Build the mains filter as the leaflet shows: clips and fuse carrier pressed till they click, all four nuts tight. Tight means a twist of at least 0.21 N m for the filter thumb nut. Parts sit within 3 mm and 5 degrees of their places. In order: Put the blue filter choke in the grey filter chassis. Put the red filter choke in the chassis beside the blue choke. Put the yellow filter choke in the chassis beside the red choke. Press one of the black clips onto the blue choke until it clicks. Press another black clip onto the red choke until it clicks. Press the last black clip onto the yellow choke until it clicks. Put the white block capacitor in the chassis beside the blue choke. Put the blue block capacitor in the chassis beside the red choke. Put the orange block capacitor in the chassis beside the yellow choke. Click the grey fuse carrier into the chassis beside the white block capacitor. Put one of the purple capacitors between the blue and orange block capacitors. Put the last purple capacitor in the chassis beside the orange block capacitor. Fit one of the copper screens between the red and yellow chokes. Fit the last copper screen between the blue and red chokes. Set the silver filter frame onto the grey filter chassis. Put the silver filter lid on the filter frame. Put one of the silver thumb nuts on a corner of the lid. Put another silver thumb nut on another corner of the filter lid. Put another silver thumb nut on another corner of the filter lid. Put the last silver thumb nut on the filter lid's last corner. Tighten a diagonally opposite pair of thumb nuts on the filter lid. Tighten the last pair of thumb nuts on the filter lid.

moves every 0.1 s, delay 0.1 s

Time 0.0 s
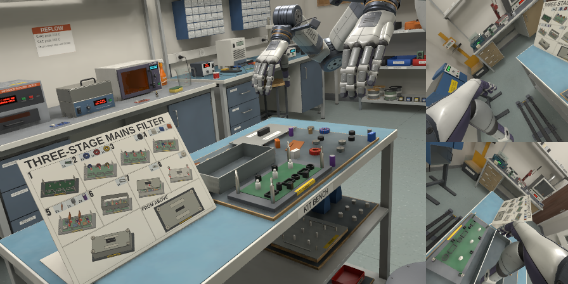C518 R543559540500600500433500426096t515488623i521606624m504606625r487607622l472604602e604549615 L569544441500600500567500575096t515512623i521394624m504394625r487393622l472396602e663513431

hold
B500500498
B499500492
B498500484
B497500476
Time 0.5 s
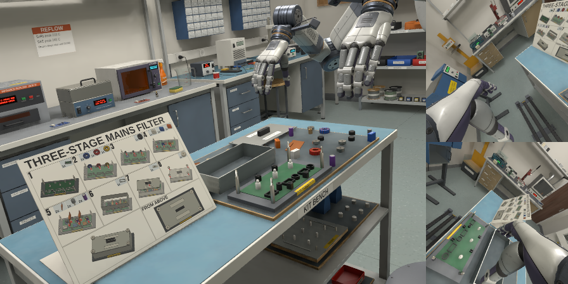C518 R543559543500600500431500427096t515488623i521606624m504606625r487607622l472604602e606549617 L567544443500600500568500573096t515512623i521394624m504394625r487393622l472396602e661513432

B496500469
B496500462
B495500454
B494499448
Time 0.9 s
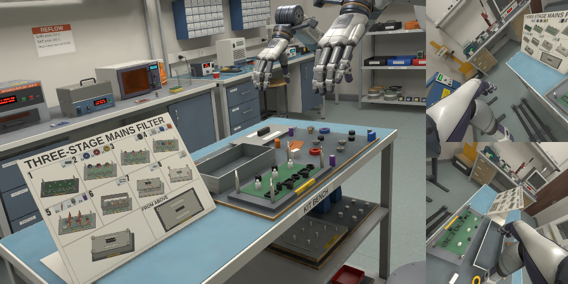C518 R546559562500600500423500436096t515488623i521606624m504606625r487607622l472604602e616549628 L558544460500600500576500565096t515512623i521394624m504394625r487393622l472396602e650513438

B492499443
B492499438
B491498432
B491497427
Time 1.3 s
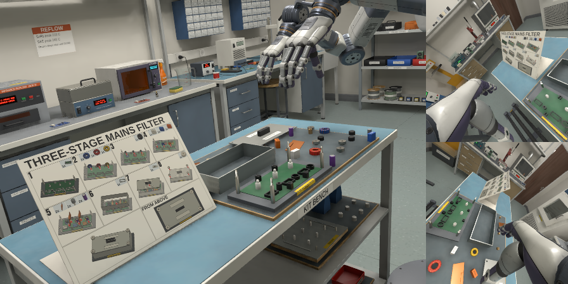C518 R555559592500600500413500451096t515488623i521606624m504606625r487607622l472604602e636549643 L547544489500600500587500549096t515512623i521394624m504394625r487393622l472396602e633513450

B490496425
B490496422
B490496419
B490495419
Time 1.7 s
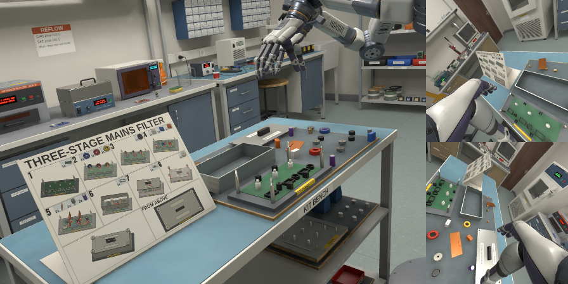C518 R573559627500600500404500474096t515488623i521606624m504606625r487607622l472604602e665549657 L541544529500600500596500527096t515512623i521394624m504394625r487393622l472396602e615512471

B490493419
B490493419
B491493420
B492493421
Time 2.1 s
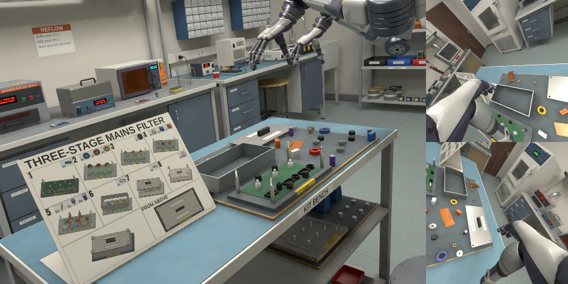C518 R600559659500600500400500498096t515488623i521606624m504606625r487607622l472604602e696549666 L545544572500600500600500502096t515512623i521394624m504394625r487393622l472396602e602512497

B493493424
B494492427
B495492430
B495493436
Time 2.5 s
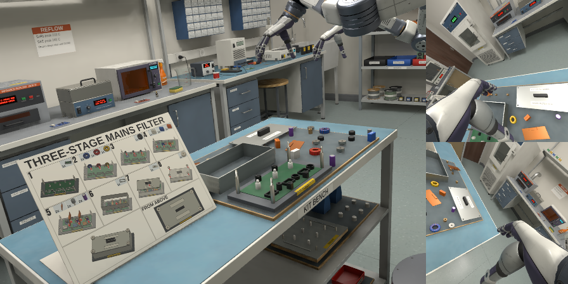C518 R629559682500600500402500521096t515488623i521606624m504606625r487607622l472604602e725549667 L556544610500600500598500479096t515512623i521394624m504394625r487393622l472396602e595512524

B496494442
B497494447
B498495453
B498495460
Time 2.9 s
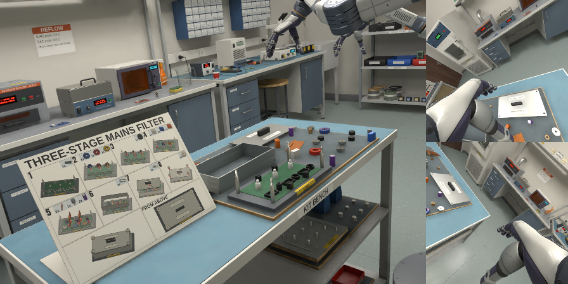C518 R653559695500600500407500537096t515488623i521606624m504606625r487607622l472604602e745549664 L569544636500600500593500463096t515512623i521394624m504394625r487393622l472396602e593512545

B498496467
B499497475
B500498482
B500499489
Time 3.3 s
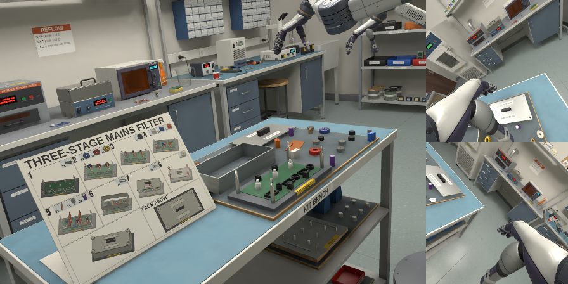C518 R666559700500600500410500545096t515488623i521606624m504606625r487607622l472604602e754549662 L577544648500600500590500456096t515512623i521394624m504394625r487393622l472396602e593513555

hold
hold
hold
hold
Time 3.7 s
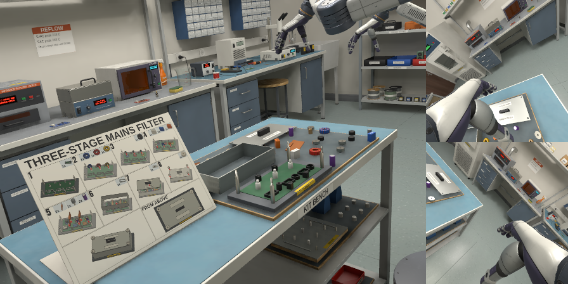C518 R667559700500600500411500545096t515488623i521606624m504606625r487607622l472604602e755549661 L578544649500600500589500455096t515512623i521394624m504394625r487393622l472396602e593513556

hold
hold
Li501500500r500505501
Lm501500500r500528499l501515506
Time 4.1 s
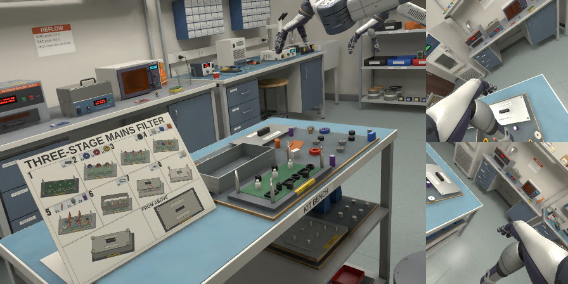C518 R667559700500600500411500545096t515488623i521606624m504606625r487607622l472604602e755549661 L578544649500600500589500455096t515512623i521394624m504394625r487394622l472396602e593513556

Li502500500m502500500r501560478l505546502
Lr502558452l507563477
Lr504534448l506547454
Lr502508467l504518458
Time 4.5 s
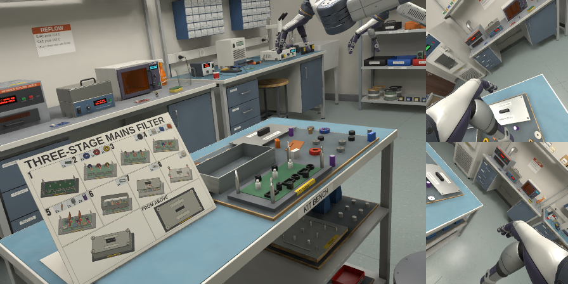C518 R667559700500600500411500545096t515488623i521606624m504606625r487607622l472604602e755549661 L578544649500600500589500455096t515512623i523394624m506394625r490460578l478461582e593513556

Ll500500480
Lr500499497l501500496
L503507498500503500500t500491501i501512501m500509500l500500497
L509525492500509500500t500488501i501515501m500512500
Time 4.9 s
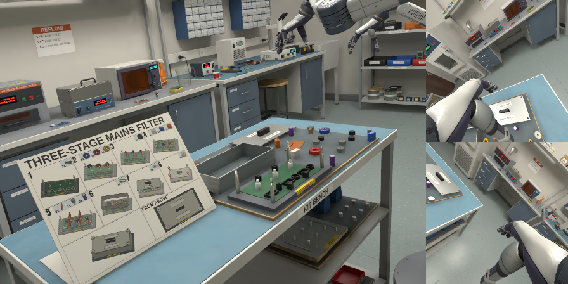C518 R667559700500600500411500545096t515488623i521606624m504606625r487607622l472604602e755549661 L578545649500600500588500453096t515510624i523398625m506396625r490460566l479462562e593513555

L514540486500514500500t500487501i500513500m500512500l500499498
L516546483500517500500t500488500i500511500m500512500
L516545484500517500500t500487500i500505500m500512500e498522471
L516545484500516500500t500495500i500505500m500510500e500520472
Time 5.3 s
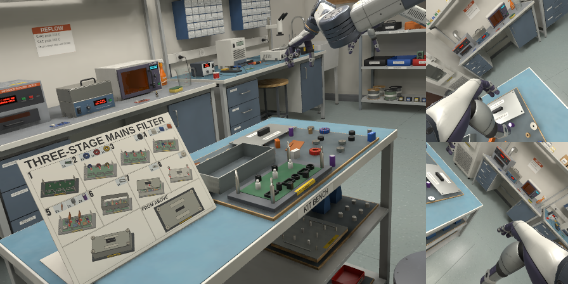C518 R667559700500600500411500545096t515488623i521606624m504606625r487607622l472604602e755549661 L585564642500600500575500434065t515493624i524414625m506413625r490459566l479461560e592524543

L516545485500516499500t500495500i500504500m500505500e502519473
L516545485500517499500i500502500m500501500e503518475
L516546484500517500500t500487499i500506500m500504499r500500498l500500498e504518476
L516545484500516500500t500498500i500502500m500502500r500501500l501500500e504516478
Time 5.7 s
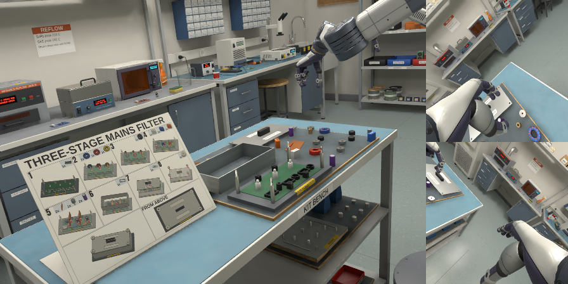C518 R667559700500600500411500545096t515488623i521606624m504606625r487607622l472604602e755549661 L592583636500600500556500417054t515487624i524418625m506418625r490459566l479461559e594532533

L516545485500516499500t500501500i500501500m500501500e505514481
L515543486500515499500r500500501l500500501e506512484
L512540488501513500500i500499500e506510488
L510537491501511500500
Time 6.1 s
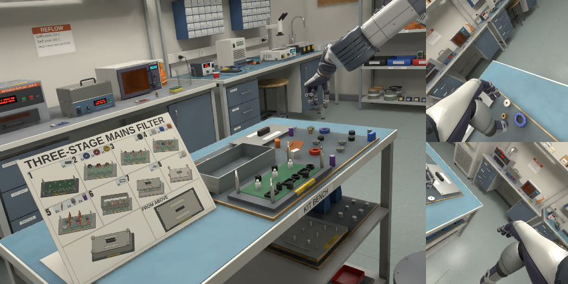C518 R667559700500600500411500545096t515488623i521606624m504606625r487607622l472604602e755549661 L599602630500600500536500407053t515487624i524419625m506419625r490460566l479461560e596537526

L507530493500507500500
L503515496500503500500
L501504499
hold
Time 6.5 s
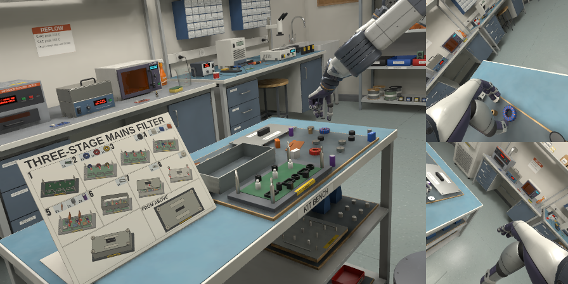C518 R667559700500600500411500545096t515488623i521606624m504606625r487607622l472604602e755549661 L600610628500600500530500405054t515487624i524419625m506419625r490460566l478461560e598540525

hold
L499509499
L499519497
L500527497
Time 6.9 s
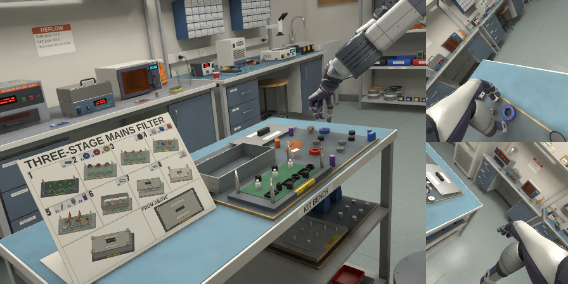C518 R667559700500600500411500545096t515488623i521606624m504606625r487607622l472604602e755549661 L600614627500600500530500405054t515487624i524419625m506419625r490460566l478461560e599541525

L500528499
L501521500
L501512500
hold
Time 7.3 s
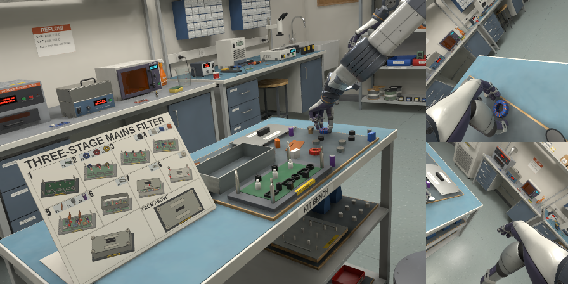C518 R667559700500600500411500545096t515488623i521606624m504606625r487607622l472604602e755549661 L600624627500600500530500405054t515488624i524419625m506419625r490460566l478461560e603545527

hold
hold
Lt500495500i500505500m500505500
hold
Lt500495500i500505500m500505500
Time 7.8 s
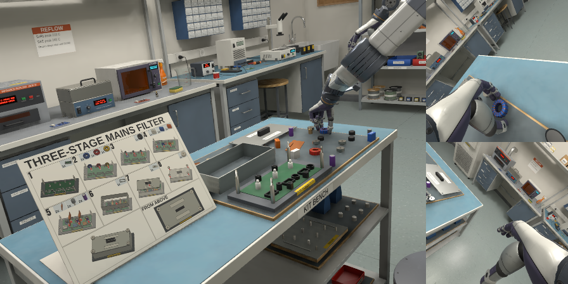C518 R667559700500600500411500545096t515488623i521606624m504606625r487607622l472604602e755549661 L600624627500600500530500405047t515484624i524423625m506423625r490460566l478461560e603545527

Lt500496500i500505500m500505500
Lt500496500i500505500
Lt500496500i500503500
Lt500494499i500503499m500503499r500500499l501500499
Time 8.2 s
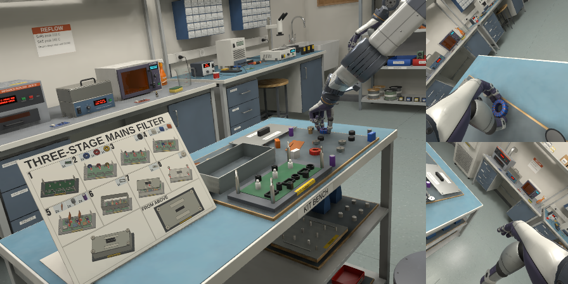C518 R667559700500600500411500545096t515488623i521606624m504606625r487607622l472604602e755549661 L600624627500600500530500405038t515480624i524428625m506427625r490460566l478461560e603545527

Lt501487497i499506498m500506498r500500497l501500497
L499491499t501483496i499508498m500508497
L497474496t501486497i499507499m500507498r500500497l501500497e487488491
L491464488500499500500i499508499m500508498r500500497l501500497e482482483
L485466478t500488498i499507499
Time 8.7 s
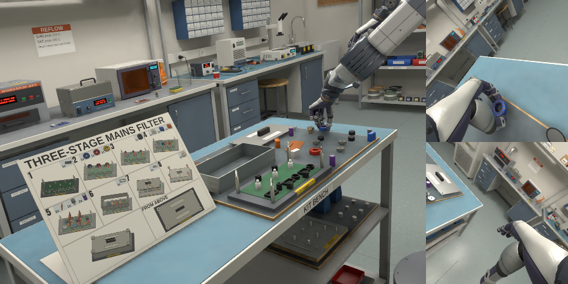C518 R667559700500600500411500545096t515488623i521606624m504606625r487607622l472604602e755549661 L599616626500600500530500405035t515478624i524428625m506428625r490460563l479461556e599541522

L479473469500498499500t500489498i499506499m500507499r500500497l500500498
L475483462500498499500t500491498i500505499m500505499r500500497l500500498
L472490458500498500500t500492498i500504499m500504499l500500498
L470493456500497500500t500494499i500503500m500503499r500499498l500499498e493480461
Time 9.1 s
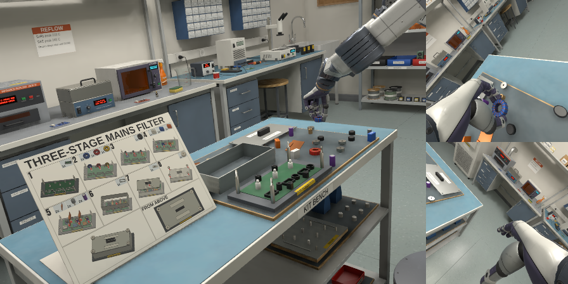C518 R667559700500600500411500545096t515488623i521606624m504606625r487607622l472604602e755549661 L590607611500600500533500406035t515479624i524429625m506428625r490460559l479461553e594534506

L471493457500497500500t500495499i499502500
L471494457499497500500r499498499l500499500
L471494457l500499500
L470493456500498500500
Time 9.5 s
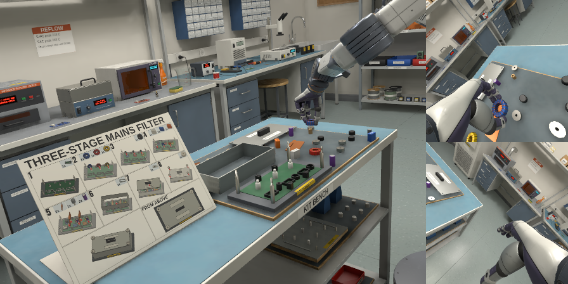C518 R667559700500600500411500545096t515488623i521606624m504606625r487607622l472604602e755549661 L577604592500600500537500407036t515479624i523429625m506428625r490459558l479460552e593525490

L470494456500497499500
L471494457500497499500t501494499
L471493457500497500500t501493499e503477475
L471494457500497500500i500503499r500499500
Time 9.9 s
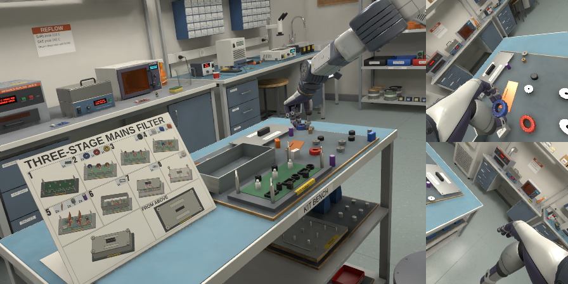C518 R667559700500600500411500545096t515488623i521606624m504606625r487607622l472604602e755549661 L565601572500600500541500409036t515479624i523429625m506428625r490458557l478459552e595515477

L470494457500497500500t500493499
L471494457r500499499
L470493456499498500500t500492499m500504499
L471494456499497500500i500504500l500499499
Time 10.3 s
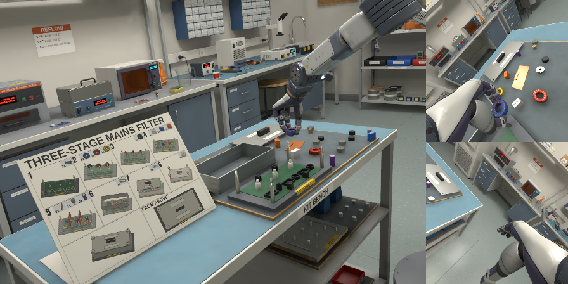C518 R667559700500600500411500545096t515488623i521606624m504606625r487607622l472604602e755549661 L552598553500600500544500410036t515479624i524429625m506428625r490457557l478459552e598508469

L471494457500497500500t500491499m500505499
L471494457500497500500t500492499r500500499
L471494456500497500500t500493499i499503499m500504499
L470493456500497500500t500495499i499502499m500503499r500500501l501501501
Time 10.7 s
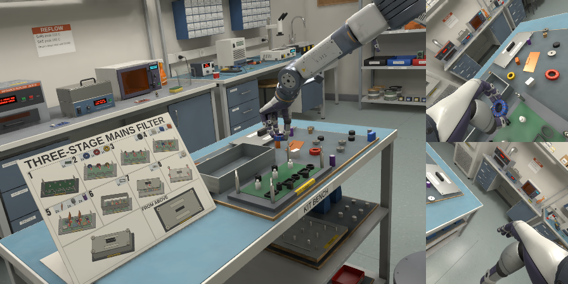C518 R667559700500600500411500545096t515488623i521606624m504606625r487607622l472604602e755549661 L540595534500600500548500413036t515479624i524429626m506428625r490457556l478458551e602507463

L471494457500498500500t500496499m500502499l501501502e503499496
L471495457500498500500t500497500i500501500r500501503
L472499460500497501500t500496499i500502500l500501502
L476509464t500493499i500503500m500504499
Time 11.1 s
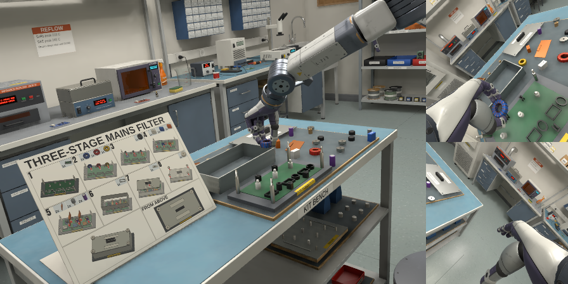C518 R667559700500600500411500545096t515488623i521606624m504606625r487607622l472604602e755549661 L527593515500600500552500414037t515480624i524429625m506428625r490458559l479459553e603508463

L481520472499498500500t500492499r500500499l500500499
L488528483
L494533491t500493499
L498534496t500495499m500503499
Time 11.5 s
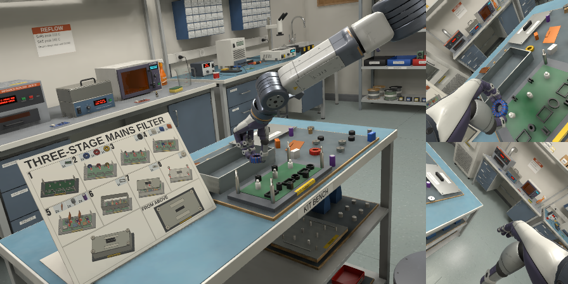C518 R667559700500600500411500545096t515488623i521606624m504606625r487607622l472604602e755549661 L520603504500600500554500416036t515479624i524429626m506428625r490458558l478459553e600517470

L500525499t500496500i500502500r500500501l501500501
L500512500t500497500m500502500r500500502l501500502
Li500501500
Lt501497500r500501502l500501502
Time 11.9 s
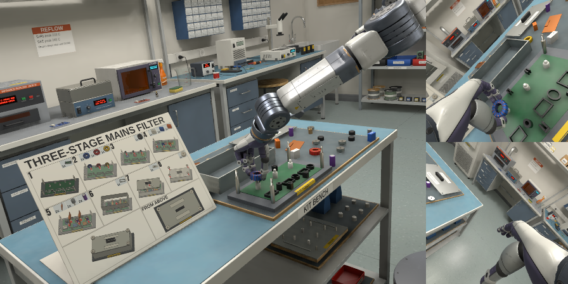C518 R667559700500600500411500545096t515488623i521606624m504606625r487607622l472604602e755549661 L520611504500600500554500416037t515480625i524429626m506428625r490458560l479459554e600522474

Lt501498499r500501502l500501502
Lm500501499r500501502l500501502
Lr500500502l500500502
L500501500t500498500r500500502
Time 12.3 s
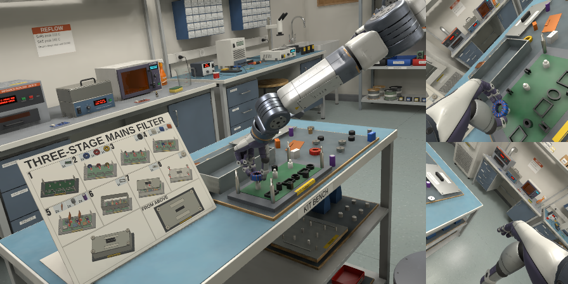C518 R667559700500600500411500545096t515488623i521606624m504606625r487607622l472604602e755549661 L520611504500600500554500416037t516480624i524429626m506428625r490459562l478461556e600522474

L500503501t500494500m500503500r500500501
L501506501t500491499i499503499m500504499r500500498l501500499
L500508501t500492499l501499498
L500508500t500494499m500504499r500500497
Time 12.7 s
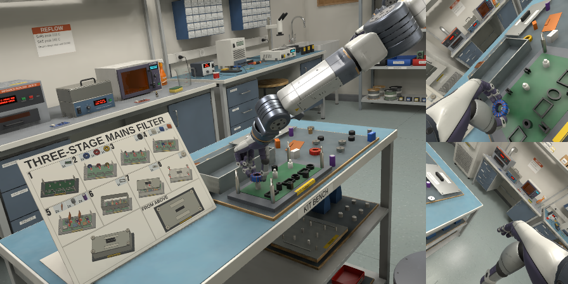C518 R667559700500600500411500545096t515488623i521606624m504606625r487607622l472604602e755549661 L520613504500600500554500416036t516479624i524429626m506428625r490459562l479460557e600524476

L500506500t500495499r500499498l500499498
L500504500t500496500i500502500m500503500r500499499l500500499
L500502500t500497500m500502500r500500501l500501501
L500501500
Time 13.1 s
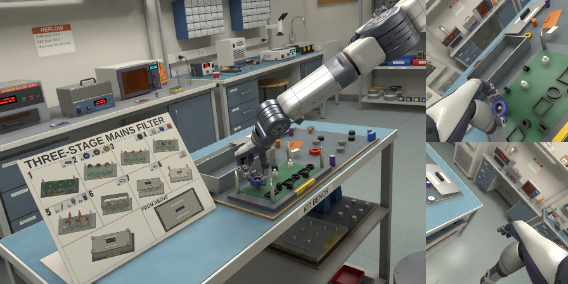C518 R667559700500600500411500545096t515488623i521606624m504606625r487607622l472604602e755549661 L520616504500600500554500416037t515480625i524429626m506428626r490459560l479459554e599526478

Lr500501502l500501502
Lt500497499r500500502
Li500501499
L500500500i500501500r500500502l501500501
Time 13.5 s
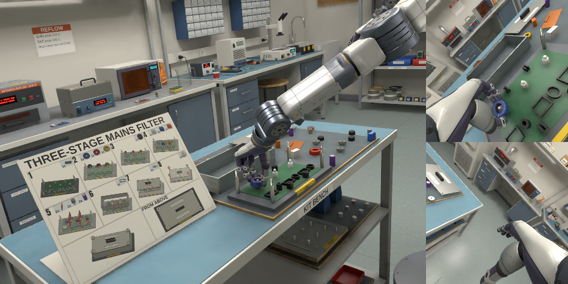C518 R667559700500600500411500545096t515488623i521606624m504606625r487607622l472604602e755549661 L520616504500600500554500416037t515480625i524429626m506428626r490459562l478461557e599526478

L500504500
L500508500501500500500t500495500
L500509500i499502499r500500499
L501507500t500496499
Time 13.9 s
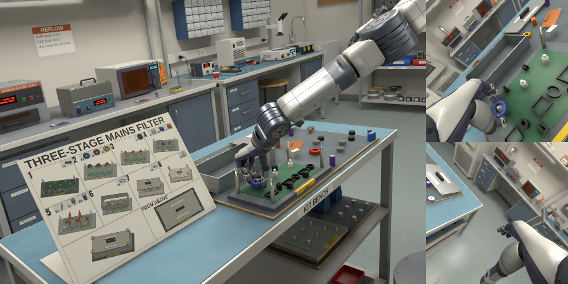C518 R667559700500600500411500545096t515488623i521606624m504606625r487607622l472604602e755549661 L520618504500600500554500416037t515480625i524429626m506428626r490459564l479461557e599528481

Lt499497499
Li500501500
Lt500495500i500502500
Lt501492499i500503500m500504499r500500499l500499498
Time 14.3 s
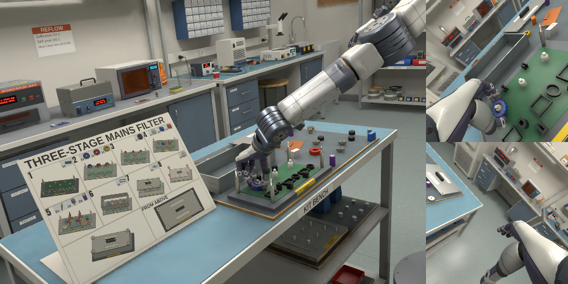C518 R667559700500600500411500545096t515488623i521606624m504606625r487607622l472604602e755549661 L520619504500600501554501416036t515480624i524429625m506428626r490459563l479460557e599529482

Lt501494499m500503499r500500498l500500498
L499501500t500498500i500501500m500501500r500500499l500501500
Lt500502500i500498500m500499500r500500501l500500501
Lt500504500i500496500m500496500
Lt500506500i500494500m500494500l500500501
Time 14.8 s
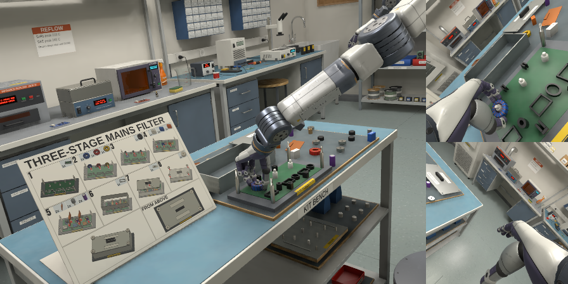C518 R667559700500600500411500545096t515488623i521606624m504606625r487607622l472604602e755549661 L520619504500600500554500416040t515482624i524427626m506427626r491460563l479460557e599529482

Li500494500m500494500r500500502l500500501
Lt500502500l500500502
Lr500500502l500500502
Ll500500502
L500499500l500500502
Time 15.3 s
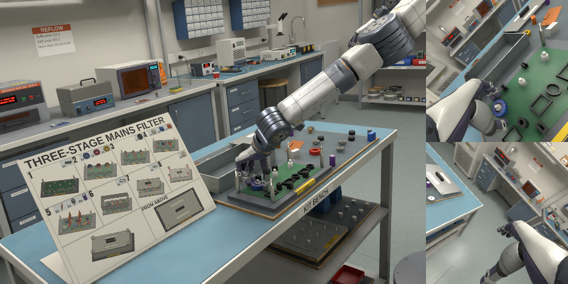C518 R667559700500600500411500545096t515488623i521606624m504606625r487607622l472604602e755549661 L520620504500600500554500416050t515486624i524421626m506421626r491460565l479461559e599529482

L500496500r500500501
L501482502e500481480
L504467506500502500500l501500501
L513463513500503500500l501500500
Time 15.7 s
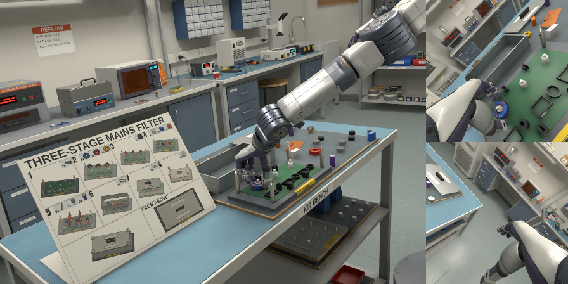C518 R666559700500600500411500545096t515488623i521606624m504606625r487607622l472604602e755549661 L520614505500600500554500416050t515486624i524421625m506421626r491460566l479461560e599522474

L521467522500505500500l500500499
L528477531500507499500
L533487538500509499500
L535494540500509500500
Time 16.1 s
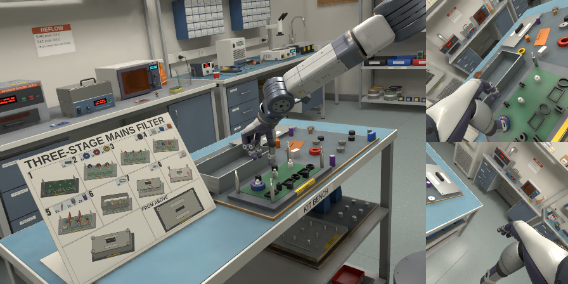C518 R667559700500600500411500545096t515488623i521606624m504606625r487607622l472604602e755549661 L530602516500600500546500411050t515486624i524421625m506421626r491460566l479461560e603512464

L535496541501509500500e498492498
L535497541501510499500
L535497541500510499500
L535498541500509500500
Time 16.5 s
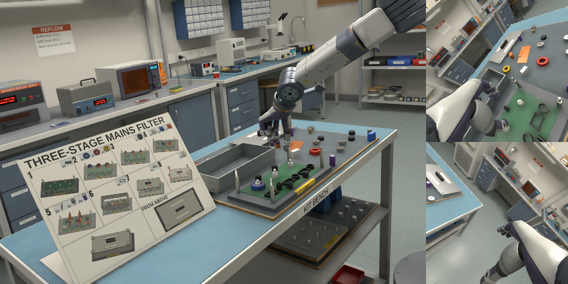C518 R667559700500600500411500545096t515488623i521606624m504606625r487607622l472604602e755549661 L545600533500600500533500406050t515486624i524421625m506421626r491460566l479461560e602509464

L535498541500509500500
L535497540500509500500
L536497540500509500500e490499513
L535498540501509499500e489501516
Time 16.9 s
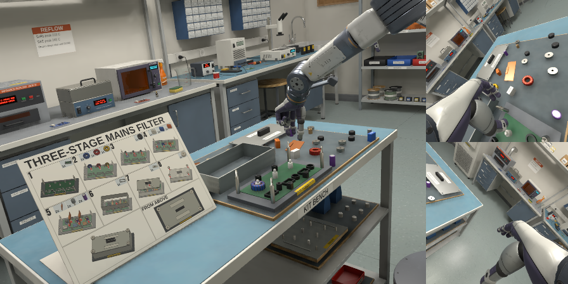C518 R667559700500600500411500545096t515488623i521606624m504606625r487607622l472604602e755549661 L560599551499600500520500402050t515486624i524421625m506421626r491460566l479461560e598509468

L534502539500509499500e489505519
L530511534500508500500e490510521
L523519527500506500500
L516527517500504500500
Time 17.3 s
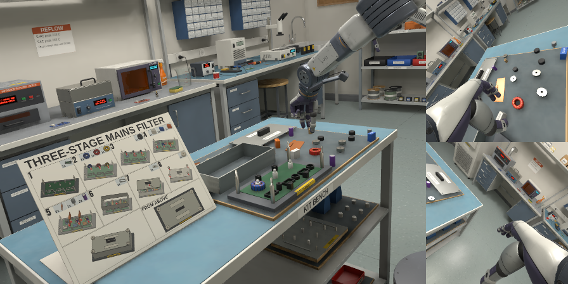C518 R667559700500600500411500545096t515488623i521606624m504606625r487607622l472604602e755549661 L574602567500600500507500400050t515486624i524421625m506421626r491460566l479461560e594513477

L508530509
L503520503501501500500
hold
L500500500500500500500
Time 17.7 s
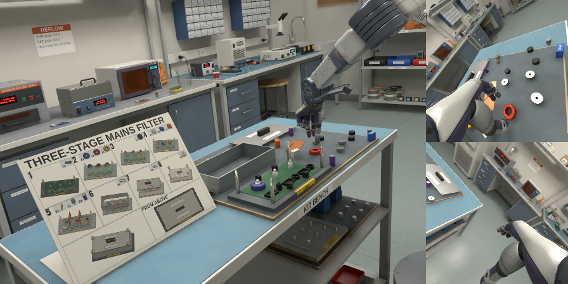C518 R667559700500600500411500545096t515488623i521606624m504606625r487607622l472604602e755549661 L577612571500600500504500400050t515485624i524421625m506421626r491460566l479461560e594518481

hold
hold
L500509499t500502500i500497500m500498500
L500519498
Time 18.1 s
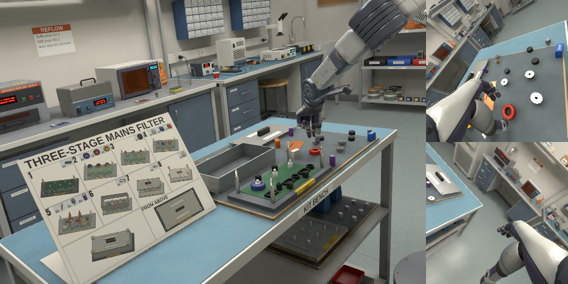C518 R667559700500600500411500545096t515488623i521606624m504606625r487607622l472604602e755549661 L577612571500600500504500400050t515486624i524421625m506421626r491460566l479461560e594519482

L501522498
L500519499
L500516500
L500512500
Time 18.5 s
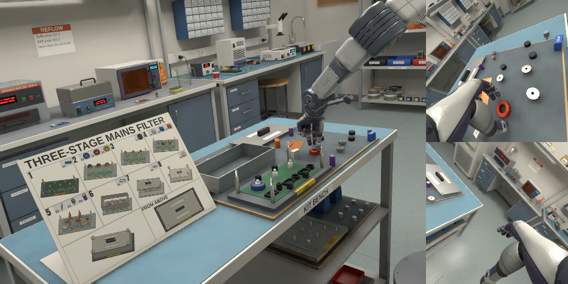C518 R667559700500600500411500545096t515488623i521606624m504606625r487607622l472604602e755549661 L577621570500600500504500400054t515487624i524419625m506419626r491460566l479461560e595524484

L500510500
L500508500
L500504500
hold
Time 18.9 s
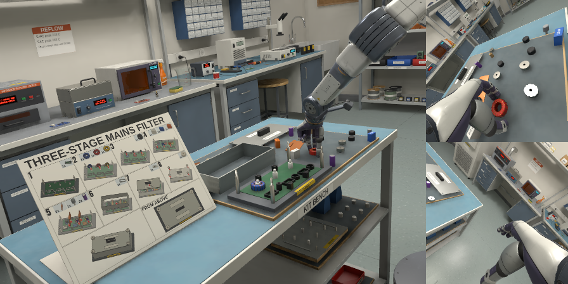C518 R667559700500600500411500545096t515488623i521606624m504606625r487607622l472604602e755549661 L577624571500600500504500400053t515487624i524419625m506420625r491460566l479461560e595526486

Lm501499500
hold
Lt500501500m501498500
L500501500
L500499501
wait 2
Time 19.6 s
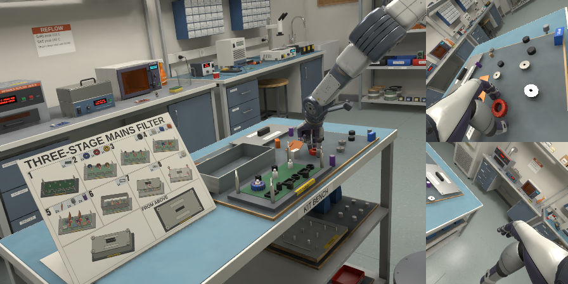C518 R667559700500600500411500545096t515488623i521606624m504606625r487607622l472604602e755549661 L577624571500600500504500400055t515488624i524419625m507418625r491460566l479461560e595525486

Lm499501500
hold
Lt500495500i500505500m500506500
Lm500505500
Lt500495500i500505500m500505500
Lt500496500i500505500m500505500
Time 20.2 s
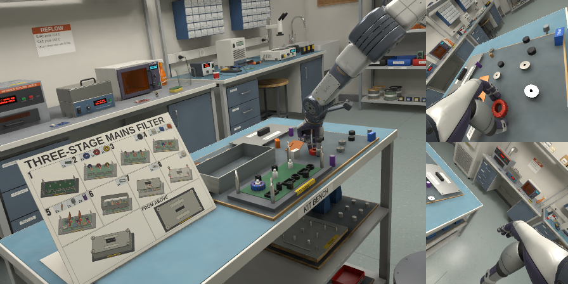C518 R667559700500600500411500545096t515488623i521606624m504606625r487607622l472604602e755549661 L577624571500600500504500400046t515484624i524423626m506423625r491460566l479461560e595525486

Lt500496500i500505500m500505500
Lt500496500m500503500
Lt500498500
Lt501491498i499504499m500503499r499500498l500500498
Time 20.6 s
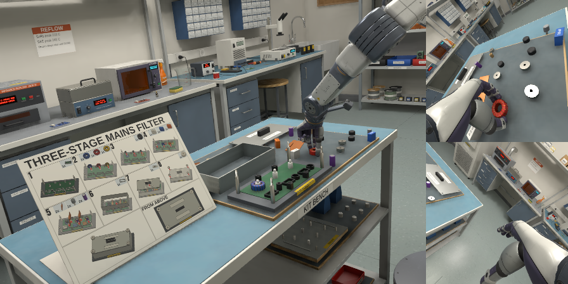C518 R667559700500600500411500545096t515488623i521606624m504606625r487607622l472604602e755549661 L577624571500600500504500400038t515481625i524428626m506428625r491460566l479461560e595525486

L500498500t501485497i499507498m500506498r499500497
L500485500t501487497l501500497e496488496
L499470500t500488498i499507499m500508498r500500497
L499462500t500490498m500507498r500500497l501499498
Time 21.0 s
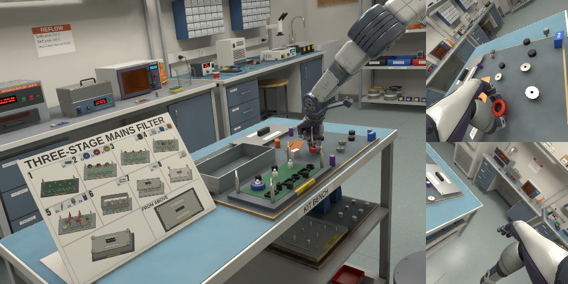C518 R667559700500600500411500545096t515488623i521606624m504606625r487607622l472604602e755549661 L577618571500600500504500400035t515479624i524429625m506428625r490460563l479461557e594521484

L500463498i499506499l501500498
L496463495500498500500t500491499i500504499m500505499r500500497l500500498
L490464490500497500500t500493499m500504499l500500498
L483470481500494499500t500494499i500503499m500503499r500499497l500500498
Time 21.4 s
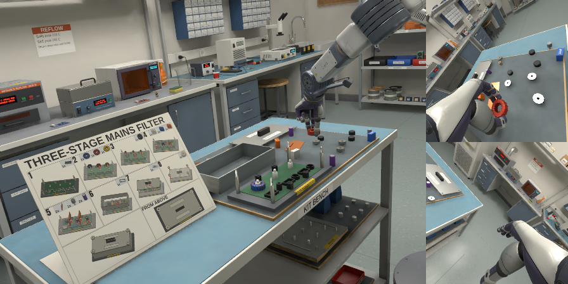C518 R667559700500600500411500545096t515488623i521606624m504606625r487607622l472604602e755549661 L575602568499600500507500400036t515480624i524429625m507429625r490460560l479460554e594513476

L477481472500492499500t500495499i500502500l500499498
L472492467500490500500m500502499r500498499l500499499e508487481
L469501464500489500500l500499500
L468505463500489500500m500503500r500499501
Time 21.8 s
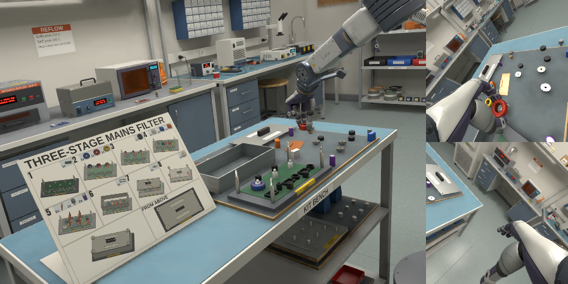C518 R667559700500600500411500545096t515488623i521606624m504606625r487607622l472604602e755549661 L563597554500600500521500402037t515480624i524429625m507428625r490458558l478459553e598507468

L468506463500489500500
L468506462500489500500
L467507462500489500500
L468507463500489500500t501495500
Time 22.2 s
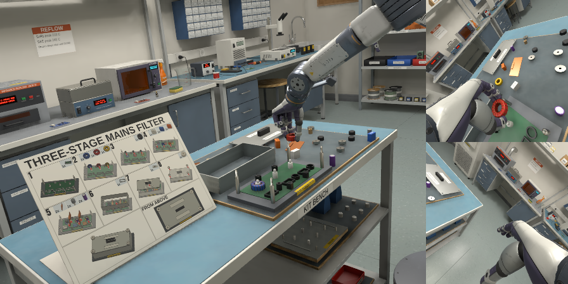C518 R667559700500600500411500545096t515488623i521606624m504606625r487607622l472604602e755549661 L549600538500600500537500407037t515480624i524429625m507428626r490458559l478459553e602508463

L469507464500489500500t501496500m500502499l501501501
L471511466499490501500i499502500r500501501e501504501
L475516471499491501500t500497499r500501502l501501502e499508505
L482522479500494500500t500498500i500501500r500501502e499514508
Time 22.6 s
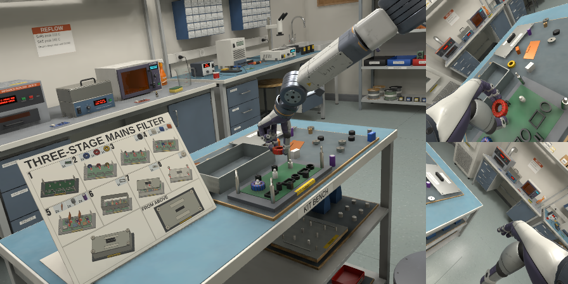C518 R667559700500600500411500545096t515488623i521606624m504606625r487607622l472604602e755549661 L537605523500600500551500414037t515480625i524429626m507428625r490459560l479460554e603511463

L489525487500496500500m500501500r500500502l500500502
L495516494r500500502l500500502
hold
hold
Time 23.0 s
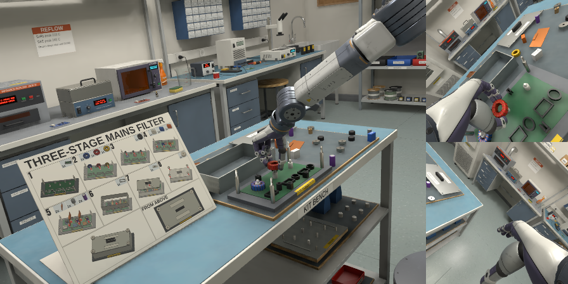C518 R666559700500600500411500545096t515488623i521606624m504606625r487607622l472604602e755549661 L534612519500600500554500416038t515481625i524429626m507428625r490459562l479460557e603516466

Li500500499r500501501
L500500500t500498500l500500501
L500503501r500500501
L501505502t500497499
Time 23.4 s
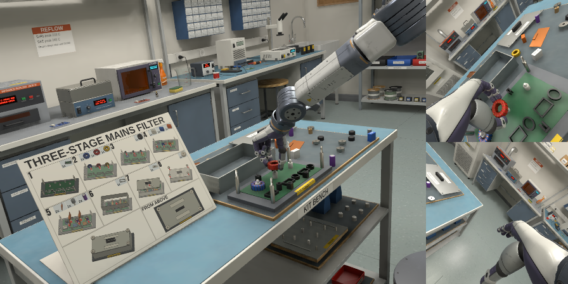C518 R667559700500600500411500545096t515488623i521606624m504606625r487607622l472604602e755549661 L534612519500600500554500416038t515481625i524428625m507428625r490460563l479460557e603516466

L501506502i499501500
L500507500t500496499i499502500m500503499r500500499l501500499
L500507500t500493499i499504500m499504499
L500506500t500490499i500505500m499506499r500500497l500500498
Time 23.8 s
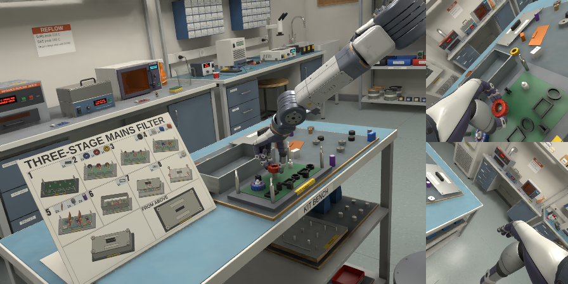C518 R667559700500600500411500545096t515488623i521606624m504606625r487607622l472604602e755549661 L534615520500600500554500416037t515480624i524429625m506428625r490459563l479460557e603518468

L500504500l500500498
L500502500t500492499m500504499r500500497l500500498
L500501500t500494499i500503499r500500497l500499498
Lt500496499i500502499m500503498r500499498
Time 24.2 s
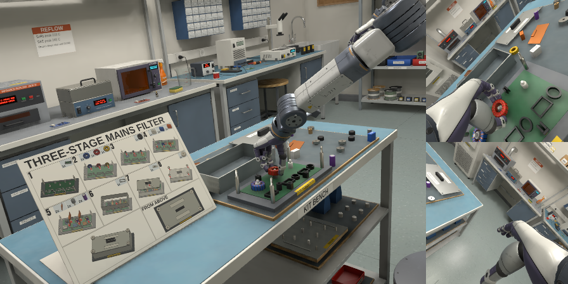C518 R667559700500600500411500545096t515488623i521606624m504606625r487607622l472604602e755549661 L534617520500600500554500416036t515480625i524429626m506429626r490459560l479460554e603519468

Lm500502499r499499500
Lt500497499i500501500r500500502l500500501
L500500500l501501502
L500504500t500495499r500500502
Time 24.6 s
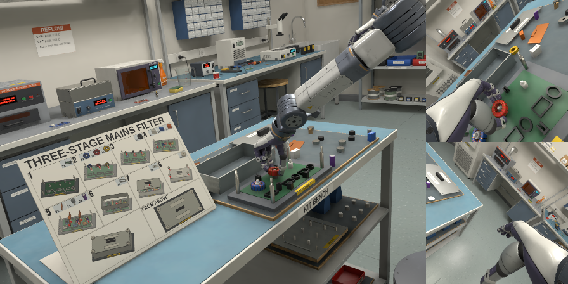C518 R667559700500600500411500545096t515488623i521606624m504606625r487607622l472604602e755549661 L534617520500600500554500416037t515481624i524429625m506429625r490459560l478460555e603519468

L500508500t500493499i499502499m500503499
L500509500i499503499r500499499l500500499
L500507500m500504499r500499498l500499498
Lt500492499
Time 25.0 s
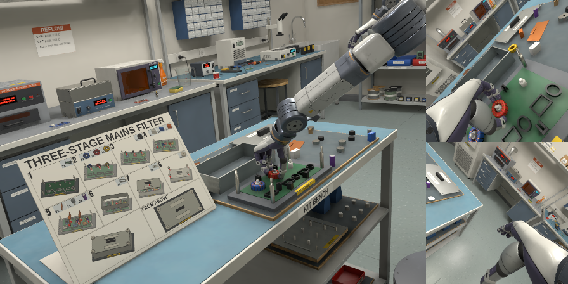C518 R667559700500600500411500545096t515488623i521606624m504606625r487607622l472604602e755549661 L534620520500600500554500416036t515480624i524430625m506429625r490458560l479460555e603522470

Lt500490499i500504500m500505499r499499497l500499498
Ll500499498
Lt501491499r500499497
Lt500494499i499502499m500503499r500500499
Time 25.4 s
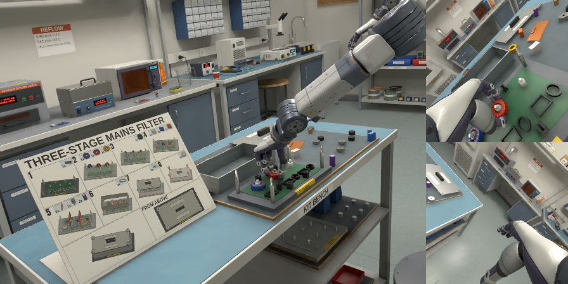C518 R667559700500600500411500545096t515488623i521606624m504606625r487607622l472604602e755549661 L534620520500600500554500416036t515480624i524430625m506429625r490457557l478458552e603522470

Lt500498500i500501500m500501500r500500501
Lt500501500i500499500m500499500l500501501
Lt500503500i500497500m500497500
Lt500505500i500495500m500495500l500500501
Lt500506500i500493500m500493500r500500502l500500502
Lr500500503l500500503
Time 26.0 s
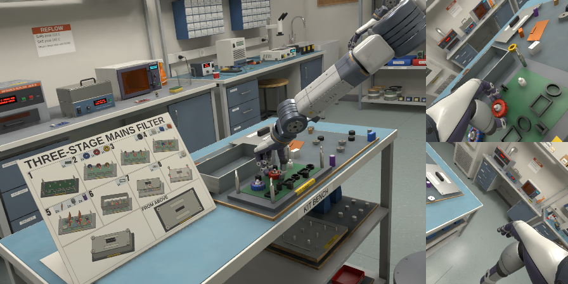C518 R667559700500600500411500545096t515488623i521606624m504606625r487607622l472604602e755549661 L534620520500600500554500416045t515484624i524424625m506424625r490457559l478459553e603522470

Lt500504500m500495500r500502505l500500503
Lt501500500r500502504l501502503
Lt500498500m501498500r500500502l501502503
L500496501t500498500r500500502l501501503
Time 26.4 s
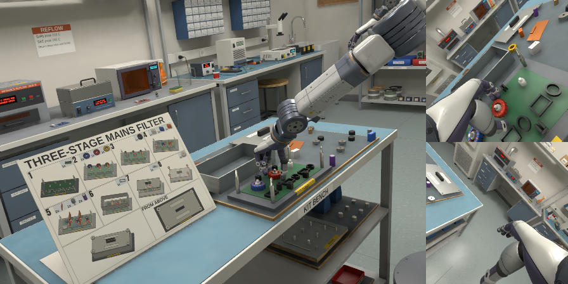C518 R667559700500600500411500545096t515488623i521606624m504606625r487607622l472604602e755549661 L534620520500600500554500416051t515487624i524421625m506419625r490459564l478461557e603522470

L500482505m501500500r500500502
L500469512500501500500m500501500
L502470525500504500500m499502500r500501501
L503477538500505500500e488485508
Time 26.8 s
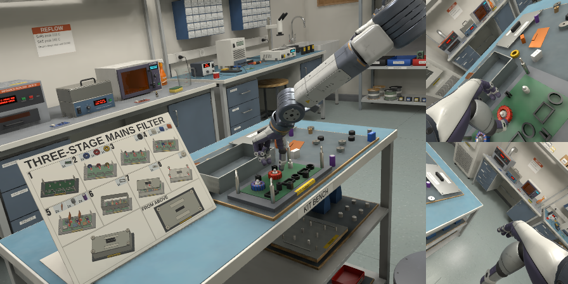C518 R667559700500600500411500545096t515488623i521606624m504606625r487607622l472604602e755549661 L535610525500600500552500414050t515485624i524421625m507420625r490459566l479461559e601515468

L503487547500506500500m500501500e484492518
L503493552500507500500e484498524
L503496553500507500500e484502528
L503496551500506500500
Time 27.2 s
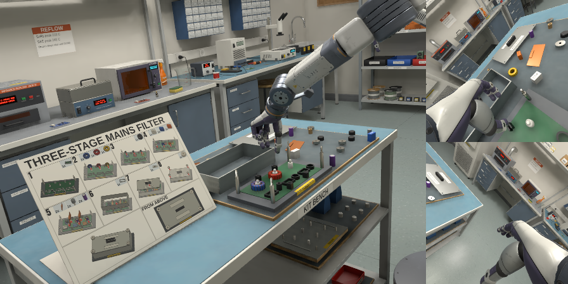C518 R667559700500600500411500545096t515488623i521606624m504606625r487607622l472604602e755549661 L536606547500600500543500410050t515485624i524421625m507421625r490460566l479461559e594514477

L504496551500506500500
L504496551500506500500
L503499550500506500500
L503506545500506500500e492510537
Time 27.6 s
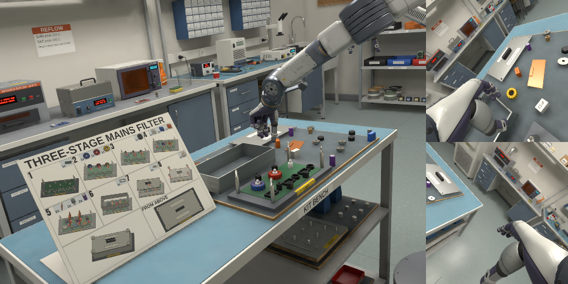C518 R667559700500600500411500545096t515488623i521606624m504606625r487607622l472604602e755549661 L537605569500600500535500406050t515485624i524421625m507421625r490460566l479461559e589516492

L503516534500505500500e497514533
L502522522500503500500e501518527
L501517510e503513515
Le501505505
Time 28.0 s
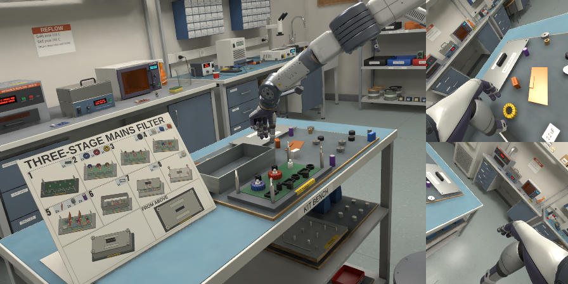C518 R667559700500600500411500545096t515488623i521606624m504606625r487607622l472604602e755549661 L538612580500600499530499405050t515485624i524421625m507421625r490460566l479461559e588522503

hold
hold
L501509499t500502500i500497500m500498500
L502520499501500500500
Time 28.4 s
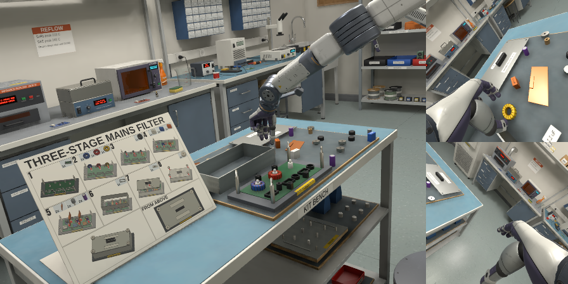C518 R667559700500600500411500545096t515488623i521606624m504606625r487607622l472604602e755549661 L538613580500600500530500405050t515486624i524421625m507421625r490460566l479461559e589523503

L502525500
L500524500
L500518500
L501511500
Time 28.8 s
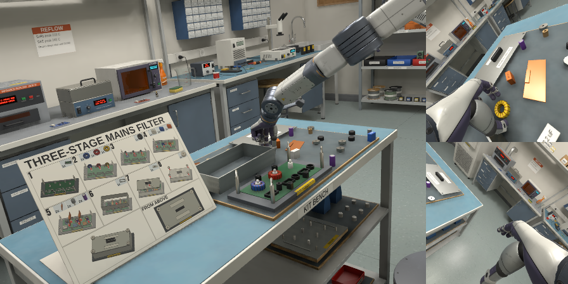C518 R667559700500600500411500545096t515488623i521606624m504606625r487607622l472604602e755549661 L538623580500600500530500405054t515487624i524419625m507419625r490460566l479461559e592531508

L500504500
hold
L500500500
hold
Lt500495500i500505500m500505500
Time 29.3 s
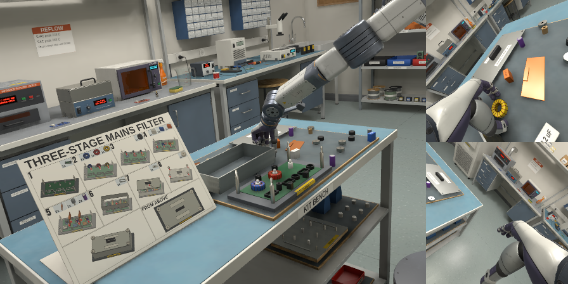C518 R667559700500600500411500545096t515488623i521606624m504606625r487607622l472604602e755549661 L538624580500600501530500405054t515487624i524419625m507419625r490460566l479461559e592532509

hold
Lt500495500i500505500m500505500
Lt500496500i500505500m500505500
Lt500496500i500505500
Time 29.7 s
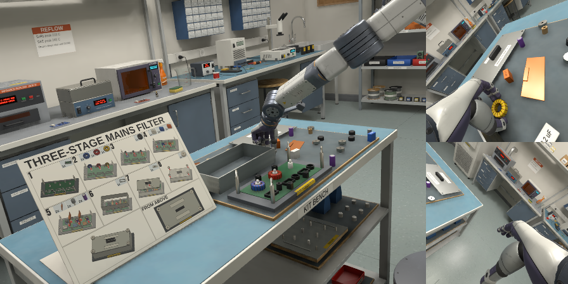C518 R667559700500600500411500545096t515488623i521606624m504606625r487607622l472604602e755549661 L538624580500600500530500405042t515482624i524425625m507425625r490460566l479461559e592532509

Li499502500m500501500
Lt501488498i499505499m500504499r500500498l500500499
Lt501481495i499508498m499508497r500500497l501500497
L500497500t501484496i499507498
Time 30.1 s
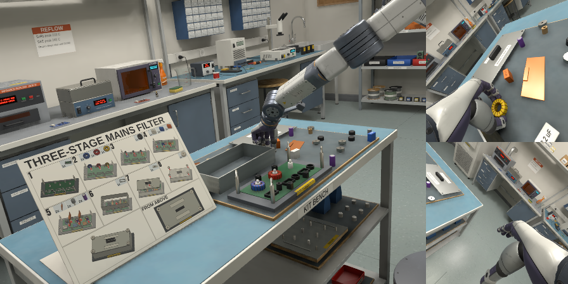C518 R667559700500600500411500545096t515488623i521606624m504606625r487607622l472604602e755549661 L538624580500600500530500405036t515478624i524428625m506427625r490460564l479461558e592532509

L500484498i499509499m500509498r500500497l501499497
L500469493t501488498i499508499r500500497e489473479
L503463486i500507499m500507499l500500498
L506465478t500489498i500505499m500506499r500500497l500500498
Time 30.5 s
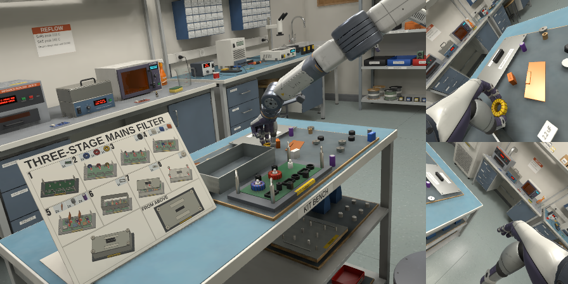C518 R667559700500600500411500545096t515488623i521606624m504606625r487607622l472604602e755549661 L538613577500600500530501405036t515479624i524429625m506428625r490460561l479460555e589522500

L508471469t500491499i500504499m500504499l500500498
L508474462t500494499i499503499m500503499r500499497l500499498
L510479459t500495499i499502499r500499499
L510481456t500496499i500501500m500502499r500498500
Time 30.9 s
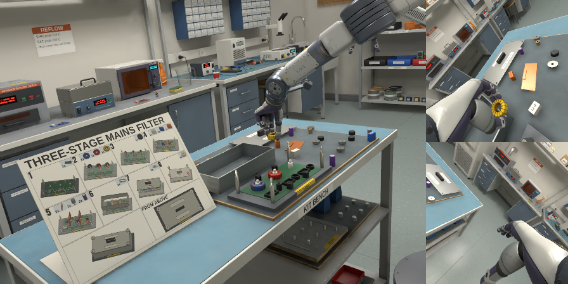C518 R667559700500600500411500545096t515488623i521606624m504606625r487607622l472604602e755549661 L542602561499600500530501405037t515479624i523428625m506428625r490459558l479459553e592513482

L510483455r500499501l500500501e515482461
L510486456t501493499i500503500m500503499
L509495460t501491499i499504499m500505499r499499500
L508506464r499499498l500500499
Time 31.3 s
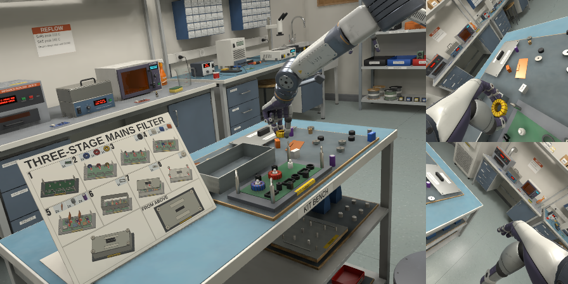C518 R667559700500600500411500545096t515488623i521606624m504606625r487607622l472604602e755549661 L547597543499600501530501405036t515479624i524428625m507428625r490458559l478459553e599507467

L506519475l500499498
L503528487t501492499
L501532495t500493499i500503500m500504499
L500529498t500494499m500503499l501500500
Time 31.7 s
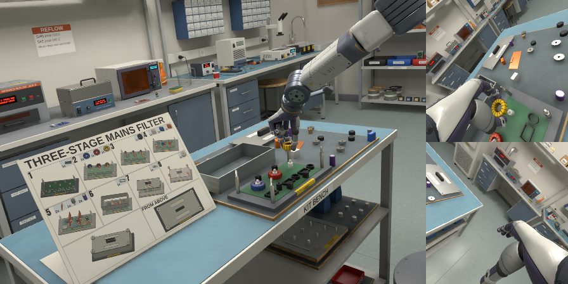C518 R667559700500600500411500545096t515488623i521606624m504606625r487607622l472604602e755549661 L549607535500600501530501405036t515479624i523428625m507428625r490458557l478458552e602512465

L500517500r500500501l501501501
Lt500495499i500502499l501501502
Lt500496499m500502499r500501502
Li500501500r500501502l500501502
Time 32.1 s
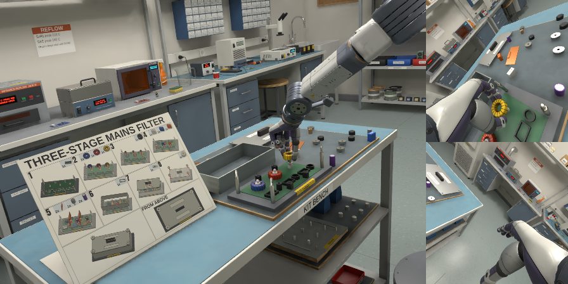C518 R667559700500600500411500545096t515488623i521606624m504606625r487607622l472604602e755549661 L549612535500600501530501405037t515480624i524428625m507428625r490458558l479459553e602515467

L500501500t500493499i499503500m500503499
L500502501t501490499i499505500m500505499r500499500l501500500
L501504502t501489498r500499498l501499498
L501506501m500506499
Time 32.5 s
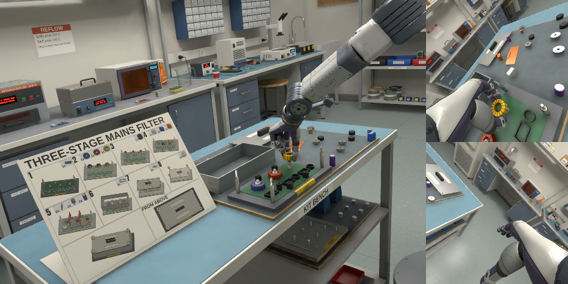C518 R667559700500600500411500545096t515488623i521606624m504606625r487607622l472604602e755549661 L549613536500600501530501405036t515479624i524428626m507428625r490458559l479459554e602516467

L501508500t501493499i500504499m500504499r500499497l500499498
L500507500t500495499i500503499r500500499
L500505500t500496499i500502499m500503499r500500501l500500501
L500504500t500497500r500501502l500501502
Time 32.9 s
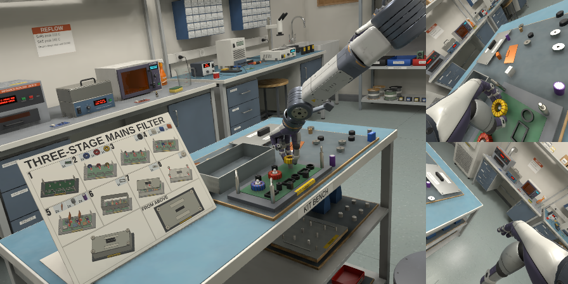C518 R667559700500600500411500545096t515488623i521606624m504606625r487607622l472604602e755549661 L549616536500600501530500405037t515480624i524428625m507428625r490458557l478459552e602518468

L500503500t500496500r500501503l501501503
Lt501492499i499503500m499504499l501501501
L500500500r500500499
Lt501493499m500503499l500499499
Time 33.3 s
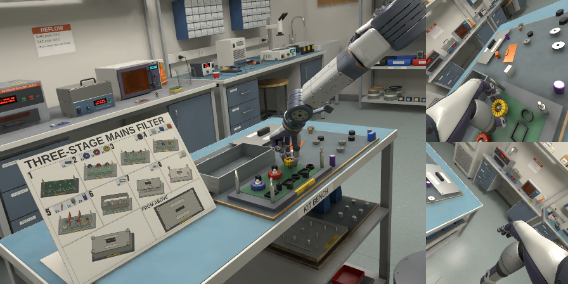C518 R667559700500600500411500545096t515488623i521606624m504606625r487607622l472604602e755549661 L549616535500600500530500405036t515479625i523428625m506428625r490459560l479460554e602518469

Lt500495499
L500500500t500496499i500502499m500502499r500500501
L500504500t500497500i500501500m500502500r500500502l500501502e498500503
L500508500
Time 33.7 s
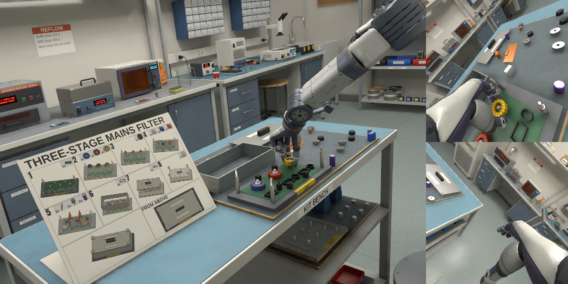C518 R667559700500600500411500545096t515488623i521606624m504606625r487607622l472604602e755549661 L549617535500600501530500405037t515480624i523428625m506428625r490458560l478459554e601518469

L500509500t500493499i500503500m500503499
L500507500r500500499l501500499
Lt500494499r500500499
Lt500495499l501500500
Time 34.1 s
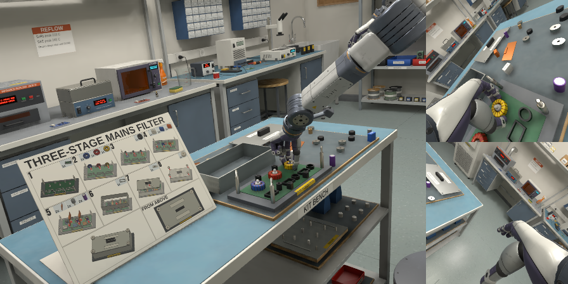C518 R667559700500600500411500545096t515488623i521606624m504606625r487607622l472604602e755549661 L549620536500600501530501405037t515480625i524428626m506428625r490459560l479460554e601520471

Lt500496500i500502500m500503500r500500501
Lt500497500r500500502l500500502
Lm500502500r500501502
Lr500501502l500500502
L501501499t500498500i500501500m500501500r500500501l501500500
Lt500499500i500500499m500501500r500499499l500500499
L500501500t500502500i500498500m500498500
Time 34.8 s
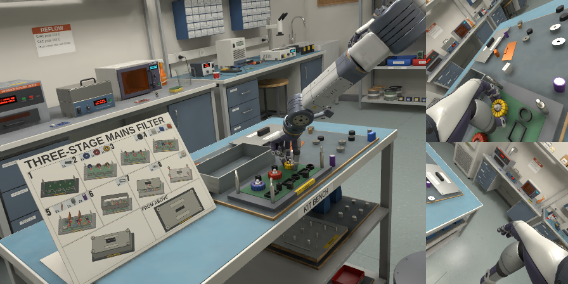C518 R667559700500600500411500545096t515488623i521606624m504606625r487607622l472604602e755549661 L549620536500600501530501405038t515480625i524428626m506428626r490459562l479460556e601520470

Lt500504500i500495500m500496500
Lt500507499i500492500m500493499r500500501l500500501
Li500494500m500495500r500500502l500500502
Lt500505500i500497500m500497500
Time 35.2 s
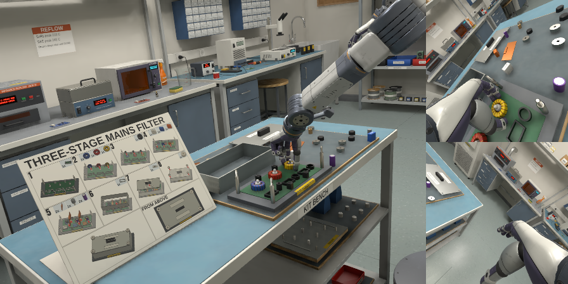C518 R667559700500600500411500545096t515488623i521606624m504606625r487607622l472604602e755549661 L549620536500600500530500405050t515486624i524421626m506422625r490459562l478460556e601520471

Lt500499500r500500502l500500502
Li500501500r500500502
L500499500
L500490500r500501501l501500501
L500476500r500501501
L500465500
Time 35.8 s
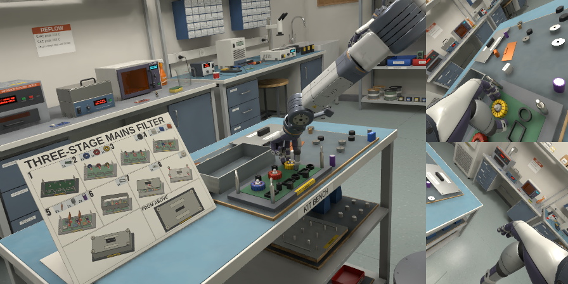C518 R667559700500600500411500545096t515488623i521606624m504606625r487607622l472604602e755549661 L549617536500600500530500405050t515486624i524421626m506421625r490459565l479460559e601517468

L501462500l500501501
L502462502r500500501
L504463506500501500500e500476490
L508467515500502500500
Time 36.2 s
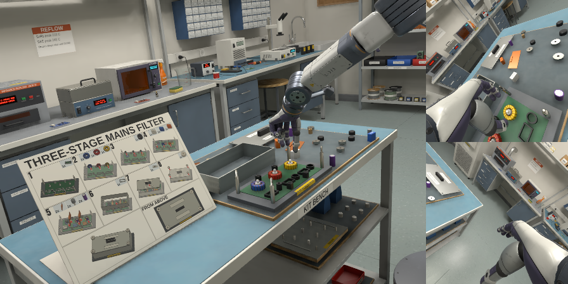C518 R667559700500600500411500545096t515488623i521606624m504606625r487607622l472604602e755549661 L550601536500600500530501405050t515486624i524421626m506421625r490460566l479461560e602506463

L515475526500503500500
L521487535500504499500
L524500540500504499500
L526508543500504500500
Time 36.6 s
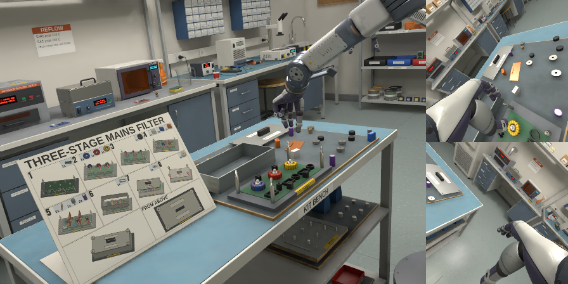C518 R667559700500600500411500545096t515488623i521606624m504606625r487607622l472604602e755549661 L557592548500600500525500403050t515486624i524421626m506421625r490460566l479461560e599504466

L526512543500505500500
L526512543500505500500e485510528
L526513542500504500500e486511530
L526512543500504500500
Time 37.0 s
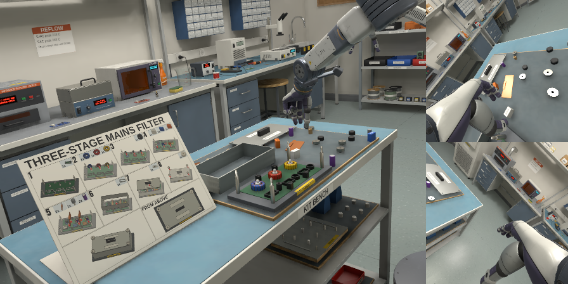C518 R667559700500600500411500545096t515488623i521606624m504606625r487607622l472604602e755549661 L568597567500600500519500402050t515486624i524421626m506421625r490460566l479461560e592508477

L526512543500505500500
L526512542500505500500
L526512542501504500500
L525513542501504500500
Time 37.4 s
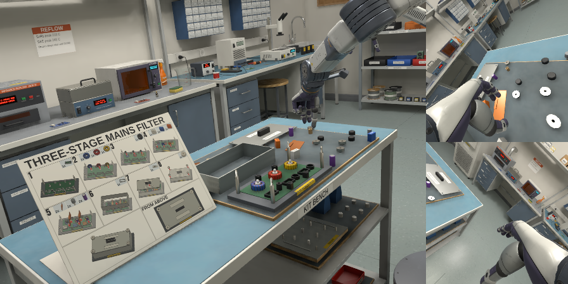C518 R667559700500600500411500545096t515488623i521606624m504606625r487607622l472604602e755549661 L579602586500600500512500401050t515486624i524421626m506421625r490460566l479461560e589517491

L524513540500504500500
L521514535500504500500e500516534
L519519530500504500500e502515531
L512516520e503513521
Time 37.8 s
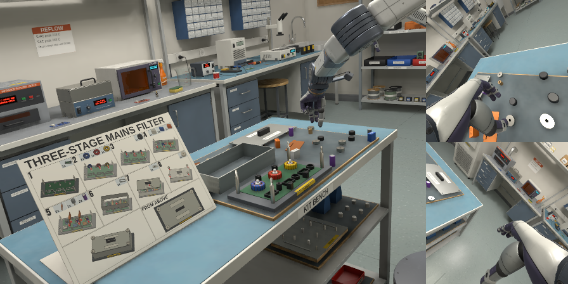C518 R667559700500600500411500545096t515488623i521606624m504606625r487607622l472604602e755549661 L589609602500600500506500400050t515486624i524421626m506421625r490460566l479461560e589525506

L505508508e502507509
hold
L500500499
hold
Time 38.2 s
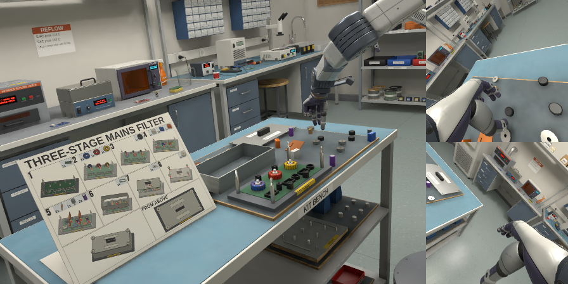C518 R667559700500600500411500545096t515488623i521606624m504606625r487607622l472604602e755549661 L591612606500600500505500400050t515486624i524421626m506421625r490460566l479461560e590527509

L500505500t500495500i500506500m500505500
L500514500
L501521499t500495500m500505500
L501524499t500499500m500501500
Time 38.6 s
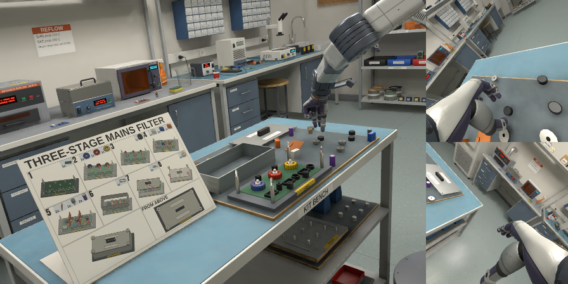C518 R667559700500600500411500545096t515488623i521606624m504606625r487607622l472604602e755549661 L591616606500600500505500400041t515482624i524426626m506425625r490460566l479461560e591529510

L500521499t500494499i499505499m500504499r500500499l500500499
L500513500t500498500i500501500m500501500r499500500l501500500
L500506500t500495499i500503499m500503499r500500499l500500499
Lt500501500i500498500m500499500r500500501l500500501
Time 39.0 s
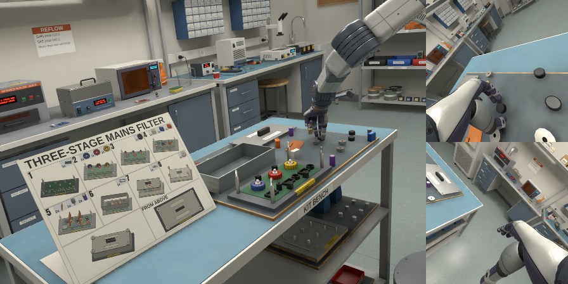C518 R667559700500600500411500545096t515488623i521606624m504606625r487607622l472604602e755549661 L591623606500600500505500400034t515478624i524429625m506428625r490460566l479461559e592532512

hold
Lt500502501
hold
Lt500491500i500510500m500510500r500500499l500500499
Lt501490498i500505499m500505499
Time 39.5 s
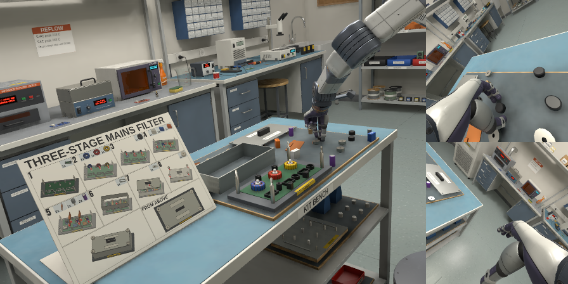C518 R667559700500600500411500545096t515488623i521606624m504606625r487607622l472604602e755549661 L591624606500600500505500400032t515477624i524430625m506429625r490460567l478461560e592532512

Lt500496500i500503500m500503500
Lt500498500i500503500m500504500
Li500503501m500503501
Lt499497500i500504500m500504500
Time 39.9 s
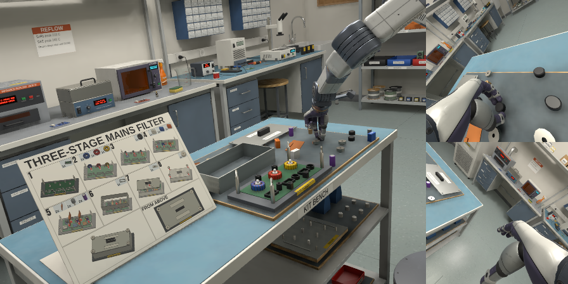C518 R667559700500600500411500545096t515488623i521606624m504606625r487607622l472604602e755549661 L591624606500600500505500400021t516471624i524436625m506436625r490460566l478461559e592532512

Lt501485496i499506498m500506498r500500499l501500499
Lt503472489i498512495m499512494r500500497l501500497
L500491500t503472488i498513495m499512494
L500475500t503476491r500500497l501500497
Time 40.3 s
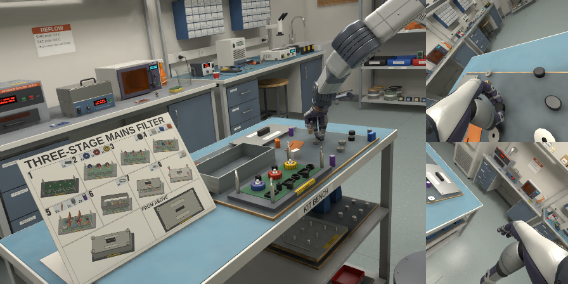C518 R667559700500600500411500545096t515488623i521606624m504606625r487607622l472604602e755549661 L591622606500600500505500400015t516467623i524437625m506437625r490460563l479461557e592532511

L499463500t502480493i498512497m500512496r500500497l501499497
L499460499t502481494i498511497m500511496
L496460494t501483494i498509497m500509496r500500497l500500498e491478485
L492461487500499500500t501486496i499507498m500507497l500500498e491475481
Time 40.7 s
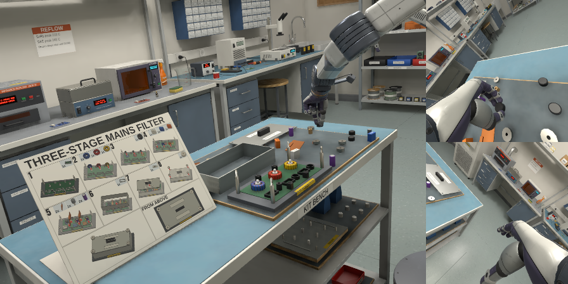C518 R667559700500600500411500545096t515488623i521606624m504606625r487607622l472604602e755549661 L590605605500600500505500400016t515468624i523437625m506437625r490460560l479460554e589524505

L485468478500497500500t501489497i499505498m500505498r500499497e494475474
L478479468500495500500t501491497m500504498l500499498
L472490461500494500500i499504499
L469498457500494499500t501491498r499499499l500499499
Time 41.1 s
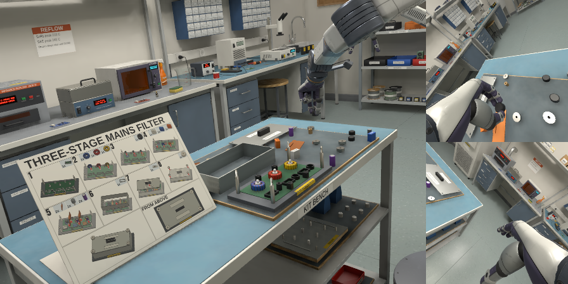C518 R667559700500600500411500545096t515488623i521606624m504606625r487607622l472604602e755549661 L581595592499600501511501401017t515469624i523437625m506437625r491459557l479460552e588515492

L469503456500494499500t501487496i499506498m500506498l500499499
L468505456500493500500t501485495i499508497m500508497r499499499
L469504457500493500500i499508498r500499499e508488475
L468504455500493500500t501486496e509489476
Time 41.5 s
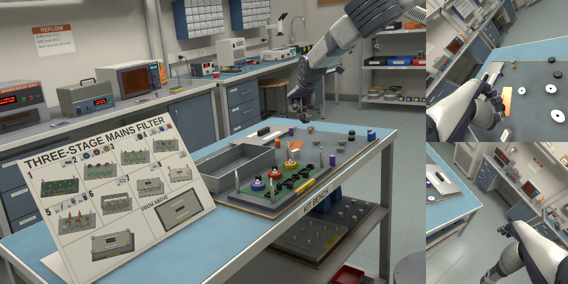C518 R667559700500600500411500545096t515488623i521606624m504606625r487607622l472604602e755549661 L568597572500600501521501402016t515468624i524437625m506437625r490458556l478459551e592510479

L468504455500494500500r500499499e510490477
L468505455500494500500
L468504456500493500500i499507498m500506498
L469504456500493500500t501487496i499506498
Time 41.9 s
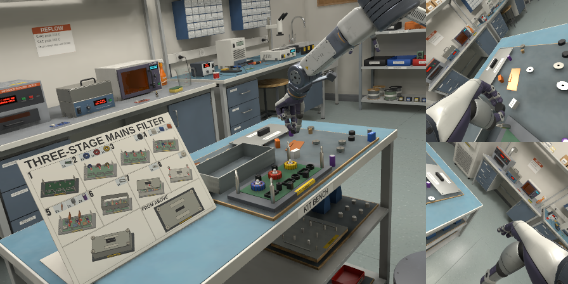C518 R667559700500600500411500545096t515488623i521606624m504606625r487607622l472604602e755549661 L554598553500600501531501405017t515468624i524437625m506437625r490457556l478459551e597507470

L469504456500493501500t500489496m500505498
L468504456500494501500t500489497i499505498
L468504456500494500500t501490497
L469504456500493500500t501488497m500506498e505504495
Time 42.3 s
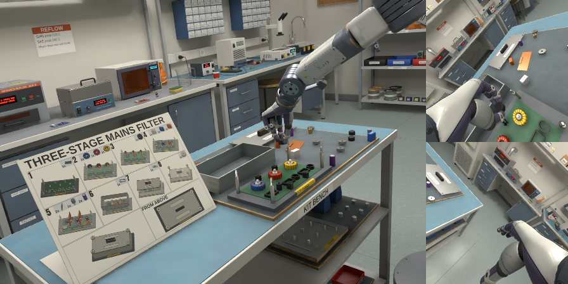C518 R667559700500600500411500545096t515488623i521606624m504606625r487607622l472604602e755549661 L541600533499600501540502408017t515469624i524437625m506437625r490457556l478459551e601509465

L468505455500493500500t502486496i499506498e503504498
L468505456500494500500i499507498m500507498e501507502
L470506458500494501500
L472509461500494501500
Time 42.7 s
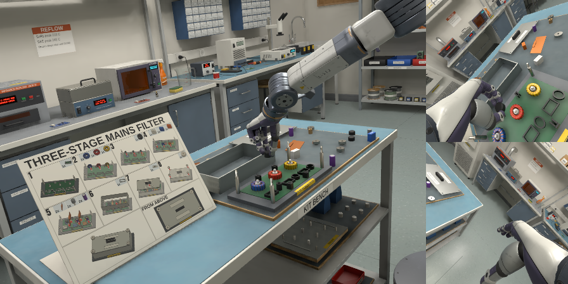C518 R667559700500600500411500545096t515488623i521606624m504606625r487607622l472604602e755549661 L528602514499600502549502413017t515468624i524437625m507437625r490457556l478459551e602512465

L477517468500495500500
L484525478500497500500t501488496i498506498m499506497
L491523488499498500500t501489497
L496512496m500506498
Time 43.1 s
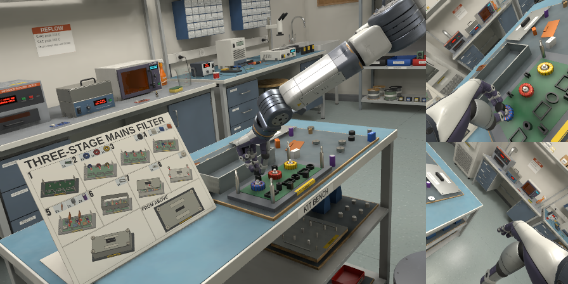C518 R667559700500600500411500545096t515488623i521606624m504606625r487607622l472604602e755549661 L520611504499600502553502416017t515469624i523437625m506437625r490457556l478459551e600521473

L499503499t501488496
Lt501486496m500506498
hold
Lt501487496
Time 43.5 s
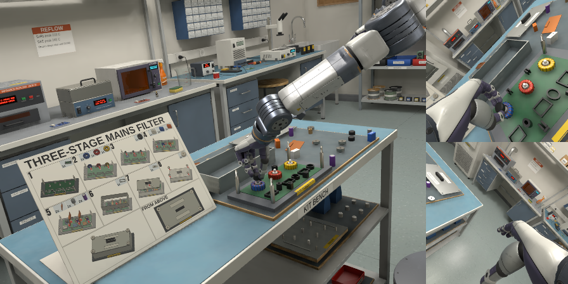C518 R667559700500600500411500545096t515488623i521606624m504606625r487607622l472604602e755549661 L520611503499600502554502416017t515468624i523437625m506437625r490457556l478459551e600522474

L500502500
L501504500
L501505500
L500504500
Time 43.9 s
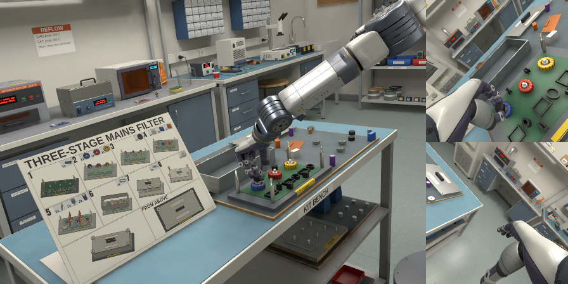C518 R667559700500600500411500545096t515488623i521606624m504606625r487607622l472604602e755549661 L520613503499600502554502416017t515468624i523437625m506437625r490457556l478459551e600523474

L500503500
L500503500
hold
hold
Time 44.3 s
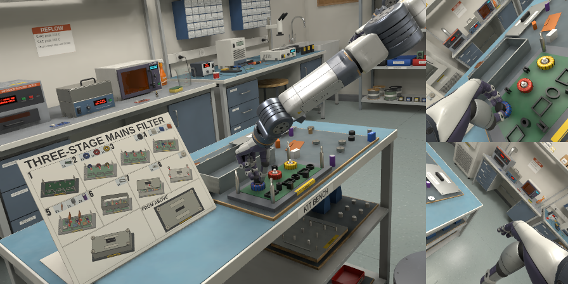C518 R667559700500600500411500545096t515488623i521606624m504606625r487607622l472604602e755549661 L520614503499600501554502416017t515468624i523437625m506437625r490457556l478459551e600524475

hold
L500503500
L500506500
L500506500
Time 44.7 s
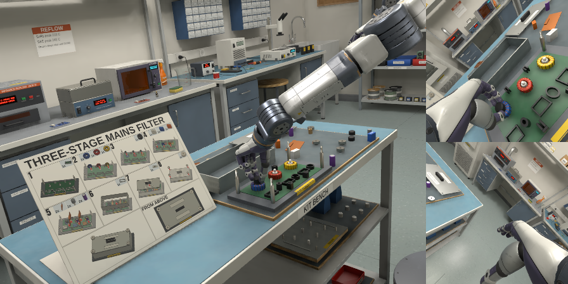C518 R667559700500600500411500545096t515488623i521606624m504606625r487607622l472604602e755549661 L520615503499600502554502416017t516468624i523437625m506437625r490457556l478459551e600525476

L500506499
hold
L500504499500500500500t500486496
L500501499t500485495i499507498m500507497
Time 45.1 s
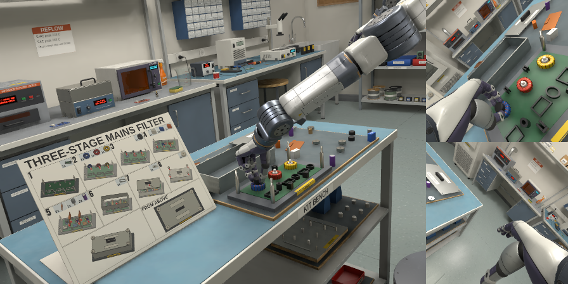C518 R667559700500600500411500545096t515488623i521606624m504606625r487607622l472604602e755549661 L520615503499600502554502416016t515468624i523437625m506437625r490457556l478459551e600525477

L501498499
L500497499
Li499508498
hold
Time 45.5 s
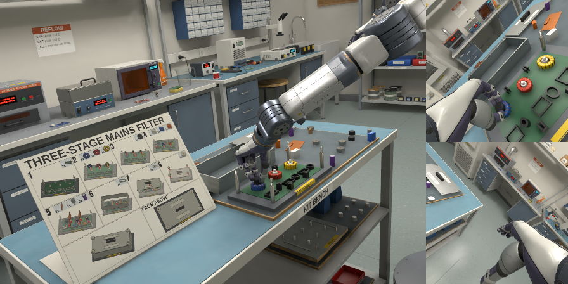C518 R666559700500600500411500545096t515488623i521606624m504606625r487607622l472604602e755549661 L520615503499600502554502416016t515468624i523437625m506437625r490457556l478459551e600524475

hold
Lt500493498i499504499m500504499
Lt500499500i500500499m500501500
Lt500502500i500498500m500498500
Lt500504500i500496500m500496500
Lt500508500i500493500m500493499r500501502l500501501
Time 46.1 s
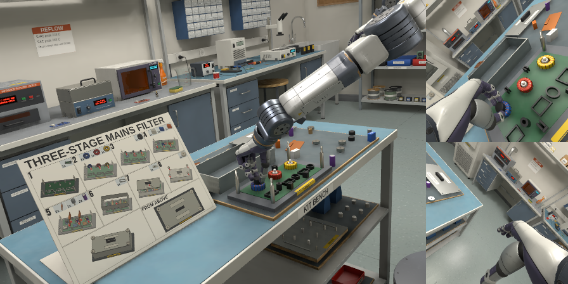C518 R667559700500600500411500545096t515488623i521606624m504606625r487607622l472604602e755549661 L520614503499600502554502416020t515470624i524434625m506435625r490457556l478459551e600524475

Lt500508500i500493500m500493500r500503503l500502505
Li500496500m500496500r500502506
Lr500501504
Ll501500502
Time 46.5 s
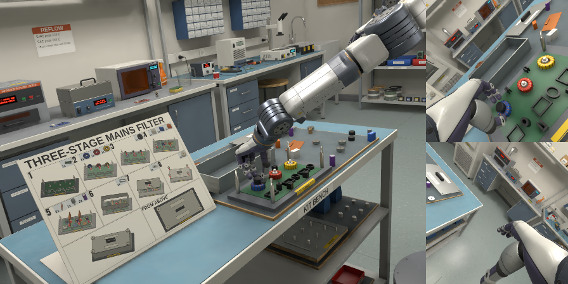C518 R667559700500600500411500545096t515488623i521606624m504606625r487607622l472604602e755549661 L520614503499600502554502416035t515478624i524428625m506428625r490460560l478461555e600524475

L500499501t500501501r500500502l501500502
L502490502r500500502
L505474505500498500500r500500502l500500502e503475476
L514469512500496500500r500500502l500500502
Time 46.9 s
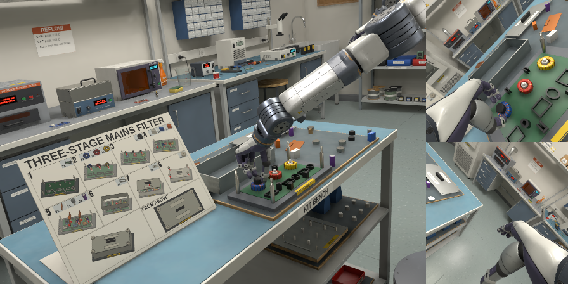C518 R667559700500600500411500545096t515488623i521606624m504606625r487607622l472604602e755549661 L521611504499600502554502416036t515479625i524428625m506428625r490460563l479461557e601519470

L526477522500493500500r500500502
L531489527500491500500r500500502
L528496527500491499500
L524501524500492499500
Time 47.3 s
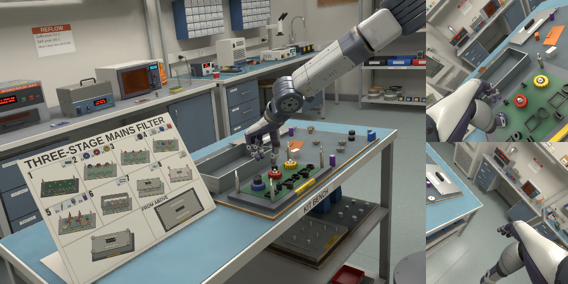C518 R667559700500600500411500545096t515488623i521606624m504606625r487607622l472604602e755549661 L531603513498600501563502423036t515479625i524428625m506428625r490460565l478461559e604507461

L521502521501493499500
L519501518501494499500
L518501516500495500500
L516501515500496500500
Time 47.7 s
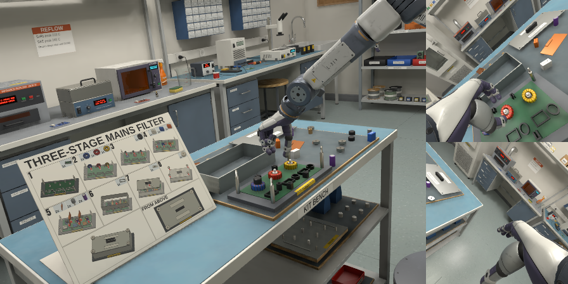C518 R667559700500600500411500545096t515488623i521606624m504606625r487607622l472604602e755549661 L540603522499600501570502429036t515479625i524428625m506428625r490460566l478461559e603503461

L516501514500496499500
L517502516500494499500
L525502523500492500500
L532502530500490500500
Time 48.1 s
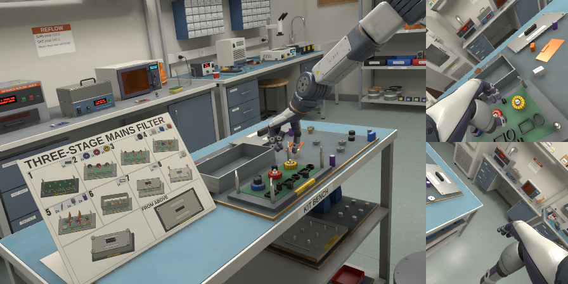C518 R667559700500600500411500545096t515488623i521606624m504606625r487607622l472604602e755549661 L548604529500600501576501435036t515479625i524428625m506428625r490460566l478461559e606508459

L536502535500488500500
L537502536500488500500
L538502537500488500500
L537502536500488500500
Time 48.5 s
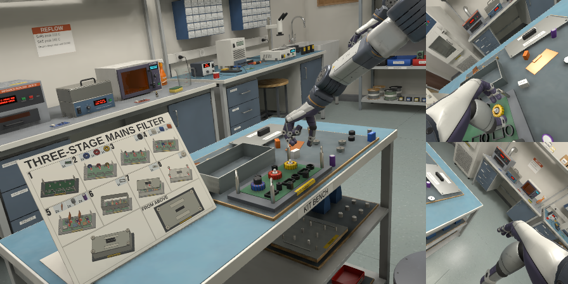C518 R667559700500600500411500545096t515488623i521606624m504606625r487607622l472604602e755549661 L563605544499600501586501449036t515479625i524428625m506428625r490460566l478461559e607518463

L538503535500488500500
L539503535500488500500
L538503536500489500500e498532532
L539503537500489500500
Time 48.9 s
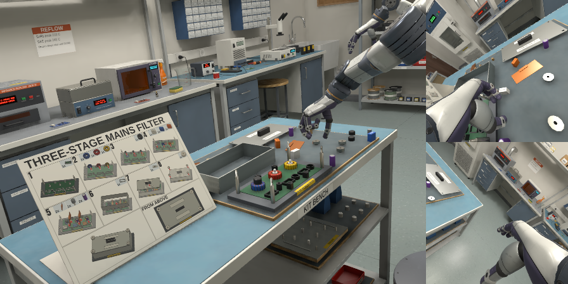C518 R667559700500600500411500545096t515488623i521606624m504606625r487607622l472604602e755549661 L580606560499600501594501465036t515479625i524428625m506428625r490460566l478461559e606532474

L538503536499488500500
L538503536499488499500
L538503535499489499500e509532545
L539503535500489500500e512530548
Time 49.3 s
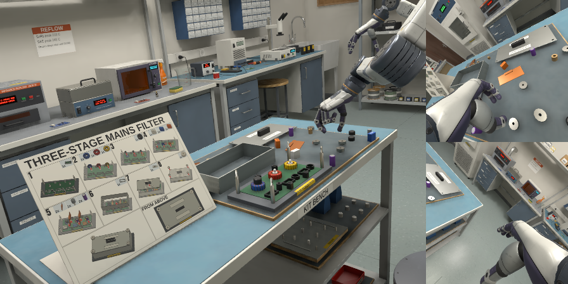C518 R667559700500600500411500545096t515488623i521606624m504606625r487607622l472604602e755549661 L596607576500600501598500482036t515479625i524428625m506428625r490460566l478461559e609547492

L537504535500488500500e517529549
L535505533499489500500e520526547
L531510529499491500500e521521541
L525513523500493500500e520515531
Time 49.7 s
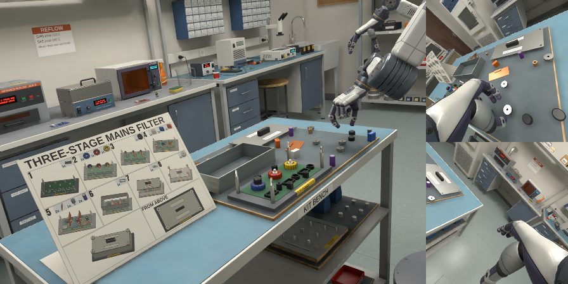C518 R667559700500600500411500545096t515488623i521606624m504606625r487607622l472604602e755549661 L612609591500600500600500499036t515479625i524428625m506428625r490460566l478461559e617558512

L514509513500496500500
L504503504
hold
hold
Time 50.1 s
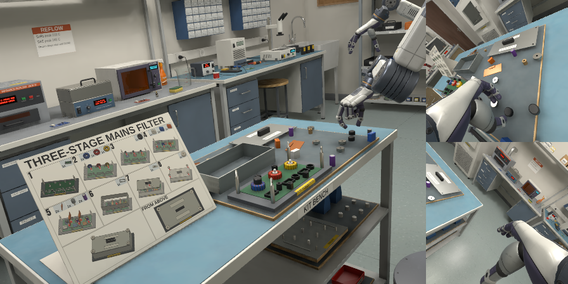C518 R667559700500600500411500545096t515488623i521606624m504606625r487607622l472604602e755549661 L617612596499600500600501504036t515479625i524428625m506428625r490460566l478461559e620560517

hold
L500500500
L500506500
L500515500500499499500
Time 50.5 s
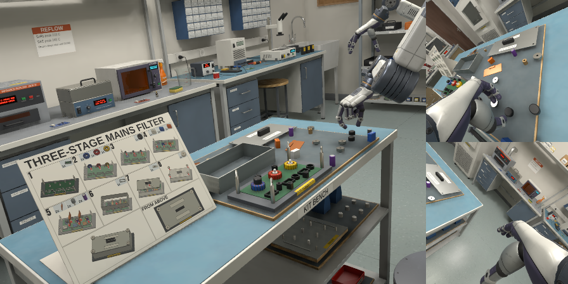C518 R667559700500600500411500545096t515488623i521606624m504606625r487607622l472604602e755549661 L617612596499600500600501504036t515479625i524428625m506428625r490460566l478461559e620560516

L500521500
L500523500
L501520500
L500513500
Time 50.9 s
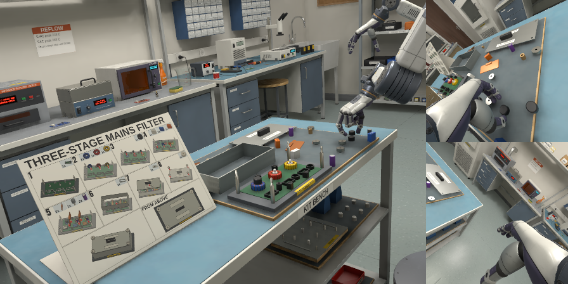C518 R667559700500600500411500545096t515488623i521606624m504606625r487607622l472604602e755549661 L617621596500600500600500505036t515479625i524428625m506428625r490460566l478461559e623562517

L500506500
hold
hold
Lt500494500i500506500m500506500
Li500510500m500510500
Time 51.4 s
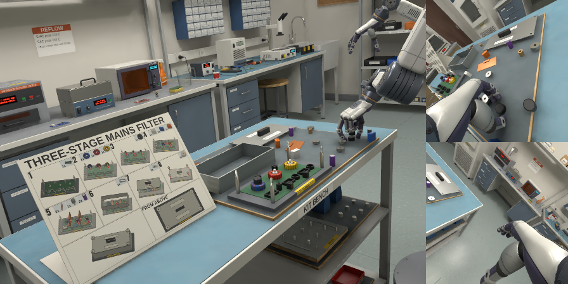C518 R667559700500600500411500545096t515488623i521606624m504606625r487607622l472604602e755549661 L617624596500600500600500505036t515479625i524428625m506428625r490460566l478461559e624562516

Lt500494500i500505500m500505500
Lt500495500i500505500m500505500
L500501500t500496499i500502500m500501500
Lt501487496i499507498m500506498r500500498l500500499
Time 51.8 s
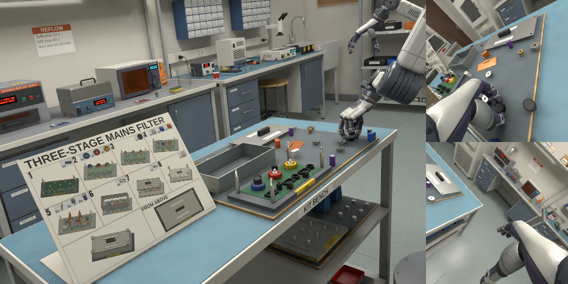C518 R667559700500600500411500545096t515488623i521606624m504606625r487607622l472604602e755549661 L617624596500600500600500505021t515471625i524436625m506436625r490460566l478461559e624562516

L500497500t501480493i498509497m500509496r500500497l501500497e496498500
L498483497500501500500t501483494e491495496
L493470494500502500500t501485495i499509497r500500497e486492491
L484466487500504500500r500500497l501499498e481488482
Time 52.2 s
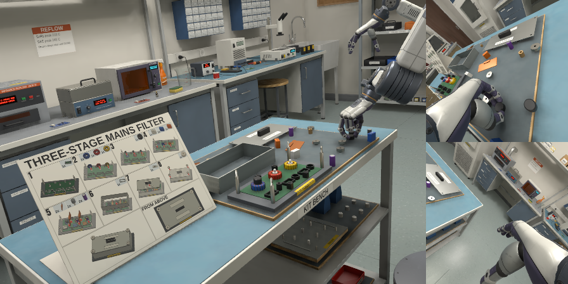C518 R667559700500600500411500545096t515488623i521606624m504606625r487607622l472604602e755549661 L616619595500600500600500504016t515468623i523437625m506437625r490460563l479461556e620560515

L477471479500506500500l500500498e479483472
L470481472500508500500t502486496i498508498r500500497l500500498e478479463
L465491468500510500500m500507497l500500498e479475457
L462495466500510500500t502487496r500499497l500499498e482472454
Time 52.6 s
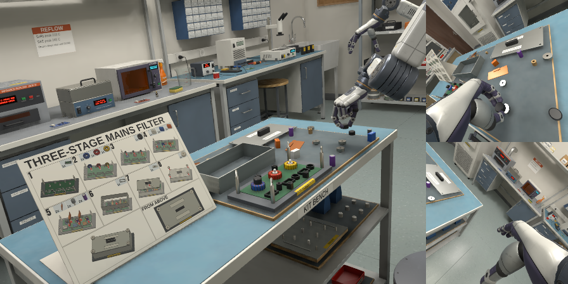C518 R667559700500600500411500545096t515488623i521606624m504606625r487607622l472604602e755549661 L605608585500600500600500494016t515469624i524437625m506438625r490460560l479460554e611552499

L462496465500510501500i499507498m500507498l500499498e486469454
L462497465501510501500t501488497m499506498e489468456
L462498465501510500500r500499499l500499499e492467458
L461497465500510500500t500489497l500499499e495466462
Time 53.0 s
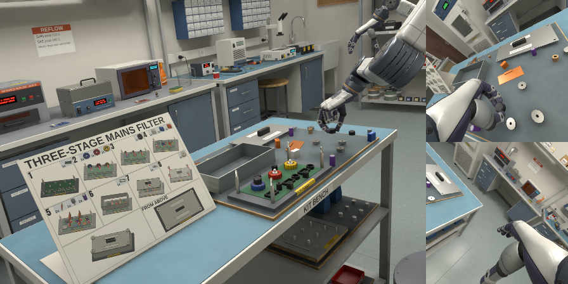C518 R667559700500600500411500545096t515488623i521606624m504606625r487607622l472604602e755549661 L589607570499600501598501478017t516469624i524437625m506438625r490459557l478459552e606538480

L462497465500511500500t500490497i499506498m500505498r499499499e498466466
L462497466500511500500t501491497m500504498r499499499e500468469
L463497466500510500500t501491498i499505499e501470473
L463497466501510500500m500504499r500499499e502472477
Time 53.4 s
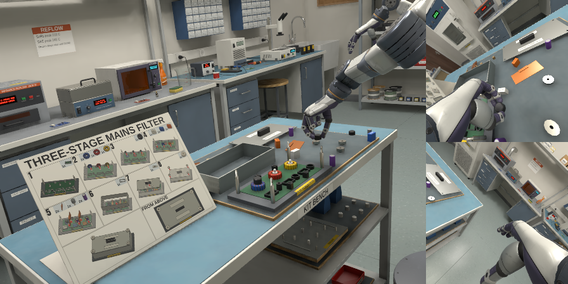C518 R667559700500600500411500545096t515488623i521606624m504606625r487607622l472604602e755549661 L572606554499600500593501463017t515470624i524438625m506438625r490458556l478458551e606524467

L463498466501510500500t501489497i499505498e503474480
L461497465500510501500e502476485
L462497466500510501500t501491497i499505498
L463498465500510500500t501492498
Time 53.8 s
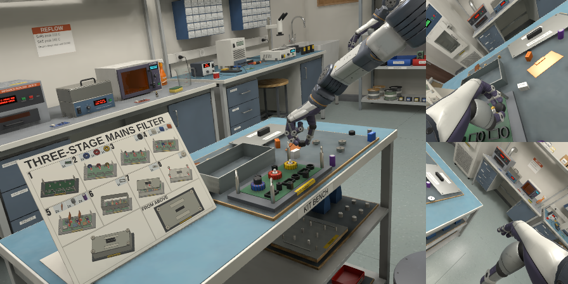C518 R667559700500600500411500545096t515488623i521606624m504606625r487607622l472604602e755549661 L556604539499600501586501449017t515469624i524437625m506438625r490457556l478458551e607513460

L465498467500510500500m500505498
L470500473501508500500t501490497i499506498
L476503479501506500500t501489497
L479505482500506500500t501488497i499507499m500506498
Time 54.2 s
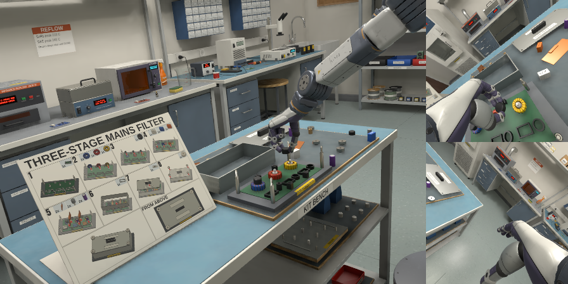C518 R667559700500600500411500545096t515488623i521606624m504606625r487607622l472604602e755549661 L542604526500600502578501438017t515469624i524438625m506438625r490457556l478458551e604507460

L483512485500505501500
L485520487500503501500i499507498
L491519492t501489497i499506498m500505498
L497509496500501500500t501491498i499505498m500504498
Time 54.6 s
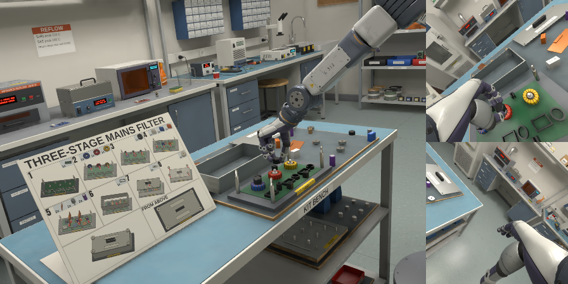C518 R667559700500600500411500545096t515488623i521606624m504606625r487607622l472604602e755549661 L535610519499600502575502434017t515470624i524438625m506438625r490457556l478458551e601509465

L500502499t501493499i499504499m500503499
Lt500494499
Li499503499m500502499r500500501
L500501501499500500500t500495499l501500501
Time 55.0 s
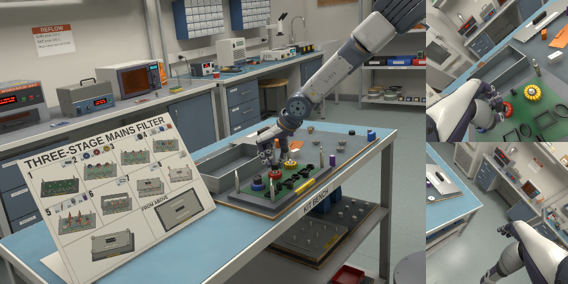C518 R667559700500600500411500545096t515488623i521606624m504606625r487607622l472604602e755549661 L535611519499600502574502433018t515470625i524438625m506438625r490457556l478458551e601509465

L499502501t501496499i500502499m501501499r500501502l501501502
L499503502t501497499r500501503l501501503
L500505501r500501503
L500504500t500495498m500502499
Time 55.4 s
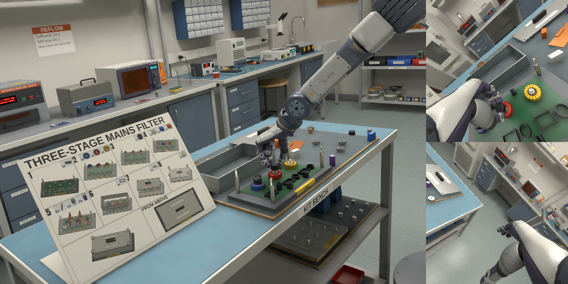C518 R667559700500600500411500545096t515488623i521606624m504606625r487607622l472604602e755549661 L535613520499600501574502433019t515471625i524438625m507437625r490458559l479459553e601510466

L500503500t500491498i499504499m499504499r500499500
L500503500t501488497i499505499m499505499r500499498l500499498
Lt502486496i499507498m500506498
Lr500499497
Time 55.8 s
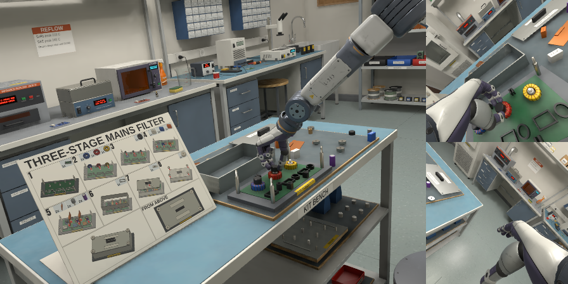C518 R667559700500600500411500545096t515488623i521606624m504606625r487607622l472604602e755549661 L535614519499600501574502433017t515469624i524437625m506438625r490458559l479459553e601511466

Lt501489497l500500499
Lt501491498l500500499
L500502500i498506499
L500505500t501491498i498505499m500505498
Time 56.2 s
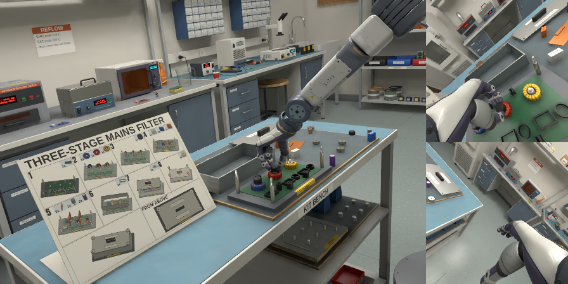C518 R667559700500600500411500545096t515488623i521606624m504606625r487607622l472604602e755549661 L535614519499600501574502433017t515470624i524438625m506438625r490457556l478458551e601511466

L501506500t501492498m500504499
L501506500t501493498i499504499m500503499
Lt501494499i500503499
Lt502495499m500502499r500500501l500500501
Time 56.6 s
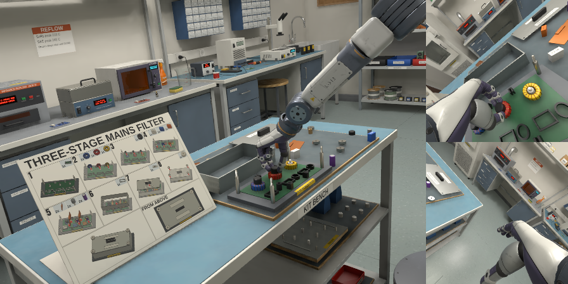C518 R667559700500600500411500545096t515488623i521606624m504606625r487607622l472604602e755549661 L534615520498600501574502433017t515470624i523438625m507438625r490457556l478458551e601513467

L501502500t502494499m500503499
L501498500t502493498
L501497500t501492498i499504499
L501498500
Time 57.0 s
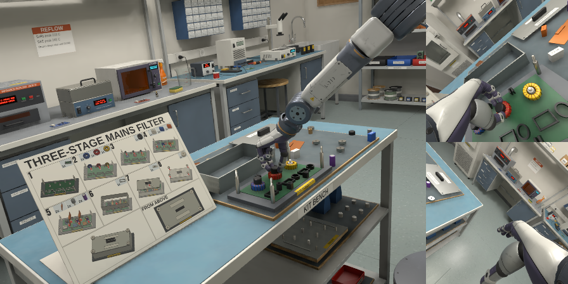C518 R667559700500600500411500545096t515488623i521606624m504606625r487607622l472604602e755549661 L534615519499600501574502433018t516470624i524438625m507438625r490457557l478458552e601512466

Lm499504498r499500499l501500499
hold
Lt501493499
Lt501497499i500502499m500502499
Lt500501500i500499500m501500500r501500501l500500501
Lt500503500i500497500m501497500
L500498500t500504500i500496500m501495500
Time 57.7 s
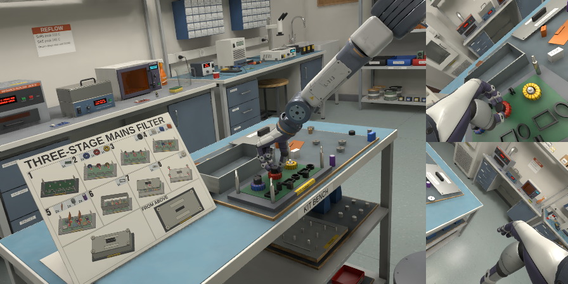C518 R667559700500600500411500545096t515488623i521606624m504606625r487607622l472604602e755549661 L535615519499600501574502433021t515471624i524436625m506436625r490457557l478458552e601511466

Lt500508500i500492500m500491500r500501502l500501501
Lt500506500r500502503l500501502
Lr499501503l501502503
Lm500499500l501502503
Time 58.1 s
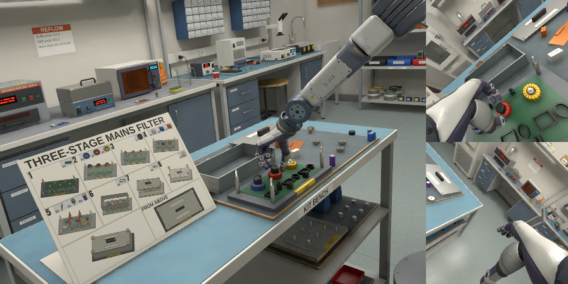C518 R667559700500600500411500545096t515488623i521606624m504606625r487607622l472604602e755549661 L535614520499600501574502433036t515478624i524428625m506427625r490459560l478460554e601511466

Lr500500502l501502503
Lr500500502l501501503
Lr500500502l500500502
L501499500r500500502
L502488502r500500502l500500501
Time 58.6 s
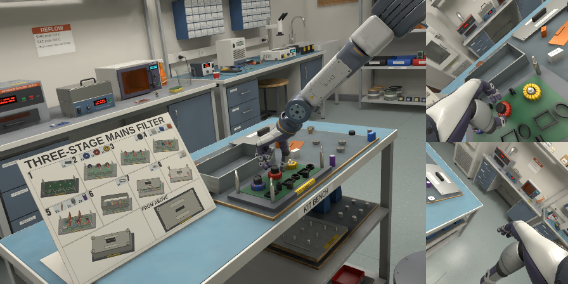C518 R667559700500600500411500545096t515488623i521606624m504606625r487607622l472604602e755549661 L535614519499600501574502433036t515479624i524428625m506427625r490459563l479462558e601511466

L503473504r500500502l500500501
L509466510l500500501
L518469517r500501501l500499501
L526477525r500501501
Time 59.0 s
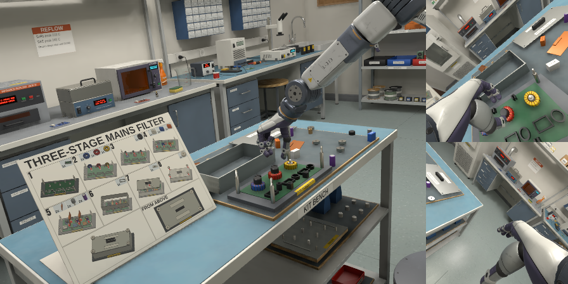C518 R667559700500600500411500545096t515488623i521606624m504606625r487607622l472604602e755549661 L539602524498600501574502433036t515479624i524428625m506427625r490459565l478461559e603503461

L531489532499500499500
L534499536
L535503538
L536504538
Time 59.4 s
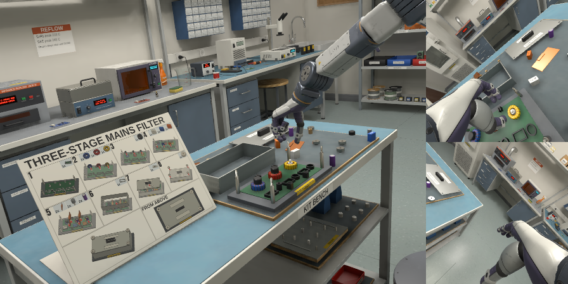C518 R667559700500600500411500545096t515488623i521606624m504606625r487607622l472604602e755549661 L553599539499600500574501433036t515479624i524428625m506427625r490460566l478461560e604507460

L537505537
L536505536e495517513
L536505537e493517516
L536505538
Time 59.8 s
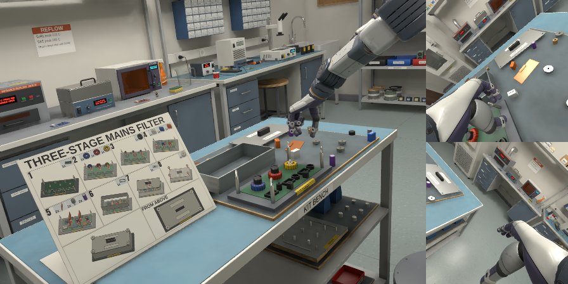C518 R667559700500600500411500545096t515488623i521606624m504606625r487607622l472604602e755549661 L569601555499600500574501433036t515479624i524428625m506427625r490460566l478461560e602515466

L536505537
L536504537
L536505537
L536505537e496524530
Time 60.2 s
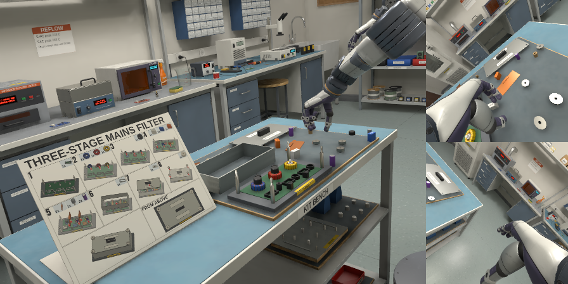C518 R667559700500600500411500545096t515488623i521606624m504606625r487607622l472604602e755549661 L584603571499600500574501433036t515479624i524428625m506427625r490460566l478461560e601526476

L537505538e497524534
L536504537e500525535
L536505537e503526536
L537505537500501499500e505525539
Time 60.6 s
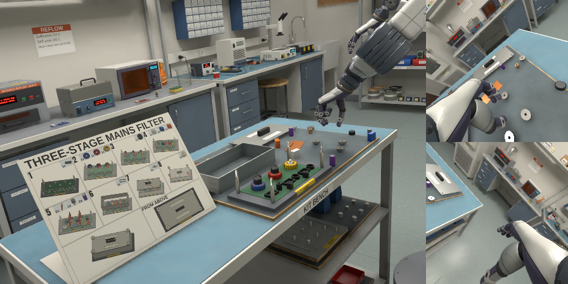C518 R667559700500600500411500545096t515488623i521606624m504606625r487607622l472604602e755549661 L600605588499600500574501433036t515479624i524428625m506427625r490460566l478461560e600537492

L536505536e507524539
L535505536e510523540
L535506536e513521541
L531508532e514518537
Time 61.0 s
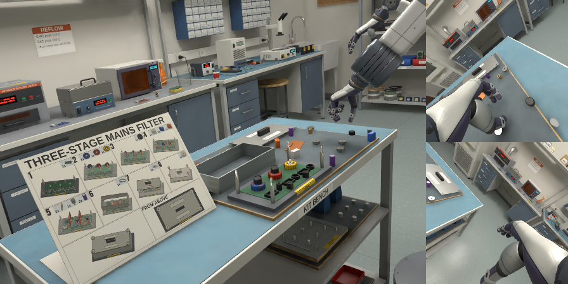C518 R667559700500600500411500545096t515488623i521606624m504606625r487607622l472604602e755549661 L615608604500600500574500432036t515479624i524428625m506427625r490460566l478461560e604547509

L526513527e515516531
L518513518e512511520
L507506507
hold
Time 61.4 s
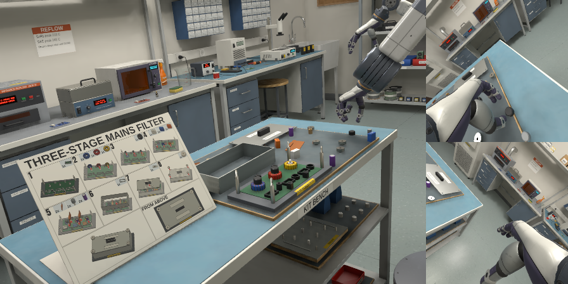C518 R667559700500600500411500545096t515488623i521606624m504606625r487607622l472604602e755549661 L623612613500600500574500432036t515479624i524428625m506427625r490460566l478461560e609552519

L500500499
hold
L500506500
L500515500
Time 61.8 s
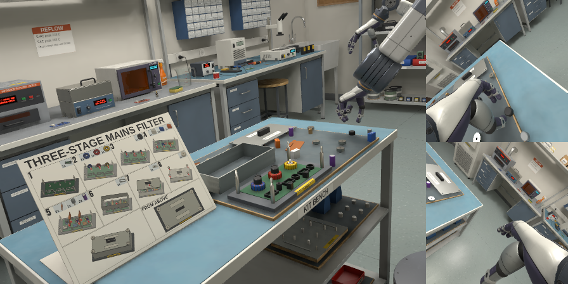C518 R667559700500600500411500545096t515488623i521606624m504606625r487607622l472604602e755549661 L623613612500600500574500432036t515479624i524428625m506427625r490460566l478461560e609552519

L500521499
L500523499
L500520500
L500513500
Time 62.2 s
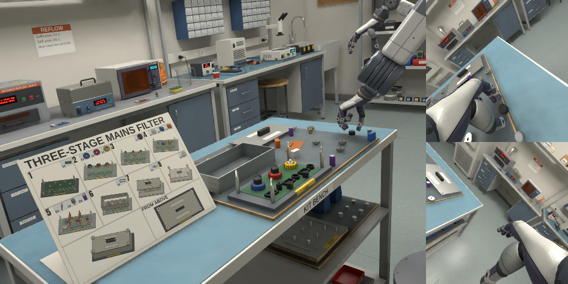C518 R667559700500600500411500545096t515488623i521606624m504606625r487607622l472604602e755549661 L623622612500600500574500432036t515479624i524428625m506427625r490460566l478461560e612555519

L500506500e499500502
hold
hold
hold
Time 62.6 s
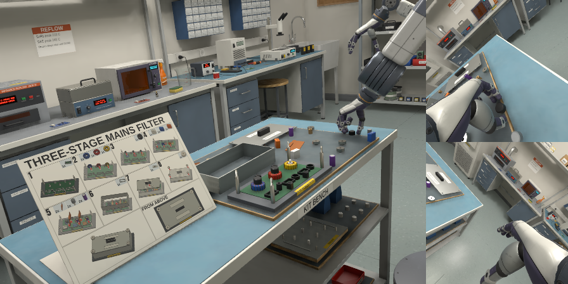C518 R667559700500600500411500545096t515488623i521606624m504606625r487607622l472604602e755549661 L623624612500600500574500432036t515479624i524428625m506427625r490460566l478461560e612555519

Lt500495500i500506500m500510500
hold
Lt500495500i500506500m500505500
Lt500496500i500505500m500503500
Lt500496500
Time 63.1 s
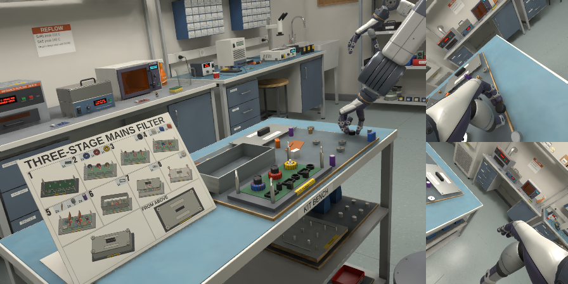C518 R667559700500600500411500545096t515488623i521606624m504606625r487607622l472604602e755549661 L623624612500600500574500432024t515474624i524434626m506436625r490460566l478461560e612555519

Lt500496500
Lt500494499i499504499m500503499r500500499
Lt501487496i499507498m499507497r500500497l501500497
L496494496t501486495i499508497m499508496
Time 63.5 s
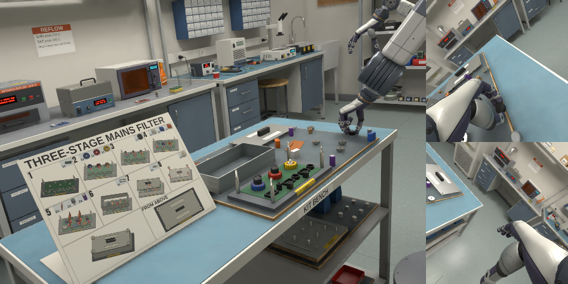C518 R667559700500600500411500545096t515488623i521606624m504606625r487607622l472604602e755549661 L623624612500600500574500432019t515471625i524437626m506437625r490460565l478461559e612555519

L489483489t501489497i499506498m500506498r500500497
L479478479i499507498m500506498r500500497l501500498
L470483469t501489497l501500498e482481466
L464488464r500500497l500500498e482477461
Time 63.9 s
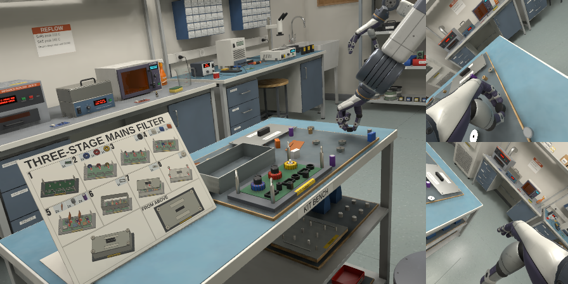C518 R667559700500600500411500545096t515488623i521606624m504606625r487607622l472604602e755549661 L617617606500600500574500432017t515470624i524438625m506439625r490460562l479461556e606549509

L463490462t501489497i499505499r500500497l500500498e485476459
L463490463t501490498l500500498e488475460
L463490462t501491498m500505499r500499498l500499498e490473461
L464490463t501492498i499504499m500504499r500499498l500499498e493473463
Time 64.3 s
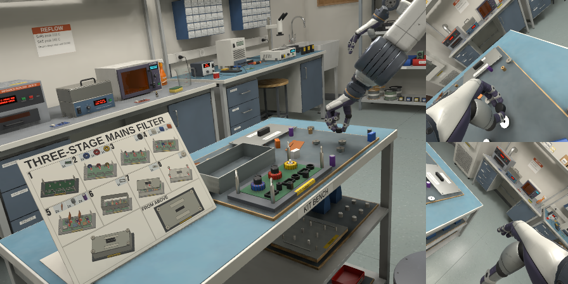C518 R667559700500600500411500545096t515488623i521606624m504606625r487607622l472604602e755549661 L601612589500600500574500432017t515470624i524438625m506439625r490460559l479461553e601538492

L463490462t500493498m500503499e496472464
L463490463501499500500t500495499i499503499r499498500l500499500e498471466
L463490463t500496499i499502499m500502499e500471468
L464491463500500501500r500499502l500500502e501472471
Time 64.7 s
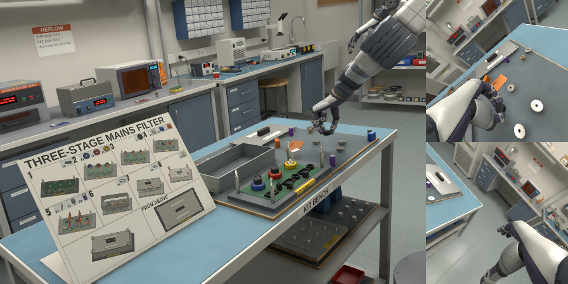C518 R667559700500600500411500545096t515488623i521606624m504606625r487607622l472604602e755549661 L585608573500600501574501433018t515471624i524438625m506439625r490459557l478459552e600526477

L463490462t500496499r500500503l501501502
L464490463t501494499r500501502
L463489463t501493499i500503500m500503499
L463491462t501492498i500504499r500500499l500499499
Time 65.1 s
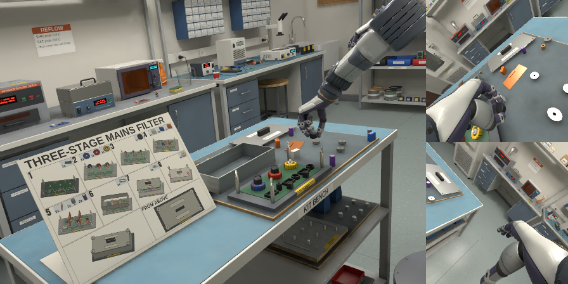C518 R667559700500600500411500545096t515488623i521606624m504606625r487607622l472604602e755549661 L569604556499600501574501433018t515471624i524438625m506438625r490459560l479460554e602515466

L463492462r500499498
L467498466t500495499i499503499
L471508470t500496499m500502499r499500500
L478519477r500501501l500501501
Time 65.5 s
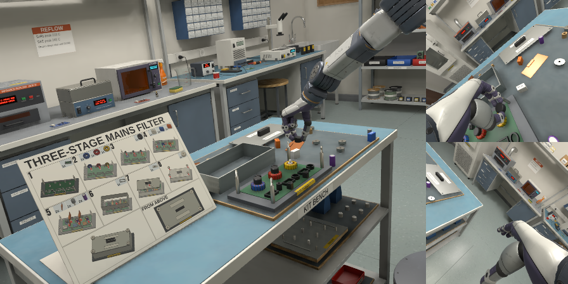C518 R667559700500600500411500545096t515488623i521606624m504606625r487607622l472604602e755549661 L555602540499600501574501433018t515471624i524438625m506438626r490458558l478459553e604508461

L486528487t500496499i500502499r500501502e495508509
L495526495l501501502e496511509
L499513498t500494498l501500501e499507504
Lt500493498i499503499m500503499r500499500l501500500e501502500
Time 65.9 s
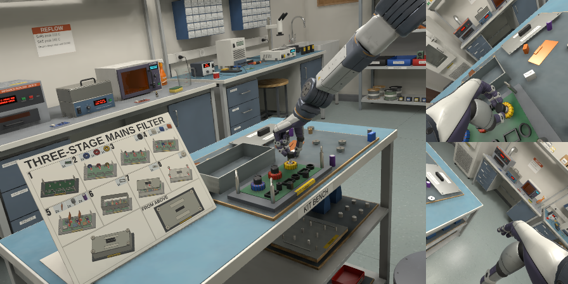C518 R667559700500600500411500545096t515488623i521606624m504606625r487607622l472604602e755549661 L549612535499600501574501433018t515471624i524438625m506438625r490459560l479460555e602511464

L500499500t501492498i499504499m500504498r500499498l500499498
Lt501490498i499505499m500505498r500499497
L499500501t501489497i499506499m500506498l500499498
L498501502501500501500r500499498l500499498
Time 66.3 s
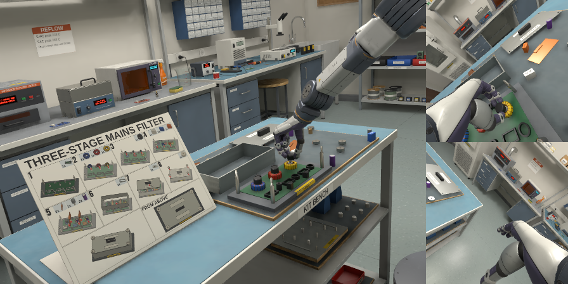C518 R667559700500600500411500545096t515488623i521606624m504606625r487607622l472604602e755549661 L549612535499600501574501433017t515470624i524438625m506438625r490458558l478459553e602512465

L498501502m500505498r500499498
L500502501t501492498i499505498
L500502501t500493499i499504499m500504499
L500504500t500494499i499503499m500503499
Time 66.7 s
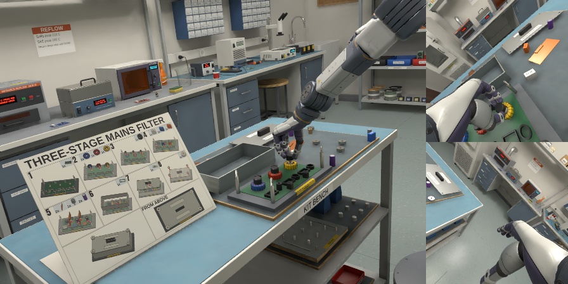C518 R667559700500600500411500545096t515488623i521606624m504606625r487607622l472604602e755549661 L549612535498600502574503433017t515471624i524438625m506439625r490457556l478458551e602513465

L500504500r500500501l501501501
L500503500t501495499i499502499r500501502
L500502500t501496499m500502499r500501503l501501502
Lt500497499r500501503l500501502
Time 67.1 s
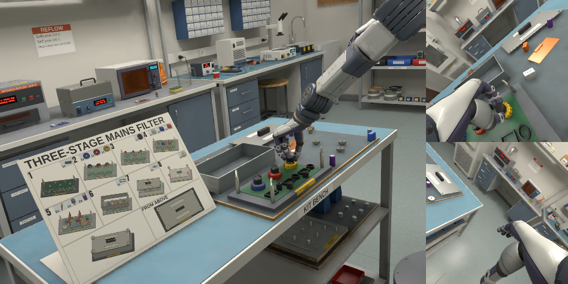C518 R667559700500600500411500545096t515488623i521606624m504606625r487607622l472604602e755549661 L549614535498600502574503433018t515471624i523438625m507438625r490458558l479459552e602514465

Li500502500l500501503
Lt500494499
Lt501491498i500504499m500503499l500499500
L500502500r500500498l500499498
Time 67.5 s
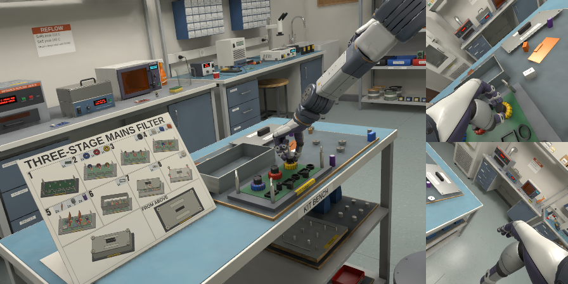C518 R667559700500600500411500545096t515488623i521606624m504606625r487607622l472604602e755549661 L549614536498600502574503433018t515471624i524438626m507438625r490458560l478460555e602514465

L500505500t500493499
L500506500t500494499i499503499
L500506500t500495499
L500506500t501495499i499502500m500502499r500500501l501500501
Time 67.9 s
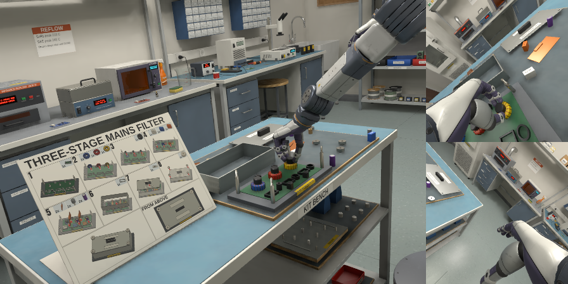C518 R667559700500600500411500545096t515488623i521606624m504606625r487607622l472604602e755549661 L549615536498600502574503433018t515471625i524439625m507439625r490458558l478459553e602515466

Lt501496499i500501500
L500502499r500500502
L500498499l500500501
L500497500t500495499
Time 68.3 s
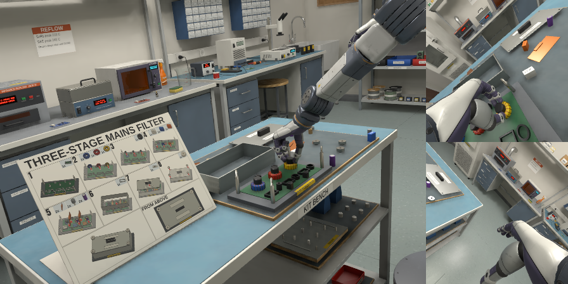C518 R667559700500600500411500545096t515488623i521606624m504606625r487607622l472604602e755549661 L549615535498600502574503433019t515471624i524438626m507438625r490459560l479459554e602514466

Lt500494498i499503499
L501498500
Lt500494499r500500499
L500498500t501493499m499504499l500500499
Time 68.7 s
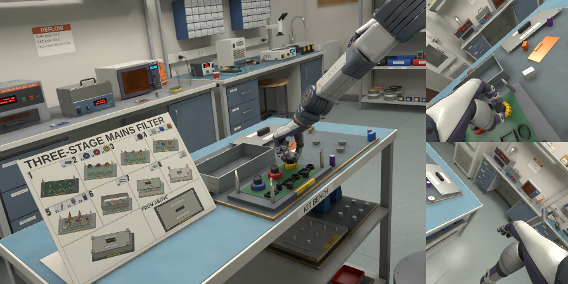C518 R667559700500600500411500545096t515488623i521606624m504606625r487607622l472604602e755549661 L549615535498600502574502433018t515471624i524438626m506438626r490459560l478459554e602514465

Lt500497499i500502499m500502499
Lt500500499i501500500m501500500r500500501l500500501
Lt500502500i500498500m501498500r500500501l500500501
Lt500504500i500496500m500496500
Lt500506500i499493500m499492500r500500501l500500501
Lt500504500m499494500r500501503l500500502
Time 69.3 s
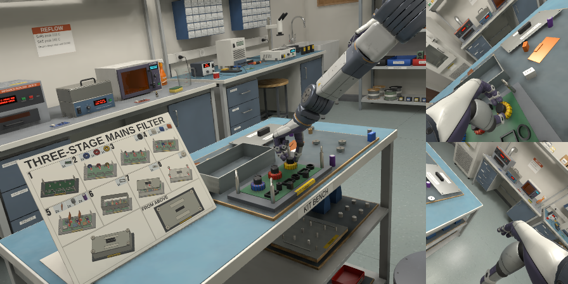C518 R667559700500600500411500545096t515488623i521606624m504606625r487607622l472604602e755549661 L549614535498600502574503433027t515475624i524433626m507433626r490459561l478459555e602514465

Lt500501500r500502503
Li500499500r500501503l500500502
L500500500
L500499500r500500502l501501502
L500491501
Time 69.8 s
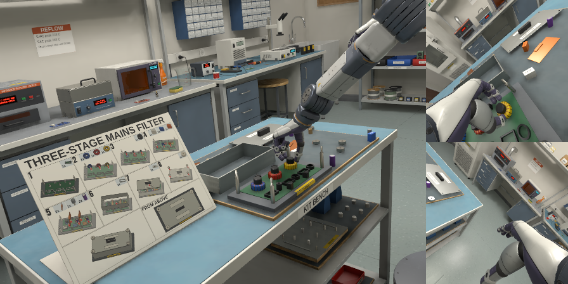C518 R667559700500600500411500545096t515488623i521606624m504606625r487607622l472604602e755549661 L549614535498600502574503433032t515476624i523430626m506430626r490460565l478460558e602514465

L501477503
L503468509500502499500
L506466517500504499500l500500501
L509474527499505499500e493490505
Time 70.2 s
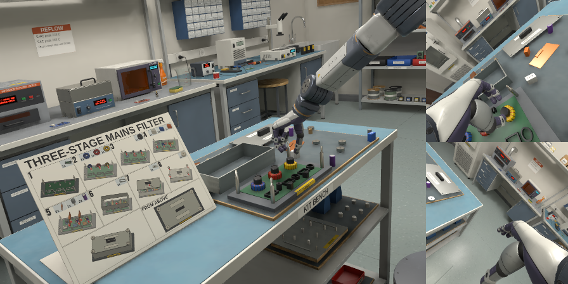C518 R667559700500600500411500545096t515488623i521606624m504606625r487607622l472604602e755549661 L550604538499600502573502431031t515476624i523430626m506430626r490460566l479461559e602507463

L512485536499506500500e489497513
L513495541499507500500
L513503541499507499500
L512513536500507499500
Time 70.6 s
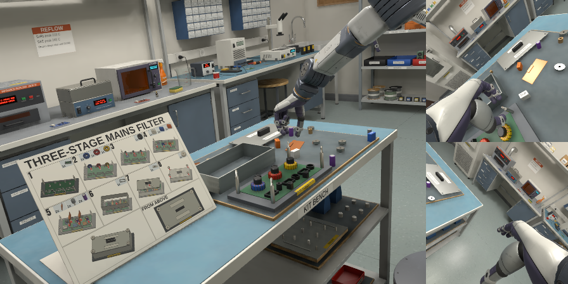C518 R667559700500600500411500545096t515488623i521606624m504606625r487607622l472604602e755549661 L555598554499600501566501425031t515476624i523430626m506430626r490460566l479461560e597509471

L510521529500505499500
L507526520500503500500
L503528511500502500500
L502523505
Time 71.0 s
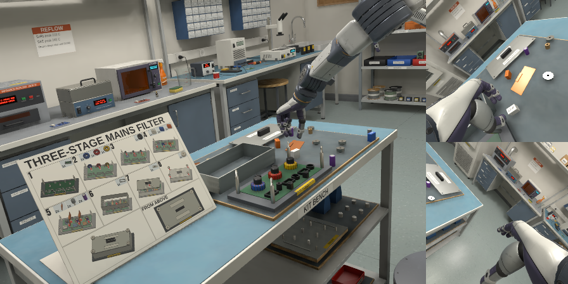C518 R667559700500600500411500545096t515488623i521606624m504606625r487607622l472604602e755549661 L558608565500600500561500420031t515476624i523430626m506430626r490460566l479461560e594516480

L501511501
hold
hold
hold
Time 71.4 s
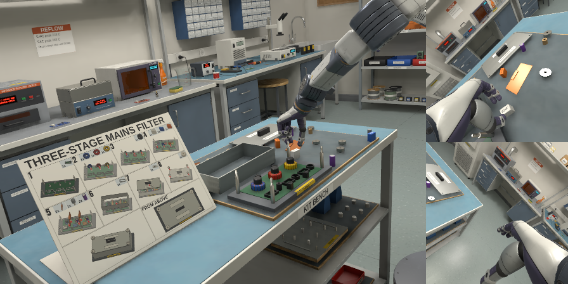C518 R667559700500600500411500545096t515488623i521606624m504606625r487607622l472604602e755549661 L558612566500600500560500420031t515476624i523430626m506430626r490460566l479461560e594518481

L500509500i500501500m500501500
L500519501500499500500
L500520501
L500515500500499501500
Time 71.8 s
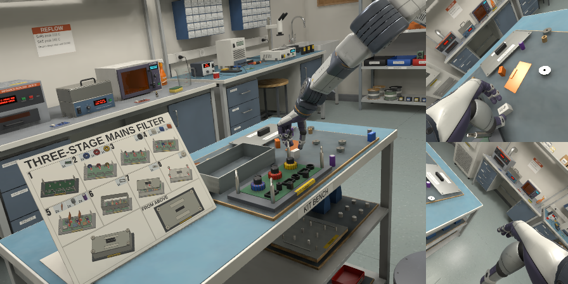C518 R667559700500600500411500545096t515488623i521606624m504606625r487607622l472604602e755549661 L559618566501600500561500421031t515476624i523431626m506431626r490460566l479461560e595522483

L501511500
L500507499
hold
L500501500
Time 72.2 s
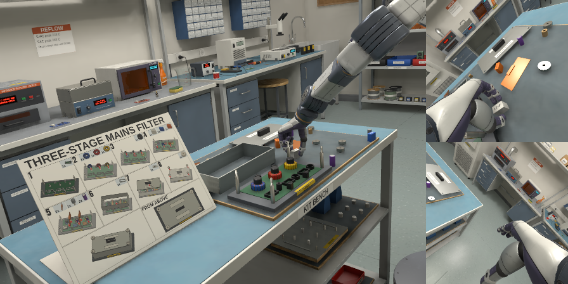C518 R667559700500600500411500545096t515488623i521606624m504606625r487607622l472604602e755549661 L559622566500600500561500421031t515476624i523431626m506431626r490460566l479461560e596525484

hold
hold
Lt500496500i500506500m500506500
hold
Lt500496501i500506500m500506500
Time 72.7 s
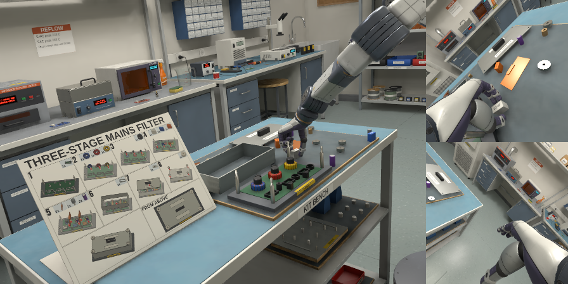C518 R667559700500600500411500545096t515488623i521606624m504606625r487607622l472604602e755549661 L559622566500600500561500421026t515474624i523434626m506434626r490460566l479461560e596525484

Lt500496501i500506500m500506500
Lt500496500i500506500m500506500
Lt500494500i500506500m500506500
Li500507499m500506499
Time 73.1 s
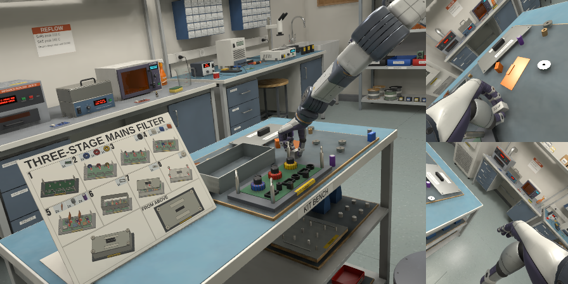C518 R667559700500600500411500545096t515488623i521606624m504606625r487607622l472604602e755549661 L559622566500600500561500421015t515470625i524441626m506441626r490460566l479461560e596525484

Lt500495499i500503499m500502499
Lt501488496i499505498m500504497r500499498l500500498
Lt502481493i498507497m499507496r500500497
L500498500t502481493i498509496l501500497
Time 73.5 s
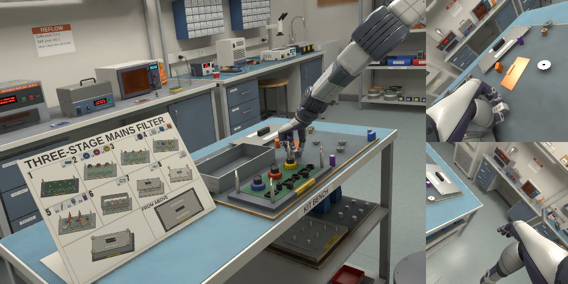C518 R667559700500600500411500545096t515488623i521606624m504606625r487607622l472604602e755549661 L559622566500600500561500421012t515469625i524442626m507442626r490460565l479460559e596525484

L500484500t502481494i498510496m499510496r500500497e495487496
L499470500r500500497l501499498
L499463499l500500498
L500462498r500500497l500500498
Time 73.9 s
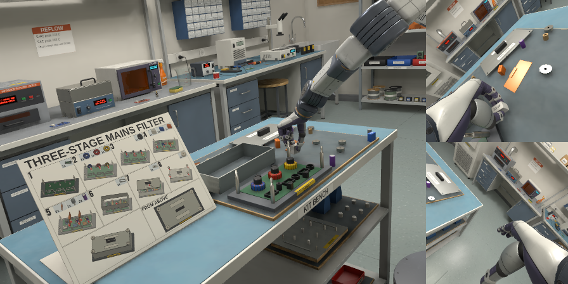C518 R667559700500600500411500545096t515488623i521606624m504606625r487607622l472604602e755549661 L558613566499600500561501421011t515468624i524442626m506442626r491460561l479460556e594518480

L497462493
L494465485500499499500r499499497l500499498
L489474473500498499500
L484484463500498500500
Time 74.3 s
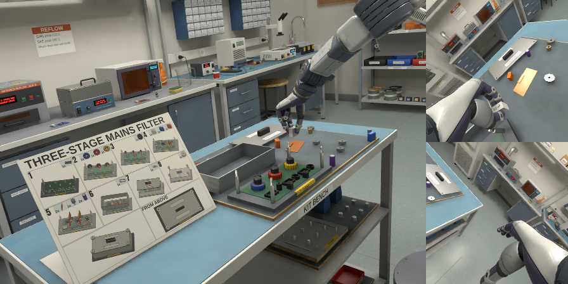C518 R667559700500600500411500545096t515488623i521606624m504606625r487607622l472604602e755549661 L557597561500600500562500422011t515468624i524442626m506442626r490460558l479460553e596508472

L482496458501497500500r500499499l500499498
L481504455501497500500e509486483
L480508454500497500500
L479508454500497500500r500499499
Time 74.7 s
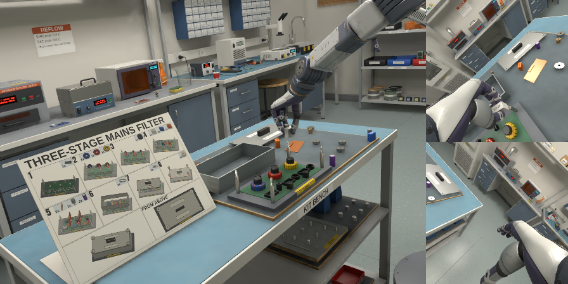C518 R667559700500600500411500545096t515488623i521606624m504606625r487607622l472604602e755549661 L549596542499600501565501424011t515468624i524442626m506442626r490459557l478458552e600502464

L480509455500497500500
L480508455500497500500
L481508455500497500500e511505489
L480509454500497501500e514514488
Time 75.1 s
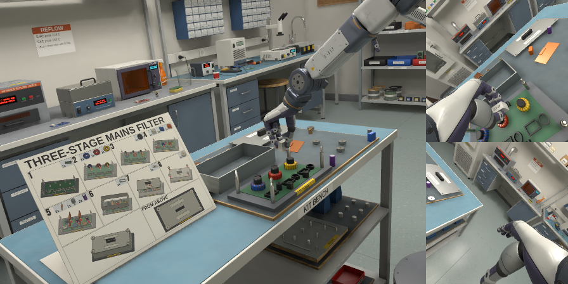C518 R667559700500600500411500545096t515488623i521606624m504606625r487607622l472604602e755549661 L540600522499600501569501428011t515468624i524442626m506442626r490458556l478458551e603500460

L481510453500497500500
L481509455500497501500
L482513458500497501500
L484517463
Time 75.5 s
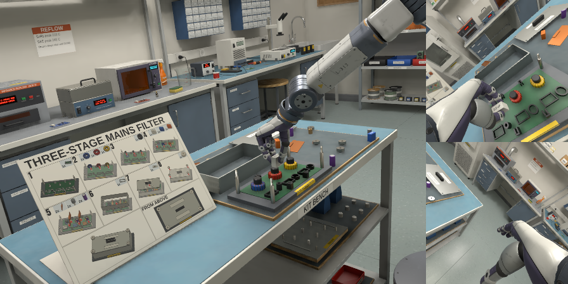C518 R667559700500600500411500545096t515488623i521606624m504606625r487607622l472604602e755549661 L532604502499600501572502431011t515468624i524442626m506442626r490458556l478458551e608507457

L488523474500499500500
L492527482
L496519492
L499507498
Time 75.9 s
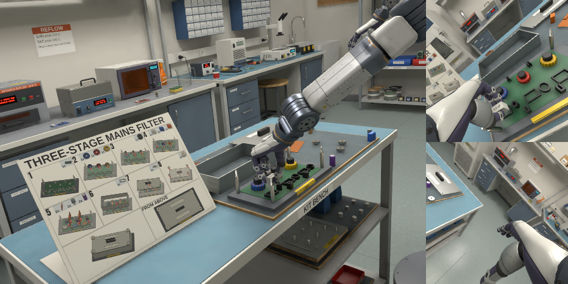C518 R667559700500600500411500545096t515488623i521606624m504606625r487607622l472604602e755549661 L528614491499600502573502432011t515468624i524442626m506442626r490458556l478458551e608517461

L500500500
hold
hold
L500500500500499500500
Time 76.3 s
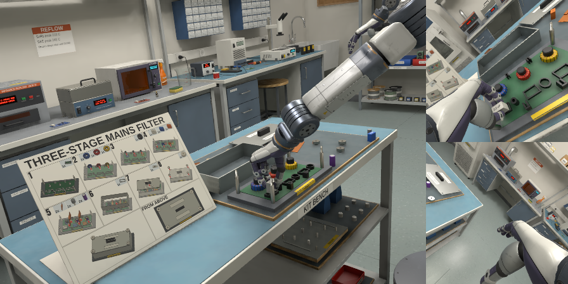C518 R667559700500600500411500545096t515488623i521606624m504606625r487607622l472604602e755549661 L528614491499600501573502432011t515468624i524442626m506442626r490458556l478458551e608517461

L499501500
L498501502499498499500
L498501503498498499500
L498501502
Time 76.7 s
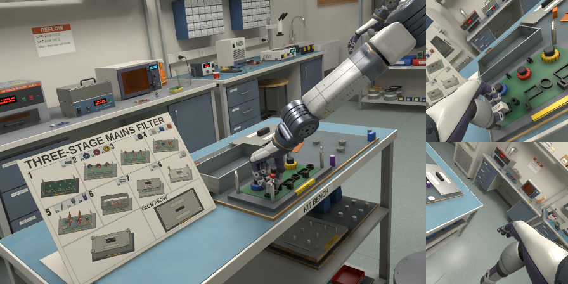C518 R667559700500600500411500545096t515488623i521606624m504606625r487607622l472604602e755549661 L527615492499600500575501434011t515468624i524442626m506442626r490458556l478458551e607517462

L499503500
L500504499
L500505500
L500504501
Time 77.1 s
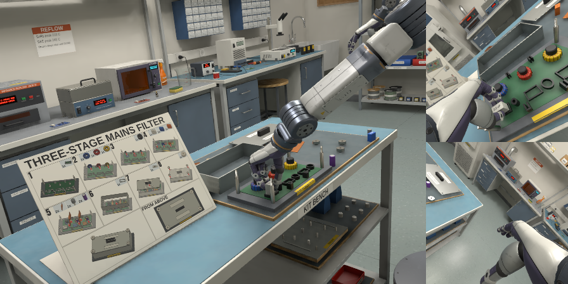C518 R667559700500600500411500545096t515488623i521606624m504606625r487607622l472604602e755549661 L527616492500600500575500434011t515468624i524442626m506442626r490458556l478458551e607518463

L500503500
hold
hold
hold
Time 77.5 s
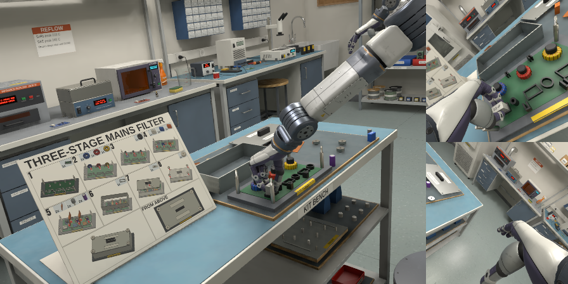C518 R667559700500600500411500545096t515488623i521606624m504606625r487607622l472604602e755549661 L527617492500600500575500434011t515468624i524443625m506442626r490458556l478458551e607519463

L500502500
L500504500
hold
hold
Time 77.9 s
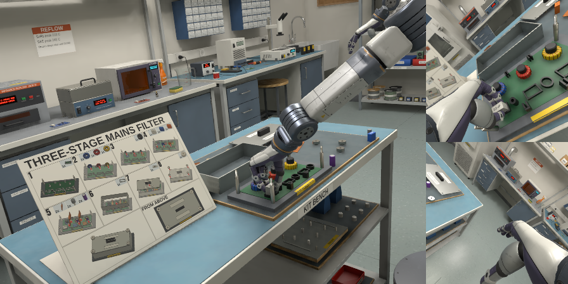C518 R667559700500600500411500545096t515488623i521606624m504606625r487607622l472604602e755549661 L527618492500600500575500434011t515468624i524443625m506442626r490458556l478458551e607519464

Lt502486496i499508498m500507497r500499500
Lt501495499i500503499m500503499
Lt500501500i500499500m500499500r500501500
Lt500503500i499497500m500497500r500501500
Lt500505500i500495500m500495500
Lt500505499i500492499m500492499r500500503l500501501
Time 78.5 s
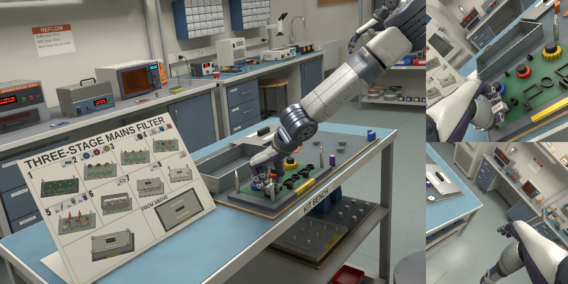C518 R667559700500600500411500545096t515488623i521606624m504606625r487607622l472604602e755549661 L527618492500600500575500434018t515472625i524440626m506439626r490458556l478458551e607519464

Lt500501500i500494500m500494500r500501504l501502505
Lt500499500i500497500m500497500r500501507l500501504
Ll500501503
Lr500501504l500500502
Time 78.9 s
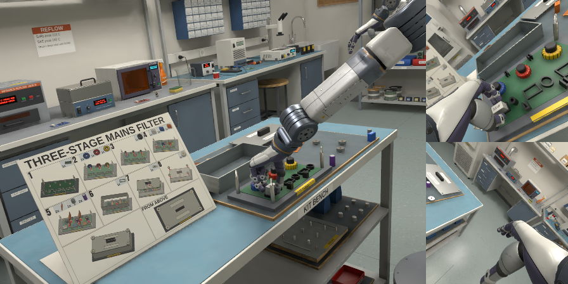C518 R667559700500600500411500545096t515488623i521606624m504606625r487607622l472604602e755549661 L527618492500600500575500434024t515473625i524434626m506434626r490459563l478460555e607519464

L500496501r500500502
L502482502r500500502l500500502
L505467504e500468483
L513462511l500500502
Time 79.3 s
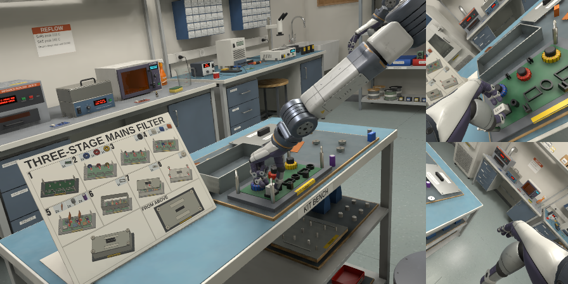C518 R666559700500600500411500545096t515488623i521606624m504606625r487607622l472604602e755549661 L528611493499600499575500434024t515473625i524434625m506434626r490460565l478460558e607512460

L522468519500501499500l501501502
L530479527
L533489530501501500500
L532495529501501500500
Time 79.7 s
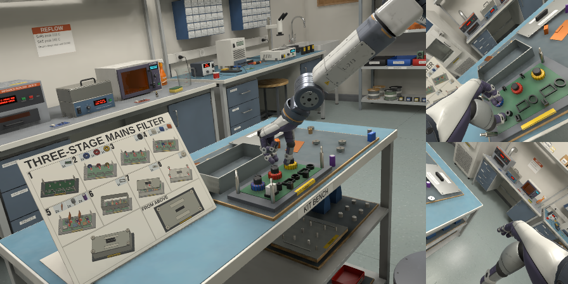C518 R667559700500600500411500545096t515488623i521606624m504606625r487607622l472604602e755549661 L540601504499600500574500433024t515473625i524434625m506434626r490460566l479461560e610500453

L528498525500501499500
L526500524500501499500
L530500526500501499500
L534500530500501500500
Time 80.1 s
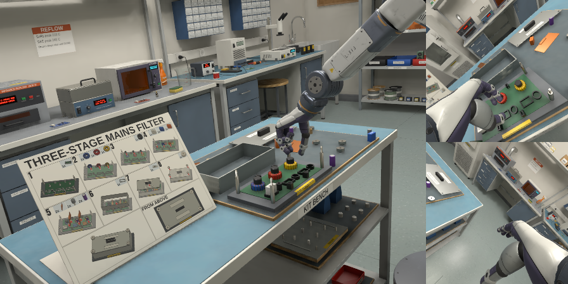C518 R667559700500600500411500545096t515488623i521606624m504606625r487607622l472604602e755549661 L552600515500600500573499432024t515473625i524434625m506434626r490460566l479461560e611499452

L536499533500501500500
L537499535501501500500
L538499535501502500500
L539499535500502500500
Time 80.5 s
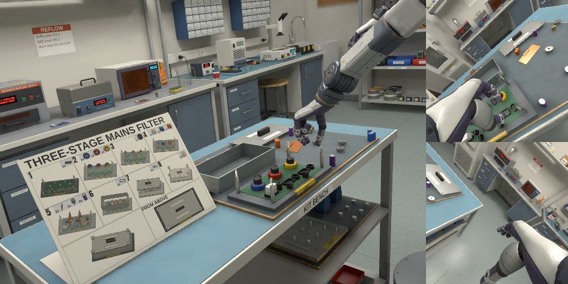C518 R667559700500600500411500545096t515488623i521606624m504606625r487607622l472604602e755549661 L568600530500600500572500430024t515473625i524434625m506434626r490460566l479461560e612503452

L539499536
L540500536500501500500
L540500536500502500500
L539499536500502500500
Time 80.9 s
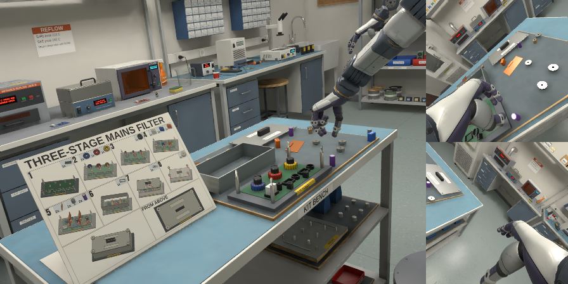C518 R667559700500600500411500545096t515488623i521606624m504606625r487607622l472604602e755549661 L586599546500600500570500429024t515473625i524434625m506434626r490460566l479461560e610511456

L538499535500502500500
L540500536e490526522
L540499536500501500500
L540499536500502500500
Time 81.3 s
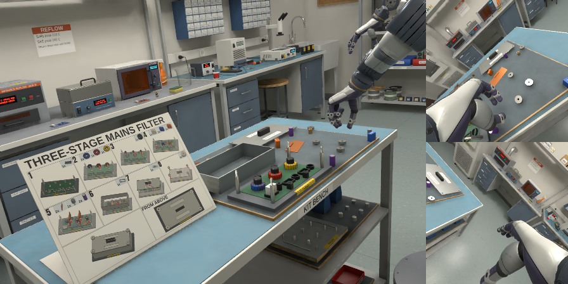C518 R667559700500600500411500545096t515488623i521606624m504606625r487607622l472604602e755549661 L602599561499600500569501427024t515473625i524434625m506434626r490460566l479461560e606522466

L540500535
L539499535500501500500e497533536
L539500535500502500500e499533540
L538502534e503532541
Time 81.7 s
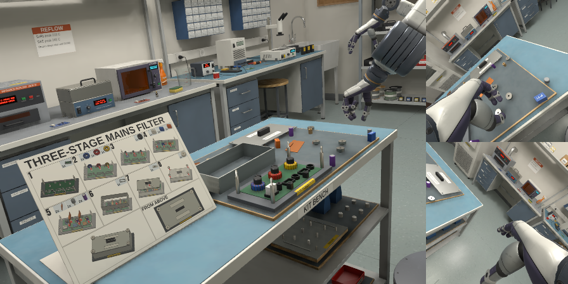C518 R667559700500600500411500545096t515488623i521606624m504606625r487607622l472604602e755549661 L619599577499600500567501426024t515473625i524434625m506434626r490460566l479461560e605537481

L534509530500501499500
L529518526500501500500
L520525518500501500500
L512530510
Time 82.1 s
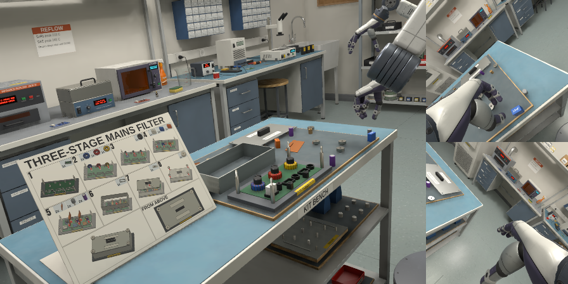C518 R667559700500600500411500545096t515488623i521606624m504606625r487607622l472604602e755549661 L632606589500600500566500425024t515473625i524434625m506434626r490460566l479461560e610549495

L504524504e506507505
L501511501
hold
hold
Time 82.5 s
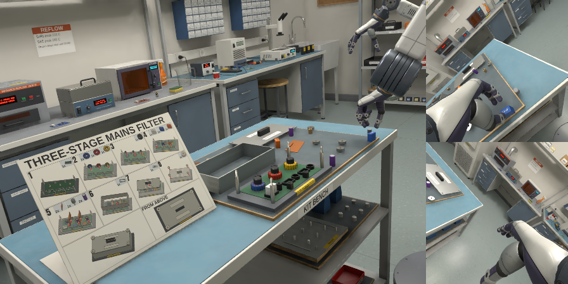C518 R667559700500600500411500545096t515488623i521606624m504606625r487607622l472604602e755549661 L633612590500600500566500424024t515473625i524434625m506434626r490460566l479461560e612551497

L500501500t500501500i500499500m500499500
L500510499t500503500i500497500m500497500
L501518498
L501519499
L500516500
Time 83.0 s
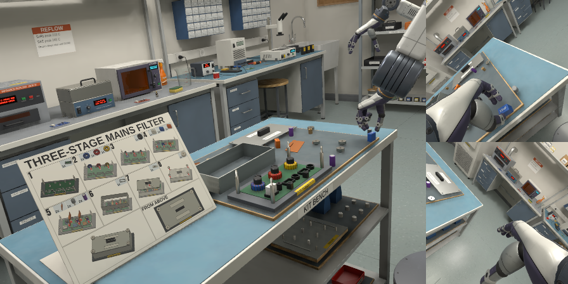C518 R667559700500600500411500545096t515488623i521606624m504606625r487607622l472604602e755549661 L633617589500600500566500425029t515475625i524431626m506431626r490460566l479461560e614553496

L500511500
L500507500
L500504500
hold
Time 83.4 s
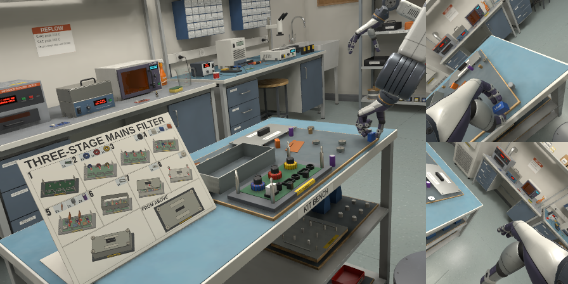C518 R667559700500600500411500545096t515488623i521606624m504606625r487607622l472604602e755549661 L633622589500600500566500424030t515476625i524431626m506431626r490460566l479461560e615553496

hold
hold
Lt500494500i500506500m500506500
hold
Lt500494500i500506500m500506500
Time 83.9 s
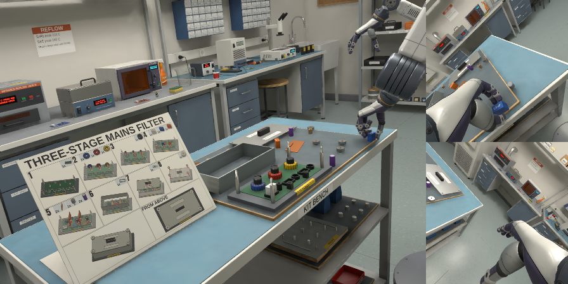C518 R667559700500600500411500545096t515488623i521606624m504606625r487607622l472604602e755549661 L633622589500600500566500425022t515472625i524435626m506435626r490460566l479461560e615553496

Lt500495500i500506500m500506500
Lt500495500i500506500m500506500
Lt500495500i500506500m500506500
Lt500496499i499502499m500502499
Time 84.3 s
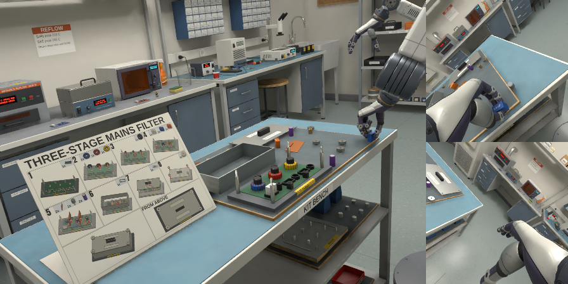C518 R667559700500600500411500545096t515488623i521606624m504606625r487607622l472604602e755549661 L633622589500600500566500425013t515468625i524441626m506440626r490460566l479461560e615553496

Lt501489496i499505498m500504497r500500498l500499498
Lt502483494i498507497m500507496r500500497
Lt502482494i498508497m499508496l501500497
L496494496t502482494i498509497m499509496r500500497l501500498e494495497
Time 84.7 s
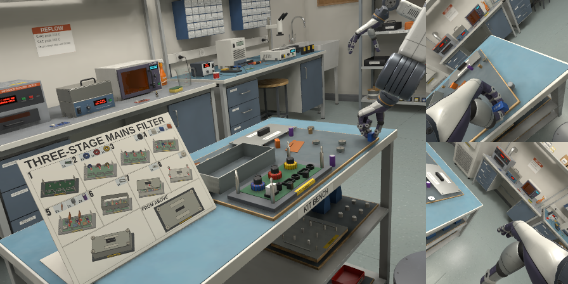C518 R667559700500600500411500545096t515488623i521606624m504606625r487607622l472604602e755549661 L633622589500600500566500425011t515467624i524441626m507440625r490460563l479460557e615553496

L490482491r500500497l501500498e489487490
L480478483l500500498e486481480
L470482474500499500500r500500497l500500498e486474470
L464486468500498500500e488470465
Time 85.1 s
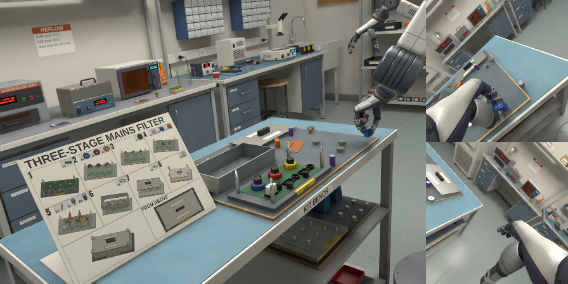C518 R667559700500600500411500545096t515488623i521606624m504606625r487607622l472604602e755549661 L625614582500600500566500425011t515467624i524441626m506441625r491460560l479461555e609545488

L462487467r499500497l500499498e490467464
L462487467500499500500e493466465
L463487467500499500500e496465466
L464488468500499500500t501483494r500499499l500499498e498466469
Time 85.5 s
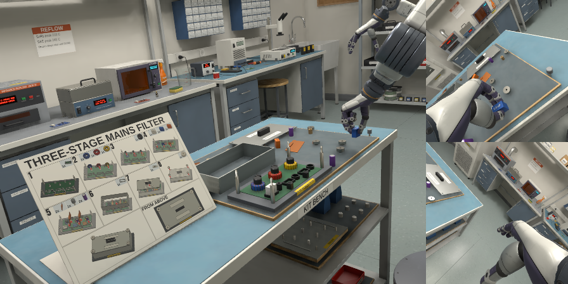C518 R667559700500600500411500545096t515488623i521606624m504606625r487607622l472604602e755549661 L609608567500600500567500426011t515467624i524441626m506441625r490460558l479460553e606531473

L462487467500498500500e501465470
L462487467e503465472
L463488467500499500500r500499499l500499499e505467475
L463488467500498500500e507470478
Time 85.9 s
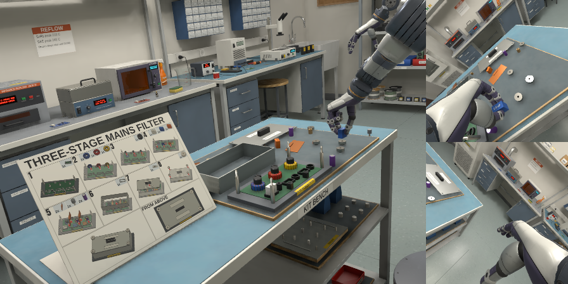C518 R667559700500600500411500545096t515488623i521606624m504606625r487607622l472604602e755549661 L592603552500600500569501428011t515467624i524441626m506441625r490459557l478459551e608516460

L462487467e508471480
L462487467500499501500r500498499e508472482
L462487467500498501500
L464488468
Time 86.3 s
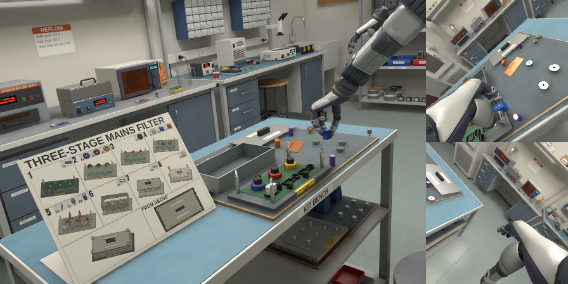C518 R667559700500600500411500545096t515488623i521606624m504606625r487607622l472604602e755549661 L576597538499600501571501429011t515467624i524441626m506441625r490457556l478458551e611504453

L463488467500499500500
L462487467501499500500
L463487468501498500500
L463488467
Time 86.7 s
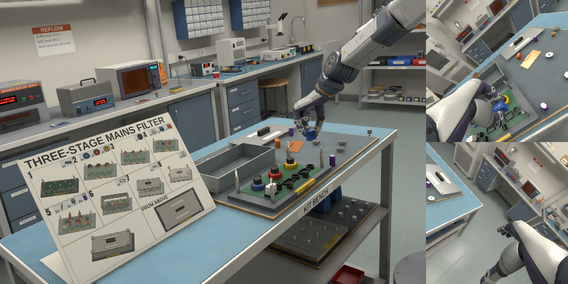C518 R667559700500600500411500545096t515488623i521606624m504606625r487607622l472604602e755549661 L560592523499600502572502431011t515467624i524441626m506441625r490457555l478458550e615497449

L463490467499499500500
L466498470500499500500
L471510475500499501500
L479521482
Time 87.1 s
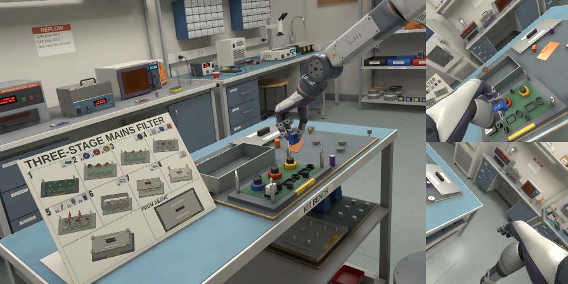C518 R667559700500600500411500545096t515488623i521606624m504606625r487607622l472604602e755549661 L546591510498600501573502432011t515467624i524441626m506441625r490457555l478458550e614496449

L488529489
L494532495
L498532498500499500500
L500532500
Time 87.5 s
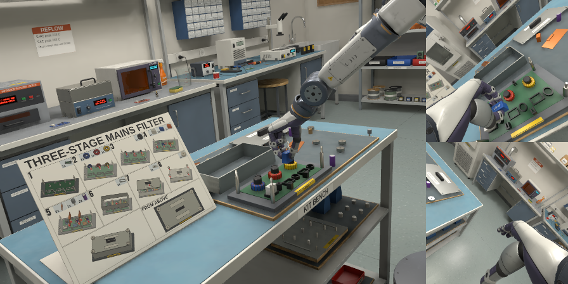C518 R667559700500600500411500545096t515488623i521606624m504606625r487607622l472604602e755549661 L542604507499600501574502433011t515467624i524441626m506441625r490457555l478458550e610502454

L500533500
L500525499
L500512499
hold
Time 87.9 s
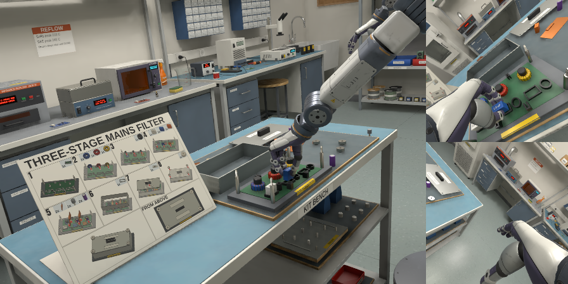C518 R667559700500600500411500545096t515488623i521606624m504606625r487607622l472604602e755549661 L542615507499600501574502433011t515467624i524441626m506441625r490457555l478458550e609510457

hold
hold
hold
L499502500501501499500
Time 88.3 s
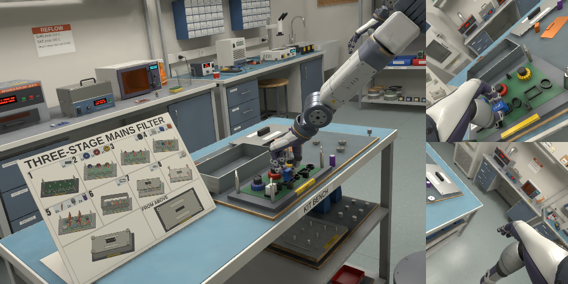C518 R667559700500600500411500545096t515488623i521606624m504606625r487607622l472604602e755549661 L542614507498600501574502433011t515467624i524441626m506441625r490457555l478458550e609510457

L499504501502501498500
L500505501
L499504500
L500504500
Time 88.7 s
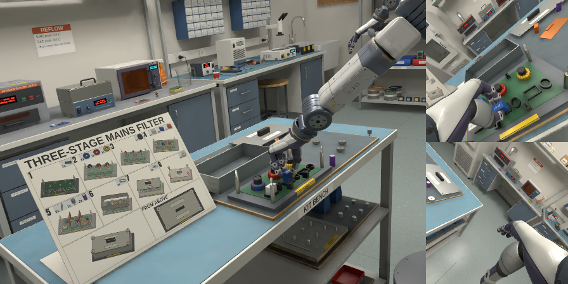C518 R667559700500600500411500545096t515488623i521606624m504606625r487607622l472604602e755549661 L542616507500600503573502432011t515467624i524441626m506441625r490457555l478458550e610513457

L500503500
L500502500
hold
hold
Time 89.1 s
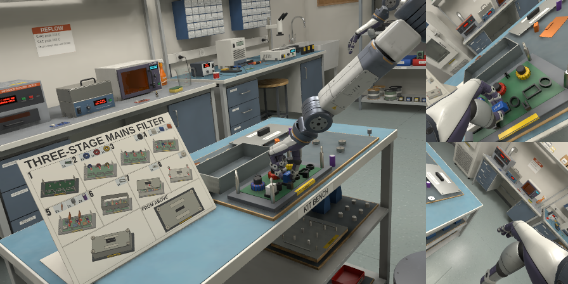C518 R667559700500600500411500545096t515488623i521606624m504606625r487607622l472604602e755549661 L542617507500600503574502432011t515467624i524441626m506441625r490457555l478458550e610514458

L500502500
L500504500
hold
hold
hold
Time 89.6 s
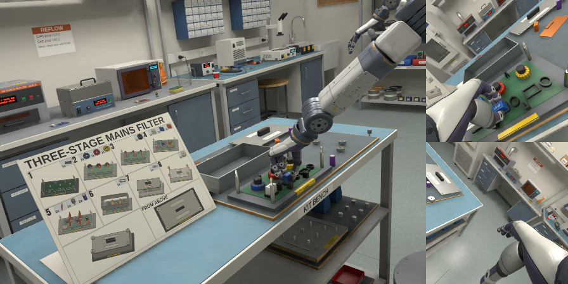C518 R667559700500600500411500545096t515488623i521606624m504606625r487607622l472604602e755549661 L542618507500600503574502432011t515467624i524441626m506441625r490457555l478458550e610515458

Lt501487496i499507498m500506498
Lt500496499i500502499m500502499
Lt500501500i500499500m500499500
Lt500503500i500497500m500497500
Lt500505500i500495500m500495500
Lt500509500i500489500m500490500r500502504l500502504
Lt500506500i500492500m500493500l500501503
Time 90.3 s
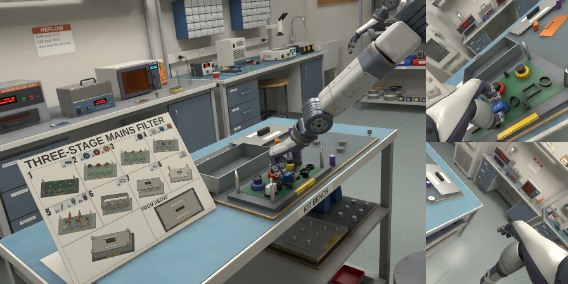C518 R667559700500600500411500545096t515488623i521606624m504606625r487607622l472604602e755549661 L542618507500600503574502432020t514471624i524437626m506436625r490457556l478458551e610515458

Li500496500r500502507l501502506
Lr500500504l501501502
Lr500500502l500500502
Lr500500502l500500502
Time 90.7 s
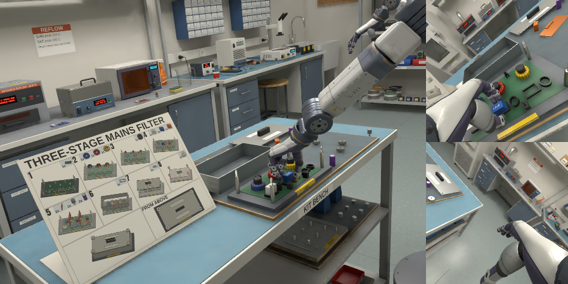C518 R667559700500600500411500545096t515488623i521606624m504606625r487607622l472604602e755549661 L542618507500600503574502432031t514476624i524431626m506431625r490459562l478460556e610515458

L500499500t501500500
L500496501
L500482503r500500502l500500502e495483497
L500470506500499500500e493470495
L500472509500497500500
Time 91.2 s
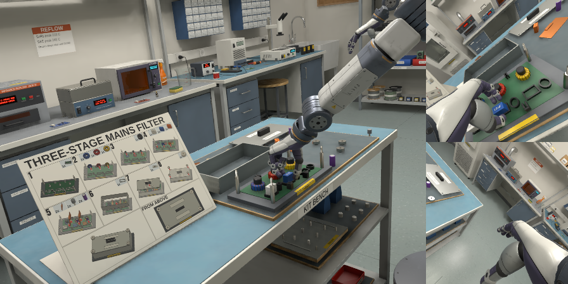C518 R667559700500600500411500545096t515488623i521606624m504606625r487607622l472604602e755549661 L542613508500600503574502432031t515476624i524431626m506431625r490459565l478460559e608508457

L502480513500497500500r500501501l501501501
L502484515500497500500
L502485516500496499500
L503488522500494499500e504508498
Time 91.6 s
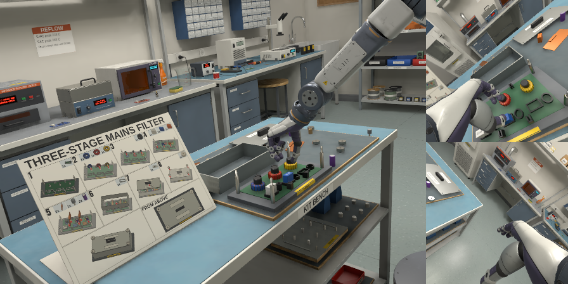C518 R667559700500600500411500545096t515488623i521606624m504606625r487607622l472604602e755549661 L542604514500600503577502436031t515476624i524431626m506431625r490460566l479461560e607501456

L503492529500493500500e505518500
L502494533500492500500
L502496540500490500500
L503497547500488500500
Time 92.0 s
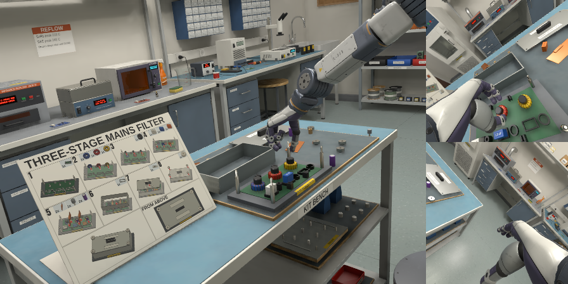C518 R667559700500600500411500545096t515488623i521606624m504606625r487607622l472604602e755549661 L543600527500600503583502445031t515476624i524431626m506431625r490460566l479461560e606509459

L504499550499488500500
L504499552499488500500
L504499551499487500500e484523535
L504499551500487500500e484521539
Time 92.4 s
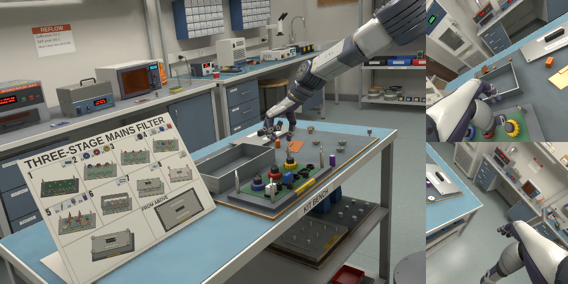C518 R667559700500600500411500545096t515488623i521606624m504606625r487607622l472604602e755549661 L545600549500600502592501461031t515476624i524431626m506431625r490460566l479461560e600520471

L504498551500488500500
L505498551499488500500
L504499550499488500500
L504499551499488500500
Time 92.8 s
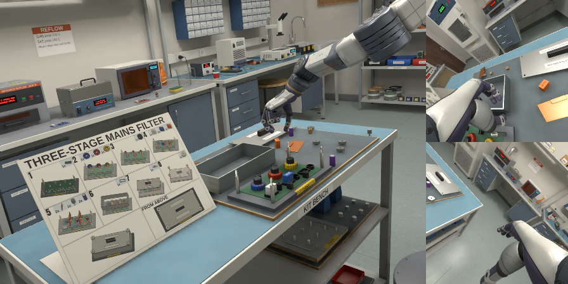C518 R667559700500600500411500545096t515488623i521606624m504606625r487607622l472604602e755549661 L546599570500600501598501479031t515476624i524431626m506431625r490460566l479461560e595529491

L504500550499488500500e494513554
L504504548499489500500e497511554
L504513540499490500500e503512548
L503521532500492500500e507513542
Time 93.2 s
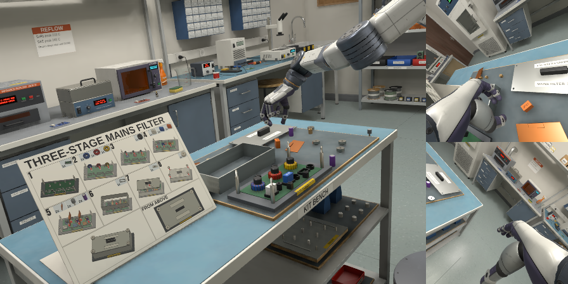C518 R667559700500600500411500545096t515488623i521606624m504606625r487607622l472604602e755549661 L548600592500600500600500496031t515476624i524431626m506431625r490460566l479461560e594535514

L501527519500495500500e509512530
L501529510e509511520
L500519503500499501500
hold
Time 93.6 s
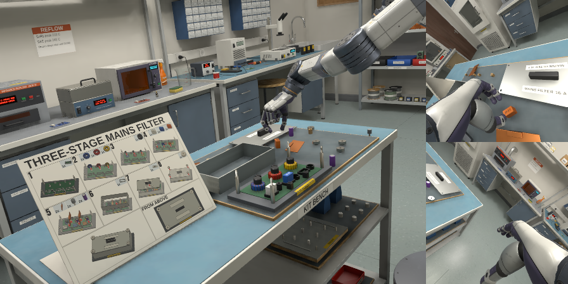C518 R667559700500600500411500545096t515488623i521606624m504606625r487607622l472604602e755549661 L548611599500600500600500503031t515476624i524431626m506431625r490460566l479461560e597539523

L500500500
hold
L501502500
L501510500500501500500
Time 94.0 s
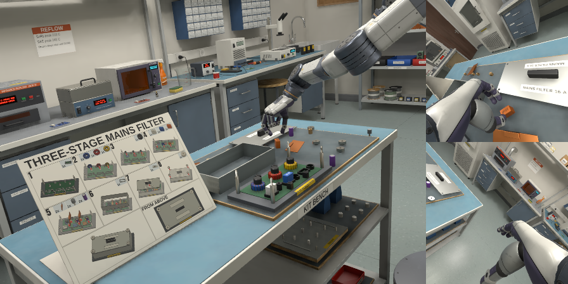C518 R667559700500600500411500545096t515488623i521606624m504606625r487607622l472604602e755549661 L548612599500600500600500503031t515476624i524431626m506431625r490460566l479461560e597539523

L501518499500502499500
L500519499
L500516500
L500512500
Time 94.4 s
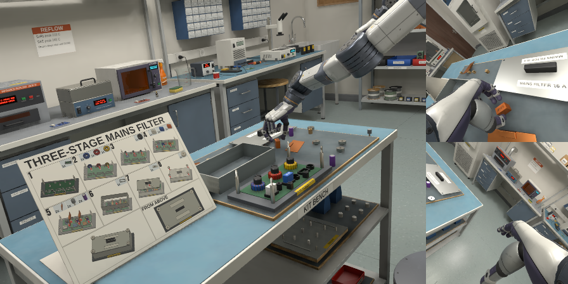C518 R667559700500600500411500545096t515488623i521606624m504606625r487607622l472604602e755549661 L548620599501600500600499501031t515476624i524431626m506431625r490460566l479461560e599542525

L500508500
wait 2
L500500500
hold
Lt500495500i500506500m500505500
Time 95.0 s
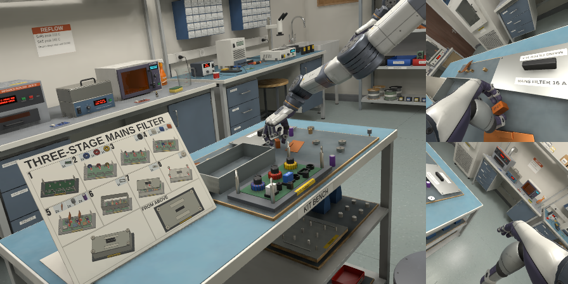C518 R667559700500600500411500545096t515488623i521606624m504606625r487607622l472604602e755549661 L548622599500600500600500501031t515476624i524431626m506431625r490460566l479461560e600542526

hold
Lt500495500i500506500m500505500
Lt500496500i500506500m500505500
Lt500496500i500506500m500505500
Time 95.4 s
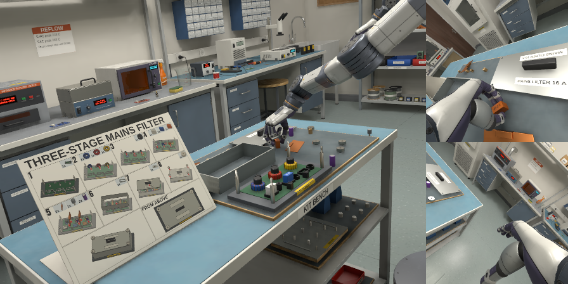C518 R667559700500600500411500545096t515488623i521606624m504606625r487607622l472604602e755549661 L548622599500600500600500501019t515470624i524438626m506437625r490460566l479461560e600542526

Lt500496500i500506500m500505500
Lt500498500i500505500m500505500
Li499503499m500501499
Lt500492498i499505498m500503498r500500499l500500499
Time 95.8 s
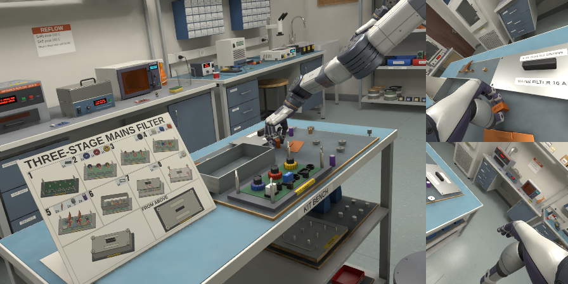C518 R667559700500600500411500545096t515488623i521606624m504606625r487607622l472604602e755549661 L548622599500600500600500501014t515470625i524442626m506441626r490460566l479461560e600542526

Lt501485495i498507497m500505497r500500497l500500497
L500498499t502481494i498509497m500507497l501500497
L500484499500501500500r500500497
L500469498i498510496m499508496r500500497l501499497e489488485
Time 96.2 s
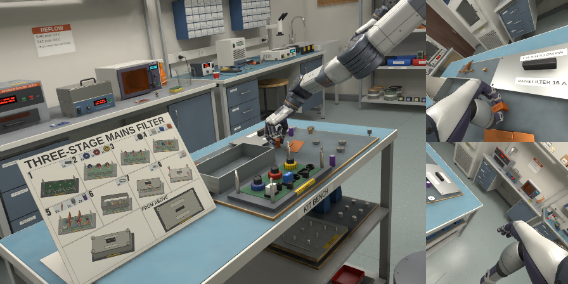C518 R667559700500600500411500545096t515488623i521606624m504606625r487607622l472604602e755549661 L548619599500600500600500501011t515468624i524442626m507441625r491460563l479461557e599542525

L501462493500502501500e487485478
L502464485500504500500r500500497l500500498e488485471
L502468474500507500500m499508497r500500497l500500498
L503475464500510500500
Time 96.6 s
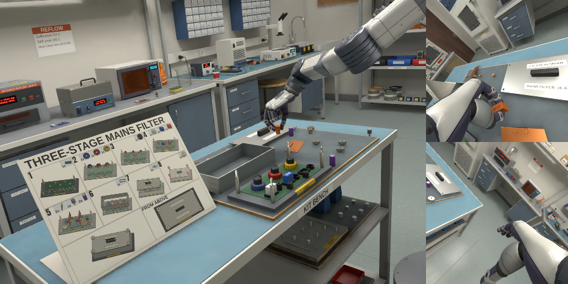C518 R667559700500600500411500545096t515488623i521606624m504606625r487607622l472604602e755549661 L549603593499600500600501495011t515468624i523442626m506441625r491460560l479461554e594535512

L504484456500513500500
L505491452500514499500r499499498l500499498
L505495451500514499500e506479445
L504495451501514500500e509476446
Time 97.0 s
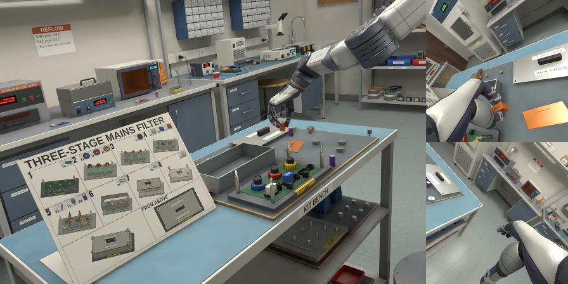C518 R667559700500600500411500545096t515488623i521606624m504606625r487607622l472604602e755549661 L551598572499600500597501475011t515468624i523442626m506441625r490460557l479460552e596528488

L505496451501514500500r500499499l500499499e512475449
L505497449500514500500
L505496450500514500500
L505496449500514500500r500498499
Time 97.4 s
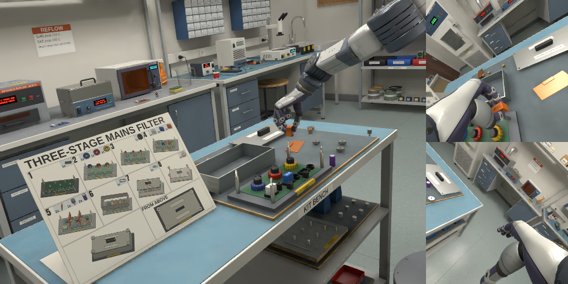C518 R667559700500600500411500545096t515488623i521606624m504606625r487607622l472604602e755549661 L554597551499600501589502455011t515468624i523442626m506441625r490459556l478459551e603516467

L505497450500514500500
L505500453500514500500
L503509458500512500500
L502518466500510500500
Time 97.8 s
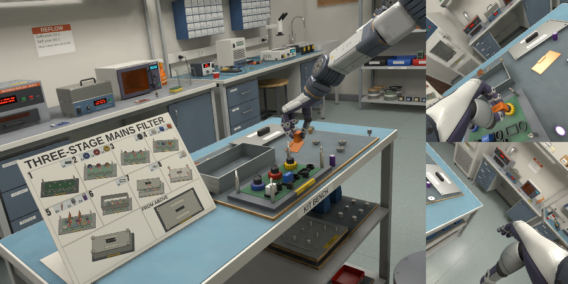C518 R667559700500600500411500545096t515488623i521606624m504606625r487607622l472604602e755549661 L556597530498600501578502438011t515468624i523442626m506441625r490457556l478459551e611506454

L502526476500507499500
L501531486
L501533495500501500500
L500529499
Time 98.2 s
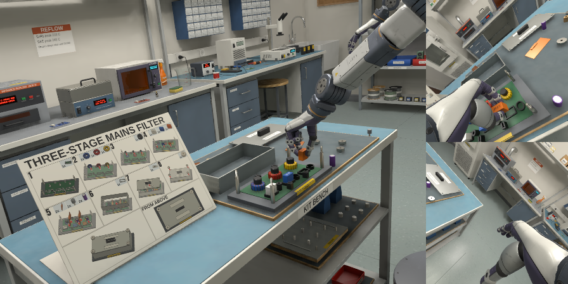C518 R667559700500600500411500545096t515488623i521606624m504606625r487607622l472604602e755549661 L557610523499600501574502433011t515468624i523442626m506441625r490457556l478459551e611509454

L501518500
L500505500500500500500
hold
hold
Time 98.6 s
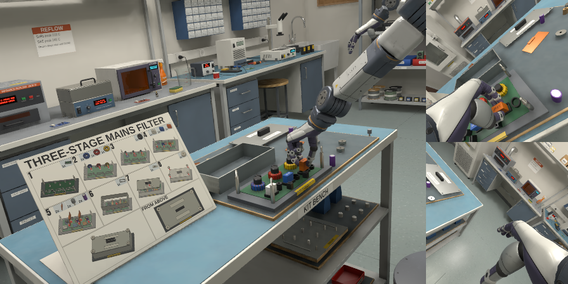C518 R667559700500600500411500545096t515488623i521606624m504606625r487607622l472604602e755549661 L557614523499600501574502432011t515468624i523442626m506441625r490457556l478459551e611512456

L499501501500498499500
L498501502500496499500
L498501502500497499500
L500502501
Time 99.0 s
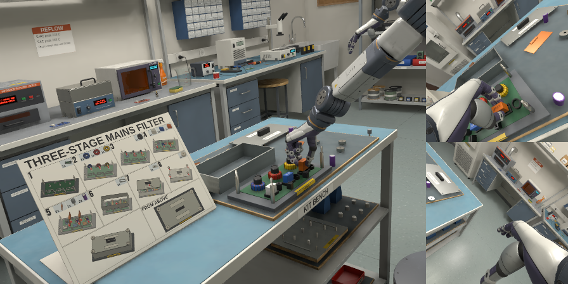C518 R667559700500600500411500545096t515488623i521606624m504606625r487607622l472604602e755549661 L556615524500600501576501435011t515468624i523442626m506441625r490457556l478459551e611513456

L500503500
L500505500
L500504500
L500503500
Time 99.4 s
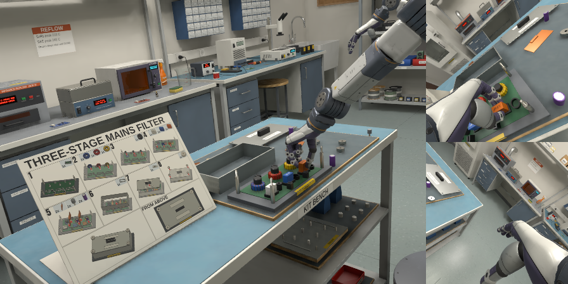C518 R667559700500600500411500545096t515488623i521606624m504606625r487607622l472604602e755549661 L556616524500600501576501435011t515468624i523442626m506441625r490457556l478459551e610514457

hold
hold
hold
L500502500
L500504500
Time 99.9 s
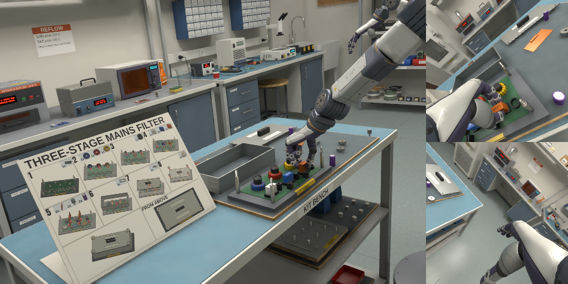C518 R667559700500600500411500545096t515488623i521606624m504606625r487607622l472604602e755549661 L556617524500600501576501435011t515468624i523442626m506441625r490457556l478459551e610514457

hold
L500501500
hold
hold
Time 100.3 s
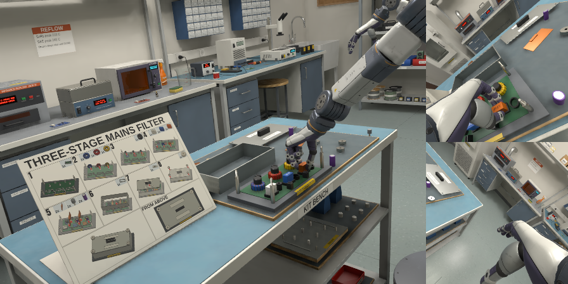C518 R667559700500600500411500545096t515488623i521606624m504606625r487607622l472604602e755549661 L556618524500600501576501435012t515468625i523442626m506441625r490457556l478459551e610515457

Lt501491498i499505499m500503499
Lt501500500i500501500m500501500
Lt500502500i500498500m500498500
Lt500504500i500496500m500496500
Lt500507500i500489500m500491500r500501502l500501501
Li500490500r500503503l501503503
Lt500503500i500494500r500502506l500502505
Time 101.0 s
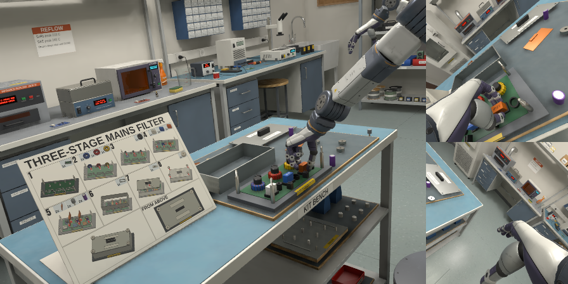C518 R667559700500600500411500545096t515488623i521606624m504606625r487607622l472604602e755549661 L556618524500600501576501435025t515474625i524435626m506435625r490458557l478459551e610515457

Lr500501504
Lt500499500m501500500l500500502
Lr500500502l501500502
hold
L499499500r500500502
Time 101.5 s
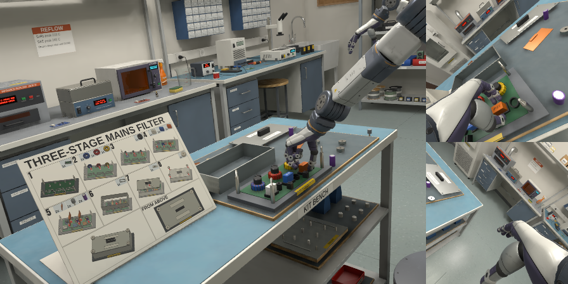C518 R667559700500600500411500545096t515488623i521606624m504606625r487607622l472604602e755549661 L556618524500600501576501435029t515475625i524431626m507432625r490460562l479461557e610515457

L500490500r500500502l500500502
L501474500r500500502
L503463503r500500502
L507459508l500500501
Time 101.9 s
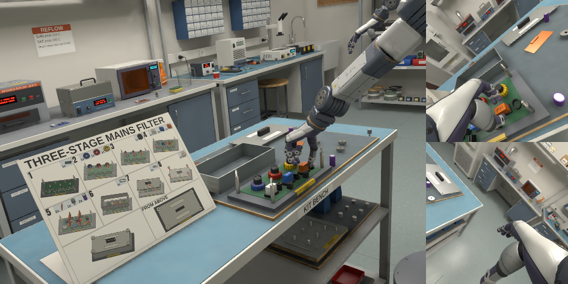C518 R667559700500600500411500545096t515488623i521606624m504606625r487607622l472604602e755549661 L556610524500600501576501435029t515475625i523431626m507432625r490460565l479461559e611509454

L516465515e503481492
L525474524
L533487531
L537498536
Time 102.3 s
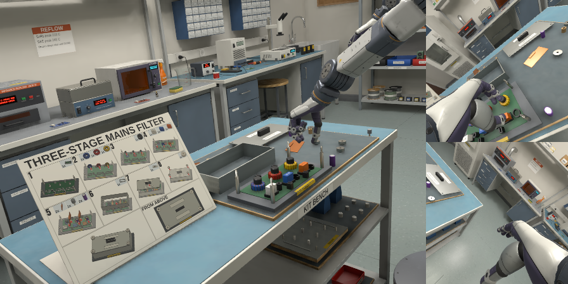C518 R667559700500600500411500545096t515488623i521606624m504606625r487607622l472604602e755549661 L565597532500600501576501435029t515475625i523431626m507432625r490460566l478461559e612505452

L538504538500501500500
L539507539
L539507538
L539507538500501500500
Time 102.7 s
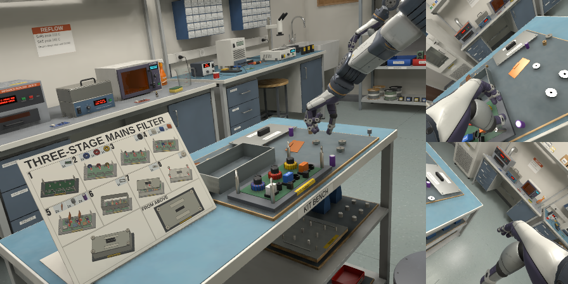C518 R667559700500600500411500545096t515488623i521606624m504606625r487607622l472604602e755549661 L581599549500600501576501435029t515475625i523431626m507432625r490460566l478461559e610516459

L539507537e492530526
L539506538
L539506539499501500500
L538507537
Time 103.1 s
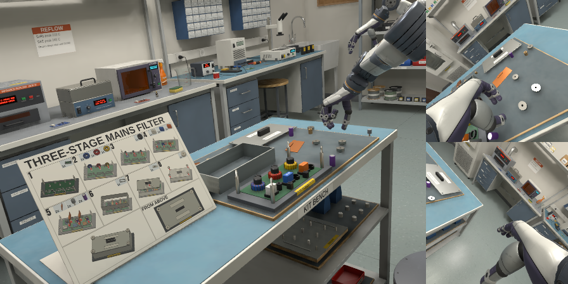C518 R667559700500600500411500545096t515488623i521606624m504606625r487607622l472604602e755549661 L598601565500600501575501434029t515475625i523431626m507432625r490460566l478461559e607530471

L538507537
L539507537e504533539
L539506538500501500500e506531542
L538506537500501500500e510529542
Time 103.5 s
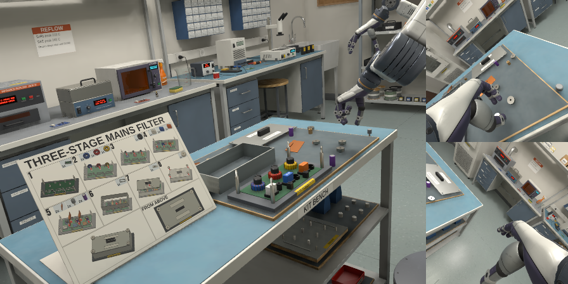C518 R667559700500600500411500545096t515488623i521606624m504606625r487607622l472604602e755549661 L615604582500600500575500433029t515475625i523431626m507432625r490460566l478461559e609545488

L539507537e514529543
L537508536e517526543
L533510533500501500500e518522538
L528515528e518517531
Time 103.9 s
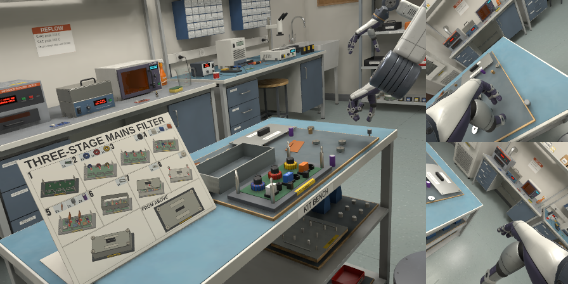C518 R667559700500600500411500545096t515488623i521606624m504606625r487607622l472604602e755549661 L631607598500600500574500433029t515475625i524431626m507432625r490460566l478461559e616556506

L520514519e514512521
L509507508
hold
L499500499
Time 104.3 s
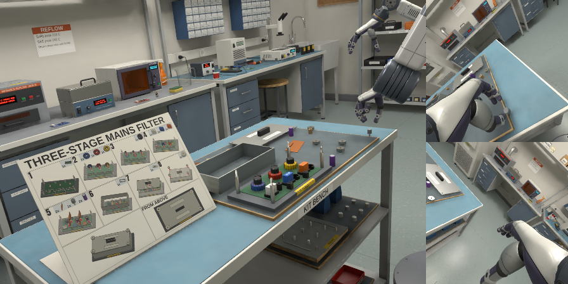C518 R667559700500600500411500545096t515488623i521606624m504606625r487607622l472604602e755549661 L637612605500600500574500432029t515475625i523431626m507432625r490460566l478461559e619560512

hold
hold
L501510500
L501519500
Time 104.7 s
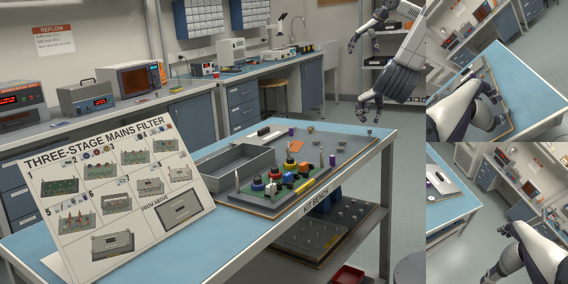C518 R667559700500600500411500545096t515488623i521606624m504606625r487607622l472604602e755549661 L637612605500600500574500432029t515475625i523431626m507432625r490460566l478461559e620560512

L500521500
L500518500
L500513500
L500508500
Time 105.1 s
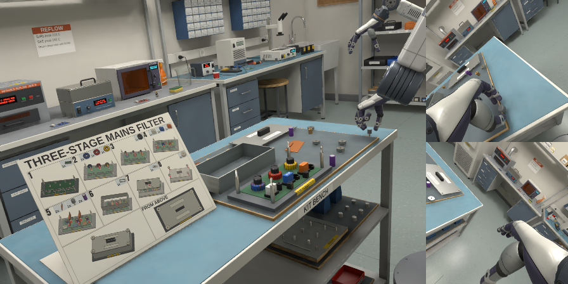C518 R667559700500600500411500545096t515488623i521606624m504606625r487607622l472604602e755549661 L637621605500600500574500432029t515475625i524431626m507432625r490460566l478461559e622561512

L500504500
hold
hold
hold
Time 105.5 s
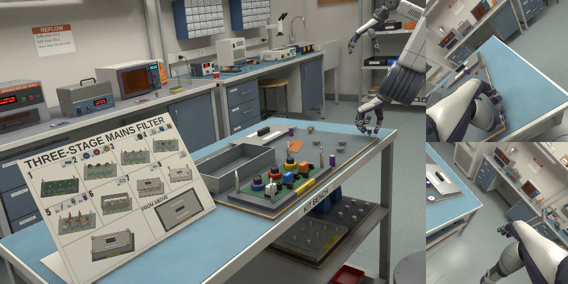C518 R667559700500600500411500545096t515488623i521606624m504606625r487607622l472604602e755549661 L637622605500600500574500432029t515475625i523431626m507432625r490460566l478461559e622561512

Lt500489500i500507500m500511500
hold
Lt500494500i500507500m500506500
Lt500499499i500503499m500501499
Lt501493497i500505498m499504498r500500499l500499499
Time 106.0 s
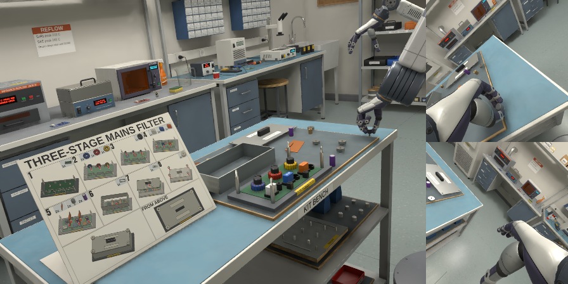C518 R667559700500600500411500545096t515488623i521606624m504606625r487607622l472604602e755549661 L637622605500600500574500432013t515467625i524438626m507440626r490460566l478461559e622561511

Lt501490497i499505498m499505498r500500497l501500497
L498491498t501488497i499505499m499506498l501499497e493496499
L494475494t501484495i499508498m500508497r500500497e487492494
L485469486t502482494i499510497m500509496r500500497l501500498e483488484
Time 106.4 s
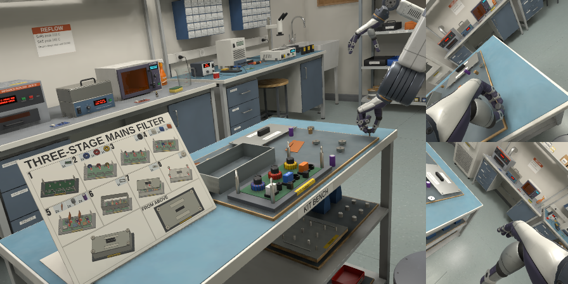C518 R667559700500600500411500545096t515488623i521606624m504606625r487607622l472604602e755549661 L637619604500600500574500432008t515464624i523440625m506442625r490460563l479461557e620560510

L475476475t501483494l500500498e481483472
L468484467t501482493i498510496m499509496r500500497l500500498e480478463
L465489464t501484494i498509497l500500498e482475459
L464491464t501485495i498508497m500508497r500499497l500499498e485473458
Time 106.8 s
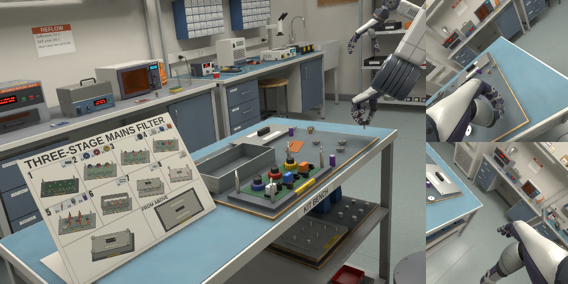C518 R667559700500600500411500545096t515488623i521606624m504606625r487607622l472604602e755549661 L626610592500600500574500432007t515464624i524441625m506443625r491460560l479460554e612551496

L464492464500500501500t501486495m500507497l500499498e488471458
L464493464t501487496r499499498l500499498e490469460
L463492464t501488496i498507498e493467461
L464492464t501489496m500506497r499499499l500499499e496466463
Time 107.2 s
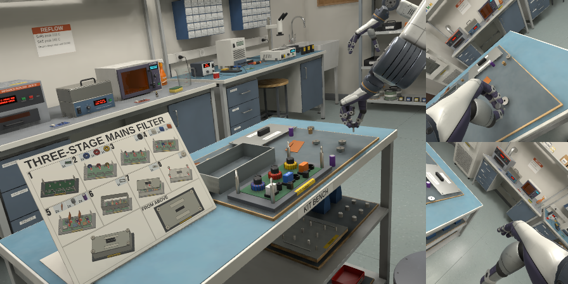C518 R667559700500600500411500545096t515488623i521606624m504606625r487607622l472604602e755549661 L610606576499600500574501432007t515464624i524441625m506443625r490459557l479459552e608537478

L464492463501500500500i499506498e498464465
L463492463t501490497m500505498r500498499
L464492464
L464492464t501489497
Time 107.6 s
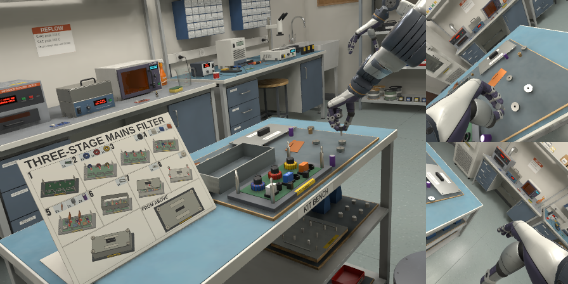C518 R667559700500600500411500545096t515488623i521606624m504606625r487607622l472604602e755549661 L594603560499600501574502432008t515465624i524441625m506443625r490457556l478458551e608522463

L464493463
L463492464500500501500
L463492464
L464492464501500500500t501490497
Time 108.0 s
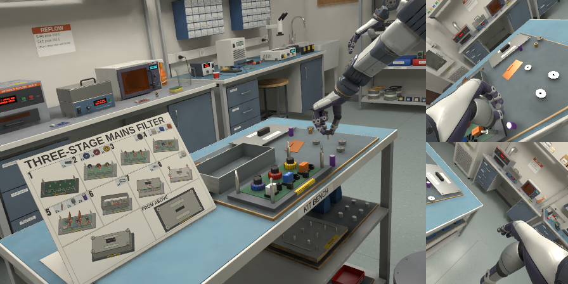C518 R667559700500600500411500545096t515488623i521606624m504606625r487607622l472604602e755549661 L578599544498600501574502432008t515465624i524441625m506443625r490457556l478458551e612510454

L465492463501500500500i498505498
L463492463
L463492463t501491497
L464492464500500501500t501490497
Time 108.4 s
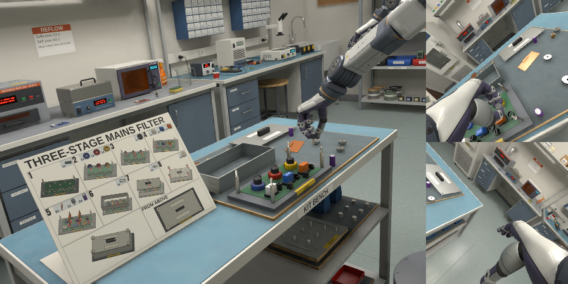C518 R667559700500600500411500545096t515488623i521606624m504606625r487607622l472604602e755549661 L563596528498600502573503432008t515465624i523441625m506443625r490457556l478458551e615501450

L467493466i499506498
L467493467t501488496
L468493468
L470495470
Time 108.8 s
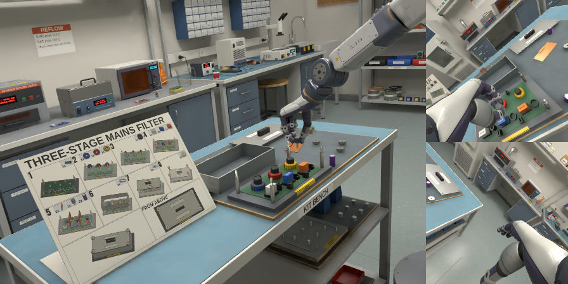C518 R667559700500600500411500545096t515488623i521606624m504606625r487607622l472604602e755549661 L548592513497600503574504432008t515465624i523441625m506443625r490457556l478458551e615497449

L471503471500500501500
L473513474t500489496i499507498m500506497
L481523480
L489530488500500500500
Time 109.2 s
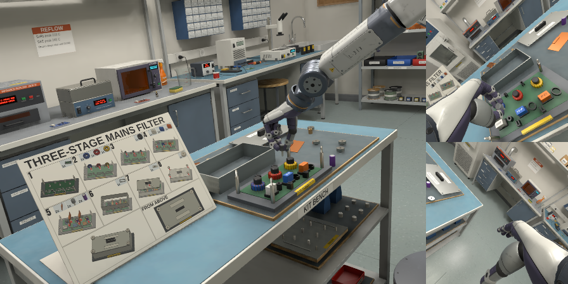C518 R667559700500600500411500545096t515488623i521606624m504606625r487607622l472604602e755549661 L536595501497600503574504433008t515465624i524441625m506443625r490457556l478458551e613502451

L495533495t501487496
L498532498
L500520499
L501508500
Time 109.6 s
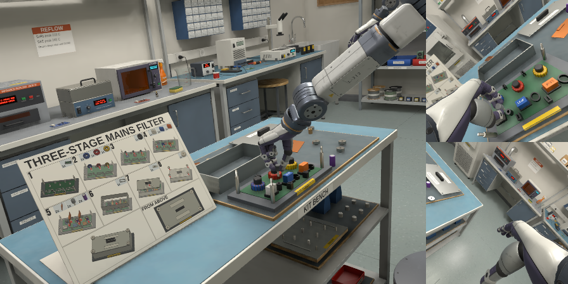C518 R667559700500600500411500545096t515488623i521606624m504606625r487607622l472604602e755549661 L534609498497600503574504432008t515465624i524441625m507443625r490457556l478458551e611511455

hold
hold
L499501500501500499500
L499502500502500498500
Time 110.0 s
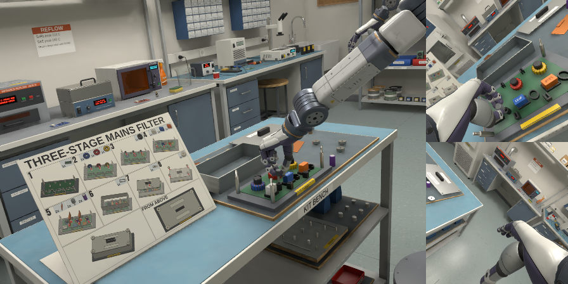C518 R667559700500600500411500545096t515488623i521606624m504606625r487607622l472604602e755549661 L534609498497600503574504432008t515465624i524441625m507443625r490457556l478458551e611511456

L500504500
L499505499
L500504500t501488497
L500503500
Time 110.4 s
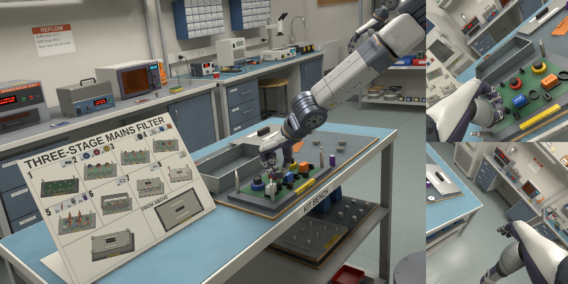C518 R667559700500600500411500545096t515488623i521606624m504606625r487607622l472604602e755549661 L534611498498600505574504433008t515465624i524441625m507443625r490457556l478458551e611513456

hold
Lt501489496i499506498m499505498
Lt500491497i499505498m500504498
Lt500492497i499504498
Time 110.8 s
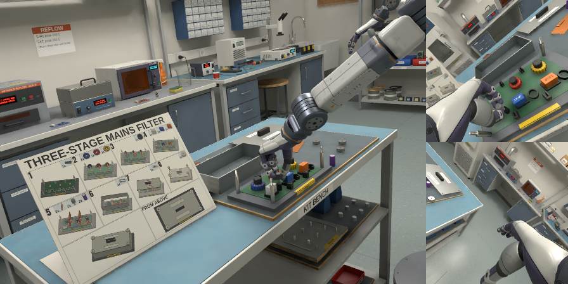C518 R667559700500600500411500545096t515488623i521606624m504606625r487607622l472604602e755549661 L534612498498600504574504433008t515465624i524441625m506443625r490457556l478458551e611513457

L500501501
L500505501t501490497i499505498
L500510500t501487496i499506498m499506498
L501511500t502484495i498508498m499507497
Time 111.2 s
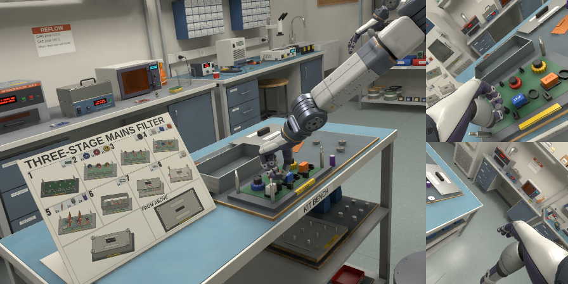C518 R667559700500600500411500545096t515488623i521606624m504606625r487607622l472604602e755549661 L534613498498600505574504433008t514465624i524441625m507443625r490457556l478458551e611515457

L500510500
L500509500
L500509500
L500509500
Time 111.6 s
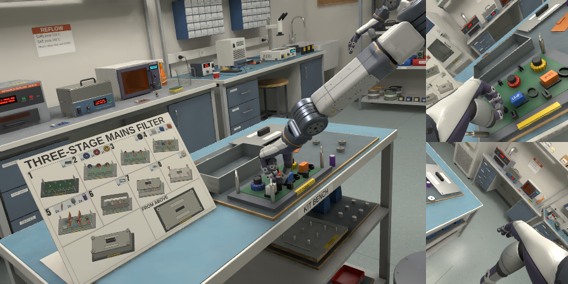C518 R667559700500600500411500545096t515488623i521606624m504606625r487607622l472604602e755549661 L534615498498600505574505433007t514465624i523442625m506443625r490457556l478458551e611517458

L500506500t502486496i499507498m500506498
L500500500t501487496m500505498
L500497500i499506498
L500497500t501488497
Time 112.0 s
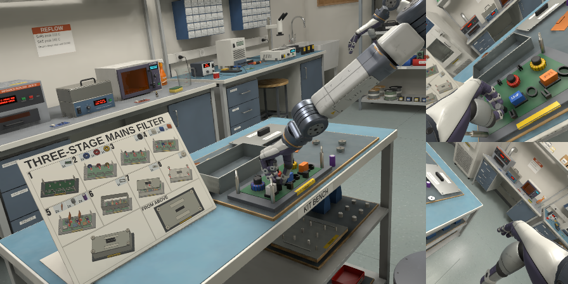C518 R667559700500600500411500545096t515488623i521606624m504606625r487607622l472604602e755549661 L534615498498600504574504433008t514465624i523441625m506443625r490457556l478458551e611516458

L500497500t501490497i499505498m500504498
Lt501491497
Lt501492497i499504498m500503498
Lt500494498i499503499m500502499
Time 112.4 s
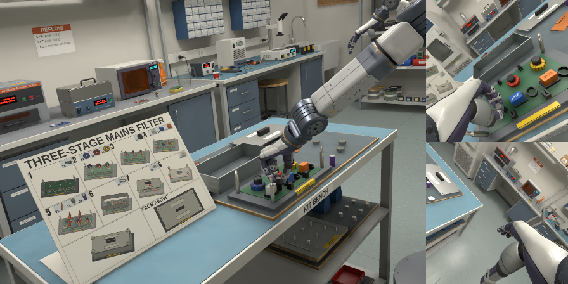C518 R667559700500600500411500545096t515488623i521606624m504606625r487607622l472604602e755549661 L534615498499600504574504433009t515465624i523441625m507442625r490457556l478458551e611516458

Lt500498500i500501500m500501500
L500497500t500501500i500499500m500499500
Lt500503500i500497500m500497500
Lt500504500i500495500m500495500
Lt500510500i500490500m500489500r500502503l501502502
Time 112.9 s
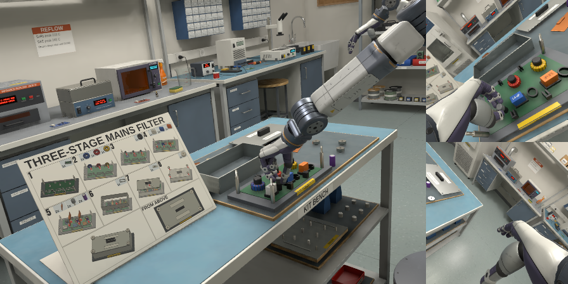C518 R667559700500600500411500545096t515488623i521606624m504606625r487607622l472604602e755549661 L534614498498600505574504433014t514468625i523438625m507440625r490457556l478458551e611516458

Lt501508500i500493500m500491500l501502505
Lr500502507l500501504
Lt500501500r500500504l500501503
Lr500500503
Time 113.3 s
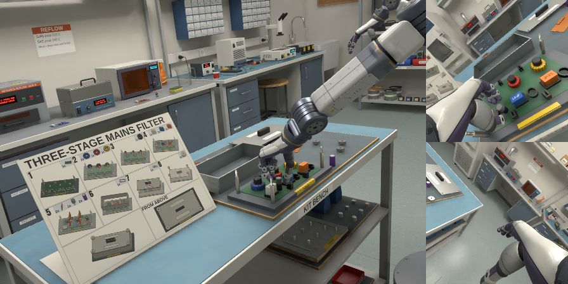C518 R667559700500600500411500545096t515488623i521606624m504606625r487607622l472604602e755549661 L534614498498600505574504433031t515476625i523431625m507431625r490459561l478460555e611516458

Lr500500502l500500502
L500499500r500500502l500500502
L500497501r500500502
L504487504500501500500r500500502l501500502
L510477508500503500500
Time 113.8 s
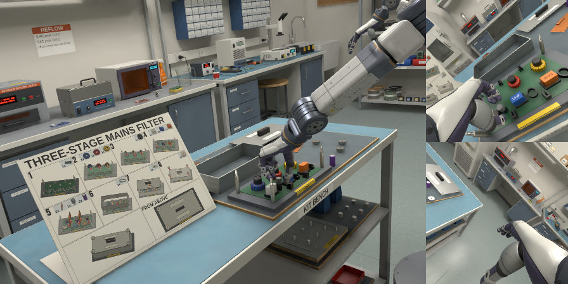C518 R667559700500600500411500545096t515488623i521606624m504606625r487607622l472604602e755549661 L534613499499600505574504432031t515476625i523431625m507430625r490459564l478461558e611514456

L521478517500507500500r500501501
L531486526499510500500
L536491531499511500500
L537492532499511500500
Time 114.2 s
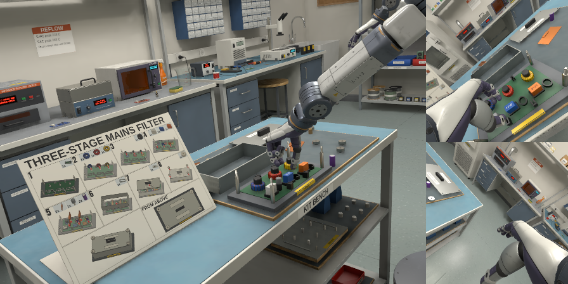C518 R667559700500600500411500545096t515488623i521606624m504606625r487607622l472604602e755549661 L545605507498600504566504425031t515476625i523431625m507430625r490460566l479461559e613506452

L538493532499512499500e499488498
L538493532499512499500
L538494533499512499500
L538494532499512499500
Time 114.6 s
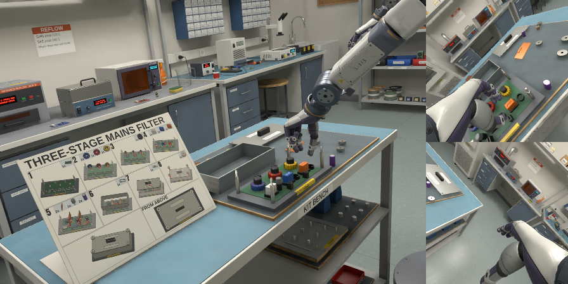C518 R667559700500600500411500545096t515488623i521606624m504606625r487607622l472604602e755549661 L561602521499600502551502414031t515476625i523431625m507430625r490460566l479461559e612502451

L538495531499511500500
L536498530499511500500
L531508527500510500500
L525519522500507499500
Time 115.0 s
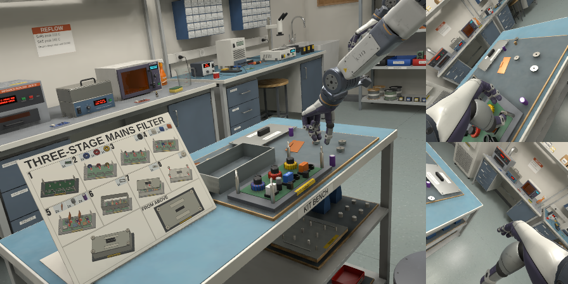C518 R667559700500600500411500545096t515488623i521606624m504606625r487607622l472604602e755549661 L576601535500600500536501407031t515476625i523431625m507430625r490460566l479461559e611504453

L516526514500505499500
L507527507500503500500
L503519502
hold
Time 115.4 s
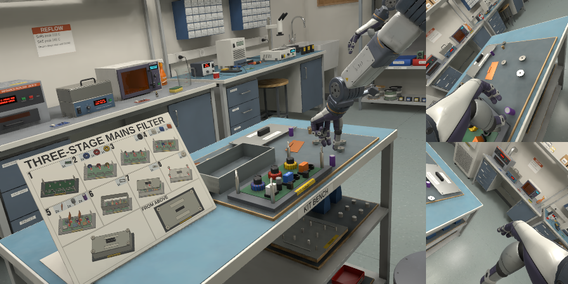C518 R667559700500600500411500545096t515488623i521606624m504606625r487607622l472604602e755549661 L583612540500600500530500405031t515476625i523431625m507430625r490460566l479461559e609511457

hold
hold
hold
L500500500
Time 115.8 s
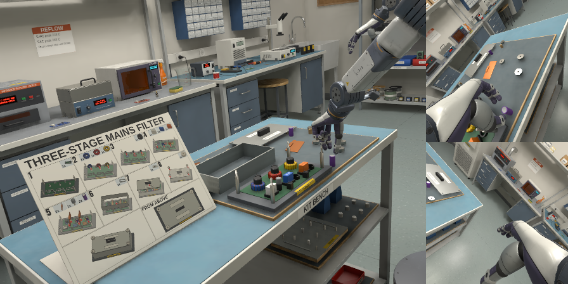C518 R667559700500600500411500545096t515488623i521606624m504606625r487607622l472604602e755549661 L583612540500600500530500405031t515476625i523431625m507430625r490460566l479461559e609511457

L500505500
L501513499
L501517498
L501515498
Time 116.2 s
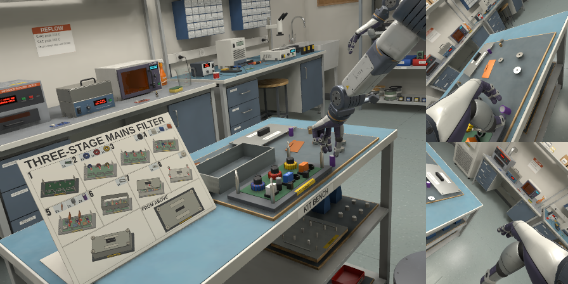C518 R667559700500600500411500545096t515488623i521606624m504606625r487607622l472604602e755549661 L583616540500600500530500405031t515476625i523431625m507430625r490460566l479461559e609514459

L500511499
L500508500
L500506500
hold
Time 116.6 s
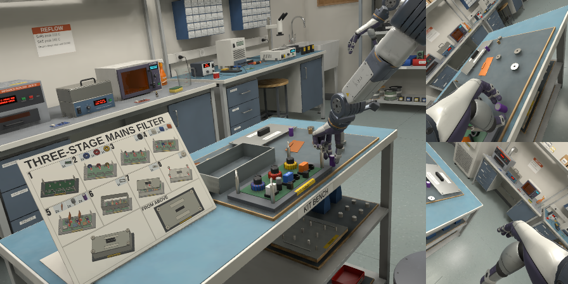C518 R667559700500600500411500545096t515488623i521606624m504606625r487607622l472604602e755549661 L583620540500600500530500405031t515476625i523431625m507430625r490460566l479461559e608516460

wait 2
Lt500494500i500506500m500506500
Li500511500m500511500
Lt500494500i500506500m500507500
Lt500495500i500506500m500506500
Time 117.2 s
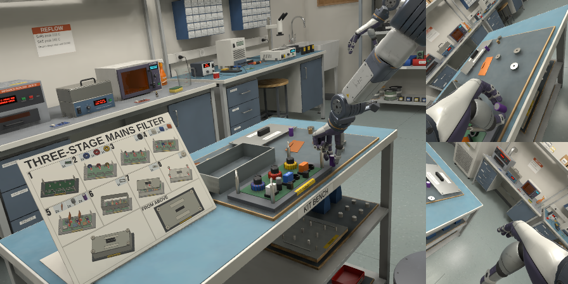C518 R667559700500600500411500545096t515488623i521606624m504606625r487607622l472604602e755549661 L583621540500600500530500405018t515471625i524438626m507438626r490460566l479461559e608516460

Lt500495500
Lt501494498i500504499m500504499
Lt502484494i499508497m499508496r500499498l500500498
Lt502480492i498510496m499509495r500500497
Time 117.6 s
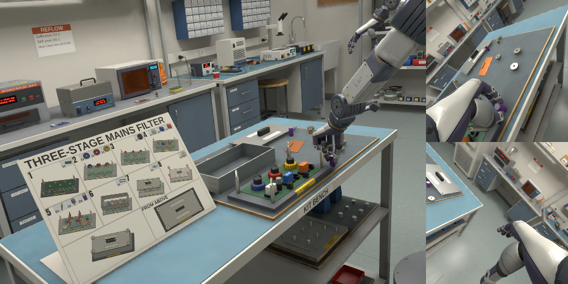C518 R667559700500600500411500545096t515488623i521606624m504606625r487607622l472604602e755549661 L583620540500600500530500405012t515468625i524441626m507441626r490460566l479461559e608516460

L500497500t502484495i498508497m499507497r500500497l501500497
L500485500t501485495i498509497m500508497r500500497
L500471500r500500497l501499498
L500465500r500500497l500500498
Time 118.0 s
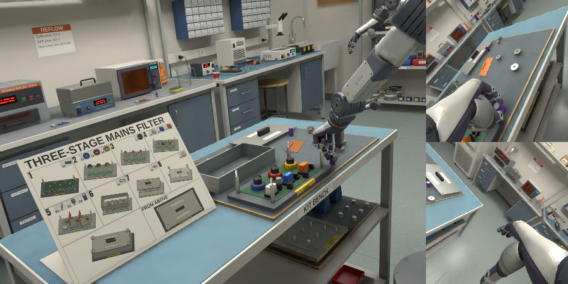C518 R667559700500600500411500545096t515488623i521606624m504606625r487607622l472604602e755549661 L583616539500600500530500405010t515466624i524441625m506442625r490460562l479461556e609512458

L498463500t501486496m499507497r500500497l500500498
L495464496500499500500t501487496i499508497l500500498
L489466492500497500500t501488496m500506497r500499497l500499498
L479476485500495500500i499507498l500499498
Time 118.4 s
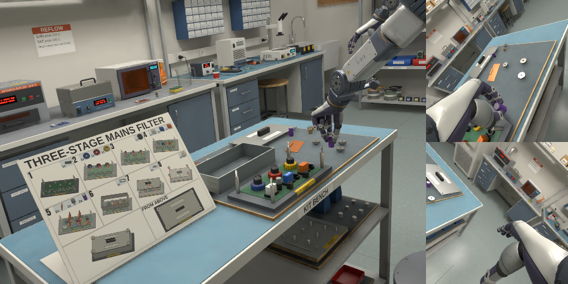C518 R667559700500600500411500545096t515488623i521606624m504606625r487607622l472604602e755549661 L581600538500600500531500405010t515466624i524442625m506442625r490460559l479460553e612503452

L470488478501494500500t501489497i498506498m500505498
L464500474501492500500r499499499l500499499
L462509472501492500500l500499499
L463514473501492501500t501489497m500505498r500499499
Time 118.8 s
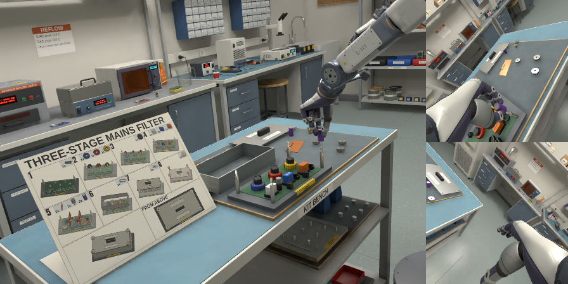C518 R667559700500600500411500545096t515488623i521606624m504606625r487607622l472604602e755549661 L568596529499600501541501409010t515467624i524441625m506442625r490459557l478459552e613501451

L463516473501492501500t501490497r500498499
L468519476501493501500i499506498m500504498
L473522480501494501500e495514508
L481526486501495501500e494517510
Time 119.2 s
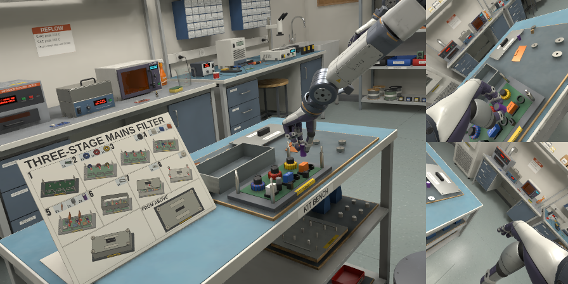C518 R667559700500600500411500545096t515488623i521606624m504606625r487607622l472604602e755549661 L554604517498600503550503414010t515467624i524441625m506442625r490457556l478458551e612506453

L488526491
L495517496500499500500
L499506498
L500500500
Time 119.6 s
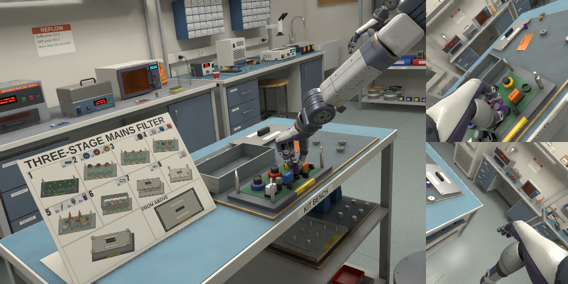C518 R667559700500600500411500545096t515488623i521606624m504606625r487607622l472604602e755549661 L549613514498600504554504416010t515467624i524441625m506442625r490457556l478458551e611511456

hold
L500500500
L499502500500500501500
L498503501
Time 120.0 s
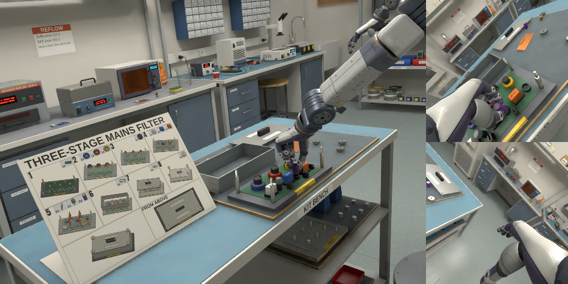C518 R667559700500600500411500545096t515488623i521606624m504606625r487607622l472604602e755549661 L549613514498600504554504416010t515467624i524441625m506442625r490457556l478458551e611512456

L499504501499500501500
L500504501
L500504501
L500504500
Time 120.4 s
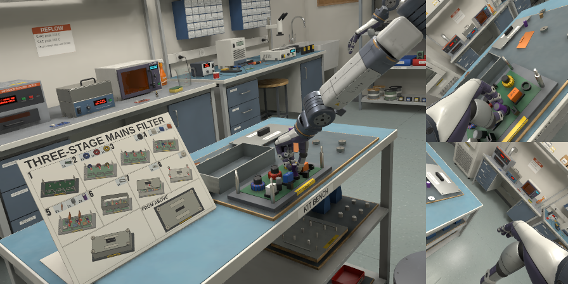C518 R667559700500600500411500545096t515488623i521606624m504606625r487607622l472604602e755549661 L549614514497600503553504416010t515467624i524441625m506442625r490457556l478458551e610513457

hold
hold
hold
hold
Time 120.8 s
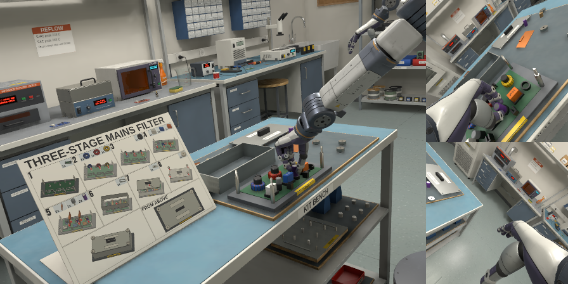C518 R667559700500600500411500545096t515488623i521606624m504606625r487607622l472604602e755549661 L548615514497600503553504416010t515467624i524441625m506442625r490457556l478458551e610513457

L500502500
L500505500
hold
L500502500
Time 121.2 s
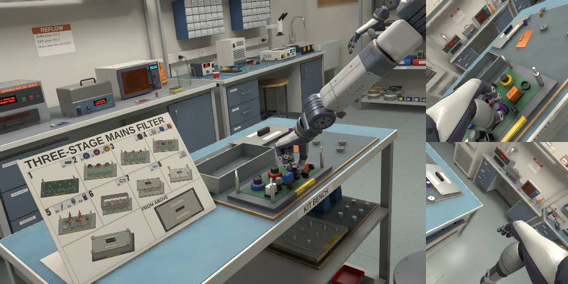C518 R667559700500600500411500545096t515488623i521606624m504606625r487607622l472604602e755549661 L549616514497600503553504416010t515467624i524441625m506442625r490457556l478458551e610514457

hold
hold
Lt501492498i499505499m500504499
Lt500497499i500502499m500501499
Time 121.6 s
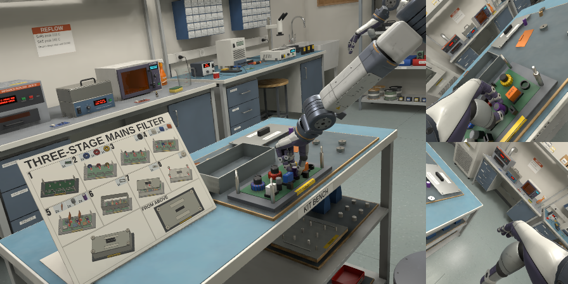C518 R667559700500600500411500545096t515488623i521606624m504606625r487607622l472604602e755549661 L549616514497600503553504416010t515467624i524441625m506442625r490457556l478458551e610514457

Lt500501500i500499500m500499500
L500500500t500503500i500497500m500497500
Lt500505500i500495500m500495500
Lt500510500i500490500m500489500r500502504l500502504
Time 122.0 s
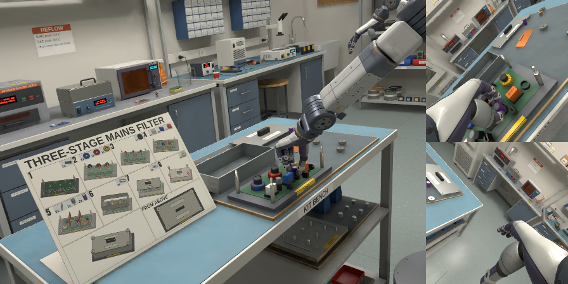C518 R667559700500600500411500545096t515488623i521606624m504606625r487607622l472604602e755549661 L549617514497600503553504416015t514469624i524439626m506440625r490457556l478458551e610514457

Lt500506500i500492500m500492500r500501503l500501503
Lr500502507l501502506
Lt501500500r500500504
Lr500500504l500500503
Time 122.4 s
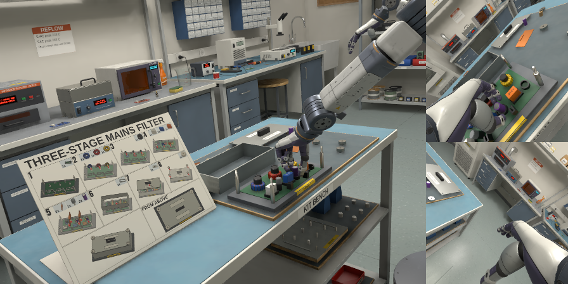C518 R667559700500600500411500545096t515488623i521606624m504606625r487607622l472604602e755549661 L549616514497600503553504416031t514476624i524430626m506431625r490459561l479460556e610514457

Lr500500502l500500502
Lr500500502l500500502
L500496500
L500482501r500501501
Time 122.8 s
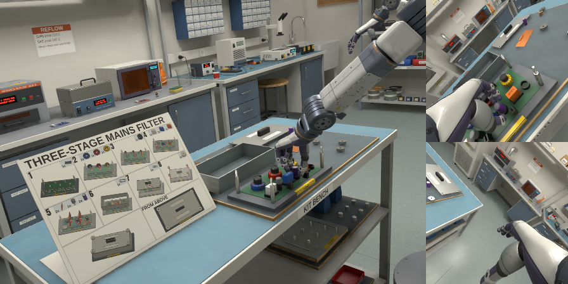C518 R667559700500600500411500545096t515488623i521606624m504606625r487607622l472604602e755549661 L549616514497600503553504416031t515476624i524430626m506431625r490459565l478461559e610514457

L500467502r500501501
L501459507500501500500
L503461515500503500500
L505470530500506499500
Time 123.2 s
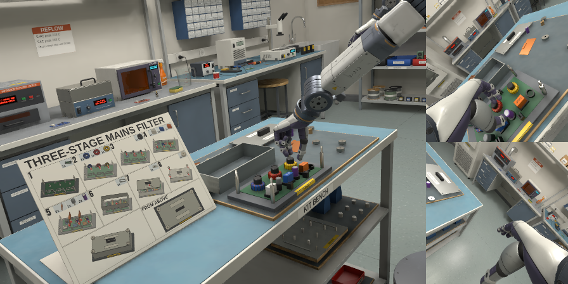C518 R667559700500600500411500545096t515488623i521606624m504606625r487607622l472604602e755549661 L549600518496600503552504415031t515476624i524430626m506431625r490460566l478461559e611504453

L507481542500508499500
L508494549500510499500e482504518
L509502554500511500500
L509506556499511500500
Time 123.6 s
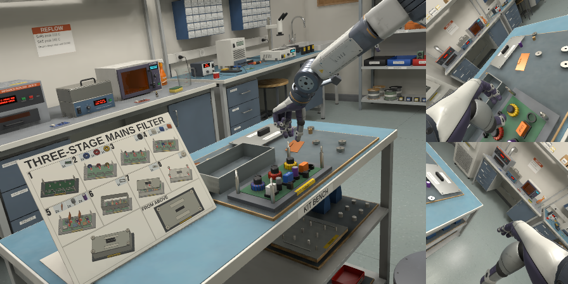C518 R667559700500600500411500545096t515488623i521606624m504606625r487607622l472604602e755549661 L552596538497600503539504408031t515476624i524430626m506431625r490460566l478461559e604505460

L510508554499510499500
L509507554500510500500
L509507553500511500500
L509507554499511500500e481513541
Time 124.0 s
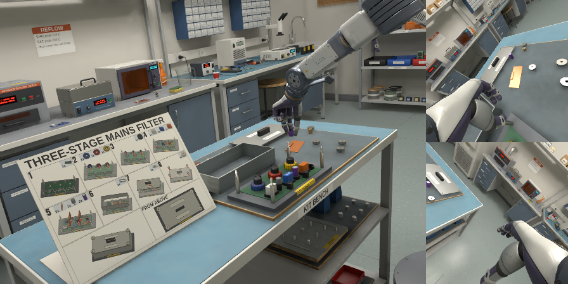C518 R667559700500600500411500545096t515488623i521606624m504606625r487607622l472604602e755549661 L556599562498600502524503403031t515476624i524430626m506431625r490460566l478461559e595512475

L509507554499510500500e483511543
L509507554500510500500e486512544
L510507554500511500500
L509507553500511500500
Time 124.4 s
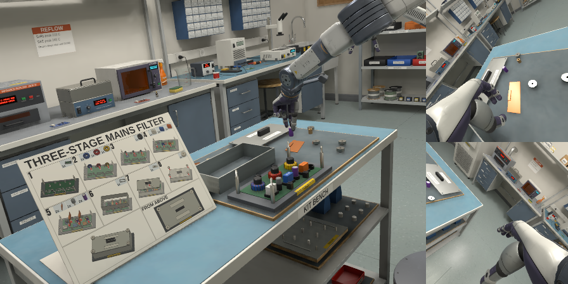C518 R667559700500600500411500545096t515488623i521606624m504606625r487607622l472604602e755549661 L560603585499600501508502400031t515476624i524430626m506431625r490460566l478461559e588517494

L509507553499510500500
L510507553499510500500
L509506554500511500500e502512554
L509508553500510500500
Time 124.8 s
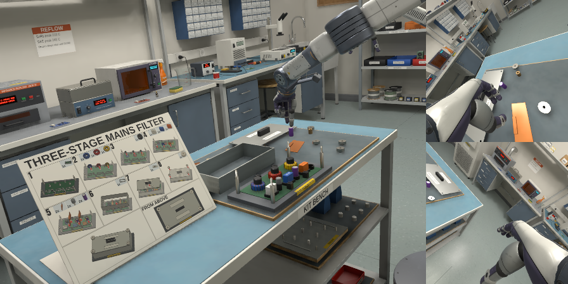C518 R667559700500600500411500545096t515488623i521606624m504606625r487607622l472604602e755549661 L563606609500600500492500400031t515476624i524430626m506431625r490460566l478461559e588524516

L508508551500509501500
L507513543500508501500
L506516534500507500500
L504512519
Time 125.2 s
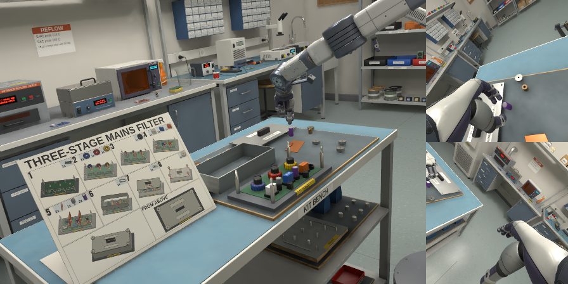C518 R667559700500600500411500545096t515488623i521606624m504606625r487607622l472604602e755549661 L566611628501600500479500402031t515476624i524430626m506431625r490460566l478461559e594530540

hold
L499500499500500501500
hold
L499501499
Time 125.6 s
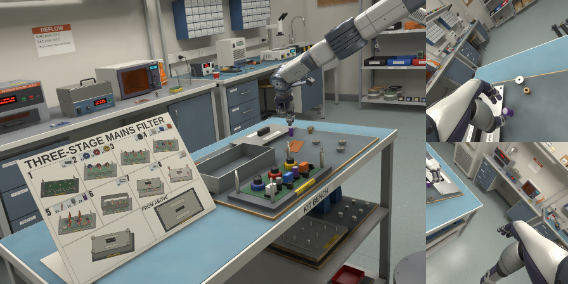C518 R667559700500600500411500545096t515488623i521606624m504606625r487607622l472604602e755549661 L567612629500600500478500402031t515476624i524430626m506431625r490460566l478461559e596530542

L500505497
L501509495
L501510496
L500509498
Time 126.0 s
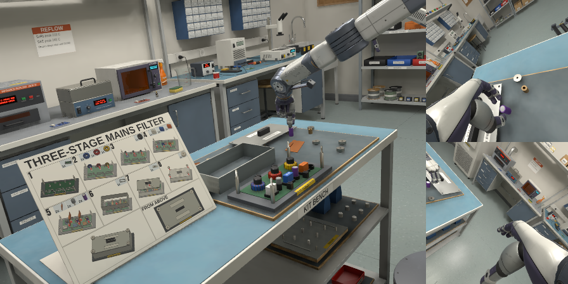C518 R667559700500600500411500545096t515488623i521606624m504606625r487607622l472604602e755549661 L567615628500600500478500402031t515476624i524430626m506431625r490460566l478461559e596532542

L500510500
L500511500
L500510500
L500507501
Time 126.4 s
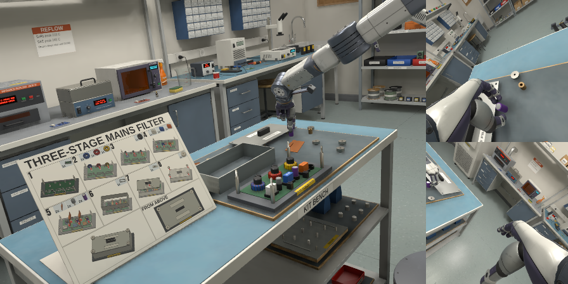C518 R667559700500600500411500545096t515488623i521606624m504606625r487607622l472604602e755549661 L567619628500600500478500402031t515476624i524430626m506431625r490460566l478461559e599534545

L500504500
hold
hold
Lt500494500i500507500m500506500
Lt500496500i500504500m500502500
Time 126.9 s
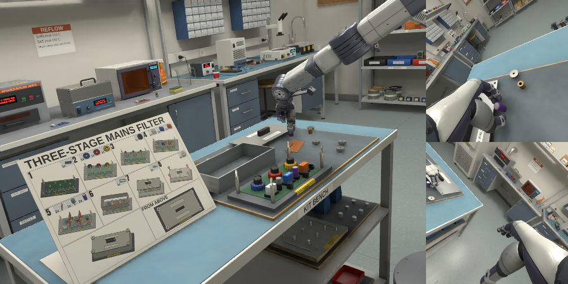C518 R667559700500600500411500545096t515488623i521606624m504606625r487607622l472604602e755549661 L567620628500600500478500402030t515476624i524430626m506431625r490460566l478461559e600535546

Lt501483496i499509498m500508498r500500498l500500499
Lt500496500i500506500m500505500r500500501l501500500
Li500504500r500500501
Lt500499500i500501500m500501500r500500501
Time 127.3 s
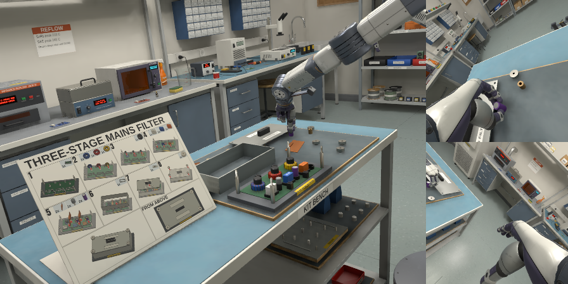C518 R667559700500600500411500545096t515488623i521606624m504606625r487607622l472604602e755549661 L567620628500600500478500402014t515467623i524439625m506438625r490460565l479461559e600535546

Lt502482493i498507496m499507496r500500498l500500498
Lt504468485i497514494m499514493r500500497
L500498499t504469484i497516493m499515492r500500497l500500497
L499488490500497500500t504468483i497519492m499517491r500500497e485491476
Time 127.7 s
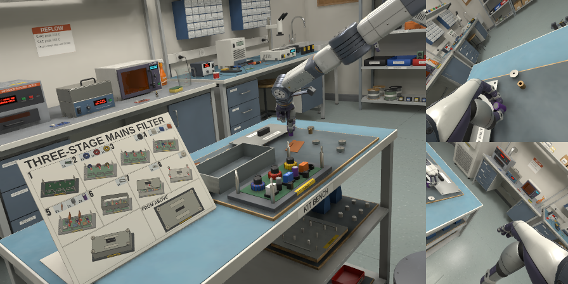C518 R667559700500600500411500545096t515488623i521606624m504606625r487607622l472604602e755549661 L567620628500600500478500402009t516463622i523440624m506439624r490460564l479461558e600535545

L498478478500493500500i497520492m500518491r500500497l501499498
L497479462501489500500t503469485r500500497l501499498
L498485451501486500500t502471486i498520492m501516492r500500497l500499498
L498487446501484500500t501473487i498516494m497515493l500500498e483476438
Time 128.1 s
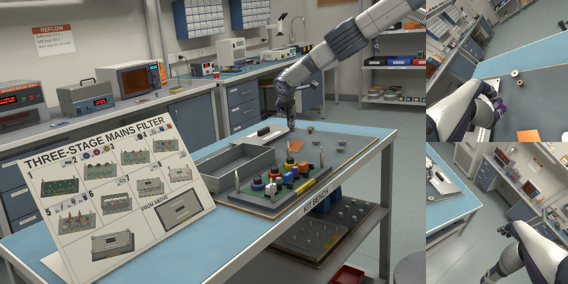C518 R667559700500600500411500545096t515488623i521606624m504606625r487607622l472604602e755549661 L566613616499600500491500400009t517464623i523440625m509439625r490460560l479460555e590527522

L499487448501483499500t501475489i497513495m496513494r500499497l500500498
L499487449501484499500t502479491i496510496m497512494l500499498
L499488448501484499500t502482493i497510496
L498488448501484499500t503483493m500510495r499499499l500499499
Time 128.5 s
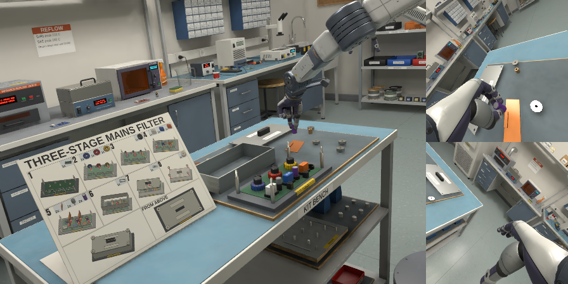C518 R667559700500600500411500545096t515488623i521606624m504606625r487607622l472604602e755549661 L565607593498600502515502401009t514464623i524441625m506440624r490459557l479459552e588517497

L498488448500483499500l500499499
L497488448500483500500r499499499
L497488448500484500500t502481493r500499499
L498488448501484500500t502479492i498511496m500511495r500498499
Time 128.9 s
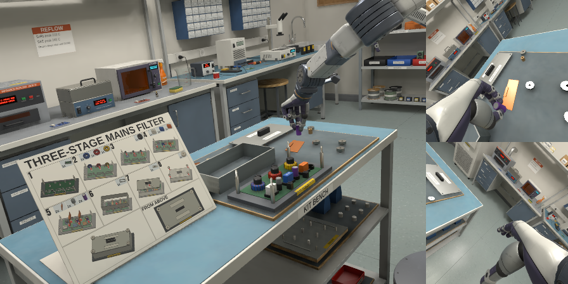C518 R667559700500600500411500545096t515488623i521606624m504606625r487607622l472604602e755549661 L565602570498600502539503408009t515464623i524441625m506440624r490458556l478458551e596514475

L498488448501484500500
L497488448500484500500
L497490449500485500500t502482493i498510496m499510495
L498499452501485500500t502488496i498507498m500507497
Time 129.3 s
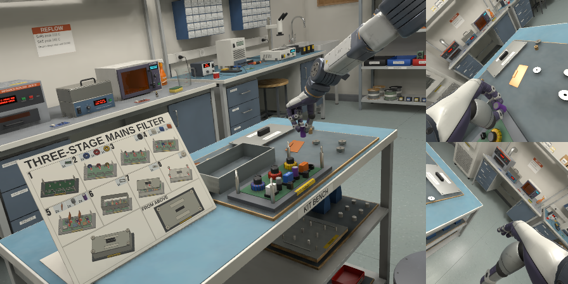C518 R667559700500600500411500545096t515488623i521606624m504606625r487607622l472604602e755549661 L564596547497600503560504420009t515464623i524441625m506440624r490457556l478458551e608508458

L498508457501487500500m500507497
L499520471500491500500
L499530482499494500500t501488496
L499534492t501486495
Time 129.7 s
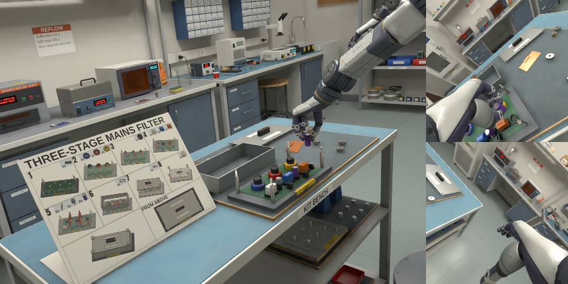C518 R667559700500600500411500545096t515488623i521606624m504606625r487607622l472604602e755549661 L564602531496600503573505431010t515465623i523441625m506440624r490457556l478458551e613508453

L499532497t501487495i499507497e497518509
L500519500500500500500e496510507
Lt501486495
L500500500t502485495i498508497m500508497
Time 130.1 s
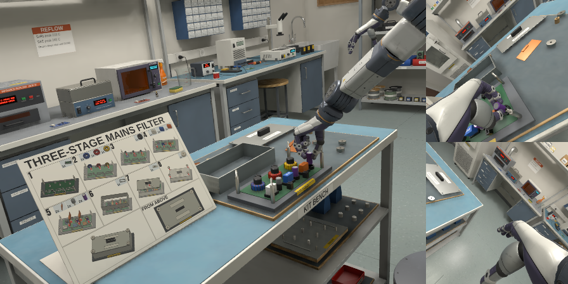C518 R667559700500600500411500545096t515488623i521606624m504606625r487607622l472604602e755549661 L563613530497600503574504432010t515465623i524441624m506440624r490457556l478458551e612513455

Lt502484494
Lt502483494i498509497m500509496
L501501501501500500500
L502502501
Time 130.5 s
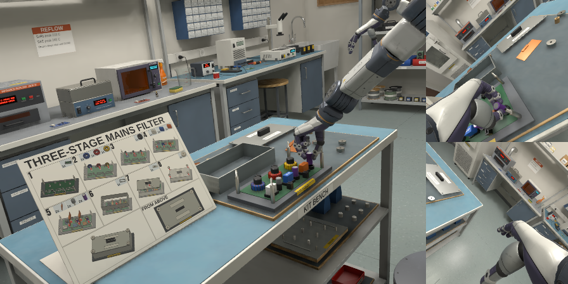C518 R667559700500600500411500545096t515488623i521606624m504606625r487607622l472604602e755549661 L563613530497600503574504432009t515465623i524441625m506440624r490457556l478458551e612513455

L501502500
L500502500t502485494i498508497m499508496
L500504500
L500505500
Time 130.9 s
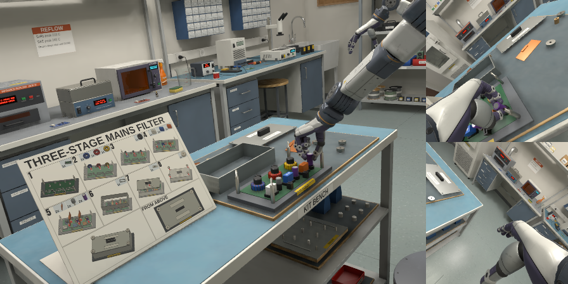C518 R667559700500600500411500545096t515488623i521606624m504606625r487607622l472604602e755549661 L564614530497600504574505432009t515465623i524441625m506440624r490457556l478458551e612514455

L500505500
L500503500
Lt502484495i499509497
hold
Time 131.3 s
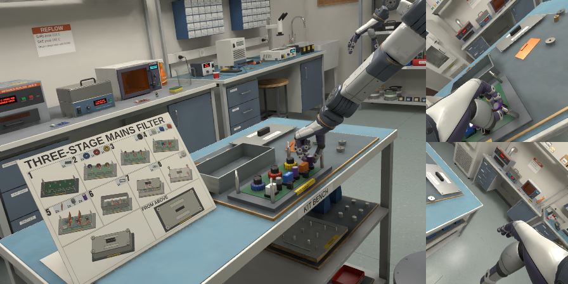C518 R667559700500600500411500545096t515488623i521606624m504606625r487607622l472604602e755549661 L564615530497600503574505433009t515465623i523441625m506440624r490457556l478458551e612515456

hold
hold
L500503500t502485495i498508497m500507497
L500506500t502486495i498507497
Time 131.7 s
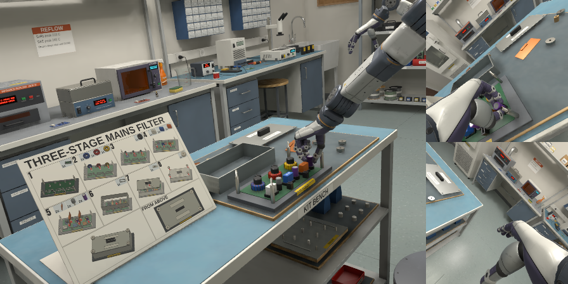C518 R667559700500600500411500545096t515488623i521606624m504606625r487607622l472604602e755549661 L564615530497600504574505432009t515465623i524441625m506440624r490457556l478458551e612516456

Lt501487495
L501502500t502486495
Lt502482493i498509496m500509496
Lt503478491i497512496m500511495
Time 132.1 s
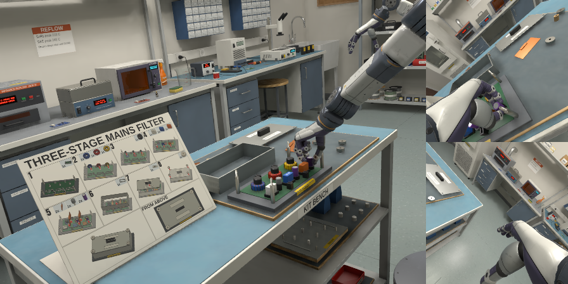C518 R667559700500600500411500545096t515488623i521606624m504606625r487607622l472604602e755549661 L564617530496600504574505433009t515464623i524441624m506440624r490457556l478458551e612516456

Lt502482493i498509497m500509496
Lt501494498i499503499m500503499
Lt500501500i500499500m500499500
L500501500t500504500i500497500m500497500
Lt500504500i500496500m500496500
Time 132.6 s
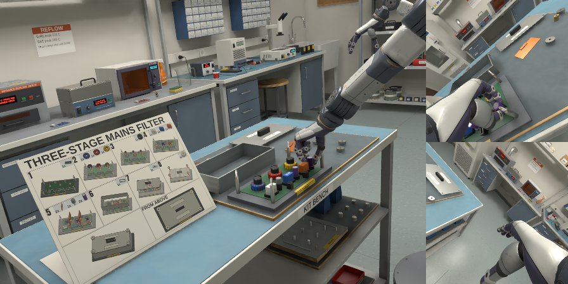C518 R667559700500600500411500545096t515488623i521606624m504606625r487607622l472604602e755549661 L564617530496600504574505433012t515466623i524440625m506439624r490457556l478458551e612516456

hold
Lt500502500r500501501l500500501
Lt500503501i500498501m500499501r500502504l500502503
Lt500503501i500498501m500498501r500501503l501503504
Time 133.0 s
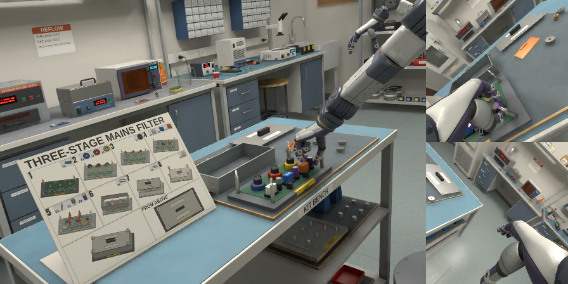C518 R667559700500600500411500545096t515488623i521606624m504606625r487607622l472604602e755549661 L564617530497600504574505432019t514470623i524436625m506435625r490458557l478458552e612516456

Lt501503501i500498501r500502506l500501504
L500497500m501499500r500501504l500500502
L500487500i500499500r500500504l500500502
L500476500t500501500r500500502
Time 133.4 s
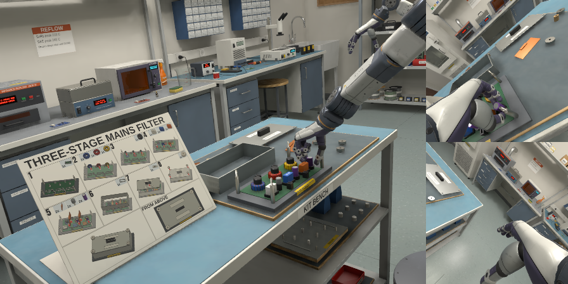C518 R667559700500600500411500545096t515488623i521606624m504606625r487607622l472604602e755549661 L564614530497600504574505432024t515472624i524434626m506434625r490459563l478460556e612515455

L500470500r500500502l500500502
L500468499r500500502
L500466500r500500502l501500502
L500466500
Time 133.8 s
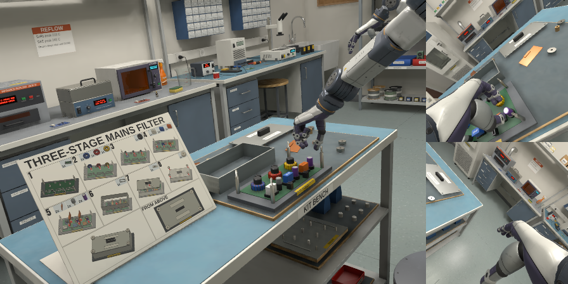C518 R667559700500600500411500545096t515488623i521606624m504606625r487607622l472604602e755549661 L564600530496600504574505433025t515473624i524434626m507434625r490459565l478460558e614506452

L501479500
Ll500501501
hold
hold
hold
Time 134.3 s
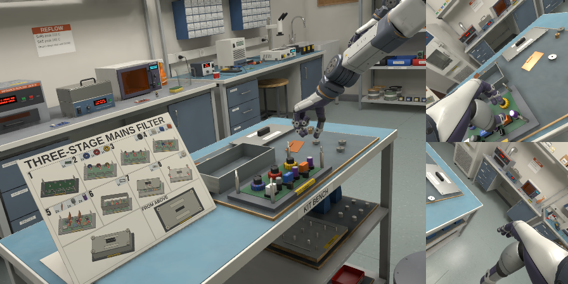C518 R667559700500600500411500545096t515488623i521606624m504606625r487607622l472604602e755549661 L564595530497600503574505432025t515473624i524434626m507434625r490459566l478461560e614503450

L500500500
Lt500504501i500494501m499503498
Lt499516502i497481502m498515486
Lt500529501i496470501m499523467
Lt500533498i492470497m500517461
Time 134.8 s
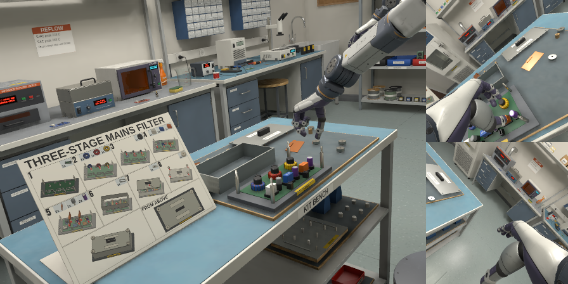C518 R667559700500600500411500545096t515488623i521606624m504606625r487607622l472604602e755549661 L564595530497600504574505432041t514488626i522414628m505450609r490459566l478461560e614503450

Lt501524497i494480496m501507466
Li496491497m501501484
Lm501501494
Lm500500497
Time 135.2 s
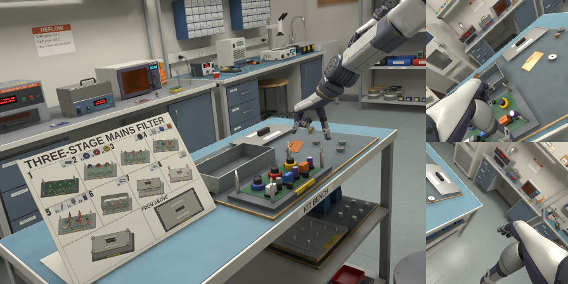C518 R667559700500600500411500545096t515488623i521606624m504606625r487607622l472604602e755549661 L564595530497600504574505433071t515512623i516395624m506457577r490459566l478461560e614503450

hold
Rr500499500
Ri501500500m501500500r500480501l501492504
Ri502500500m502500500r501448487l503463506
Ri502500500r502437457l507439486
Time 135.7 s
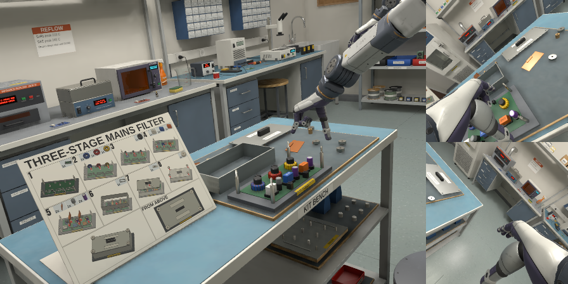C518 R667559700500600500411500545096t515488623i522605624m504606625r487594623l472599605e755549661 L564595530497600504574505433072t515512623i516394624m506457574r490459566l478461560e614503450

Rr502458447l506447460
Rr502486461l505474456
Rr501499487
Rr500500498
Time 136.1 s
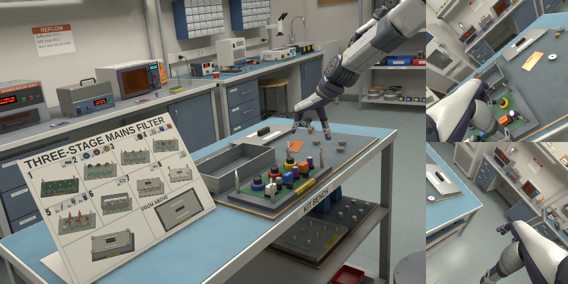C518 R667559700500600500411500545096t515488623i523606624m506606625r490540569l479538567e755549661 L564595530497600504574505432072t515512623i516394624m506457574r490459566l478461560e614503450

Rr500500498 L500501503t500495501i500505501
Rl500500498 L500506519500497500500t500489501i500511501
L500511537500495500500t500486500i500513501
Rr500500499l500500498 L500513546499494499500t500488497i500514494
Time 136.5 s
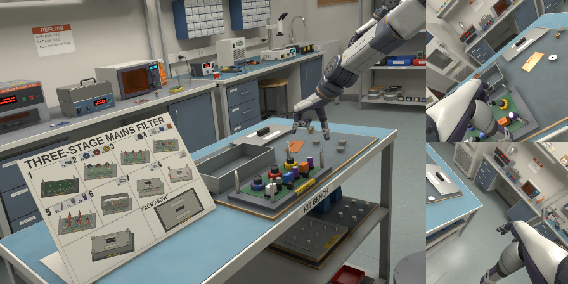C518 R667559700500600500411500545096t515488623i523606624m506606625r490540567l479539562e755549661 L564597535497600504575505435059t516504624i516403625m506457574r490459566l478461560e611509454

Rr500501499l500500498 L500514547499493499500t500489491i500513486
L500514547499493499500t500488485i500510485e483531535
L501513546499494500500t501486495i500506502m500500499r500500499l501500499e484529537
L501513545499494500500t499499497i500501497m501500500r500501500l501500500e487529539
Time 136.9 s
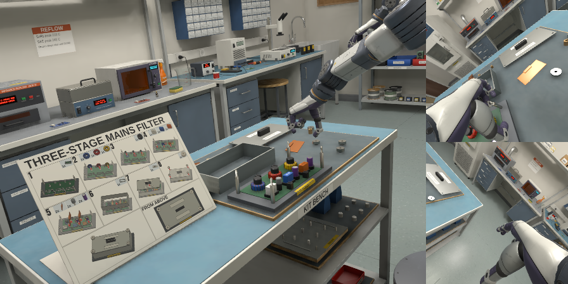C518 R667559700500600500411500545096t515488623i523606624m506606625r490540566l479539560e755549661 L564603556498600502582503442034t516487613i516420611m506457574r490459566l478461560e604522469

L501514546499494500500t499498497i500503498e490529541
L500513546500494500500t500490493i501512492m500500498r500500498l500499498e492526543
L500514546500494499500t500500496i500499497m499500500r500499500l500499500
L500514544499494499500t500498500i500503498m500500499r500500499l500500499
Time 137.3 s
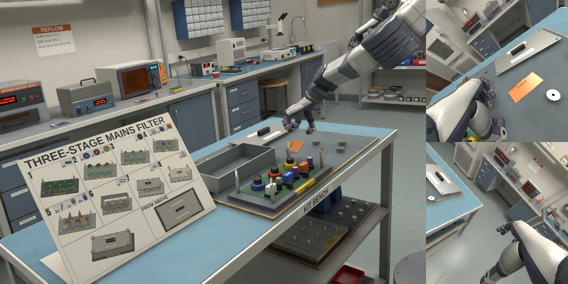C518 R667559700500600500411500545096t515488623i523606624m506606625r490540566l479539560e755549661 L564609576499600501586502450022t515479609i516428610m506457573r490460565l479461558e600534488

L501515541499494500500t500507499i499493499m500500501r500500501l500500501
L501518534499495500500r500500501l500501501
L501519526500497500500
L500512514i500498500
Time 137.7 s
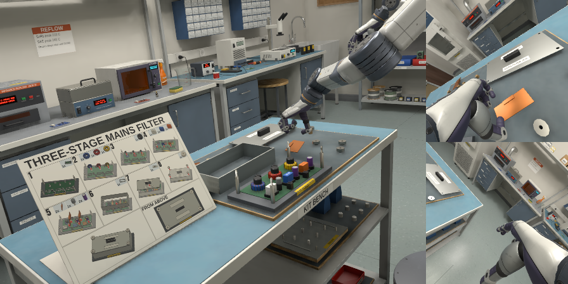C518 R667559700500600500411500545096t515488623i523606624m506606625r490540566l479539560e755549661 L564616592500600500590500457031t515485608i516422609m506457574r490460566l479461559e600542504

L500504504500499500500
L500500500
hold
L500502500
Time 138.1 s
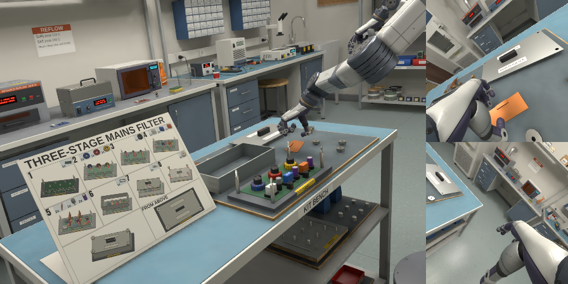C518 R667559700500600500411500545096t515488623i523606624m506606625r490540566l479539560e755549661 L564618594500600500591500458032t516485608i516420609m506457574r490460566l479461560e601543506

L501514499
L501525498500501501500e505507505
L501523498
L500515499
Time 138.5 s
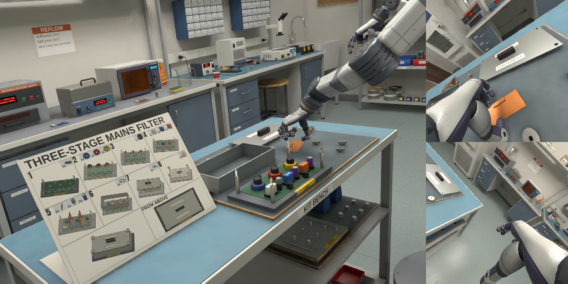C518 R667559700500600500411500545096t515488623i523606624m506606625r490540566l479539560e755549661 L564625594500600500590500457032t516486608i516420609m506457574r490460566l479461560e602545508

L500509500
L500506500
L500504500
L500502500
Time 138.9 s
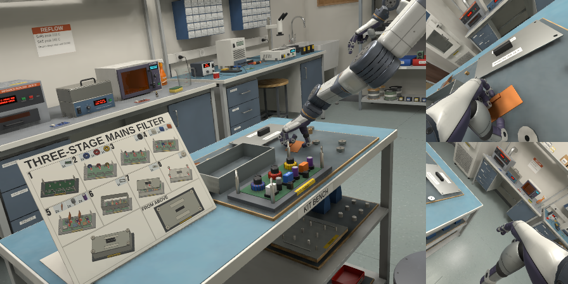C518 R667559700500600500411500545096t515488623i523606624m506606625r490540566l479539560e755549661 L564629594499600500590500457032t515486608i516421608m506457574r490460566l479461560e603546509

Lt500500501i500500501
hold
Lt501496499i501505499
Lt501495499
hold
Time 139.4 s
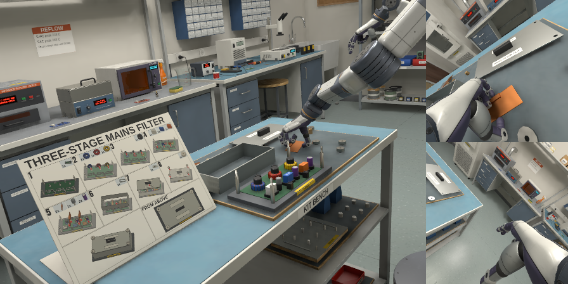C518 R667559700500600500411500545096t515488623i523606624m506606625r490540566l479539560e755549661 L564629594499600500590500457028t516483607i516424608m506457574r490460566l479461560e603546509

Lt501495500i500501500
Lt501495500
Lt500499500
Lt500497499i500505499m500500499r500500499l500499499
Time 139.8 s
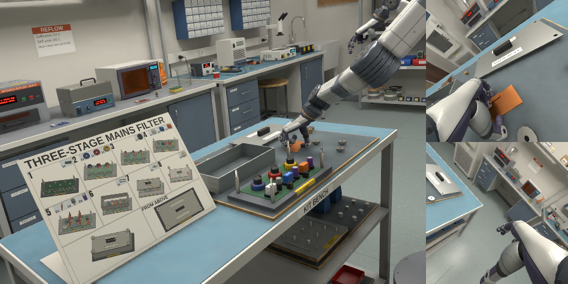C518 R667559700500600500411500545096t515488623i523606624m506606625r490540566l479539560e755549661 L564629594499600500590501457026t516480607i516424608m506457574r490460566l479461560e603546509

Lt501493498i502510497m500500497r500500497l501500497
Lt501489497i502513496
Lt501488497m500500497r500500497l501499497
Lm500500497r500500497l501499497
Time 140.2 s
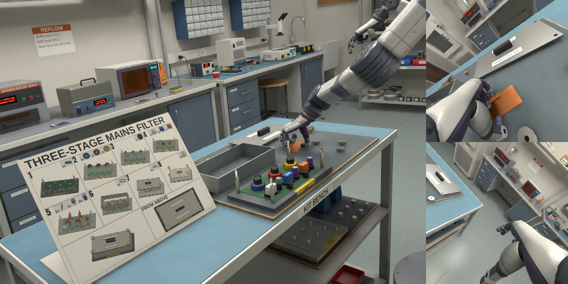C518 R667559700500600500411500545096t515488623i523606624m506606625r490540566l479539560e755549661 L564629594499600500590500457025t516481607i516425607m506457571r490460563l479461557e603546509

Lm500500497r500500497
Lm500500497r500500497l500500498
R497501498499501500500t500505501i500493501m500494500
R484504489493503499500t500512501i500485501m500488500 L500498500m500500497r500499497l500500498
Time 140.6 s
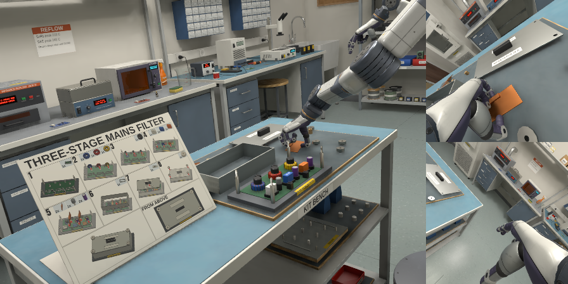C518 R666559700500600499411500546096t515489623i523604625m506605625r490540566l479539560e755550661 L564629594499600500590500457025t516481607i516425607m506456567r490460560l479460554e603546509

R470508480487506498500t500512501i501486501m500488500 L500496500
R464509476484507498500t500513500i501489500m500488500 L499492501m500500497l500499498
R463509475483507498500t500512500i500489500m500488500 L499488501501500500500t500487496m500499498r499499498
R464509475484507498500t500513500i500489500m500488500 L500479501502499501500
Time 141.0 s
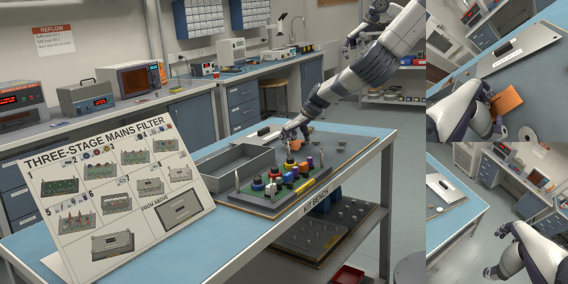C518 R652563689502597477416514552067t515505624i524586626m506589625r490540566l479539560e741552667 L564626594499600500590501457025t517481608i516425608m506456564r490459557l479459552e603545508

R465510475484508499500t500513500i500489500m501488500 L503469502503498502500
R465510474484508499500t500511500i500494500m501488500 L506464505506496505500m500499499r500498499l500499499e498495489
R465510475484507498500t500508500i500495500m500495500e461514491 L509464507509493509500e502499490
R464510475484507498500t500502500i500496500m500495500 L511466509511492510500
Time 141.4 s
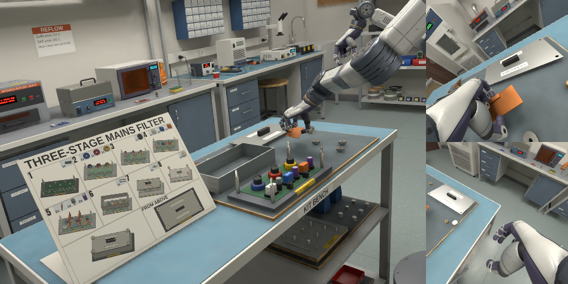C518 R637567677501589454423530556041t515519624i524576626m507575625r490540566l479539560e725557666 L566611596491599509592512464026t516481608i516425608m506455563r490457556l478458551e602544503

R464510475484508498500t500498500i500499500m500499500 L511469510512492510500
R465510475484508499500t500504499i500497499m500496499r500500499l500500499 L511471511512492511500
R465511474484507499500t500502500i500499500m500499500r499500500 L512471511512492511500
R464512474484507498500t500506499i500496499m500497499r500500499 L511469511512492511500e508509504
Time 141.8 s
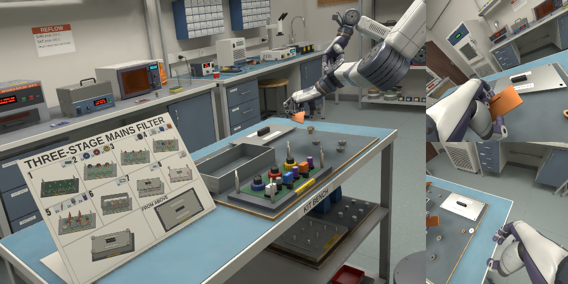C518 R621571665497575434430546555036t515522624i524572625m506572625r490540566l478539559e710562659 L570598601473593524592532479026t516481608i516425608m506455563r490457556l478458551e607548502

R464511474484508498500t500499500i500501500m500501500r500500501 L510472510511493510500
R465511474484508498500t500499500i500501500 L506484506506496506500
R465511474484508499500m500501501 L502495502502498502500
R465511474484507499500e478501485 L500499500
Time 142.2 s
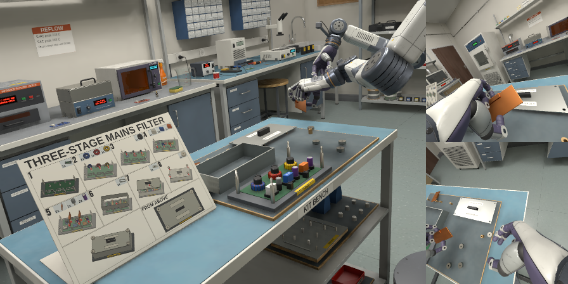C518 R605576652491556418438562549036t515521624i524573625m506573625r490540566l478539559e697564651 L572590604462587531590543489026t516481608i516425608m506455563r490457556l478458550e609551503

R465511473484507498500e484497497
R466511474485508498500e486496501
R465512474484508498500e486495501
R466512470485508499500e487494502
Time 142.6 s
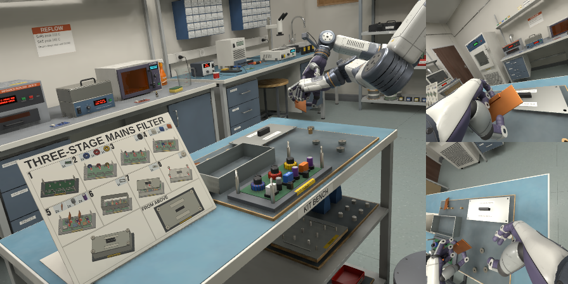C518 R589580640484535408445575538036t515521624i524573625m506572626r490540567l478539559e689562650 L572590604462587531590543489026t516481608i516425608m506455563r490457556l478458550e609551503

R468512467487507499500e489494503
R478511467492504499500e493496504
R488509469e497499499
R496505481e501501497
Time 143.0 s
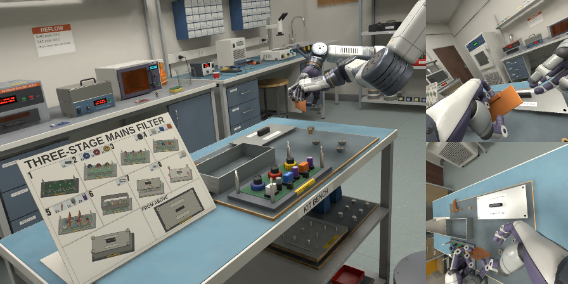C518 R579584625478523405449580531036t515521624i524573625m506572626r490540567l478539559e685560650 L572590604462587531590542489026t516481608i516425608m506455563r490457556l478458550e609551503

hold
hold
hold
R498502495499499502500t500504500i500496500m500494499e501499502
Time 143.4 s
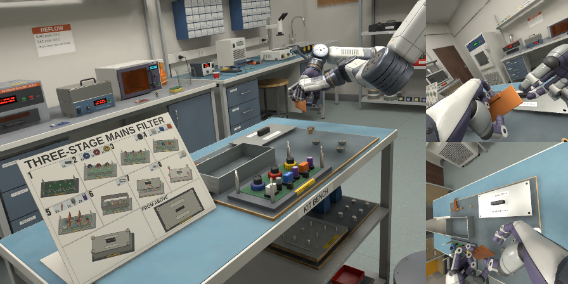C518 R579584624478523405449580532036t515521624i524573625m506572626r490540567l478539559e685560650 L572590604462587531590542489026t516481608i516425608m506455563r490457556l478458550e609551503

R496503488499498504500e500498504
R495504483t500504500i500495500m500495500e499500500
R495505480t500503500i500496500m500496500e497500498
R495505478500500501500t500503500i500496500m500496500e497499500
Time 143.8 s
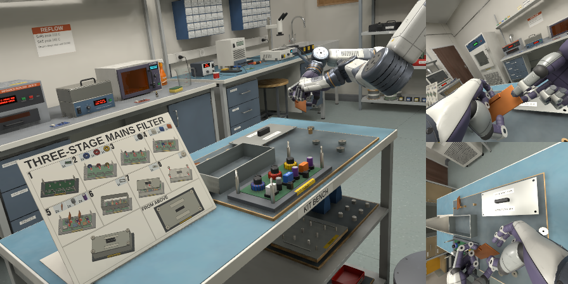C518 R577586617479522405446578530026t515526624i524567625m506566625r490540567l478539559e685560650 L572590604462587531590542489026t516481608i516425608m506455563r490457556l478458550e609551503

R495504480t500503500i500495500m500495500e497499498
R497503486t500503500i500495500m500496500
R498502492t500503500i500495500m500495500
R499501497t500504500i500495500m500495500
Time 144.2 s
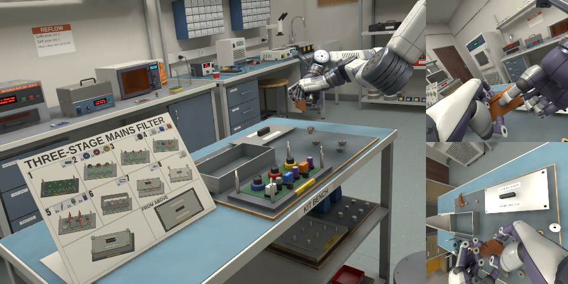C518 R576588610479522405445578530017t515529624i524561625m506560625r490540567l478539559e683560649 L572590604462587531590542489026t516481608i516425608m506455563r490457556l478458550e609551503

R500500499t500498500i500495500m500495500
Ri500495500m500495500
Ri500495500m500495500
Ri500495500m500495500
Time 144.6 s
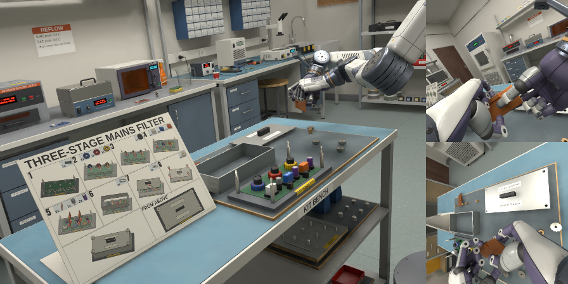C518 R576588610479522405445578530012t515528624i524555626m506554625r490540567l478539559e683560649 L572590604462587531590542489026t516481608i516425608m506455563r490457556l478458550e609551503

Rt500501500i500497500m500499500r500500499
Rt500507499i499498499m500498499
Rt501515496i498495497m499495496r500500497l501501498
Rt502521494i498492496m499492495r500500497l501501497
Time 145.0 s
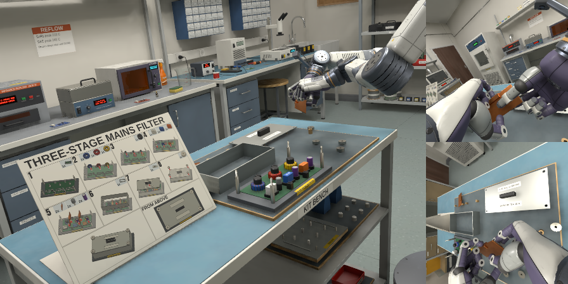C518 R576588610479522405445578530003t516534623i523552625m506551625r490540565l479539559e683560649 L572590604462587531590542489026t516481607i516426607m506455563r490457556l478458550e609551503

Rr500500497
Rt501514495i498492497m499492496r500500497l500500498
Rt501514495i498491497m499491496r500500497l500500498
Ri498490496r500500497l500500498
Rt501515495m500490496r500500497l500501498 Lt500488496i502511497
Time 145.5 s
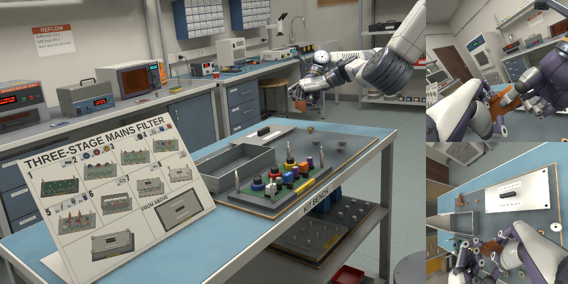C518 R575588610479522405445578530000t516537623i523551625m506550624r490540561l479540555e683560649 L572590604462587531590542489026t516481607i516426608m506455563r490457556l478458550e609551503

Rl500501498 Lt500494498i501505499
Rr500501497l500501498 Lt500501500i499500500
Lt500503501i500498500
Lt499505503i499495501
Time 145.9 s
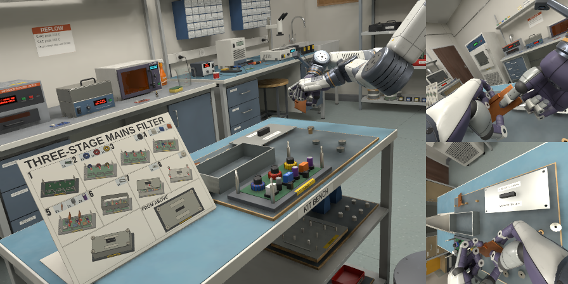C518 R576588610479522405445578530000t516537623i524550624m508549625r490541558l478541552e683560649 L572590604462587531590542489027t516481607i516425608m506455563r490457556l478458550e609551503

Rm497492495r500501499l500501499 Lt498507506i499492506m500501503r500502502l500501502
Lt499506505m500502507r500501504l500501503
Lt500503502i500497503m500502507r500502507l501502506
Rt501516494r499501499 Lm500501507l501501503
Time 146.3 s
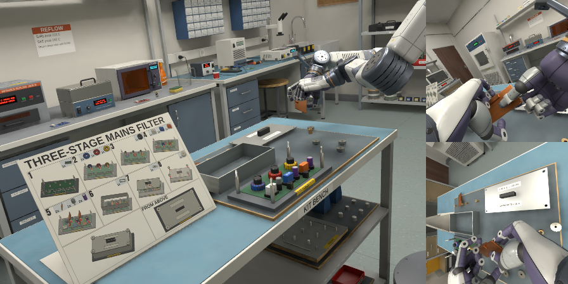C518 R576588610479522405445578530000t516537623i524550624m506549624r490542557l478542551e683560649 L572590604462587531590542489037t515489613i515417613m506456567r490458558l478459553e609551503

L501500500i500501500m500500505r500500504
L501498499r500500502l500500502
L504492497r500500502
L507484494
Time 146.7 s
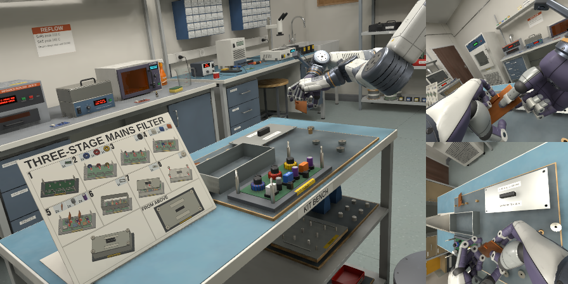C518 R576588610479522405445578530000t516537623i524550624m505549624r490542556l478542551e683560649 L573589604462587531590542489036t515489613i515418613m506457573r490459564l478460557e609550503

L509479492m500500501r500500502l500500502
L510476491r500501501e495494492
L508481493r500501501
hold
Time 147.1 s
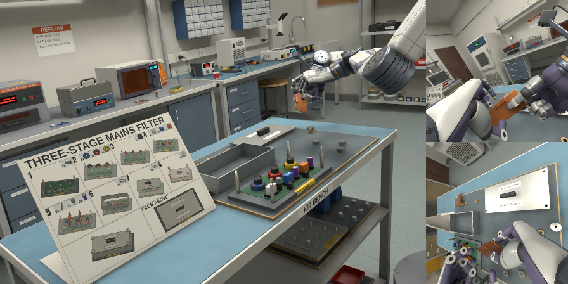C518 R576588610479522405445578530000t516537623i524550624m505549624r490542556l478542551e683560649 L577580601462587531590543489036t515489613i515418613m506457574r490459566l478460559e608548500

Ll501501501
hold
hold
Lt500501501i500498502m500500501
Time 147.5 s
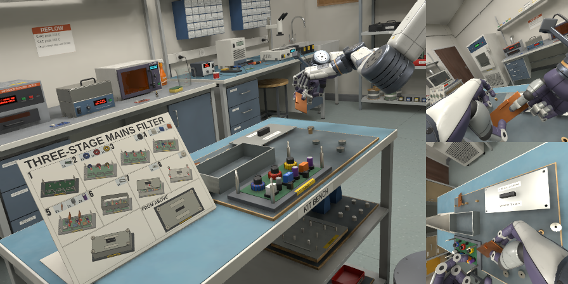C518 R576588610479522405445578530000t516537623i524550624m505549624r490542556l478542551e683560649 L577579600462587531590542489036t515489613i515418613m506457574r490460566l479461560e608548500

Lt501505506i501492507m499498513
Lt503513510i503484511m499488534
Lt500519509i504481508m499458546
Lt499516505i506487503m501445535
Lt499509501i504497501m501451516
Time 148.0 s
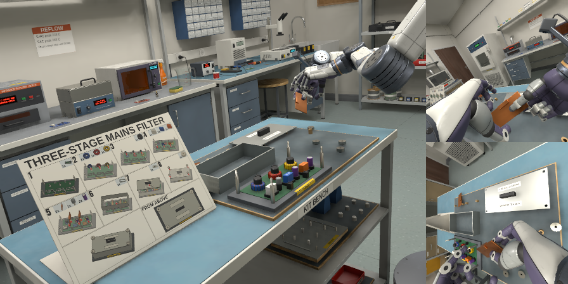C518 R576588610479522405445578530000t516537623i524550624m505549624r490542556l478542551e683560649 L577579600462587531590542489076t517505623i519397624m505432618r490460566l479461560e608548500

Lt499504499i504498500m501473502
hold
hold
Rt501517493m500493496r500501500 Lt500501500
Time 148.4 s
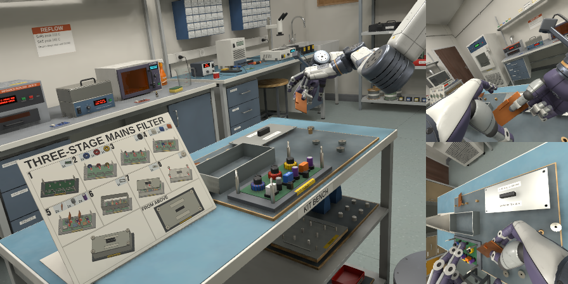C518 R576588610479522405445578530000t516537623i524550624m505549624r490542556l478542551e683560649 L577579600462587531590542489096t515511623i523394624m506394625r490460566l479461560e608548500

Lt500497501i500502501m500503500
R500500496502497504500 L501499495501499498500t500482501i500512501m500512500
R500501492504492509500 L502498488504497496500t500484501m500512500
R501501488505489512500 L502498483505496494500t500487500i500512500m500512500
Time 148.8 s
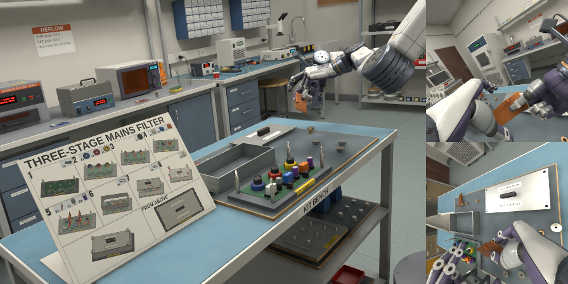C518 R576588609481523404441575530000t516537623i524551624m506549624r490543556l478542551e683560648 L577579599464588532591541491084t515501625i523403626m506402625r490460566l479461560e608548497

R501501488505488513500 L502499482505496494500t500487500i500511500m500512500
R500502488505488513500 L503499482505496494500t500485500i500512500m500512500
R500501489506489513500 L503498483505497494500t500492500i500511500m500512500
R500501489506489513500 L502498483505497494500t500496500i500511500m500512500
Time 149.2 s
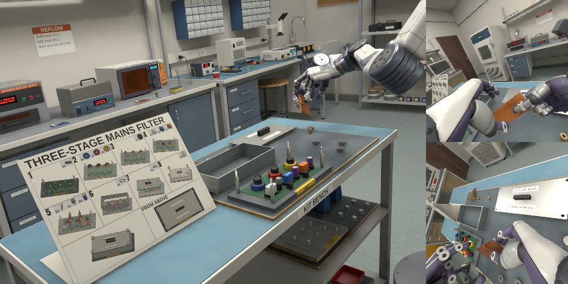C518 R576589604494528404423560523000t516537623i524550624m506549624r490543556l478542551e682560647 L579578592470588537594533500053t515484624i523417626m506417625r490460566l479461560e611547489

R501501488505488512500 L502499483506496494500t500498500i500505500m500505500
R501501488505488512500 L503499483506496494500i500505500m500505500e502492482
R501501488505489513500 L502498483505496494500t500497500
R500501488505489513500 L502499483505496494500m500502500
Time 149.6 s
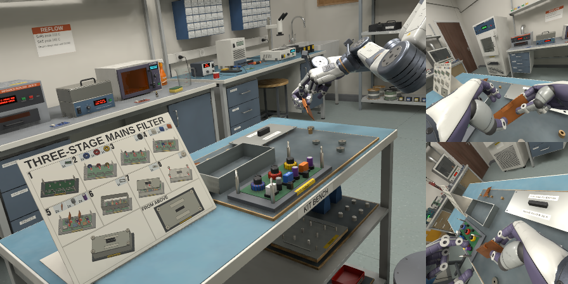C518 R577590599504535407410542512000t516537623i524550624m506549624r490543556l478542551e680560645 L580578584475587543597524507042t515482624i523425626m506425625r490460566l479461560e612544481

R501502488506489512500 L503499483505496494500t499500500
R501501488506489513500 L503499483505496494500t500499500
R501501488505489513500 L503499483505497493500t500499500
R501501488505488513500i497490496 L502498483505496494500
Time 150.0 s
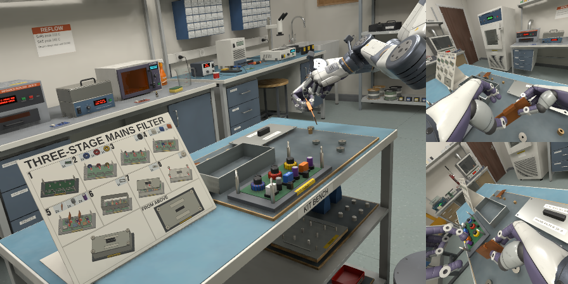C518 R578591594512545411403523499000t516537623i524550624m506549624r490543556l478542551e677560643 L581577577480585548598514515039t515481624i523427626m506427625r490460566l479461560e614541473

R501501488505488513500 L502498483505496494500
R501501488505489512500 L502499483505496494500
R501501488505489512500 L503499483505497494500
R501500491504492509500 L501505491504498495500
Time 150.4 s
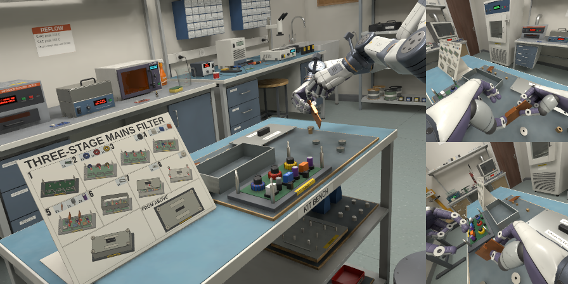C518 R578592589517554418402505482000t516537623i524550625m506549624r490543556l478542551e674559640 L583576570485583554598504521038t515480624i523427626m506427625r490460566l479461560e617535465

L499513504502499498500
R500500500500499501500 L498518512e500512512
R500500502 L497519514
L498513510
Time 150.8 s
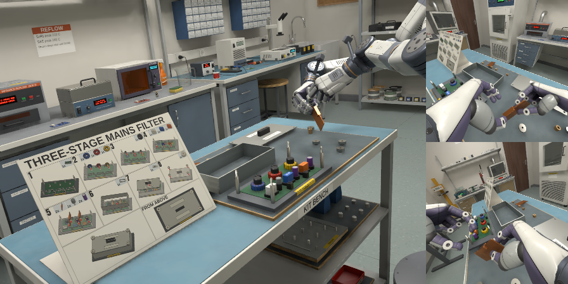C518 R579592587519557420403499477000t516537623i524550625m506549624r490543556l478542551e674558640 L582582572487582556597500523038t515480624i523427626m506427625r490460566l479461560e617539468

hold
R500499499
L500500499
Lt500498500i500503500m500502500
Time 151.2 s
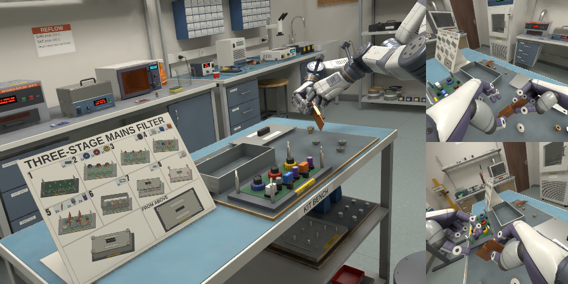C518 R579592587519557420403499477000t516537623i524550625m506549624r490543556l478542551e674558640 L582584573487582556597500523038t515480624i523427626m506427625r490460566l479461560e618540469

L500504503502498500500t500495500i500506500m500505500
L502509506506497500500
L502511508506497500500t500495500i500506500m500505500
Rt502517493i496490495m499493496 L500510508t500496500i500506500m500505500
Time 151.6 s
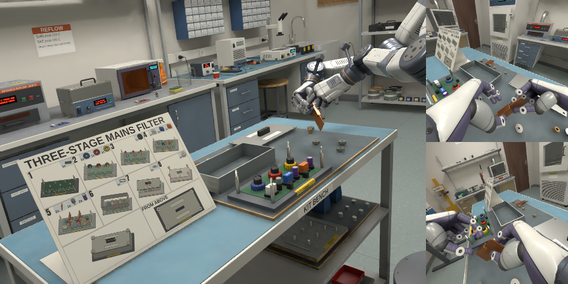C518 R578592587519557420403499477000t516537623i524550625m506549624r490543556l478542551e674558640 L582587575485579560597499525029t515476624i523432626m506431625r490460566l479461560e620543471

L499508506t500496500i500506500m500505500
L499506505t500496500i500506500m500505500
Lt500495500i500506500m500505500
L500501501i500506500m500505500
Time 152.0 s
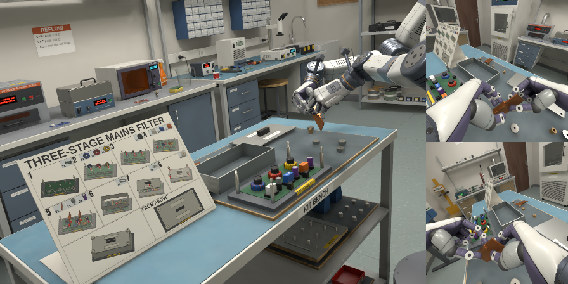C518 R578592587519557420403499477000t515537623i522550625m506549624r490543556l478542551e674558640 L582590578485578561597499526018t515471624i523439626m506437625r490460566l479461560e620545473

Lt500495500i500501499m500505500
Rt503516494i499491496m500492496 L501500500t500495500i500500499m500505500
Lt500495500m500505500
Lt500498499i500502499m500501499
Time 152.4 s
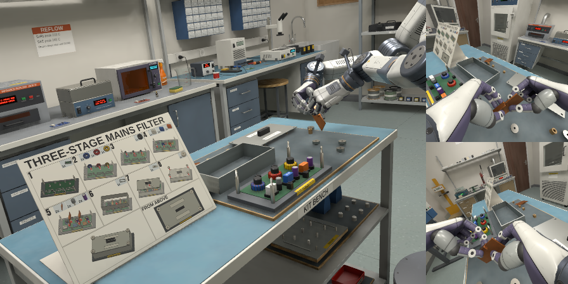C518 R579592587519557420403499477000t515537623i523550625m506550624r490543556l478542551e674558640 L582590578485578561597499526010t515466625i524441625m506443626r490460566l479461560e620545473

Rt502515494m499493496 Lt501490496i499507498m500504497r500500498l500499498
Rt501507498i499496499m499497499 Lt501482493i498510497m500508495r500500497l500500497
Rt500499500i500501500m499500500 Lt502479492i498511496m500510495l501500497
Rt500497500i500503500m500503500 Lr500500497l501500497
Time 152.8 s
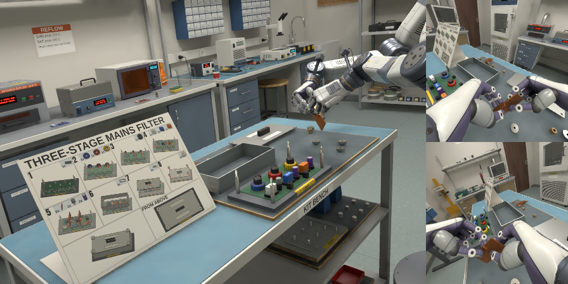C518 R579592587519557420403499477000t516537623i523551625m507550625r490543556l478542551e674558640 L582590578485578561597499526007t515465624i523442625m506443625r490460564l479461558e620545473

Rt500496500i500505500m500505500 Lr500500497
Rt500490500i500514500m501517500r500499502l500499501 Lr500500497l500500498
Rt500490501m500514500r500498506l501498505 Lr500500497l500500498
Rt500495501r500499504l500499503
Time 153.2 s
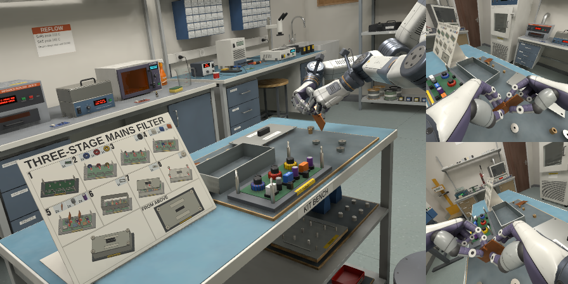C518 R578592587519557420403499477016t515529623i523560625m507561625r490542557l478541552e674558640 L582590578485578561597499526007t515465624i524443625m507443625r490460561l479461555e620545473

Rt500500501r500497504l501499505 Lr500499497l500499498
R500500501i500501501r500498504l501499504
R500499502
R498493511i500501500l500500502 Lr499499499l500499499
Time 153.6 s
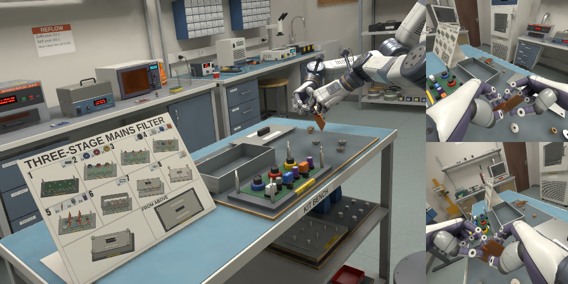C518 R578592587519557420403499477024t515527624i523566625m507566625r490539564l479539558e674558640 L582590578485578561597499526007t515465624i524443625m507443625r490459558l479460552e620545473

R495484522r500501502l500500501
R494479530
R494479531501500499500 Lr500499499l500499499
R496488528505499497500 L492500488497496498500
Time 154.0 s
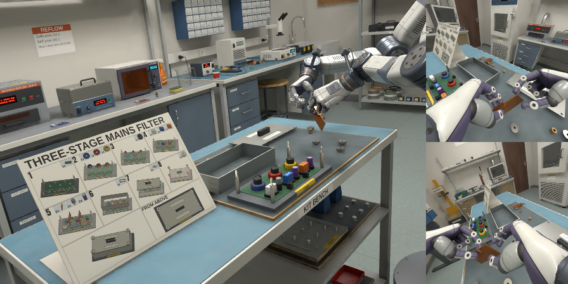C518 R576585597519557420403500477025t515527624i523566625m507566625r490540566l479539559e672555646 L582590578485578561597499526007t515465624i524443625m507443625r490459557l478459552e620545473

R500501523511498495500 L480501471492491495500e491486492
R504512517515498493500 L473501461489489494500e488482490
R505518510516498493500 L472501459488489493500e490483491
R506522507517498493500 L472501459488488493500e491485493
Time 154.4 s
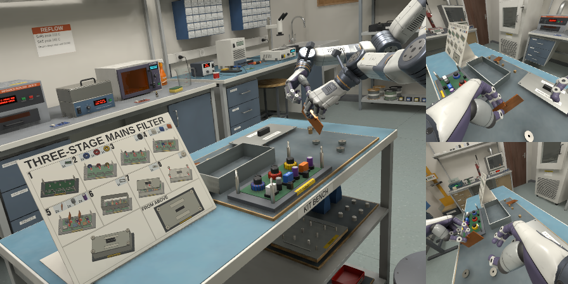C518 R577587607525568431404511476025t515527624i523567625m507567625r490540566l479539559e669550652 L573591565483586549592496538007t515465624i524443625m507443625r490458556l478458551e617539469

R506522507517498493500 L471501460488488494500e491486495
R506522507517497493500 L472502460487488494500e492488497
R506521507516497493500 L471501460487488493500e492490499
R505515504512498495500 L472502460488488493500e492492501
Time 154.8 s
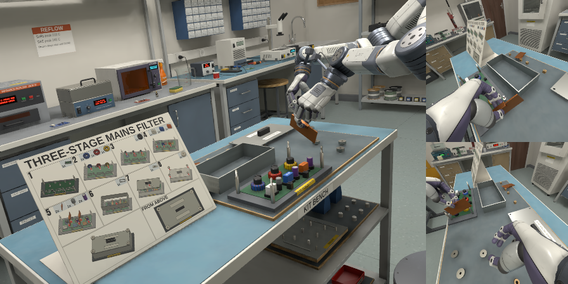C518 R580597611535580451407527477025t515527624i523567625m507567625r490540566l479539559e666547652 L561592546486594529583496555007t515465624i524443625m507443625r490458556l478458551e613534467

R502507502 L472503460488488494500e492493502
R500501500501500500500 L475508464489489494500e493497505
L478514469490490495500t503480493i498509497r500499500e494501508
L483522477492493497500
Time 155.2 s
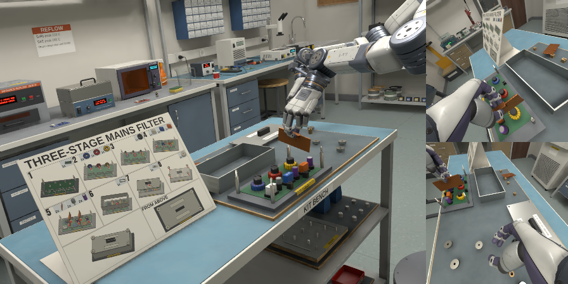C518 R581600612538582458408532479025t515527624i523567625m507567625r490540566l479539559e665547652 L550596529492599511572498569007t515465624i524443625m507443625r490458556l478458551e610532469

L490528486495496498500
L496521494498498499500
L499508498
L500501500
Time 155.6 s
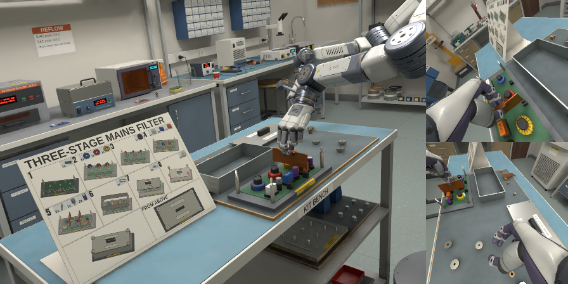C518 R581600612538582458408532479025t515527624i523567625m507567625r490540566l479539559e665547652 L546605523495600505568500573007t516464624i523442625m507443625r490457556l478458551e610535472

hold
hold
L500500500500502500500
L499500500499504501500
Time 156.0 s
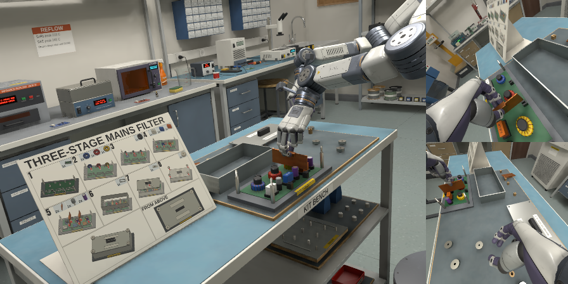C518 R581600612538582458408532479025t515527624i523567625m507567625r490540566l479539559e665547652 L546605523494600505568500573007t516464624i523442625m507443625r490457556l478458551e610535472

L499500500499505501500
L500500500500506501500
L500501500500504501500
L500503500
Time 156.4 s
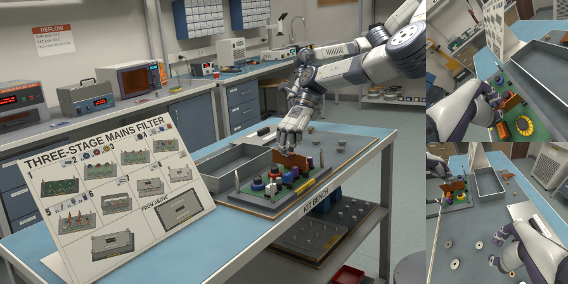C518 R581600612538582458408532479025t515527624i523567625m507567625r490540566l479539559e665547652 L546606523493600505574502568007t516464624i523442625m507443625r490457556l478458551e611534471

L500504500
L500504500
L501502499
L503500498
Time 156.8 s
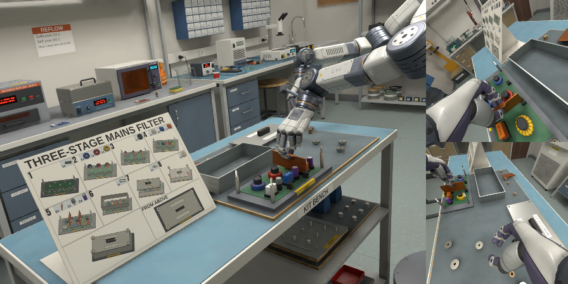C518 R581600612538582458408532479025t515527624i523567625m507567625r490540566l479539559e665547652 L546607523493600504574502567007t516464624i523442625m507443625r490457556l478458551e611535471

L502501498
L501503499499500499500
L500506500498500498500
L498507502497500497500
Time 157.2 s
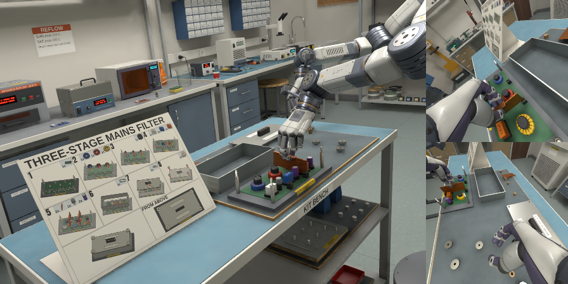C518 R581600612538582458408532479025t515527624i523567625m507567625r490540566l479539559e665547652 L547608523494600504574502567007t516464624i523442625m507443625r490457556l478458551e611536471

L498508502497500497500
L499507501498500497500
L500505501
L501502500499500499500
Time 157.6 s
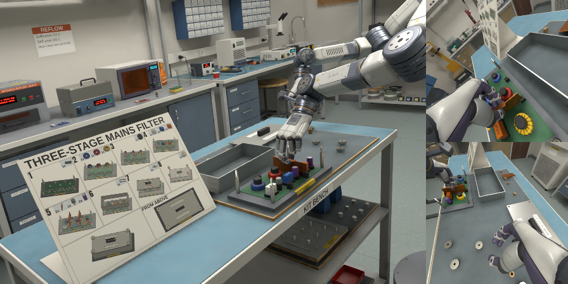C518 R581600612538582458408532479025t515527624i523567625m507567625r490540566l479539559e665547652 L546612523498600500574501567007t516464624i523442625m507443625r490457556l478458551e610538475

hold
L500501499
R500500500 Lt501483494i499509497
R500493500 Lt501492498i500504499m499504499
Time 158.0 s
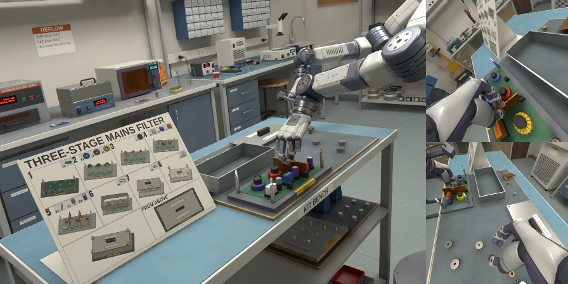C518 R581600612538582458408532479025t515527624i523567625m507567625r490540566l479539559e665547652 L546612523499600499574501567007t516464624i523442625m507443625r490457556l478458551e610538475

R500484500 Lt500501500i500499500m500499500
R500479500 Lt500502500i499497500m500497500
R500477500 L500500500t500504500i500495500m501495500
R500483500 L500488500t499506500i500494500m500492500r500502502l500501501
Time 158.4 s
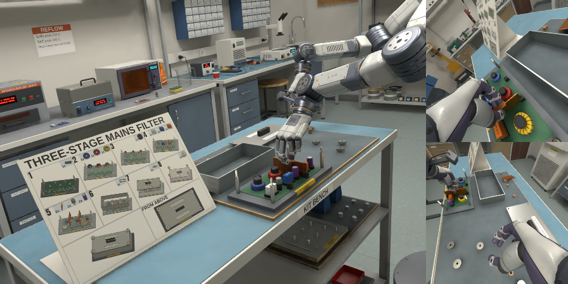C518 R581593612538582458407531479025t515527624i523567625m507567625r490540566l479539559e665546655 L546612523499600499574501567012t517467624i523440626m507441625r490457556l478458551e610538475

L500472500m500494500r500501504l501502505
R500499500 L500462500t499503500i500498500m499497500l500501503e494483489
L500460500r500501506l501501506
L500472500r500501505
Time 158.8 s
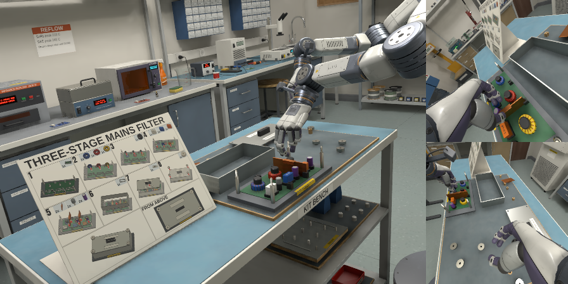C518 R581590612538582458408531479025t515527624i523567625m507567625r490540566l479539559e665545655 L546600523498600500574501567022t516472624i524435626m507435625r490458560l478460554e608532471

L500489500r500501505l501501504
R500500500 L500499500500500500500r500500502
Lr500500501
Lr500500501
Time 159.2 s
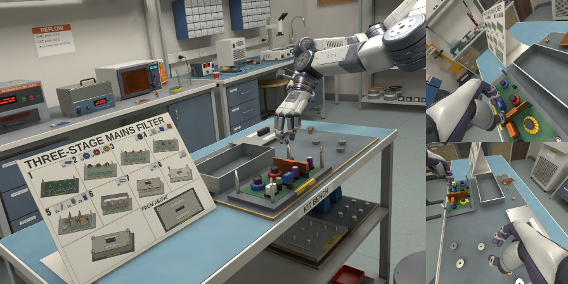C518 R581590612538582458408532479025t515527624i523567625m507567625r490540566l479539559e665545655 L546595523498600500574501567023t515472624i524435626m506435625r490460565l479461559e608531470

L500500500 B500502501
B502507504
B504514507
B506520510
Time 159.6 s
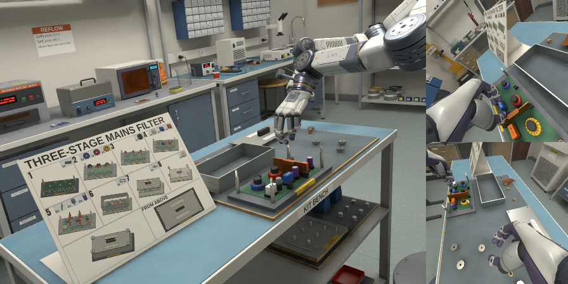C518 R579590609538582458408531477025t515527624i523567625m507567625r490540566l479539559e662545652 L545594520498600499573502568023t515472624i524435626m506435625r490460566l479461559e607531467

B508526513
B509533516
B512538518
B514542520
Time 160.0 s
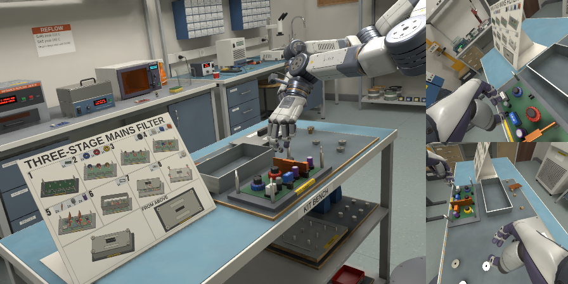C518 R566590592540582460409531473025t515527624i523567625m507567625r490540566l479539559e648545640 L537594501498600499570502572023t515472624i524435626m506435625r490460566l479461559e602531452

B516548524
B519552526
B522556528
B524559529
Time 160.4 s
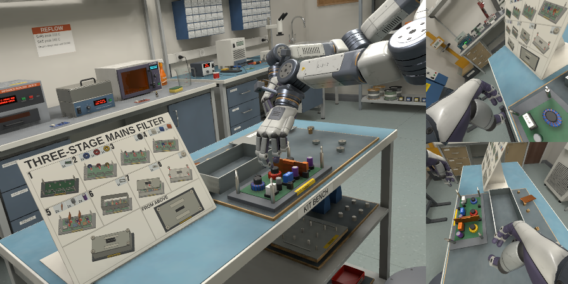C518 R547590564543582463411531466025t515527624i523567625m507567625r490540566l479539559e625545618 L525594472498600499564502577023t515472624i524435626m506435625r490460566l479461559e593531427

B526560530
B528561531
B530563532
B533563532
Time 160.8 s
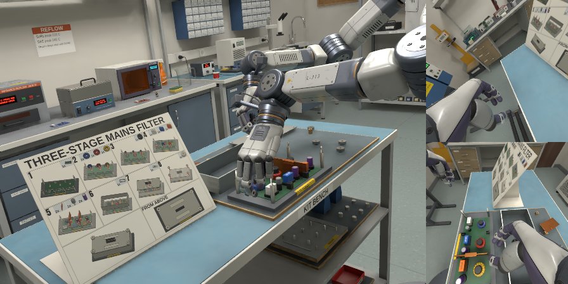C518 R524590529547582468415532458025t515527624i523567625m507567625r490540566l479539559e596545590 L511594435499600499556501582023t515472624i524435626m506435625r490460566l479461559e583531397

B535562533
B535561533
B536559532
B538557531
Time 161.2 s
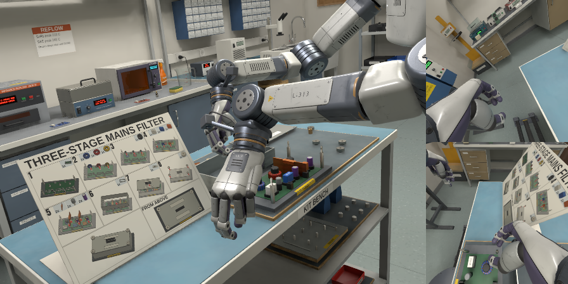C518 R501590492550582473420532450025t515527624i523567625m507567625r490540566l479539559e567545561 L497595397499600499548501588023t515472624i524435626m506435625r490460566l479461559e573531367

B538554530
B536550529
B535546527
B534543525
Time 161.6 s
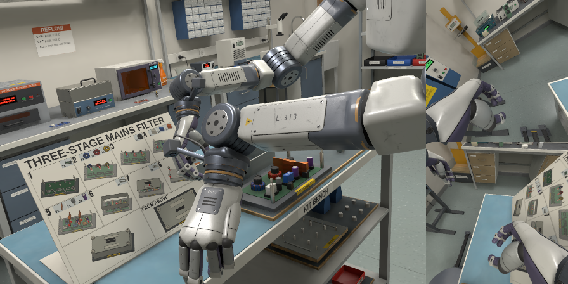C518 R482590459552582477425532443025t515527624i523567625m507567625r490540566l479539559e541545534 L487595364499600499540501592023t515472624i524435626m506435625r490460566l479461559e565531342

B531538523
B529533521
B526529519
B523525516
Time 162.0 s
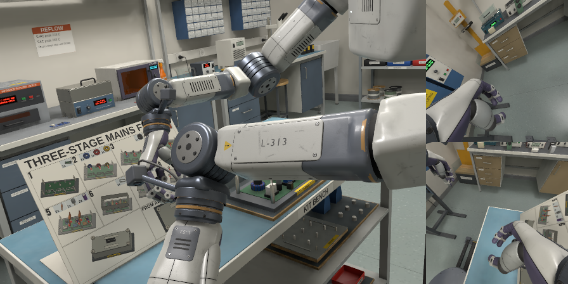C518 R469590436553582481428532438025t515527624i523567625m507567625r490540566l479539559e524545514 L480595341499600499534501594023t515472624i524435626m506435625r490460566l479461559e560531324

B518519512
B513514509
B509509506
B505504503
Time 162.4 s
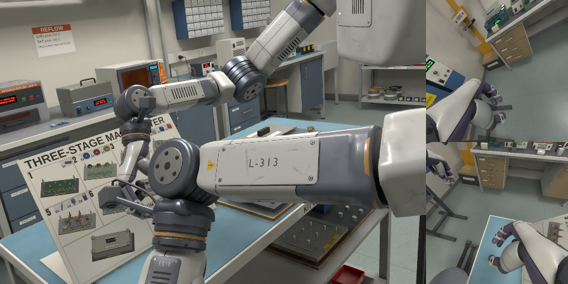C518 R463590425554582482430532436025t515527624i523567625m507567625r490540566l479539559e515545504 L477595331499600499531501595023t515472624i524435626m506435625r490460566l479461559e557531316

hold
hold
hold
hold
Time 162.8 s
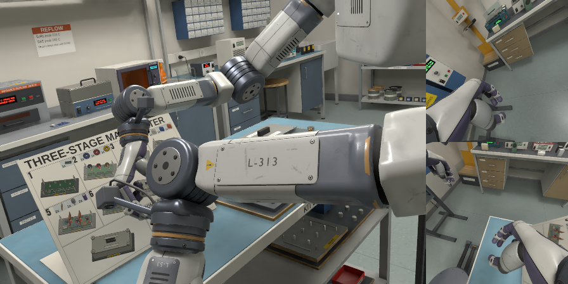C518 R463590425554582482430531436025t515527624i523567625m507567625r490540566l479539559e515545504 L477594331499600499531501595023t515472624i524435626m506435625r490460566l479461559e557531315

hold
hold
hold
hold
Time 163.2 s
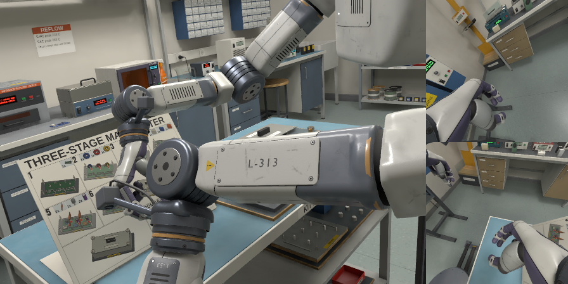C518 R463590425554582482430532436025t515527624i523567625m507567625r490540566l479539559e515545504 L477595331499600499531501595023t515472624i524435626m506435625r490460566l479461559e557531315

hold
Rt499499500i500502501m500499500
Rt499490502i499513503m499490494
Rt500476502i497527502m498481477
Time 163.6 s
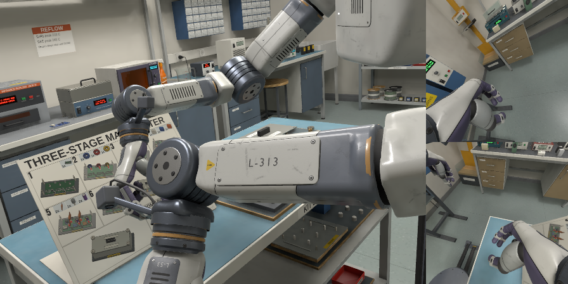C518 R463590425554582482430532436028t515525625i523571627m506564623r490540566l479539559e515545504 L477595331499600499531501595023t515472624i524435626m506435625r490460566l479461559e557531315

Rt500467499i493532498m499481462
Rt501471497i494525496m499489461
Rt500482497m501496475
Ri497505498m501498491
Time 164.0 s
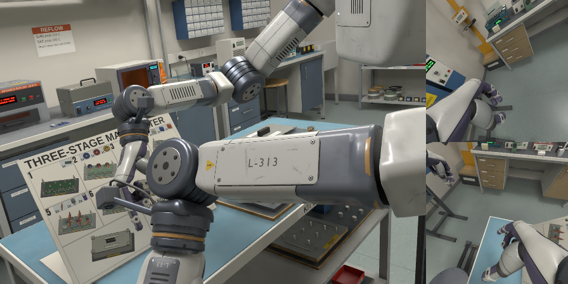C518 R463590425554582482430532436069t515490624i517604624m505544579r490540566l479539559e515545504 L477594331499600499531501595023t515472624i524435626m506435625r490460566l479461559e557531315

Rm501499495
hold
hold
hold
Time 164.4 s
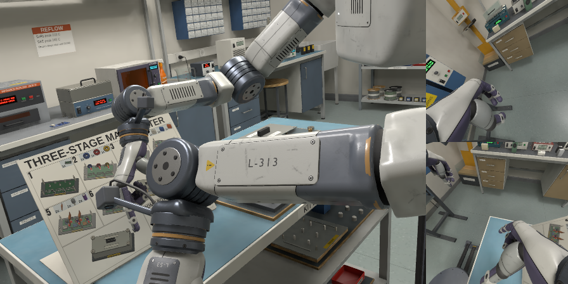C518 R463590425554582482430532436072t515488623i515605624m506543574r490540566l479539559e515545504 L477595331499600499531501595023t515472624i524435626m506435625r490460566l479461559e557531315

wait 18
R502483505501503500500t500513502i500486502
R504467510503508499500t500517500i500482498
R507469517505512499500t500515498i500485496
R510480522506516499500t500510492i500487484
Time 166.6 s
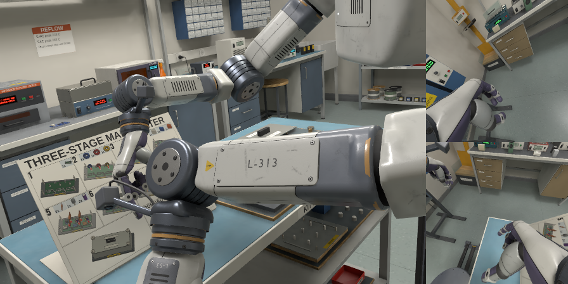C518 R464581427553583480426534442050t515502624i515589624m506543574r490540566l479539559e515544510 L477595330499600499531501595023t515472624i524435626m506435625r490460566l479461559e557531315

R511490525506518498500t501510485i500496492
R510496525506518498500t500508487i500497492
R510500524507517498500i500499496
R510502524507517498500t499503501i500494496m500500499r500500499
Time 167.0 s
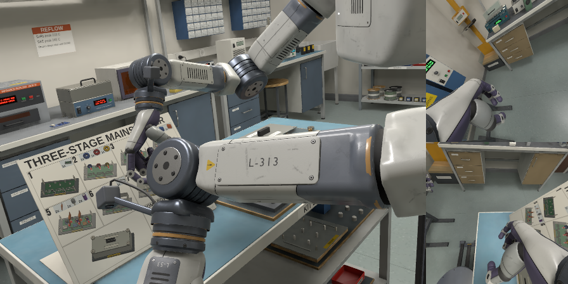C518 R469578438548584475414539467034t516514610i515581612m506543574r490540566l479539559e520546521 L477594331499600499531501595023t515472624i524435626m506435625r490460566l479461559e557531315

R510503523507517498500t500500499i500499498m500501500r500500501
R510503524507518498500r500500501
R511504524507517498500m500500501
R511504524507517498500
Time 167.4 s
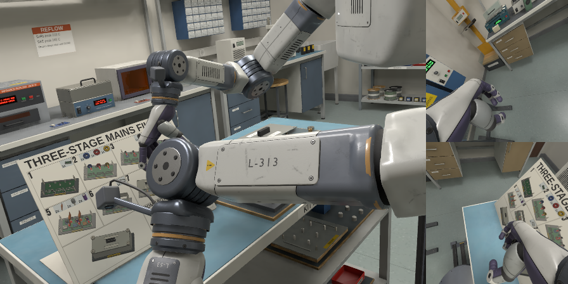C518 R473579448543586471410543495032t515515608i516579609m506544574r490540567l479539559e526548528 L477595331499600499531501595023t515472624i524435626m506435625r490460566l479461559e557531315

R511504523507518498500r500500499
R510504523507518498500
R510504523507517498500
R510503524507517498500
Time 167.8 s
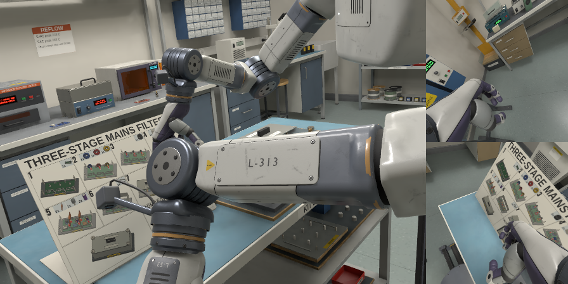C518 R477580459537588469414545524032t516514608i515580609m506544575r490540566l479539559e531549532 L477595331499600499531501595023t515472624i524435626m506435625r490460566l479461559e557531315

R511503524507517499500
R511504524507517499500
R510504523507517498500e508500509
R510504523507517498500
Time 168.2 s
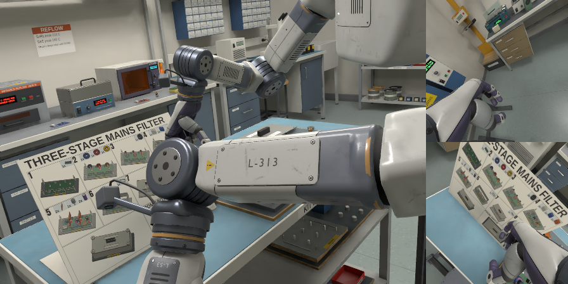C518 R481582469530590469424542550032t516514608i515580609m506544575r490540566l479539559e535550536 L477594331499600499531501595023t515472624i524435626m506435625r490460566l479461559e557531315

R510504523507518498500
R510504523506518498500e505497510
R509504524506517498500e500489516
R508504526507517498500e497484519
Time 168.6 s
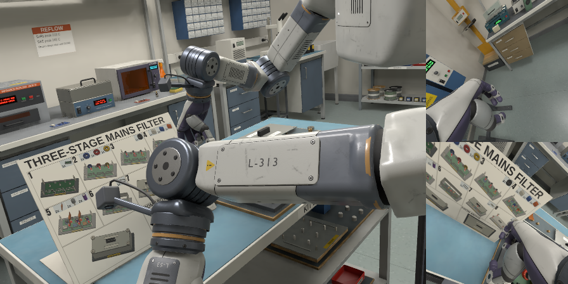C518 R485584480524593471442538572032t516514608i515580609m506544575r490540566l479539559e537548541 L477595330499600499531501595023t515472624i524435626m506435625r490460566l479461559e557531315

R507504528507517498500e497482519
R505504529507517499500e497481519
R504505532507518498500e498479519
R501506536507518498500e498478519
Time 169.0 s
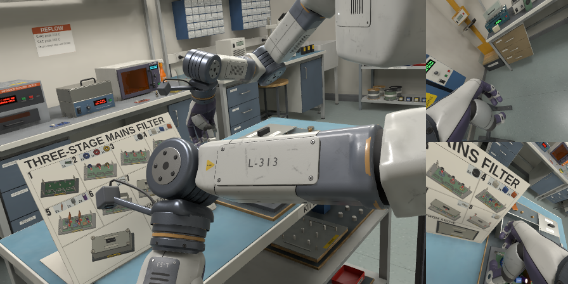C518 R488586492518595475464530588032t516514608i515580609m506544575r490540566l479539559e536540550 L477595331499600499531501595023t515472624i524435626m506435625r490460566l479461559e557531315

R495507542507517498500e497473522
R490507547506515498500e497471521
R484507549505513499500e501477517
R480508549504511499500
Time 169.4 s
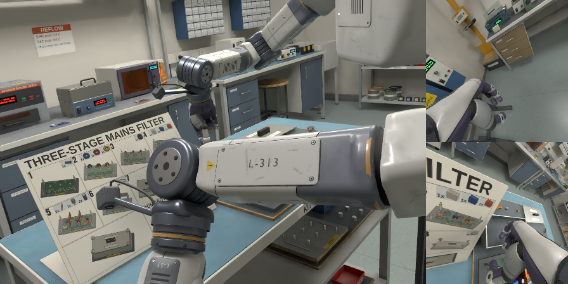C518 R484589512515597480488522597032t516514608i515580609m506544575r490540566l479539559e535529558 L477594331499600499531501595023t515472624i524435626m506435625r490460566l479461559e557531315

R479508549503510499500
R478508549504510499500
R478508548504509500500
R478508549504509500500
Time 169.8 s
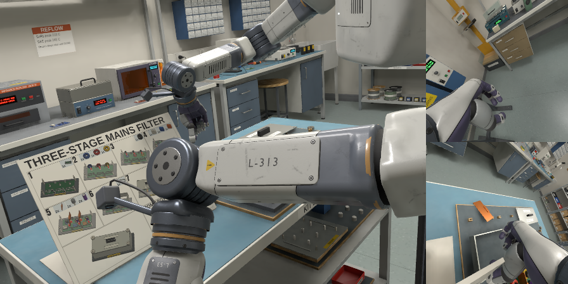C518 R475593533514598483504517599032t516514608i515580609m506544575r490540566l479539559e536526560 L477594331499600499531501595023t515472624i524435626m506435625r490460566l479461559e557531315

R478508549504509500500
R479509547504509500500e488496494
R481515543504508500500
R483521536503507500500
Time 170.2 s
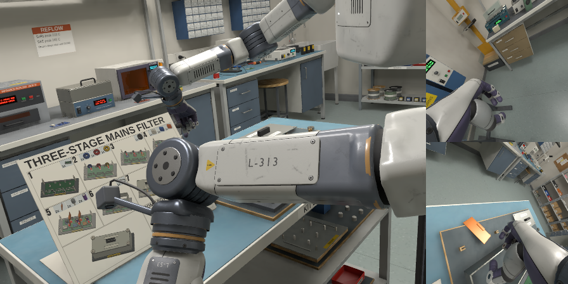C518 R465597554512598486518512598032t516514608i515580609m506544575r490540566l479539559e531525557 L477594331499600499531501595023t515472624i524435626m506435625r490460566l479461559e557530315

R488528526503505500500
R492533516502503500500
R496536508
R498533502
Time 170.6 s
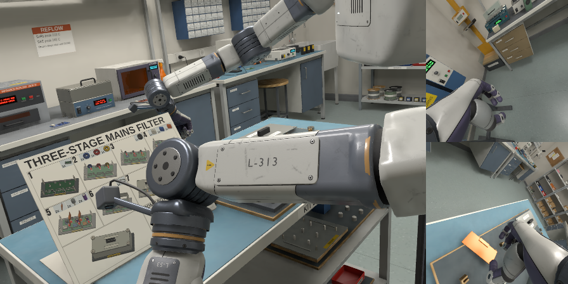C518 R460609565512598488525509596032t516514608i515580609m506544575r490540566l479539559e526530549 L477595331499600499531501595023t515472624i524435626m506435625r490460566l479461559e557531315

R500521499
hold
hold
hold
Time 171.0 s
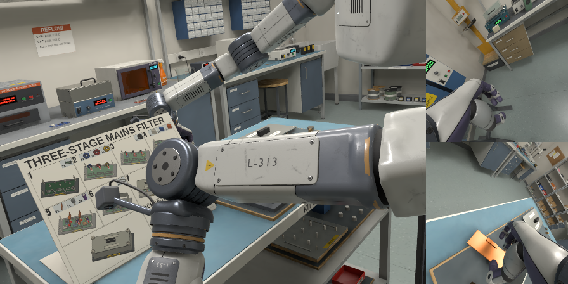C518 R460616565512599488524509597032t516514608i515580609m506544575r490540566l479539559e525533546 L477595331499600499531501595023t515472624i524435626m506435625r490460566l479461559e557531315

R502504501498506499500
R503509503496510498500
R502516502497507499500
R501521500
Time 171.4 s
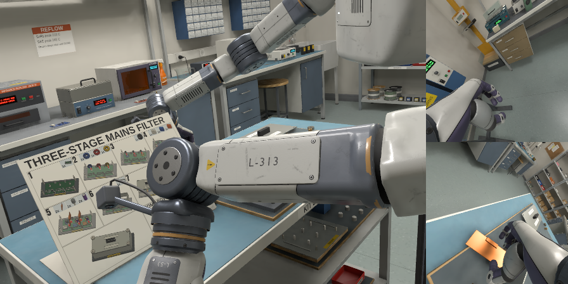C518 R461619565512598484533512594032t516514608i515580609m506544575r490540566l479539559e522534541 L477594331499600499531501595023t515472624i524435626m506435625r490460566l479461559e557531315

R500519499
R500512500500500500500
R500508500
R500506500
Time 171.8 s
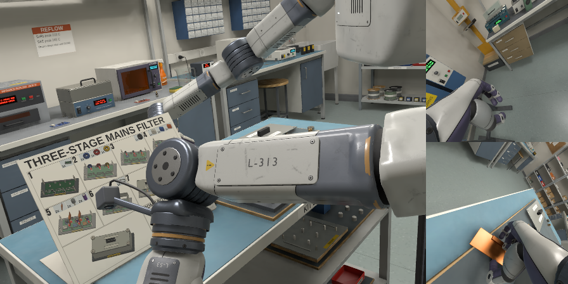C518 R461626565512598483534512593032t516514608i515580609m506544575r490540566l479539559e518535534 L477595330499600499531501595023t515472624i524435626m506435625r490460566l479461559e557531315

R500504500
hold
hold
Rt501504499i501495499
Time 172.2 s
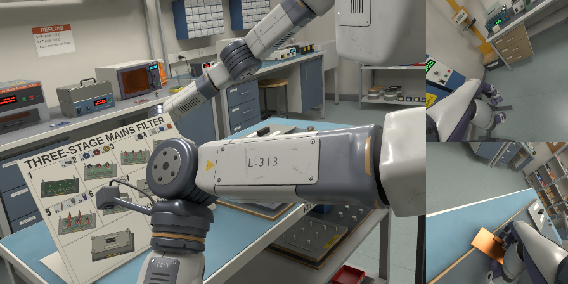C518 R461627565512598483534512593032t516514608i516579609m506544575r490540566l479539559e518536533 L477595330499600499531501595023t515472624i524435626m506435625r490460566l479461559e557531315

Rt501505499
Rt501505499
Rt500501500i501495500
Rt500503499i501495498m500500499
Rt500507498i501491497m500500497r500500497l500500497
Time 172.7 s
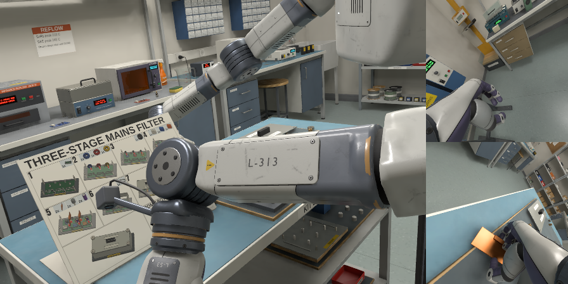C518 R461628565512598483534512593027t516517607i517574608m506544575r490540566l479539559e518536533 L477595331499600499531501595023t515472624i524435626m506435625r490460566l479461559e557531315

Rt501512497i502488495l501500497
Rm500500497r500500497
Rt501513497i502488497m500500497r500500497l501501498
Rt501513496m500500497l501500498
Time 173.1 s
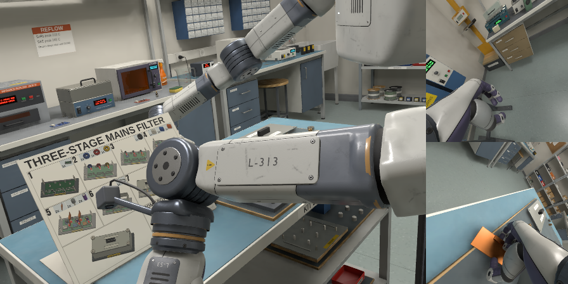C518 R461628565512598483534512593025t516518607i517572606m506544571r490540563l479539556e518536533 L477595331499600499531501595023t515472624i524435626m506435625r490460566l479461559e557531315

Rm500500497r500500497l500500498
Rm500500497r500500497l500500498 L500499500
R499498500 L500491500
R499495500m500500497r500501497l500501498 L500482500
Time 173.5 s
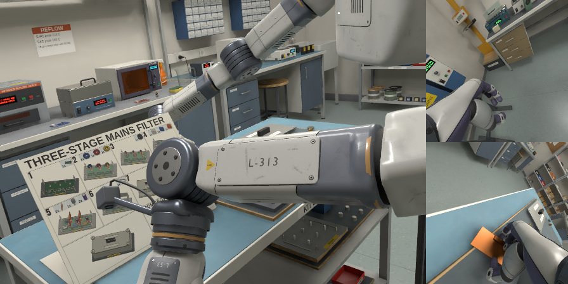C518 R461627565512598483534512593025t517518608i517572607m506544567r490540559l479540554e518536534 L477594331499600499531501595023t515472624i524435626m506435625r490460566l479461559e557530315

R500492500 L500478500
R501489501m500500497l500501498 L500477500
R501480500 L500485500
R500472500m500501498r500501499l500501499
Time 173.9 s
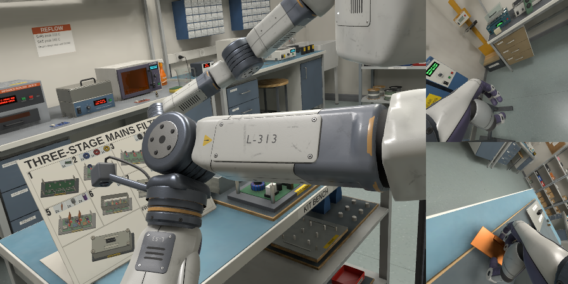C518 R461624565512598483534512593025t517518608i517572607m507544564r490541557l478541552e521534540 L477585331499600499531501595023t515472624i524435626m506435625r490460566l479461559e557527313

R500469501
R500469500
R500469500r499502499
R500470500
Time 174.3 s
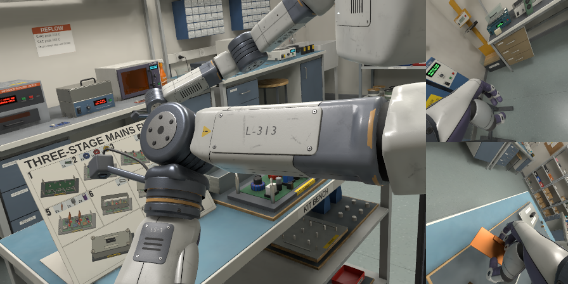C518 R461610565512598483534512593025t517518608i517572607m506545563r490542556l478542551e525530549 L477584331499600499531501595023t515472624i524435626m506435625r490460566l479461559e557527313

R500470500
R500472499
R500482500
R500494500
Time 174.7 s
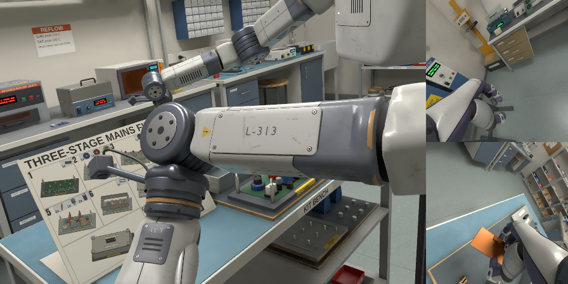C518 R461598565512598483534512593025t517518608i517572607m506545563r490543556l478542551e527527553 L477584331499600499531501595023t515472624i524435626m506435625r490460566l479461559e557527313

hold
hold
hold
B499499494
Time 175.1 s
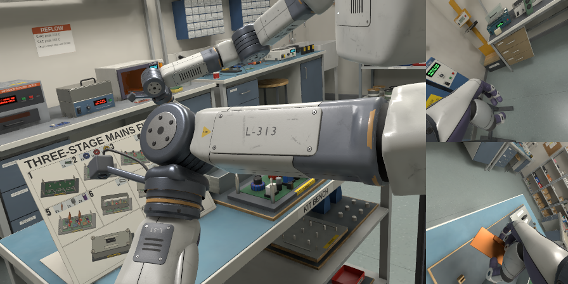C518 R461598565512598483534512593025t517518608i517572607m506545563r490543556l478542551e527527553 L477585331499600499531501595023t515472624i524435626m506435625r490460566l479461559e557527313

B497498484
B496496473
B495494462
B493493452
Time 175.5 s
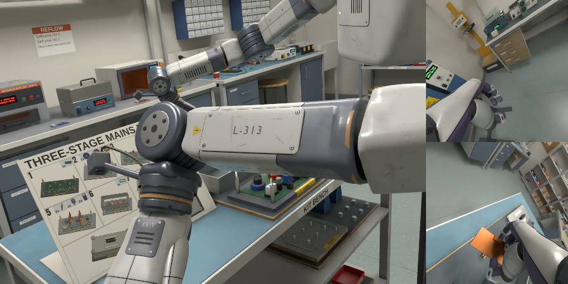C518 R470597574511598482539512591025t517518608i517572607m506545563r490543556l478542551e537527560 L472585339499600499536501593023t515472624i524435626m506435625r490460566l479461559e549527318

B491491443
B491488435
B491487430
R501500501 B491487427
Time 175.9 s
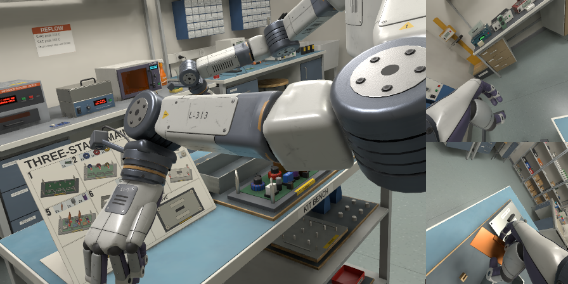C518 R500597600508598481555512583025t517518608i517572607m506545563r490543556l478542551e566527574 L459585368499600499553501585023t515472624i524435626m506435625r490460566l479461559e530527335

B492485424
B492484422
B493484423
B494484426
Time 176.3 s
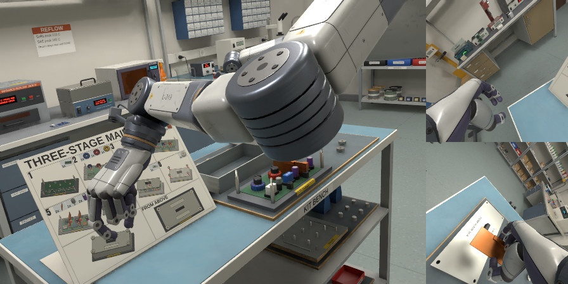C518 R543598625503598479573512567025t517518608i517572607m506545563r490543556l478542551e602527585 L450585409499600499571501570023t515472624i524435626m506435625r490460566l479461559e511527361

B495485431
Rt500513494i501489497 B497487436
B498488443
B499490452
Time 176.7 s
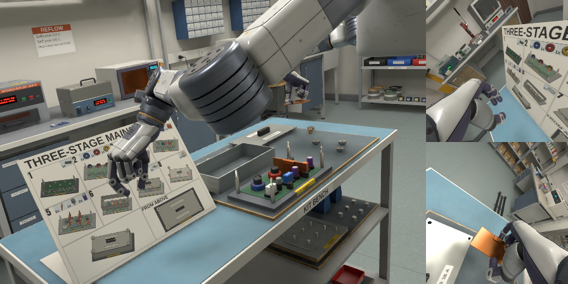C518 R586598640498598479585512551025t517519608i517573608m506545563r490543556l478542551e632527589 L449584448498600499584502554023t515472624i524435626m506435625r490460566l479461559e499527387

B500492462
R499499500500500499500 B500494472
B499496483
hold
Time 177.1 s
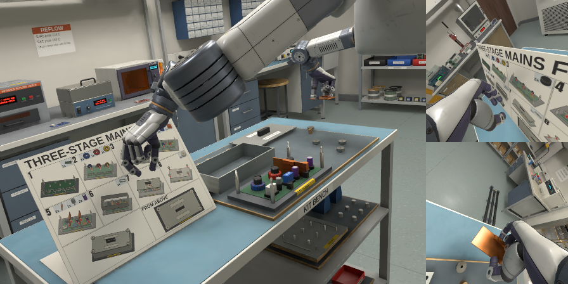C518 R607598644497598479590512541024t517520607i516573608m506545563r490543556l478542551e645527588 L451584468498600500589502545023t515472624i524435626m506435625r490460566l479461559e495527399

R500498498
Rt500509496i502489497
Rt499506497i501493498m500500501r500500501l501500501
Rt499502498i501495499m500500503r500499503l501499502
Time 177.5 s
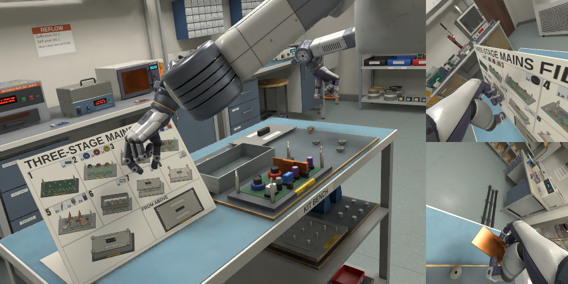C518 R608597644497598479590512541024t517520607i516573608m506545563r490543556l478542551e646527588 L451585468499600500590501545023t515472624i524435626m506435625r490460566l479461559e495527399

Rm500499504r500499504l501499503
Rt499503498m500499504r500499504l500499503
Rm500499503
Rm500500502r500499502l500499502
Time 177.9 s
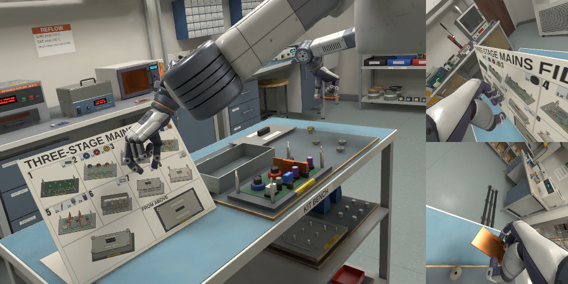C518 R608598644497598479590512541025t517519607i517574609m506544567r490542560l478541554e646527588 L451584469498600500590501545023t515472624i524435626m506435625r490460566l479461559e495527399

Rm500500502
R497499496500498500500 L501496501t500507500i500493500m500493500
R485498481502492502500 L505481506501501497500
R474496466504487504500 L509469513502502494500
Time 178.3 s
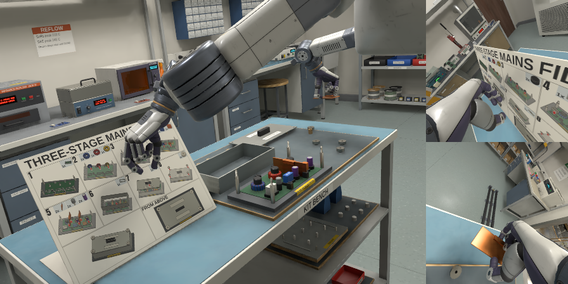C518 R607597643497598479589512543025t516519607i517574609m506544569r490541561l478540556e648527588 L452583469499600500590501544029t515475625i524431626m506431625r490460566l479461559e495526400

R470495458505484505500 L516471523504504490500t500502500
R468496457504483505500 L523479531505505485500
R468497459504484504500e506503497 L525486535506505483500
R468497460504484505500 L524490537506506483500
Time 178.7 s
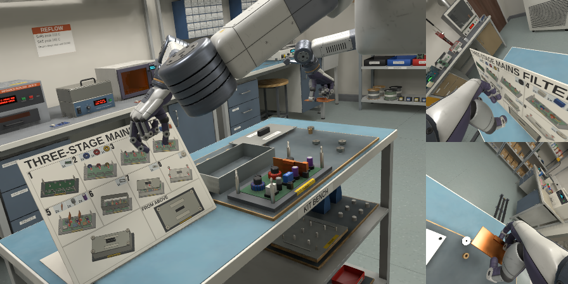C518 R593596625494599486575514564025t516519607i517574609m506544569r490541561l478540556e653529586 L460572480517598506591482538036t515479624i524428626m506428625r490460566l479461559e492527407

R468496460504484505500 L525492538506506483500
R468496458504484505500 L526492537506505483500e497506528
R468496457504483505500 L527492537506506483500e495499527
R468496458504483505500 L526492537507506483500e495497526
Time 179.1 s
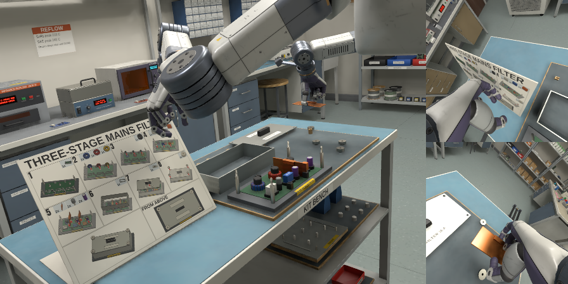C518 R580594607490599490556513582025t516519607i517574609m506544569r490541561l478540556e652533584 L472568497542590513586456528036t515479625i524428626m506428625r490460566l479461559e490529420

R468496459504484504500 L525492537507505483500e495495525
R468496460504484504500 L526493537506505483500e496496526
R467496459504483505500 L526492538506506483500e500500530
R468496459504483505500 L527493538507506483500
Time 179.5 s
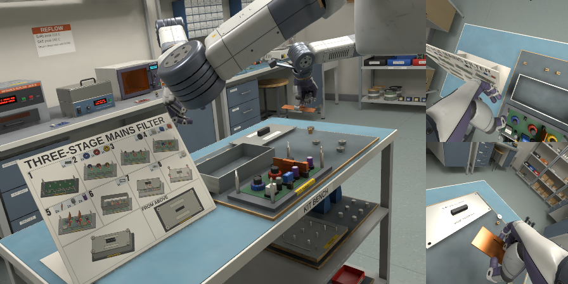C518 R566593589486599494533511594025t516519607i517574609m506544569r490541561l478540556e645537582 L484564514564575516573434516036t515479625i524428626m506428625r490460566l479461559e489528432

R469496458505483505500e479509494 L527493538507505483500
R469496460505484505500e478508494 L526493536506505484500
R468496460504484505500e477509492 L526492537506506484500
R469496460504484505500e476508492 L527494538507506483500
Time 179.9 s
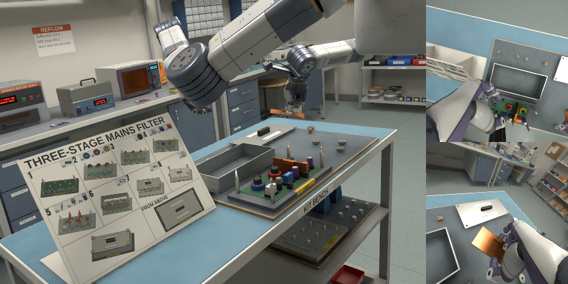C518 R552591571480598496508505600025t516519607i517574609m506544569r490541561l478540556e635541579 L496560531582555516555417503036t515479625i524428626m506428625r490460566l479461559e492531446

R472497463504485505500e478507492 L528499538507505483500
R477497470503488504500e481505493 L526505536506505485500
R487498483501493502500 L521517529505504488500
R496499495 L515528520503503491500
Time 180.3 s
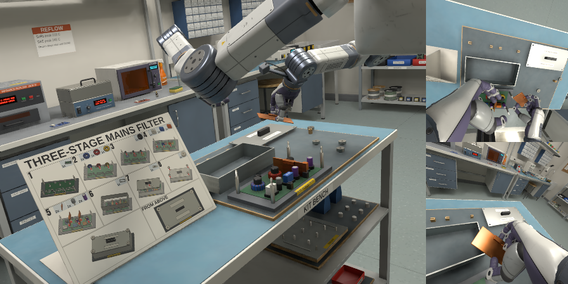C518 R541590556475597497488500599025t516519607i517574609m506544569r490541561l478540556e627543576 L508560547594532513533406490036t515479625i524428626m506428625r490460566l479461559e499534461

L508533510502501495500
L504534504
L506536501
L511534501
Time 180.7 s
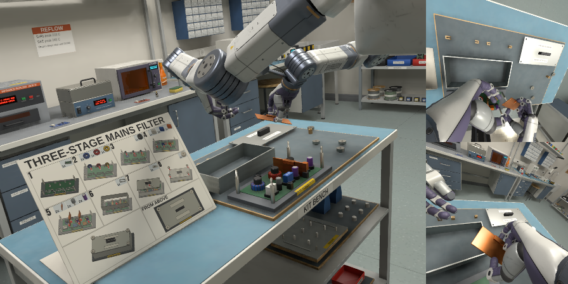C518 R540590556474597496487500599025t516519607i517574609m506544569r490541561l478540556e627543576 L512574551596525512527404487036t515479625i524428626m506428625r490460566l479461559e504538464

L522525502
L528513503
L519505502
L507501500
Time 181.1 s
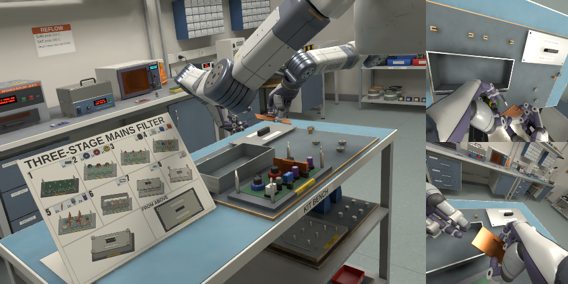C518 R540590556474597496487501599025t516519607i517574609m506544569r490541561l478540556e627543576 L521583552596526512527405487036t515479625i524428626m506428625r490460566l479461559e508543463

hold
hold
hold
L501499500499500501500t500498500i500502500m500501500
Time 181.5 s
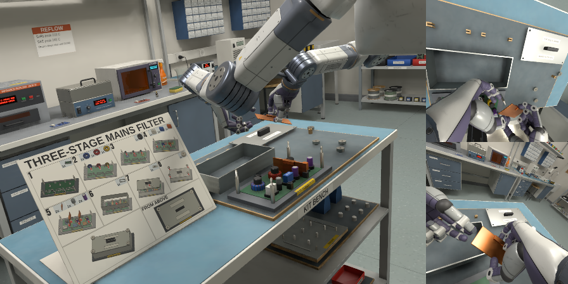C518 R540590556474597496487501599025t516519607i517574609m506544569r490541561l478540556e627543576 L521583552596526512527405488036t515479625i524428626m506428625r490460566l479461559e508543463

L507498501495499503500t500494500i500506500m500504500
L514498502492498505500
L518501502494499504500t500495500i500506500m500504500
L520505502t500495500i500506500m500504500
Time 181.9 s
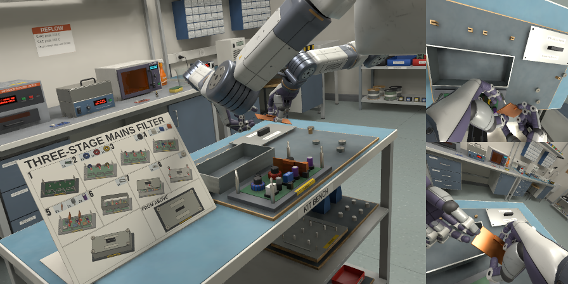C518 R540590556474597496487500599025t516519607i517574609m506544569r490541561l478540556e627543576 L525583552594531512532405495027t515474625i524433626m506431625r490460566l479461559e509543464

L521507502t500496500i500506500m500504500
L520507502t500496500i500506500m500505500
L514505501t500496500i500506500m500505500
L508503501t500495500i500506500m500505500
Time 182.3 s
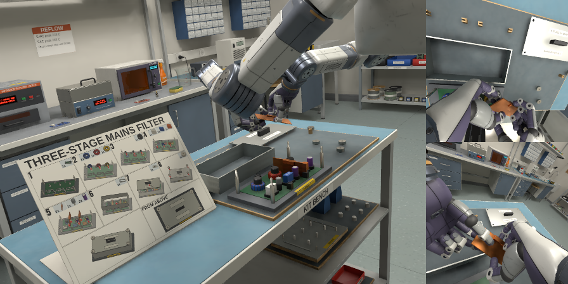C518 R540590556474597496487500599025t516519607i517574609m506544569r490541561l478540556e627543576 L534586553594532511533406496016t515469625i524440626m506437625r490460566l479461559e512546464

L503501501t500495500i500506500m500505500
Lt500495500i500507499m500505500
Lt499495500m500505500
L501499500t499495500i500501499m500505500
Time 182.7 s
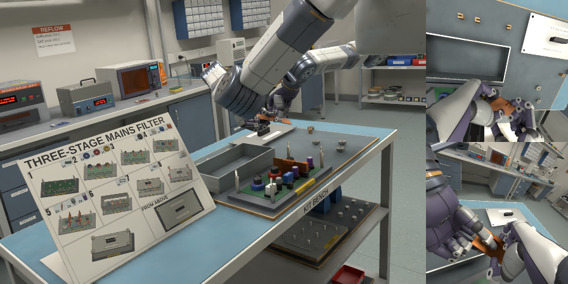C518 R540590556474597496487500599025t516519607i517574609m506544569r490541561l478540556e627543576 L535586554594532511533406496004t516463625i524447626m506443625r490460566l479461559e512546465

L501499500m500505500
Lt500497499i499503499m500501500
Rt500502499i500496498 Lt501490497i498508498m499504498r500500499l500500499
Rt500501500i500498500 Lt502483493i497511496m499507495r500500497l500500497
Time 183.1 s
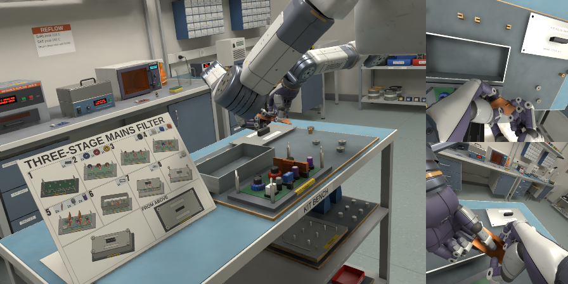C518 R540590556474597496487500599025t516519607i517574609m506544569r490541561l478540556e627543576 L535586554594532511533406496000t515461625i525446626m507445626r490460566l479461559e512546465

Rt500499500i500501500 Lt503478491i496513495m499510494
Rt499497500i500503500 Lr500500497
Rt499495503i500505500 Li497513495r500500497l501499498
Rt497492507i499508505m500500502r500500502l500500502 Ll501499498
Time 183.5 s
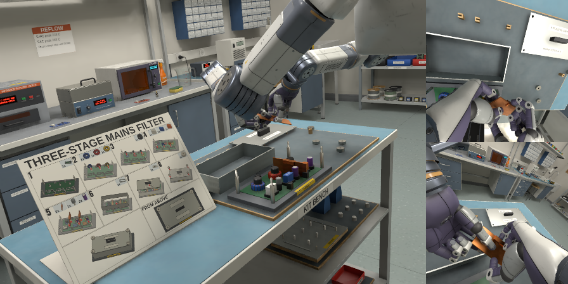C518 R540590556474597496487500599028t516517607i516576608m506544569r490541561l478540556e627543576 L535586554594532511533406496000t515459624i523447626m506446625r490460563l479461556e512546465

Rt499495504m500500504l501499502 Lr500500497l501499498
Rt500498502i499503504r500499503l501499502 Lr500500497l500500498
Rm500500503r500500502l500500502
R501499500i500499500r500500502l500500502 Lr500499497l500500498
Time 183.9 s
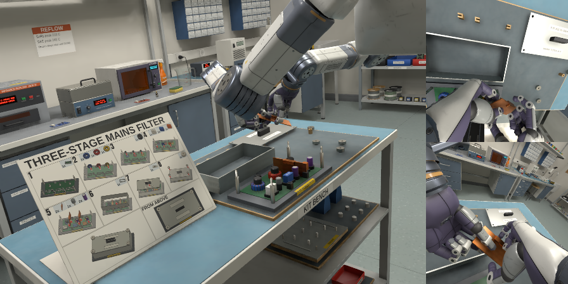C518 R540590556474597496487500599037t515511612i515583614m506543573r490540564l479539558e627543576 L535586554594532511533406496000t515460624i525448626m506446625r490460559l479460553e512546465

R501496500
R503488500
R506480501 Lm499509496r499499499l500499499
R507475501
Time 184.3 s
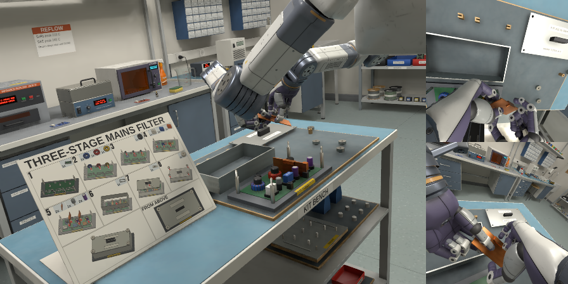C518 R541586556474597496487500599036t515511613i515582613m506543574r490541566l478539560e628542577 L535586554594532511533406496000t515460624i525448626m506446625r490459557l479460552e512546465

R507475500
R504484500 Lr500498499
R501494500
hold
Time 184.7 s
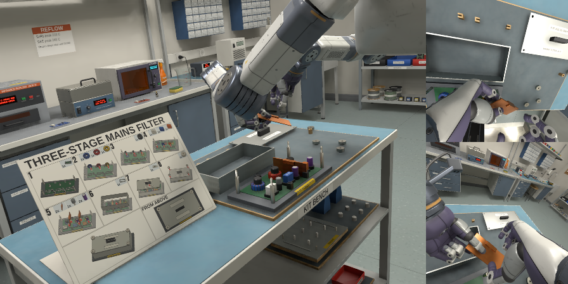C518 R544578556474597496487501599036t515511613i515582613m506543574r490541566l478539560e628541579 L535586554594532511533406496000t515460624i525448626m506446625r490457556l478459551e512546465

R500500500
hold
Rt501498503i500503504m500500504
Rt501492509i502511510m499505523
Rt501484511i505518511m498528544
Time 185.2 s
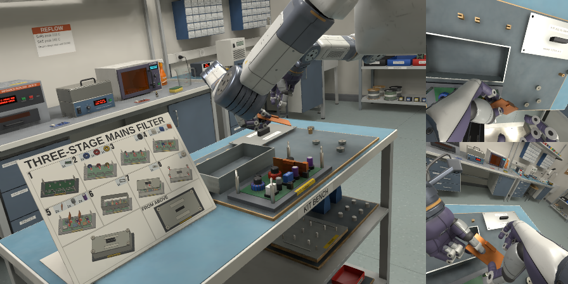C518 R544578556474597496487500599039t516510614i515584616m507543577r490541566l478539560e628541579 L535586554594532511533406496000t515460624i525448626m506446625r490457556l478459551e512546465

Rt501482507i505516506m497552543
Rt500485502i506510501m501555526
Rt500493499i504505499m503534506
Rt499497499m502517500
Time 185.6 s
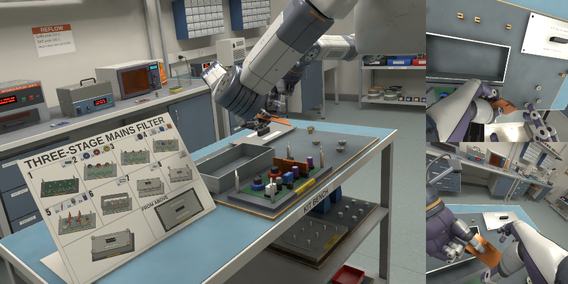C518 R544578556474597496487501599096t516489624i522605625m505597626r490541566l478539560e628541579 L535586554594532511533406496000t515460624i525448626m506446625r490457556l478459551e512546465

hold
Li495513494
Ri501502499
Rt500506501i501498500m500496500
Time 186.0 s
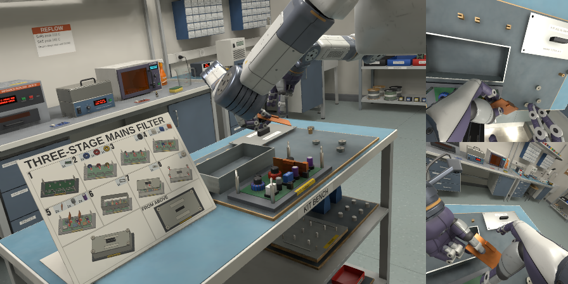C518 R544578556474597496487500599096t515488623i523603625m506607625r490541566l478539560e628541579 L535586554594532511533406496000t515460624i524448626m506446625r490457556l478459551e512546465

R496497500501494500500t500518501i501489500m500488500e499493505 L497498498504497504500e494501488
R490493501501487500500t500517501m500487500e501488510 L494496497509494508500
R487491502500484500500t499514500m500488500e503487510 L492496495511492511500
R487490501499484500500t499515500i500492499m500488500e503487510 L491495495511492511500
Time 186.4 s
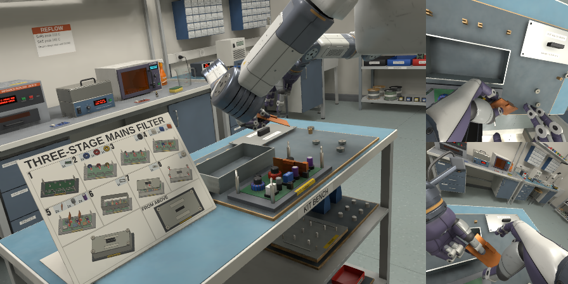C518 R541576557475597494475500597074t516505624i524592626m506595625r490541566l478539560e628537582 L533586553590539520541409491000t514460624i523448626m506446625r490457556l478459551e510548456

R487490502500484500500t500514500i500488500m500488500 L492495495511492511500
R487491503500483500500t500508500i500487500m500488500 L492496496512492511500
R487491502500483501500t500503500i500488500m500488500 L492496496512492511500
R487491502500484501500t500502500i500495500m500495500 L492496495511492510500
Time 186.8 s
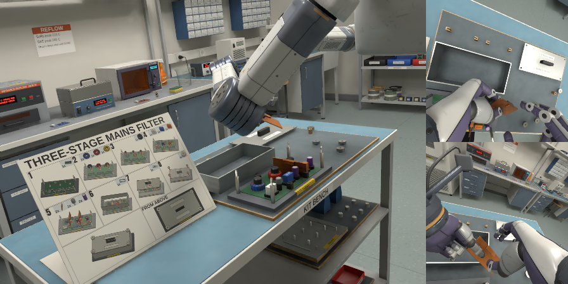C518 R535572557478597488452500588046t515518624i524579625m506580625r490541566l478539560e629531585 L529584552579549538558420482000t514460624i523448626m506446625r490457556l478459551e509551445

R487490502500483500500i500496500m500496500 L493496495512492510500
R487491502500483500500t500502500 L493496495512492511500
R487491502500484500500t500500501e500485508 L493496495511492511500
R487491502499483500500t500505500i499497500m500497500l500500499 L493496496512492511500
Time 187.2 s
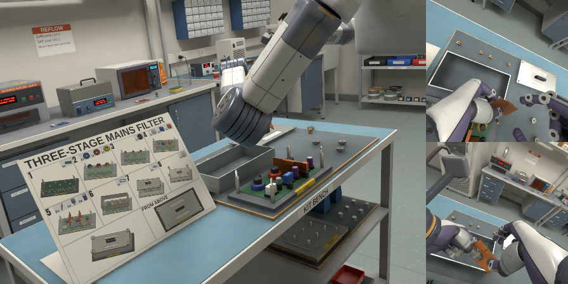C518 R529568558481597483431500573039t515520624i524574625m506574625r490541566l478539560e629526588 L525582551565553555572435477000t514460624i523448626m506446625r490457556l478459551e511554435

R487491502499483500500t500501500i500499500m500499500l501500500 L493497496512492511500
R487491502500483500500 L493497496512492511500
R486490501500483501500t500498500i500501500 L492497496512492511500
R486491501500484501500 L493497496511492511500
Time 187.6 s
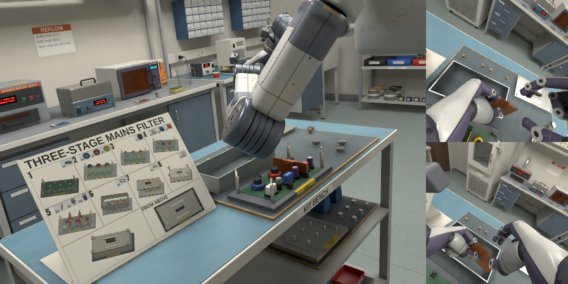C518 R524564558487597478415500553036t515521624i524573625m506573625r490541566l479539560e627520590 L521581549548552571585452477000t514460624i523448626m506446625r490457556l478459551e517559426

R486491502500484500500 L493497496511492511500e520511485
R487491502500483500500 L493497497512492511500e522511486
R487490502500483500500 L493498496512492511500e527513487
R487490502500484500500 L494498496512492511500e531514489
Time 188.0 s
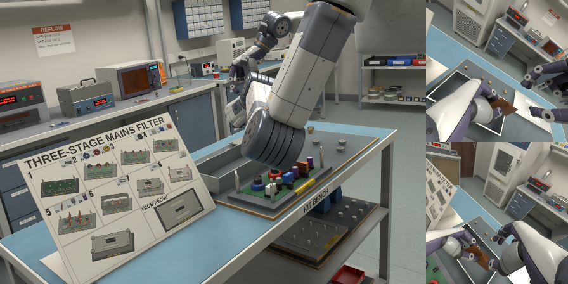C518 R518560559493597476404500530038t515521624i523573625m506573625r490541566l479539560e623516591 L517580548531545584594471481000t514460624i523448626m506446625r490457556l478459551e527564420

R487491501500484500500 L493497497512491511500e535514492
R487492501500484500500 L493498497512491511500
R491501499500489501500 L493499497512492511500
R496514496 L493498497511492511500
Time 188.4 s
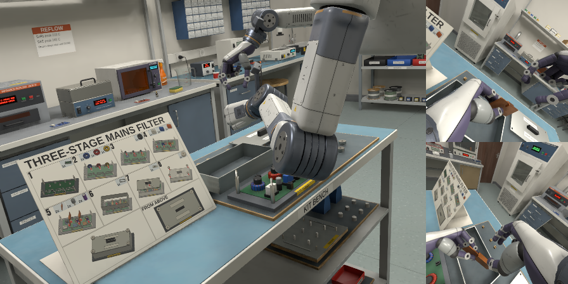C518 R512557559499597475400500507038t515520624i523573625m506573625r490541566l479539560e617513591 L514578547513534593599490489000t514460624i523448626m506446625r490457556l478459551e543569418

R500521494 L496499497507494508500
R501521494500500500500
R500515496
L499499500501500500500
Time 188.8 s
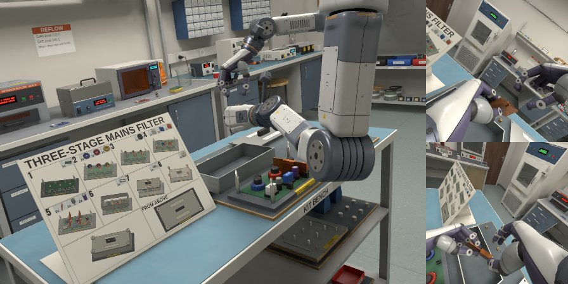C518 R512565557499597474400500505038t515520624i523573625m506573625r490541566l479539560e617517589 L512578546505527596600500495000t514460624i523448626m506446625r490457556l478459551e552571419

R499501500
hold
hold
hold
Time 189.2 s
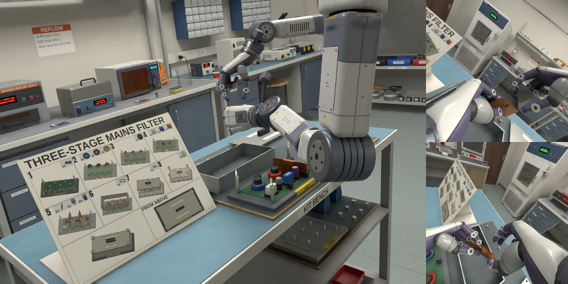C518 R512566557499597474400500505038t515520624i523573625m506573625r490541566l479539560e617518589 L512578546505526596600500495000t514460624i523448626m506446625r490457556l478459551e553571419

R503507500496502505500t500505500i500495500m500495500e512505501
R505514500493504509500
R504517498495503507500t500505500i500495500m500495500 L500500500
R501514496t500505500i500495500m500495500
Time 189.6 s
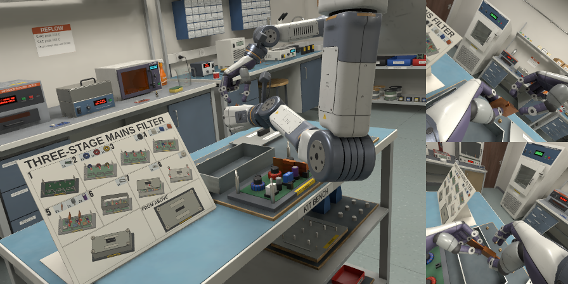C518 R513570557490595469401493509029t515525624i523569625m506569625r490541566l479539560e622522589 L512578546505526596600500495000t514460624i523448626m506446625r490457556l478459551e553571419

R499511496t500504500i500495500m500495500
R498507497t500504500i500495500m500495500
R499503498t500504500i500495500m500495500
Rt500504500i500495500m500495500
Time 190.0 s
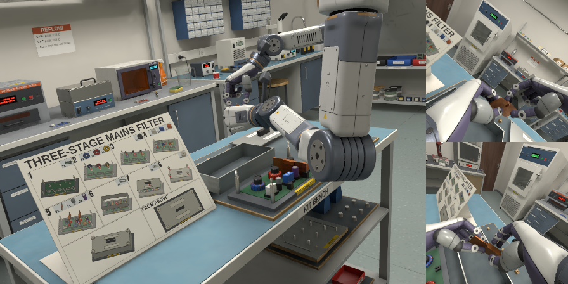C518 R512574555489594468401492509019t515529624i524563625m506563625r490541566l479539560e622523588 L511578546505526596600500495000t514460624i523448626m506446625r490457556l478459551e553571419

Rt500505500i500495500m500495500
Rt500505500i500495500m500495500
Rt500505500i500495500m500495500
Rt500504499i500498499m500498499
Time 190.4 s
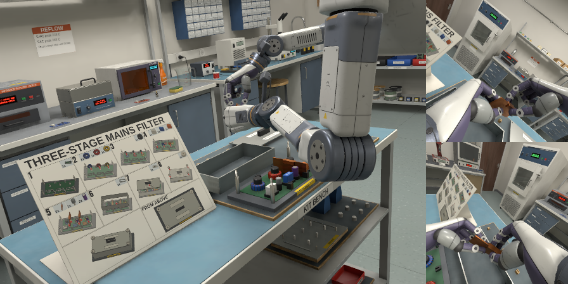C518 R513574555489594468401492509010t515533625i524558626m506558626r490541566l479539560e622523588 L512578546505526596600500495000t514460624i523448626m506446625r490457556l478459551e553571419

Rt501512496i499495498m500495497r500500498l500501498 Lt502484494i498509497m500507497
Rt502520492i498491496m500492495r500500497l500500497 Lt501494498i500503499m500502499
Rt502522491i498490496m500491495 Lt500501500i500499500m500499500
Ri498488496m499489495r500500497l501500497 Lt500503500i500497500m500497500
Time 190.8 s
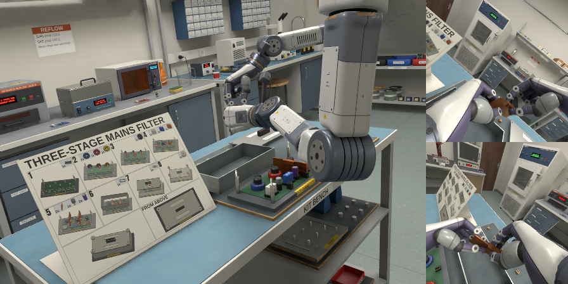C518 R513574555489594468401492509007t515535624i524557625m506557625r490541563l479539557e622523588 L512578546505526596600500495000t514461625i524447626m506446625r490457556l478459551e553571419

Rt502521492r500500497 Lt500505500i500494500m500495500
Rl501501498 Lt501513499i500484500m500487500r500502504l500500503
Rr500500497l500500498 Lt501511499i501486499m500490500r500501503l500501503
Lt501507500i500490499r500502507l501502506
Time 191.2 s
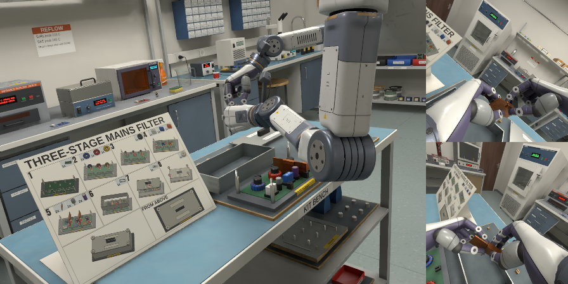C518 R513574555489594468401492509007t515535624i524557626m506557625r490541560l479540555e622524588 L512578546505526596600500495018t514469624i523437626m506437625r490458558l478459553e553571419

Rr500501497l500500498 Lt501501500i500499499r500501504
Li500501500r500500504l500500503
Lt500499500r500500502l500500502
Ri497489495m500490495r500501498l500501499 L500500499r500500502l500500502
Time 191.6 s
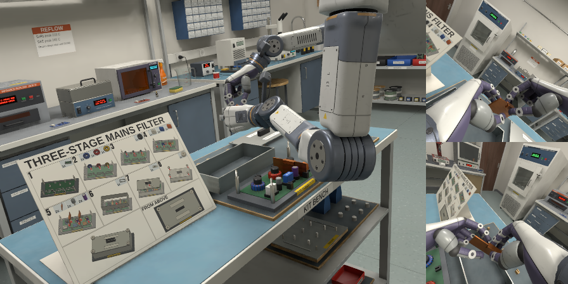C518 R513574555489594468401492509007t515535624i524557626m506557625r490541557l479540552e622524588 L512578546505526596600500495025t515473624i524433625m506433625r490459563l478460558e553571419

L500499496i500501500
L499496484r500500502
L498492471r500501501e494494471
Rr499501500l500501499 L498491464r500501501e493491464
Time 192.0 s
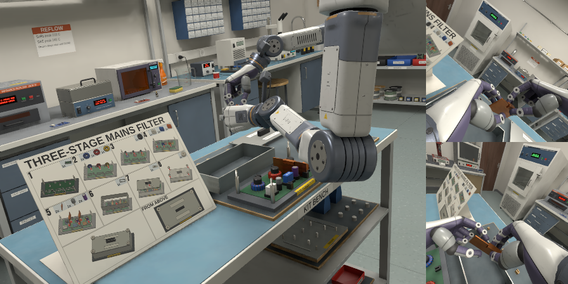C518 R513574555489594468401492509007t515535624i523557625m506557625r490542556l478541551e622524588 L511577542505526596600500495024t515473624i524434625m506433625r490459565l478461559e552570412

R501500497500499500500 L498492464499501500500e494489464
R504506488503494501500 L498497463497503502500e488484461
R508512477506488501500 L498504463494506505500
R510514471507485501500 L498511467491509507500
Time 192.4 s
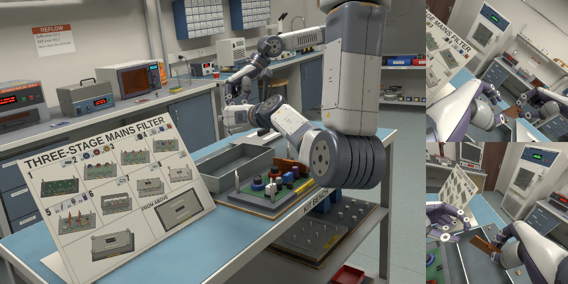C518 R514576552490595471400491502007t515535624i523557625m506557625r490543556l478542551e622525587 L511574525507530595600502492024t515473624i524434625m506433625r490460566l479461559e546563395

R510514470507484501500 L498515472490510507500
R510514470507484501500 L499517474489511507500
R511514470507484501500 L500518475489511508500
R511514470507485501500 L499518475489511508500
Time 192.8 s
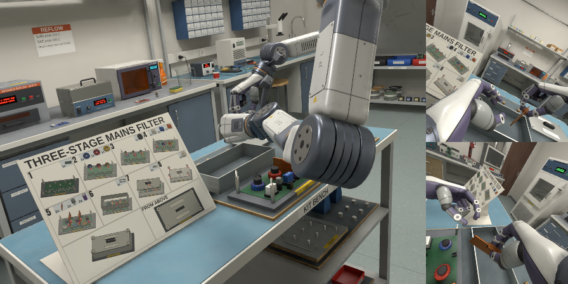C518 R519582539495598480403490478007t515535624i523557625m506557625r490543556l478542551e620527586 L511582513517546587597510476024t515473624i524434625m506433625r490460566l479461559e535552382

R511514470508485501500e491502497 L499517475489511508500
R511515470508484501500 L499517475489511508500
R510514471507484501500 L500518475489511508500
R510514471507485501500 L500518475489511508500
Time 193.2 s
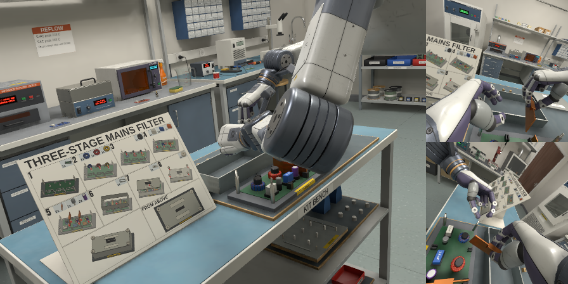C518 R524589526497599490411493455007t515535624i523557625m506557625r490543556l478542551e616528584 L511590501524562575590516459024t515473624i524434625m506433625r490460566l479461559e526541375

R511515470507484501500 L500518474488511508500
R512517469507484501500 L499517475488510508500
R511520471507485501500 L499517477489510507500
R509524476506488501500 L500510486494506504500
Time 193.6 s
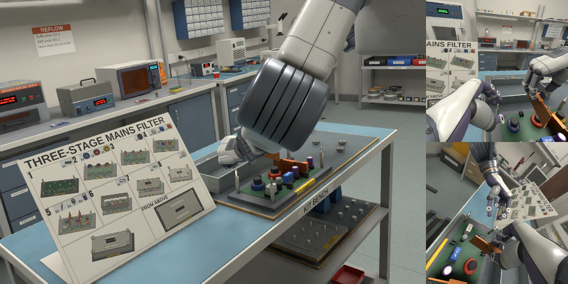C518 R529596514496600500425497434007t515535624i523557625m506557625r490543556l478542551e610531580 L511598490526576559580517442024t515473624i524434625m506433625r490460566l479461559e518530373

R506526483504491500500 L500503495
R504516491502495500500
R502505497
hold
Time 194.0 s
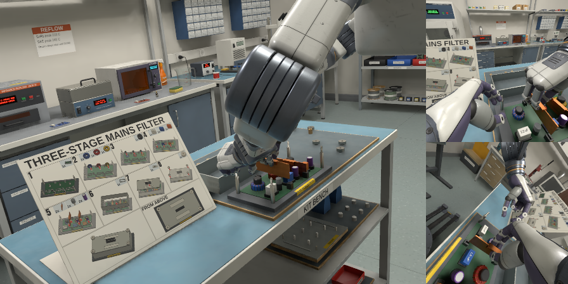C518 R531605508495600505433501426007t515535624i523557625m506557625r490543556l478542551e608535576 L511600487526579555577517439024t515473624i524434625m506433625r490460566l479461559e517529372

hold
hold
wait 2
R500499501
hold
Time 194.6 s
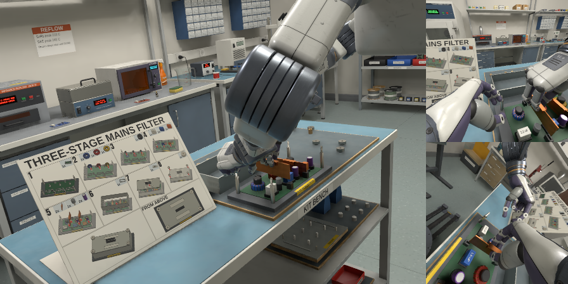C518 R531605508495600505433500426007t515535624i523557625m506557625r490543556l478542551e608534576 L511600487526579555577517439024t515473624i524434625m506433625r490460566l479461559e517529372

R500499500
hold
hold
R499502500498499500500
R499505501496498501500
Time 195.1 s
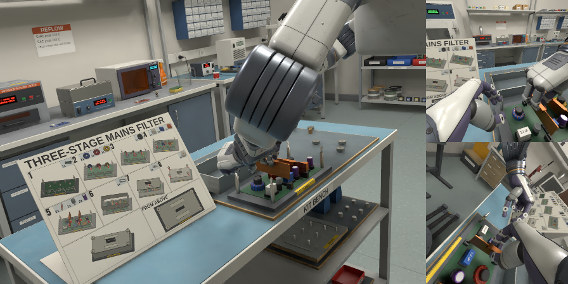C518 R531605508495600504433499426007t515535624i523557625m506557625r490543556l478542551e608534576 L511600487526579555577517439024t515473624i524434625m506433625r490460566l479461559e517529372

R499505502
R500505501
R500504500
R501504499
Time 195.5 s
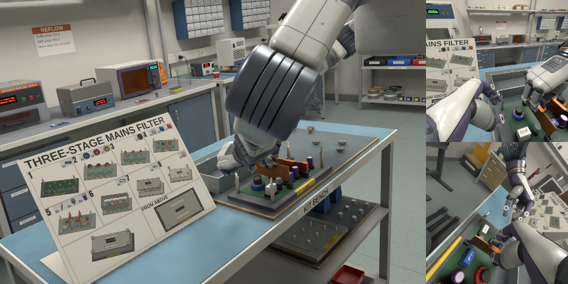C518 R530607508494600501434497425007t515535624i523557625m506557625r490543556l478542551e608535576 L511600487526579555577517439024t515473624i524434625m506433625r490460566l479461559e517529372

R502502498
R503501497
R502502498
R500504500499500499500e497498500
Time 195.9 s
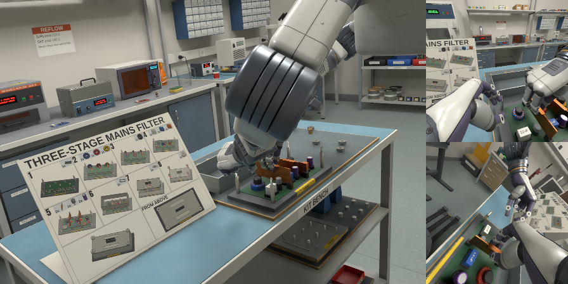C518 R531609507494600501434497425007t515535624i523557625m506557625r490543556l478542551e609536576 L511600487526579555577517439024t515473624i524434625m506433625r490460566l479461559e517529372

R499506501498500498500e495496500
R498507501497500497500
R498507501497500497500
R498506502498500498500
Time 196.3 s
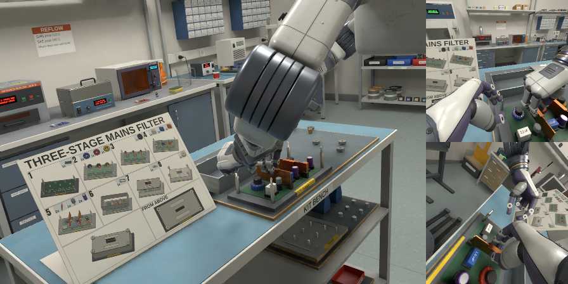C518 R531612508498600498434497425007t515535624i523557625m506557625r490543556l478542551e606535575 L511600487526579555577517439024t515473624i524434625m506433625r490460566l479461559e518529372

R499504501
hold
hold
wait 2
Rt502516494i499492497m499492496 L500491511497500501500
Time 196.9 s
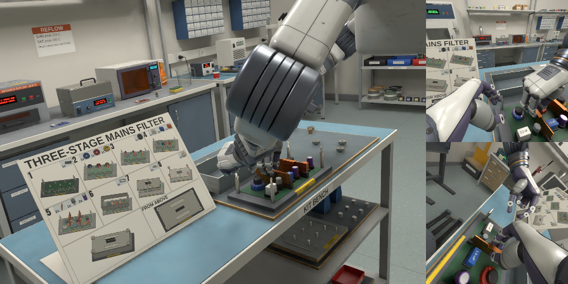C518 R531613508499600497434497425007t515535624i523557625m506557625r490543556l478542551e606535575 L511600487526579555577517439024t515473624i524434625m506433625r490460566l479461559e518529372

R500500500t501505499i500497499m500497499 L499483523494500503500
Rt500499500i500501500m500501500 L496488536490500506500
R500497501499501499500t500497500i500503500m500503500 L495497545487501507500
R500484505499504499500t500496500i500505500m500505500 L493500549485501507500
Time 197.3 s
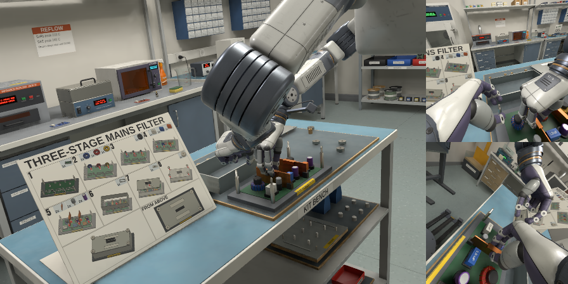C518 R531612508499600497434497425010t515533625i524558626m506558625r490543556l478542551e606535575 L510596498521586547576515437024t515473624i524434625m506433625r490460566l479461559e506532386

R500472509500509500500t500494500i500507500m500508500r500499502l500499504 L489501547485501506500
R501474513501514500500t500496500m500506500r500498506l500499503 L484501546487501506500
R501483515500517500500r500499504l501498506 L478500545488500507500
R500492516500517499500l500500503 L473501541488500507500
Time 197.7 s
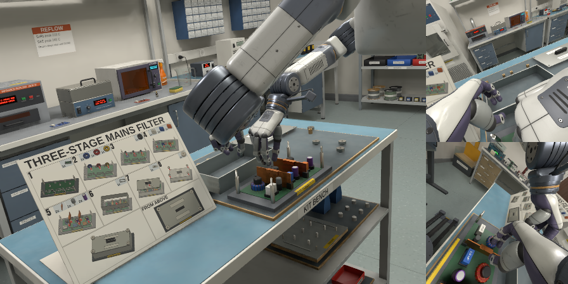C518 R531603512499600497423497437022t515528625i524565625m506565625r490541560l478541554e613534579 L503597518514595527574508434024t515473624i524434625m506433625r490460566l479461559e500540410

R499496517500518499500r500500502l500501503 L470501537489500506500
R499498518500518500500l500500502 L467501534490500505500
R500500517501518500500r500500502l501500502 L466502533491500505500
R500501517501518500500r500500502 L468506530492500505500
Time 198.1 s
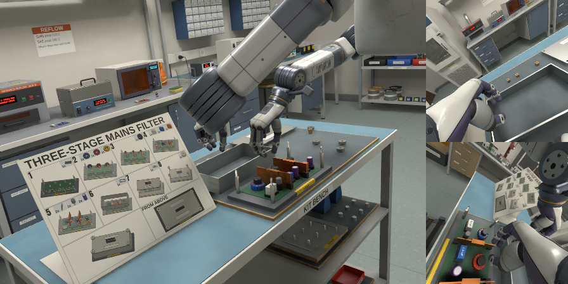C518 R530601520499600497408498460023t515528624i524565625m506566625r490541562l478540558e620538578 L489598533506599511574503433024t515473624i524434625m506433625r490460566l479461559e496540431

R500501516500518500500r500500502l501500501 L472511527493500504500e500495539
R500501517500518499500r500500502 L480519519495500503500
R500502517501518499500l500499501e508508495 L486523512497500503500
R500501517501518500500r500499501e507508495 L494517505
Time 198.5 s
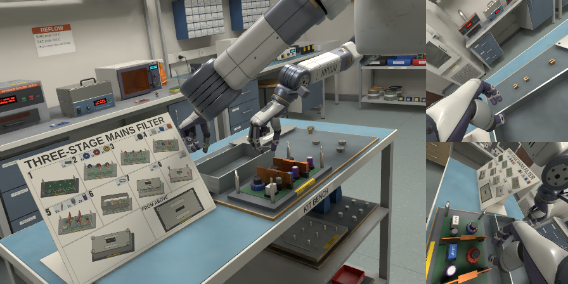C518 R530601528499600498401499487023t515528624i524565625m506566625r490541565l479540559e625542576 L478604543501600501574500432024t515473624i524434625m506433625r490460566l479461559e498539445

R500500517501518500500e507508494
R500501516500518500500r500499501e505509493
R499501516501518500500l501500500 L500500499
R500502517501518499500
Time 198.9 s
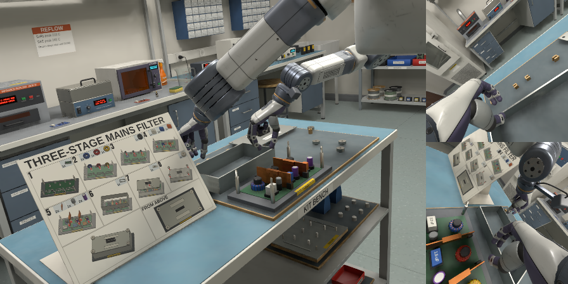C518 R530602535499600498401499514023t515528624i524565625m506566625r490540566l478539559e627546573 L477607544500600500574500432024t515473624i524434625m506433625r490460566l479461559e498540445

R500501517500518499500
R500502517500518500500
R499502517501518500500
R500503516501518499500
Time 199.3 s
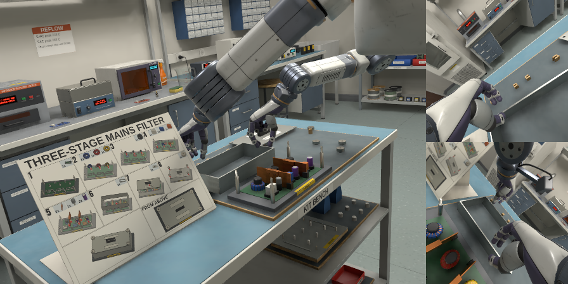C518 R530603543499600499409500540023t515528624i524565625m506566625r490540566l479539560e628550570 L477607544500600500574500432024t515473624i524434625m506433625r490460566l479461559e498540445

R500504517501518499500
R500509517501518499500e495505493
R499511515500516500500
R499507509500509500500
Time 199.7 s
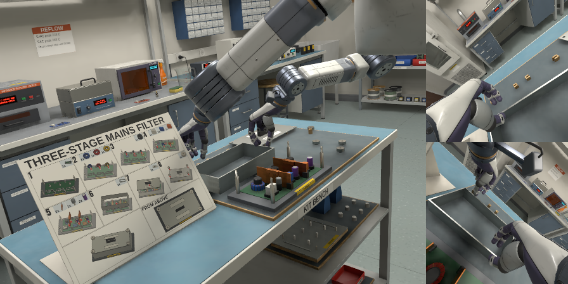C518 R530605550500600500423500563023t515528624i524565625m506566625r490540566l479539560e626552567 L477607544500600501574500432024t515473624i524434625m506433625r490460566l479461559e498540445

hold
hold
hold
hold
R501507500 L501507501i500499500
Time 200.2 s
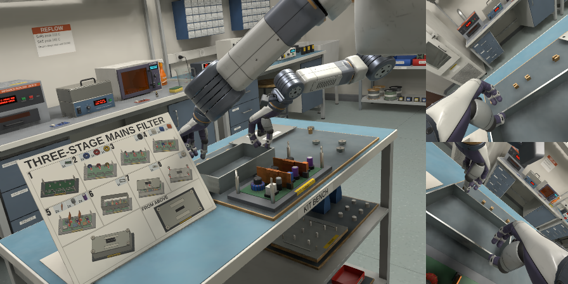C518 R530607551500600500426500567023t515528624i524565625m506566625r490540566l479539560e626553566 L477607544500600500574500432024t515473624i524434625m506433625r490460566l479461559e498540445

R503514500 L502514501t501495499i500501500m500502499r500500499
R503518500 L501518500499500500500t501500500i500499500m501500500r500499500
R501517501 L500517500t500495499i500502500m500502500r500500499
R500514500 L500514500t501490498i499505499m500505499r500500497l500500497
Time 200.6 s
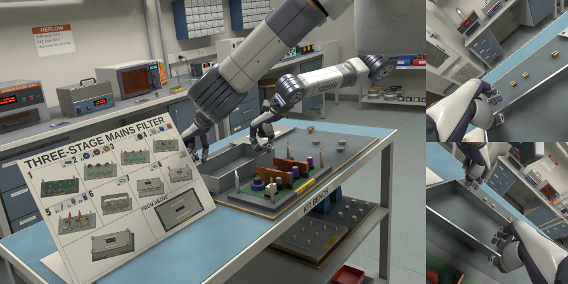C518 R531612551500600500426500567023t515528624i524565625m506566625r490540566l479539560e627554564 L477613544500600500574500432022t516471624i524434625m506434625r490460566l479461559e501542447

R500510500 L500510499t501487497i499506499m500506498l501500497
R500505500 L500505500t499505501i500499500m500499500r500500501l500500501
R500502500 L500502500t499510502i501497501l500500502
Lt499511502
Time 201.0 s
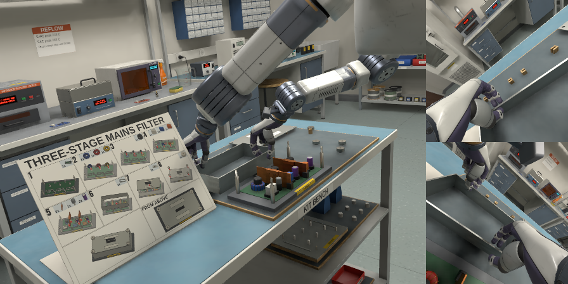C518 R530616551500600500426500567023t515528624i524565625m506566625r490540566l479539560e627555563 L477616544500600500574500432014t516465623i523437624m506437624r490460564l479461558e502543448

Lt500504501m500498501
hold
hold
Rt500505500i500495500m500495500 Lt500494500i500504500m500505500
hold
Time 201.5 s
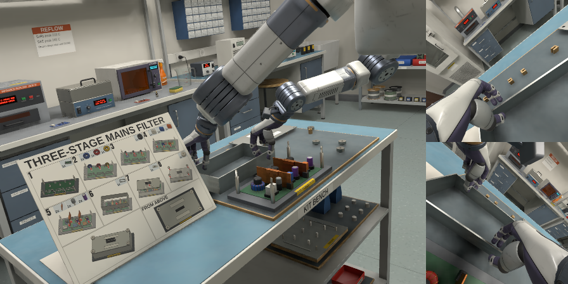C518 R530616551500600500426500567021t515529624i524565626m506565625r490540566l479539560e627555563 L477616544500600500574500432021t515471625i524436625m506435625r490460566l478461559e502543448

Rt500505500i500494500m500495500 Lt500494500i500505500m500505500
Rt500505500i500494500m500495500 Lt500495500i500505500m500505500
Rt500504500i500494500m500495500 Lt500495500i500505500m500505500
Rt499504500i500494500m500495500 Lt500495500i500505500m500505500
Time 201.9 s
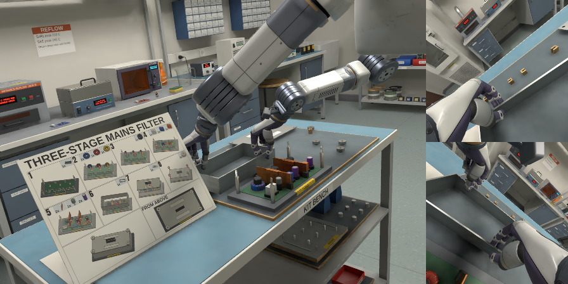C518 R530616551500600500426500567007t516535625i524557626m506558625r490540566l479539560e627555563 L477616544500600500574500432007t515464625i524442625m506442625r490460566l478461559e502543448

Rt499505500i500494500m500495500 Lt500495500i500505500m500505500
Rt500505500i499499499m500495500 Lt500495500i500505500m500505500
R501499499t500505500i499500499m500500499 L500498500t500496498i499502499m500502499
R501495499t501505498i499494498m500497498 L500495500t501488495i498505498m500504497r500500498l501500499
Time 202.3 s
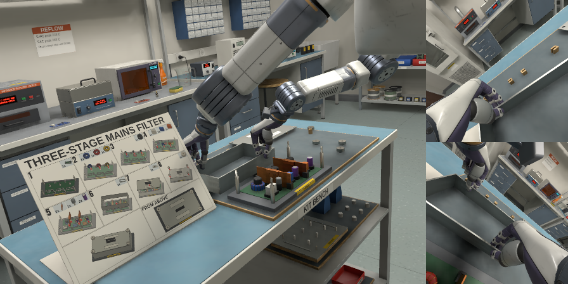C518 R530616552500600500426500567002t515539625i524555626m506555626r490540566l479539560e627555563 L477616544500600500574500432001t515462625i524446626m506446626r490460566l478461559e502543448

R500485500t501512495i498489497m499493496r500501498l500500498 L500484500t502480492i497508496m499508495r500500497l501500497
R499470500t502519491i497485495m499488494r500500497e498492510 L500469500t502478491i498509496m499509495e489488494
R500461500t502521491l501500497e497489512 L500460500i498510496m499510495r500500497e486485493
R500458500m499491495r500500497e497489511 L500458500r500500497l500500498e487485494
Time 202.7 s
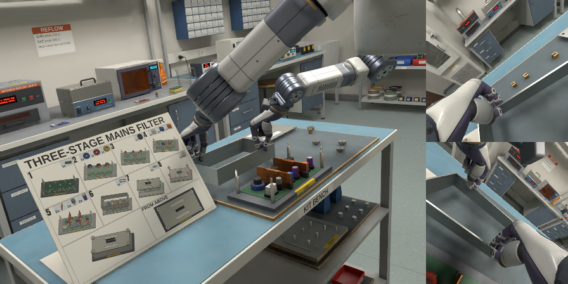C518 R530605552500600500426500567000t515539624i525553626m506553625r490540564l479539557e626552567 L477605544500600500574500432000t515460624i523446625m506446625r490460562l479461556e498539445

R504461496t502521491r500500497l501501498e499492509 L504461496l500500498e489487492
R511464489m499491496l500500498e502494507 L511464490r500500497l500499498e490490487
R521476480r500500497l500500498e508500502 L521476480e493495480
R530488471e515505497 L530488471r500499497l500499498e497501473
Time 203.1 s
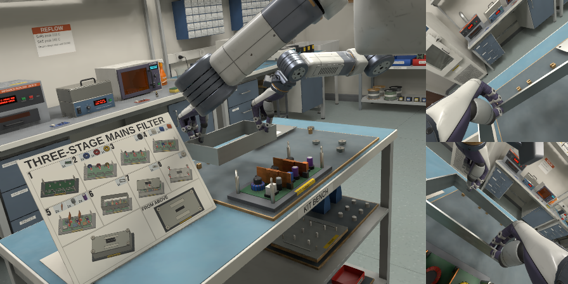C518 R535591547500600500426500567000t515539624i525553626m506553625r490540560l479540555e628550569 L482591540500600500574500432000t515460624i523446625m506446625r490460559l479460554e494535439

R537498466r500501497l500501498e519509493 L537497465e501505470
R538500464e519510491 L538500463e502506471
R537500465e517510490 L537501464r499499499l500499498e503505472
R537500465r500501498l500501498e517509489 L537501465e505505474
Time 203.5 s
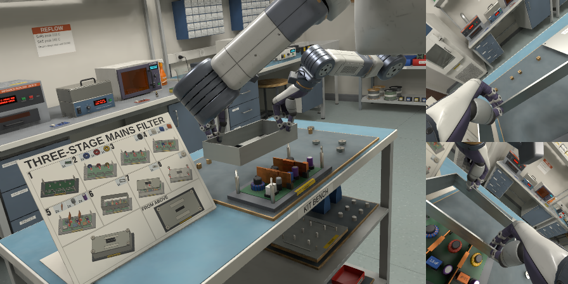C518 R551590532499600500426500567000t515539624i525553626m506553625r490541558l478541553e636554566 L498590525500600500574500432000t515460624i523446625m506446625r490459557l478459552e495537427

R535503467500499499500e516509488 L535502467e506505477
R531506471e515509488 L531506470500499500500r500498499e506505480
R522506479t501521491r500502499e511506491 L522507478
R510503490e505503496 L510504490
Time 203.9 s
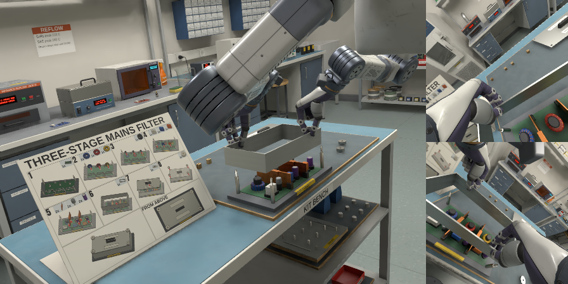C518 R565592520500600500426500567000t515539624i525553626m506553625r490542556l478542551e642558561 L512592512499600501574501433000t515460624i523446625m506446625r490457556l478458551e498540418

hold
hold
hold
hold
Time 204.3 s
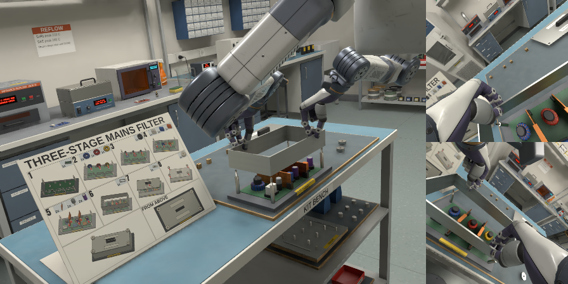C518 R565592520500600500426500567000t515539624i525553626m506553625r490543556l478542551e643558561 L512593512500600500574500433000t515460624i523446625m506446625r490457556l478458551e498540418

R502500499502499499500 L502502498502500499500
R503502499504499498500 L503506498504499498500
R502508499 L502511498
R501513499 L500514499
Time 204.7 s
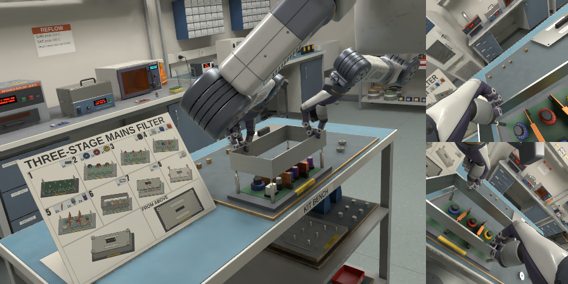C518 R566594520502600504425499566000t515539624i525553626m506553625r490543556l478542551e642559560 L513595511501600504575501434000t515460624i523446625m506446625r490457556l478458551e499541416

R501514500 L500514500
R501512501 L501511501501500500500
R501507500 L500506500
L500502499
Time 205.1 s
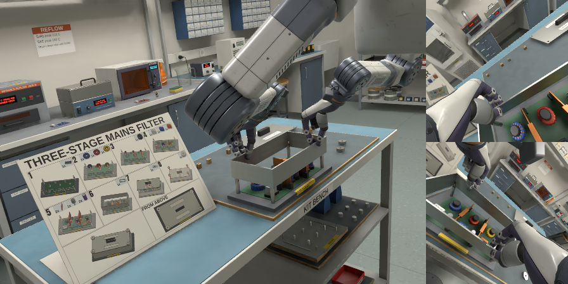C518 R566599520502600503425499566000t515539624i525553626m506553625r490543556l478542551e644559559 L513600512501600504575502434000t515460624i523446625m506446625r490457556l478458551e500542415

hold
hold
R500511500 L500511500
R500522500e503500499 L500522500
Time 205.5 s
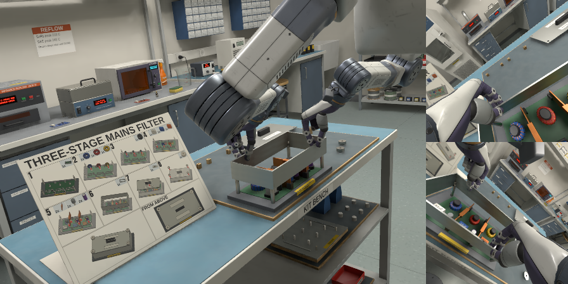C518 R566601520502600503425499566000t515539624i525553626m506553625r490543556l478542551e644559559 L513603512501600504575502434000t515460624i523446625m506446625r490457556l478458551e501543415

R501524500e502500499 L501524499
R501519500e502501499 L500519499
R501514500 L501514499
R501509500 L501509499
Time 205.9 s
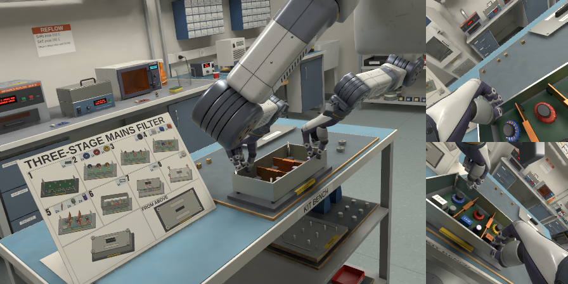C518 R566610520502600503425499566000t515539624i525553626m506553625r490543556l478542551e645560558 L513611512502600504575502434000t515460624i523446625m506446625r490457556l478458551e503546416

R501504500 L501504499
L501501499
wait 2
R501501500501500500500t500511496i498493498m500496498 L501501499t501490496i499505498m500505497
Rt500499500i500499500m500499500 Lt500501500i500501500m500501500
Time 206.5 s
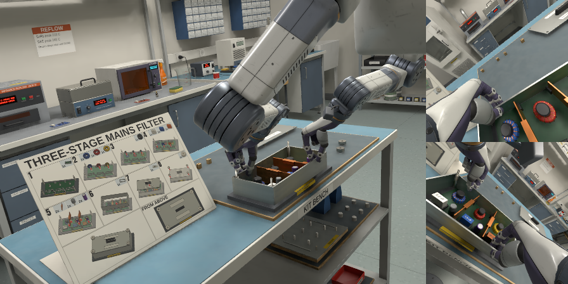C518 R566611520502600504425499566000t515539624i525553626m506553625r490543556l478542551e645560558 L513613512501600504575502434000t515460624i523446625m506446625r490457556l478458551e504546416

Rt500498500i500502500m500502500 L501500499t500502500i500498500m500498500
Rt500496500i500505500m500504500 Lt500504500i500496500m500496500
Rt500490500i499512499m500511500r500499502l500499501 Lt500507500i500493500m500493500r500501502l500501501
Rt500488500i500517500m500513500r500497503l501497503 L500500500i500492499m500493499r500503504l501502505
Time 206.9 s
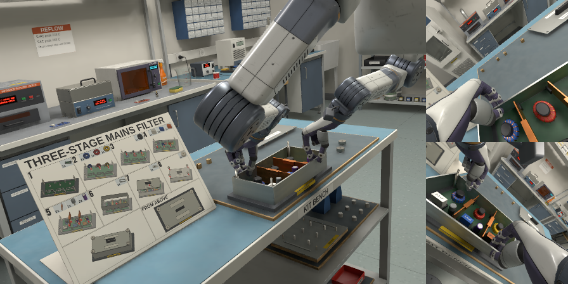C518 R566611520502600504425498566006t515536624i525556626m506556625r490543556l478541551e645560558 L513613511501600504575502434006t515463624i524443626m506442625r490457556l478458551e504546415

Rt500492500i499510499r500498506l501498505 Li500496500m500496500r500501505l500501504
Rm500504500r500499504 Lm500499500r500501503l501502504
Ri499498500 Lr500500502l500501504
Ri499499500r500500502l500500502 Lr500500502l501501504
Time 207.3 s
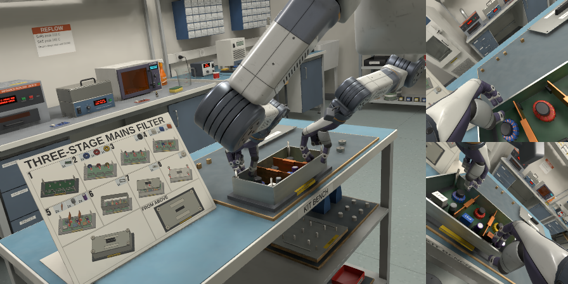C518 R566611520502600504425498566027t515526624i524568625m506568626r490541561l479539556e645560558 L513613511502600504575502434016t515468624i524437625m506437625r490459561l478461556e504546416

Lr500500502
R500499500r500500502l500500502 L500499500r500500502
R499490503r500500502l500500502 L499491501r500500502l500500501
R498474508 L496478504r500500502e491491503
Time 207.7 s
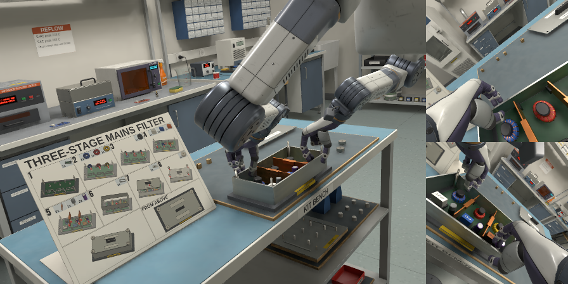C518 R566611520502600504425498566027t515526624i523567625m506567626r490541563l478539558e645560558 L513612511502600504575502434016t515468624i524437626m506437625r490459563l479461559e503546415

R495469520r500500502 L490469510
R492479537499500500500 L483467518r500501501
R490490549e508477528 L477467526r500501501
R489498553e508476527 L474468529
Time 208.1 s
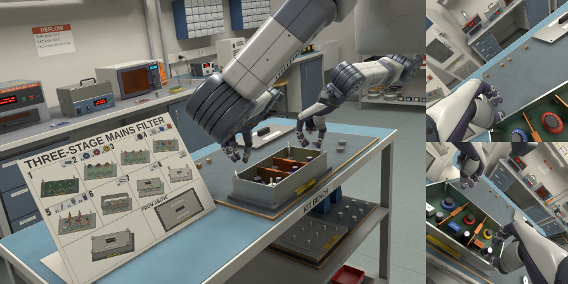C518 R563600531502600504425499566027t515526624i523567625m506567626r490541565l478539559e647553567 L507599517501600505575502434016t515468624i524437626m506437625r490460565l478461560e498541421

R488502553e508477523 L474469527
R488503553e508479520 L476471525
R488502554499500501500e507480518 L482479518
R489502553e505482515 L492491508
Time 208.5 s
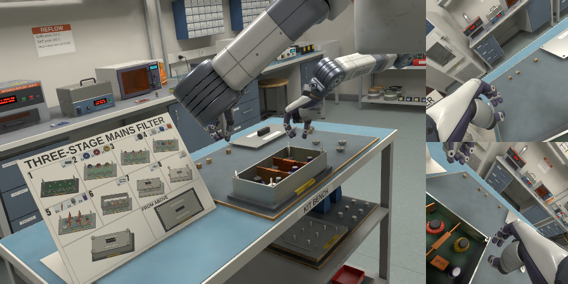C518 R558601554502600503425499566027t515526624i523567625m506567626r490541566l478539559e650543576 L496586528502600504575502434016t515468624i524437626m506437625r490460566l479461560e494536429

R489502554500501501500e502483513 L498497502
R489503553
R488503554
R488503553499500500500
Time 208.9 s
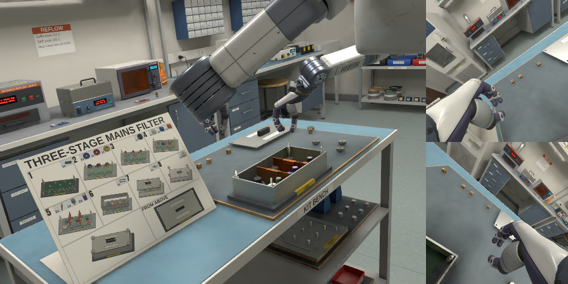C518 R552602578501600502426499567027t515526624i523567625m506567626r490541566l478539559e649537581 L495585529502600504575502434016t515468624i524437626m506437625r490460566l479461560e494535429

R488502554
R489503553
R489503553500501501500e486491508
R489503553e483490508
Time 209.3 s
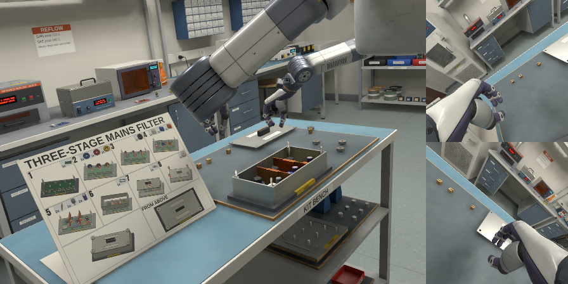C518 R547604601501600501426500567027t515526624i523567625m506567626r490541566l478539559e644533585 L495585529501600504575502434016t515468624i524437626m506437625r490460566l479461560e494536429

R488502552500500501500
R488503552
R490507546
R492513539500501501500
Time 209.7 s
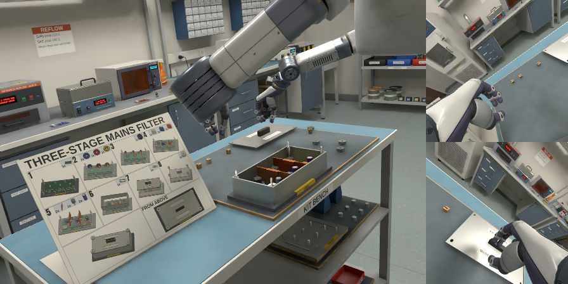C518 R541605624500600500426500567027t515526624i523567625m506567626r490541566l478539559e634530586 L495585529501600504575502434016t515468624i524437626m506437625r490460566l479461560e493536429

R495513527
R498506511
hold
R500500499
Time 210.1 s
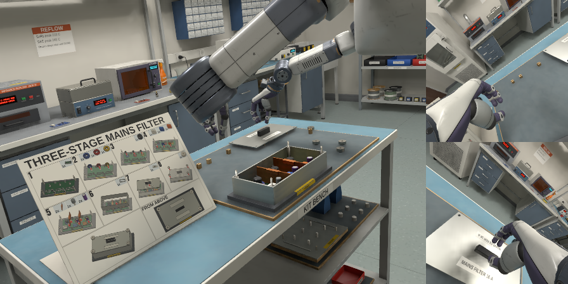C518 R539609633500600500426500568027t515526624i523567625m506567626r490541566l478539559e628531585 L495585529502600504575502434016t515468624i524437626m506437625r490460566l479461560e493536429

hold
R501506500t500503500i500499500m500498500
R502514500t500507498i500497499m500496498r500500498l501500499
R503519500t500502500i500499500m500498500r499500500l501500500
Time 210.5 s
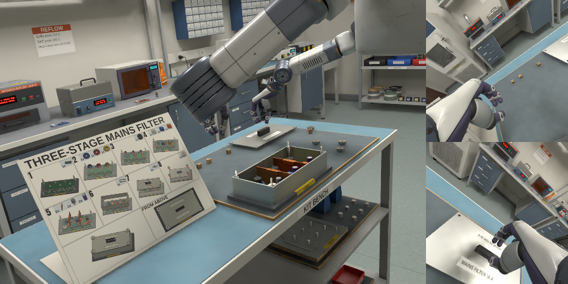C518 R540611633500600500426500568024t515527624i523567625m506566625r490541566l478539559e627532584 L495585529501600504575502434016t515468624i524437626m506437625r490460566l479461560e493536429

R501519499t500499500m500501500r500500501l500500501
R500516500l500500501
R500511500
R500506500
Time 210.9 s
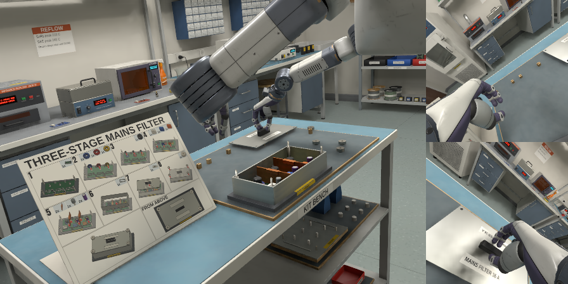C518 R540618633500600500426500568023t515528624i524566625m506566625r490541566l479539560e624535582 L495585529501600504575502434016t515468624i524437626m506437625r490460566l479461560e493536429

hold
hold
hold
R500500500t500504500i500495500m500495500
hold
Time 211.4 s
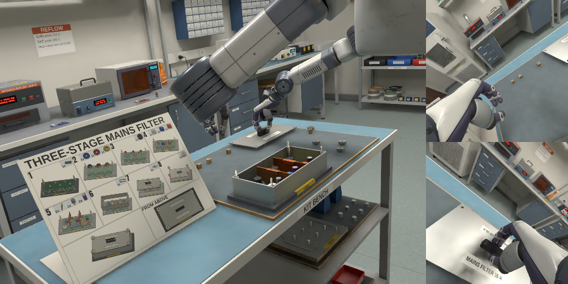C518 R540619633500600500426500568023t515528624i524566625m506566625r490541566l479539560e624535582 L495585529501600504575502434016t515468624i524437626m506437625r490460566l479461560e493536429

Ri500495500m500495500
Rt500503500i500495500m500495500
Ri500499500m501500500
Rt500503501m500501500
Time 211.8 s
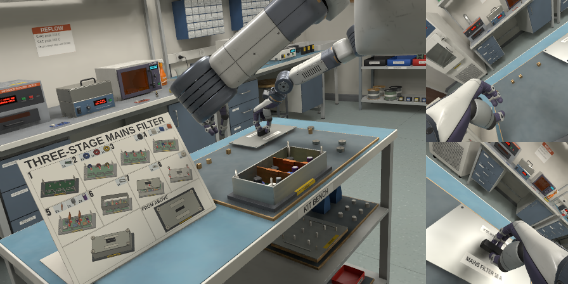C518 R540619633500600500426500568014t515532624i524561626m507562626r490541566l479539560e624535582 L495585529502600504575502434016t515468624i524437626m506437625r490460566l479461560e493536429

Rt500503499i500497499m500497499
Rt501509497i499493498m499493498r500500497l500500498
Rt501514494i498489496m499490496l501500497
Rt501515495i498490497
R500498500t501516495r500500497l501501497
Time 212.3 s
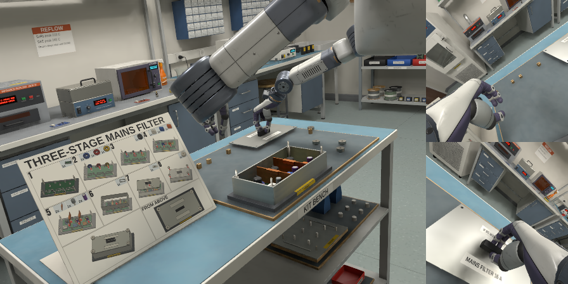C518 R540619633500600500426500568011t515533624i523559625m506560625r491540563l479539557e624535582 L495585529502600504575502434016t515468624i524437626m506437625r490460566l479461560e493536429

R501495500
R500487497r499500497l500500498
R499475493r499500497l500500498
R497471481e519489510
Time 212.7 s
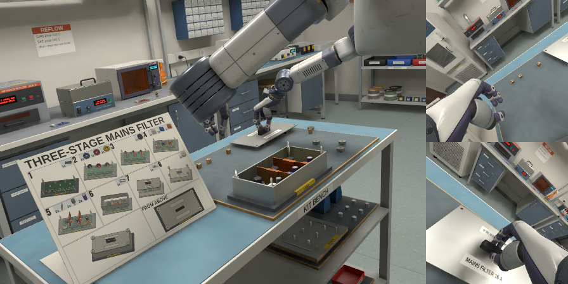C518 R540614632500600500426500568011t515533624i523559626m506560625r490540560l479540554e628534584 L495585530502600504575502434016t515468624i524437626m506437625r490460566l479461560e493536429

R496476464r500501497l500501498
R495483452
R494488449
R493489449r500501498l500501499
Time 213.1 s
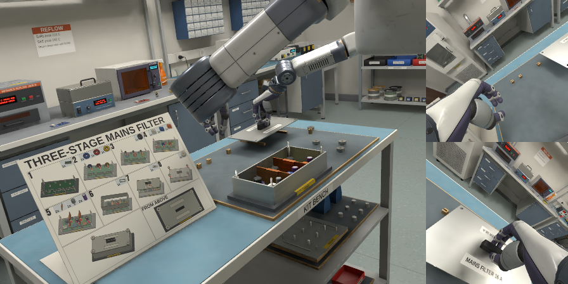C518 R538607613500600500426499568011t515533624i523559626m506560625r490541557l479541552e635533584 L495585529502600504575502434016t515468624i524437626m506437625r490460566l479461560e493536429

R494490449
R494490447
R494490447e496507495
R494490448
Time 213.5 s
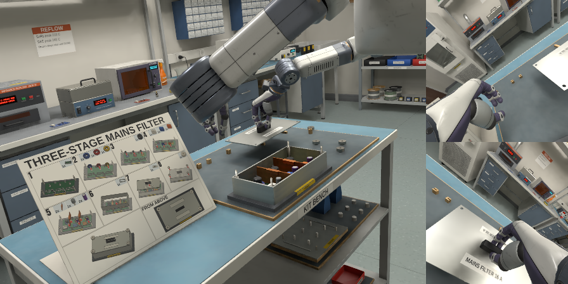C518 R536603591499600500427499568011t515533624i523559626m506560625r490542556l478542551e636537582 L495585529502600504575502434016t515468624i524437626m506437625r490460566l479461560e493536429

R494490449
R494490448
R493490448
R494490448e483511488
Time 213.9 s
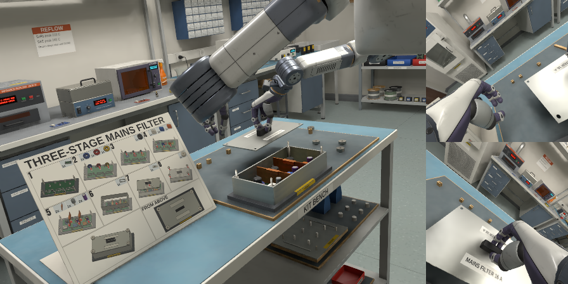C518 R533599569499600500426499568011t515533624i523559626m506560625r490542556l478542551e632543577 L495585529502600504575502434016t515468624i524437626m506437625r490460566l479461560e493536429

R494490448e481510488
R494490448e479511485
R494490448e478513482
R494491448e476513480
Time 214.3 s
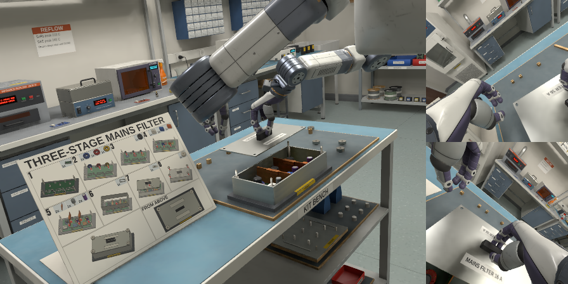C518 R531595546499600500427499568011t515533624i523559626m506560625r490542556l478542551e623548570 L495585529502600504575502434016t515468624i524437626m506437625r490460566l479461560e494535429

R494493451e476512479
R495499457
R496509464
R498512475
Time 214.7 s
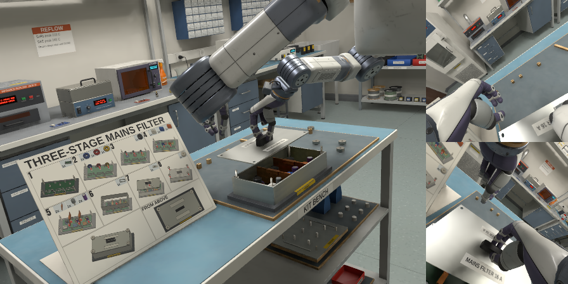C518 R529596527500600500426500568011t515533624i523559626m506560625r490542556l478542551e614553561 L495585529502600504575502434016t515468624i524437626m506437625r490460566l479461560e493536429

R500506490500499500500
R500500499
hold
hold
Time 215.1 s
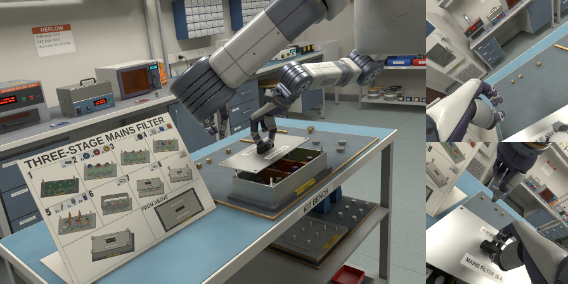C518 R529598524500600500426500567011t515533624i523559626m506560625r490542556l478542551e614554559 L495585529502600504575502434016t515468624i524437626m506437625r490460566l479461560e493536429

hold
R510500490498501502500
R521501481498501503500
R523502480499500502500t501516494m500493497r500501500l500500499e513507496
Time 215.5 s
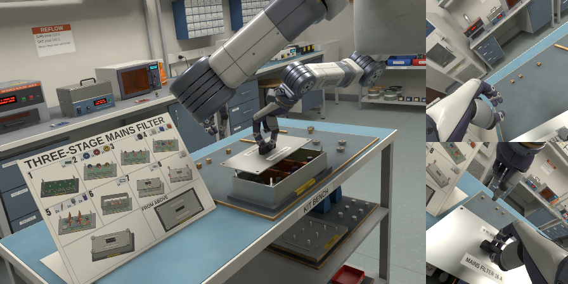C518 R533598520497600498427499568011t515533624i523559626m506560625r490542556l478542551e617556558 L495585529502600504575502434016t515468624i524437626m506437625r490460566l479461560e493536429

R518501485e507504497
R510501491e504502498
R504502495
R501502498
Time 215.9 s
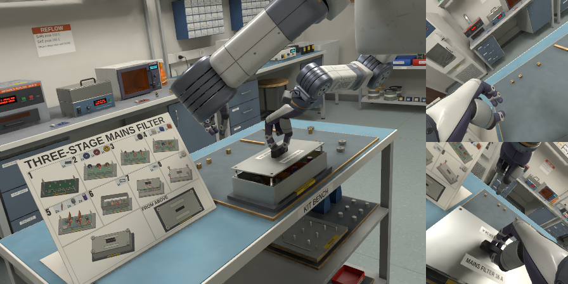C518 R538599516497600498426499568011t514533624i523559626m506560625r490543556l478542551e620558557 L495585529501600504575502434016t515468624i524437626m506437625r490460566l479461560e494535429

R501502499
R501503500
R501504500
R500505500
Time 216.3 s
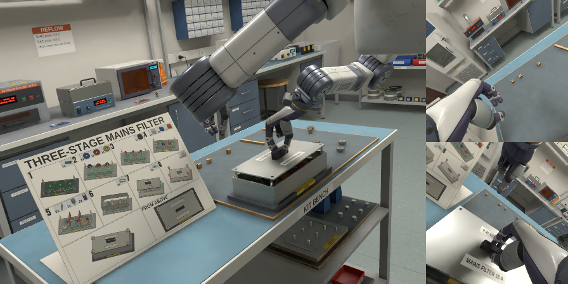C518 R539600516496600498426498568011t515534624i523559626m506560625r490543556l478541551e620558556 L495585529501600504575502434016t515468624i524437626m506437625r490460566l479461560e494535429

R500506500
hold
R501506501
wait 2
R501504500
R501501500
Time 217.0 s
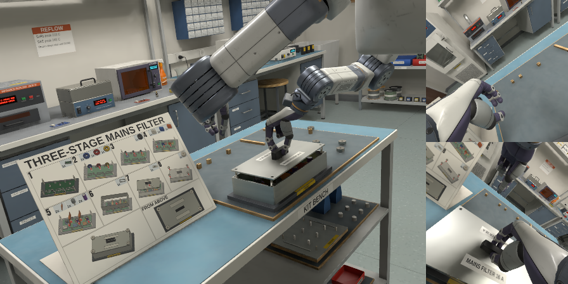C518 R539600516496600498426498568011t514533623i523559625m506560625r490543556l478541551e620558556 L495585529501600504575502434016t515468624i524437626m506437625r490460566l479461560e494536429

R501494500
R500486500
R500480500
R499479501t503516495e493495505
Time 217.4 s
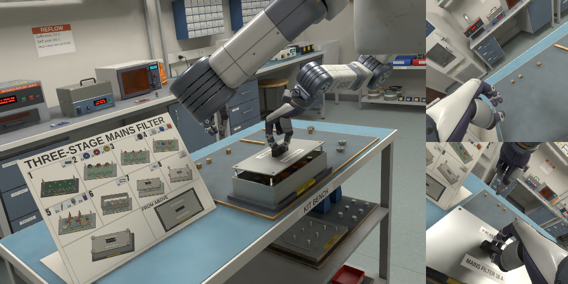C518 R539596516497600498426499568011t514533624i523559625m506560625r490543556l478542551e619558557 L495585529502600504575502434016t515468624i524437626m506437625r490460566l479461560e494536429

R493486507e492494506
R485492513e492493506
R479497519e491492506
R478499520e492493506
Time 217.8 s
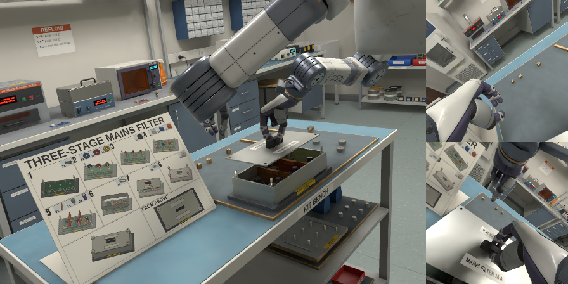C518 R533592521497600498426499568011t515533624i523559626m506560625r490543556l478541551e616555559 L495585529501600504575502434016t515468624i524437626m506437625r490460566l479461560e493535429

R486499513e495495504
R496499504e498498502
hold
hold
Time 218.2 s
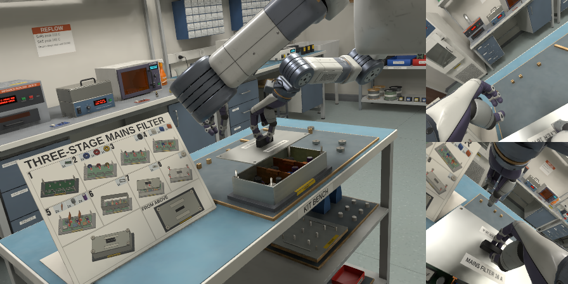C518 R529593524497600498426499568011t515533624i523559626m506560625r490543556l478542551e614554560 L495585529502600504575502434016t515468624i524437626m506437625r490460566l479461560e494536429

hold
hold
hold
R501499500
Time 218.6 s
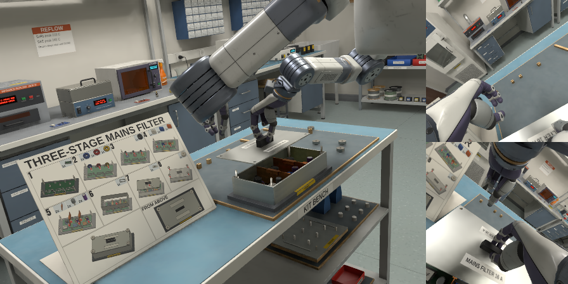C518 R529593524497600498426499568011t515533624i523559626m506560625r490543556l478541551e614554560 L495585529502600504575502434016t515468624i524437626m506437625r490460566l479461560e494536429

hold
hold
hold
R500504499
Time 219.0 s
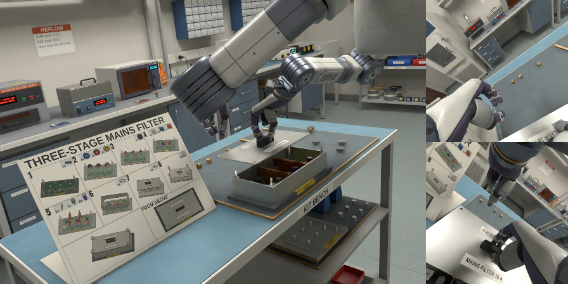C518 R529593524497600498426499568011t515533624i523559626m506560625r490543556l478542551e615554560 L495585529502600504575502434016t515468624i524437626m506437625r490460566l479461560e494536429

R500509499501501501500
R501511499
R501510499501501501500
R501506500
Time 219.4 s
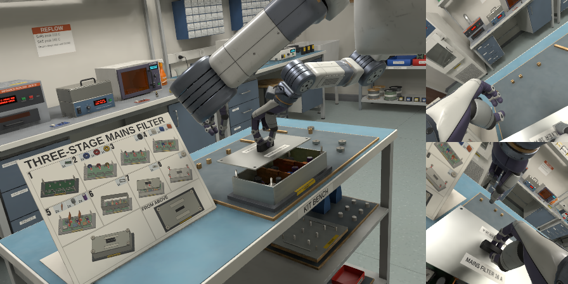C518 R530598524496600499427497569011t515533624i523559626m506560625r490543556l478541551e616555559 L495585529502600504575502434016t515468624i524437626m506437625r490460566l479461560e493536429

hold
hold
hold
R510498491500499500500
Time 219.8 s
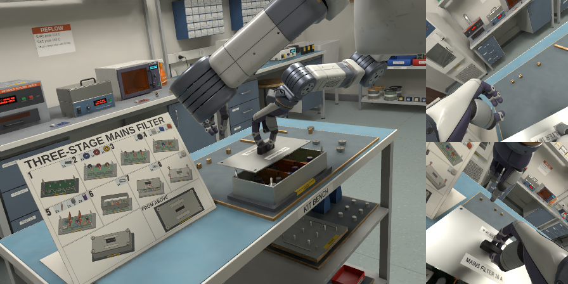C518 R530598524495600500427497569011t515533624i523559626m506560625r490543556l478542551e616555559 L495585529502600504575502434016t515468624i524437626m506437625r490460566l479461560e494536429

R519499483500499499500e507504497
R521501481e507505496
R517501484e506505496
R510501490
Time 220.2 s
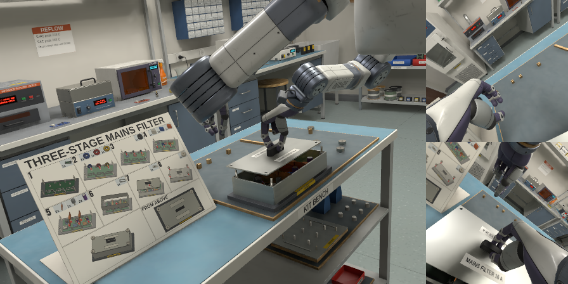C518 R538599517496600500427497568011t515533624i523559626m506560625r490543556l478542551e619557557 L495585529502600504575502434016t515468624i524437626m506437625r490460566l479461560e494536429

R504501495
R501501498
R501503499
R500503500
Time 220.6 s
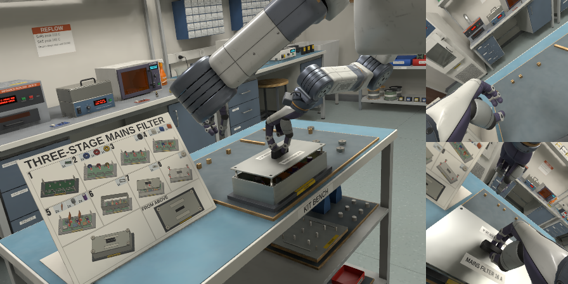C518 R539600516496600500427498568011t515533624i523559626m506560625r490543556l478541551e620558556 L495585529502600504575502434016t515468624i524437626m506437625r490460566l479461560e493536429

R500503500
R500503500
R500503500
R501502500
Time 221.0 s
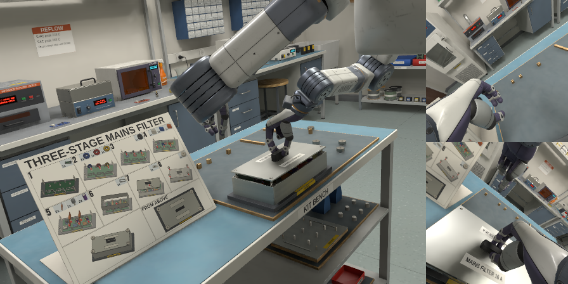C518 R539602516496600500427498568011t515533624i523559626m506560625r490543556l478542551e620558556 L495585529502600504575502434016t515468624i524437626m506437625r490460566l479461560e493536429

R501500500
hold
hold
R500502500
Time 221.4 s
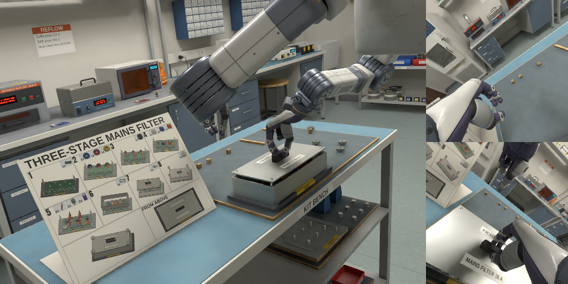C518 R539602516496600500427498568011t515533624i523559626m506560625r490543556l478542551e621559556 L495585529502600504575502434016t515468624i524437626m506437625r490460566l479461560e493536429

R500506500
R500506500
R500504500
hold
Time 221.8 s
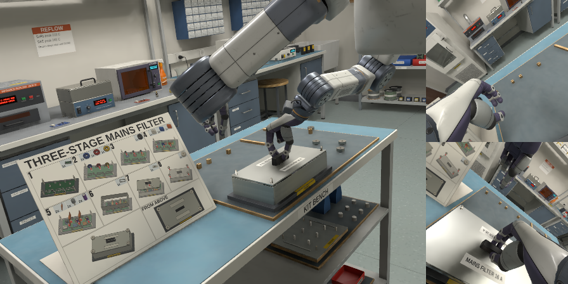C518 R539605516496600500427498568011t515533624i523559626m506560625r490543556l478542551e621559555 L495585529502600504575502434016t515468624i524437626m506437625r490460566l479461560e493536429

R500500499
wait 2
R500501500t501512496i499493497m500495498 L500483500
Rt500504499i500498499m500498499 L500465500
R501500500t500499500i500501500m500501500 L500458500
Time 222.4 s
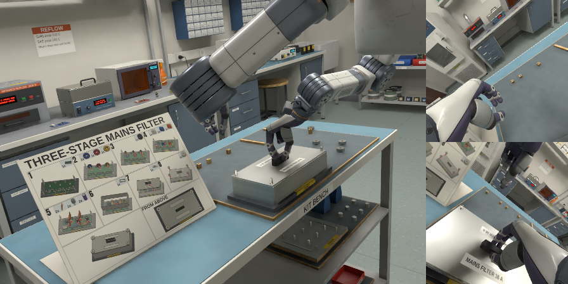C518 R539605516496600499427498568011t515533624i523559625m506560625r490543556l478541551e621559555 L495580529501600505575502434016t515468624i524437626m506437625r490460566l479461560e492533429

R501498500t500497500i500503500m500503500 L500463500e491484505
R505488504t500495500i500505500m500505500 L500477500
R511479509500501500500t500486500i500515499m500514499r500500503l501499503
R522484519500503500500t500489501i500513500m500512500r500499504l500499503e518493518
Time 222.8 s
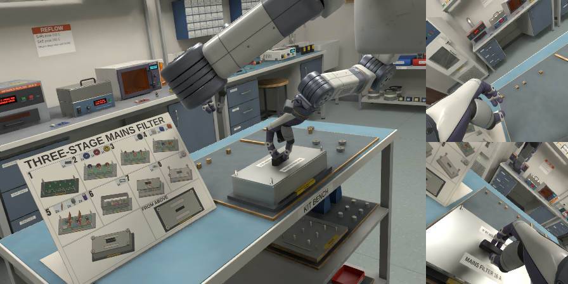C518 R540602517496600500427497568020t515529624i524564625m506564625r490543556l478541551e623558557 L495567529501600504575502434016t515468624i524437626m506437625r490460566l479461560e490529431

R532495528500504499500i500508500m500508500r500497505l501498506e530491523
R537501533500504499500t500498500r500498506l500499503e539489523
R537503533500505499500e541487520
R537503533500505499500r500501503l500500502e542484519
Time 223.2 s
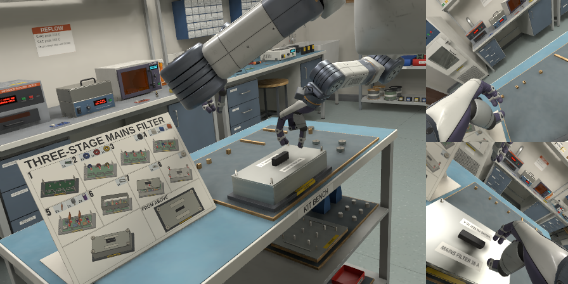C518 R554599529497600500431498572040t515520624i524575625m506575625r490540563l478539556e638553567 L495568529502600504575502434016t515468624i524437626m506437625r490460566l479461560e490529431

R536503532500504499500r500500502e542481518
R537504533500504499500e542479516
R537504533500505499500l500500502e541476515
R537503533500505499500e539474513
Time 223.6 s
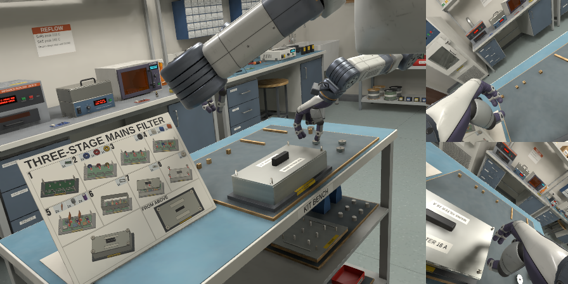C518 R570601544498600500436499577040t515520624i524575625m506575625r490540566l478539558e657544575 L495568529502600504575502434016t515468624i524437626m506437625r490460566l479461560e490529431

R537503532500505499500l501500501e538471510
R536503531500504499500l501500501e537469508
R536504533500505499500e535468507
R533508530500504499500e529472504
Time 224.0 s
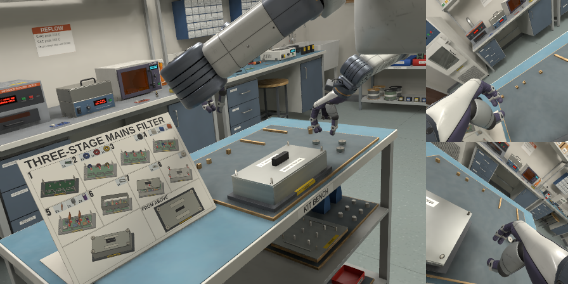C518 R586602558499600500442500581040t515520624i524575625m506575625r490540566l479539559e673531579 L495567529502600504575502434016t515468624i524437626m506437625r490460566l479461560e490529431

R530513526500504499500e523477502
R523521520
R514525512500502500500
R506516505
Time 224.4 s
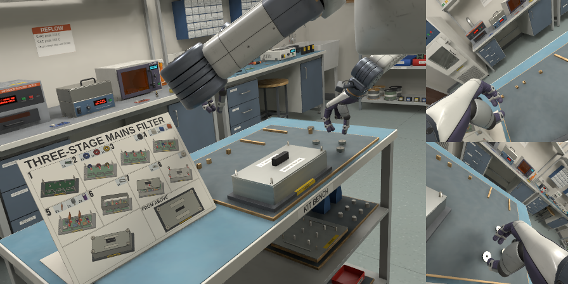C518 R597609569500600500446500584040t515520624i524575625m506575625r490540566l479539560e680525579 L496568529502600504575502434016t515468624i524437626m506437625r490460566l479461560e490529431

hold
hold
R500500500
R500502500
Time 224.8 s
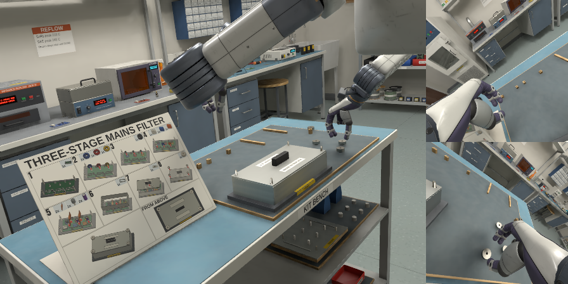C518 R598612569500600500446500584040t515520624i524575625m506575625r490540566l479539560e680525578 L495568529502600504575502434016t515468624i524437626m506437625r490460566l479461560e490529431

R501510500
R502519500
R502524500
R501525500
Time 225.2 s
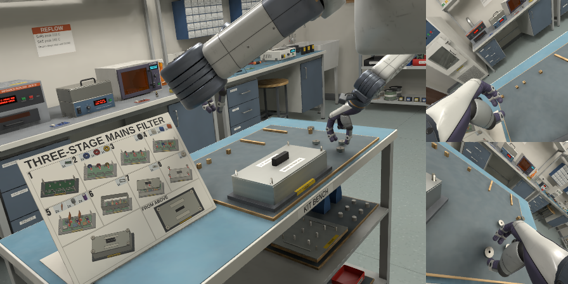C518 R599619569500600500446500584040t515520624i524575625m506575625r490540566l479539560e679529577 L495568529502600504575502434016t515468624i524437626m506437625r490460566l479461560e490529431

R500518500
R500510500
hold
hold
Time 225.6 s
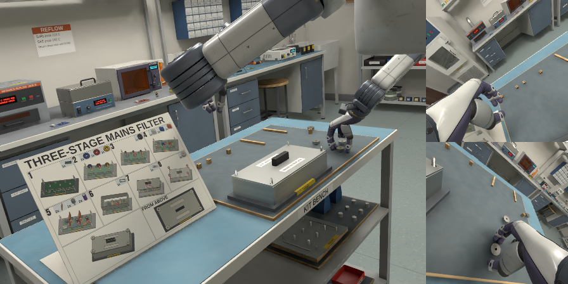C518 R599624569500600500446500584040t515520624i524575625m506575625r490540566l479539560e678532576 L495568529502600504575502434016t515468624i524437626m506437625r490460566l479461560e490529431

hold
Rt500506500i500494500m500494500
Rt500512500i500488500m500488500
Rt500508500i500491500m500492500
Rt501510498i499494499m500496499r500500499l500500499
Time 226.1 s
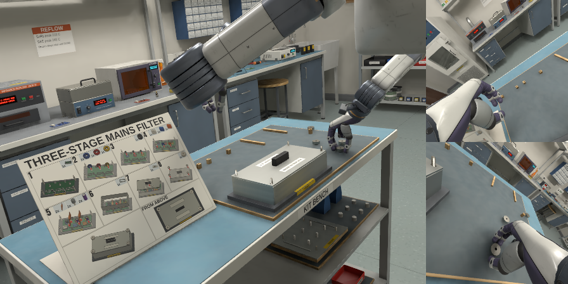C518 R599624569500600500446500584023t515528624i524566626m506566625r490540566l479539560e678532576 L495568529502600504575502434016t515468624i524437626m506437625r490460566l479461560e490529431

Rt503523492i498490496m500490495r500500497l500500497
Rt504534485i498484494m499484492
R500498500t503529488i498485495m499485494r500500497l501500497
R499484500t502522492i499488497m500487496r500500497l501501498
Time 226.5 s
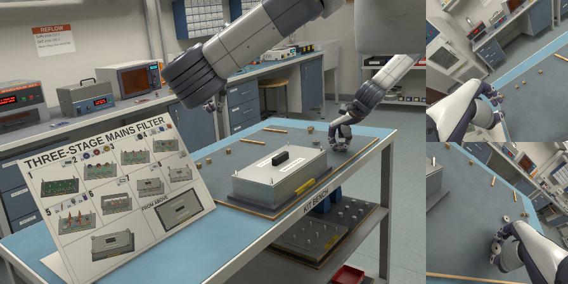C518 R599624569500600500446500584018t516532623i524565625m505565624r490540563l479539557e678531576 L495568529502600504575502434016t515468624i524437626m506437625r490460566l479461560e490529431

R498469499500499500500l501501498e504484508
R493462495500497500500t501520493i498489497m500488496r500500497l500500498e502483509
R487462491500496500500t501518494i498491497m499489495l500500498e499489507
R478467485500493500500r500501497l500500498e491499505
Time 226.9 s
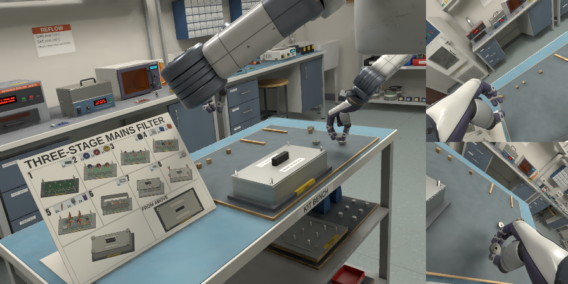C518 R596609567500600500443500582019t515531624i524565625m506565625r491540559l479540554e679525579 L495567529501600504575502434016t515468624i524437626m506437625r490460566l479461560e490529431

R469475479500490500500l500501498
R462483475500488500500m500491496l500501498
R458490472500487500500r499501499
R458494471500487500500t500518494r499501499l500501499e463524500
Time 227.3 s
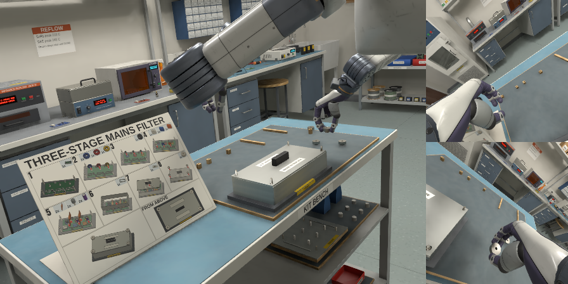C518 R580601557500600500430500572019t515531624i523564625m505565625r490541557l479541552e669533579 L495568529501600504575502434016t515468624i524437626m506437625r490460566l479461560e490529431

R459495471500487500500e461521499
R457495471500487500500r500501499e459520497
R458496471500487500500e458517496
R458495471500487500500
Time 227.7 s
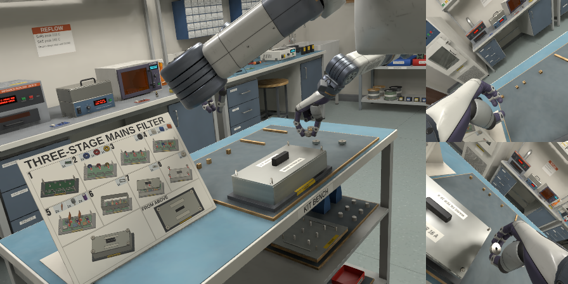C518 R562599544500600500418500557019t514531624i523564625m506565625r490542556l478542551e651541578 L495568529501600504575502434016t515468624i524437626m506437625r490460566l479461560e490529431

R458495471500486500500t502521492i499490497m500489495r500501499
R458495471500486501500t502523492m500488495
R458495472500487501500e457505493
R458495472499487500500e455502492
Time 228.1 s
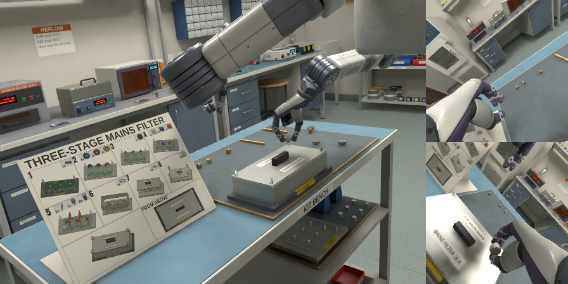C518 R544597531500600501408500538019t514531624i524564625m506565624r490543556l478542551e632546574 L495568529501600504575502434016t515468624i524437626m506437625r490460566l479461560e490529431

R458495471499487500500e456501490
R458495470500487501500e457499488
R458494471500487501500
R458494471500487500500
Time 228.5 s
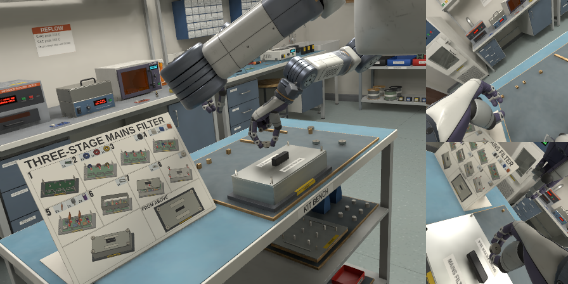C518 R526595518500600500402500519019t514531624i524564625m506565624r490543556l478542551e613545569 L495568529501600504575502434016t515468624i524437626m506437625r490460566l479461560e490529431

R458496471500486500500
R461500473500487501500
R465505476499489501500t502521492e469494482
R474514482499492501500e477497484
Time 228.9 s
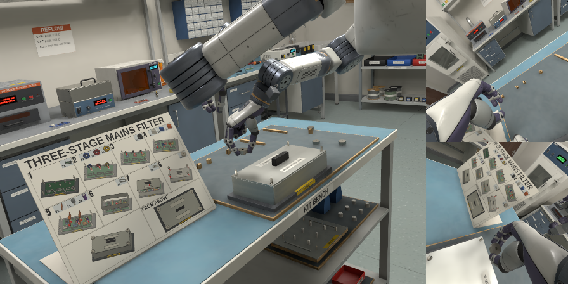C518 R509595506500600500400500500019t514531624i524564625m506565624r490543556l478542551e596543560 L495568529501600504575502434016t515468624i524437626m506437625r490460566l479461560e490529431

R483522488500494500500
R492516495
hold
R501501501
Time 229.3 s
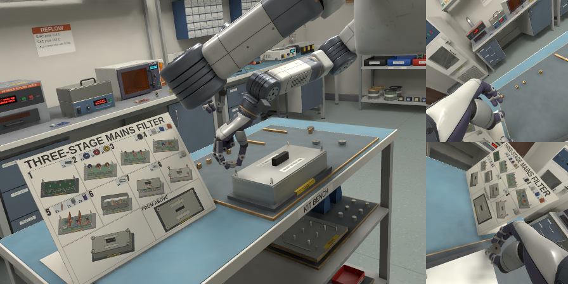C518 R504601502501600500400501495019t514531623i524564625m506565624r490543556l478542551e592543556 L495568529502600504575502434016t515468624i524437626m506437625r490460566l479461560e490529431

hold
hold
hold
R503500496500500501500
R506501494
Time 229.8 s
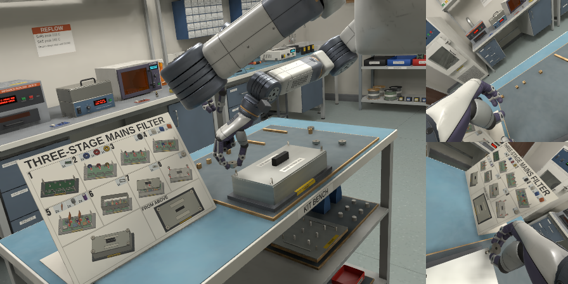C518 R504601502500600500400500495019t514531623i524564625m506565624r490543556l478542551e593544556 L495568529502600504575502434016t515468624i524437626m506437625r490460566l479461560e490529431

R505502496
R502502499
R500503500
R500505500
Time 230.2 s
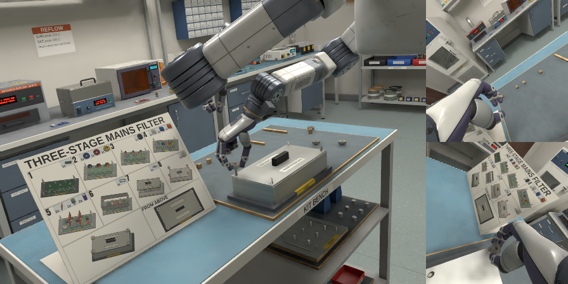C518 R506602501499600500400499495019t514531623i524564625m506565624r490543556l478542551e594545556 L495568529501600504575502434016t515468624i524437626m506437625r490460566l479461560e490529431

R500504500
R500503500
hold
hold
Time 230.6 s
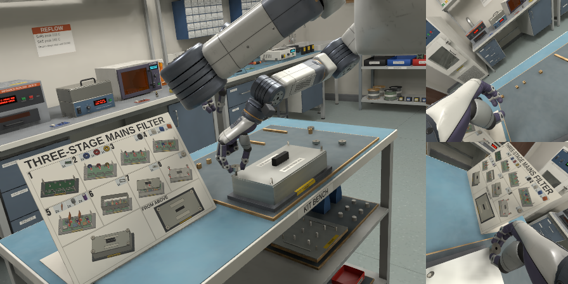C518 R506604501500600500400500495019t514531623i524564625m506565624r490543556l478542551e594545555 L495568529502600504575502434016t515468624i524437626m506437625r490460566l479461560e490529431

hold
R500504500
R500507500
hold
hold
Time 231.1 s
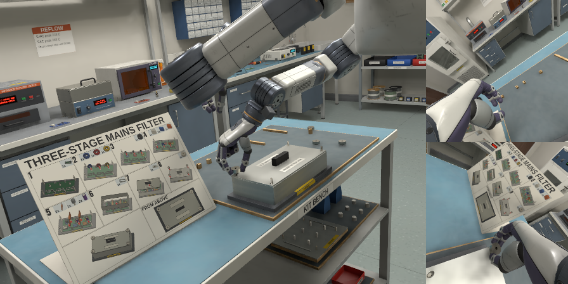C518 R506606501500600500400500495019t514531623i524564625m506565624r490543556l478542551e594546555 L495568529502600504575502434016t515468624i524437626m506437625r490460566l479461560e490529431

hold
Rt502517495i498492498m500491497
Rt501506498i499497499m500497499
Rt500499500i500501500m500501500
Rt500497500i500503500m500503500
Rt500496500i500505500m500505500
Rt501490500i500510500m500509500r500498504l501498502
Ri500507500m500506500l501497503
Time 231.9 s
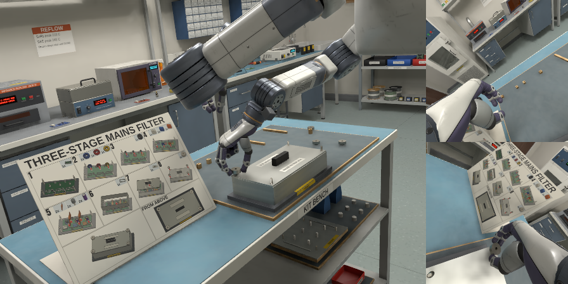C518 R506606501499600500400499495031t514525624i524570625m506571625r490542556l478541551e594546555 L495568529502600504575502434016t515468624i524437626m506437625r490460566l479461560e490529431

Rr500498507l500498505
Rt500498500
Rm501500500r500500504l500500503
R500497501t500500501r500500502
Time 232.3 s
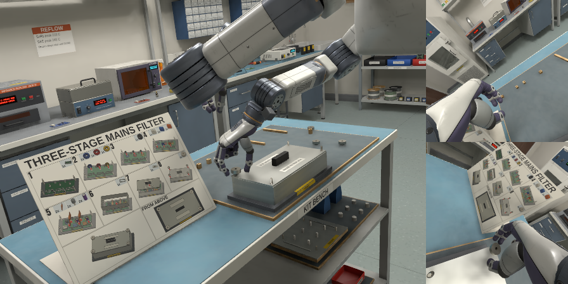C518 R506606501499600500400500495041t515519624i524574625m506574625r490540563l478539556e594546555 L495568529502600504575502434016t515468624i524437626m506437625r490460566l479461560e490529431

R504487505500501500500r500500502l500500502
R509478511500502500500r500500502
R519482523500504500500l500500502
R529492533500505499500e529495528
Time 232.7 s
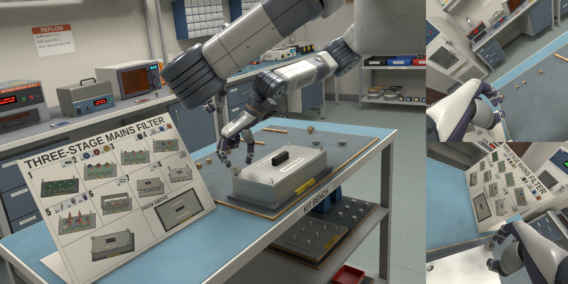C518 R510599506499600500400499498040t515519625i524574625m507574625r490540566l478539559e599545561 L495568529502600504575502434016t515468624i524437626m506437625r490460566l479461560e490529431

R533498538500506499500l501500501e535495529
R533500539500506500500e537496527
R533501539500507500500e540495525
R533500538500506499500
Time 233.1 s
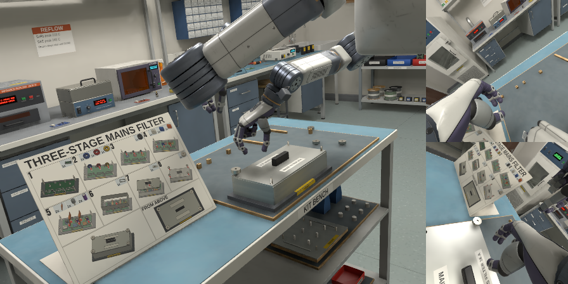C518 R524598523499600500400499508040t515519625i524574625m507574625r490540566l479539560e615543573 L495568529502600504575502434016t515468624i524437626m506437625r490460566l479461560e490529431

R533500538500506499500
R533501539500506500500
R533500539500507500500
R533500539500507499500e540484516
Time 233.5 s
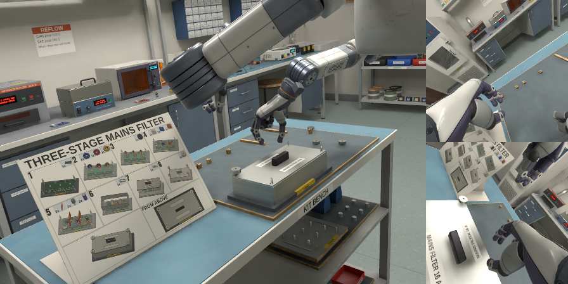C518 R538598540499600500401499517040t515519625i524574625m507574625r490540566l479539560e633539580 L495568529502600504575502434016t515468624i524437626m506437625r490460566l479461560e490529431

R533500539500506500500e539481514
R533500539500506500500e540481511
R533500539500506499500e539481508
R533500538500506499500e537480506
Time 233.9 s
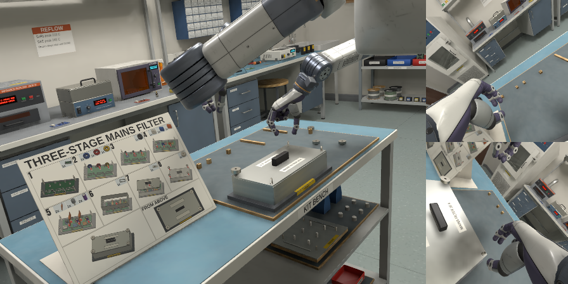C518 R553598558500600500404500526040t515519625i524574625m507574625r490540566l479539560e650531586 L495568529502600504575502434016t515468624i524437626m506437625r490460566l479461560e490529431

R533501538500507500500e536479504
R533501539500507500500
R533500539500506500500
R533500539500506500500
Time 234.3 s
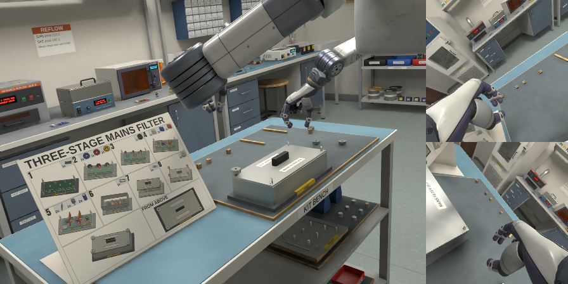C518 R567598575500600500407500536040t515519625i524574625m507574625r490540566l479539560e666521587 L495568529502600504575502434016t515468624i524437626m506437625r490460566l479461560e490529431

R532502538500506500500
R530505536500506500500
R526514531500505499500
R520522523500504500500
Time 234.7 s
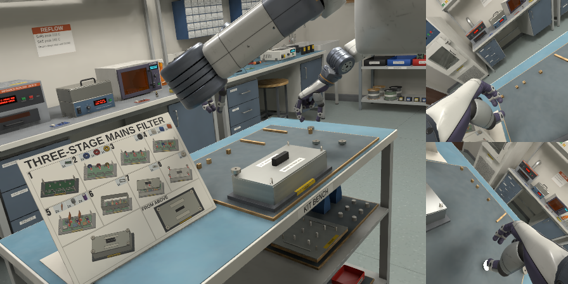C518 R580601590500600500410500543040t515519625i524574625m507574625r490540566l479539560e675514586 L496567529502600504575502434016t515468624i524437626m506437625r490460566l479461560e490529431

R513528515500503500500
R507529508
R503519503
hold
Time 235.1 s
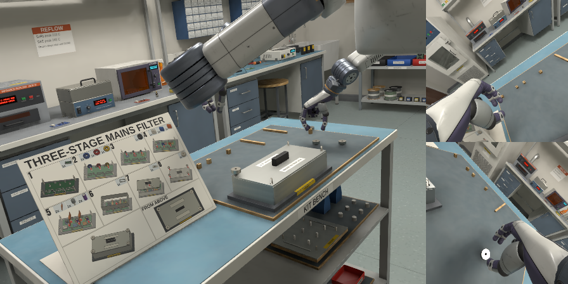C518 R584612595500600500411500546040t515519625i524574625m507574625r490540566l479539560e675518584 L495568529502600504575502434016t515468624i524437626m506437625r490460566l479461560e490529431

hold
hold
R500510500
R500520500e493510499
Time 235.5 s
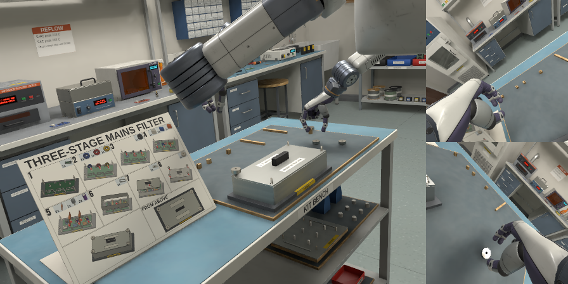C518 R584613595500600500411500546040t515519625i524574625m507574625r490540566l479539560e675519584 L495567529501600504575502434016t515468624i524437626m506437625r490460566l479461560e490529431

R500525500e491513498
R500525500e492514497
R500519499
R500510500
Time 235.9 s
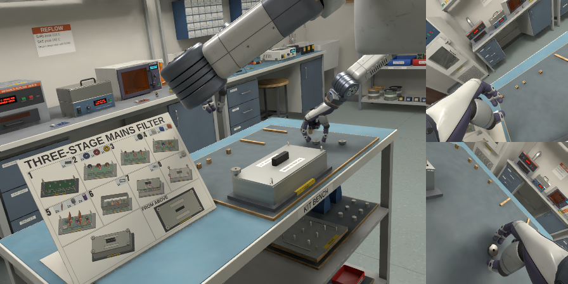C518 R584624595500600500411500546040t515519625i524574625m507574625r490540566l479539560e671525583 L495568529502600504575502434016t515468624i524437626m506437625r490460566l479461560e490529431

hold
R500501500
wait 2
Rt500512500i500489501m500489501
hold
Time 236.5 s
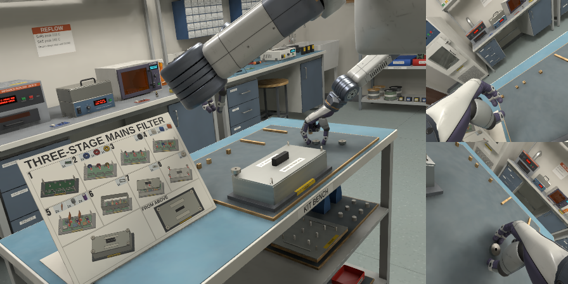C518 R584624595500600500411500546040t515519625i524574625m507574625r490540566l479539560e671525583 L495568529502600504575502434016t515468624i524437626m506437625r490460566l479461560e490529431

Rt500507499i500495500m500495500
Rt501516496i499495498m499495497r500500499l500500499
Rt502524493i498490497m499490496r500500497l500500497
Rt503529490i498486496m499486495
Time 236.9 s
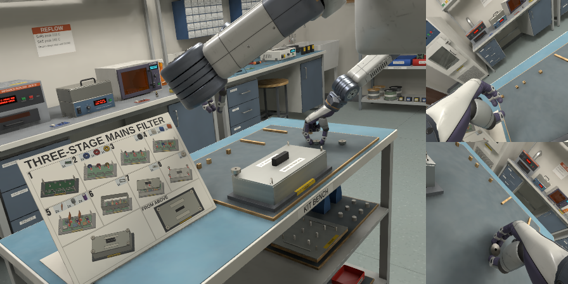C518 R584624595500600500411500546021t515529624i524565625m506565625r490540565l479539559e671525583 L495568529501600504575502434016t515468624i524437626m506437625r490460566l479461560e490529431

R498493497t504534486i498482494m499482493r500500497l501500497
R493481492500498500500t504532487i498484494m500484493r500500497l501501498
R486474484500494500500t502524491i498488496m500488495l501501498
R478475475500491500500t501516495i497493498m501493497r500500497l500500498
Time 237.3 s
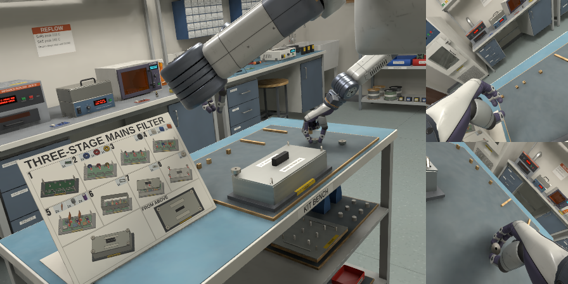C518 R582619592500600500410500544018t515531624i525563625m506564625r490540561l479540555e671522584 L495568529502600504575502434016t515468624i524437626m506437625r490460566l479461560e490529431

R473478468500489500500t501514496i498494498m500494498l500500498
R471478466500488500500t501512496i498494498m500495498r500500497l500500498
R472478467500488500500t501511497l500501498
R472479467500487500500t501510497r499501498e478499508
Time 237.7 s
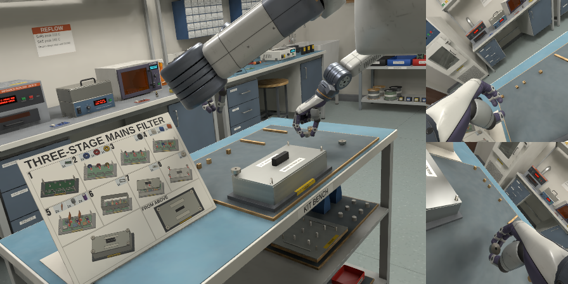C518 R570609579500600500404500528019t515530624i524564625m506565625r491540558l479540553e665523586 L495568529501600504575502434016t515468624i524437626m506437625r490460566l479461560e490529431

R472478467500487500500t501514496i498493498m500492497l500501499
R472479467499488500500t501516496i498492498l500501499
R472481466499488500500t501517495m500491497r500501499
R473484468500489500500
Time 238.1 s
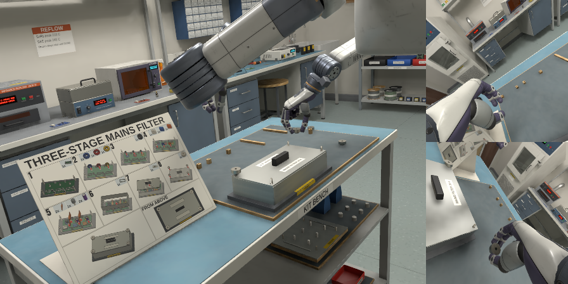C518 R558600564500600500400500509019t515530624i524564625m506564625r490541557l478541551e654523589 L495568529501600504575502434016t515468624i524437626m506437625r490460566l479461560e490529431

R476494471500490500500t501516495i499491497r500502499
R482510479500492500500t501515496m500492497
R489515488500495500500t501514496i499492498
R496509495i498493498m500493497
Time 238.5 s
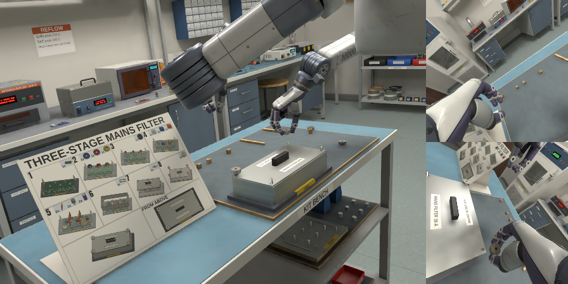C518 R549600553500600500400500496019t514530624i524563625m506564625r490543556l478542551e644527588 L495568529501600504575502434016t515468624i524437626m506437625r490460566l479461560e490529431

Rt501513496i498494498
hold
R500499500
Rt501514496
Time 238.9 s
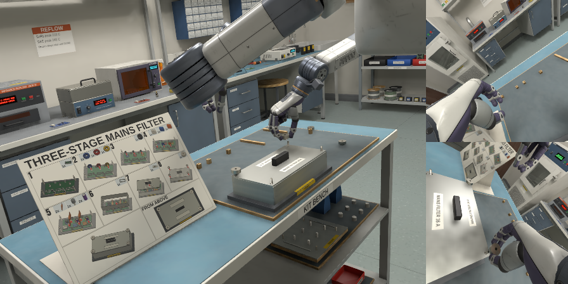C518 R549601552500600500400500495019t514530624i524564625m506564625r490543556l478542551e644528588 L496567529501600504575502434016t515468624i524437626m506437625r490460566l479461560e490529431

Rt502516495i499492498
Rm500492497
R499499500
hold
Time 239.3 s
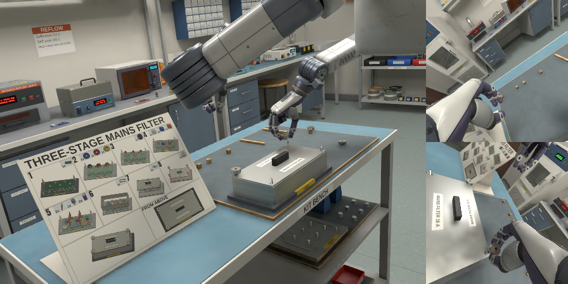C518 R549601552500600500400500495019t515530624i524564625m506564625r490543556l478542551e644528588 L495568529502600504575502434016t515468624i524437626m506437625r490460566l479461560e490529431

hold
hold
R505502497e502498501
R508503495
R507502496t501515496m501493497
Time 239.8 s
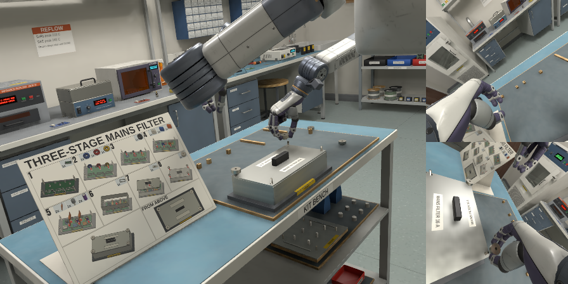C518 R550602551500600500400500495019t515530624i524564625m506564625r490543556l478542551e645527588 L495568529502600504575502434016t515468624i524437626m506437625r490460566l479461560e490529431

R502502498
R500504499
R499505500
R500504500
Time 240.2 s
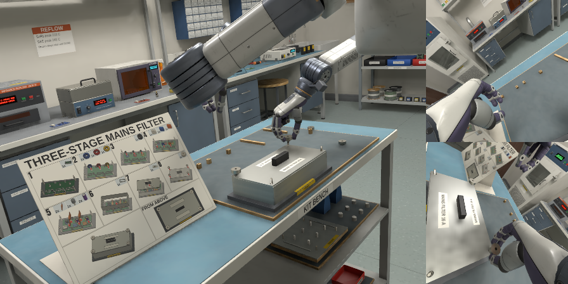C518 R551603550500600500400500495019t514530624i524564625m507564625r490543556l478542551e645528588 L495568529502600504575502434016t515468624i524437626m506437625r490460566l479461560e490529431

R500503500t501514496i498493498
hold
hold
hold
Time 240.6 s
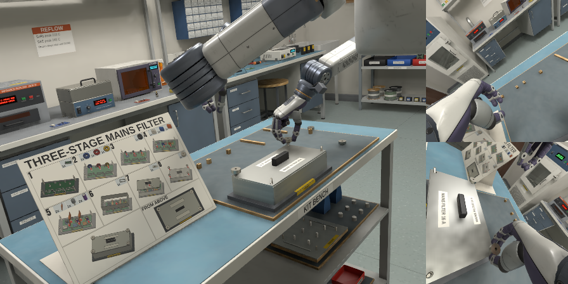C518 R551604551500600500400500495019t514530624i524564625m507564625r490543556l478542551e645529587 L495568529501600504575502434016t515468624i524437626m506437625r490460566l479461560e490529431

hold
hold
R501500500
hold
hold
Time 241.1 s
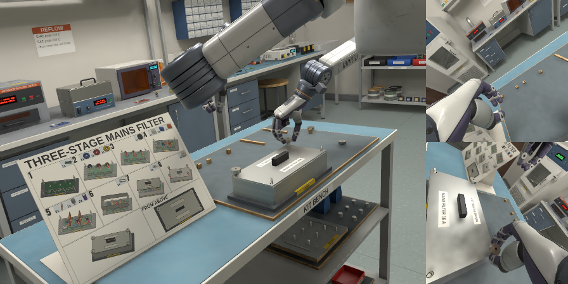C518 R551604550500600500400500495020t514530624i524564625m507565625r490543556l478542551e645529587 L495568529502600504575502434016t515468624i524437626m506437625r490460566l479461560e490529431

hold
R501504501
R501507501
R501506500
hold
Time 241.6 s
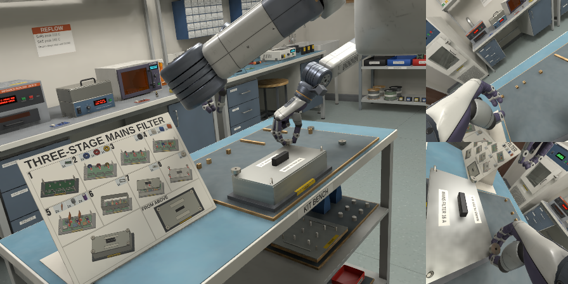C518 R551606550500600500400500495019t515530624i524564625m507565625r490543556l478542551e645530587 L495568529502600504575502434016t515468624i524437626m506437625r490460566l479461560e490529431

hold
Rt501507498i499496499m500496499
R501501501t500499500i500499500m500499500
Rt500498500i500502500m500502500
Rt500496500i500504500m500504500
Rt500490500i500510500m500510500r500499502l500499501
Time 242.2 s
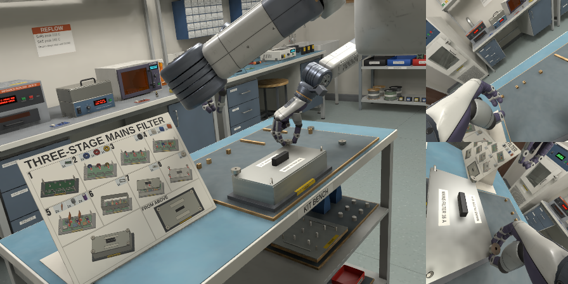C518 R551606551500600500400500495025t515528624i524567626m507567625r490543556l478542551e645529587 L495568529502600504575502434016t515468624i524437626m506437625r490460566l479461560e490529431

Rt500491500i499510500m500510500r500497503l501497503
Rt500494500m500505500r500498506l500498505
Ri500501500r500499504
Rl500500502
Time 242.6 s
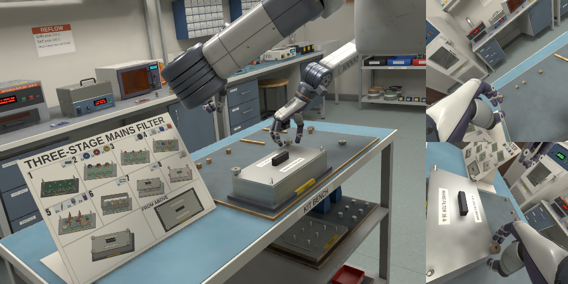C518 R551606551500600500400500495042t514519624i524576626m507575625r490540561l478539556e645529587 L495568529502600504575502434016t515468624i524437626m506437625r490460566l479461560e490529431

Ri500498500m500499500r500500502l501500502
Rr500500502
R500499500r500500502
R502490501499501500500r500500502l500500502
R507475504499502500500r500500502
R517472511500505500500r500500502l500500502
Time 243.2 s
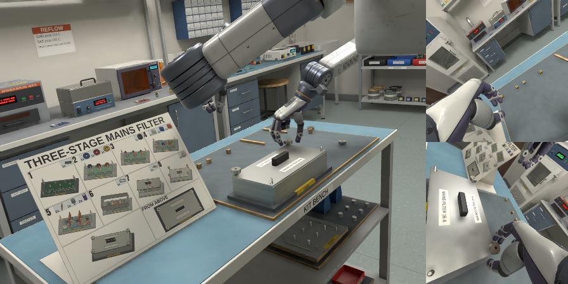C518 R552603551500600500400500496041t515519624i524574626m507574625r490540564l479539558e648527588 L495568529502600504575502434016t515468624i524437626m506437625r490460566l479461560e490529431

R531485520500509500500
R541498526500511500500
R544507527500511500500
R544511528500512500500e539482494
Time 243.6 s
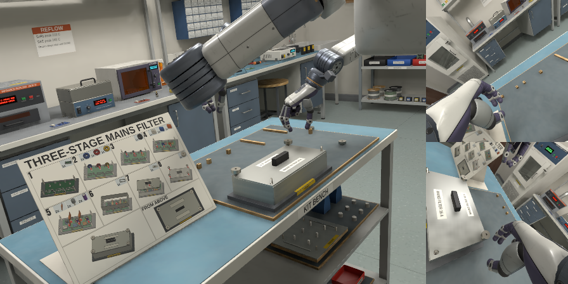C518 R566597560500600500400500509041t515519624i524574626m507574625r490540566l479539560e665520588 L495568529502600504575502434016t515468624i524437626m506437625r490460566l479461560e490529431

R543513528500512499500
R543512528500512499500
R544512529500513500500
R543512527500512500500
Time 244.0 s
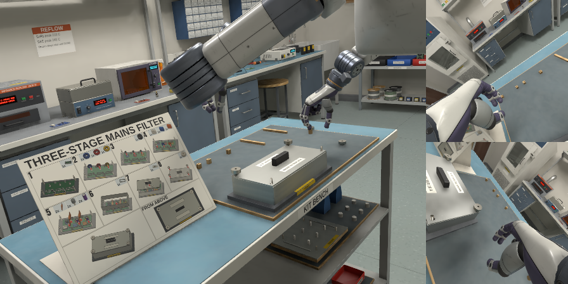C518 R584603573500600500404500527041t515519624i524574626m507574625r490540566l479539560e680513584 L495568529502600504575502434016t515468624i524437626m506437625r490460566l479461560e490529431

R542512526500511500500
R538515525500510500500
R531519520500509500500
R521517513501506499500
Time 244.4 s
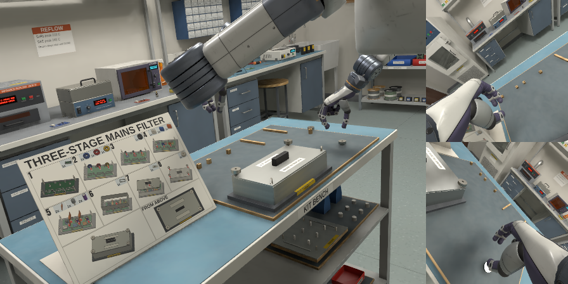C518 R602609584500600500410500543041t515519624i524574626m507574625r490540566l479539560e688508581 L496567529502600504575502434016t515468624i524437626m506437625r490460566l479461560e490529431

R509508506
R501502501500501500500
hold
hold
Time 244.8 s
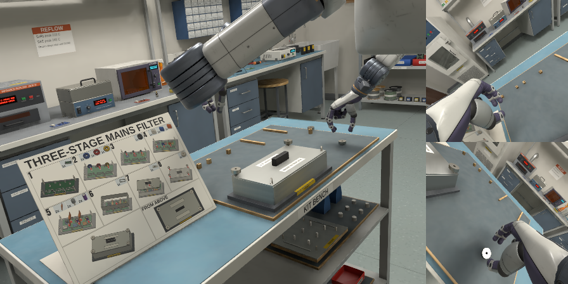C518 R605612586500600500411500546041t515519624i524574626m507574625r490540566l479539560e688508580 L495568529502600504575502434016t515468624i524437626m506437625r490460566l479461560e490529431

R500509500
R501519501
R501525500
R501526500
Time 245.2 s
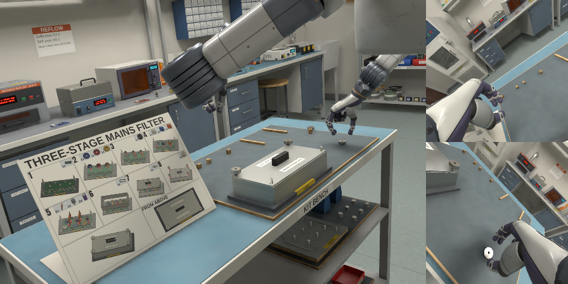C518 R606617587500600500411500546041t515519624i524574626m507574625r490540566l479539560e687513580 L495568529501600504575502434016t515468624i524437626m506437625r490460566l479461560e490529431

R500518500
R500510500
R500504500
hold
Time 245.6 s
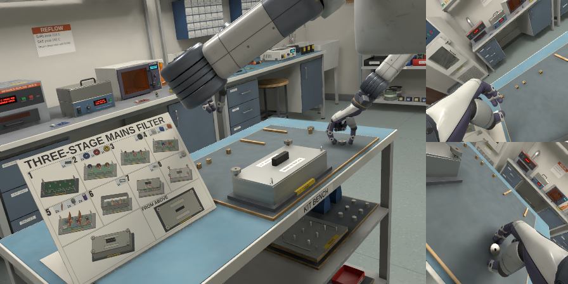C518 R606624587500600500411500546041t515519624i524574626m507574625r490540566l479539560e685517579 L495568529502600504575502434016t515468624i524437626m506437625r490460566l479461560e490529431

hold
Rt500512500i500488500m500488500
hold
Rt501503500i500497500m500498500
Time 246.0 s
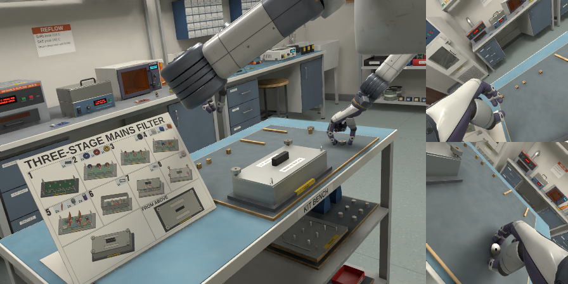C518 R605624587500600500411500546025t514527625i524567626m507566625r490540566l479539560e685517579 L495568529502600504575502434016t515468624i524437626m506437625r490460566l479461560e490529431

Rt502516495i499491497m499493497r500500499l500500499
Rt503530488i498486494m499486493r500500497l501500497
Rt504536484i497480493m499481492
R499491500r500500497l501501497
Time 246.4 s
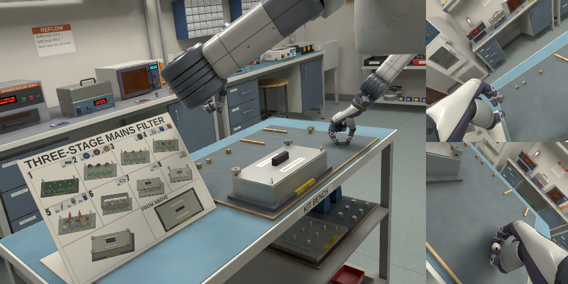C518 R606624587500600500411500546018t515531623i524563625m506565625r490540563l479539557e685517579 L495568529502600504575502434016t515468624i524437626m506437625r490460566l479461560e490529431

R499475499t503527489i498486495m500485494r500500497l501500497
R496463495500499500500t502521493i499490497m500489496l500500498
R492460490500498500500t501519494i499491497m500490496r500500497l500500498
R486464482500497500500t501517495i499492498m499491497l500500498
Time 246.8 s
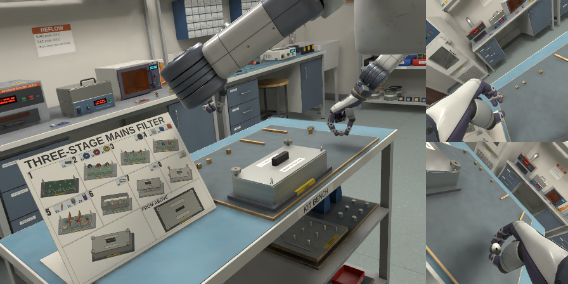C518 R604611585500600500411500545019t516530624i524563625m507565625r490540560l479539555e688508580 L495568529501600504575502434016t515468624i524437626m506437625r490460566l479461560e490529431

R479472473500496500500t500515495i499493498m499492497r500501497l500501498e496494505
R473480466500495500500t500514496i499494498m499493497l500501498
R469489463500494500500r500501498
R468494459499494500500t500512496i499494498l500501499
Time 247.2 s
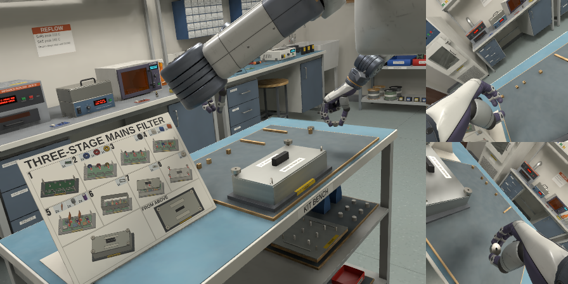C518 R593602570500600501408500539019t515530624i524563625m506565625r490541557l479540552e684511582 L495568529501600504575502434016t515468624i524437626m506437625r490460566l479461560e490529431

R468495459499494500500t501513496r499501499l500501499
R467495459500494500500
R467496459500494500500t501515495i499494498m500492497r499501499
R467496459500494500500t501516495i499493498r500501499e464531500
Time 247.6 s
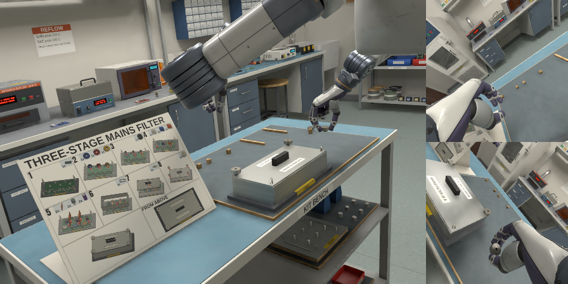C518 R579600552500600500405500530019t515530624i524563625m506565625r490542556l478541551e673525582 L496567529501600504575502434016t515468624i524437626m506437625r490460566l479461560e490529431

R468496460500494500500t501517495i499492498m500491497e461530498
R468496459500494500500e459530495
R468496458500494500500t501517495e457530492
R468495459500494500500e456527489
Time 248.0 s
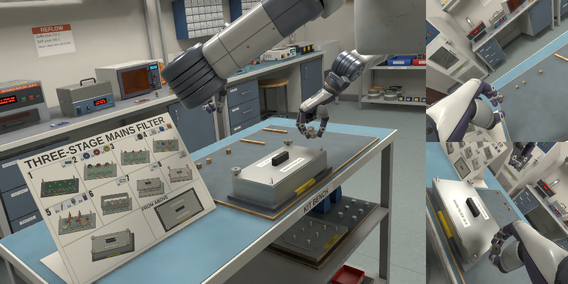C518 R565598534500600500402500521019t515530624i524563625m506565625r490543556l478541551e655538580 L495568529501600504575502434016t515468624i524437626m506437625r490460566l479461560e490529431

R467495458500494500500e454525486
R467495459500494500500t500515496i498493498e453522483
R468496460500494500500e454519481
R467496459500493500500t500514496m500492497e454517479
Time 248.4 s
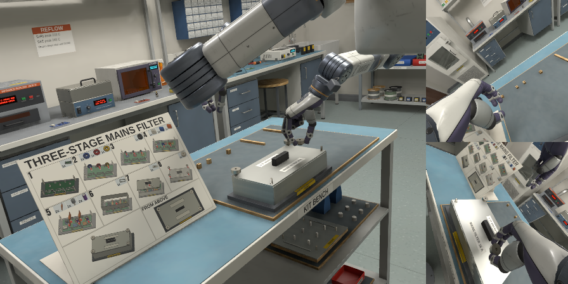C518 R551596516500600500401500512019t515530624i524563625m506565625r490543556l478541551e634548573 L495568529501600504575502434016t515468624i524437626m506437625r490460566l479461560e490529431

R468496459500494501500i499494498e455514477
R468495459500494501500
R467495458500494500500t501514496
R469498461500494500500
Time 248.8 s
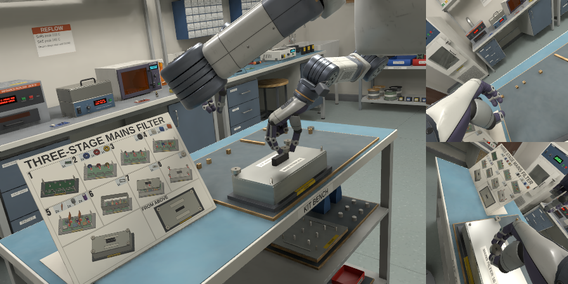C518 R537594498500600501400500503019t515530624i523563625m506565625r490543556l478541551e615553561 L495568529501600504575502434016t515468624i524437626m506437625r490460566l479461560e490529431

R471501462499494500500e465502473
R475510468499495501500t501517495i499493498m500491497e473502476
R482520478500497501500t501519494i499492498e485504481
R491520489m500490496
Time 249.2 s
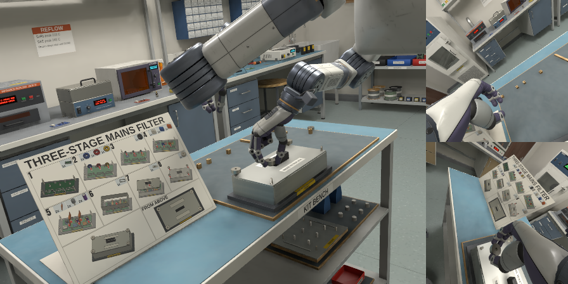C518 R526599484500600500400500496019t515530624i524563625m506565625r490543556l478541551e603554550 L495568529502600504575502434016t515468624i524437626m506437625r490460566l479461560e490529431

R497511496
hold
Rt501512496i499495498m500493497
Rt501511497
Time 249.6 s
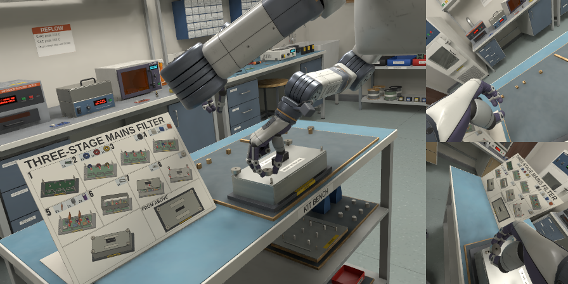C518 R526601483500600500400500495019t515530624i524563625m506565625r490543556l478541551e603555549 L496568529501600504575502434016t515468624i524437626m506437625r490460566l479461560e490529431

R502500498m500493498
R505500495t501513497i499495499
R505501495t500514496i499494499
R503502497m499492497
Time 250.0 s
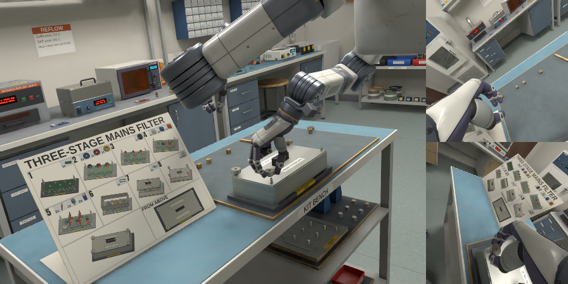C518 R527602481500600500400500495020t515530624i524563625m507565625r490543556l478541551e604556548 L495568529502600504575502434016t515468624i524437626m506437625r490460566l479461560e490529431

R501503499
R500504500t501512496i499495498m500493497
R500505500m500493497
R500504500t501511497
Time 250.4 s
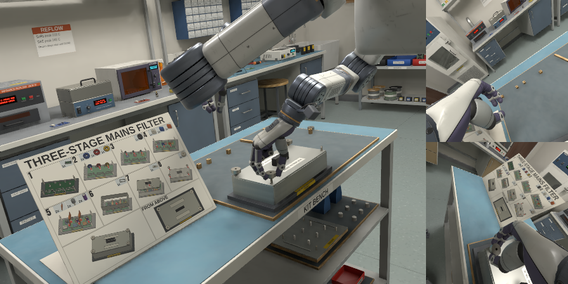C518 R527603481500600500400500495020t515530624i524563625m507565625r490543556l478541551e604556548 L495568529502600504575502434016t515468624i524437626m506437625r490460566l479461560e490529431

R500503500t501512497
R500501500t501515496i499494499m500492497
hold
Ri499493498
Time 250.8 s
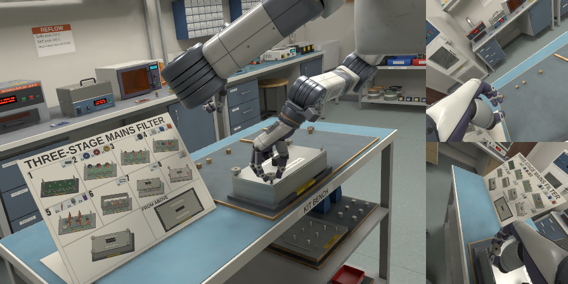C518 R527604481500600500400500495019t515530624i524563625m507565625r490543556l478541551e604557548 L495568529502600504575502434016t515468624i524437626m506437625r490460566l479461560e490529431

Rt500514496
R500502500t500513496i499494498m499493497
R500505500i499495498
R500506500i499495499
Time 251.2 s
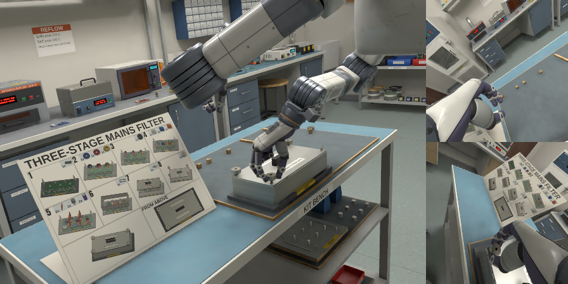C518 R527605481500600500400500495019t515530624i524563625m506565625r490543556l478541551e605557547 L495568529502600504575502434016t515468624i524437626m506437625r490460566l479461560e490529431

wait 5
Rt500507498i499497499m500496499
Rt500499500i500499500m500499500
Rt500498500i500502500m500502500
Rt500496500i500504500m500504500
Rt500491500i500511500m500510500r500499502l500499501
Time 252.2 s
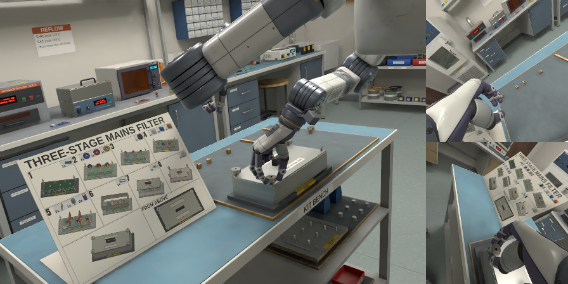C518 R527606481500600500400500495024t515527624i524565626m506567625r490543556l478541551e605557547 L495568529502600504575502434016t515468624i524437626m506437625r490460566l479461560e490529431

Ri500511500m500508500r500497503l501497503
Ri500506500m500504500r500498506l501498505
Rt500498500r500499504
Rr500500503
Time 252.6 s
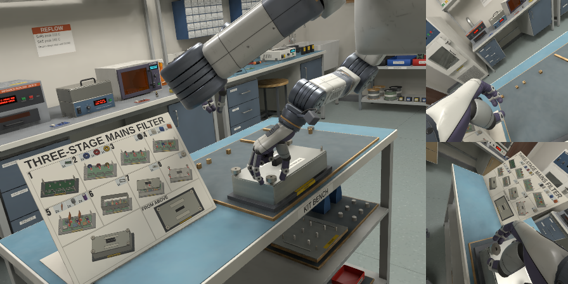C518 R527606481500600500400500495040t515519624i524575626m506574625r490540561l479539556e605557547 L495568529502600504575502434016t515468624i524437626m506437625r490460566l479461560e490529431

R500499500r500500502l500500502
R501489503r500500502
R503473508500501500500r500500502l500500502
R508470519500505500500r500500502e504492518
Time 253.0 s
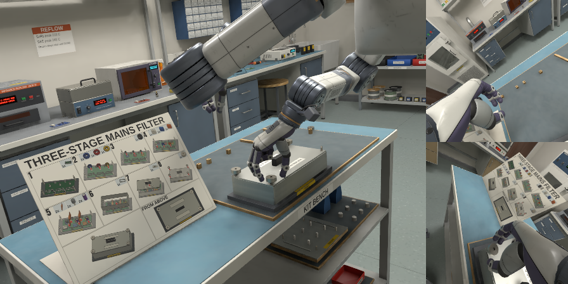C518 R528600483500600500400500496040t515519624i524575626m506574625r490540564l478539558e605556549 L495568529502600504575502434016t515468624i524437626m506437625r490460566l479461560e490529431

R514479534500508500500r500500502l500500502
R518490545500510500500r500500502
R520499549500512500500
R521503550500512499500e534494526
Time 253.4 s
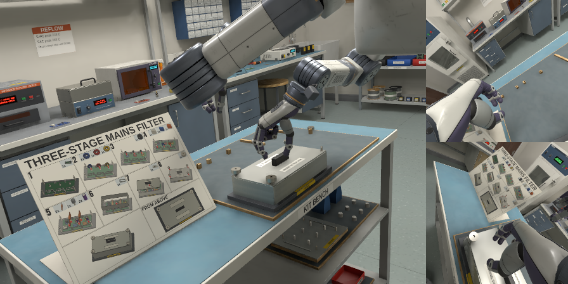C518 R535595500499600500401499511040t515519624i524575626m506574625r490540566l478539560e615554560 L495568529502600504575502434016t515468624i524437626m506437625r490460566l479461560e490529431

R521503550500512499500e535491526
R520503550500512500500e536490523
R520504550500512500500e536489520
R520504551500512500500e535487518
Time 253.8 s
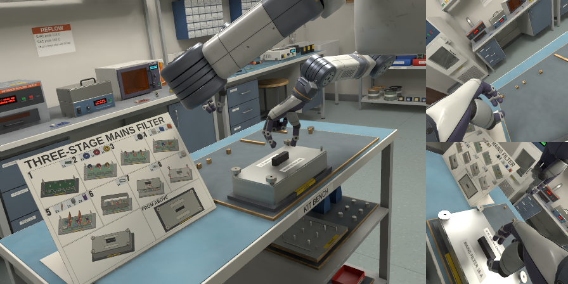C518 R544596523500600500404500529040t515519624i524575626m506574625r490540566l478539560e631549571 L495568529502600504575502434016t515468624i524437626m506437625r490460566l479461560e490529431

R521503550500512500500e534486516
R521503550500512500500e533484515
R520504549500512500500
R520503551501512499500
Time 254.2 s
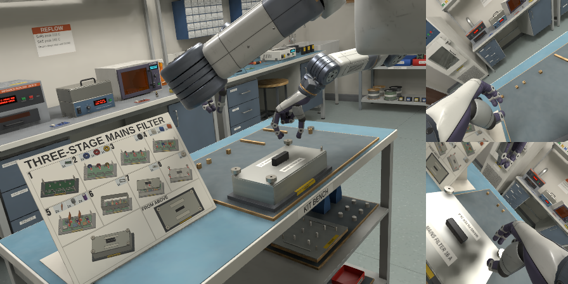C518 R552597544499600499411500546040t515519624i524575626m506574625r490540566l478539560e646543578 L495568529502600504575502434016t515468624i524437626m506437625r490460566l479461560e490529431

R520503551501512499500
R521503551500512500500
R521504550500512500500e525481508
R521503550500512500500e521480508
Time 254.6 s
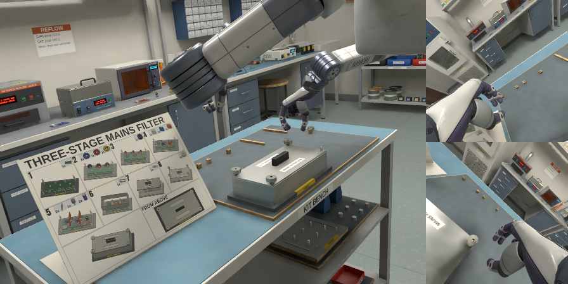C518 R561599567500600500421500561040t515519624i524575626m506574625r490540566l478539560e658535581 L495568529502600504575502434016t515468624i524437626m506437625r490460566l479461560e490529431

R520502551500512500500e519482506
R520503550500512500500e517485503
R520504550501512500500e515486503
R521504550501512500500
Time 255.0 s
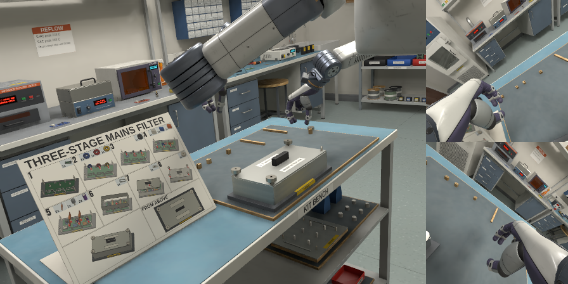C518 R570600589500600500433500574040t515519624i524575626m506574625r490540566l478539560e666528584 L495568529502600504575502434016t515468624i524437626m506437625r490460566l479461560e490529431

R521503551500513500500
R520503550500512500500
R520503550500512500500
R520502550500512500500
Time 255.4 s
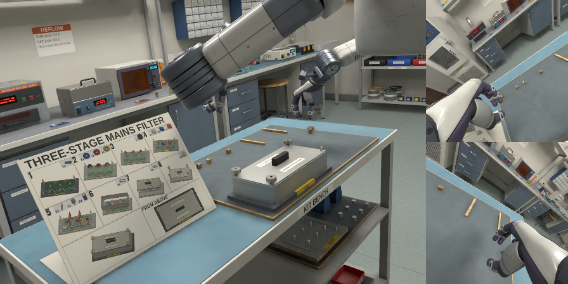C518 R578602611500600500448500586040t515519624i524575626m506574625r490540566l478539560e669524584 L495568529502600504575502434016t515468624i524437626m506437625r490460566l479461560e490529431

R520502550501512500500e500493503
R520505549501512500500
R518509545500511500500
R515516536500509500500
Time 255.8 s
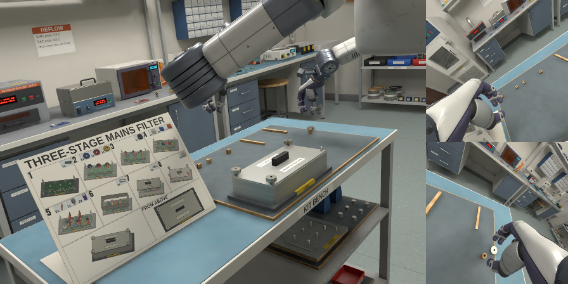C518 R587604633500600499464500593040t515519624i524575626m506574625r490540566l478539560e668522585 L495568529501600504575502434016t515468624i524437626m506437625r490460566l479461560e490529431

R510524525501506500500
R506523514501503500500
R502511505
R501502501
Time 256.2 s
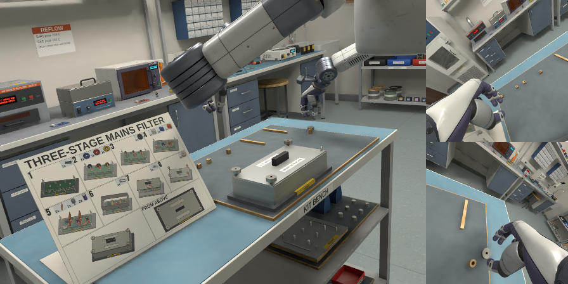C518 R590612640500600500470500595040t515519624i524575626m506574625r490540566l478539560e665526585 L495568529502600504575502434016t515468624i524437626m506437625r490460566l479461560e490529431

hold
hold
R500510499
R501520499
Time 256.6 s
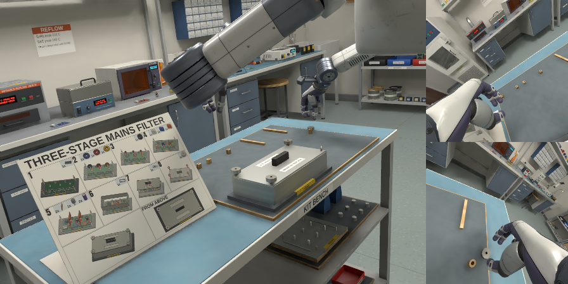C518 R590613640500600500470500595040t515519624i524575626m506574625r490540566l478539560e665527584 L495567529501600504575502434016t515468624i524437626m506437625r490460566l479461560e490529431

R501525499500500499500
R500524500
R500519500
R500511500
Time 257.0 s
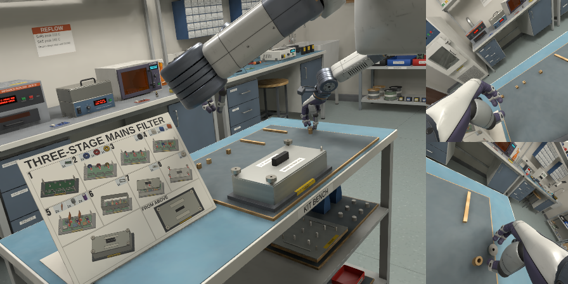C518 R590623640501600500470500595040t515519624i524575626m506574625r490540566l478539560e660532582 L495568529501600504575502434016t515468624i524437626m506437625r490460566l479461560e490529431

Re498500501
hold
hold
hold
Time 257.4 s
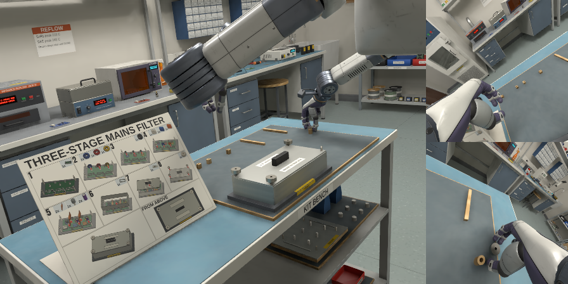C518 R590624640500600500470500595040t515519624i524574626m506574625r490540566l478539560e660532583 L495568529502600504575502434016t515468624i524437626m506437625r490460566l479461560e490529431

Rt500512500i500488500m500489500
hold
Rt500505500i500498499m500496500
R500501500t501510497i499494498m500496498r500500499l501500499
Rt502521493i498489497m500490496r500500497l501500497
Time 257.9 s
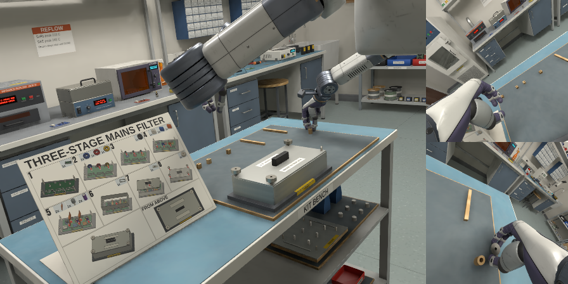C518 R590624640501600500470500595024t515527624i524567625m506566625r490540566l478539560e660532583 L495568529502600504575502434016t515468624i524437626m506437625r490460566l479461560e490529431

Rt504532486i498482494m499484493
R499491497t504536484i497480493m499482492r500500497l501500497
R499476491500499500500t504534485r500500497l501501497
R497469481500497500500t503532486i497482494m500483493
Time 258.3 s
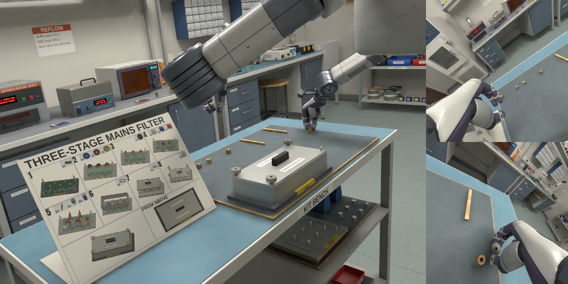C518 R590622639500600500470500595018t516531623i523564625m505564624r490540563l479539556e663530583 L495568529502600504575502434016t515468624i524437626m506437625r490460566l479461560e490529431

R494475466500495500500t503529488i499484495m500485494r500500497l500500498
R492483456500494500500t502526490i499486496m500487495r500500497l500500498
R491489452499493500500t501523492i499488496m500489496l500500498e512494498
R490492451499493500500t501519493i498490496m500491496r500501498l500501498e509496498
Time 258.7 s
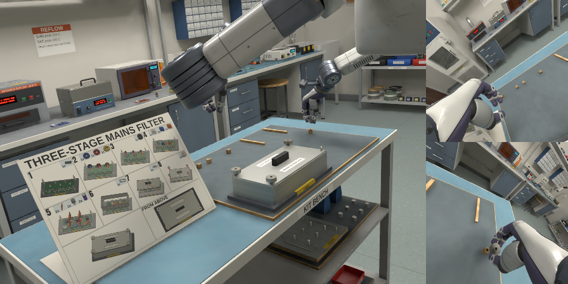C518 R587612624500600501462499593018t515531624i524563625m505564625r490540559l479540553e670526583 L496567529502600504575502434016t515468624i524437626m506437625r490460566l479461560e490529431

R491493450500493500500t501516495i498491497m500492497r500501498e507498498
R491493449500493500500t502514496i498493498l500501499
R491492450499493500500r499501499l500501499
R491492450499493500500t502516495i499492498
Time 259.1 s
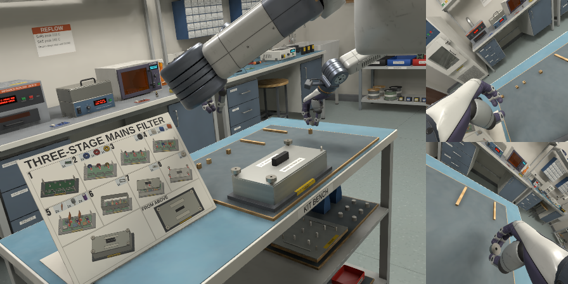C518 R584608602500600501453499588020t515530624i523564625m506564625r490541557l479541551e672527581 L495568529502600504575502434016t515468624i524437626m506437625r490460566l479461560e490529431

R490492450500493500500r500501499
R490493450500493500500
R491493451499493500500t502518494i499491497r500502499
R491493450499492500500m500491496e491512496
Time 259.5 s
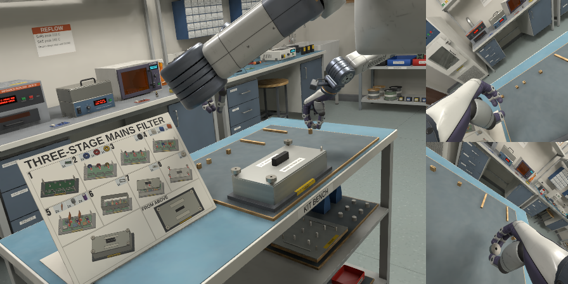C518 R580605580500600501444499583019t515530624i524564625m506564625r490542556l478541551e671532579 L495568529502600504575502434016t515468624i524437626m506437625r490460566l479461560e490529431

R491492450500492500500
R491492451500493500500i498491497
R491493450499493499500t502519494
R491493451500493499500
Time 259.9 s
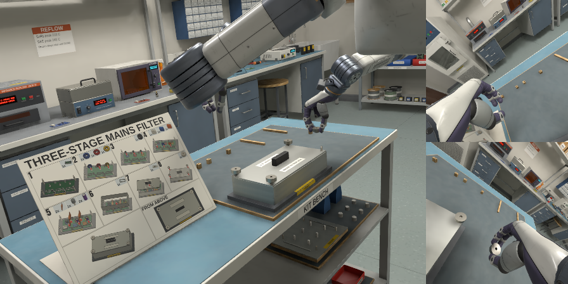C518 R576601558500600500435500576019t515530624i524563625m506564625r490543556l478541551e666540575 L495568529502600504575502434016t515468624i524437626m506437625r490460566l479461560e490529431

R491493452500493500500e480522488
R492497456500494500500e481520488
R493504462500495500500e484519486
R495507473499496500500
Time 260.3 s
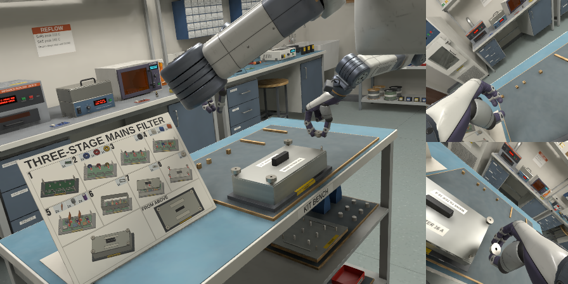C518 R573599538500600501428500569019t515530624i524563625m506564625r490543556l478541551e658549569 L495567529501600504575502434016t515468624i524437626m506437625r490460566l479461560e490529431

R498504487
hold
hold
hold
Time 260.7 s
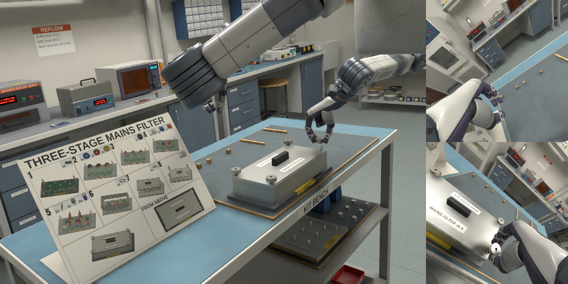C518 R572601533500600500426500567019t515530624i524563625m506564625r490543556l478541551e657550568 L495568529501600504575502434016t515468624i524437626m506437625r490460566l479461560e490529431

hold
R500501496
R500502492
R500503494
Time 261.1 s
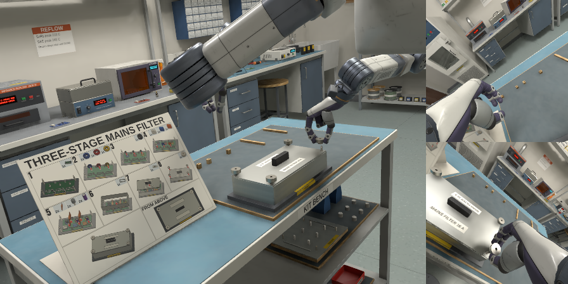C518 R572602531500600500426500567019t515530624i524563625m506564625r490543556l478541551e656551567 L495568529502600504575502434016t515468624i524437626m506437625r490460566l479461560e490529431

R500503498
R500504499
R500505499
R500504500
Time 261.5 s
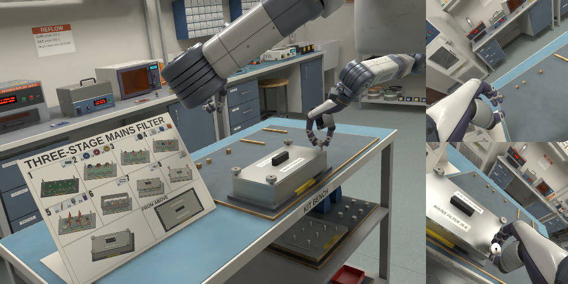C518 R572603531500600500426500567019t515530624i524563625m506564625r490543556l478541551e656552566 L495568529502600504575502434016t515468624i524437626m506437625r490460566l479461560e490529431

R501504500
Rt502520494i498490497
hold
Rt502520493m500491496
hold
R501503500
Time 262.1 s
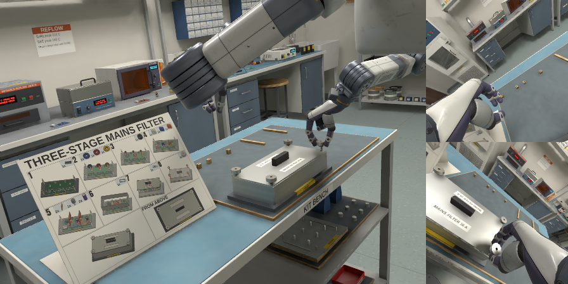C518 R572603530500600500426500567019t515530624i523563625m506564624r490543556l478541551e656552566 L495568529501600504575502434016t515468624i524437626m506437625r490460566l479461560e490529431

R500499500t502522492i499489496m500490496
R500495500i499488496m500489496
R500495500
R501497500
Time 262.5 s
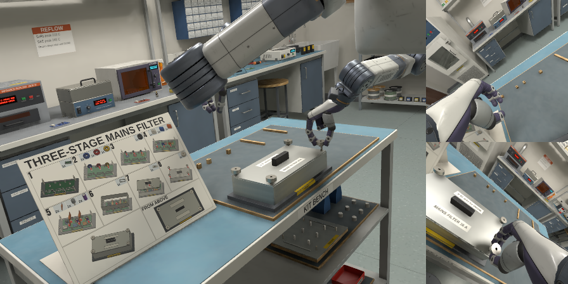C518 R572602530500600500426500567019t514530623i524563625m506565625r490543556l478541551e656552566 L495568529502600504575502434016t515468624i524437626m506437625r490460566l479461560e490529431

Rt503521493i498489496
hold
Rt503519494i498490497m499490497
R499500499
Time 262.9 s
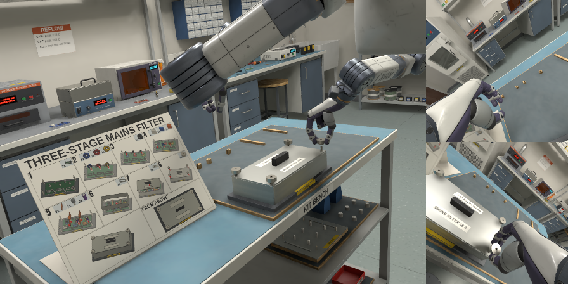C518 R572601530500600500426500567019t515530624i524563625m506564625r490543556l478541551e656552566 L495567529501600504575502434016t515468624i524437626m506437625r490460566l479461560e490529431

R498500498t503519494i498491497m500491496
R499501498t502518494m500491496
R500502500t502517495m500492497
R500504500
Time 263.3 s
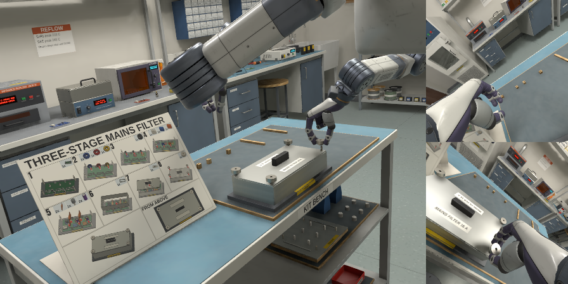C518 R572602530500600500426500567019t515530624i524563625m506564625r490543556l478541551e656552566 L495568529502600504575502434016t515468624i524437626m506437625r490460566l479461560e490529431

R500505500
R500504500t501515496i499493498m500494498
R501503500t501513496i499494498m500495498
R501503500t502515496i499493498m500494498
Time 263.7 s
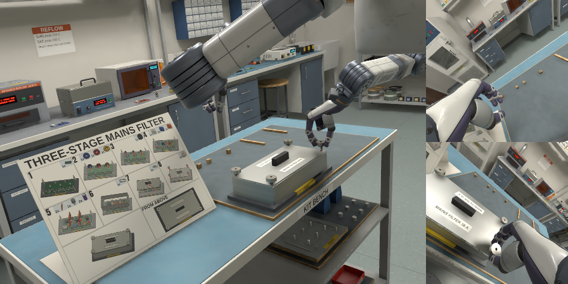C518 R572603530500600500426500567019t515529624i524563625m506564625r490543556l478541551e656553565 L495567529501600504575502434016t515468624i524437626m506437625r490460566l479461560e490529431

Rt502518494i499491497m500492497
Rt502521493i498489497m500490497
Rt502522492i498489496m500490496
Rt502523492i498488496m500489496
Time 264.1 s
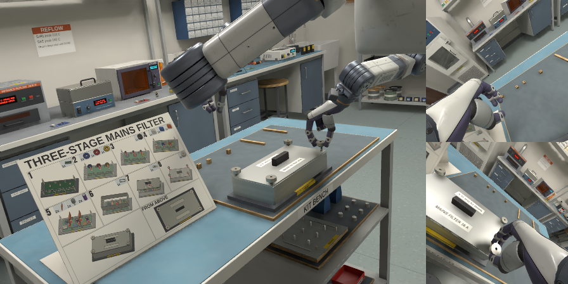C518 R572603530500600500426500567019t515530624i524563625m506564625r490543556l478541551e656553565 L495568529501600504575502434016t515468624i524437626m506437625r490460566l479461560e490529431

R500498501
R500494501
R500494500t502522493
Rt502520493i498489496m499490496
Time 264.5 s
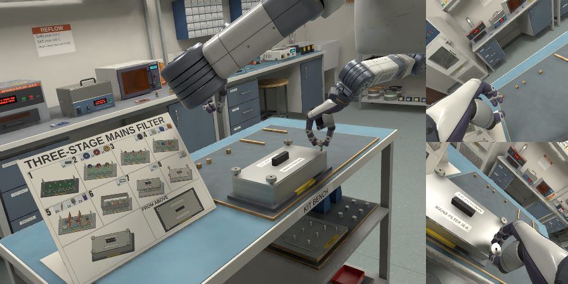C518 R572602530500600500426500567019t515530624i524563625m507564625r490543556l478541551e656553566 L495568529502600504575502434016t515468624i524437626m506437625r490460566l479461560e490529431

Rt502519494i498490497
hold
Ri498491497m500491496
R500501500499500500500t502518495m500491497
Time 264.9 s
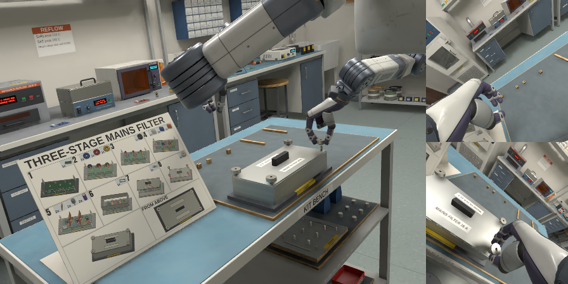C518 R572601530500600500426500567019t515530624i524563625m506564625r490543556l478541551e656553566 L495567529502600504575502434016t515468624i524437626m506437625r490460566l479461560e490529431

R499503499
R499505500e499499502
R500505500e499499502
R500504500t502517495m500492497
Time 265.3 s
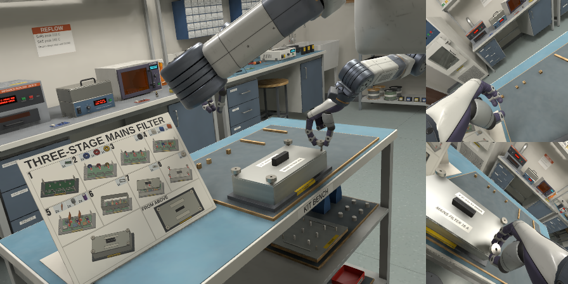C518 R572603530500600499426501567019t515529624i523563625m506564625r490543556l478541551e655552566 L495567529501600504575502434016t515468624i524437626m506437625r490460566l479461560e490529431

R501504500
Rt502516495i499492498
R501503500m499493498
Rt502517495
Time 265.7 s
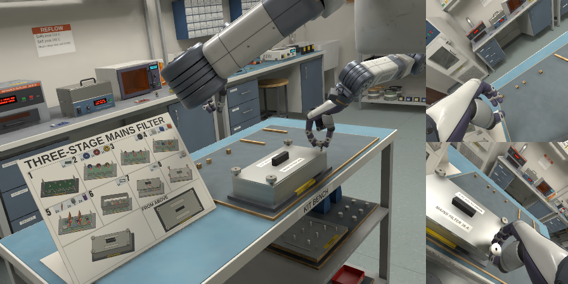C518 R572603530500600499426500567019t515529624i524563625m507564625r490543556l478541551e655552566 L495567529501600504575502434016t515468624i524437626m506437625r490460566l479461560e490529431

hold
R501502500
R501498500
R501494500
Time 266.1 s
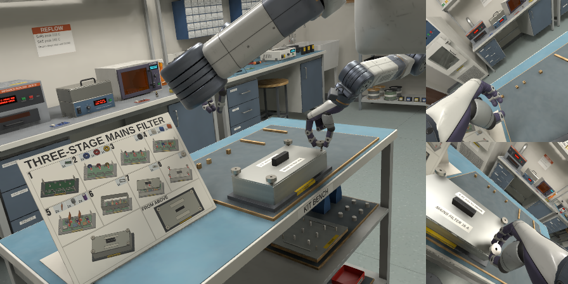C518 R572603530500600499426501567019t515529624i524563625m506564625r490543556l478541551e655552566 L495568529502600504575502434016t515468624i524437626m506437625r490460566l479461560e490529431

hold
R500497500t502515496
R500499500t501510497i499494498m500495498
hold
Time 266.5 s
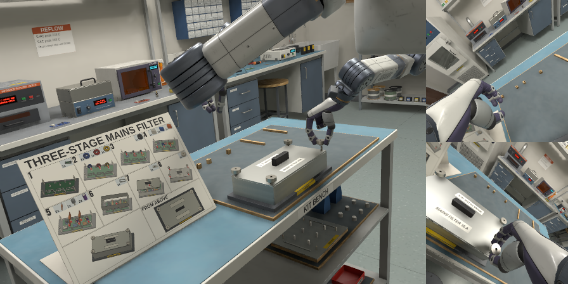C518 R572601530500600499426501567019t515529624i524563625m506564625r490543556l478541551e655552566 L495568529502600504575502434016t515468624i524437626m506437625r490460566l479461560e490529431

hold
R499501501 L500500500
R498501501501500501500t501512497
R498502501t501513497i499494498m500494498
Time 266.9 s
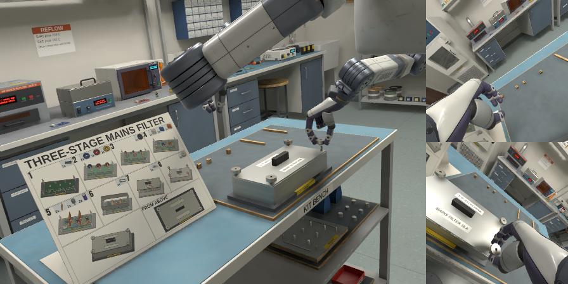C518 R572602530500600499426501567020t515529624i524563625m506564625r490543556l478541551e655552566 L495567529502600504575502434016t515468624i524437626m506437625r490460566l479461560e490529431

R500503500
R500504500
R500504500
R500504500
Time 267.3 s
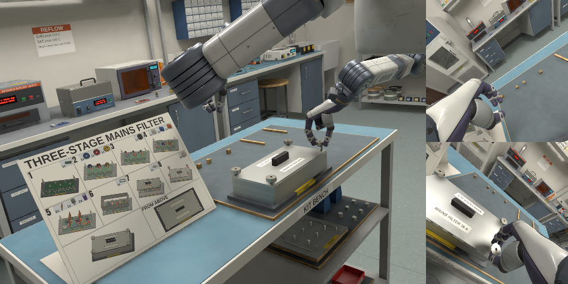C518 R571603530499600500426500567020t515529624i524563625m506564625r490543556l478541551e656553566 L495567529502600504575502434016t515468624i524437626m506437625r490460566l479461560e490529431

R501504500
Rt501515496i499493498
Rt501517495i499492498m500493497
Rm500492497
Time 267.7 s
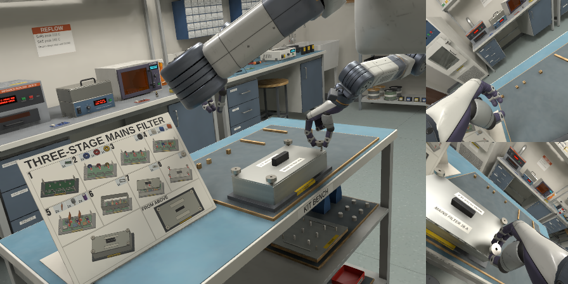C518 R571603530499600500426499567019t515529624i524563625m506564625r490543556l478541551e656553566 L495567529501600504575502434016t515468624i524437626m506437625r490460566l479461560e490529431

hold
hold
R501499500m500493497
R501494500
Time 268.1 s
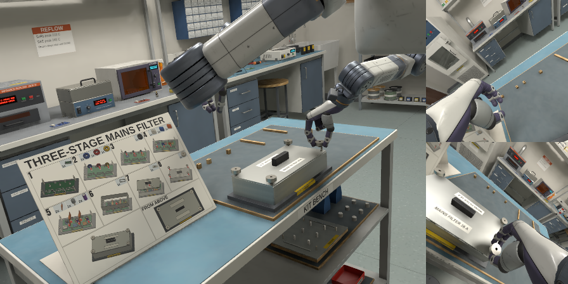C518 R571603530499600500426499567019t515529624i524563625m506564625r490543556l478541551e656553566 L495567529501600504575502434016t515468624i524437626m506437625r490460566l479461560e490529431

hold
R500497500
hold
hold
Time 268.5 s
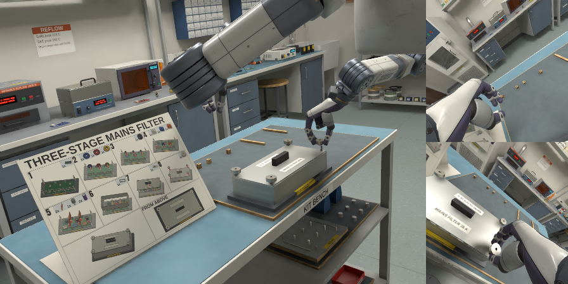C518 R571601530499600500426500567019t515529624i524563625m506564625r490543556l478541551e656552566 L495567529502600504575502434016t515468624i524437626m506437625r490460566l479461560e490529431

R501500501499500499500
R503501502
hold
R501502500
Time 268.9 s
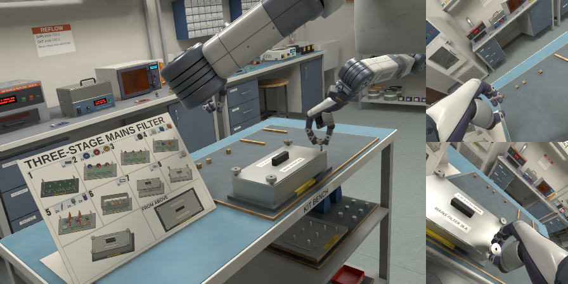C518 R572602530500600499426501567019t515529624i524563625m506564625r490543556l478541551e656552566 L495567529502600504575502434016t515468624i524437626m506437625r490460566l479461560e490529431

R500504500
R500505500
R500504500
R500504500
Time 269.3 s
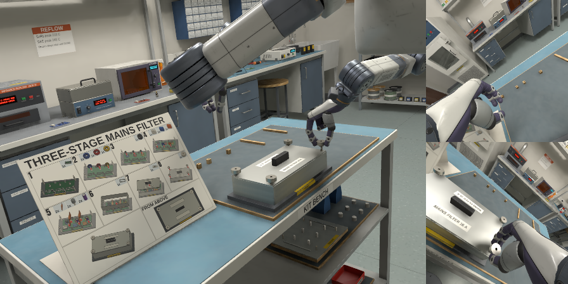C518 R572603531500600499426501567019t515529624i524563625m506564625r490543556l478541551e657552566 L495567529502600504575502434016t515468624i524437626m506437625r490460566l479461560e490529431

hold
hold
hold
R500503500e498499502
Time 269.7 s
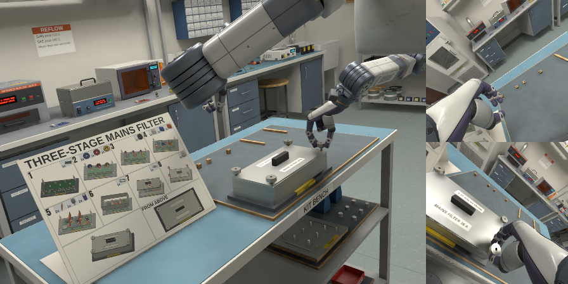C518 R572604530500600499426501567019t515529624i524563625m506564625r490543556l478541551e657552566 L495568529502600504575502434016t515468624i524437626m506437625r490460566l479461560e490529431

R500506500
R500505500
Rt503516495i498492497
R500500501
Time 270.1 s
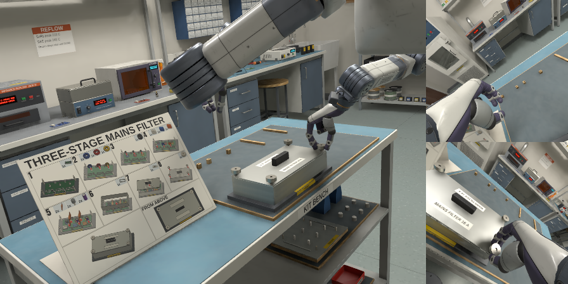C518 R572606530500600499426501567019t515529624i524562625m506564625r490543556l478541551e656552566 L495567529502600504575502434016t515468624i524437626m506437625r490460566l479461560e490529431

Rt502511497i499494498m500495499
Rt502512497
Rt502513496
Rt501507498i499497499m500498499 L503509493499503500500t500513500i500488500m500488500
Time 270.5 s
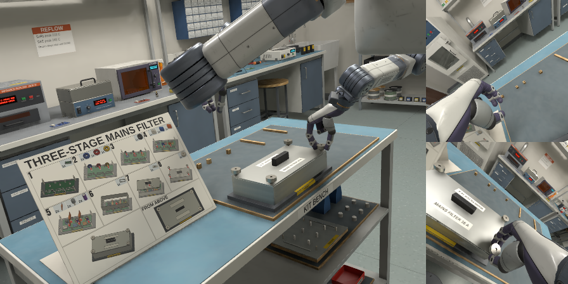C518 R572606530500600499426501567020t516529624i524562625m506564625r490543556l478541551e656552566 L495567529502600504575502434016t515468624i524437626m506437625r490460566l479461560e490529431

Rt499500500i499500500m500500499 L507525479499509500500t500517500i500483500m500483500
Rt500498500i500502500m500502500 L510536468499512501500t500515500
R500499500t500497500i500504500m500504500 L511539465499513501500
R500494500500497500500t500491500i500511500m500511500r500499502l500499501 L511539466499513501500
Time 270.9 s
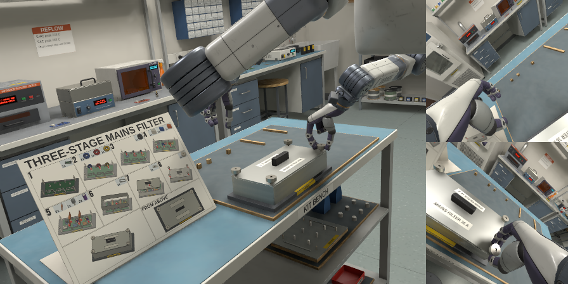C518 R572606530500600499426501567025t515526624i524565625m506566625r490543556l478541551e656552566 L499581518501600502563501423049t515485624i524421626m506421625r490460566l479461560e492531417

R500486500500493500500t500487500i500515500m500513500r500497503l501497503 L511539467499513501500e505495465
R500485500500489500500t500490500i500511500r500499505l500498505 L510537470499512500500
R499489500500485500500r500499503 L509535475499510500500
R499494499500483500500r500501505l500500502 L506526482499507500500
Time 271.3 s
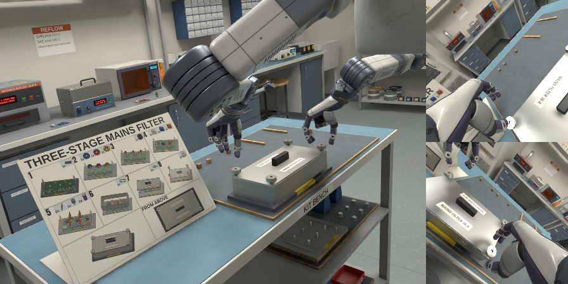C518 R572600530500600499416501555049t515514624i524579625m506579625r490541560l478539555e658548571 L504597505500600500548500412050t515486624i524421626m506420625r490460566l479461560e495530404

R500496500500483500500r500499505l501500502 L502511492
R500497500500482500500
R499498500499482500500r500500502 L500500501
R499499500499483500500r500500501l500500502e501483514
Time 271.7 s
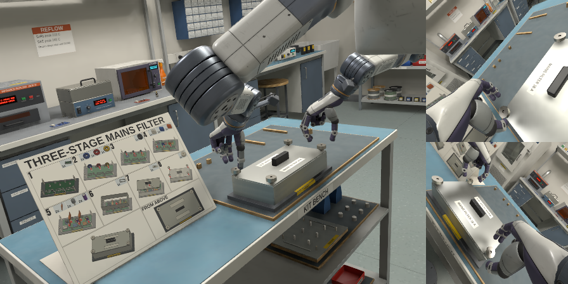C518 R572599530501600500405501531050t515514624i524579625m506579625r490540565l479539557e659541576 L505600502500600500546500411051t515486624i524421626m506420625r490460566l479461560e495530403

R500499499500482500500
R500499499500482500500l500500502
R500499499500482500500
R499499500499483501500
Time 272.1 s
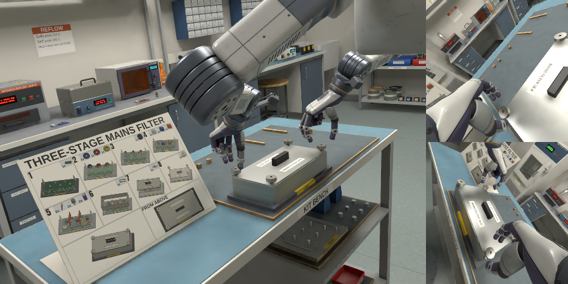C518 R572598530501600500400501504050t515514624i524579625m506579625r490540566l479539559e659535581 L505600502500600500546500411051t515486624i524421626m506420625r490460566l479461560e495530403

R499500500499483500500
R499500500500482500500
R499500499500482500500
R500501500500482500500e490483512
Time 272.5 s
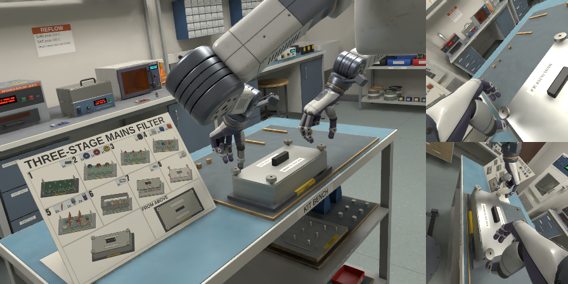C518 R571598529501600500403501477050t515514624i524579625m506579625r490540566l479539559e657529586 L505600503500600500546500411051t515486624i524421626m506420625r490460566l479461560e495530403

R500501500500482500500
R499500500499482500500
R499500499499483500500
R499501499500483500500
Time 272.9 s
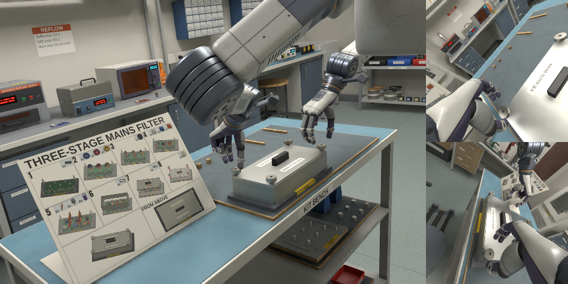C518 R571599529500600500412500452050t515514624i524579625m506579625r490540566l479539559e652521590 L505600503500600500546500411051t515486624i524421626m506420625r490460566l479461560e495530403

R500501499500482500500
R500502499500482500500
R499504500500482500500
R499504500500486500500
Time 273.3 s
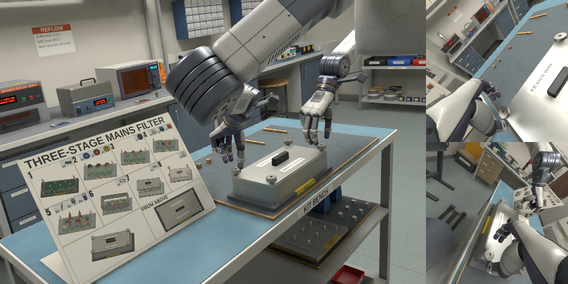C518 R571600529500600500428500430050t515514624i524579625m506579625r490540566l479539559e643514594 L505600502500600500546500411051t515486624i524421626m506420625r490460566l479461560e495530403

hold
R500501500
hold
hold
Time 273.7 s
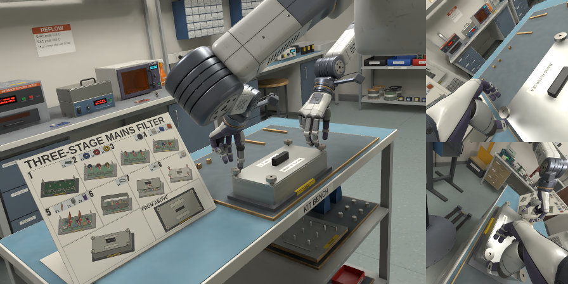C518 R571600529500600500432500426050t515514624i524579625m506579625r490540566l479539559e640512594 L505600502500600500546500411051t515486624i524421626m506420625r490460566l479461560e495530403

R500508499 L499508501
R499515498 L498515502
R498514497 L498514503
R497508496 L498508505
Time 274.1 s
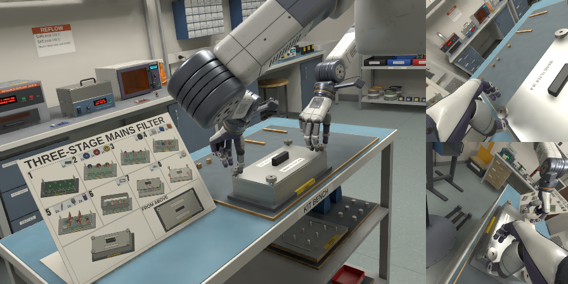C518 R570605528500600500432500427050t515514624i524579625m506579625r490540566l479539559e639515593 L504605503500600500546500411051t515486624i524420626m506420625r490460566l479461560e496532404

R497503492500499500500 L494503506
R498501488t500501500 L490500506
R498500488 L488500506
R497499489t500507500 L488500506t499493500
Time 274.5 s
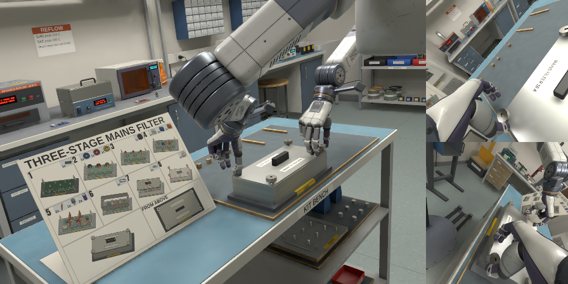C518 R570606525500600501433501426057t514507624i524579625m506579625r490540566l479539559e637518592 L501606505501600499546499411059t516494624i524420626m506420625r490460566l479461560e496532406

R494499490t501510500 L490500507t499489500
R492500492t500512499 L493500510t500486500
R490500495t498514499 L497500512t502485500
R489499498t495513499e489499500 L501500512t505486500
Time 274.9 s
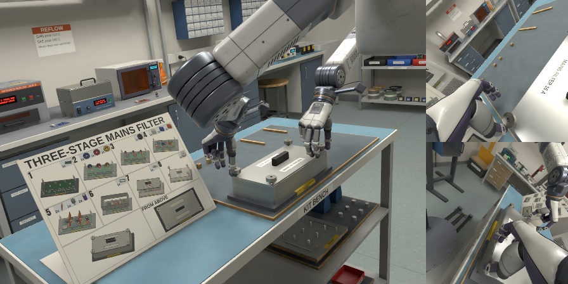C518 R568606521501600500433501426051t520513624i524579625m506579625r490540566l479539559e635521591 L498606508500600499546500411053t509489624i524420626m506420625r490460566l479461560e495533408

R489499503t494509499 L505499511t508489500
R490500506t493504500 L508499510t508493500
R493501508500500500500t493499500 L511500506t509498500
R496501509t494496500 L511501502t507503500
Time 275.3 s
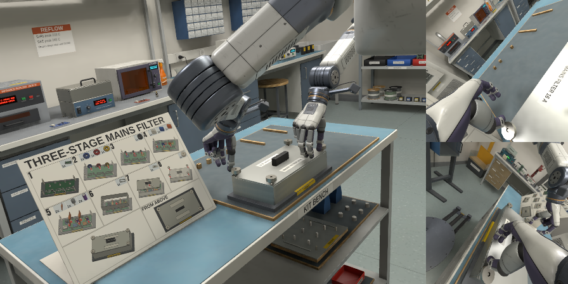C518 R564606522500600500432500426040t514523623i524579625m506579625r490540566l479539559e632520591 L500606511500600500546500411041t516476624i524420626m506420625r490460566l479461560e495534411

R499501509t496494500 L510500499t504505500
R500500510t498491501 L509500496t501508501
R504501510t499489501 L507501494t499509501
R507501508t501489501 L504501493t497509501e499496495
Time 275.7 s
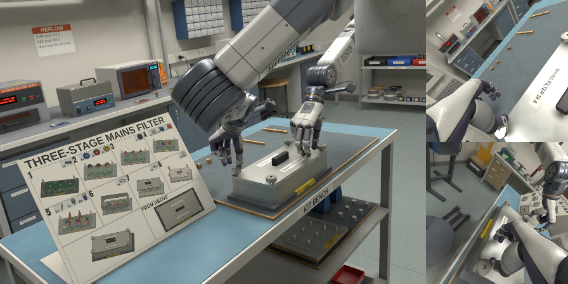C518 R563605526500600500433500426042t510521623i524579625m506579625r490540566l479539559e632517592 L504605511500600500546500411043t521478624i524420626m506420625r490460566l479461560e496535410

R510501505t503488501 L502501490t496510501
R510500501t505490501 L498500489t494510500
R510500498t506492501 L495500490t493509500
R510500495t507496501 L492500491t492507500
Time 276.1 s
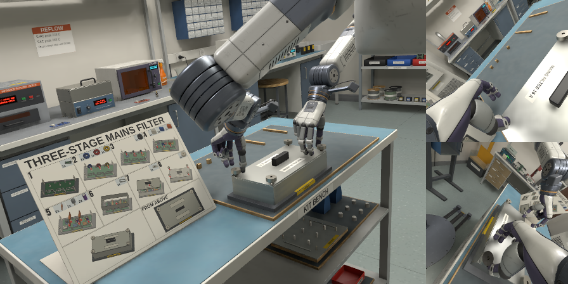C518 R567606527500600500433500426055t510509624i524579625m506579625r490540566l479539559e635516593 L505606507501600500546500411052t521488624i524420626m506420625r490460566l479461560e496534407

R508500493t508500500 L489500494t491503500
R505500492t507504500 L488500497t491499499
R501500491t504506500 L488499502t493496499
R499500491t503508500 L490499505t497494500
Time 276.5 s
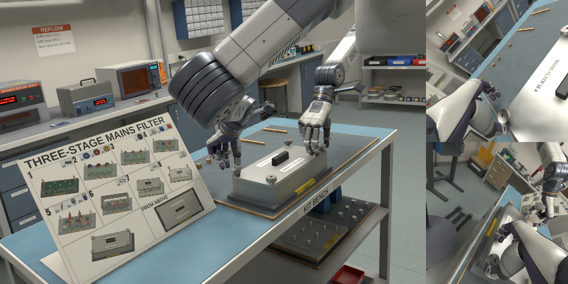C518 R570606524501600500433501426058t517506624i524579625m506579625r490540566l479539559e637518592 L501606505500600500546500411058t511494624i524420626m506420625r490460566l479461560e495532406

R496500491t501510500 L493499507t500493500
R493500492t500511500 L496500508t503493500
R491499495t498512500 L498500509t505493500
R490499498t495511500 L500500510t506491500
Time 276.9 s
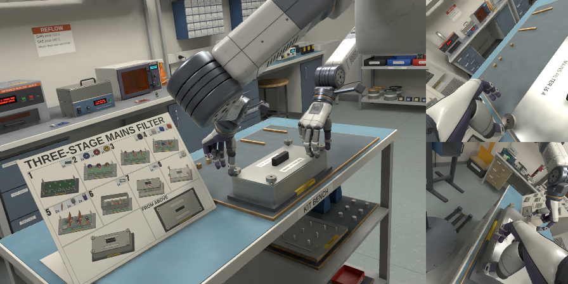C518 R568606521501600500432501426052t521512625i524579625m506579625r490540566l479539559e635521591 L498606508500600500546500411055t508490624i524420626m506420625r490460566l479461560e495532408

R489500502t494509499 L504500511t508491501
R490501506t492505499 L508500510t509492501
R492501508t492501499 L511500507t511495501
R495500510t492497500 L512501503t511500501
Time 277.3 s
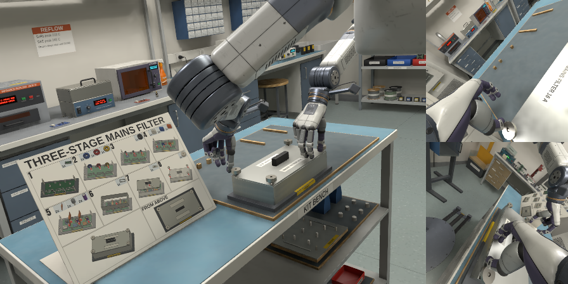C518 R564606522501600500432500426041t517523623i524579625m506579625r490540566l479539559e632520591 L500605511500600500546500411043t512478624i524420626m506420625r490460566l479461560e495534411

R499500511t494494501 L512501498t509504501
R501501510t495491501 L511501495t506507501
R504501509t498489501 L508502493t503509500
R507501508t500489501 L505502491t499510500
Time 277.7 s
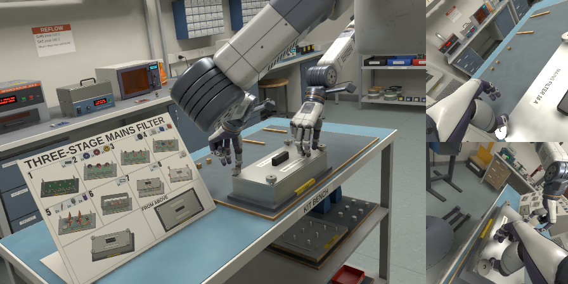C518 R564606526500600500432500426042t510521624i524579625m506579625r490540566l479539559e632518592 L504606510500600500546500411045t522481624i524420626m506420625r490460566l479461560e496535410

R509501506t502488501 L502501491t496508500
R511501503t504490500 L500500491t494507500
R511501499t506492500 L496500490t493506500
R510500496t508496500 L493500491t492504500
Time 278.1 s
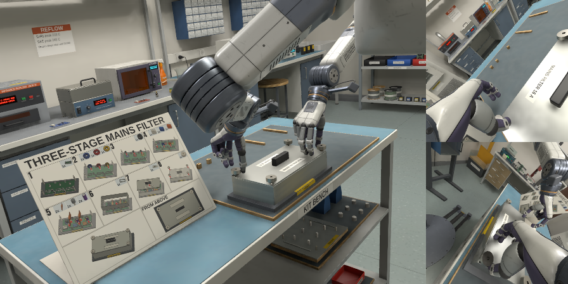C518 R567606527500600500433500426054t509510624i524579625m506579625r490540566l479539559e635517593 L504606507501600500546500411052t522488624i524420626m506420625r490460566l479461560e496534407

R507500493t508499501 L491500494t491502500
R505500491t507503501 L489500497t490499500
R501500491t504505500 L488500500t491496500
R499500492t503508500 L489500503t493493499
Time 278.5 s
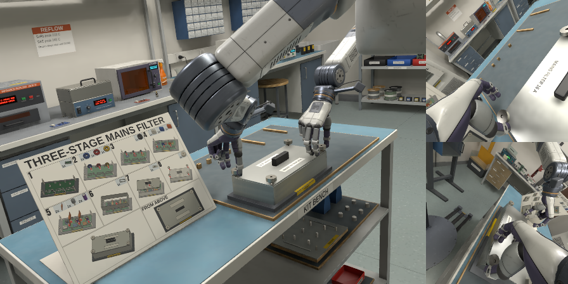C518 R570606524501600500433501426058t517505624i524579625m506579625r490540566l479539559e637519592 L501606505501600500546500411059t514494624i524420626m506420625r490460566l479461560e496532406

R498500495t501510500 L492500504t496491499
Rt499509500 Lt499490500
Rt498510500 Lt502492500
Rt496510500 Lt504494500
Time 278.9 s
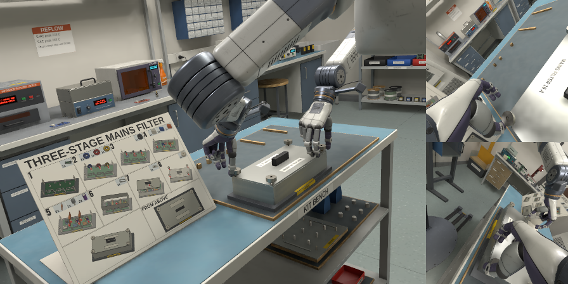C518 R570606523501600500432501426054t520510625i524579625m506579625r490540566l479539559e637520592 L499606506500600500546500411052t508487624i524420626m506420625r490460566l479461560e495532406

Rt495510499 Lt506494500
R498500500t494509499 Lt507494500
R496500498t494509499 L499500505t507495500
R493500496t493508499 L498500508t508495500
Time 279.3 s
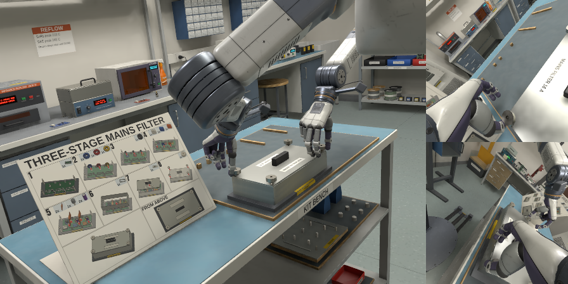C518 R570606522501600500432501427050t519514624i524579625m506579625r490540566l479539559e637520592 L499606506500600500546500411051t510486624i524420626m506420625r490460566l479461560e495532406

R490500497t492507499 L499500511t509495500
R489500499t492505499 L501500512e498502510
R489500503t491501499 L505500511t510495501e499502509
R491501506t493498500 L509500510t511496501
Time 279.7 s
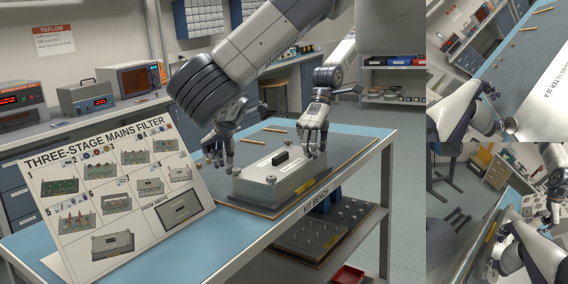C518 R566606521501600500432500426041t515522623i524579625m506579625r490540566l479539559e633521591 L498606510500600500546500411046t511481624i524420626m506420625r490460566l479461560e495533410

R494501508t494495500 L512501506t511500501
R496501509t497493501 L512501502t508504501
R498500510t499492501 L511501498t505507500
R501501509t501491501e499491504 L509501496t501508500
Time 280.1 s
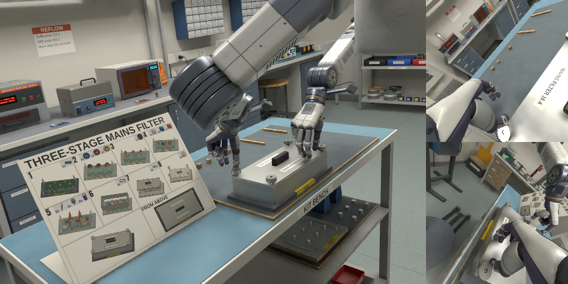C518 R563606524500600500433500426043t510521624i524579625m506579625r490540566l479539559e632519592 L503606511500600500546500411045t522481625i524420626m506420625r490460566l479461560e496535411

R504501509t502490501 L506500494t497506500
R507501508t504490501 L504500492t494506500
R509501505t505490500 L502500491t493506500
R510501502t506492500 L499500491t492504500
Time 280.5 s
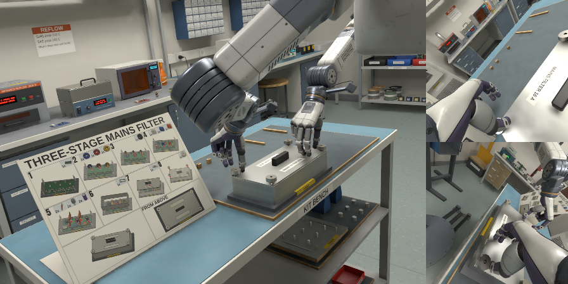C518 R565606527500600500433500426050t510514624i524579625m506579625r490540566l479539559e633516593 L505606509501600500546500411050t521485624i524420626m506420625r490460566l479461560e496535409

R511501499t507495500 L496500491t492503500
R510500496t508498500 L493500492t491502500
R508500493t508501501 L490500494t490501500
R505500491t507504501 L488500496t490498500
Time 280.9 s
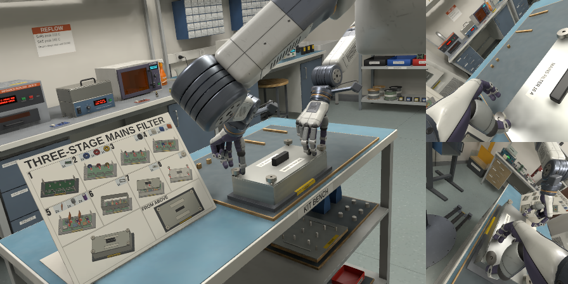C518 R569606527500600500433500426058t515506624i524579625m506579625r490540566l479539559e636517593 L503606506501600500546500411057t518492625i524420626m506420625r490460566l479461560e496533406

R502500490t504506501 L487500500t491495499
R499500491t501507500 L488500504t494492499
R496500491t500509500 L491500507t498491499
R494500492t499510500 L495500509t501492500
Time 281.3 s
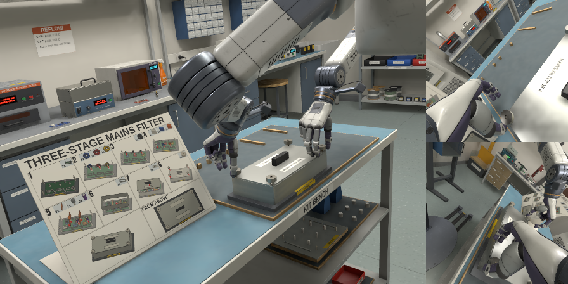C518 R569606523501600500432501426057t520507625i524579625m506579625r490540566l479539559e636520592 L499606506500600500546500411053t508488624i524420626m506420625r490460566l479461560e495532407

R492500495t497511499 L498500509t504494500
R490500497t495511499 L500500510t506494500
R489500501t494509499 L504500510t507495500
R489500505t492505499 L507500509t509496501
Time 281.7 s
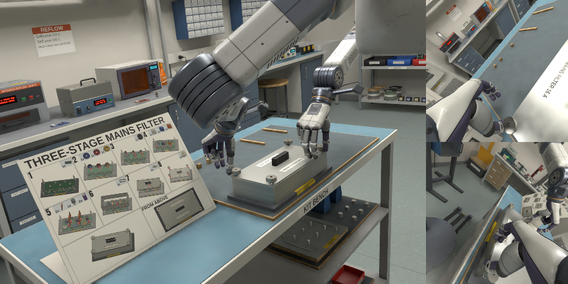C518 R566606520501600500432501426045t521519624i524579625m506579625r490540566l479539559e633521591 L498606510500600500546500411048t507483623i524420626m506420625r490460566l479461560e495533410

R491500508t491501500 L509500507t510498501
R495501510t492498500 L512501504t511502501
R499501510t495495500 L513501500t509505501
R502501509t498493501 L512501496t507508501e501501499
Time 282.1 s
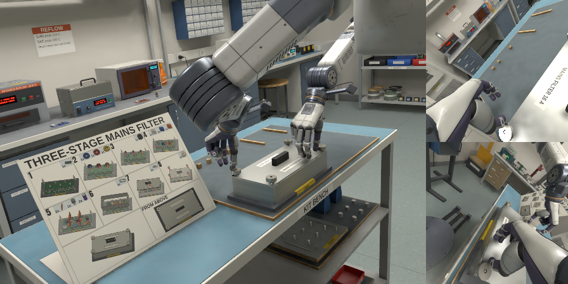C518 R563606524501600500432500426041t512523623i524579625m506579625r490540566l479539559e631519592 L502606512500600500546500411042t517477624i524420626m506420625r490460566l479461560e496535411

R504501509t499491501 L509501493t504509501e500499496
R506501508t500489501 L505502491t501510501e501499493
R509501506t503489501 L502502490t498510501e501498492
R511501503t504489501 L500501489t495510500
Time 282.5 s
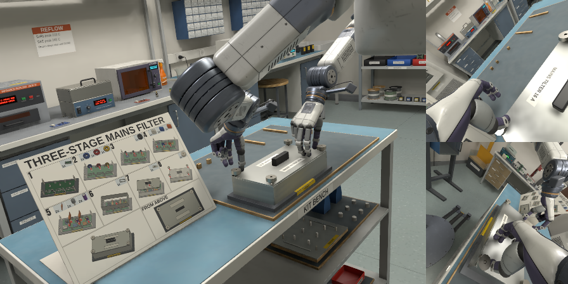C518 R565606527500600500433500426047t509517624i524579625m506579625r490540566l479539559e633517593 L505606509501600500546500411048t523484625i524420626m506420625r490460566l479461560e496535409

R511500499t506491501 L496501489t494508500
R510500495t507495500 L493500491500500501500t492506500
R507500493t508499500 L491500494t491503500
R505500491t507502500 L489500497t491499500
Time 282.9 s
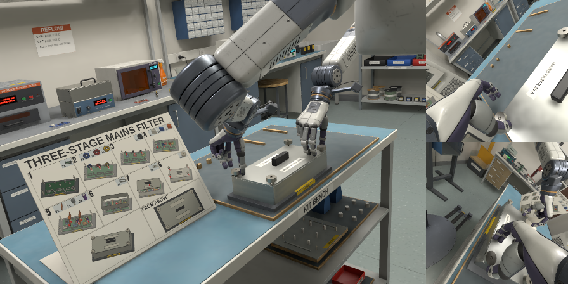C518 R569606526500600500433500426058t514506624i524579625m506579625r490540566l479539559e636517593 L503606506500600500546500411058t519493625i524420626m506420625r490460566l479461560e496533406

R502500490t505505500 L488500500t492496499
R499500491t503507500 L489500503t494493499
R496500491t502509500 L491500506t496491499
R494500492t500511500 L494499509t499489500
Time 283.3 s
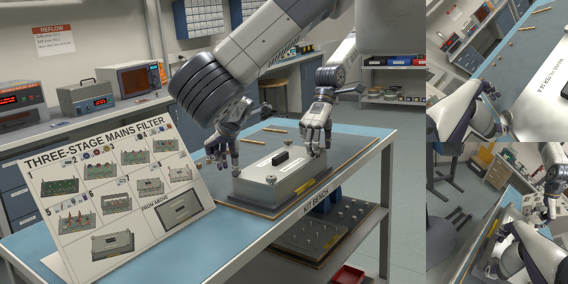C518 R569606523501600500432501426058t519506624i524579625m506579625r490540566l479539559e637520592 L499606506500600500546500411058t510493624i524420626m506420625r490460566l479461560e495532407

R492500494t498512500 L497499510t502489500
R490500498t496512500 L500499511t505489500
R489499502t494509500 L503499511t507490500
R489500505t493506500 L507500510t509492500
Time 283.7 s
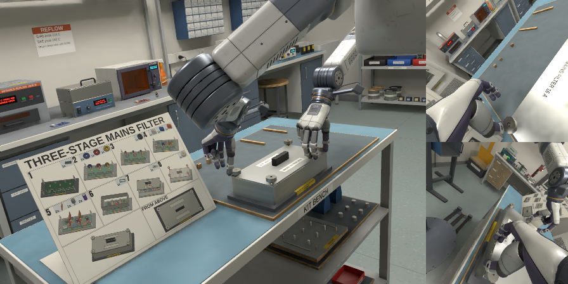C518 R566606521501600500432501426045t521519624i524579625m506579625r490540566l479539559e634521591 L498606510500600500546500411048t508484623i524420626m506420625r490460566l479461560e495533410

R491500508t492501500 L510500507t510495501
R494501509t492498500 L511501503t510500501
R497501507t493495500 L508501501t508504501
Rt495492500 Lt506507501
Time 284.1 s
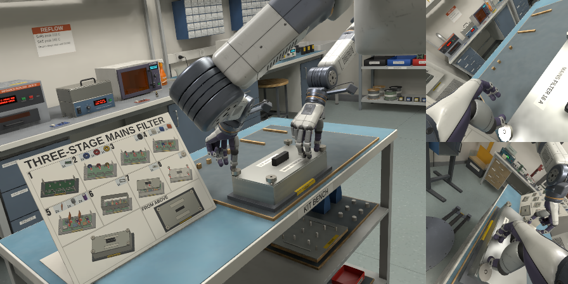C518 R563606523500600500432500426041t514523624i524579625m506579625r490540566l479539559e631520591 L501606512500600500546500411041t517476624i524420626m506420625r490460566l479461560e496535411

Rt497491500 Lt503509501
Rt499490500 Lt500509501
Rt500489500 Lt498509501
R502500502t501489500 Lt496510500
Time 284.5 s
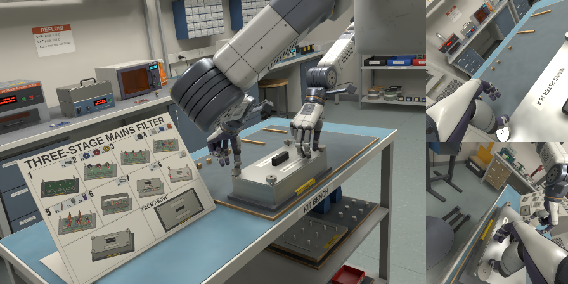C518 R563606523500600500433500426045t511519624i524579625m506579625r490540566l479539559e631520591 L502606512500600500546500411045t521481624i524420626m506420625r490460566l479461560e496535411

R503500504t502489500 L503500497t495510500
R503501507t504489500 L506500495t494511500
R506501508t505489501e502492503 L507501492t494511500
R508501508t506490501 L506501490t493511500
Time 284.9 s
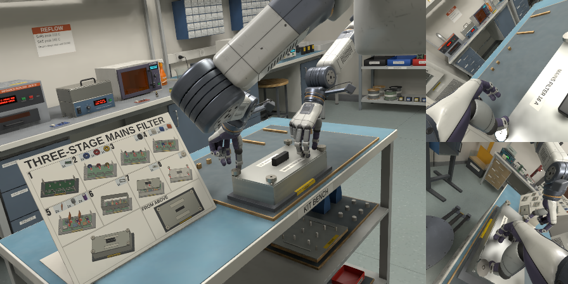C518 R563606526500600500433500426050t511514623i524579625m506579625r490540566l479539559e632518592 L504606511500600500546500411047t519482624i524420626m506420625r490460566l479461560e496535411

R510501505t507492501 L502501488t493512500
R510500502 L498501488t492509500
R510500499t507498500 L495501489t492506499
R509500496t507502500 L492500491t492501499
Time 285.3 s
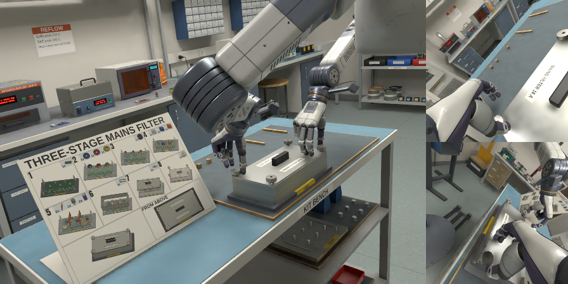C518 R567606527500600500433500426058t515505624i524579625m506579625r490540566l479539559e635516593 L505606507500600500547500412059t515494625i524420626m506420625r490460566l479461560e497534407

R507500494t504505500 L491500495t494497499
R505500493t502506500 L491500498t498495500
R502500491t501508500 L490500501t500494500
R499500491t500509500 L491500503t502492500
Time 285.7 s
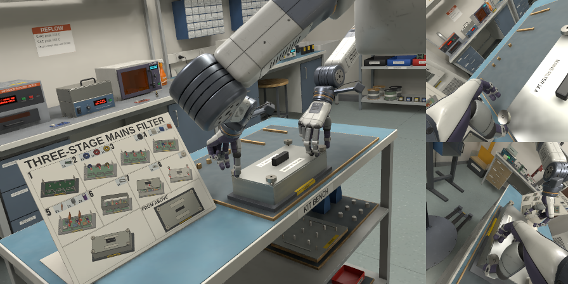C518 R570606524500600500433500426056t519508624i524579625m506579625r490540566l479539559e637518592 L501606506500600500546500411057t509493624i524420626m506420625r490460566l479461560e496533406

R497500492t498509500 L493500505t503492500
R493499493t498510500 L495499508t504491500
R491500495t496510500 L497500510t505491501e497500509
R489500498t495510500 L500500511t506490501
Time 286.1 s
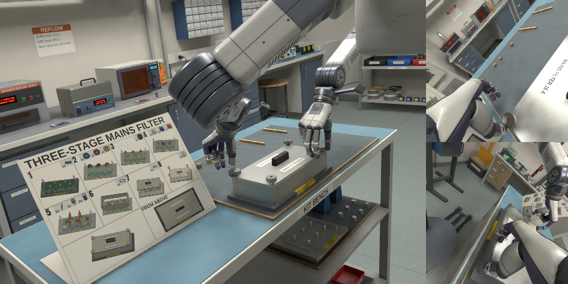C518 R568606521501600500432500426051t521513625i524579625m506579625r490540566l479539559e635521591 L498606508499600500546500411054t509490624i524420626m506420625r490460566l479461560e495532408

R489500502t493508500 L504500511t508491500
R490500505t492505500 L508500510t509493500
R492501508t492500499 L511500507t510496500
R495501510t493496499 L512500504t509501501
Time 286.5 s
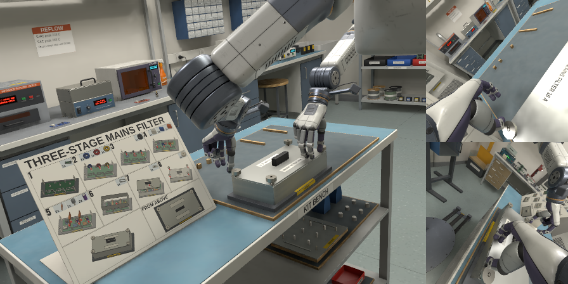C518 R564606522501600500432500426041t514523624i524579625m506579625r490540566l479539559e632520591 L500606511500600500546500411042t514478624i524420626m506420625r490460566l479461560e495534411

R498500509t496494500 L512501499t507504501
R501500509t497491500 L511501496t504507501
R501501506t500491501 L506500497t500507500
R501501503t502491501 Lt498508500
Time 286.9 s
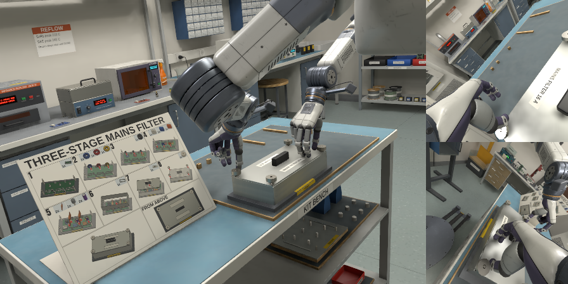C518 R563606525500600500432500426044t510520623i524579625m506579625r490540566l479539559e631518592 L504606511500600500546500411045t522480624i524420626m506420625r490460566l479461560e496535411

Rt503490501 Lt496508500
Rt504490501 Lt495507500
Rt505490500 Lt494506500
Rt505500501i500496500m500496500 Lt494498500i500505500m500505500
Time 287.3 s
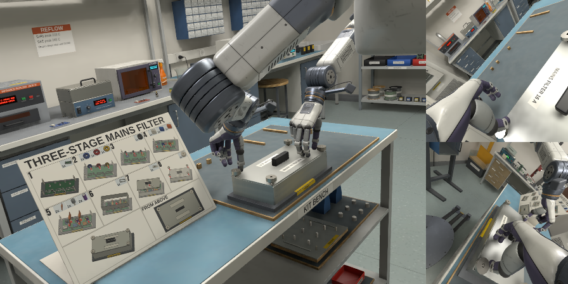C518 R563606525500600500433500426047t511517624i524579625m506579625r490540566l479539559e631518592 L504606511500600500546500411049t520485624i524420626m506420625r490460566l479461560e496535411

R497500501t504503500 L503500503t494496500
R492499502t504504500i500495500m500495500 L508499507t495496500i500505500m500505500
R496499509t502502500i500500501m500499500 L510498500t497496500i500504500m500503500
R506500516t501512498i499495500m500495499r500500499l500500499 L511499488
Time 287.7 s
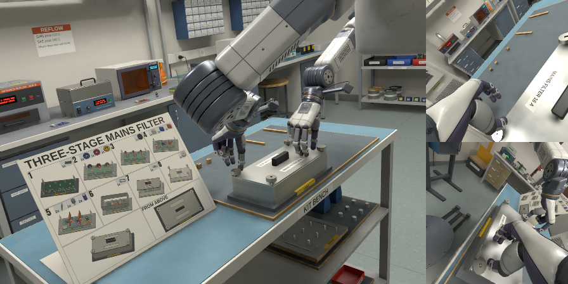C518 R561606527501600500433501426039t515520624i524574625m506574625r490540566l479539559e630516592 L507606512500600500546500411040t515481624i524426626m506426625r490460566l479461560e497537412

R516500515t500501500i500498500m500498500r500500501l501500500 L508500480t501489499i499506499m500505499r500499498l500499498
R521500510t501506499i500495499m500496499r500500499l500500499 L503500477t500498500i500502500m500501500r500499500l501500500
R522501502t500495501i500501500m500501501r500500501l500500501 L496501479t500501500i500499500r500500501
R521502497i500501500 L490502482l500500501
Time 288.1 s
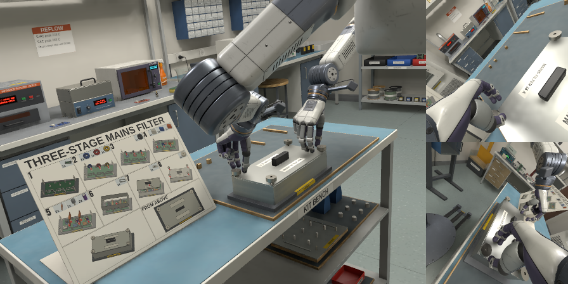C518 R569606532500600500432500426030t515525624i523571625m506571624r490540566l479539559e638514594 L508606503500600500546500411032t515476624i523430625m506429625r490459565l479461559e497534404

R513501496 L491502490
hold
hold
hold
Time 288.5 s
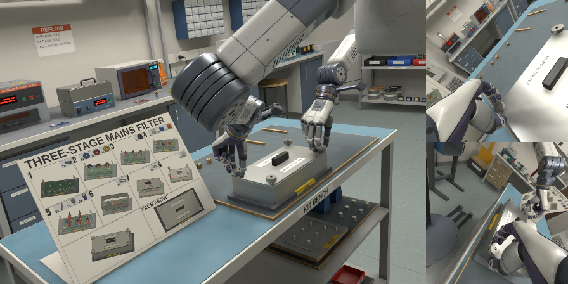C518 R573606531500600500433500426036t515521624i523572625m506572625r490540566l478539560e641514594 L506606500500600500546500411036t515479624i523428625m506428625r490460566l478461560e497532401

Rt500505500i500496500m500495500 L499500500t500495500i500505500m500504500
R500501500 L499500500500501500500
R500501500500504500500t500505500i500496500m500495500 L499500500500504500500i500505500m500505500e496494501
R500500500500509500500t500504500i500496500m500495500 L499500500500509500500t500496500i500505500m500505500
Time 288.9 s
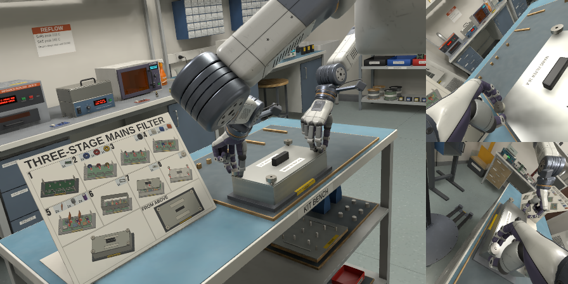C518 R572606531501600500431500428027t515526624i523568625m506568625r490540566l478539560e642515593 L505606500500600500544500410027t515474624i523433625m506432625r490460566l478461560e497531402

R501500499500518500500t500504500i500496500m500495500 L499500500500518500500i500505500m500505500
R501500499500527500500t500504500i500496500m500497500 L500500499500528500500t500497500i500505500m500505500
R502500500500532500500t501506498m500496498r500500499 L500500499500532500500t500494499i500504499m500503499
R501500501501533501500t503522492i499491497m499488495r500500497l500500498 L500500499500532499500t502478493i498512496m499509496r500500497l501500498
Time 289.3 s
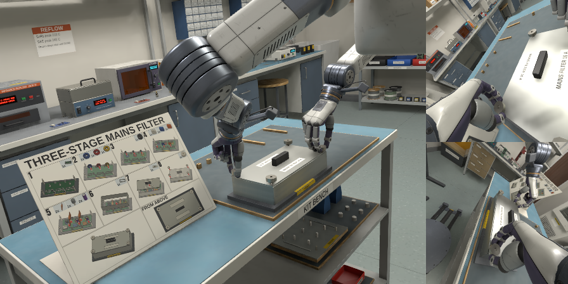C518 R573606530501600499410501456022t514529624i524566626m506566626r490540566l478539560e655526587 L505606501499600500509500400022t515472624i524435626m506436625r490460566l478461560e491523403

R500500501501530501500t505535484i497483494m499481491l501500497 L501500499500529499500t504465484i497520492m499516492
R500500500500526501500t506538481i497480492m499479490r500500497e514521482 L501500500500525499500t505462481i497523491m499518491r500500497l501500497
R500499500500524500500t506538481i497479492r500500497l501501497 L500500500500523500500t504468486i497521492m500516493r500500497
R500499499501523500500m499480490r500500497 L500499499499523500500t504470488m500514494r500500497l501500497
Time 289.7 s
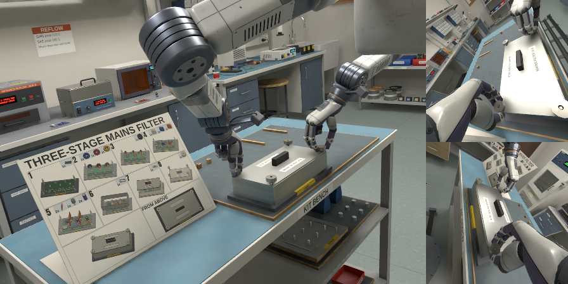C518 R573607531500600499400500496017t514532623i524565625m506563625r490540563l479539557e663536579 L505607501500600500470500405017t515468623i525435626m505438624r490460563l479461557e484512412

R500500499501522500500t507538481r500500497l501500498 L500499500499523500500t503474489i496519493m500513494r500500497
R500499500500519500500r500500497l500500498 L500500499500519500500t503469486i497521492m500515493r500500497l500500498e501506504
R500499500500510500500 L500499499500510499500t503465484i497523491m500516493l500500498
R500499500501503500500t508538481i496479492r500501497l500500498 L500499499500503499500t502469486i497521492m500514493r500499497l500500498
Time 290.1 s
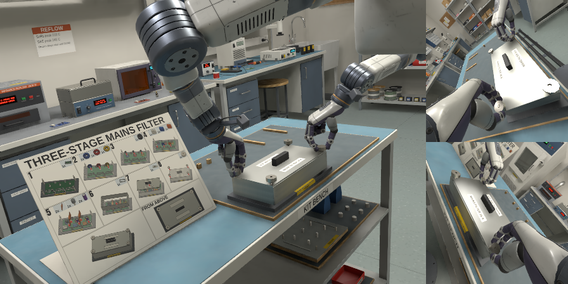C518 R573607531500600499402500521016t513532623i525564625m503562625r490540559l479540554e664543573 L505606501500600500447500415017t516469624i524435626m506438625r491460559l479461554e484511415

Lt503466484i496523491m499516492l500499498
Rl500501498 Lt503462481i496525490m499518491
R500500500500505500500 L500500498500506501500r499499499
R499500499500519500500t509538481r499501499 L500500499499519501500l500499499
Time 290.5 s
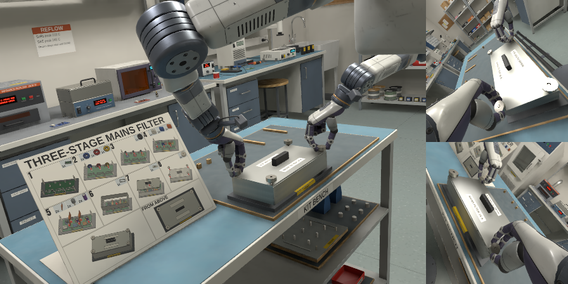C518 R573607531500600500403500524016t513532623i525564625m503562625r491541557l479541552e664544572 L505606501500600500444500417017t516469624i523435626m508438625r490459557l479460552e484512415

R500499499500525500500e495520481 L500499499499525500500r499499499
R500499499500515500500t509539480i495479491m502482491r499501499l500501499 L500499498500516499500
hold
R499499499 Lr500498499l500499500
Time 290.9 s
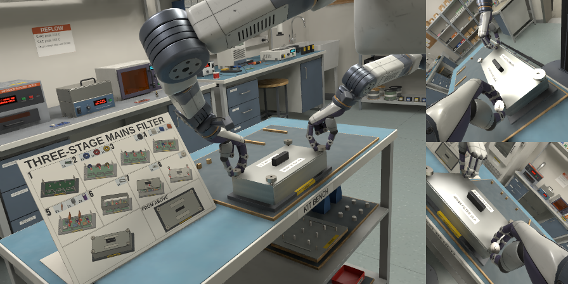C518 R573607531500600499411500546016t513532623i523565625m503560624r490542556l478542551e664549567 L505606501500600500426500432017t516469624i523435626m508438625r490458556l478459551e484514418

hold
R499500498500506500500m502485492r500501500 L500499498500505500500
R499500498500519500500 L500500498500519500500
R499499498500524500500 L500499498500525500500
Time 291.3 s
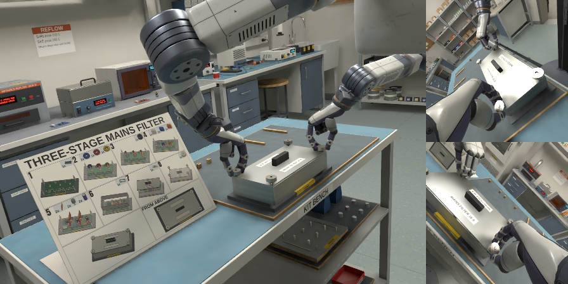C518 R573607531500600500417500556016t512532623i522565625m506561624r490543556l478542551e663552564 L505606501500600501419500442017t516469624i523435626m508438625r490457556l478458551e484516421

R499499497500516499500 L500499498499516500500
L500499498499505500500
Rt512539480i498477491m499484493
hold
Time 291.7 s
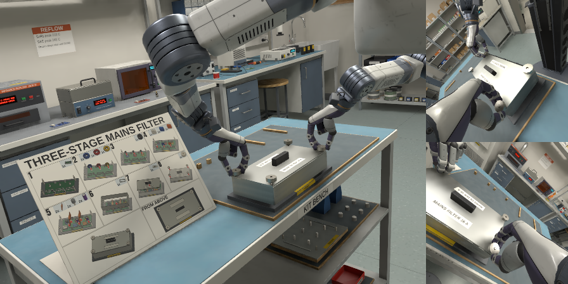C518 R573607531500600500426501567016t511532623i523564625m506561624r490543556l478542551e661555560 L505606501500600500411500453017t516469624i523435626m508438625r490457556l478458551e484517424

R499500498500505500500 L500499497500506500500
R498500497500519500500t513538480i495477490 L499500498500519500500
R498499497500525500500e486519476 L499500498500525500500e500500522
R498499497500515500500t515539480 L499499497499516500500
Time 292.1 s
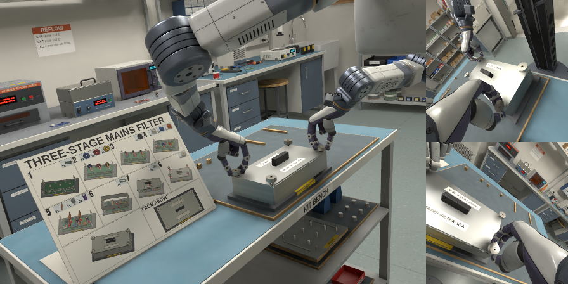C518 R573606531500600500443500582015t510532623i524564625m506560624r490543556l478542551e659560554 L505606502500600501404501474017t517469624i523435626m508438625r490457556l478458551e484517429

R498500498500505500500
hold
Rt516539479m500486493
Rt511525490i497486495m500491496 Lt500476491i499516495m498511495
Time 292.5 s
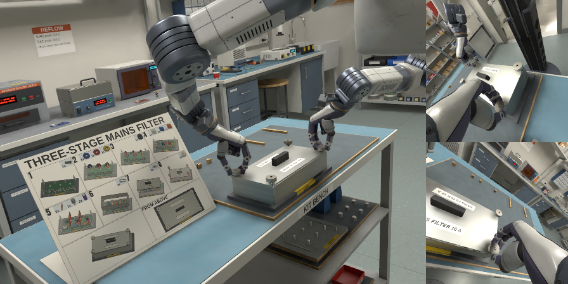C518 R573607531500600500446500584015t510532623i524564625m506560624r490543556l478542551e658561553 L505606502500600500402500478018t517469624i523435626m507439625r490457556l478458551e484517430

Rt502504499i499497499m500498499 Lt500496499i500503499m500502499
Rt500498500i500502500m500502500 Lt500502500i500498500m501498500
Rt500497500i500504500m500503500 Lt500504500i499496500m501496500
Rt502492500i500508500m500508500r500499501l500499501 L499500497t499508500i499493500m501493500r500501501l500501501
Rt504490500i500510500m501512500r500500503 Lt498509500i500492499m499491500r500501502l500500503
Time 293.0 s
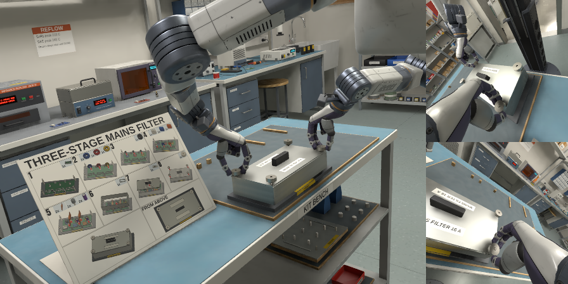C518 R573606531500600500446500584025t510527623i524569625m505564625r490543556l478541551e658561553 L505606501500600500402500478027t517473624i523430626m508433625r490457556l478458551e484517430

Rt505492500i500504500m501512500r500499504l501498505 Lt498506500i500497499m499492499r500502506l500501504
Rt503498501m501505501r500498507l501499504 Lm498495500r500501504l501502506
R500500500500499500500t502501501i500498500m500500501 L501500501500499500500t499500500i501502500m499500500r500502506
R500500500500496500500r500499504l501499503 L501500501500496500500r500501505l501500502
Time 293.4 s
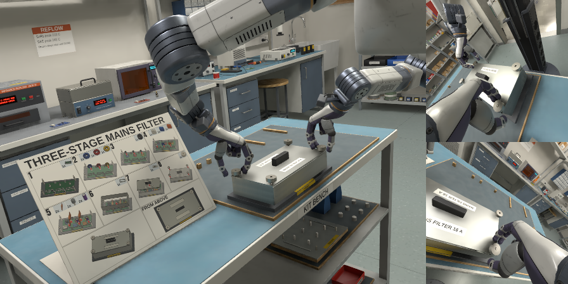C518 R572606530500600500446500584038t514520624i524573625m506574625r490540563l478540555e658561553 L505606501500600500403500478038t515479624i523427625m506426625r490459562l478460557e484517430

R501500500500492500500r500500502 L500500500500493500500l500500502
R501500499500488500500r500500502l500499503 L500500499500488500500r500500502
R502500499500481500500l500500502 L500500499500481500500r500500501
R501500499500469500500 L500500499500469501500l501501501
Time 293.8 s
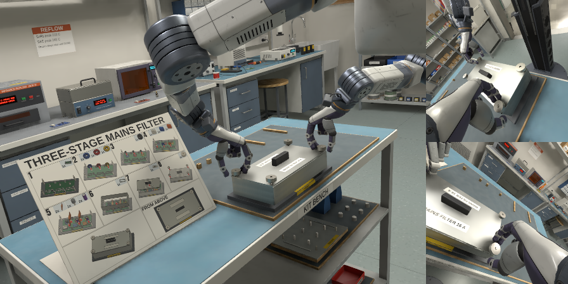C518 R573606530500600500431500572037t515521624i524573625m506573625r490540566l479538559e661557558 L505606501500600499408500460037t515479624i524428625m506427625r490460566l478460559e484517425

R501500500500461500500e512467538 L500500500500461501500e500491471
R501499501499461500500 L501499500501461500500
R501499502499464500500 L500499500501464500500e496481486
R500500501499470501500 L500500499500470500500
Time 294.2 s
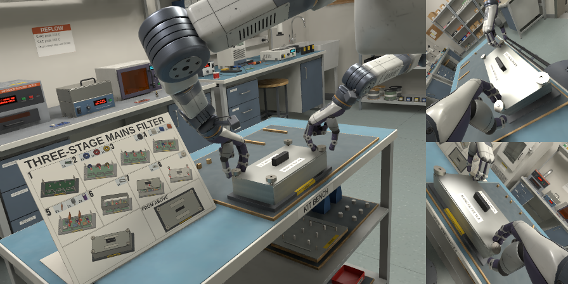C518 R573606530501600500403501524037t515521625i524573625m506573625r490540566l479539559e664544572 L505606500500600499444499417037t515479624i524428625m506427625r490460566l479461560e483511416

R500500501499475501500 L500500500500474500500e499492493
R500500501499478500500 L502500500501478499500e506509484
R500500500500478500500 L503500499501478499500e511520477
R500500500500475500500 L501500499500475500500
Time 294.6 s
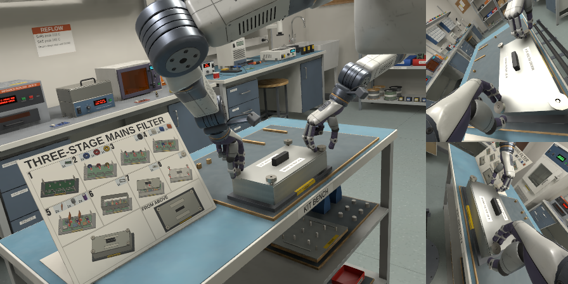C518 R573606530500600500401500488037t515521625i524573625m506573625r490540566l479539559e662535580 L505606500501600500477500403037t515479624i524428625m506427625r490460566l479461560e485513410

R500500500500471500500 L499500500500471501500
R500500501499469500500 L498500500500469501500
R500500501499467500500e464465525 L499500501500467501500
R499500501499465500500 L500500501500465500500e521532492
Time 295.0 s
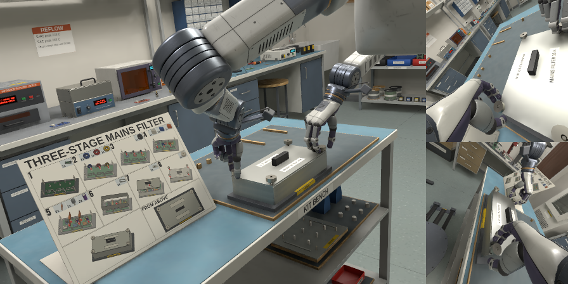C518 R573606530500600500417500445037t515521625i524573625m506573625r490540566l479539559e652523589 L505606500500600500522500402037t515479624i524428625m506427625r490460566l479461560e493526402

R499500502500473499500 L499500501500472500500
L499500500500486501500
R500500500500497499500 L500500500500496501500
hold
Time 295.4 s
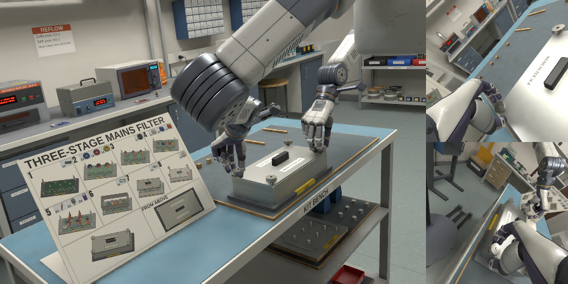C518 R573606531500600500432500426037t515521625i524573625m506573625r490540566l479539559e641514594 L505606500500600500546500411037t515479624i524428625m506427625r490460566l479461560e498532401

hold
hold
hold
L500501500
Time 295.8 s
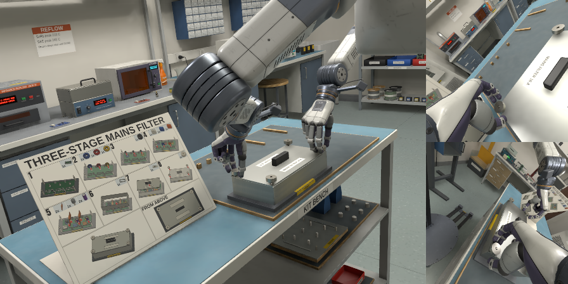C518 R573606531500600500432500426037t515521625i524573625m506573625r490540566l479539559e640514594 L505606500500600500546500411037t515479624i524428625m506427625r490460566l479461560e498532401

hold
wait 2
Rt500505500i500496500m500495500 Lt500496500i500505500m500504500
hold
Rt500505500i500496500m500495500 Lt500496500i500505500m500504500
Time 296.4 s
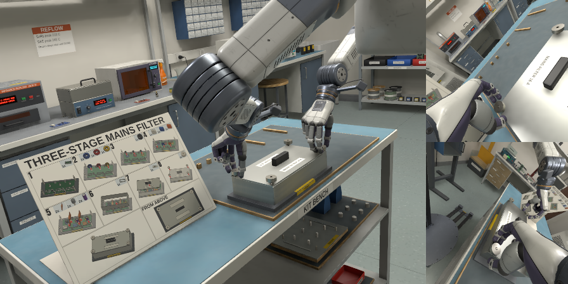C518 R573606531500600500432500426032t515523625i524571625m506570626r490540566l479539559e640514594 L505606500500600500546500411033t515477624i524430625m506429625r490460566l479461560e498533401

Rt500505500i500496500m500495500 Lt500497500i500505500m500504500
Rt500505500i500496500m500495500 Lt500497500i500505500m500504500
Rt500505500i500496501m500499500 Lt500497500i500505500m500504500
Rt500500499i500496500 Lt500497500i499500499m500504500
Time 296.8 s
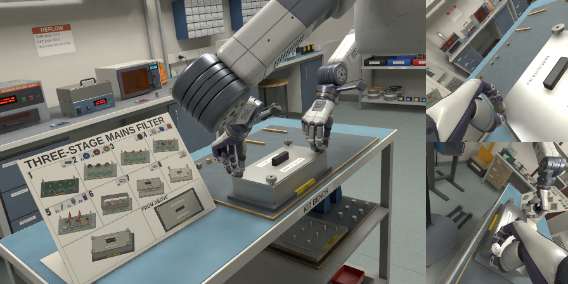C518 R573606531500600500432500426023t515529625i524566625m506566626r490540566l479539559e640514594 L505606500500600500546500411024t515473624i524435626m506434625r490460566l479461560e498533401

Rt501507498i499497499m500494498 Lt500501500m500504500
Rt502523492i498490496m500486494r500500498l500501498 Li499502500m500499500
Rt503531488i498486495m499483493r500500497l501500497 Lt501485496i499510498m500506497r500500499l500500499
Ri498486495l501501497 Lt503472490i498516495m499512494r500500497l500500497
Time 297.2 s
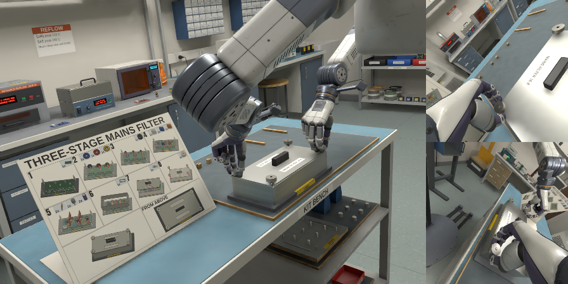C518 R573607531500600500432500426019t516531624i524564625m506565625r490540565l479539558e640514594 L505606501500600500546500411024t515474624i524435626m506436625r490460566l479461560e498533401

Rr500500497l501501498 Lt503471489i498517494m499514494l501500497
R500499500500502500500t502527489m500484493r500500497l501501498 L500500500500502500500r500500497
R500499500500505500500l500500498 L500500500500506500500r500500497l501499497
R500500499500514500500r500500497l500500498 L500500500500514500500
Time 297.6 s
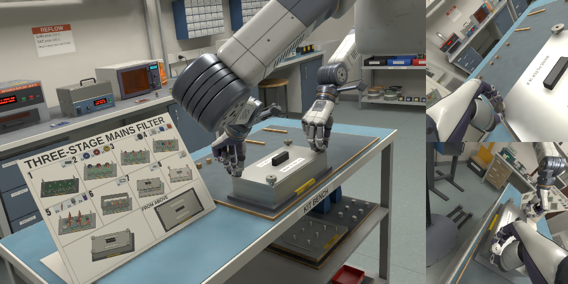C518 R573607530501600500431500428018t515532624i524564625m505565625r490540561l479540555e642515593 L505607500500600500544500410018t515470623i524437625m505438624r490460563l479461557e497532401

R500500499500525500500 L501500500500525500500i497517494r500500497l500500498
R500499500500532501500t504532486i498486495m500482492r500501497l500501498 L501500499500532500500m500510495r500499497l500500498
R500500501501535501500t507535483i498485494m500479490 L502500499500535499500t501469487i497520493m500512495l500500498
R499500502501533500500t510539480i497485494m499476489r500501498l500501498 L502500499500533499500t500466484i497523491m500513494r500499498l500499498
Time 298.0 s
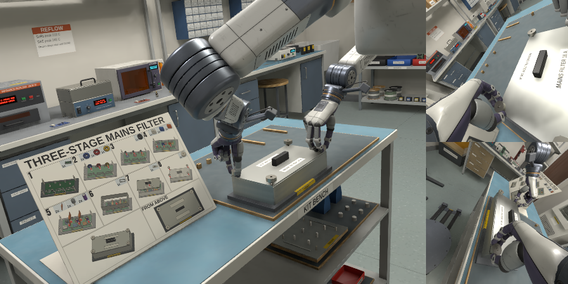C518 R573607530501600499409500459017t510532623i524561624m507567626r490541558l479541552e658529585 L505607500500600500507500400017t519469623i524435626m505439624r490460559l479460553e491522404

R499499503501529500500t513538480m497475488r500501498 L502500500500528499500t499463482i496526489m500514493r500499498
R500499503501526501500l500501499 L501500500499526500500m501515492l500499499
R500499505501519501500t518538480m499473487r499501499 L501500501499519500500t495466483i495526489r499499499l500499499e489481519
Rt518536481i497486494m507478489r499502499 Li498528488m502514493r499499499
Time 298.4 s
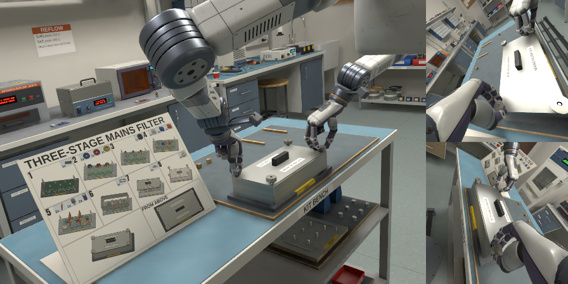C518 R574607529500600499400500498013t505535622i524560624m498565625r490542556l478542551e664538577 L504607500500600500467500406014t524466623i521433626m503441623r490459557l478459552e484512412

R499499504501503500500 L502500500500502500500t491467483m502512494l500499499
Rt518536481i495484493m499475487
Lt489466483r500499499
R499499502500506500500 L502500499499506500500
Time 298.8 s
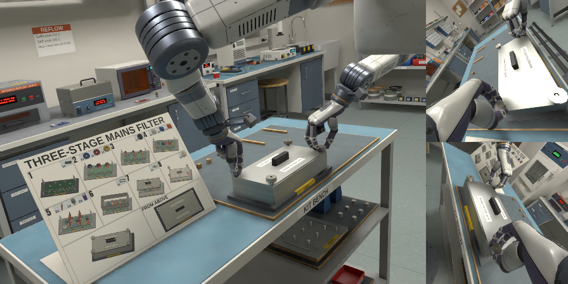C518 R573607530500600500400500502013t507535622i526560624m500565625r490543556l478542551e664539577 L504607501500600501464501407014t525467623i523434626m505442623r490458556l478458551e484511413

R499499502500514500500t512535482i495485494m506481491 L502500499499515500500t487466483
R498499501501514500500e497511492 L502500499499515500500
R498499502501508500500 L503500499t486466482m501510494
R498499502 L503500499500503500500
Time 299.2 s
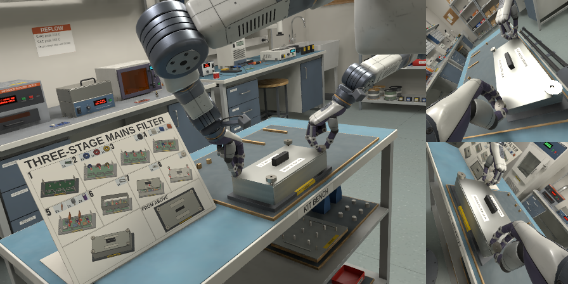C518 R574607530500600499401500517010t505537621i528561624m500564625r490543556l478542551e665542574 L504607501500600500451500413014t525467623i522433626m505443623r490457556l478458551e484512414

hold
hold
R498499502501502499500 L503500499499503500500
R498499502501509499500 L503500499499510500500
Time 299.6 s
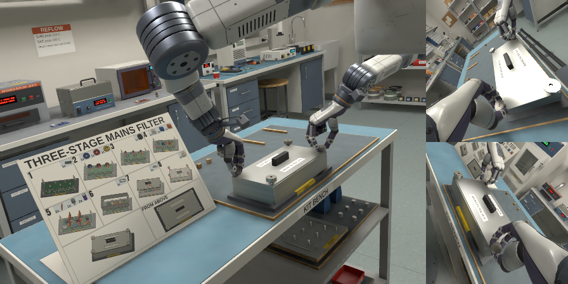C518 R574607530500600499402500518010t505537621i528561624m500564625r490543556l478542551e665542574 L504607501500600501450500413014t525467623i522433626m505443623r490457556l478458551e484512414

R498499502500515500500 L503500499500517500500
R498499502500512500500 L503500499500514500500
Rt517532484i494487495m505478490 Lm501509495
hold
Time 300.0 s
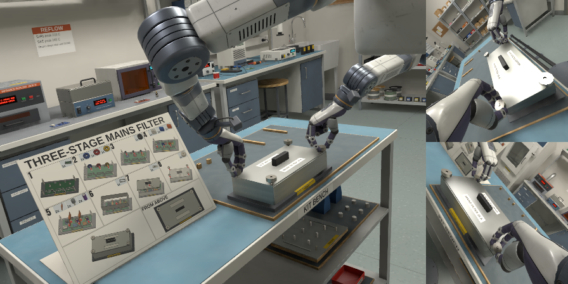C518 R573607529500600499405500533009t502538620i527559624m501566625r490543556l478542551e665546570 L504607501500600501438501422014t525466623i522433626m505443623r490457556l478458551e484514416

hold
R498499502501509499500 Lt491472488i499523492m500506497
R498499501501516499500t517530484i492486494 Lt495491497i500508498m500502499
R498499502500512500500 Lt500501500i499499500m500499500
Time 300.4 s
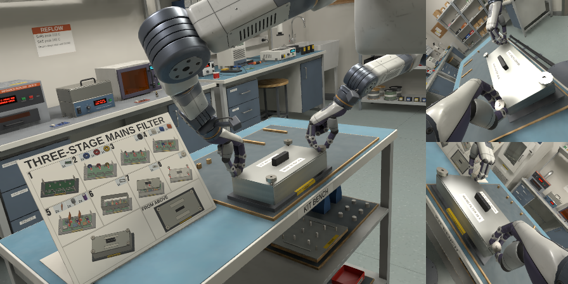C518 R573607531500600501409499541010t504539621i529563625m507565625r490543556l478542551e664549567 L504607501500600501438501422013t526466623i523433626m504444623r490457556l478458551e484514416

Rt517531484i493480492m497478489 Lt499503500i499496500m501496500
L503499498t498505500i499495500m500494500
R500499497500500499500t519531484i493481492 L504497498t492512501i500491499m501484501r500502504l500502504
L504490498t490512501i501492499m501481502r500501503l500501503
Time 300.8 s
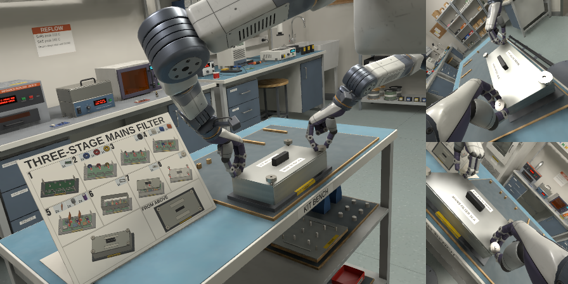C518 R573607531500600500412500547010t504539621i528563625m506563625r490543556l478542551e664550566 L504606501500600501437500422022t526471623i522428626m504440623r490457556l478458551e484514416

L502484498t492507501i501499500m503484502r500502507l501502506
L500488499i501503500m502496501r500501504
Rt520532483m499480490 L500496500t498500500m501502500l500500503
Lm500504500r500500502l500500502
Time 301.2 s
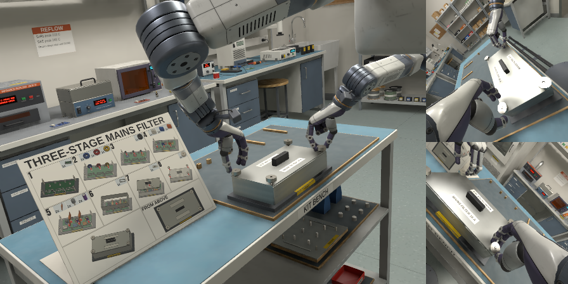C518 R573607531500600500412500548010t504539621i527564625m506563625r490543556l478542551e664550566 L505602500500600500436500423041t517480624i523426625m507423625r490460562l479461557e484512414

Lt499500500r500500502
Lr500500502l501501502
Lr500500502
Rt522532483 L500499499r500500502
hold
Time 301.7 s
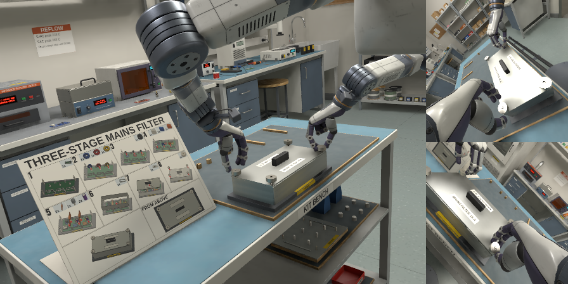C518 R573607530500600500412500547010t504539621i527564625m506563625r490543556l478542551e664550566 L505602501500600500436500423039t516480624i523426625m507426625r490460565l479461559e484512414

L500499499
hold
hold
R499499498500509500500
R499499498500516500500
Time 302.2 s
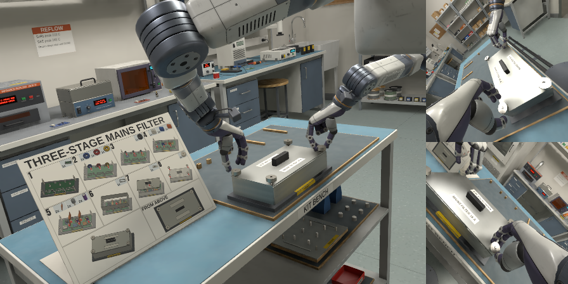C518 R573607531500600500413500549010t504538621i527564625m506563625r490543556l478542551e664551565 L505601501500600500436500423039t516480624i523426625m507426625r490460566l479461559e484511414

R499499498500512500500t523532482
R499499498500505499500
hold
hold
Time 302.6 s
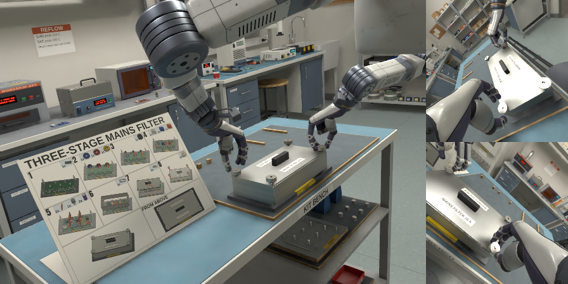C518 R573607530500600500420500560010t505538621i527564625m506563625r490543556l478542551e663553562 L505601500500600500436500423039t516480624i523426625m507426625r490460566l479461559e484511414

R499499498500510500500e494507493
R499499497500517500500
R499499497500513500500
Rt523533481i495481492
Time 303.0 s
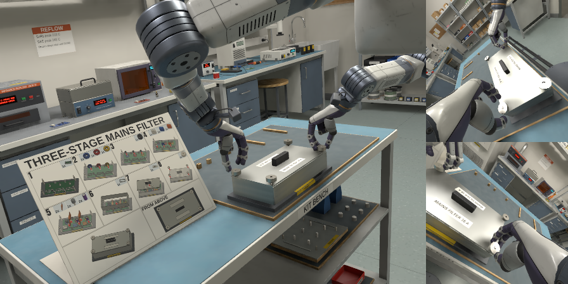C518 R573607530500600500430500571010t505538621i527565625m506562625r490543556l478542551e661556558 L505601500500600500436500423039t516480624i523426625m507426625r490460566l479461559e484511414

hold
hold
R498499497500509499500
R498499497500516499500
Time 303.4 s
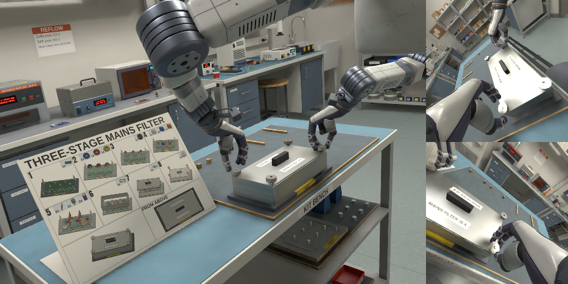C518 R574607531500600500432500573009t506539621i529565625m506562625r490543556l478542551e661558557 L505601501500600500436500423039t516480624i523426625m507426625r490460566l479461559e484511414

R498499497500513500500t523532482i493482493m499482491
hold
hold
Rm502488494
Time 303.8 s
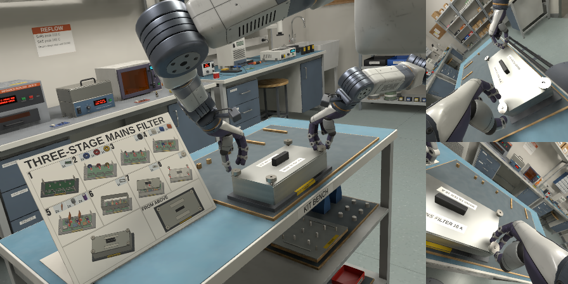C518 R574607530500600500443500582006t506540621i530565625m503557623r490543556l478542551e660560553 L505601500500600500436500423039t516480624i523426625m507426625r490460566l479461559e484511414

Rt515523489i494484495m501495498
Rt506508498i497494499m500499500
Rt499498500i499500500m499502500
Rt500496500i499503500m499504500
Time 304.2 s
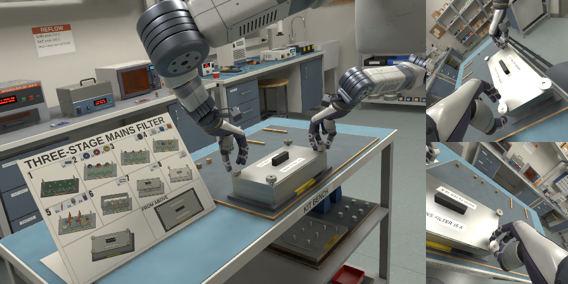C518 R574607530500600500443500582006t506540621i531566625m503557623r490543556l478542551e660560553 L505601500500600500436500423039t516480624i523426625m507426625r490460566l479461559e484511414

Rt501495500i500505500m499505500
Rt506484502i499510499m500515501r500498504l500498504
Rt510481503i496507500m502517502l500499503
R498500499t511483503i495501500m504515502r500498507l501498506
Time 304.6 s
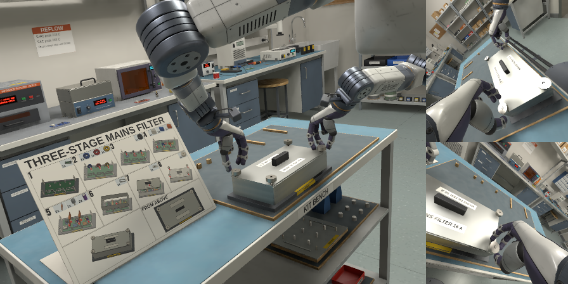C518 R573606530500600500444500583027t508529622i530574625m502567624r490542558l478541553e659560553 L505601500500600500436500423039t516480624i523426625m507426625r490460566l479461559e484511414

Rt505495501i495497500m504503501r500500504l501500503
R500500500500497500500t501501501m502498501r500500504l500500503
R501500500500493500500i498499500m501496500l500500502
R501500499500489500500t499502500r500500502
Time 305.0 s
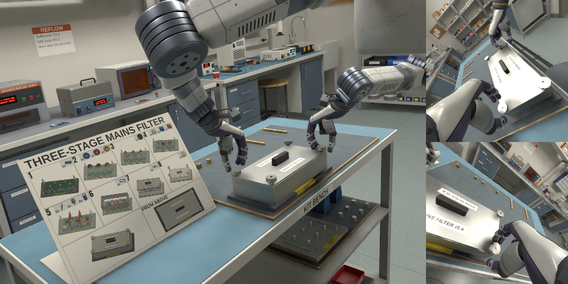C518 R573606530500600500441500581039t515520624i524573625m506574625r490541563l478540557e660560554 L505601500500600500436500423039t516480624i523426625m507426625r490460566l479461559e484511414

R501500499500483500500e506487519
R501500500500468500500r500499501l501500501
R501501501499454500500r500499501
R501500501499447500500e509454547
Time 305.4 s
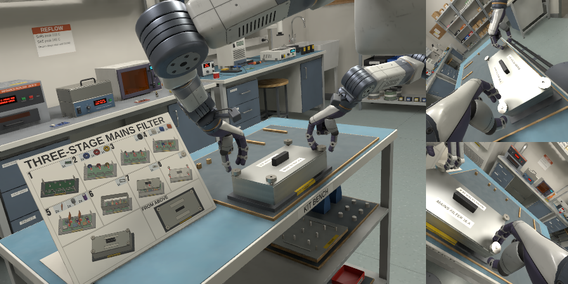C518 R573606529500600500415500553036t515521624i524573625m506573625r490541565l479540559e664549567 L505601500500600500436500423039t516480624i523426625m507426625r490460566l479461559e484511414

R501499501499446500500l500499501
R501500501499448500500
R500500501499450500500e478456537
R499499501499455501500
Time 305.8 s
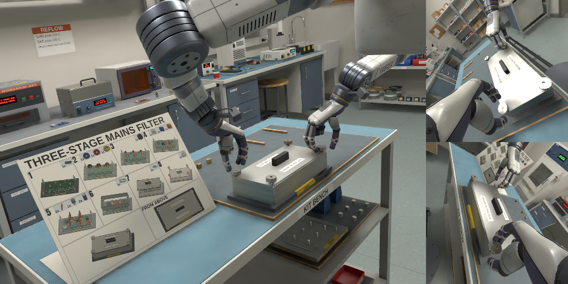C518 R574607530501600501403501478036t515521624i523573625m506573625r490540566l478539560e659531584 L505601500500600500436500423039t516480624i523426625m507426625r490460566l479461559e484511414

R499499502499461500500
R499500501499464500500
R499500502499476500500
hold
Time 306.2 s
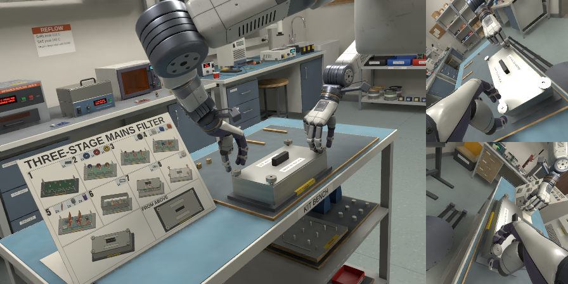C518 R573606530500600500430500429036t515521624i523573625m506573625r490540566l478539560e643516593 L505601500500600500436500423039t516480624i523426625m507426625r490460566l479461559e484511414

R500500500
hold
Rt500503500i500498500m500497500
R500500500t500504500i500496500m500496500
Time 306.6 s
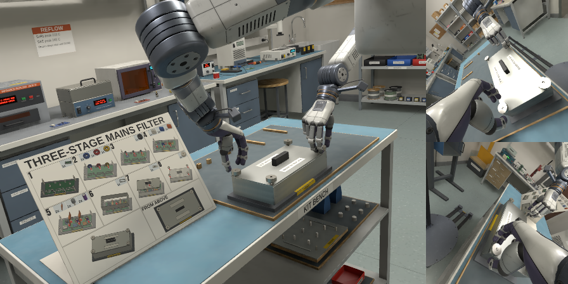C518 R574606530500600500432500427036t515521624i523573625m506572625r490540566l478539560e642515594 L505601500500600500436500423039t516480624i523426625m507426625r490460566l479461559e484511414

Rm500495500
Rt500503500i500496500m500495500
Rt500503500i500496500m500495500
Rt500503500i500496500m500501500
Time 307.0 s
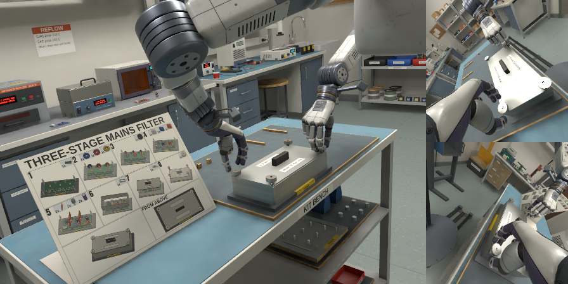C518 R573606530500600500432500427027t515526624i523568625m506568625r490540566l478539560e642515594 L505601500500600500436500423039t516480624i523426625m507426625r490460566l479461559e484511414

Rt500503500i500496500
Rt500503500i500496500
Rt500504500i500496500
Rt500501500i500499500m500499500
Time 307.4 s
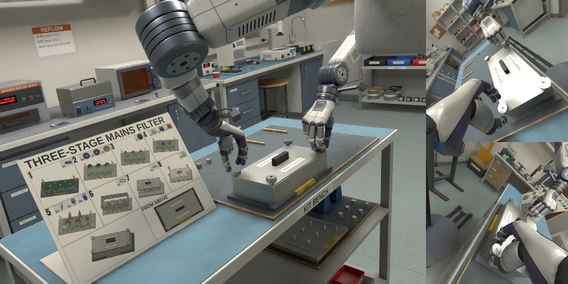C518 R573606530500600500432500427022t515529624i524564625m506569625r490540566l478539560e642515594 L505601500500600500436500423039t516480624i523426625m507426625r490460566l479461559e484511414

Rt501512497i499494498m500493498r500500499l501500499
Rt502518494i499491497m499490497r500500497l501500497
Rt502521492i498490496m499489496
R500500500500502500500t503524490i498488496m499487495r500500497l501500497
R500500500500507500500t503528488i498486495m500485494r500500497l501501497
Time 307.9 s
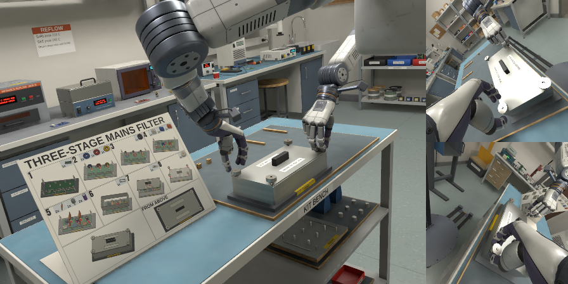C518 R574607530500600500431500427018t515532623i523562625m506567625r490540563l479539557e642515593 L505601500500600500436500423039t516480624i523426625m507426625r490460566l479461559e484511414

R500500499500518500500t504531486i498484494m500483493
R500500499500528500500t505535483i497483493m499481492r500500497l500500498
R500500500500533500500t508537481m498480491r500501497l500500498
R499500501501535500500l500500498
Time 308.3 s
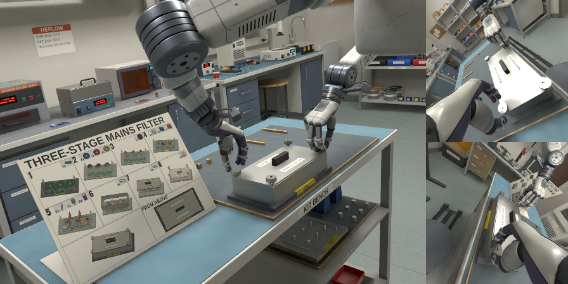C518 R574607529501600499410500456016t508533623i524559624m507569625r490540559l479539554e656527587 L505601500500600500436500423039t516480624i523426625m507426625r490460566l479461559e484511414

R499499502501536500500t514536481i497486494m499477490r500501498l500501498e523529475
R498499502501535501500
R498499504501524501500t507534482i497485494m499472487r500501498l500501499
R499499506501510500500
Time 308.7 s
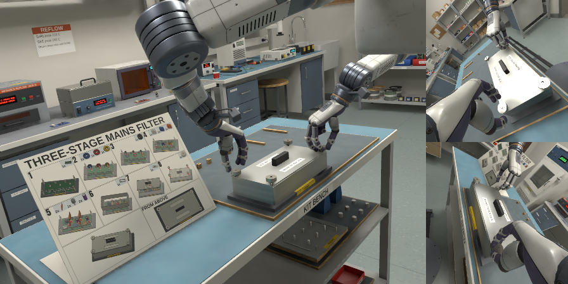C518 R574606528500600499400500500003t521543620i523553622m507569626r490541557l478541552e664538577 L505601500500600501436500423039t516480624i523426625m507426625r490460566l479461559e484511414

Rt499523489i498488495m498472487r500501499l500501499
R500500508t498524488i498488495r500502499
hold
R501500507501507500500t497527486i497488494m499472486
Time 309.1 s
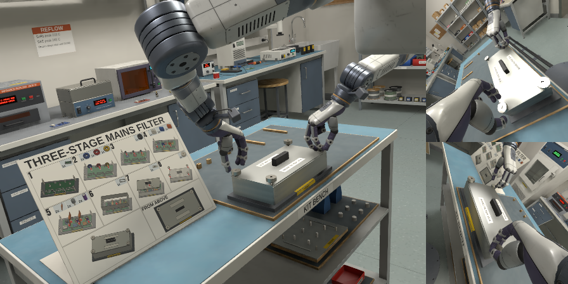C518 R573606528500600499400500502003t522542621i524552623m506568626r490543556l478542551e664539576 L505601500500600500436500423039t516480624i523426625m507426625r490460566l479461559e484511414

R501501506501515500500
R501501506501513499500
R502501507501507499500
R502501507
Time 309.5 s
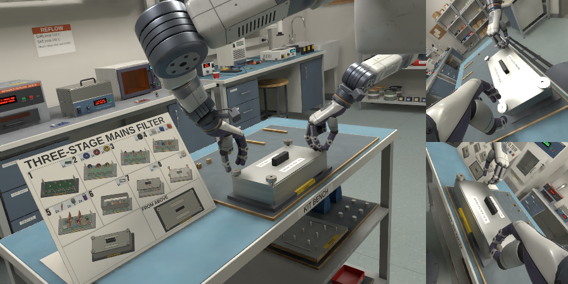C518 R573606528500600499402500518004t521541622i524551622m510569626r490543556l478542551e665543573 L505601500500600500436500423039t516480624i523426625m507426625r490460566l479461559e484511414

Rt496529485i496488494
hold
R502501507501507499500m495470485
R502502509501515499500t503533481m495474489
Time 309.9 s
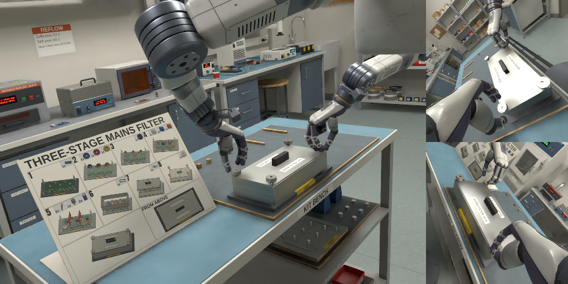C518 R573606527500600499402500522004t517541622i520550622m509568626r490543556l478542551e665544572 L504601500500600501436500423039t516480624i523426625m507426625r490460566l479461559e484511414

R502502510501514499500e499508494
Rt504533481m499473488
hold
Rt501526484i500484493m500475488
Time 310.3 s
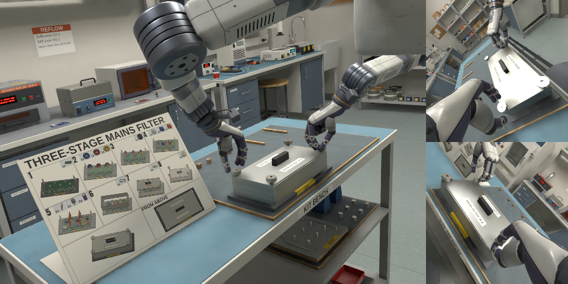C518 R572606528499600498405500533000t523551618i520554624m511564626r490543556l478542551e664547570 L504602500500600500436500423039t516480624i523426625m507426625r490460566l479461559e484511414

Rt498521487i500482492
Rt497513492i502487494m497482491r499499502l500500501
Rt495492502i503499498m505493496r500497503l501498505
Rt491472507i502513501m505508500r500498508l501497506
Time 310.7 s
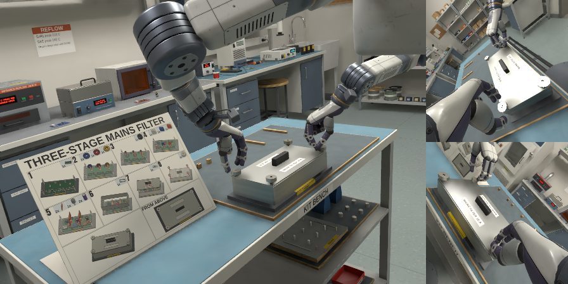C518 R571605529499600499406499533000t526552617i523558625m503562625r490542557l478541552e664546570 L504602500500600500436500423039t516480624i523426625m507426625r490460566l479461559e484511414

Rt488468507i501514500m502510500r500499505l501498506
Rt486461508i501511501m502510501r500500503
Rt483457507m502506500r500500502l500500503
Rt481455506m501501500r500500502
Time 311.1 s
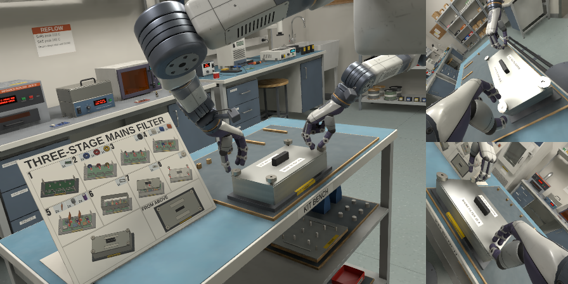C518 R572604529498600499406499534020t520538620i524572626m506573625r490541563l479539558e664546570 L504602500500600500436500423039t516480624i523426625m507426625r490460566l479461559e484511414

Rt485459503r500500502
Rt497488501r500500502
Rt505512501
Rt508518501
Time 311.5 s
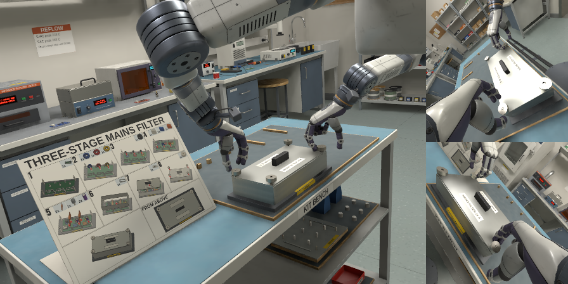C518 R574607530500600499406500534050t510508624i524572626m506573625r490541566l479539560e665546570 L505601501500600500436500423039t516480624i523426625m507426625r490460566l479461559e484511414

Rt505513500
Rt503507500
Rt501503500
R500500500500498500500
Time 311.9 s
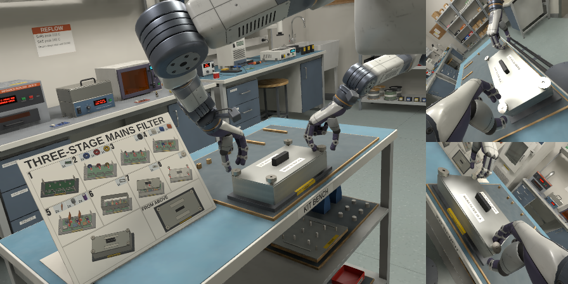C518 R574606530500600499406500533037t515521625i524572626m506573625r490541566l479539560e664546570 L505601500500600500436500423039t516480624i523426625m507426625r490460566l479461559e484511414

R500500500501495500500
R500500500500490500500
R499500501500485500500
R499500502500475500500
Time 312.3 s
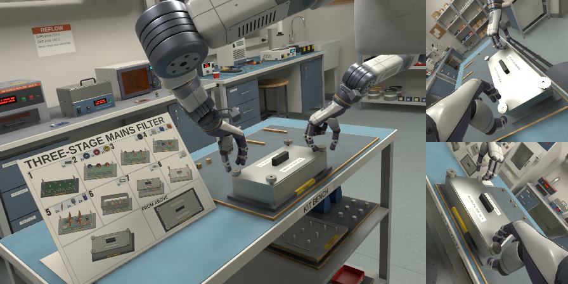C518 R573606530500600500402500519036t515521625i524572626m506573625r490541566l479539560e664543573 L505601500500600500436500423039t516480624i523426625m507426625r490460566l479461559e484511414

R500500501500463500500
R500500501499457500500e483462533
R500500501499456500500
R499500501499458500500
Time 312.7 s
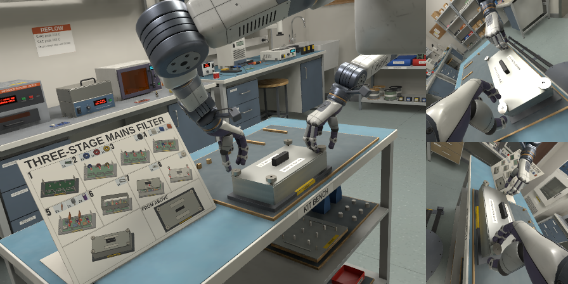C518 R573607530500600501408501460036t515521625i524572626m506573625r490541566l479539560e657528586 L505601500500600500436500423039t516480624i523426625m507426625r490460566l479461559e484511414

R499499501499462500500
R499499502499470500500e454461521
R499500502500485500500
hold
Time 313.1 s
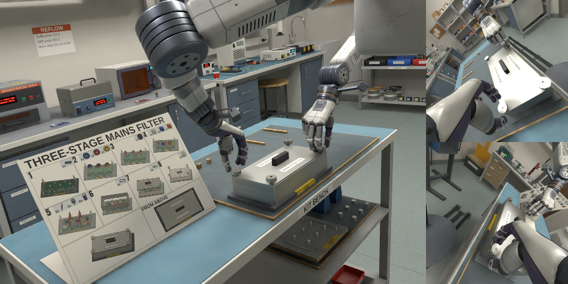C518 R573606531499600500432500427036t515521625i524572626m506573625r490541566l479539560e642515594 L505602500500600500436500423039t516480624i523426625m507426625r490460566l479461559e484511414

hold
hold
hold
Rt500505500i500494500m500496500
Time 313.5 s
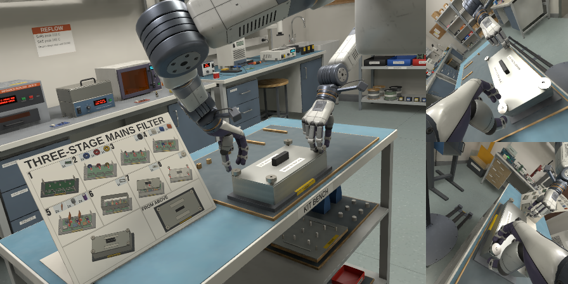C518 R573606531500600500432500426036t515521625i524572626m506573625r490541566l479539560e641515594 L505601500500600500436500423039t516480624i523426625m507426625r490460566l479461559e484511414

R500500500m500495500
Rt500505500i500494500m500495500
Rt500505500i500494500m500495500
Rt500505500i500494500m500499500
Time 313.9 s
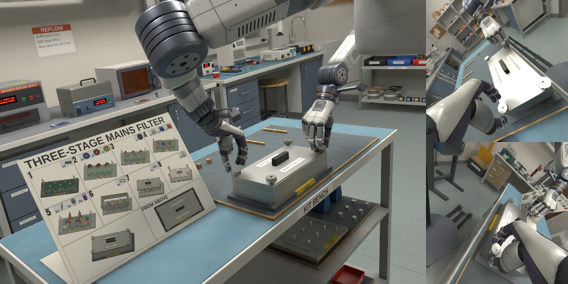C518 R573606530500600500432500426025t515527625i524565626m506568626r490541566l479539560e642515594 L505601500500600500436500423039t516480624i523426625m507426625r490460566l479461559e484511414

Rt500505500i500498500m500501500
Rt500502500m500501500
Rt501514496i499490497m500491497r500500499l500500499
Rt503529488i497482494m499484494r500500497l501500497
Rt505540479i496475490m499478490
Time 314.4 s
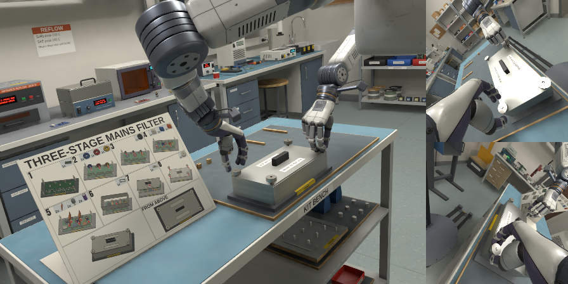C518 R573606530500600500432500426019t515531624i524563626m507567625r490541565l478539559e642515594 L505601500500600500436500423039t516480624i523426625m507426625r490460566l479461559e484511414

Ri496477490r500500497l501501497
R499500500500503500500t505537481i495479491m499479491r500500497l501501497
R499499500500508500500t504530487i494484494m498482493
R500499499500518500500r500500497l500500498
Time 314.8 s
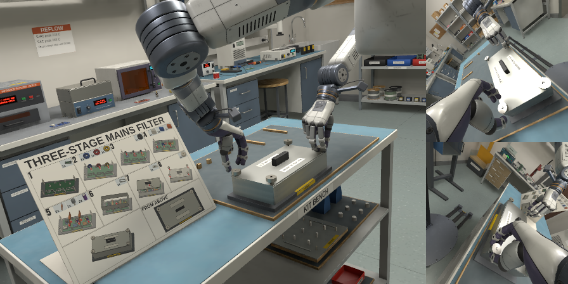C518 R573607530500600500430500429016t514532624i524560625m507566625r490541561l479540555e644517593 L505601500500600500436500423039t516480624i523426625m507426625r490460566l479461559e484511414

R499500500500529500500t507534484i497482493m499481492l500500498
R499500501500534500500t510539480i497481492m500478490r500501497l500500498
R499500502501535500500t513540479m500477489l500501498
R499500502501536500500i495483492m499476489
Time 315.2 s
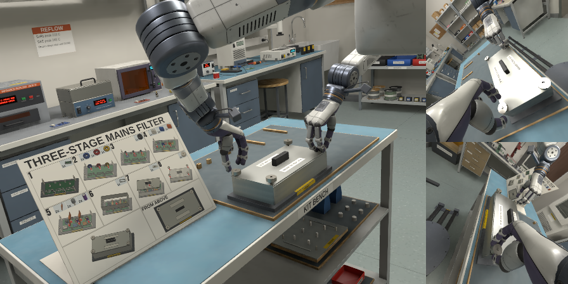C518 R574607530501600499407500463014t507533623i526557625m507568626r490541558l479540553e659531584 L505601500500600500436500423039t516480624i523426625m507426625r490460566l479461559e484511414

R499499502501535501500t517539479m497475488r499501498l500501499e516527476
R499499503501523501500
Rt521538480i497487494m499472487l500501499
Rt513536481i499489495r500501499
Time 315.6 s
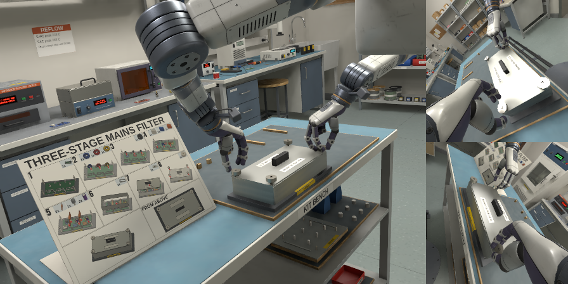C518 R573606528499600499400499501002t519542621i521549621m500568626r490542556l478541551e664539577 L505601500500600501436500423039t516480624i523426625m507426625r490460566l479461559e484511414

Rt498526485i499488494m506476489
Rt498520489m506481491
Rt495510495i496488495m504487493r500500502l500499501
Rt492489504i494503499m501501498r500499503l501499503
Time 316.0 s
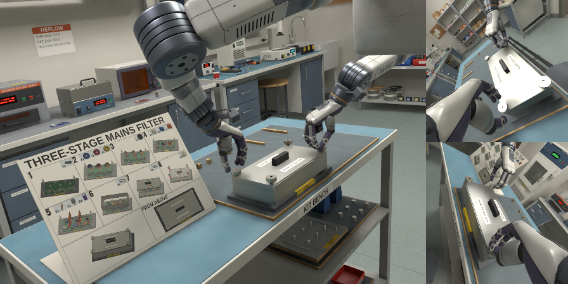C518 R572606530499600499400499502000t530551617i530555624m503560624r490543556l478542551e663539577 L504602500500600500436500423039t516480624i523426625m507426625r490460566l479461559e484511414

Rt488472507i496513501m502510501r500498508l501498507
Rt490469508i499514501m501511501r500499505l500499505
Rt487466507i499512501m502510501l500499503
Rt486469505m502505501r500500502l500500502
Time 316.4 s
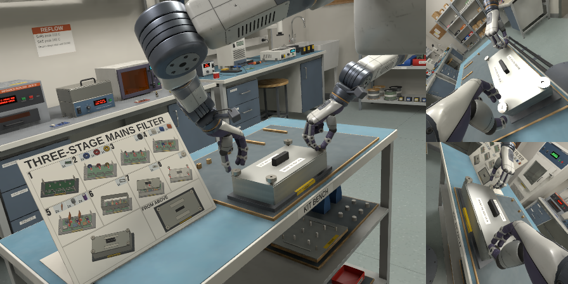C518 R573605530499600500400499503020t525534622i525569625m504571625r490541563l478540557e664538577 L505601500500600500436500423039t516480624i523426625m507426625r490460566l479461559e484511414

Rt490488501m502501500
Rt497501500r500500502
R499499498500497500500t501507500m500499500r500500502l500500501
R500500499500494500500
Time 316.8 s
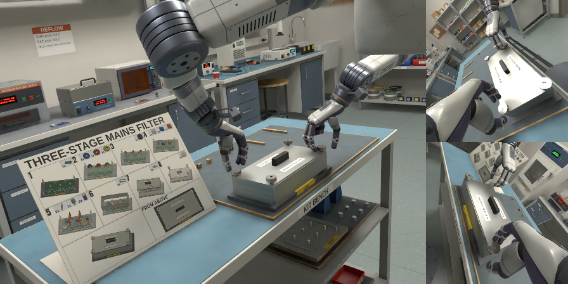C518 R573606530500600500400500502041t513516625i524572625m507573625r490541565l478540559e664538577 L505601500500600500436500423039t516480624i523426625m507426625r490460566l479461559e484511414

R500500501500490500500r500499501
R499500502500485499500l501500501
R499501501500473499500
R499501500499461500500
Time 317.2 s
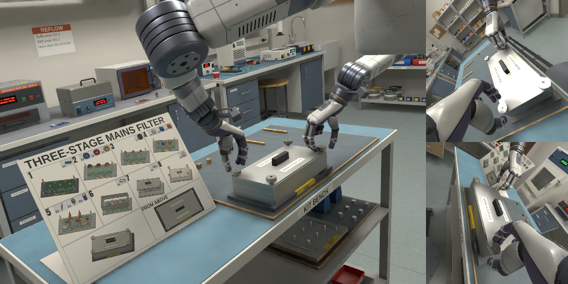C518 R573606530500600500402501483037t515521625i524573625m506573625r490540566l479539560e660532583 L505601500500600500436500423039t516480624i523426625m507426625r490460566l479461559e484511414

R499499500499459500500
R499499501499462500500e452456528
R499499501499470500500
R499500503500485500500
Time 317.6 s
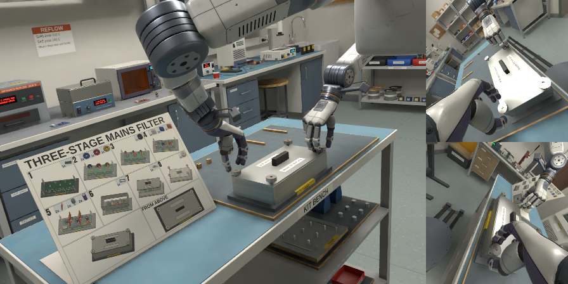C518 R573606531500600500427500432037t515521625i524572625m506573625r490540566l479539560e643516593 L505601500500600500436500423039t516480624i523426625m507426625r490460566l479461559e484511414

hold
hold
hold
Rt500505500i500495500m500495500
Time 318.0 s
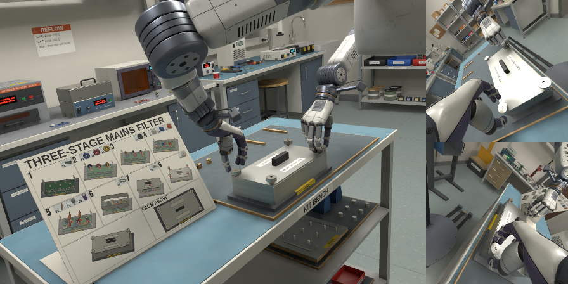C518 R573606531500600500432500426037t515521625i524572625m506573625r490540566l479539560e641514594 L505601500500600500436500423039t516480624i523426625m507426625r490460566l479461559e484511414

hold
Rt500505500i500495500m500495500
Rt500505500i500495500m500495500
Rt500505500i500495500m500495500
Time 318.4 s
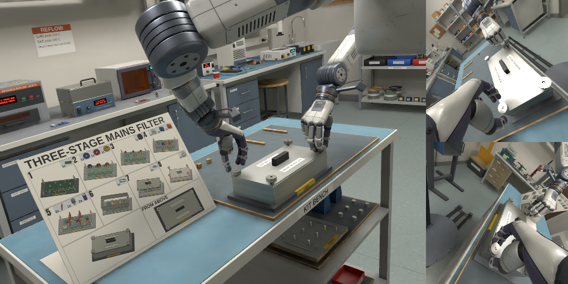C518 R573607531500600500432500426027t515526625i524568625m506568625r490540566l479539560e641514594 L505601500500600500436500423039t516480624i523426625m507426625r490460566l479461559e484511414

Rt500505500i500499500m500499500
Rt500505500i500501500
Rt501513496i499492498m500492497r500500499l500500499
Rt503528488i498482494m499483493r500500497l500500497
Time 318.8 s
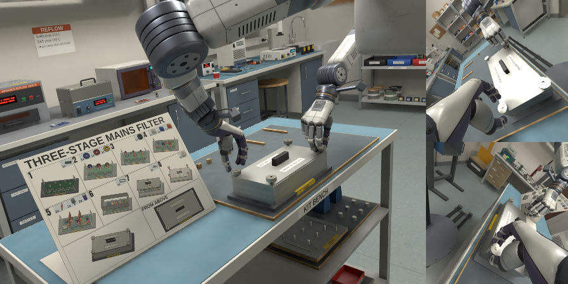C518 R573606531500600500432500426022t515530625i524567626m506567626r490540566l479539560e641514594 L505601500500600500436500423039t516480624i523426625m507426625r490460566l479461559e484511414

Rt505539480i496476491m499477489
R500500499500501500500t505538480i496477491r500500497l501500497
R500499499500505500500t505538480i496477491m499478489r500500497l501501498
R501499499500513500500t505539480l501501498
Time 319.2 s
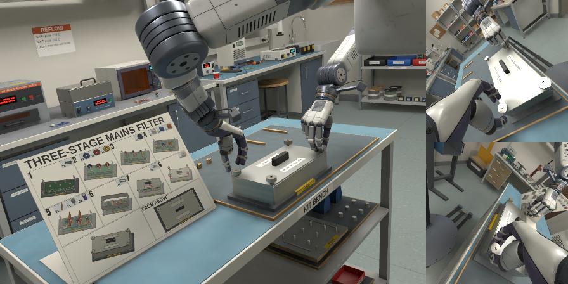C518 R573607531500600500431500427018t515532624i524564625m507565625r490540562l479540556e643516593 L505601500500600500436500423039t516480624i523426625m507426625r490460566l479461559e484511414

R501500499500524500500r500500497l500500498
R501500499500532500500
R500499500500535500500t510539480i496480492r500501497l500500498
R499499501501535500500
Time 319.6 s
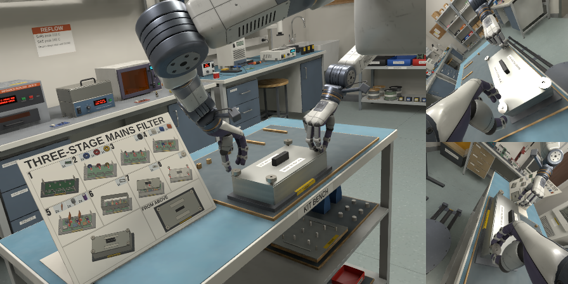C518 R573607530501600499409500458016t507533623i524561625m507566625r490540559l479540554e658529585 L505601500500600500436500423039t516480624i523426625m507426625r490460566l479461559e484511414

R499499503501535500500t517538480m498476488r500501498l500501498
R500499503501530500500t519538480m498477489l500501498e512522480
R501499502501516501500
Rt520537481i496476490m504486494r499501499l500501499
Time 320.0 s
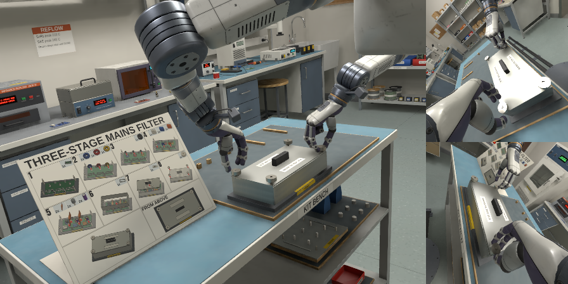C518 R573607531500600500400500501012t505535622i524564625m503560623r490541557l478541552e664538577 L504601500500600500436500423039t516480624i523426625m507426625r490460566l479461559e484511414

hold
R501499498500500499500t521537480m500484492r500501499
R501499494t517535481i501474489m499488494r500502499
Rm500491495
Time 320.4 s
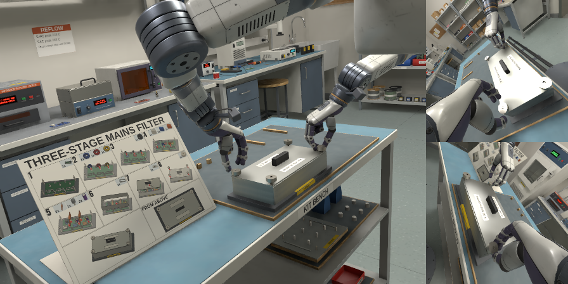C518 R573607532500600500400500503007t510536622i519565626m505551620r490542556l478542551e664538577 L505602501500600500436500423039t516480624i523426625m507426625r490460566l479461559e484511414

Rt509520492i498484495m500502501r500501500
Rt498500500i489498499m500506503r500499500
Rt497496500i490502500m500508503
Rt501494501i496503500m500508503r500499500
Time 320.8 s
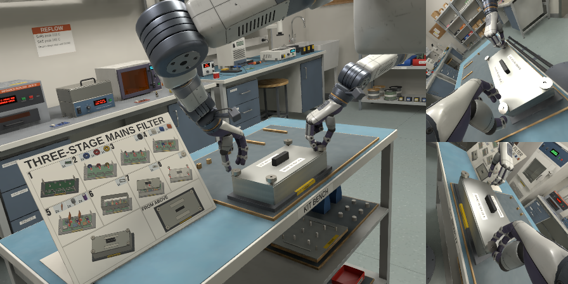C518 R573606532500600501400500504007t508537622i521567626m505551620r490542556l478542551e664538577 L505602501500600500436500423039t516480624i523426625m507426625r490460566l479461559e484511414

Rt503487501i499508500m500515503r500499502l500499501
Rt505483501i501511499m501522504r500499504l500498504
Rt504488501i503509499m501525505r500497504l501497504
Rt503495501i503500500m502515503r500499506l501499505
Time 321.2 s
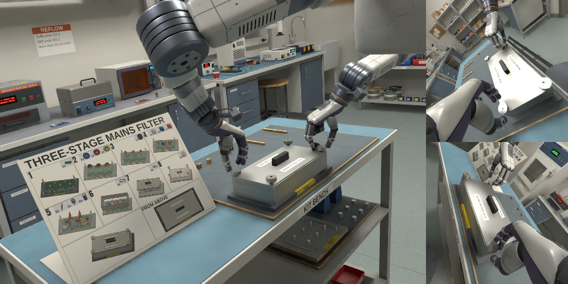C518 R573606531500600500400500503035t512522623i520576625m505569624r490541559l478540553e664538577 L505601501500600500436500423039t516480624i523426625m507426625r490460566l479461559e484511414

Rt502500501i503496500m501502501
Rm500496500l500500503
Ri501498500r500500502
Rr500500502l500500502
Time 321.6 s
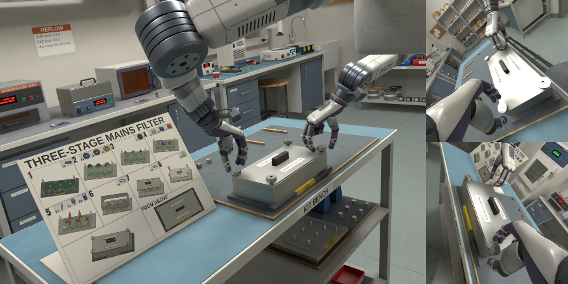C518 R573606531500600500400500503039t514520624i524574625m506575625r490540564l479539558e664538577 L505601500500600500436500423039t516480624i523426625m507426625r490460566l479461559e484511414

Rm500499500
R500499499
R500495499r500500501
R500487500
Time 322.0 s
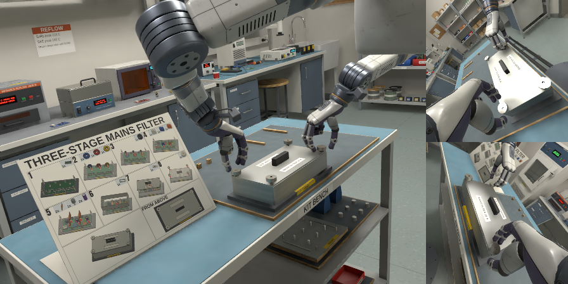C518 R573606530500600500400500503038t515520624i524574625m506573625r490540566l478539559e664538577 L505601500500600500436500423039t516480624i523426625m507426625r490460566l479461559e484511414

R500485501
R500491500
hold
hold
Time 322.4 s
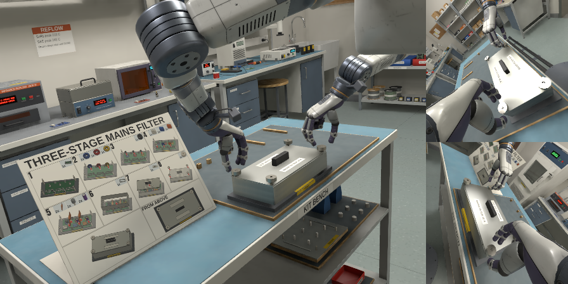C518 R573601530500600500400500503038t515520624i524573625m506573625r490540566l478539559e664537578 L505601500500600500436500423039t516480624i523426625m507426625r490460566l479461559e484511414

hold
R492491507500495500500t500494500i500506500m500506500 L504498496500493500500t499506500i500494500m500494500
R482484515500489500500 L509497492499485500500e499489490
R475489521500485500500 L511496490500482500500e499487488
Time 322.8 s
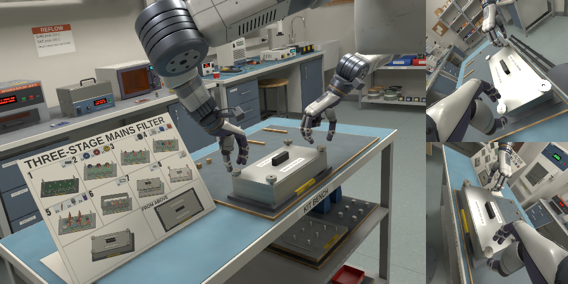C518 R569598533500600500400500495046t515516624i524578625m506578625r490540566l478539559e661534581 L507601499500600499445499416047t515484624i523422625m507422625r490460566l479461559e484509412

R471498524500482500500 L511496491500482500500
R470502525500481500500 L511495491500483500500
R469503525500481500500 L512495491500483499500
R471506524499482500500 L512496490500482499500
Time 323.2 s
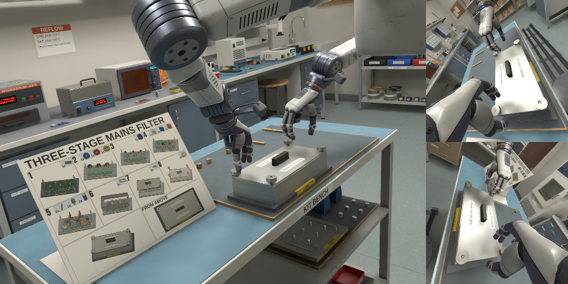C518 R556598544500600500405500468050t515515624i524579625m506579625r490540566l478539559e649525589 L512599495500600500468500405051t515486624i523421625m507420625r490460566l479461559e485508405

R473507522499484500500e466480511 L511496490500482500500
R483505514500491500500e477487506 L511496490500482501500
R495501504500497500500 L510496491500483500500
L511496491500482500500
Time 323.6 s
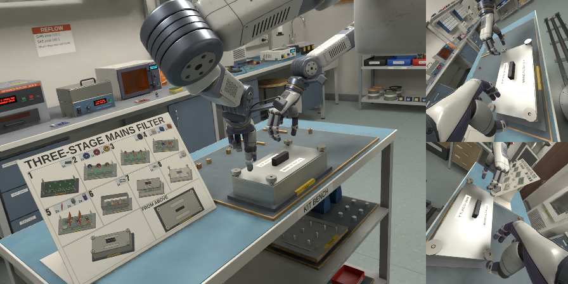C518 R549600550501600500411500454050t515515624i524579625m506579625r490540566l478539559e639520592 L516597491500600499494500400051t515486624i523421625m507420625r490460566l479461559e490513396

L512496491500482501500
L511498491500483500500
R500501500 L511499491500482500500
L510500491500482500500
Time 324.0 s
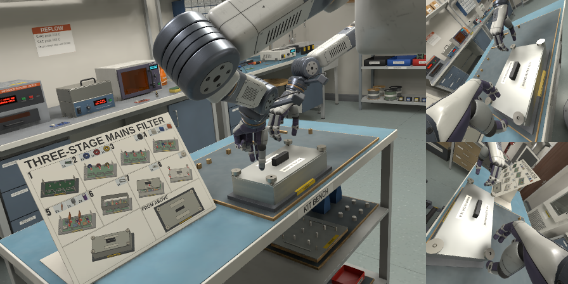C518 R549600550500600500411500454050t514515624i524579625m506579625r490540566l478539559e639520592 L521596487500600500521499402051t515486624i523421625m507420625r490460566l479461559e495518391

L511502491500483500500
L511509491500484500500
L510514493500486500500
L505510496500492501500
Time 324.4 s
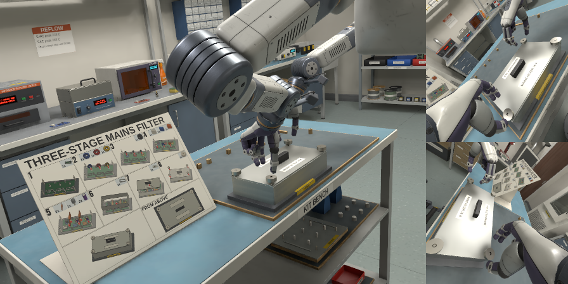C518 R549600550500600500411500454050t514515624i524579625m506579625r490540566l478539559e639520592 L526599483501600500544500410051t515486624i523421625m507420625r490460566l479461559e499525390

L501504499
L500501500500500500500
hold
R500501500 L500501500
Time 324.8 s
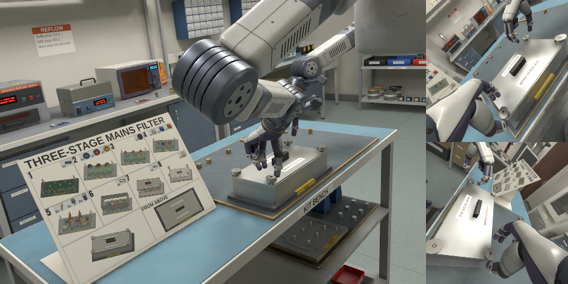C518 R549600550500600500411500454050t514515624i524579625m506579625r490540566l478539559e639520592 L526600483500600500546500411051t515486624i523421625m507420625r490460566l479461559e500527390

R499508499 L499508500
R498514499 L499515501e500505505
R497513498 L499514503
R495508497 L497508505
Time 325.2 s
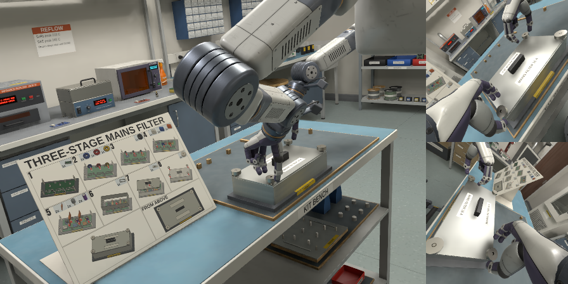C518 R548605549501600499411500454050t514515624i524579625m506579625r490540566l478539559e637522591 L526605483500600500546500411051t515486624i523421625m507420625r490460566l479461559e500528392

R494503494501500501500 L493503506
R494500490t501501500 L489500506
R494500488 L488500506t500497500
R493500489t503507500 L489500506t499493500
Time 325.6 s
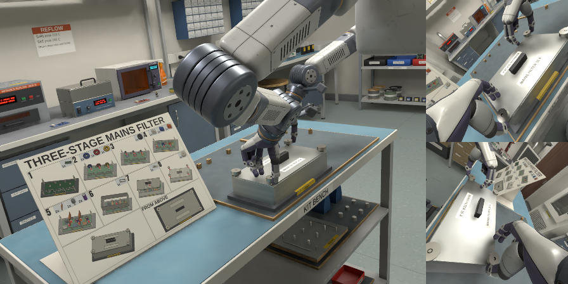C518 R547606546500600501411500454057t514507624i524579625m506579625r490540566l478539559e635525589 L523606485500600500546500411058t515493624i523421625m507420625r490460566l479461559e499528393

R491500492t502510500 L490500507t499490500
R490500495t501512500 L493500510t500487500
R489500499t498513500 L497500512t502485500
R488500503t496512499 L500500512t505485500
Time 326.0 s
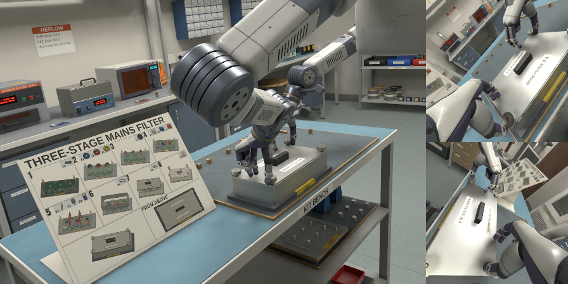C518 R543606543500600500411500454051t520513625i524579625m506579625r490540566l478539559e632526588 L520606488500600500546500411055t509490624i523421625m507420625r490460566l479461559e498529395

R490500507t494509499 L505500511t508487500
R493500509t493504499 L508500510t509492500
R496500511t493500500 L511500506t509498500
R499500511t494496500 L512500502t508503501
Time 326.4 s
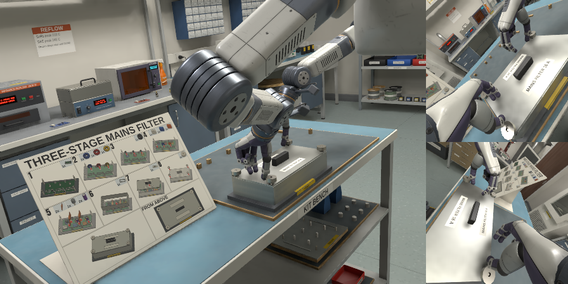C518 R540606545500600500411500454040t516524623i524579625m506579625r490540566l478539559e630526588 L522606492500600500546500411040t516475623i523421625m507420625r490460566l479461559e498531398

R502500510500500500500t495493500 L511500498t505506501
R505501509t497491501 L509500496t502508501
R507501507t499490501 L507501494t500510501
R509501505t501489501 L506501492t498511501
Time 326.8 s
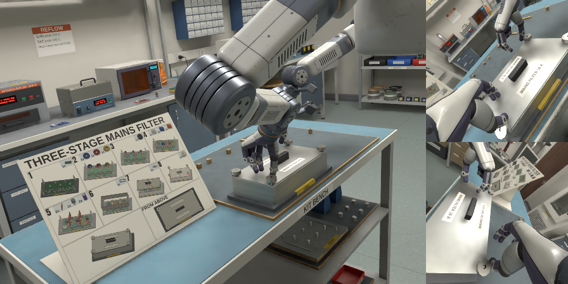C518 R541605549500600500411500454043t510521624i524579625m506579625r490540566l478539559e631524589 L525605491500600500546500411042t521477624i523421625m507420625r490460566l479461559e499533398

R511501502t503489501 L503501490t496512501
R511501498t505491501 L500501488t494512500
R510500495t506493501 L496501489t493510500
R507500492t507496500 L493501491t492507499
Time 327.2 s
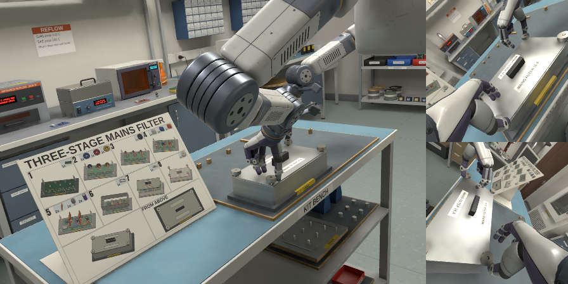C518 R545606550500600500411500454054t510510624i524579625m506579625r490540566l478539559e635524590 L526606487500600500546500411054t520489625i523421625m507420625r490460566l479461559e500531395

R505500490t507499500 L490500494
R502500490t507502500 L489500497t492499499
R498500490t506505500 L490500501t494495500
R495500491t504508500 L491500504t497494500e495495504
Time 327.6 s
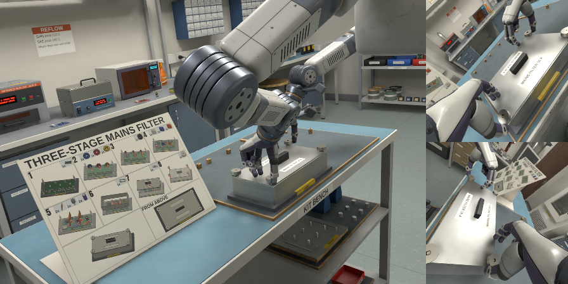C518 R546606546500600500411500454059t517506624i524579625m506579625r490540566l478539559e635525589 L523606485500600500546500411059t512494624i523421625m507420625r490460566l479461559e499529393

R493500493t501509500 L492500506t499492500
R491500495t500511500 L495500508t502491500
R490499498t498512500 L498500510t504492501
R490499502t496511500e490497501 L500499511t506491501
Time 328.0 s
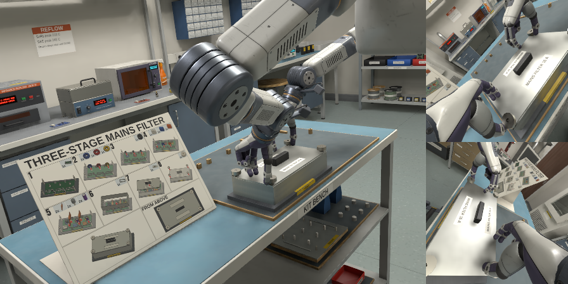C518 R543606543500600500411500454052t521512624i524579625m506579625r490540566l478539559e633527588 L520606488500600500546500411055t508490624i523421625m507420625r490460566l479461559e498528395

R490500505t494508499 L504500510t508491501
R492500509t492505499 L508500509t510492500
R496500511t492501500 L511500507t511496500
R499500511t492498500 L513500503t511500500
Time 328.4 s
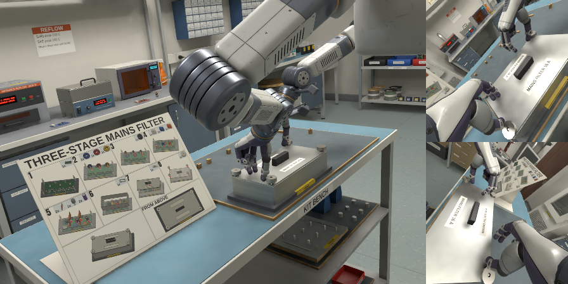C518 R540606545500600500411500454042t517523624i524579625m506579625r490540566l478539559e630525589 L521606492500600500546500411042t512478624i523421625m507420625r490460566l479461559e498531398

R503501510t494495500 L512501498t508505501
R505501510t495492500 L511501495t505507501
R507501508t497490501 L509501493t503509501
R509501506t500489501 L506502491t500510501
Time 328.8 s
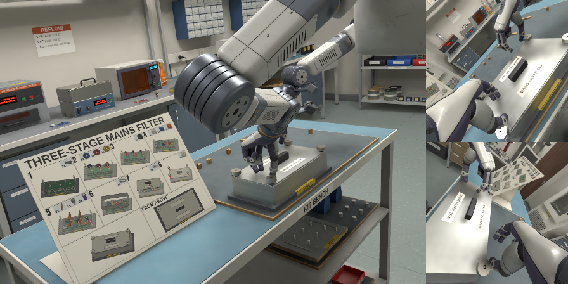C518 R541606549500600500411500454043t510521623i524579625m506579625r490540566l478539559e631524589 L525605491500600500546500411043t521478624i523421625m507420625r490460566l479461559e499532398

R511501502t502489501 L503502489t497511501
R511501499t504490501 L500501489t495511501
R510501495t506492501 L496501490t493509500
R508500492t507495501 L493501491t492506500
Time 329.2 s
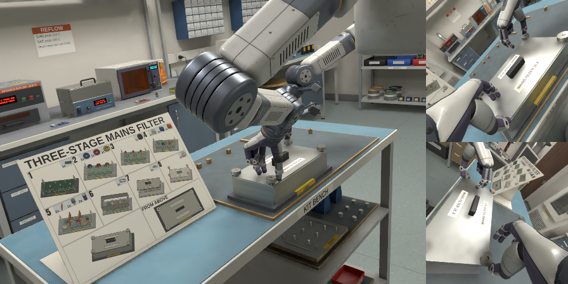C518 R545606549499600500411500454054t509510624i524579625m506579625r490540566l478539559e634524590 L526606487500600500546500411053t522489625i523421625m507420625r490460566l479461559e500531395

R505500491t508498500 L491500493t491503499
R502500490t508502500 L489500496t490499499
R499500490t507505500 L489500500t492496499
R496500491t505508500 L490500503t494493500
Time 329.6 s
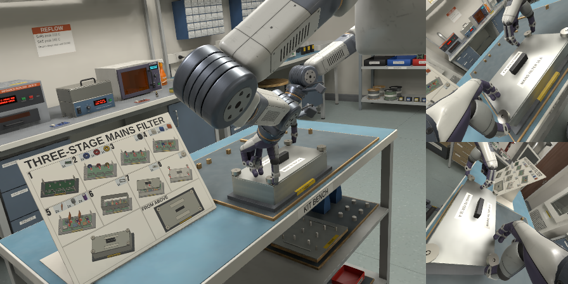C518 R546606546500600500411500454058t517506624i524579625m506579625r490540566l478539559e635525589 L523606486500600500546500411060t514495624i523421625m507420625r490460566l479461559e499529393

R496500495t502509500 L493500503t497491500
R498500498t500510500 Lt499489500
Rt498511500 Lt501489500
Rt497510500 Lt503490500
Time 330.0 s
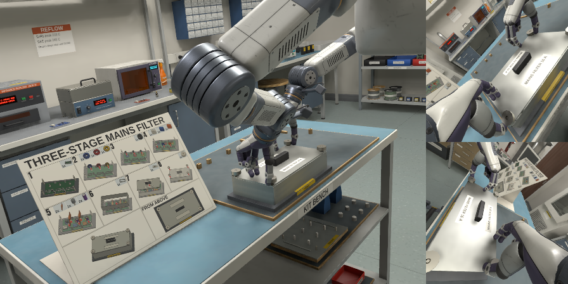C518 R545606544500600500411500454054t520510625i524579625m506579625r490540566l478539559e635526589 L521606486500600500546500411054t509489624i523421625m507420625r490460566l479461559e499528393

Rt496510500 Lt504490500
Rt495509499 Lt506491500
R496500500t494508499 L499500504t506492500
R493500499t493506499 L498500508t507493500
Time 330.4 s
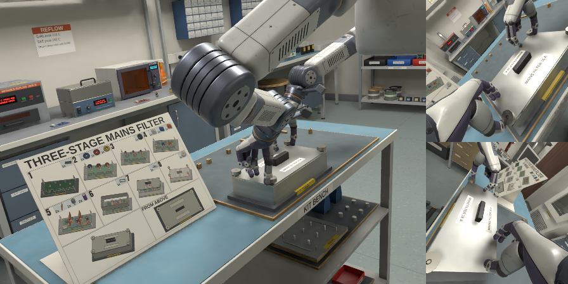C518 R545606543500600500411500454048t520516624i524579625m506579625r490540566l478539559e634526589 L521606486500600500546500411050t510485624i523421625m507420625r490460566l479461559e499528393

R490500500t492505499 L499500511t508493500
R489500503t492503499 L501500511t509494500
R491500506t492501499 L505500511t510495500
R493500509t493498500 L508500509t510499500
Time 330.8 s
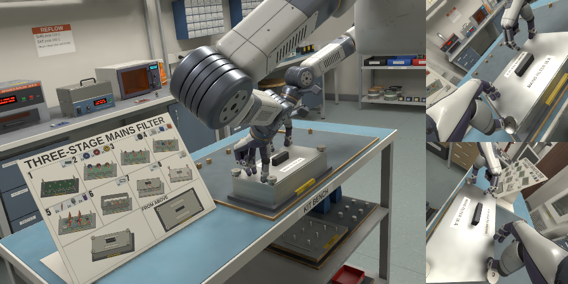C518 R541606543500600500411500454043t515522624i524579625m506579625r490540566l478539559e631527588 L520606490500600500546500411043t512478624i523421625m507420625r490460566l479461559e498530396

R496501511t495495500 L510500506t509503500
R498501511t496493500 L512500503t506506500
R502501510t497492501 L512501499t504508501
R504501510t498491501 L510501496t501509501
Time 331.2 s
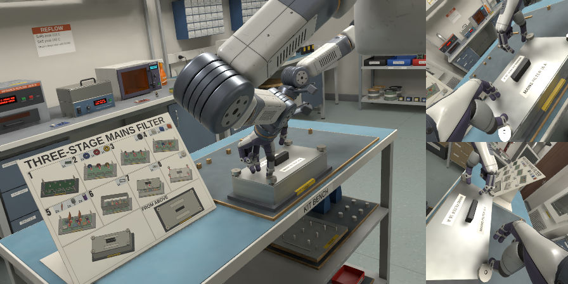C518 R540606547500600500411500454043t511521623i524579625m506579625r490540566l478539559e630525589 L524606492500600500546500411044t521479623i523421625m507420625r490460566l479461559e499532398

R507501509t500490501 L508501494t498509501e500499499
R510501506t502490501 L506501492t496509501
R511501503t503490500 L503501490t495510500
R511501499t505492500 L501501489t493509500
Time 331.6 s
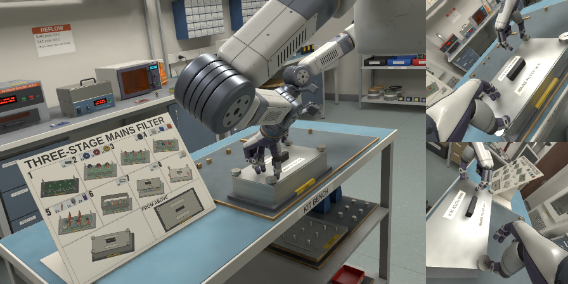C518 R542606550499600500411500454051t509514624i524579625m506579625r490540566l478539559e633524590 L526606489500600500546500411049t522485624i523421625m507420625r490460566l479461559e499532397

R510501496t506494500 L497500489t492507500
R508500493t507498501 L494500491t492504500
R505500492t506502501 L491500494t492501500
R502500491t506505501 L489500497t492498499
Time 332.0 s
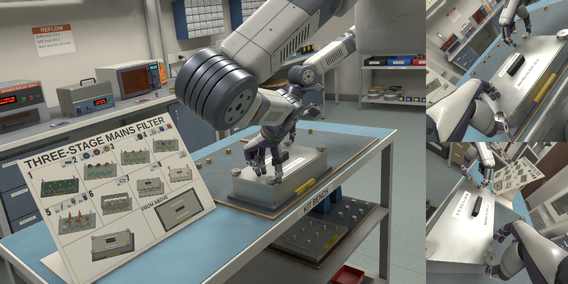C518 R546606548500600500411500454059t514506624i524579625m506579625r490540566l478539559e635525589 L525606486500600500546500411058t517493625i523421625m507420625r490460566l479461559e499530394

R499500491t504507500 L488500500t493496499
R496500492t502508500 L489500503t495493500
R494500493t501510500e492501499 L490500506t498491500
R491500494t500511499 L493500508t500490500
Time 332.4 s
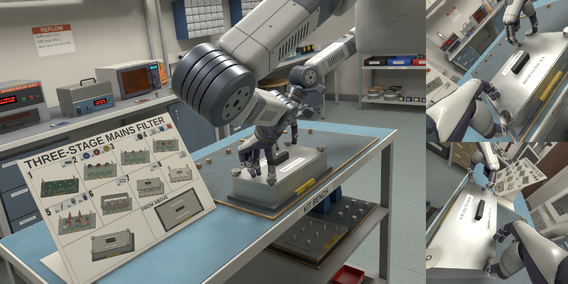C518 R545606544500600500411500454057t519507625i524579625m506579625r490540566l478539559e634526589 L521606486500600500546500411058t510493624i523421625m507420625r490460566l479461559e498528394

R489500498t498511499 L496500510t502490500
R489500502t496510499 L499500511t505490500
R490500505t495508499 L503499511t507490500
R492500509t493505500 L506499510t509492500
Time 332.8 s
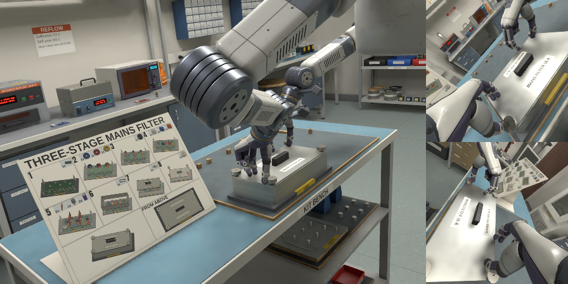C518 R541606543500600500411500454046t520519624i524579625m506579625r490540566l478539559e631526588 L520606489500600500546500411049t508484623i523421625m507420625r490460566l479461559e498530396

R495500511t493501500 L510500507t510495501
R498501511t493498500 L512500504t510500501
R501501511t495494500 L512500500t509503501
R504501509t497493501 L511501496t506507501
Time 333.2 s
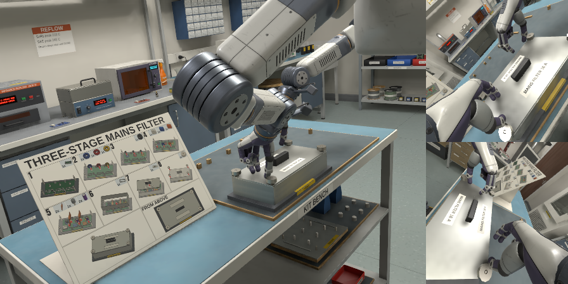C518 R540606547500600500411500454041t513523623i524579625m506579625r490540566l478539559e630525589 L523606492500600500546500411041t517476624i523421625m507420625r490460566l479461559e499532398

R507501507t499491501 L509501494t504509501
R509501506t500489501 L507501492t501510501
R511501504t502488501 L504501490t498511501
R511501500t504488501 L501501489t496512500
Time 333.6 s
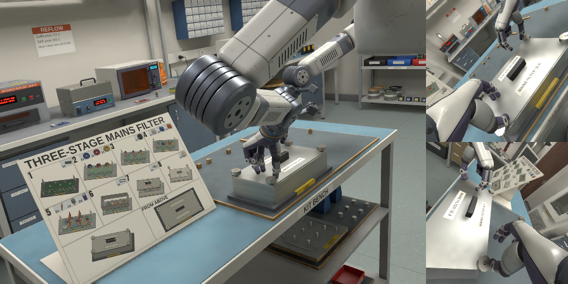C518 R542606550499600500411500454047t510517624i524579625m506579625r490540566l478539559e632524590 L526606489500600500546500411046t523481624i523421625m507420625r490460566l479461559e500532397

R510501496t506491501 L497501489t493510500
R508500493t507494500 L494501490t492508500
R506500491t508498500 L492501493t492504500
R503500490t507502500 L489501496t491501500
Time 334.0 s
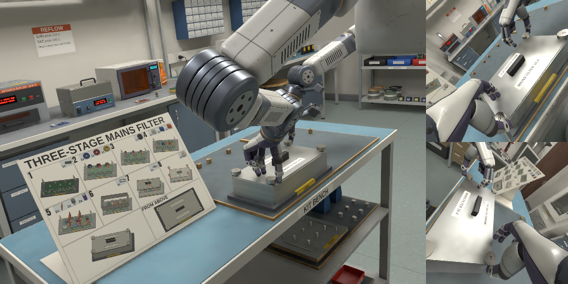C518 R546606548500600500411500454059t513506624i524579625m506579625r490540566l478539559e635524590 L525606486500600500546500411058t519493625i523421625m507420625r490460566l479461559e500530394

R499500491t505505500 L489500499t492497499
R496500492t502507500 L489500503t493494499
R494500492t502509500 L491500506t496492500
R492500494t501510500 L494500508t500491500
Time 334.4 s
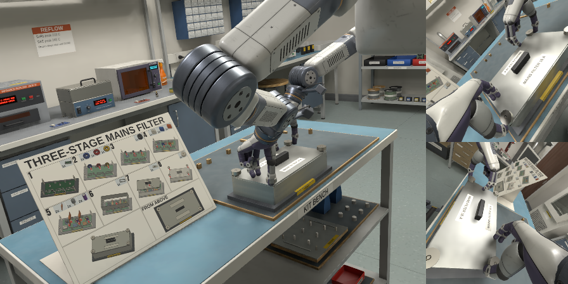C518 R545606544500600500411500454058t519506624i524579625m506579625r490540566l478539559e634526589 L521606486500600500546500411057t509493624i523421625m507420625r490460566l479461559e499529393

R490500497t499512500 L497500509t503491500
R489500501t497511500 L499499510t505490500e496502510
R489499505t495510500 L503499511t507490500e497504510
R491500508t493506500 L506500510t509491501
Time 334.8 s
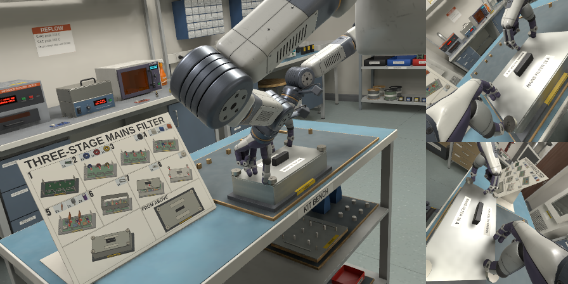C518 R541606543500600500411500454047t521518624i524579625m506579625r490540566l478539559e631527588 L520606489500600500546500411051t507486623i523421625m507420625r490460566l479461559e498529397

R495500511t492502500 L510500507t510493501
R498500511t492499500 L512500504t511498501
R500500509t493496500 L510500501t510503501
Rt495493500 Lt507506501
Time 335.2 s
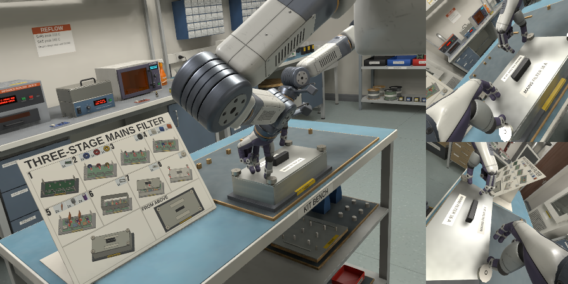C518 R540606546500600500411500454041t514523624i524579625m506579625r490540566l478539559e630526588 L523606492500600500546500411041t517477624i523421625m507420625r490460566l479461559e498532399

Rt497491500 Lt504508501
Rt498490500 Lt501509501
Rt500490500 L501501500t498510500
Rt501489500 Lt496511500
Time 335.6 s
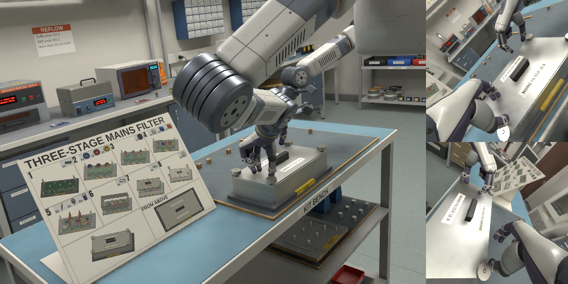C518 R539606547500600500411500454045t511519624i524579625m506579625r490540566l478539559e630526589 L523606492500600500546500411045t521480624i523421625m507420625r490460566l479461559e498532399

R503501503t502489500 L503501497t495511500
R505501506t503489500 L506501495t494510500
R508501507t503489500 L507501492t494511500
R510501505t504489501 L507501490t493512500
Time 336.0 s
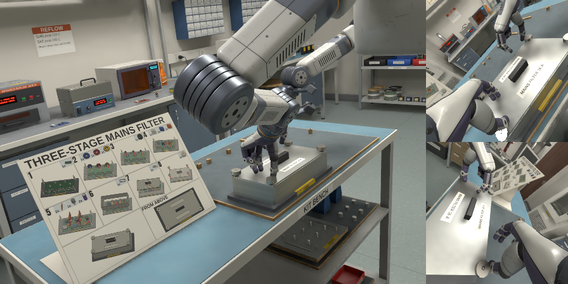C518 R540606549499600500411500454049t511515623i524579625m506579625r490540566l478539559e631525589 L525606492500600501546500411047t520482624i523421625m507420625r490460566l479461559e499533398

R512501502t505491501 L504501488t492512500
R511501499t506494501e507496502 L500501488t491511500
R509500496t507497500 L495501489
R507500494t507501500 L492501491t493502499
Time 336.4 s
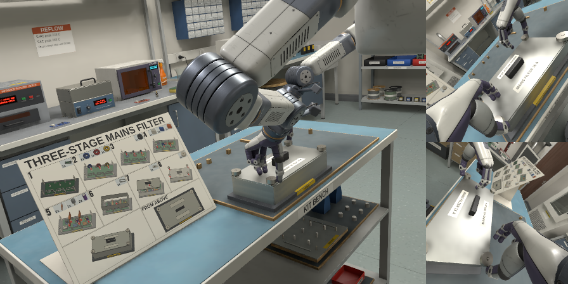C518 R544606549500600500411500454059t513506624i524579625m506579625r490540566l478539559e634523590 L526606487500600500546500411060t514495625i523421625m507420625r490460566l479461559e500531395

R505500492t506504500 L491500494t495497499
R503500492t503506501 L491500496t498495500
R500500491t503508501 L491500500t500494500
R497500491t502510500 L492500503t502494500
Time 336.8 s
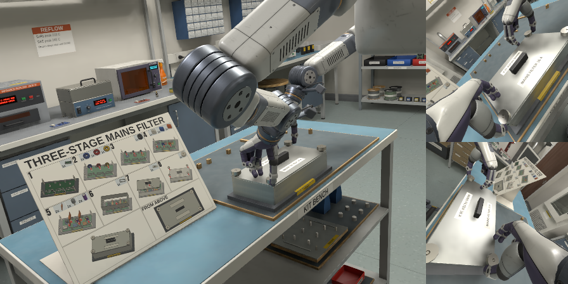C518 R546606546500600500411500454058t518507625i524579625m506579625r490540566l478539559e635525589 L523606485500600500546500411057t510492624i523421625m507420625r490460566l479461559e499528393

R494500493t500510500 L493500505t503493500
R492500495t498510499 L494500508t504491500
R490500498t497510499 L496499510t504490500
R489500502t495509499 L499499511t505488500
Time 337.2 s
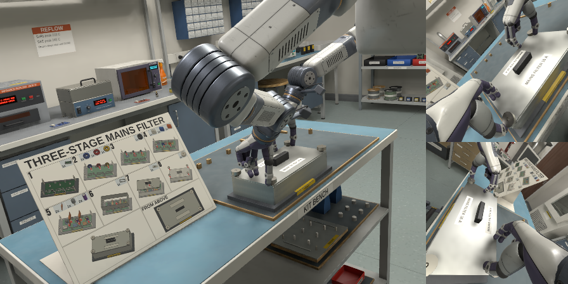C518 R544606543500600500411500454050t520514624i524579625m506579625r490540566l478539559e632526588 L520606487500600500546500411057t510493624i523421625m507420625r490460566l479461559e498529395

R490500505t494506500 L503500512t507487500
R492500508t493503500 L506499512t509486500
R496501510t495499500 L510499510t512485501
R498501511t496497500 L513498509t515484501
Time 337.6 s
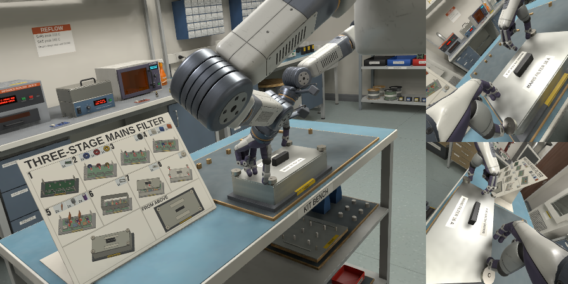C518 R540606545500600500411500454043t516521624i524579625m506579625r490540566l478539559e630526588 L520607489499600499546500411056t504492623i523421625m507420625r490460566l479461559e498531397

R501501511t496495500 L515498507t518483501
R504501510t498494500 L516499505t522482500
R505501508t499493500 L516499504t526483500
R505501506t499491501 Lt528483500
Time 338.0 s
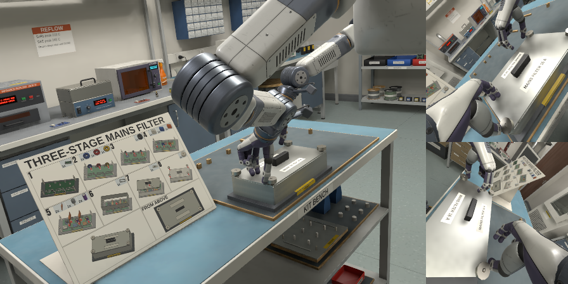C518 R539606548500600500411500454044t512520624i524579625m506579625r490540566l478539559e630524589 L522607489499600499545500411051t500486623i523421625m507420625r490460566l479461559e499531397

Rt501491501 Lt530484499
Rt502493501 Lt532485499
Rt504493500 Lt534485498
Rt504501501i500496500m500496500 L513498507t528485499i500503500m500503500
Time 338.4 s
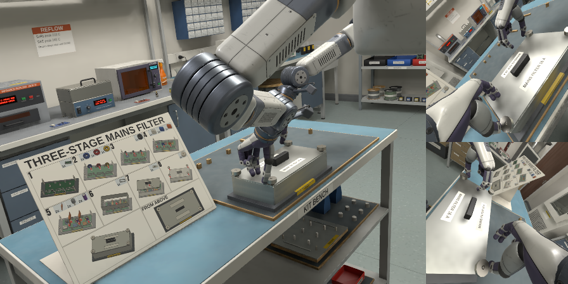C518 R539606548500600501411500454049t511516624i524579625m506579625r490540566l478539559e630524589 L522607489499600499545500411049t502484623i523421625m507420625r490460566l479461559e499531397

R499500503t504504500i500495500m500495500 L501498502t517492501i500505500m500505500e497495499
R494499505i500495500m500495500 L486497495t513494501
R499499510i500499500m500499500 L490497487t509495501i500505500m500505500
R510499514t501512498i499494499m500495499r500500498l501500499 L505499479t503494500r500500499
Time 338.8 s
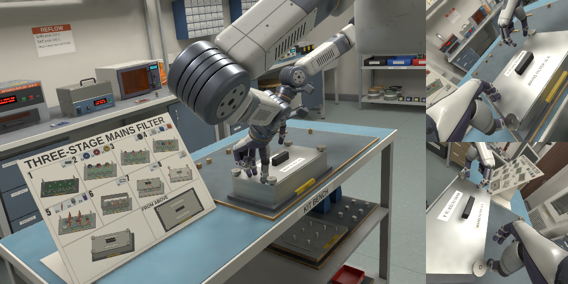C518 R539606551500600500411500454040t515519624i524574625m506574625r490540566l478539559e629524589 L518606486500600500545500411038t515479624i523426625m507426625r490460566l479461559e498526393

R519500511t500501500i500498500m500498500r499500500l501500500 L520501481t501485497i500508499m499508498r500500497l500499498
R524499504t500505499i500496499m500496499r500500499 L526502489t500501500i500501500m500501500r500500501l500499500
R524501496t500496501i501501500m500501500r500500501 L521502496r500500501l500500501
R520502491i500501500e514499501 Lt502509501m500497501
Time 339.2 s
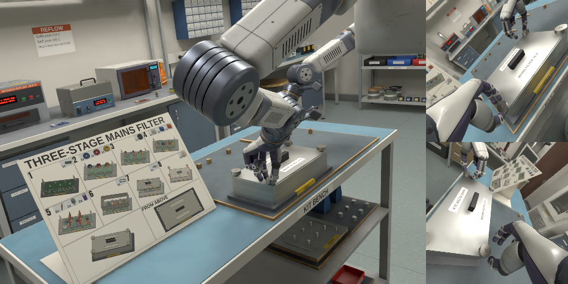C518 R548606553500600500411500454032t515524624i524571625m506571625r490540566l479539559e638522591 L527606480500600500546500411032t515476624i523429625m506429625r490460566l479461559e501528390

R512502492 Lt500504500
L499500501t500501500
hold
hold
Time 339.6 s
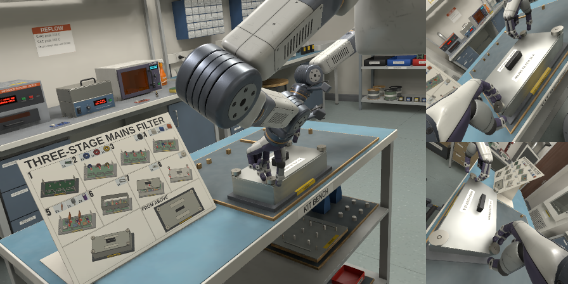C518 R551606551500600500411500454036t515522624i523572625m506572625r490540566l479539559e640522591 L527606480500600500546500411036t515479624i523428625m506428625r490460566l478461560e501528390

Rt500504500i500498500m500497500 L500500500t500497500i500503500m500503500
R501501500t500505500i500496500m500496500 L499500500t500495500i500504500m500504500
R501501500500503499500t500505500 L499500500499504500500i500504500m500505500
R501500500500509499500t500504500i500496500m500496500 L499500500500509500500t500496500i500504500m500505500
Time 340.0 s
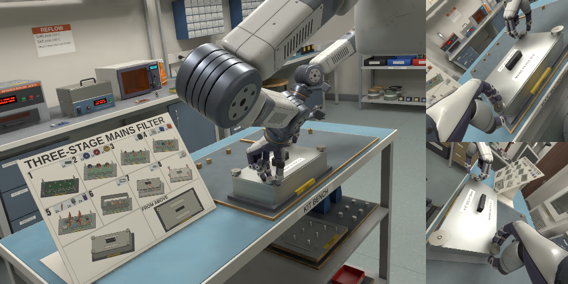C518 R551607551500600500410500455028t515526624i523569625m506569625r490540566l479539559e640523591 L527606481500600500544500410029t515475624i523432625m506432625r490460566l478461560e500528390

R500500499500519500500t500504500i500496500m500496500 L499501499500519500500t500497500i500505500m500505500
R500500499500528500500t500504500i500496500m500496500 L500501499500528500500t500497500m500505500
R501500500500531500500t500504500i500501500m500501500 L500500499500531500500t500497500i500499500m500499500e486477505
R501500501501533500500t500506498i500498499m500497499 L501500499500533499500t500501500i500501500m500501500
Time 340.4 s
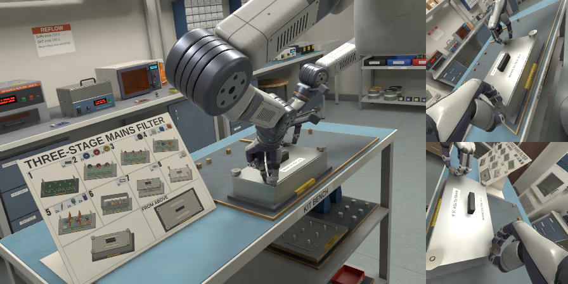C518 R551606550501600499401501490023t515529625i524566625m506568625r490540566l479539559e647532585 L527606480499600500509500400023t515472624i524434626m506435626r490460566l478461560e496520390

R500500501501533500500t502521493i498489497m500488496r500501498l500500498 L500500499500533499500t501486496i499510497m500508496r500500499l500500499
R499500500501532501500t505534484i497480493m499481492r500500497 L500500500500532499500t503471489i498518494m500516493r500500497l501500497
R499500500501531501500t507538481i497478492m499481491r500500497l500500497 L500500500500530499500t504462481i497523491m499521490e479475529
R499499500500529500500t506533485i497482494m499485493r500500497 L501500499500528500500t503463482i497523491m499519491r500500497l501499497e480475534
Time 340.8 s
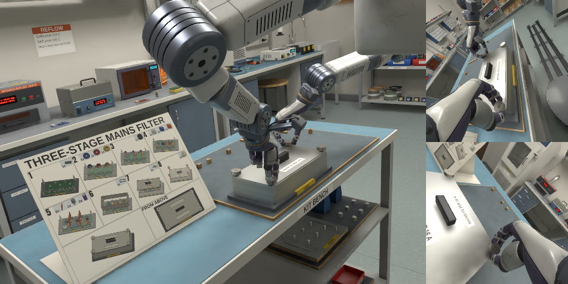C518 R551607550500600500407500537017t513532624i524565625m505564624r490540564l479539557e650545576 L526607481500600500462500407017t518468623i524434625m505438624r490460564l479461557e488510399

R500499500500520500500t507532486m500486494r500500497l501501498 L501499499500520500500i496524491r500500497l501499497e485479529
R500499500501509500500t509535483i497481493m500484493r500500497l501501498 L500499500499509500500
Rt511539480i497479492m500482492r500500497l500501498 Lt498466483r500500497l500500498
Rl500500498 Lm502516492l500500498
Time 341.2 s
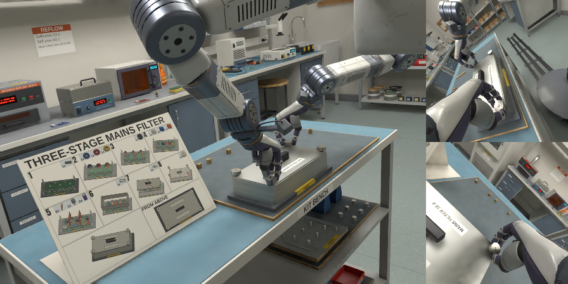C518 R551606550500600500416500554017t511532624i524564625m506564625r490540560l479540554e648549572 L526606481500600500447500415015t521467623i523434626m503439624r490460560l479460554e484504406

Rm499481491r500501497l500500498 Lt497466482r500499497l500500498
R499500500500507500500t511538480l500501498 L501500499500505500500e497495507
R500500500500518500500 L502500499500511500500t496465482r500499498l500499498e492486520
R500499500500523500500 L502499499500514500500e492485527
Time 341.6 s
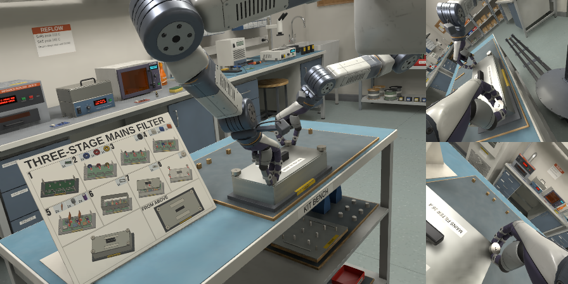C518 R551606550500600500423500563017t511532624i524564625m505564625r490541557l478541552e647551569 L526606481500600500441500419016t521467623i523434626m505439624r490459558l479460552e482502410

R500499501500516500500t512539479r499501499l500501499 L501499499499510500500t494466482r500499499
hold
Rt514539479l500500499
Rt515539479r500502499 L502500499500501500500t492466483i497525490r499499499l500499500
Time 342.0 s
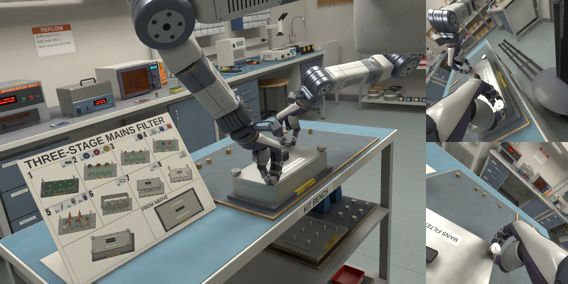C518 R551606550500600500432500573017t510532623i524564625m505564625r490542556l478542551e645554566 L526606481500600500434500424016t521467623i523434626m505439624r490458557l478459551e481499415

hold
hold
R500500500500508500500 L501500499499509500500t491466482r500499499e501505499
R500500500500516500500 L501500499500516500500
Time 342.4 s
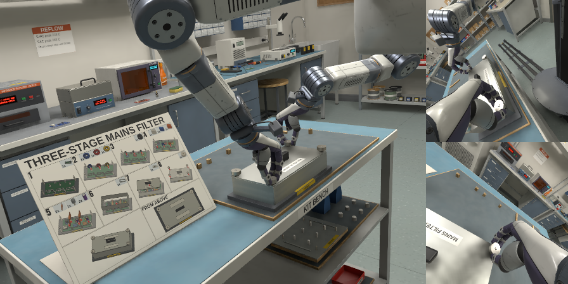C518 R551607550500600500435500576017t512532624i524564625m505564625r490543556l478542551e644555565 L526606481500600500431500428016t521467623i522434626m505439624r490457556l478458551e481500415

R499499500500513499500e490507492 L501499498500513500500e503510493
L501499498500506500500t489466482
Rt516540478i496479491
hold
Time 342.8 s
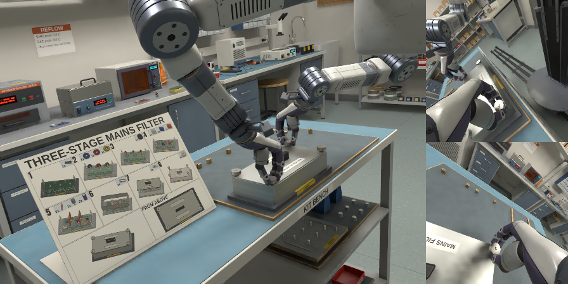C518 R551606550500600500444501583017t511532624i524564625m505564625r490543556l478542551e642556563 L526606481500600500424500435016t521467623i522433626m504439624r490457556l478458551e482503413

Rt514535483i497481493m500484493 L501500499500502500500
Rt506516495i500492497m500493497 L501500499500508500500
Rt499499500i501500500m500501500 L501499499500516500500e502509500
R500500500t499497500i500503500m500503500 L501499499499514500500
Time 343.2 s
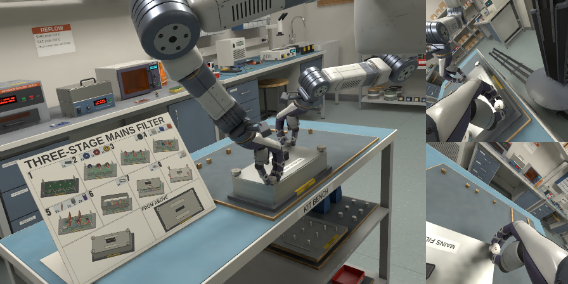C518 R551606550500600500444501583019t511530624i524564625m505565625r490543556l478542551e642556563 L526606481500600500417501444016t520467623i522433626m504439624r490457556l478458551e482505413

Rt500496500i500505500m500505500 L501500498499507500500
R501499499t502489500i500511500m500510500r500498504l500499503
R501498499t504489500i500507500m500506500r500499503
R500492499t503494500i500503500m501503500r500498507l501498506
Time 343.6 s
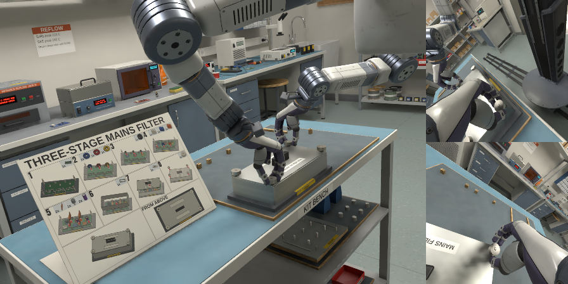C518 R551606550500600500444501583038t512520624i524574625m505573625r490542559l478541553e642556563 L526606481500600500414500448016t520467623i522433626m504439624r490457556l478458551e482505413

R500485499r500499504l500499503
R500487500t501502500r500500504l500500503
R500494500r500500502l500500502
Rr500500502
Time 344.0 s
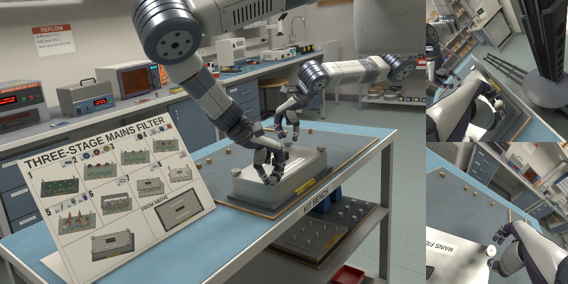C518 R551602550500600500444501583038t514520624i524573625m506573625r490541563l478540557e641556564 L526606481501600500414500448016t520467623i522433626m504439624r490457556l478458551e482505413

hold
Rr500500502l501500501
Rr500499501
Rr500499501
R501500498l500499501
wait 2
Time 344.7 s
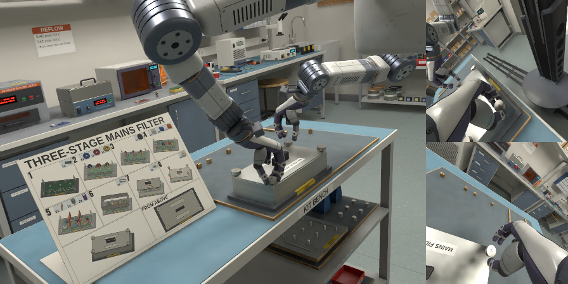C518 R551602550500600500444501583038t514520624i524573625m506573625r490540566l479539559e641556564 L526606481501600500414500448016t520467623i522433626m504439624r490457556l478458551e482505413

hold
L501499498500510500500
L501499498500517500500
L501500498500513500500
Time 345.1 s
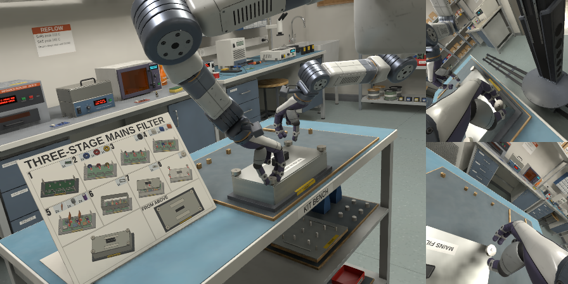C518 R551602550500600500444501583038t514520624i524573625m506573625r490540566l478539560e641556564 L526606481501600500410501456016t521467623i522433626m504439624r490457556l478458551e482506415

hold
R500499499 L501499498500503501500
hold
hold
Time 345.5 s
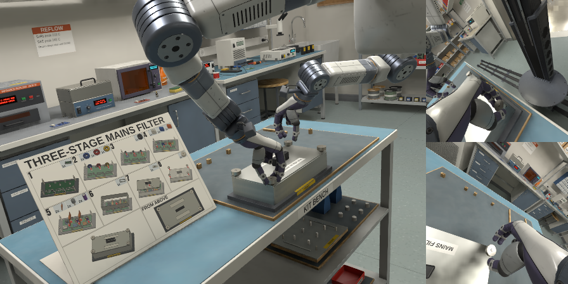C518 R551602550500600500444501583038t514520624i524573625m506573625r490540566l478539560e641556564 L526606481500600500408500462016t521467623i522433626m504440624r490457556l478458551e482507416

Lt493473488i499521493m501512495
Lt496491497i500507498m501504498
Lt500501500i500499500m500499500
Lt499503500i499497500m500497500
Lt498505500i499495500m500495500
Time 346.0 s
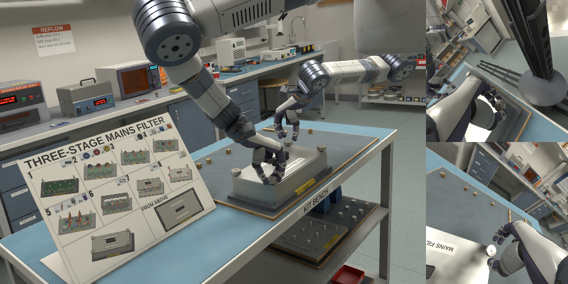C518 R551602550500600500444501583038t514520624i524573625m506573625r490540566l478539560e641556564 L526606481500600500407500463020t522469623i523431626m504438625r490457556l478458551e482506416

L502500497t495512500i500492499m501488500r500502504l501502503
Lt495511501m501486500l500501503
Lt495507501i501499500m502491500r500502507l501502505
Lt497501501i501503500m502498500r500500504l500501503
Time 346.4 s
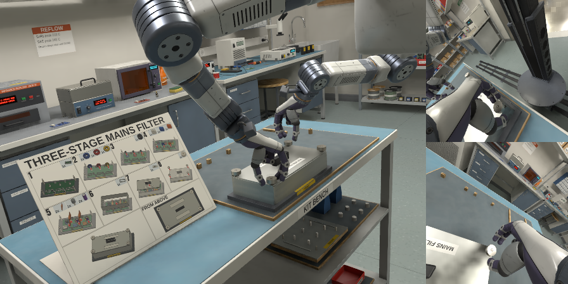C518 R551601550500600500444500583038t514520624i524573625m506573625r490540566l478539560e641556564 L527606480500600500407500463041t517480624i523424625m505425625r490459560l478460554e482506416

Li501503500r500500502
Lm500502501r500500502l500500502
L500499500r500500502
L500497500r500500502
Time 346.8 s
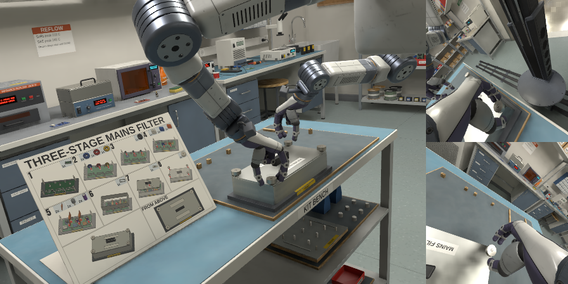C518 R551601550500600500444501583038t514520624i524573625m506573625r490540566l478539560e641556564 L526606481500600500407500463038t515479624i524426625m506426626r490459564l478460558e482506416

L500490500r500500502l500500502
L500485500
L500489500l501500501
hold
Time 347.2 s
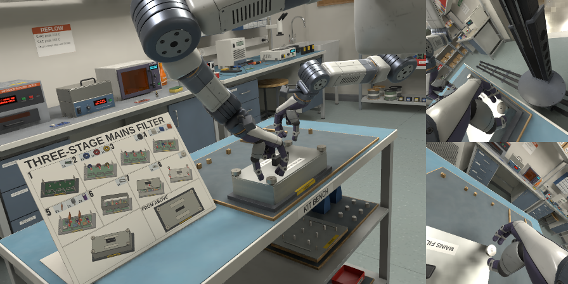C518 R551601550500600500444501583038t514520624i524573625m506573625r490540566l478539560e641556564 L526602481500600500407500463038t515479624i524426625m506426626r490459566l478461559e482504414

hold
hold
R500485500t501494500i500506500m500506500 L500485500t500506500i500494500m500494500
R500469500e494495508 L500469500e499482491
R500462500t500495500e491493510 L500461500
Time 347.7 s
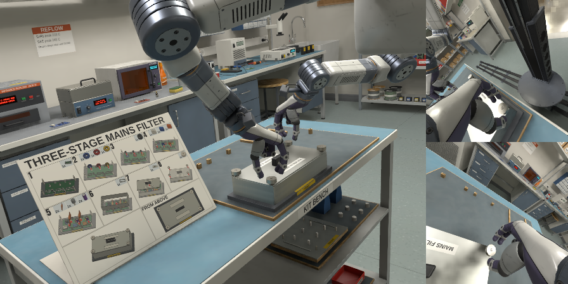C518 R551597550500600500444500583043t515518624i524576625m506576625r490540566l478539560e640555565 L526597481500600500407500463044t515482625i524424625m506423626r490459566l479460559e482500412

R500461500e490494508 L500461500
R500458500e487493507 L500458501
R500459500e485493507 L500459501
R500474500 L500474500
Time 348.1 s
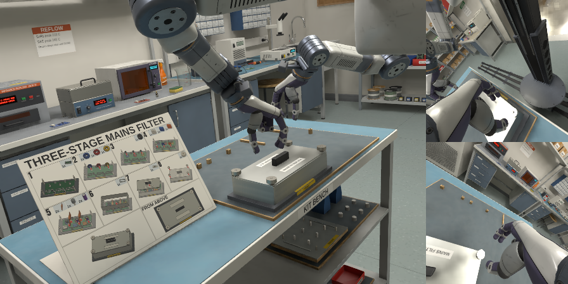C518 R551579550500600500444500583050t515514624i524579625m506579625r490540566l478539560e635552569 L527579481500600501407500463050t515485624i524421625m506420626r490459566l479460559e482492406

R500491500
L500500500
hold
hold
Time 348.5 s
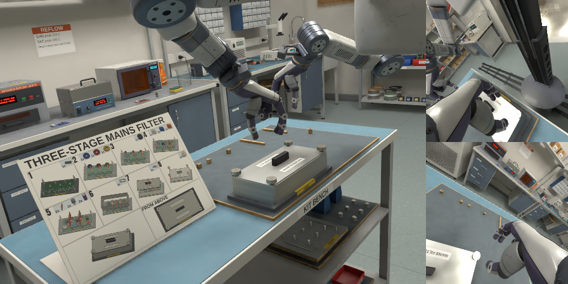C518 R551575550500600500444501583050t515514624i524579625m506579625r490540566l478539560e634551569 L526575481500600500407500463050t515485624i524421625m506420626r490459566l479460559e483491405

hold
R499500500
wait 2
R500501501
hold
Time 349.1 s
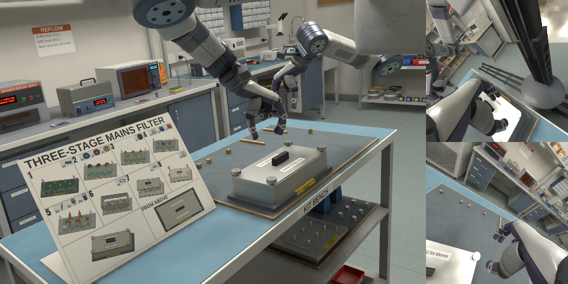C518 R551575550500600500444501583050t515514624i524579625m506579625r490540566l478539560e634551569 L526575481500600500407500463050t515485624i524421625m506420626r490459566l479460559e483491405

hold
R504504496500493500500t500506500i500495500m500496500
R508508492500486500500
R510510492500483500500i500495500m500496500
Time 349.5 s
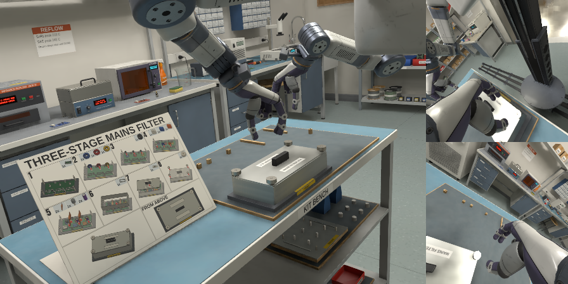C518 R552577549501600500436500577042t515518624i524575625m506576625r490540566l478539560e638551570 L526575481500600500407500463050t515485624i524421625m506420626r490459566l479460559e483491405

R510510492500482501500t500503500i499499500m500499500
R509511492500482501500t501511498i499495499m500495499r500500498l501501498
R509511492500482500500t500502500i500499500m500499500r500501500l501500500
R509510492500483500500t501509498i500495499m500495499r500500498l500500498e519487510
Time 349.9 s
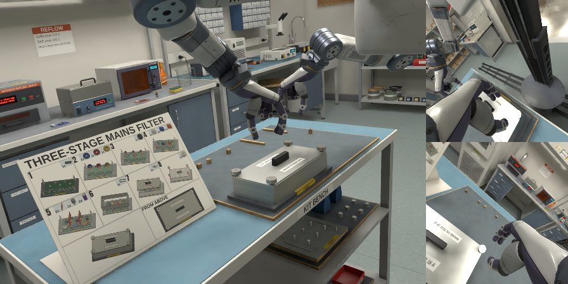C518 R556581545500600501418500557031t516526623i523571625m506572624r490540565l479539559e648547573 L527575481500600500407500463050t515485624i524421625m506420626r490459566l479460559e483491405

R509510491499483500500t499494501i500502501m500501501r500500501l500500501
R509510492499482500500i500502501
R509510492500482500500
R509510492500483500500
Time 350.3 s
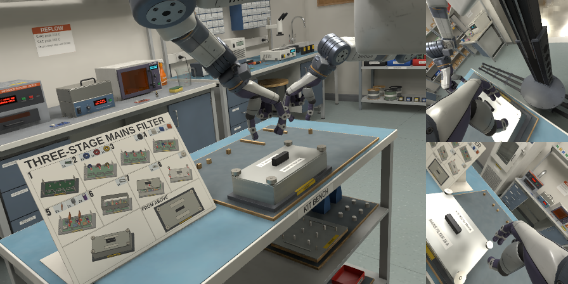C518 R560586542500600501406500533037t515521624i523573626m506573625r490540566l479539559e655542577 L526575481500600500407500463050t515485624i524421625m506420626r490459566l479460559e483491405

R509510492499483500500
R509510492499483500500
R509510492500483501500
R509510493500482501500
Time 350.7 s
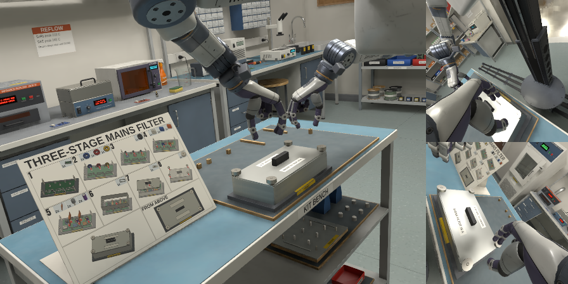C518 R564590538500600500400500507038t515520624i523573626m506573625r490540566l479539559e660537579 L526575481500600500407500463050t515485624i524421625m506420626r490459566l479460559e483491405

R509510493500482500500
R509510492500483500500
R509511491499483500500
R509511492499483500500
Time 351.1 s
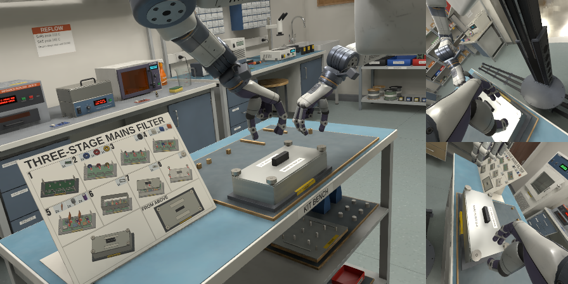C518 R568595534500600500402500481038t515520624i523573626m506573625r490540566l479539559e662533582 L526575481500600500407500463050t515485624i524421625m506420626r490459566l479460559e483491405

R509512493500483500500
R509514492500483500500
R509515493500484499500
R505509496500490500500
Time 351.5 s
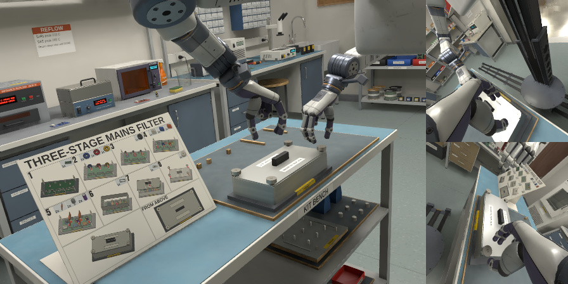C518 R573601531500600501410500456038t515520624i523573626m506573625r490540566l479539559e661530584 L526575481500600500407500463050t515485624i524421625m506420626r490459566l479460559e483491405

R501502499499497500500
hold
hold
hold
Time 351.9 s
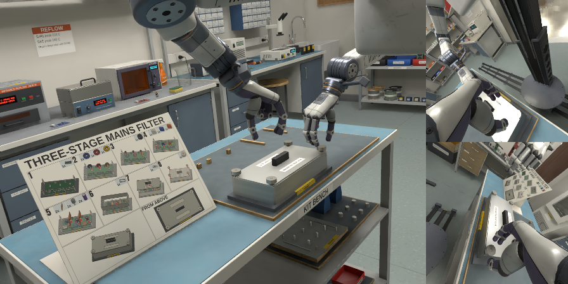C518 R573601531500600500411500454038t515520624i523573626m506573625r490540566l479539559e661529584 L526575481500600500407500463050t515485624i524421625m506420626r490459566l479460559e483491405

hold
R500506499
R500511499e496503499
R500512499
R499509500
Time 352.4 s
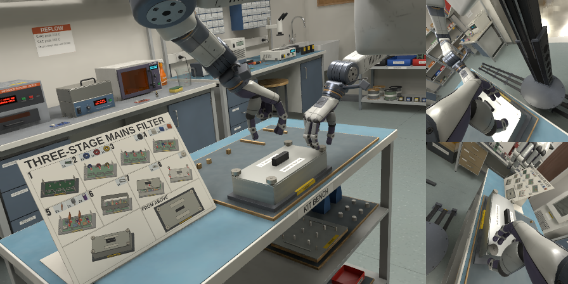C518 R573605531500600500411500454038t515520624i523573626m506573625r490540566l479539559e660530584 L526575481500600500407500463050t515485624i524421625m506420626r490459566l479460559e483491405

R500506500
hold
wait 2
Rt500505500i500494500m500495500
hold
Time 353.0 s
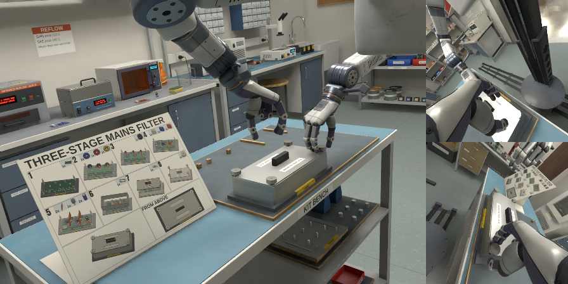C518 R573606531500600500411500454036t515521624i524572626m506572625r490540566l479539559e660531583 L526575481500600500407500463050t515485624i524421625m506420626r490459566l479460559e483491405

Rt500505500i500494500m500495500
Rt500504500i500494500m500495500
Rt500504500i500494500m500495500
Rt500504500i500499500m500495500
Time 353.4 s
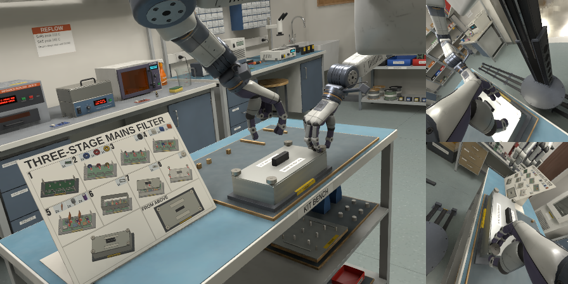C518 R573606531500600500411500454023t515527624i524565626m506566626r490540566l479539559e660531583 L526575481500600500407500463050t515485624i524421625m506420626r490459566l479460559e483491405

Rt500504500m500500499
Rt501508498i499493498m500496498
Rt502522492i498485495m499489495r500500497l500500498
Rt503529489i498481494m499484494
R501500500500502500500r500500497l501500497
R501500500500505500500t504528489i497482494r500500497
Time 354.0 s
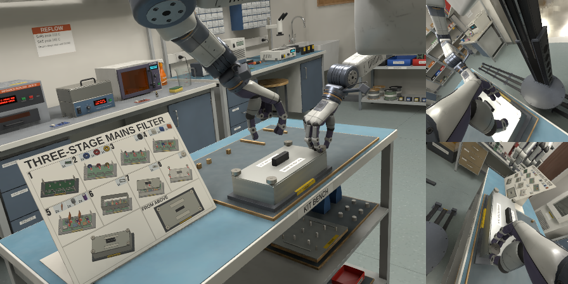C518 R573606531500600500411500454018t514530624i525564626m506563625r490540563l479539558e660531583 L526575481500600500407500463050t515485624i524421625m506420626r490459566l479460559e483491405

R501500500500511500500t505530487i496481493m499485493r500500497l501501498
R501500500501518500500t506534484i496480492m499483492r500500497l500500498
R501500500501522500500t507530487i496482493m499485493r500500497l500500498
R500500500500523500500t509533485i496480492m500483492l500500498
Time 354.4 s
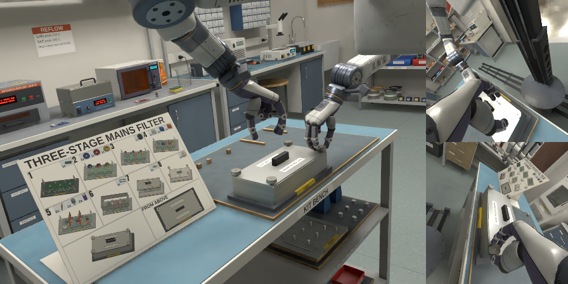C518 R573606530500600500404500473017t510531623i525562625m506564625r490540560l479540555e665537578 L526575481500600500407500463050t515485624i524421625m506420626r490459566l479460559e483491405

R500500501500519500500t512536482i496479491m500480490r500501497l500501498
Rt514539481i496479491m499478489l500501498
hold
Rt515539480m497477489r499501499l500501499
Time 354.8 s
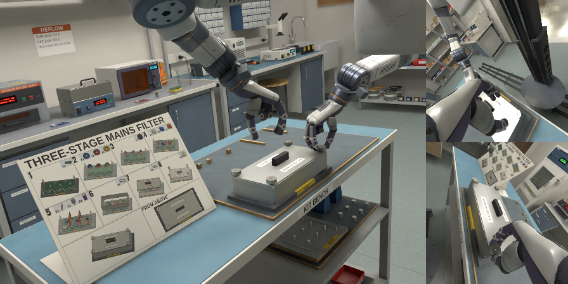C518 R573606530500600500400500493017t509531623i525561625m507565625r490541557l479541552e667541574 L526575481500600500407500463050t515485624i524421625m506420626r490459566l479460559e483491405

Rl500501499
R500500503501503500500
R500500502500507500500t510538481r500502499
R501500502500507500500
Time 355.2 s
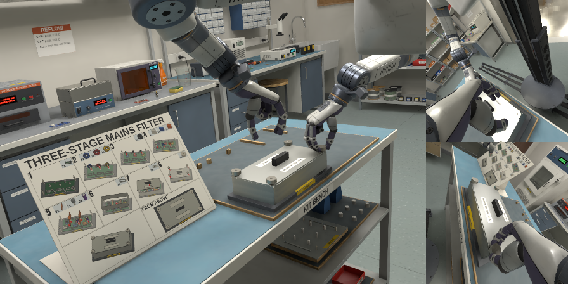C518 R573606530500600500400500496017t514531624i524561625m510565625r490542556l478542551e668542572 L526575481500600500407500463050t515485624i524421625m506420626r490459566l479460559e483491405

hold
hold
hold
R501500502500508499500t511539480m495476488
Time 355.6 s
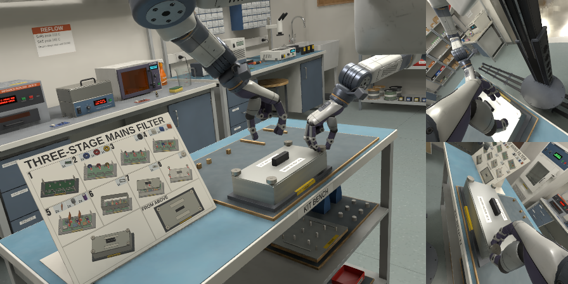C518 R573606530500600500400500500017t513531624i524560625m510565625r490543556l478542551e668543572 L526575480500600500407500463050t515485624i524421625m506420626r490459566l479460559e483491405

R500500502500515499500
R501500503501512500500
R501500503
Rt514539480i496482492
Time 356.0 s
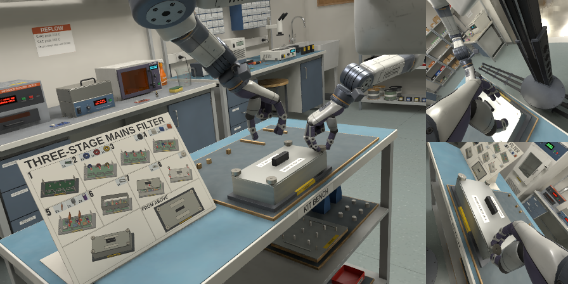C518 R573606529500600500401500514016t512531623i524559625m508566625r490543556l478542551e669546568 L526575480500600500407500463050t515485624i524421625m506420626r490459566l479460559e483491405

hold
R501500504500502500500
R501500503500508499500e499504496
R501500503500514499500
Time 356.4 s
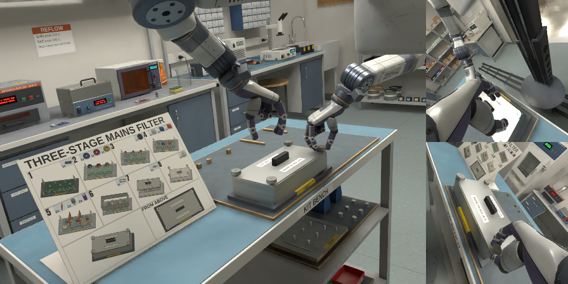C518 R573606530500600500401500516017t513531623i524560625m508566625r490543556l478542551e669547567 L526575481500600500407500463050t515485624i524421625m506420626r490459566l479460559e483491405

R501500503501512500500
Rt515539479m497474487
hold
hold
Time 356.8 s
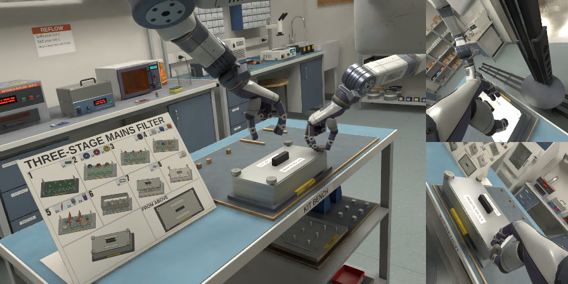C518 R573606529500600500404500527016t514531624i524559625m505566625r490543556l478542551e669549564 L526575480500600500407500463050t515485624i524421625m506420626r490459566l479460559e483491405

Rt512538480i496481492m503479490
R499500501 L499500499 B500499500
R498500499 L498500498 B500497500
R497500496t509538480i495478490m498478488 L497500497 B500495500
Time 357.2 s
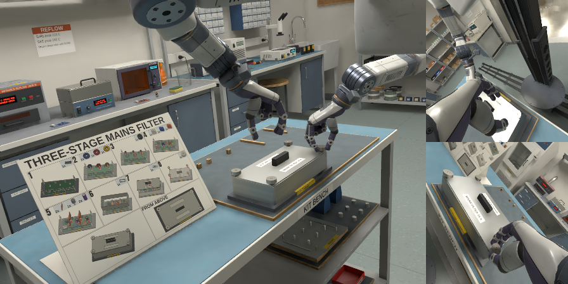C518 R573606530500600501404500528017t518531624i526562626m507564625r490543556l478542551e669549564 L526575481500600500407500464050t515485624i524421625m506420626r490459566l479460559e483491405

R496500494 L496500496 B500494500
R495500492 L495500494 B500493500
R494500490 L493500492 B500492500
R492500489 L492500491 B500490500
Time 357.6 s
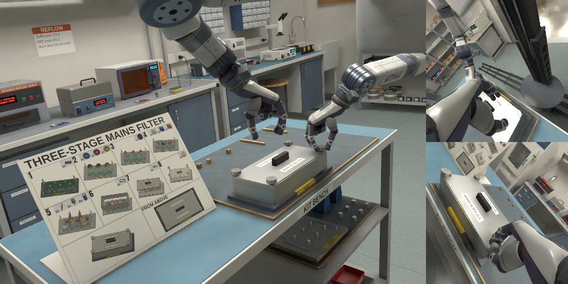C518 R573607531500600501404500529016t520531624i529561625m509563625r490543556l478542551e669552565 L526575481500600500407500464050t515485624i524421625m506420626r490459566l479460559e487491404

R492500488 L492500491 B500489500
R491500487t505539480 L492500491 B500488500
R490500486 L491500490 B501487500
R489500485 L490500489 B501486500
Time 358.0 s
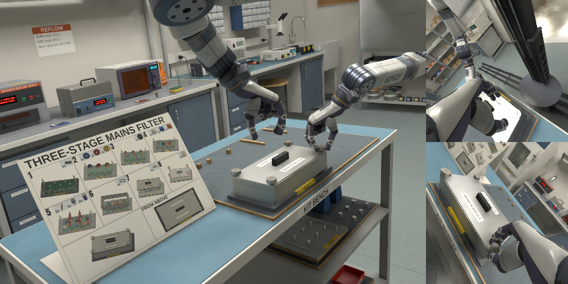C518 R573607531500600501404500529016t520531624i529560625m509563625r490543556l478542551e668555566 L526575481500600500407500463050t515485624i524421625m506420626r490459566l479460559e492491403

R488500485e485508494 L489500488 B499485500
R488499485e484508494 L489500488 B500485500
R488500484499499500500 L489500487 B501484500
R487500484 L487500487 B500484500
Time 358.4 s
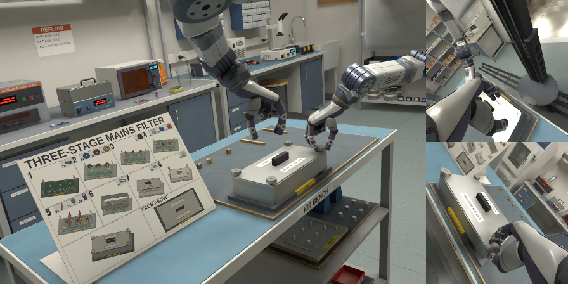C518 R573607531500600501404500529016t519530624i529560625m509563625r490543556l478542551e667559568 L526575481500600500407500464050t515485624i524421625m506420626r490459566l479460559e499491402

R487499484 L488500487 B500484500
R487499483 L489500487 B500484500
R487500483 L488500487 B500484500
R487500483 L487500487 B500484500
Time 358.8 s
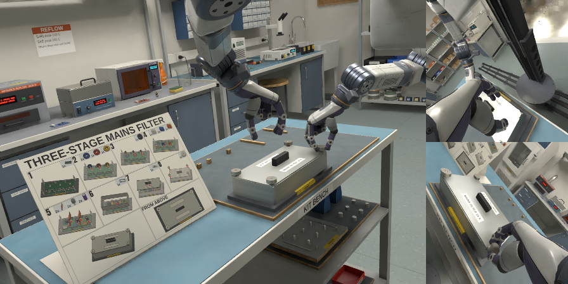C518 R573607531500600500404500529016t519530624i529560625m509563625r490543556l478542551e666562569 L526575480500600500407500464050t515485624i524421625m506420626r490459566l479460559e507491402

R487499483 L488500488 B500484500
R487499483 L489501488 B500484500
R488500484i491479491m496480490 L489501488 B500485500
R489500485 L490500488 B500486500
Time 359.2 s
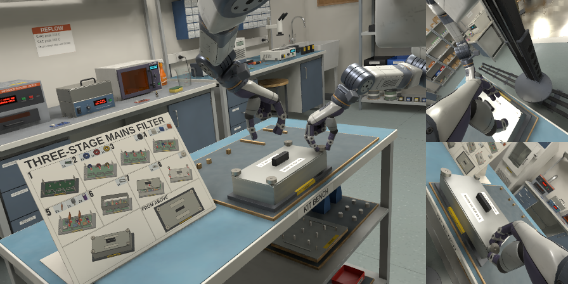C518 R573607531500600500404500529016t519530624i529560625m509563625r490543556l478542551e666565570 L526575481500600500407500464050t515485624i524421625m506420626r490459566l479460559e514491404

R489499486 L490500489 B500487500
R490500487e487503494 L491500490 B500489500
R491500488 L492500492 B500490500
R492500489 L492501493 B500490500
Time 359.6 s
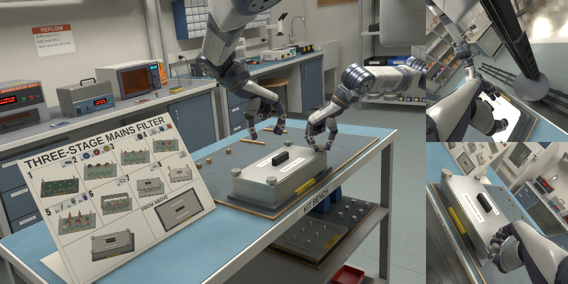C518 R573607530500600500404500528017t518531624i526561625m507563625r490543556l478542551e665566571 L526575480500600500407500463050t515485624i524421625m506420626r490459566l479460559e520490405

R492500490 L493501493 B500491500
R493500491 L495500494 B500493500
R495500492 L496500495 B500495500
R495500493 L496501496 B500496500
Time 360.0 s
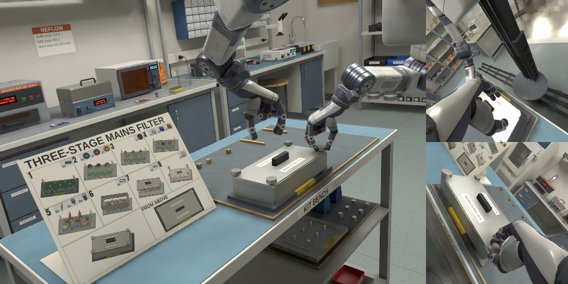C518 R573607530500600500404500528017t518531624i526561625m507563625r490543556l478542551e664567571 L526575480500600500407500464050t515485624i524421625m506420626r490459566l479460559e523490406

L497501497 B500497500
hold
hold
hold
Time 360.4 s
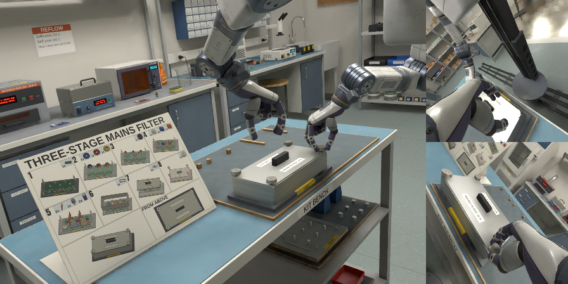C518 R573607530500600500404500528017t518531624i526561625m507563625r490543556l478542551e664567571 L526575480500600500407500464050t515485624i524421625m506420626r490459566l479460559e523490406

R500500499t503523492i496487496m499488495
R500499499t500502500i500499500m500499500
Rt500498500i500502500m500502500
Rt500496500i500504500m501504500
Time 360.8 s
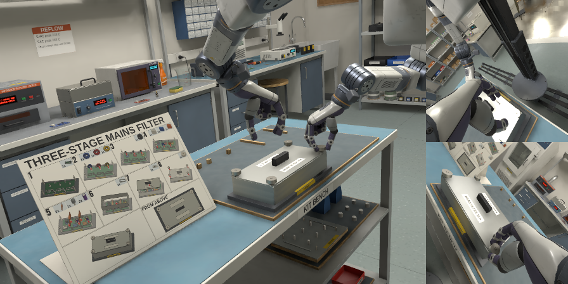C518 R573606530500600500404500528020t517529624i527563626m507565625r490543556l478542551e665567571 L526575480500600500407500464050t515485624i524421625m506420626r490459566l479460559e523490406

Rt500492499i499510499m501509499r500499502l500499501
Rt499486500i500516499m500515499r500498504l500499504
Rt498490501i498512500m499512500r500497505l500499503
R500497500t498495500i498505500m499504500r500499506l501499505
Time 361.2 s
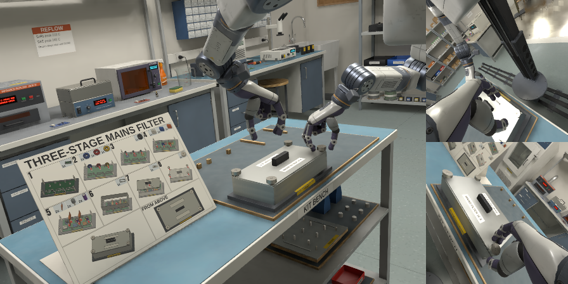C518 R573606530500600500404500528046t516517624i526577625m507579625r490541559l478540554e665567571 L526575480500600500407500464050t515485624i524421625m506420626r490459566l479460559e523490406

R500490500t499500500
R500481500i499499500r500501503l500500503
R500472500r500500502l500500502
R500463500r500500502
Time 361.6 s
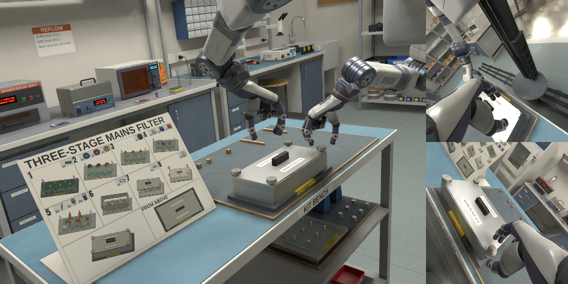C518 R573599530500600500404500528046t515516624i524577625m507578625r490541564l478540558e663567571 L526575480500600500407500464050t515485624i524421625m506420626r490459566l479460559e523490406

R499457500e482498502
R499456500r500499501l501500501e478498501
R500459500e479498499
R500466500l500499501e481498498
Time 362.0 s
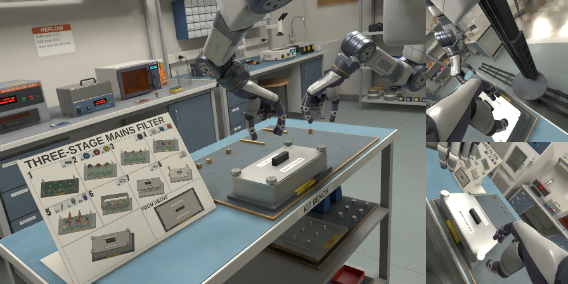C518 R573580530500600500404500528046t515517624i524577625m507578625r490540566l479540559e655567571 L526575480500600500407500464050t515485624i524421625m506420626r490459566l479460559e523491406

R500480500
hold
hold
Rl501500500
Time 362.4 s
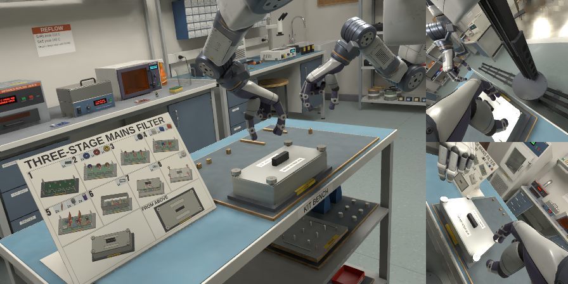C518 R573575530500600500404500528046t515517624i524577625m507578625r490540566l478539560e652566571 L526575480500600500407500464050t515485624i524421625m506420626r490459566l479460559e523491406

hold
hold
hold
hold
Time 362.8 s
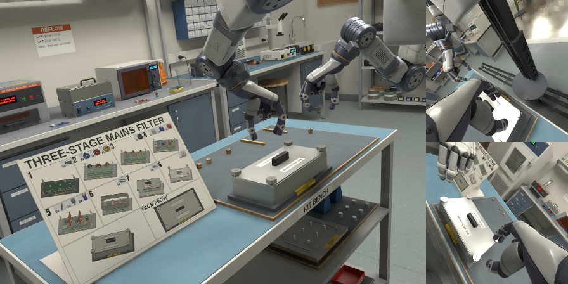C518 R573575530500600500404500528046t515517624i524577625m507578625r490540566l479539560e652566571 L526575480500600500407500464050t515485624i524421625m506420626r490459566l479460559e523490406

hold
hold
hold
hold
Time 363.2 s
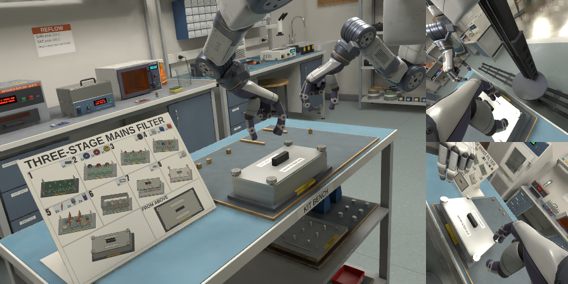C518 R573575530500600500404500528046t515517624i524577625m507578625r490540566l479539560e652566571 L526575480500600500407500464050t515485624i524421625m506420626r490459566l479460559e523490406

done
